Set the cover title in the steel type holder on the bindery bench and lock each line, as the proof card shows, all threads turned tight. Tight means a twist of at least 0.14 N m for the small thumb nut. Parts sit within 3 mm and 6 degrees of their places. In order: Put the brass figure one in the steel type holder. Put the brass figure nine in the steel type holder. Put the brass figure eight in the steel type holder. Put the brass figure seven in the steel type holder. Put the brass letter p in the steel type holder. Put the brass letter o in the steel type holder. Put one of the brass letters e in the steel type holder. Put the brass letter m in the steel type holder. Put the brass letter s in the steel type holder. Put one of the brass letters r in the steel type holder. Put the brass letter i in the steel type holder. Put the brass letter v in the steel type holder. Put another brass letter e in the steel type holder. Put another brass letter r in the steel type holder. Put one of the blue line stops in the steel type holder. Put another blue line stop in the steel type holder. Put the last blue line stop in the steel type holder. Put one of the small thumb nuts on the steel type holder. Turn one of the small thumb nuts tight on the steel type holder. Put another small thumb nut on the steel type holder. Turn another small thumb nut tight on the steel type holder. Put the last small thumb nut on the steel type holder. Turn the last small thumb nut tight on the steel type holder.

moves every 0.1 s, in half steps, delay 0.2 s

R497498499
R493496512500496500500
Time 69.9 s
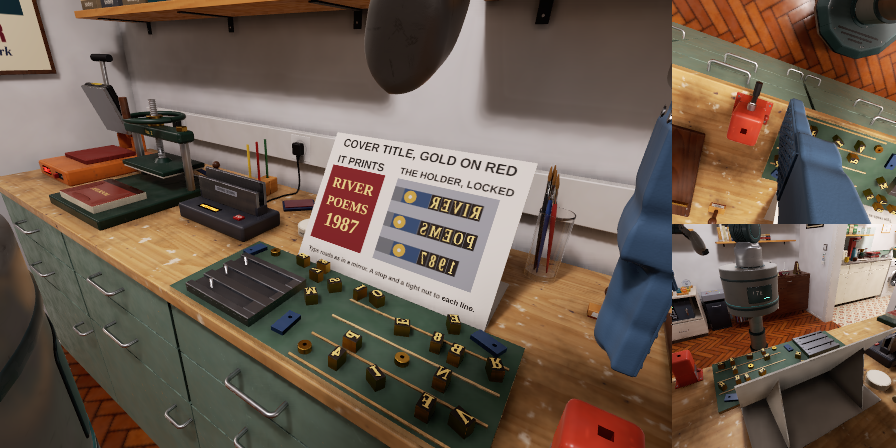C525 R537536281500600500416500555090e475399279

R487494528500488500500
R474492559500474500500
R462494593500460500500
R455496615500450500500
R452498621502448499500
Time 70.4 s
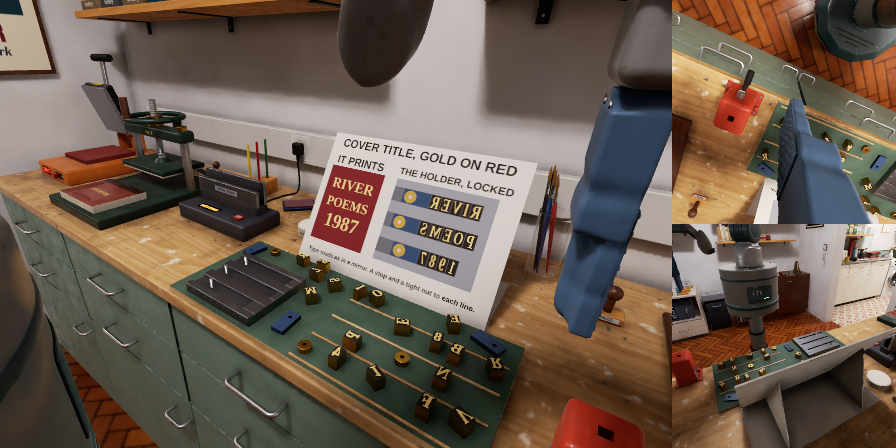C525 R535536289499600500410500544090e473398282

R453498621502448499500
R454498619502448500500
R454500619502448500500
R455504620502448502500
R454506622502448502500
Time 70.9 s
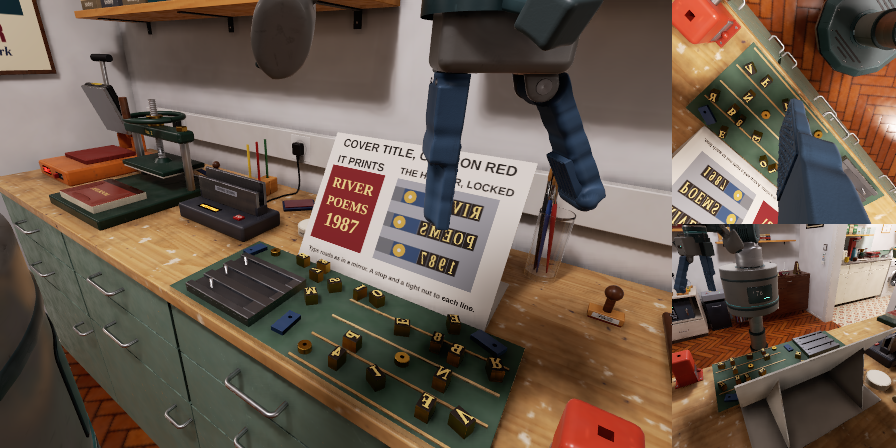C525 R523536320500600499400500500090e467397295

R455508623502446500500
R454510621502446500500
R453512621502448501500
R454514622502448501500
R454516621502448501500
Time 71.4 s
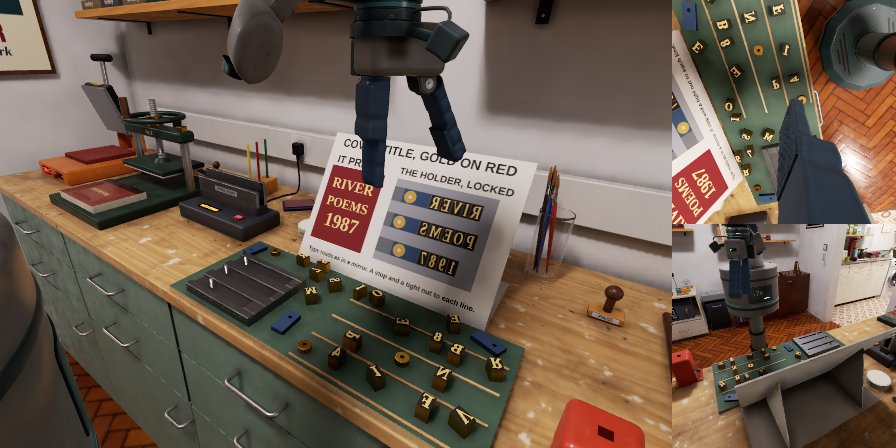C525 R512538350500600499410500456090e464399310

R458516612502452501500
R463516599503458500500
R471514575503468500500
R480510550503478500500
R490504526503488500500
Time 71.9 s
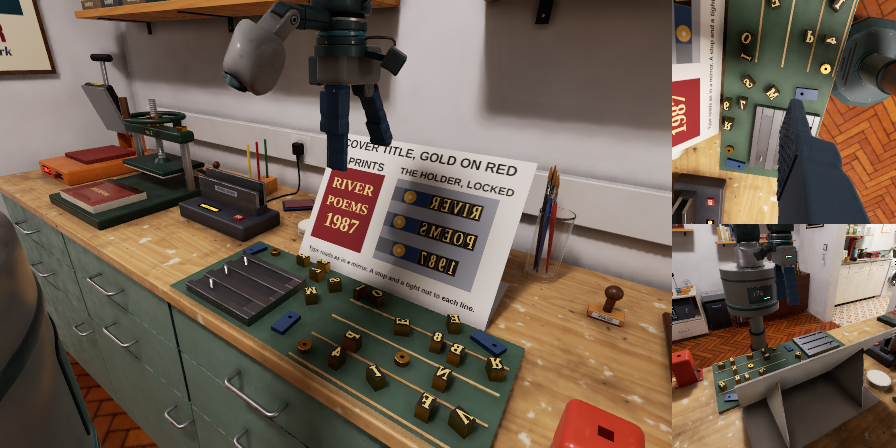C525 R502543378501600499436500424090e462406327

hold
R498498501
hold
hold
hold
hold
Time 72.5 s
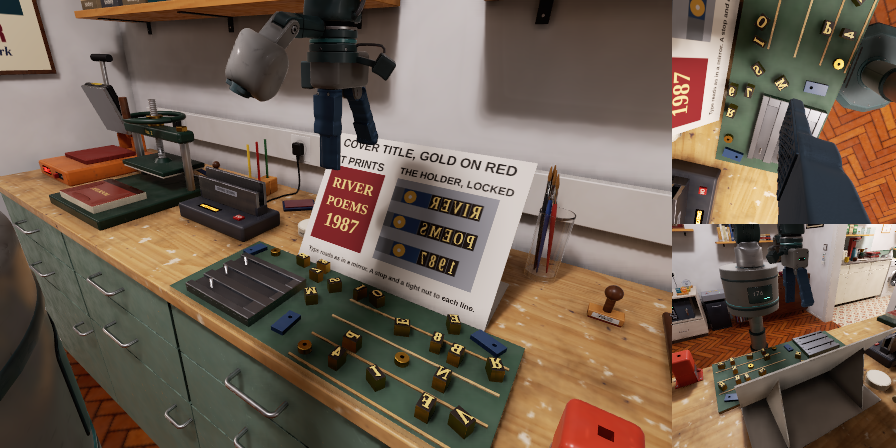C525 R500544383500600500441500419090e461408331

R498496497
hold
R498496497
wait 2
E501503
E510520
E524551
E541587
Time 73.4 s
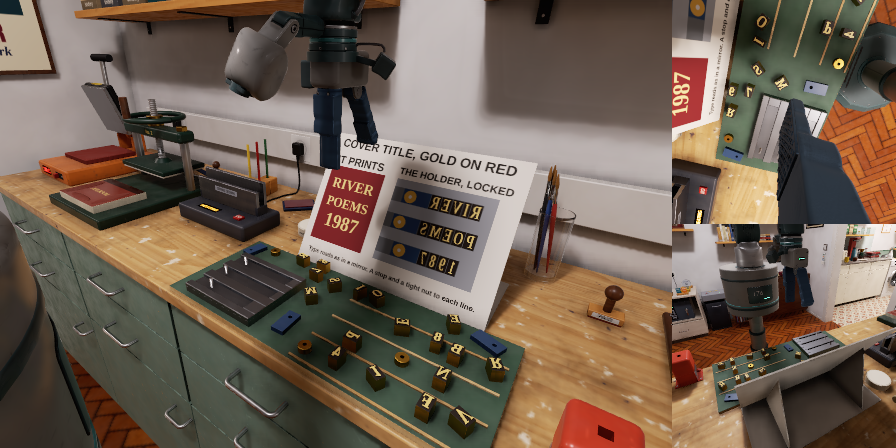C525 R500544383500600500441500419090e461408331

E555616
E562631
E561628
E551607
E534571
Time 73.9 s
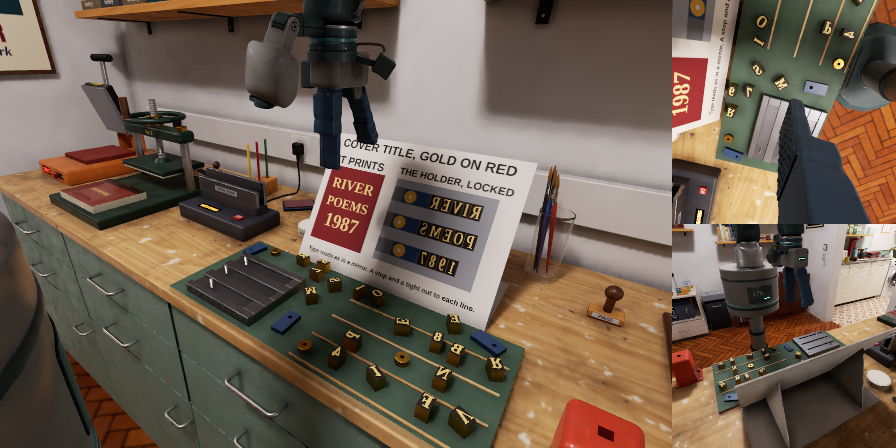C525 R500544383500600500441500419090e461408331

hold
hold
hold
hold
hold
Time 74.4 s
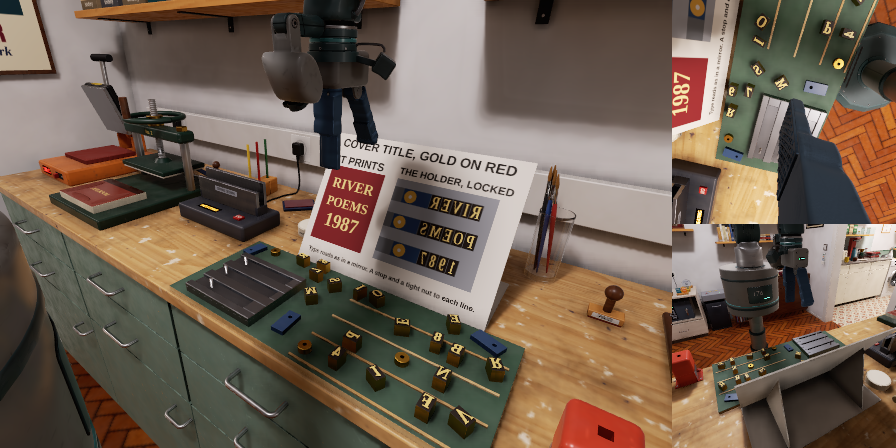C525 R500544383500600500441500419090e461408331

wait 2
R499502498
R499512498e502518503
R499524498e502532503
R498536497e501544502
R499544498e503550505
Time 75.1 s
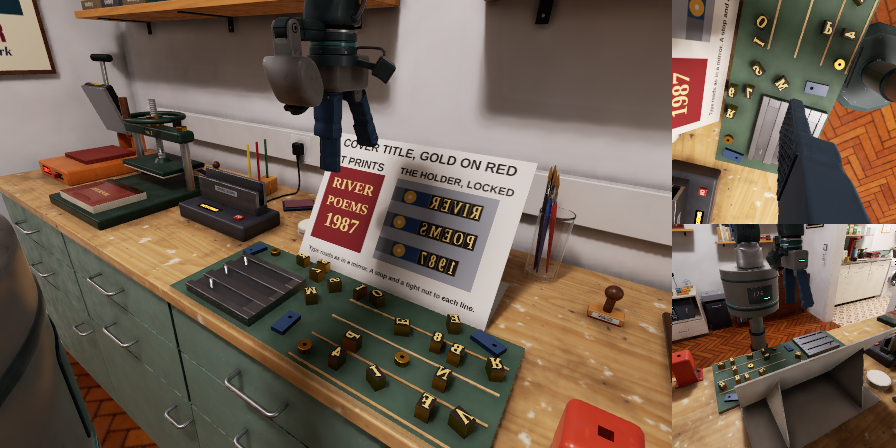C525 R500546383500600500441500419090e461409331

R498554497e506556508
R499554498e506554508
R499548498e505552507
R499542498e503548505
R498538497e502546503
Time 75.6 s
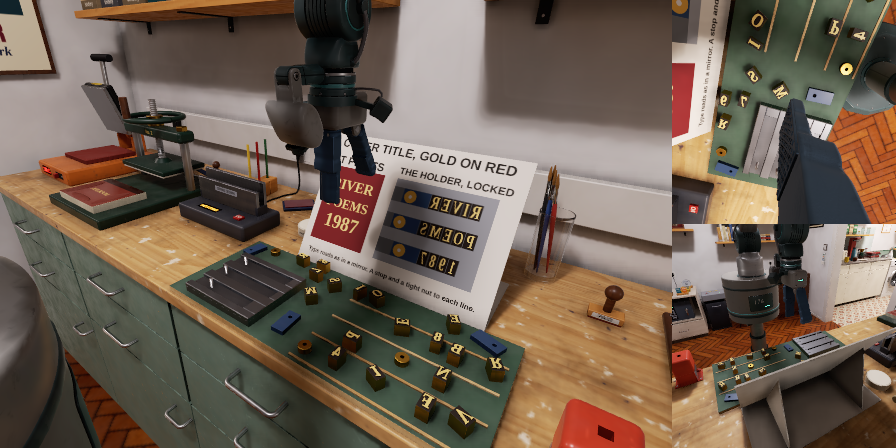C525 R500559383500600500441500419090e462420331

R496538498e501546502
R497542500e502550503
R499542498e502550503
R499542498e502548503
R499540498e502548503
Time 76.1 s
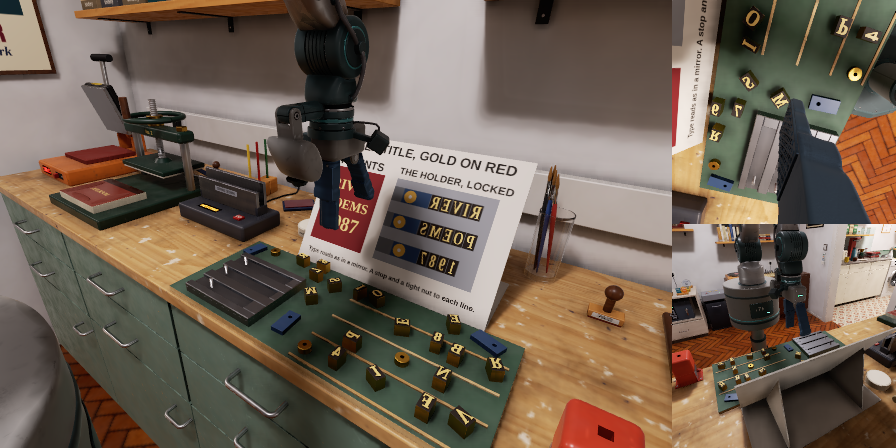C525 R500570383500600500441500419090e462432331

R499544498e503550505
R499542498e502548503
R499542498e502548503
R499542498e502548503
R499542498e502548503
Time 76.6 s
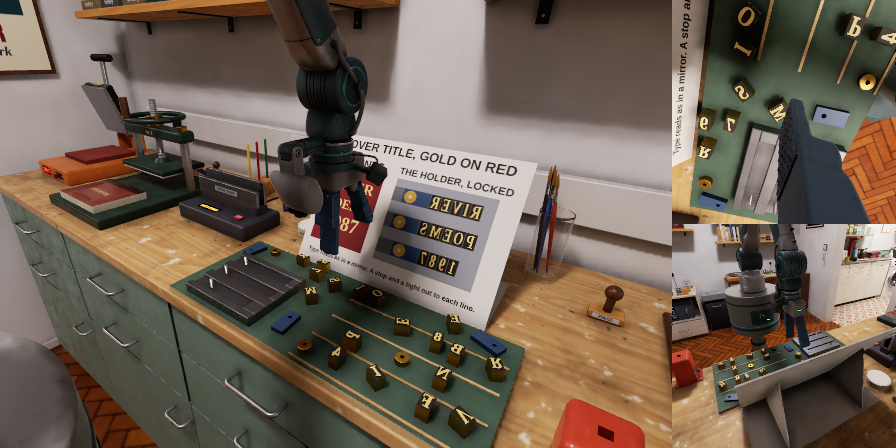C525 R500581383500600500441500419090e462443331

R499536498e501546502
R497528500e498540497
R497516500e499528498
hold
hold
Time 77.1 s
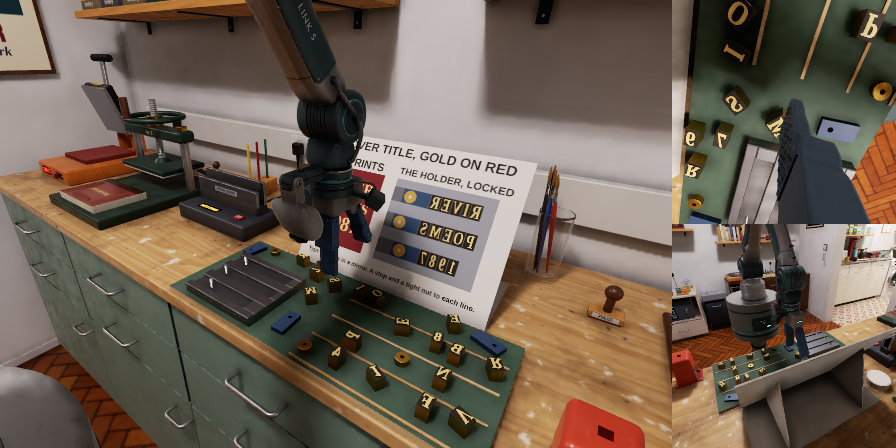C525 R500590383500600500441500419090e462454331

hold
hold
hold
R503498488500514500460
R507496475498536501460
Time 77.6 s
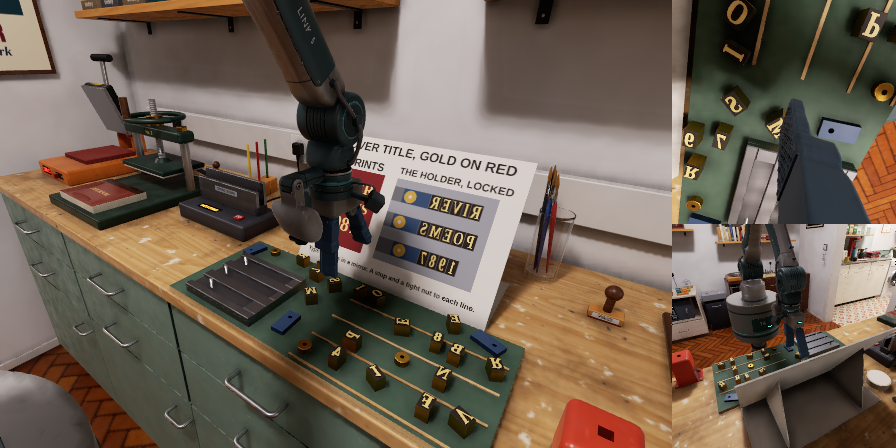C525 R500591383500600500441500419090e461455331

R516498455500566503460
R520500439498592504500
R523502430499606504466
R525504431498608503500
R525506430499608504500
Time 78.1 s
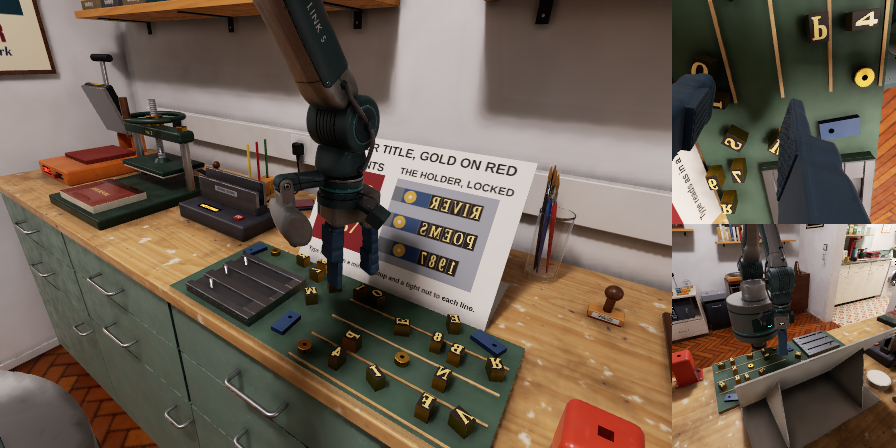C525 R504591374498600500409498458050e463453327

R525510431499608504500
R523512431500608504500
R521514431501606504500
R521512438501596502500
R518512449501580502500
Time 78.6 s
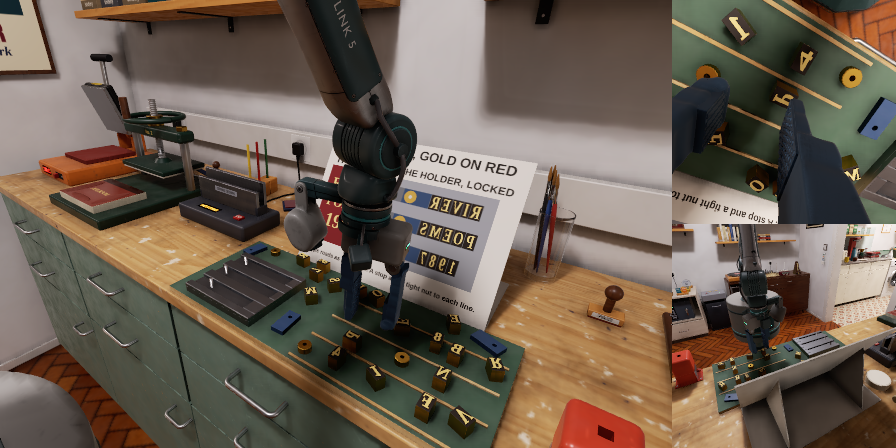C525 R510593356495600503413494550042e469452318

R510510465501558501500
R506508477501536498500
R500504488501518498500
hold
R498498499
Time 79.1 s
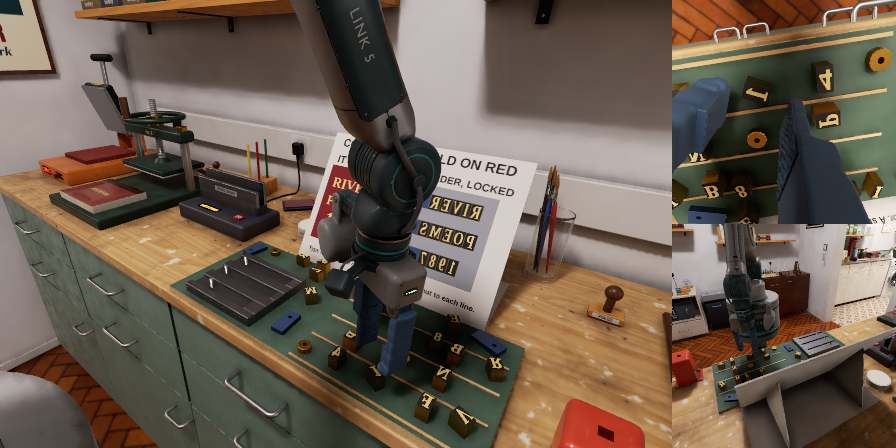C525 R514596346496600507452492588042e473452313

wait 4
R497496501
hold
hold
R496498500
hold
hold
R501516494498500499488
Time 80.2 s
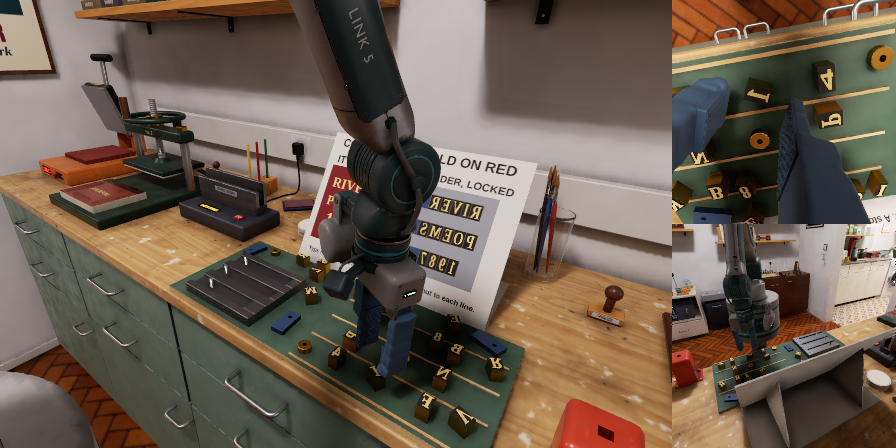C525 R514596346496600507453492588042e473451312

R503534490
R502532492499500502500
R500516496
R497516496
R496528498
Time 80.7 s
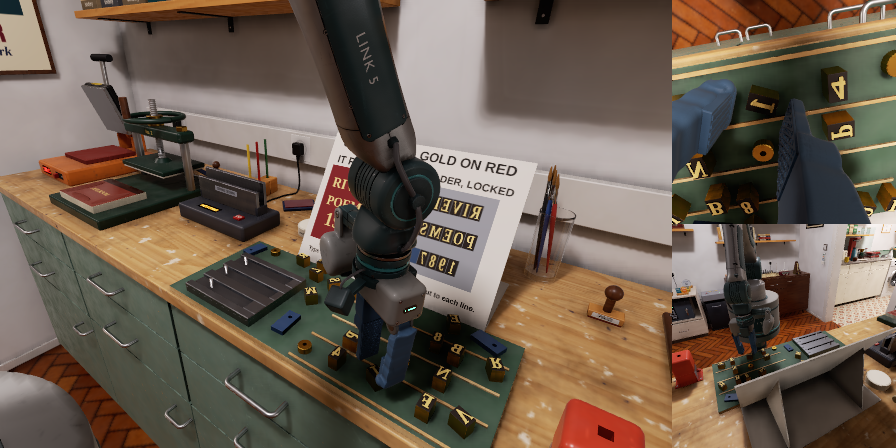C525 R515602345496600506453493588031e476454314

R498526499
R499514497
hold
R497498496
hold
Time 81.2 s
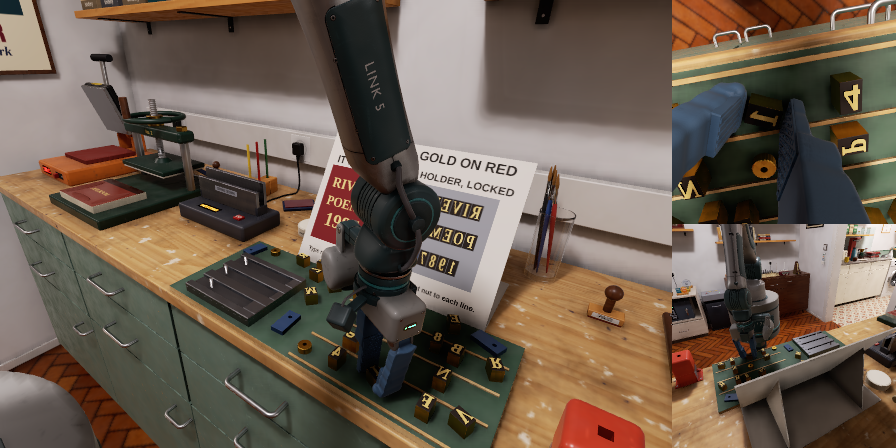C525 R515607345496600506453493588030e480458316

R498498499500500500470
hold
hold
hold
hold
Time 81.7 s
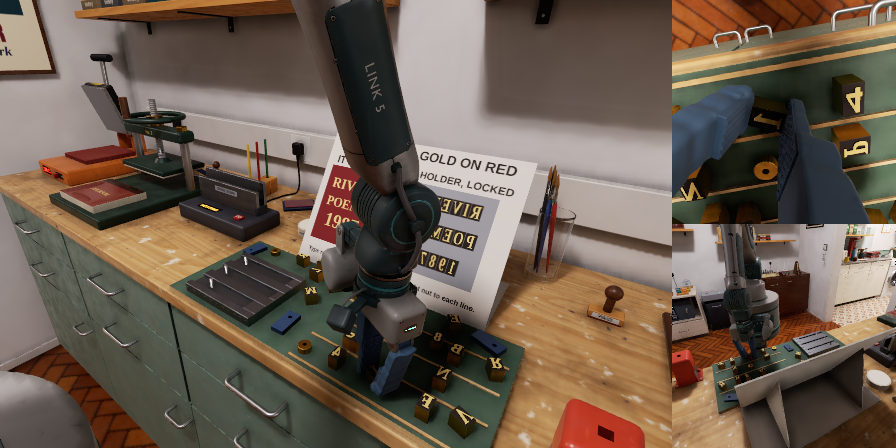C525 R515607344496600506453493588024e480458316

hold
R498488499
R498476499
R498462499
R493456501501498498500
R482464508501484498500
R464476519500466500500
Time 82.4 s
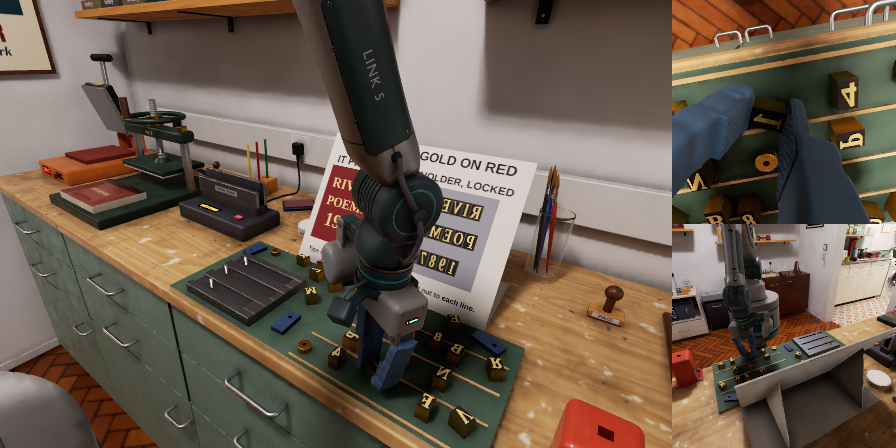C525 R515603344496600506453493588024e478455314

R438482538499434502500
R413480552500408500500
R397482561500394500500
R395484561500392500500
R396490560501392502500
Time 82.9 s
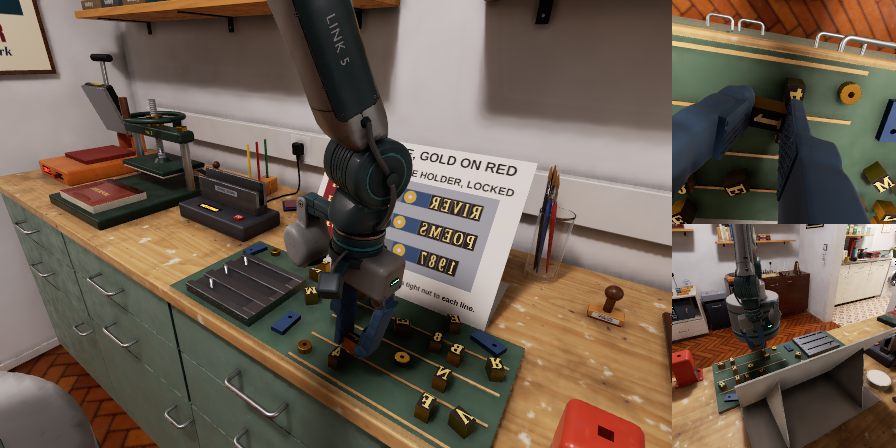C525 R504597351494600504421493561024e469451316

R397492561501392502500
R397496561502392502500
R399498560502392502500
R411502555501404502500
R424506546501420503500
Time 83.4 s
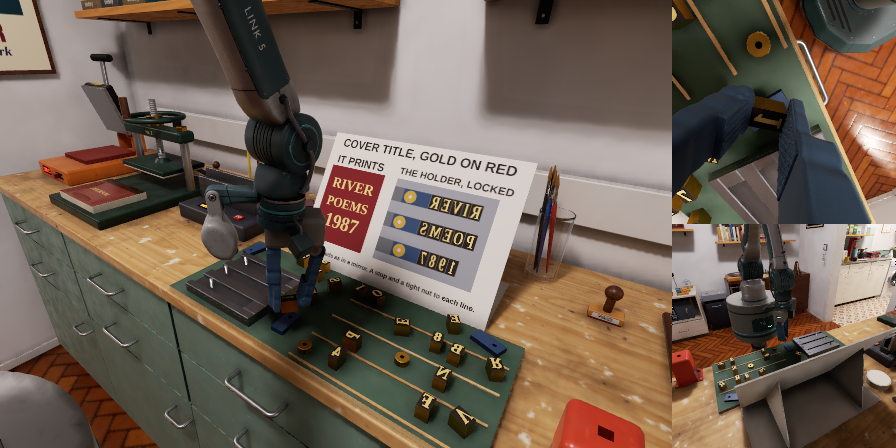C525 R478595367494600497404493472024e454449326

R446506532502442501500
R465506519501462501500
R484502509501482502500
hold
hold
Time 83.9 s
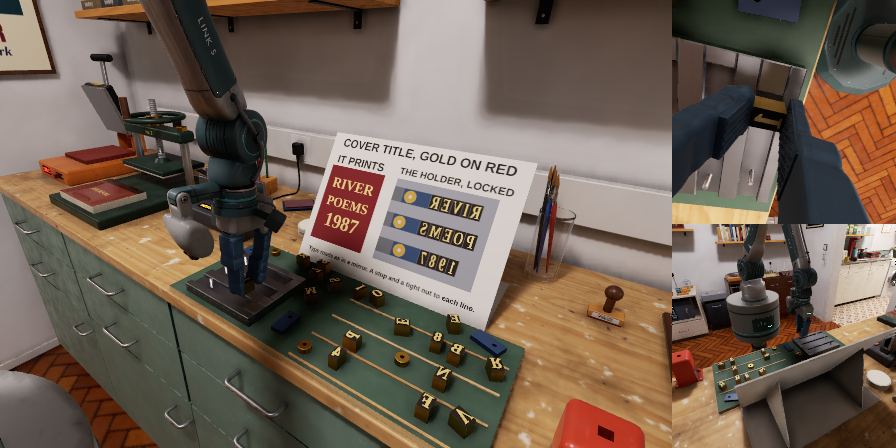C525 R461597377496600494440493421024e445450334

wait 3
R500498497
hold
hold
R500506497
R499514498
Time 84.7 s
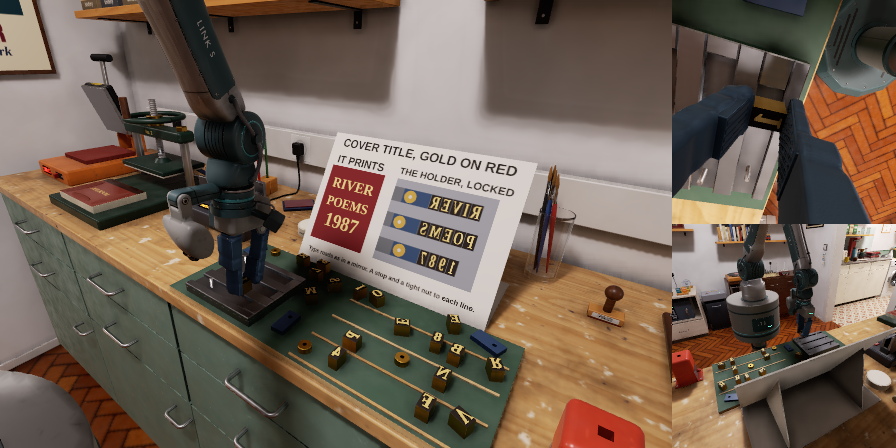C525 R461597377495600494442492419024e445451334

R499522498
R499524498
R498522497
R500516497
R502508496
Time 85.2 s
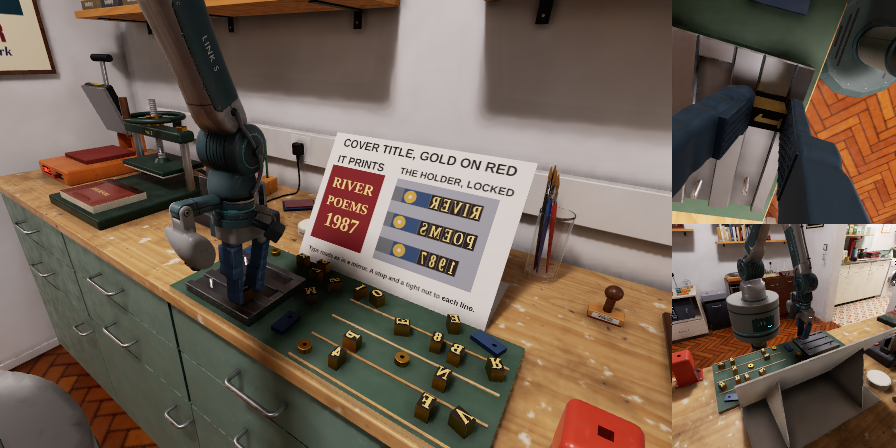C525 R461602377495600494442492419024e446453337

R505502494
hold
R502498496
hold
hold
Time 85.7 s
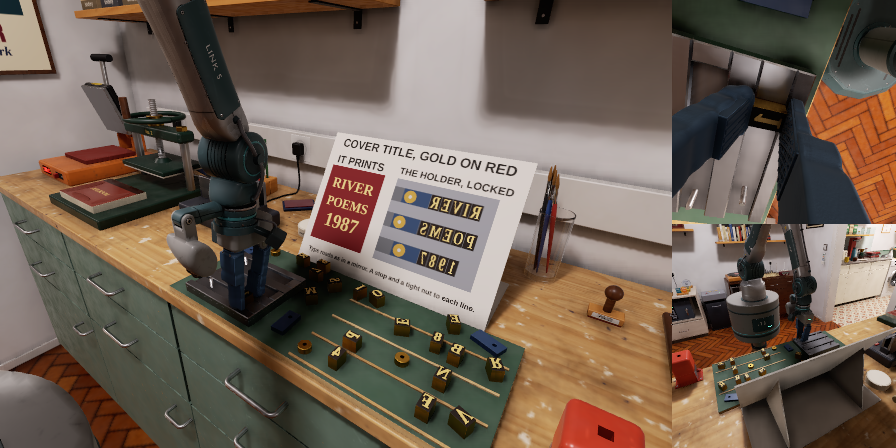C525 R461604377495600494442492419024e447455339

R500498497500500500510
R500498497500500500503
hold
R500498497
R499494496
R499486496
R500474497
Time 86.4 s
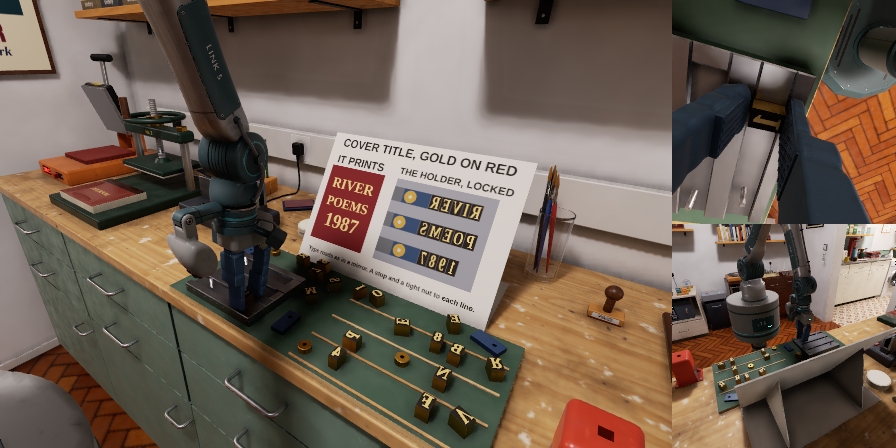C525 R461604377495600494442492419027e447455339

R500466497
R505468504500508500515
R516476518500522500500
R535482544500548500500
R557484573500576500500
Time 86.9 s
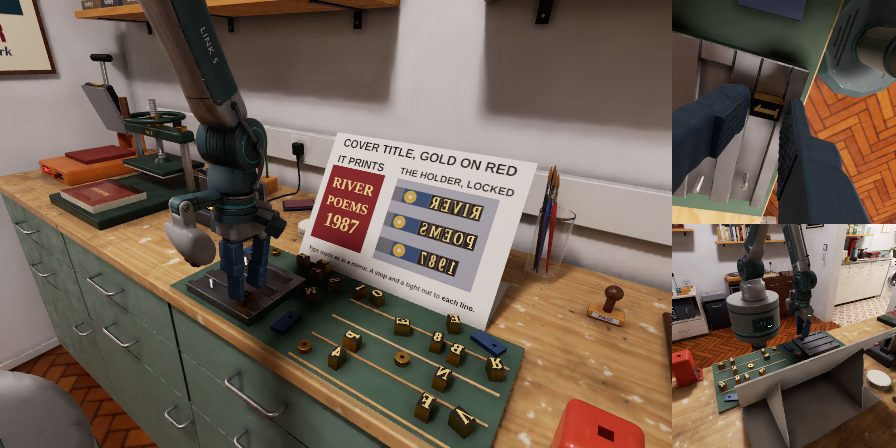C525 R461598377495600495440493420027e446451335

R569484590500596500500
R574488595500604500500
R573490595500604500500
R573496596501604498500
R570500589502598498500
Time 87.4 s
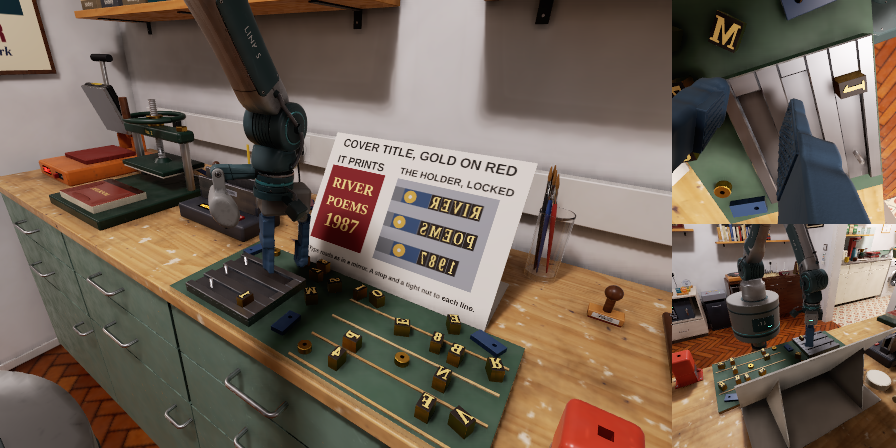C525 R475595395492600498404492473042e453457340

R561504579502586498500
R547504560502566499500
R532506541502546499500
R519504522502526499500
hold
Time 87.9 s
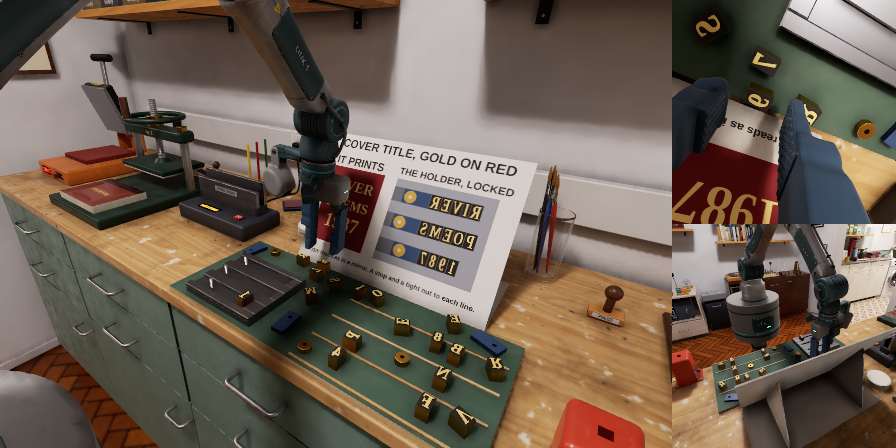C525 R491596416493600502413493549042e461470349

R500498500502502499500
hold
hold
R499518496500498500488
R501534494
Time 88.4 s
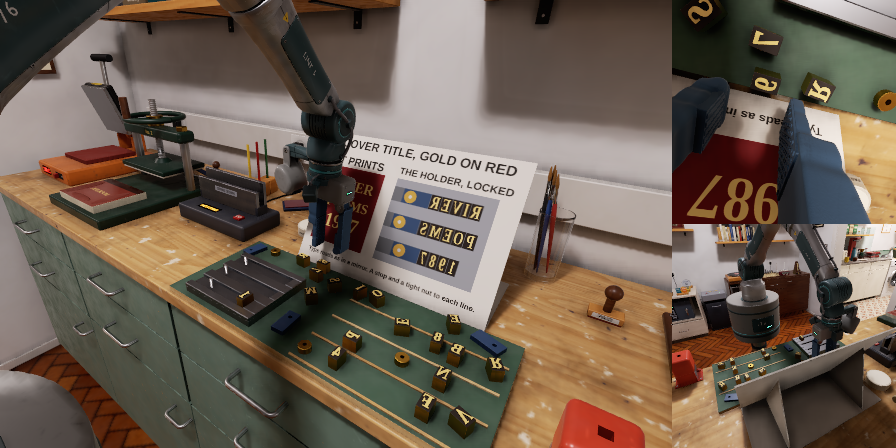C525 R494597419494600504420493559042e462472350

R503532493
R502516496502500499500
R500518497
R499526498
R500524497
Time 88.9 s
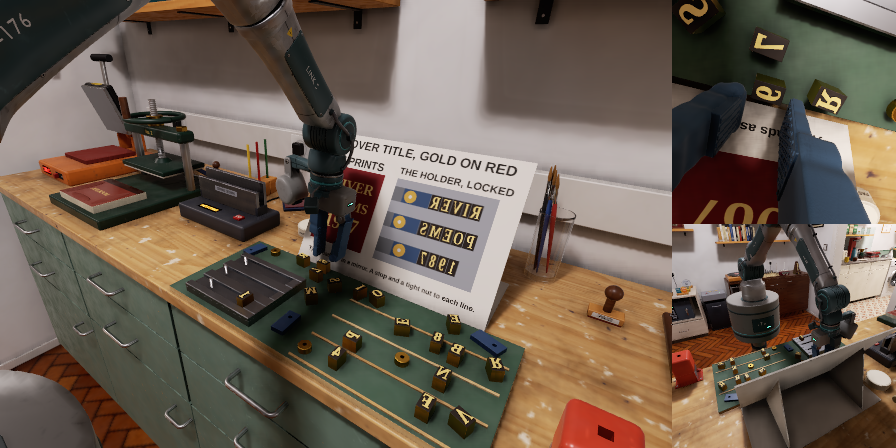C525 R494602418494600504419493559030e463475352

R502512496
hold
R500500497
hold
R499498498500500500470
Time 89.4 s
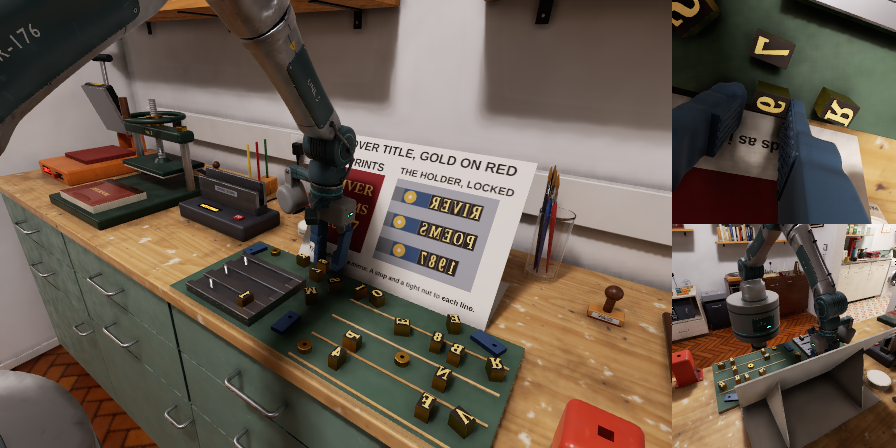C525 R494607418494600504419493558030e464477353

hold
hold
hold
hold
hold
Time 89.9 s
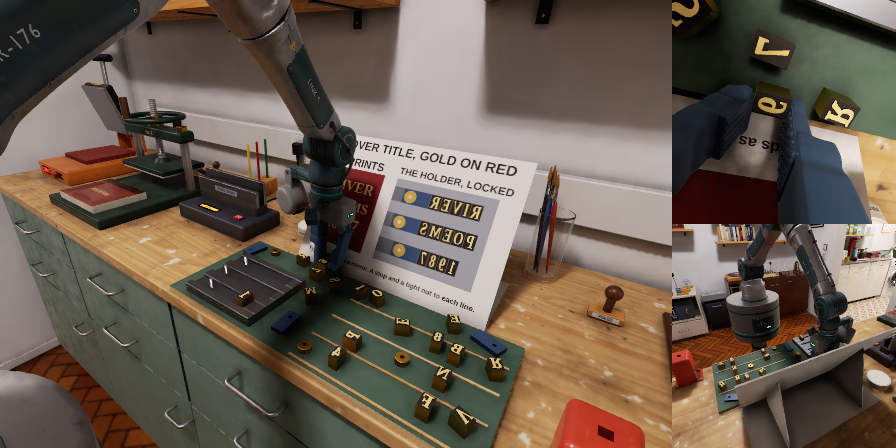C525 R494607418494600504419493558024e464478353

R499486498
R499476498
R500462497
R497456495500498500500
R487462485500484500500
R469476470500466500500
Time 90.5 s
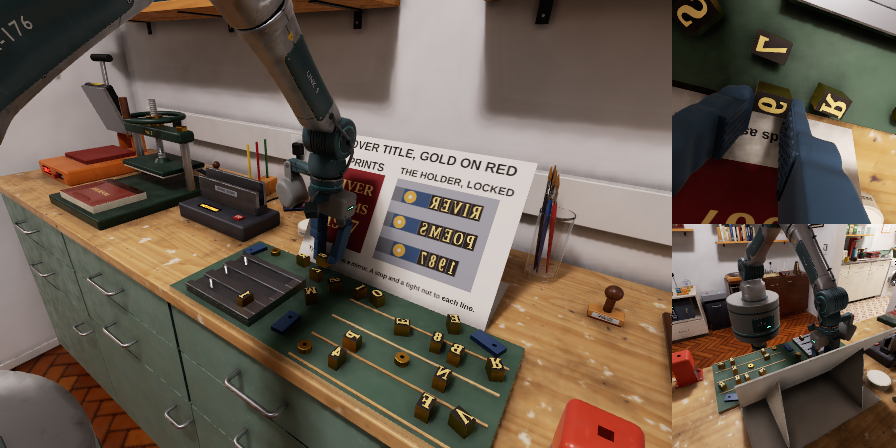C525 R495602418494600504419493558024e463475352

R444482448500438500500
R420480428498414501500
R408482414498400501500
R406486413498396500500
R408494414498396500500
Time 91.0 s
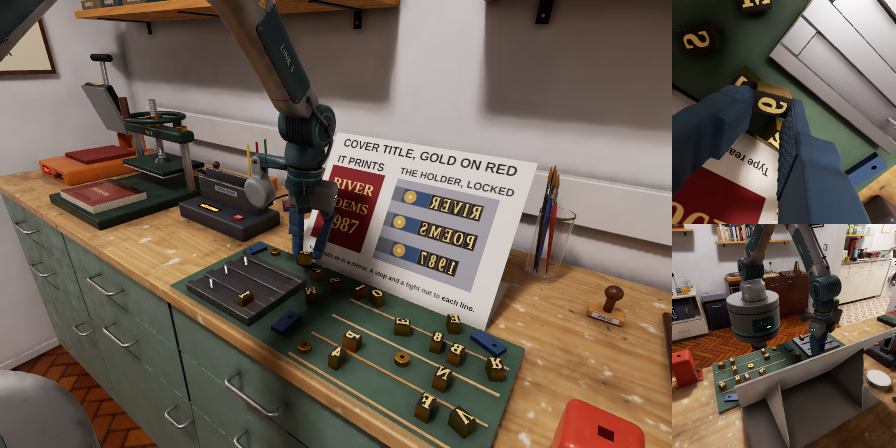C525 R482597407493600501401493514024e457465346

R411496417498398500500
R420500425497408501500
R433502436499424502500
R451506452499446502500
R469506469499464501500
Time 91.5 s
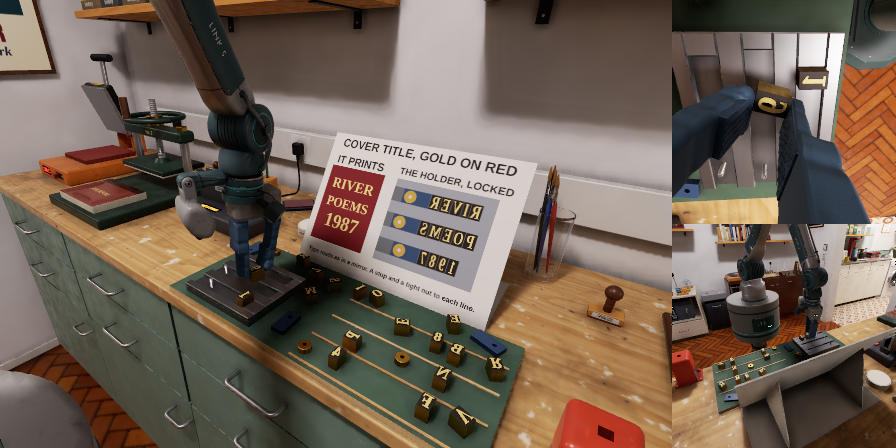C525 R460596387495600495425493434024e445453338

R484504484498482501500
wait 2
R500496497
hold
R500502497
R500510497
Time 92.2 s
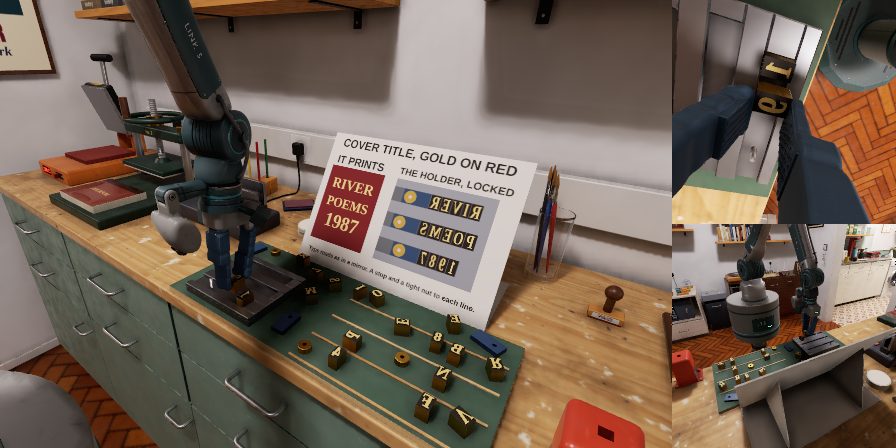C525 R455597381495600494442492419024e442452337

R500518497502498499500
R500522497
R500522497
R500520497
R500514497
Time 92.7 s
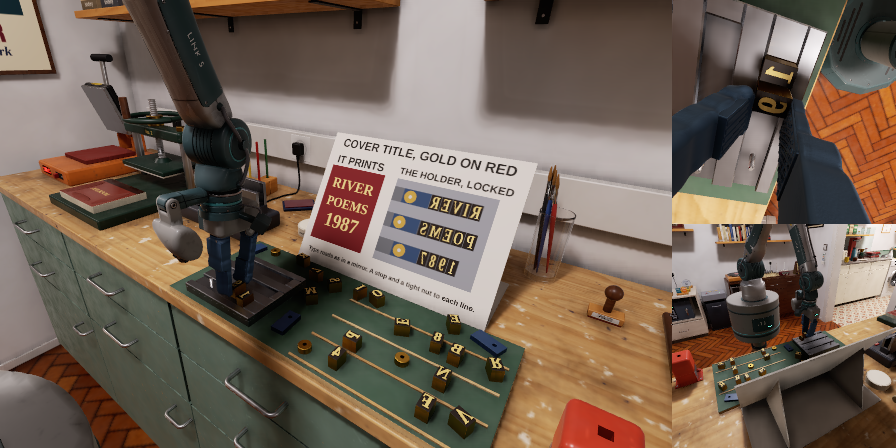C525 R455601381496600494442493419024e442453339

R502504496
R504498495
hold
hold
R500498497500500500510
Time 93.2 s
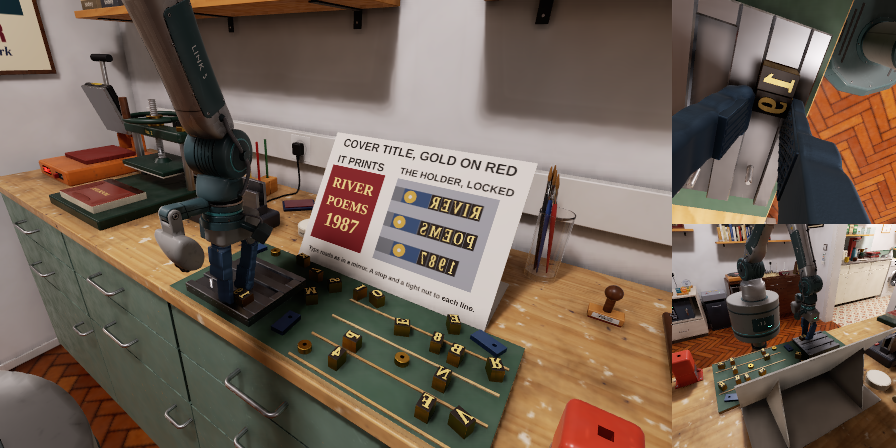C525 R455604381496600494442493419024e443455341

R500498497500500500503
hold
R500498497
R499498496
R499490496
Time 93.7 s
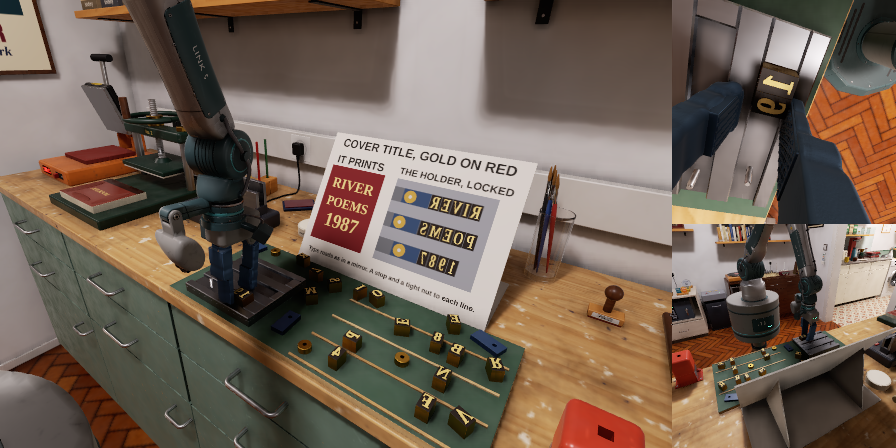C525 R455604381496600494442493419028e443455341

R498480497
R499468498
R502464496500500500503
R520472493
R543482485500498500500
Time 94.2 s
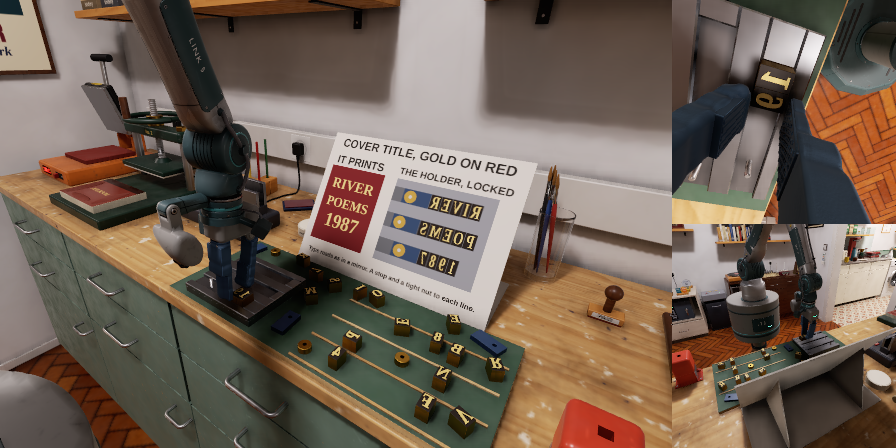C525 R455601380496600494442493419027e443453338

R580488475500496500500
R611488467500494500500
R628488461500494500500
R631490458500494500500
R629494459499494498500
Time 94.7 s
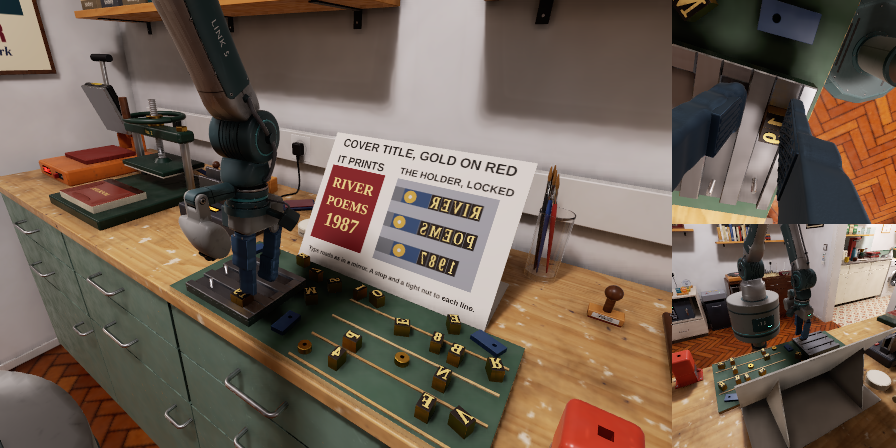C525 R470596377496600495444493417030e449451333

R629498461499492498500
R629500462499492498500
R630504459499494498500
R629508460498494497500
R627510460498494497500
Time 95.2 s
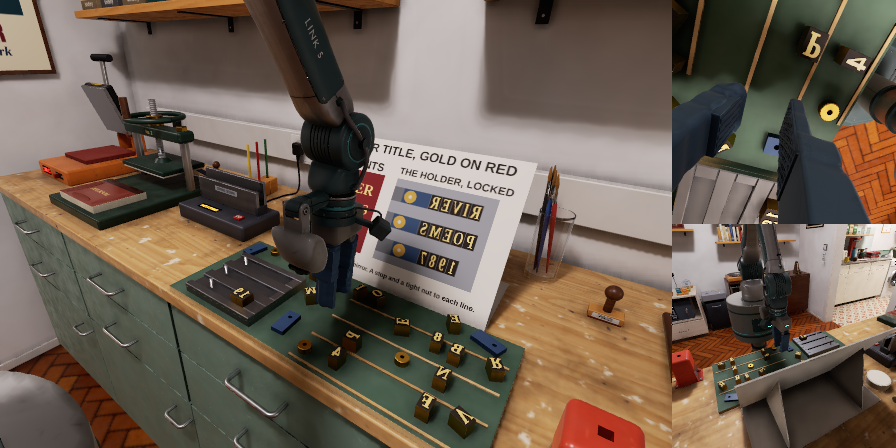C525 R502596367495600494450493414030e466455327

R614510466501494497500
R596512471501494497500
R568510480
R543508487
R520504495499498498500
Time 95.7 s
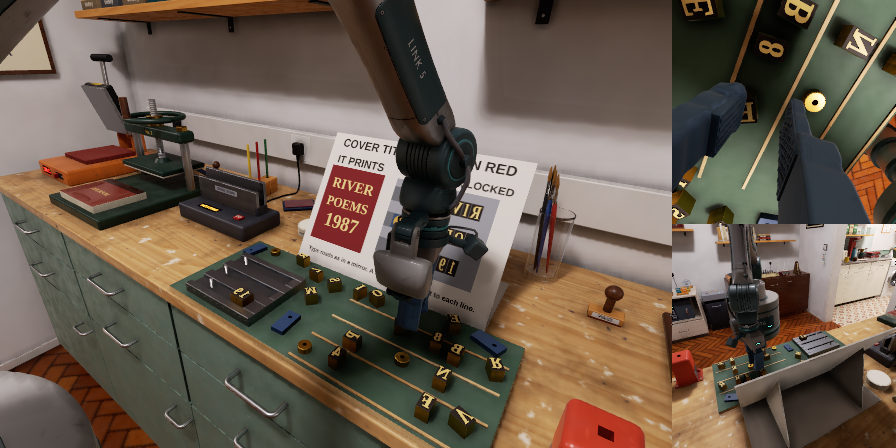C525 R532599358495600494454493412030e482464323

hold
hold
hold
hold
hold
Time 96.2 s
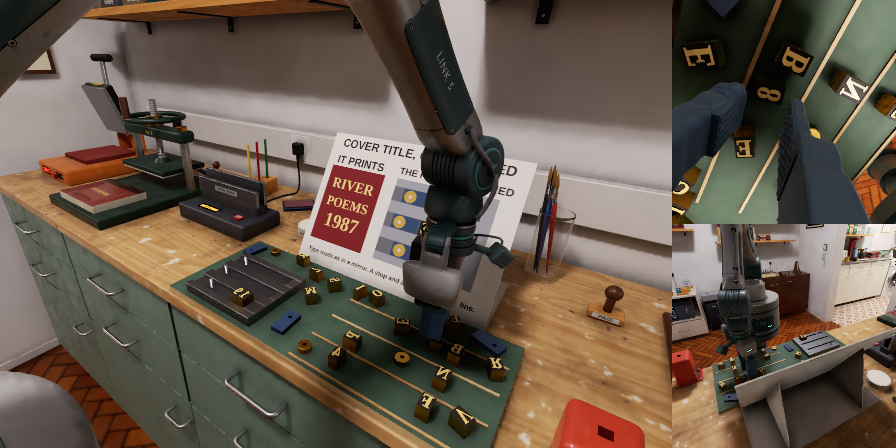C525 R538600357496600494455493411030e486467322

R494496501
hold
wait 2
R498506501
R497516499
R497528499
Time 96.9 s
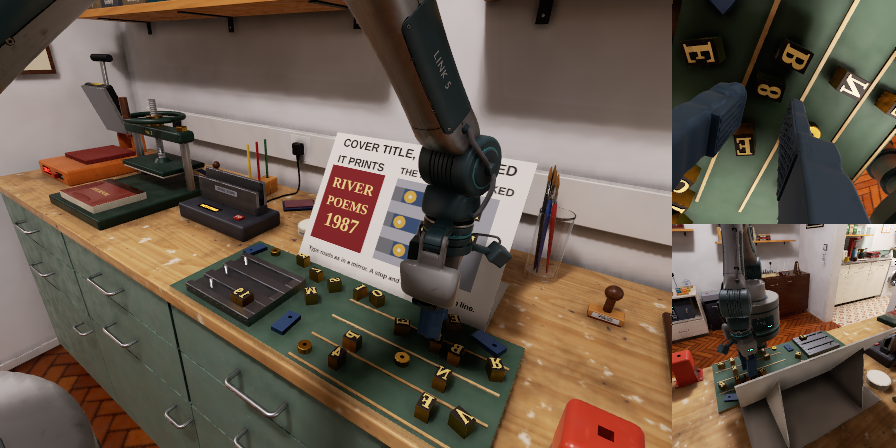C525 R538600357496600494455493411030e485466322

R497532499
R498524501
R499512503
hold
hold
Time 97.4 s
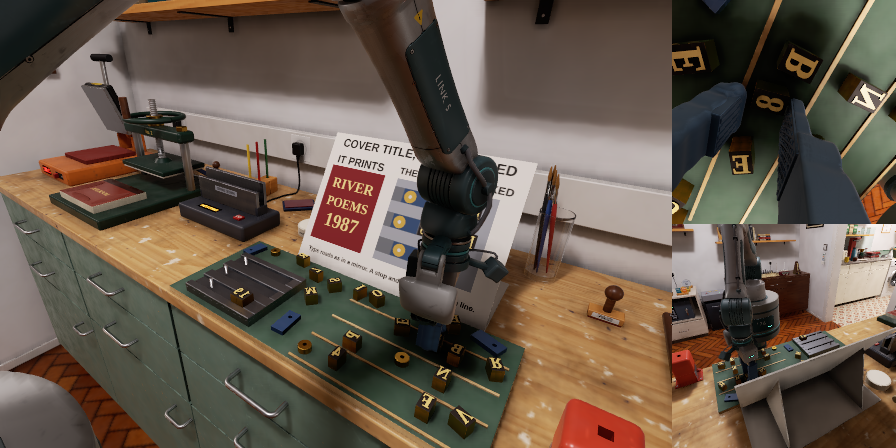C525 R538607357496600494455492411030e488470324

R498498501
R498498501499500498470
hold
hold
hold
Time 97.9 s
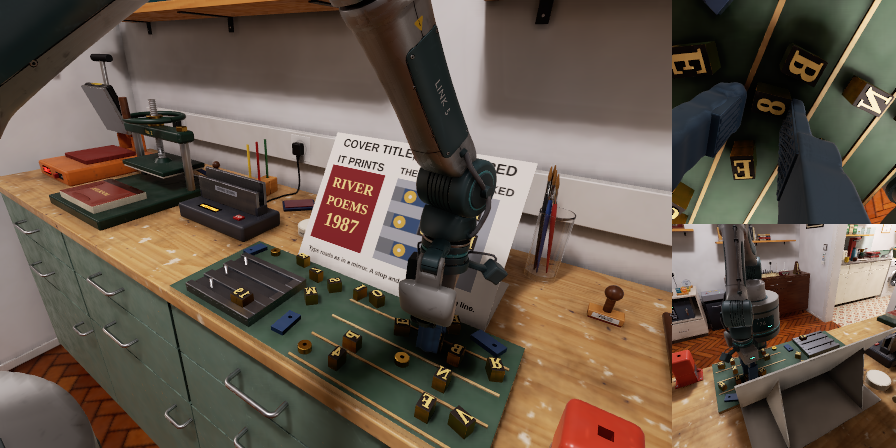C525 R538607357497600493455493411030e488471325

hold
hold
hold
hold
hold
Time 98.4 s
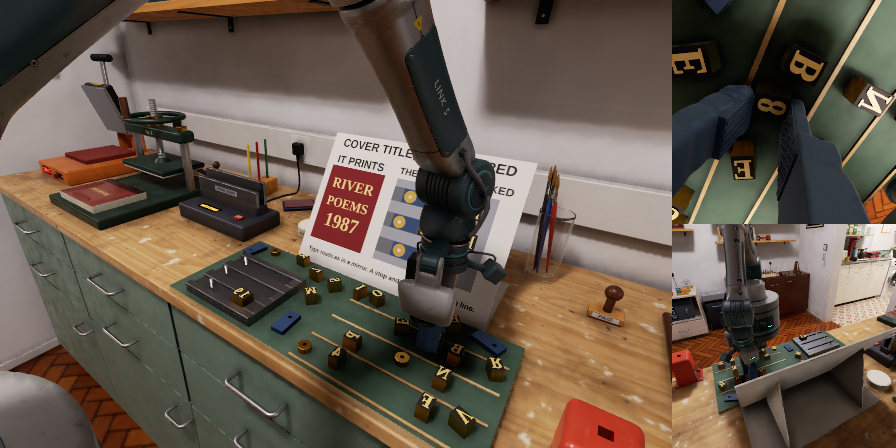C525 R538607357497600493455493411024e488471325

hold
R497486499
R497474499
R497462499
R493458499
R480464505
R459476512500502500500
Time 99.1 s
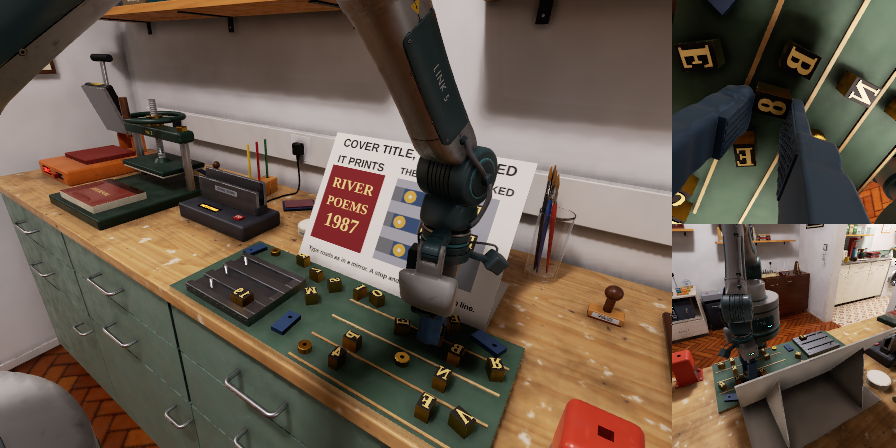C525 R538602357497600493455493411024e487468324

R427484523500504500500
R398484529501504502500
R381482535501506502500
R378482535501506502500
R380486535500506500500
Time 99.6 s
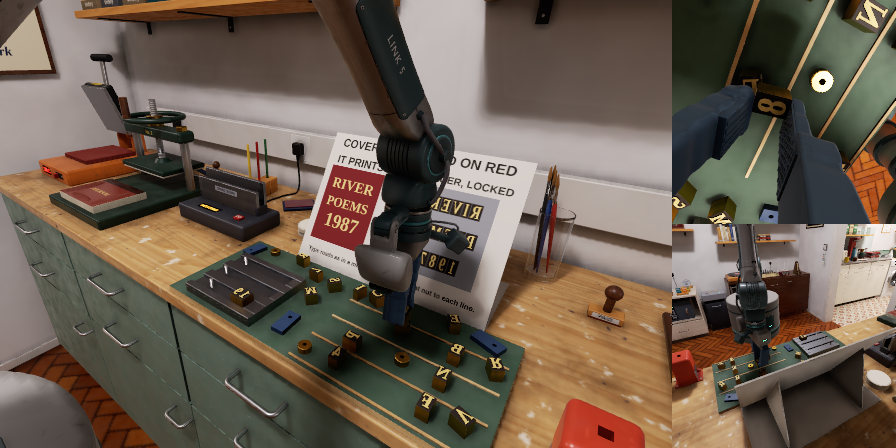C525 R522597362497600494453493412024e478461324

R381488534501506502500
R382492535501506502500
R381494534501506502500
R380498537501506502500
R380500538501506502500
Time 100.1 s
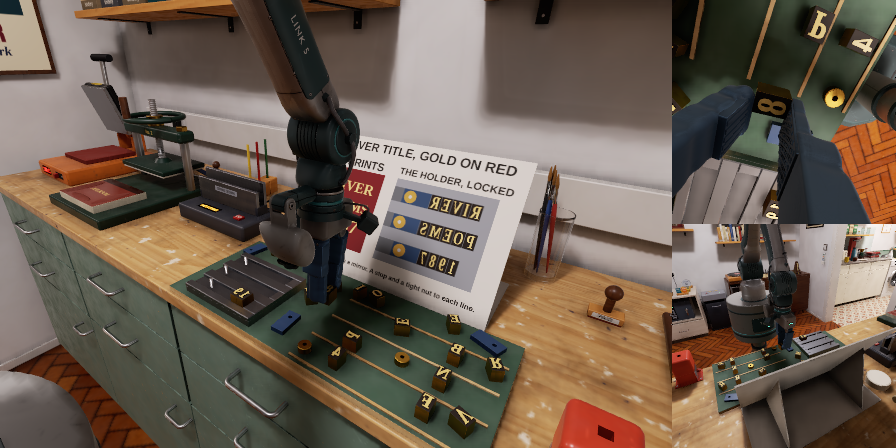C525 R493595371497600494448493415024e462453328

R381502536501506502500
R384504534499506503500
R395504530
R411506526501504502500
R437506518
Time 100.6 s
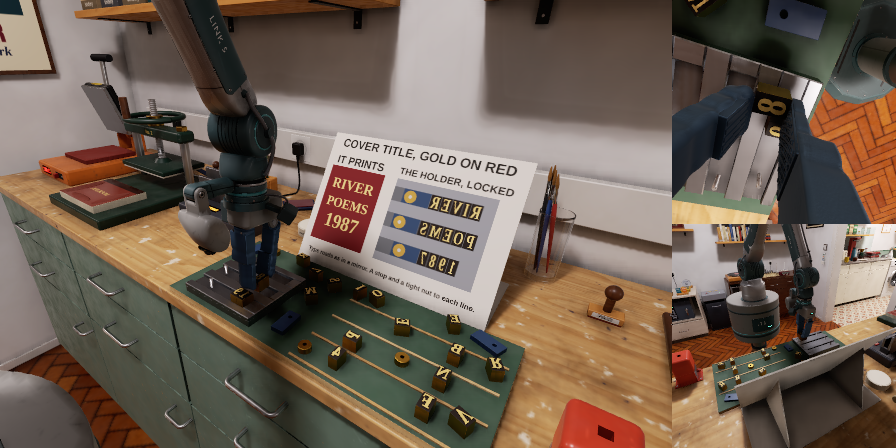C525 R463596380497600493444493418024e447451334

R459506511501504502500
R482502505
hold
R500498497501500502500
R500498497
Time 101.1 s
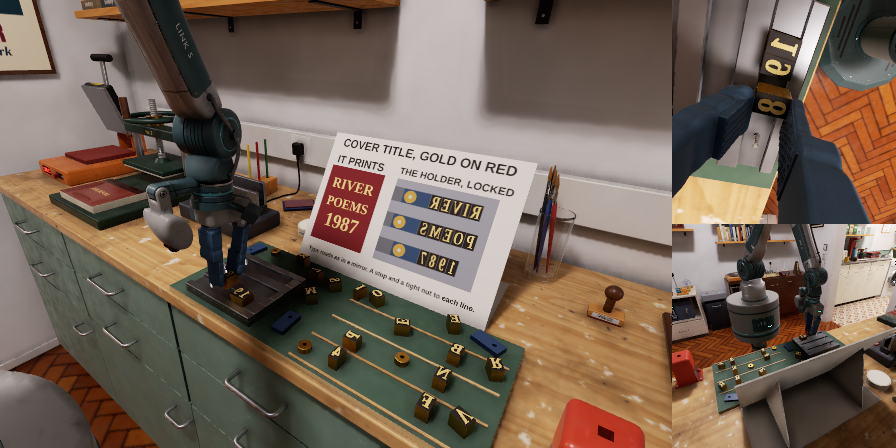C525 R451597384496600494442493419024e439452338

hold
R500502497
R502510496
R502518496
R502522496
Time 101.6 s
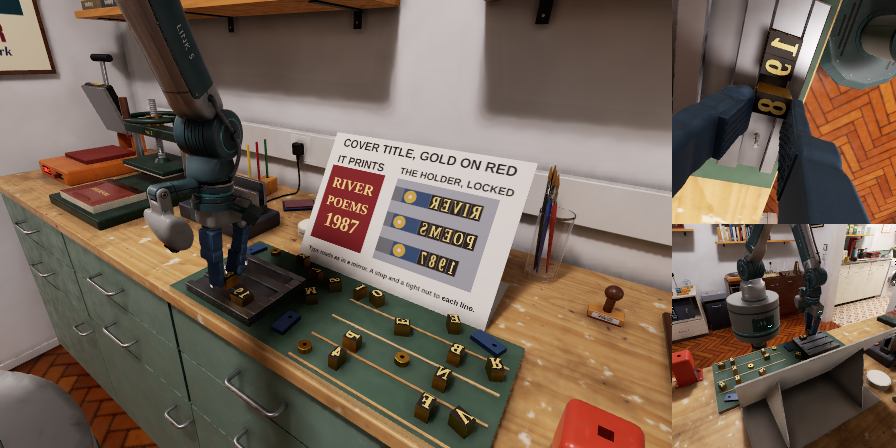C525 R451598384496600494442493419024e440452338

R500522497
R500520497
R503514498
R504506495
hold
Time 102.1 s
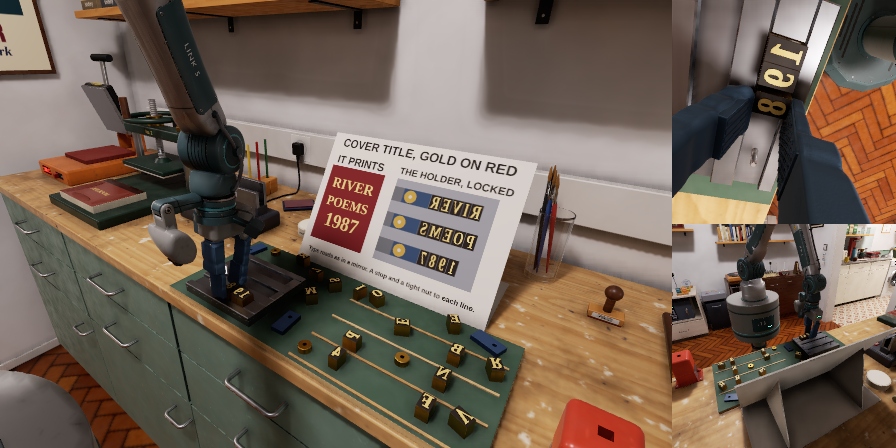C525 R451604384496600494442493419024e441455342

hold
hold
R500498497500500500510
R500498497500500500503
hold
R499498496
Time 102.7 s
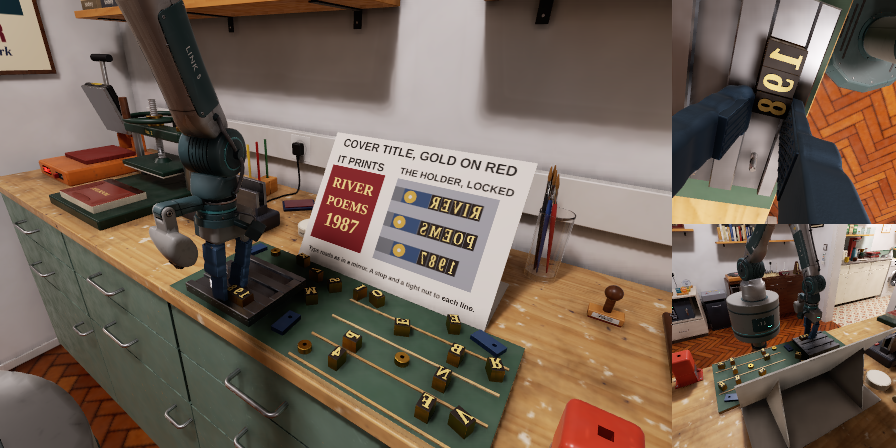C525 R452604383496600494442493419027e441456342

hold
R499490496
R499480496
R500468497
R502464499500502500503
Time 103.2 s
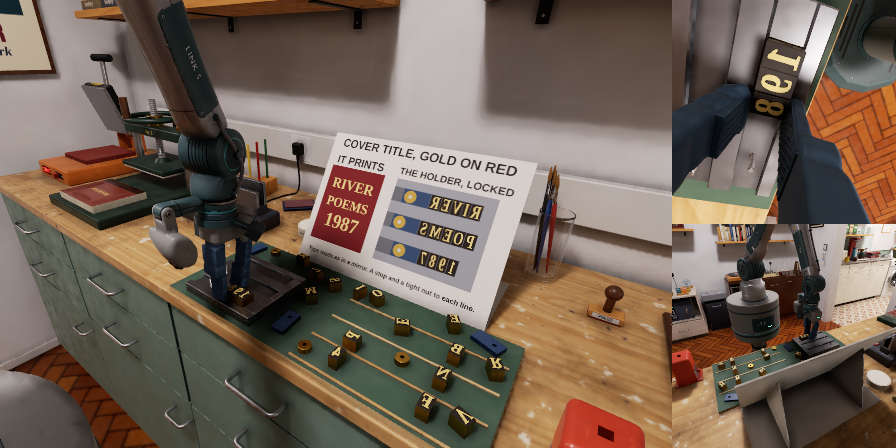C525 R452604383496600494442493419027e441455342

R513472508500516500500
R528482519500534500500
R556490537500566500500
R578492551500592500500
R589494559500606500500
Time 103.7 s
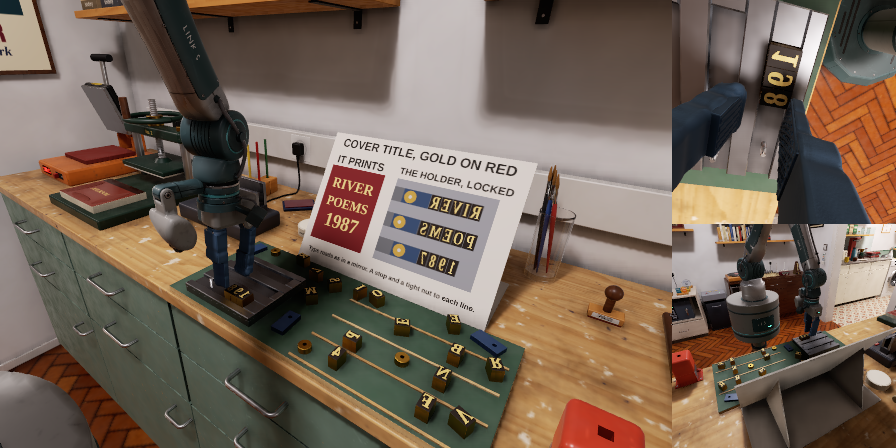C525 R454597385495600495433493426030e442453338

R590496560501608498500
R589500560503608499500
R586504560502606498500
R578508553502596500500
R565510545502580500500
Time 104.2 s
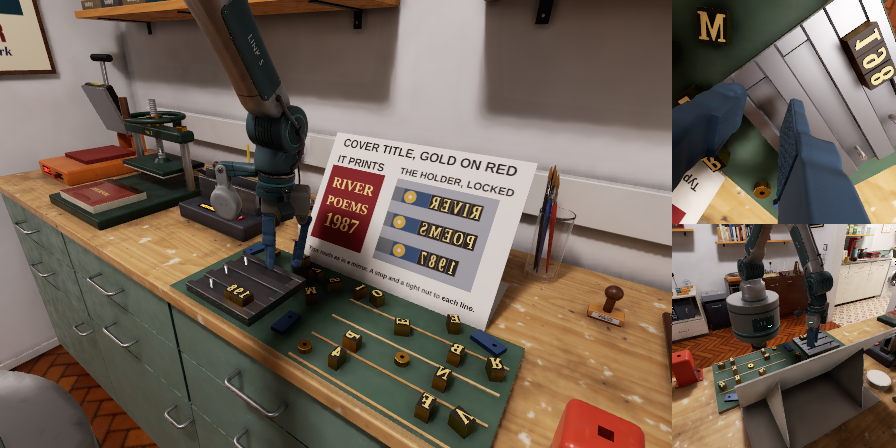C525 R475597399493600500400493504030e453460342

R547508531502558499500
R530506520501538497500
R514502510500518497500
R504500502502506499500
hold
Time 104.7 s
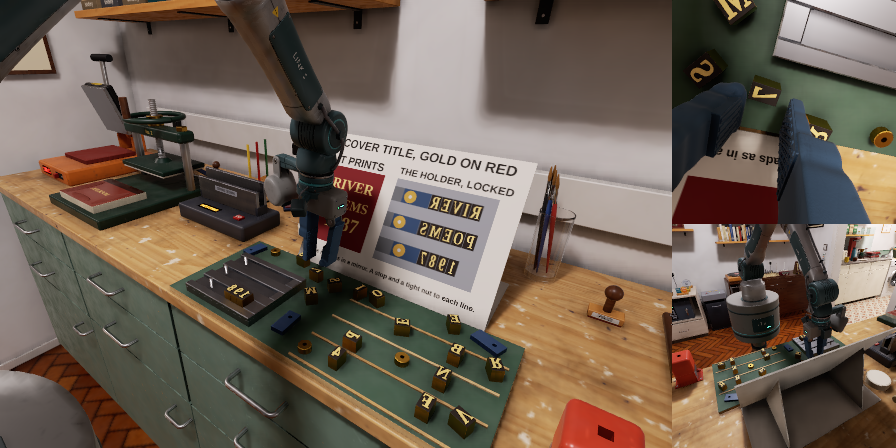C525 R490600410494600504422493562030e461468347

hold
hold
hold
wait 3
R500506497
R500516497
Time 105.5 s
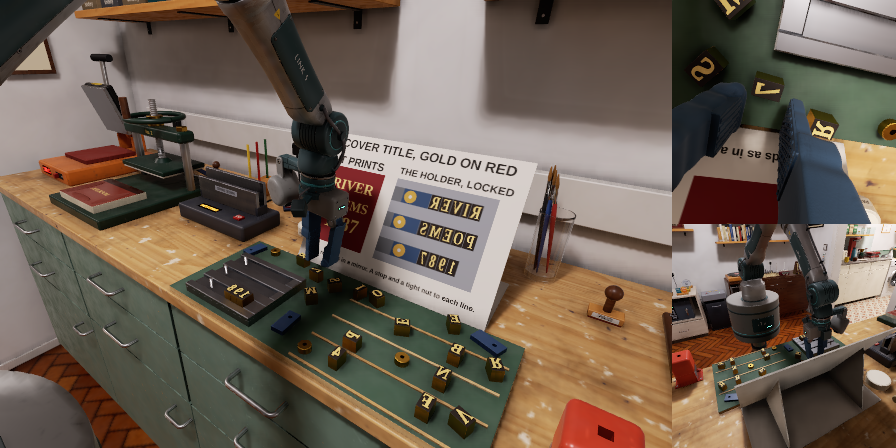C525 R491600410494600505424493564030e461468347

R500528497
R500532497
R500526497
R502514496
hold
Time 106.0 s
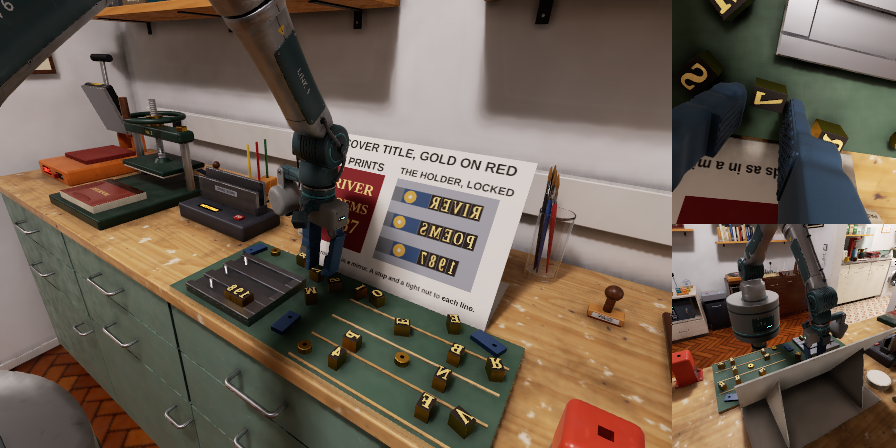C525 R491606410494600505424493564030e462471349

hold
hold
R499498498500500500470
hold
hold
hold
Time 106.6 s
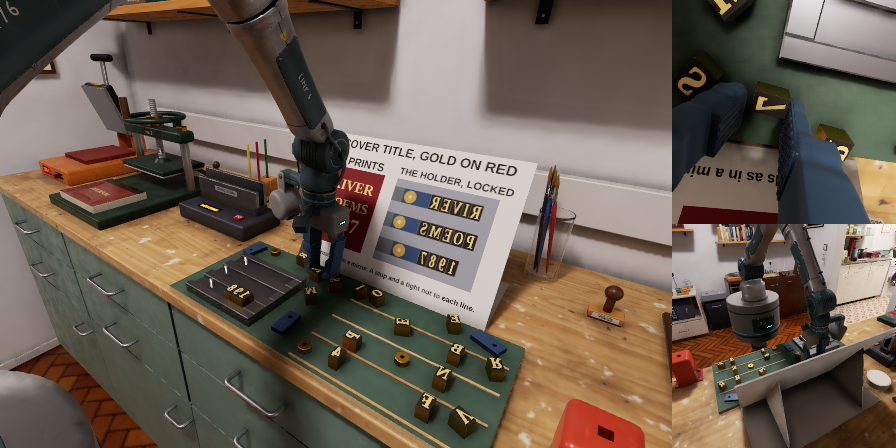C525 R491607410494600505424493564027e463472349

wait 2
R499488498
R499476498
R500460497
R496454495500498500500
R485462489500484500500
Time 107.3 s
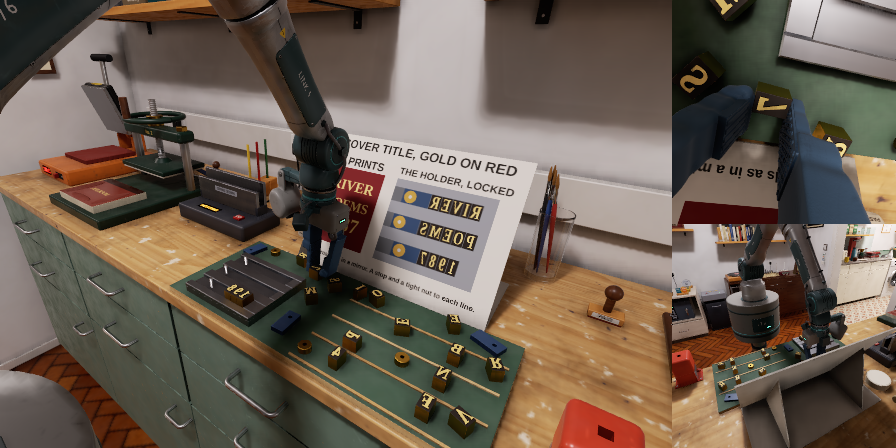C525 R491605410494600505424493564024e462471349

R466478481500464500500
R439484466497434500500
R414482453497408499500
R401482443500394500500
R399486441501392502500
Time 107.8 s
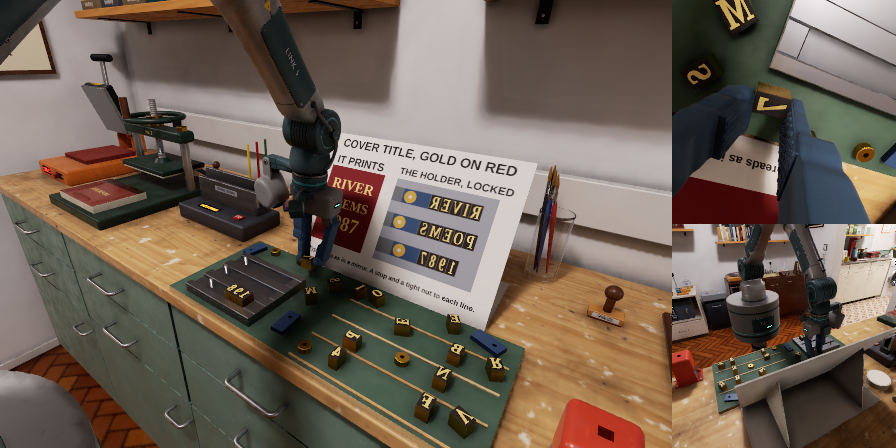C525 R485598407494600503410493544024e458464345

R399492444498392502500
R401498445498394502500
R410502451497404501500
R426502456499420502500
R447504470500442500500
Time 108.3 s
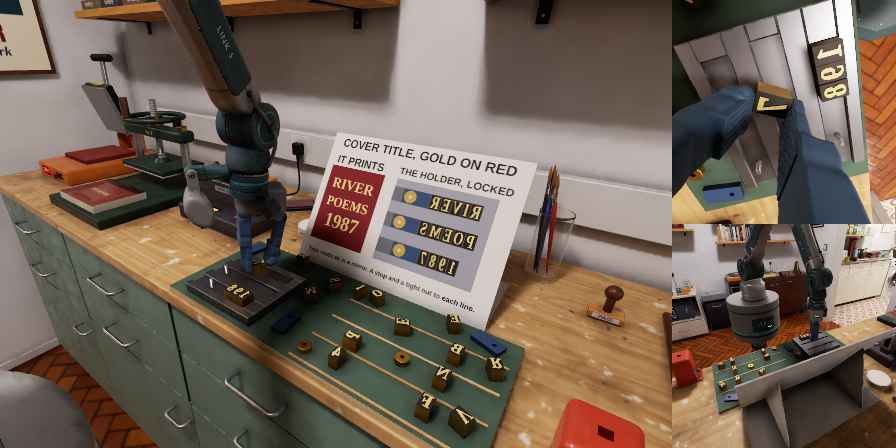C525 R460596393494600497412493454024e445455340

R467504479500462500500
R484502490498482501500
R494498495
hold
hold
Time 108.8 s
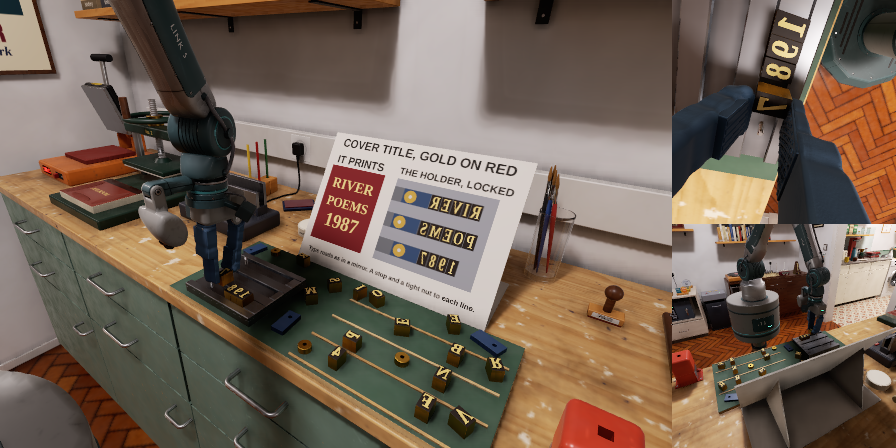C525 R448597386496600494442493419024e438452339

R500496497502500499500
R500498497
R502506496
R502516496
R503522498
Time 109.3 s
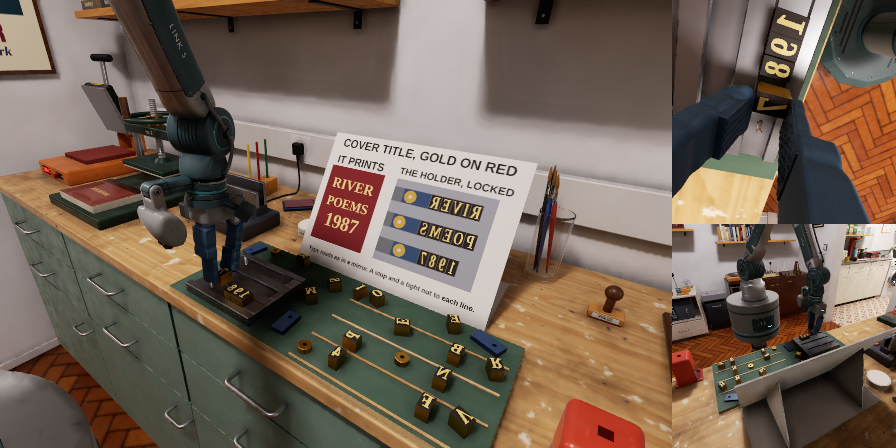C525 R448597386496600494442493419024e438452339

R503524498
R502522496
R500516497
R502508496
hold
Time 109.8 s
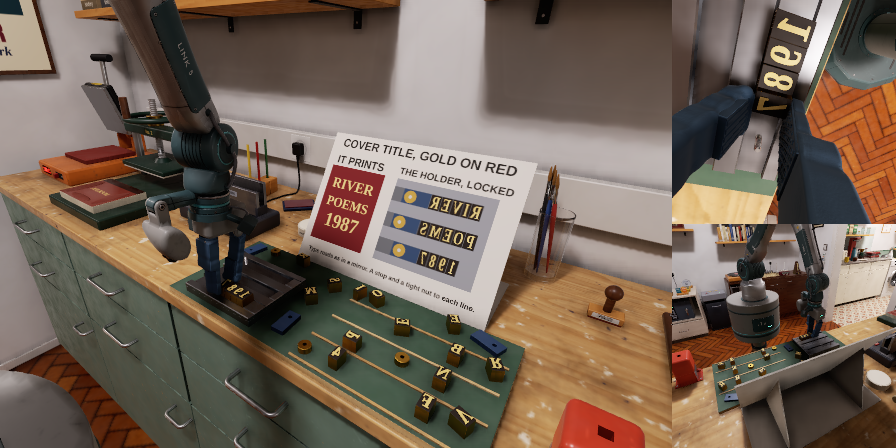C525 R448603386496600494442493419024e439455342

R504498495
hold
hold
hold
R500500497500500500510
R500500497500500500503
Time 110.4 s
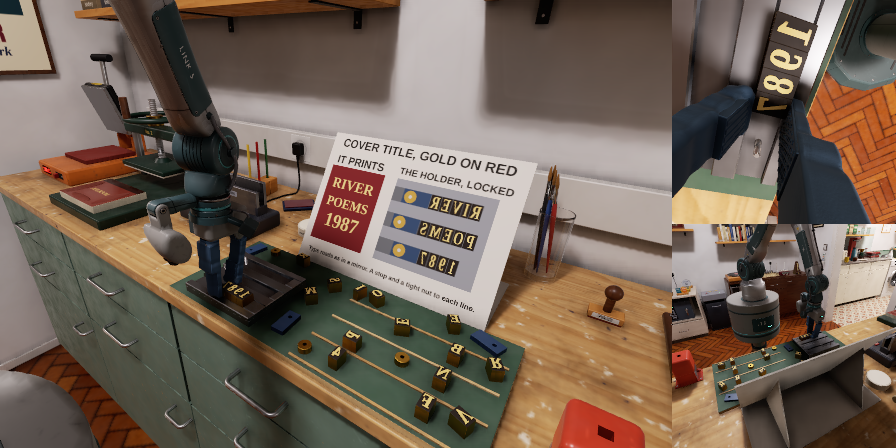C525 R449604385496600494442493419024e439456343

hold
R499498496
R499494496
R499486496
R500474497
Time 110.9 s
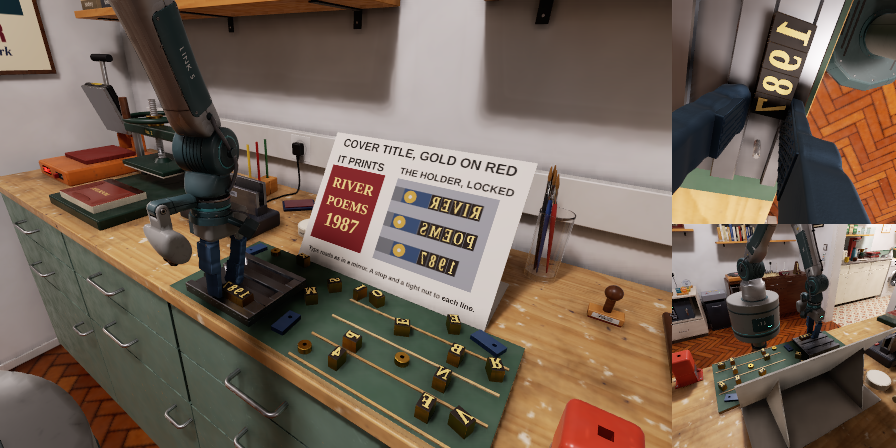C525 R449604385496600494442493419027e440456343

R500466497
R508466494500506500503
R524476488500518500500
R552486480500538500500
R581488467500562500500
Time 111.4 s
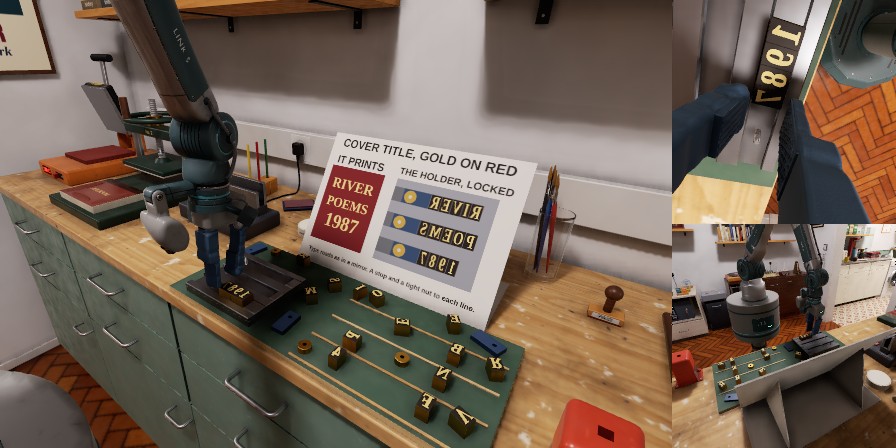C525 R450598385496600494440493420030e439453339

R602490458501576501500
R609490456500582500500
R609494455500582500500
R608498459499584497500
R608504456501584498500
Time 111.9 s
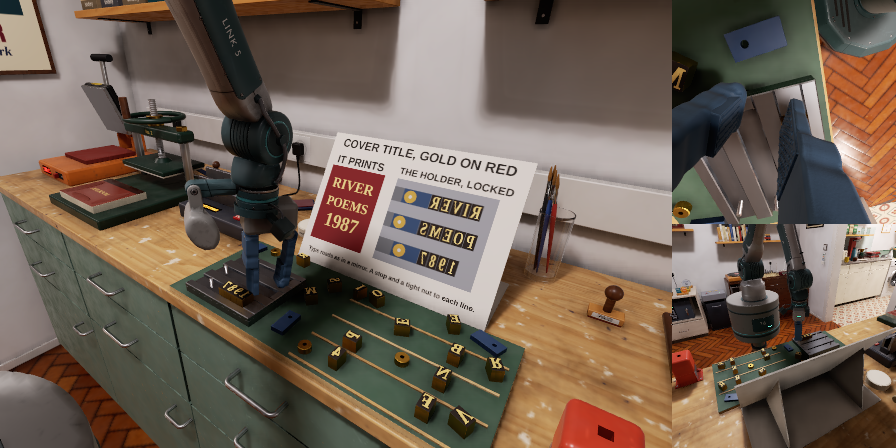C525 R472596376493600498406492466030e450451332

R608508458500582498500
R601510458500576498500
R589510465498568498500
R567510473499554498500
R547510482499536498500
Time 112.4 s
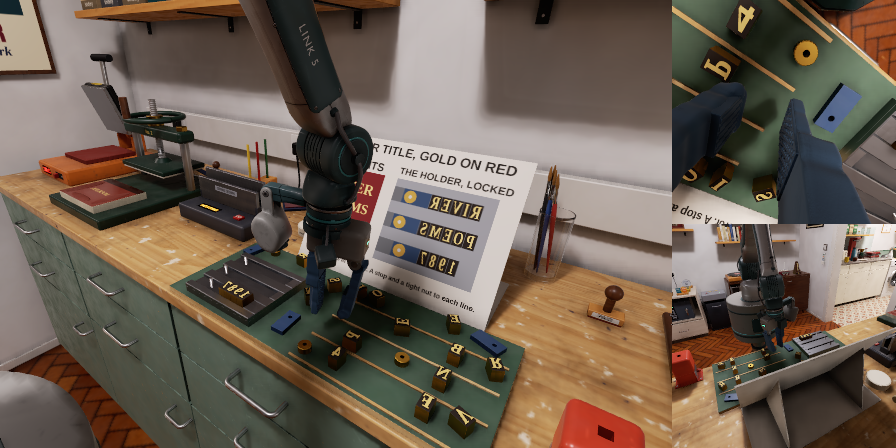C525 R499598366493600503407492535030e465453325

R524506489499520498500
R510502496
hold
hold
hold
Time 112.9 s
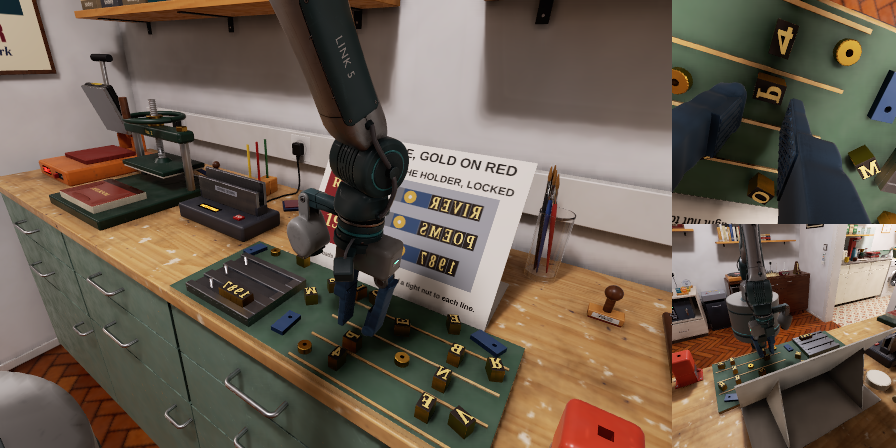C525 R508600363494600504418493556030e472456323

hold
R497506499
R497516499
R497528499
R499530498
R501524497
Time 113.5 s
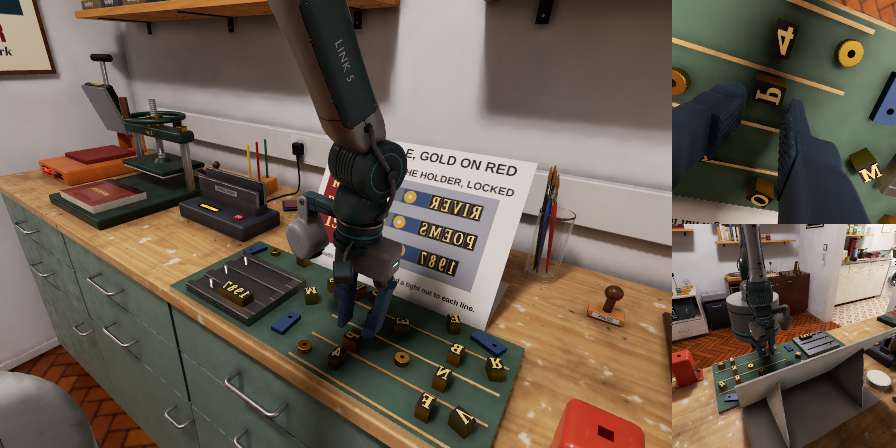C525 R508602363494600504417493556030e472457324

R502512496
R501504497
hold
hold
R499498498500502500470
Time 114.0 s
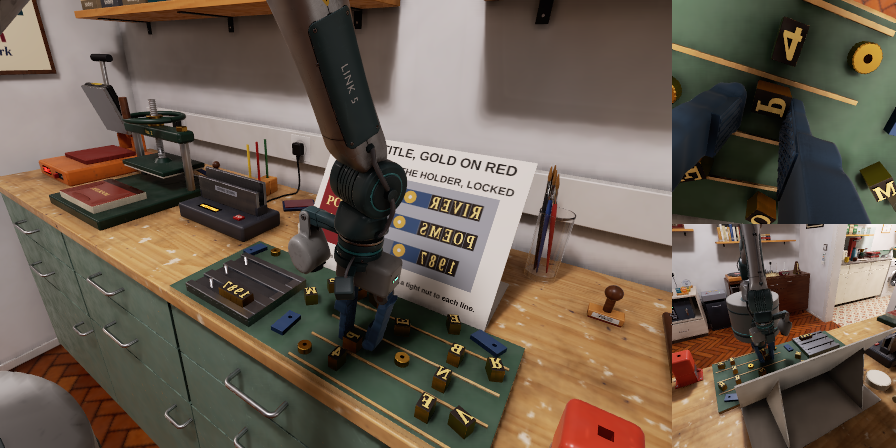C525 R508607363494600504417493556030e475460326

hold
hold
hold
hold
hold
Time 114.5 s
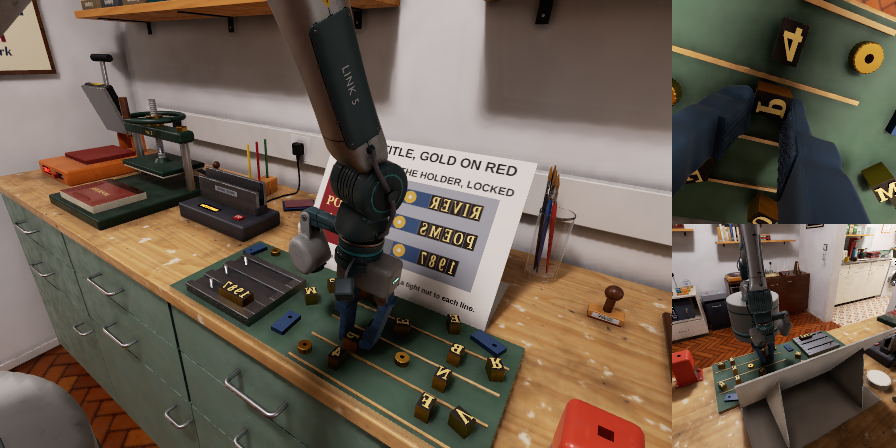C525 R508607363494600504418493557024e475460326

R497486499
R497476499
R497462499
R496456501500502500500
R488464508500514500500
R474478518500532500500
R453486537500562500500
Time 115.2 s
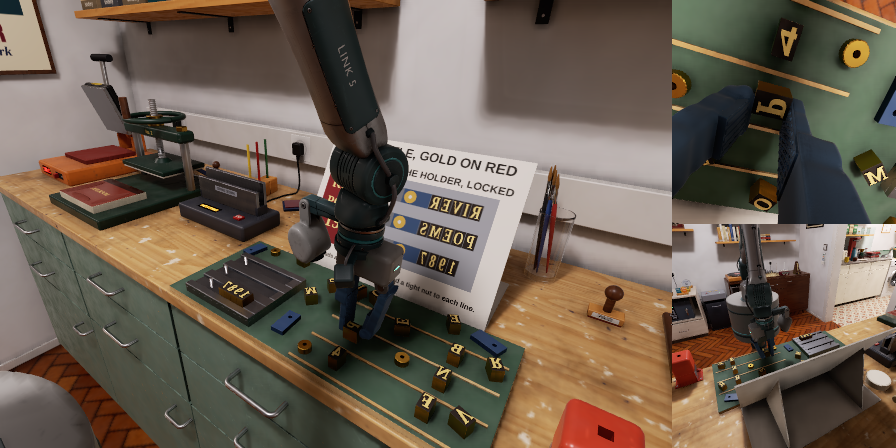C525 R508601363494600504418493557024e472457324

R436484551500588500500
R424484558500602500500
R424488558500604500500
R426492558502602501500
R429494554502600500500
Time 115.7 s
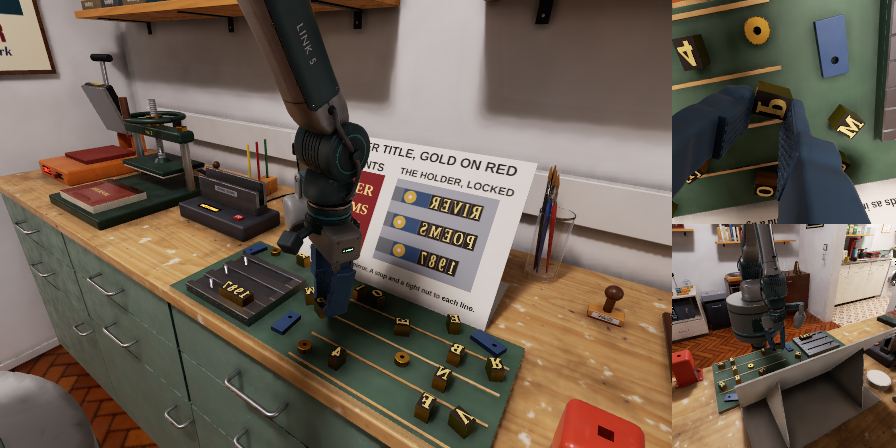C525 R496597372497600506462494592024e463453327

R434498550502592500500
R443500542502580500500
R459502531500558500500
R474502521501540502500
R487500510501520502500
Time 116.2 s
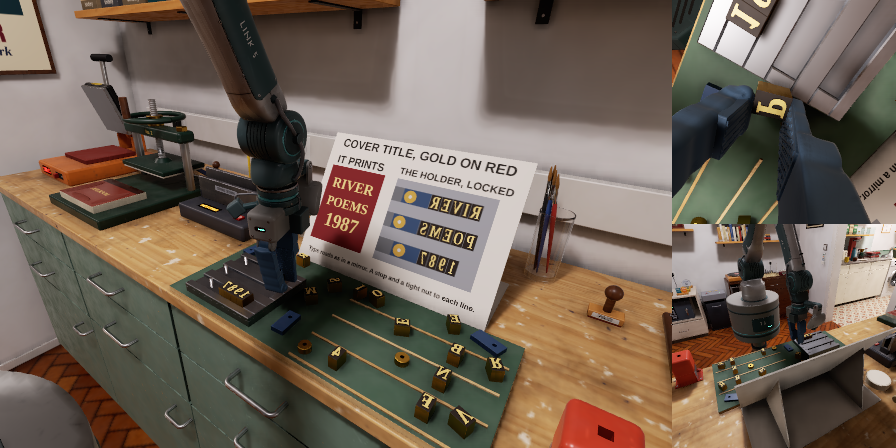C525 R479597386503600506542493591024e452453334

R494498502
hold
hold
hold
R501508497
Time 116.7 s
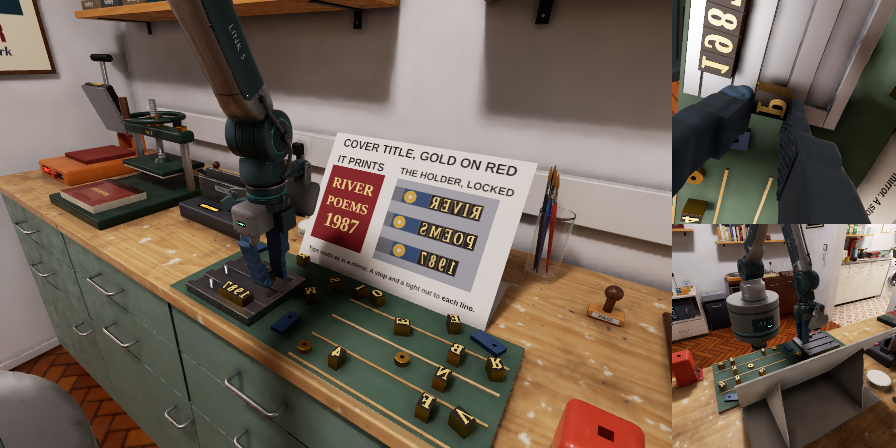C525 R476597389504600506557493582024e450453336

R502516496
R503524498
R503522498
R501520497
R501516497
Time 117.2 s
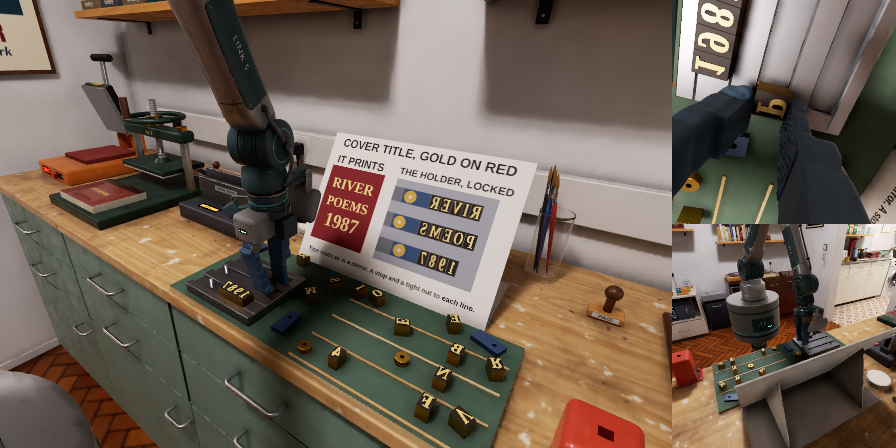C525 R476601389504600505557493582024e451455338

R502510496
R504502495
hold
hold
hold
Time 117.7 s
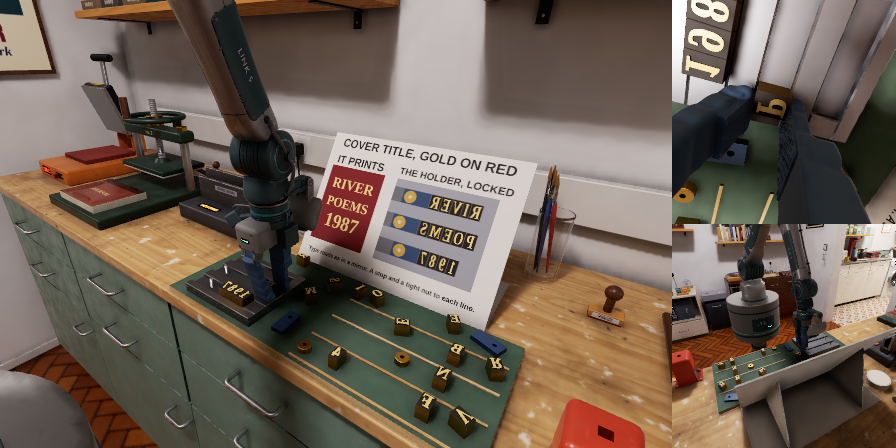C525 R477604388503600506557493582024e453457340

R500500497500500500510
R500500497500500500503
hold
R502498499
R502494499
R502486499
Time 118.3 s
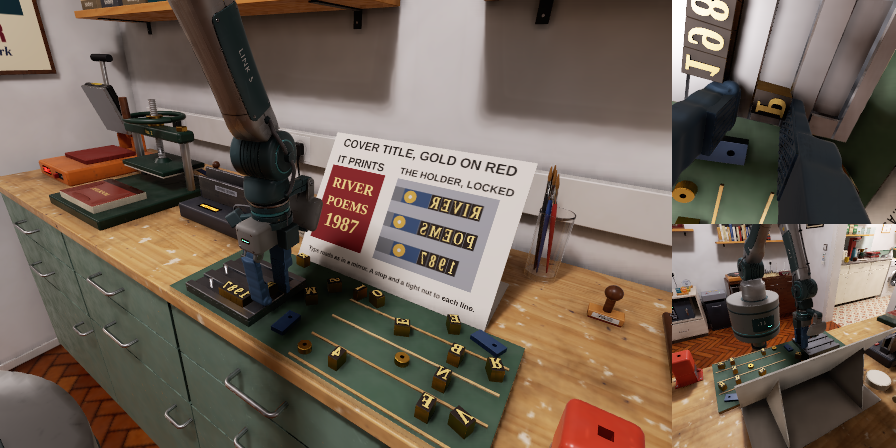C525 R477604388503600506557493582031e453458340

R499474498
R499464498
R503466498502492499496
R512480496500478500500
R527490497500452500500
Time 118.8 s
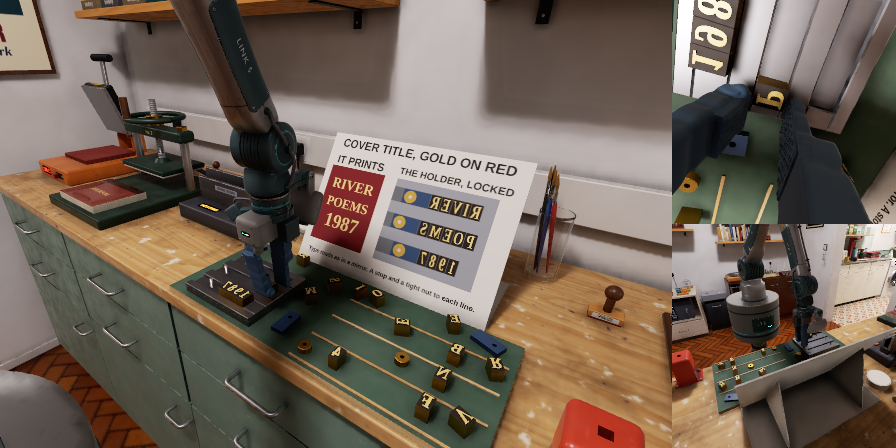C525 R477600388504600506557493582027e452455337

R542494496500422500500
R550494494500402500500
R554494492500396500500
R556494494500394500500
R557496494500394498500
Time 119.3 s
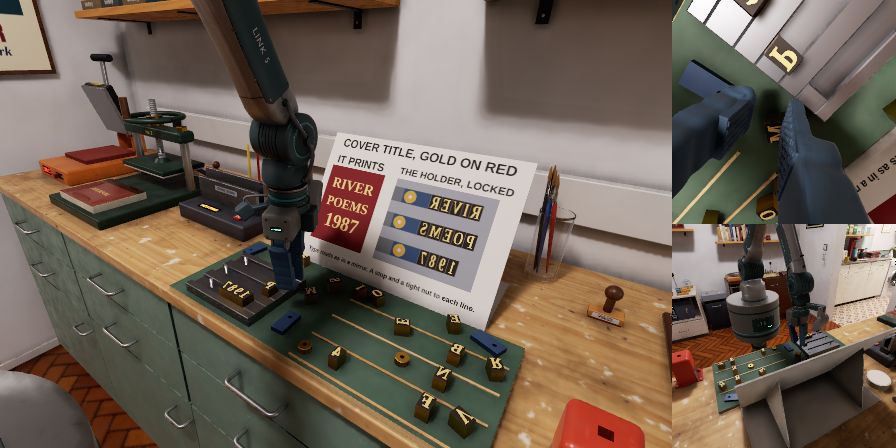C525 R485597388500600507512493599023e456455335

R555498494501392498500
R554498494500394500500
R555500493500394500500
R555502495500394500500
R555504493499394498500
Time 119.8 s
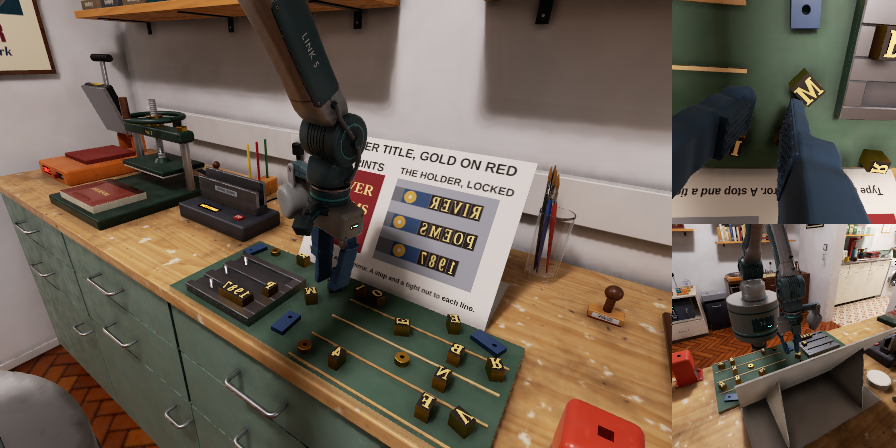C525 R499597387495600505428493569023e465459334

R555506493499394498500
R550506494500400498500
R544504495500412500500
R533504495500432500500
R522504497500454500500
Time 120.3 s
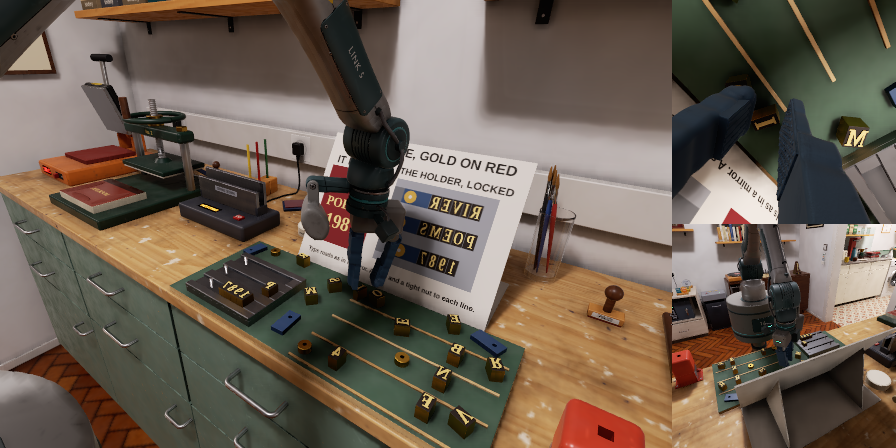C525 R513599385493600499401493484023e473465335

R512502497501474498500
R504500500499488497500
hold
hold
hold
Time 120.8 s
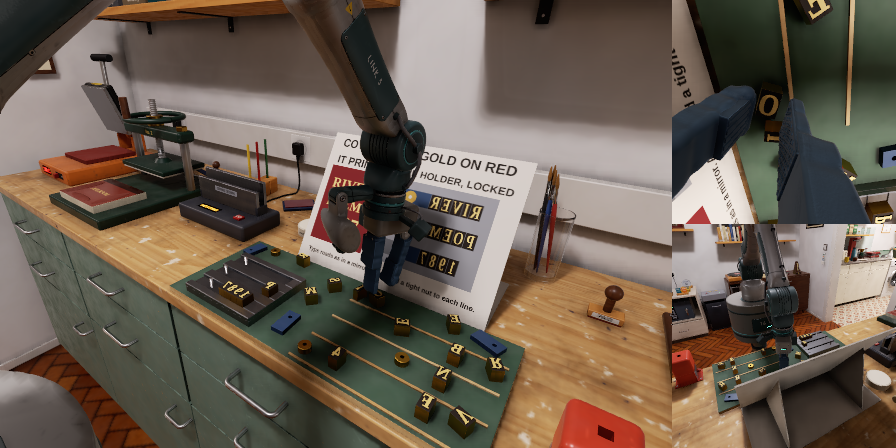C525 R519600385494600496414493449023e476468336

R499504497
R499514497
R498524499
R498526499
R497522498
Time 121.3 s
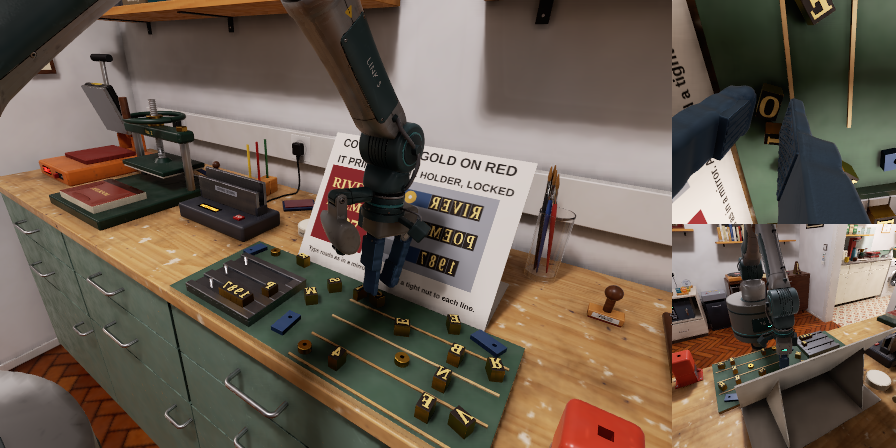C525 R519601385494600496414493449023e476469337

R498516499
R500510500
R502508501
hold
hold
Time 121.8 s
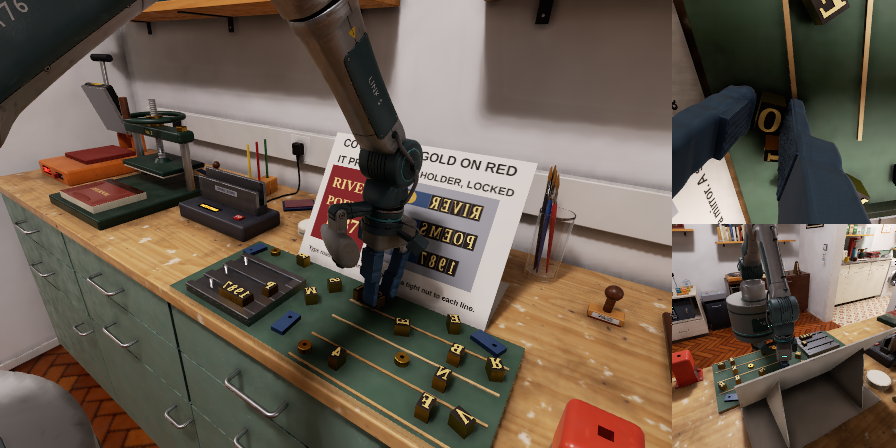C525 R519607385494600496414493449023e478473339

R498498499502500501477
hold
R498498499
hold
hold
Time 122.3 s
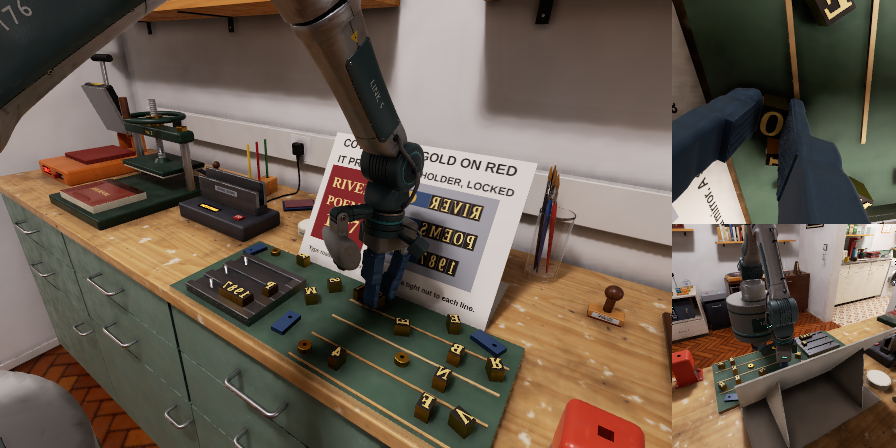C525 R519608385493600497414493449018e479473339

hold
R498486499
R498474499
R498460499
R494456499
R477464503498510499500
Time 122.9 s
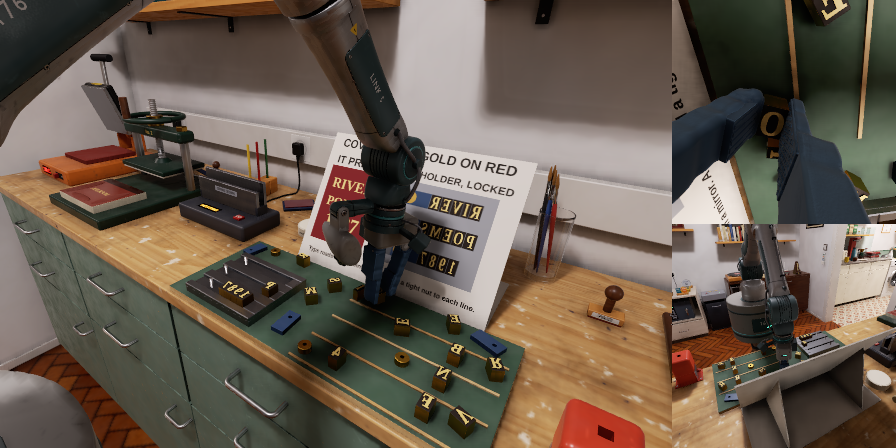C525 R519605385493600497414493449017e478472338

R454476507498524499500
R415482516500546500500
R383480519502564501500
R365480522500574500500
R362484522500576500500
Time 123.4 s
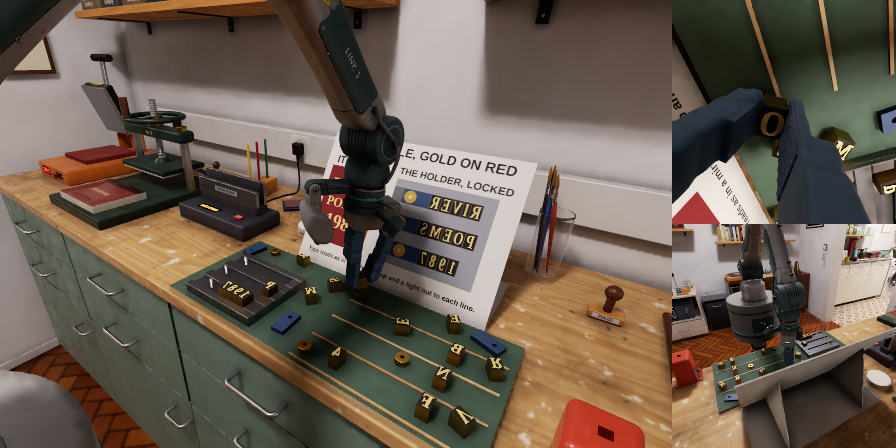C525 R508598387493600498405493469017e471465337

R362492524502576502500
R366498522502574502500
R380502520501566504500
R399504517501556502500
R427506511501542502500
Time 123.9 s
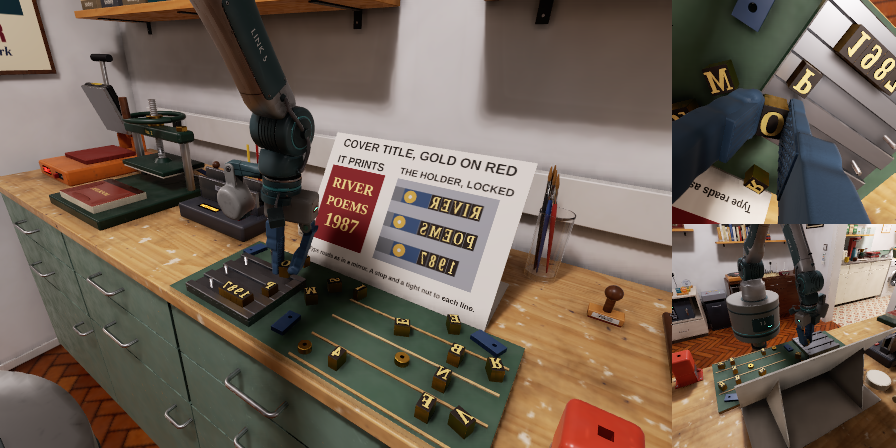C525 R474596393494600502406494534017e453456338

R454506506501528502500
R479502504
R493500500501504502500
hold
hold
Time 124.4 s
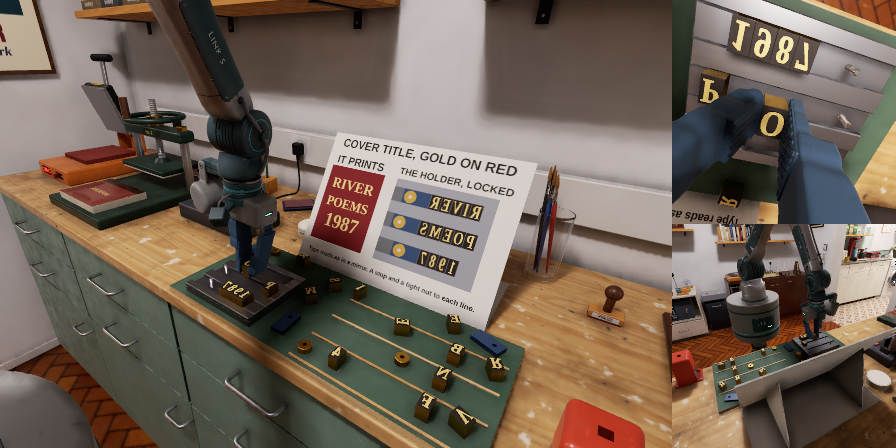C525 R460598396494600504419493558017e445455340

hold
hold
R500504497
R500514497
R502522496
R502524496
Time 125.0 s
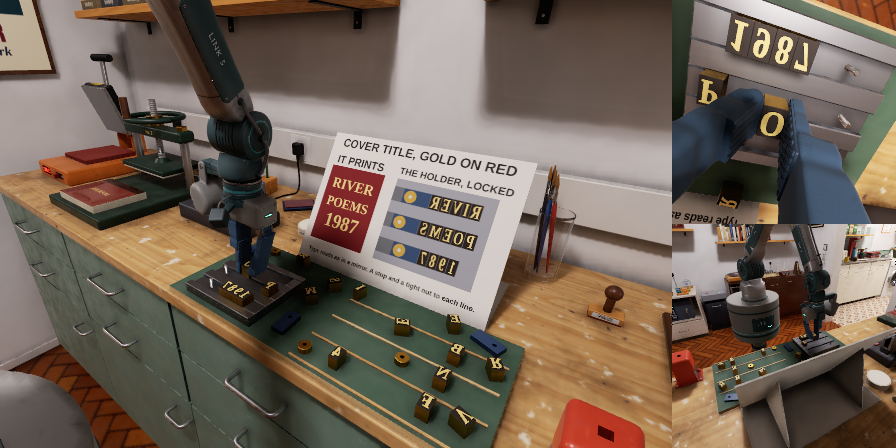C525 R460599396494600504419493558017e445455340

R502520496
R500514497
R499506498
hold
hold
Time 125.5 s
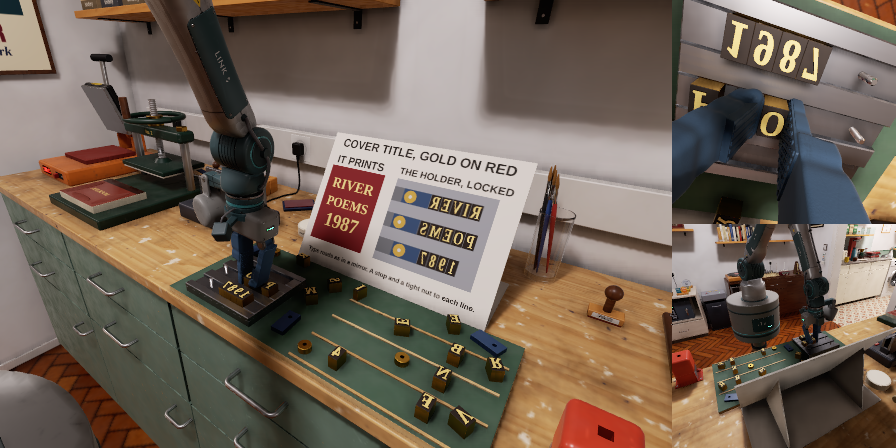C525 R461604395494600504419493558017e447459344

hold
R500498497500500500510
R500498497500500500504
hold
R497498500
R497494500
R497486500
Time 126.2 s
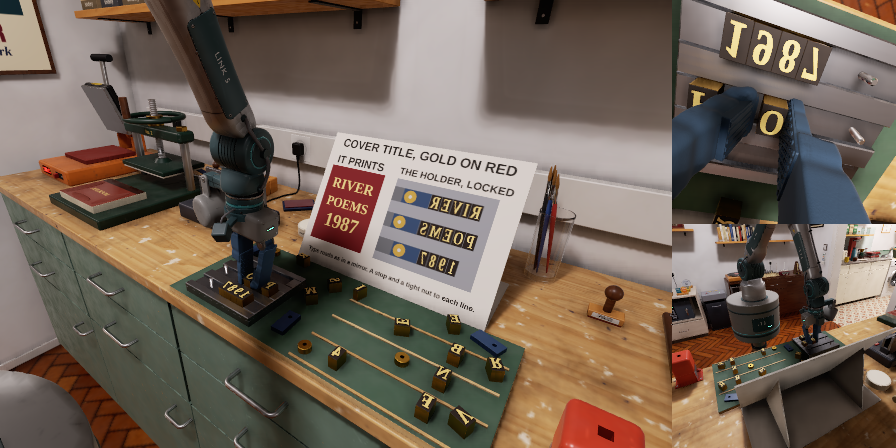C525 R460604395494600504419493558021e447459344

R499474498
R500464497
R510466493500498500509
R528476488500494500500
R558486474500488500500
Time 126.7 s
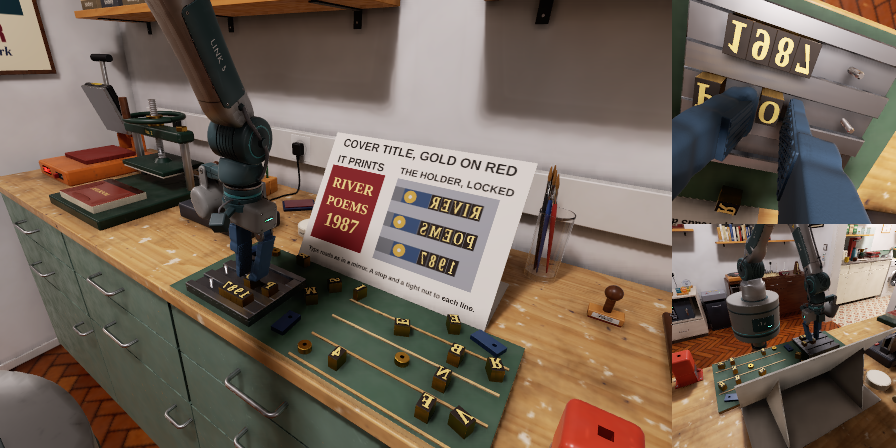C525 R460599396494600504419493558021e445456342

R594486463500482500500
R616486454500478500500
R622490451500476500500
R621494451499476498500
R622498450499476498500
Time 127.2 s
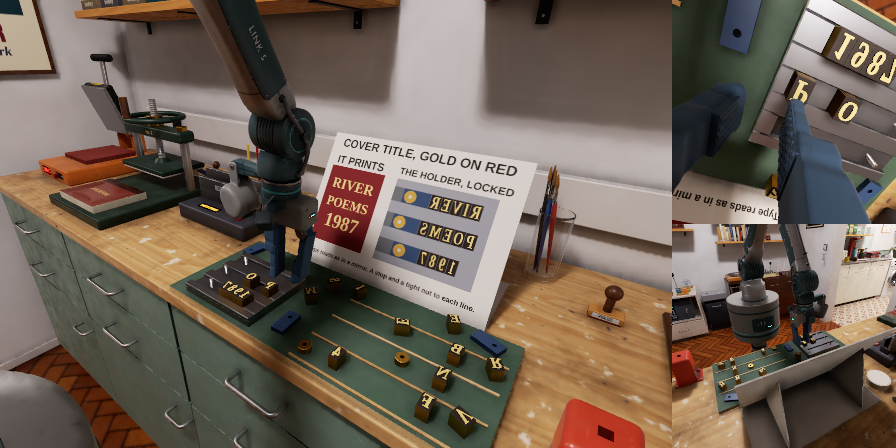C525 R480596388493600503411492546030e454455336

R623504451499476498500
R623508453499476498500
R614510455499478498500
R601512460499480498500
R577514469500484498500
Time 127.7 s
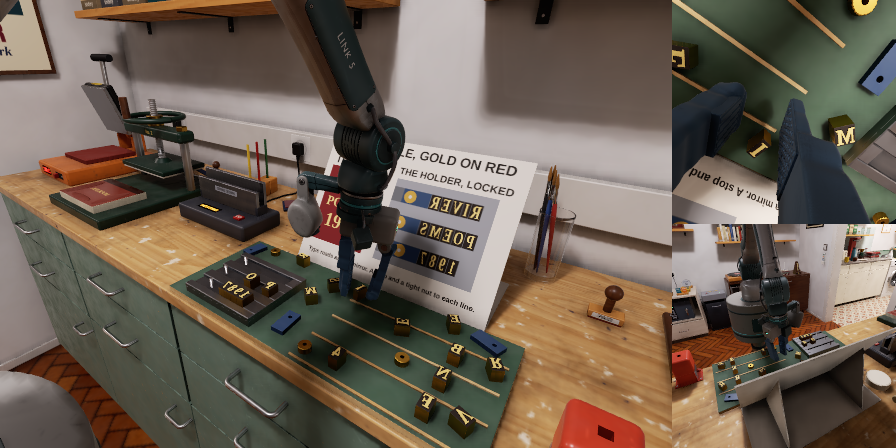C525 R511597377492600502404492526030e470459330

R553510479499490496500
R528506489499494496500
hold
hold
R498498498
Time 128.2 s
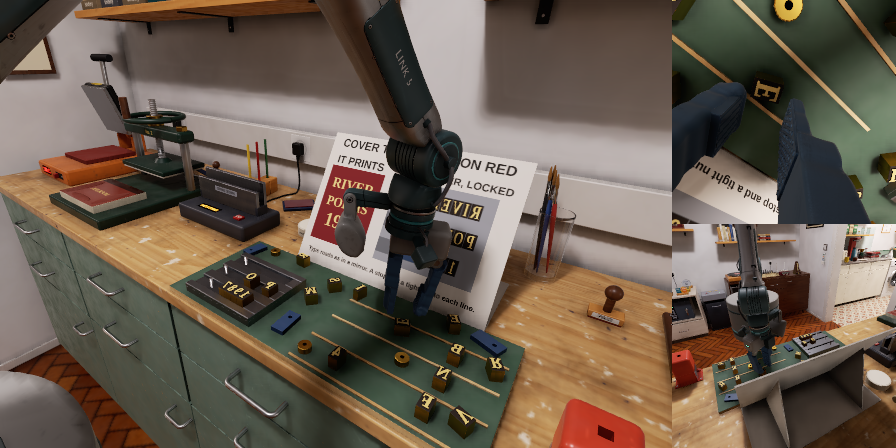C525 R526600371493600501402493516030e480465327

hold
hold
R498506500
R498516500
R498528500
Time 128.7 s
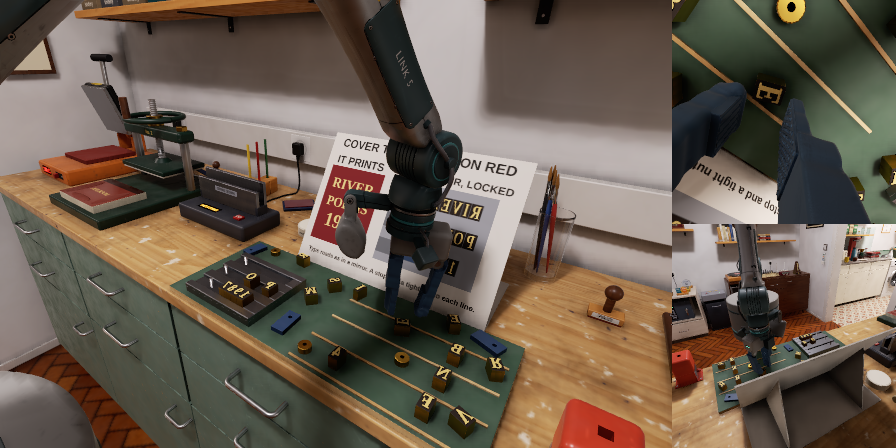C525 R527600370493600501402493516030e481465327

R498530498
R500524498
R502512498
hold
R498500498
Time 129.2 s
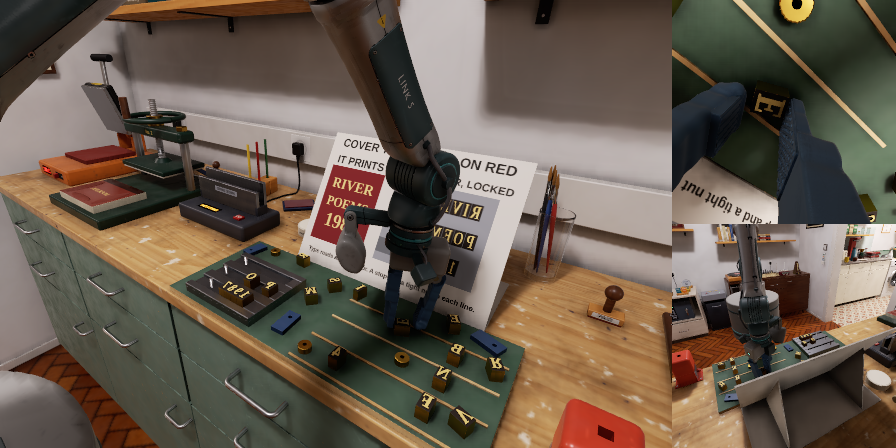C525 R527607371493600501402493516030e483469329

R498500500500500500470
hold
hold
hold
hold
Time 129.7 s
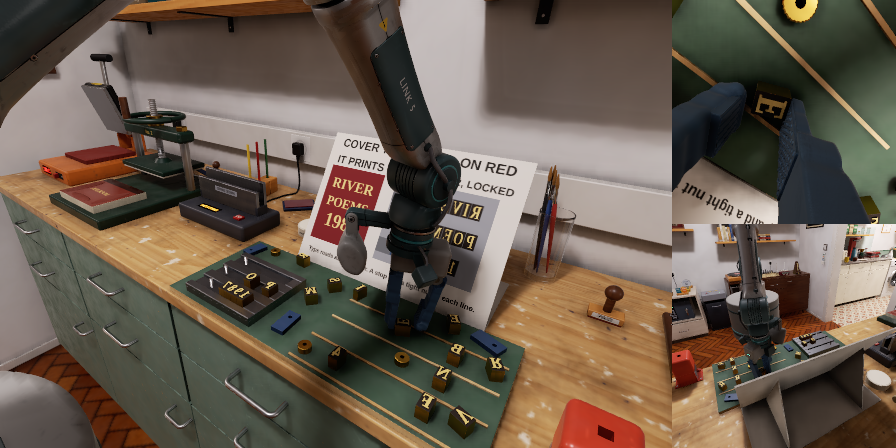C525 R527607371493600501402493516026e484470329

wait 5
R496496499
hold
hold
hold
R498486500
R498476498
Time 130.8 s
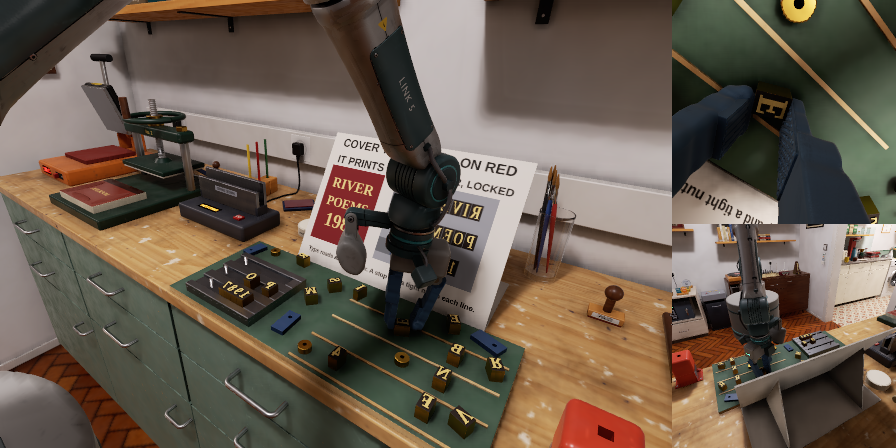C525 R527607370493600501402493516024e483469329

R496462499
R494456499500498500500
R481462507500492500500
R462476514500484500500
R429482526500470500500
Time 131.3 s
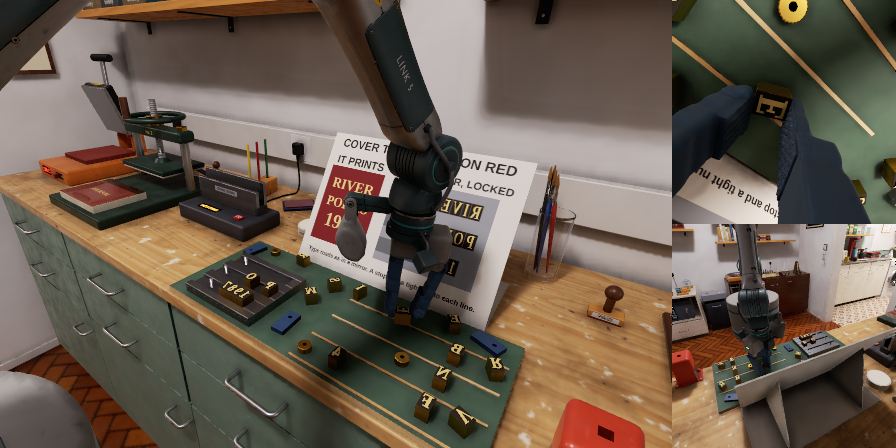C525 R526600371493600501401493515024e481466327

R401480534500458500500
R384480539500450500500
R382484540500450500500
R384488539500450502500
R385490538500450502500
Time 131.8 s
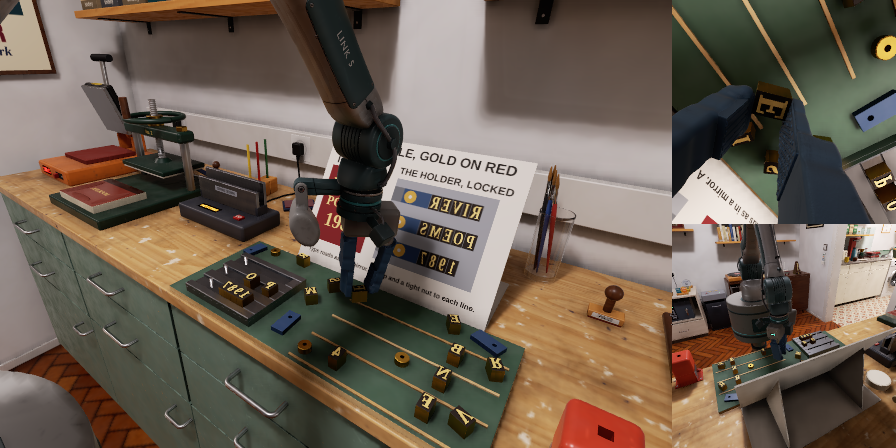C525 R505596378494600499402494483024e470459330

R385492539499450502500
R384496539499450502500
R385500539501450503500
R388504538502452501500
R400506534502458501500
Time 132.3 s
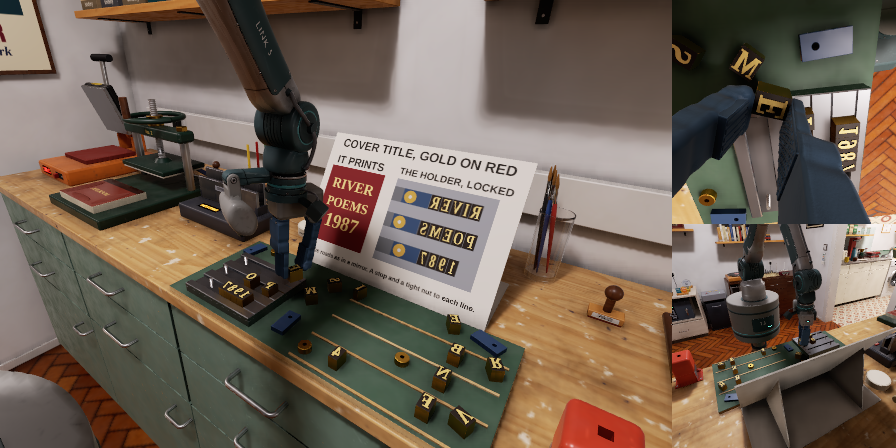C525 R477595388495600495418493443024e454455336

R415506528501464501500
R440506521500474503500
R461506512501482502500
R482504506
hold
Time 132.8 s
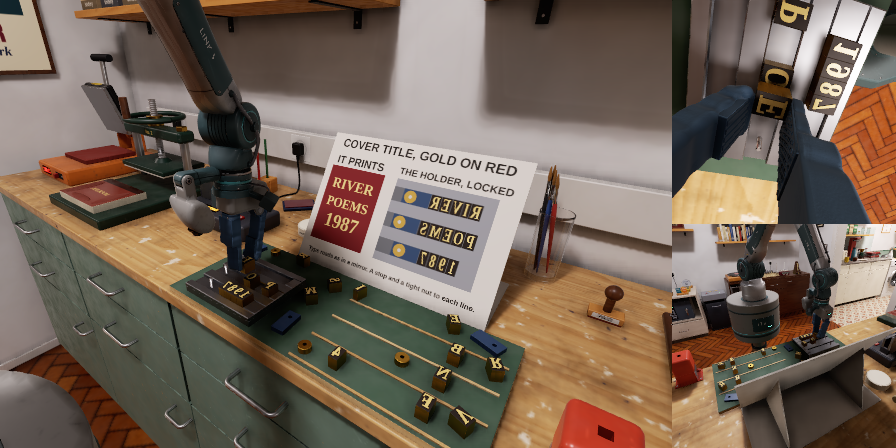C525 R455597396496600494440493420024e442456342

R500496497500500500500
hold
hold
R502506499
R503514498
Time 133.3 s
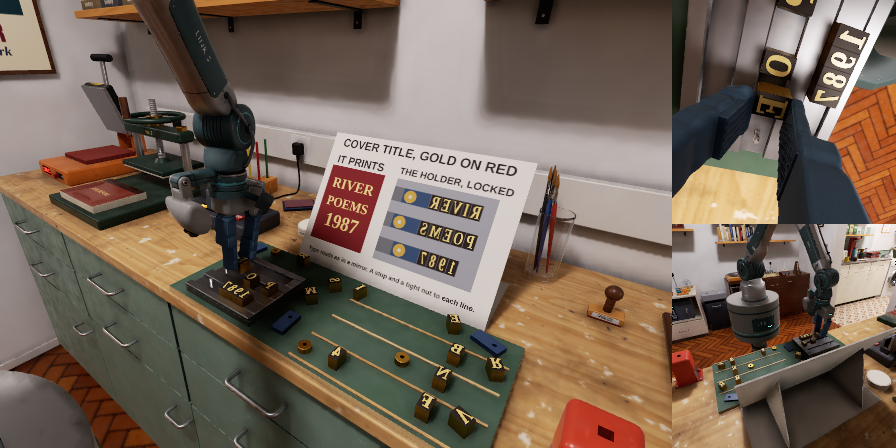C525 R454597396496600494442493419024e441456343

R502522496
R502522496
R501522494
R502516496
R509508491
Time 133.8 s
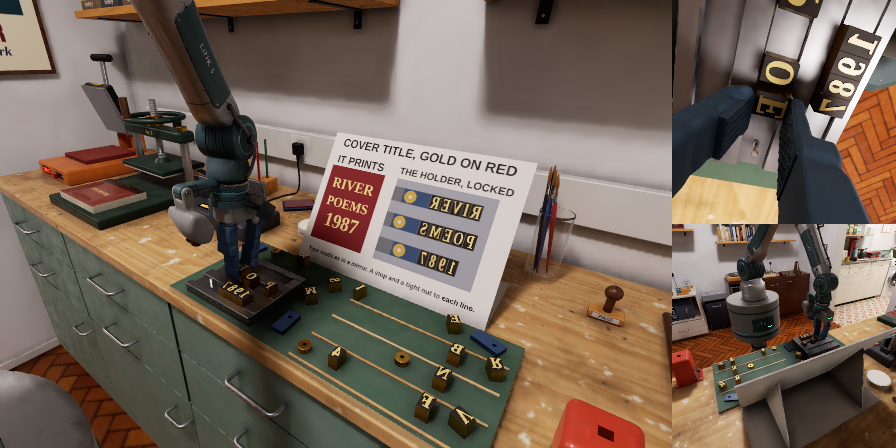C525 R454602396496600494442493419024e441459346

R515502487
R520498483
R522498482
R522498482
R520498483
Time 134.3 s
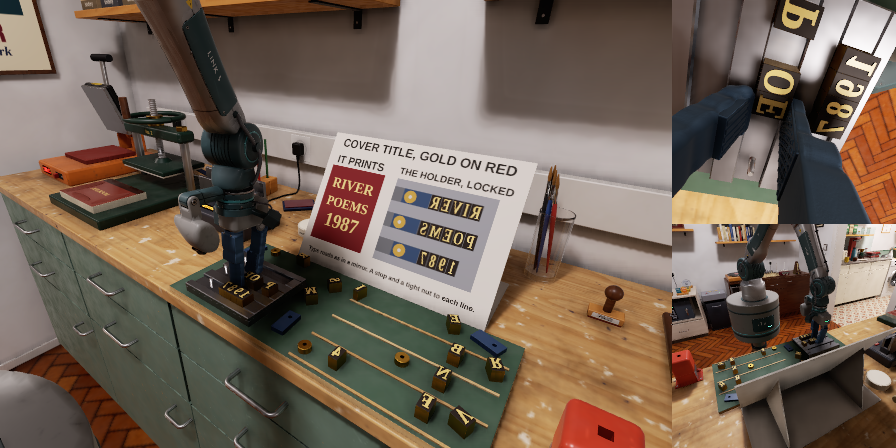C525 R457604394496600494442493419024e443460346

R515498487
R509498491
hold
hold
hold
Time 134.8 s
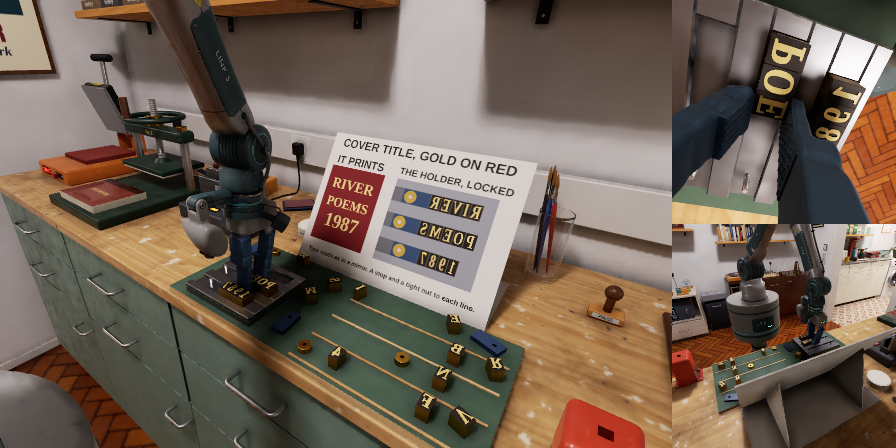C525 R461604391496600494442493419024e446459345

R500498497500500500510
R500498497500500500503
hold
hold
R498494497
R498486497
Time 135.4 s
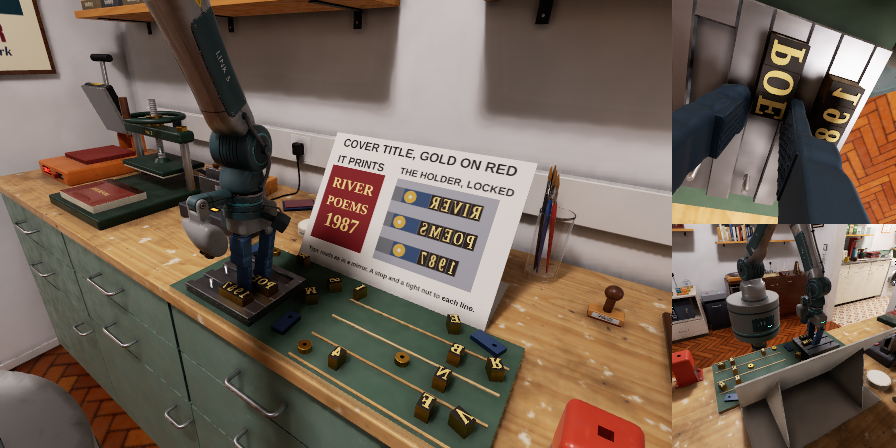C525 R461604391496600494442493419027e446459345

R499474496
R500464497
R505468497500508500503
R512480499500522500500
R522492499500548500500
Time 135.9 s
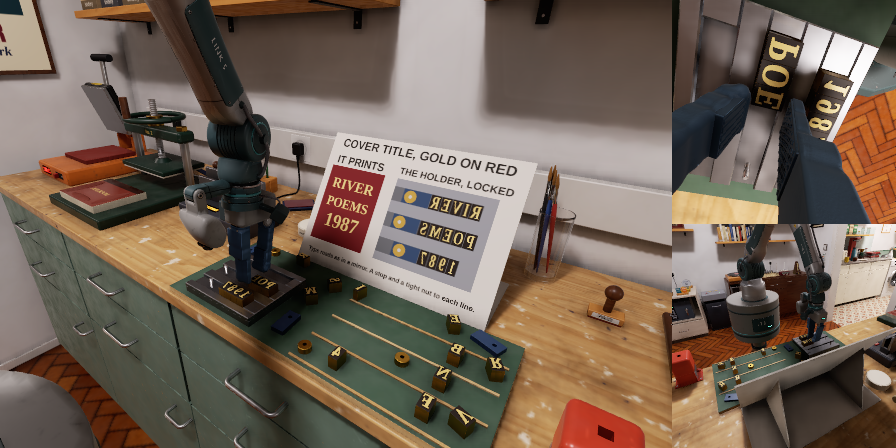C525 R461599391496600494442493419027e445457342

R536496500501576502500
R545496498501596501500
R550496497500602500500
R547496499500602500500
R548498502500604500500
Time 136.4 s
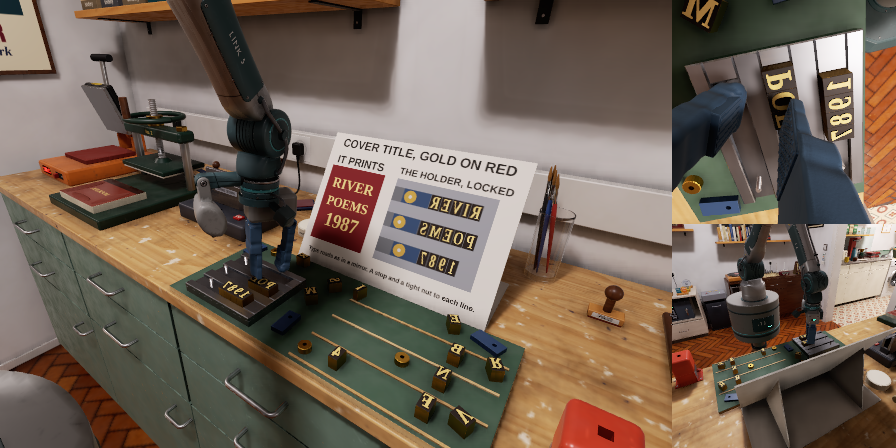C525 R469598391493600498407493464030e449456340

R548498501500604500500
R548500500500604500500
R548502500502602499500
R548504499501602497500
R546504499499596498500
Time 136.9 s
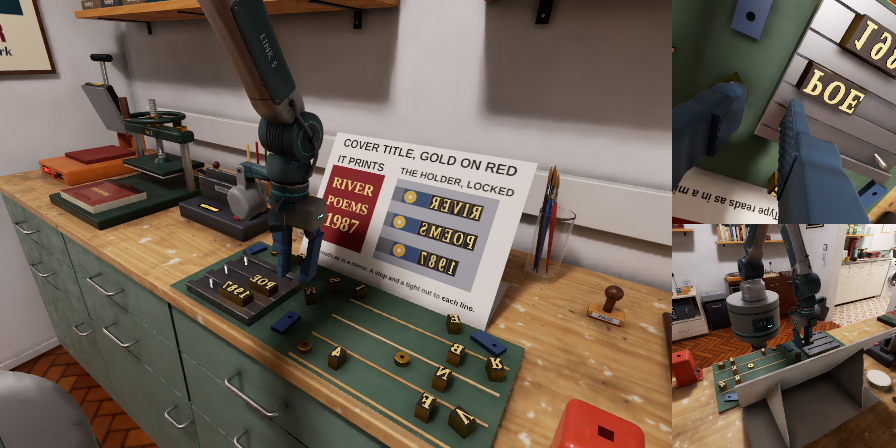C525 R481598392493600503414493551030e456457338

R538504501500586500500
R529504500501566498500
R519504498501546498500
R511502498501526498500
hold
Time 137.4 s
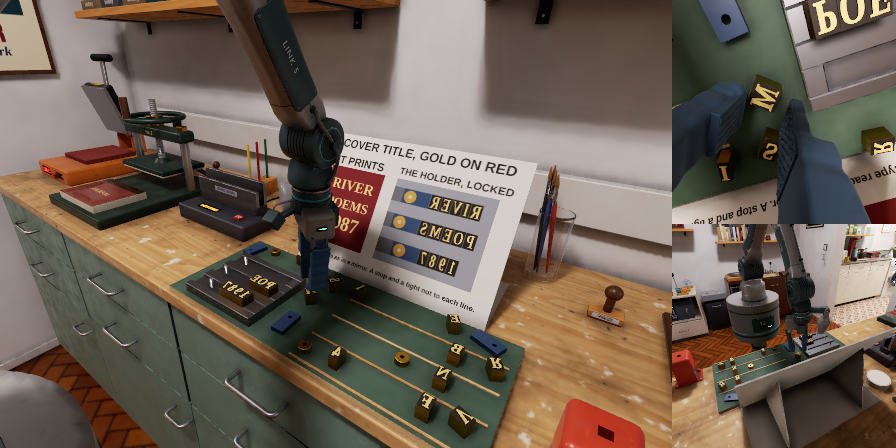C525 R491600392498600506470493595030e460459337

hold
hold
R498506500
R498516500
R499528498
R499532498
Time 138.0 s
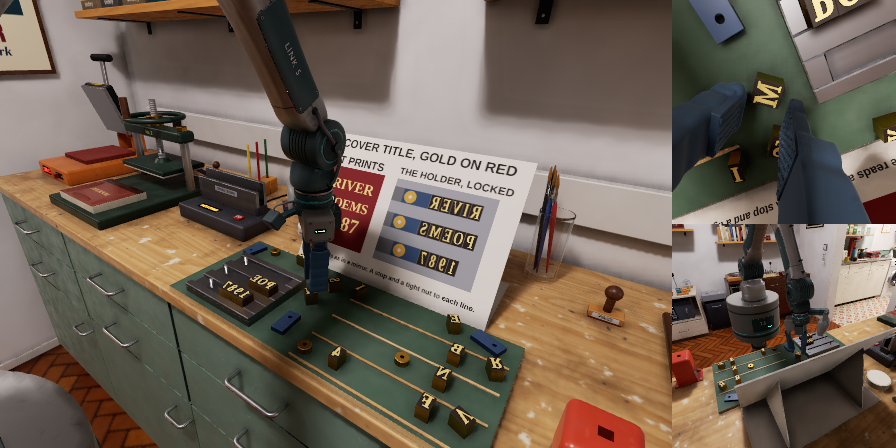C525 R492600392499600507477493597030e461460338

R501524496
R501512494
hold
hold
R498498500
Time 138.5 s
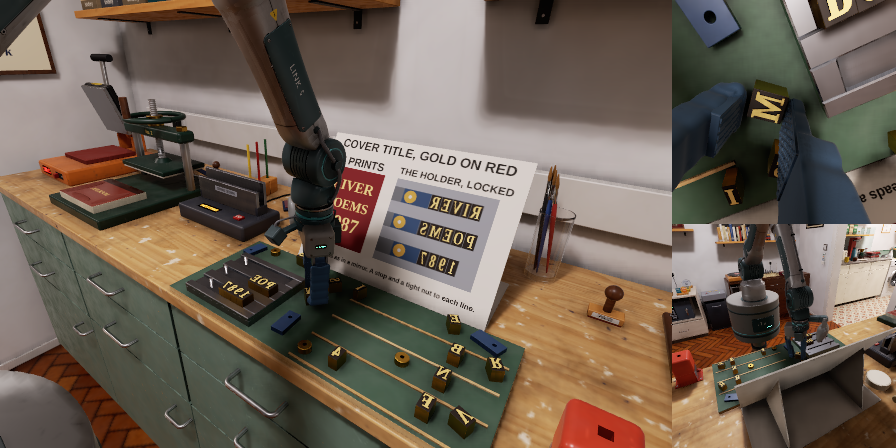C525 R492607392499600507477493597030e463463341

R498498500500500500470
hold
hold
hold
hold
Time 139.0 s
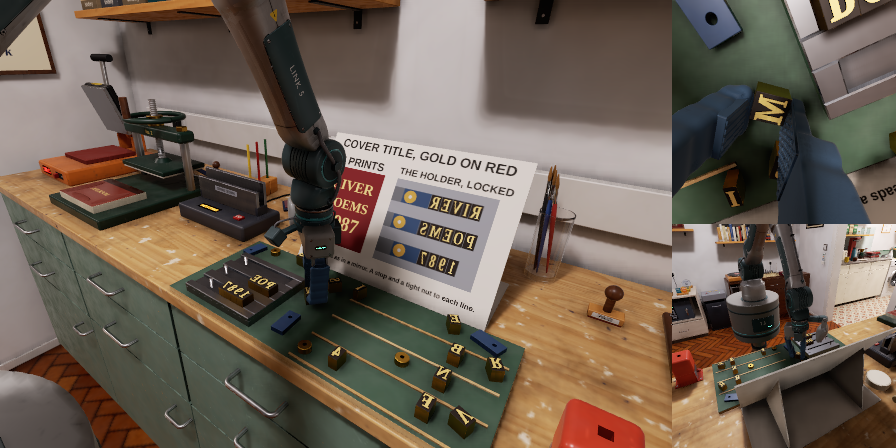C525 R492607392499600507477493597024e463464341

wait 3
R500498498
hold
hold
R500488498
R500476498
R499460496
R497454495500498500500
R490462498500486500500
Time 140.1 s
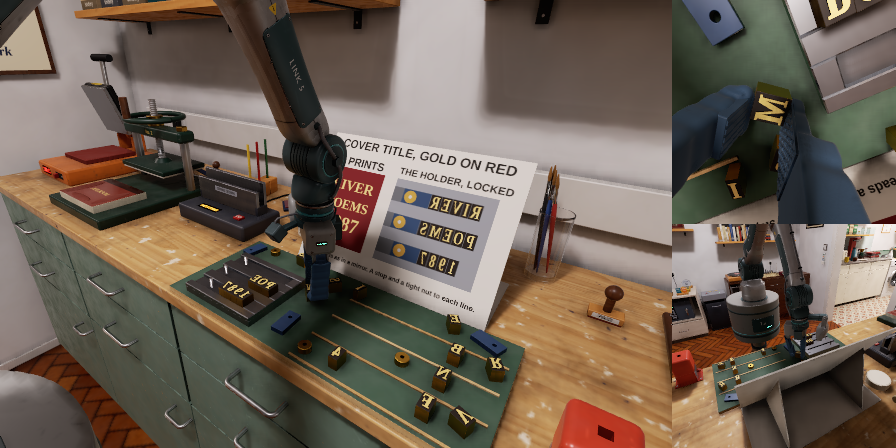C525 R493604392499600507477493597024e463462340

R481474502500466502500
R464480502499438502500
R452478504500412500500
R443478503500400500500
R443480503500398500500
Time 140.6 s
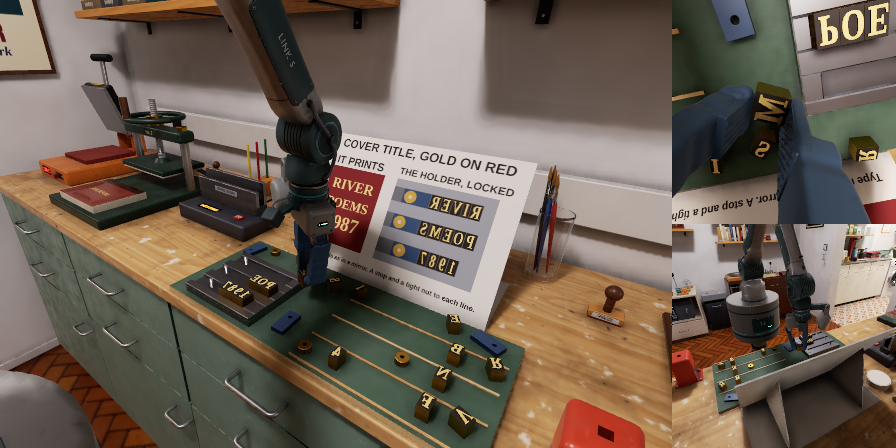C525 R488597392496600506449493586024e459458336

R443484501499398501500
R444490503498396501500
R443494504500396500500
R444496504500396500500
R444500502500398500500
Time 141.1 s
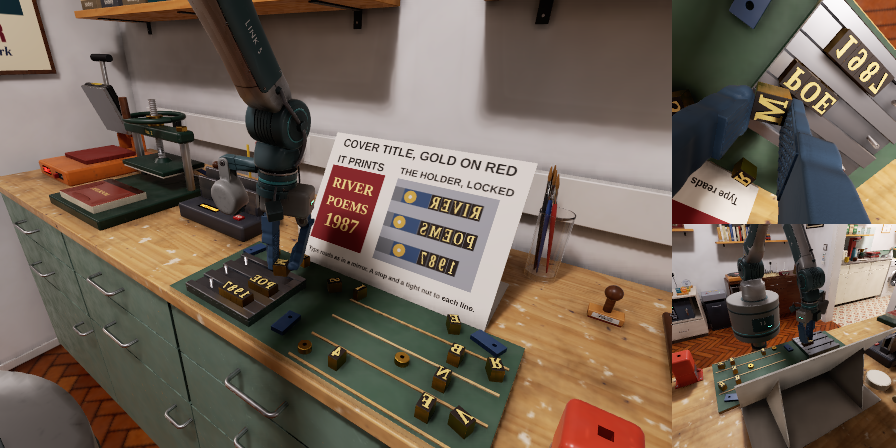C525 R474594393493600501401493512024e452455337

R445504502500400502500
R451508502499410502500
R458510502500424500500
R470510499500444500500
R482508499500464500500
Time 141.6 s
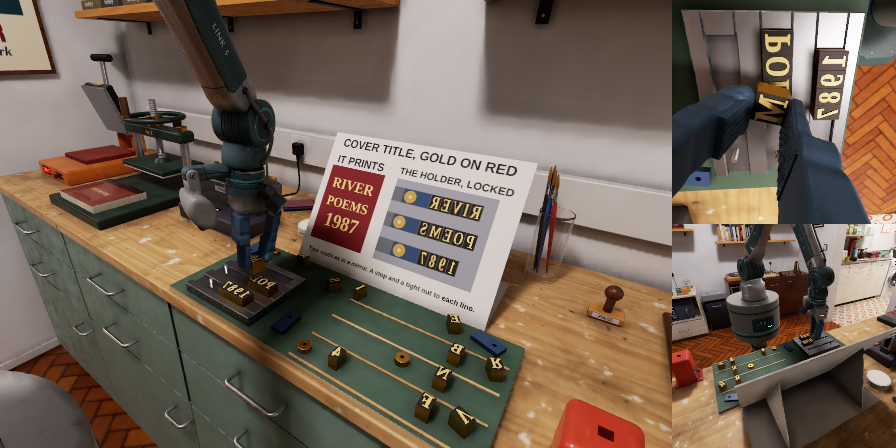C525 R460595394495600495425493434024e445455340

R492504499500482500500
hold
hold
hold
hold
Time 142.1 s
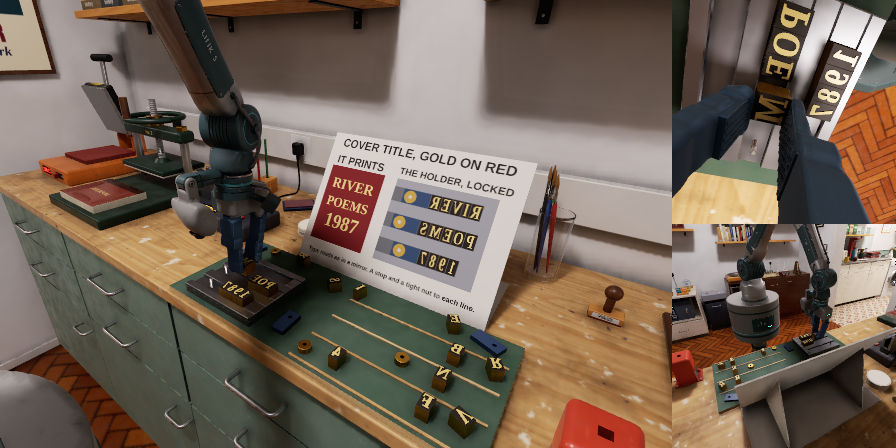C525 R457597394496600494442493419024e442456342

hold
R502496496
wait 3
R500506497
R500516497
R500524497
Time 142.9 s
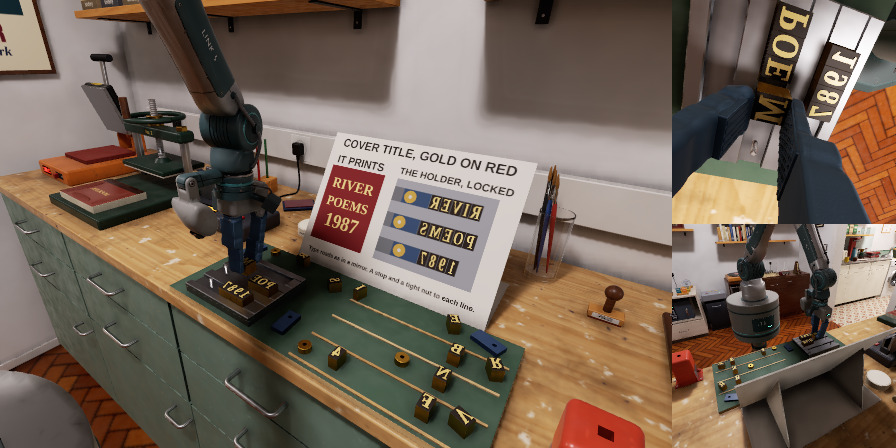C525 R457597394496600494442493419024e442456342

R500524497
R502520496
R502516496
R503508498
R504502495
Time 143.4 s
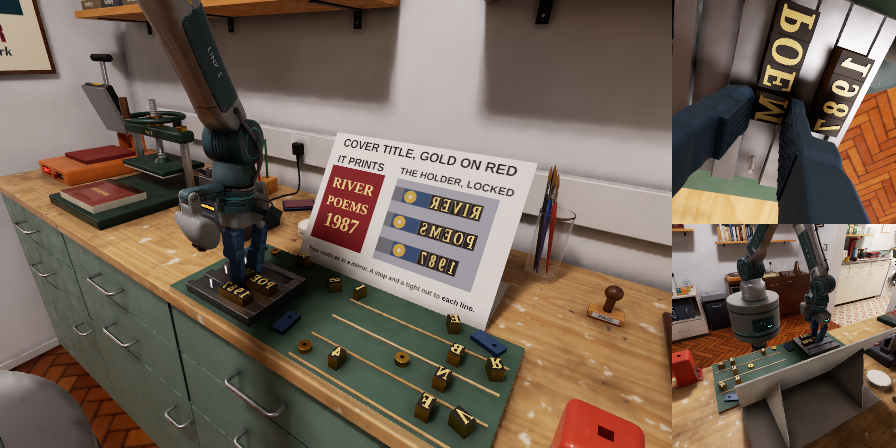C525 R457603394496600494442493419024e443459345

hold
hold
R502498496500500500510
R502498496500500500503
hold
hold
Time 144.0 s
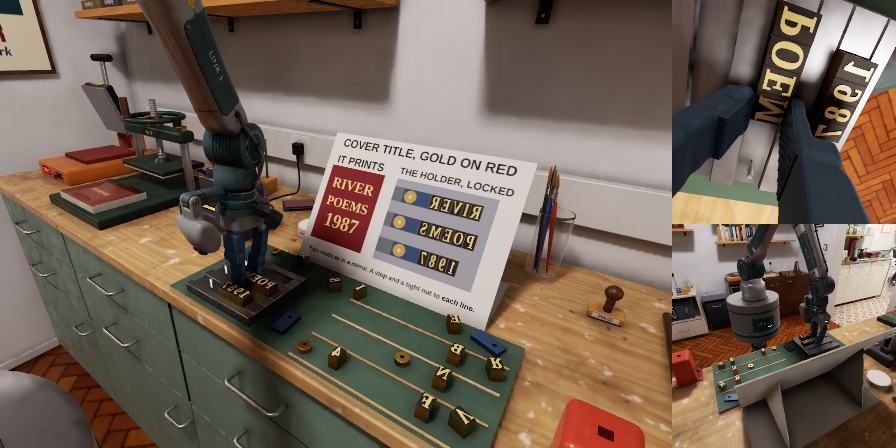C525 R457604394496600494442493419024e444460346

R499496496
R498490497
R498480497
R500470497
R503464498500502500503
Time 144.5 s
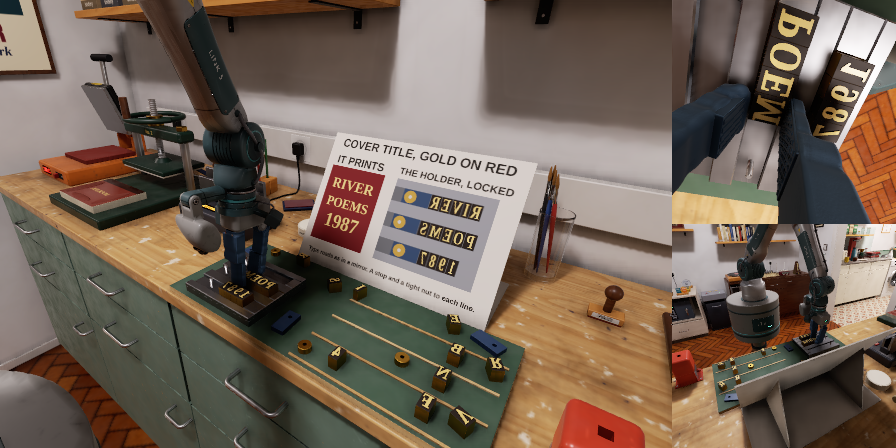C525 R458603393496600494442493419027e444459346

R519472499500508500500
R538484502500518500500
R572492507500536500500
R601494512500552500500
R618496511500558500500
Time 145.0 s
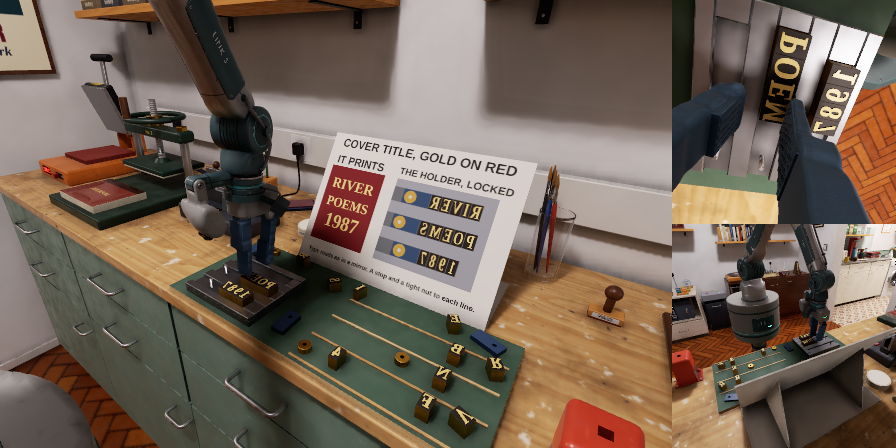C525 R463597394496600494436493424030e445457342

R617502510500558500500
R603506510501552498500
R586508508501544498500
R562508504501532498500
R540508502501522498500
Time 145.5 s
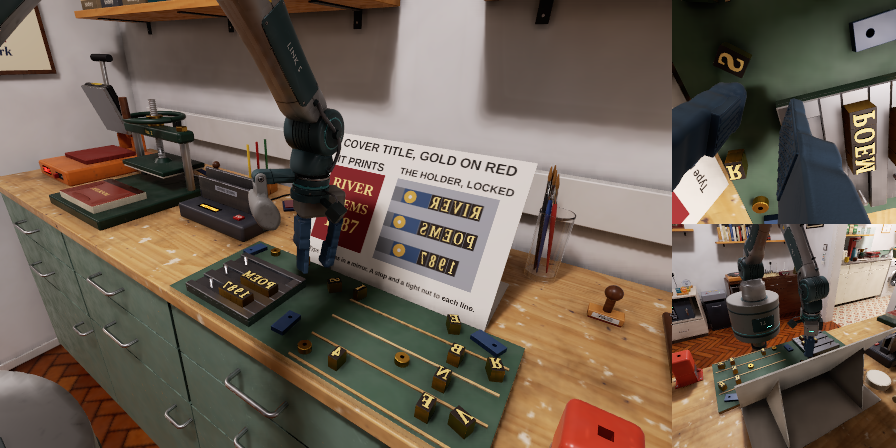C525 R490598397493600497408492462030e460463342

R518504502
hold
hold
R499498498
hold
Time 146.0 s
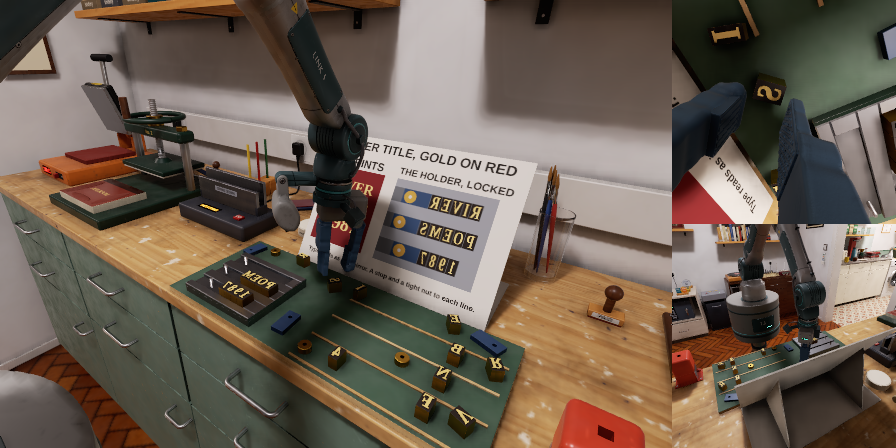C525 R498600398493600498404493475030e465467343

R499504498
R498512499
R498522499
R498530499
R499528498
R502518499
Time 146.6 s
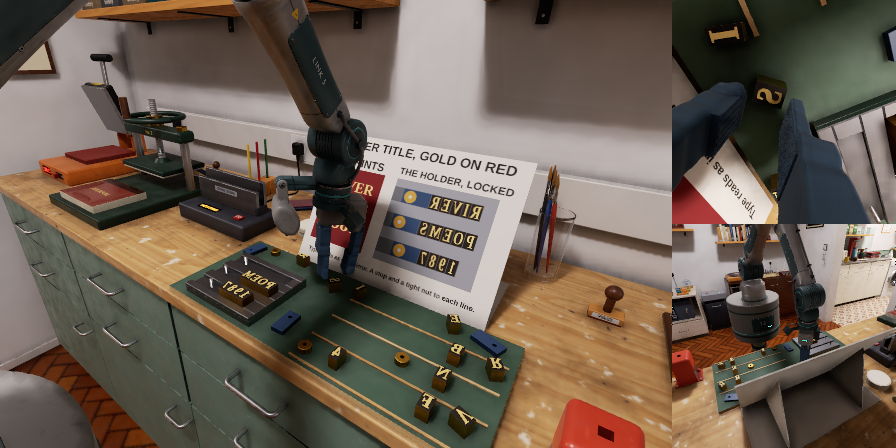C525 R498602398493600498404493475030e466468344

R502508499
hold
hold
R501498498500500500470
hold
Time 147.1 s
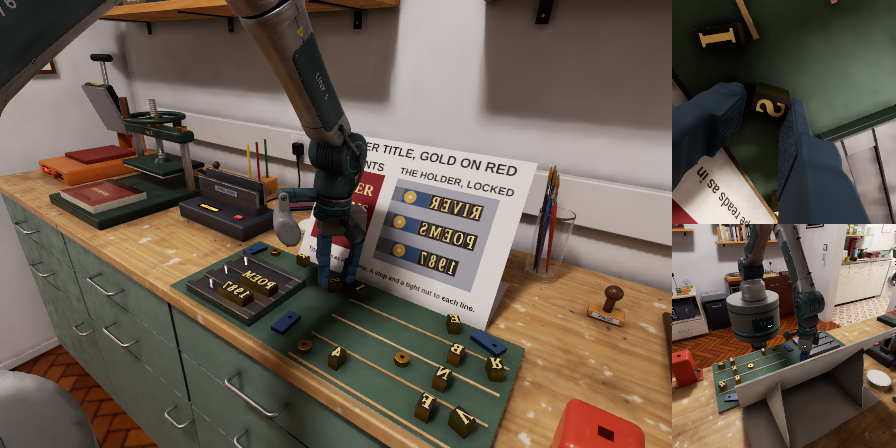C525 R498607398493600498404493475030e467471346

hold
hold
hold
hold
hold
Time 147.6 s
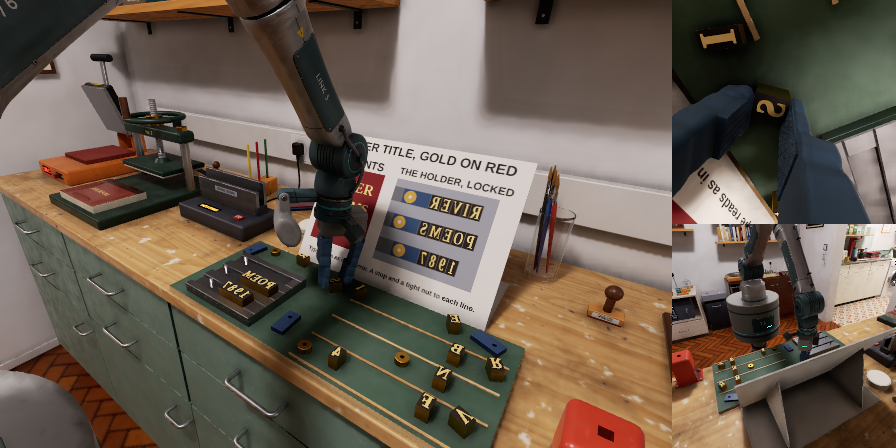C525 R498607398493600498404493475024e467471346

hold
hold
R498496499
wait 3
R498486499
R498476499
R499462498
R495456497500498500500
R480462497500490500500
R455476498500480500500
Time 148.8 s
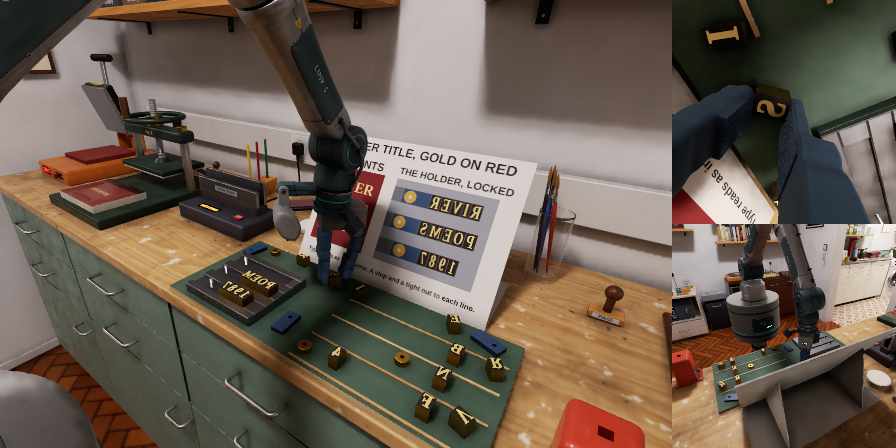C525 R498603398493600498404493475024e466469344

R415482498500464500500
R382480498500450500500
R363484496500442500500
R364490495500442500500
R380496495499448502500
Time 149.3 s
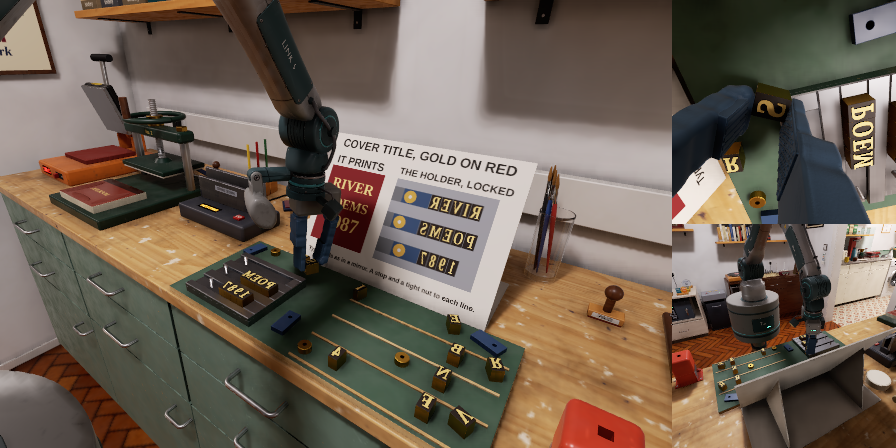C525 R483597398494600497412493453024e456461342

R400500497500456503500
R428504498500468503500
R453504498500480503500
R478502497
hold
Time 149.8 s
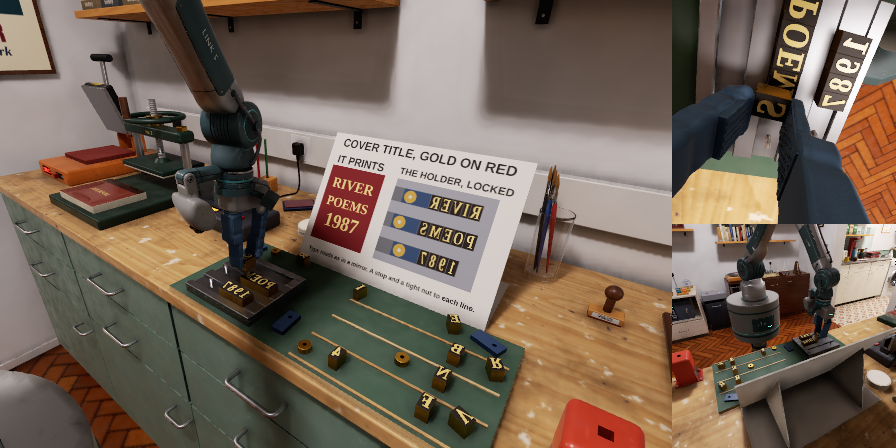C525 R455596397496600494439493421024e441457343

R500498497500498500500
hold
hold
R501504497
R503514498
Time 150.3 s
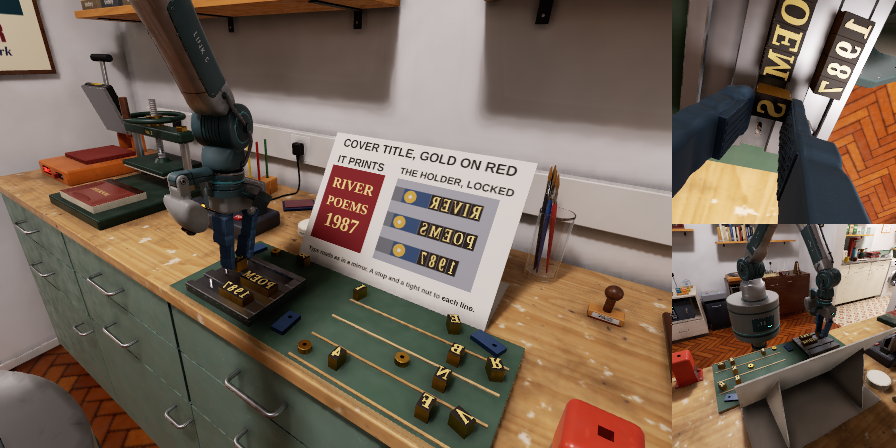C525 R452597397496600494443492418024e440457344

R503522498
R502524496
R502522496
R502516496
R502508496
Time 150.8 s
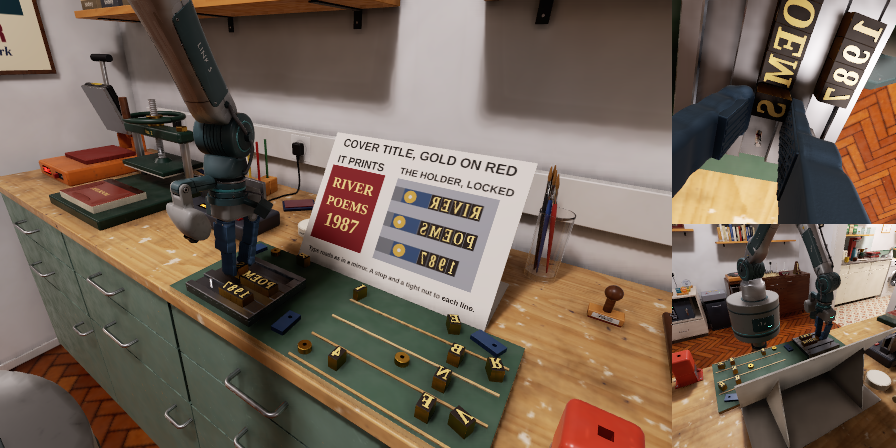C525 R452601397496600494443492418024e441459346

R504502495
hold
hold
hold
hold
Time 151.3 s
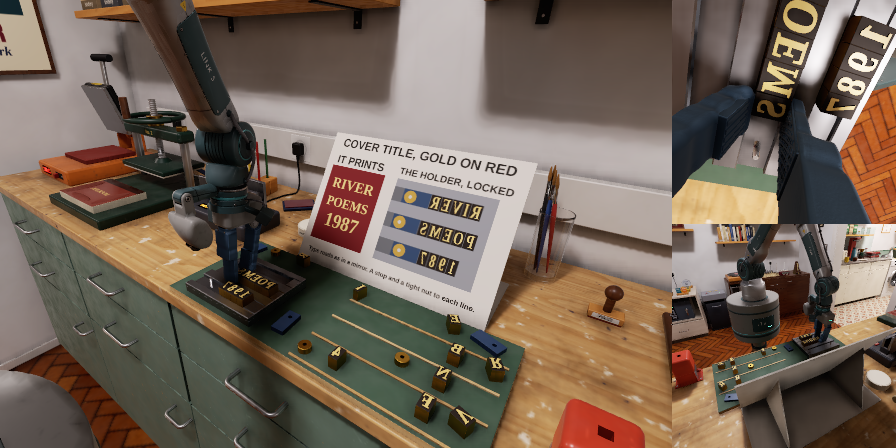C525 R453604397496600494443492418024e441461348

hold
hold
R502498496
hold
hold
R502498496502500499510
R502498496502500499503
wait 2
R498494497
R498486497
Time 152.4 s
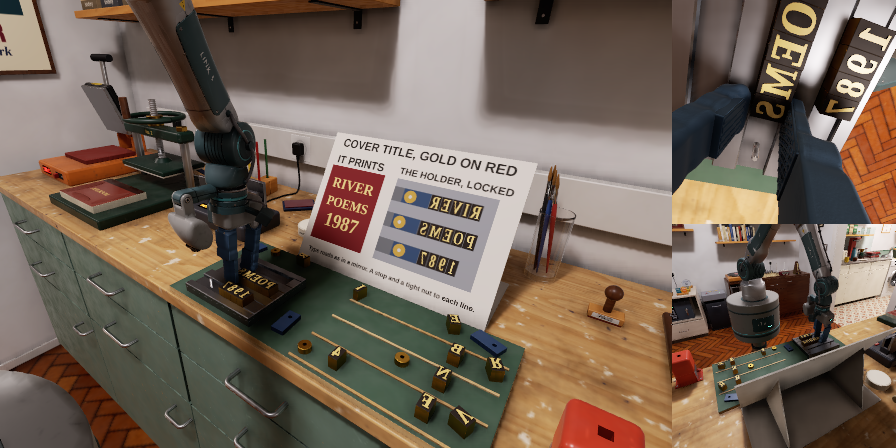C525 R453604397496600494443493418027e441460347

R499474496
R500466497
R507468503500494500503
R518478509500480500500
R538488520500456500500
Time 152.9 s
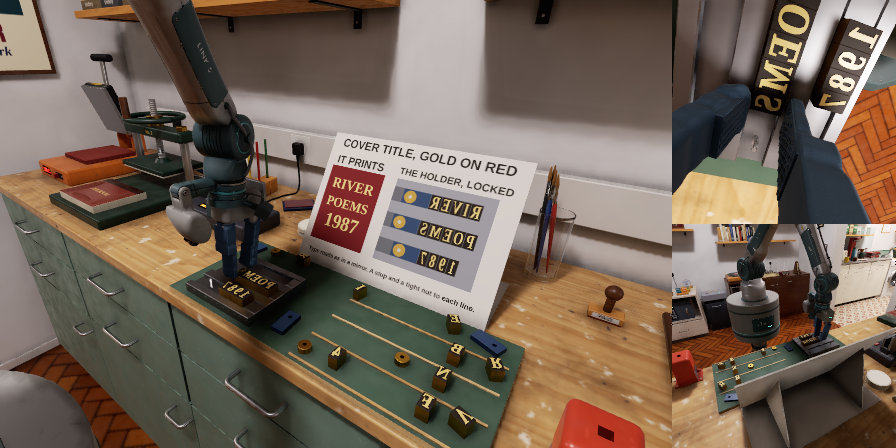C525 R453600396496600494443493418027e441458345

R559492532500430500500
R574494541500412500500
R580496545500404500500
R580500544500404500500
R580502545500404498500
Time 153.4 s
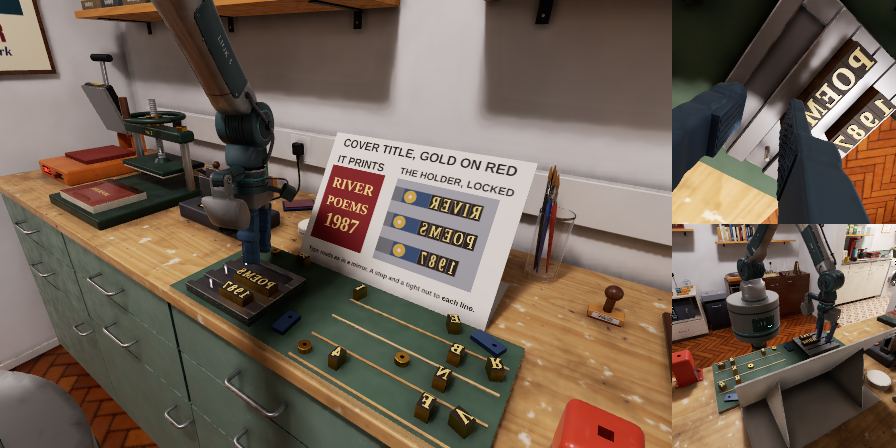C525 R464597403499600493483493402030e445461346

R574504542500410498500
R564506536501420498500
R549508527503438499500
R534506518501458498500
R519504509501476499500
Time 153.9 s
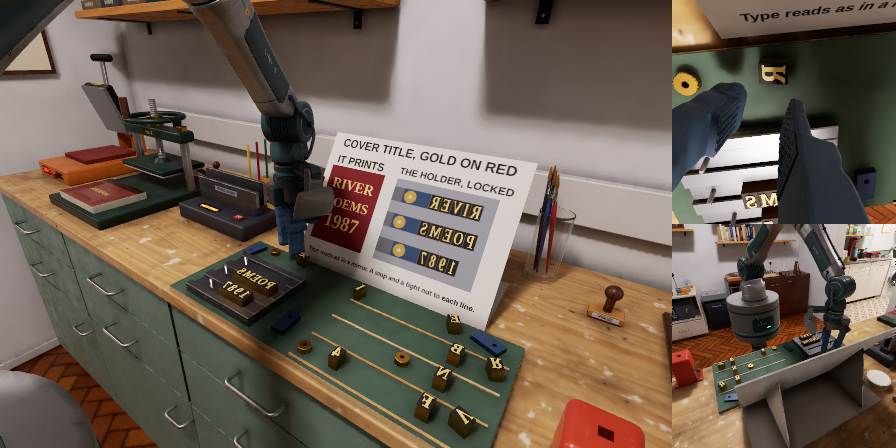C525 R483599414503600493559493419030e453470352

R508500503
hold
hold
hold
hold
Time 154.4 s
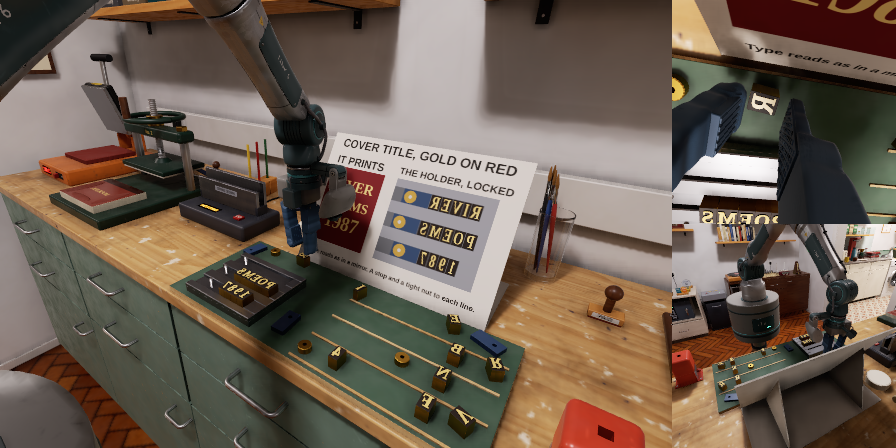C525 R488600417505600495574493434030e455472353

R499498499
hold
hold
R497496497
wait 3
R499506499
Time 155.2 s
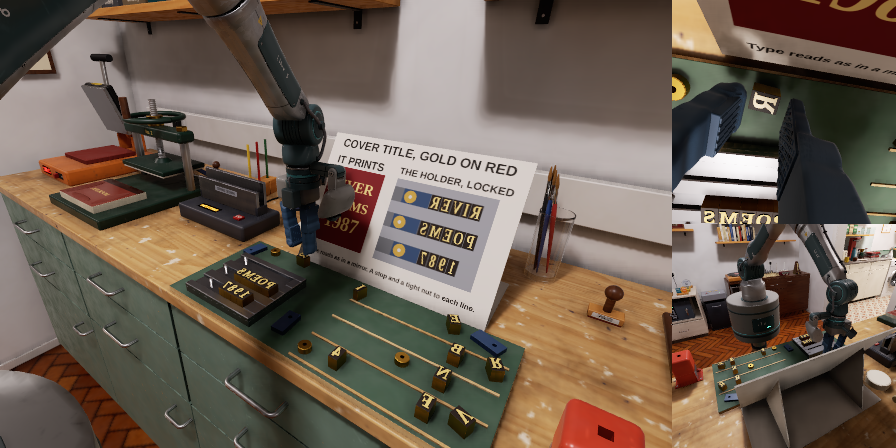C525 R487600417505600495574493433030e455472353

R499516499
R499528499500498500500
R501532499
R499524499
R497514500
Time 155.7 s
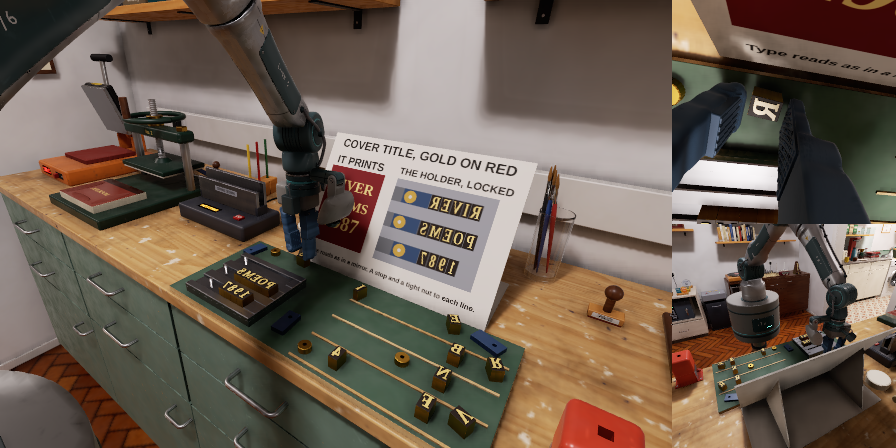C525 R487604417505600495575493434030e456474355

hold
hold
hold
R499496498500500500470
hold
hold
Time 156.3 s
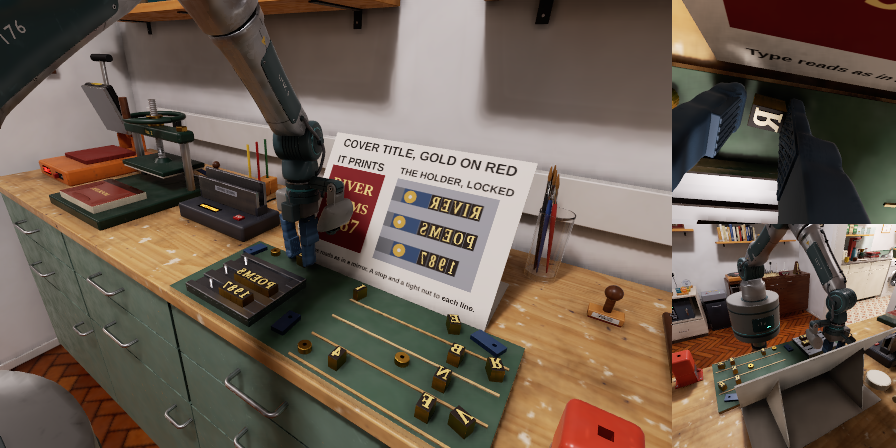C525 R487607417505600495575493434030e456476356

R500498497
hold
hold
hold
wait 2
R500488497
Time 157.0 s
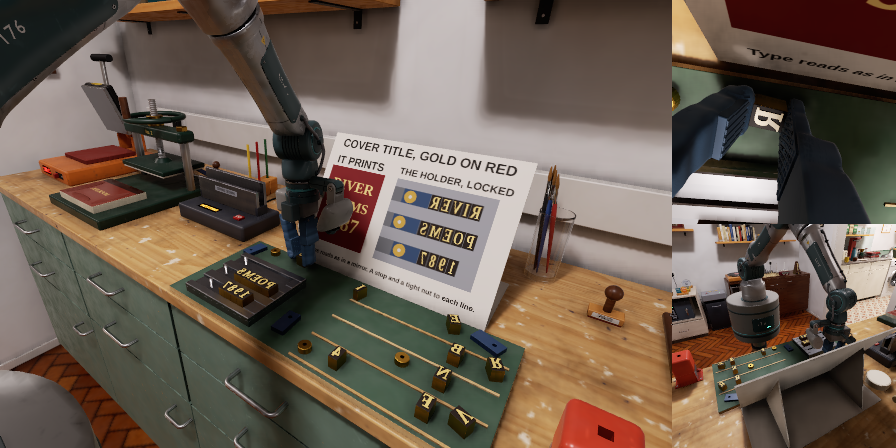C525 R487607417505600495575493434024e456476356

R500476497
R500460497
R499454496500502500500
R495464491500514500500
R490480482500532500500
R483490467500558500500
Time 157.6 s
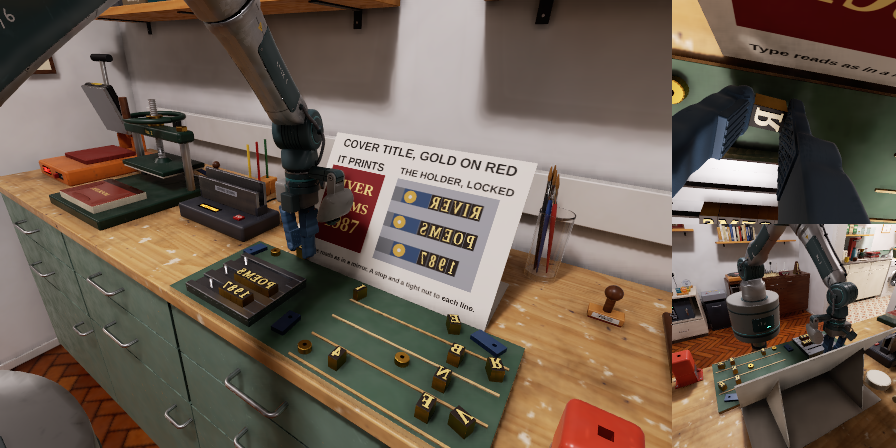C525 R487601417505600495574493434024e455473354

R479486455501580501500
R475486447502594501500
R474488446500596500500
R473492447497596501500
R473494450498594502500
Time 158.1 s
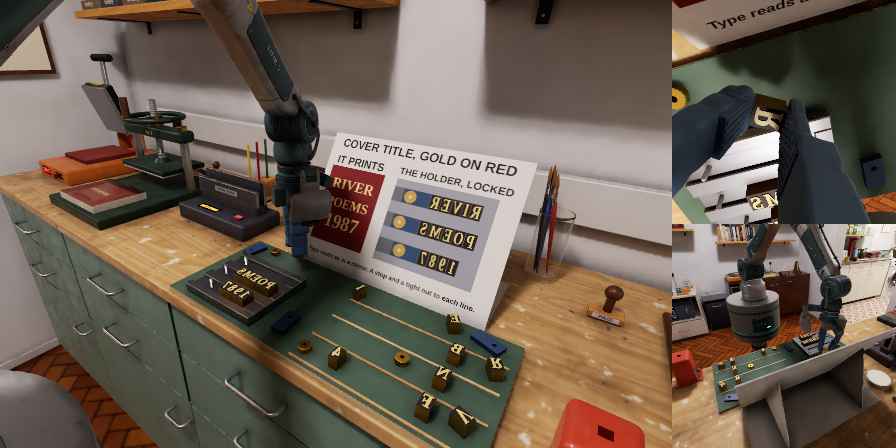C525 R483597409502600494530494405024e454466349

R477496455500584502500
R480498461500570500500
R488500470500552500500
R490500480498534501500
R496498489498516501500
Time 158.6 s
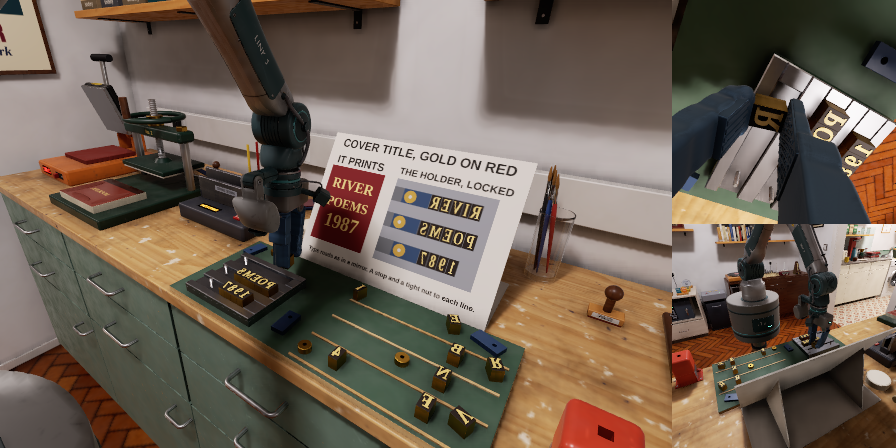C525 R477597398497600494456493410024e452460343

hold
hold
R499498498502500499500
hold
hold
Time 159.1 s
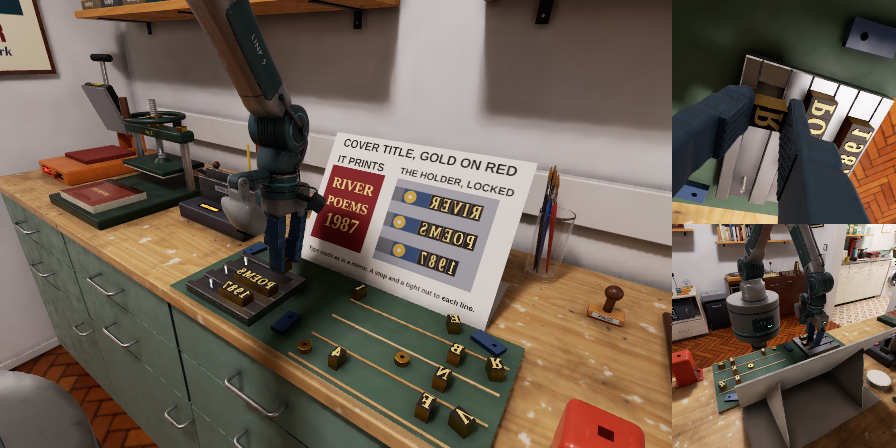C525 R476597395496600494443492418024e452459342

hold
R502504499
R502514496
R502522496
R500524497
R500522497
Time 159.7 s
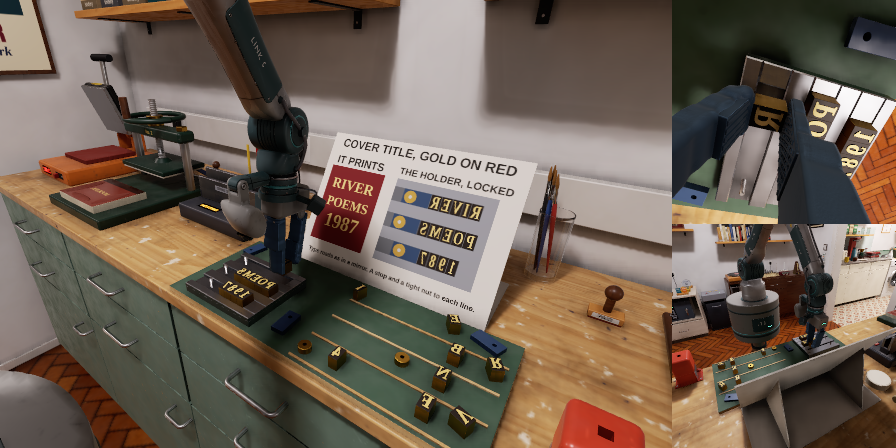C525 R476598395496600494443493418024e452460343

R500516497
R502508496
R502502496
R502498496
hold
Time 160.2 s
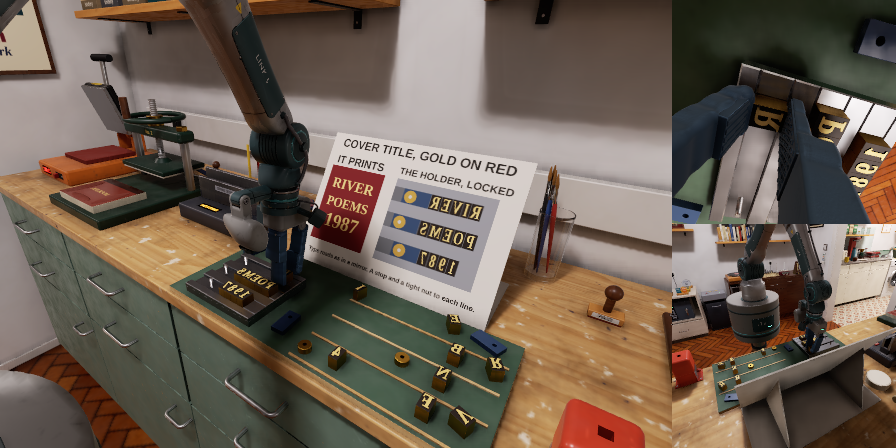C525 R476604395496600494443493418024e454463345

hold
R500498497500500500510
R500498497500500500503
hold
R499498496
R499494496
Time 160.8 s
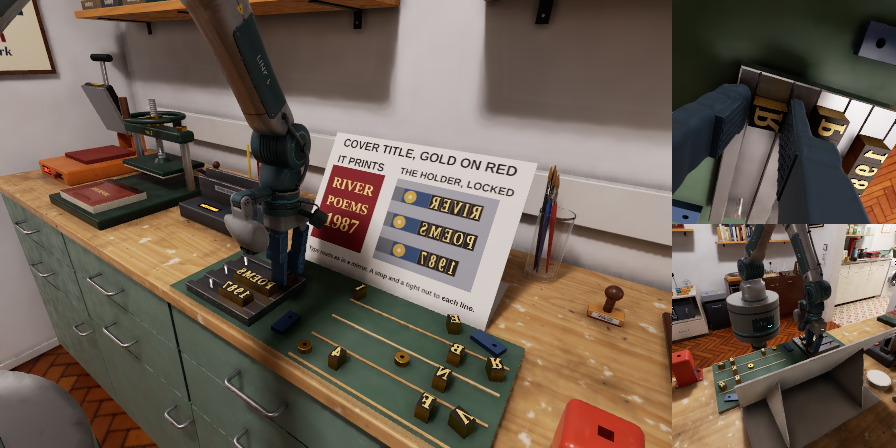C525 R476604395496600494443493418032e454463345

R498484497
R499474498
R499466498
R510470498500502500503
R530478494500508500500
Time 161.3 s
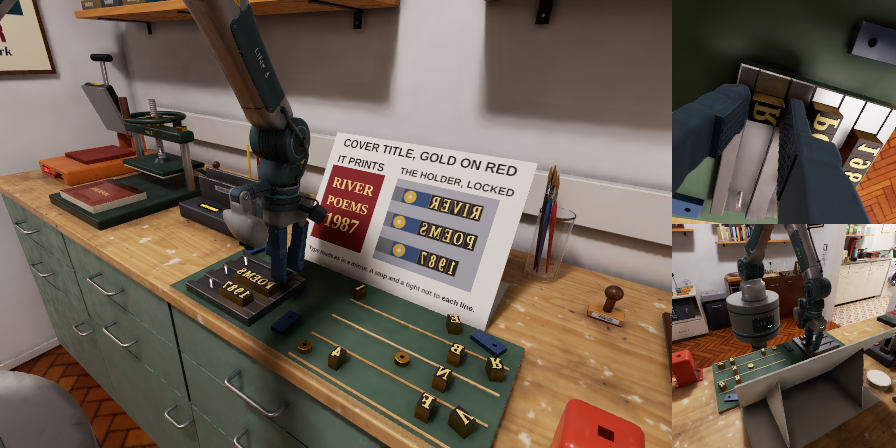C525 R476601394496600494443493418027e453461344

R564490490500516500500
R602496487500524500500
R620502485500526500500
R613506485500524500500
R587508487500520500500
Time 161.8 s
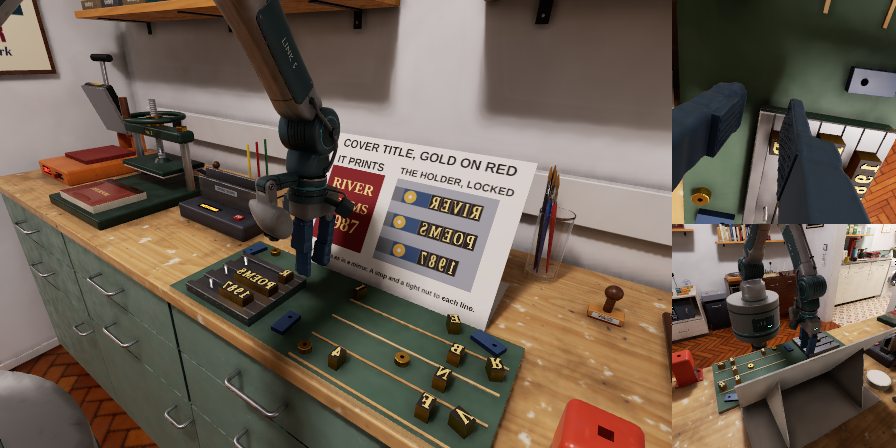C525 R491598393495600495433493426030e459461341

R559508491501514499500
R532506494501508499500
R513502498
hold
R497498500498500499500
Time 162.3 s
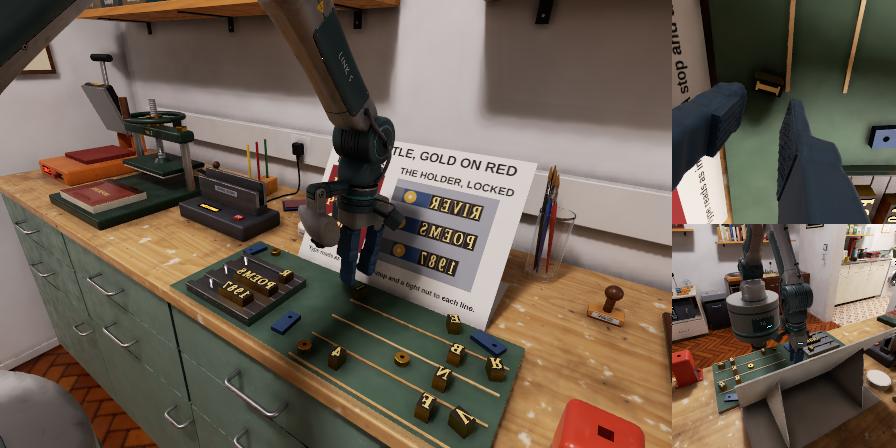C525 R509600391494600496424493436030e470467339

hold
R498498499
hold
R498506499
R498516499
R498528499
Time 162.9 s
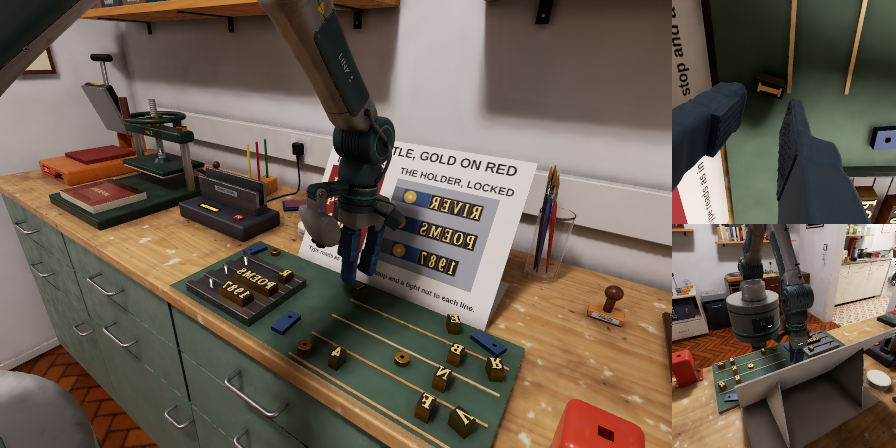C525 R509600391494600495424493436030e471468340

R498530499
R500524500
R502512501
R502502501
hold
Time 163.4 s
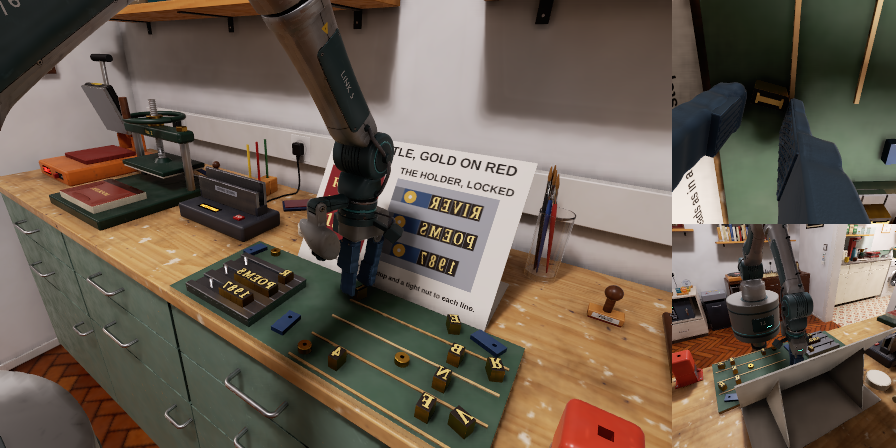C525 R509606391494600495424492436030e472471342

hold
R498498499500498500470
hold
hold
hold
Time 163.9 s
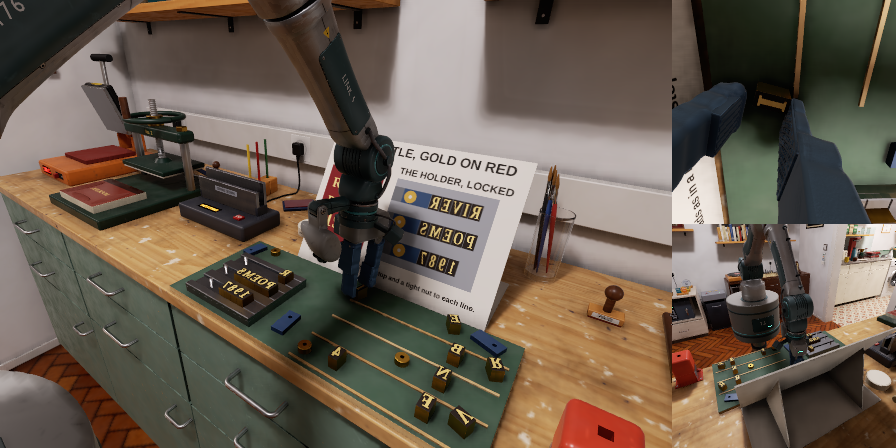C525 R509607391494600495424493436030e473472342

hold
hold
R498488499
R498476499
R498462499
R496454499
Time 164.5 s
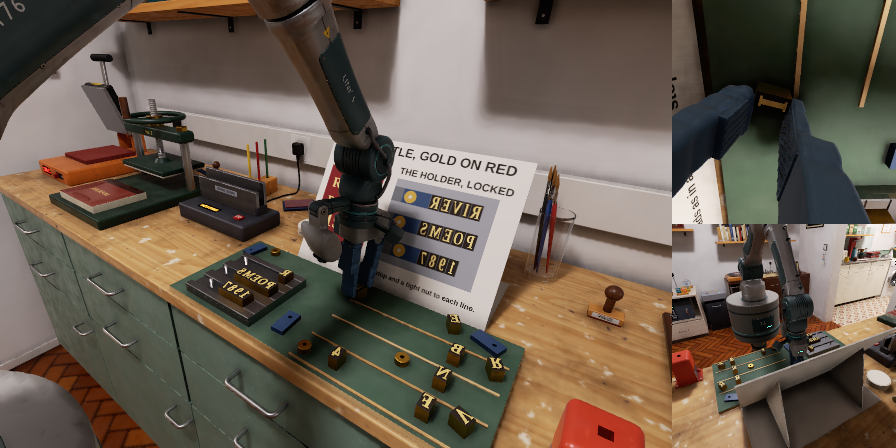C525 R509607391494600495424492435024e473472342

R480458501500498500500
R461466506500494500500
R427470514500488500500
R399468520500482500500
R383476522500478500500
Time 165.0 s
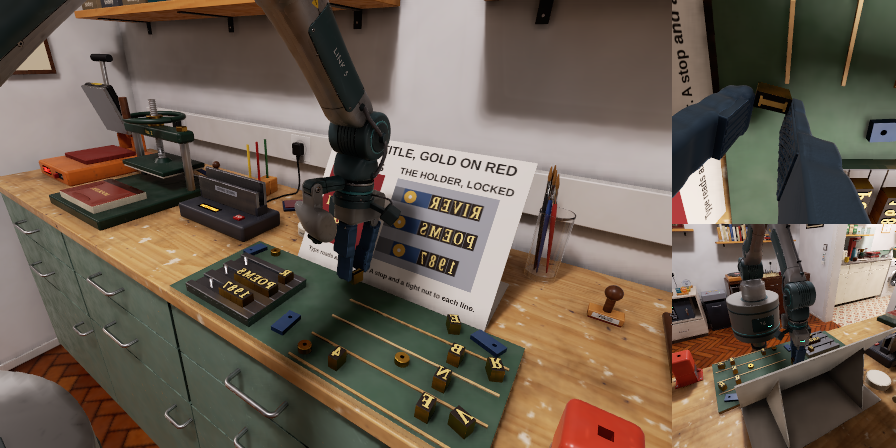C525 R506598392494600495425493434024e468466340

R383488521500478500500
R396502520500480503500
R412510517500484503500
R437514511501490502500
R459516506501494502500
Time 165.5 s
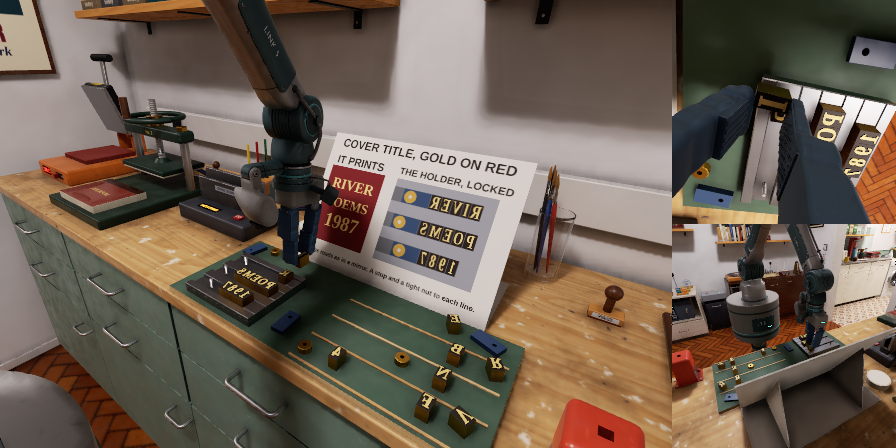C525 R479594397496600494438493422024e453459341

R481510501501496502500
hold
hold
hold
R500506497
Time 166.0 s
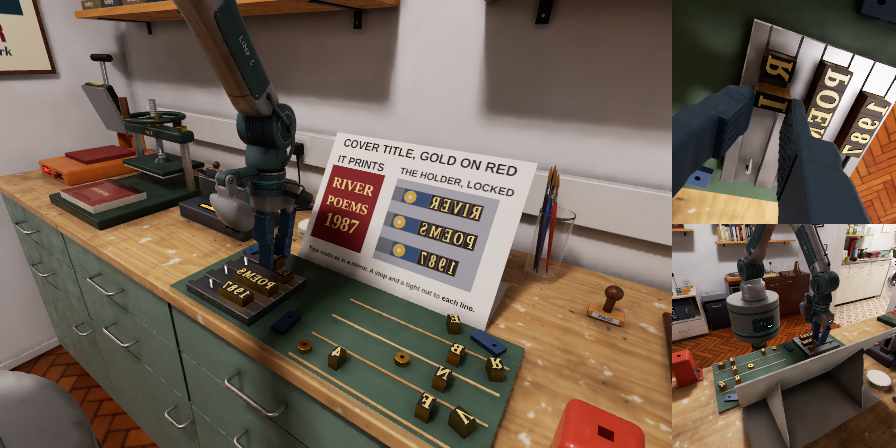C525 R470597399496600494443493419024e449460344

R500514497
R500522497
R500522497
R500522497
R500518497
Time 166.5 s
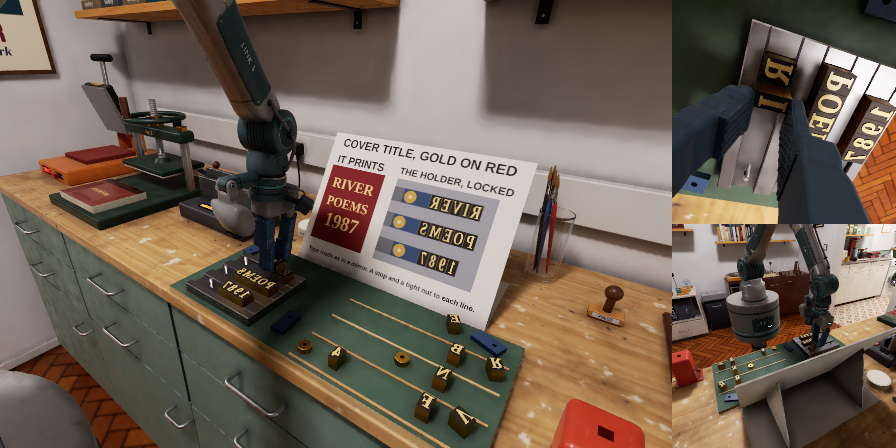C525 R470600399495600494442493419024e450461346

R502510496
R505500497
hold
hold
hold
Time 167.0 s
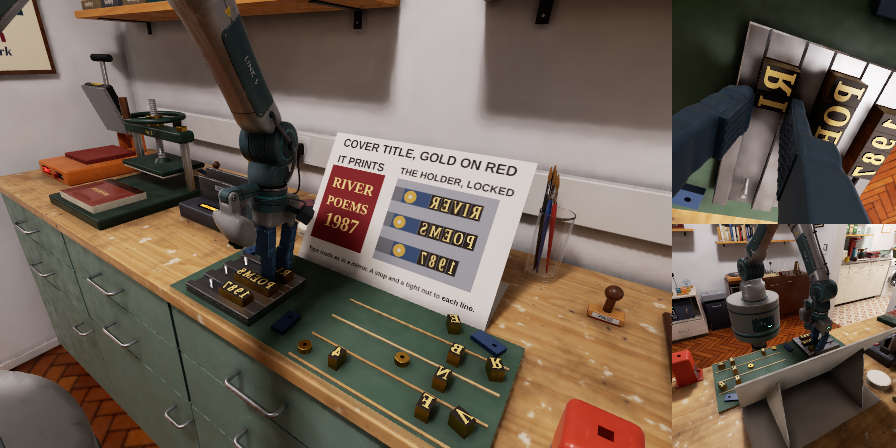C525 R470604399496600494443493419024e451464347

R500498497500500500510
R500498497500500500503
R499498496
hold
R499492496
R498484497
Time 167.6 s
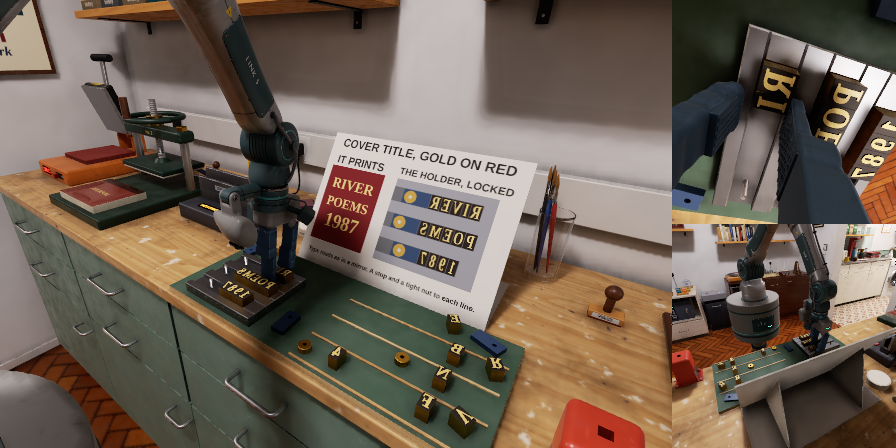C525 R471604399495600494442493419028e451464347

R498474497
R499468498
R508468490500506500504
R521478478500516500500
R545486453500534500500
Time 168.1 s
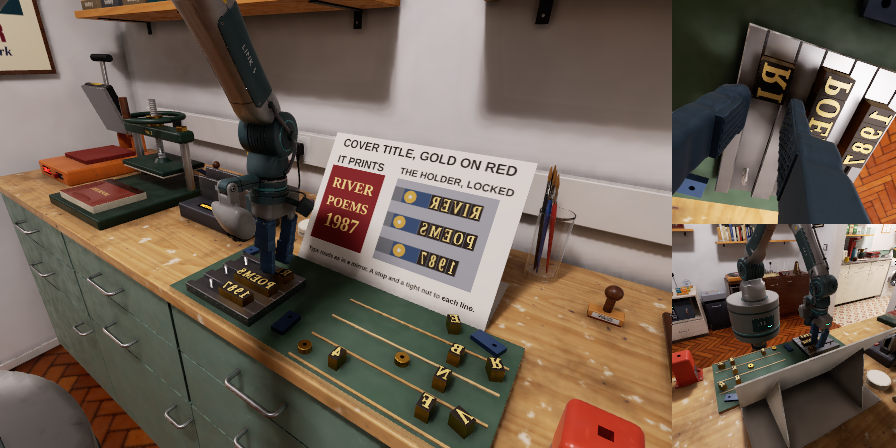C525 R470599398495600494442493419027e450461345

R572488429500554500500
R589488410500568500500
R596490403500572500500
R597492404500574500500
R595494405498574499500
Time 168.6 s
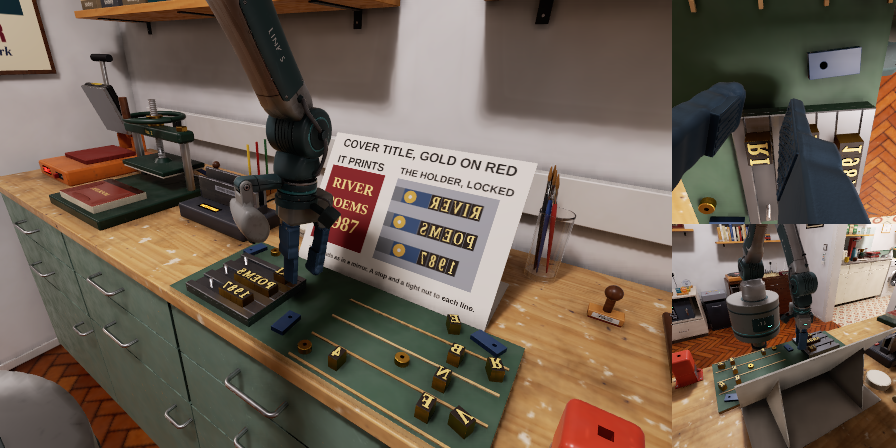C525 R486596383493600497415493448031e457457336

R594496407498574499500
R593498406498572498500
R595502407498572498500
R595504405498574498500
R594508406498574500500
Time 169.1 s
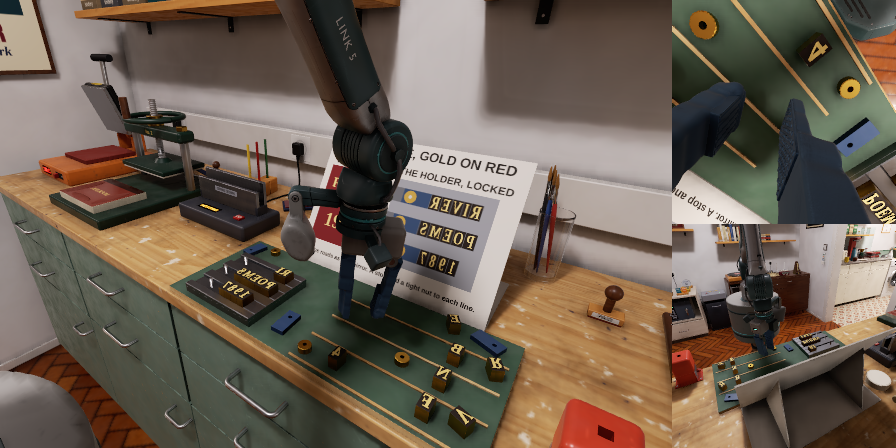C525 R510595360492600501401492510031e470454322

R593508407499574498500
R588510412499568498500
R577510422499560498500
R560510440497546500500
R540510461499532499500
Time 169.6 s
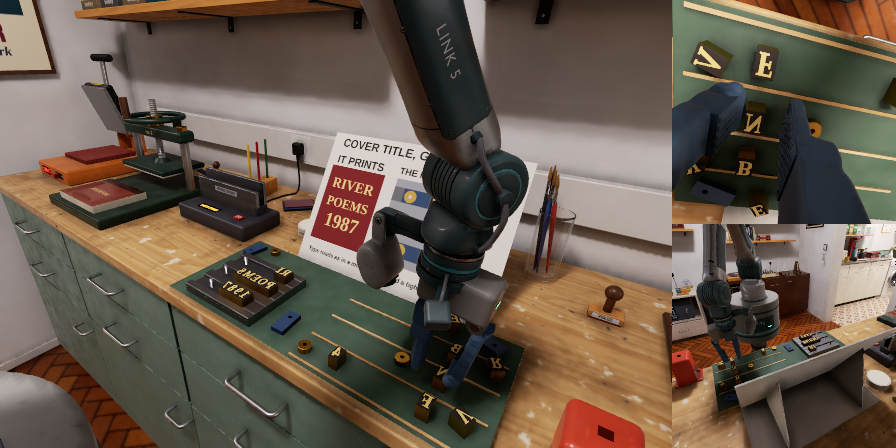C525 R534598337494600506426492566031e483457309

R521506479497518497500
R507500491
R500498497
R497498500501500498500
hold
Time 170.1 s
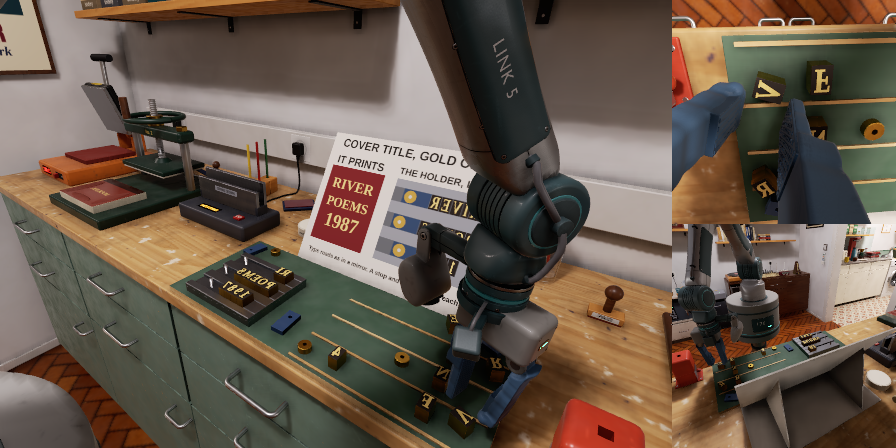C525 R542600330495600505441493580031e489460304

R498496499500500500500
hold
hold
R496498499
hold
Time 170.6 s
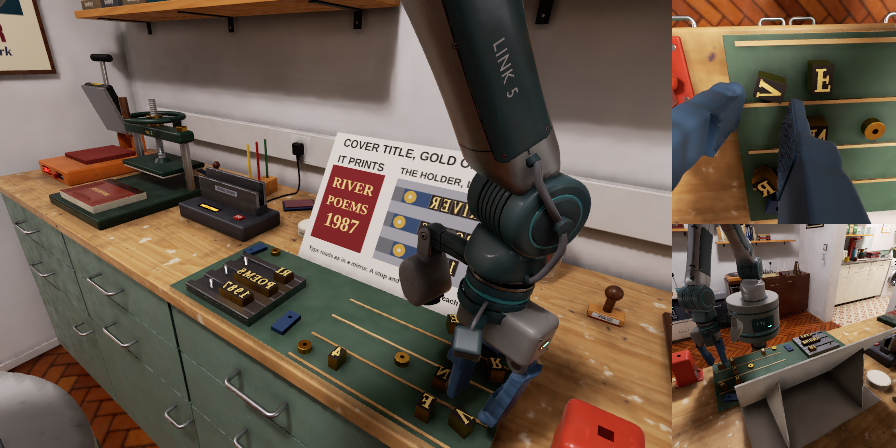C525 R542600330495600506441493580031e489460304

R496502499
R498510499
R498522499
R498530499
R498528499
R498518496
R500506497
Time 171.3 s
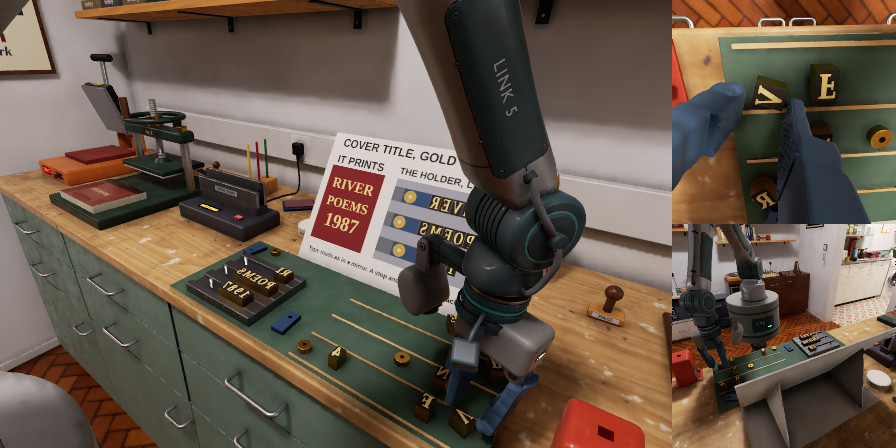C525 R542604330495600506441493580031e491463305

hold
R498498499
R498498499500500500469
hold
hold
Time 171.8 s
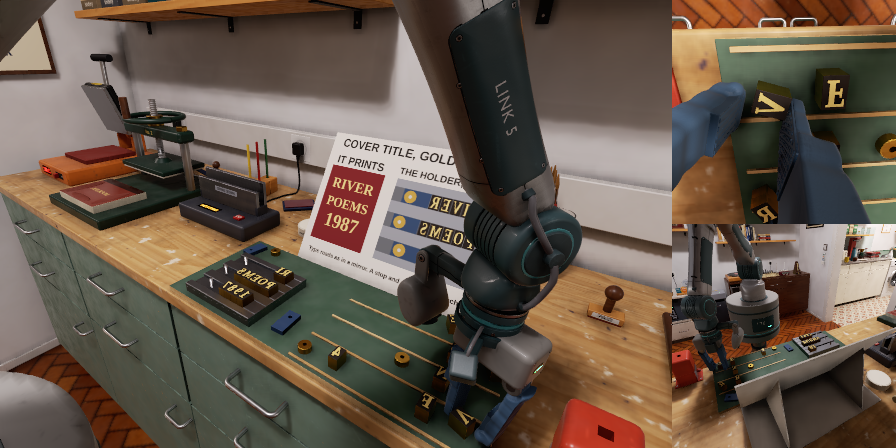C525 R542607329495600506441493580031e492464305

hold
hold
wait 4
R494498501
hold
hold
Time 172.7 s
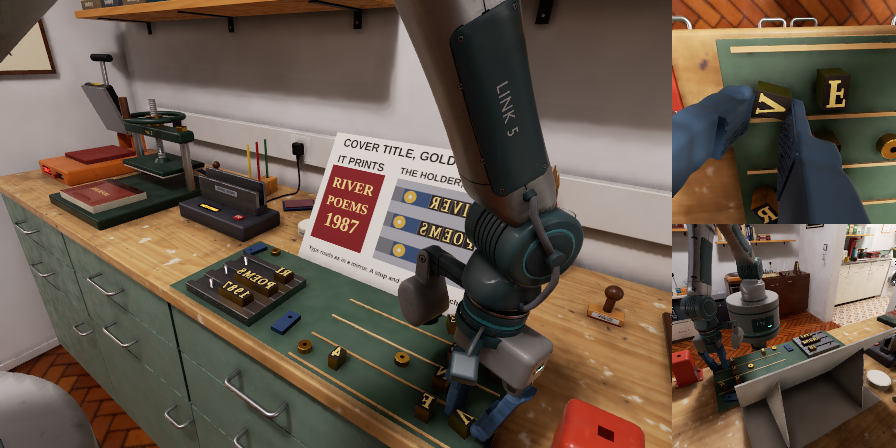C525 R542607329495600506441493580024e493464305

hold
R497486500
R497476500
R498462499
R494456501
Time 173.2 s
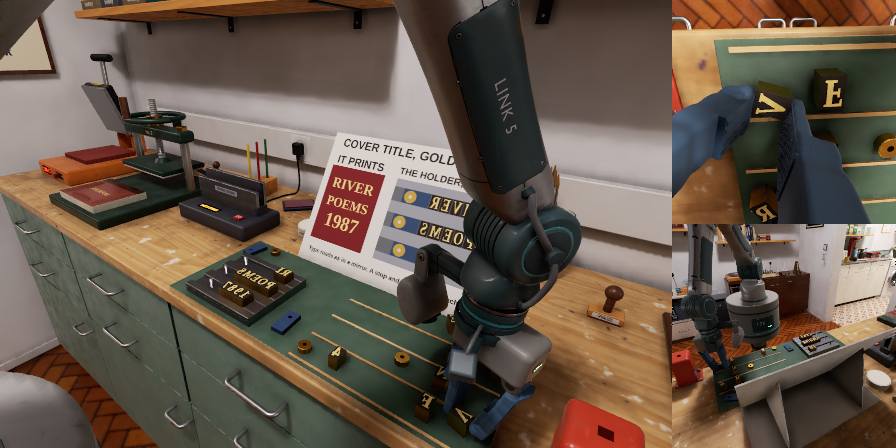C525 R542606330495600506441493580024e492464305

R483462512500490500500
R465476531500476500500
R436484559500456500500
R412482583500438500500
R398482596500428500500
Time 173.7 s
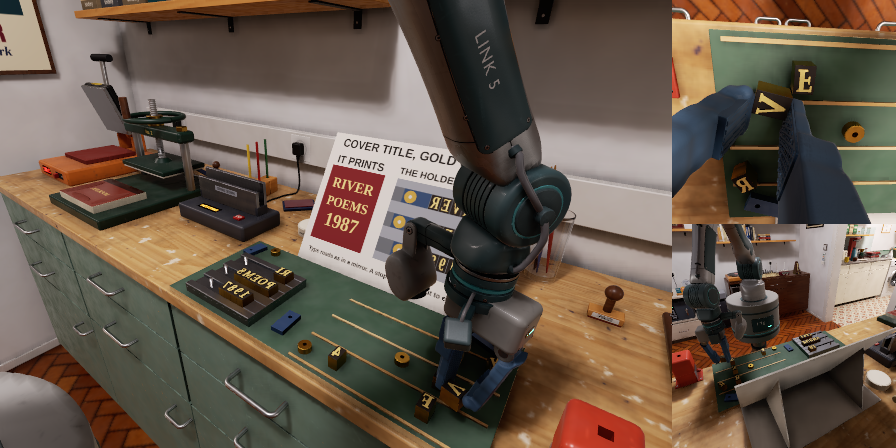C525 R537599334495600505433493574024e487459305

R397484596501426502500
R398486596501426502500
R397488597501426502500
R398490598502426501500
R398494596502426502500
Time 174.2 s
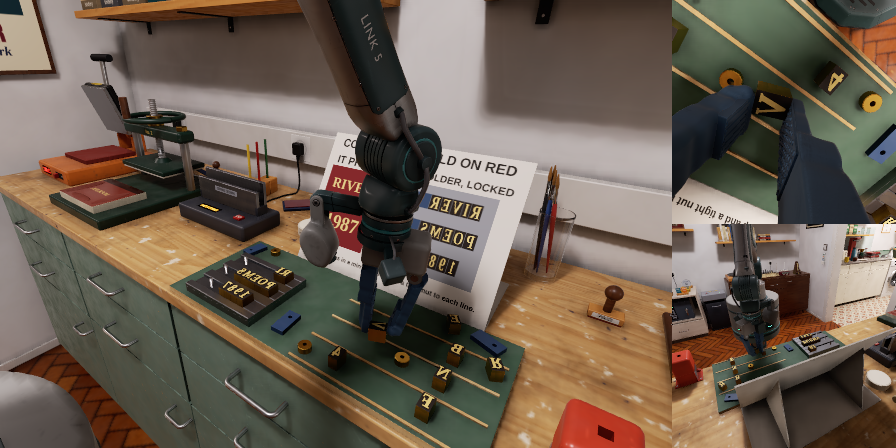C525 R513595357493600501402493520024e474454318

R398496596502428502500
R399500598502428500500
R398502598502426501500
R400504596502428501500
R411504585501436503500
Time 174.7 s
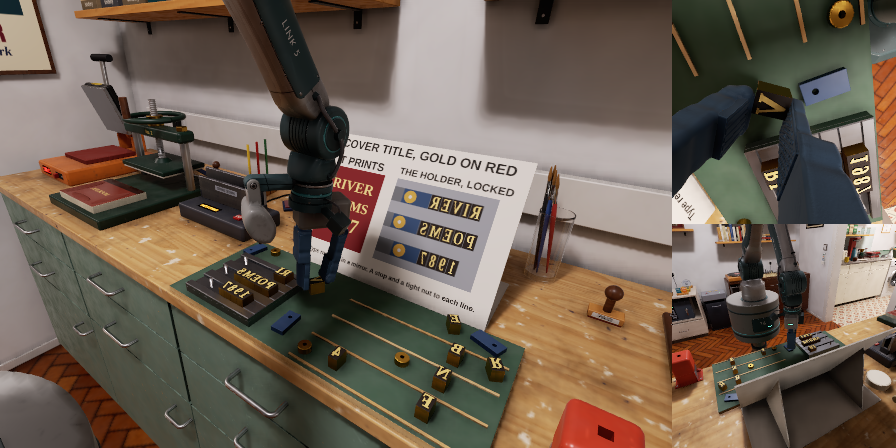C525 R487595382494600497410493458024e460455332

R425506571502446501500
R447504552501460501500
R466504534501474501500
R484502515501488502500
hold
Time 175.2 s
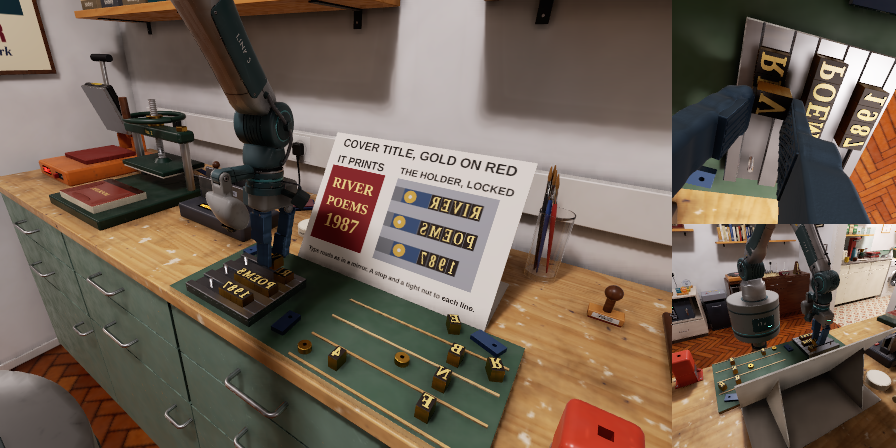C525 R468597400496600494439493421024e449459344

hold
hold
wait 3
R503496498
hold
hold
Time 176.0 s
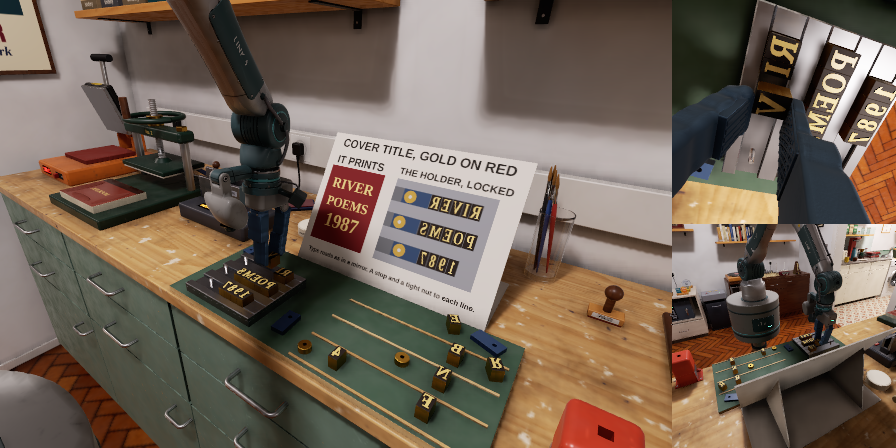C525 R467597401495600494442493419024e448460345

R500498497
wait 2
R500506497
R499514496
R499522496
R500522497
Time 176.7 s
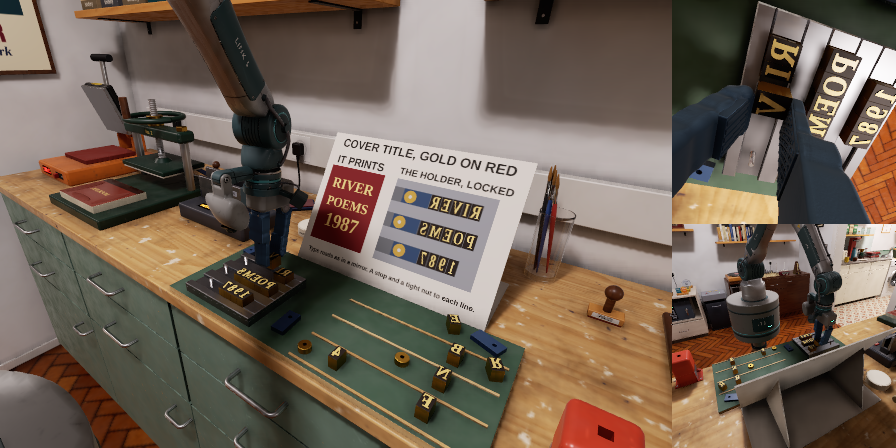C525 R467598401495600494442493419024e448461345

R502522499
R502518496
R502508496
R504500495
hold
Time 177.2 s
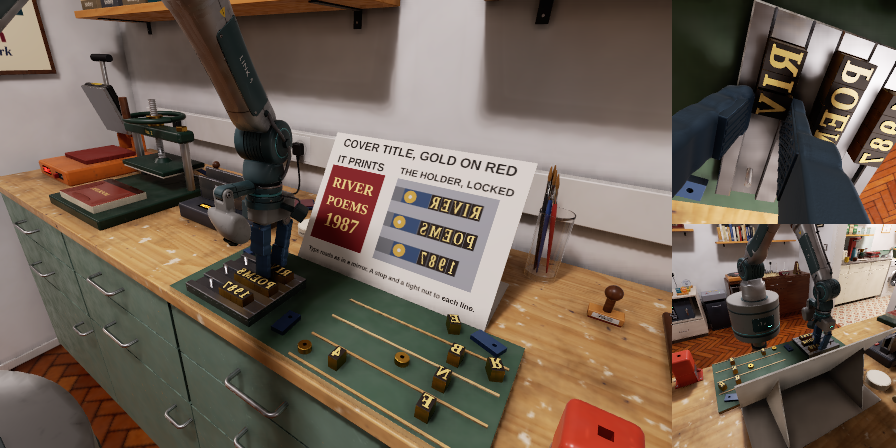C525 R468604401495600494442493419024e449464348

hold
R500498497500498500510
R500498497500498500503
hold
R500498497
R499496496
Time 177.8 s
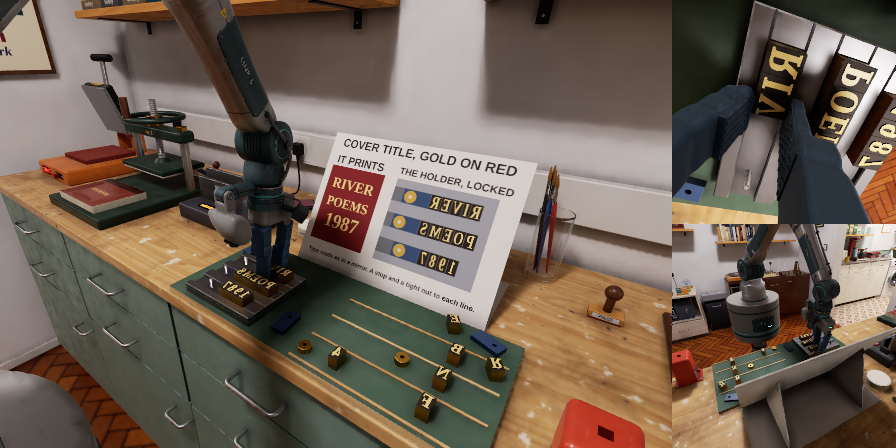C525 R468604401495600494443493418030e450464348

R499490496
R500480497
R500468497
R502464496500500500503
R516472489500498500500
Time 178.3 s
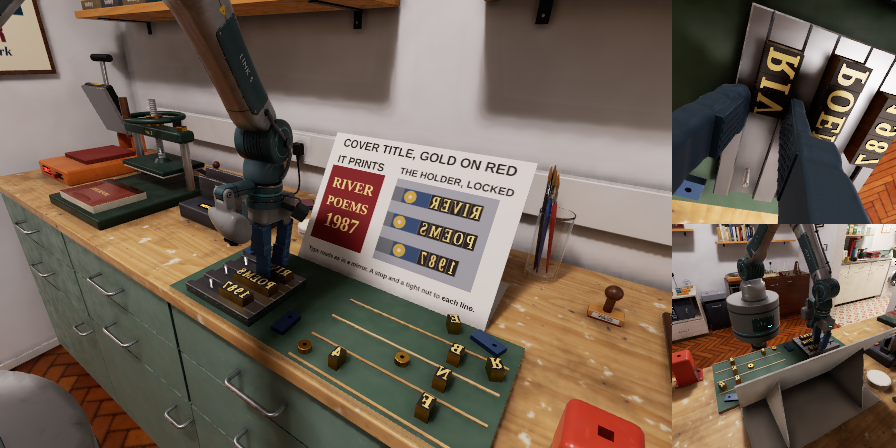C525 R468603400495600494443493418027e449463347

R541482481500492500500
R578486465500486500500
R608486452500480500500
R625488443500476500500
R628490442499476498500
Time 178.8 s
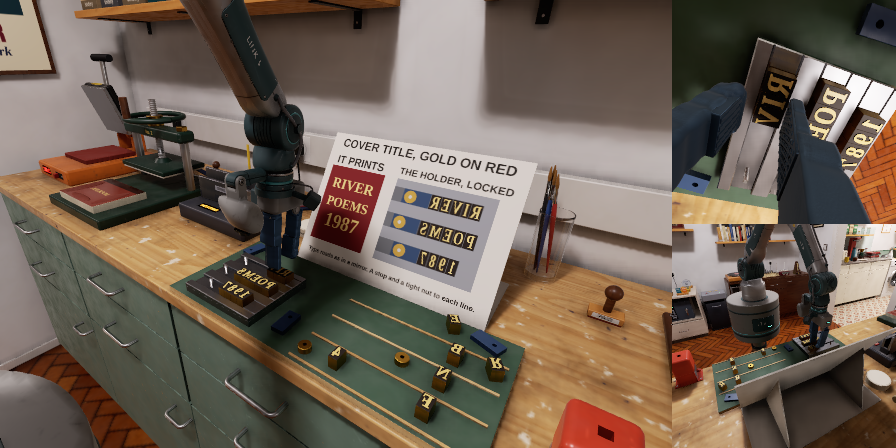C525 R476597397496600494447493416030e452460343

R626494444499476498500
R624498445499476498500
R626502443499476498500
R627504445499476498500
R625506445499476498500
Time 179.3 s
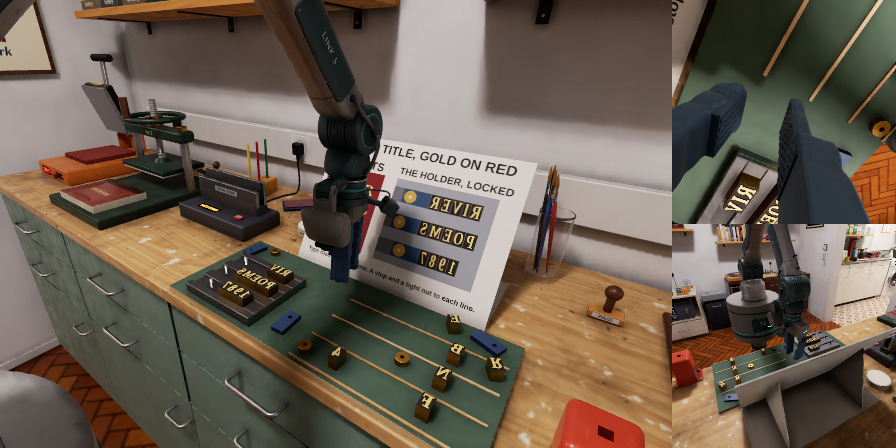C525 R508595384496600494465493406030e468462335

R623510448499476496500
R610512450499478496500
R592512459500482498500
R564510470500486498500
R542508481500492498500
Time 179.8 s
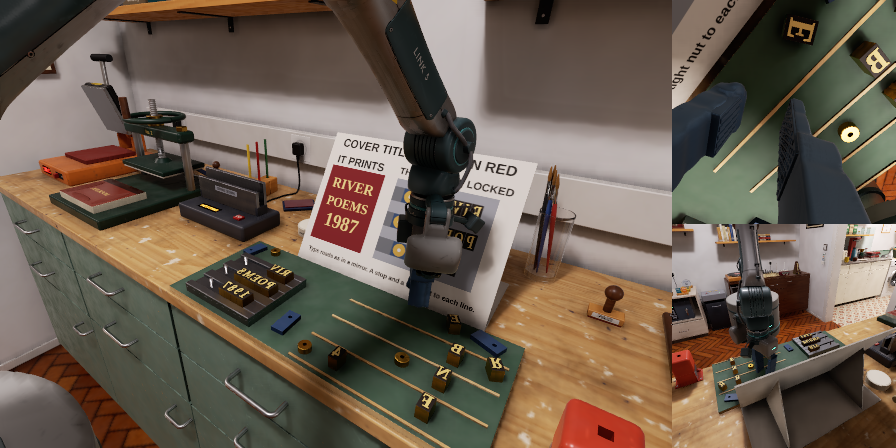C525 R539598370498600493485493401030e484470329

R517504492
hold
R498496500
hold
hold
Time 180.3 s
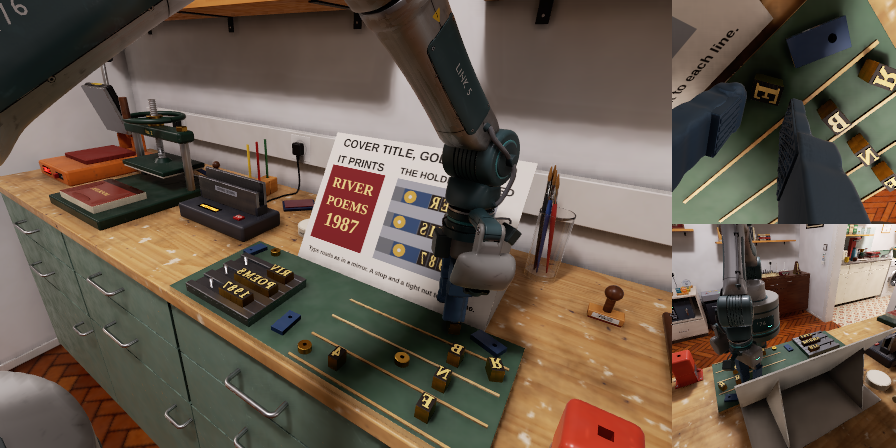C525 R549600366498600493492493401030e490474327

hold
R496498500
R494498500
R494496500
R496496500
hold
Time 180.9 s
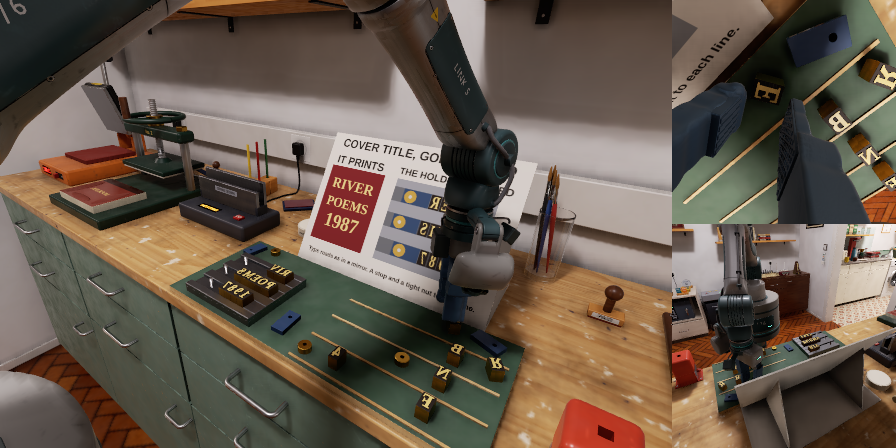C525 R549600366499600493492493401030e490474327

hold
R498506500
R498516500
R498528500500498500500
R498532500
R496524500
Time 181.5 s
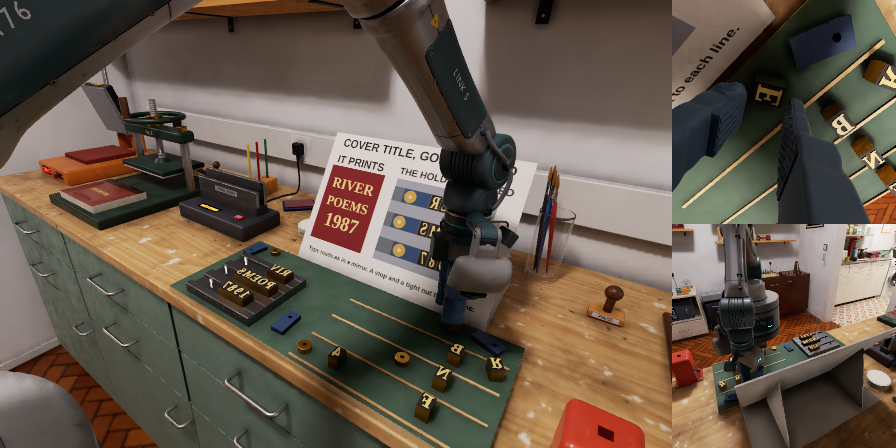C525 R549602366499600493492493401030e490475327

R496512502
hold
R498498502
R498498500500500498470
R498498500
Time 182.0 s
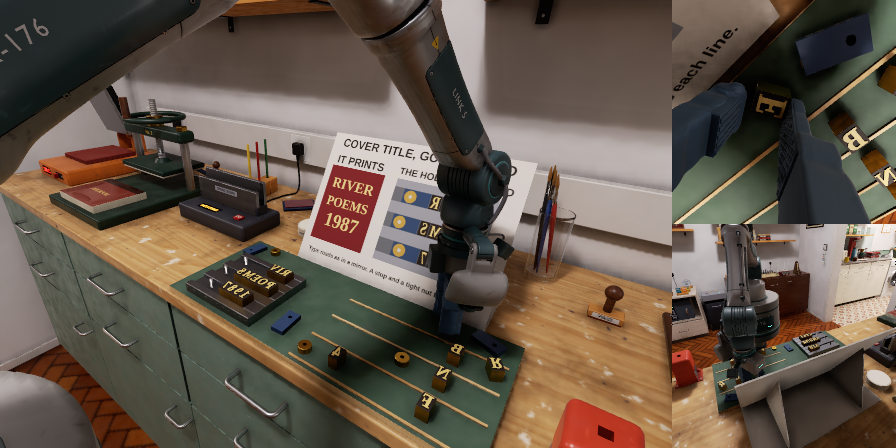C525 R549607367499600493492493401030e492478329

hold
hold
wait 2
R498486498
R498474498
R498460500
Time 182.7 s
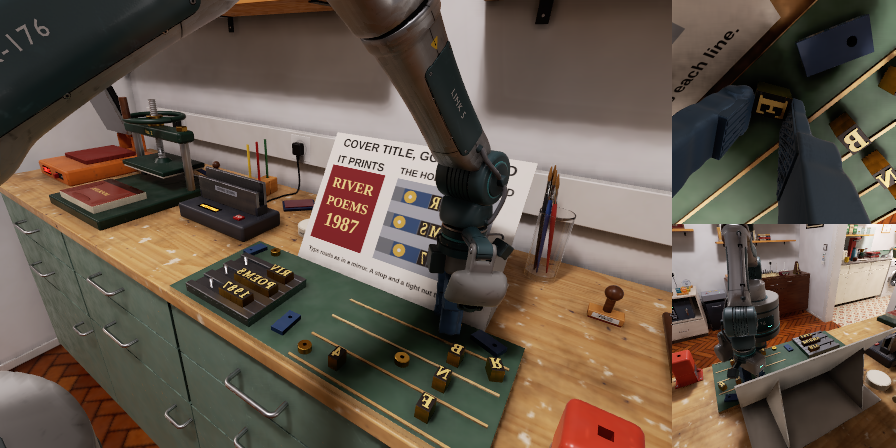C525 R549607367499600493492493401024e492478329

R494456500
R480464507500504500500
R459478515500508502500
R426484530500512500500
R400482544500516500500
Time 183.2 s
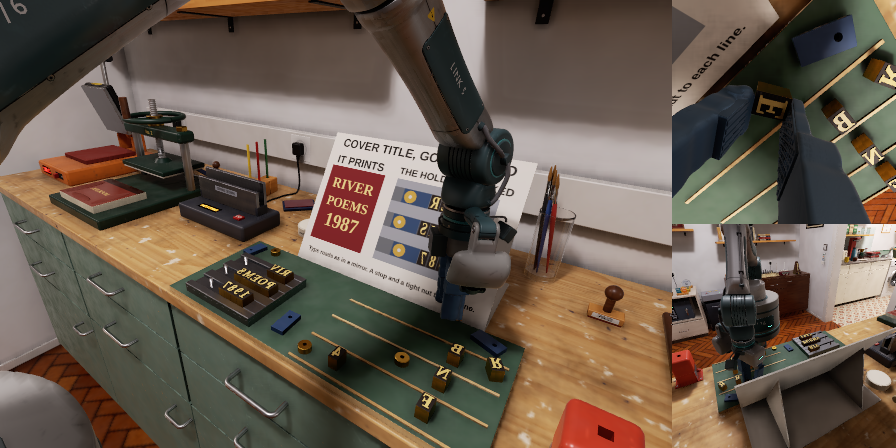C525 R548600367500600493492493401024e489473327

R383482548500520500500
R382484550500522502500
R381486549500522502500
R382488550500520502500
R381490549501520502500
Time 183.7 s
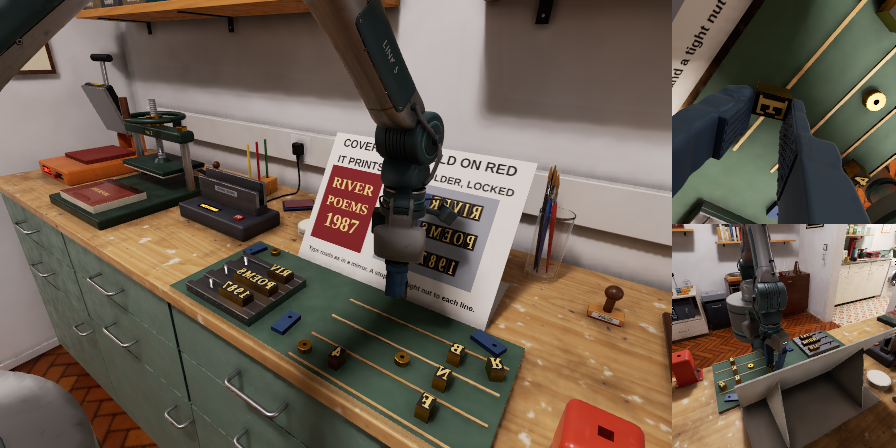C525 R524596378499600493477493403024e476465332

R383492549501520502500
R384496549501522502500
R384500550503522501500
R384502549501520502500
R386504549501520502500
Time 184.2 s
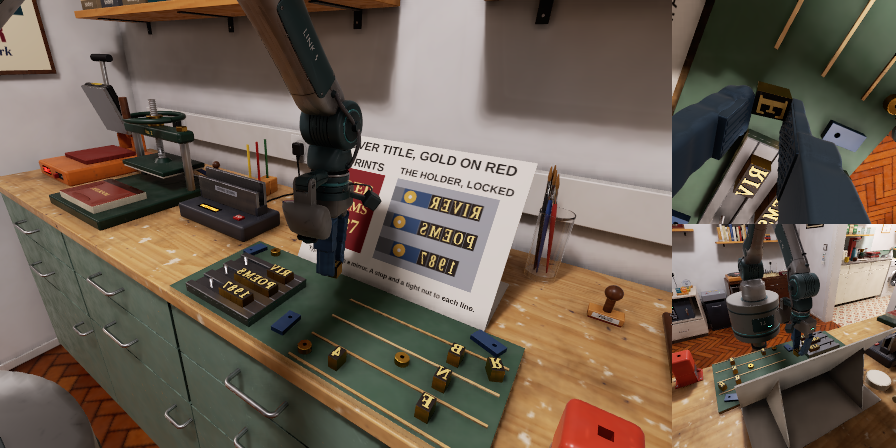C525 R495594390497600493460493409024e461460338

R396504543501518502500
R412506536501516502500
R439506526501512502500
R462506515
R483502507501502502500
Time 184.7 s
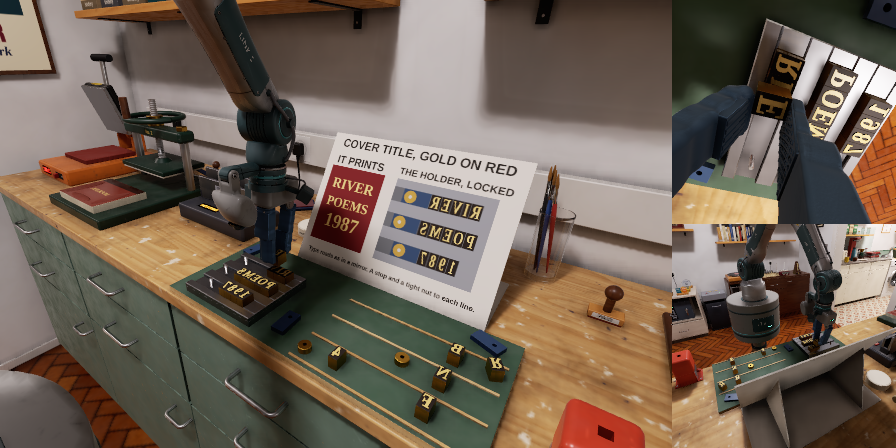C525 R468596402497600494445493417024e448460345

hold
hold
hold
hold
hold
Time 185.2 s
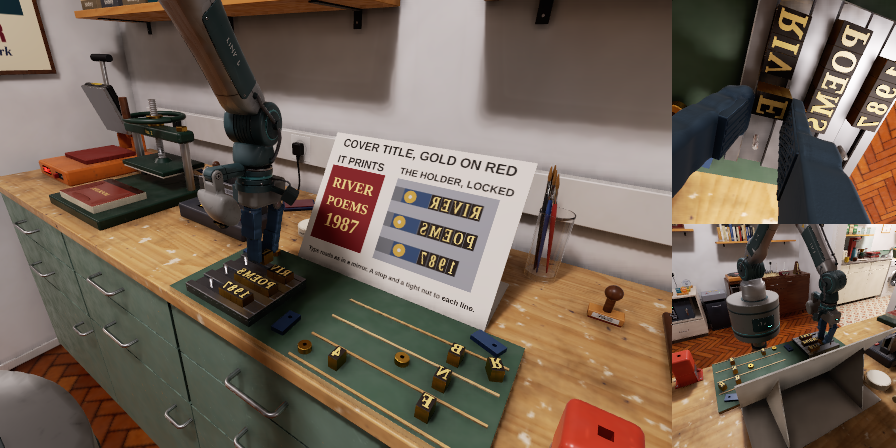C525 R463597404496600494443492418024e446461347

R502498496
hold
hold
R501496497
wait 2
R501506497
R502514496
R502522496
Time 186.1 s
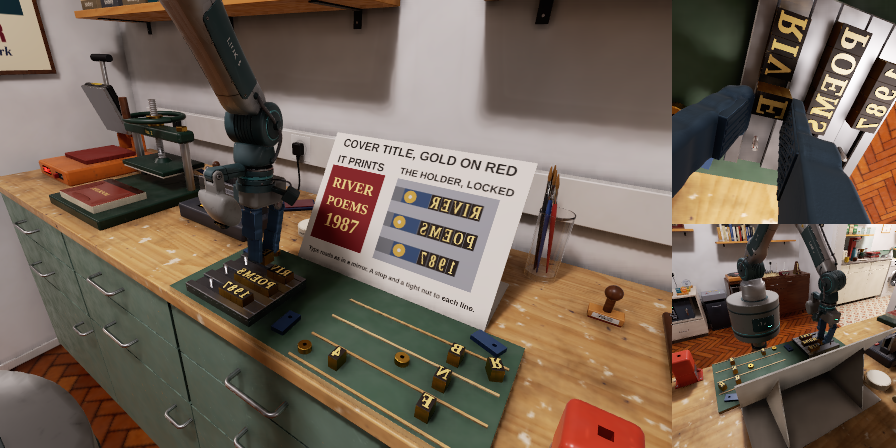C525 R464597404496600494443493418024e446461347

R502524496
R501522497
R501516497
R502508496
R504504495
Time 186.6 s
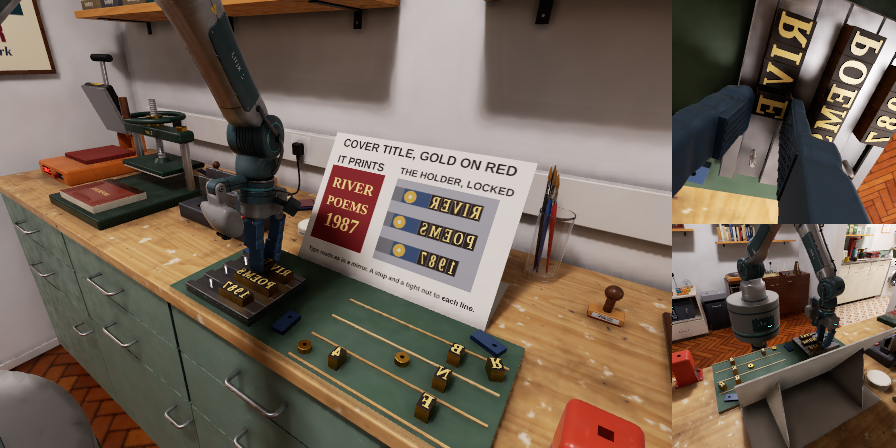C525 R464603404496600494443492418024e447464349

hold
hold
hold
R502498496502500499510
R502498496502500499503
hold
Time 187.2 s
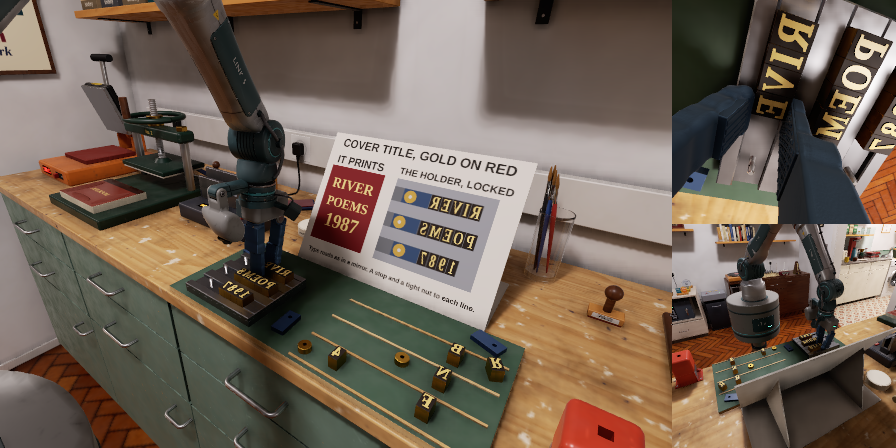C525 R464604403496600494443493418024e447465350

R499496496
R499492496
R499484496
R501474497
R501464497
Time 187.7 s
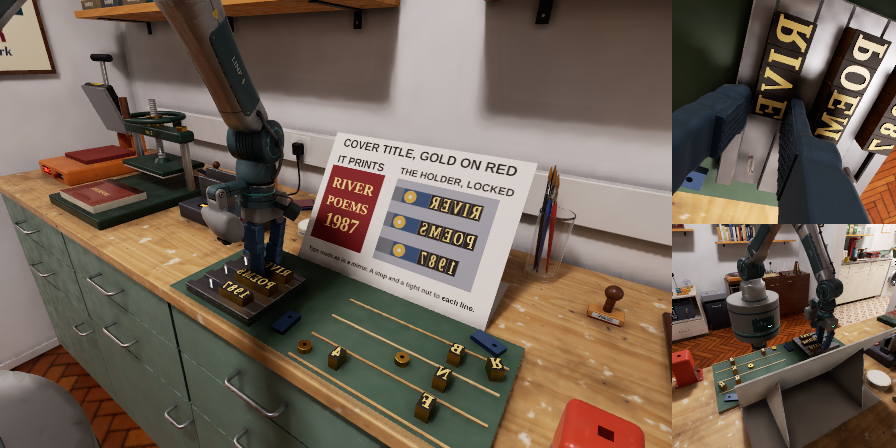C525 R464604403496600495443493418027e447464349

R510466493500508500503
R525478483498520501500
R555488467498542501500
R588490451500566500500
R611488437500584500500
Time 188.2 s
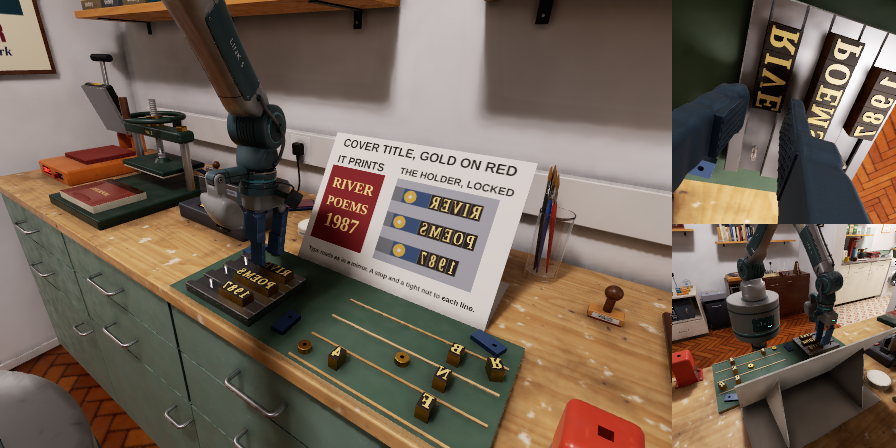C525 R466598402496600495438493422030e447461346

R616488432500590500500
R616490434500590500500
R615492436501590498500
R616496435500590498500
R616498434498590498500
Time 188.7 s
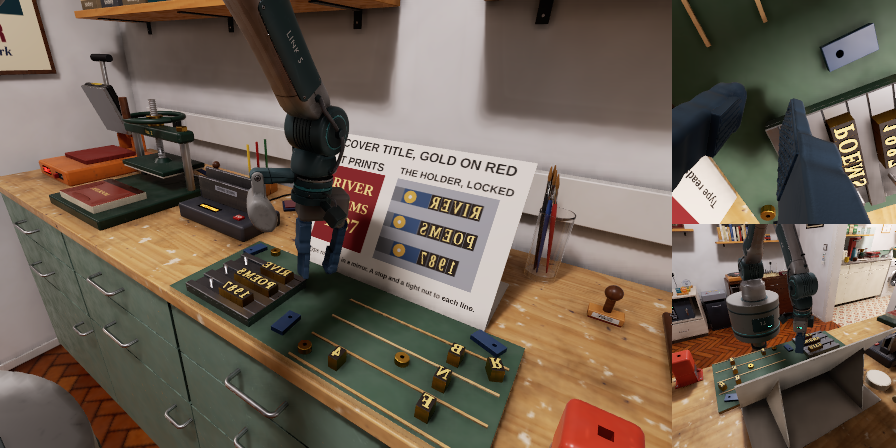C525 R492596388492600499403492479030e462459336

R616500436498590500500
R615500436499590498500
R615502435499590498500
R616504436499590498500
R616506437499590499500
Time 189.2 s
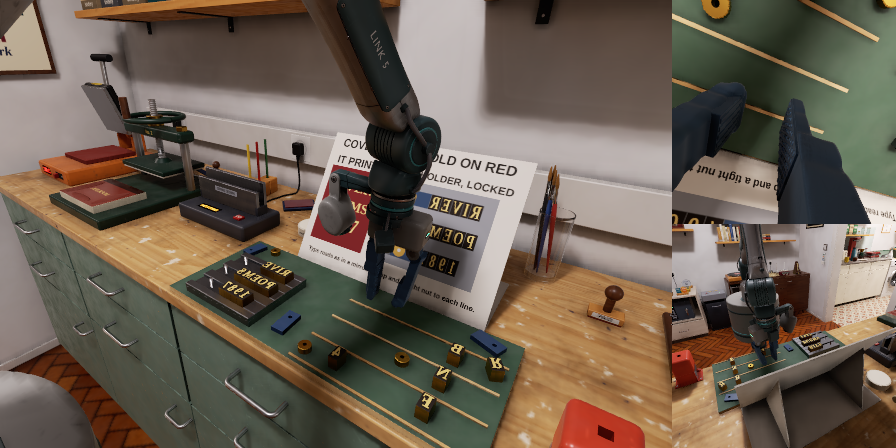C525 R522596372493600504417492555030e477461325

R614510437498590499500
R607510441499584497500
R594510447499572497500
R572508460498556498500
R548506474498540498500
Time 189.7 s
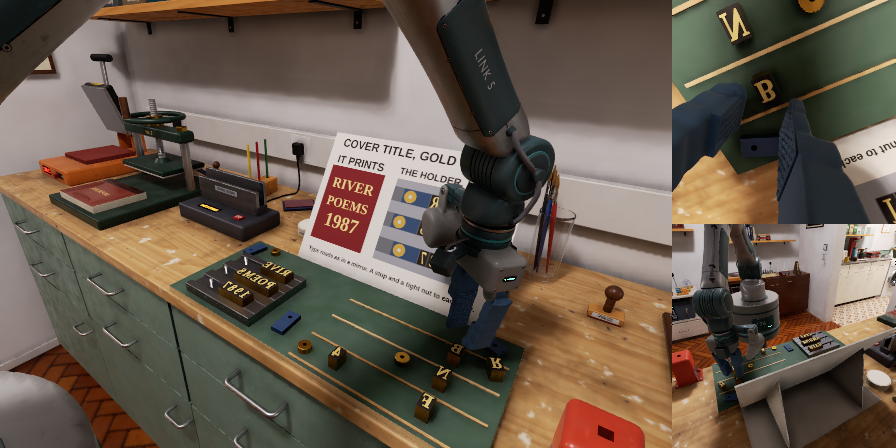C525 R551598356497600507480492598030e491468316

R526502486500522496500
R508500493500510498500
R500498498500502498500
hold
hold
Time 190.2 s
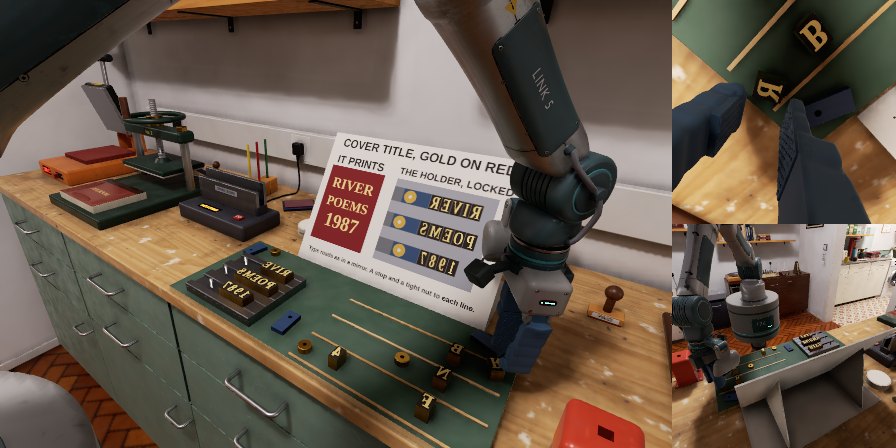C525 R563600350500600507512493599030e497473313

hold
hold
R496496500
R494496501
hold
hold
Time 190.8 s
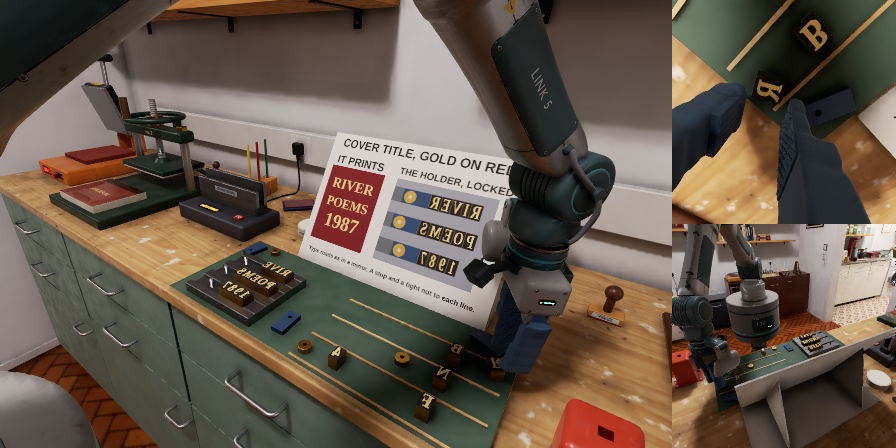C525 R563600350501600507512493599030e497473313

hold
R498506498
R498516498
R498526500
R498530500
R496524498
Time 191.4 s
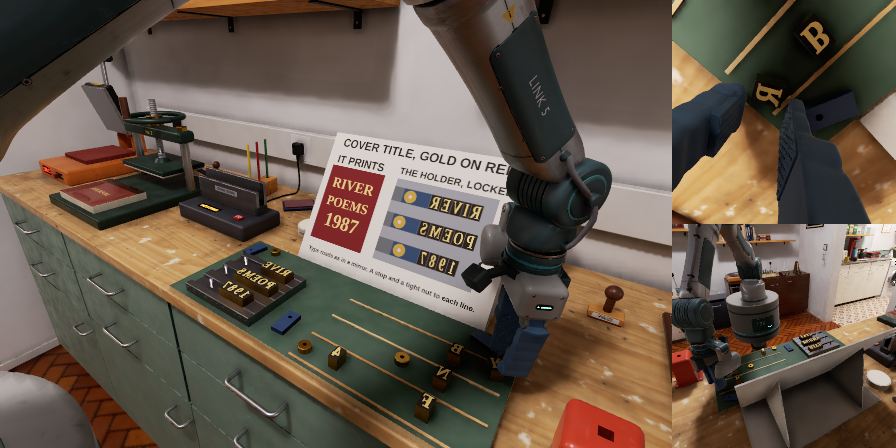C525 R563602350500600507512493599030e497474314

R495512494
hold
R498498496
hold
R498498500500500500470
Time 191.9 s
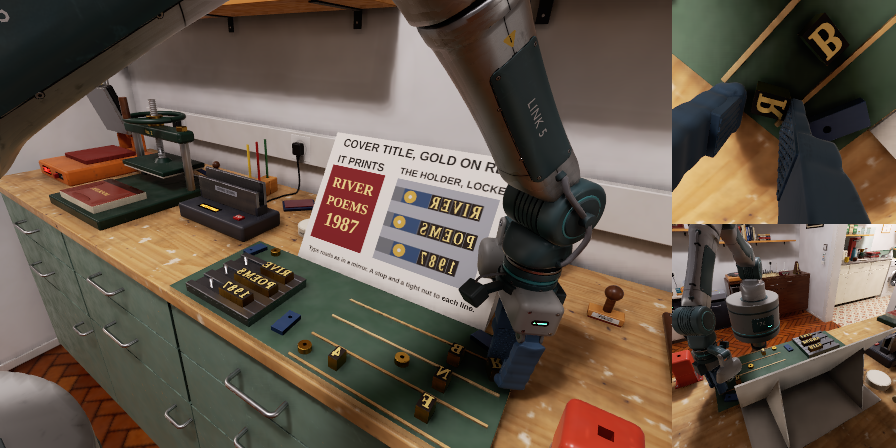C525 R563607349501600507512493599030e499476314

hold
hold
hold
hold
hold
R496486498
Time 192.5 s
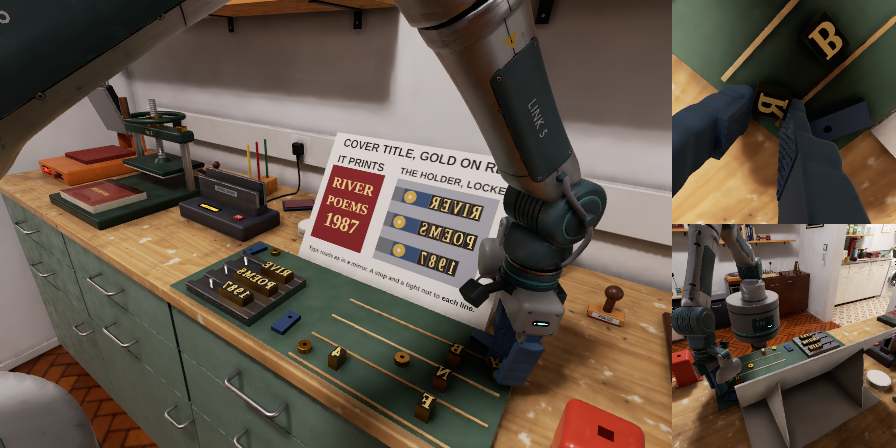C525 R563607349500600507512493599024e499477314

R496474498
R498460498
R494456501500498500500
R479462510500488500500
R458472523500472500500
R423476541500446500500
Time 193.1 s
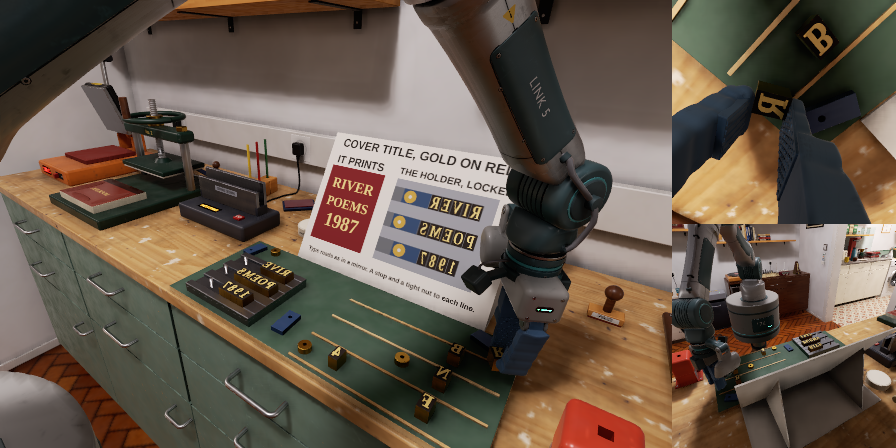C525 R563601349501600507511493599024e497473313

R393474559500422500500
R376474568500412500500
R375476569500410502500
R375480567499410502500
R375484567501408503500
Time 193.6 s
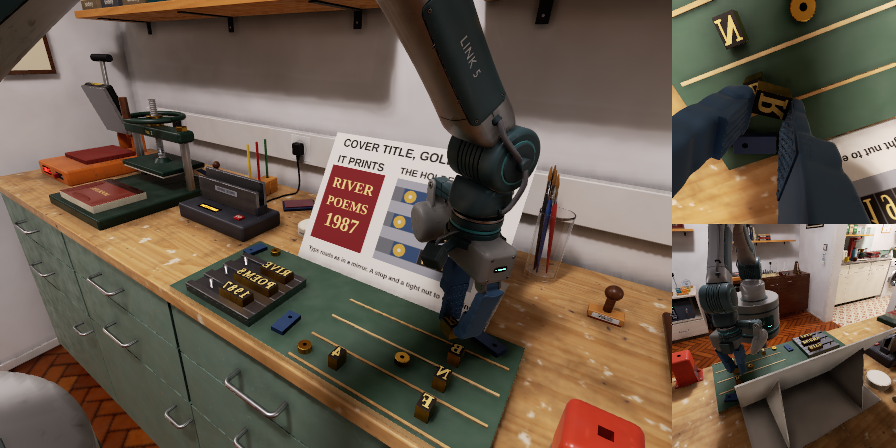C525 R543595360498600506462493592024e485464318

R375486567500410503500
R374490567500410503500
R375494568501410502500
R375498568501410502500
R376500570500410502500
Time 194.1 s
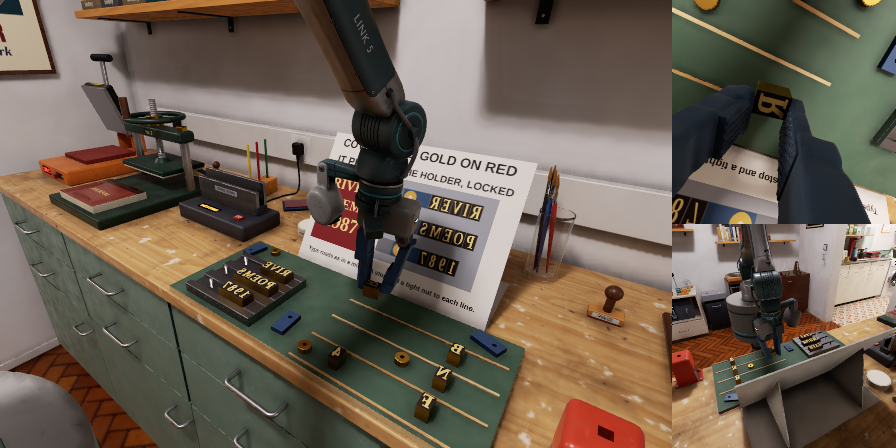C525 R512591377494600503408493538024e470457327

R376504569500408502500
R376510567500408500500
R380512566502412500500
R391512559502422501500
R408512551501434503500
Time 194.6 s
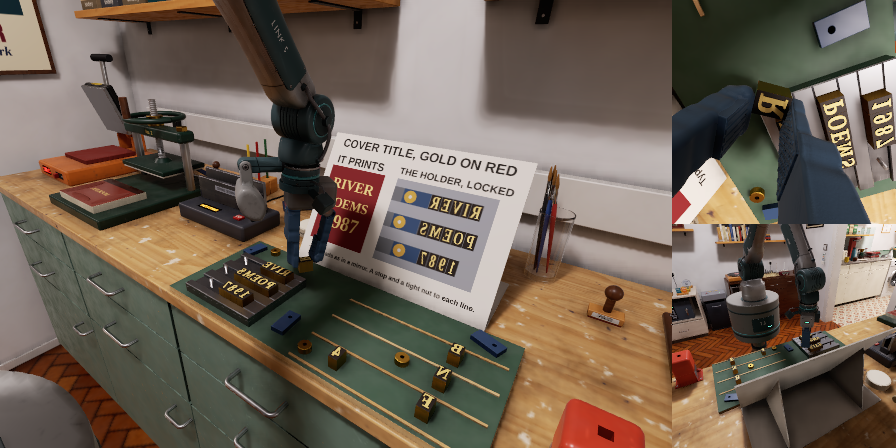C525 R481593395494600497409493460024e455457339

R435512537502452501500
R458510523501468501500
R482506509501484502500
R494500502
hold
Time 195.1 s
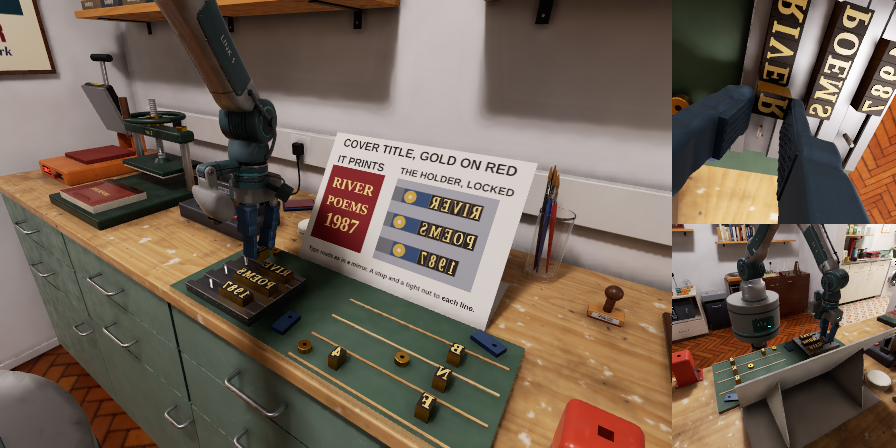C525 R460596406496600494441493420024e444461347

R501496497
hold
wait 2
R504498495
hold
hold
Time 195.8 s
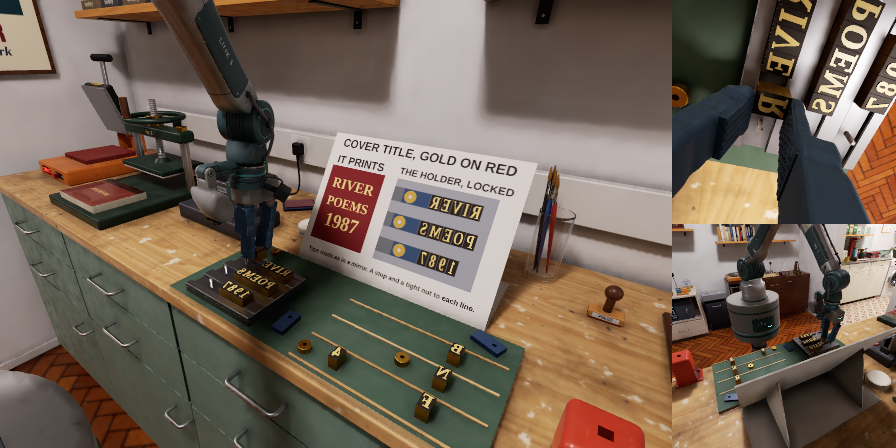C525 R459597407495600494443493418024e444461348

hold
R502504499
R503514498
R502522496
R502524496
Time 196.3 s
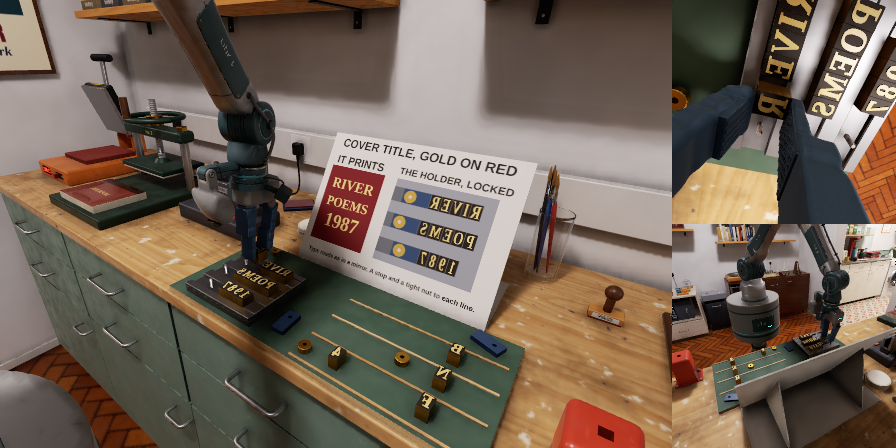C525 R460598406495600494443493418024e444462348

R500522497
R500516497
R502508496
R504504495
hold
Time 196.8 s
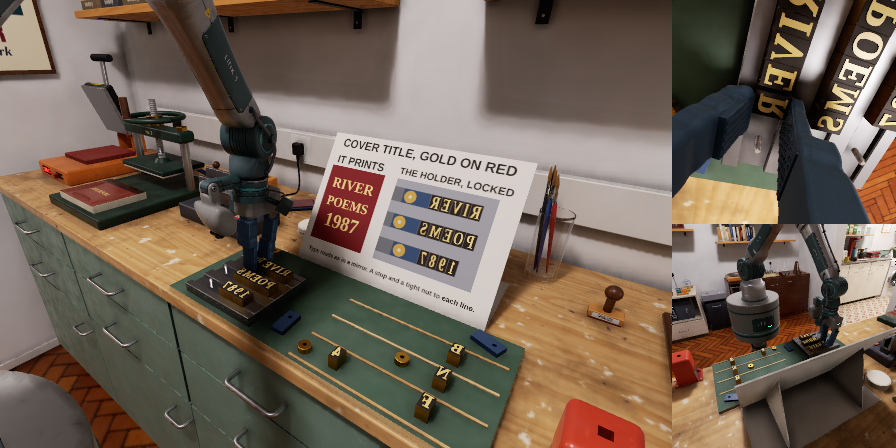C525 R460603406495600494443493418024e445465351

hold
hold
R502498496500500500510
R502498496500500500503
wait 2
R500492497
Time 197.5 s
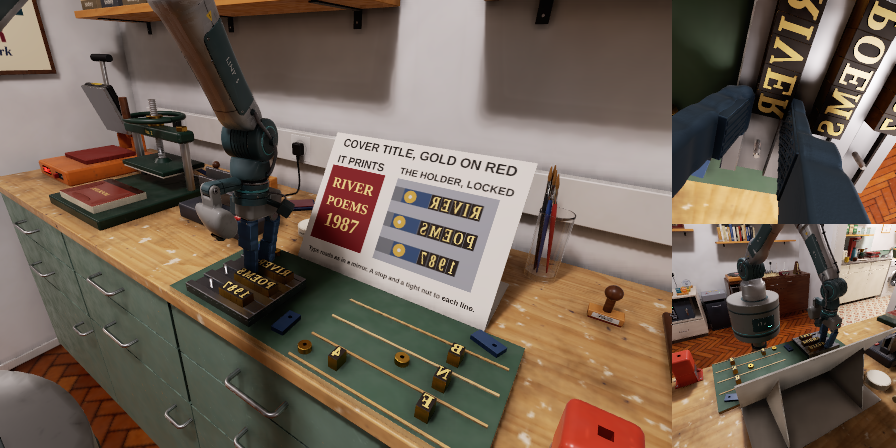C525 R461604406495600494443493418025e446465351

R499484498
R498474497
R499466496
R504468492500508500503
R510478483500522500500
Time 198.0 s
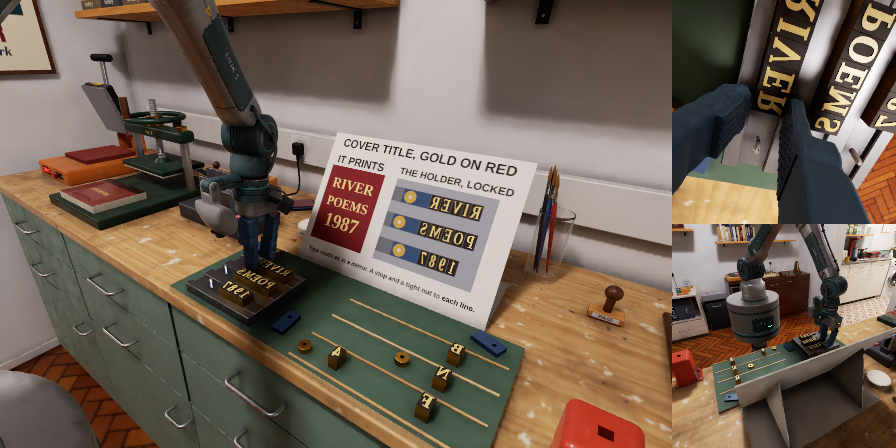C525 R461602406495600494443492418027e445464350

R520490466497546502500
R532494447497572505500
R541496433496590507500
R544498428497598508500
R545500429498598508500
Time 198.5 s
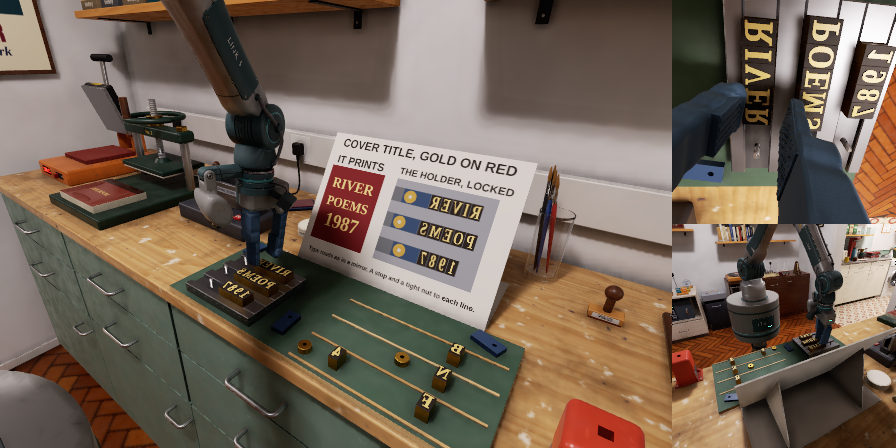C525 R464597400492600495421491439030e448460344

R544504430497598508500
R540504435499592506500
R534506443500580506500
R526506454501562504500
R519506468501542502500
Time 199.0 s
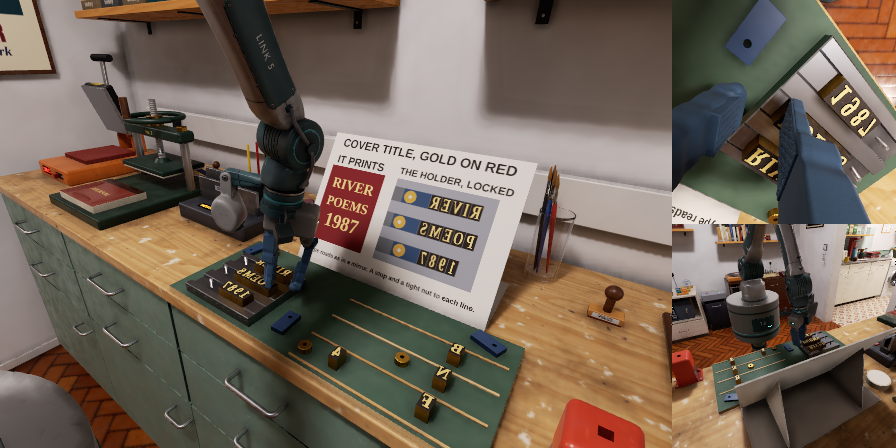C525 R476598383484599503403484519030e457455334

R509504481500524500500
R502502492500510500500
hold
hold
R499498498
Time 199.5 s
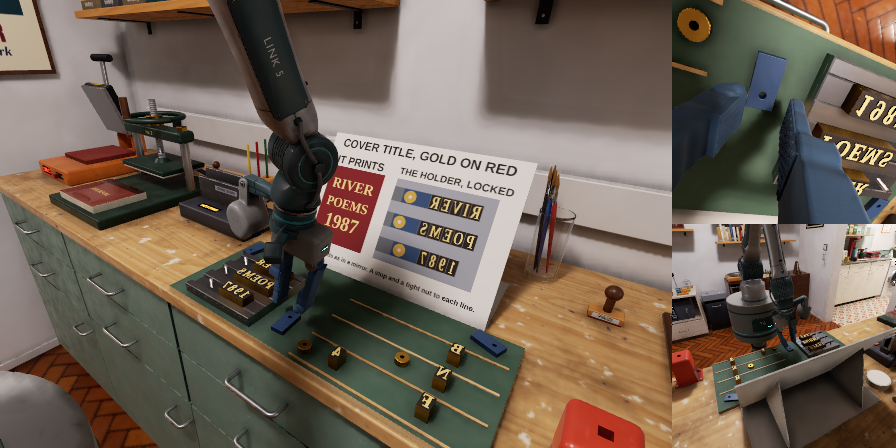C525 R480600376484598509416482551030e461454330

hold
hold
hold
R497498499
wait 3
R499506498
R499516498500502500500
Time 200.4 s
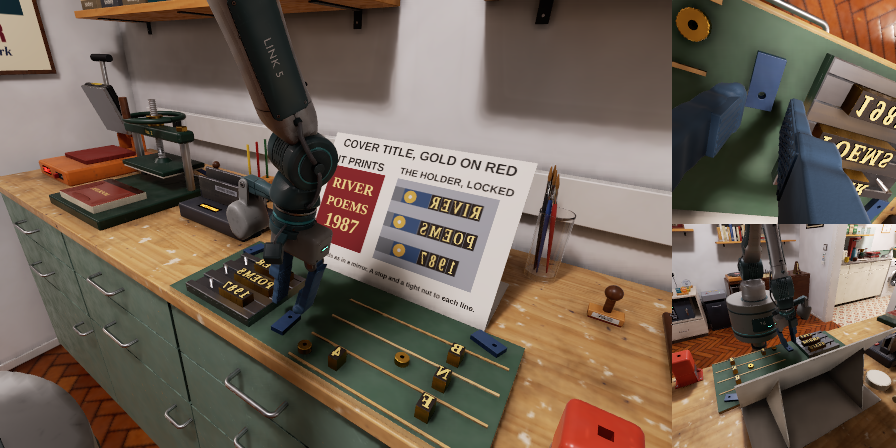C525 R480600376484598509416482551030e461454330

R499526498
R500530500
R499528498
R499522498
R501514497
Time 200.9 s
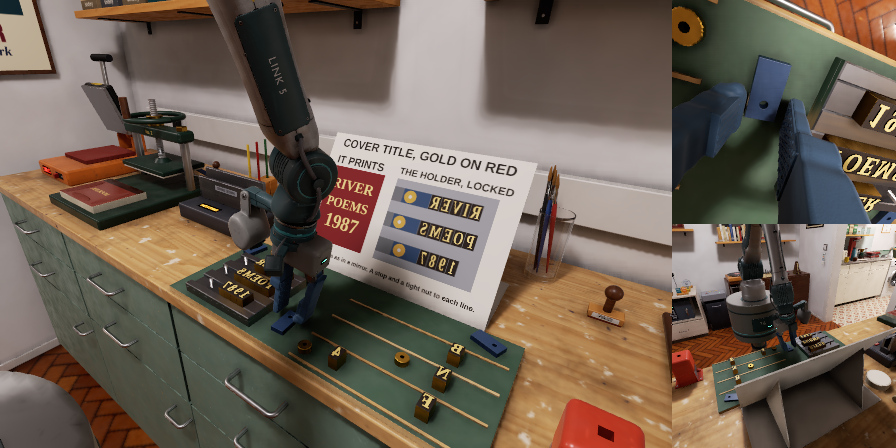C525 R480606376484598509416482552030e463457333

R502508496502500499497
R502506496
R499506498
hold
R497504499500500500473
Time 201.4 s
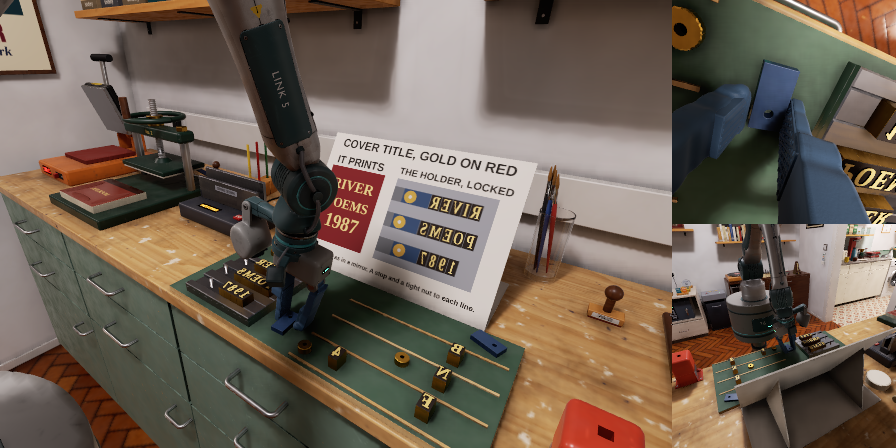C525 R481609375485598510416482551027e465459334

hold
R497504499501500502500
hold
hold
hold
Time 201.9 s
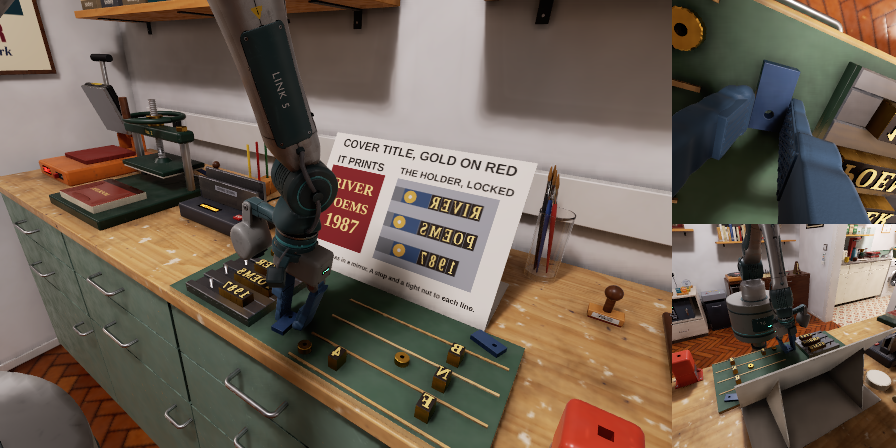C525 R481609375484598510416482551024e465460335

R497492499
R497480499
R499462498
R496452498500498500500
R485460502500484500500
R468476510500468500500
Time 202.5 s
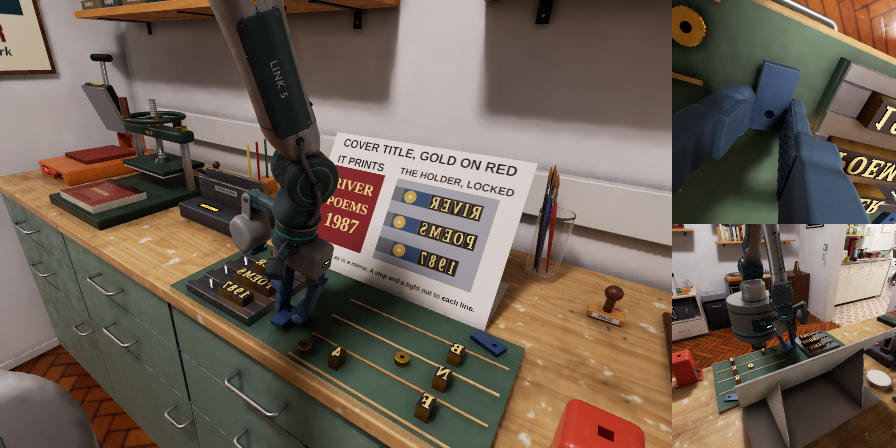C525 R481604376484598510416481551024e464457333

R444484522500440500500
R423484529500416500500
R410484532500404500500
R408488533500402500500
R410492533500402500500
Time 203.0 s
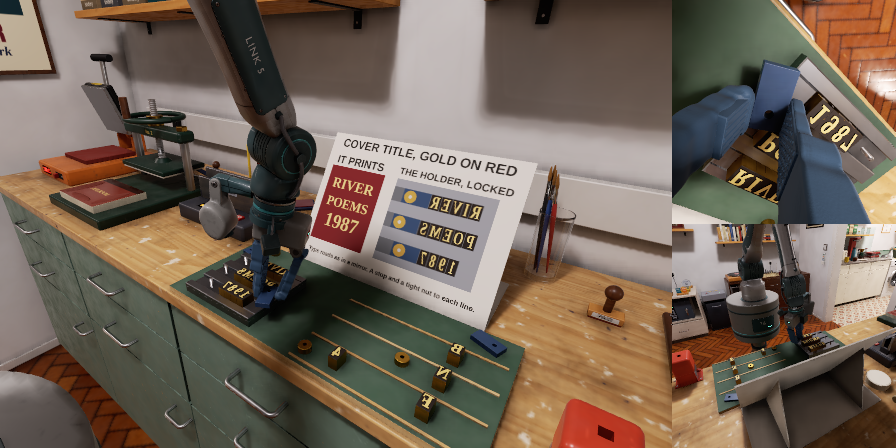C525 R468599380482598502402482507024e456454333

R412496532500404502500
R421498528499414502500
R433500523500428500500
R453502516500448500500
R470502509501466501500
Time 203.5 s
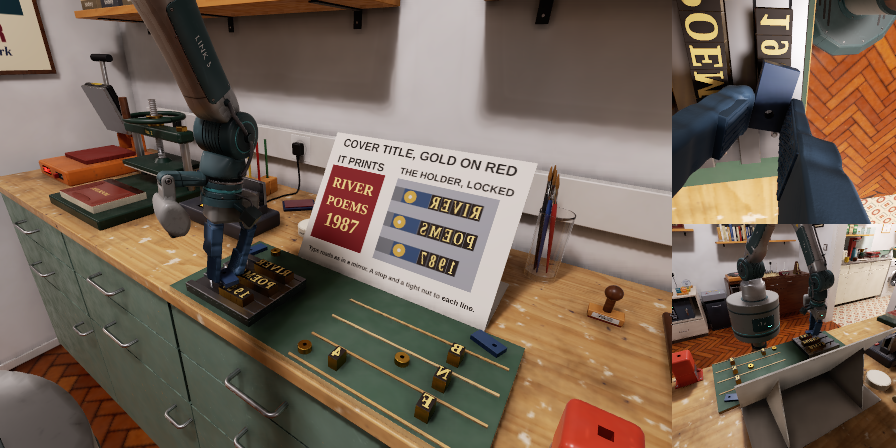C525 R447598388486598487427481434024e442456342

R487500503501484502500
hold
R500496497500500500500
hold
hold
hold
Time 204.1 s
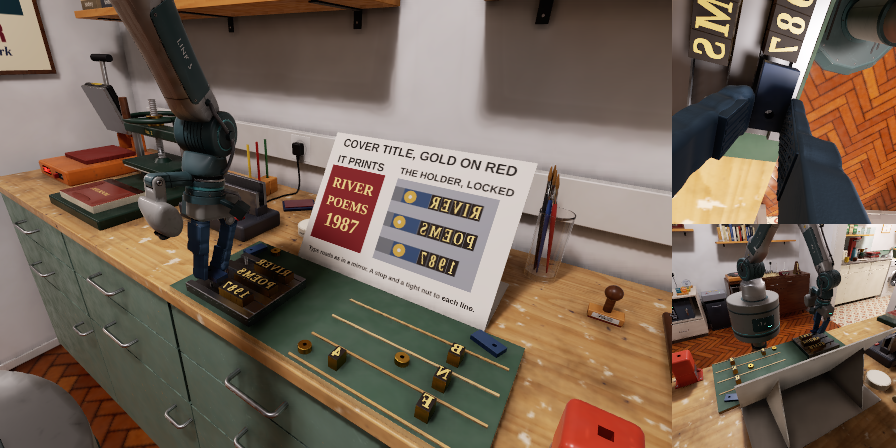C525 R441599391489598485443481420024e437457345

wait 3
R502502496
R502506496
R500510497
R500510497
R500512497
R500514497
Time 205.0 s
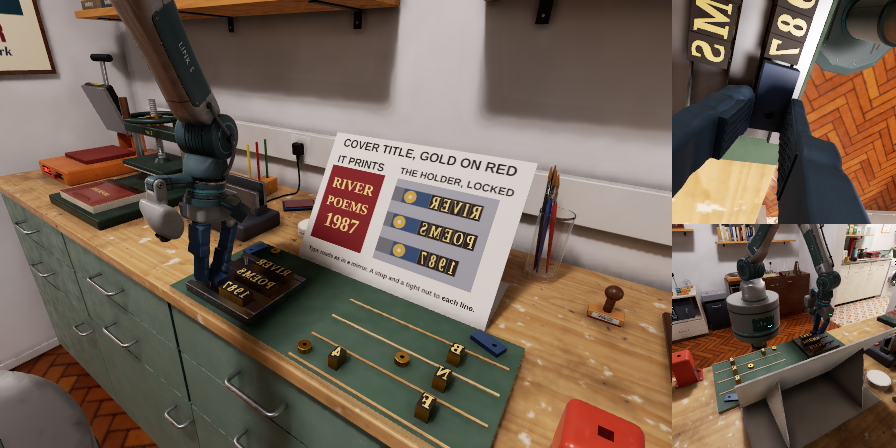C525 R441600391489598485443481420024e437458346

R500512497
R500508497
R500502497
hold
hold
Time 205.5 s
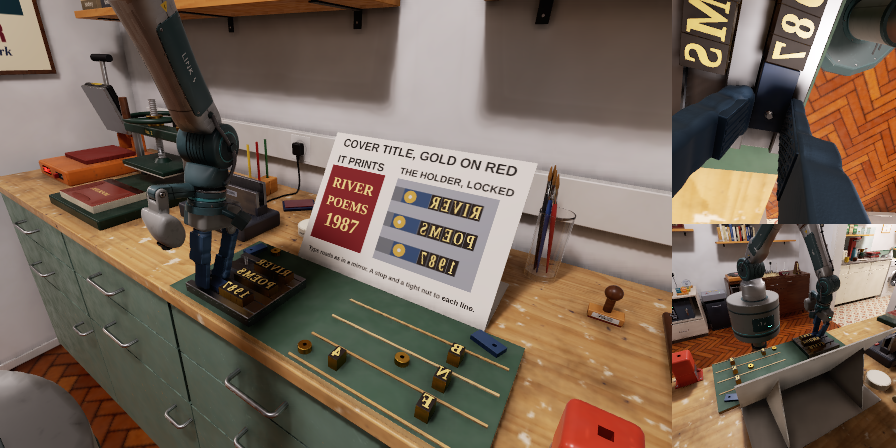C525 R441604390489598485443481420024e437460348

R500498497500500500510
R500498497500500500504
hold
hold
hold
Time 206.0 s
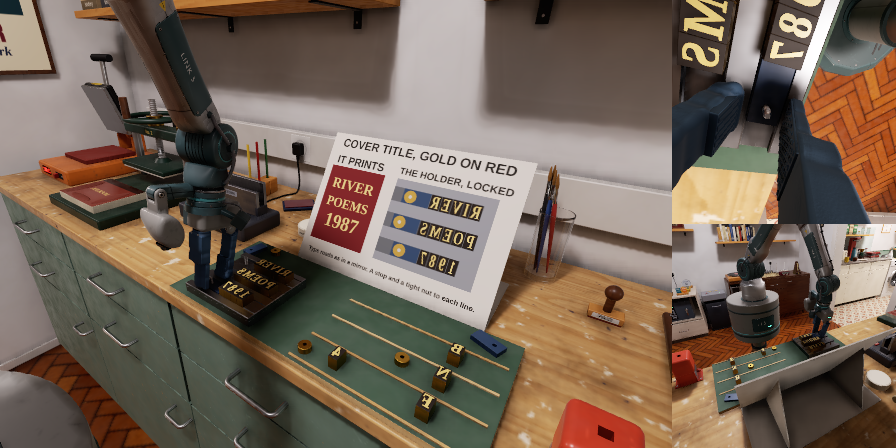C525 R441604390489598485443482420032e437460348

R499500496
R498498494
R498492494
R498484494
R500472497
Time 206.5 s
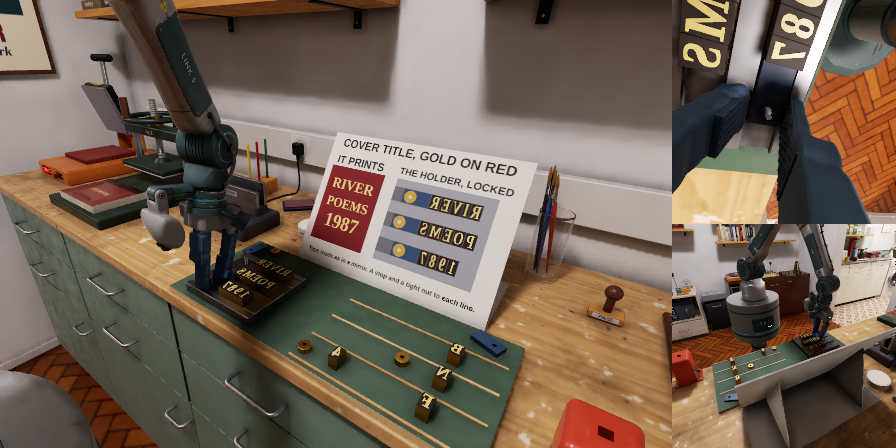C525 R441604390489598485443482420028e437460348

R502466499500498500503
R506472513500486500500
R513484525500470500500
R525490553500444500500
R533492575500422500500
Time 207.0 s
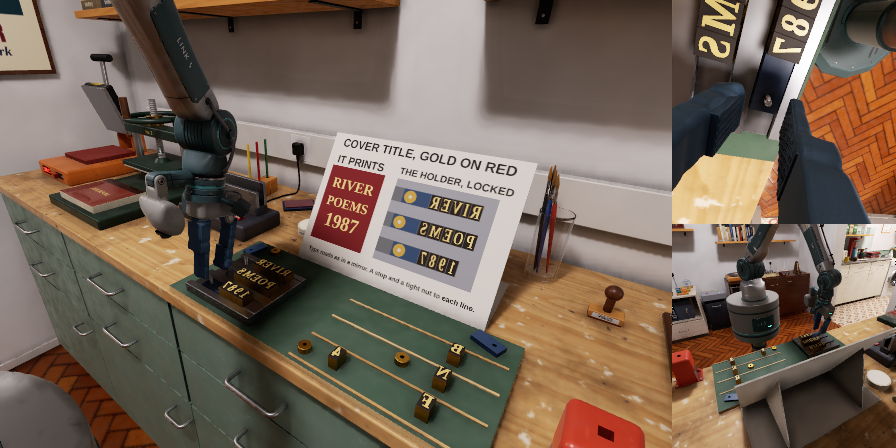C525 R442598392490598484448481416031e437457345

R538492588500410500500
R539496587502408499500
R540500587502408500500
R540504585502410498500
R536506576502418499500
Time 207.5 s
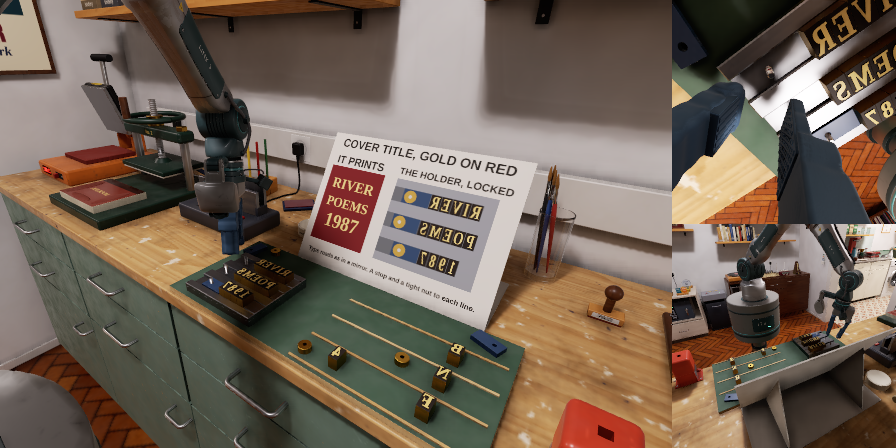C525 R450597412502598481514481403031e437466354

R530506564503430499500
R520506544503450499500
R514506528501468498500
R508502512501484499500
hold
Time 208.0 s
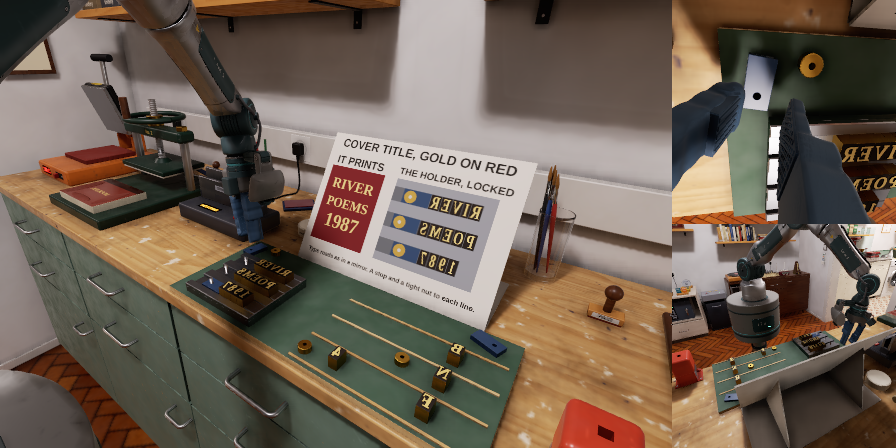C525 R458600428511598486567482428031e437476362

hold
hold
R499506499
R499516499
R499528499
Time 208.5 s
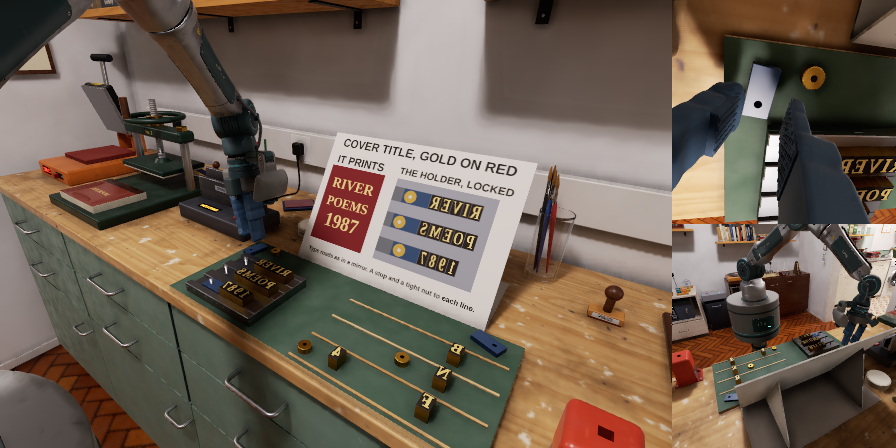C525 R458600429513598487570482431031e437477363

R500530497
R500526497
R500520497
R500514500
R499508501503498500496
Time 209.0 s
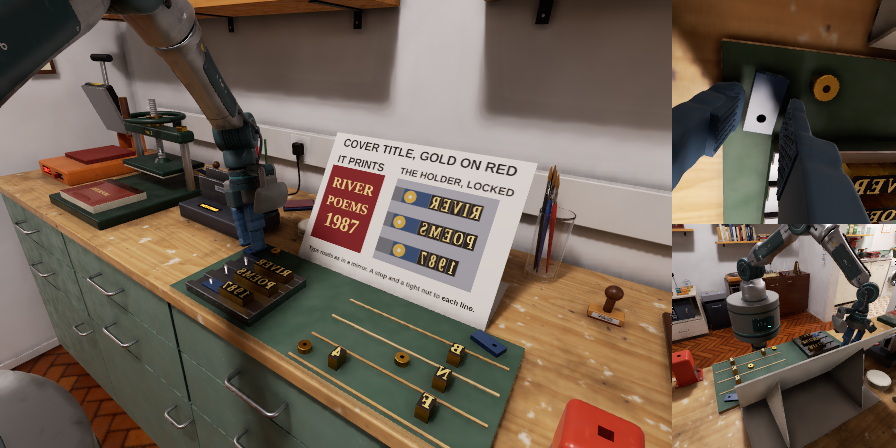C525 R458607430513598487570482431031e437481365

R497504500
R499502499500500500500
R500502497
R500500497
R501500496500500500473
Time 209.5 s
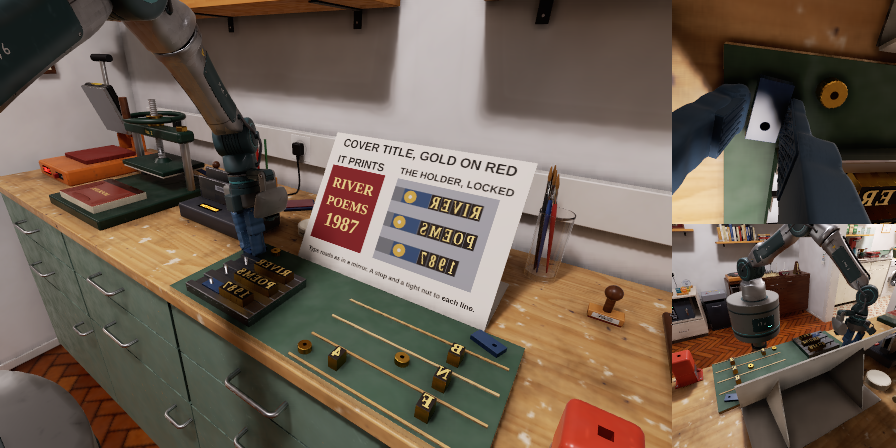C525 R458609430513598487570482431027e437483366

hold
hold
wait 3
R501488496
R501476496
R500460497
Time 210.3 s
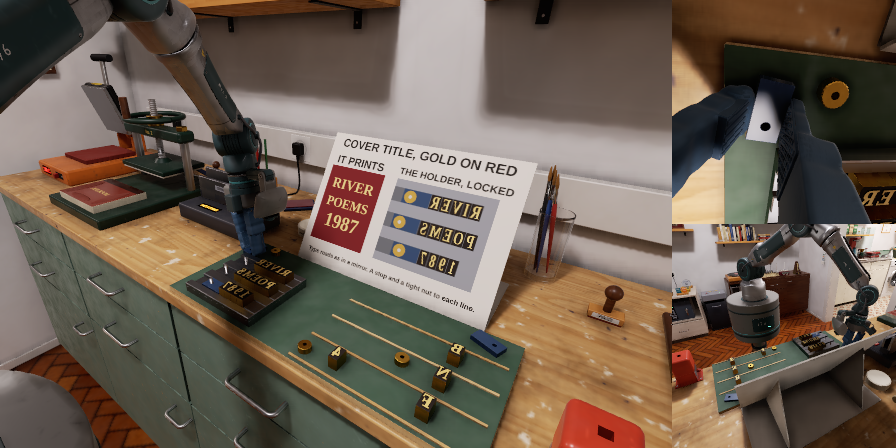C525 R457609430513598487570482431024e437483366

R499454496500502500500
R496462487500514500500
R493478476500530500500
R486486456500556500500
R481486442500578500500
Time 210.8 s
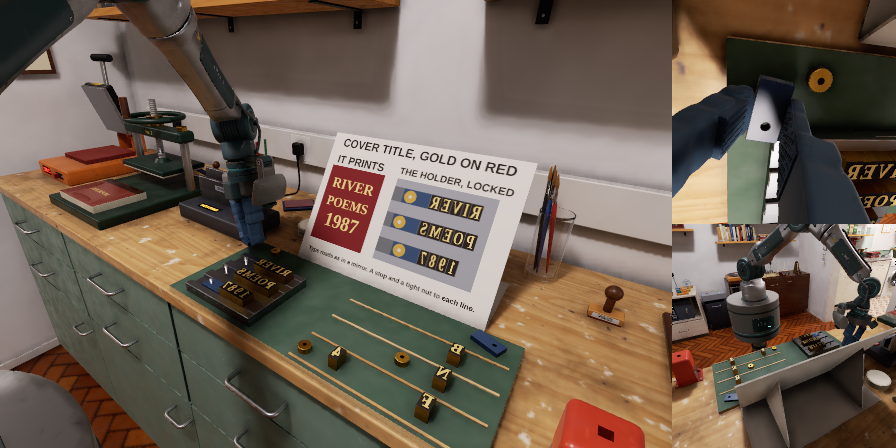C525 R457602429512598487568482429024e437478363

R476484431500590500500
R476486429499592502500
R477490429499592502500
R478494433500592502500
R479498439500582502500
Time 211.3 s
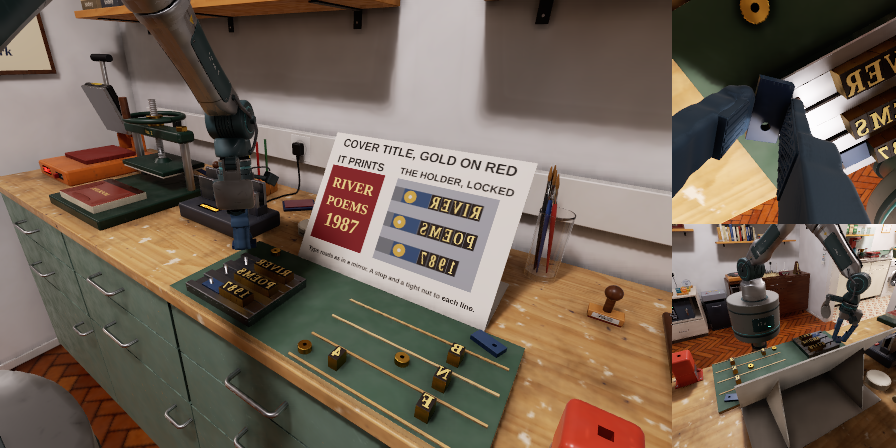C525 R452599416503598482511482402024e438470357

R483500448498568502500
R488500462498550501500
R492500475500532500500
R496498486500516500500
hold
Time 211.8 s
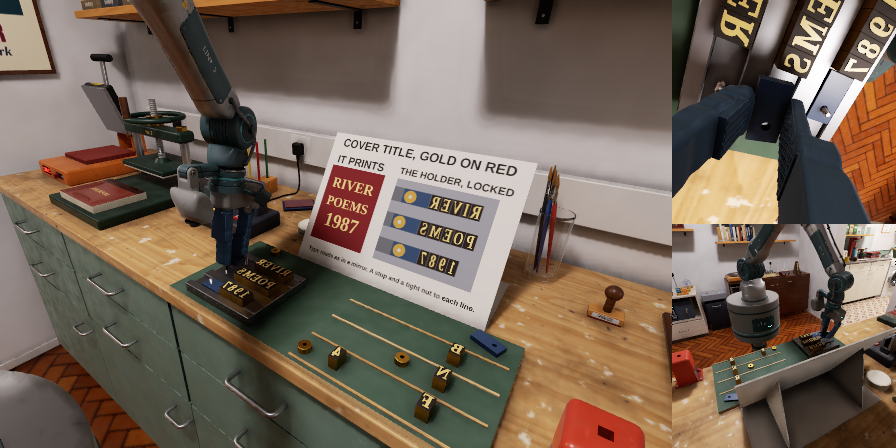C525 R448599402490598484449482416024e440463350

hold
hold
hold
R499502498
R499506498
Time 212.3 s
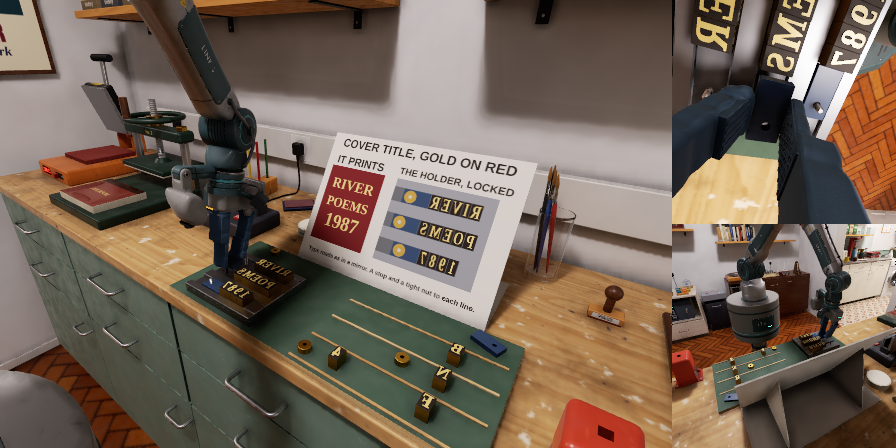C525 R447599401489598485443481420024e440462350

R500510497
R500510497
R500512497
R500514497
R500512497
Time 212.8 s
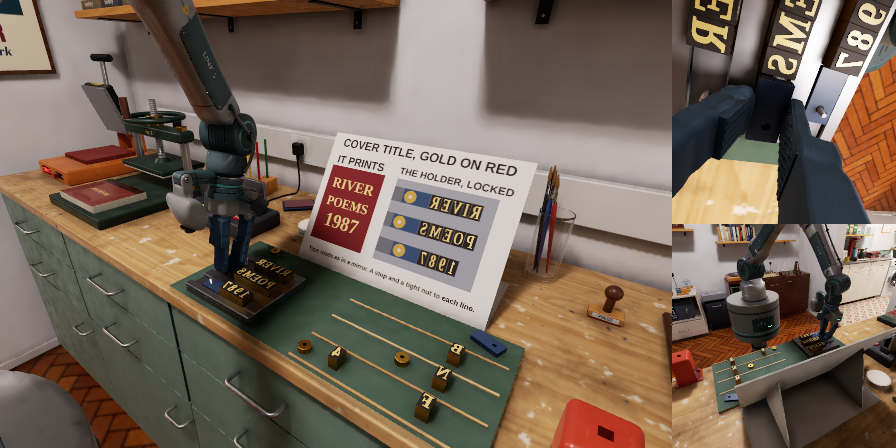C525 R447602401489598485443481420024e440463351

R500508497
R500502497
hold
hold
R500498497500500500510
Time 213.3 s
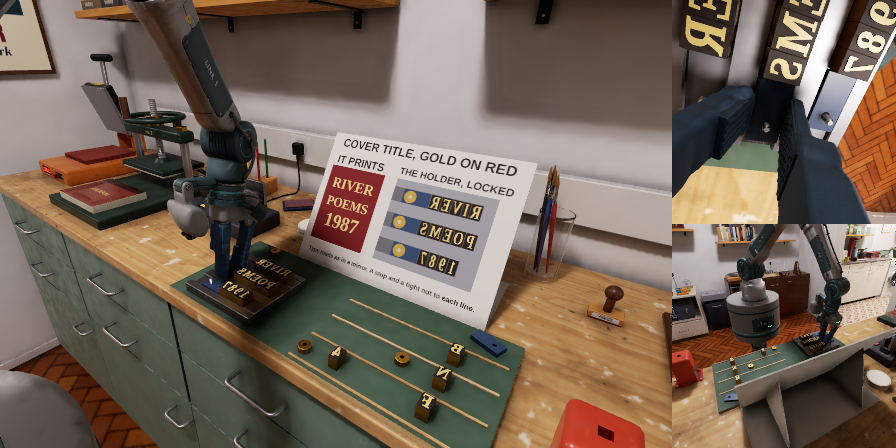C525 R447604401489598485443481420024e440465352

R500498497500500500504
hold
hold
hold
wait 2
R499500496
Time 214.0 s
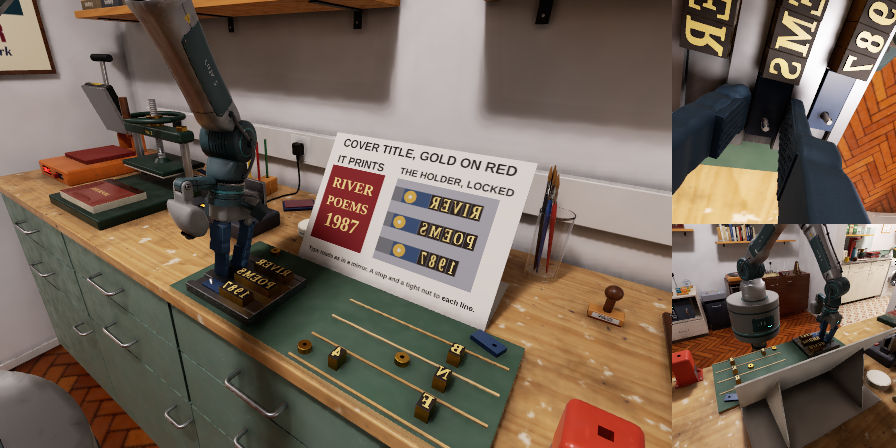C525 R447604401489598485443482420027e440465352

R498496494
R498488494
R499478496
R500468497
R510468493500500500503
R526474489500502500500
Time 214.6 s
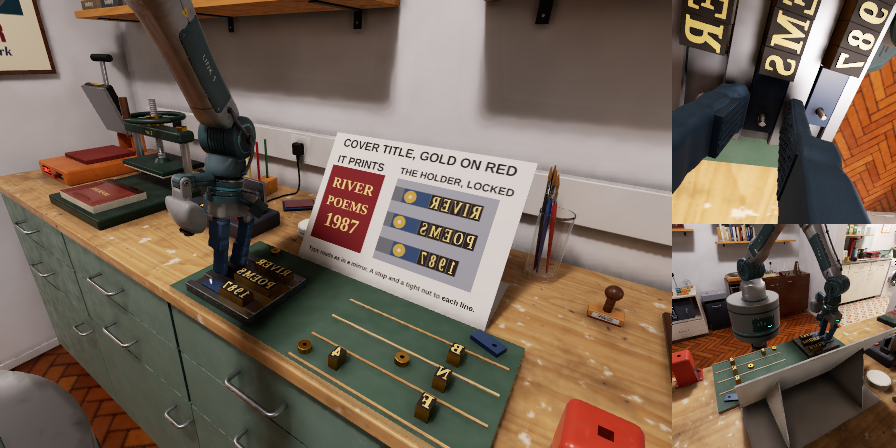C525 R447602400489598485443481420028e440464351

R557480477500506500500
R591482465501510502500
R613480455500510500500
R621482451500510500500
R620484452499512498500
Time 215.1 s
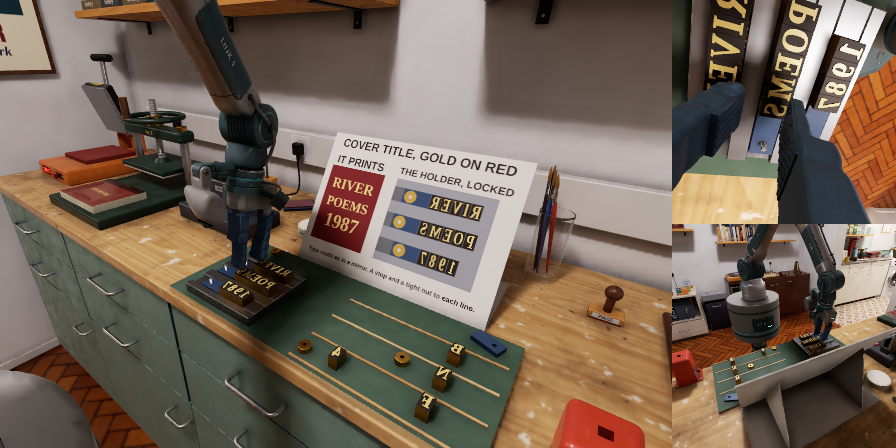C525 R460596396488598486440481422031e445460346

R620486451499512498500
R620488453499512498500
R622492453500510497500
R621496453500510497500
R620498451499512499500
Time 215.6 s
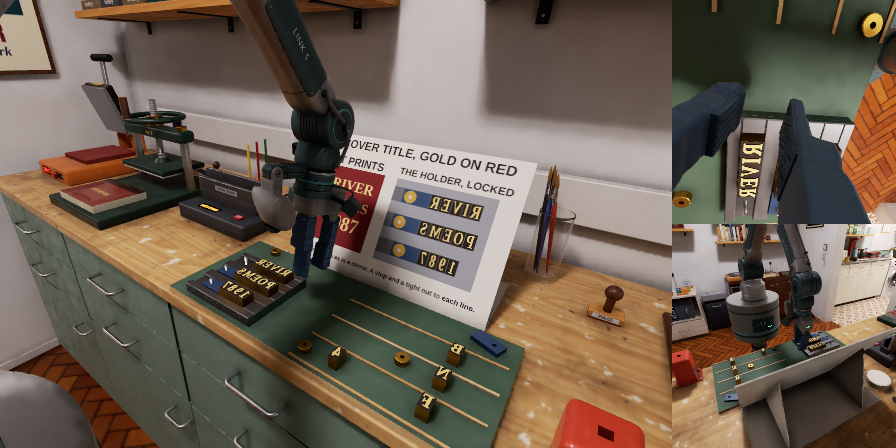C525 R491593384486598487432481429031e461460338

R619500452499512499500
R619504453500512497500
R618506454500510497500
R617510454500510497500
R618512453498512499500
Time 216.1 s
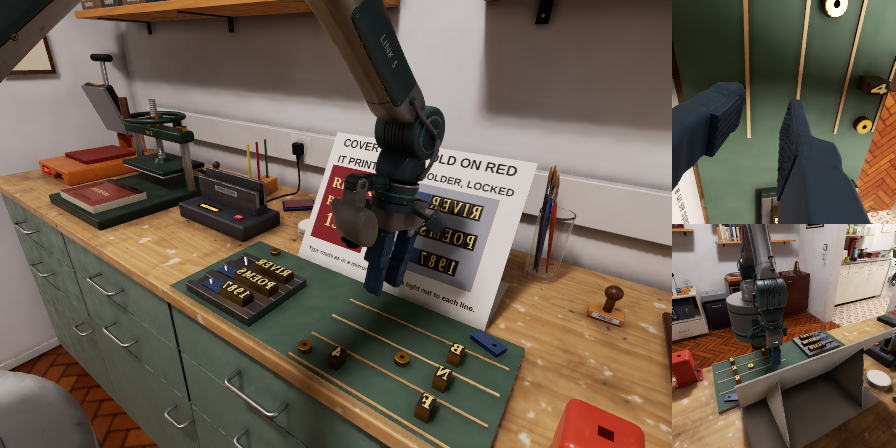C525 R521594373485598488425481436031e477465331

R619516455498512499500
R612516458500510497500
R595516463500508497500
R573512471500508497500
R550512481
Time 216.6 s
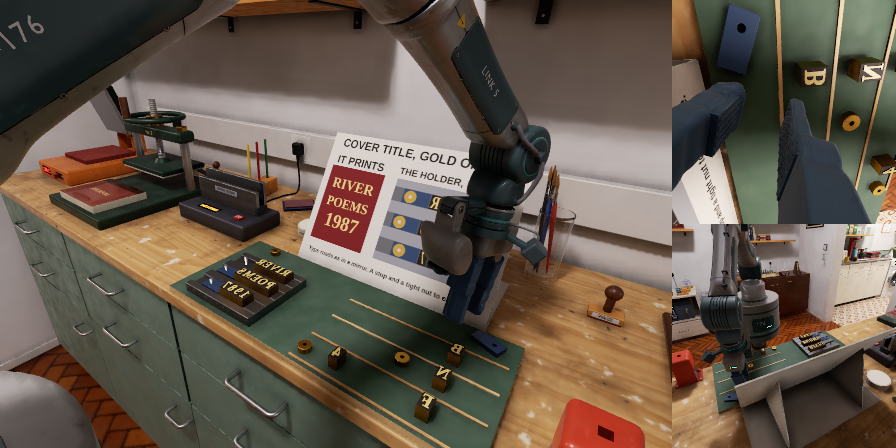C525 R551598362484598489420481443031e494478326

R527508489501502498500
R509504494
hold
hold
hold
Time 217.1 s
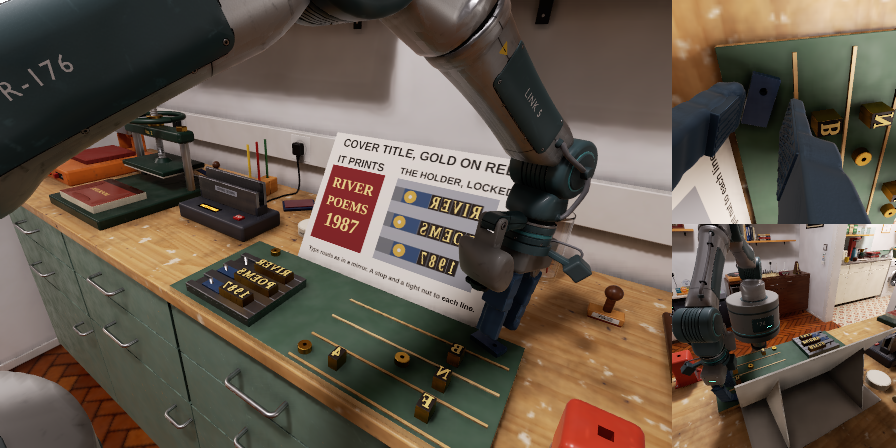C525 R561600358484598490418481446031e500485323

R497496501
hold
R496496502
R493496503
hold
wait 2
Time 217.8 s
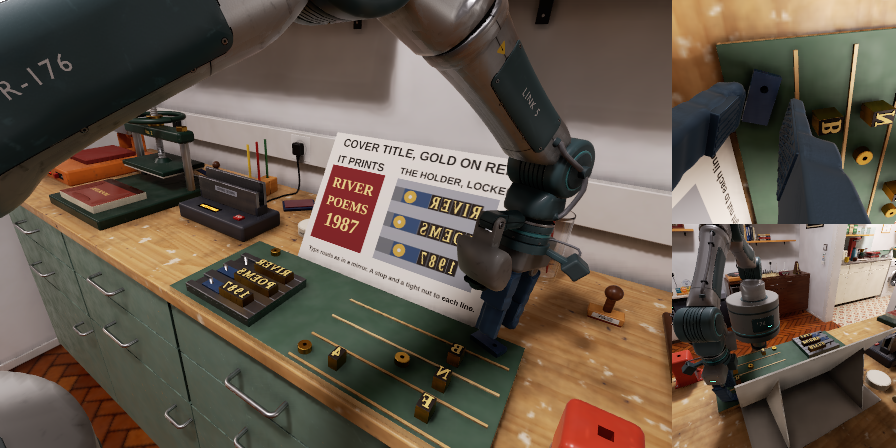C525 R560600358484598490418481446031e500485323

R498506499
R498514499
R498526499
R497528501
R496528499
R497520501
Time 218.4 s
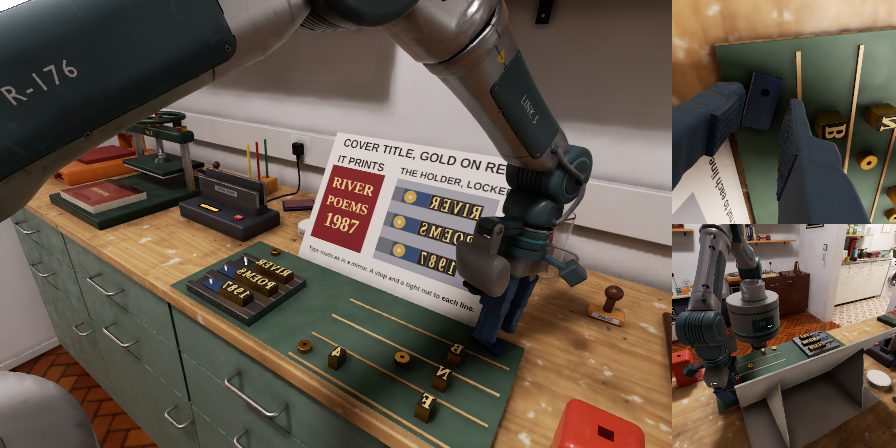C525 R560603358484598490418481446031e501487324

R498514499
R502508501500500500496
R500504500
R497504501
hold
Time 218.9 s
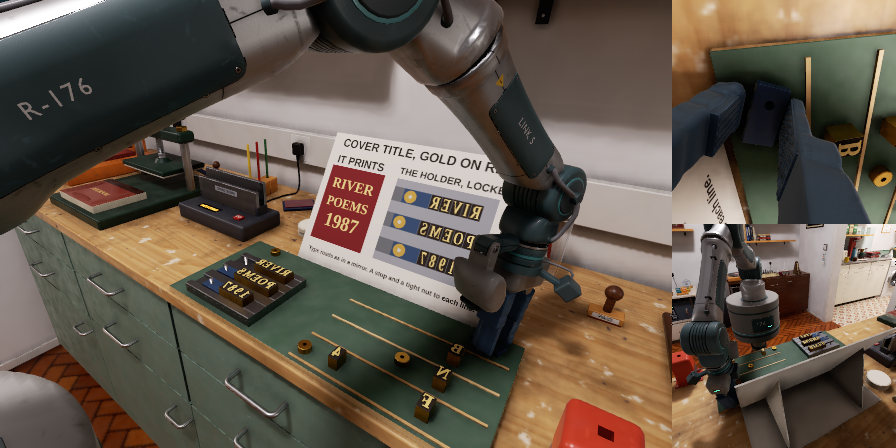C525 R561609359484598490418481446030e502490325

hold
R496500499500500500473
hold
hold
hold
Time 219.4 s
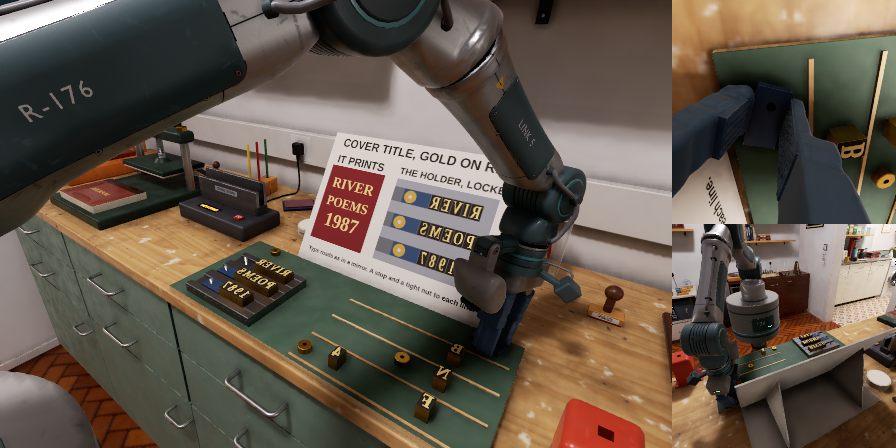C525 R561609359484598490418482446024e502491325

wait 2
R496490499
R496476499
R498460499
R496452499500502500500
R480462508500514500500
R457476522500530500500
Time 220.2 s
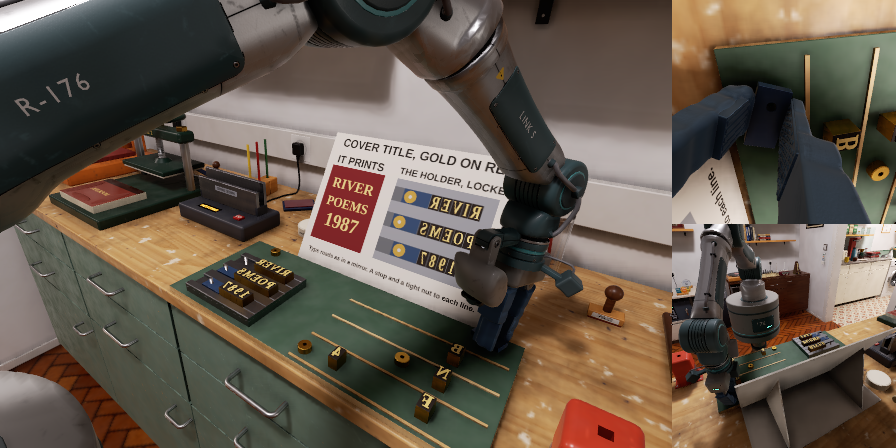C525 R561606359484598490418481446024e502489324

R423484542500558500500
R395482557500580500500
R377482566500592500500
R374482568502594500500
R376486567502594502500
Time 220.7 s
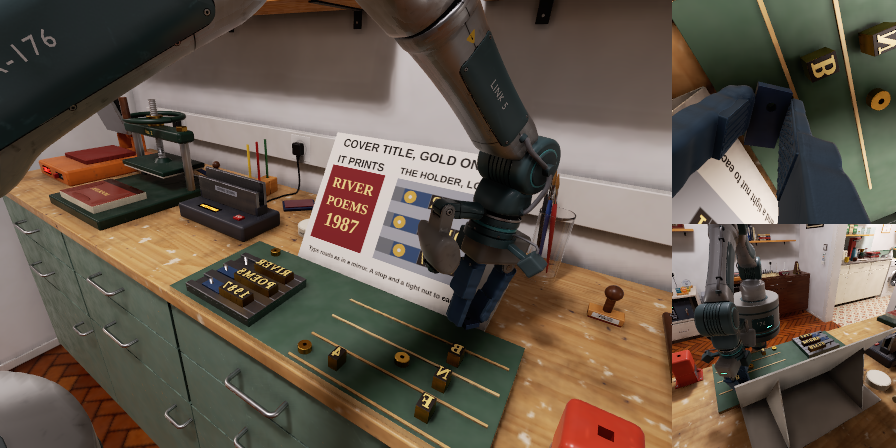C525 R547600366482598496404482479024e494479326

R377486568502594502500
R378490568501596502500
R377490567501596502500
R376494567501594502500
R378494567503594500500
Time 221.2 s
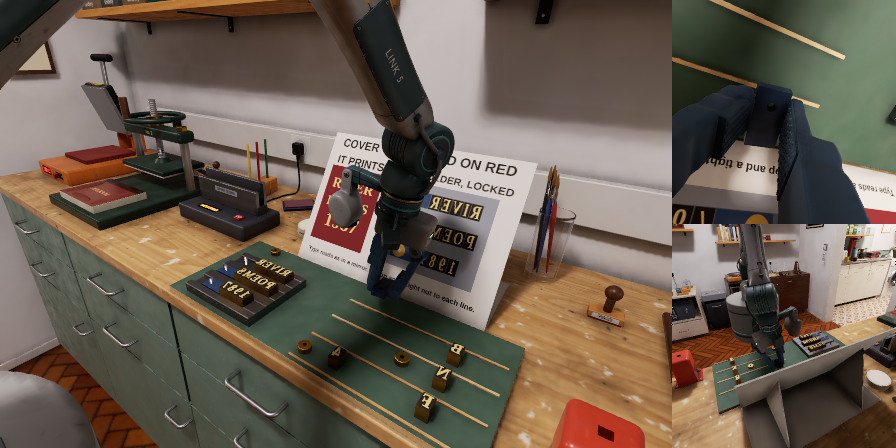C525 R517597383485598510420482557024e477464330

R383498566503590500500
R389498561502586501500
R396500555501578503500
R405502551502574500500
R411502550500570500500
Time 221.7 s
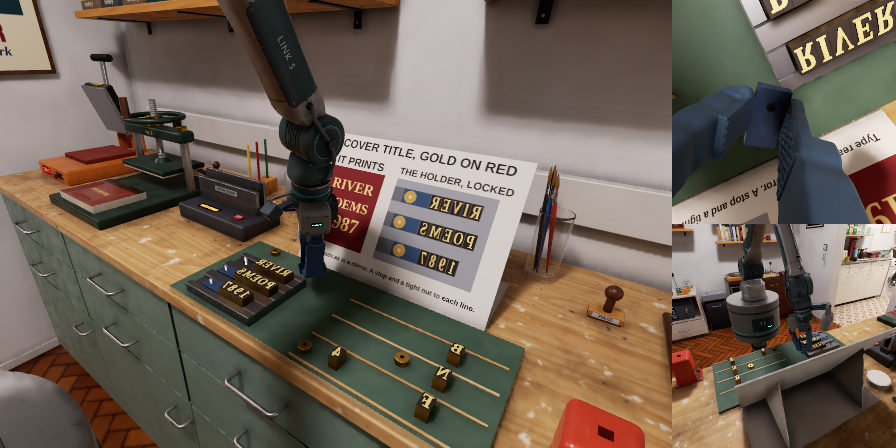C525 R487597400497598518485482597024e458458337

R412502549500570500500
R418504545500566502500
R435504533503552501500
R459504520503534501500
R482500508501518502500
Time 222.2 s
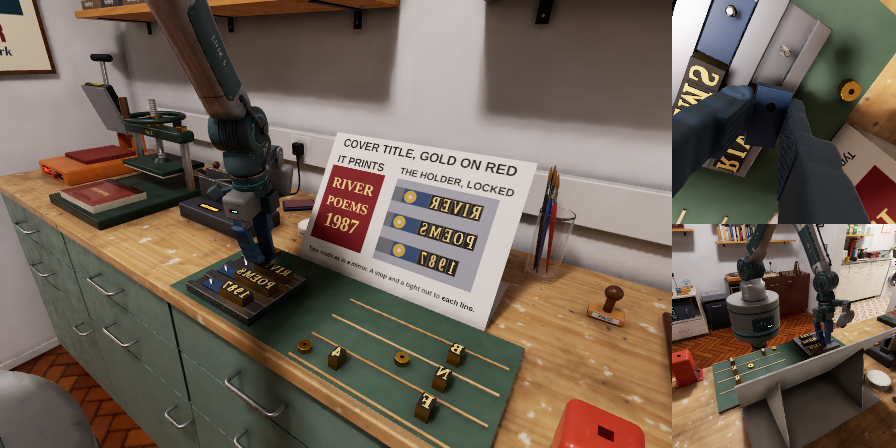C525 R464598413508598516543482588024e442459345

hold
R500496497500500500500
hold
hold
hold
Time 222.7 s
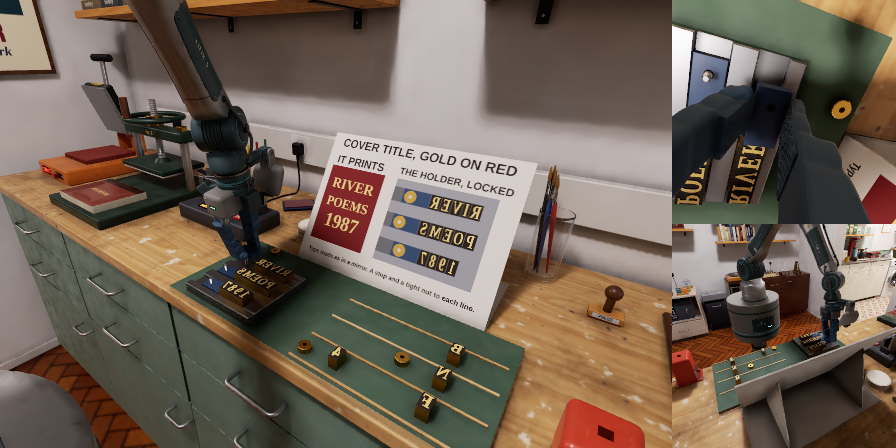C525 R459599416510598515557482580024e439460347

hold
hold
R502498496
R504498495
hold
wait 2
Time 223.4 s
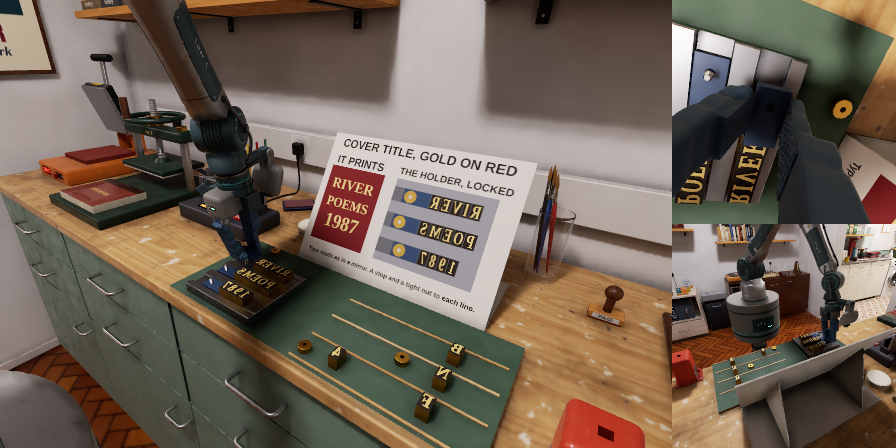C525 R459599415510598515557482580024e439460347

R499502498
R499506498
R500510500
R502510499
R500512497
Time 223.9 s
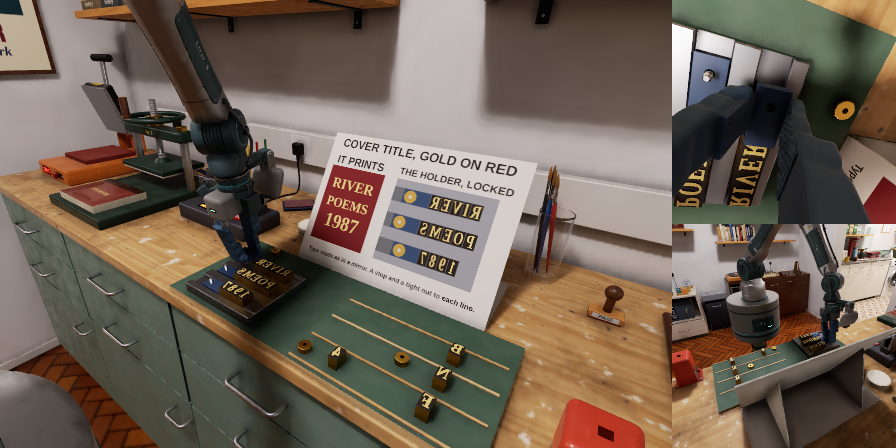C525 R459600415510598515557482580024e439460348

R500512497
R500512497
R500508497
R500504497
hold
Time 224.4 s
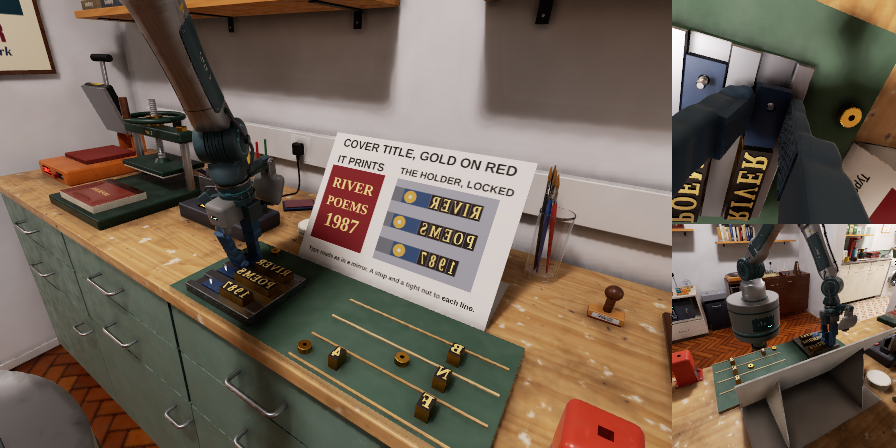C525 R459604415510598515557482580024e439462350

hold
R500498497500500500510
R500498497500500500504
hold
hold
hold
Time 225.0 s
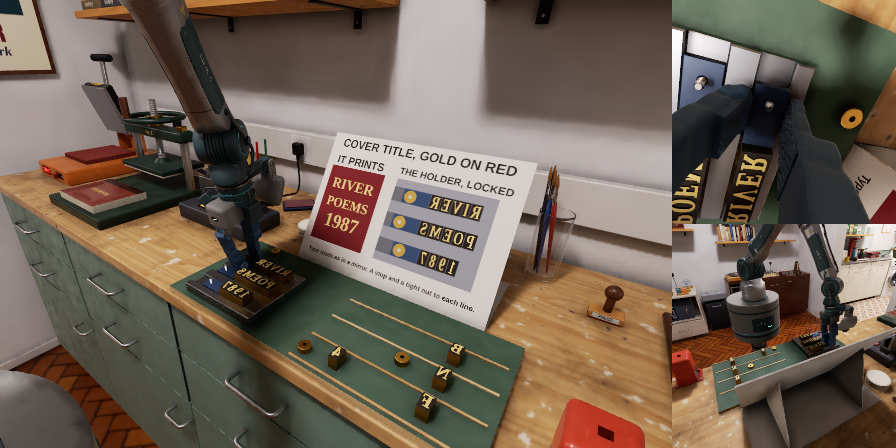C525 R459604416510598515557482580030e440463350

R500504497
R500500497
R502490499
R502478499
R500466497
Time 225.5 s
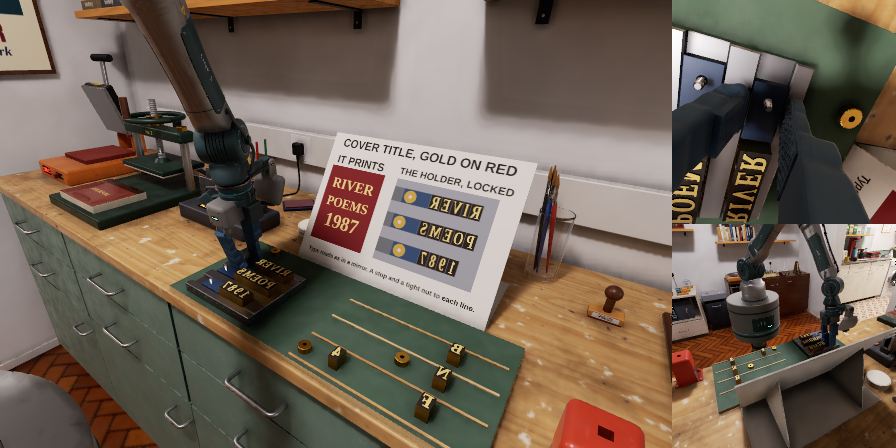C525 R459604416510598514557482581028e440463350

R504468502502494499500
R508480514502480499500
R517492532500458500500
R526498554500434500500
R532498567501424502500
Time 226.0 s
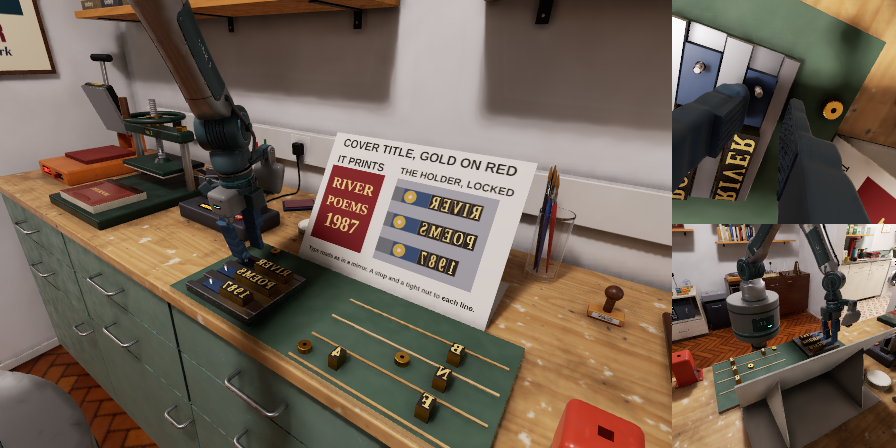C525 R460598418509598516549481585028e439460348

R528502562503426501500
R522504547502440500500
R514504529502458500500
R508502516502476500500
hold
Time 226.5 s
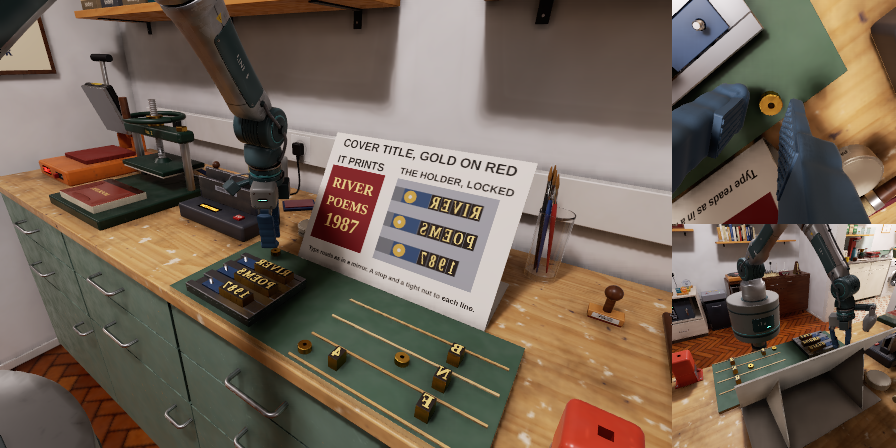C525 R467600432499598518495482598028e446468354

R502498500
hold
hold
R500506498
R500514498
R500526498
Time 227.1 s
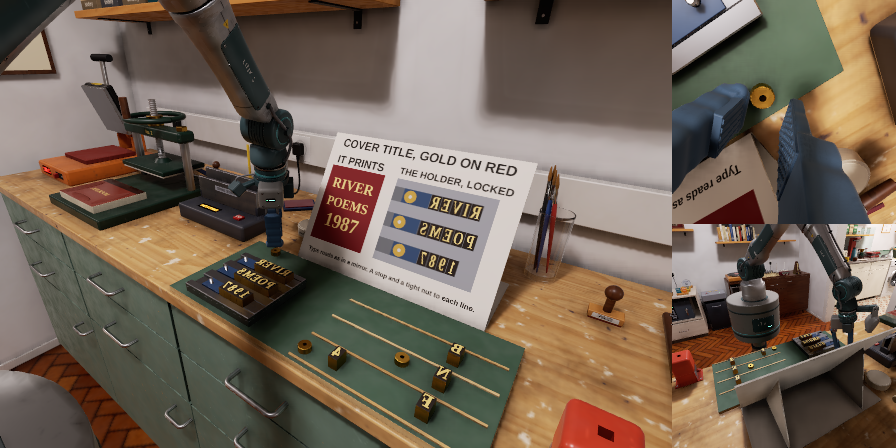C525 R467600434497598519488481597028e448470355

R500528498
R499528496
R501522496
R501514494
R501510492500500500495
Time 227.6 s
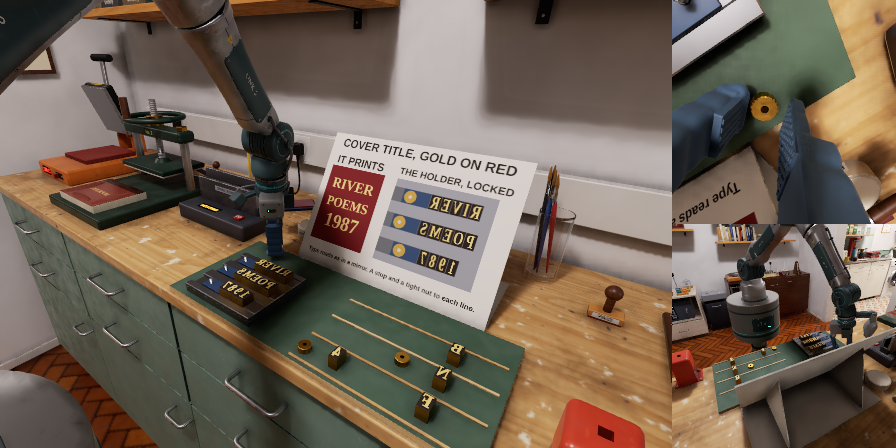C525 R467606434497598519488481597028e448474357

R501504494
hold
R500502498500500500474
hold
hold
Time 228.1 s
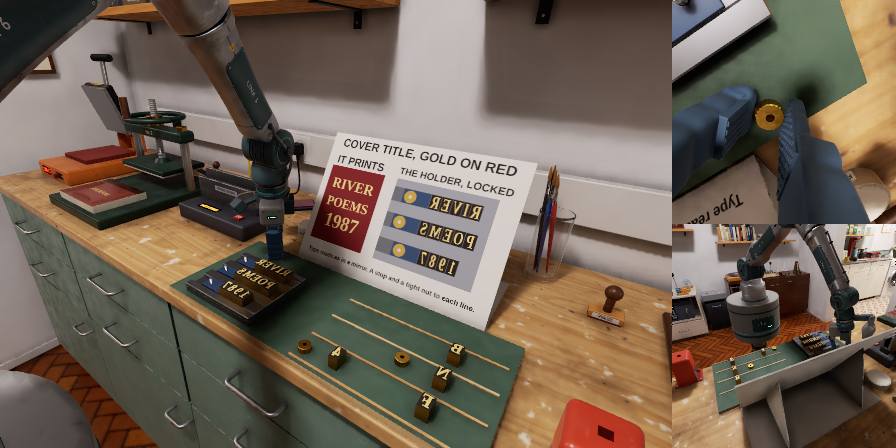C525 R468609433497598519488481597023e449475358

hold
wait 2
R500488498
R500476498
R500460498
R499454496500498500500
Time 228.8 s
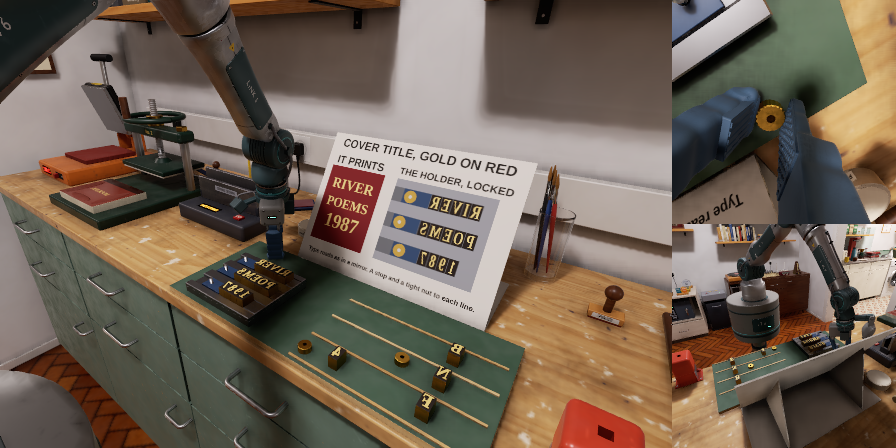C525 R468608433497598519488481597020e449475358

R499460496500484500500
R497474492500464500500
R496482487500432500500
R494480482500404500500
R493478480500390500500
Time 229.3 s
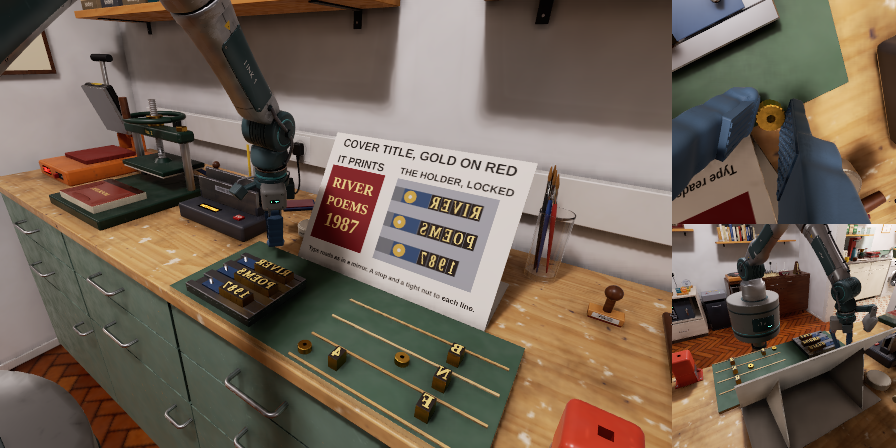C525 R467600433495598518472481594020e448471355

R492478479499388502500
R491482480499386501500
R492484481498386501500
R491484480500386500500
R491486479500388500500
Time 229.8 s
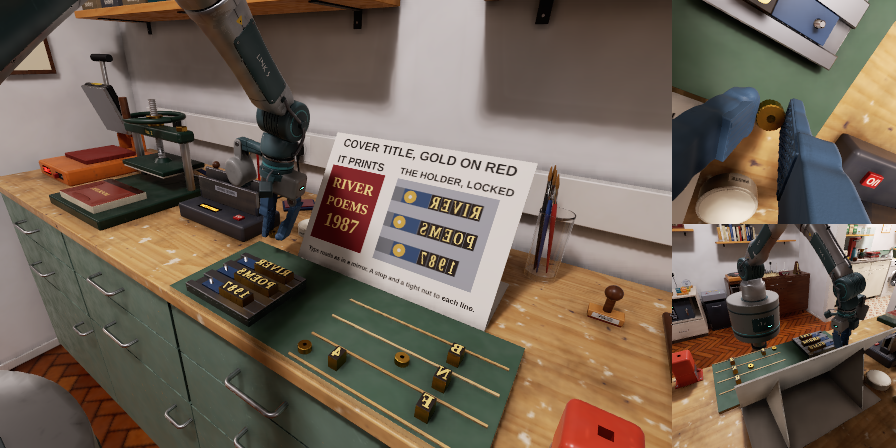C525 R465596428482598506407481531020e451471354

R492488478500386500500
R493492481500386500500
R493494480500388500500
R492496480498388499500
R491498480499388499500
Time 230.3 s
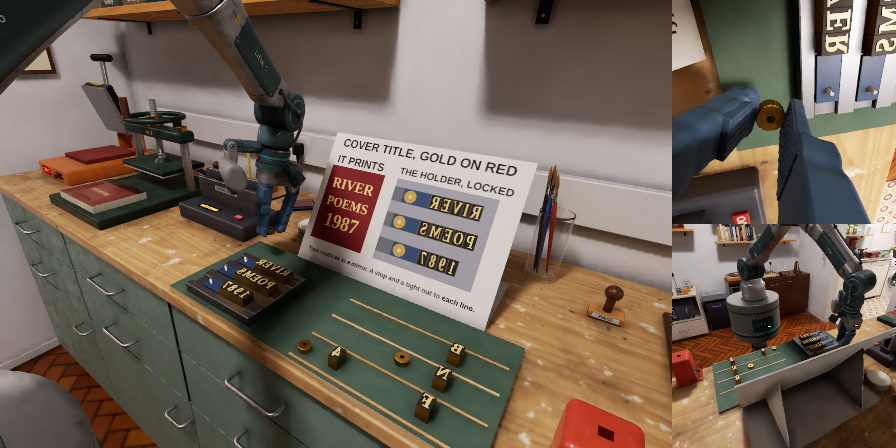C525 R463594424485598489423481439020e449473357

R494498480499388498500
R493502479500388500500
R492504479502386500500
R492508480502386500500
R494508480500388498500
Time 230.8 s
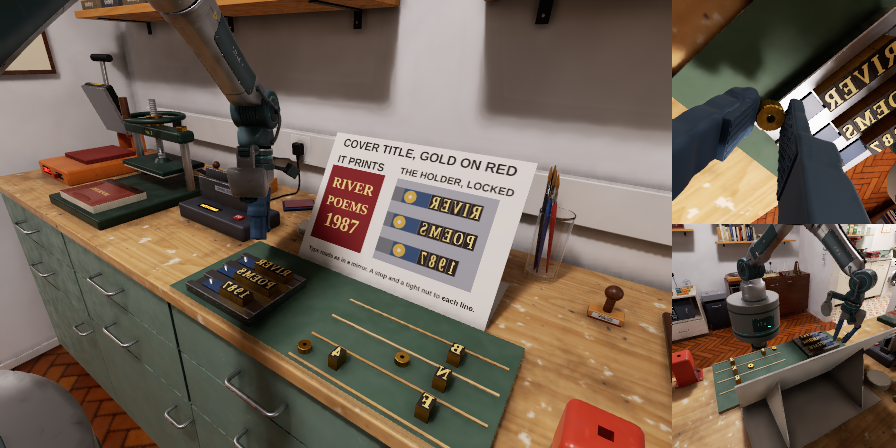C525 R461594419501598481509481402020e443472358

R493510480501388498500
R492512480500390500500
R493510482500400500500
R494510484500416500500
R497510488500440500500
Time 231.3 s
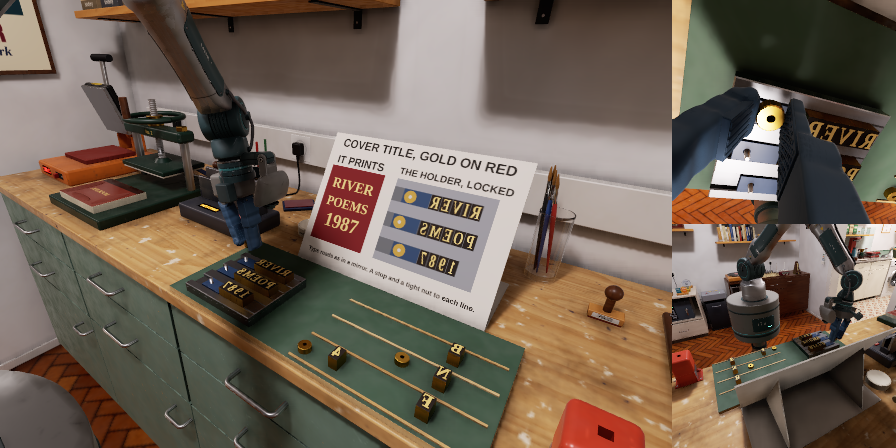C525 R459598415516598491586481453020e437466354

R498508492500462500500
R499504494502482500500
hold
hold
R500496498500500500500
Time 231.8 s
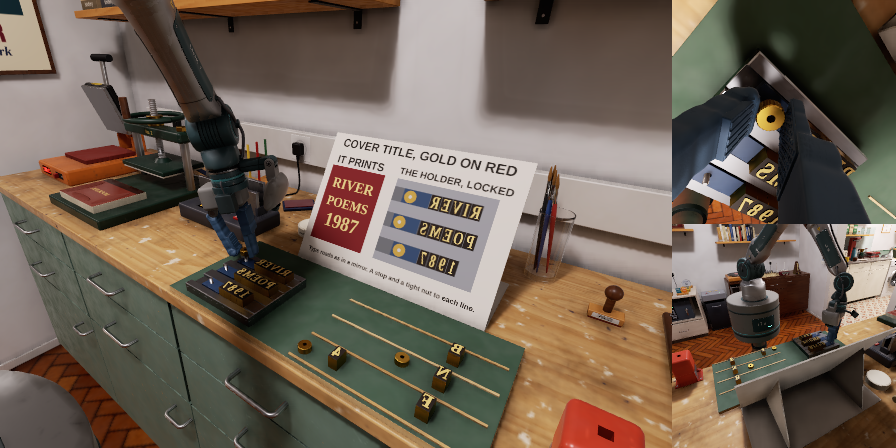C525 R458600413519598498598481490020e435464352

hold
R500500498
R502504498
R502506498
R502508498
R500506496
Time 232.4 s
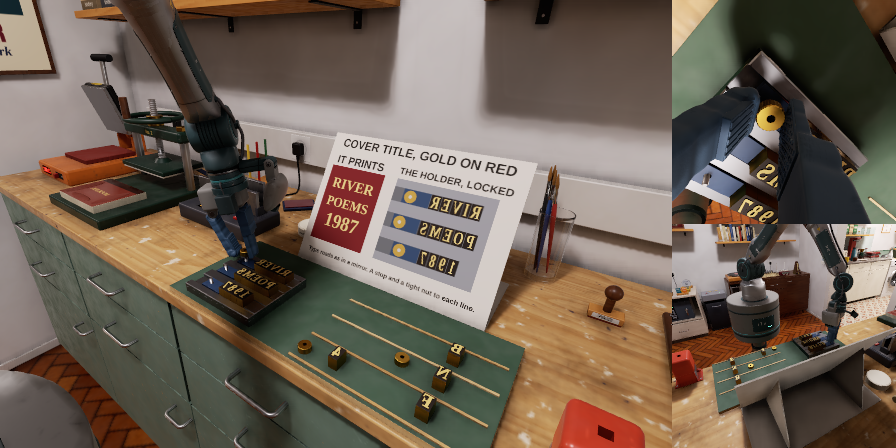C525 R458601413519598498598481490020e435464352

hold
hold
hold
R500500498
R500504498500504500500
R500504496500524500500
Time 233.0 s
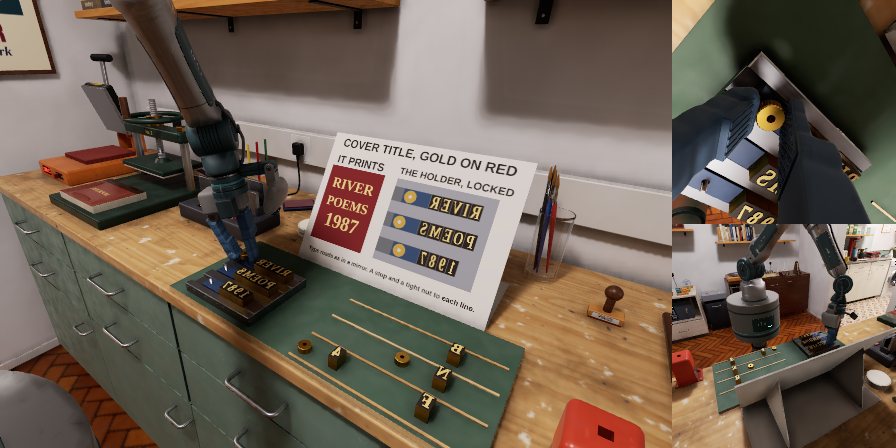C525 R458602413519598498598481490020e436465353

R499500492500550500500
R498498490500582500500
R495498489501606502500
R492498488500620500500
R490498490502622499500
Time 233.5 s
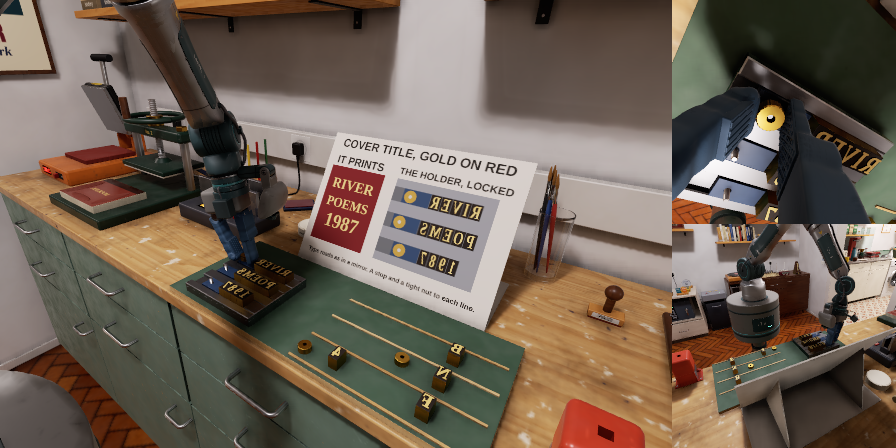C525 R458603412517598492590481460020e436467355

R490498493501622499500
R489498496500622500500
R488498498500622500500
R488498501500622500500
R488498503500622500500
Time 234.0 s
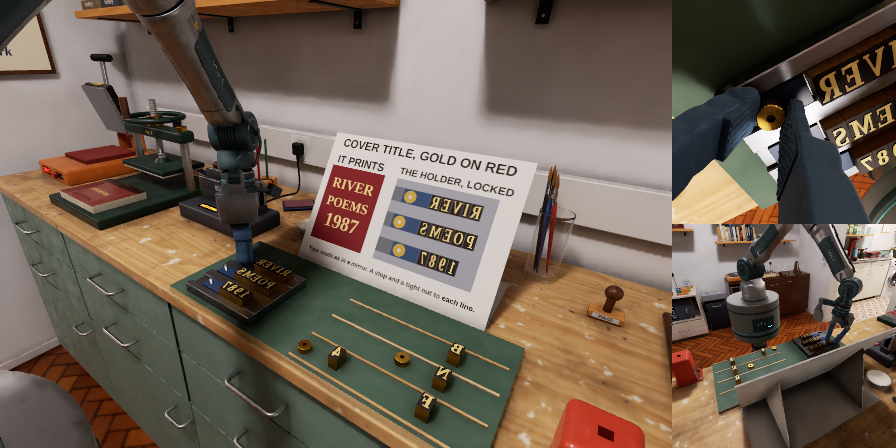C525 R455603411502598481509481402020e440471357

R489498506501622502500
R491498508501622502500
R493498510500622500500
R497498512500622500500
R500498511500622500500
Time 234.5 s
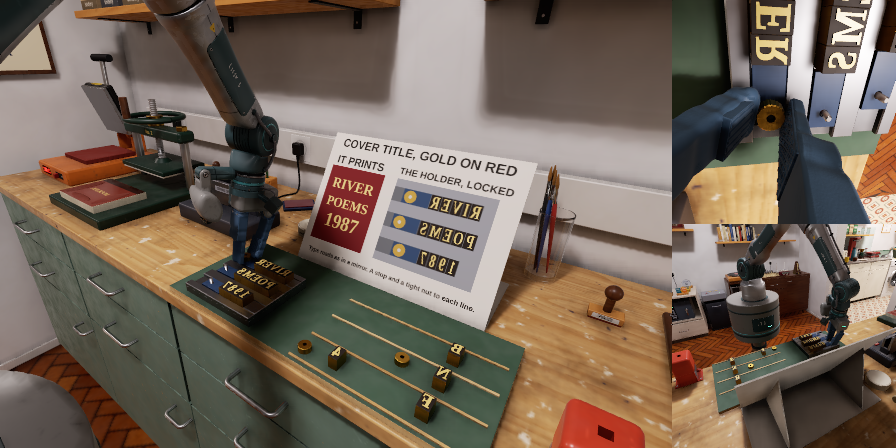C525 R453603412484598490419481445020e445470355

R502498511500622500500
R504498510500620502500
R506498509501620502500
R508500507498620501500
R509500505498614501500
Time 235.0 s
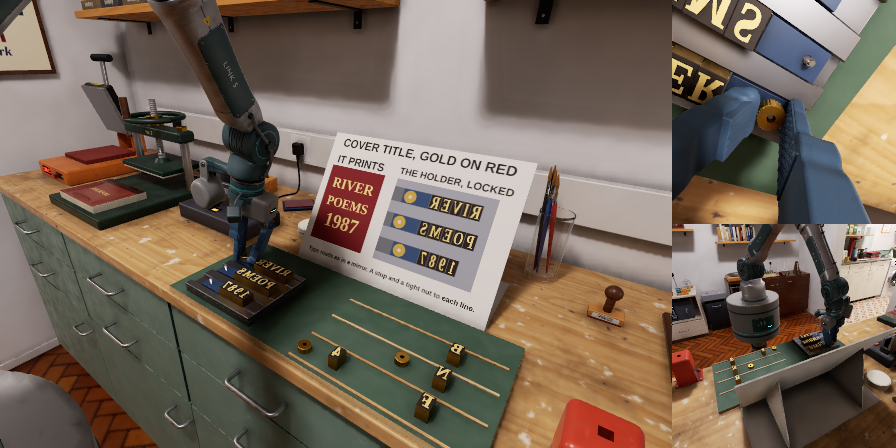C525 R453603415483598509413481545020e445465351

R510500503500606500500
R511500501500600500500
R511500499500594500500
R510500497502592500500
R510500496502590500500
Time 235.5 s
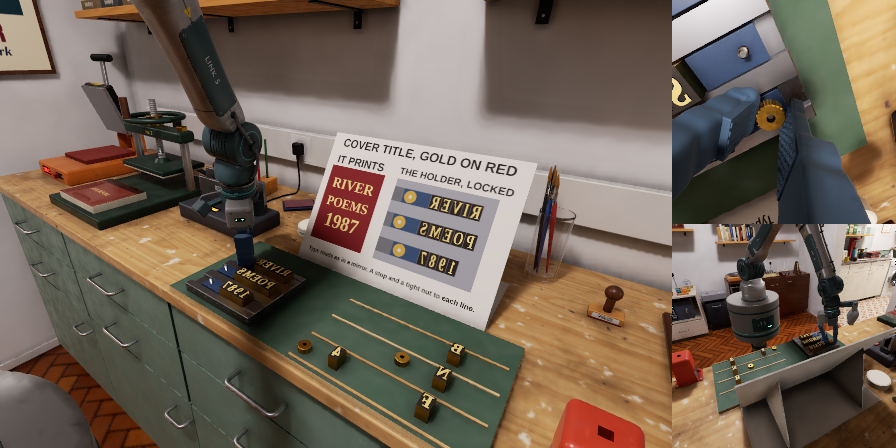C525 R455603417498598518488481597020e442462349

R509500494500590502500
R508500493501586502500
R508498493500578500500
R505498494500560500500
R504498496500534500500
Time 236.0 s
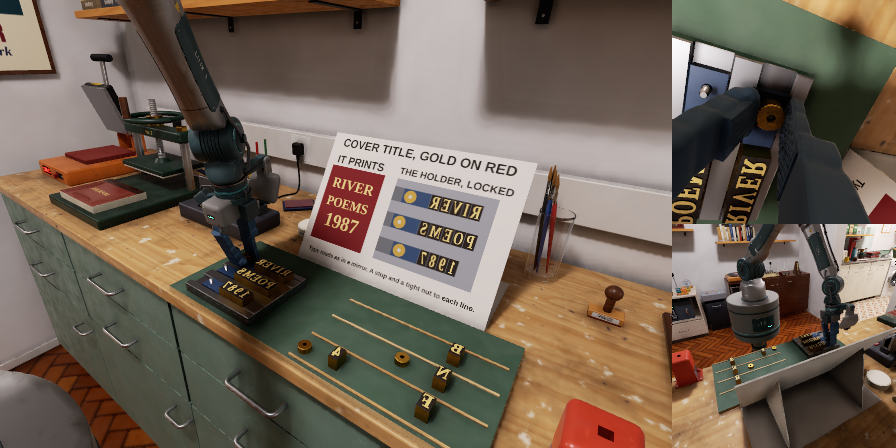C525 R457603416511598515560481578020e438462350

hold
R501498498
hold
R501498498501500498510
R501498498501500498505
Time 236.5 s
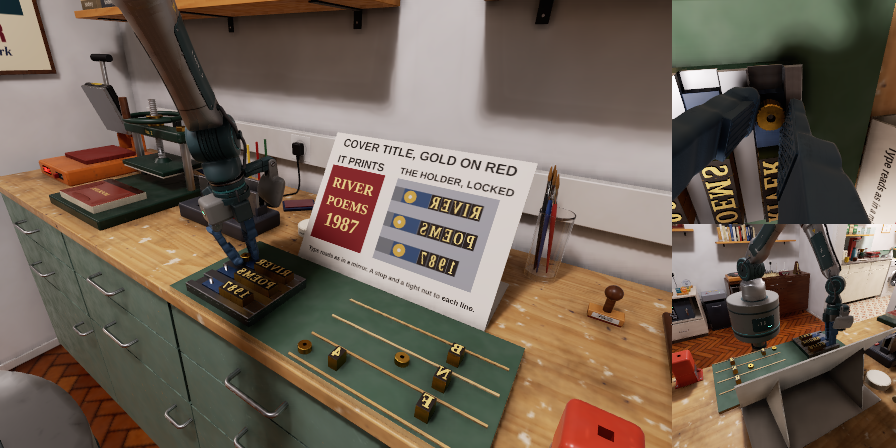C525 R458603415515598511580482557020e437463351

hold
hold
hold
R501496498
R503494500500498500503
R502488501500482500500
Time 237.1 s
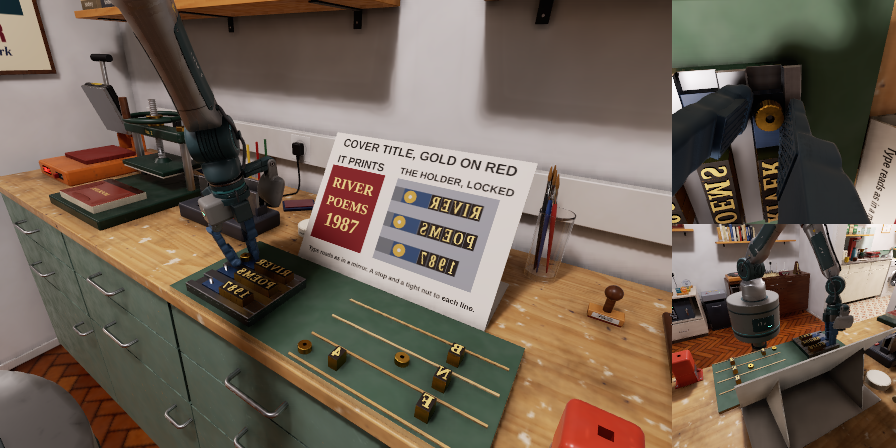C525 R458603415515598512580481557025e437463351

R498482503500460500500
R495482503500436500500
R492488503500418500500
R491494502500410500500
R489496502500408500500
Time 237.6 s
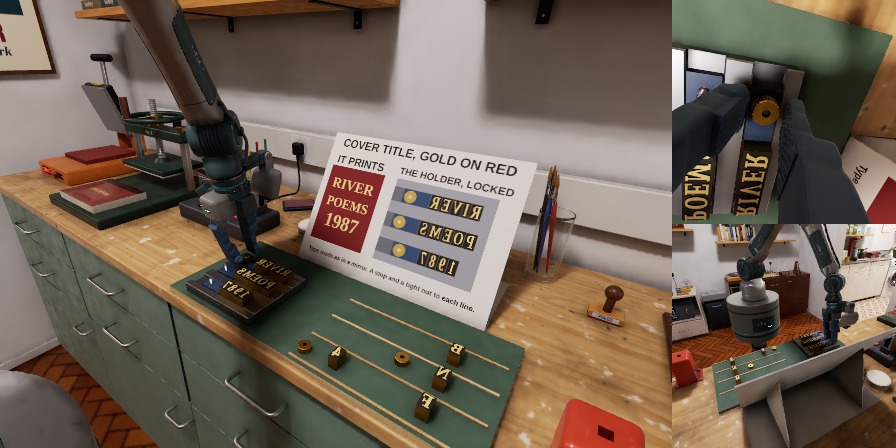C525 R457601417511598515557481580028e437461349

R489498500500408500500
R487496499500406502500
R488498495500402502500
R488496495500398500500
R488498490500390500500
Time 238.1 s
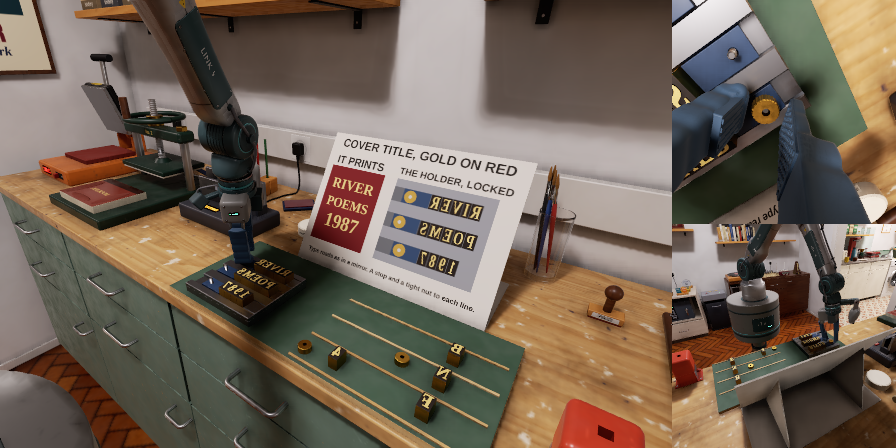C525 R454600417496598518482481597028e441461348

R490496488500382500500
R491498486502378501500
R494498484501376502500
R497498481500376500500
R501498481498378501500
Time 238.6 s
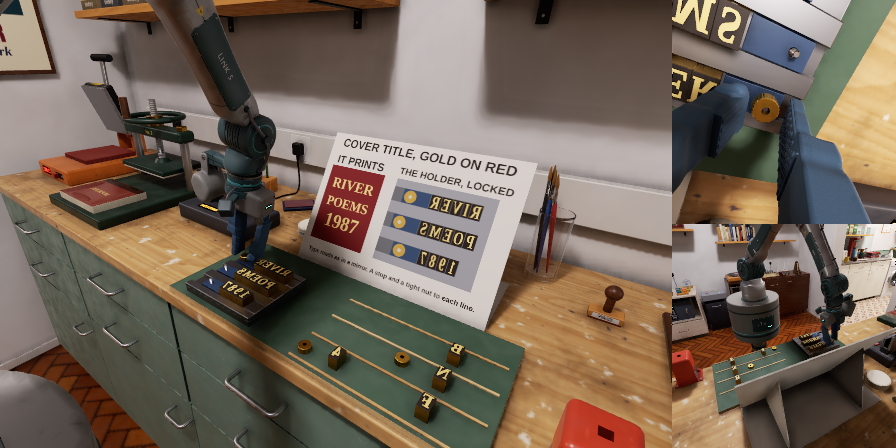C525 R452600415482598508409481538028e444463350

R503498482498378500500
R506498485500378500500
R507496486501378498500
R511496486501378498500
R514496489499378499500
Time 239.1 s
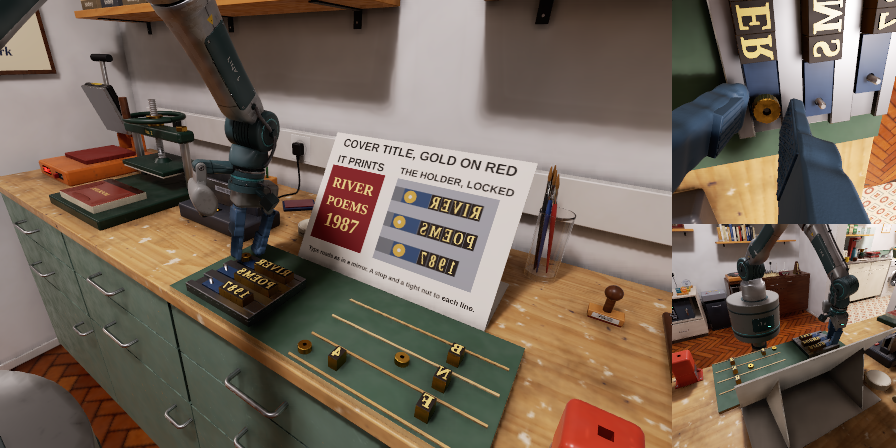C525 R452600411484598488424480438028e444468354

R515498493499378498500
R516498496499378498500
R516498500500378500500
R514498503500380500500
R515498506501380498500
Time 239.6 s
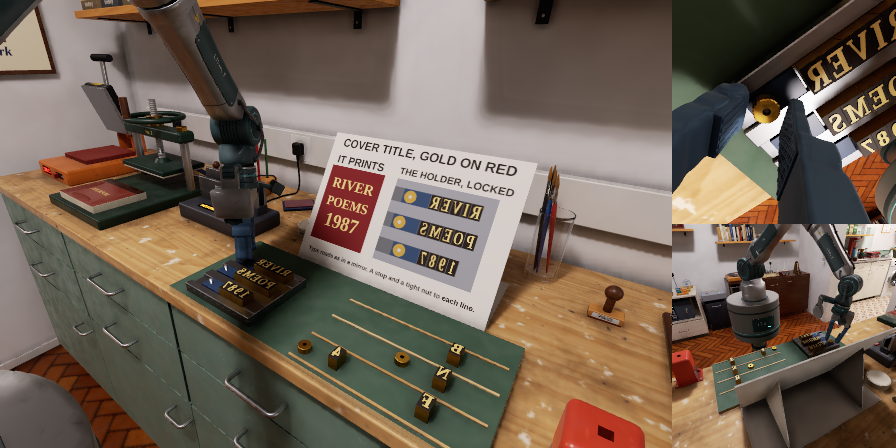C525 R456600410503598481517481403028e440469356

R512496507501378498500
R509496508501382498500
R506502508500402500500
R503506507500428500500
R501512504500460500500
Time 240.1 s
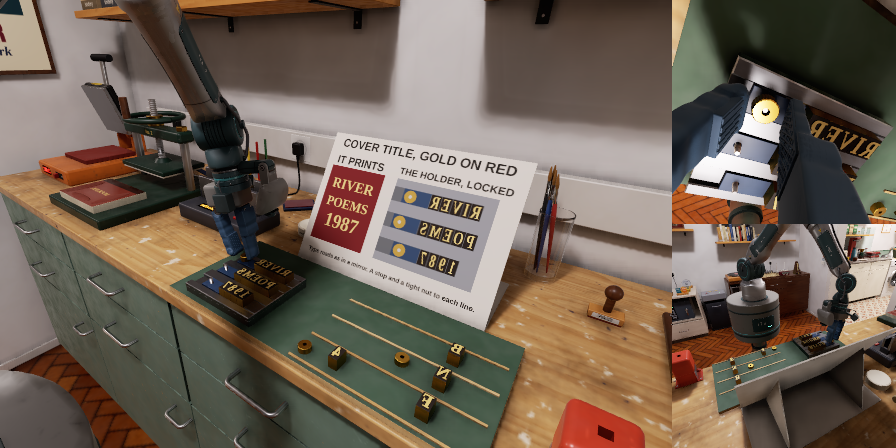C525 R459600412518598493592481466028e436466354

R500510500
R498508496
R498502496502502500472
hold
hold
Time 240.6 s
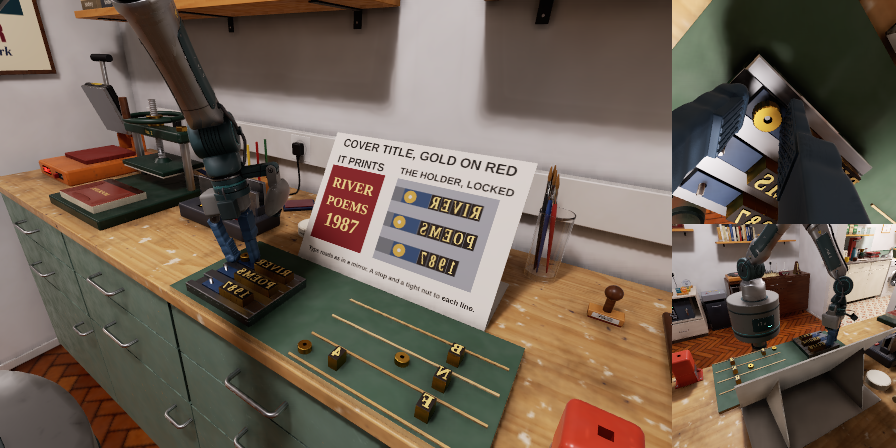C525 R459603413519598497598481490028e436466354

hold
hold
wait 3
R500496496500524500500
R499498492500550500500
R496498490500584500500
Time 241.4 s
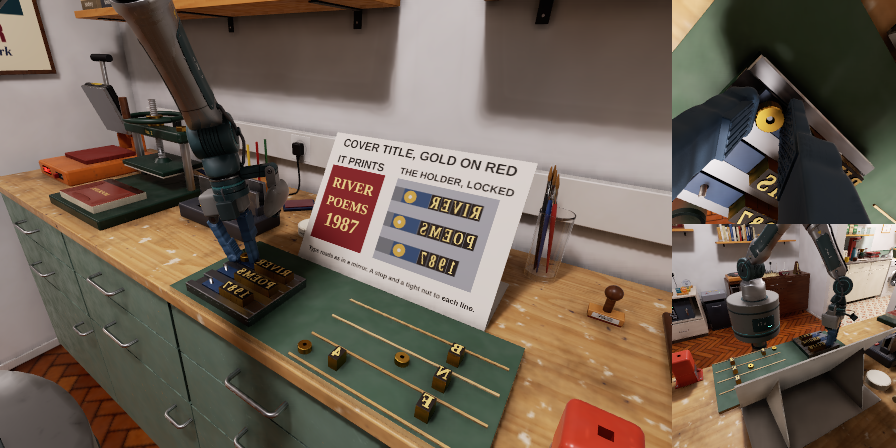C525 R458603413519598498598481490021e436466354

R495498489500606500500
R492498488500620500500
R490498490502622499500
R488498492501622499500
R487498495500622500500
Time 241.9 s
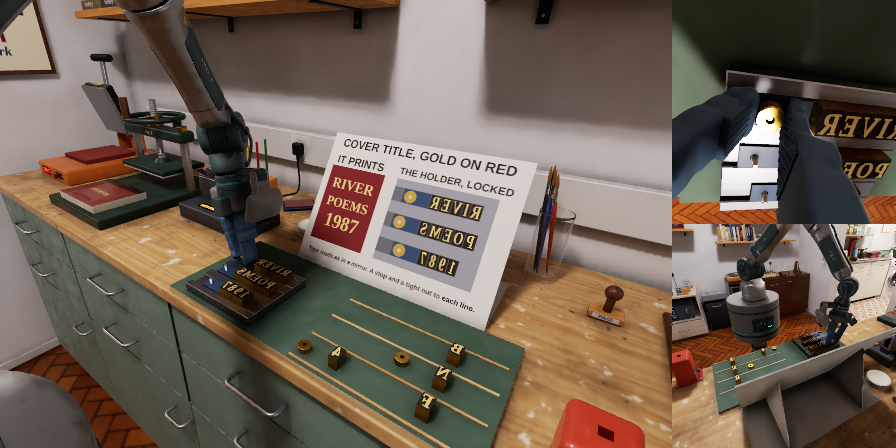C525 R457603411512598485566481427021e437469356

R488498498500622500500
R488498501500622500500
R488498503500622500500
R489498506501622502500
R491498508500622500500
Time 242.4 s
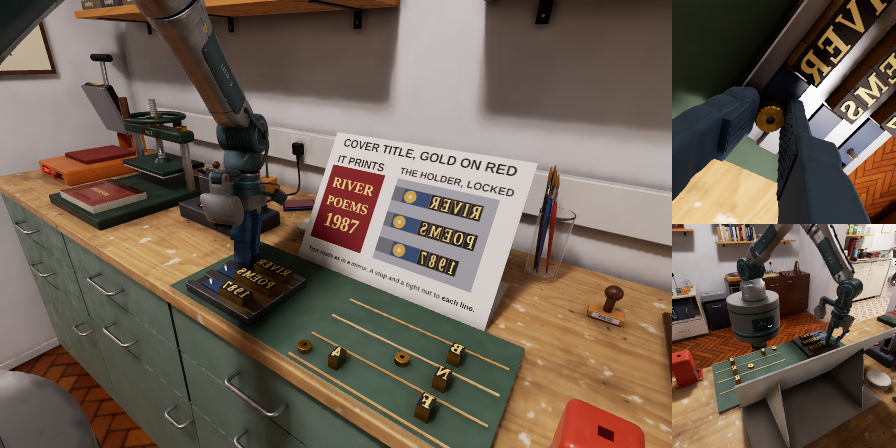C525 R454603411494598482468481407021e442471357

R493498510500622500500
R495498511500622500500
R497498512500620500500
R502498511500620500500
R504498510500622500500
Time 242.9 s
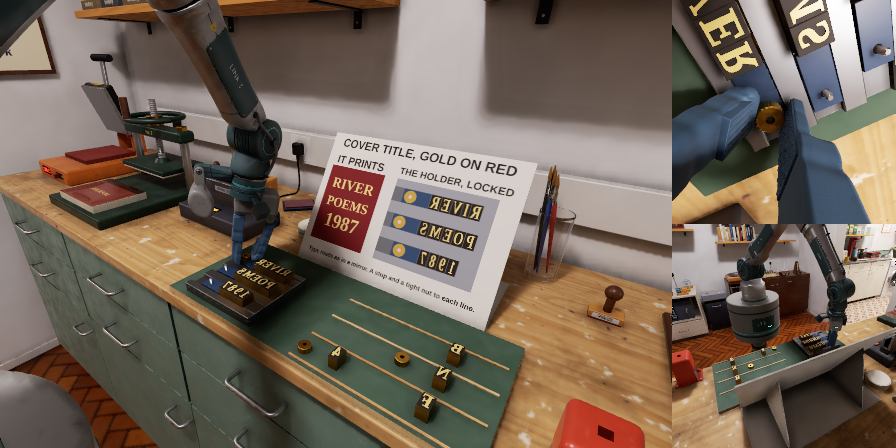C525 R452603413481598497403481484021e446468354

R506498509500622500500
R508498507500620500500
R509498505501614502500
R510498503502608501500
R511498501499600502500
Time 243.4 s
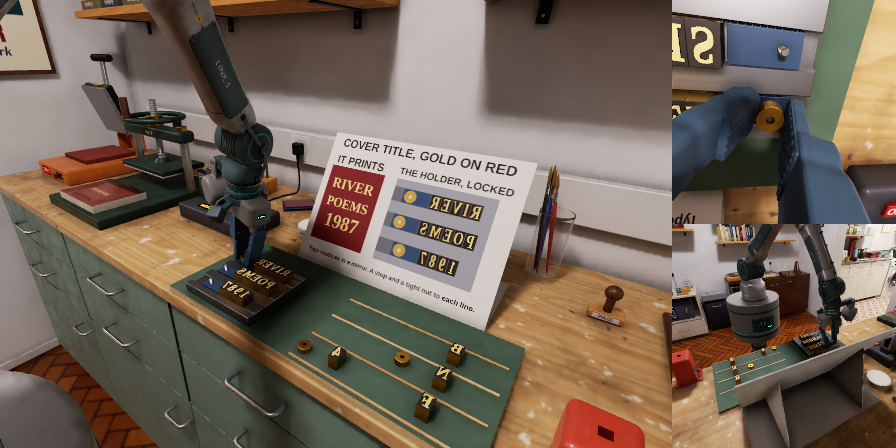C525 R453604416488598515439481577021e444464350

R509498499499592502500
R508498497500588500500
R510498496502588500500
R509498494502590500500
R508498493501588502500
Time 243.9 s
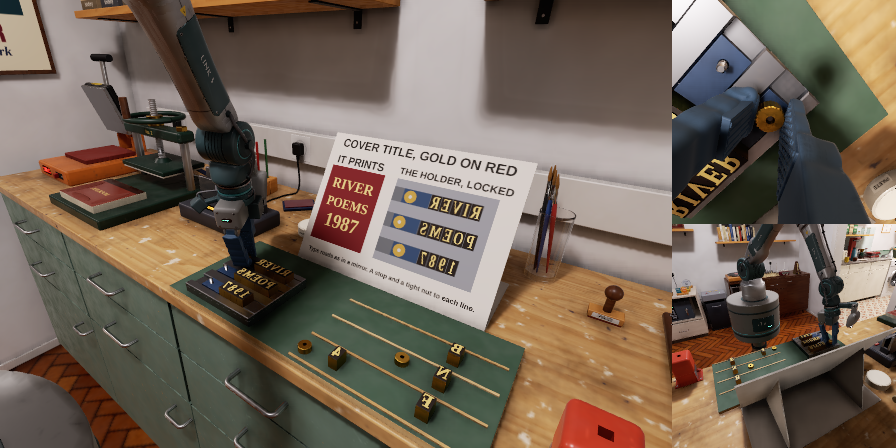C525 R456604417503598518518482597021e440462350

R507498492500578500500
R505498494500564500510
R503498494500538500504
hold
hold
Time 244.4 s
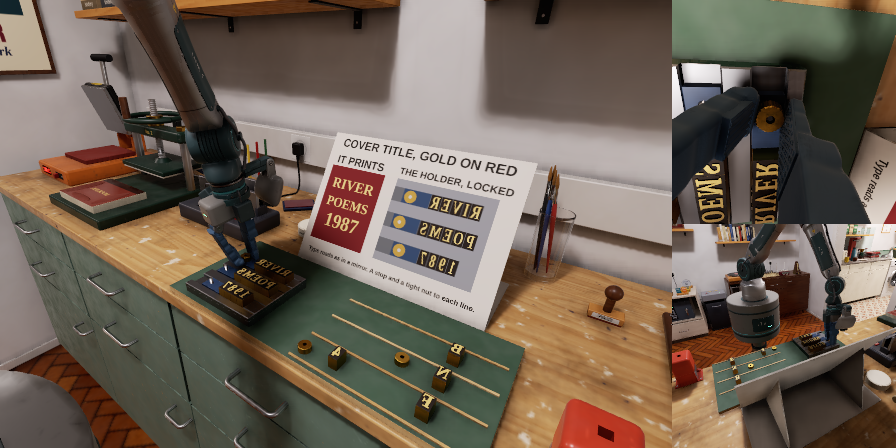C525 R458604416515598512576481562021e437463351

hold
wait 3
R501494498
R503492500500496500503
R502484501500476500500
R498480503500452500500
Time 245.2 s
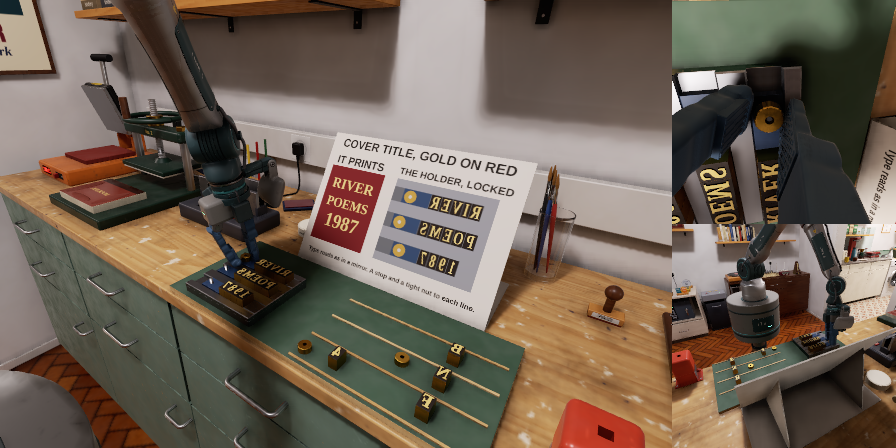C525 R458604416515598511580482558025e437463351

R495484503502430501500
R492492503501418501500
R491496502500412500500
R489496501502408499500
R489496500502408499500
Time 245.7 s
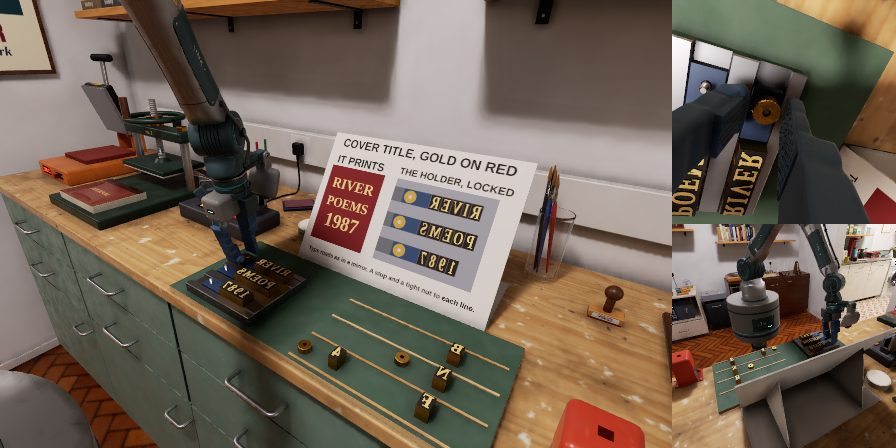C525 R457601417509598516548481586028e438461349

R489496498500406502500
R488496496500402502500
R487498494500396500500
R488498490500388500500
R489498487500380500500
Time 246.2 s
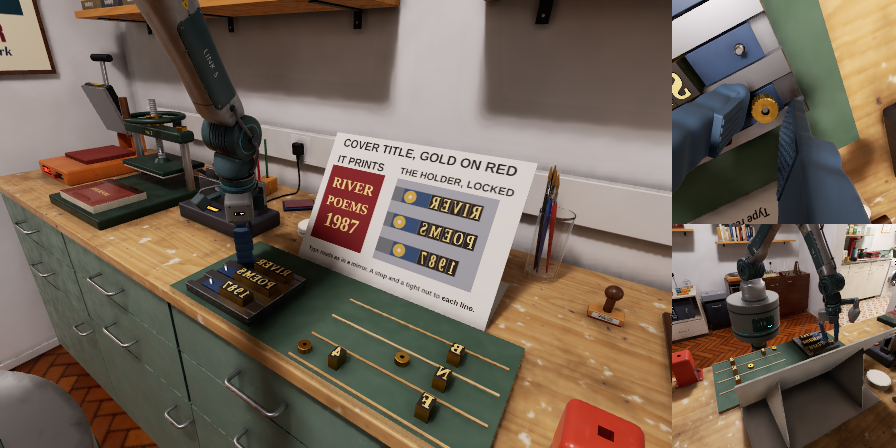C525 R454600417494598518471481594028e442461348

R493498484502378501500
R494498482501378502500
R498496483500378500500
R500498482500376498500
R503498482498376500500
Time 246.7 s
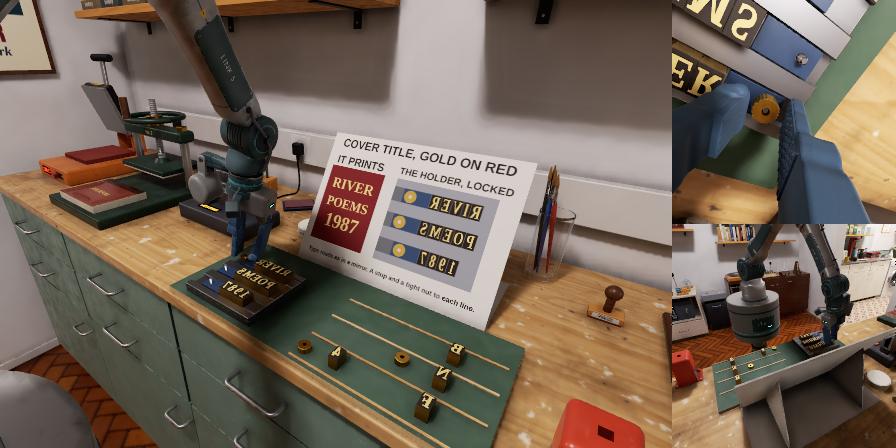C525 R452600415481598505405481524028e445465350

R507498483498378500500
R510498487500378500500
R513498489501378498500
R515496489500378500500
R514496492499380498500
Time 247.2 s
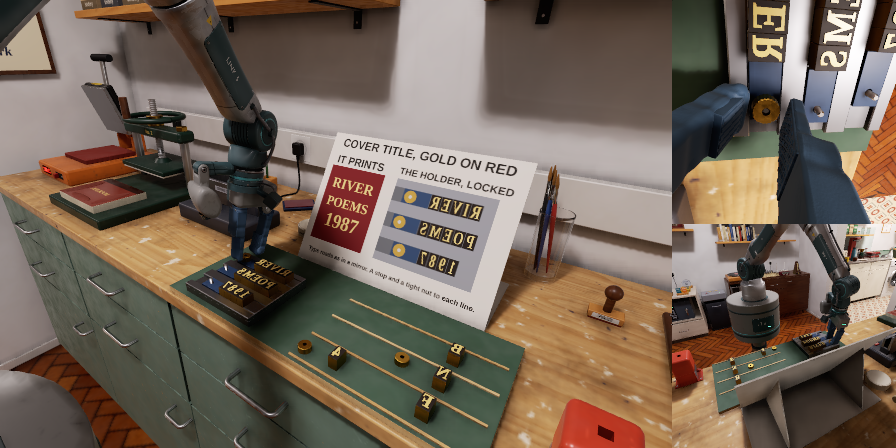C525 R453601411487598486434481428028e444469355

R516498497499380498500
R516498500500378498500
R516498504500378500500
R513496505500378500500
R511496509501378498500
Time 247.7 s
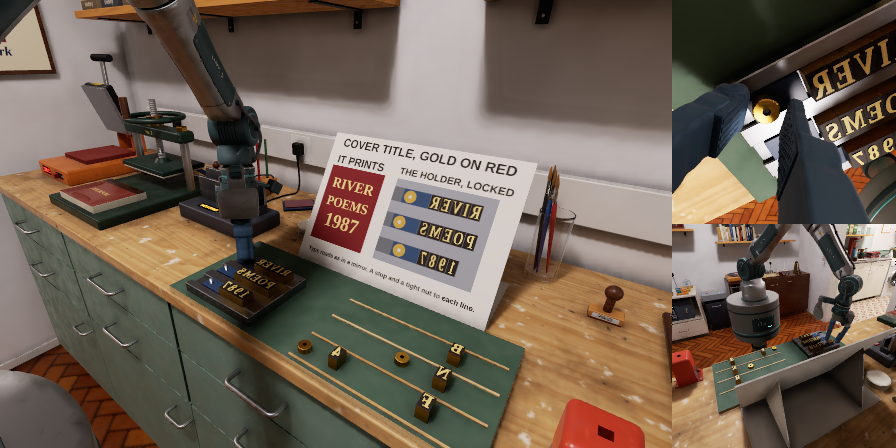C525 R456601410506598482531481407028e439469356

R507498510501386499500
R506504508502408499500
R504508505502434499500
R500510502500466500500
R498510500
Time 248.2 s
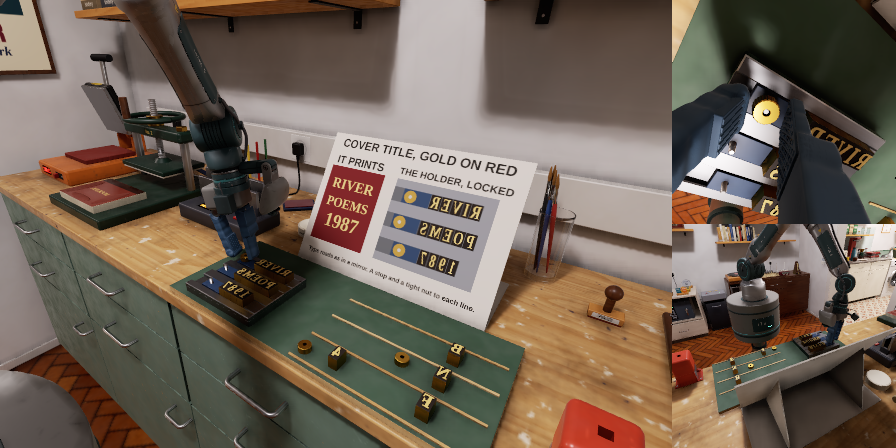C525 R459601413518598495595481475028e436465353

hold
R498502496502500500472
hold
hold
hold
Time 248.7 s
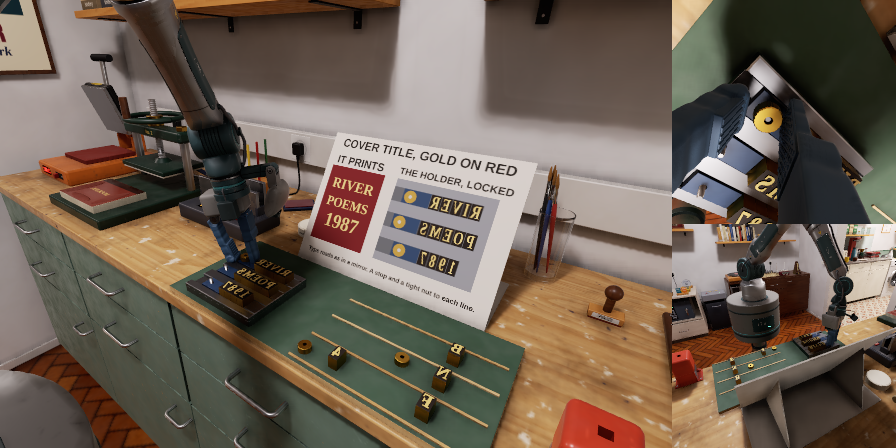C525 R459604414519598498598481490028e436466354

hold
hold
hold
hold
hold
hold
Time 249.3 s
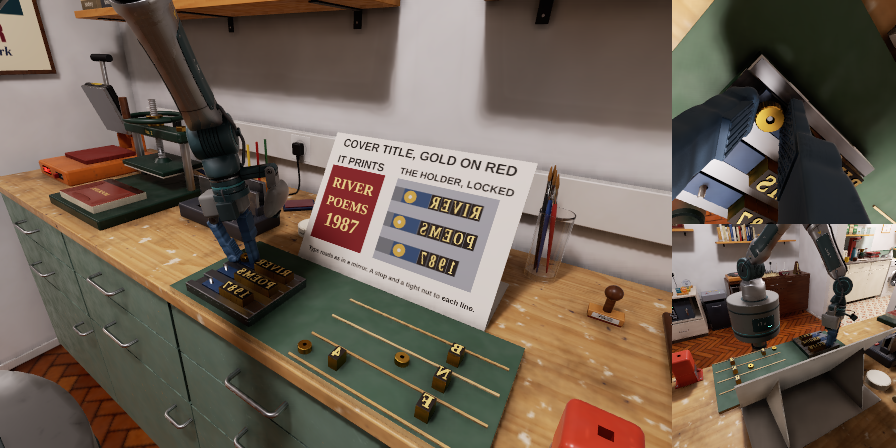C525 R458604413519598498598481490021e436466354

R500496496500524500500
R499496492500552500500
R497496490500584500500
R495496489500606500500
R492496488500620500500
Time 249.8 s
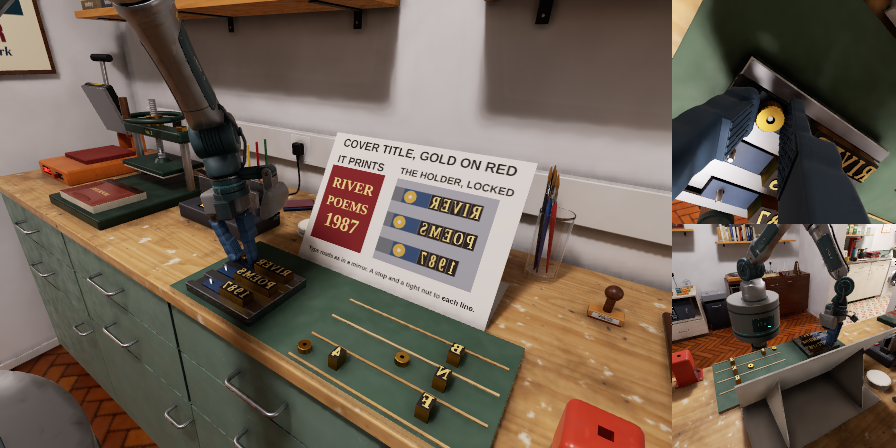C525 R458604413518598494593481468020e436467355

R490498490502622499500
R488498492503622500500
R489498496502622501500
R488498498499622502500
R488498501500622500500
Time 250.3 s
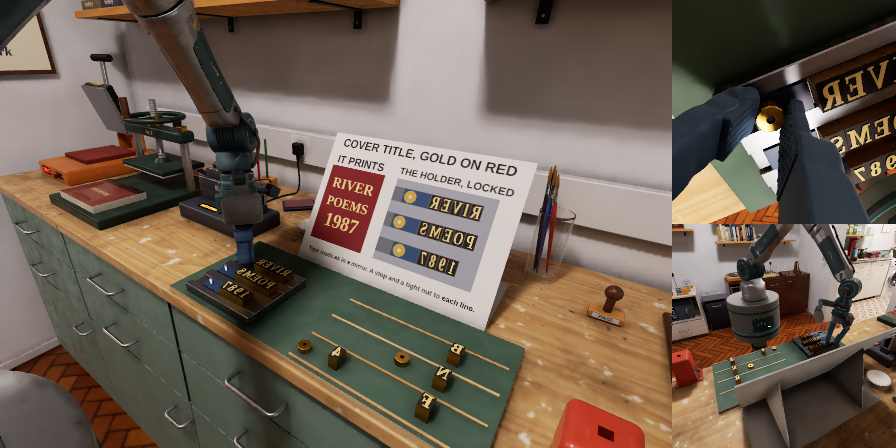C525 R456604411504598482519481404020e439470357

R488498503500622500500
R489498506500622500500
R491498508500622500500
R493498510500622500500
R496498509500620500500
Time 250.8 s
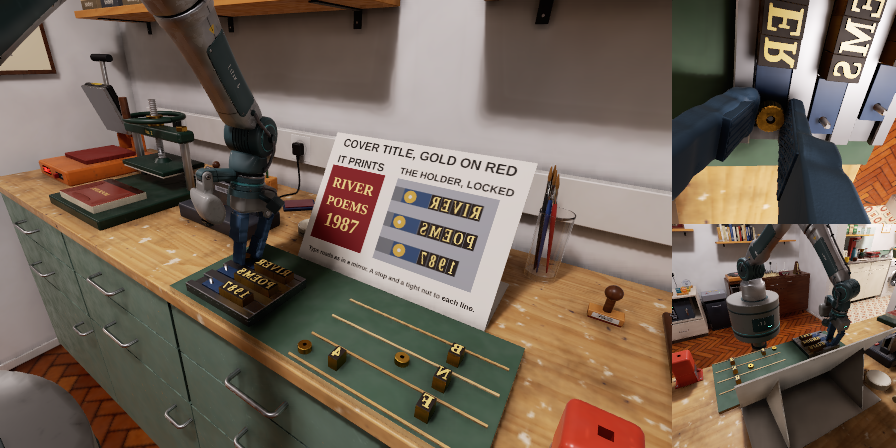C525 R453604412485598488425481437020e444471356

R498498510499620502500
R500498510500622502500
R504498510500622502500
R506498509500622500500
R508498507500620500500
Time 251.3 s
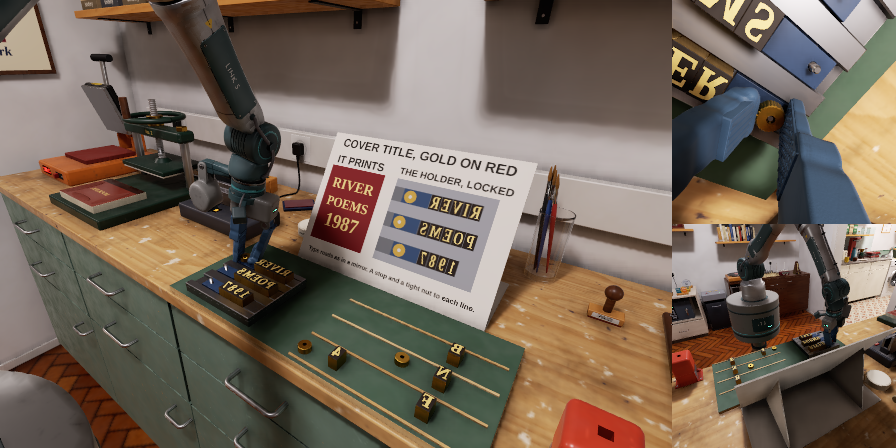C525 R452604415482598507409481536020e446467352

R509498505500614500500
R510498503500606500500
R509498500500598500500
R509498499502592501500
R508498497502590502500
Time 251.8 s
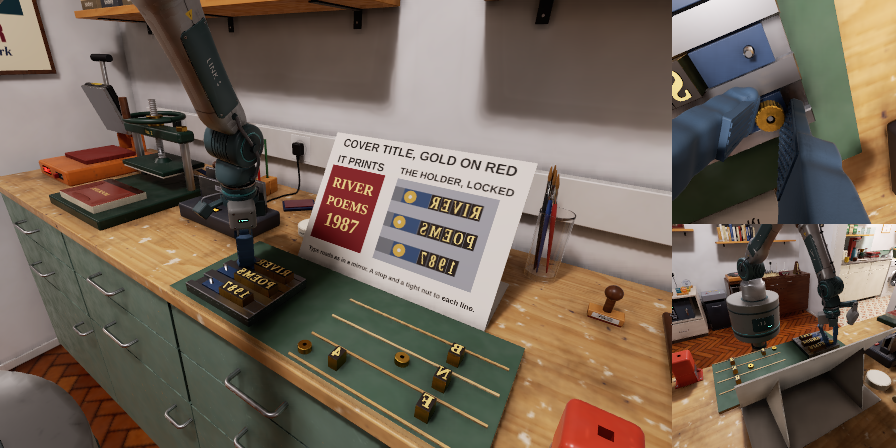C525 R455604417496598518480481596020e443463350

R508498496500590502500
R509498494500590500500
R508498493500586500500
R508498493500578500500
R505498494500562500510
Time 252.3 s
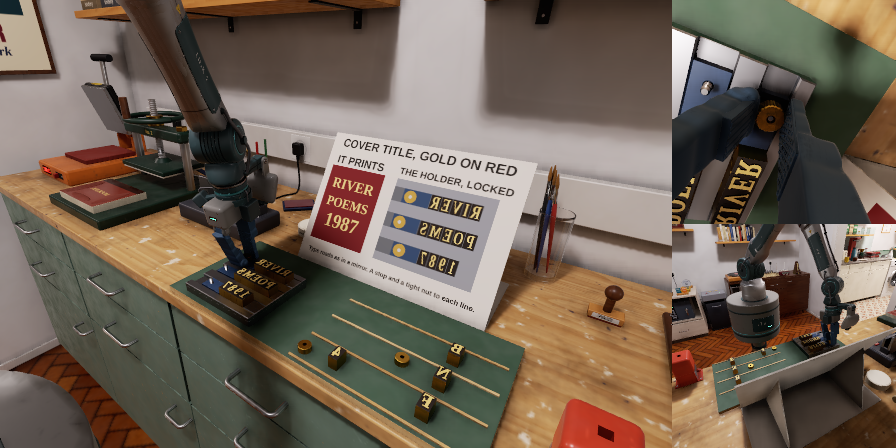C525 R457604416510598516554481582020e439462350

R503498494500536500505
hold
hold
hold
hold
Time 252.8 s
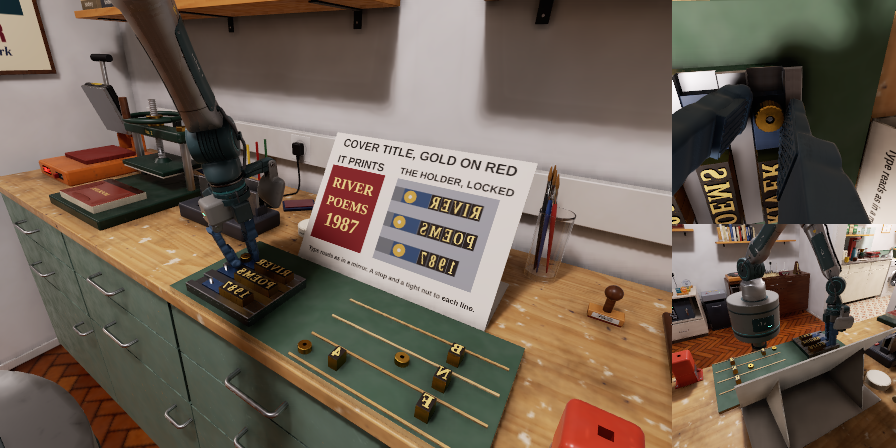C525 R458604416515598511580482558025e437463351

R501496498
R503492500500496500503
R502484501501478498500
R498480503501454498500
R495484503500430500500
R492492503499416501500
R492496503501410502500
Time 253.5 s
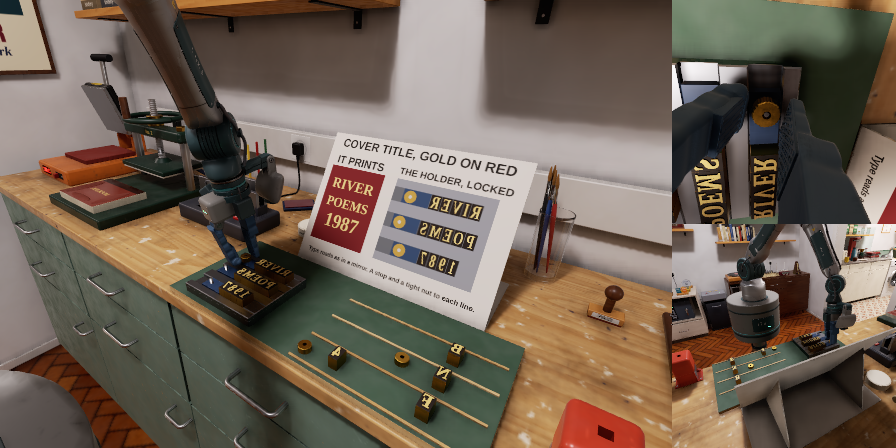C525 R458602416514598514570481569028e437462350

R489496501501410502500
R489496500500408500500
R487496498500406500500
R488498494500402500500
R489498492502396502500
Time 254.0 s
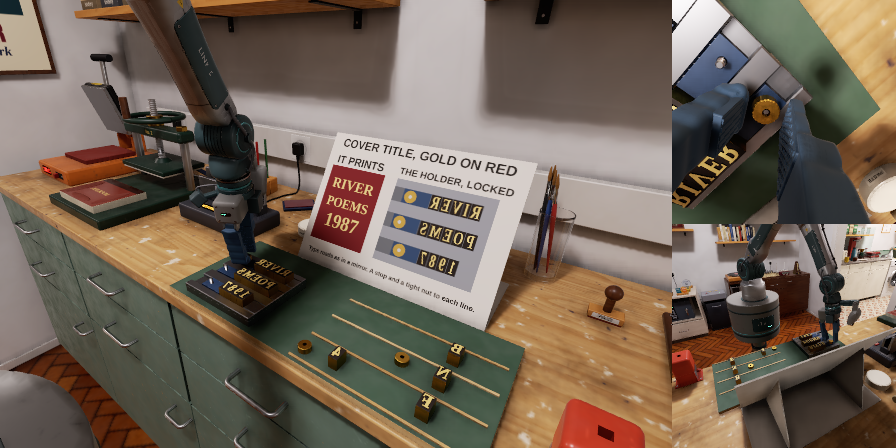C525 R455601417501598519503481598028e440461348

R488496490501388503500
R490496488500380500500
R491498485500378500500
R494498482500376500500
R498498483500378500500
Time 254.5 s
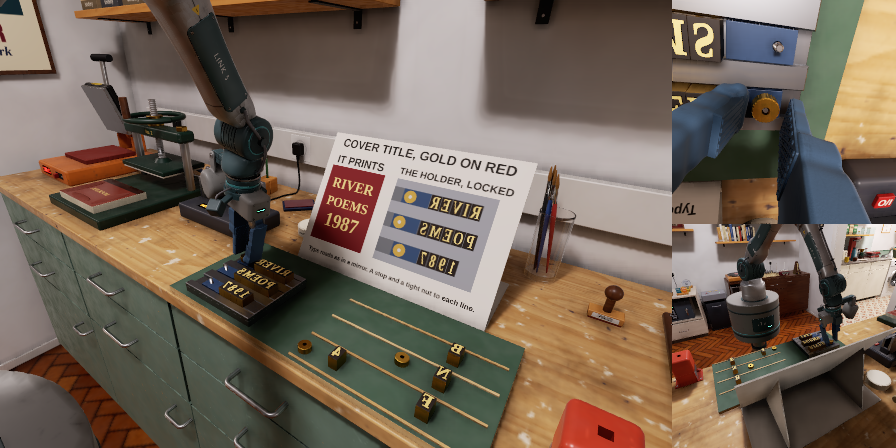C525 R452601416485598512423481561028e444463349

R500498482500378500500
R504498482500378500500
R507496483500378500500
R510498487498378499500
R511498488498378499500
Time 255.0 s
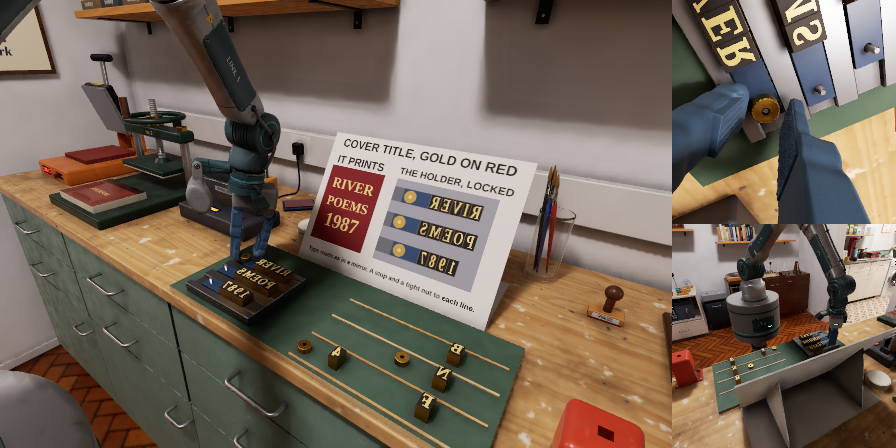C525 R452601412482598493410481462028e445467353

R513498491500378500500
R514496492500378500500
R516496497499378498500
R516498500502378498500
R516498504502378498500
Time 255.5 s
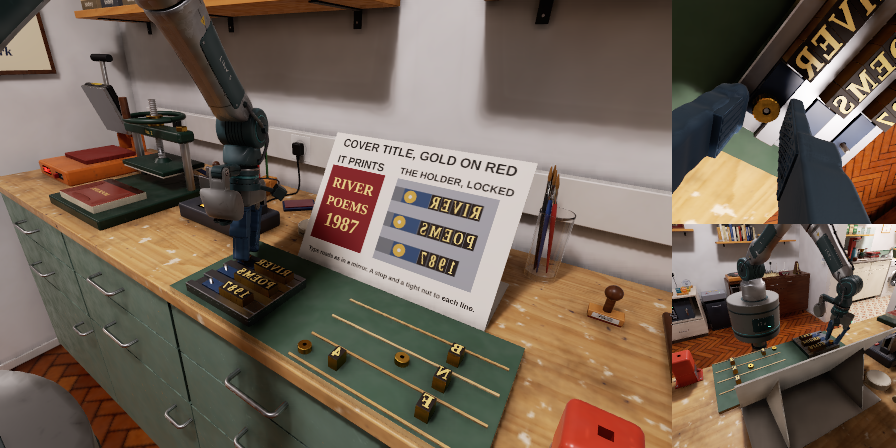C525 R455601410497598481490481402028e441469356

R515496505501380498500
R511496509501380498500
R507500510500386500500
R505504507500406500500
R502506506502434499500
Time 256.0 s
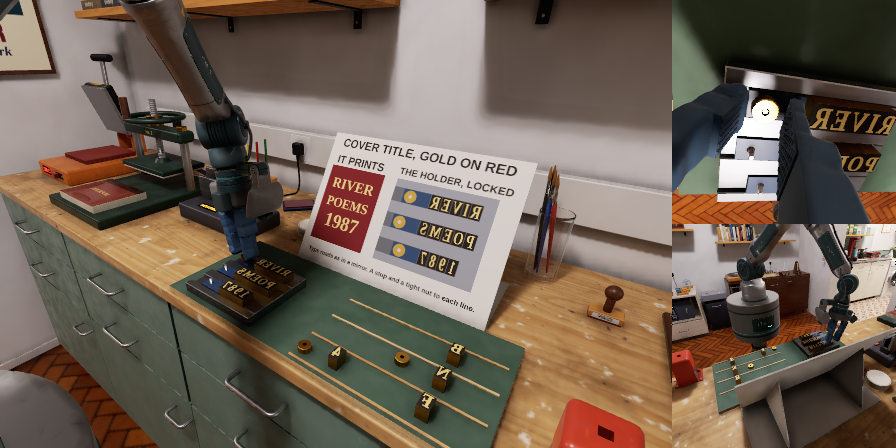C525 R458601412515598489581481444028e437466354

R500510502502466500500
R500510500
R498508498
R498502496500502500472
hold
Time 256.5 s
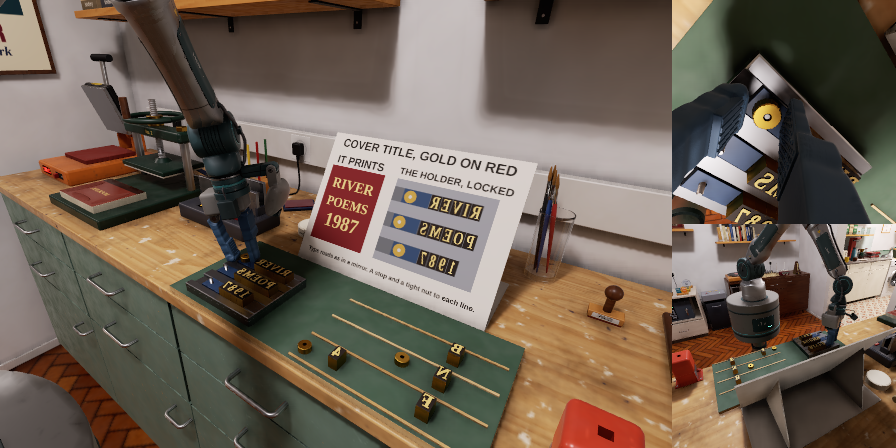C525 R459603413518598498598481490028e436466354

R500496496500500500500
hold
hold
hold
hold
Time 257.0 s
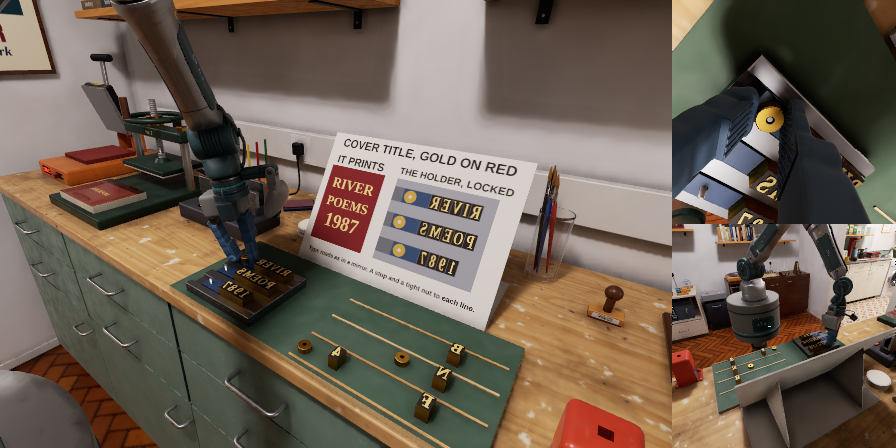C525 R458604413519598498598481490021e436466354

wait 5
R499494494500524500500
R499496492500552500500
R496496488500584500500
R494496487500606500500
R492496488500618500500
R490496490500622500500
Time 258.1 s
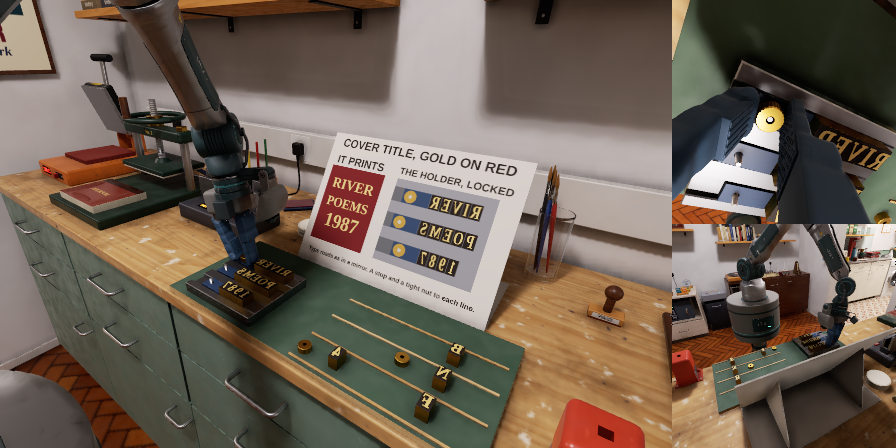C525 R458604412516598490585481451021e436467355

R488496492500622500500
R487496495500622500500
R488496498500622500500
R488496501500622500500
R488496503500622500500
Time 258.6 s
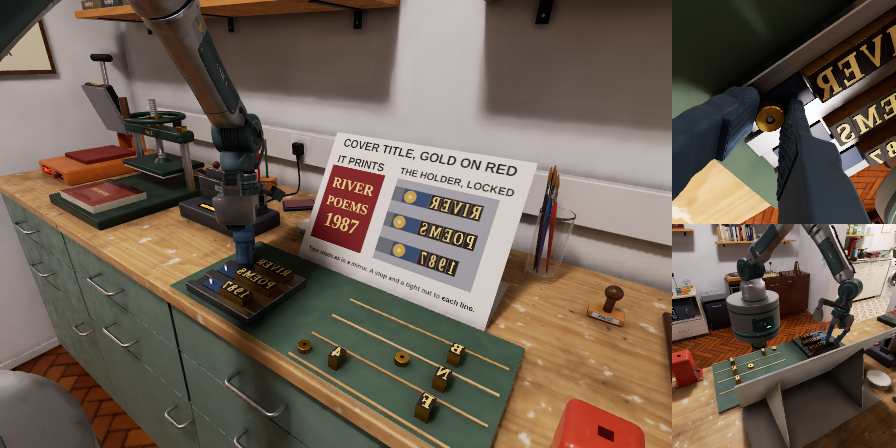C525 R455604411499598481498481402021e440471357

R489496506500622500500
R491496508500620500500
R494496508500620500500
R496496509500622500500
R498496510500622500500
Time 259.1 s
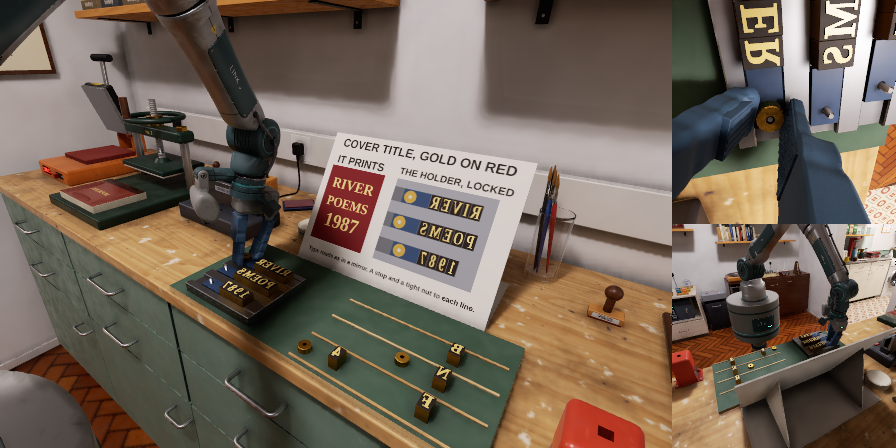C525 R452604412483598491413481454021e445470355

R502496511500622500500
R504496510500622500500
R506496509500622500500
R508496507500620500500
R509496505498612501500
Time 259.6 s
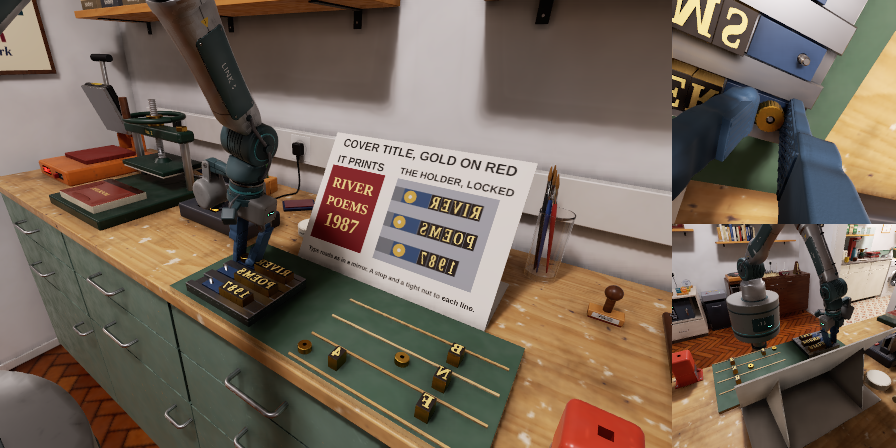C525 R453604415484598511418481554021e445466351

R510496503499606502500
R509496500502600501500
R509496497502594501500
R508496497500588500500
R510496494500588500500
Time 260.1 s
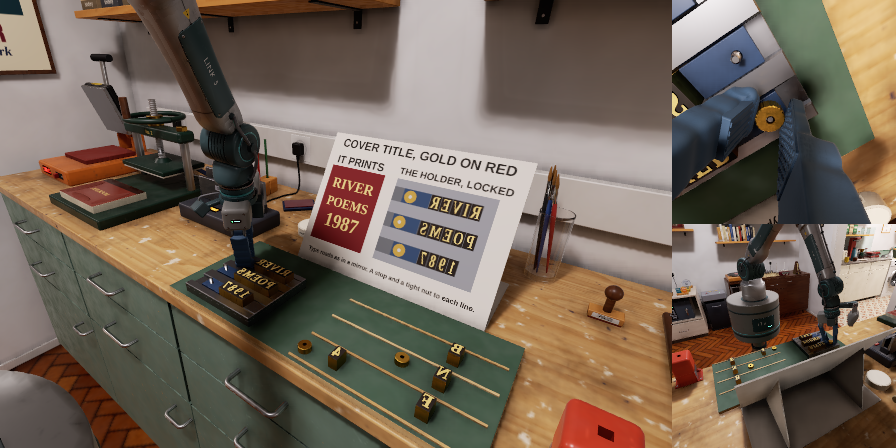C525 R455604417499598519496481598021e442463350

R509496494500590500500
R508496493501588502500
R507496492500578500500
R505496494500562500510
R503496494500536500504
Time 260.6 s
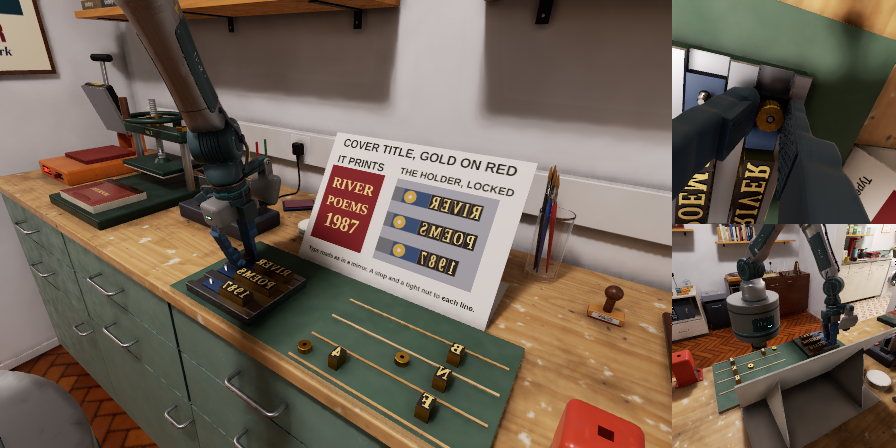C525 R457604416512598514565481574021e438463350

hold
hold
hold
hold
hold
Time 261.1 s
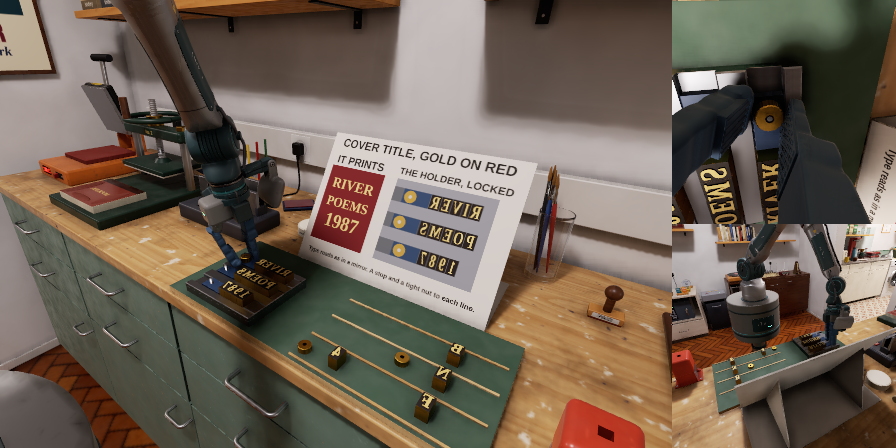C525 R458604416515598511580481558025e437463351

hold
R501496498
R503494500500496500503
R502486501500476500500
R498480503500454500500
R495482503500430500500
R492492503500418500500
R491496502501410502500
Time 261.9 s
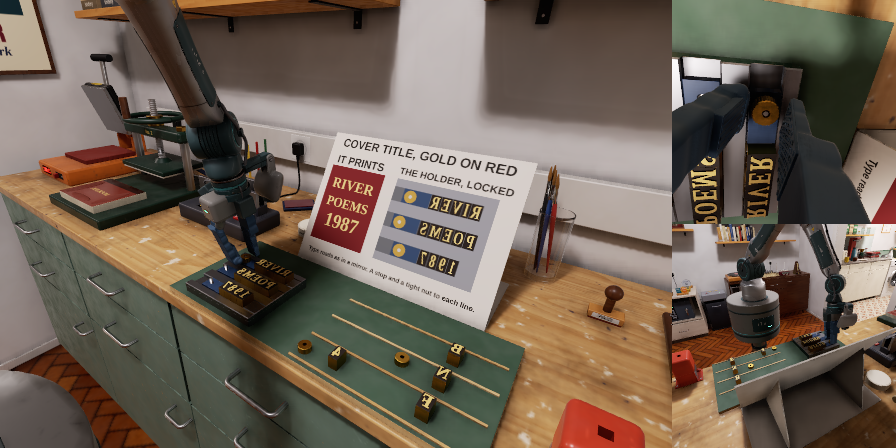C525 R457601417513598514565481573028e437462350

R489496501501410502500
R489496500500408500500
R489496498500406500500
R488498494500402500500
R487498492502396502500
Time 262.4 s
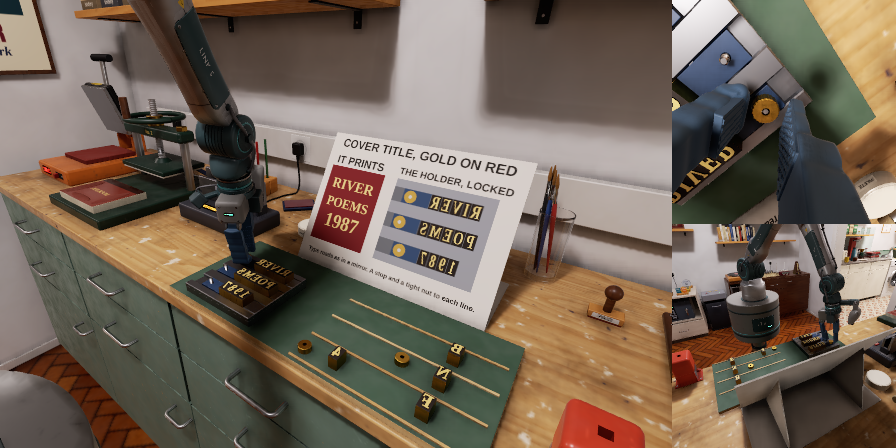C525 R455601417499598519495481598028e440461348

R488498490501388503500
R490496488502380501500
R491498485500378500500
R494498482500376500500
R498498483500378500500
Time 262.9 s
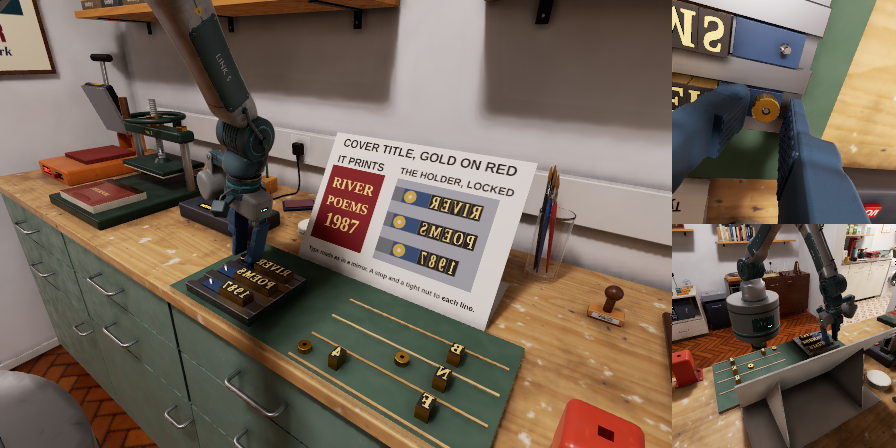C525 R452601416484598511417481552028e444463349

R502498481500378500500
R504496482500378500500
R507496485500378500500
R508498486498378499500
R512498486500378497500
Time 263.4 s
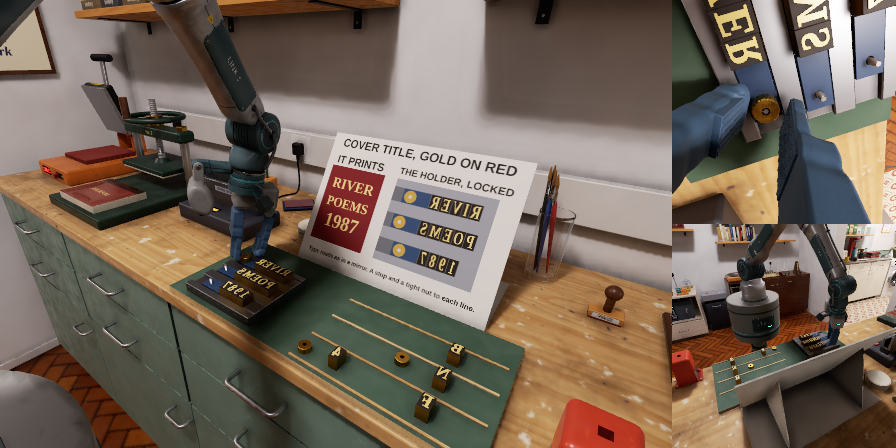C525 R452601412483598491414481452028e445467353

R515498489501378499500
R515496494500378500500
R516498497499378498500
R516498500500378498500
R514498504500378498500
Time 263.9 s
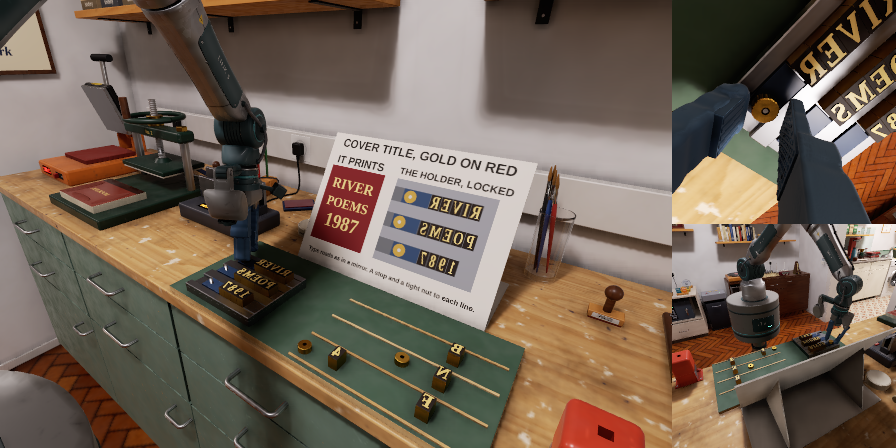C525 R455601410499598481501481402028e441469356

R513496505501380498500
R511496509501380498500
R509498508500386500500
R506504508500406500500
R502508506502434499500
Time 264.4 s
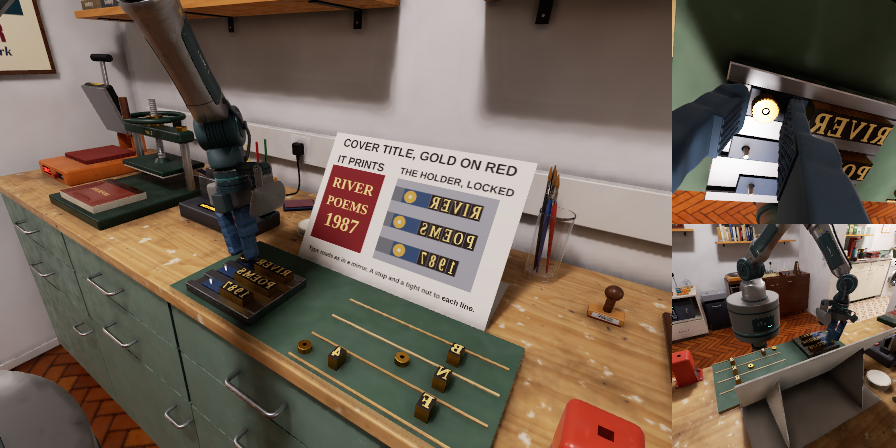C525 R458601412516598491586481453028e437466354

R500510502502466500500
R500508500
R498506498
R498502498500502500472
R498498496
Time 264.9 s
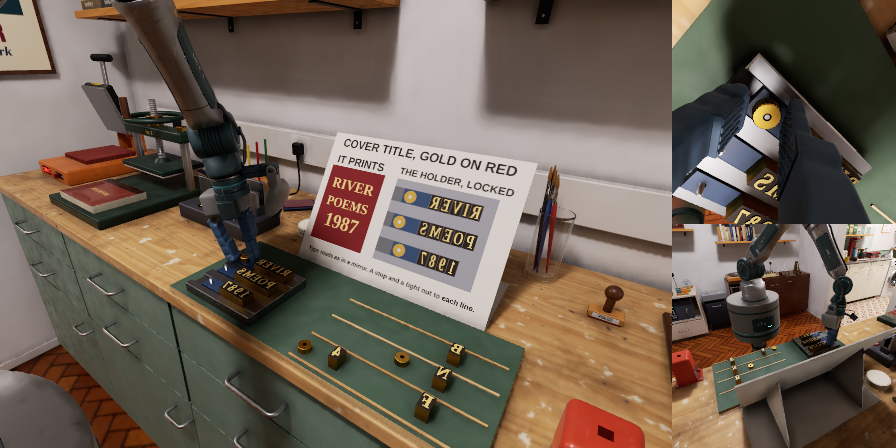C525 R459603413519598498598481490028e436466354

hold
hold
hold
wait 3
R499496494500522500500
R499496492500550500500
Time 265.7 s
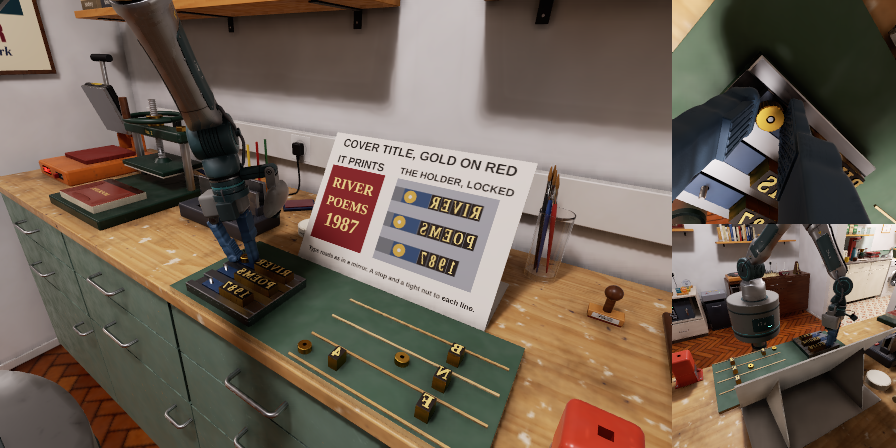C525 R458604413519598498598481490020e436466354

R498496488500584500500
R494496487500606500500
R492496488500620500500
R490496490500622500500
R488498492501622501500
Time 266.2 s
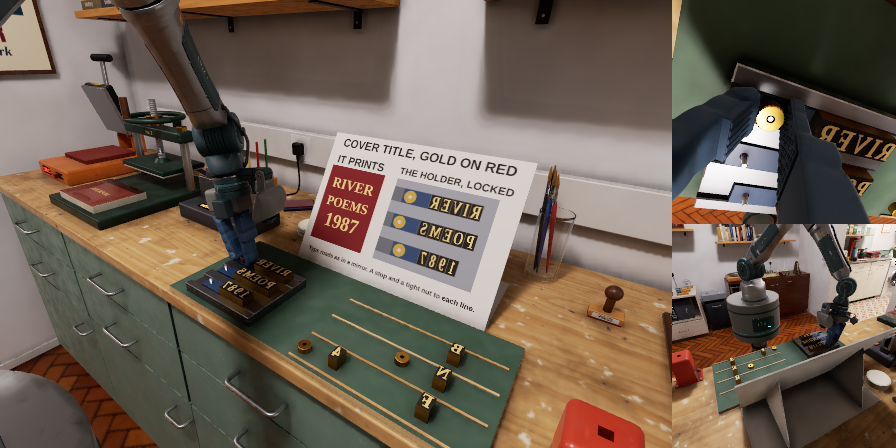C525 R458604412515598488580481443020e437468356

R489498496502622501500
R488498498500622500500
R490498501500622500500
R491500505500622500500
R494500506500622500500
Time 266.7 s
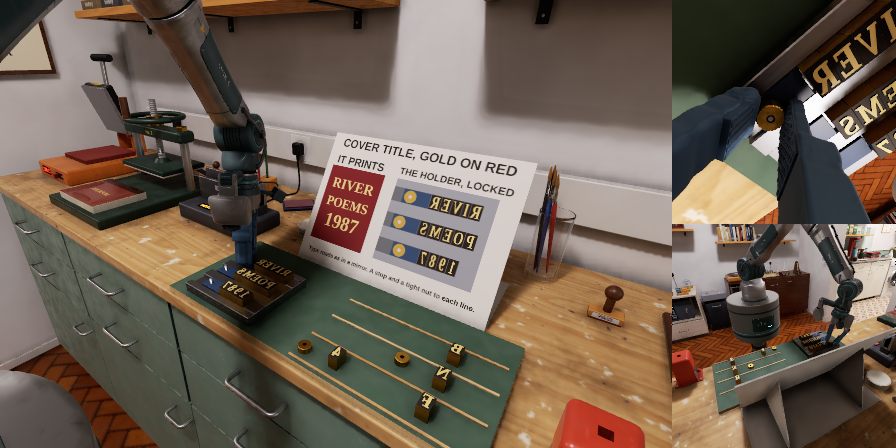C525 R455604411497598481488481403020e441471357

R496502509500620500500
R498502510500620500500
R503502509500622500500
R505502509500622500500
R507502507500622500500
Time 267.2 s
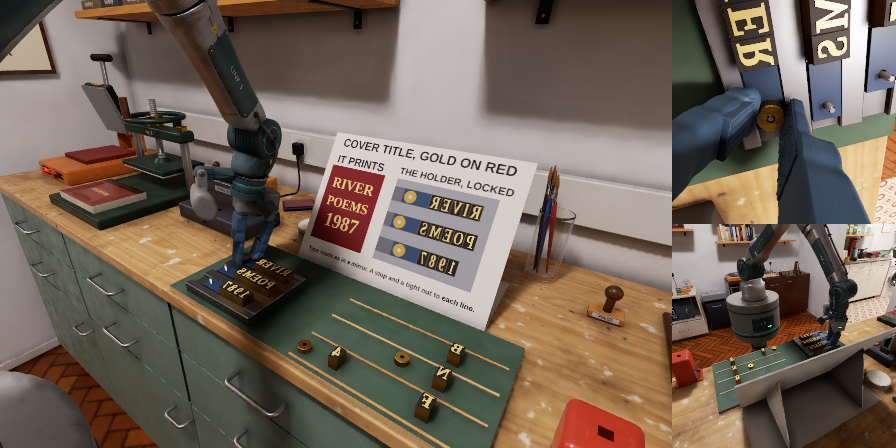C525 R452604413482598493409480463020e446470355

R508502506500622500500
R509502504500622500500
R512502501500622500500
R512502498500614500500
R511502496500604500500
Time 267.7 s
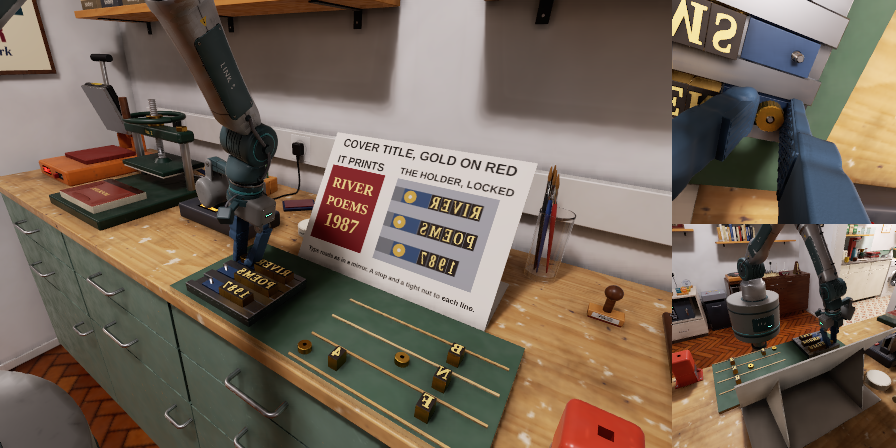C525 R453604415485598512424481562021e445465351

R510502494500598500500
R509502492501592498500
R509502491498590498500
R508502488498588498500
R506502489500588500500
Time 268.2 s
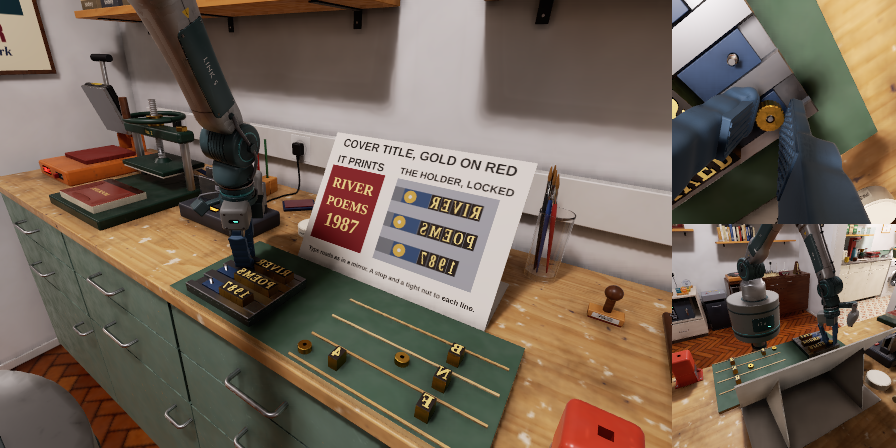C525 R455604417500598519502481598021e441462349

R506504487500586500500
R505504488499578498500
R507504490499566498500
R504504493499542499500
hold
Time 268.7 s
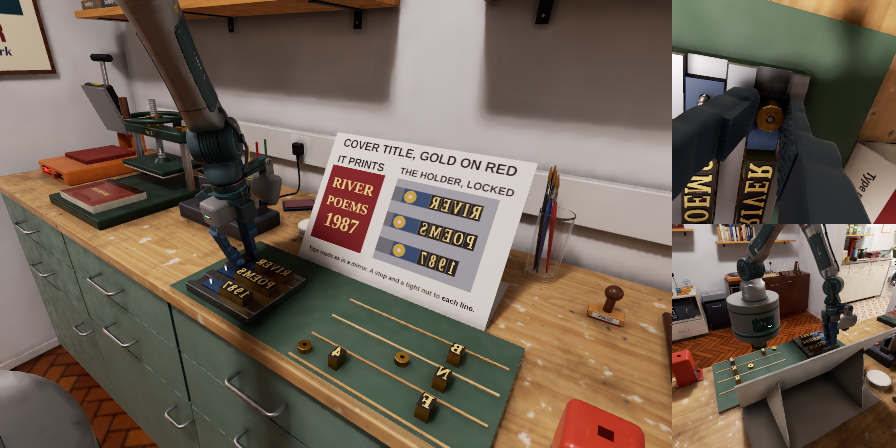C525 R457604416512598514568481571020e438462350

hold
hold
R501502498500500500510
R501502498500500500505
hold
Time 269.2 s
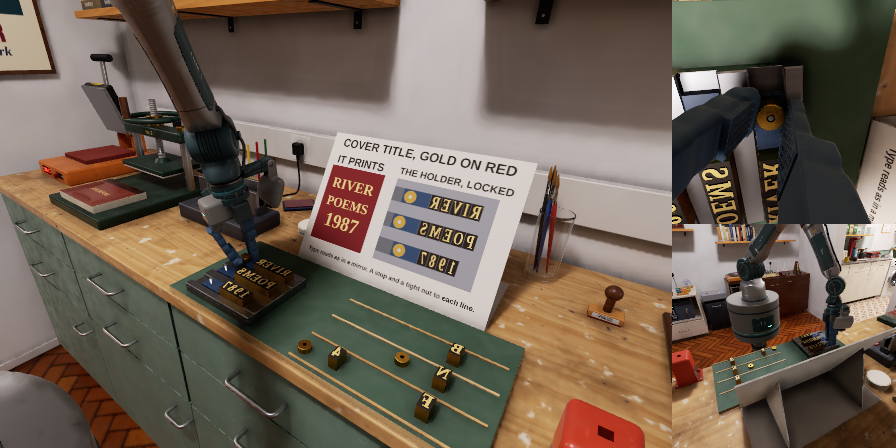C525 R458604415515598511580481557020e437463351

hold
hold
R501500498
R503496500
R503488500
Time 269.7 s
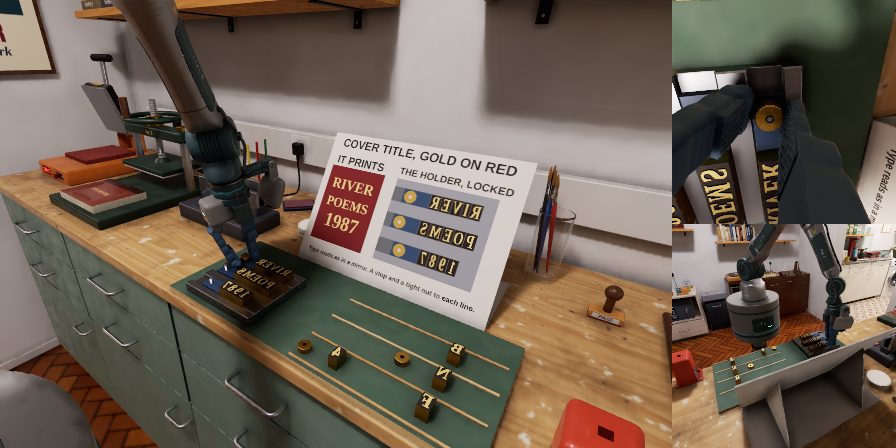C525 R458604415515598511580481557025e437464351

R501478498
R500468497
R503468490500492500503
R510476475500478500500
R522484457500460500500
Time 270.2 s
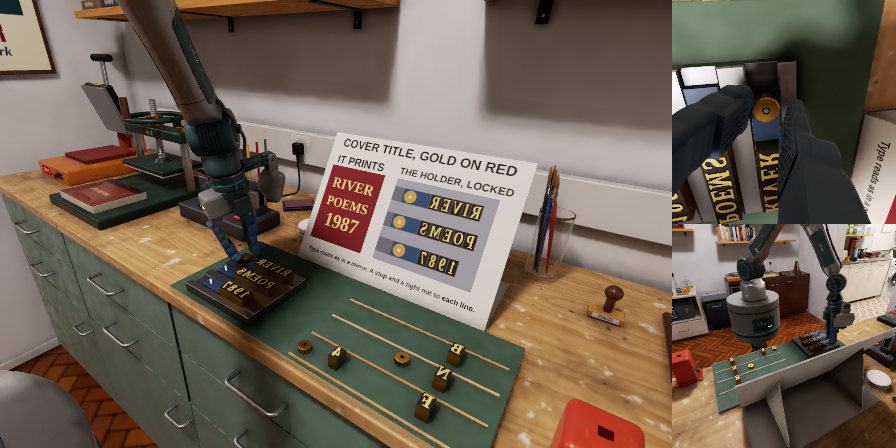C525 R458600416515598511580481557025e437462350

R531490437500444500500
R537490427500432500500
R537492425500430500500
R535494430500432500500
R534494432500434500500
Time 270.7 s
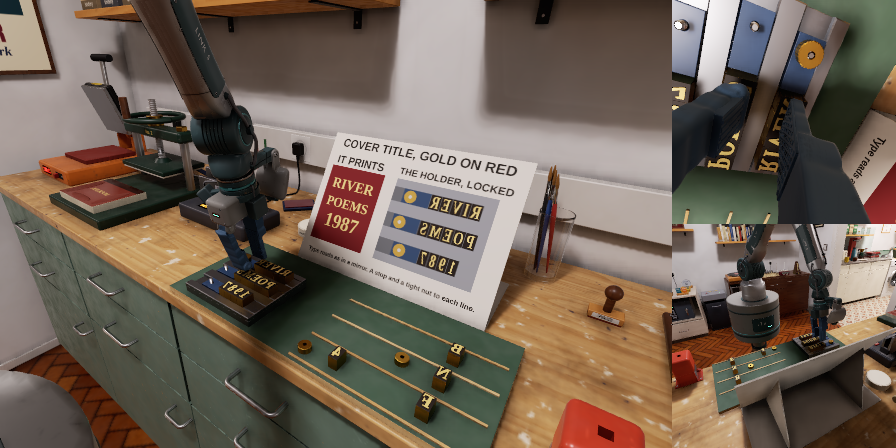C525 R465597403509598517548481585028e441455341

R533494431500434500500
R535498428500432500500
R536500428500430500500
R539502424498426500500
R541506415498416500500
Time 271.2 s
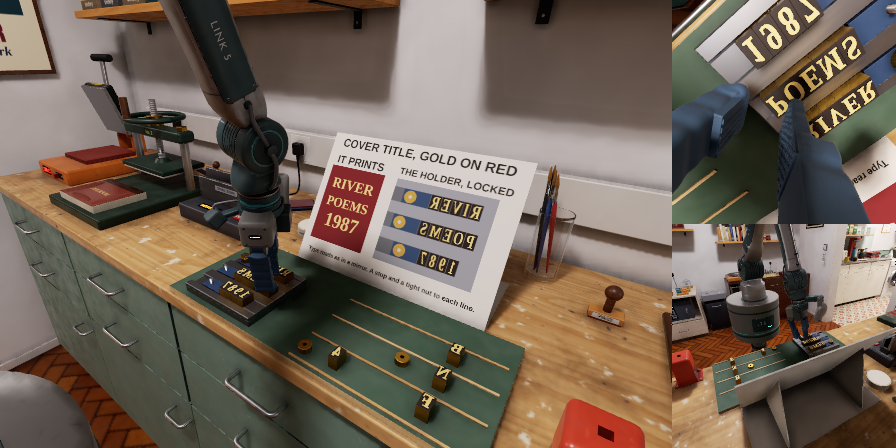C525 R474596386499598520494480598028e450450331

R543510406498410499500
R544510410500414500500
R537510424500426500500
R527512444498446499500
R516510464499464499500
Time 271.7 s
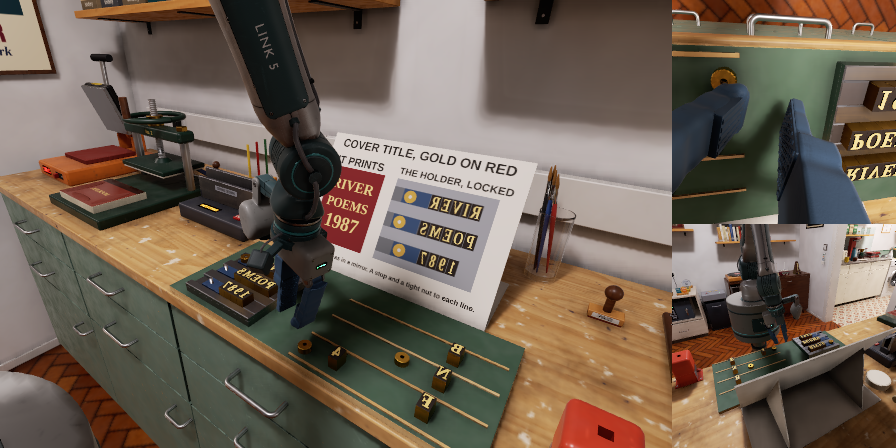C525 R485598365486598514432480570028e462450322

R507504482499482498500
hold
hold
R497498499499500498500
hold
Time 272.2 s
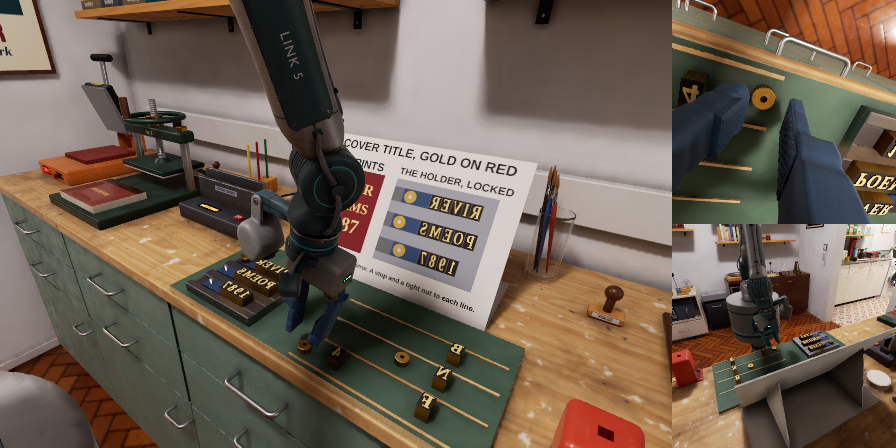C525 R488600358483598511418480553028e467451320

hold
R499504498
R500512500
R500522500
R500530500
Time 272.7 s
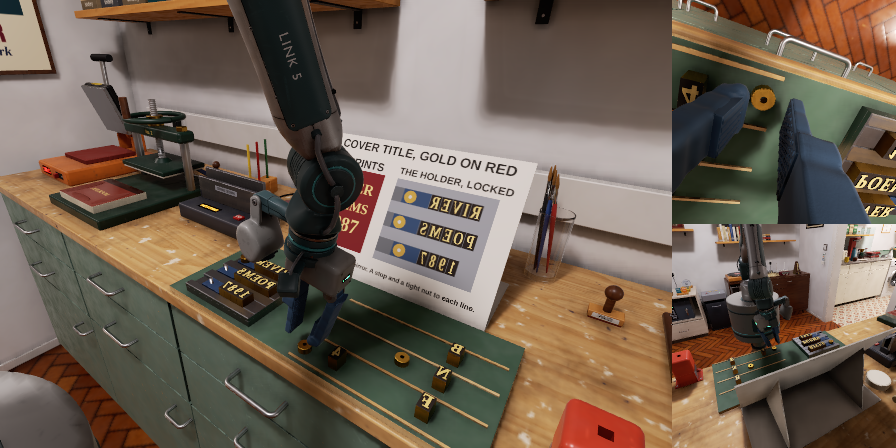C525 R488600358484598510418481553028e466452321

R497530499
R497526499
R499516498
R500512496500500500495
R502506496
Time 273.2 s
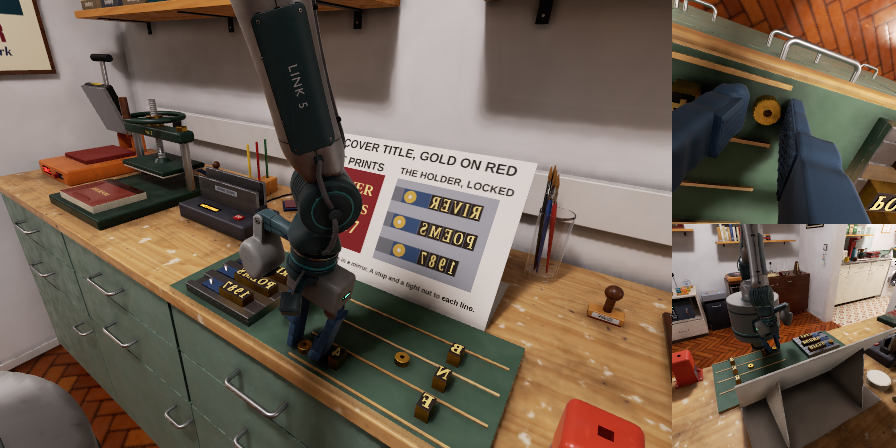C525 R488608359484598510418481554028e470456324

R501504497
hold
R499500498500500500477
hold
R497500499
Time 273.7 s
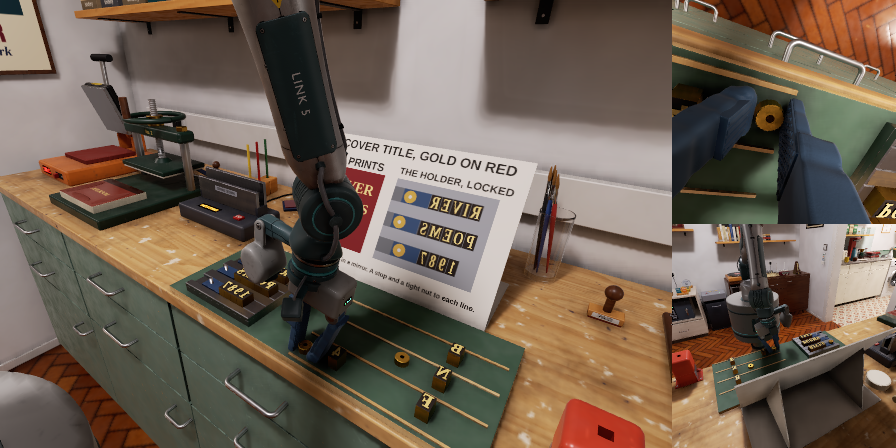C525 R489609358484598510418481553021e472457325

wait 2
R497490499
R497476499
R497462499
R496454498500498500500
R492462505500484500500
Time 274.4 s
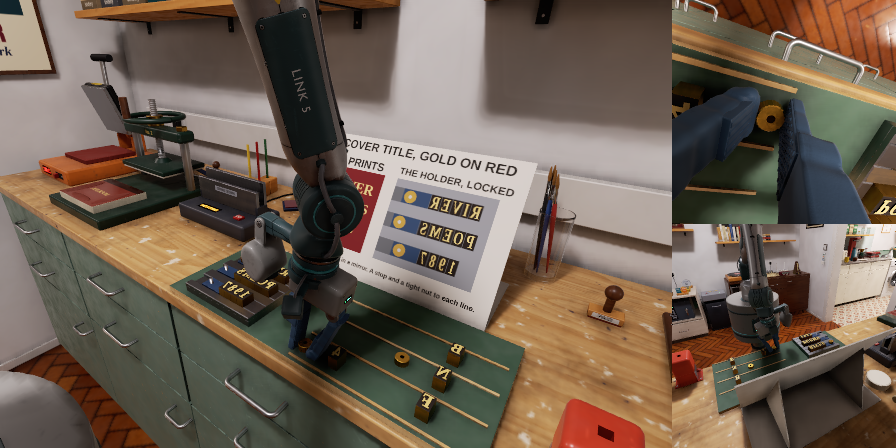C525 R489607358484598510418481554020e471456324

R485474514500462500500
R474482531500430500500
R465482542500404500500
R459480547500390500500
R458480548500388500500
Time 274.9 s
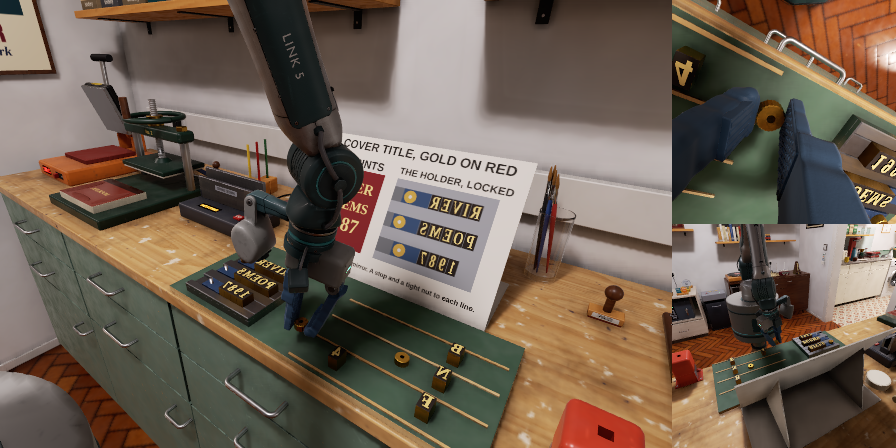C525 R486599361482598506407481531020e465452323

R458482549500388500500
R459486549500388500500
R458488548500386500500
R459490546500386500500
R459492548500388500500
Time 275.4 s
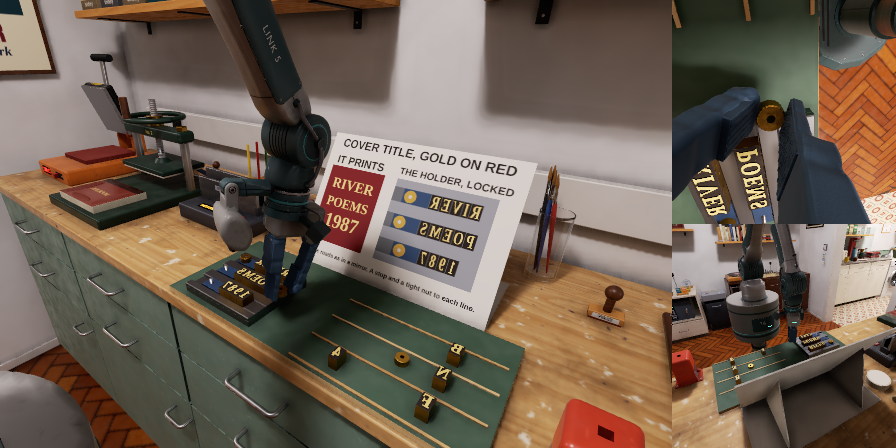C525 R476596374485598488423481440020e456454333

R461496549503388501500
R460500548503388501500
R461502546502388500500
R459504546500388498500
R460504549502388499500
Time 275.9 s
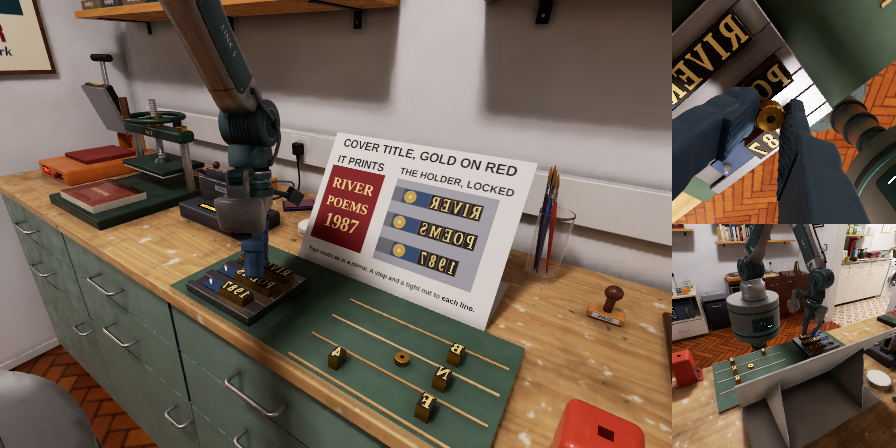C525 R466595386501598481509481402020e445456341

R460506549502388501500
R462508546502390501500
R466510541500400500500
R471512534502416499500
R478510524502438499500
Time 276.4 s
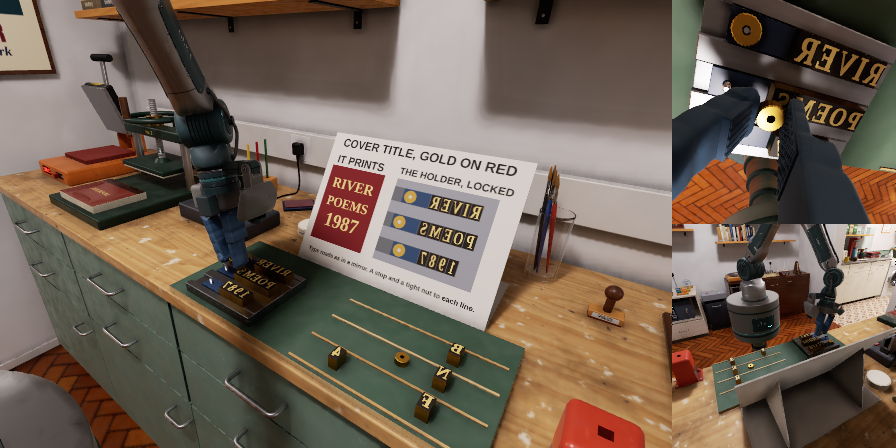C525 R455597399516598491586481453020e435458346

R486508515502460502500
R494502504502480502500
hold
hold
hold
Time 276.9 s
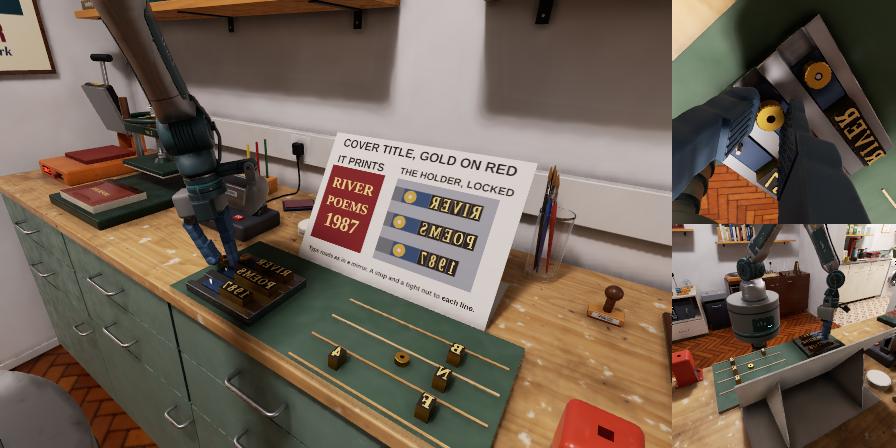C525 R450600405519598500598481500020e431459348

R500498498
hold
hold
R500500498
hold
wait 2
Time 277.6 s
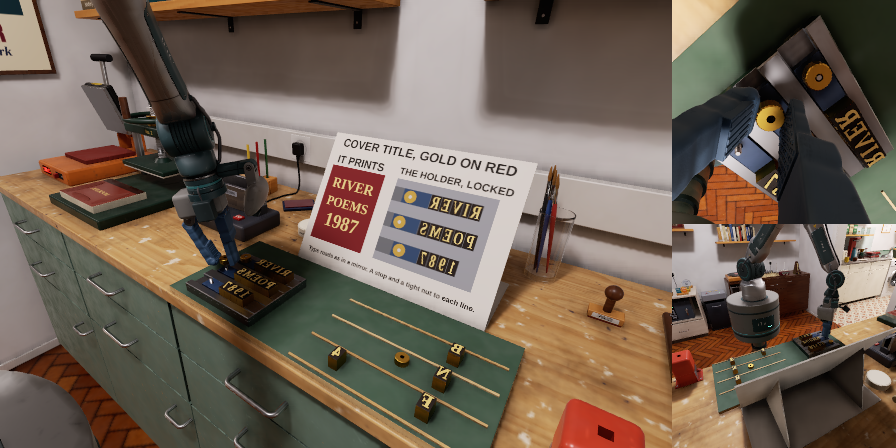C525 R450600405519598500598481500020e431459348

R500500496
R500504496
R500508498
R500508498
hold
hold
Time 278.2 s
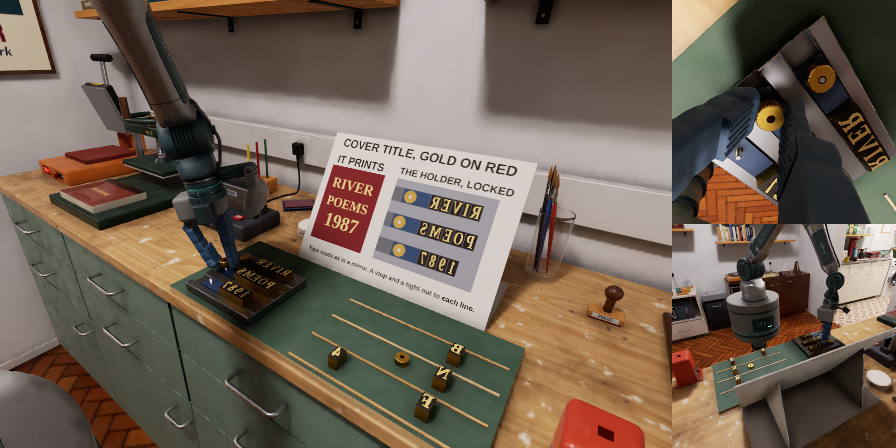C525 R450601405519598500598481500020e431460349

hold
hold
R500502498
R500504498500504500500
R500504496500524500500
R500500492500550500500
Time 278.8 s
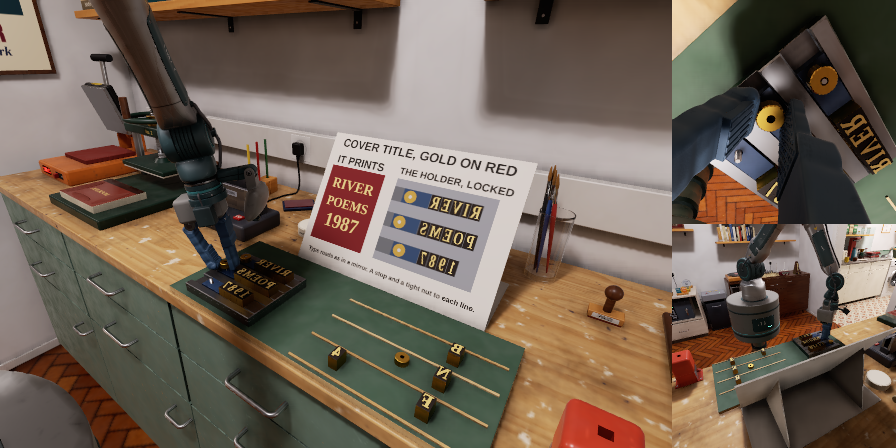C525 R450603405519598500598481500020e431460349

R497498490500582500500
R496498488500608500500
R492498488500620500500
R490498490500624500500
R488498492500624500500
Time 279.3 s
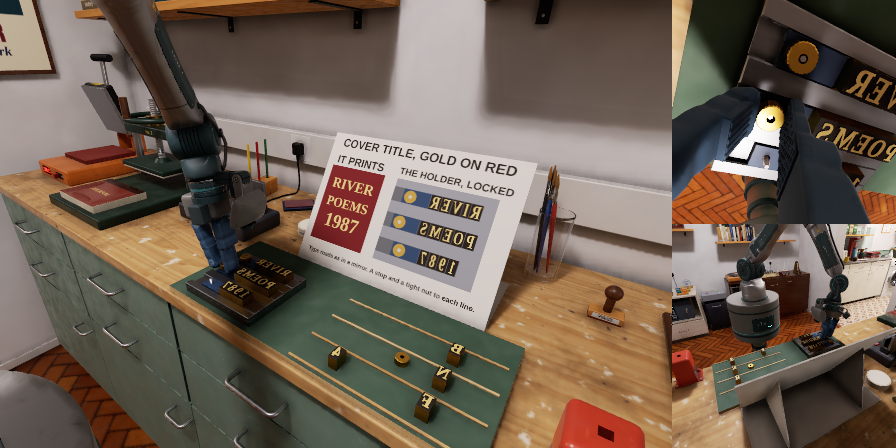C525 R450603403515598488580481443020e432463352

R486498495502624501500
R486498498502622501500
R486498499500622500500
R486498502500622500500
R487498505500624500500
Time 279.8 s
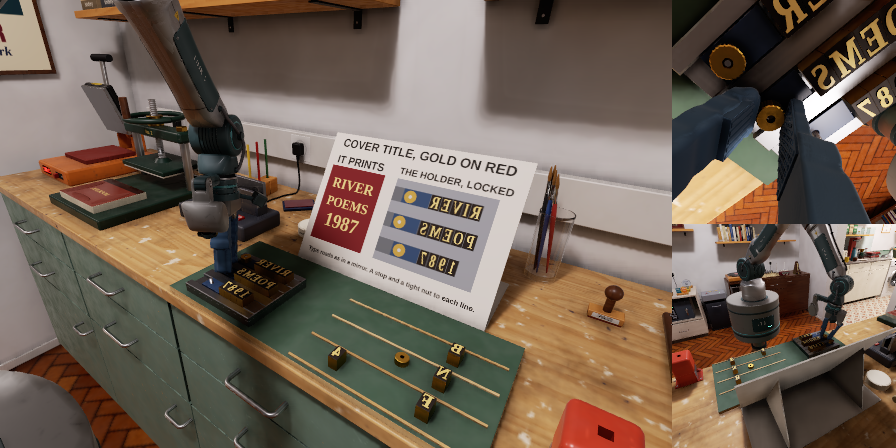C525 R447603402497598481489481402020e437465353

R488498508500622500500
R492498509498622501500
R494500510499622502500
R496500512500622500500
R499500512500622500500
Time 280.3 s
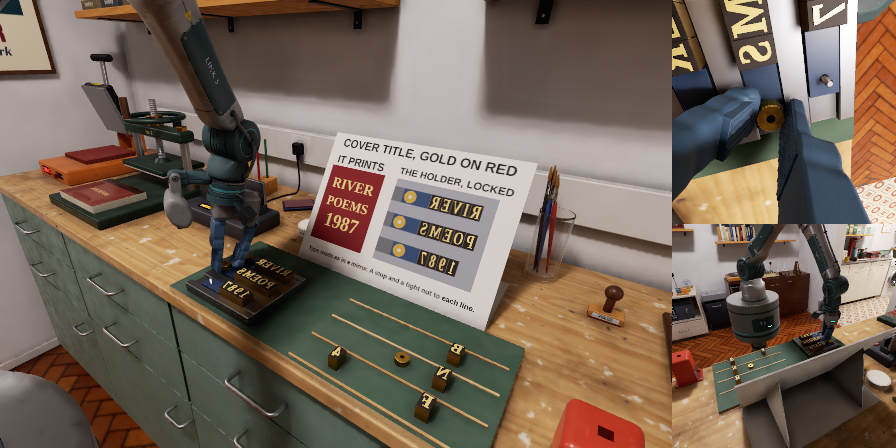C525 R445603404482598493409481464020e441464351

R501500512500622500500
R504500510500622502500
R505500509501620502500
R507500507500612500500
R507500504500602500500
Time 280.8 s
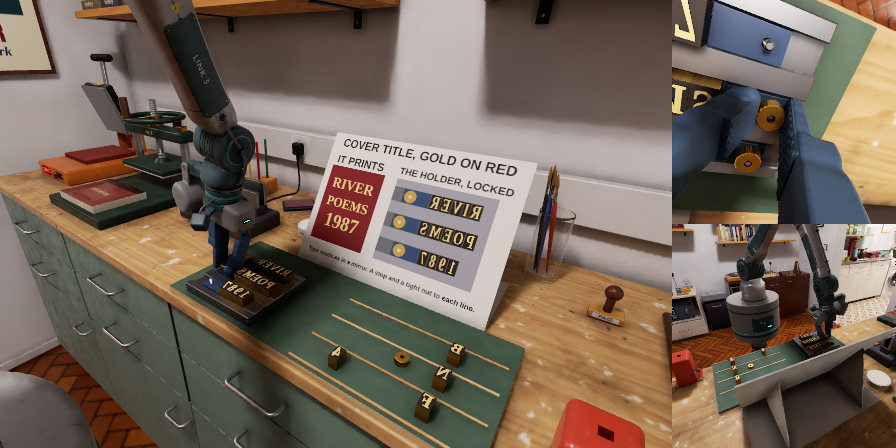C525 R445603407485598512425481563020e441460347

R508500503499594502500
R506500501499586502500
R506500500500580500500
R506500499502578500500
R506500498502578500500
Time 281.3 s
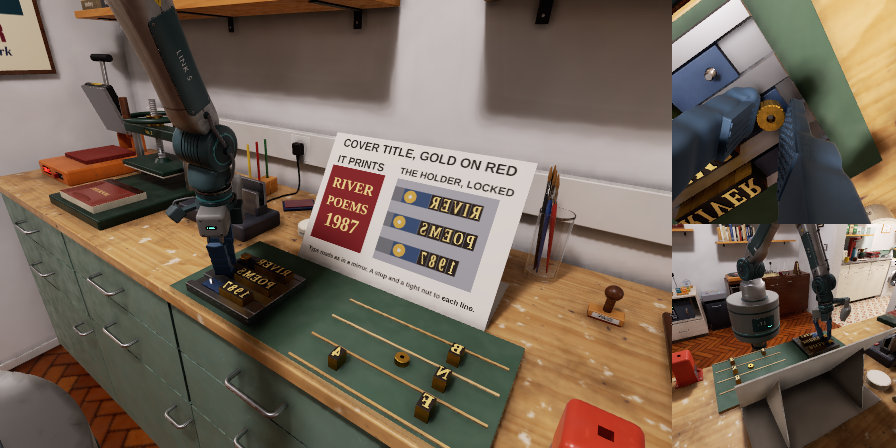C525 R447603408499598518498482598020e438458346

R508500497500578500500
R507500496500576500500
R506500495500570500500
R504500495502554499500
R503500497502530499500
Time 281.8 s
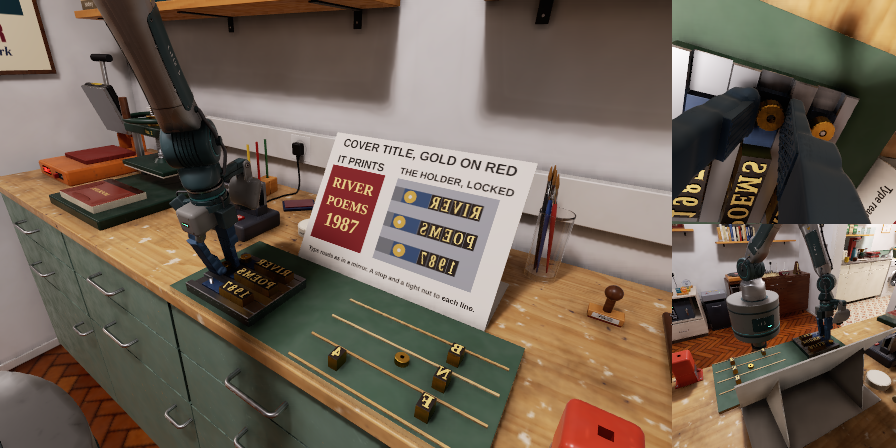C525 R449603407511598515560482578020e434458347

hold
R500500500
hold
R500500500500498500510
R500500500500498500505
hold
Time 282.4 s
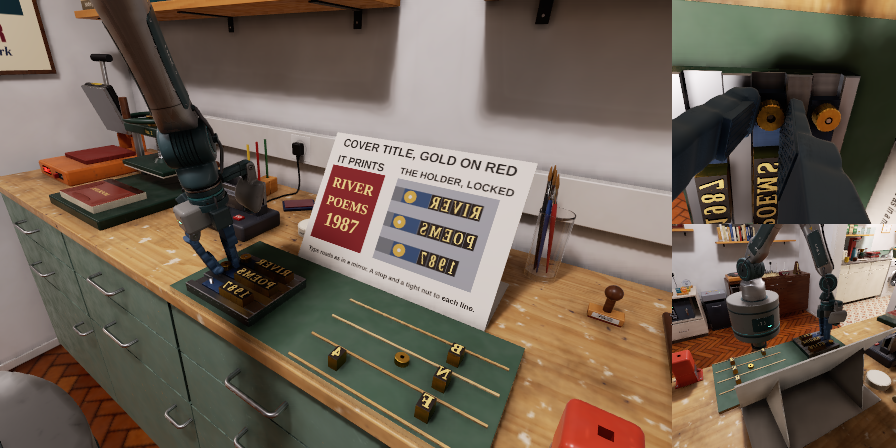C525 R450603407514598513574481565020e433459347

hold
hold
R503494497
R503492500500498500503
R501486501500480500500
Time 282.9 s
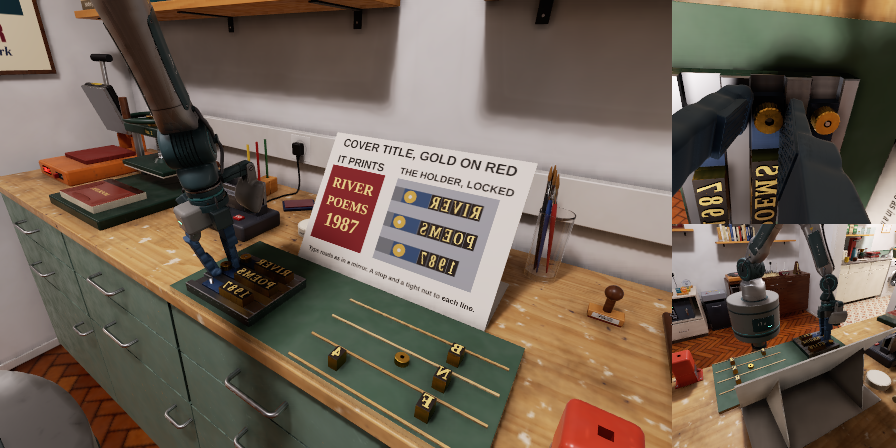C525 R450603407514598513573481566025e433459348

R497482503500458500500
R494484500500436500500
R491490502501424502500
R489494502501416502500
R490496502500416500500
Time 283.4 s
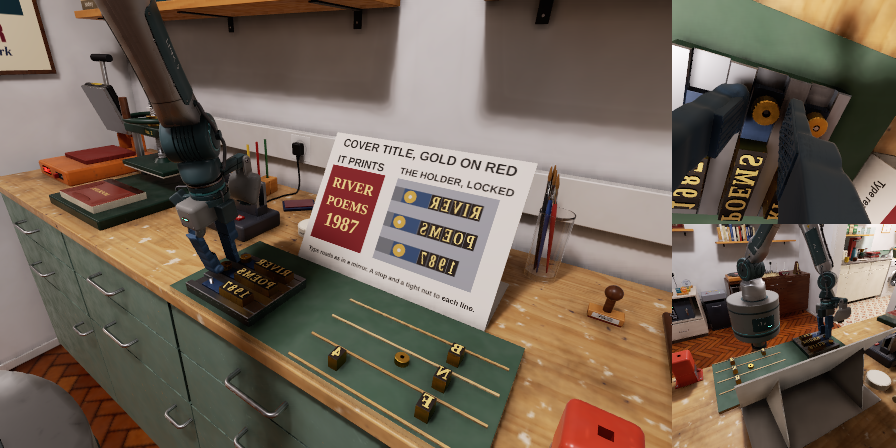C525 R449601408509598516548481585028e434457345

R489496499502414499500
R490498498502414500500
R490496494500408500500
R489498494500402502500
R488496492499392502500
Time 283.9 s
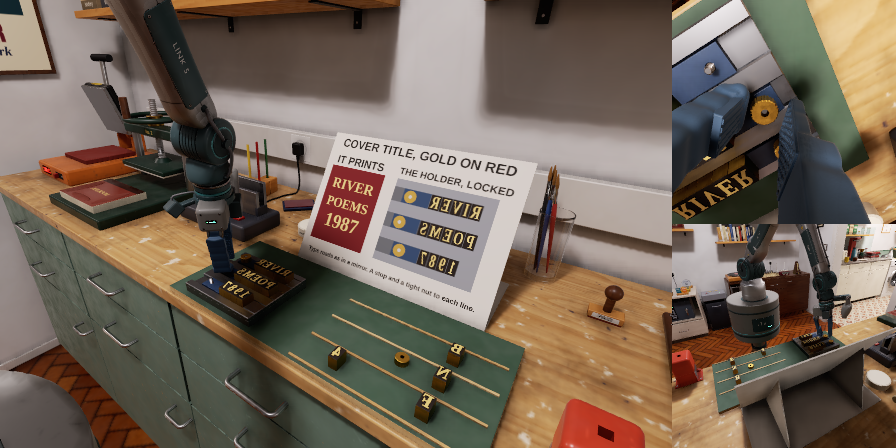C525 R446600408496598519479481596028e437457344

R490498488502384501500
R491498485500378500500
R493498482500378500500
R498496483500378500500
R501498481500378500500
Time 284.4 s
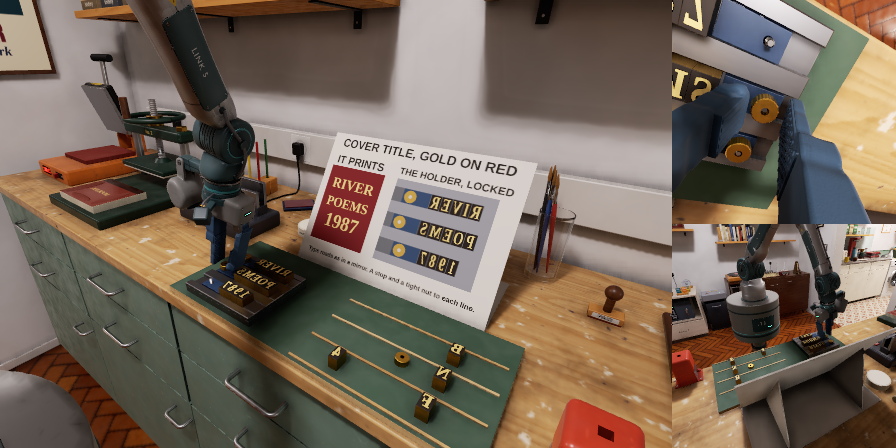C525 R444600406482598507409481536028e441459346

R503498482500378500500
R507498483500378500500
R510496487500378500500
R513498487500378500500
R513498490499378499500
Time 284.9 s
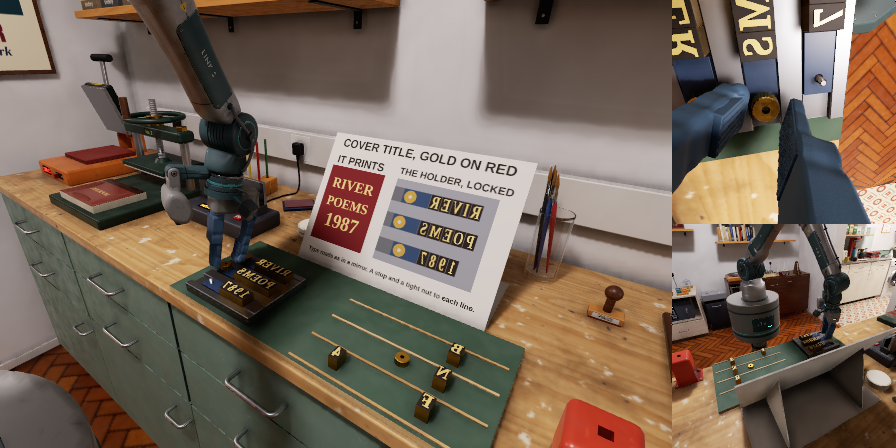C525 R445600403485598488425481437028e440462350

R515498493501378497500
R516498497501378497500
R516496498500378500500
R516496503500378500500
R513498506501380498500
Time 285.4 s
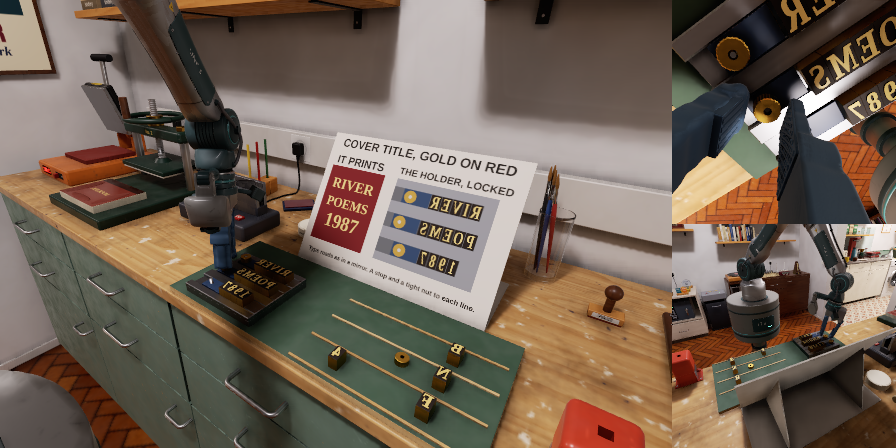C525 R448600401503598481519481404028e436464352

R509498508501380498500
R509498508501378499500
R507500510500392500500
R503504507502416499500
R501508506502448500500
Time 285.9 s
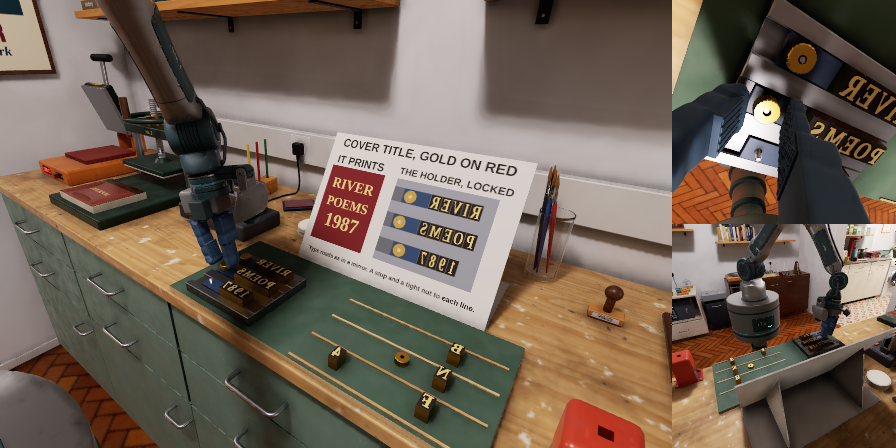C525 R451600404518598494594481470028e432461350

R500512500
R500510498500496500500
R498506498500500500472
hold
hold
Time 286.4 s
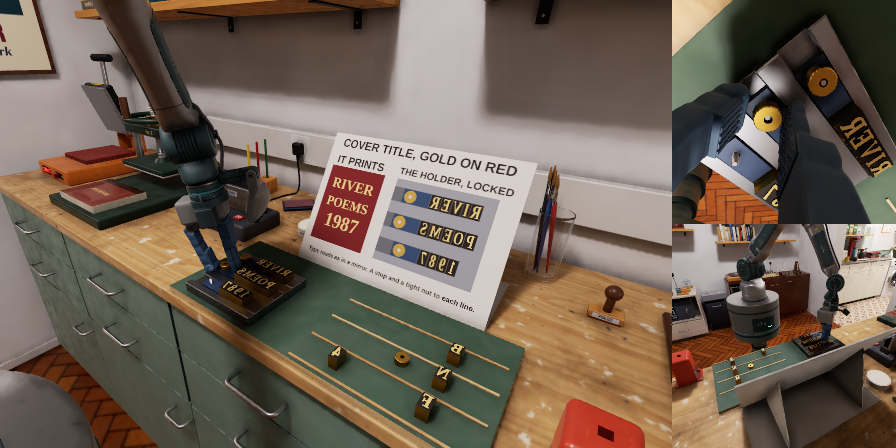C525 R451603405519598500598481501028e432461350

hold
hold
R500496496
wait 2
R500496494500524500500
R498496492500552500500
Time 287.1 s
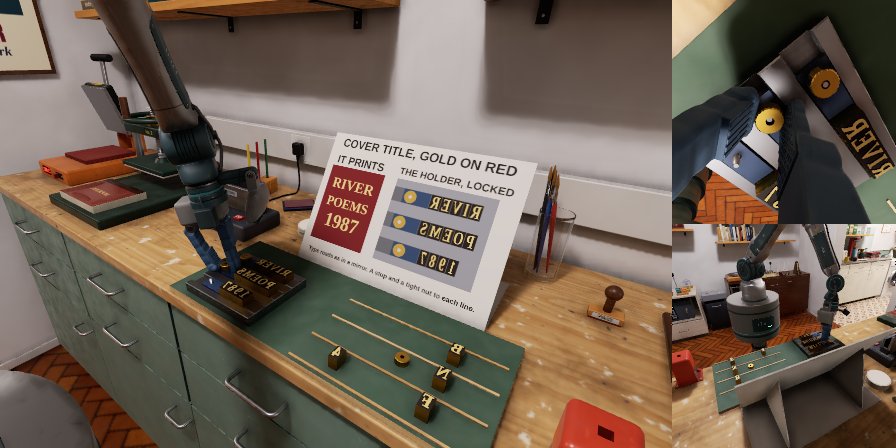C525 R450603405519598500598481501021e432461350

R498496488500586500500
R494496487500608500500
R491496486500620500500
R489496488500620500500
R488496492500620500500
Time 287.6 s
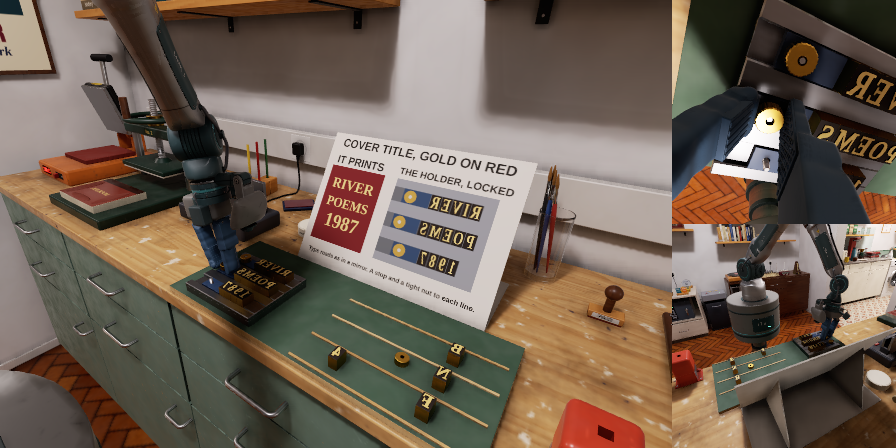C525 R450603403515598488579481442021e432463352

R486496495500622500500
R486496498500622500500
R485498501500622500500
R486498504500622500500
R487498505500622500500
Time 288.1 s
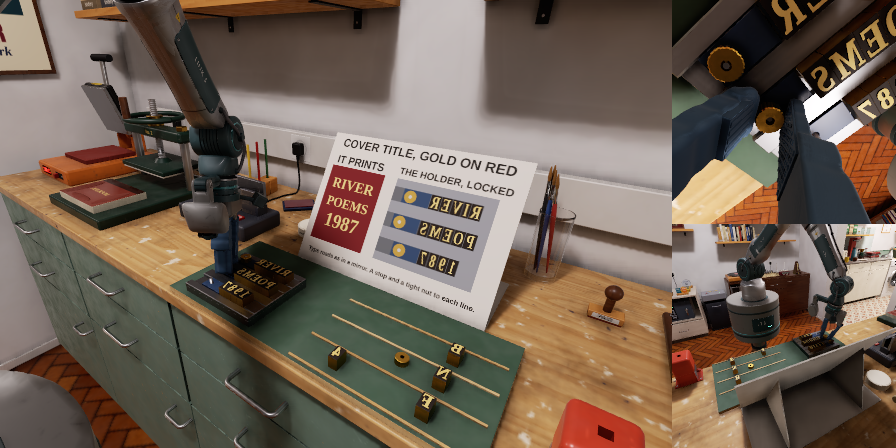C525 R447603402497598481488481403021e437466354

R488498508500622500500
R490498510500622500500
R492498512500622500500
R495498513500622500500
R498498514500622500500
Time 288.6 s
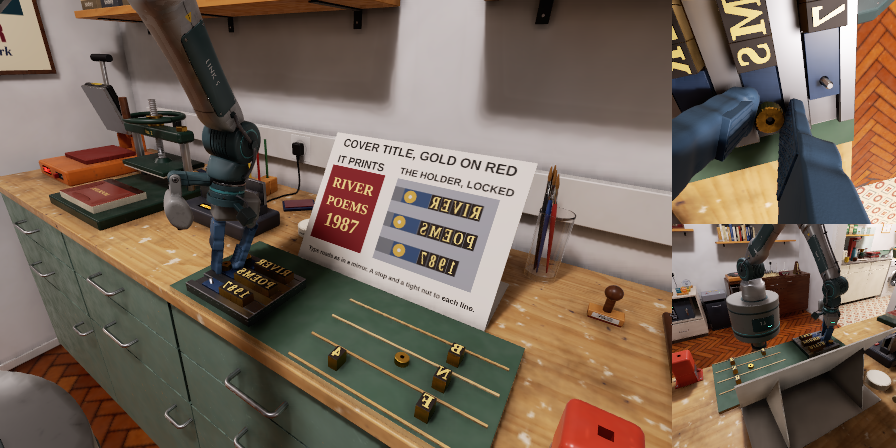C525 R445603404482598493409481464021e441464351

R501498512500620500500
R504498512500620500500
R506498510500620500500
R508498509501612502500
R509498506501604501500
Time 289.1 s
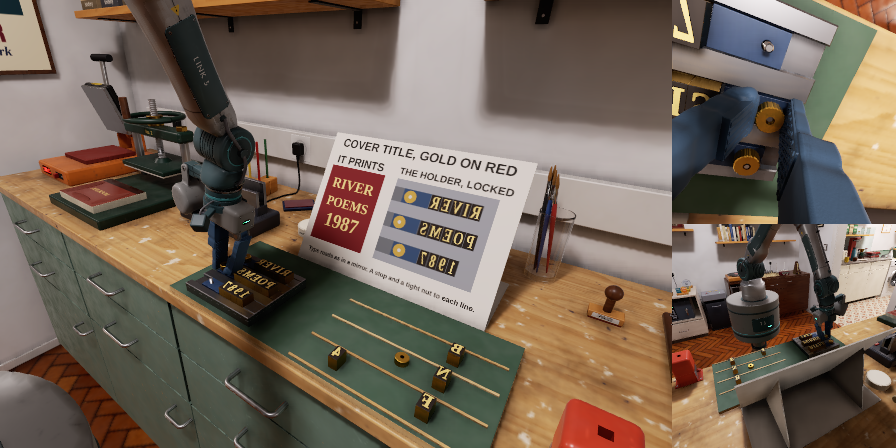C525 R445603407485598511424481562021e441461348

R509498504500594500500
R508498501501586498500
R508498500500580500500
R508498497502578500500
R508498496502578500500
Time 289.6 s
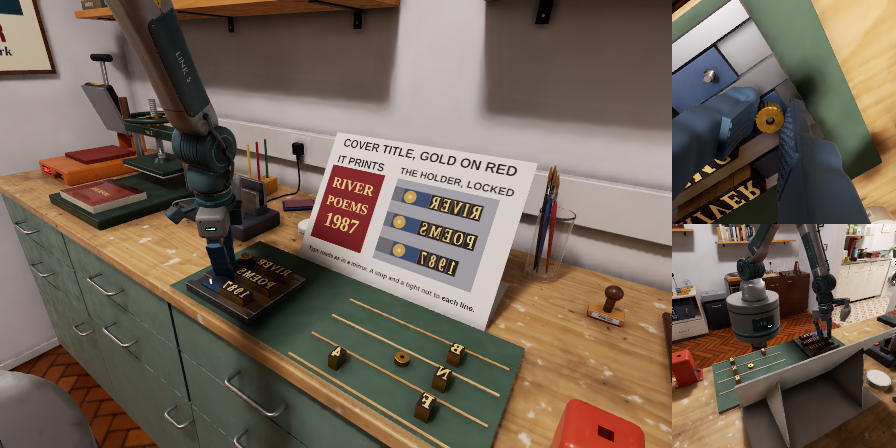C525 R447603408499598519497481598021e438458346

R509498494500578500500
R508498493500576500500
R506498495500570500500
R506498494500556500510
R502498496500532500504
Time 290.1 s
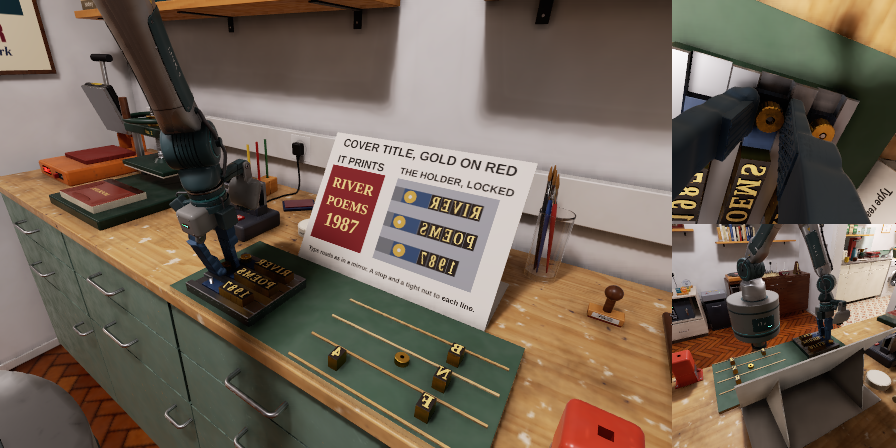C525 R449603407511598515559481578021e434458347

hold
hold
R501498496
hold
hold
hold
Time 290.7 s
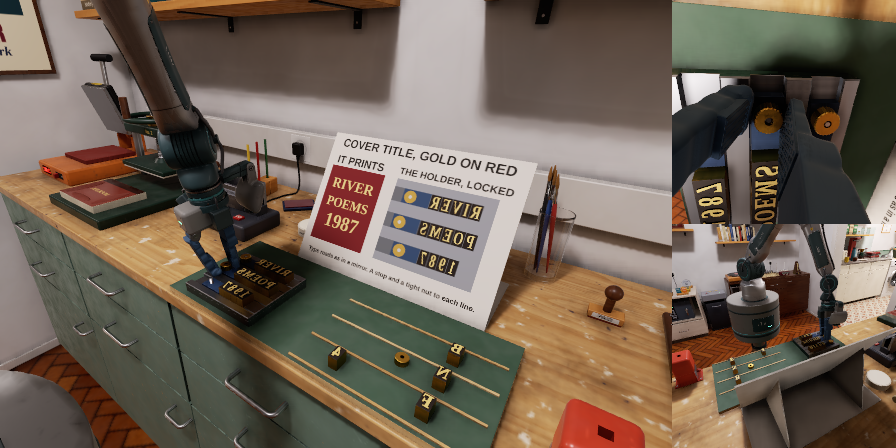C525 R450604407514598512573481565025e433459348

hold
R501494499
R503492500500496500503
R501486501500476500500
R497482503500452500500
R493484501501432501500
R491490502501422502500
R491494501503416501500
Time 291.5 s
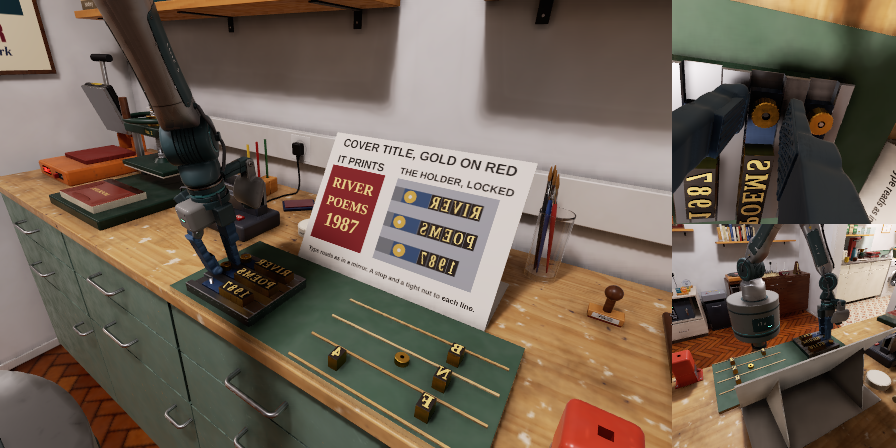C525 R450602408512598514562482576028e434458346

R490496502502416499500
R489496499500414500500
R488498497500412500500
R488496496500406502500
R489498494500400500500
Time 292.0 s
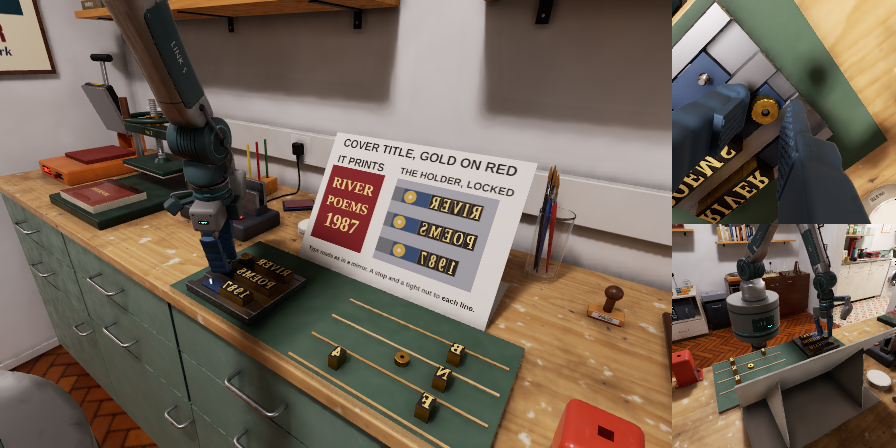C525 R447601409500598519498481598028e437457344

R489496490502392501500
R489498487502384501500
R492498485500378500500
R495498484500376500500
R499498483500378500500
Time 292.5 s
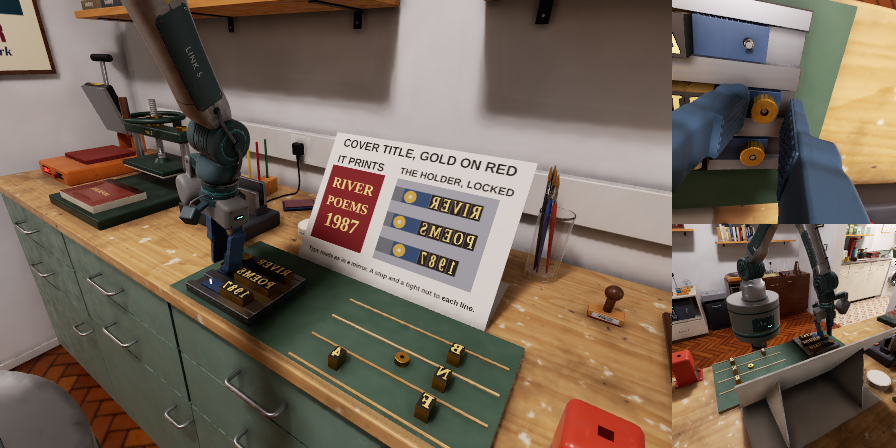C525 R444600407485598512422481560028e440458345

R502496481500378500500
R504498482500378500500
R508498483500378500500
R511498485498378499500
R514498488500378497500
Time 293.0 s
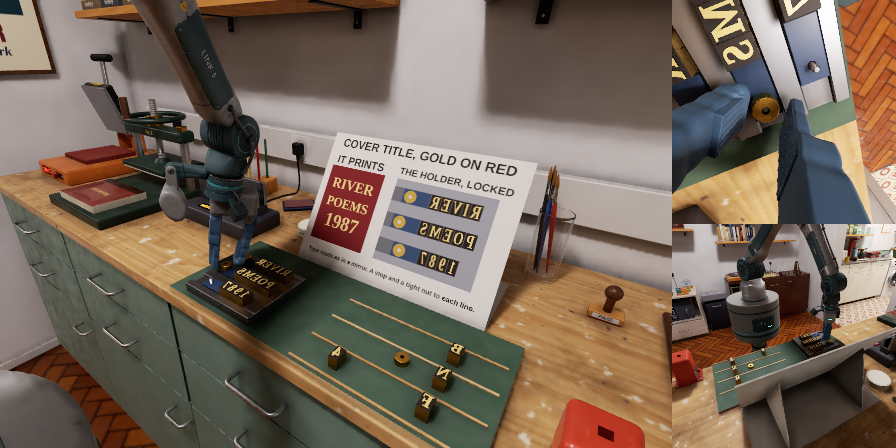C525 R444600404482598493410481460028e441462349

R513496491502378499500
R515496494500378500500
R516496497499378498500
R514498501500378498500
R514498504500380498500
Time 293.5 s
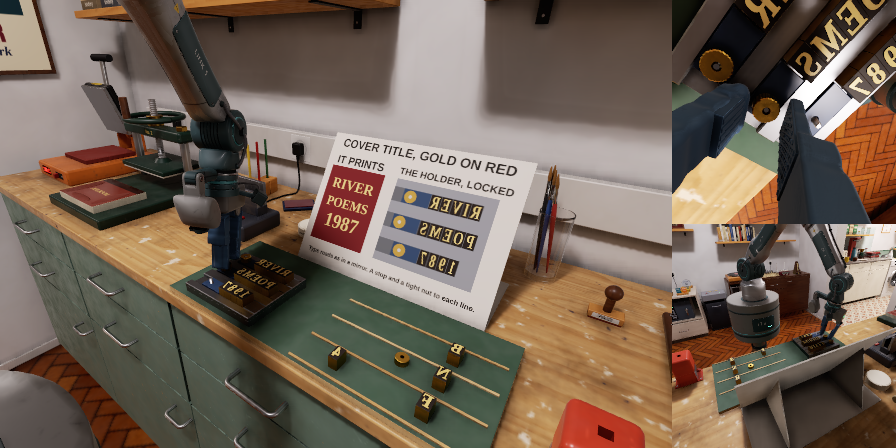C525 R447600401498598481492481402028e437464352

R513498505500380500500
R512498507500378500500
R509498511501380499500
R504500509502398499500
R502504506502422499500
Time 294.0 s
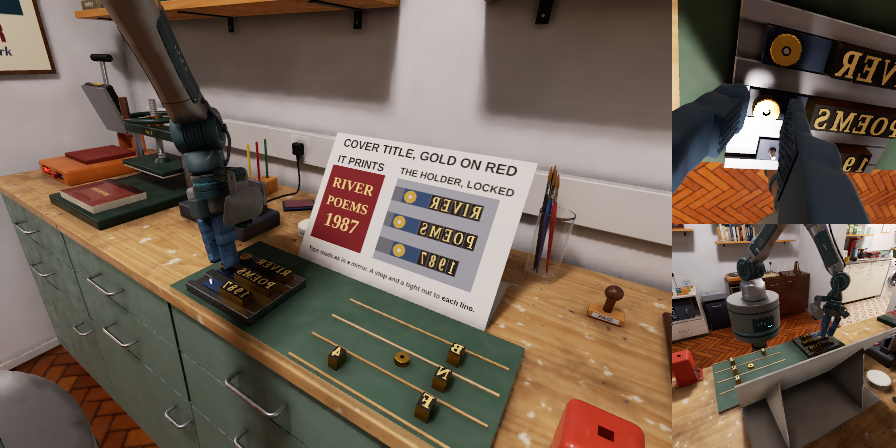C525 R450601403515598489582481446028e433462351

R503510504500454500500
R500512500
R498510498
R496502498502502500472
R498498498
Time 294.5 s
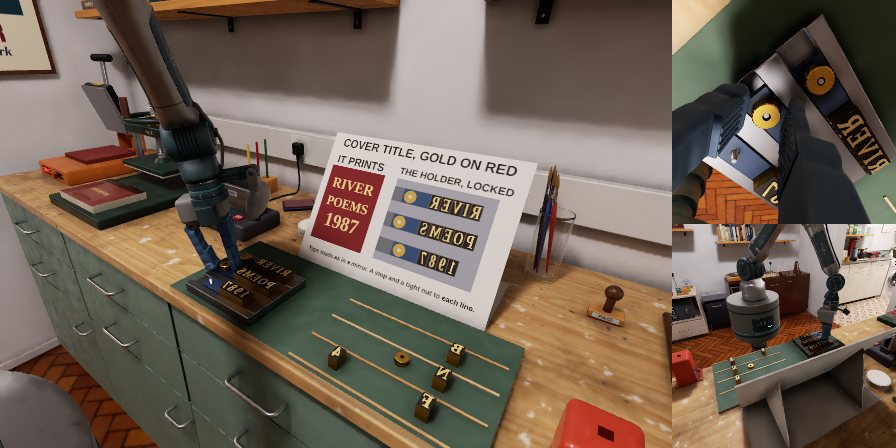C525 R451603405519598499598481501028e432461350

hold
R500498498500500500500
hold
hold
R500498494500524500500
R498498492500552500500
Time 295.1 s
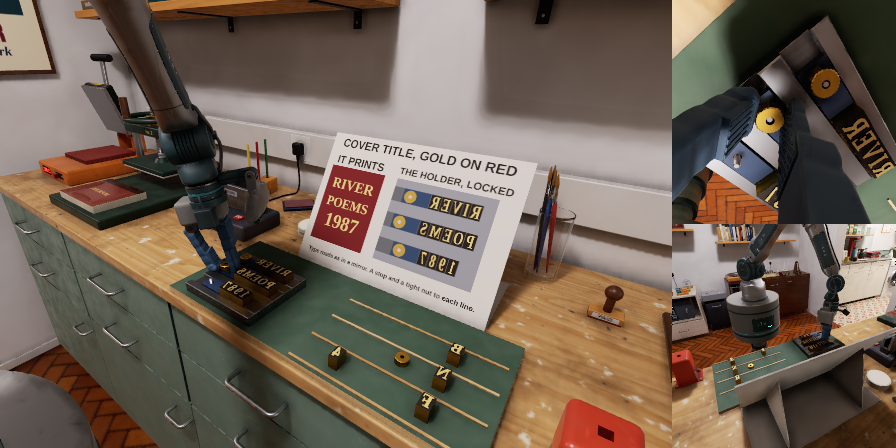C525 R450604405519598500598481500021e431461350

R497498488500584500500
R496498486502606500500
R492498488500620500500
R489498488500622500500
R488498492500622500500
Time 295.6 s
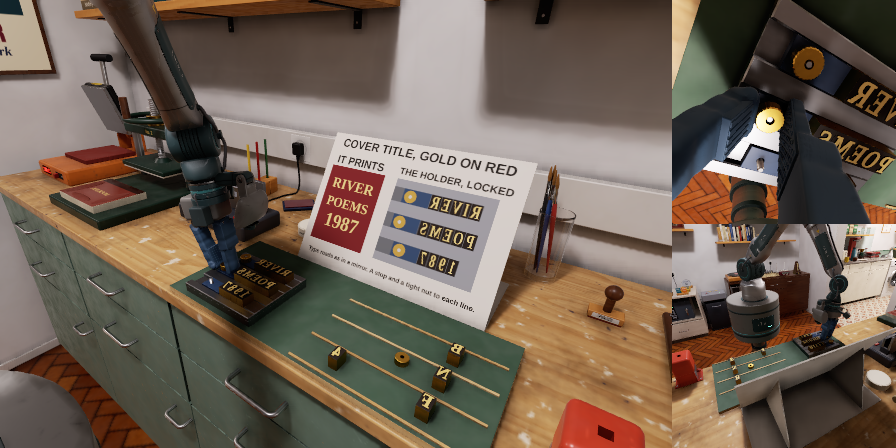C525 R450604403516598490585481451021e432463352

R487498493500622500500
R486498496500622500500
R486498499500622500500
R486498502500622500500
R487498505500620500500
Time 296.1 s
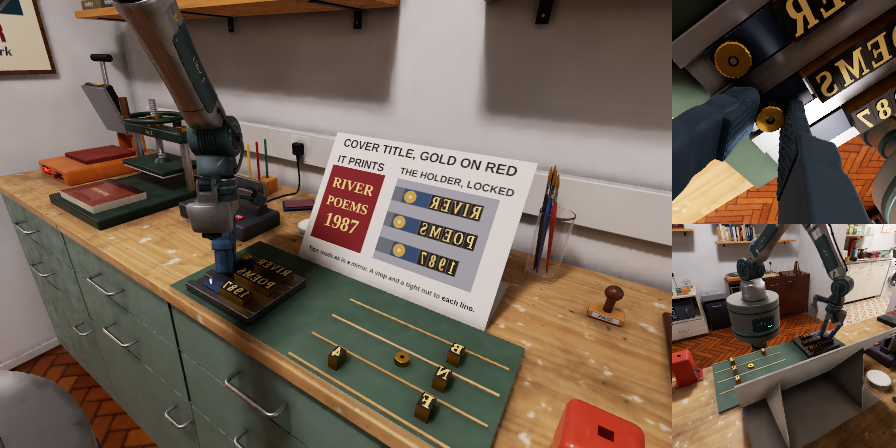C525 R447604402499598481498481402020e437466354

R488498508500620500500
R492498509500622500500
R494498510502622501500
R496498512500622500500
R499498512500622500500
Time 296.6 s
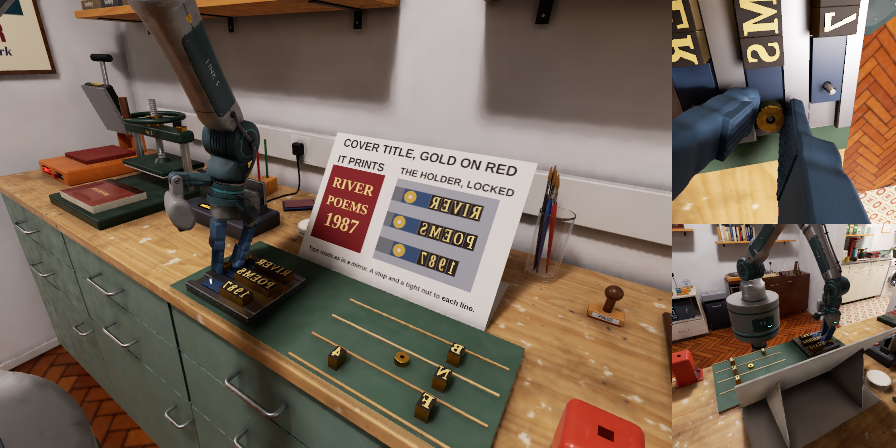C525 R445604403483598491413480454020e441465352

R501498512500622500500
R504498510500620500500
R505498509500618500500
R507498507500612500500
R507498504500604500500
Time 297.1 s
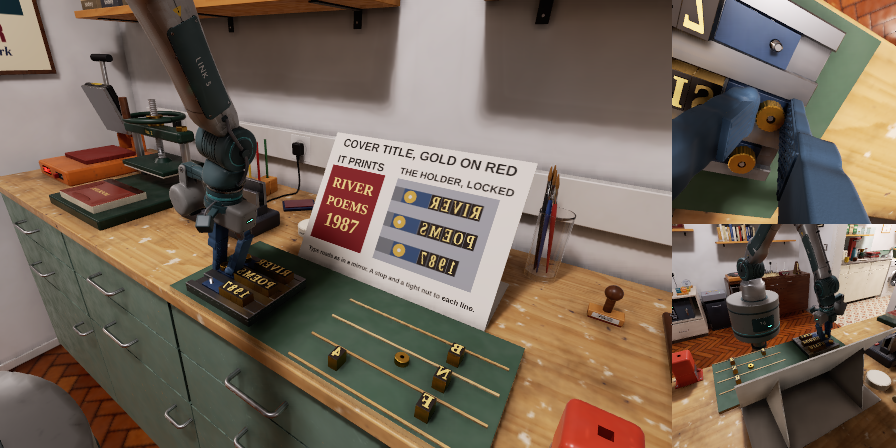C525 R445604407484598511418481554020e441461348

R508498503501594503500
R506498501501586503500
R506498500500580500500
R506498499500578500500
R508498496500578500500
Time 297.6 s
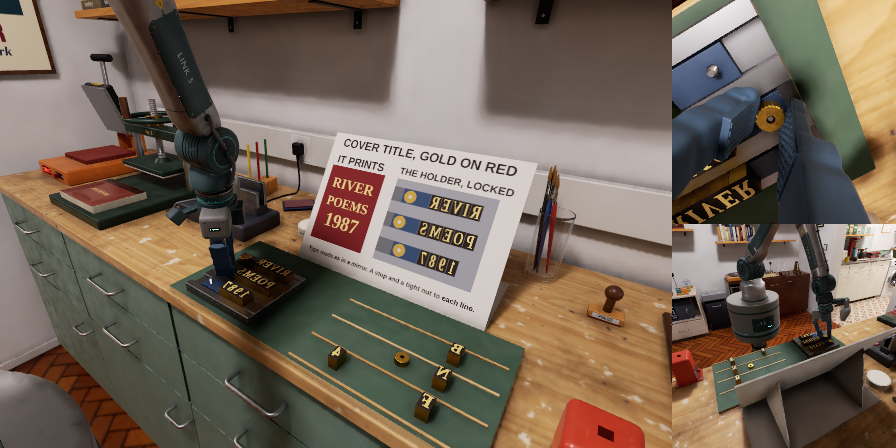C525 R447604408498598519491481598020e438458346

R508498497500578500500
R507498496500576500500
R506498495502570499500
R504498495502554499510
R503498497500530500505
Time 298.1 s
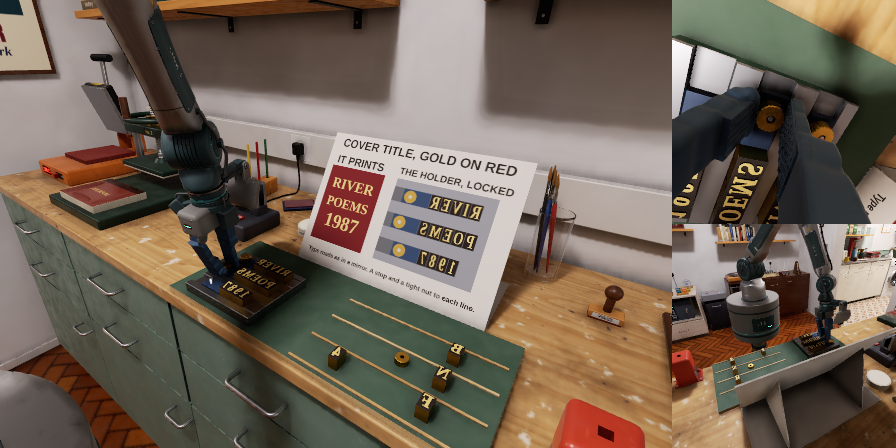C525 R449604407510598515554482582020e434459347

hold
hold
hold
hold
hold
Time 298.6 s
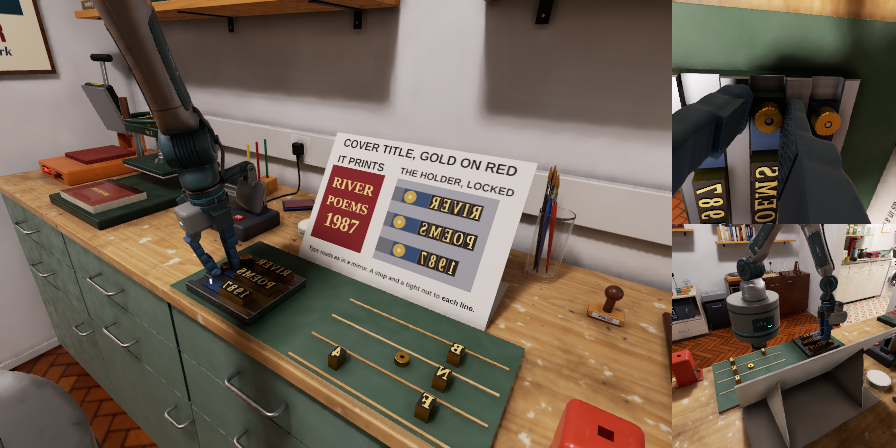C525 R450604407514598512574482565025e433459348

R500498497
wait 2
R501496499
R503492500500496500503
R501484501500476500500
R499480501500454500500
R493484501501434499500
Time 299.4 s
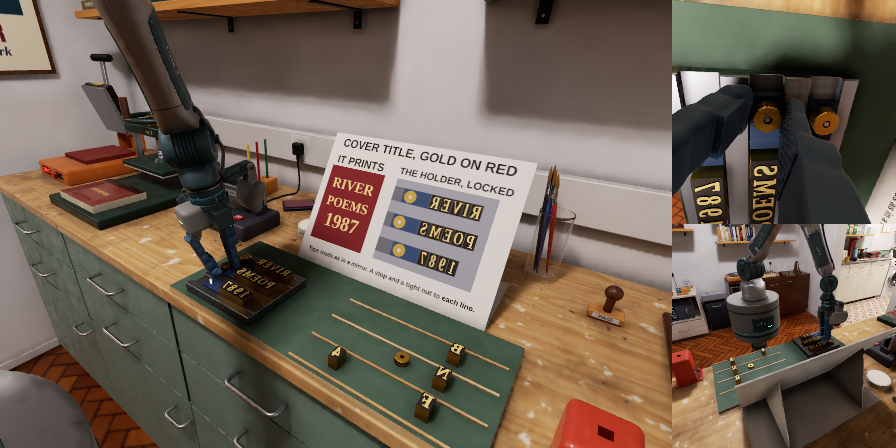C525 R450603408513598513572482567026e433459348

R491492502501424502500
R489496502501418502500
R492496501501416502500
R489496499502416499500
R490496497502414500500
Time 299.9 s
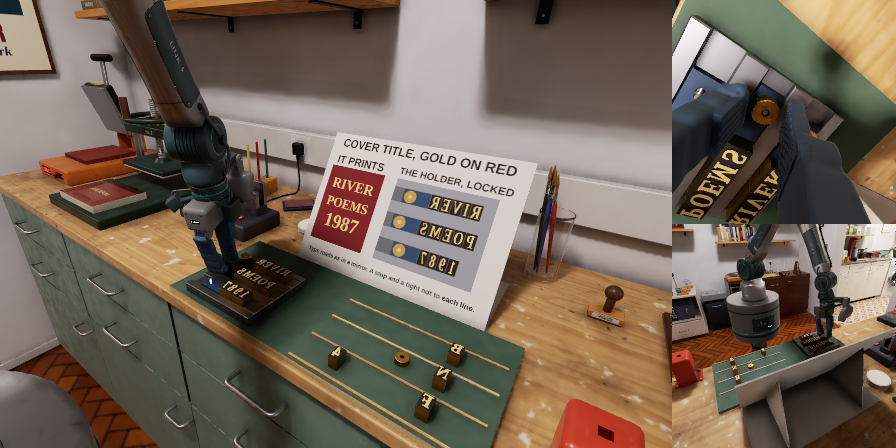C525 R448601409503598518520481596028e435457345

R488496496500408500500
R489498494500400500500
R488498492500392500500
R490498485500384500500
R493496484500378500500
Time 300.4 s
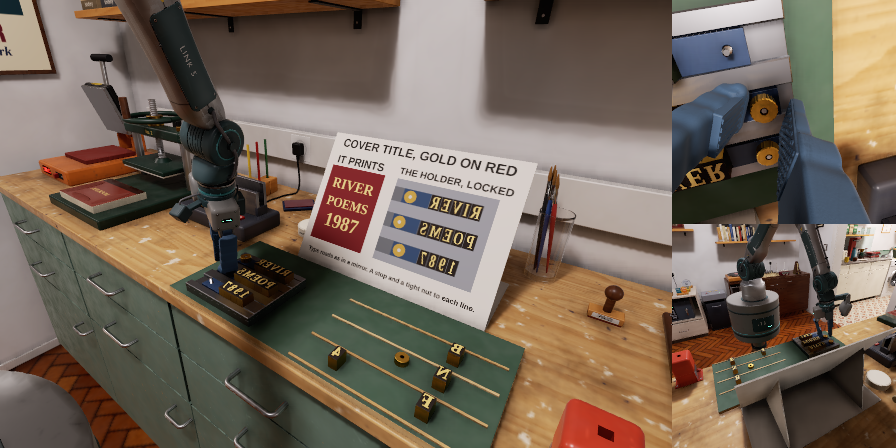C525 R445601408490598516445481581028e439458345

R495498484500376500500
R497498484501378502500
R500498482500378500500
R504498482500378500500
R507496483498378500500
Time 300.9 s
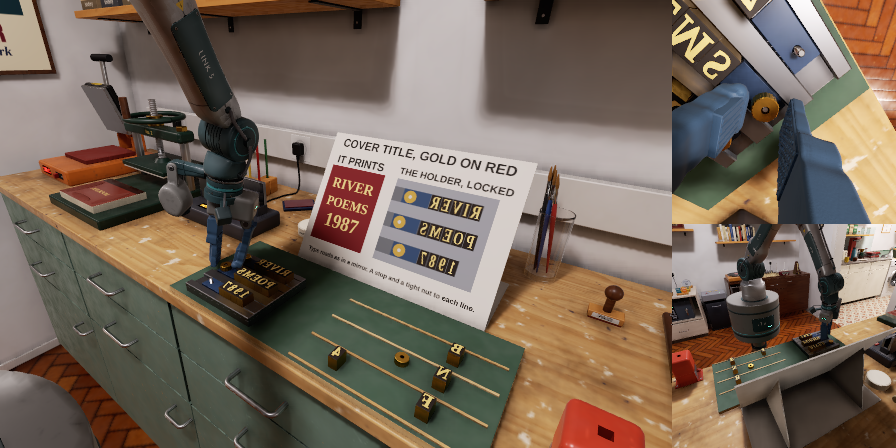C525 R444601405481598499402481493028e441461348

R511498485498378499500
R514498488500378500500
R513498491501378499500
R515496494502378499500
R516496497499378498500
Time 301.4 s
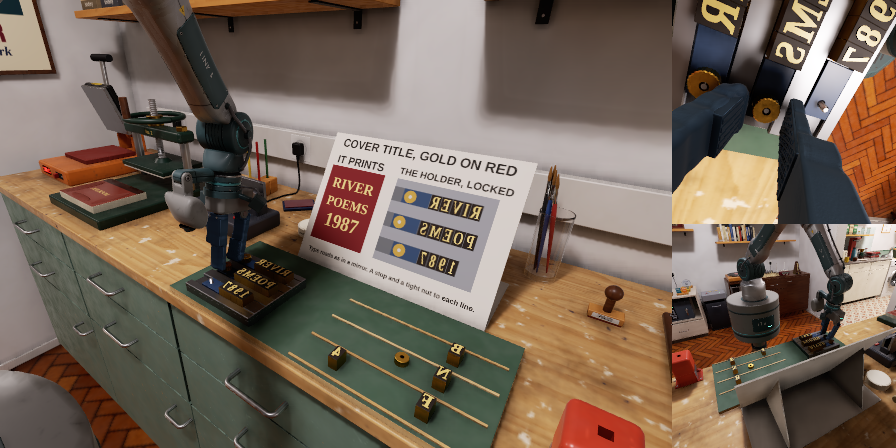C525 R446601402491598483460481411028e439464351

R516498500500380498500
R516498504500380498500
R513498505501378498500
R510496506501378498500
R507498510500380500500
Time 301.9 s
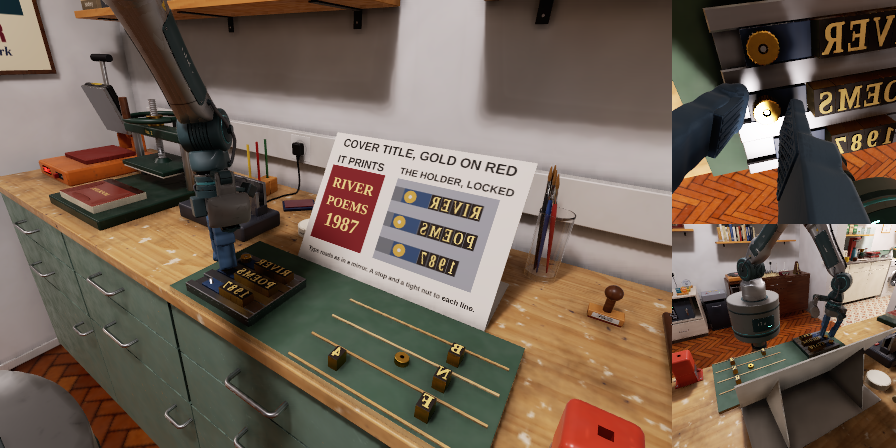C525 R450601402511598485559481421028e434463352

R505500511500396500500
R504506509502418499500
R501508504502452500500
R500512498500480500500
R498508498
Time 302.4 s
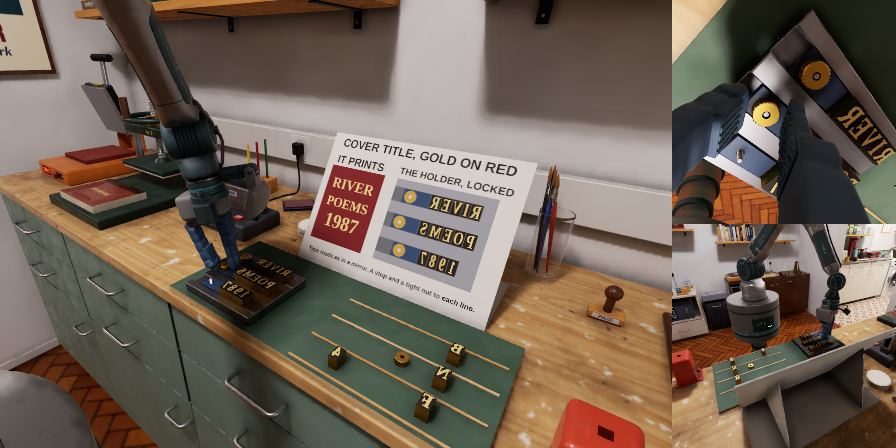C525 R451602405519598499598481496028e432460349

R498504498500500500472
hold
hold
hold
hold
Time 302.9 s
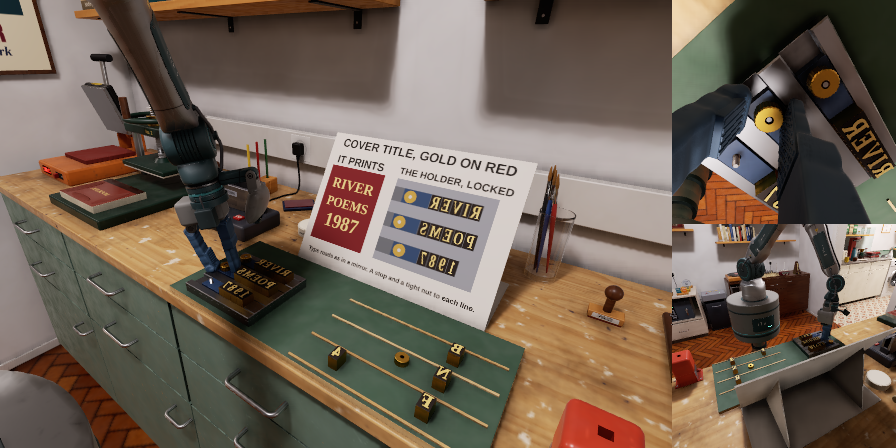C525 R451604405519598500598481501022e432461350

hold
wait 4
R500496494502524500500
R500496490502552500500
R497496488500584500500
R496498485500606500500
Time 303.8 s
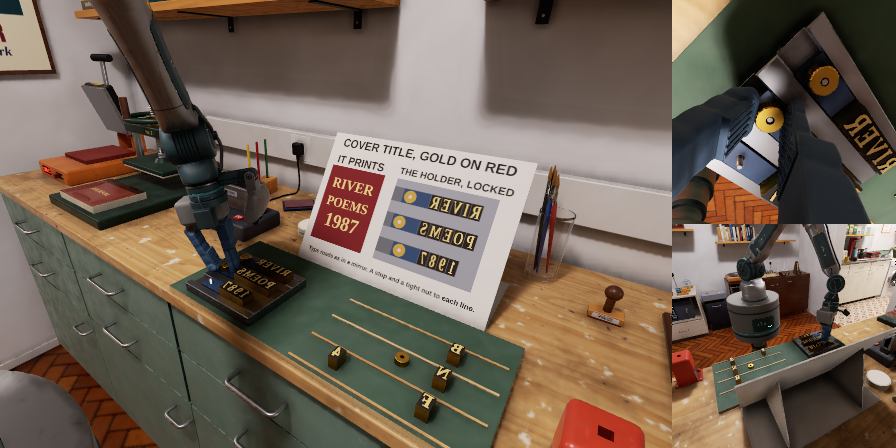C525 R450604405519598498598481490021e432461350

R493498485500618500500
R490498487500622500500
R488498489500622500500
R487498493500622500500
R486498496500622500500
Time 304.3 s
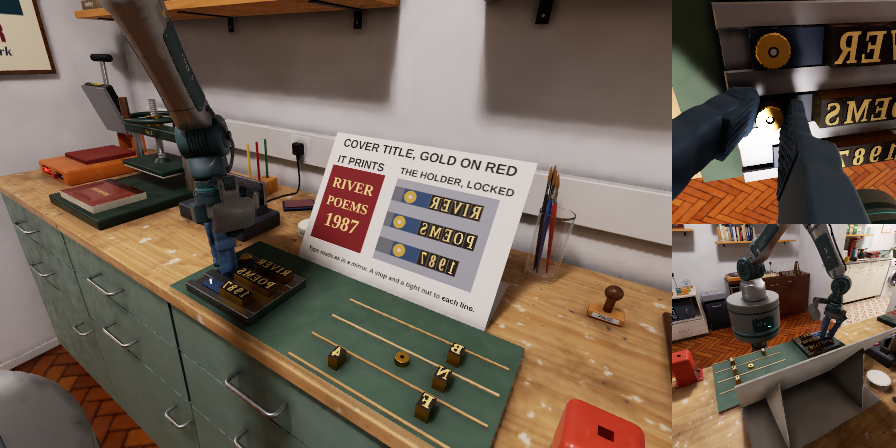C525 R449604402509598483548481415021e434465353

R486498499500622500500
R488498502500620500500
R489498505500620502500
R490498507501622502500
R492498509500622500500
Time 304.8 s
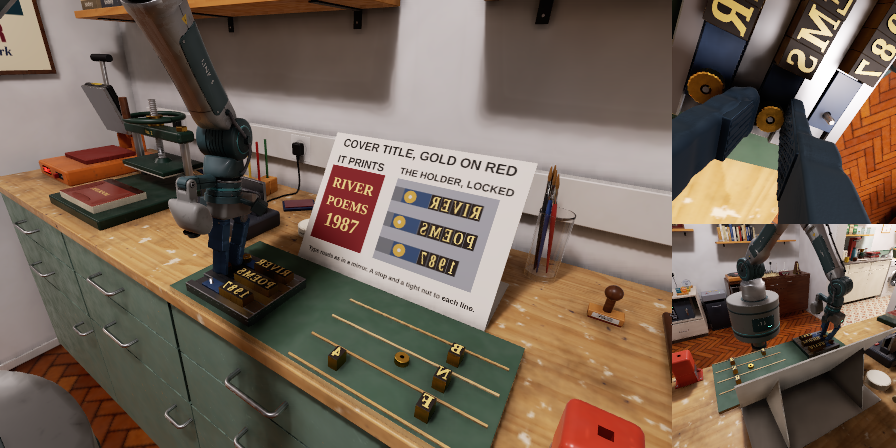C525 R446604402490598483449481416021e439466353

R494498510500620500500
R496498512500620500500
R499498512500622500500
R501498510498622502500
R505498509498622502500
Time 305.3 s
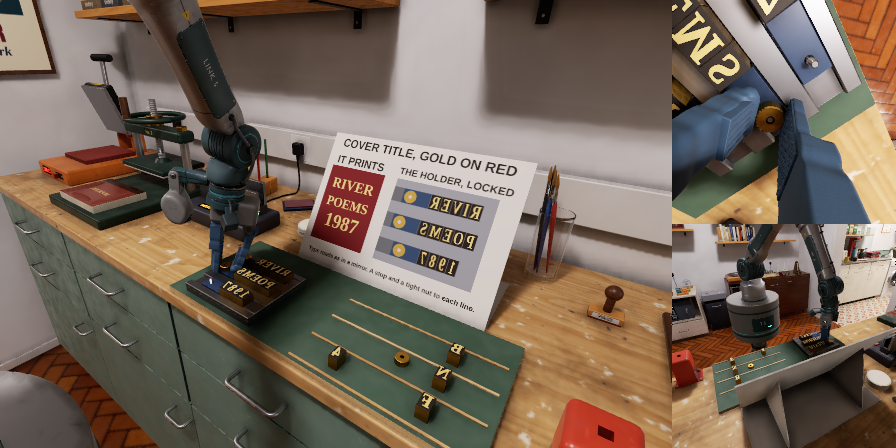C525 R444604405481598501402481505021e442463350

R507498508500620500500
R509498506500612500500
R510498504500602500500
R509498501499594502500
R509498500500588500500
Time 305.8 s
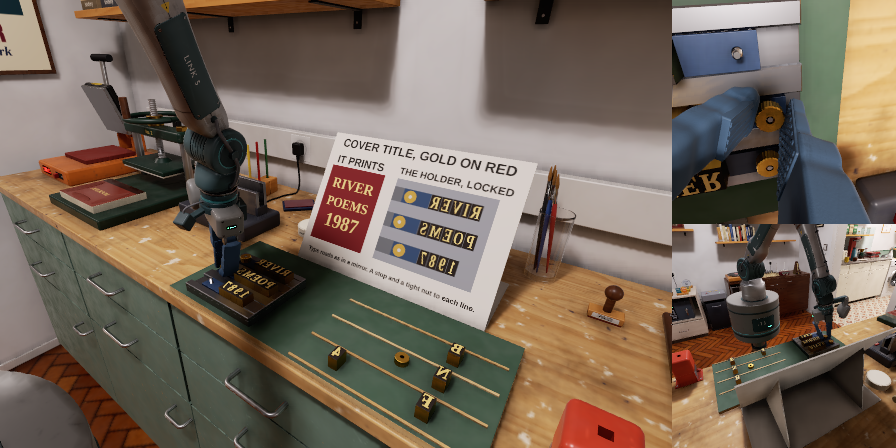C525 R446604408491598517453481586021e440459347

R509498498502582501500
R508498497502580500500
R510498496500578502500
R509498494500580502500
R508498493500578500500
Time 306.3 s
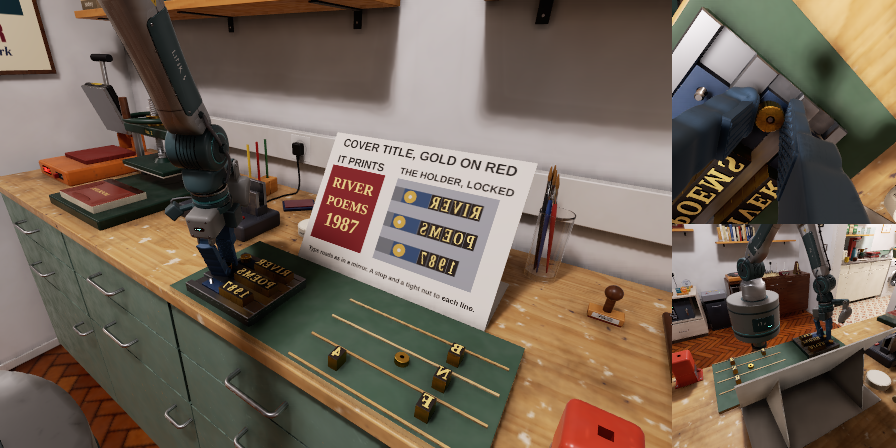C525 R448604408505598518524481595021e436458346

R507498492500570500500
R506498494500556500510
R503498495500532500504
hold
hold
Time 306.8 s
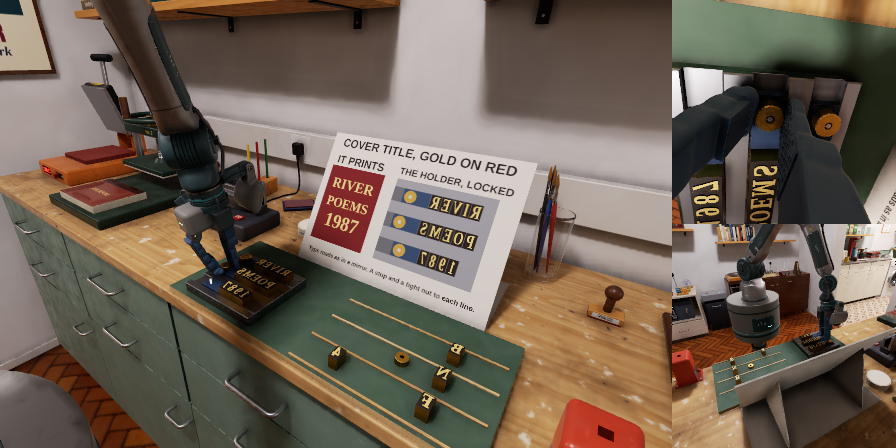C525 R450604407514598513572481567028e433459348

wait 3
R501496499
R503492500501496501503
R501486501501476501500
R497480503500452500500
R493484501500434500500
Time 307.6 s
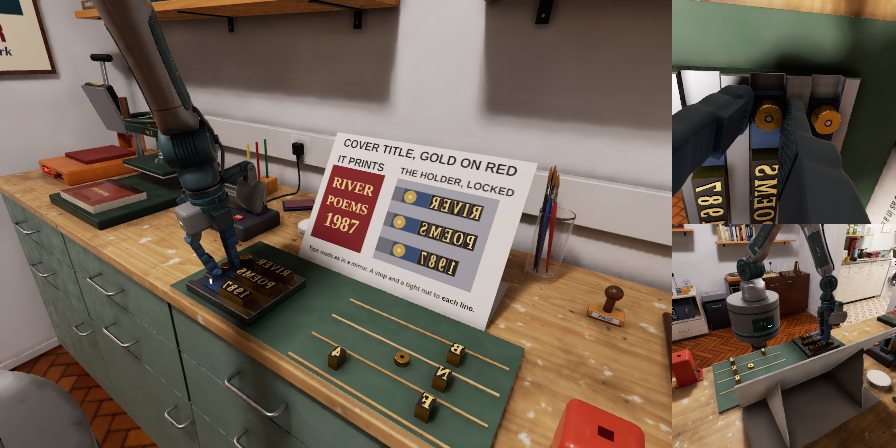C525 R450603407514598513573481566025e433459348

R491490502500424500500
R491496501500420500500
R490496502503418501500
R489498499502418501500
R490496497500416500500
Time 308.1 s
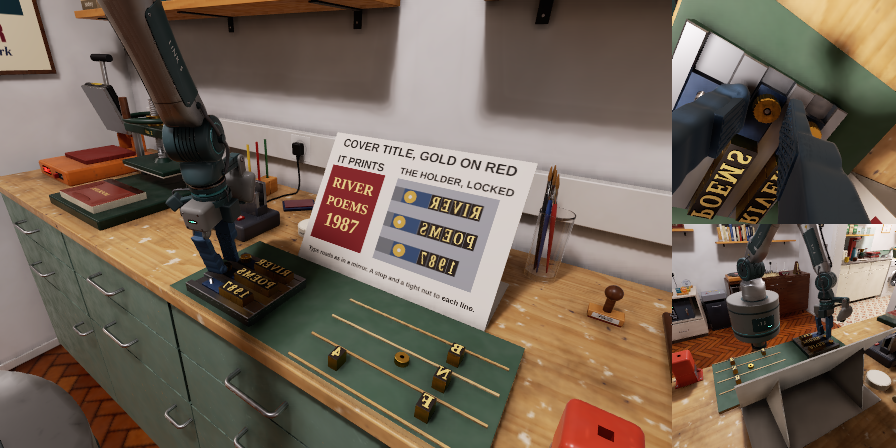C525 R448601408505598518527482594028e435457345

R490496496500410500500
R489496494500402500500
R488498490502392501500
R489498487500384500500
R491498485500380500500
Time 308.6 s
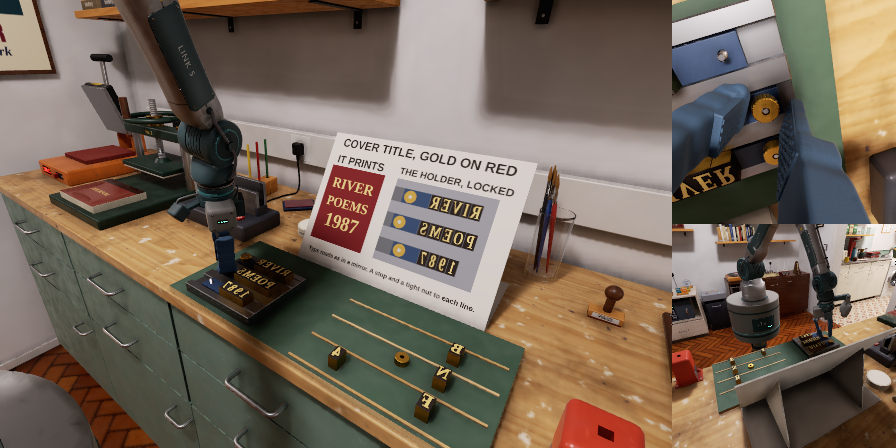C525 R446601408491598517455481587028e439457345

R494498484500378500500
R498498483501378502500
R502498483500378500500
R503498482498378500500
R505496483498376500500
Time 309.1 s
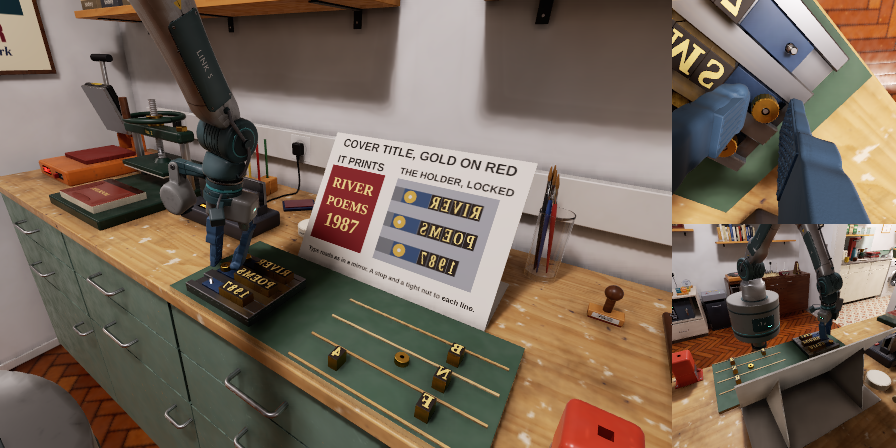C525 R444601405481598502402481505028e441461348

R508498484500378500500
R513498487501378498500
R516498490501378499500
R515496493499378498500
R516496497499380498500
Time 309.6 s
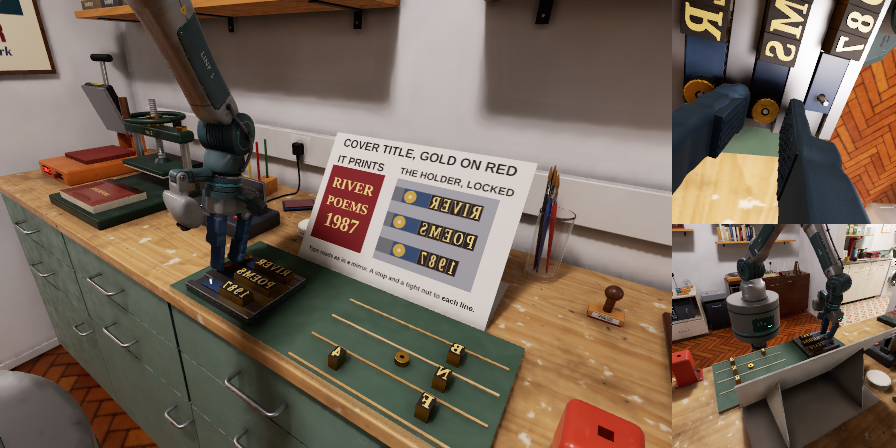C525 R446601402489598484449481416028e439464351

R514498500500380500500
R516498503500378500500
R515498505501378498500
R511496509501378498500
R508496510501378499500
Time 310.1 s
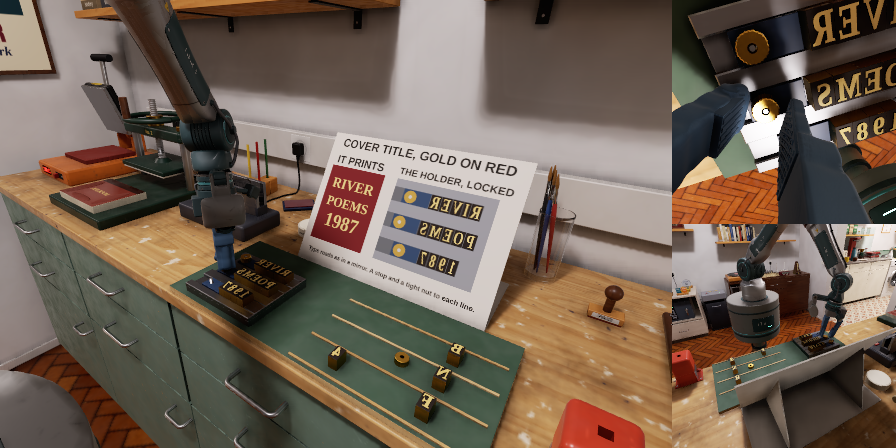C525 R449601402508598483549481415028e434463352

R504500509502394499500
R503506507502418499500
R501510504500448500500
R500512500
R498508498
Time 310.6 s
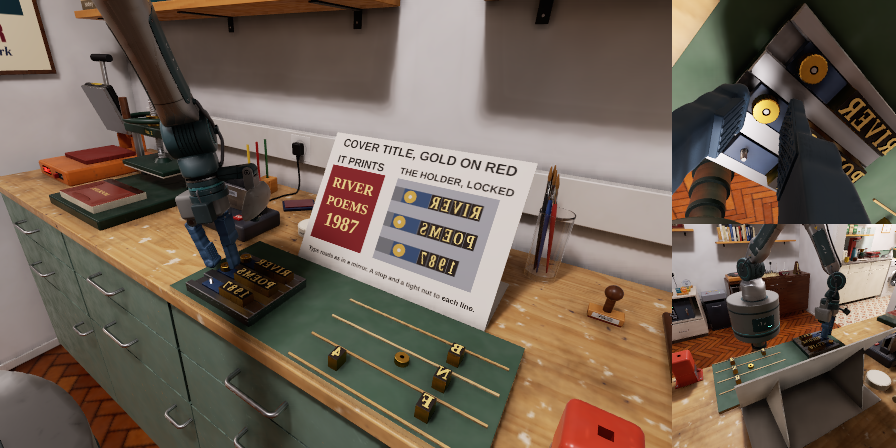C525 R451601404519598498598481490028e432460349

R498504498502500500472
hold
hold
hold
hold
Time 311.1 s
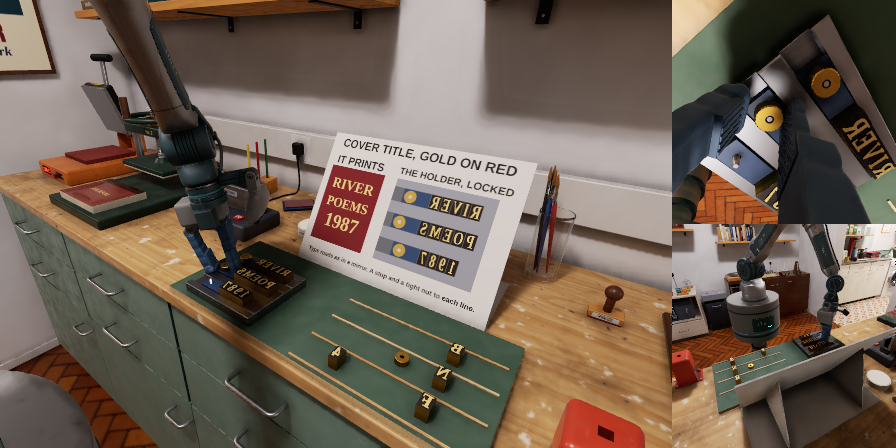C525 R451604405519598500598481501027e432461350

hold
R500496494500524500500
R500496492500552500500
R498496488500584500500
R496496486500606500500
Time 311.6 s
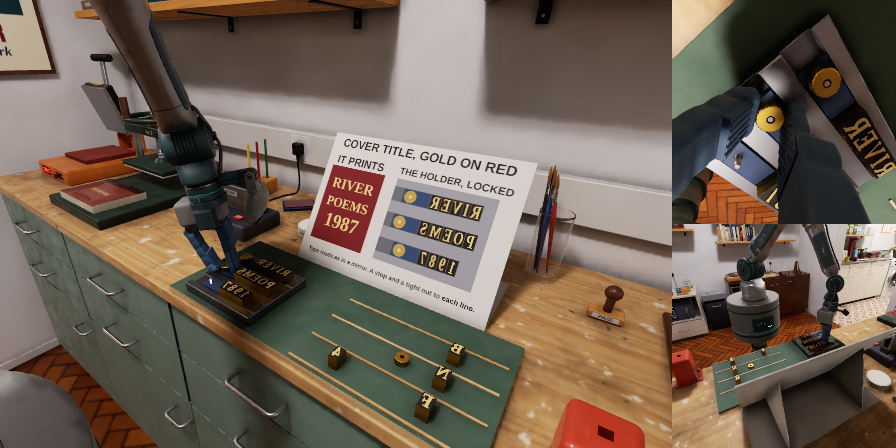C525 R450604405519598499598481496020e432461350

R494496487500620500500
R491496489500622500500
R489498491500622500500
R487498493502622501500
R488498497502622501500
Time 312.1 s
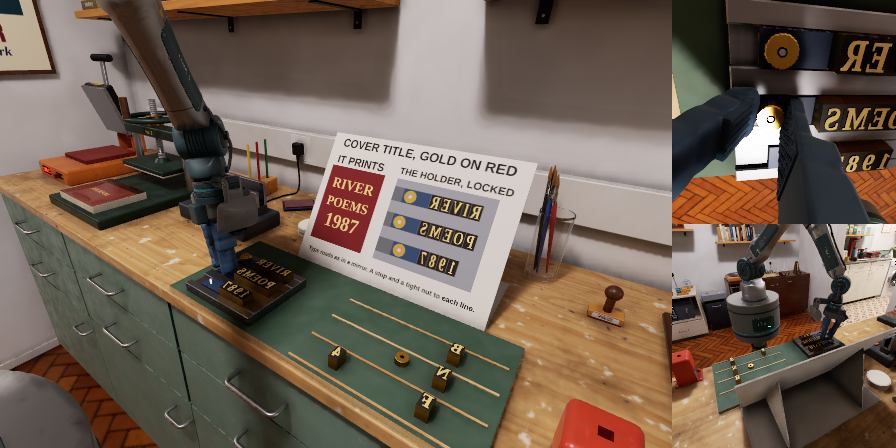C525 R449604402511598484557481420020e434465353

R488498500500622500500
R490500504500622500500
R493500506500622500500
R495500509500622500500
R497502510500622500500
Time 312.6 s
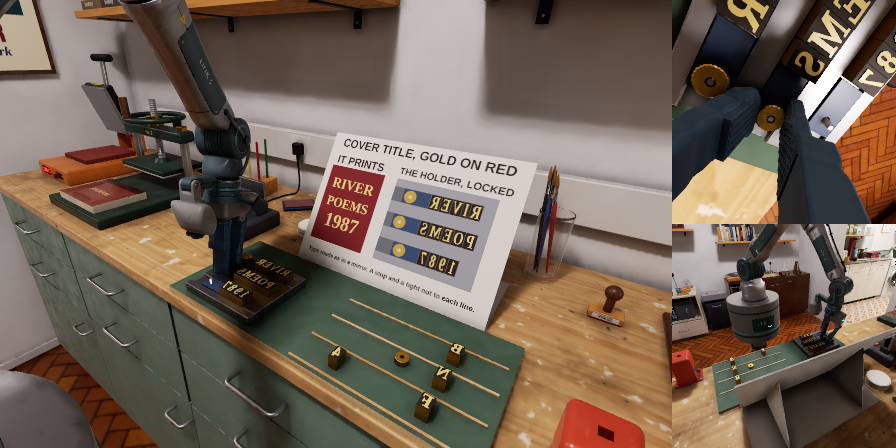C525 R446604402491598483458481411020e439466353

R501502508500622500500
R504502509500620500500
R506502508500620500500
R508502506500622500500
R509502505500622500500
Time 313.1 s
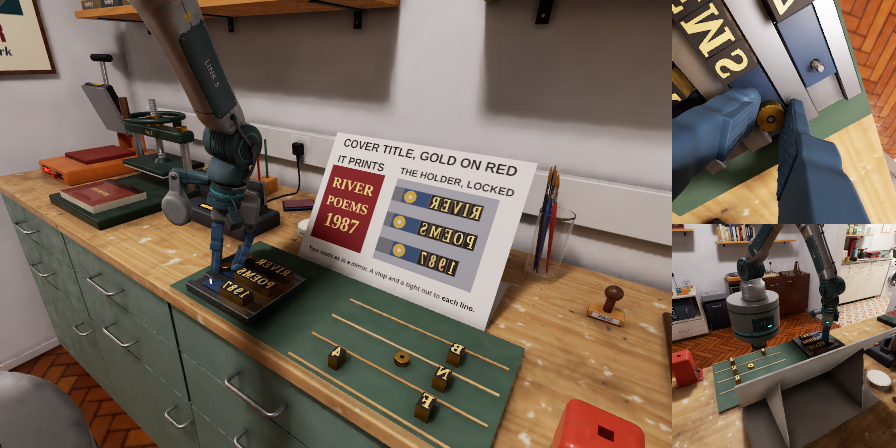C525 R444604405481598499402481494020e442463350

R510502503500622500500
R512502500500614500500
R511502497500604500500
R511502495500594500500
R510502493501586498500
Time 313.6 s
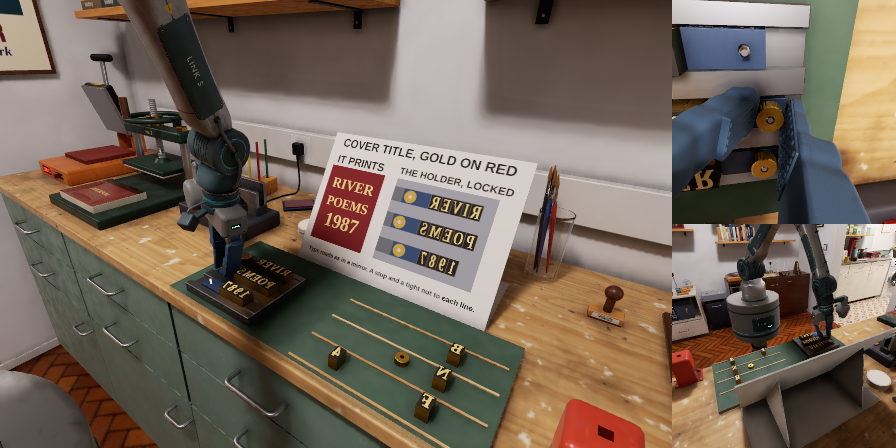C525 R446604407489598515446481582021e440459347

R508502492501580498500
R507502489500578500500
R506502488500576500500
R506502487498576500500
R505502488498576499500
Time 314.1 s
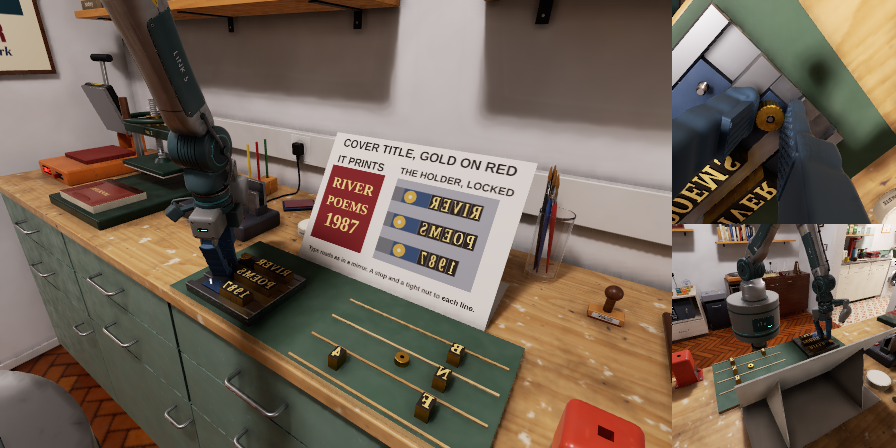C525 R448604408502598519516481597021e436458346

R507502490497570499500
R506502491499560498500
R505502493499536498500
hold
hold
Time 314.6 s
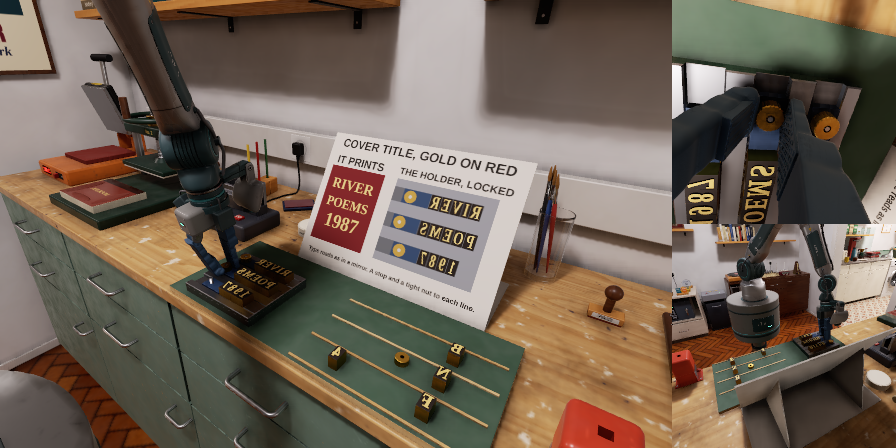C525 R449604407513598514569482570020e433459347

R500502497500502500500
R501502496500514500500
R502502494500526500500
R502502494500522500500
hold
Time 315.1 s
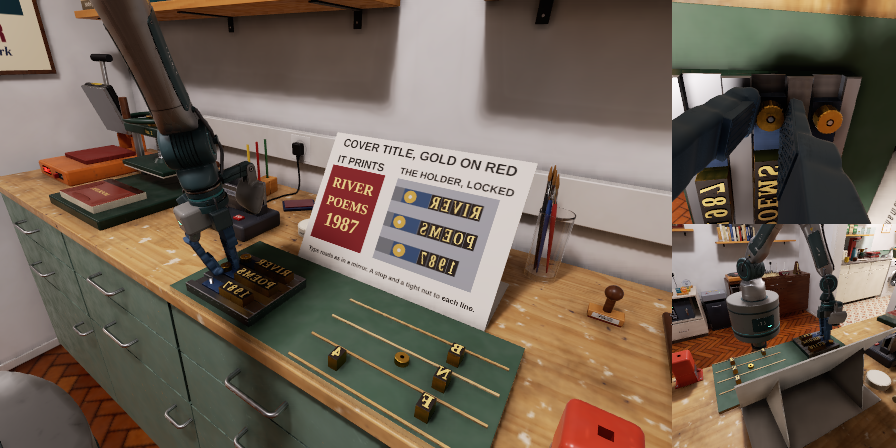C525 R450604407514598512576482562020e433459348

hold
R501502498501500498510
R501502498501500498505
hold
hold
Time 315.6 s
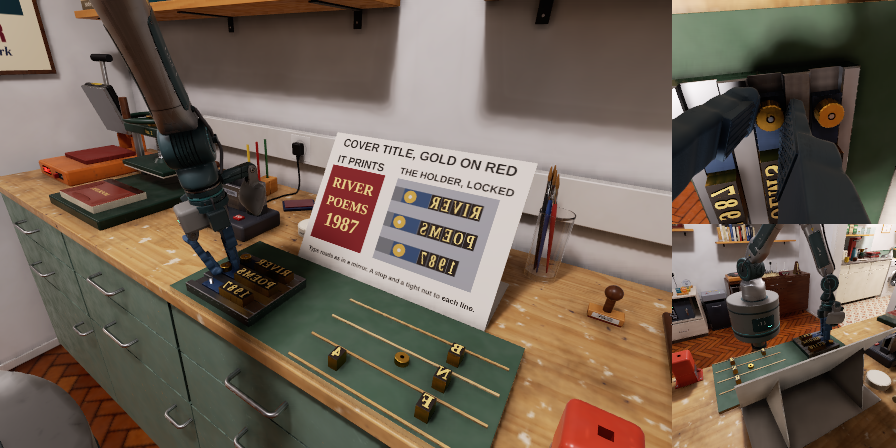C525 R450604407515598510582481554022e433459348

R501502496500498500500
hold
R501500498
R503492499
R503484499
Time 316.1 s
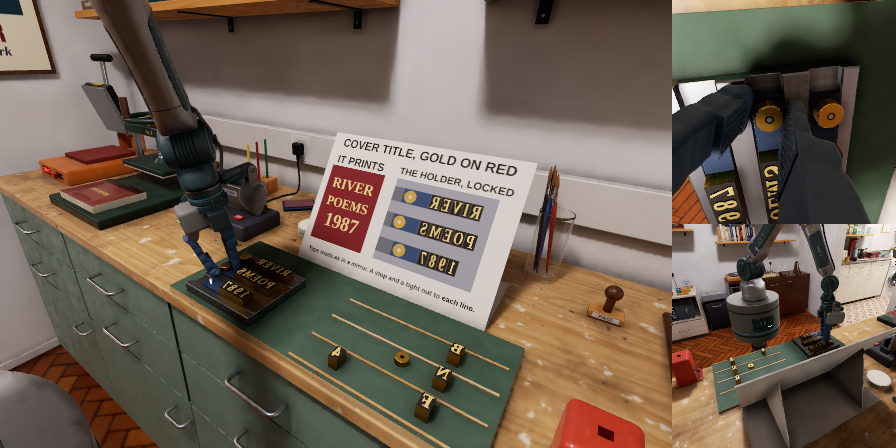C525 R450604407516598511582481554025e433459348

R502472497
R502466494500498500503
R515472486500488500500
R532482474500476500500
R559488456500458500500
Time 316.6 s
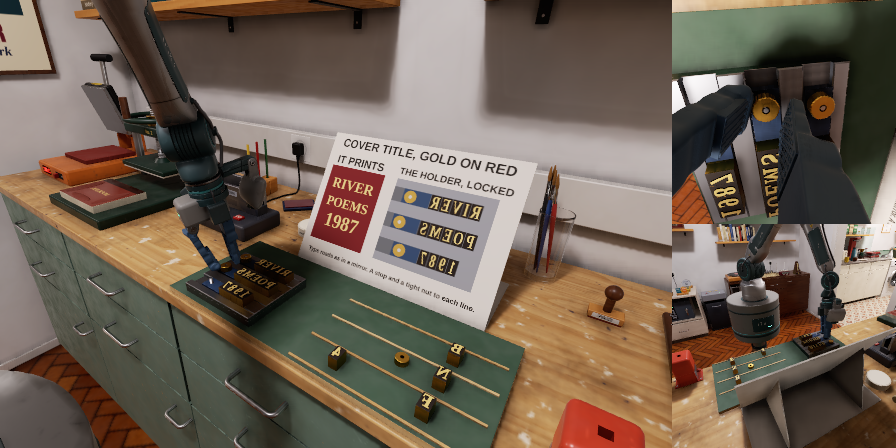C525 R450600407516598511581481555025e432457346

R576488443500442500500
R580490438500438500500
R576492441500440500500
R572492446500444500500
R571494446500444500500
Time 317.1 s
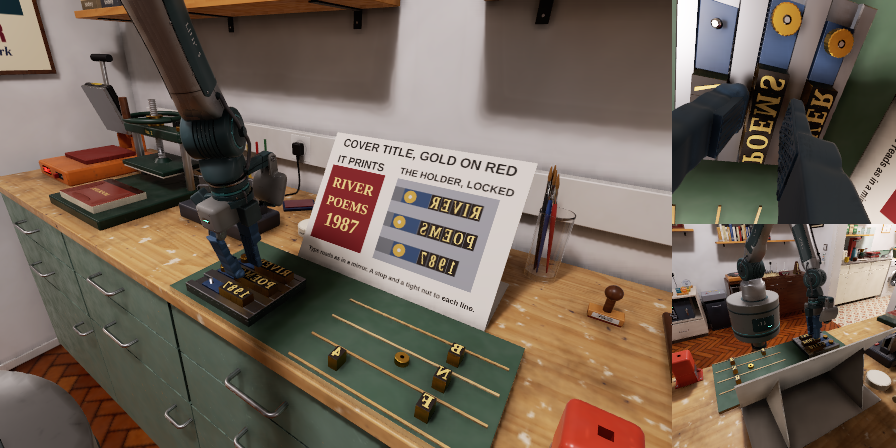C525 R465597396510598516556481581028e442452337

R572494445500442500500
R576496442499440498500
R583498438500434498500
R589502431500428498500
R595504427500424500500
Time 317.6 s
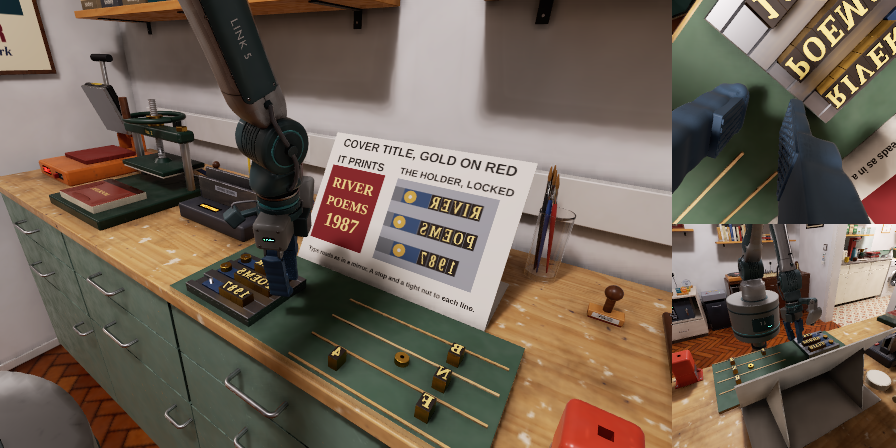C525 R483595383501598519511481598028e455450328

R598506425500422500500
R600508426501422498500
R597510429499424497500
R584510434498434499500
R569510446498444499500
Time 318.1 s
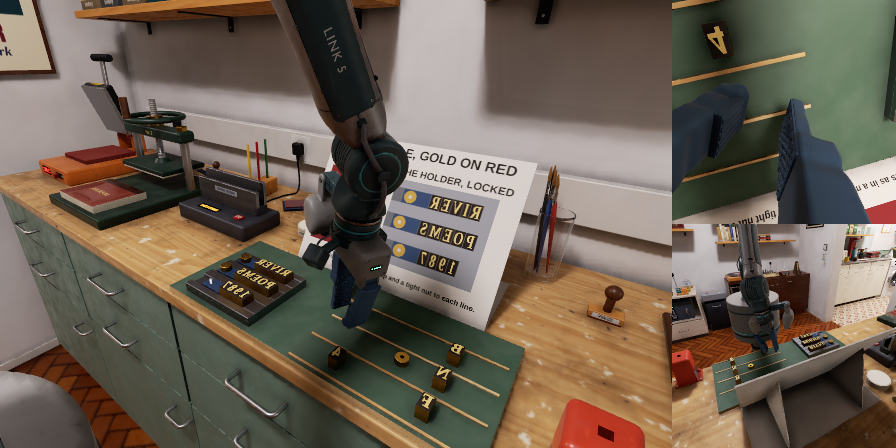C525 R508597365489598517450480584028e473454319

R548508461499460499500
R529508476497474497500
R512504489498488497500
hold
hold
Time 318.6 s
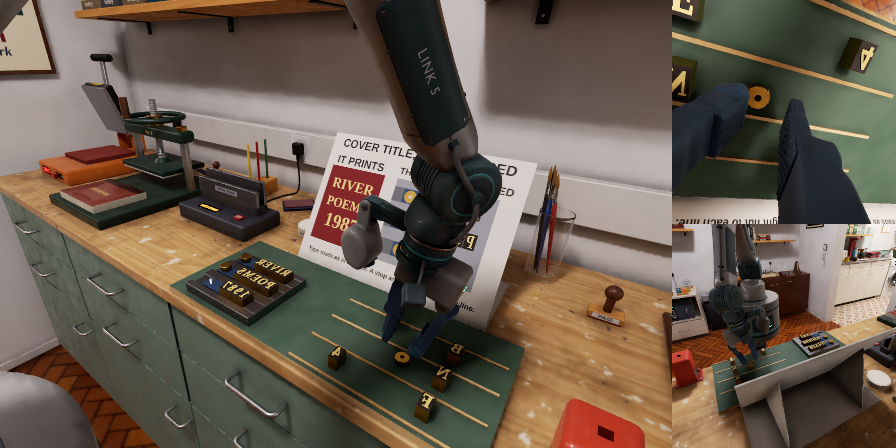C525 R524600353483598511419480555028e484461315

R496496500500500500500
hold
R498500501
R498508501
R497516499
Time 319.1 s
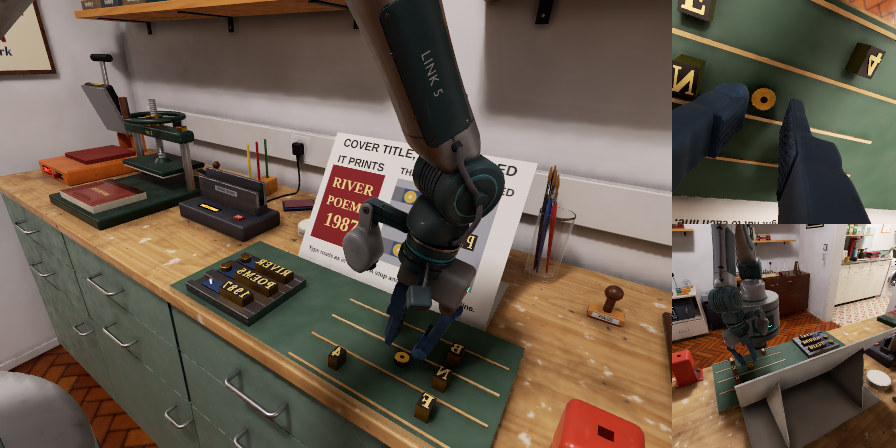C525 R525600353483598510418480553028e484461315

R497524499
R497530499
R497528499
R497522499
R499514498
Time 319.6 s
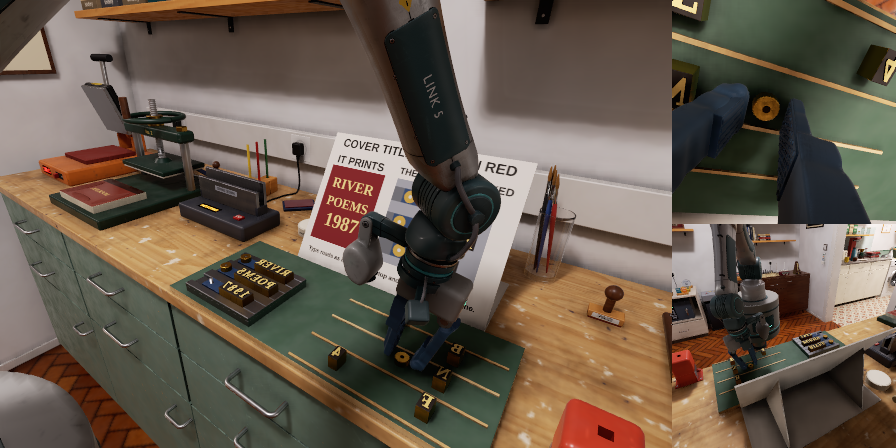C525 R525606353483598510418480554028e487464317

R501508497500500500495
hold
R499504498
hold
R499502498500500500477
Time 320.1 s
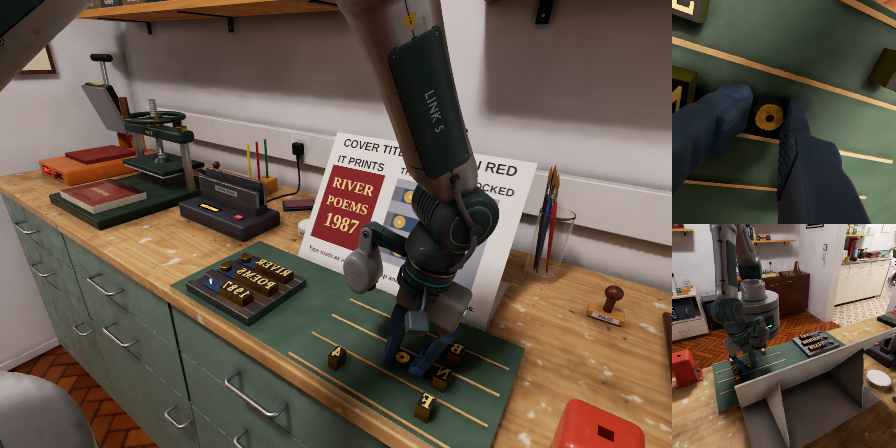C525 R525609353483598510418480554024e489466318

hold
R497500499
hold
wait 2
R497490499
R497476499
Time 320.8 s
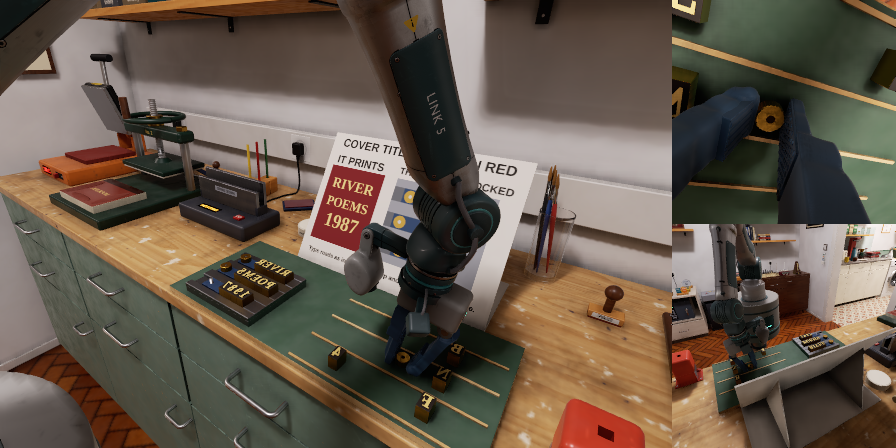C525 R525609353483598510418480553021e489467318

R497460499
R496452500499496498500
R486460504500484500500
R473470513500466500500
R451476524500436500500
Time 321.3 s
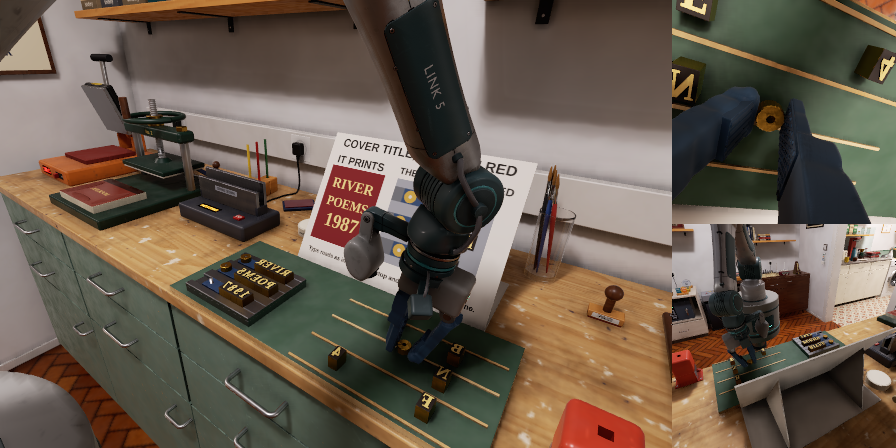C525 R525602353484598510417481552021e486463316

R434472533500410500500
R424470537500396500500
R421472539500394500500
R423474538500396500500
R424478538500396500500
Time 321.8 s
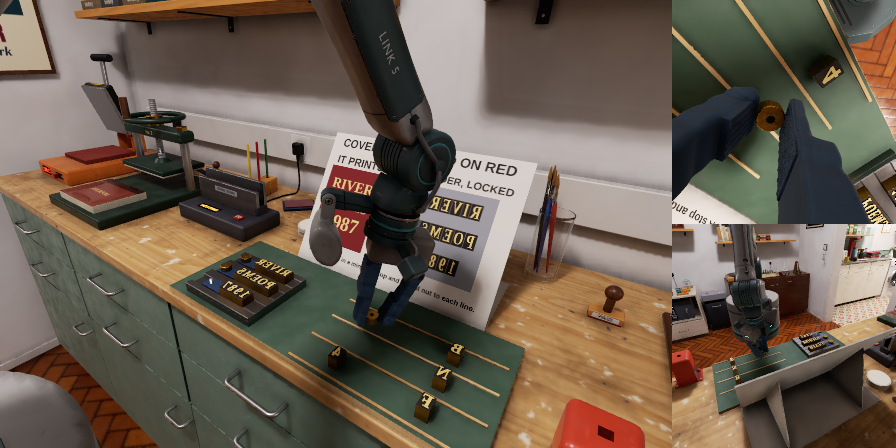C525 R511596360481598498403481488021e477459321

R423480537499396502500
R422484537499394502500
R424488538500394500500
R424492538500394500500
R424496536500396500500
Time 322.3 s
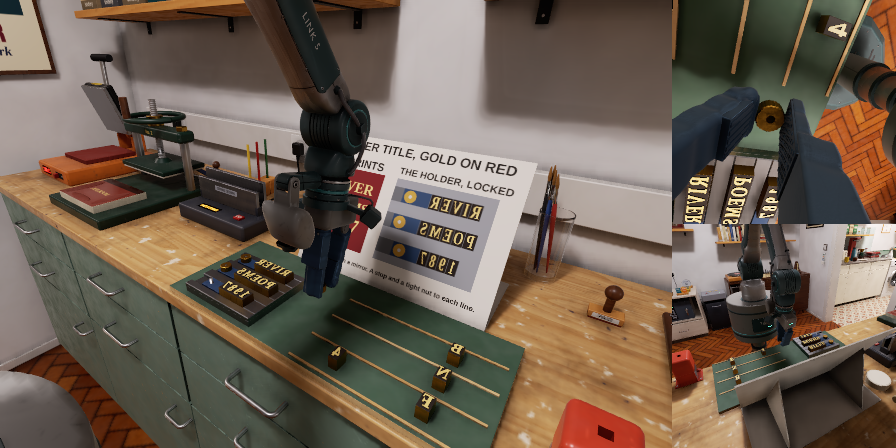C525 R492591370490598483451480415021e463455330

R424500537500396502500
R424504538502396502500
R424506538502396500500
R424510538502396501500
R425512537500394500500
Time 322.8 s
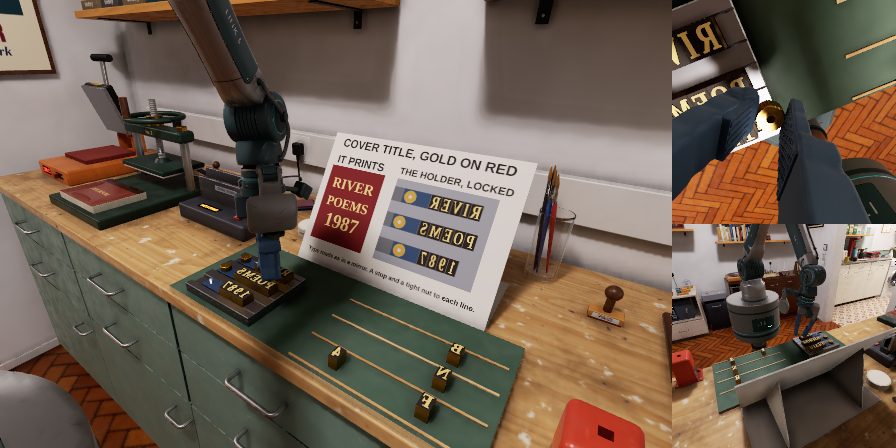C525 R473592380507598482539481410021e447453336

R426516537502394501500
R427518537501396502500
R436520533501408502500
R446520527501422502500
R461516519502444502500
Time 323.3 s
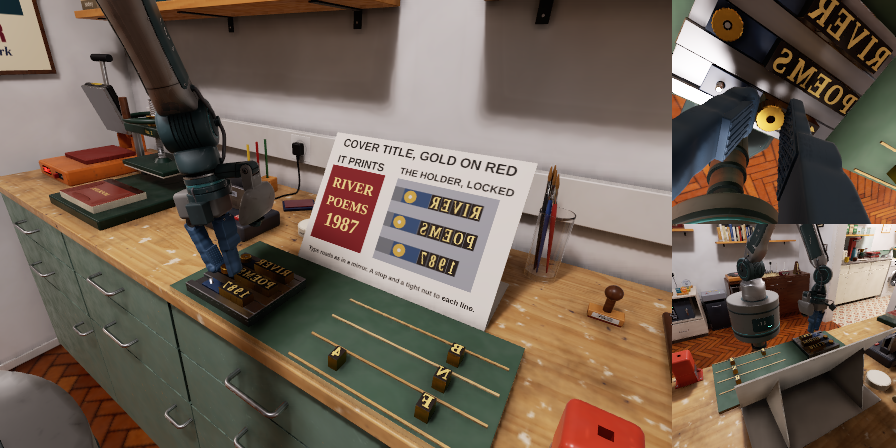C525 R454596390519598495595481477021e434452340

R474512511502464502500
R488508501502482500500
hold
R500498498500500500500
hold
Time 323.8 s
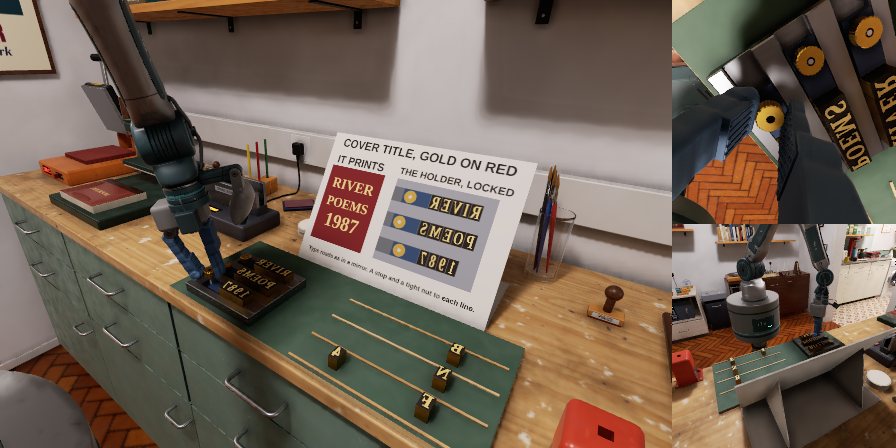C525 R447600393519598503597481513021e429454342

hold
hold
R501502496
R501506496
R501508496
R500506498
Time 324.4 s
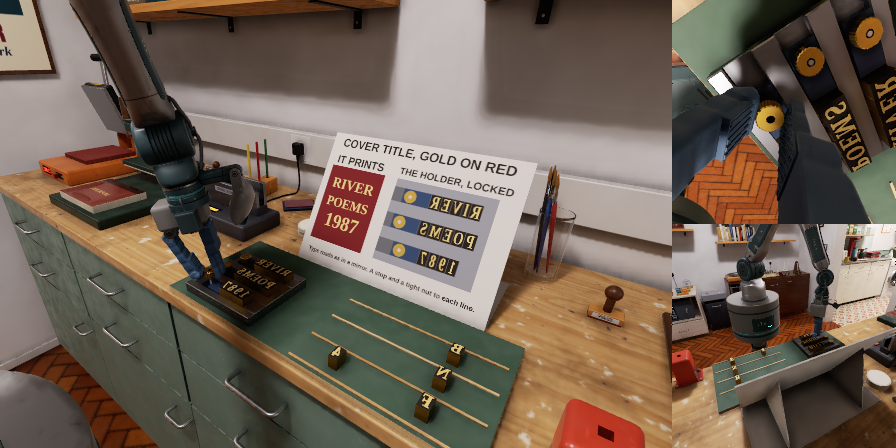C525 R447600394519598502597481513021e429454343

hold
R500500498
hold
hold
R501502496
R501504496500504500500
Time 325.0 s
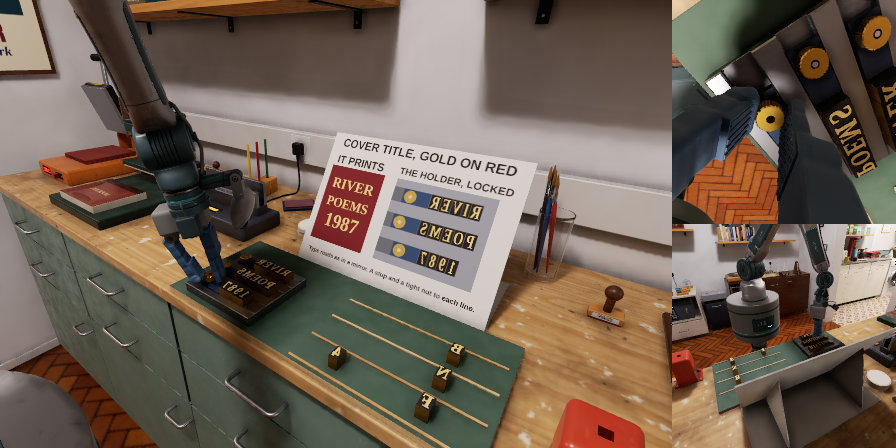C525 R447602394519598502597481513021e429455344

R501504494500524500500
R501500492500550500500
R499498490502584500500
R498498486502608500500
R495498487500620500500
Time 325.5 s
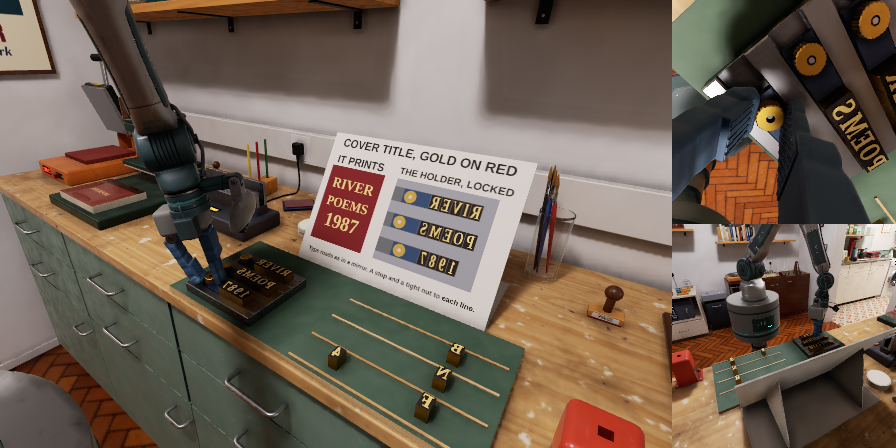C525 R447603393519598499598481497021e429456345

R493498488500622500500
R490498490500622500500
R488498492500622500500
R487498495500622500500
R489498496502622501500
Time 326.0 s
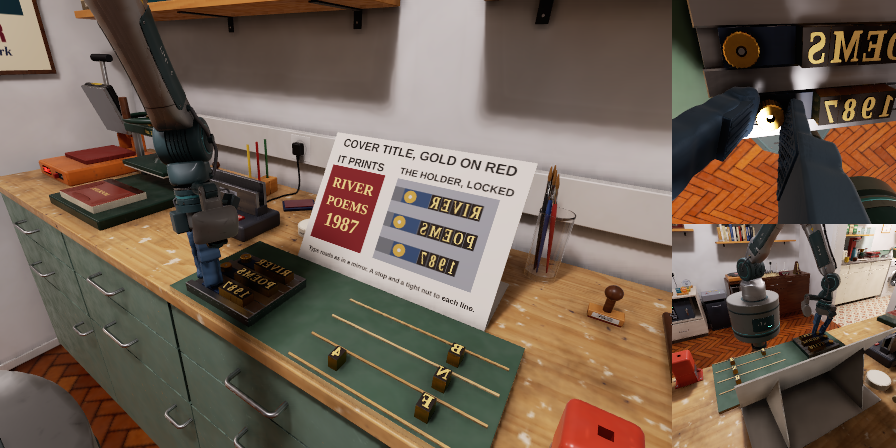C525 R445603390509598483549481415020e432459348

R488498499502622500500
R488498501500622500500
R489498504498620501500
R491498505498620501500
R493498507500622500500
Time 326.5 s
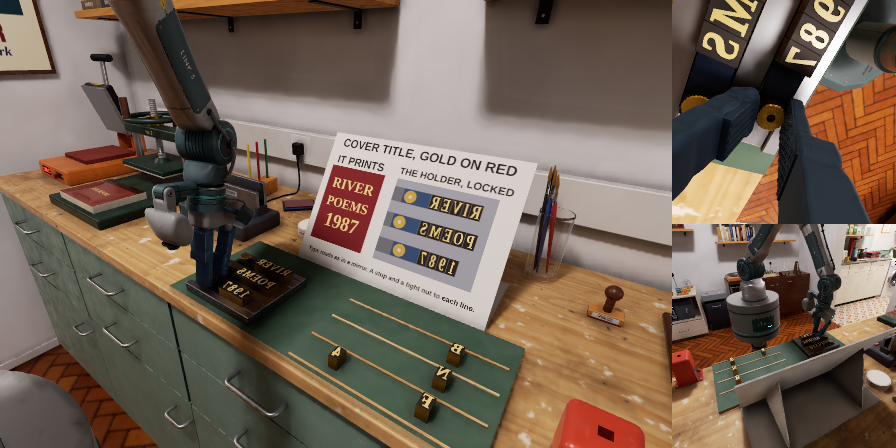C525 R442603391490598484449481416020e437460348

R494500508500622500500
R497500507500622500500
R501500508500622502500
R502500508500622502500
R504500507500620502500
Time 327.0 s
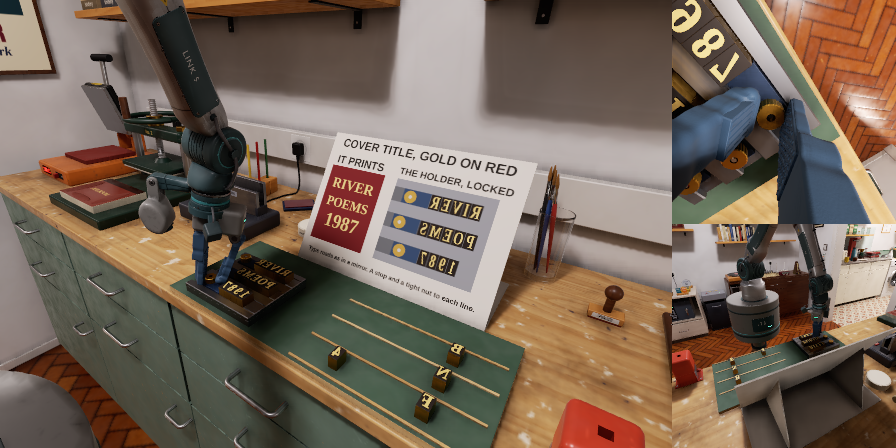C525 R441603393481598501402481504020e440457344

R505500506498614501500
R505500503498608501500
R506500502500596500500
R504500500500580500500
R504500499500568500500
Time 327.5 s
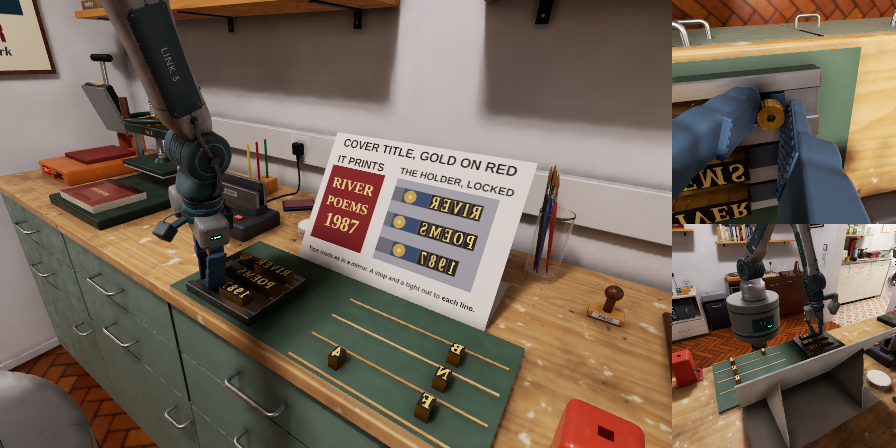C525 R443603396491598516452481586020e438454341

R504500499500564500500
R504500496500564500500
R504500496500562500500
R503500496502562500500
R505500497502562500500
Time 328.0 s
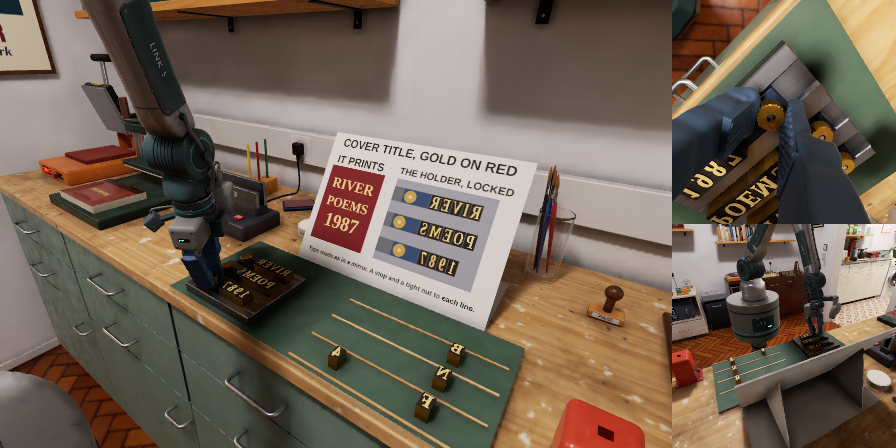C525 R444603396502598518513481597020e435454341

R505500496501562502500
R505500496500554500500
R502500496500534500500
hold
hold
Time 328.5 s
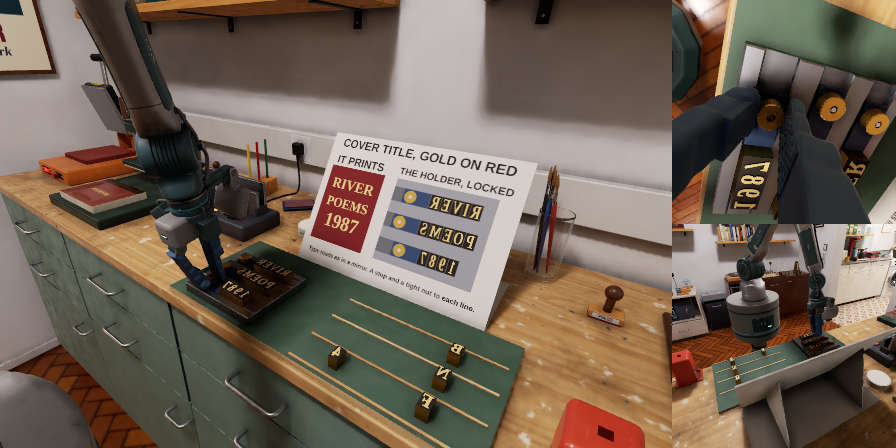C525 R446603395511598515561481577020e432454342

R500500500501498499510
R500500500501498499505
hold
R500498497500498500500
hold
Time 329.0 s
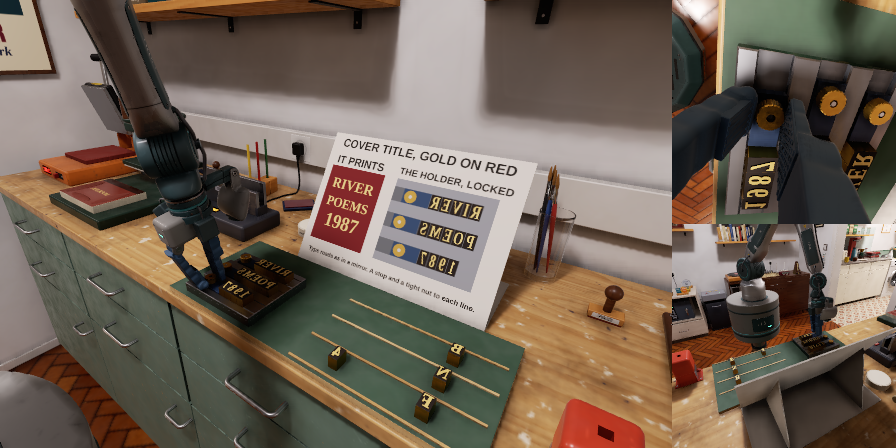C525 R446603395513598514565481573029e432454342

R500496497
R502494499500498500503
R501488502500484500500
R497482503500462500500
R494484502500444500500
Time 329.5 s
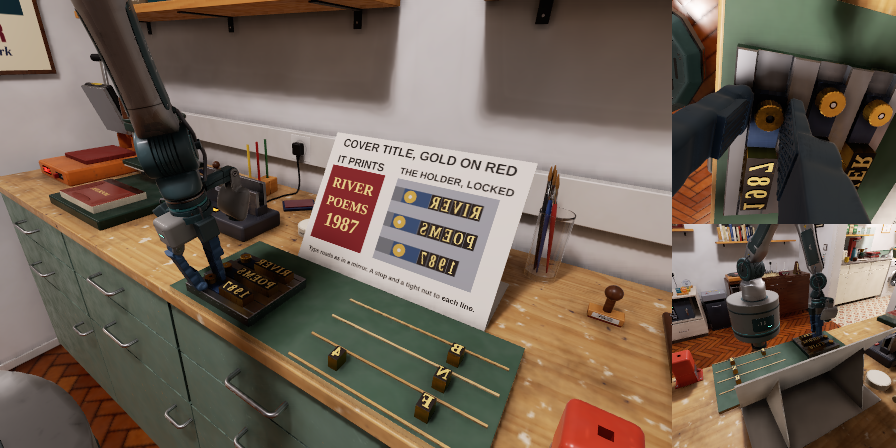C525 R446603396512598514565481574026e432454342

R493490500500434500500
R493494499501430502500
R491496499501430502500
R492496500500430500500
R490496499500428500500
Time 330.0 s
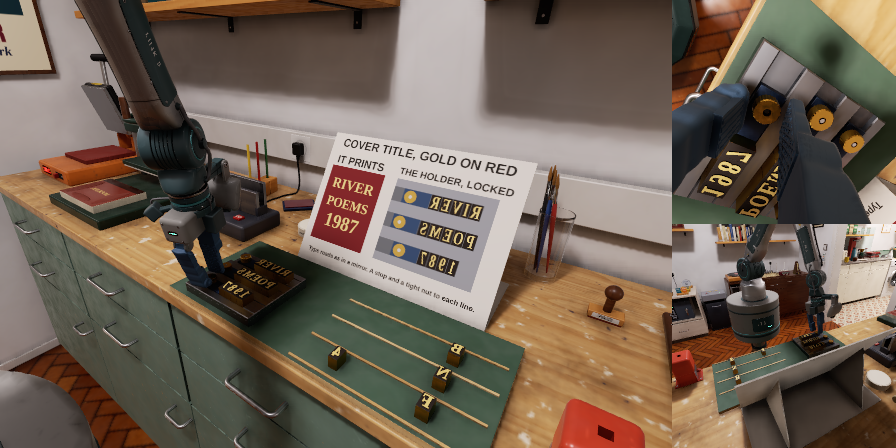C525 R445600396505598518525481595028e434452340

R490496498500426500500
R489498495502416500500
R490498491502404500500
R489498489500394500500
R491496487500384500500
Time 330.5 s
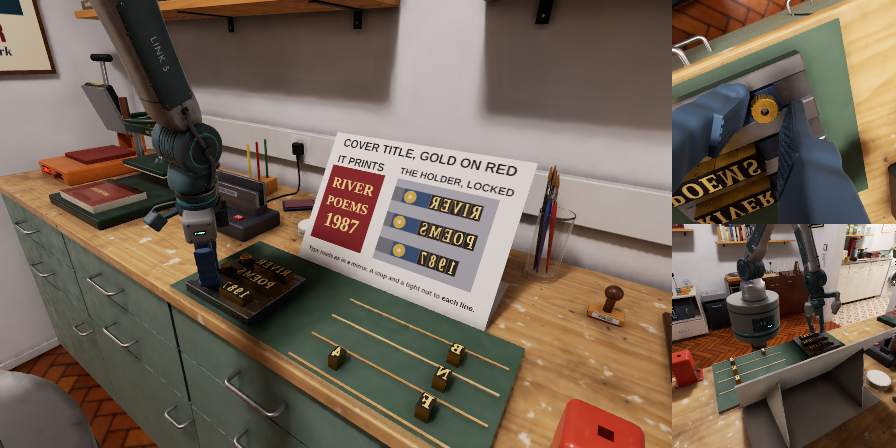C525 R442600397493598517463481591028e436453339

R492498485500378500500
R495498482498378501500
R497498482498378501500
R501496484500378500500
R505498482500378500500
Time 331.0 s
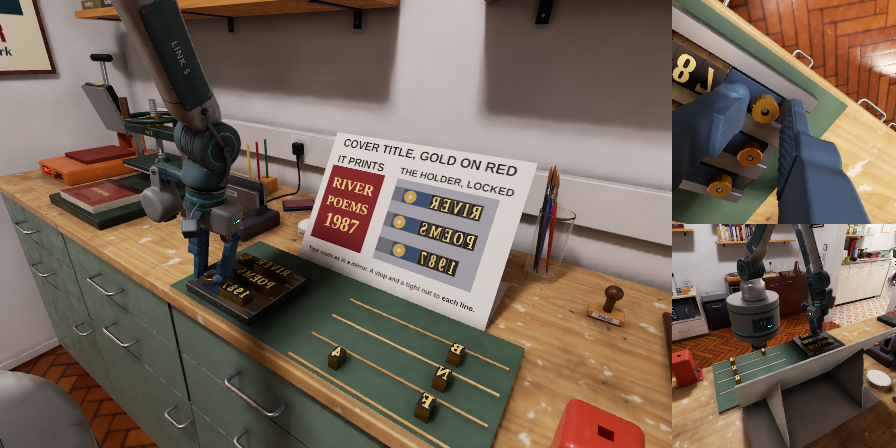C525 R440600394481598504404481518028e439455342

R508498484500378500500
R512498486500378500500
R514498488500378500500
R514498491499378498500
R515498495499380498500
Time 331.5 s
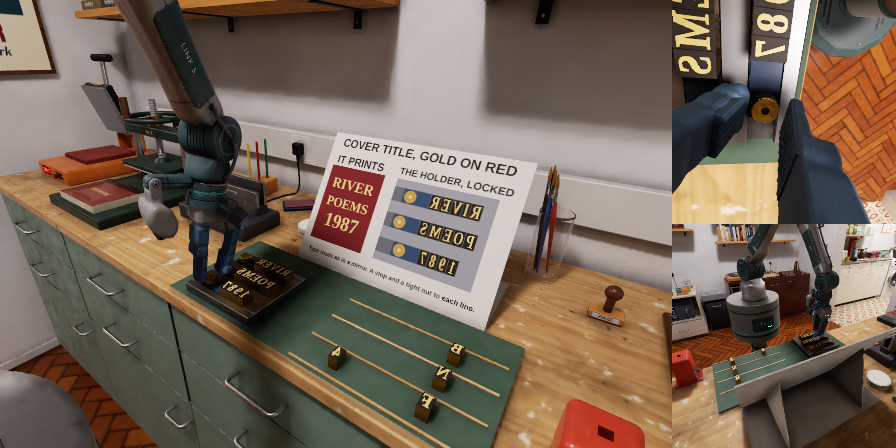C525 R441600390487598485438481424028e438458346

R514498498502380499500
R516498501502378500500
R516496503500378498500
R513496505501378498500
R510496510501380498500
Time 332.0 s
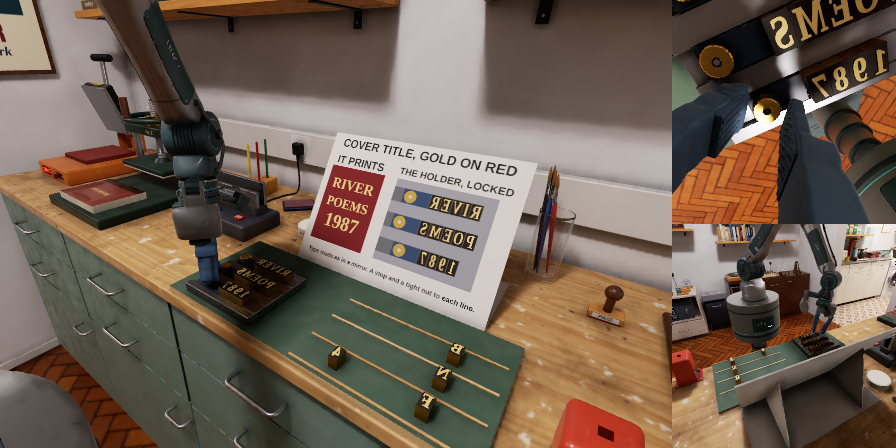C525 R445600390506598482537482409028e433458346

R508498512501380499500
R505500511502390499500
R503504508500410500500
R501508504500440500500
R500512502
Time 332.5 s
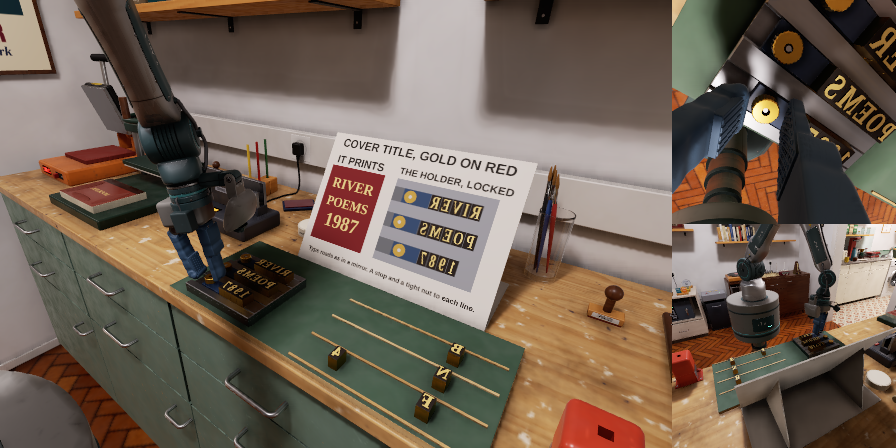C525 R447600393518598497597481486028e430455344

R498510498
R498506498502500500500
R499500496500500500472
R499498496
hold
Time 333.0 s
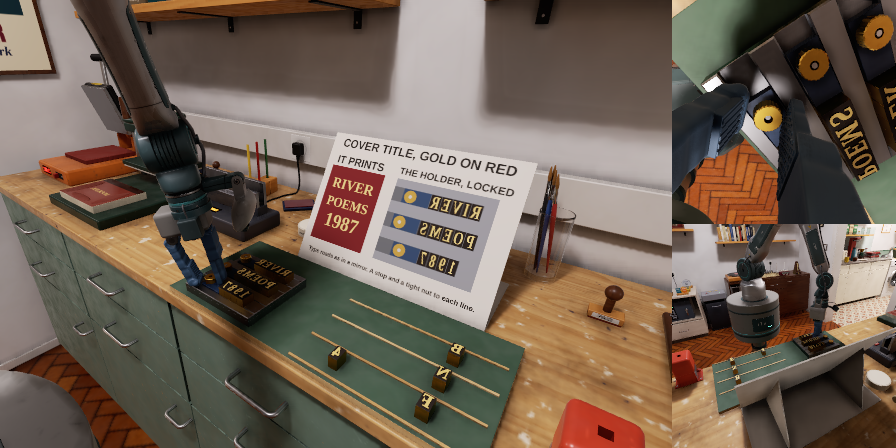C525 R447603394518598502598481512028e430456345

hold
R500498498
hold
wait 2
R500498496502524500500
R501498492502552500500
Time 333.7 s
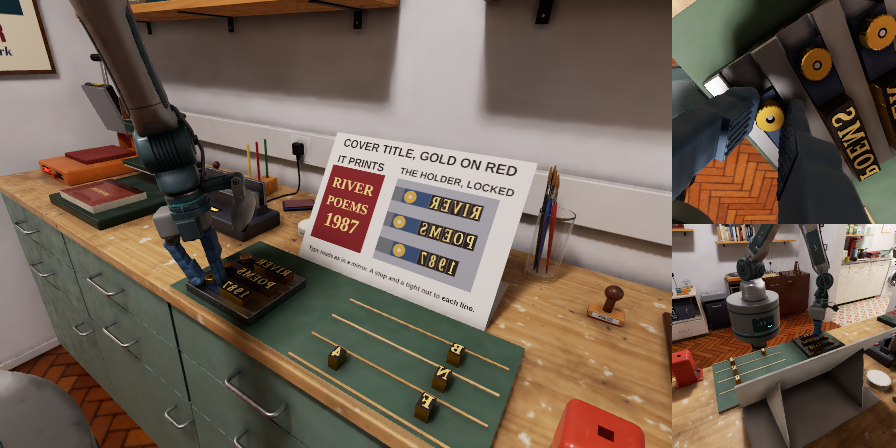C525 R447603393519598502598481512021e430456345

R499498488500584500500
R497498486500606500500
R495498487500618500500
R493498488500622500500
R490498490500622500500
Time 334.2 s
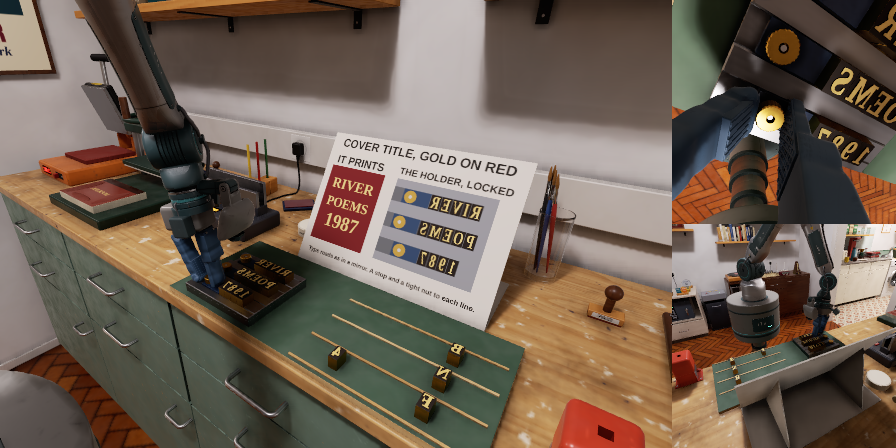C525 R446603392516598491586481452021e430458347

R488498492500622500500
R487498495500622500500
R488498498500622500500
R488498501500620500500
R488498501500620500500
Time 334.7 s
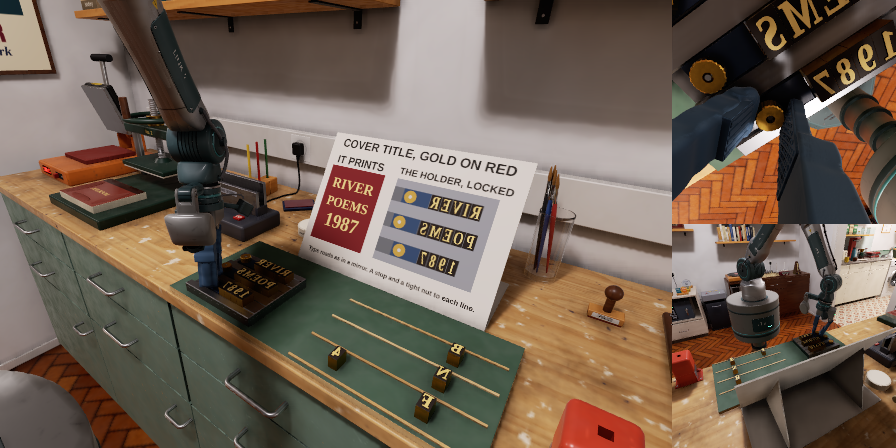C525 R444603390499598481499481402021e434460349

R489498506500622500500
R491498508498622501500
R494498508499622501500
R496498509499622502500
R498498510498622499500
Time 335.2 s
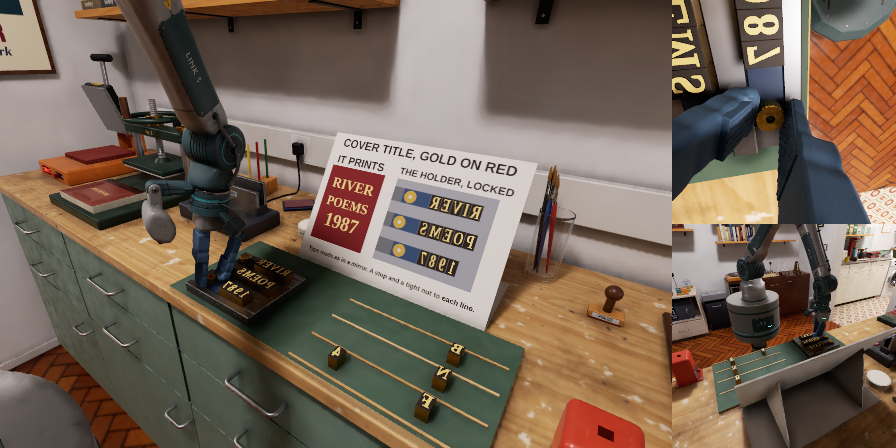C525 R441603392483598491414481453021e439459347

R500498510498620500500
R502498510500620500500
R504498509500620500500
R507498505500616500500
R508498504500608503500
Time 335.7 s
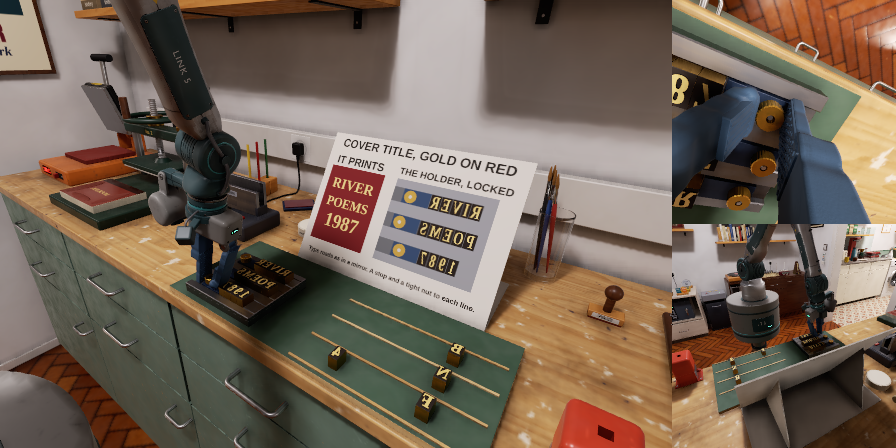C525 R441603395484598511417481553021e440456343

R507498501500594503500
R507498499500580500500
R505498498500570500500
R505500497500566500500
R506500497500564500500
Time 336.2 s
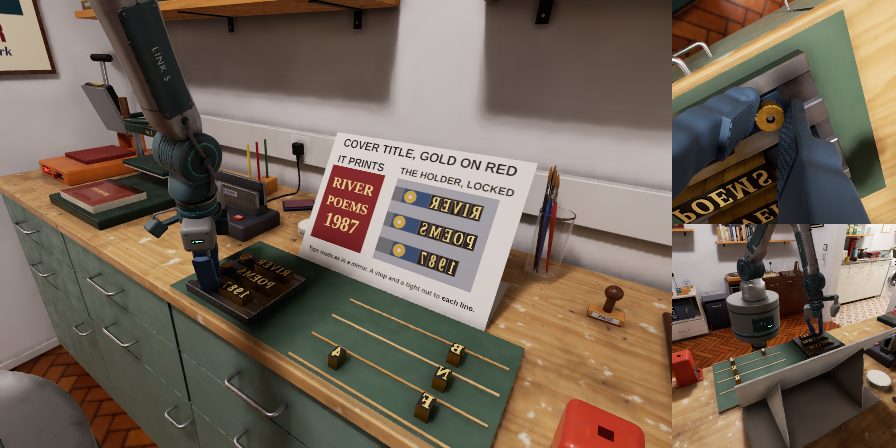C525 R443603396497598519485481597021e437454341

R506498496500562500500
R505498495500562500500
R505498495500562500500
R506498494500562500500
R504498494500556500510
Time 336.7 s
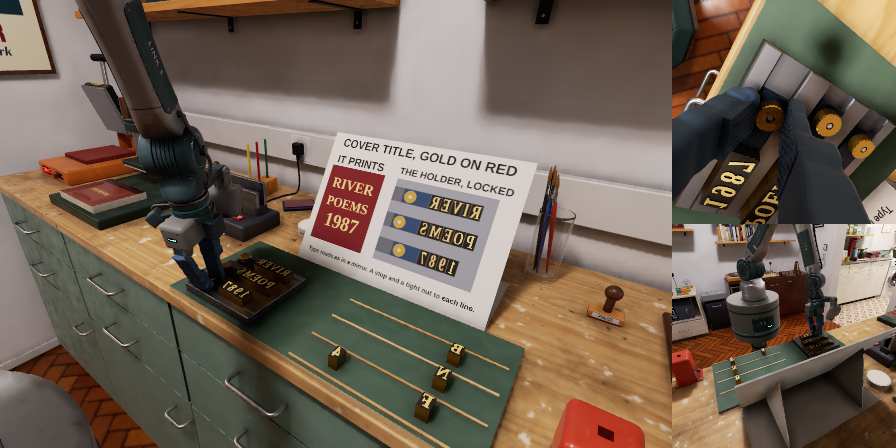C525 R445603396508598517539481590021e433454342

R502498496500534500504
hold
hold
hold
hold
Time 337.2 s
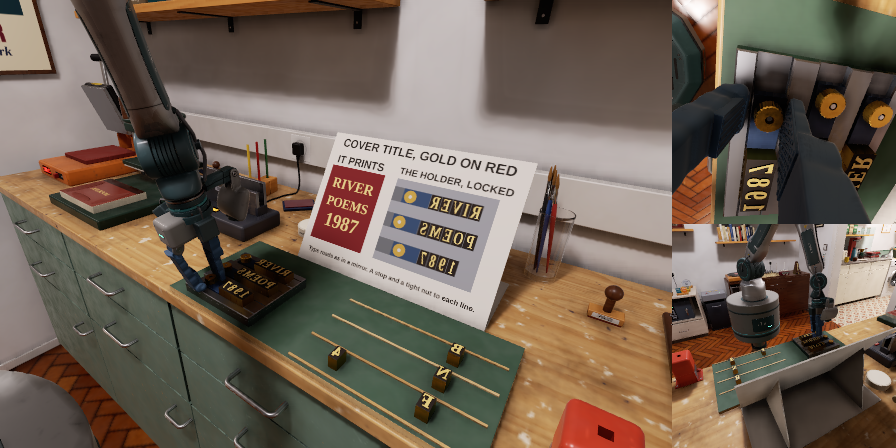C525 R446603396512598514565481574025e432454343

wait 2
R503496497
R502494499500496500503
R500486500500478500500
R497482503500454500500
R494484502501438502500
R493492500501432502500
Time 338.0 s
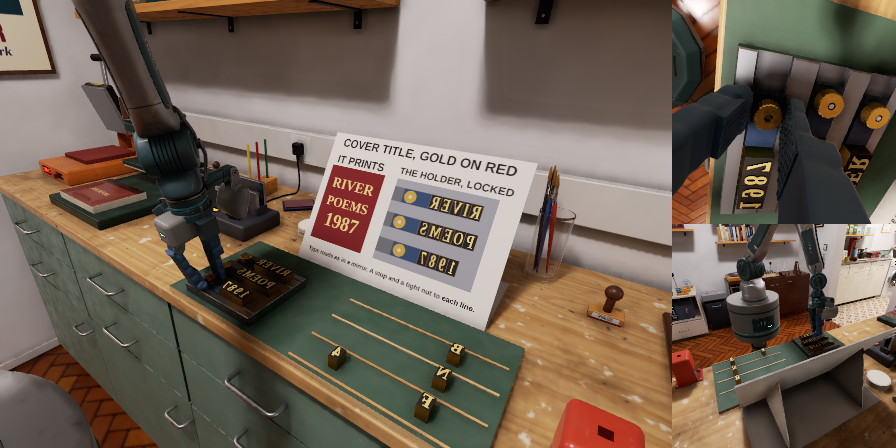C525 R446602396512598515560481578028e432454342

R491494500500430500500
R492496501500430500500
R492496500500428500500
R492498497502428502500
R490498496502424502500
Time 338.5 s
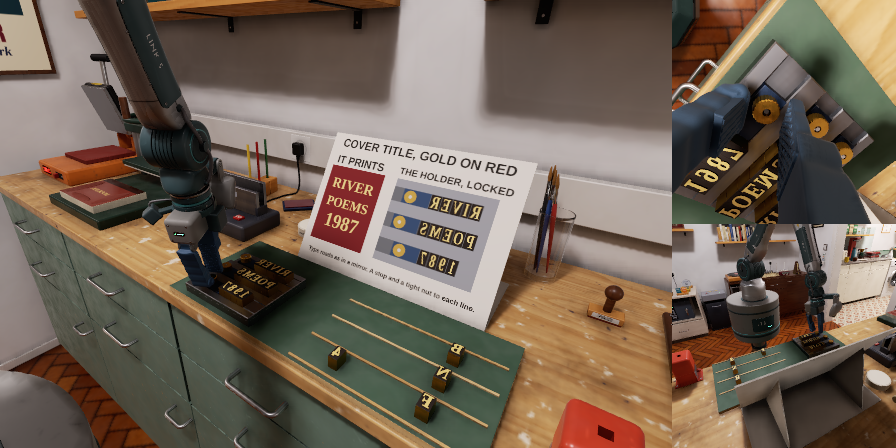C525 R444600397502598518509481598028e434452340

R489498494500412500500
R488496492500400500500
R488496488500388500500
R491496486502382501500
R494498484500378500500
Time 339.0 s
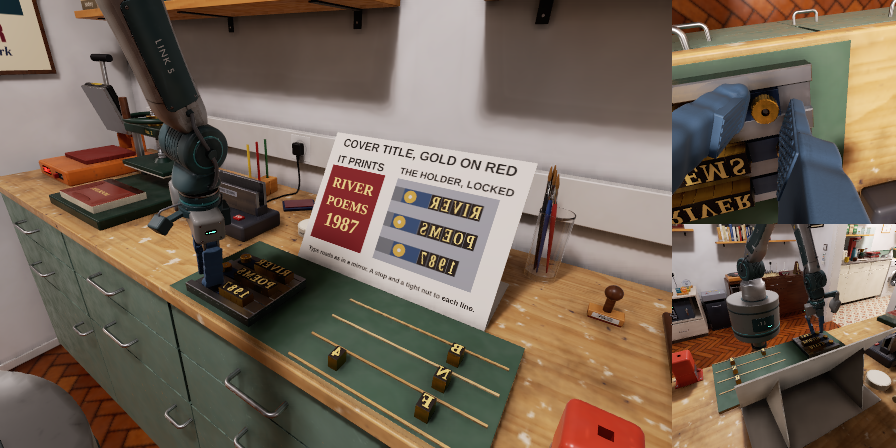C525 R441600396489598515442481579028e437453340

R497498483500378500500
R501498483500378500500
R502498482500378500500
R506498483500378500500
R510498484500378500500
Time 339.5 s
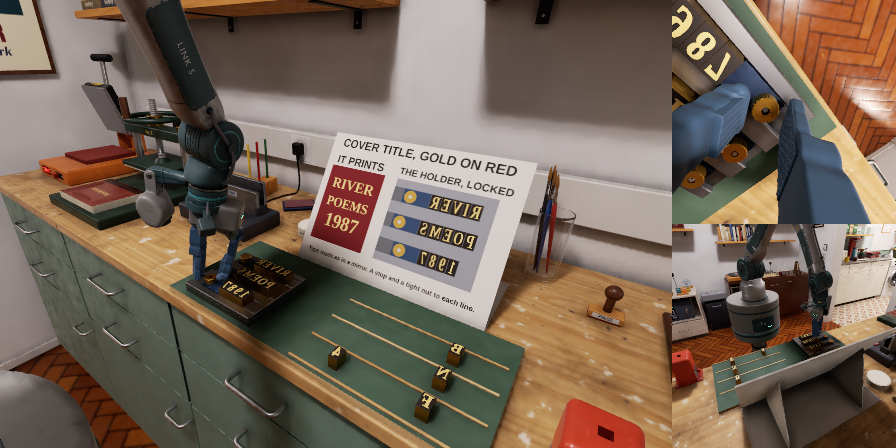C525 R440600393481598498402481489028e439456343

R513498487498378499500
R512498490499378499500
R514498493499378498500
R516498496502380499500
R516498499502380500500
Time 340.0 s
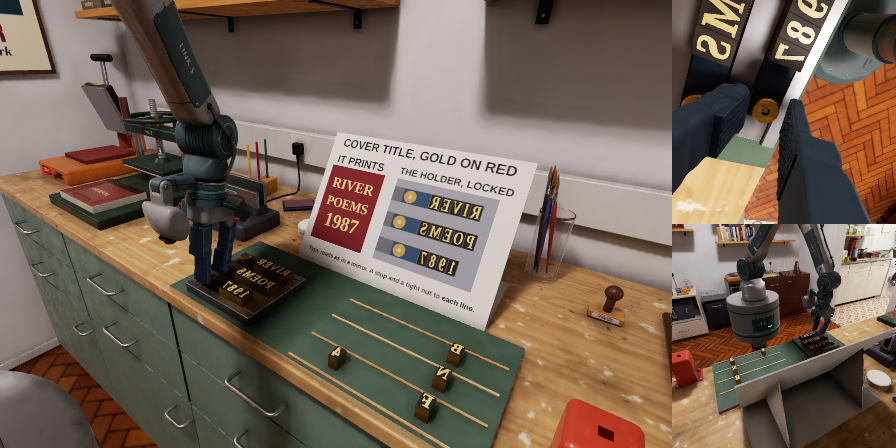C525 R442600390492598482463480409028e436458346

R516496503500378498500
R513496505500378498500
R512498508501378498500
R508498509500380500500
R506498511500380500500
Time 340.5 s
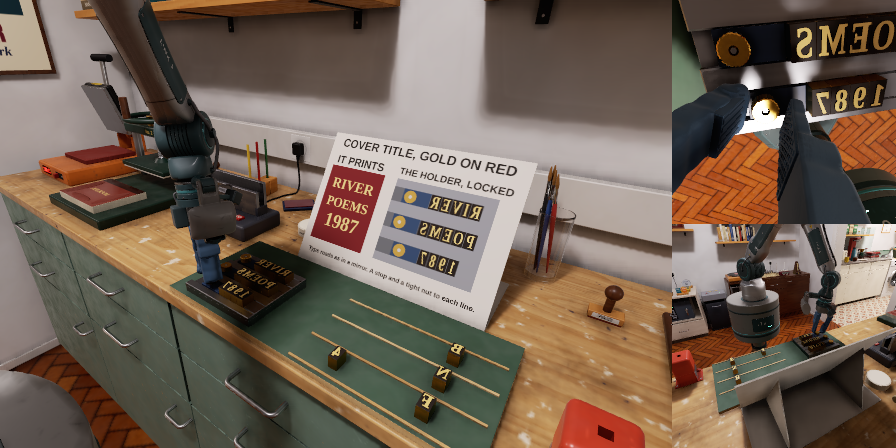C525 R446600390512598485562481424028e431457346

R504500509502398499500
R502506508502422500500
R500510504502456500500
R500512500500482500500
R498508496
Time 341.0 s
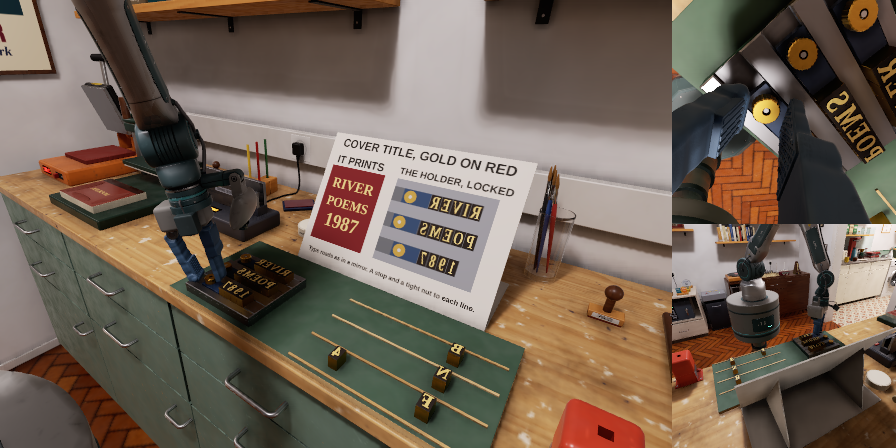C525 R447601393519598500598481504028e430455344

R496504498500500500472
hold
hold
hold
hold
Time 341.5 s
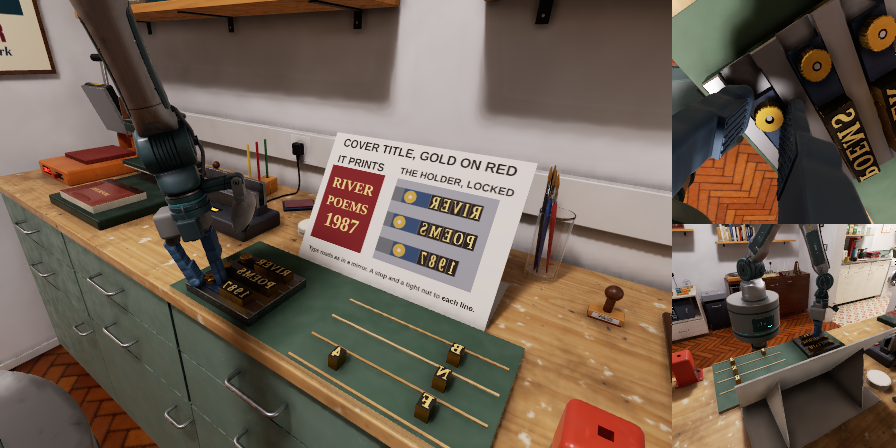C525 R447603394519598502597481512021e430456345

hold
R501498494502524500500
R501498492502552500500
R499498488500584500500
R497498486500606500500
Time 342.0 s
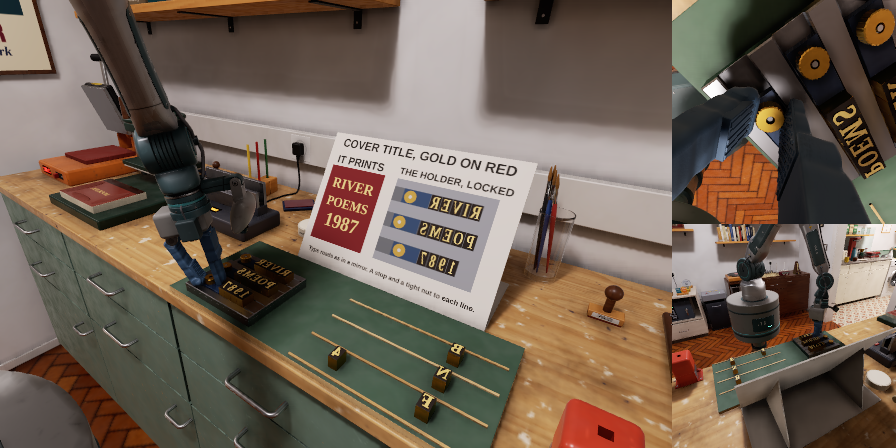C525 R447603393519598501598481502020e430456345

R495498485500620500500
R492498486500622500500
R489498488500622500500
R488498492500622500500
R487498495500622500500
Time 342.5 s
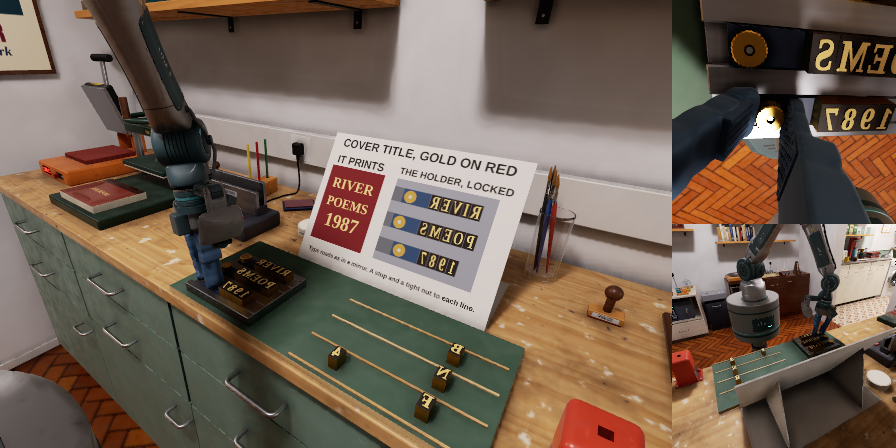C525 R445603391511598485558481421020e431459348

R487498496500620500500
R488498499500620500500
R488498501500622500500
R489498504500622500500
R490498506500622500500
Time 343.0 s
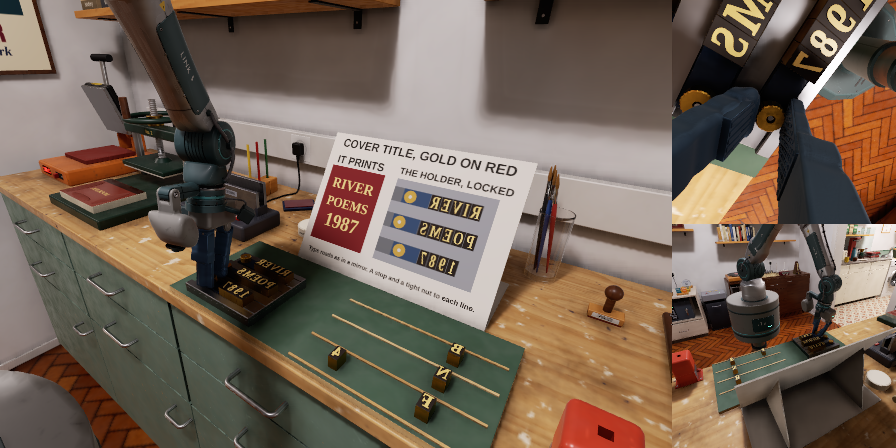C525 R442603390492598483459481411020e436460349

R491498508500620500500
R496498509500620500500
R498498510500622500500
R500498510500622502500
R502498510500622502500
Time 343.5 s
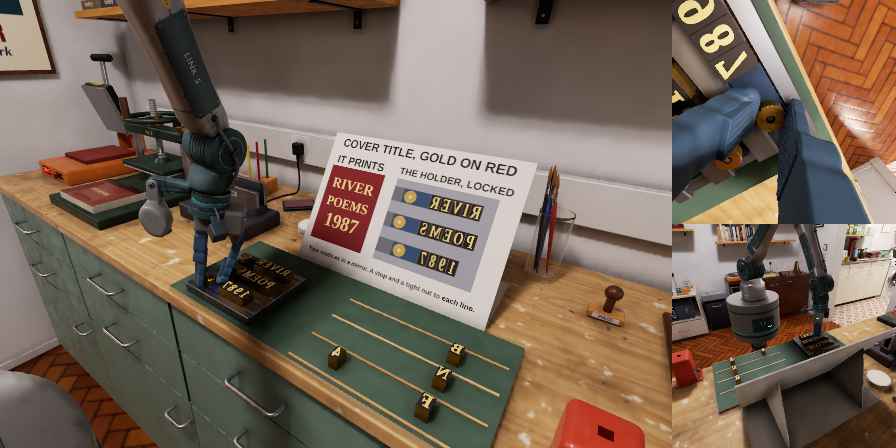C525 R441603393481598499402481493020e440458345

R504498509500620500500
R505498506500614500500
R507498505500608500500
R506498502499596502500
R507500499500580500500
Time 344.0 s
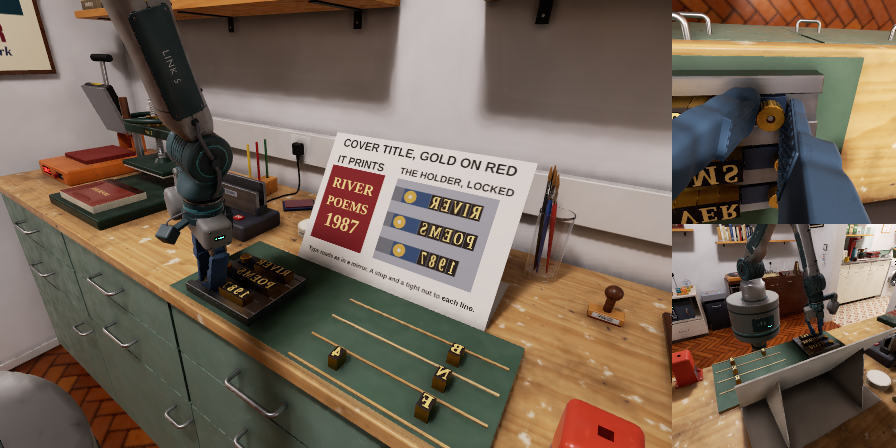C525 R442603396489598516445481581020e439455342

R505500498500568500500
R505500497500564500500
R506500497500564500500
R506498496500562500500
R505498495500562500500
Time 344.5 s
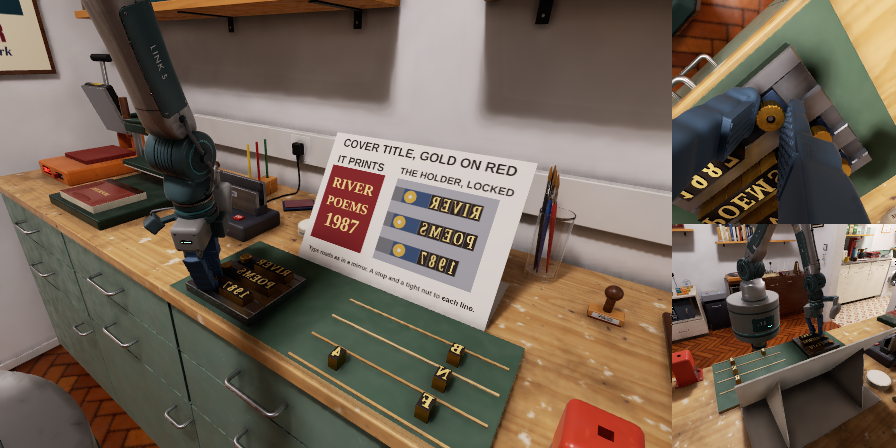C525 R444603396501598519507481598020e435454342

R505498495500562500500
R504498494500562500500
R504498496500554500510
R502498496502534499505
hold
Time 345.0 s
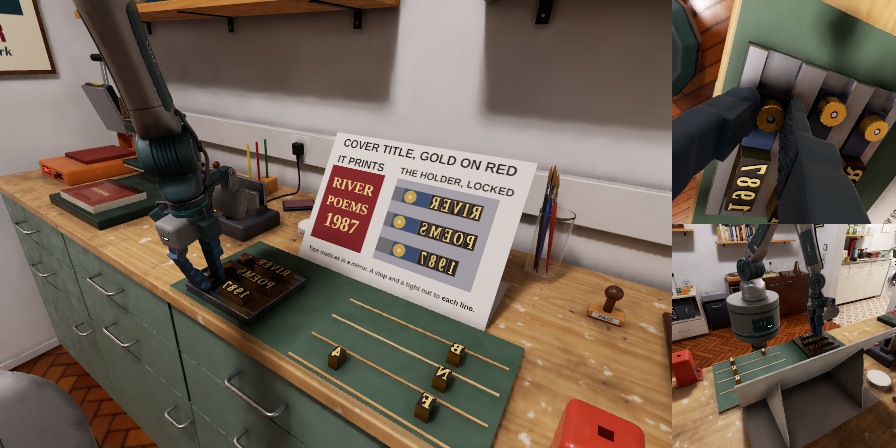C525 R445603396511598515557482580020e432454342

hold
R500498497
hold
hold
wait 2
R502496499
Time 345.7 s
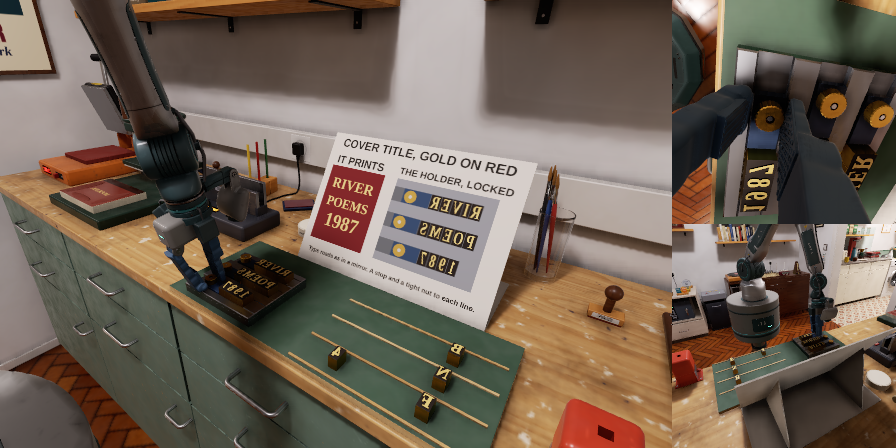C525 R446603395513598514565481574025e431454343

R503494500500496500503
R501486502500476500500
R496482501500454500500
R493484500501440502500
R493492500501434502500
R494496501500432500500
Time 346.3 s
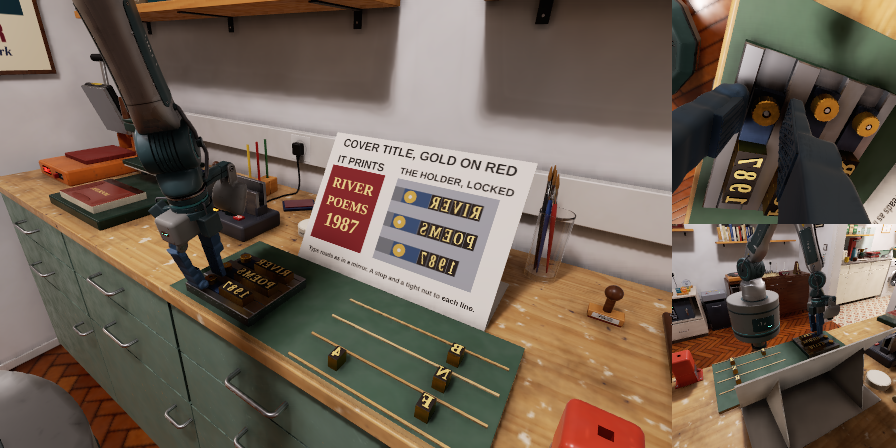C525 R445601396510598517548481586028e432453341

R492496501500430500500
R489496498500428500500
R490496497500428502500
R490496496500426500500
R491498495500414500500
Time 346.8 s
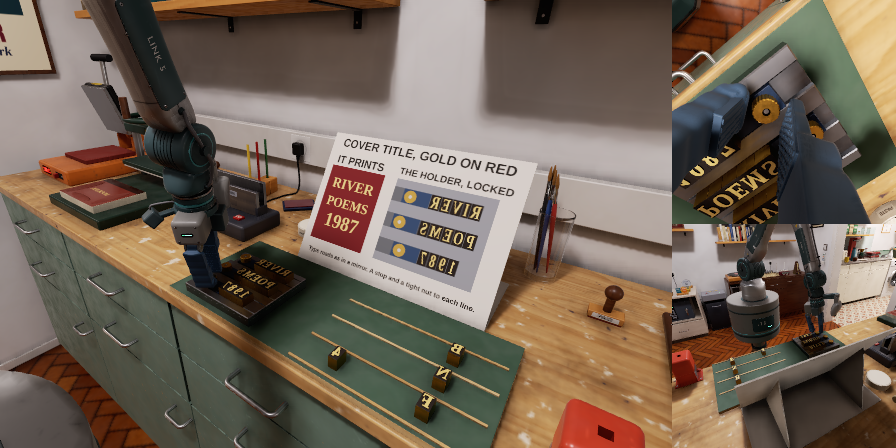C525 R443601397499598519492481598028e435453340

R490498493500400500500
R489498490502390501500
R490496486502382501500
R493498481500378500500
R497498483500378500500
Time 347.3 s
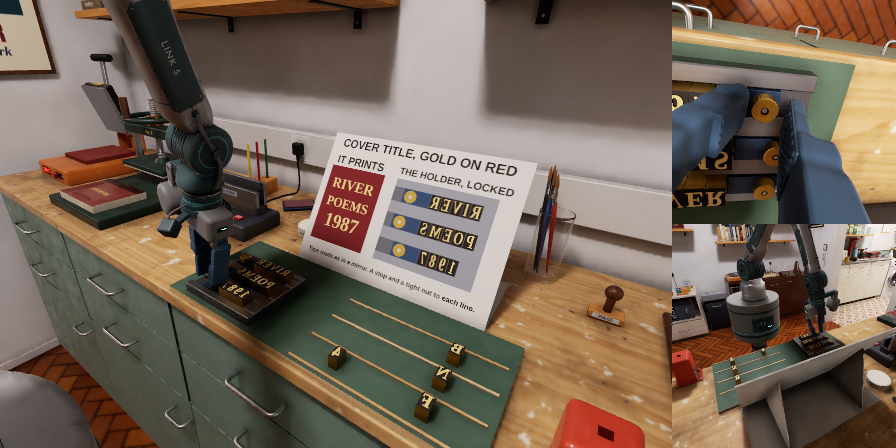C525 R441600395485598512423481560028e438454340

R499498484500378500500
R502498482500378500500
R506498482498378500500
R509498484498378499500
R511498488500378500500
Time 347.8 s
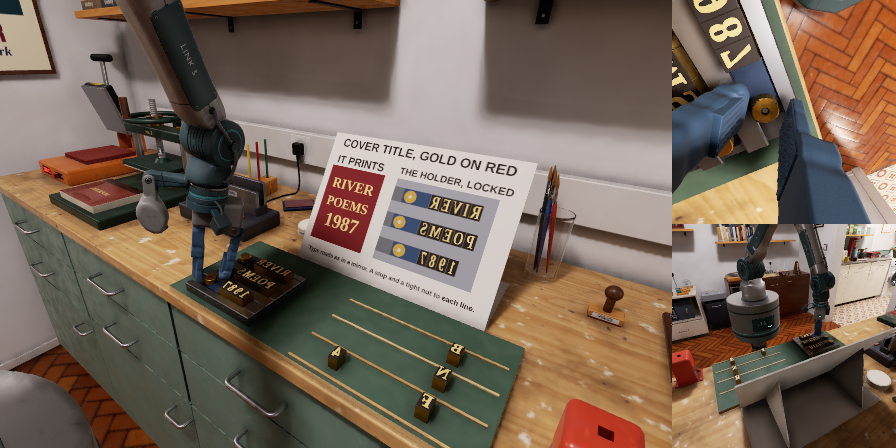C525 R440601391482598493410481461028e439457344

R512498489501378499500
R514496492500378497500
R515496496499378498500
R516498499500380500500
R516498500500380500500
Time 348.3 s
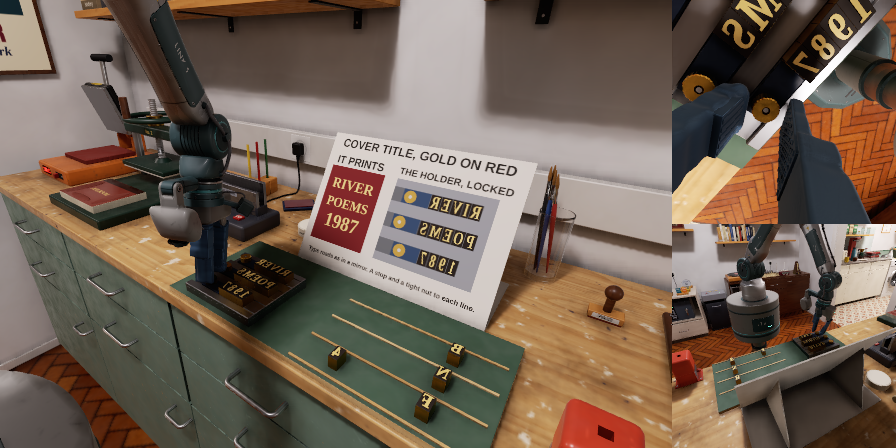C525 R443600389498598481491481402028e435458347

R514498503500378498500
R513498506501378498500
R510498510501378498500
R507496512502380499500
R504500512502396499500
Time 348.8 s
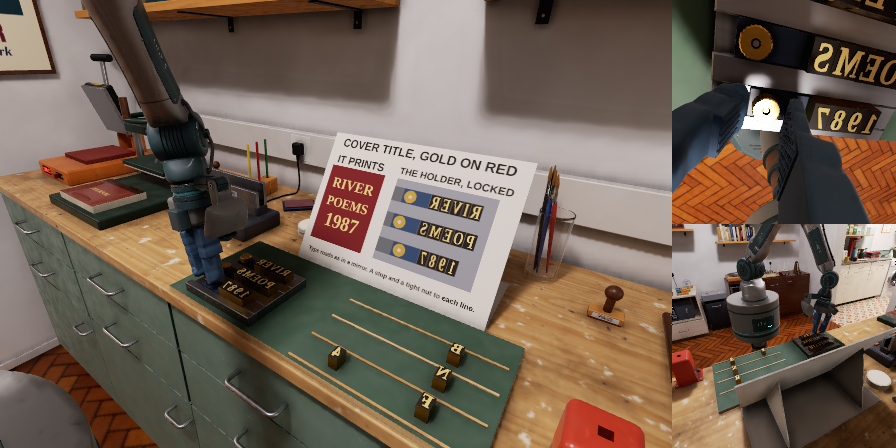C525 R447601391515598489582481445028e431457346

R502506508500420500500
R500510504500452500500
R500510500500480500500
R498508496
R497504496502500500472
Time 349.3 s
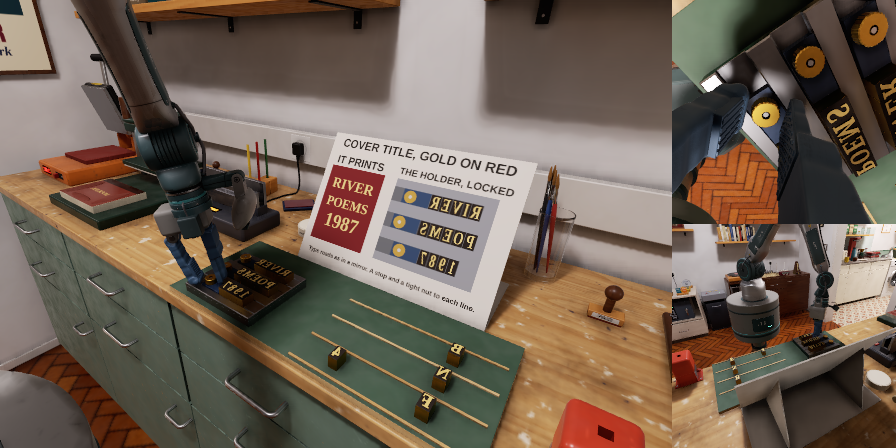C525 R447602394519598502597481512028e430456344

hold
R498498498
hold
hold
hold
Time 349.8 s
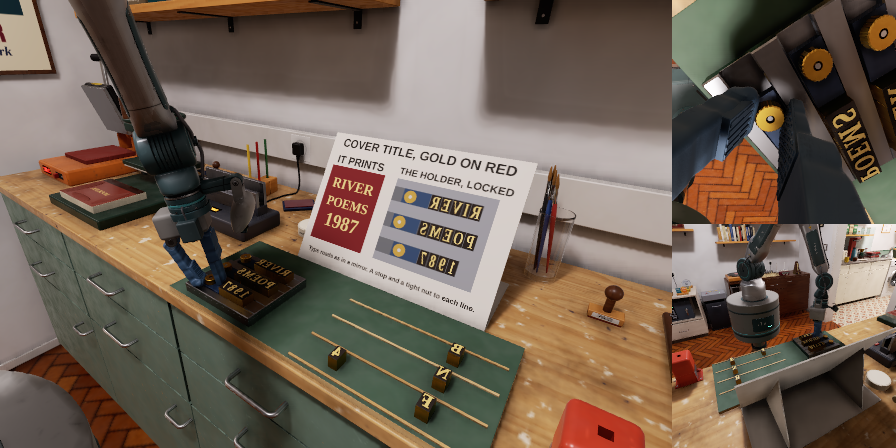C525 R447604393519598502597481512021e430456345

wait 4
R501498496500524500500
R499498494500552500500
R499498490500584500500
R496498488500606500500
R493498487500620500500
R491498489502624499500
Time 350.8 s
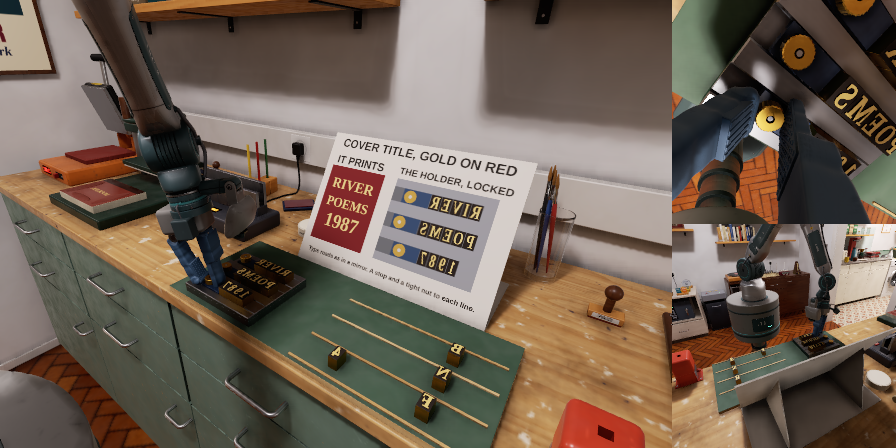C525 R447604392518598494594481472021e430457346

R489498491502624499500
R487498493500622500500
R486498496500622500500
R486498497500622500500
R486498500500624500500
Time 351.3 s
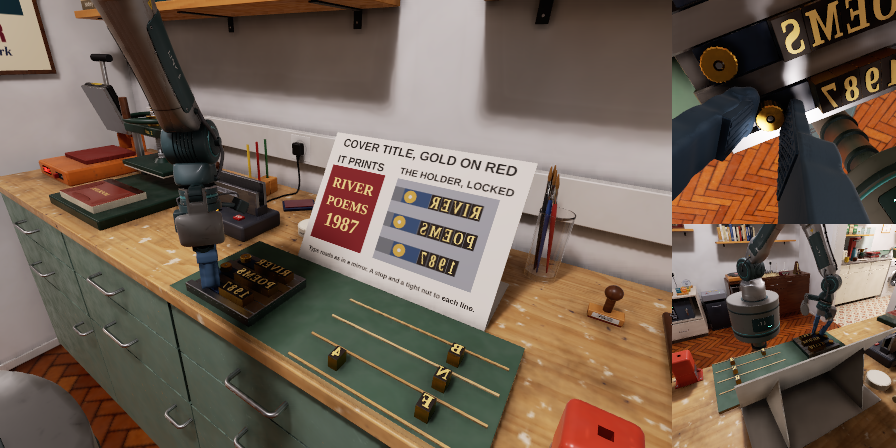C525 R444604390504598481521481404021e433460349

R486498503500622500500
R489498506500622500500
R491498508500622500500
R493498510500622500500
R495498511500620500500
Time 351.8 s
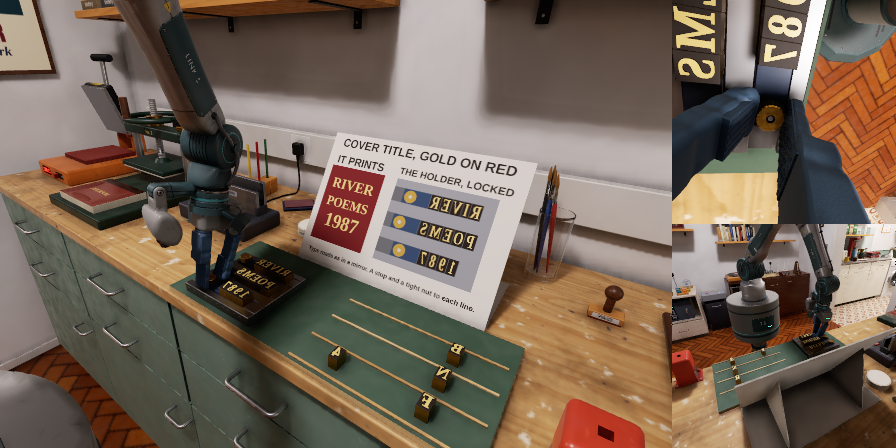C525 R441604391485598487426481436021e438460348

R497498512500620500500
R500498510500622500500
R502498510500622500500
R504498509500620500500
R505498506500614500500
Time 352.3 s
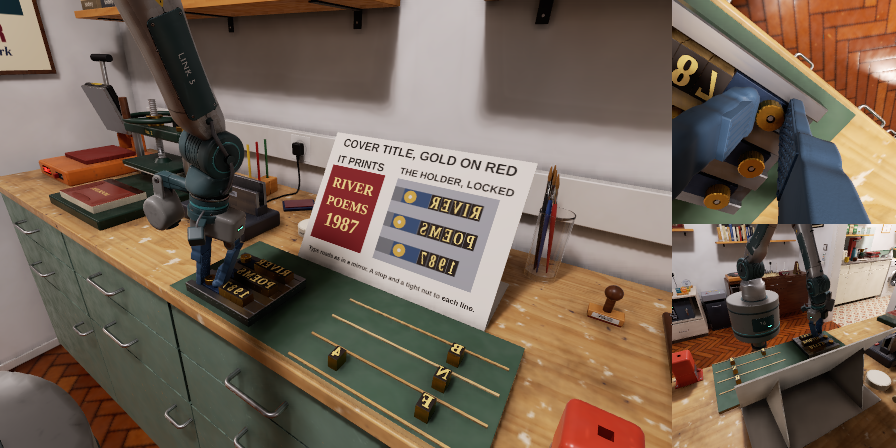C525 R441604394482598507408481535021e440457344

R507498505500608500500
R506498502500596503500
R504498500501580503500
R504498499500568500500
R504498499500564500500
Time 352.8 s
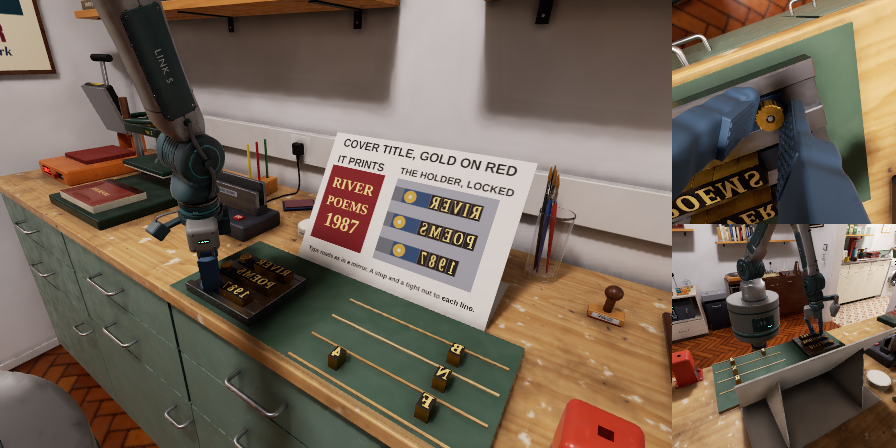C525 R443604396495598518474481595021e437455342

R504498498500562500500
R504498496500562500500
R503498496500560500500
R505498497500560500500
R505498496500560500500
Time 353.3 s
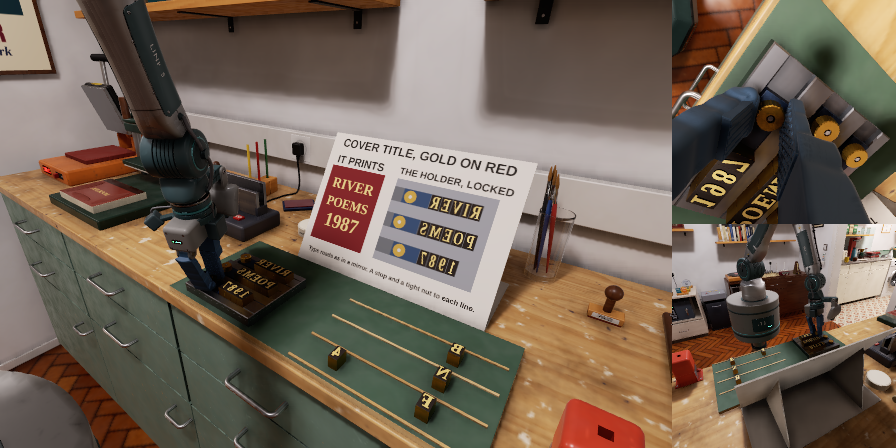C525 R445604396506598518528481594021e434454342

R505498496500556500510
R502498496500536500504
R500498497500516500500
hold
hold
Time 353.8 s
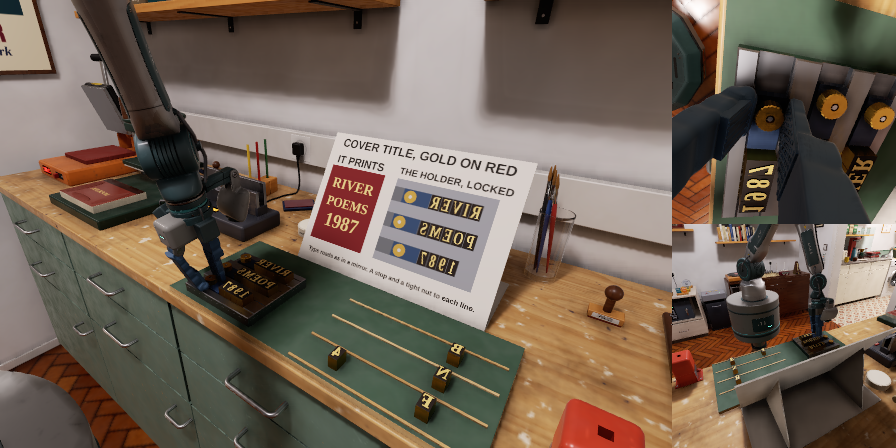C525 R446604396512598514565481574025e432455343

hold
R501496499
R503494500500494500503
R500486503500476500500
R496482501500454500500
R493484500501438502500
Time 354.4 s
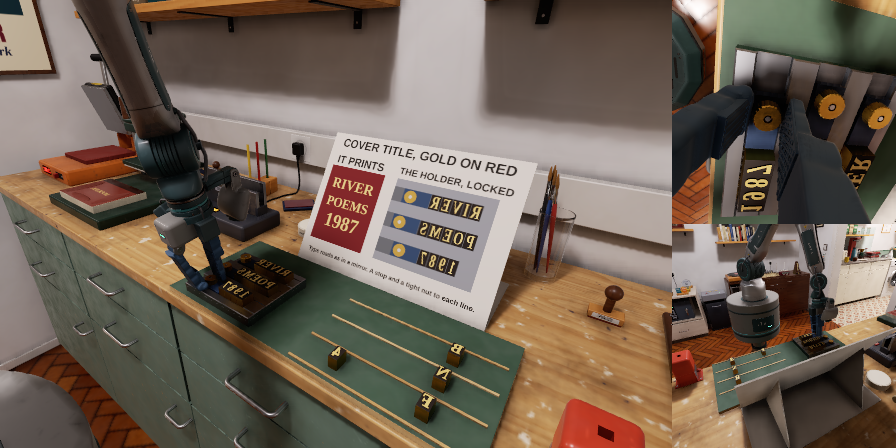C525 R446603396512598514563481575025e432455343

R493492500501434502500
R494496501500432500500
R492496501502430499500
R491496498502428500500
R490496497500428500500
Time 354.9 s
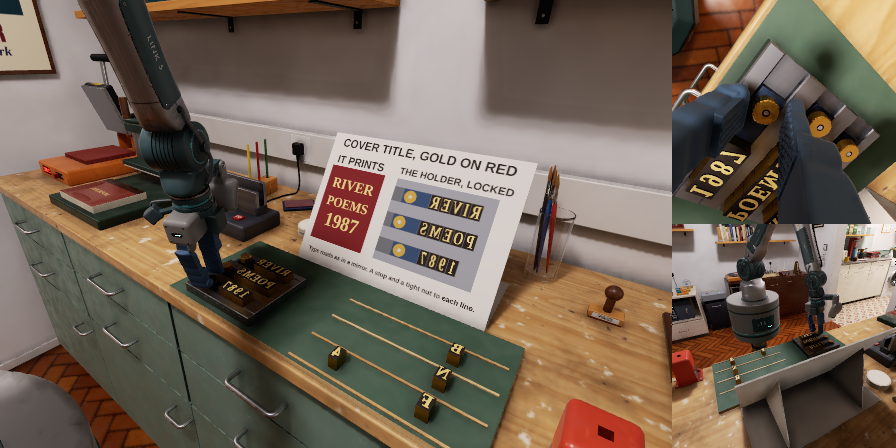C525 R444601397503598518516482597028e434453340

R490498498500426500500
R490498496500414502500
R490498491499402502500
R490496489500390500500
R490496486502382501500
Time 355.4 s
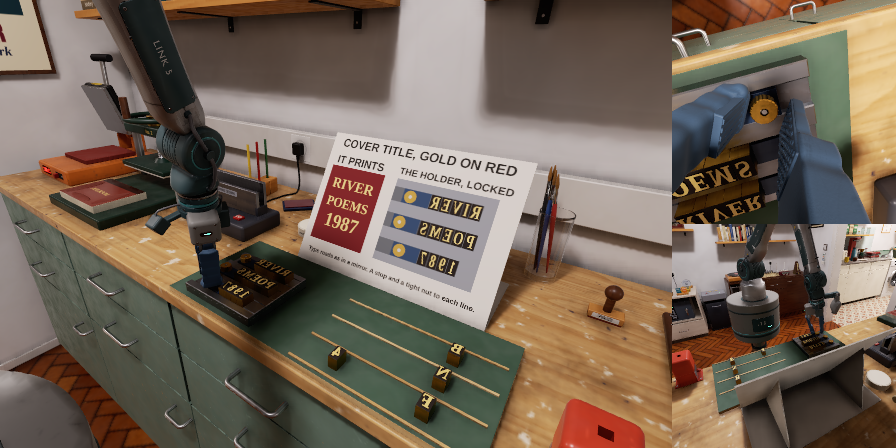C525 R442601397490598516451481585028e437453340

R493498484501378501500
R497498483500378500500
R498498482500378500500
R502498482500378500500
R506498482500378500500
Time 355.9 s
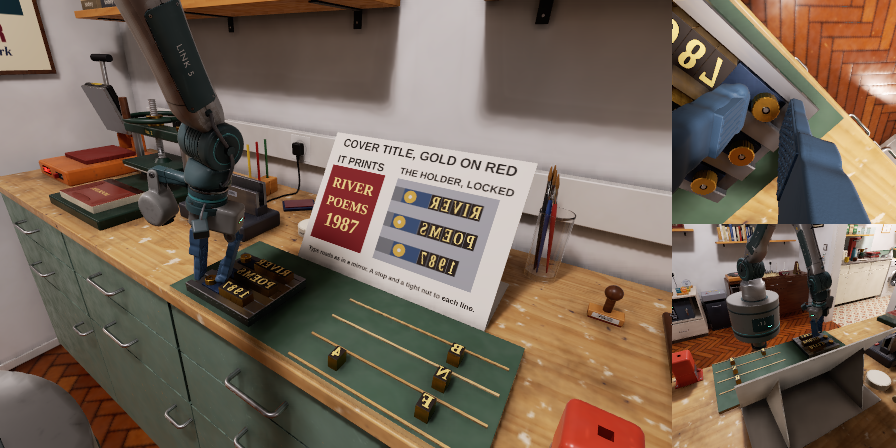C525 R440601393481598501402481502028e440456343

R509498484501378498500
R511498485498378499500
R512498489499378499500
R515498494500378500500
R515496495502378499500
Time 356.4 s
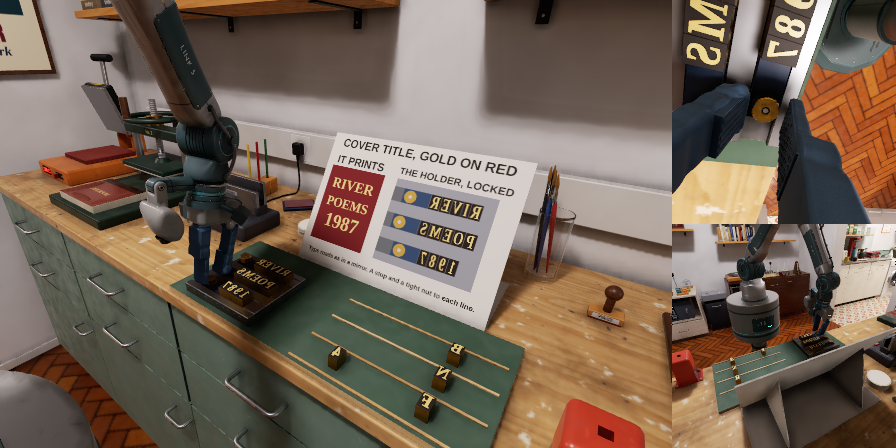C525 R442601390490598483451481415028e437458346

R516496499502378498500
R516496502500380498500
R514498503500380498500
R513498506500378500500
R508498509500378500500
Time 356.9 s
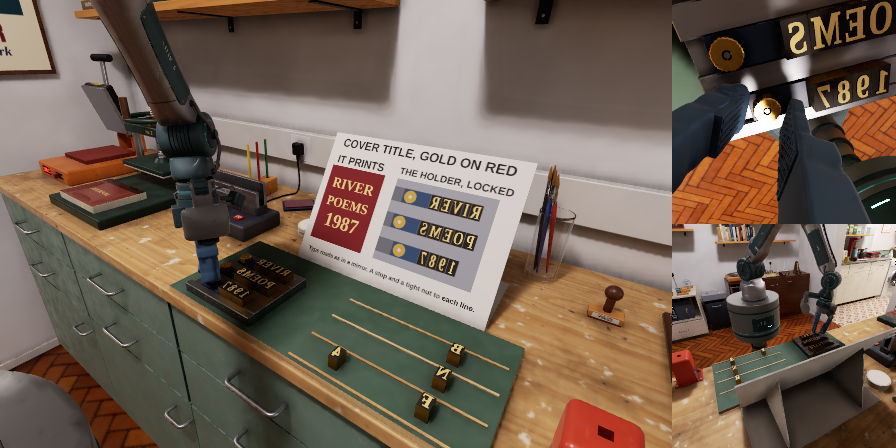C525 R445601390509598483551481416028e432458347

R507498512502380499500
R504500512502396499500
R502504508502420499500
R500510504500452500500
R500512500500480500500
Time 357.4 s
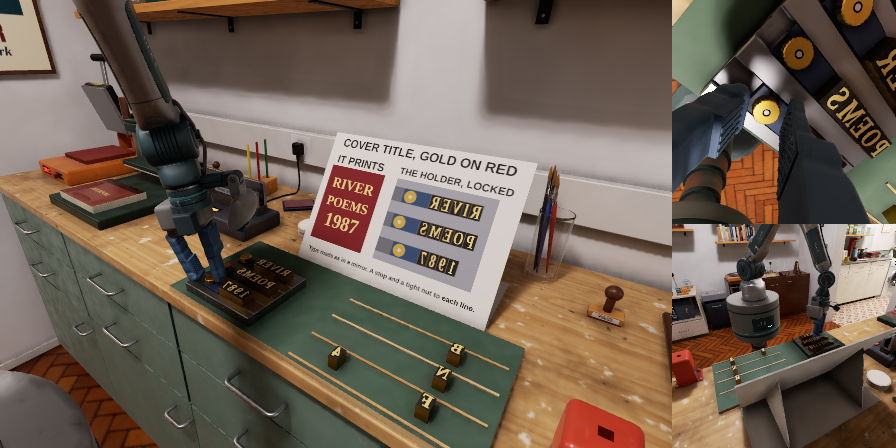C525 R447601393519598499598481498028e430456344

R498510498
R497504496502500500472
hold
hold
hold
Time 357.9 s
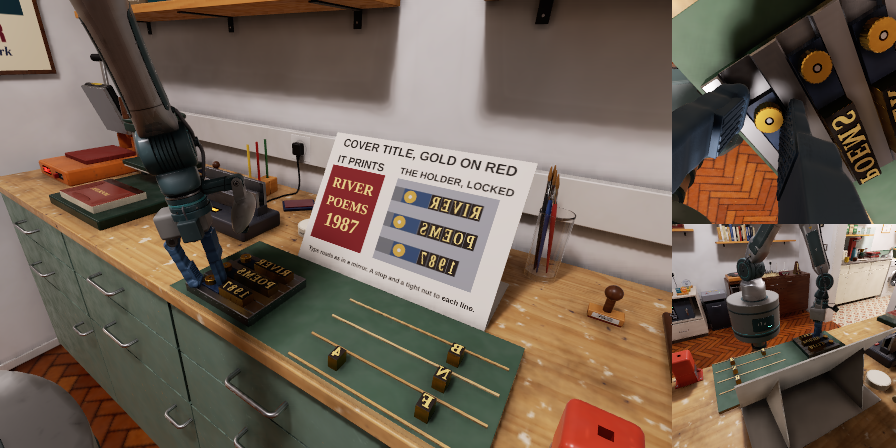C525 R447604394519598502597481512028e430456345

hold
hold
R501498494500524500500
R499498492500552500500
R499498488500584500500
R495498486500606500500
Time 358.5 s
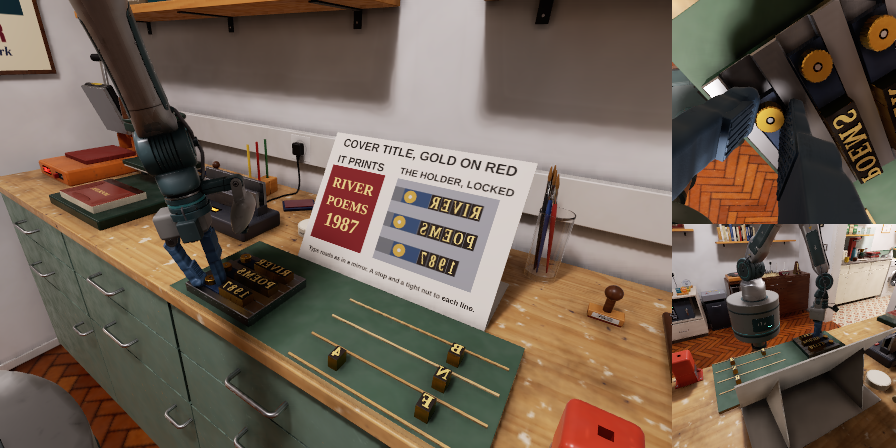C525 R447604393519598502598481507020e430456345

R493498487500620500500
R491498489500622500500
R489498491500622500500
R488498492500622500500
R486498496500622500500
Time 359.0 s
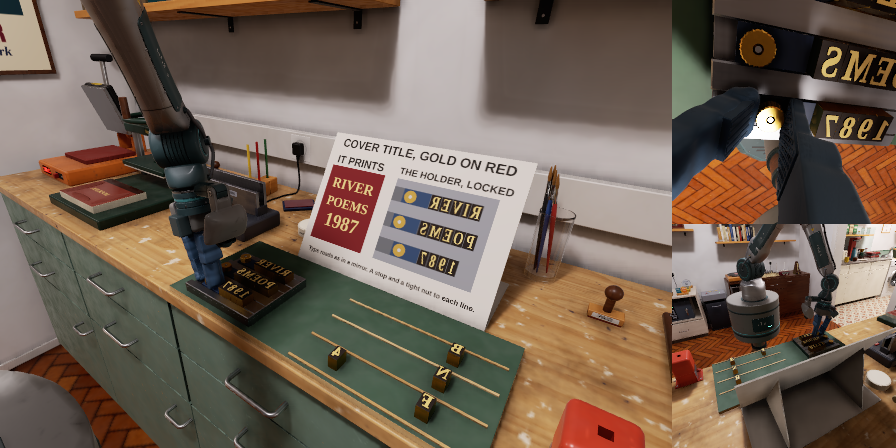C525 R446604391513598486566481428020e431459348

R485498499500620500500
R488500503502620500500
R491500507502622500500
R492502509500622500500
R494502510500622500500
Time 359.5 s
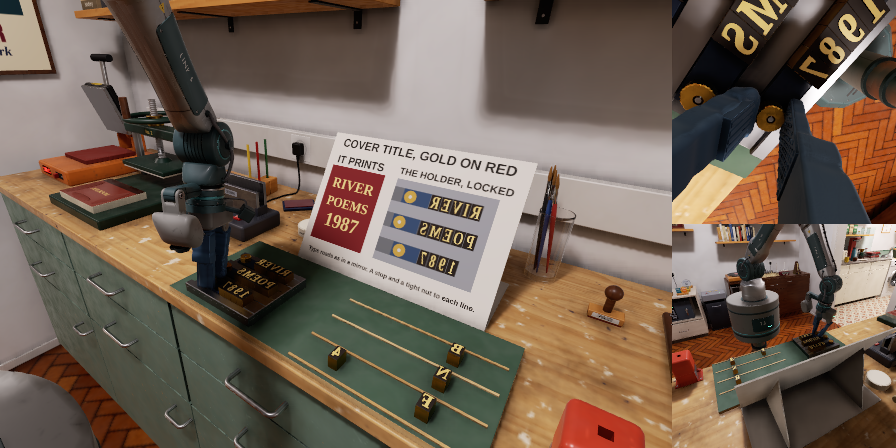C525 R443604390494598482469480407020e436461349

R497502511500622500500
R500502510500622500500
R502502510500620500500
R504502509500620500500
R506502508500622500500
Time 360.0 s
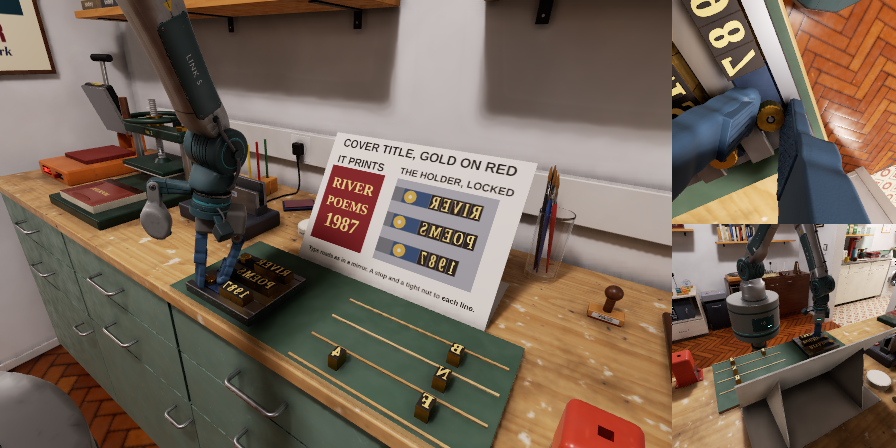C525 R441604393481598497403480483020e440459346

R507502504500622500500
R510502502500618500500
R511502501500614500500
R511502499500598500500
R509502496500580500500
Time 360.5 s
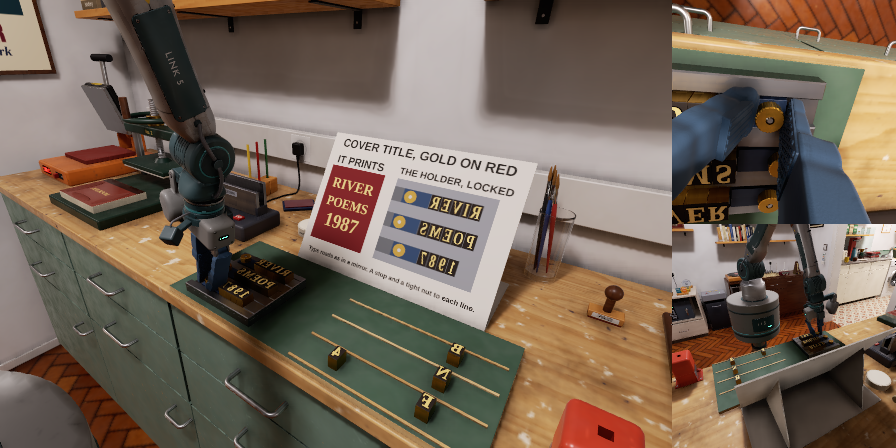C525 R441604395487598514437481575021e439455342

R506502494501566498500
R506502491500562498500
R507502491500560500500
R506502490500560500500
R505502489500558498500
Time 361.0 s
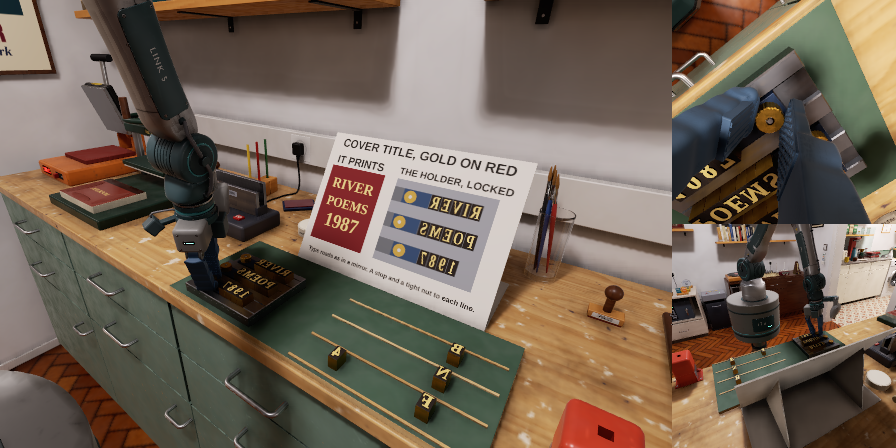C525 R443604396500598519501481598021e435454342

R506502489500558498500
R505502490498558501500
R508502492498560501500
R506502494499544498500
R504502495500522497500
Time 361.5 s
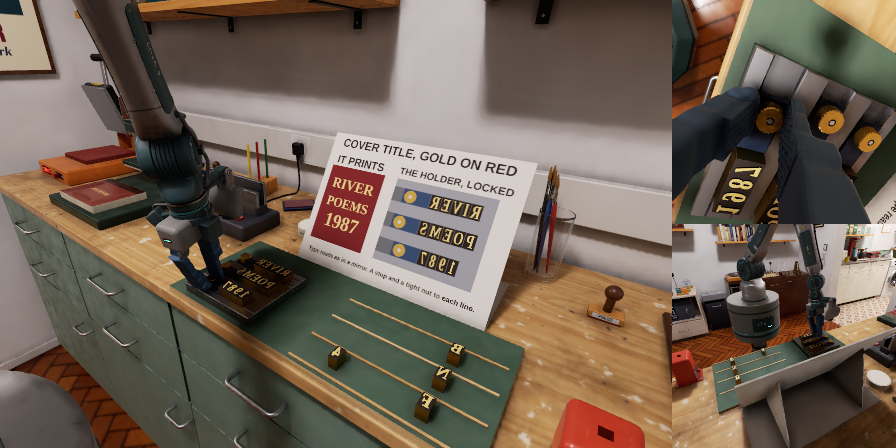C525 R445604396509598517549481585020e433454342

hold
hold
R502502496500498500510
R500502497500498500505
hold
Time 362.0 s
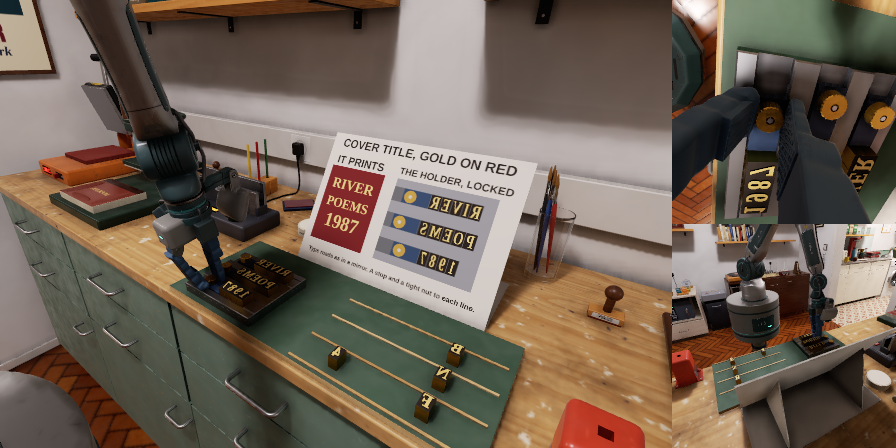C525 R445604396513598514565481573021e431455343

hold
hold
R500502497
R501502499
R501496499
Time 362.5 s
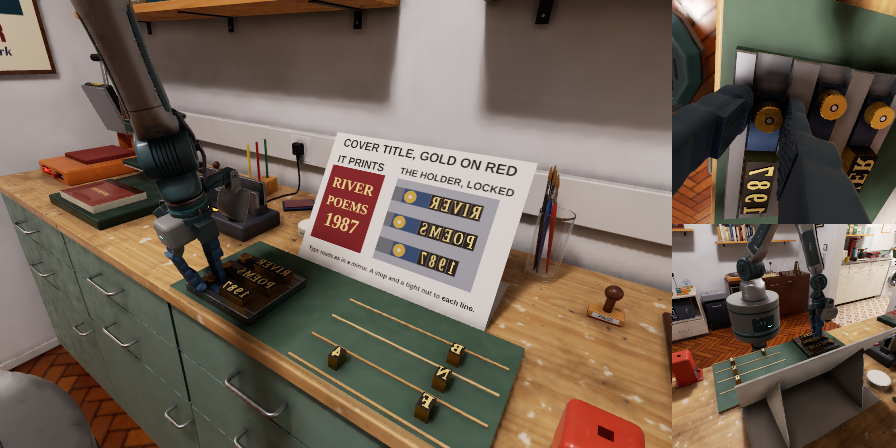C525 R446604396513598514565481573026e431455343

R501488499
R501476499
R502466496500498500540
R505458496498498501540
R509452495495496504540
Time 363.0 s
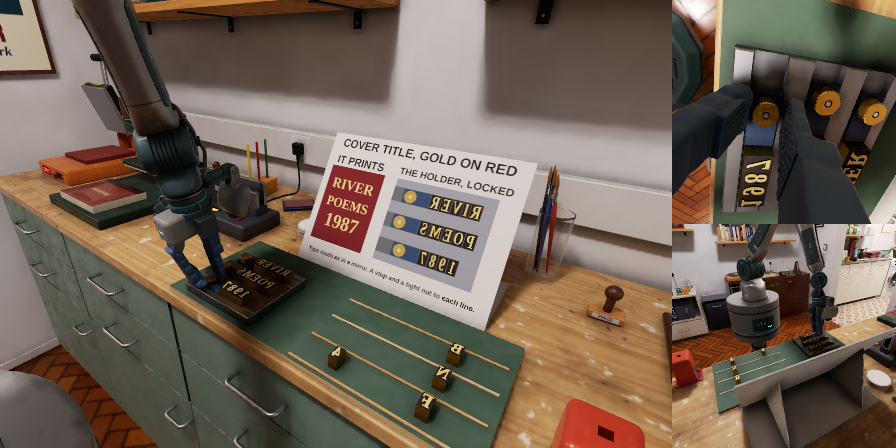C525 R446601396513598514565481574026e431454342

R519428494491494508540
R526398494486490512523
R526386494485488513500
R524398491484488513500
R518426494487492510500
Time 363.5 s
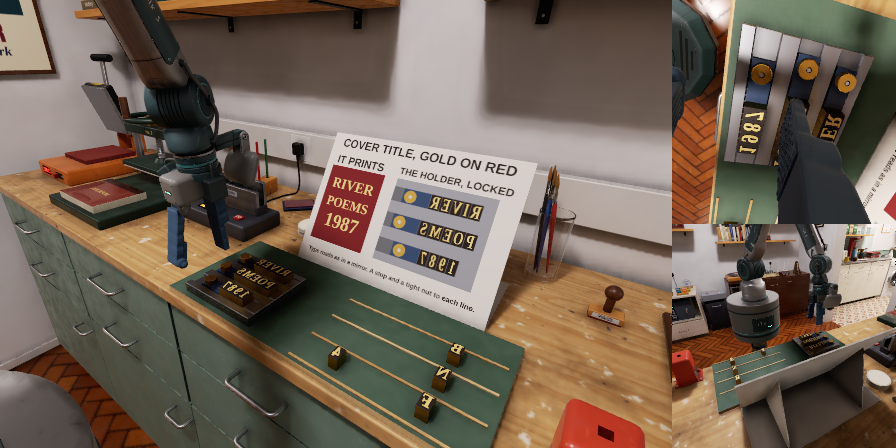C525 R450583395506599508562490578070e433446331

R515450497492496506500
R508472497495498503500
hold
R500496497
hold
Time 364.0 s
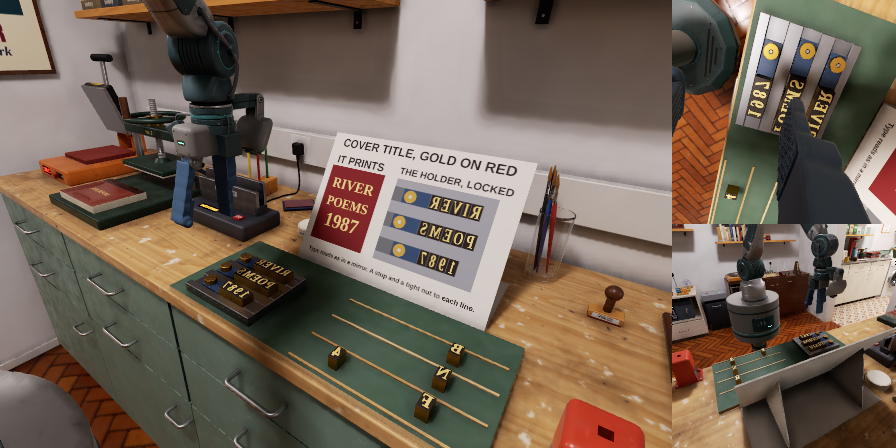C525 R453569395499600500558500582070e434442323

hold
hold
hold
hold
hold
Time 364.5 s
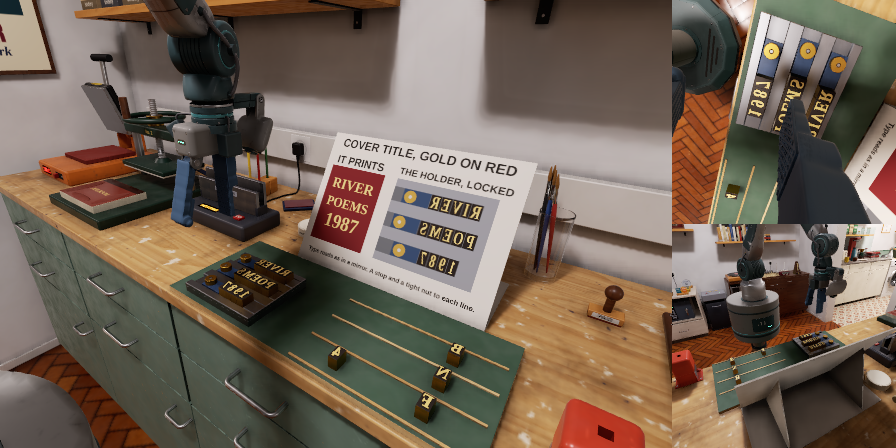C525 R453569395499600500558500582070e435442323

hold
hold
hold
hold
hold
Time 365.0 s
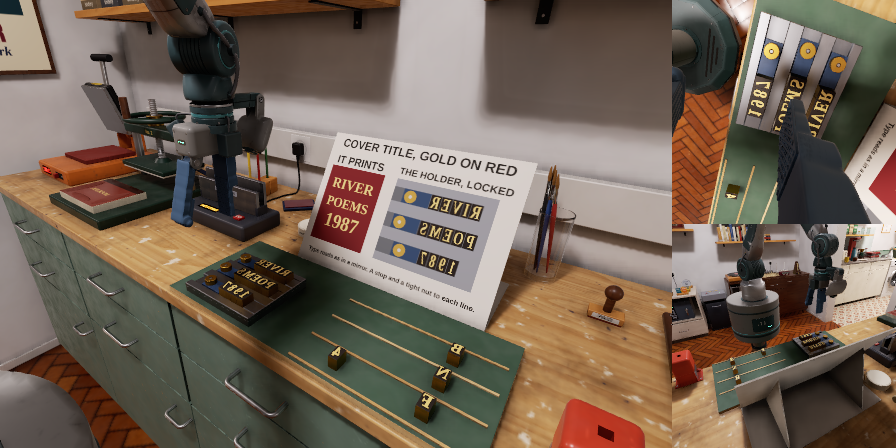C525 R453569395499600500558500582070e435442323

done
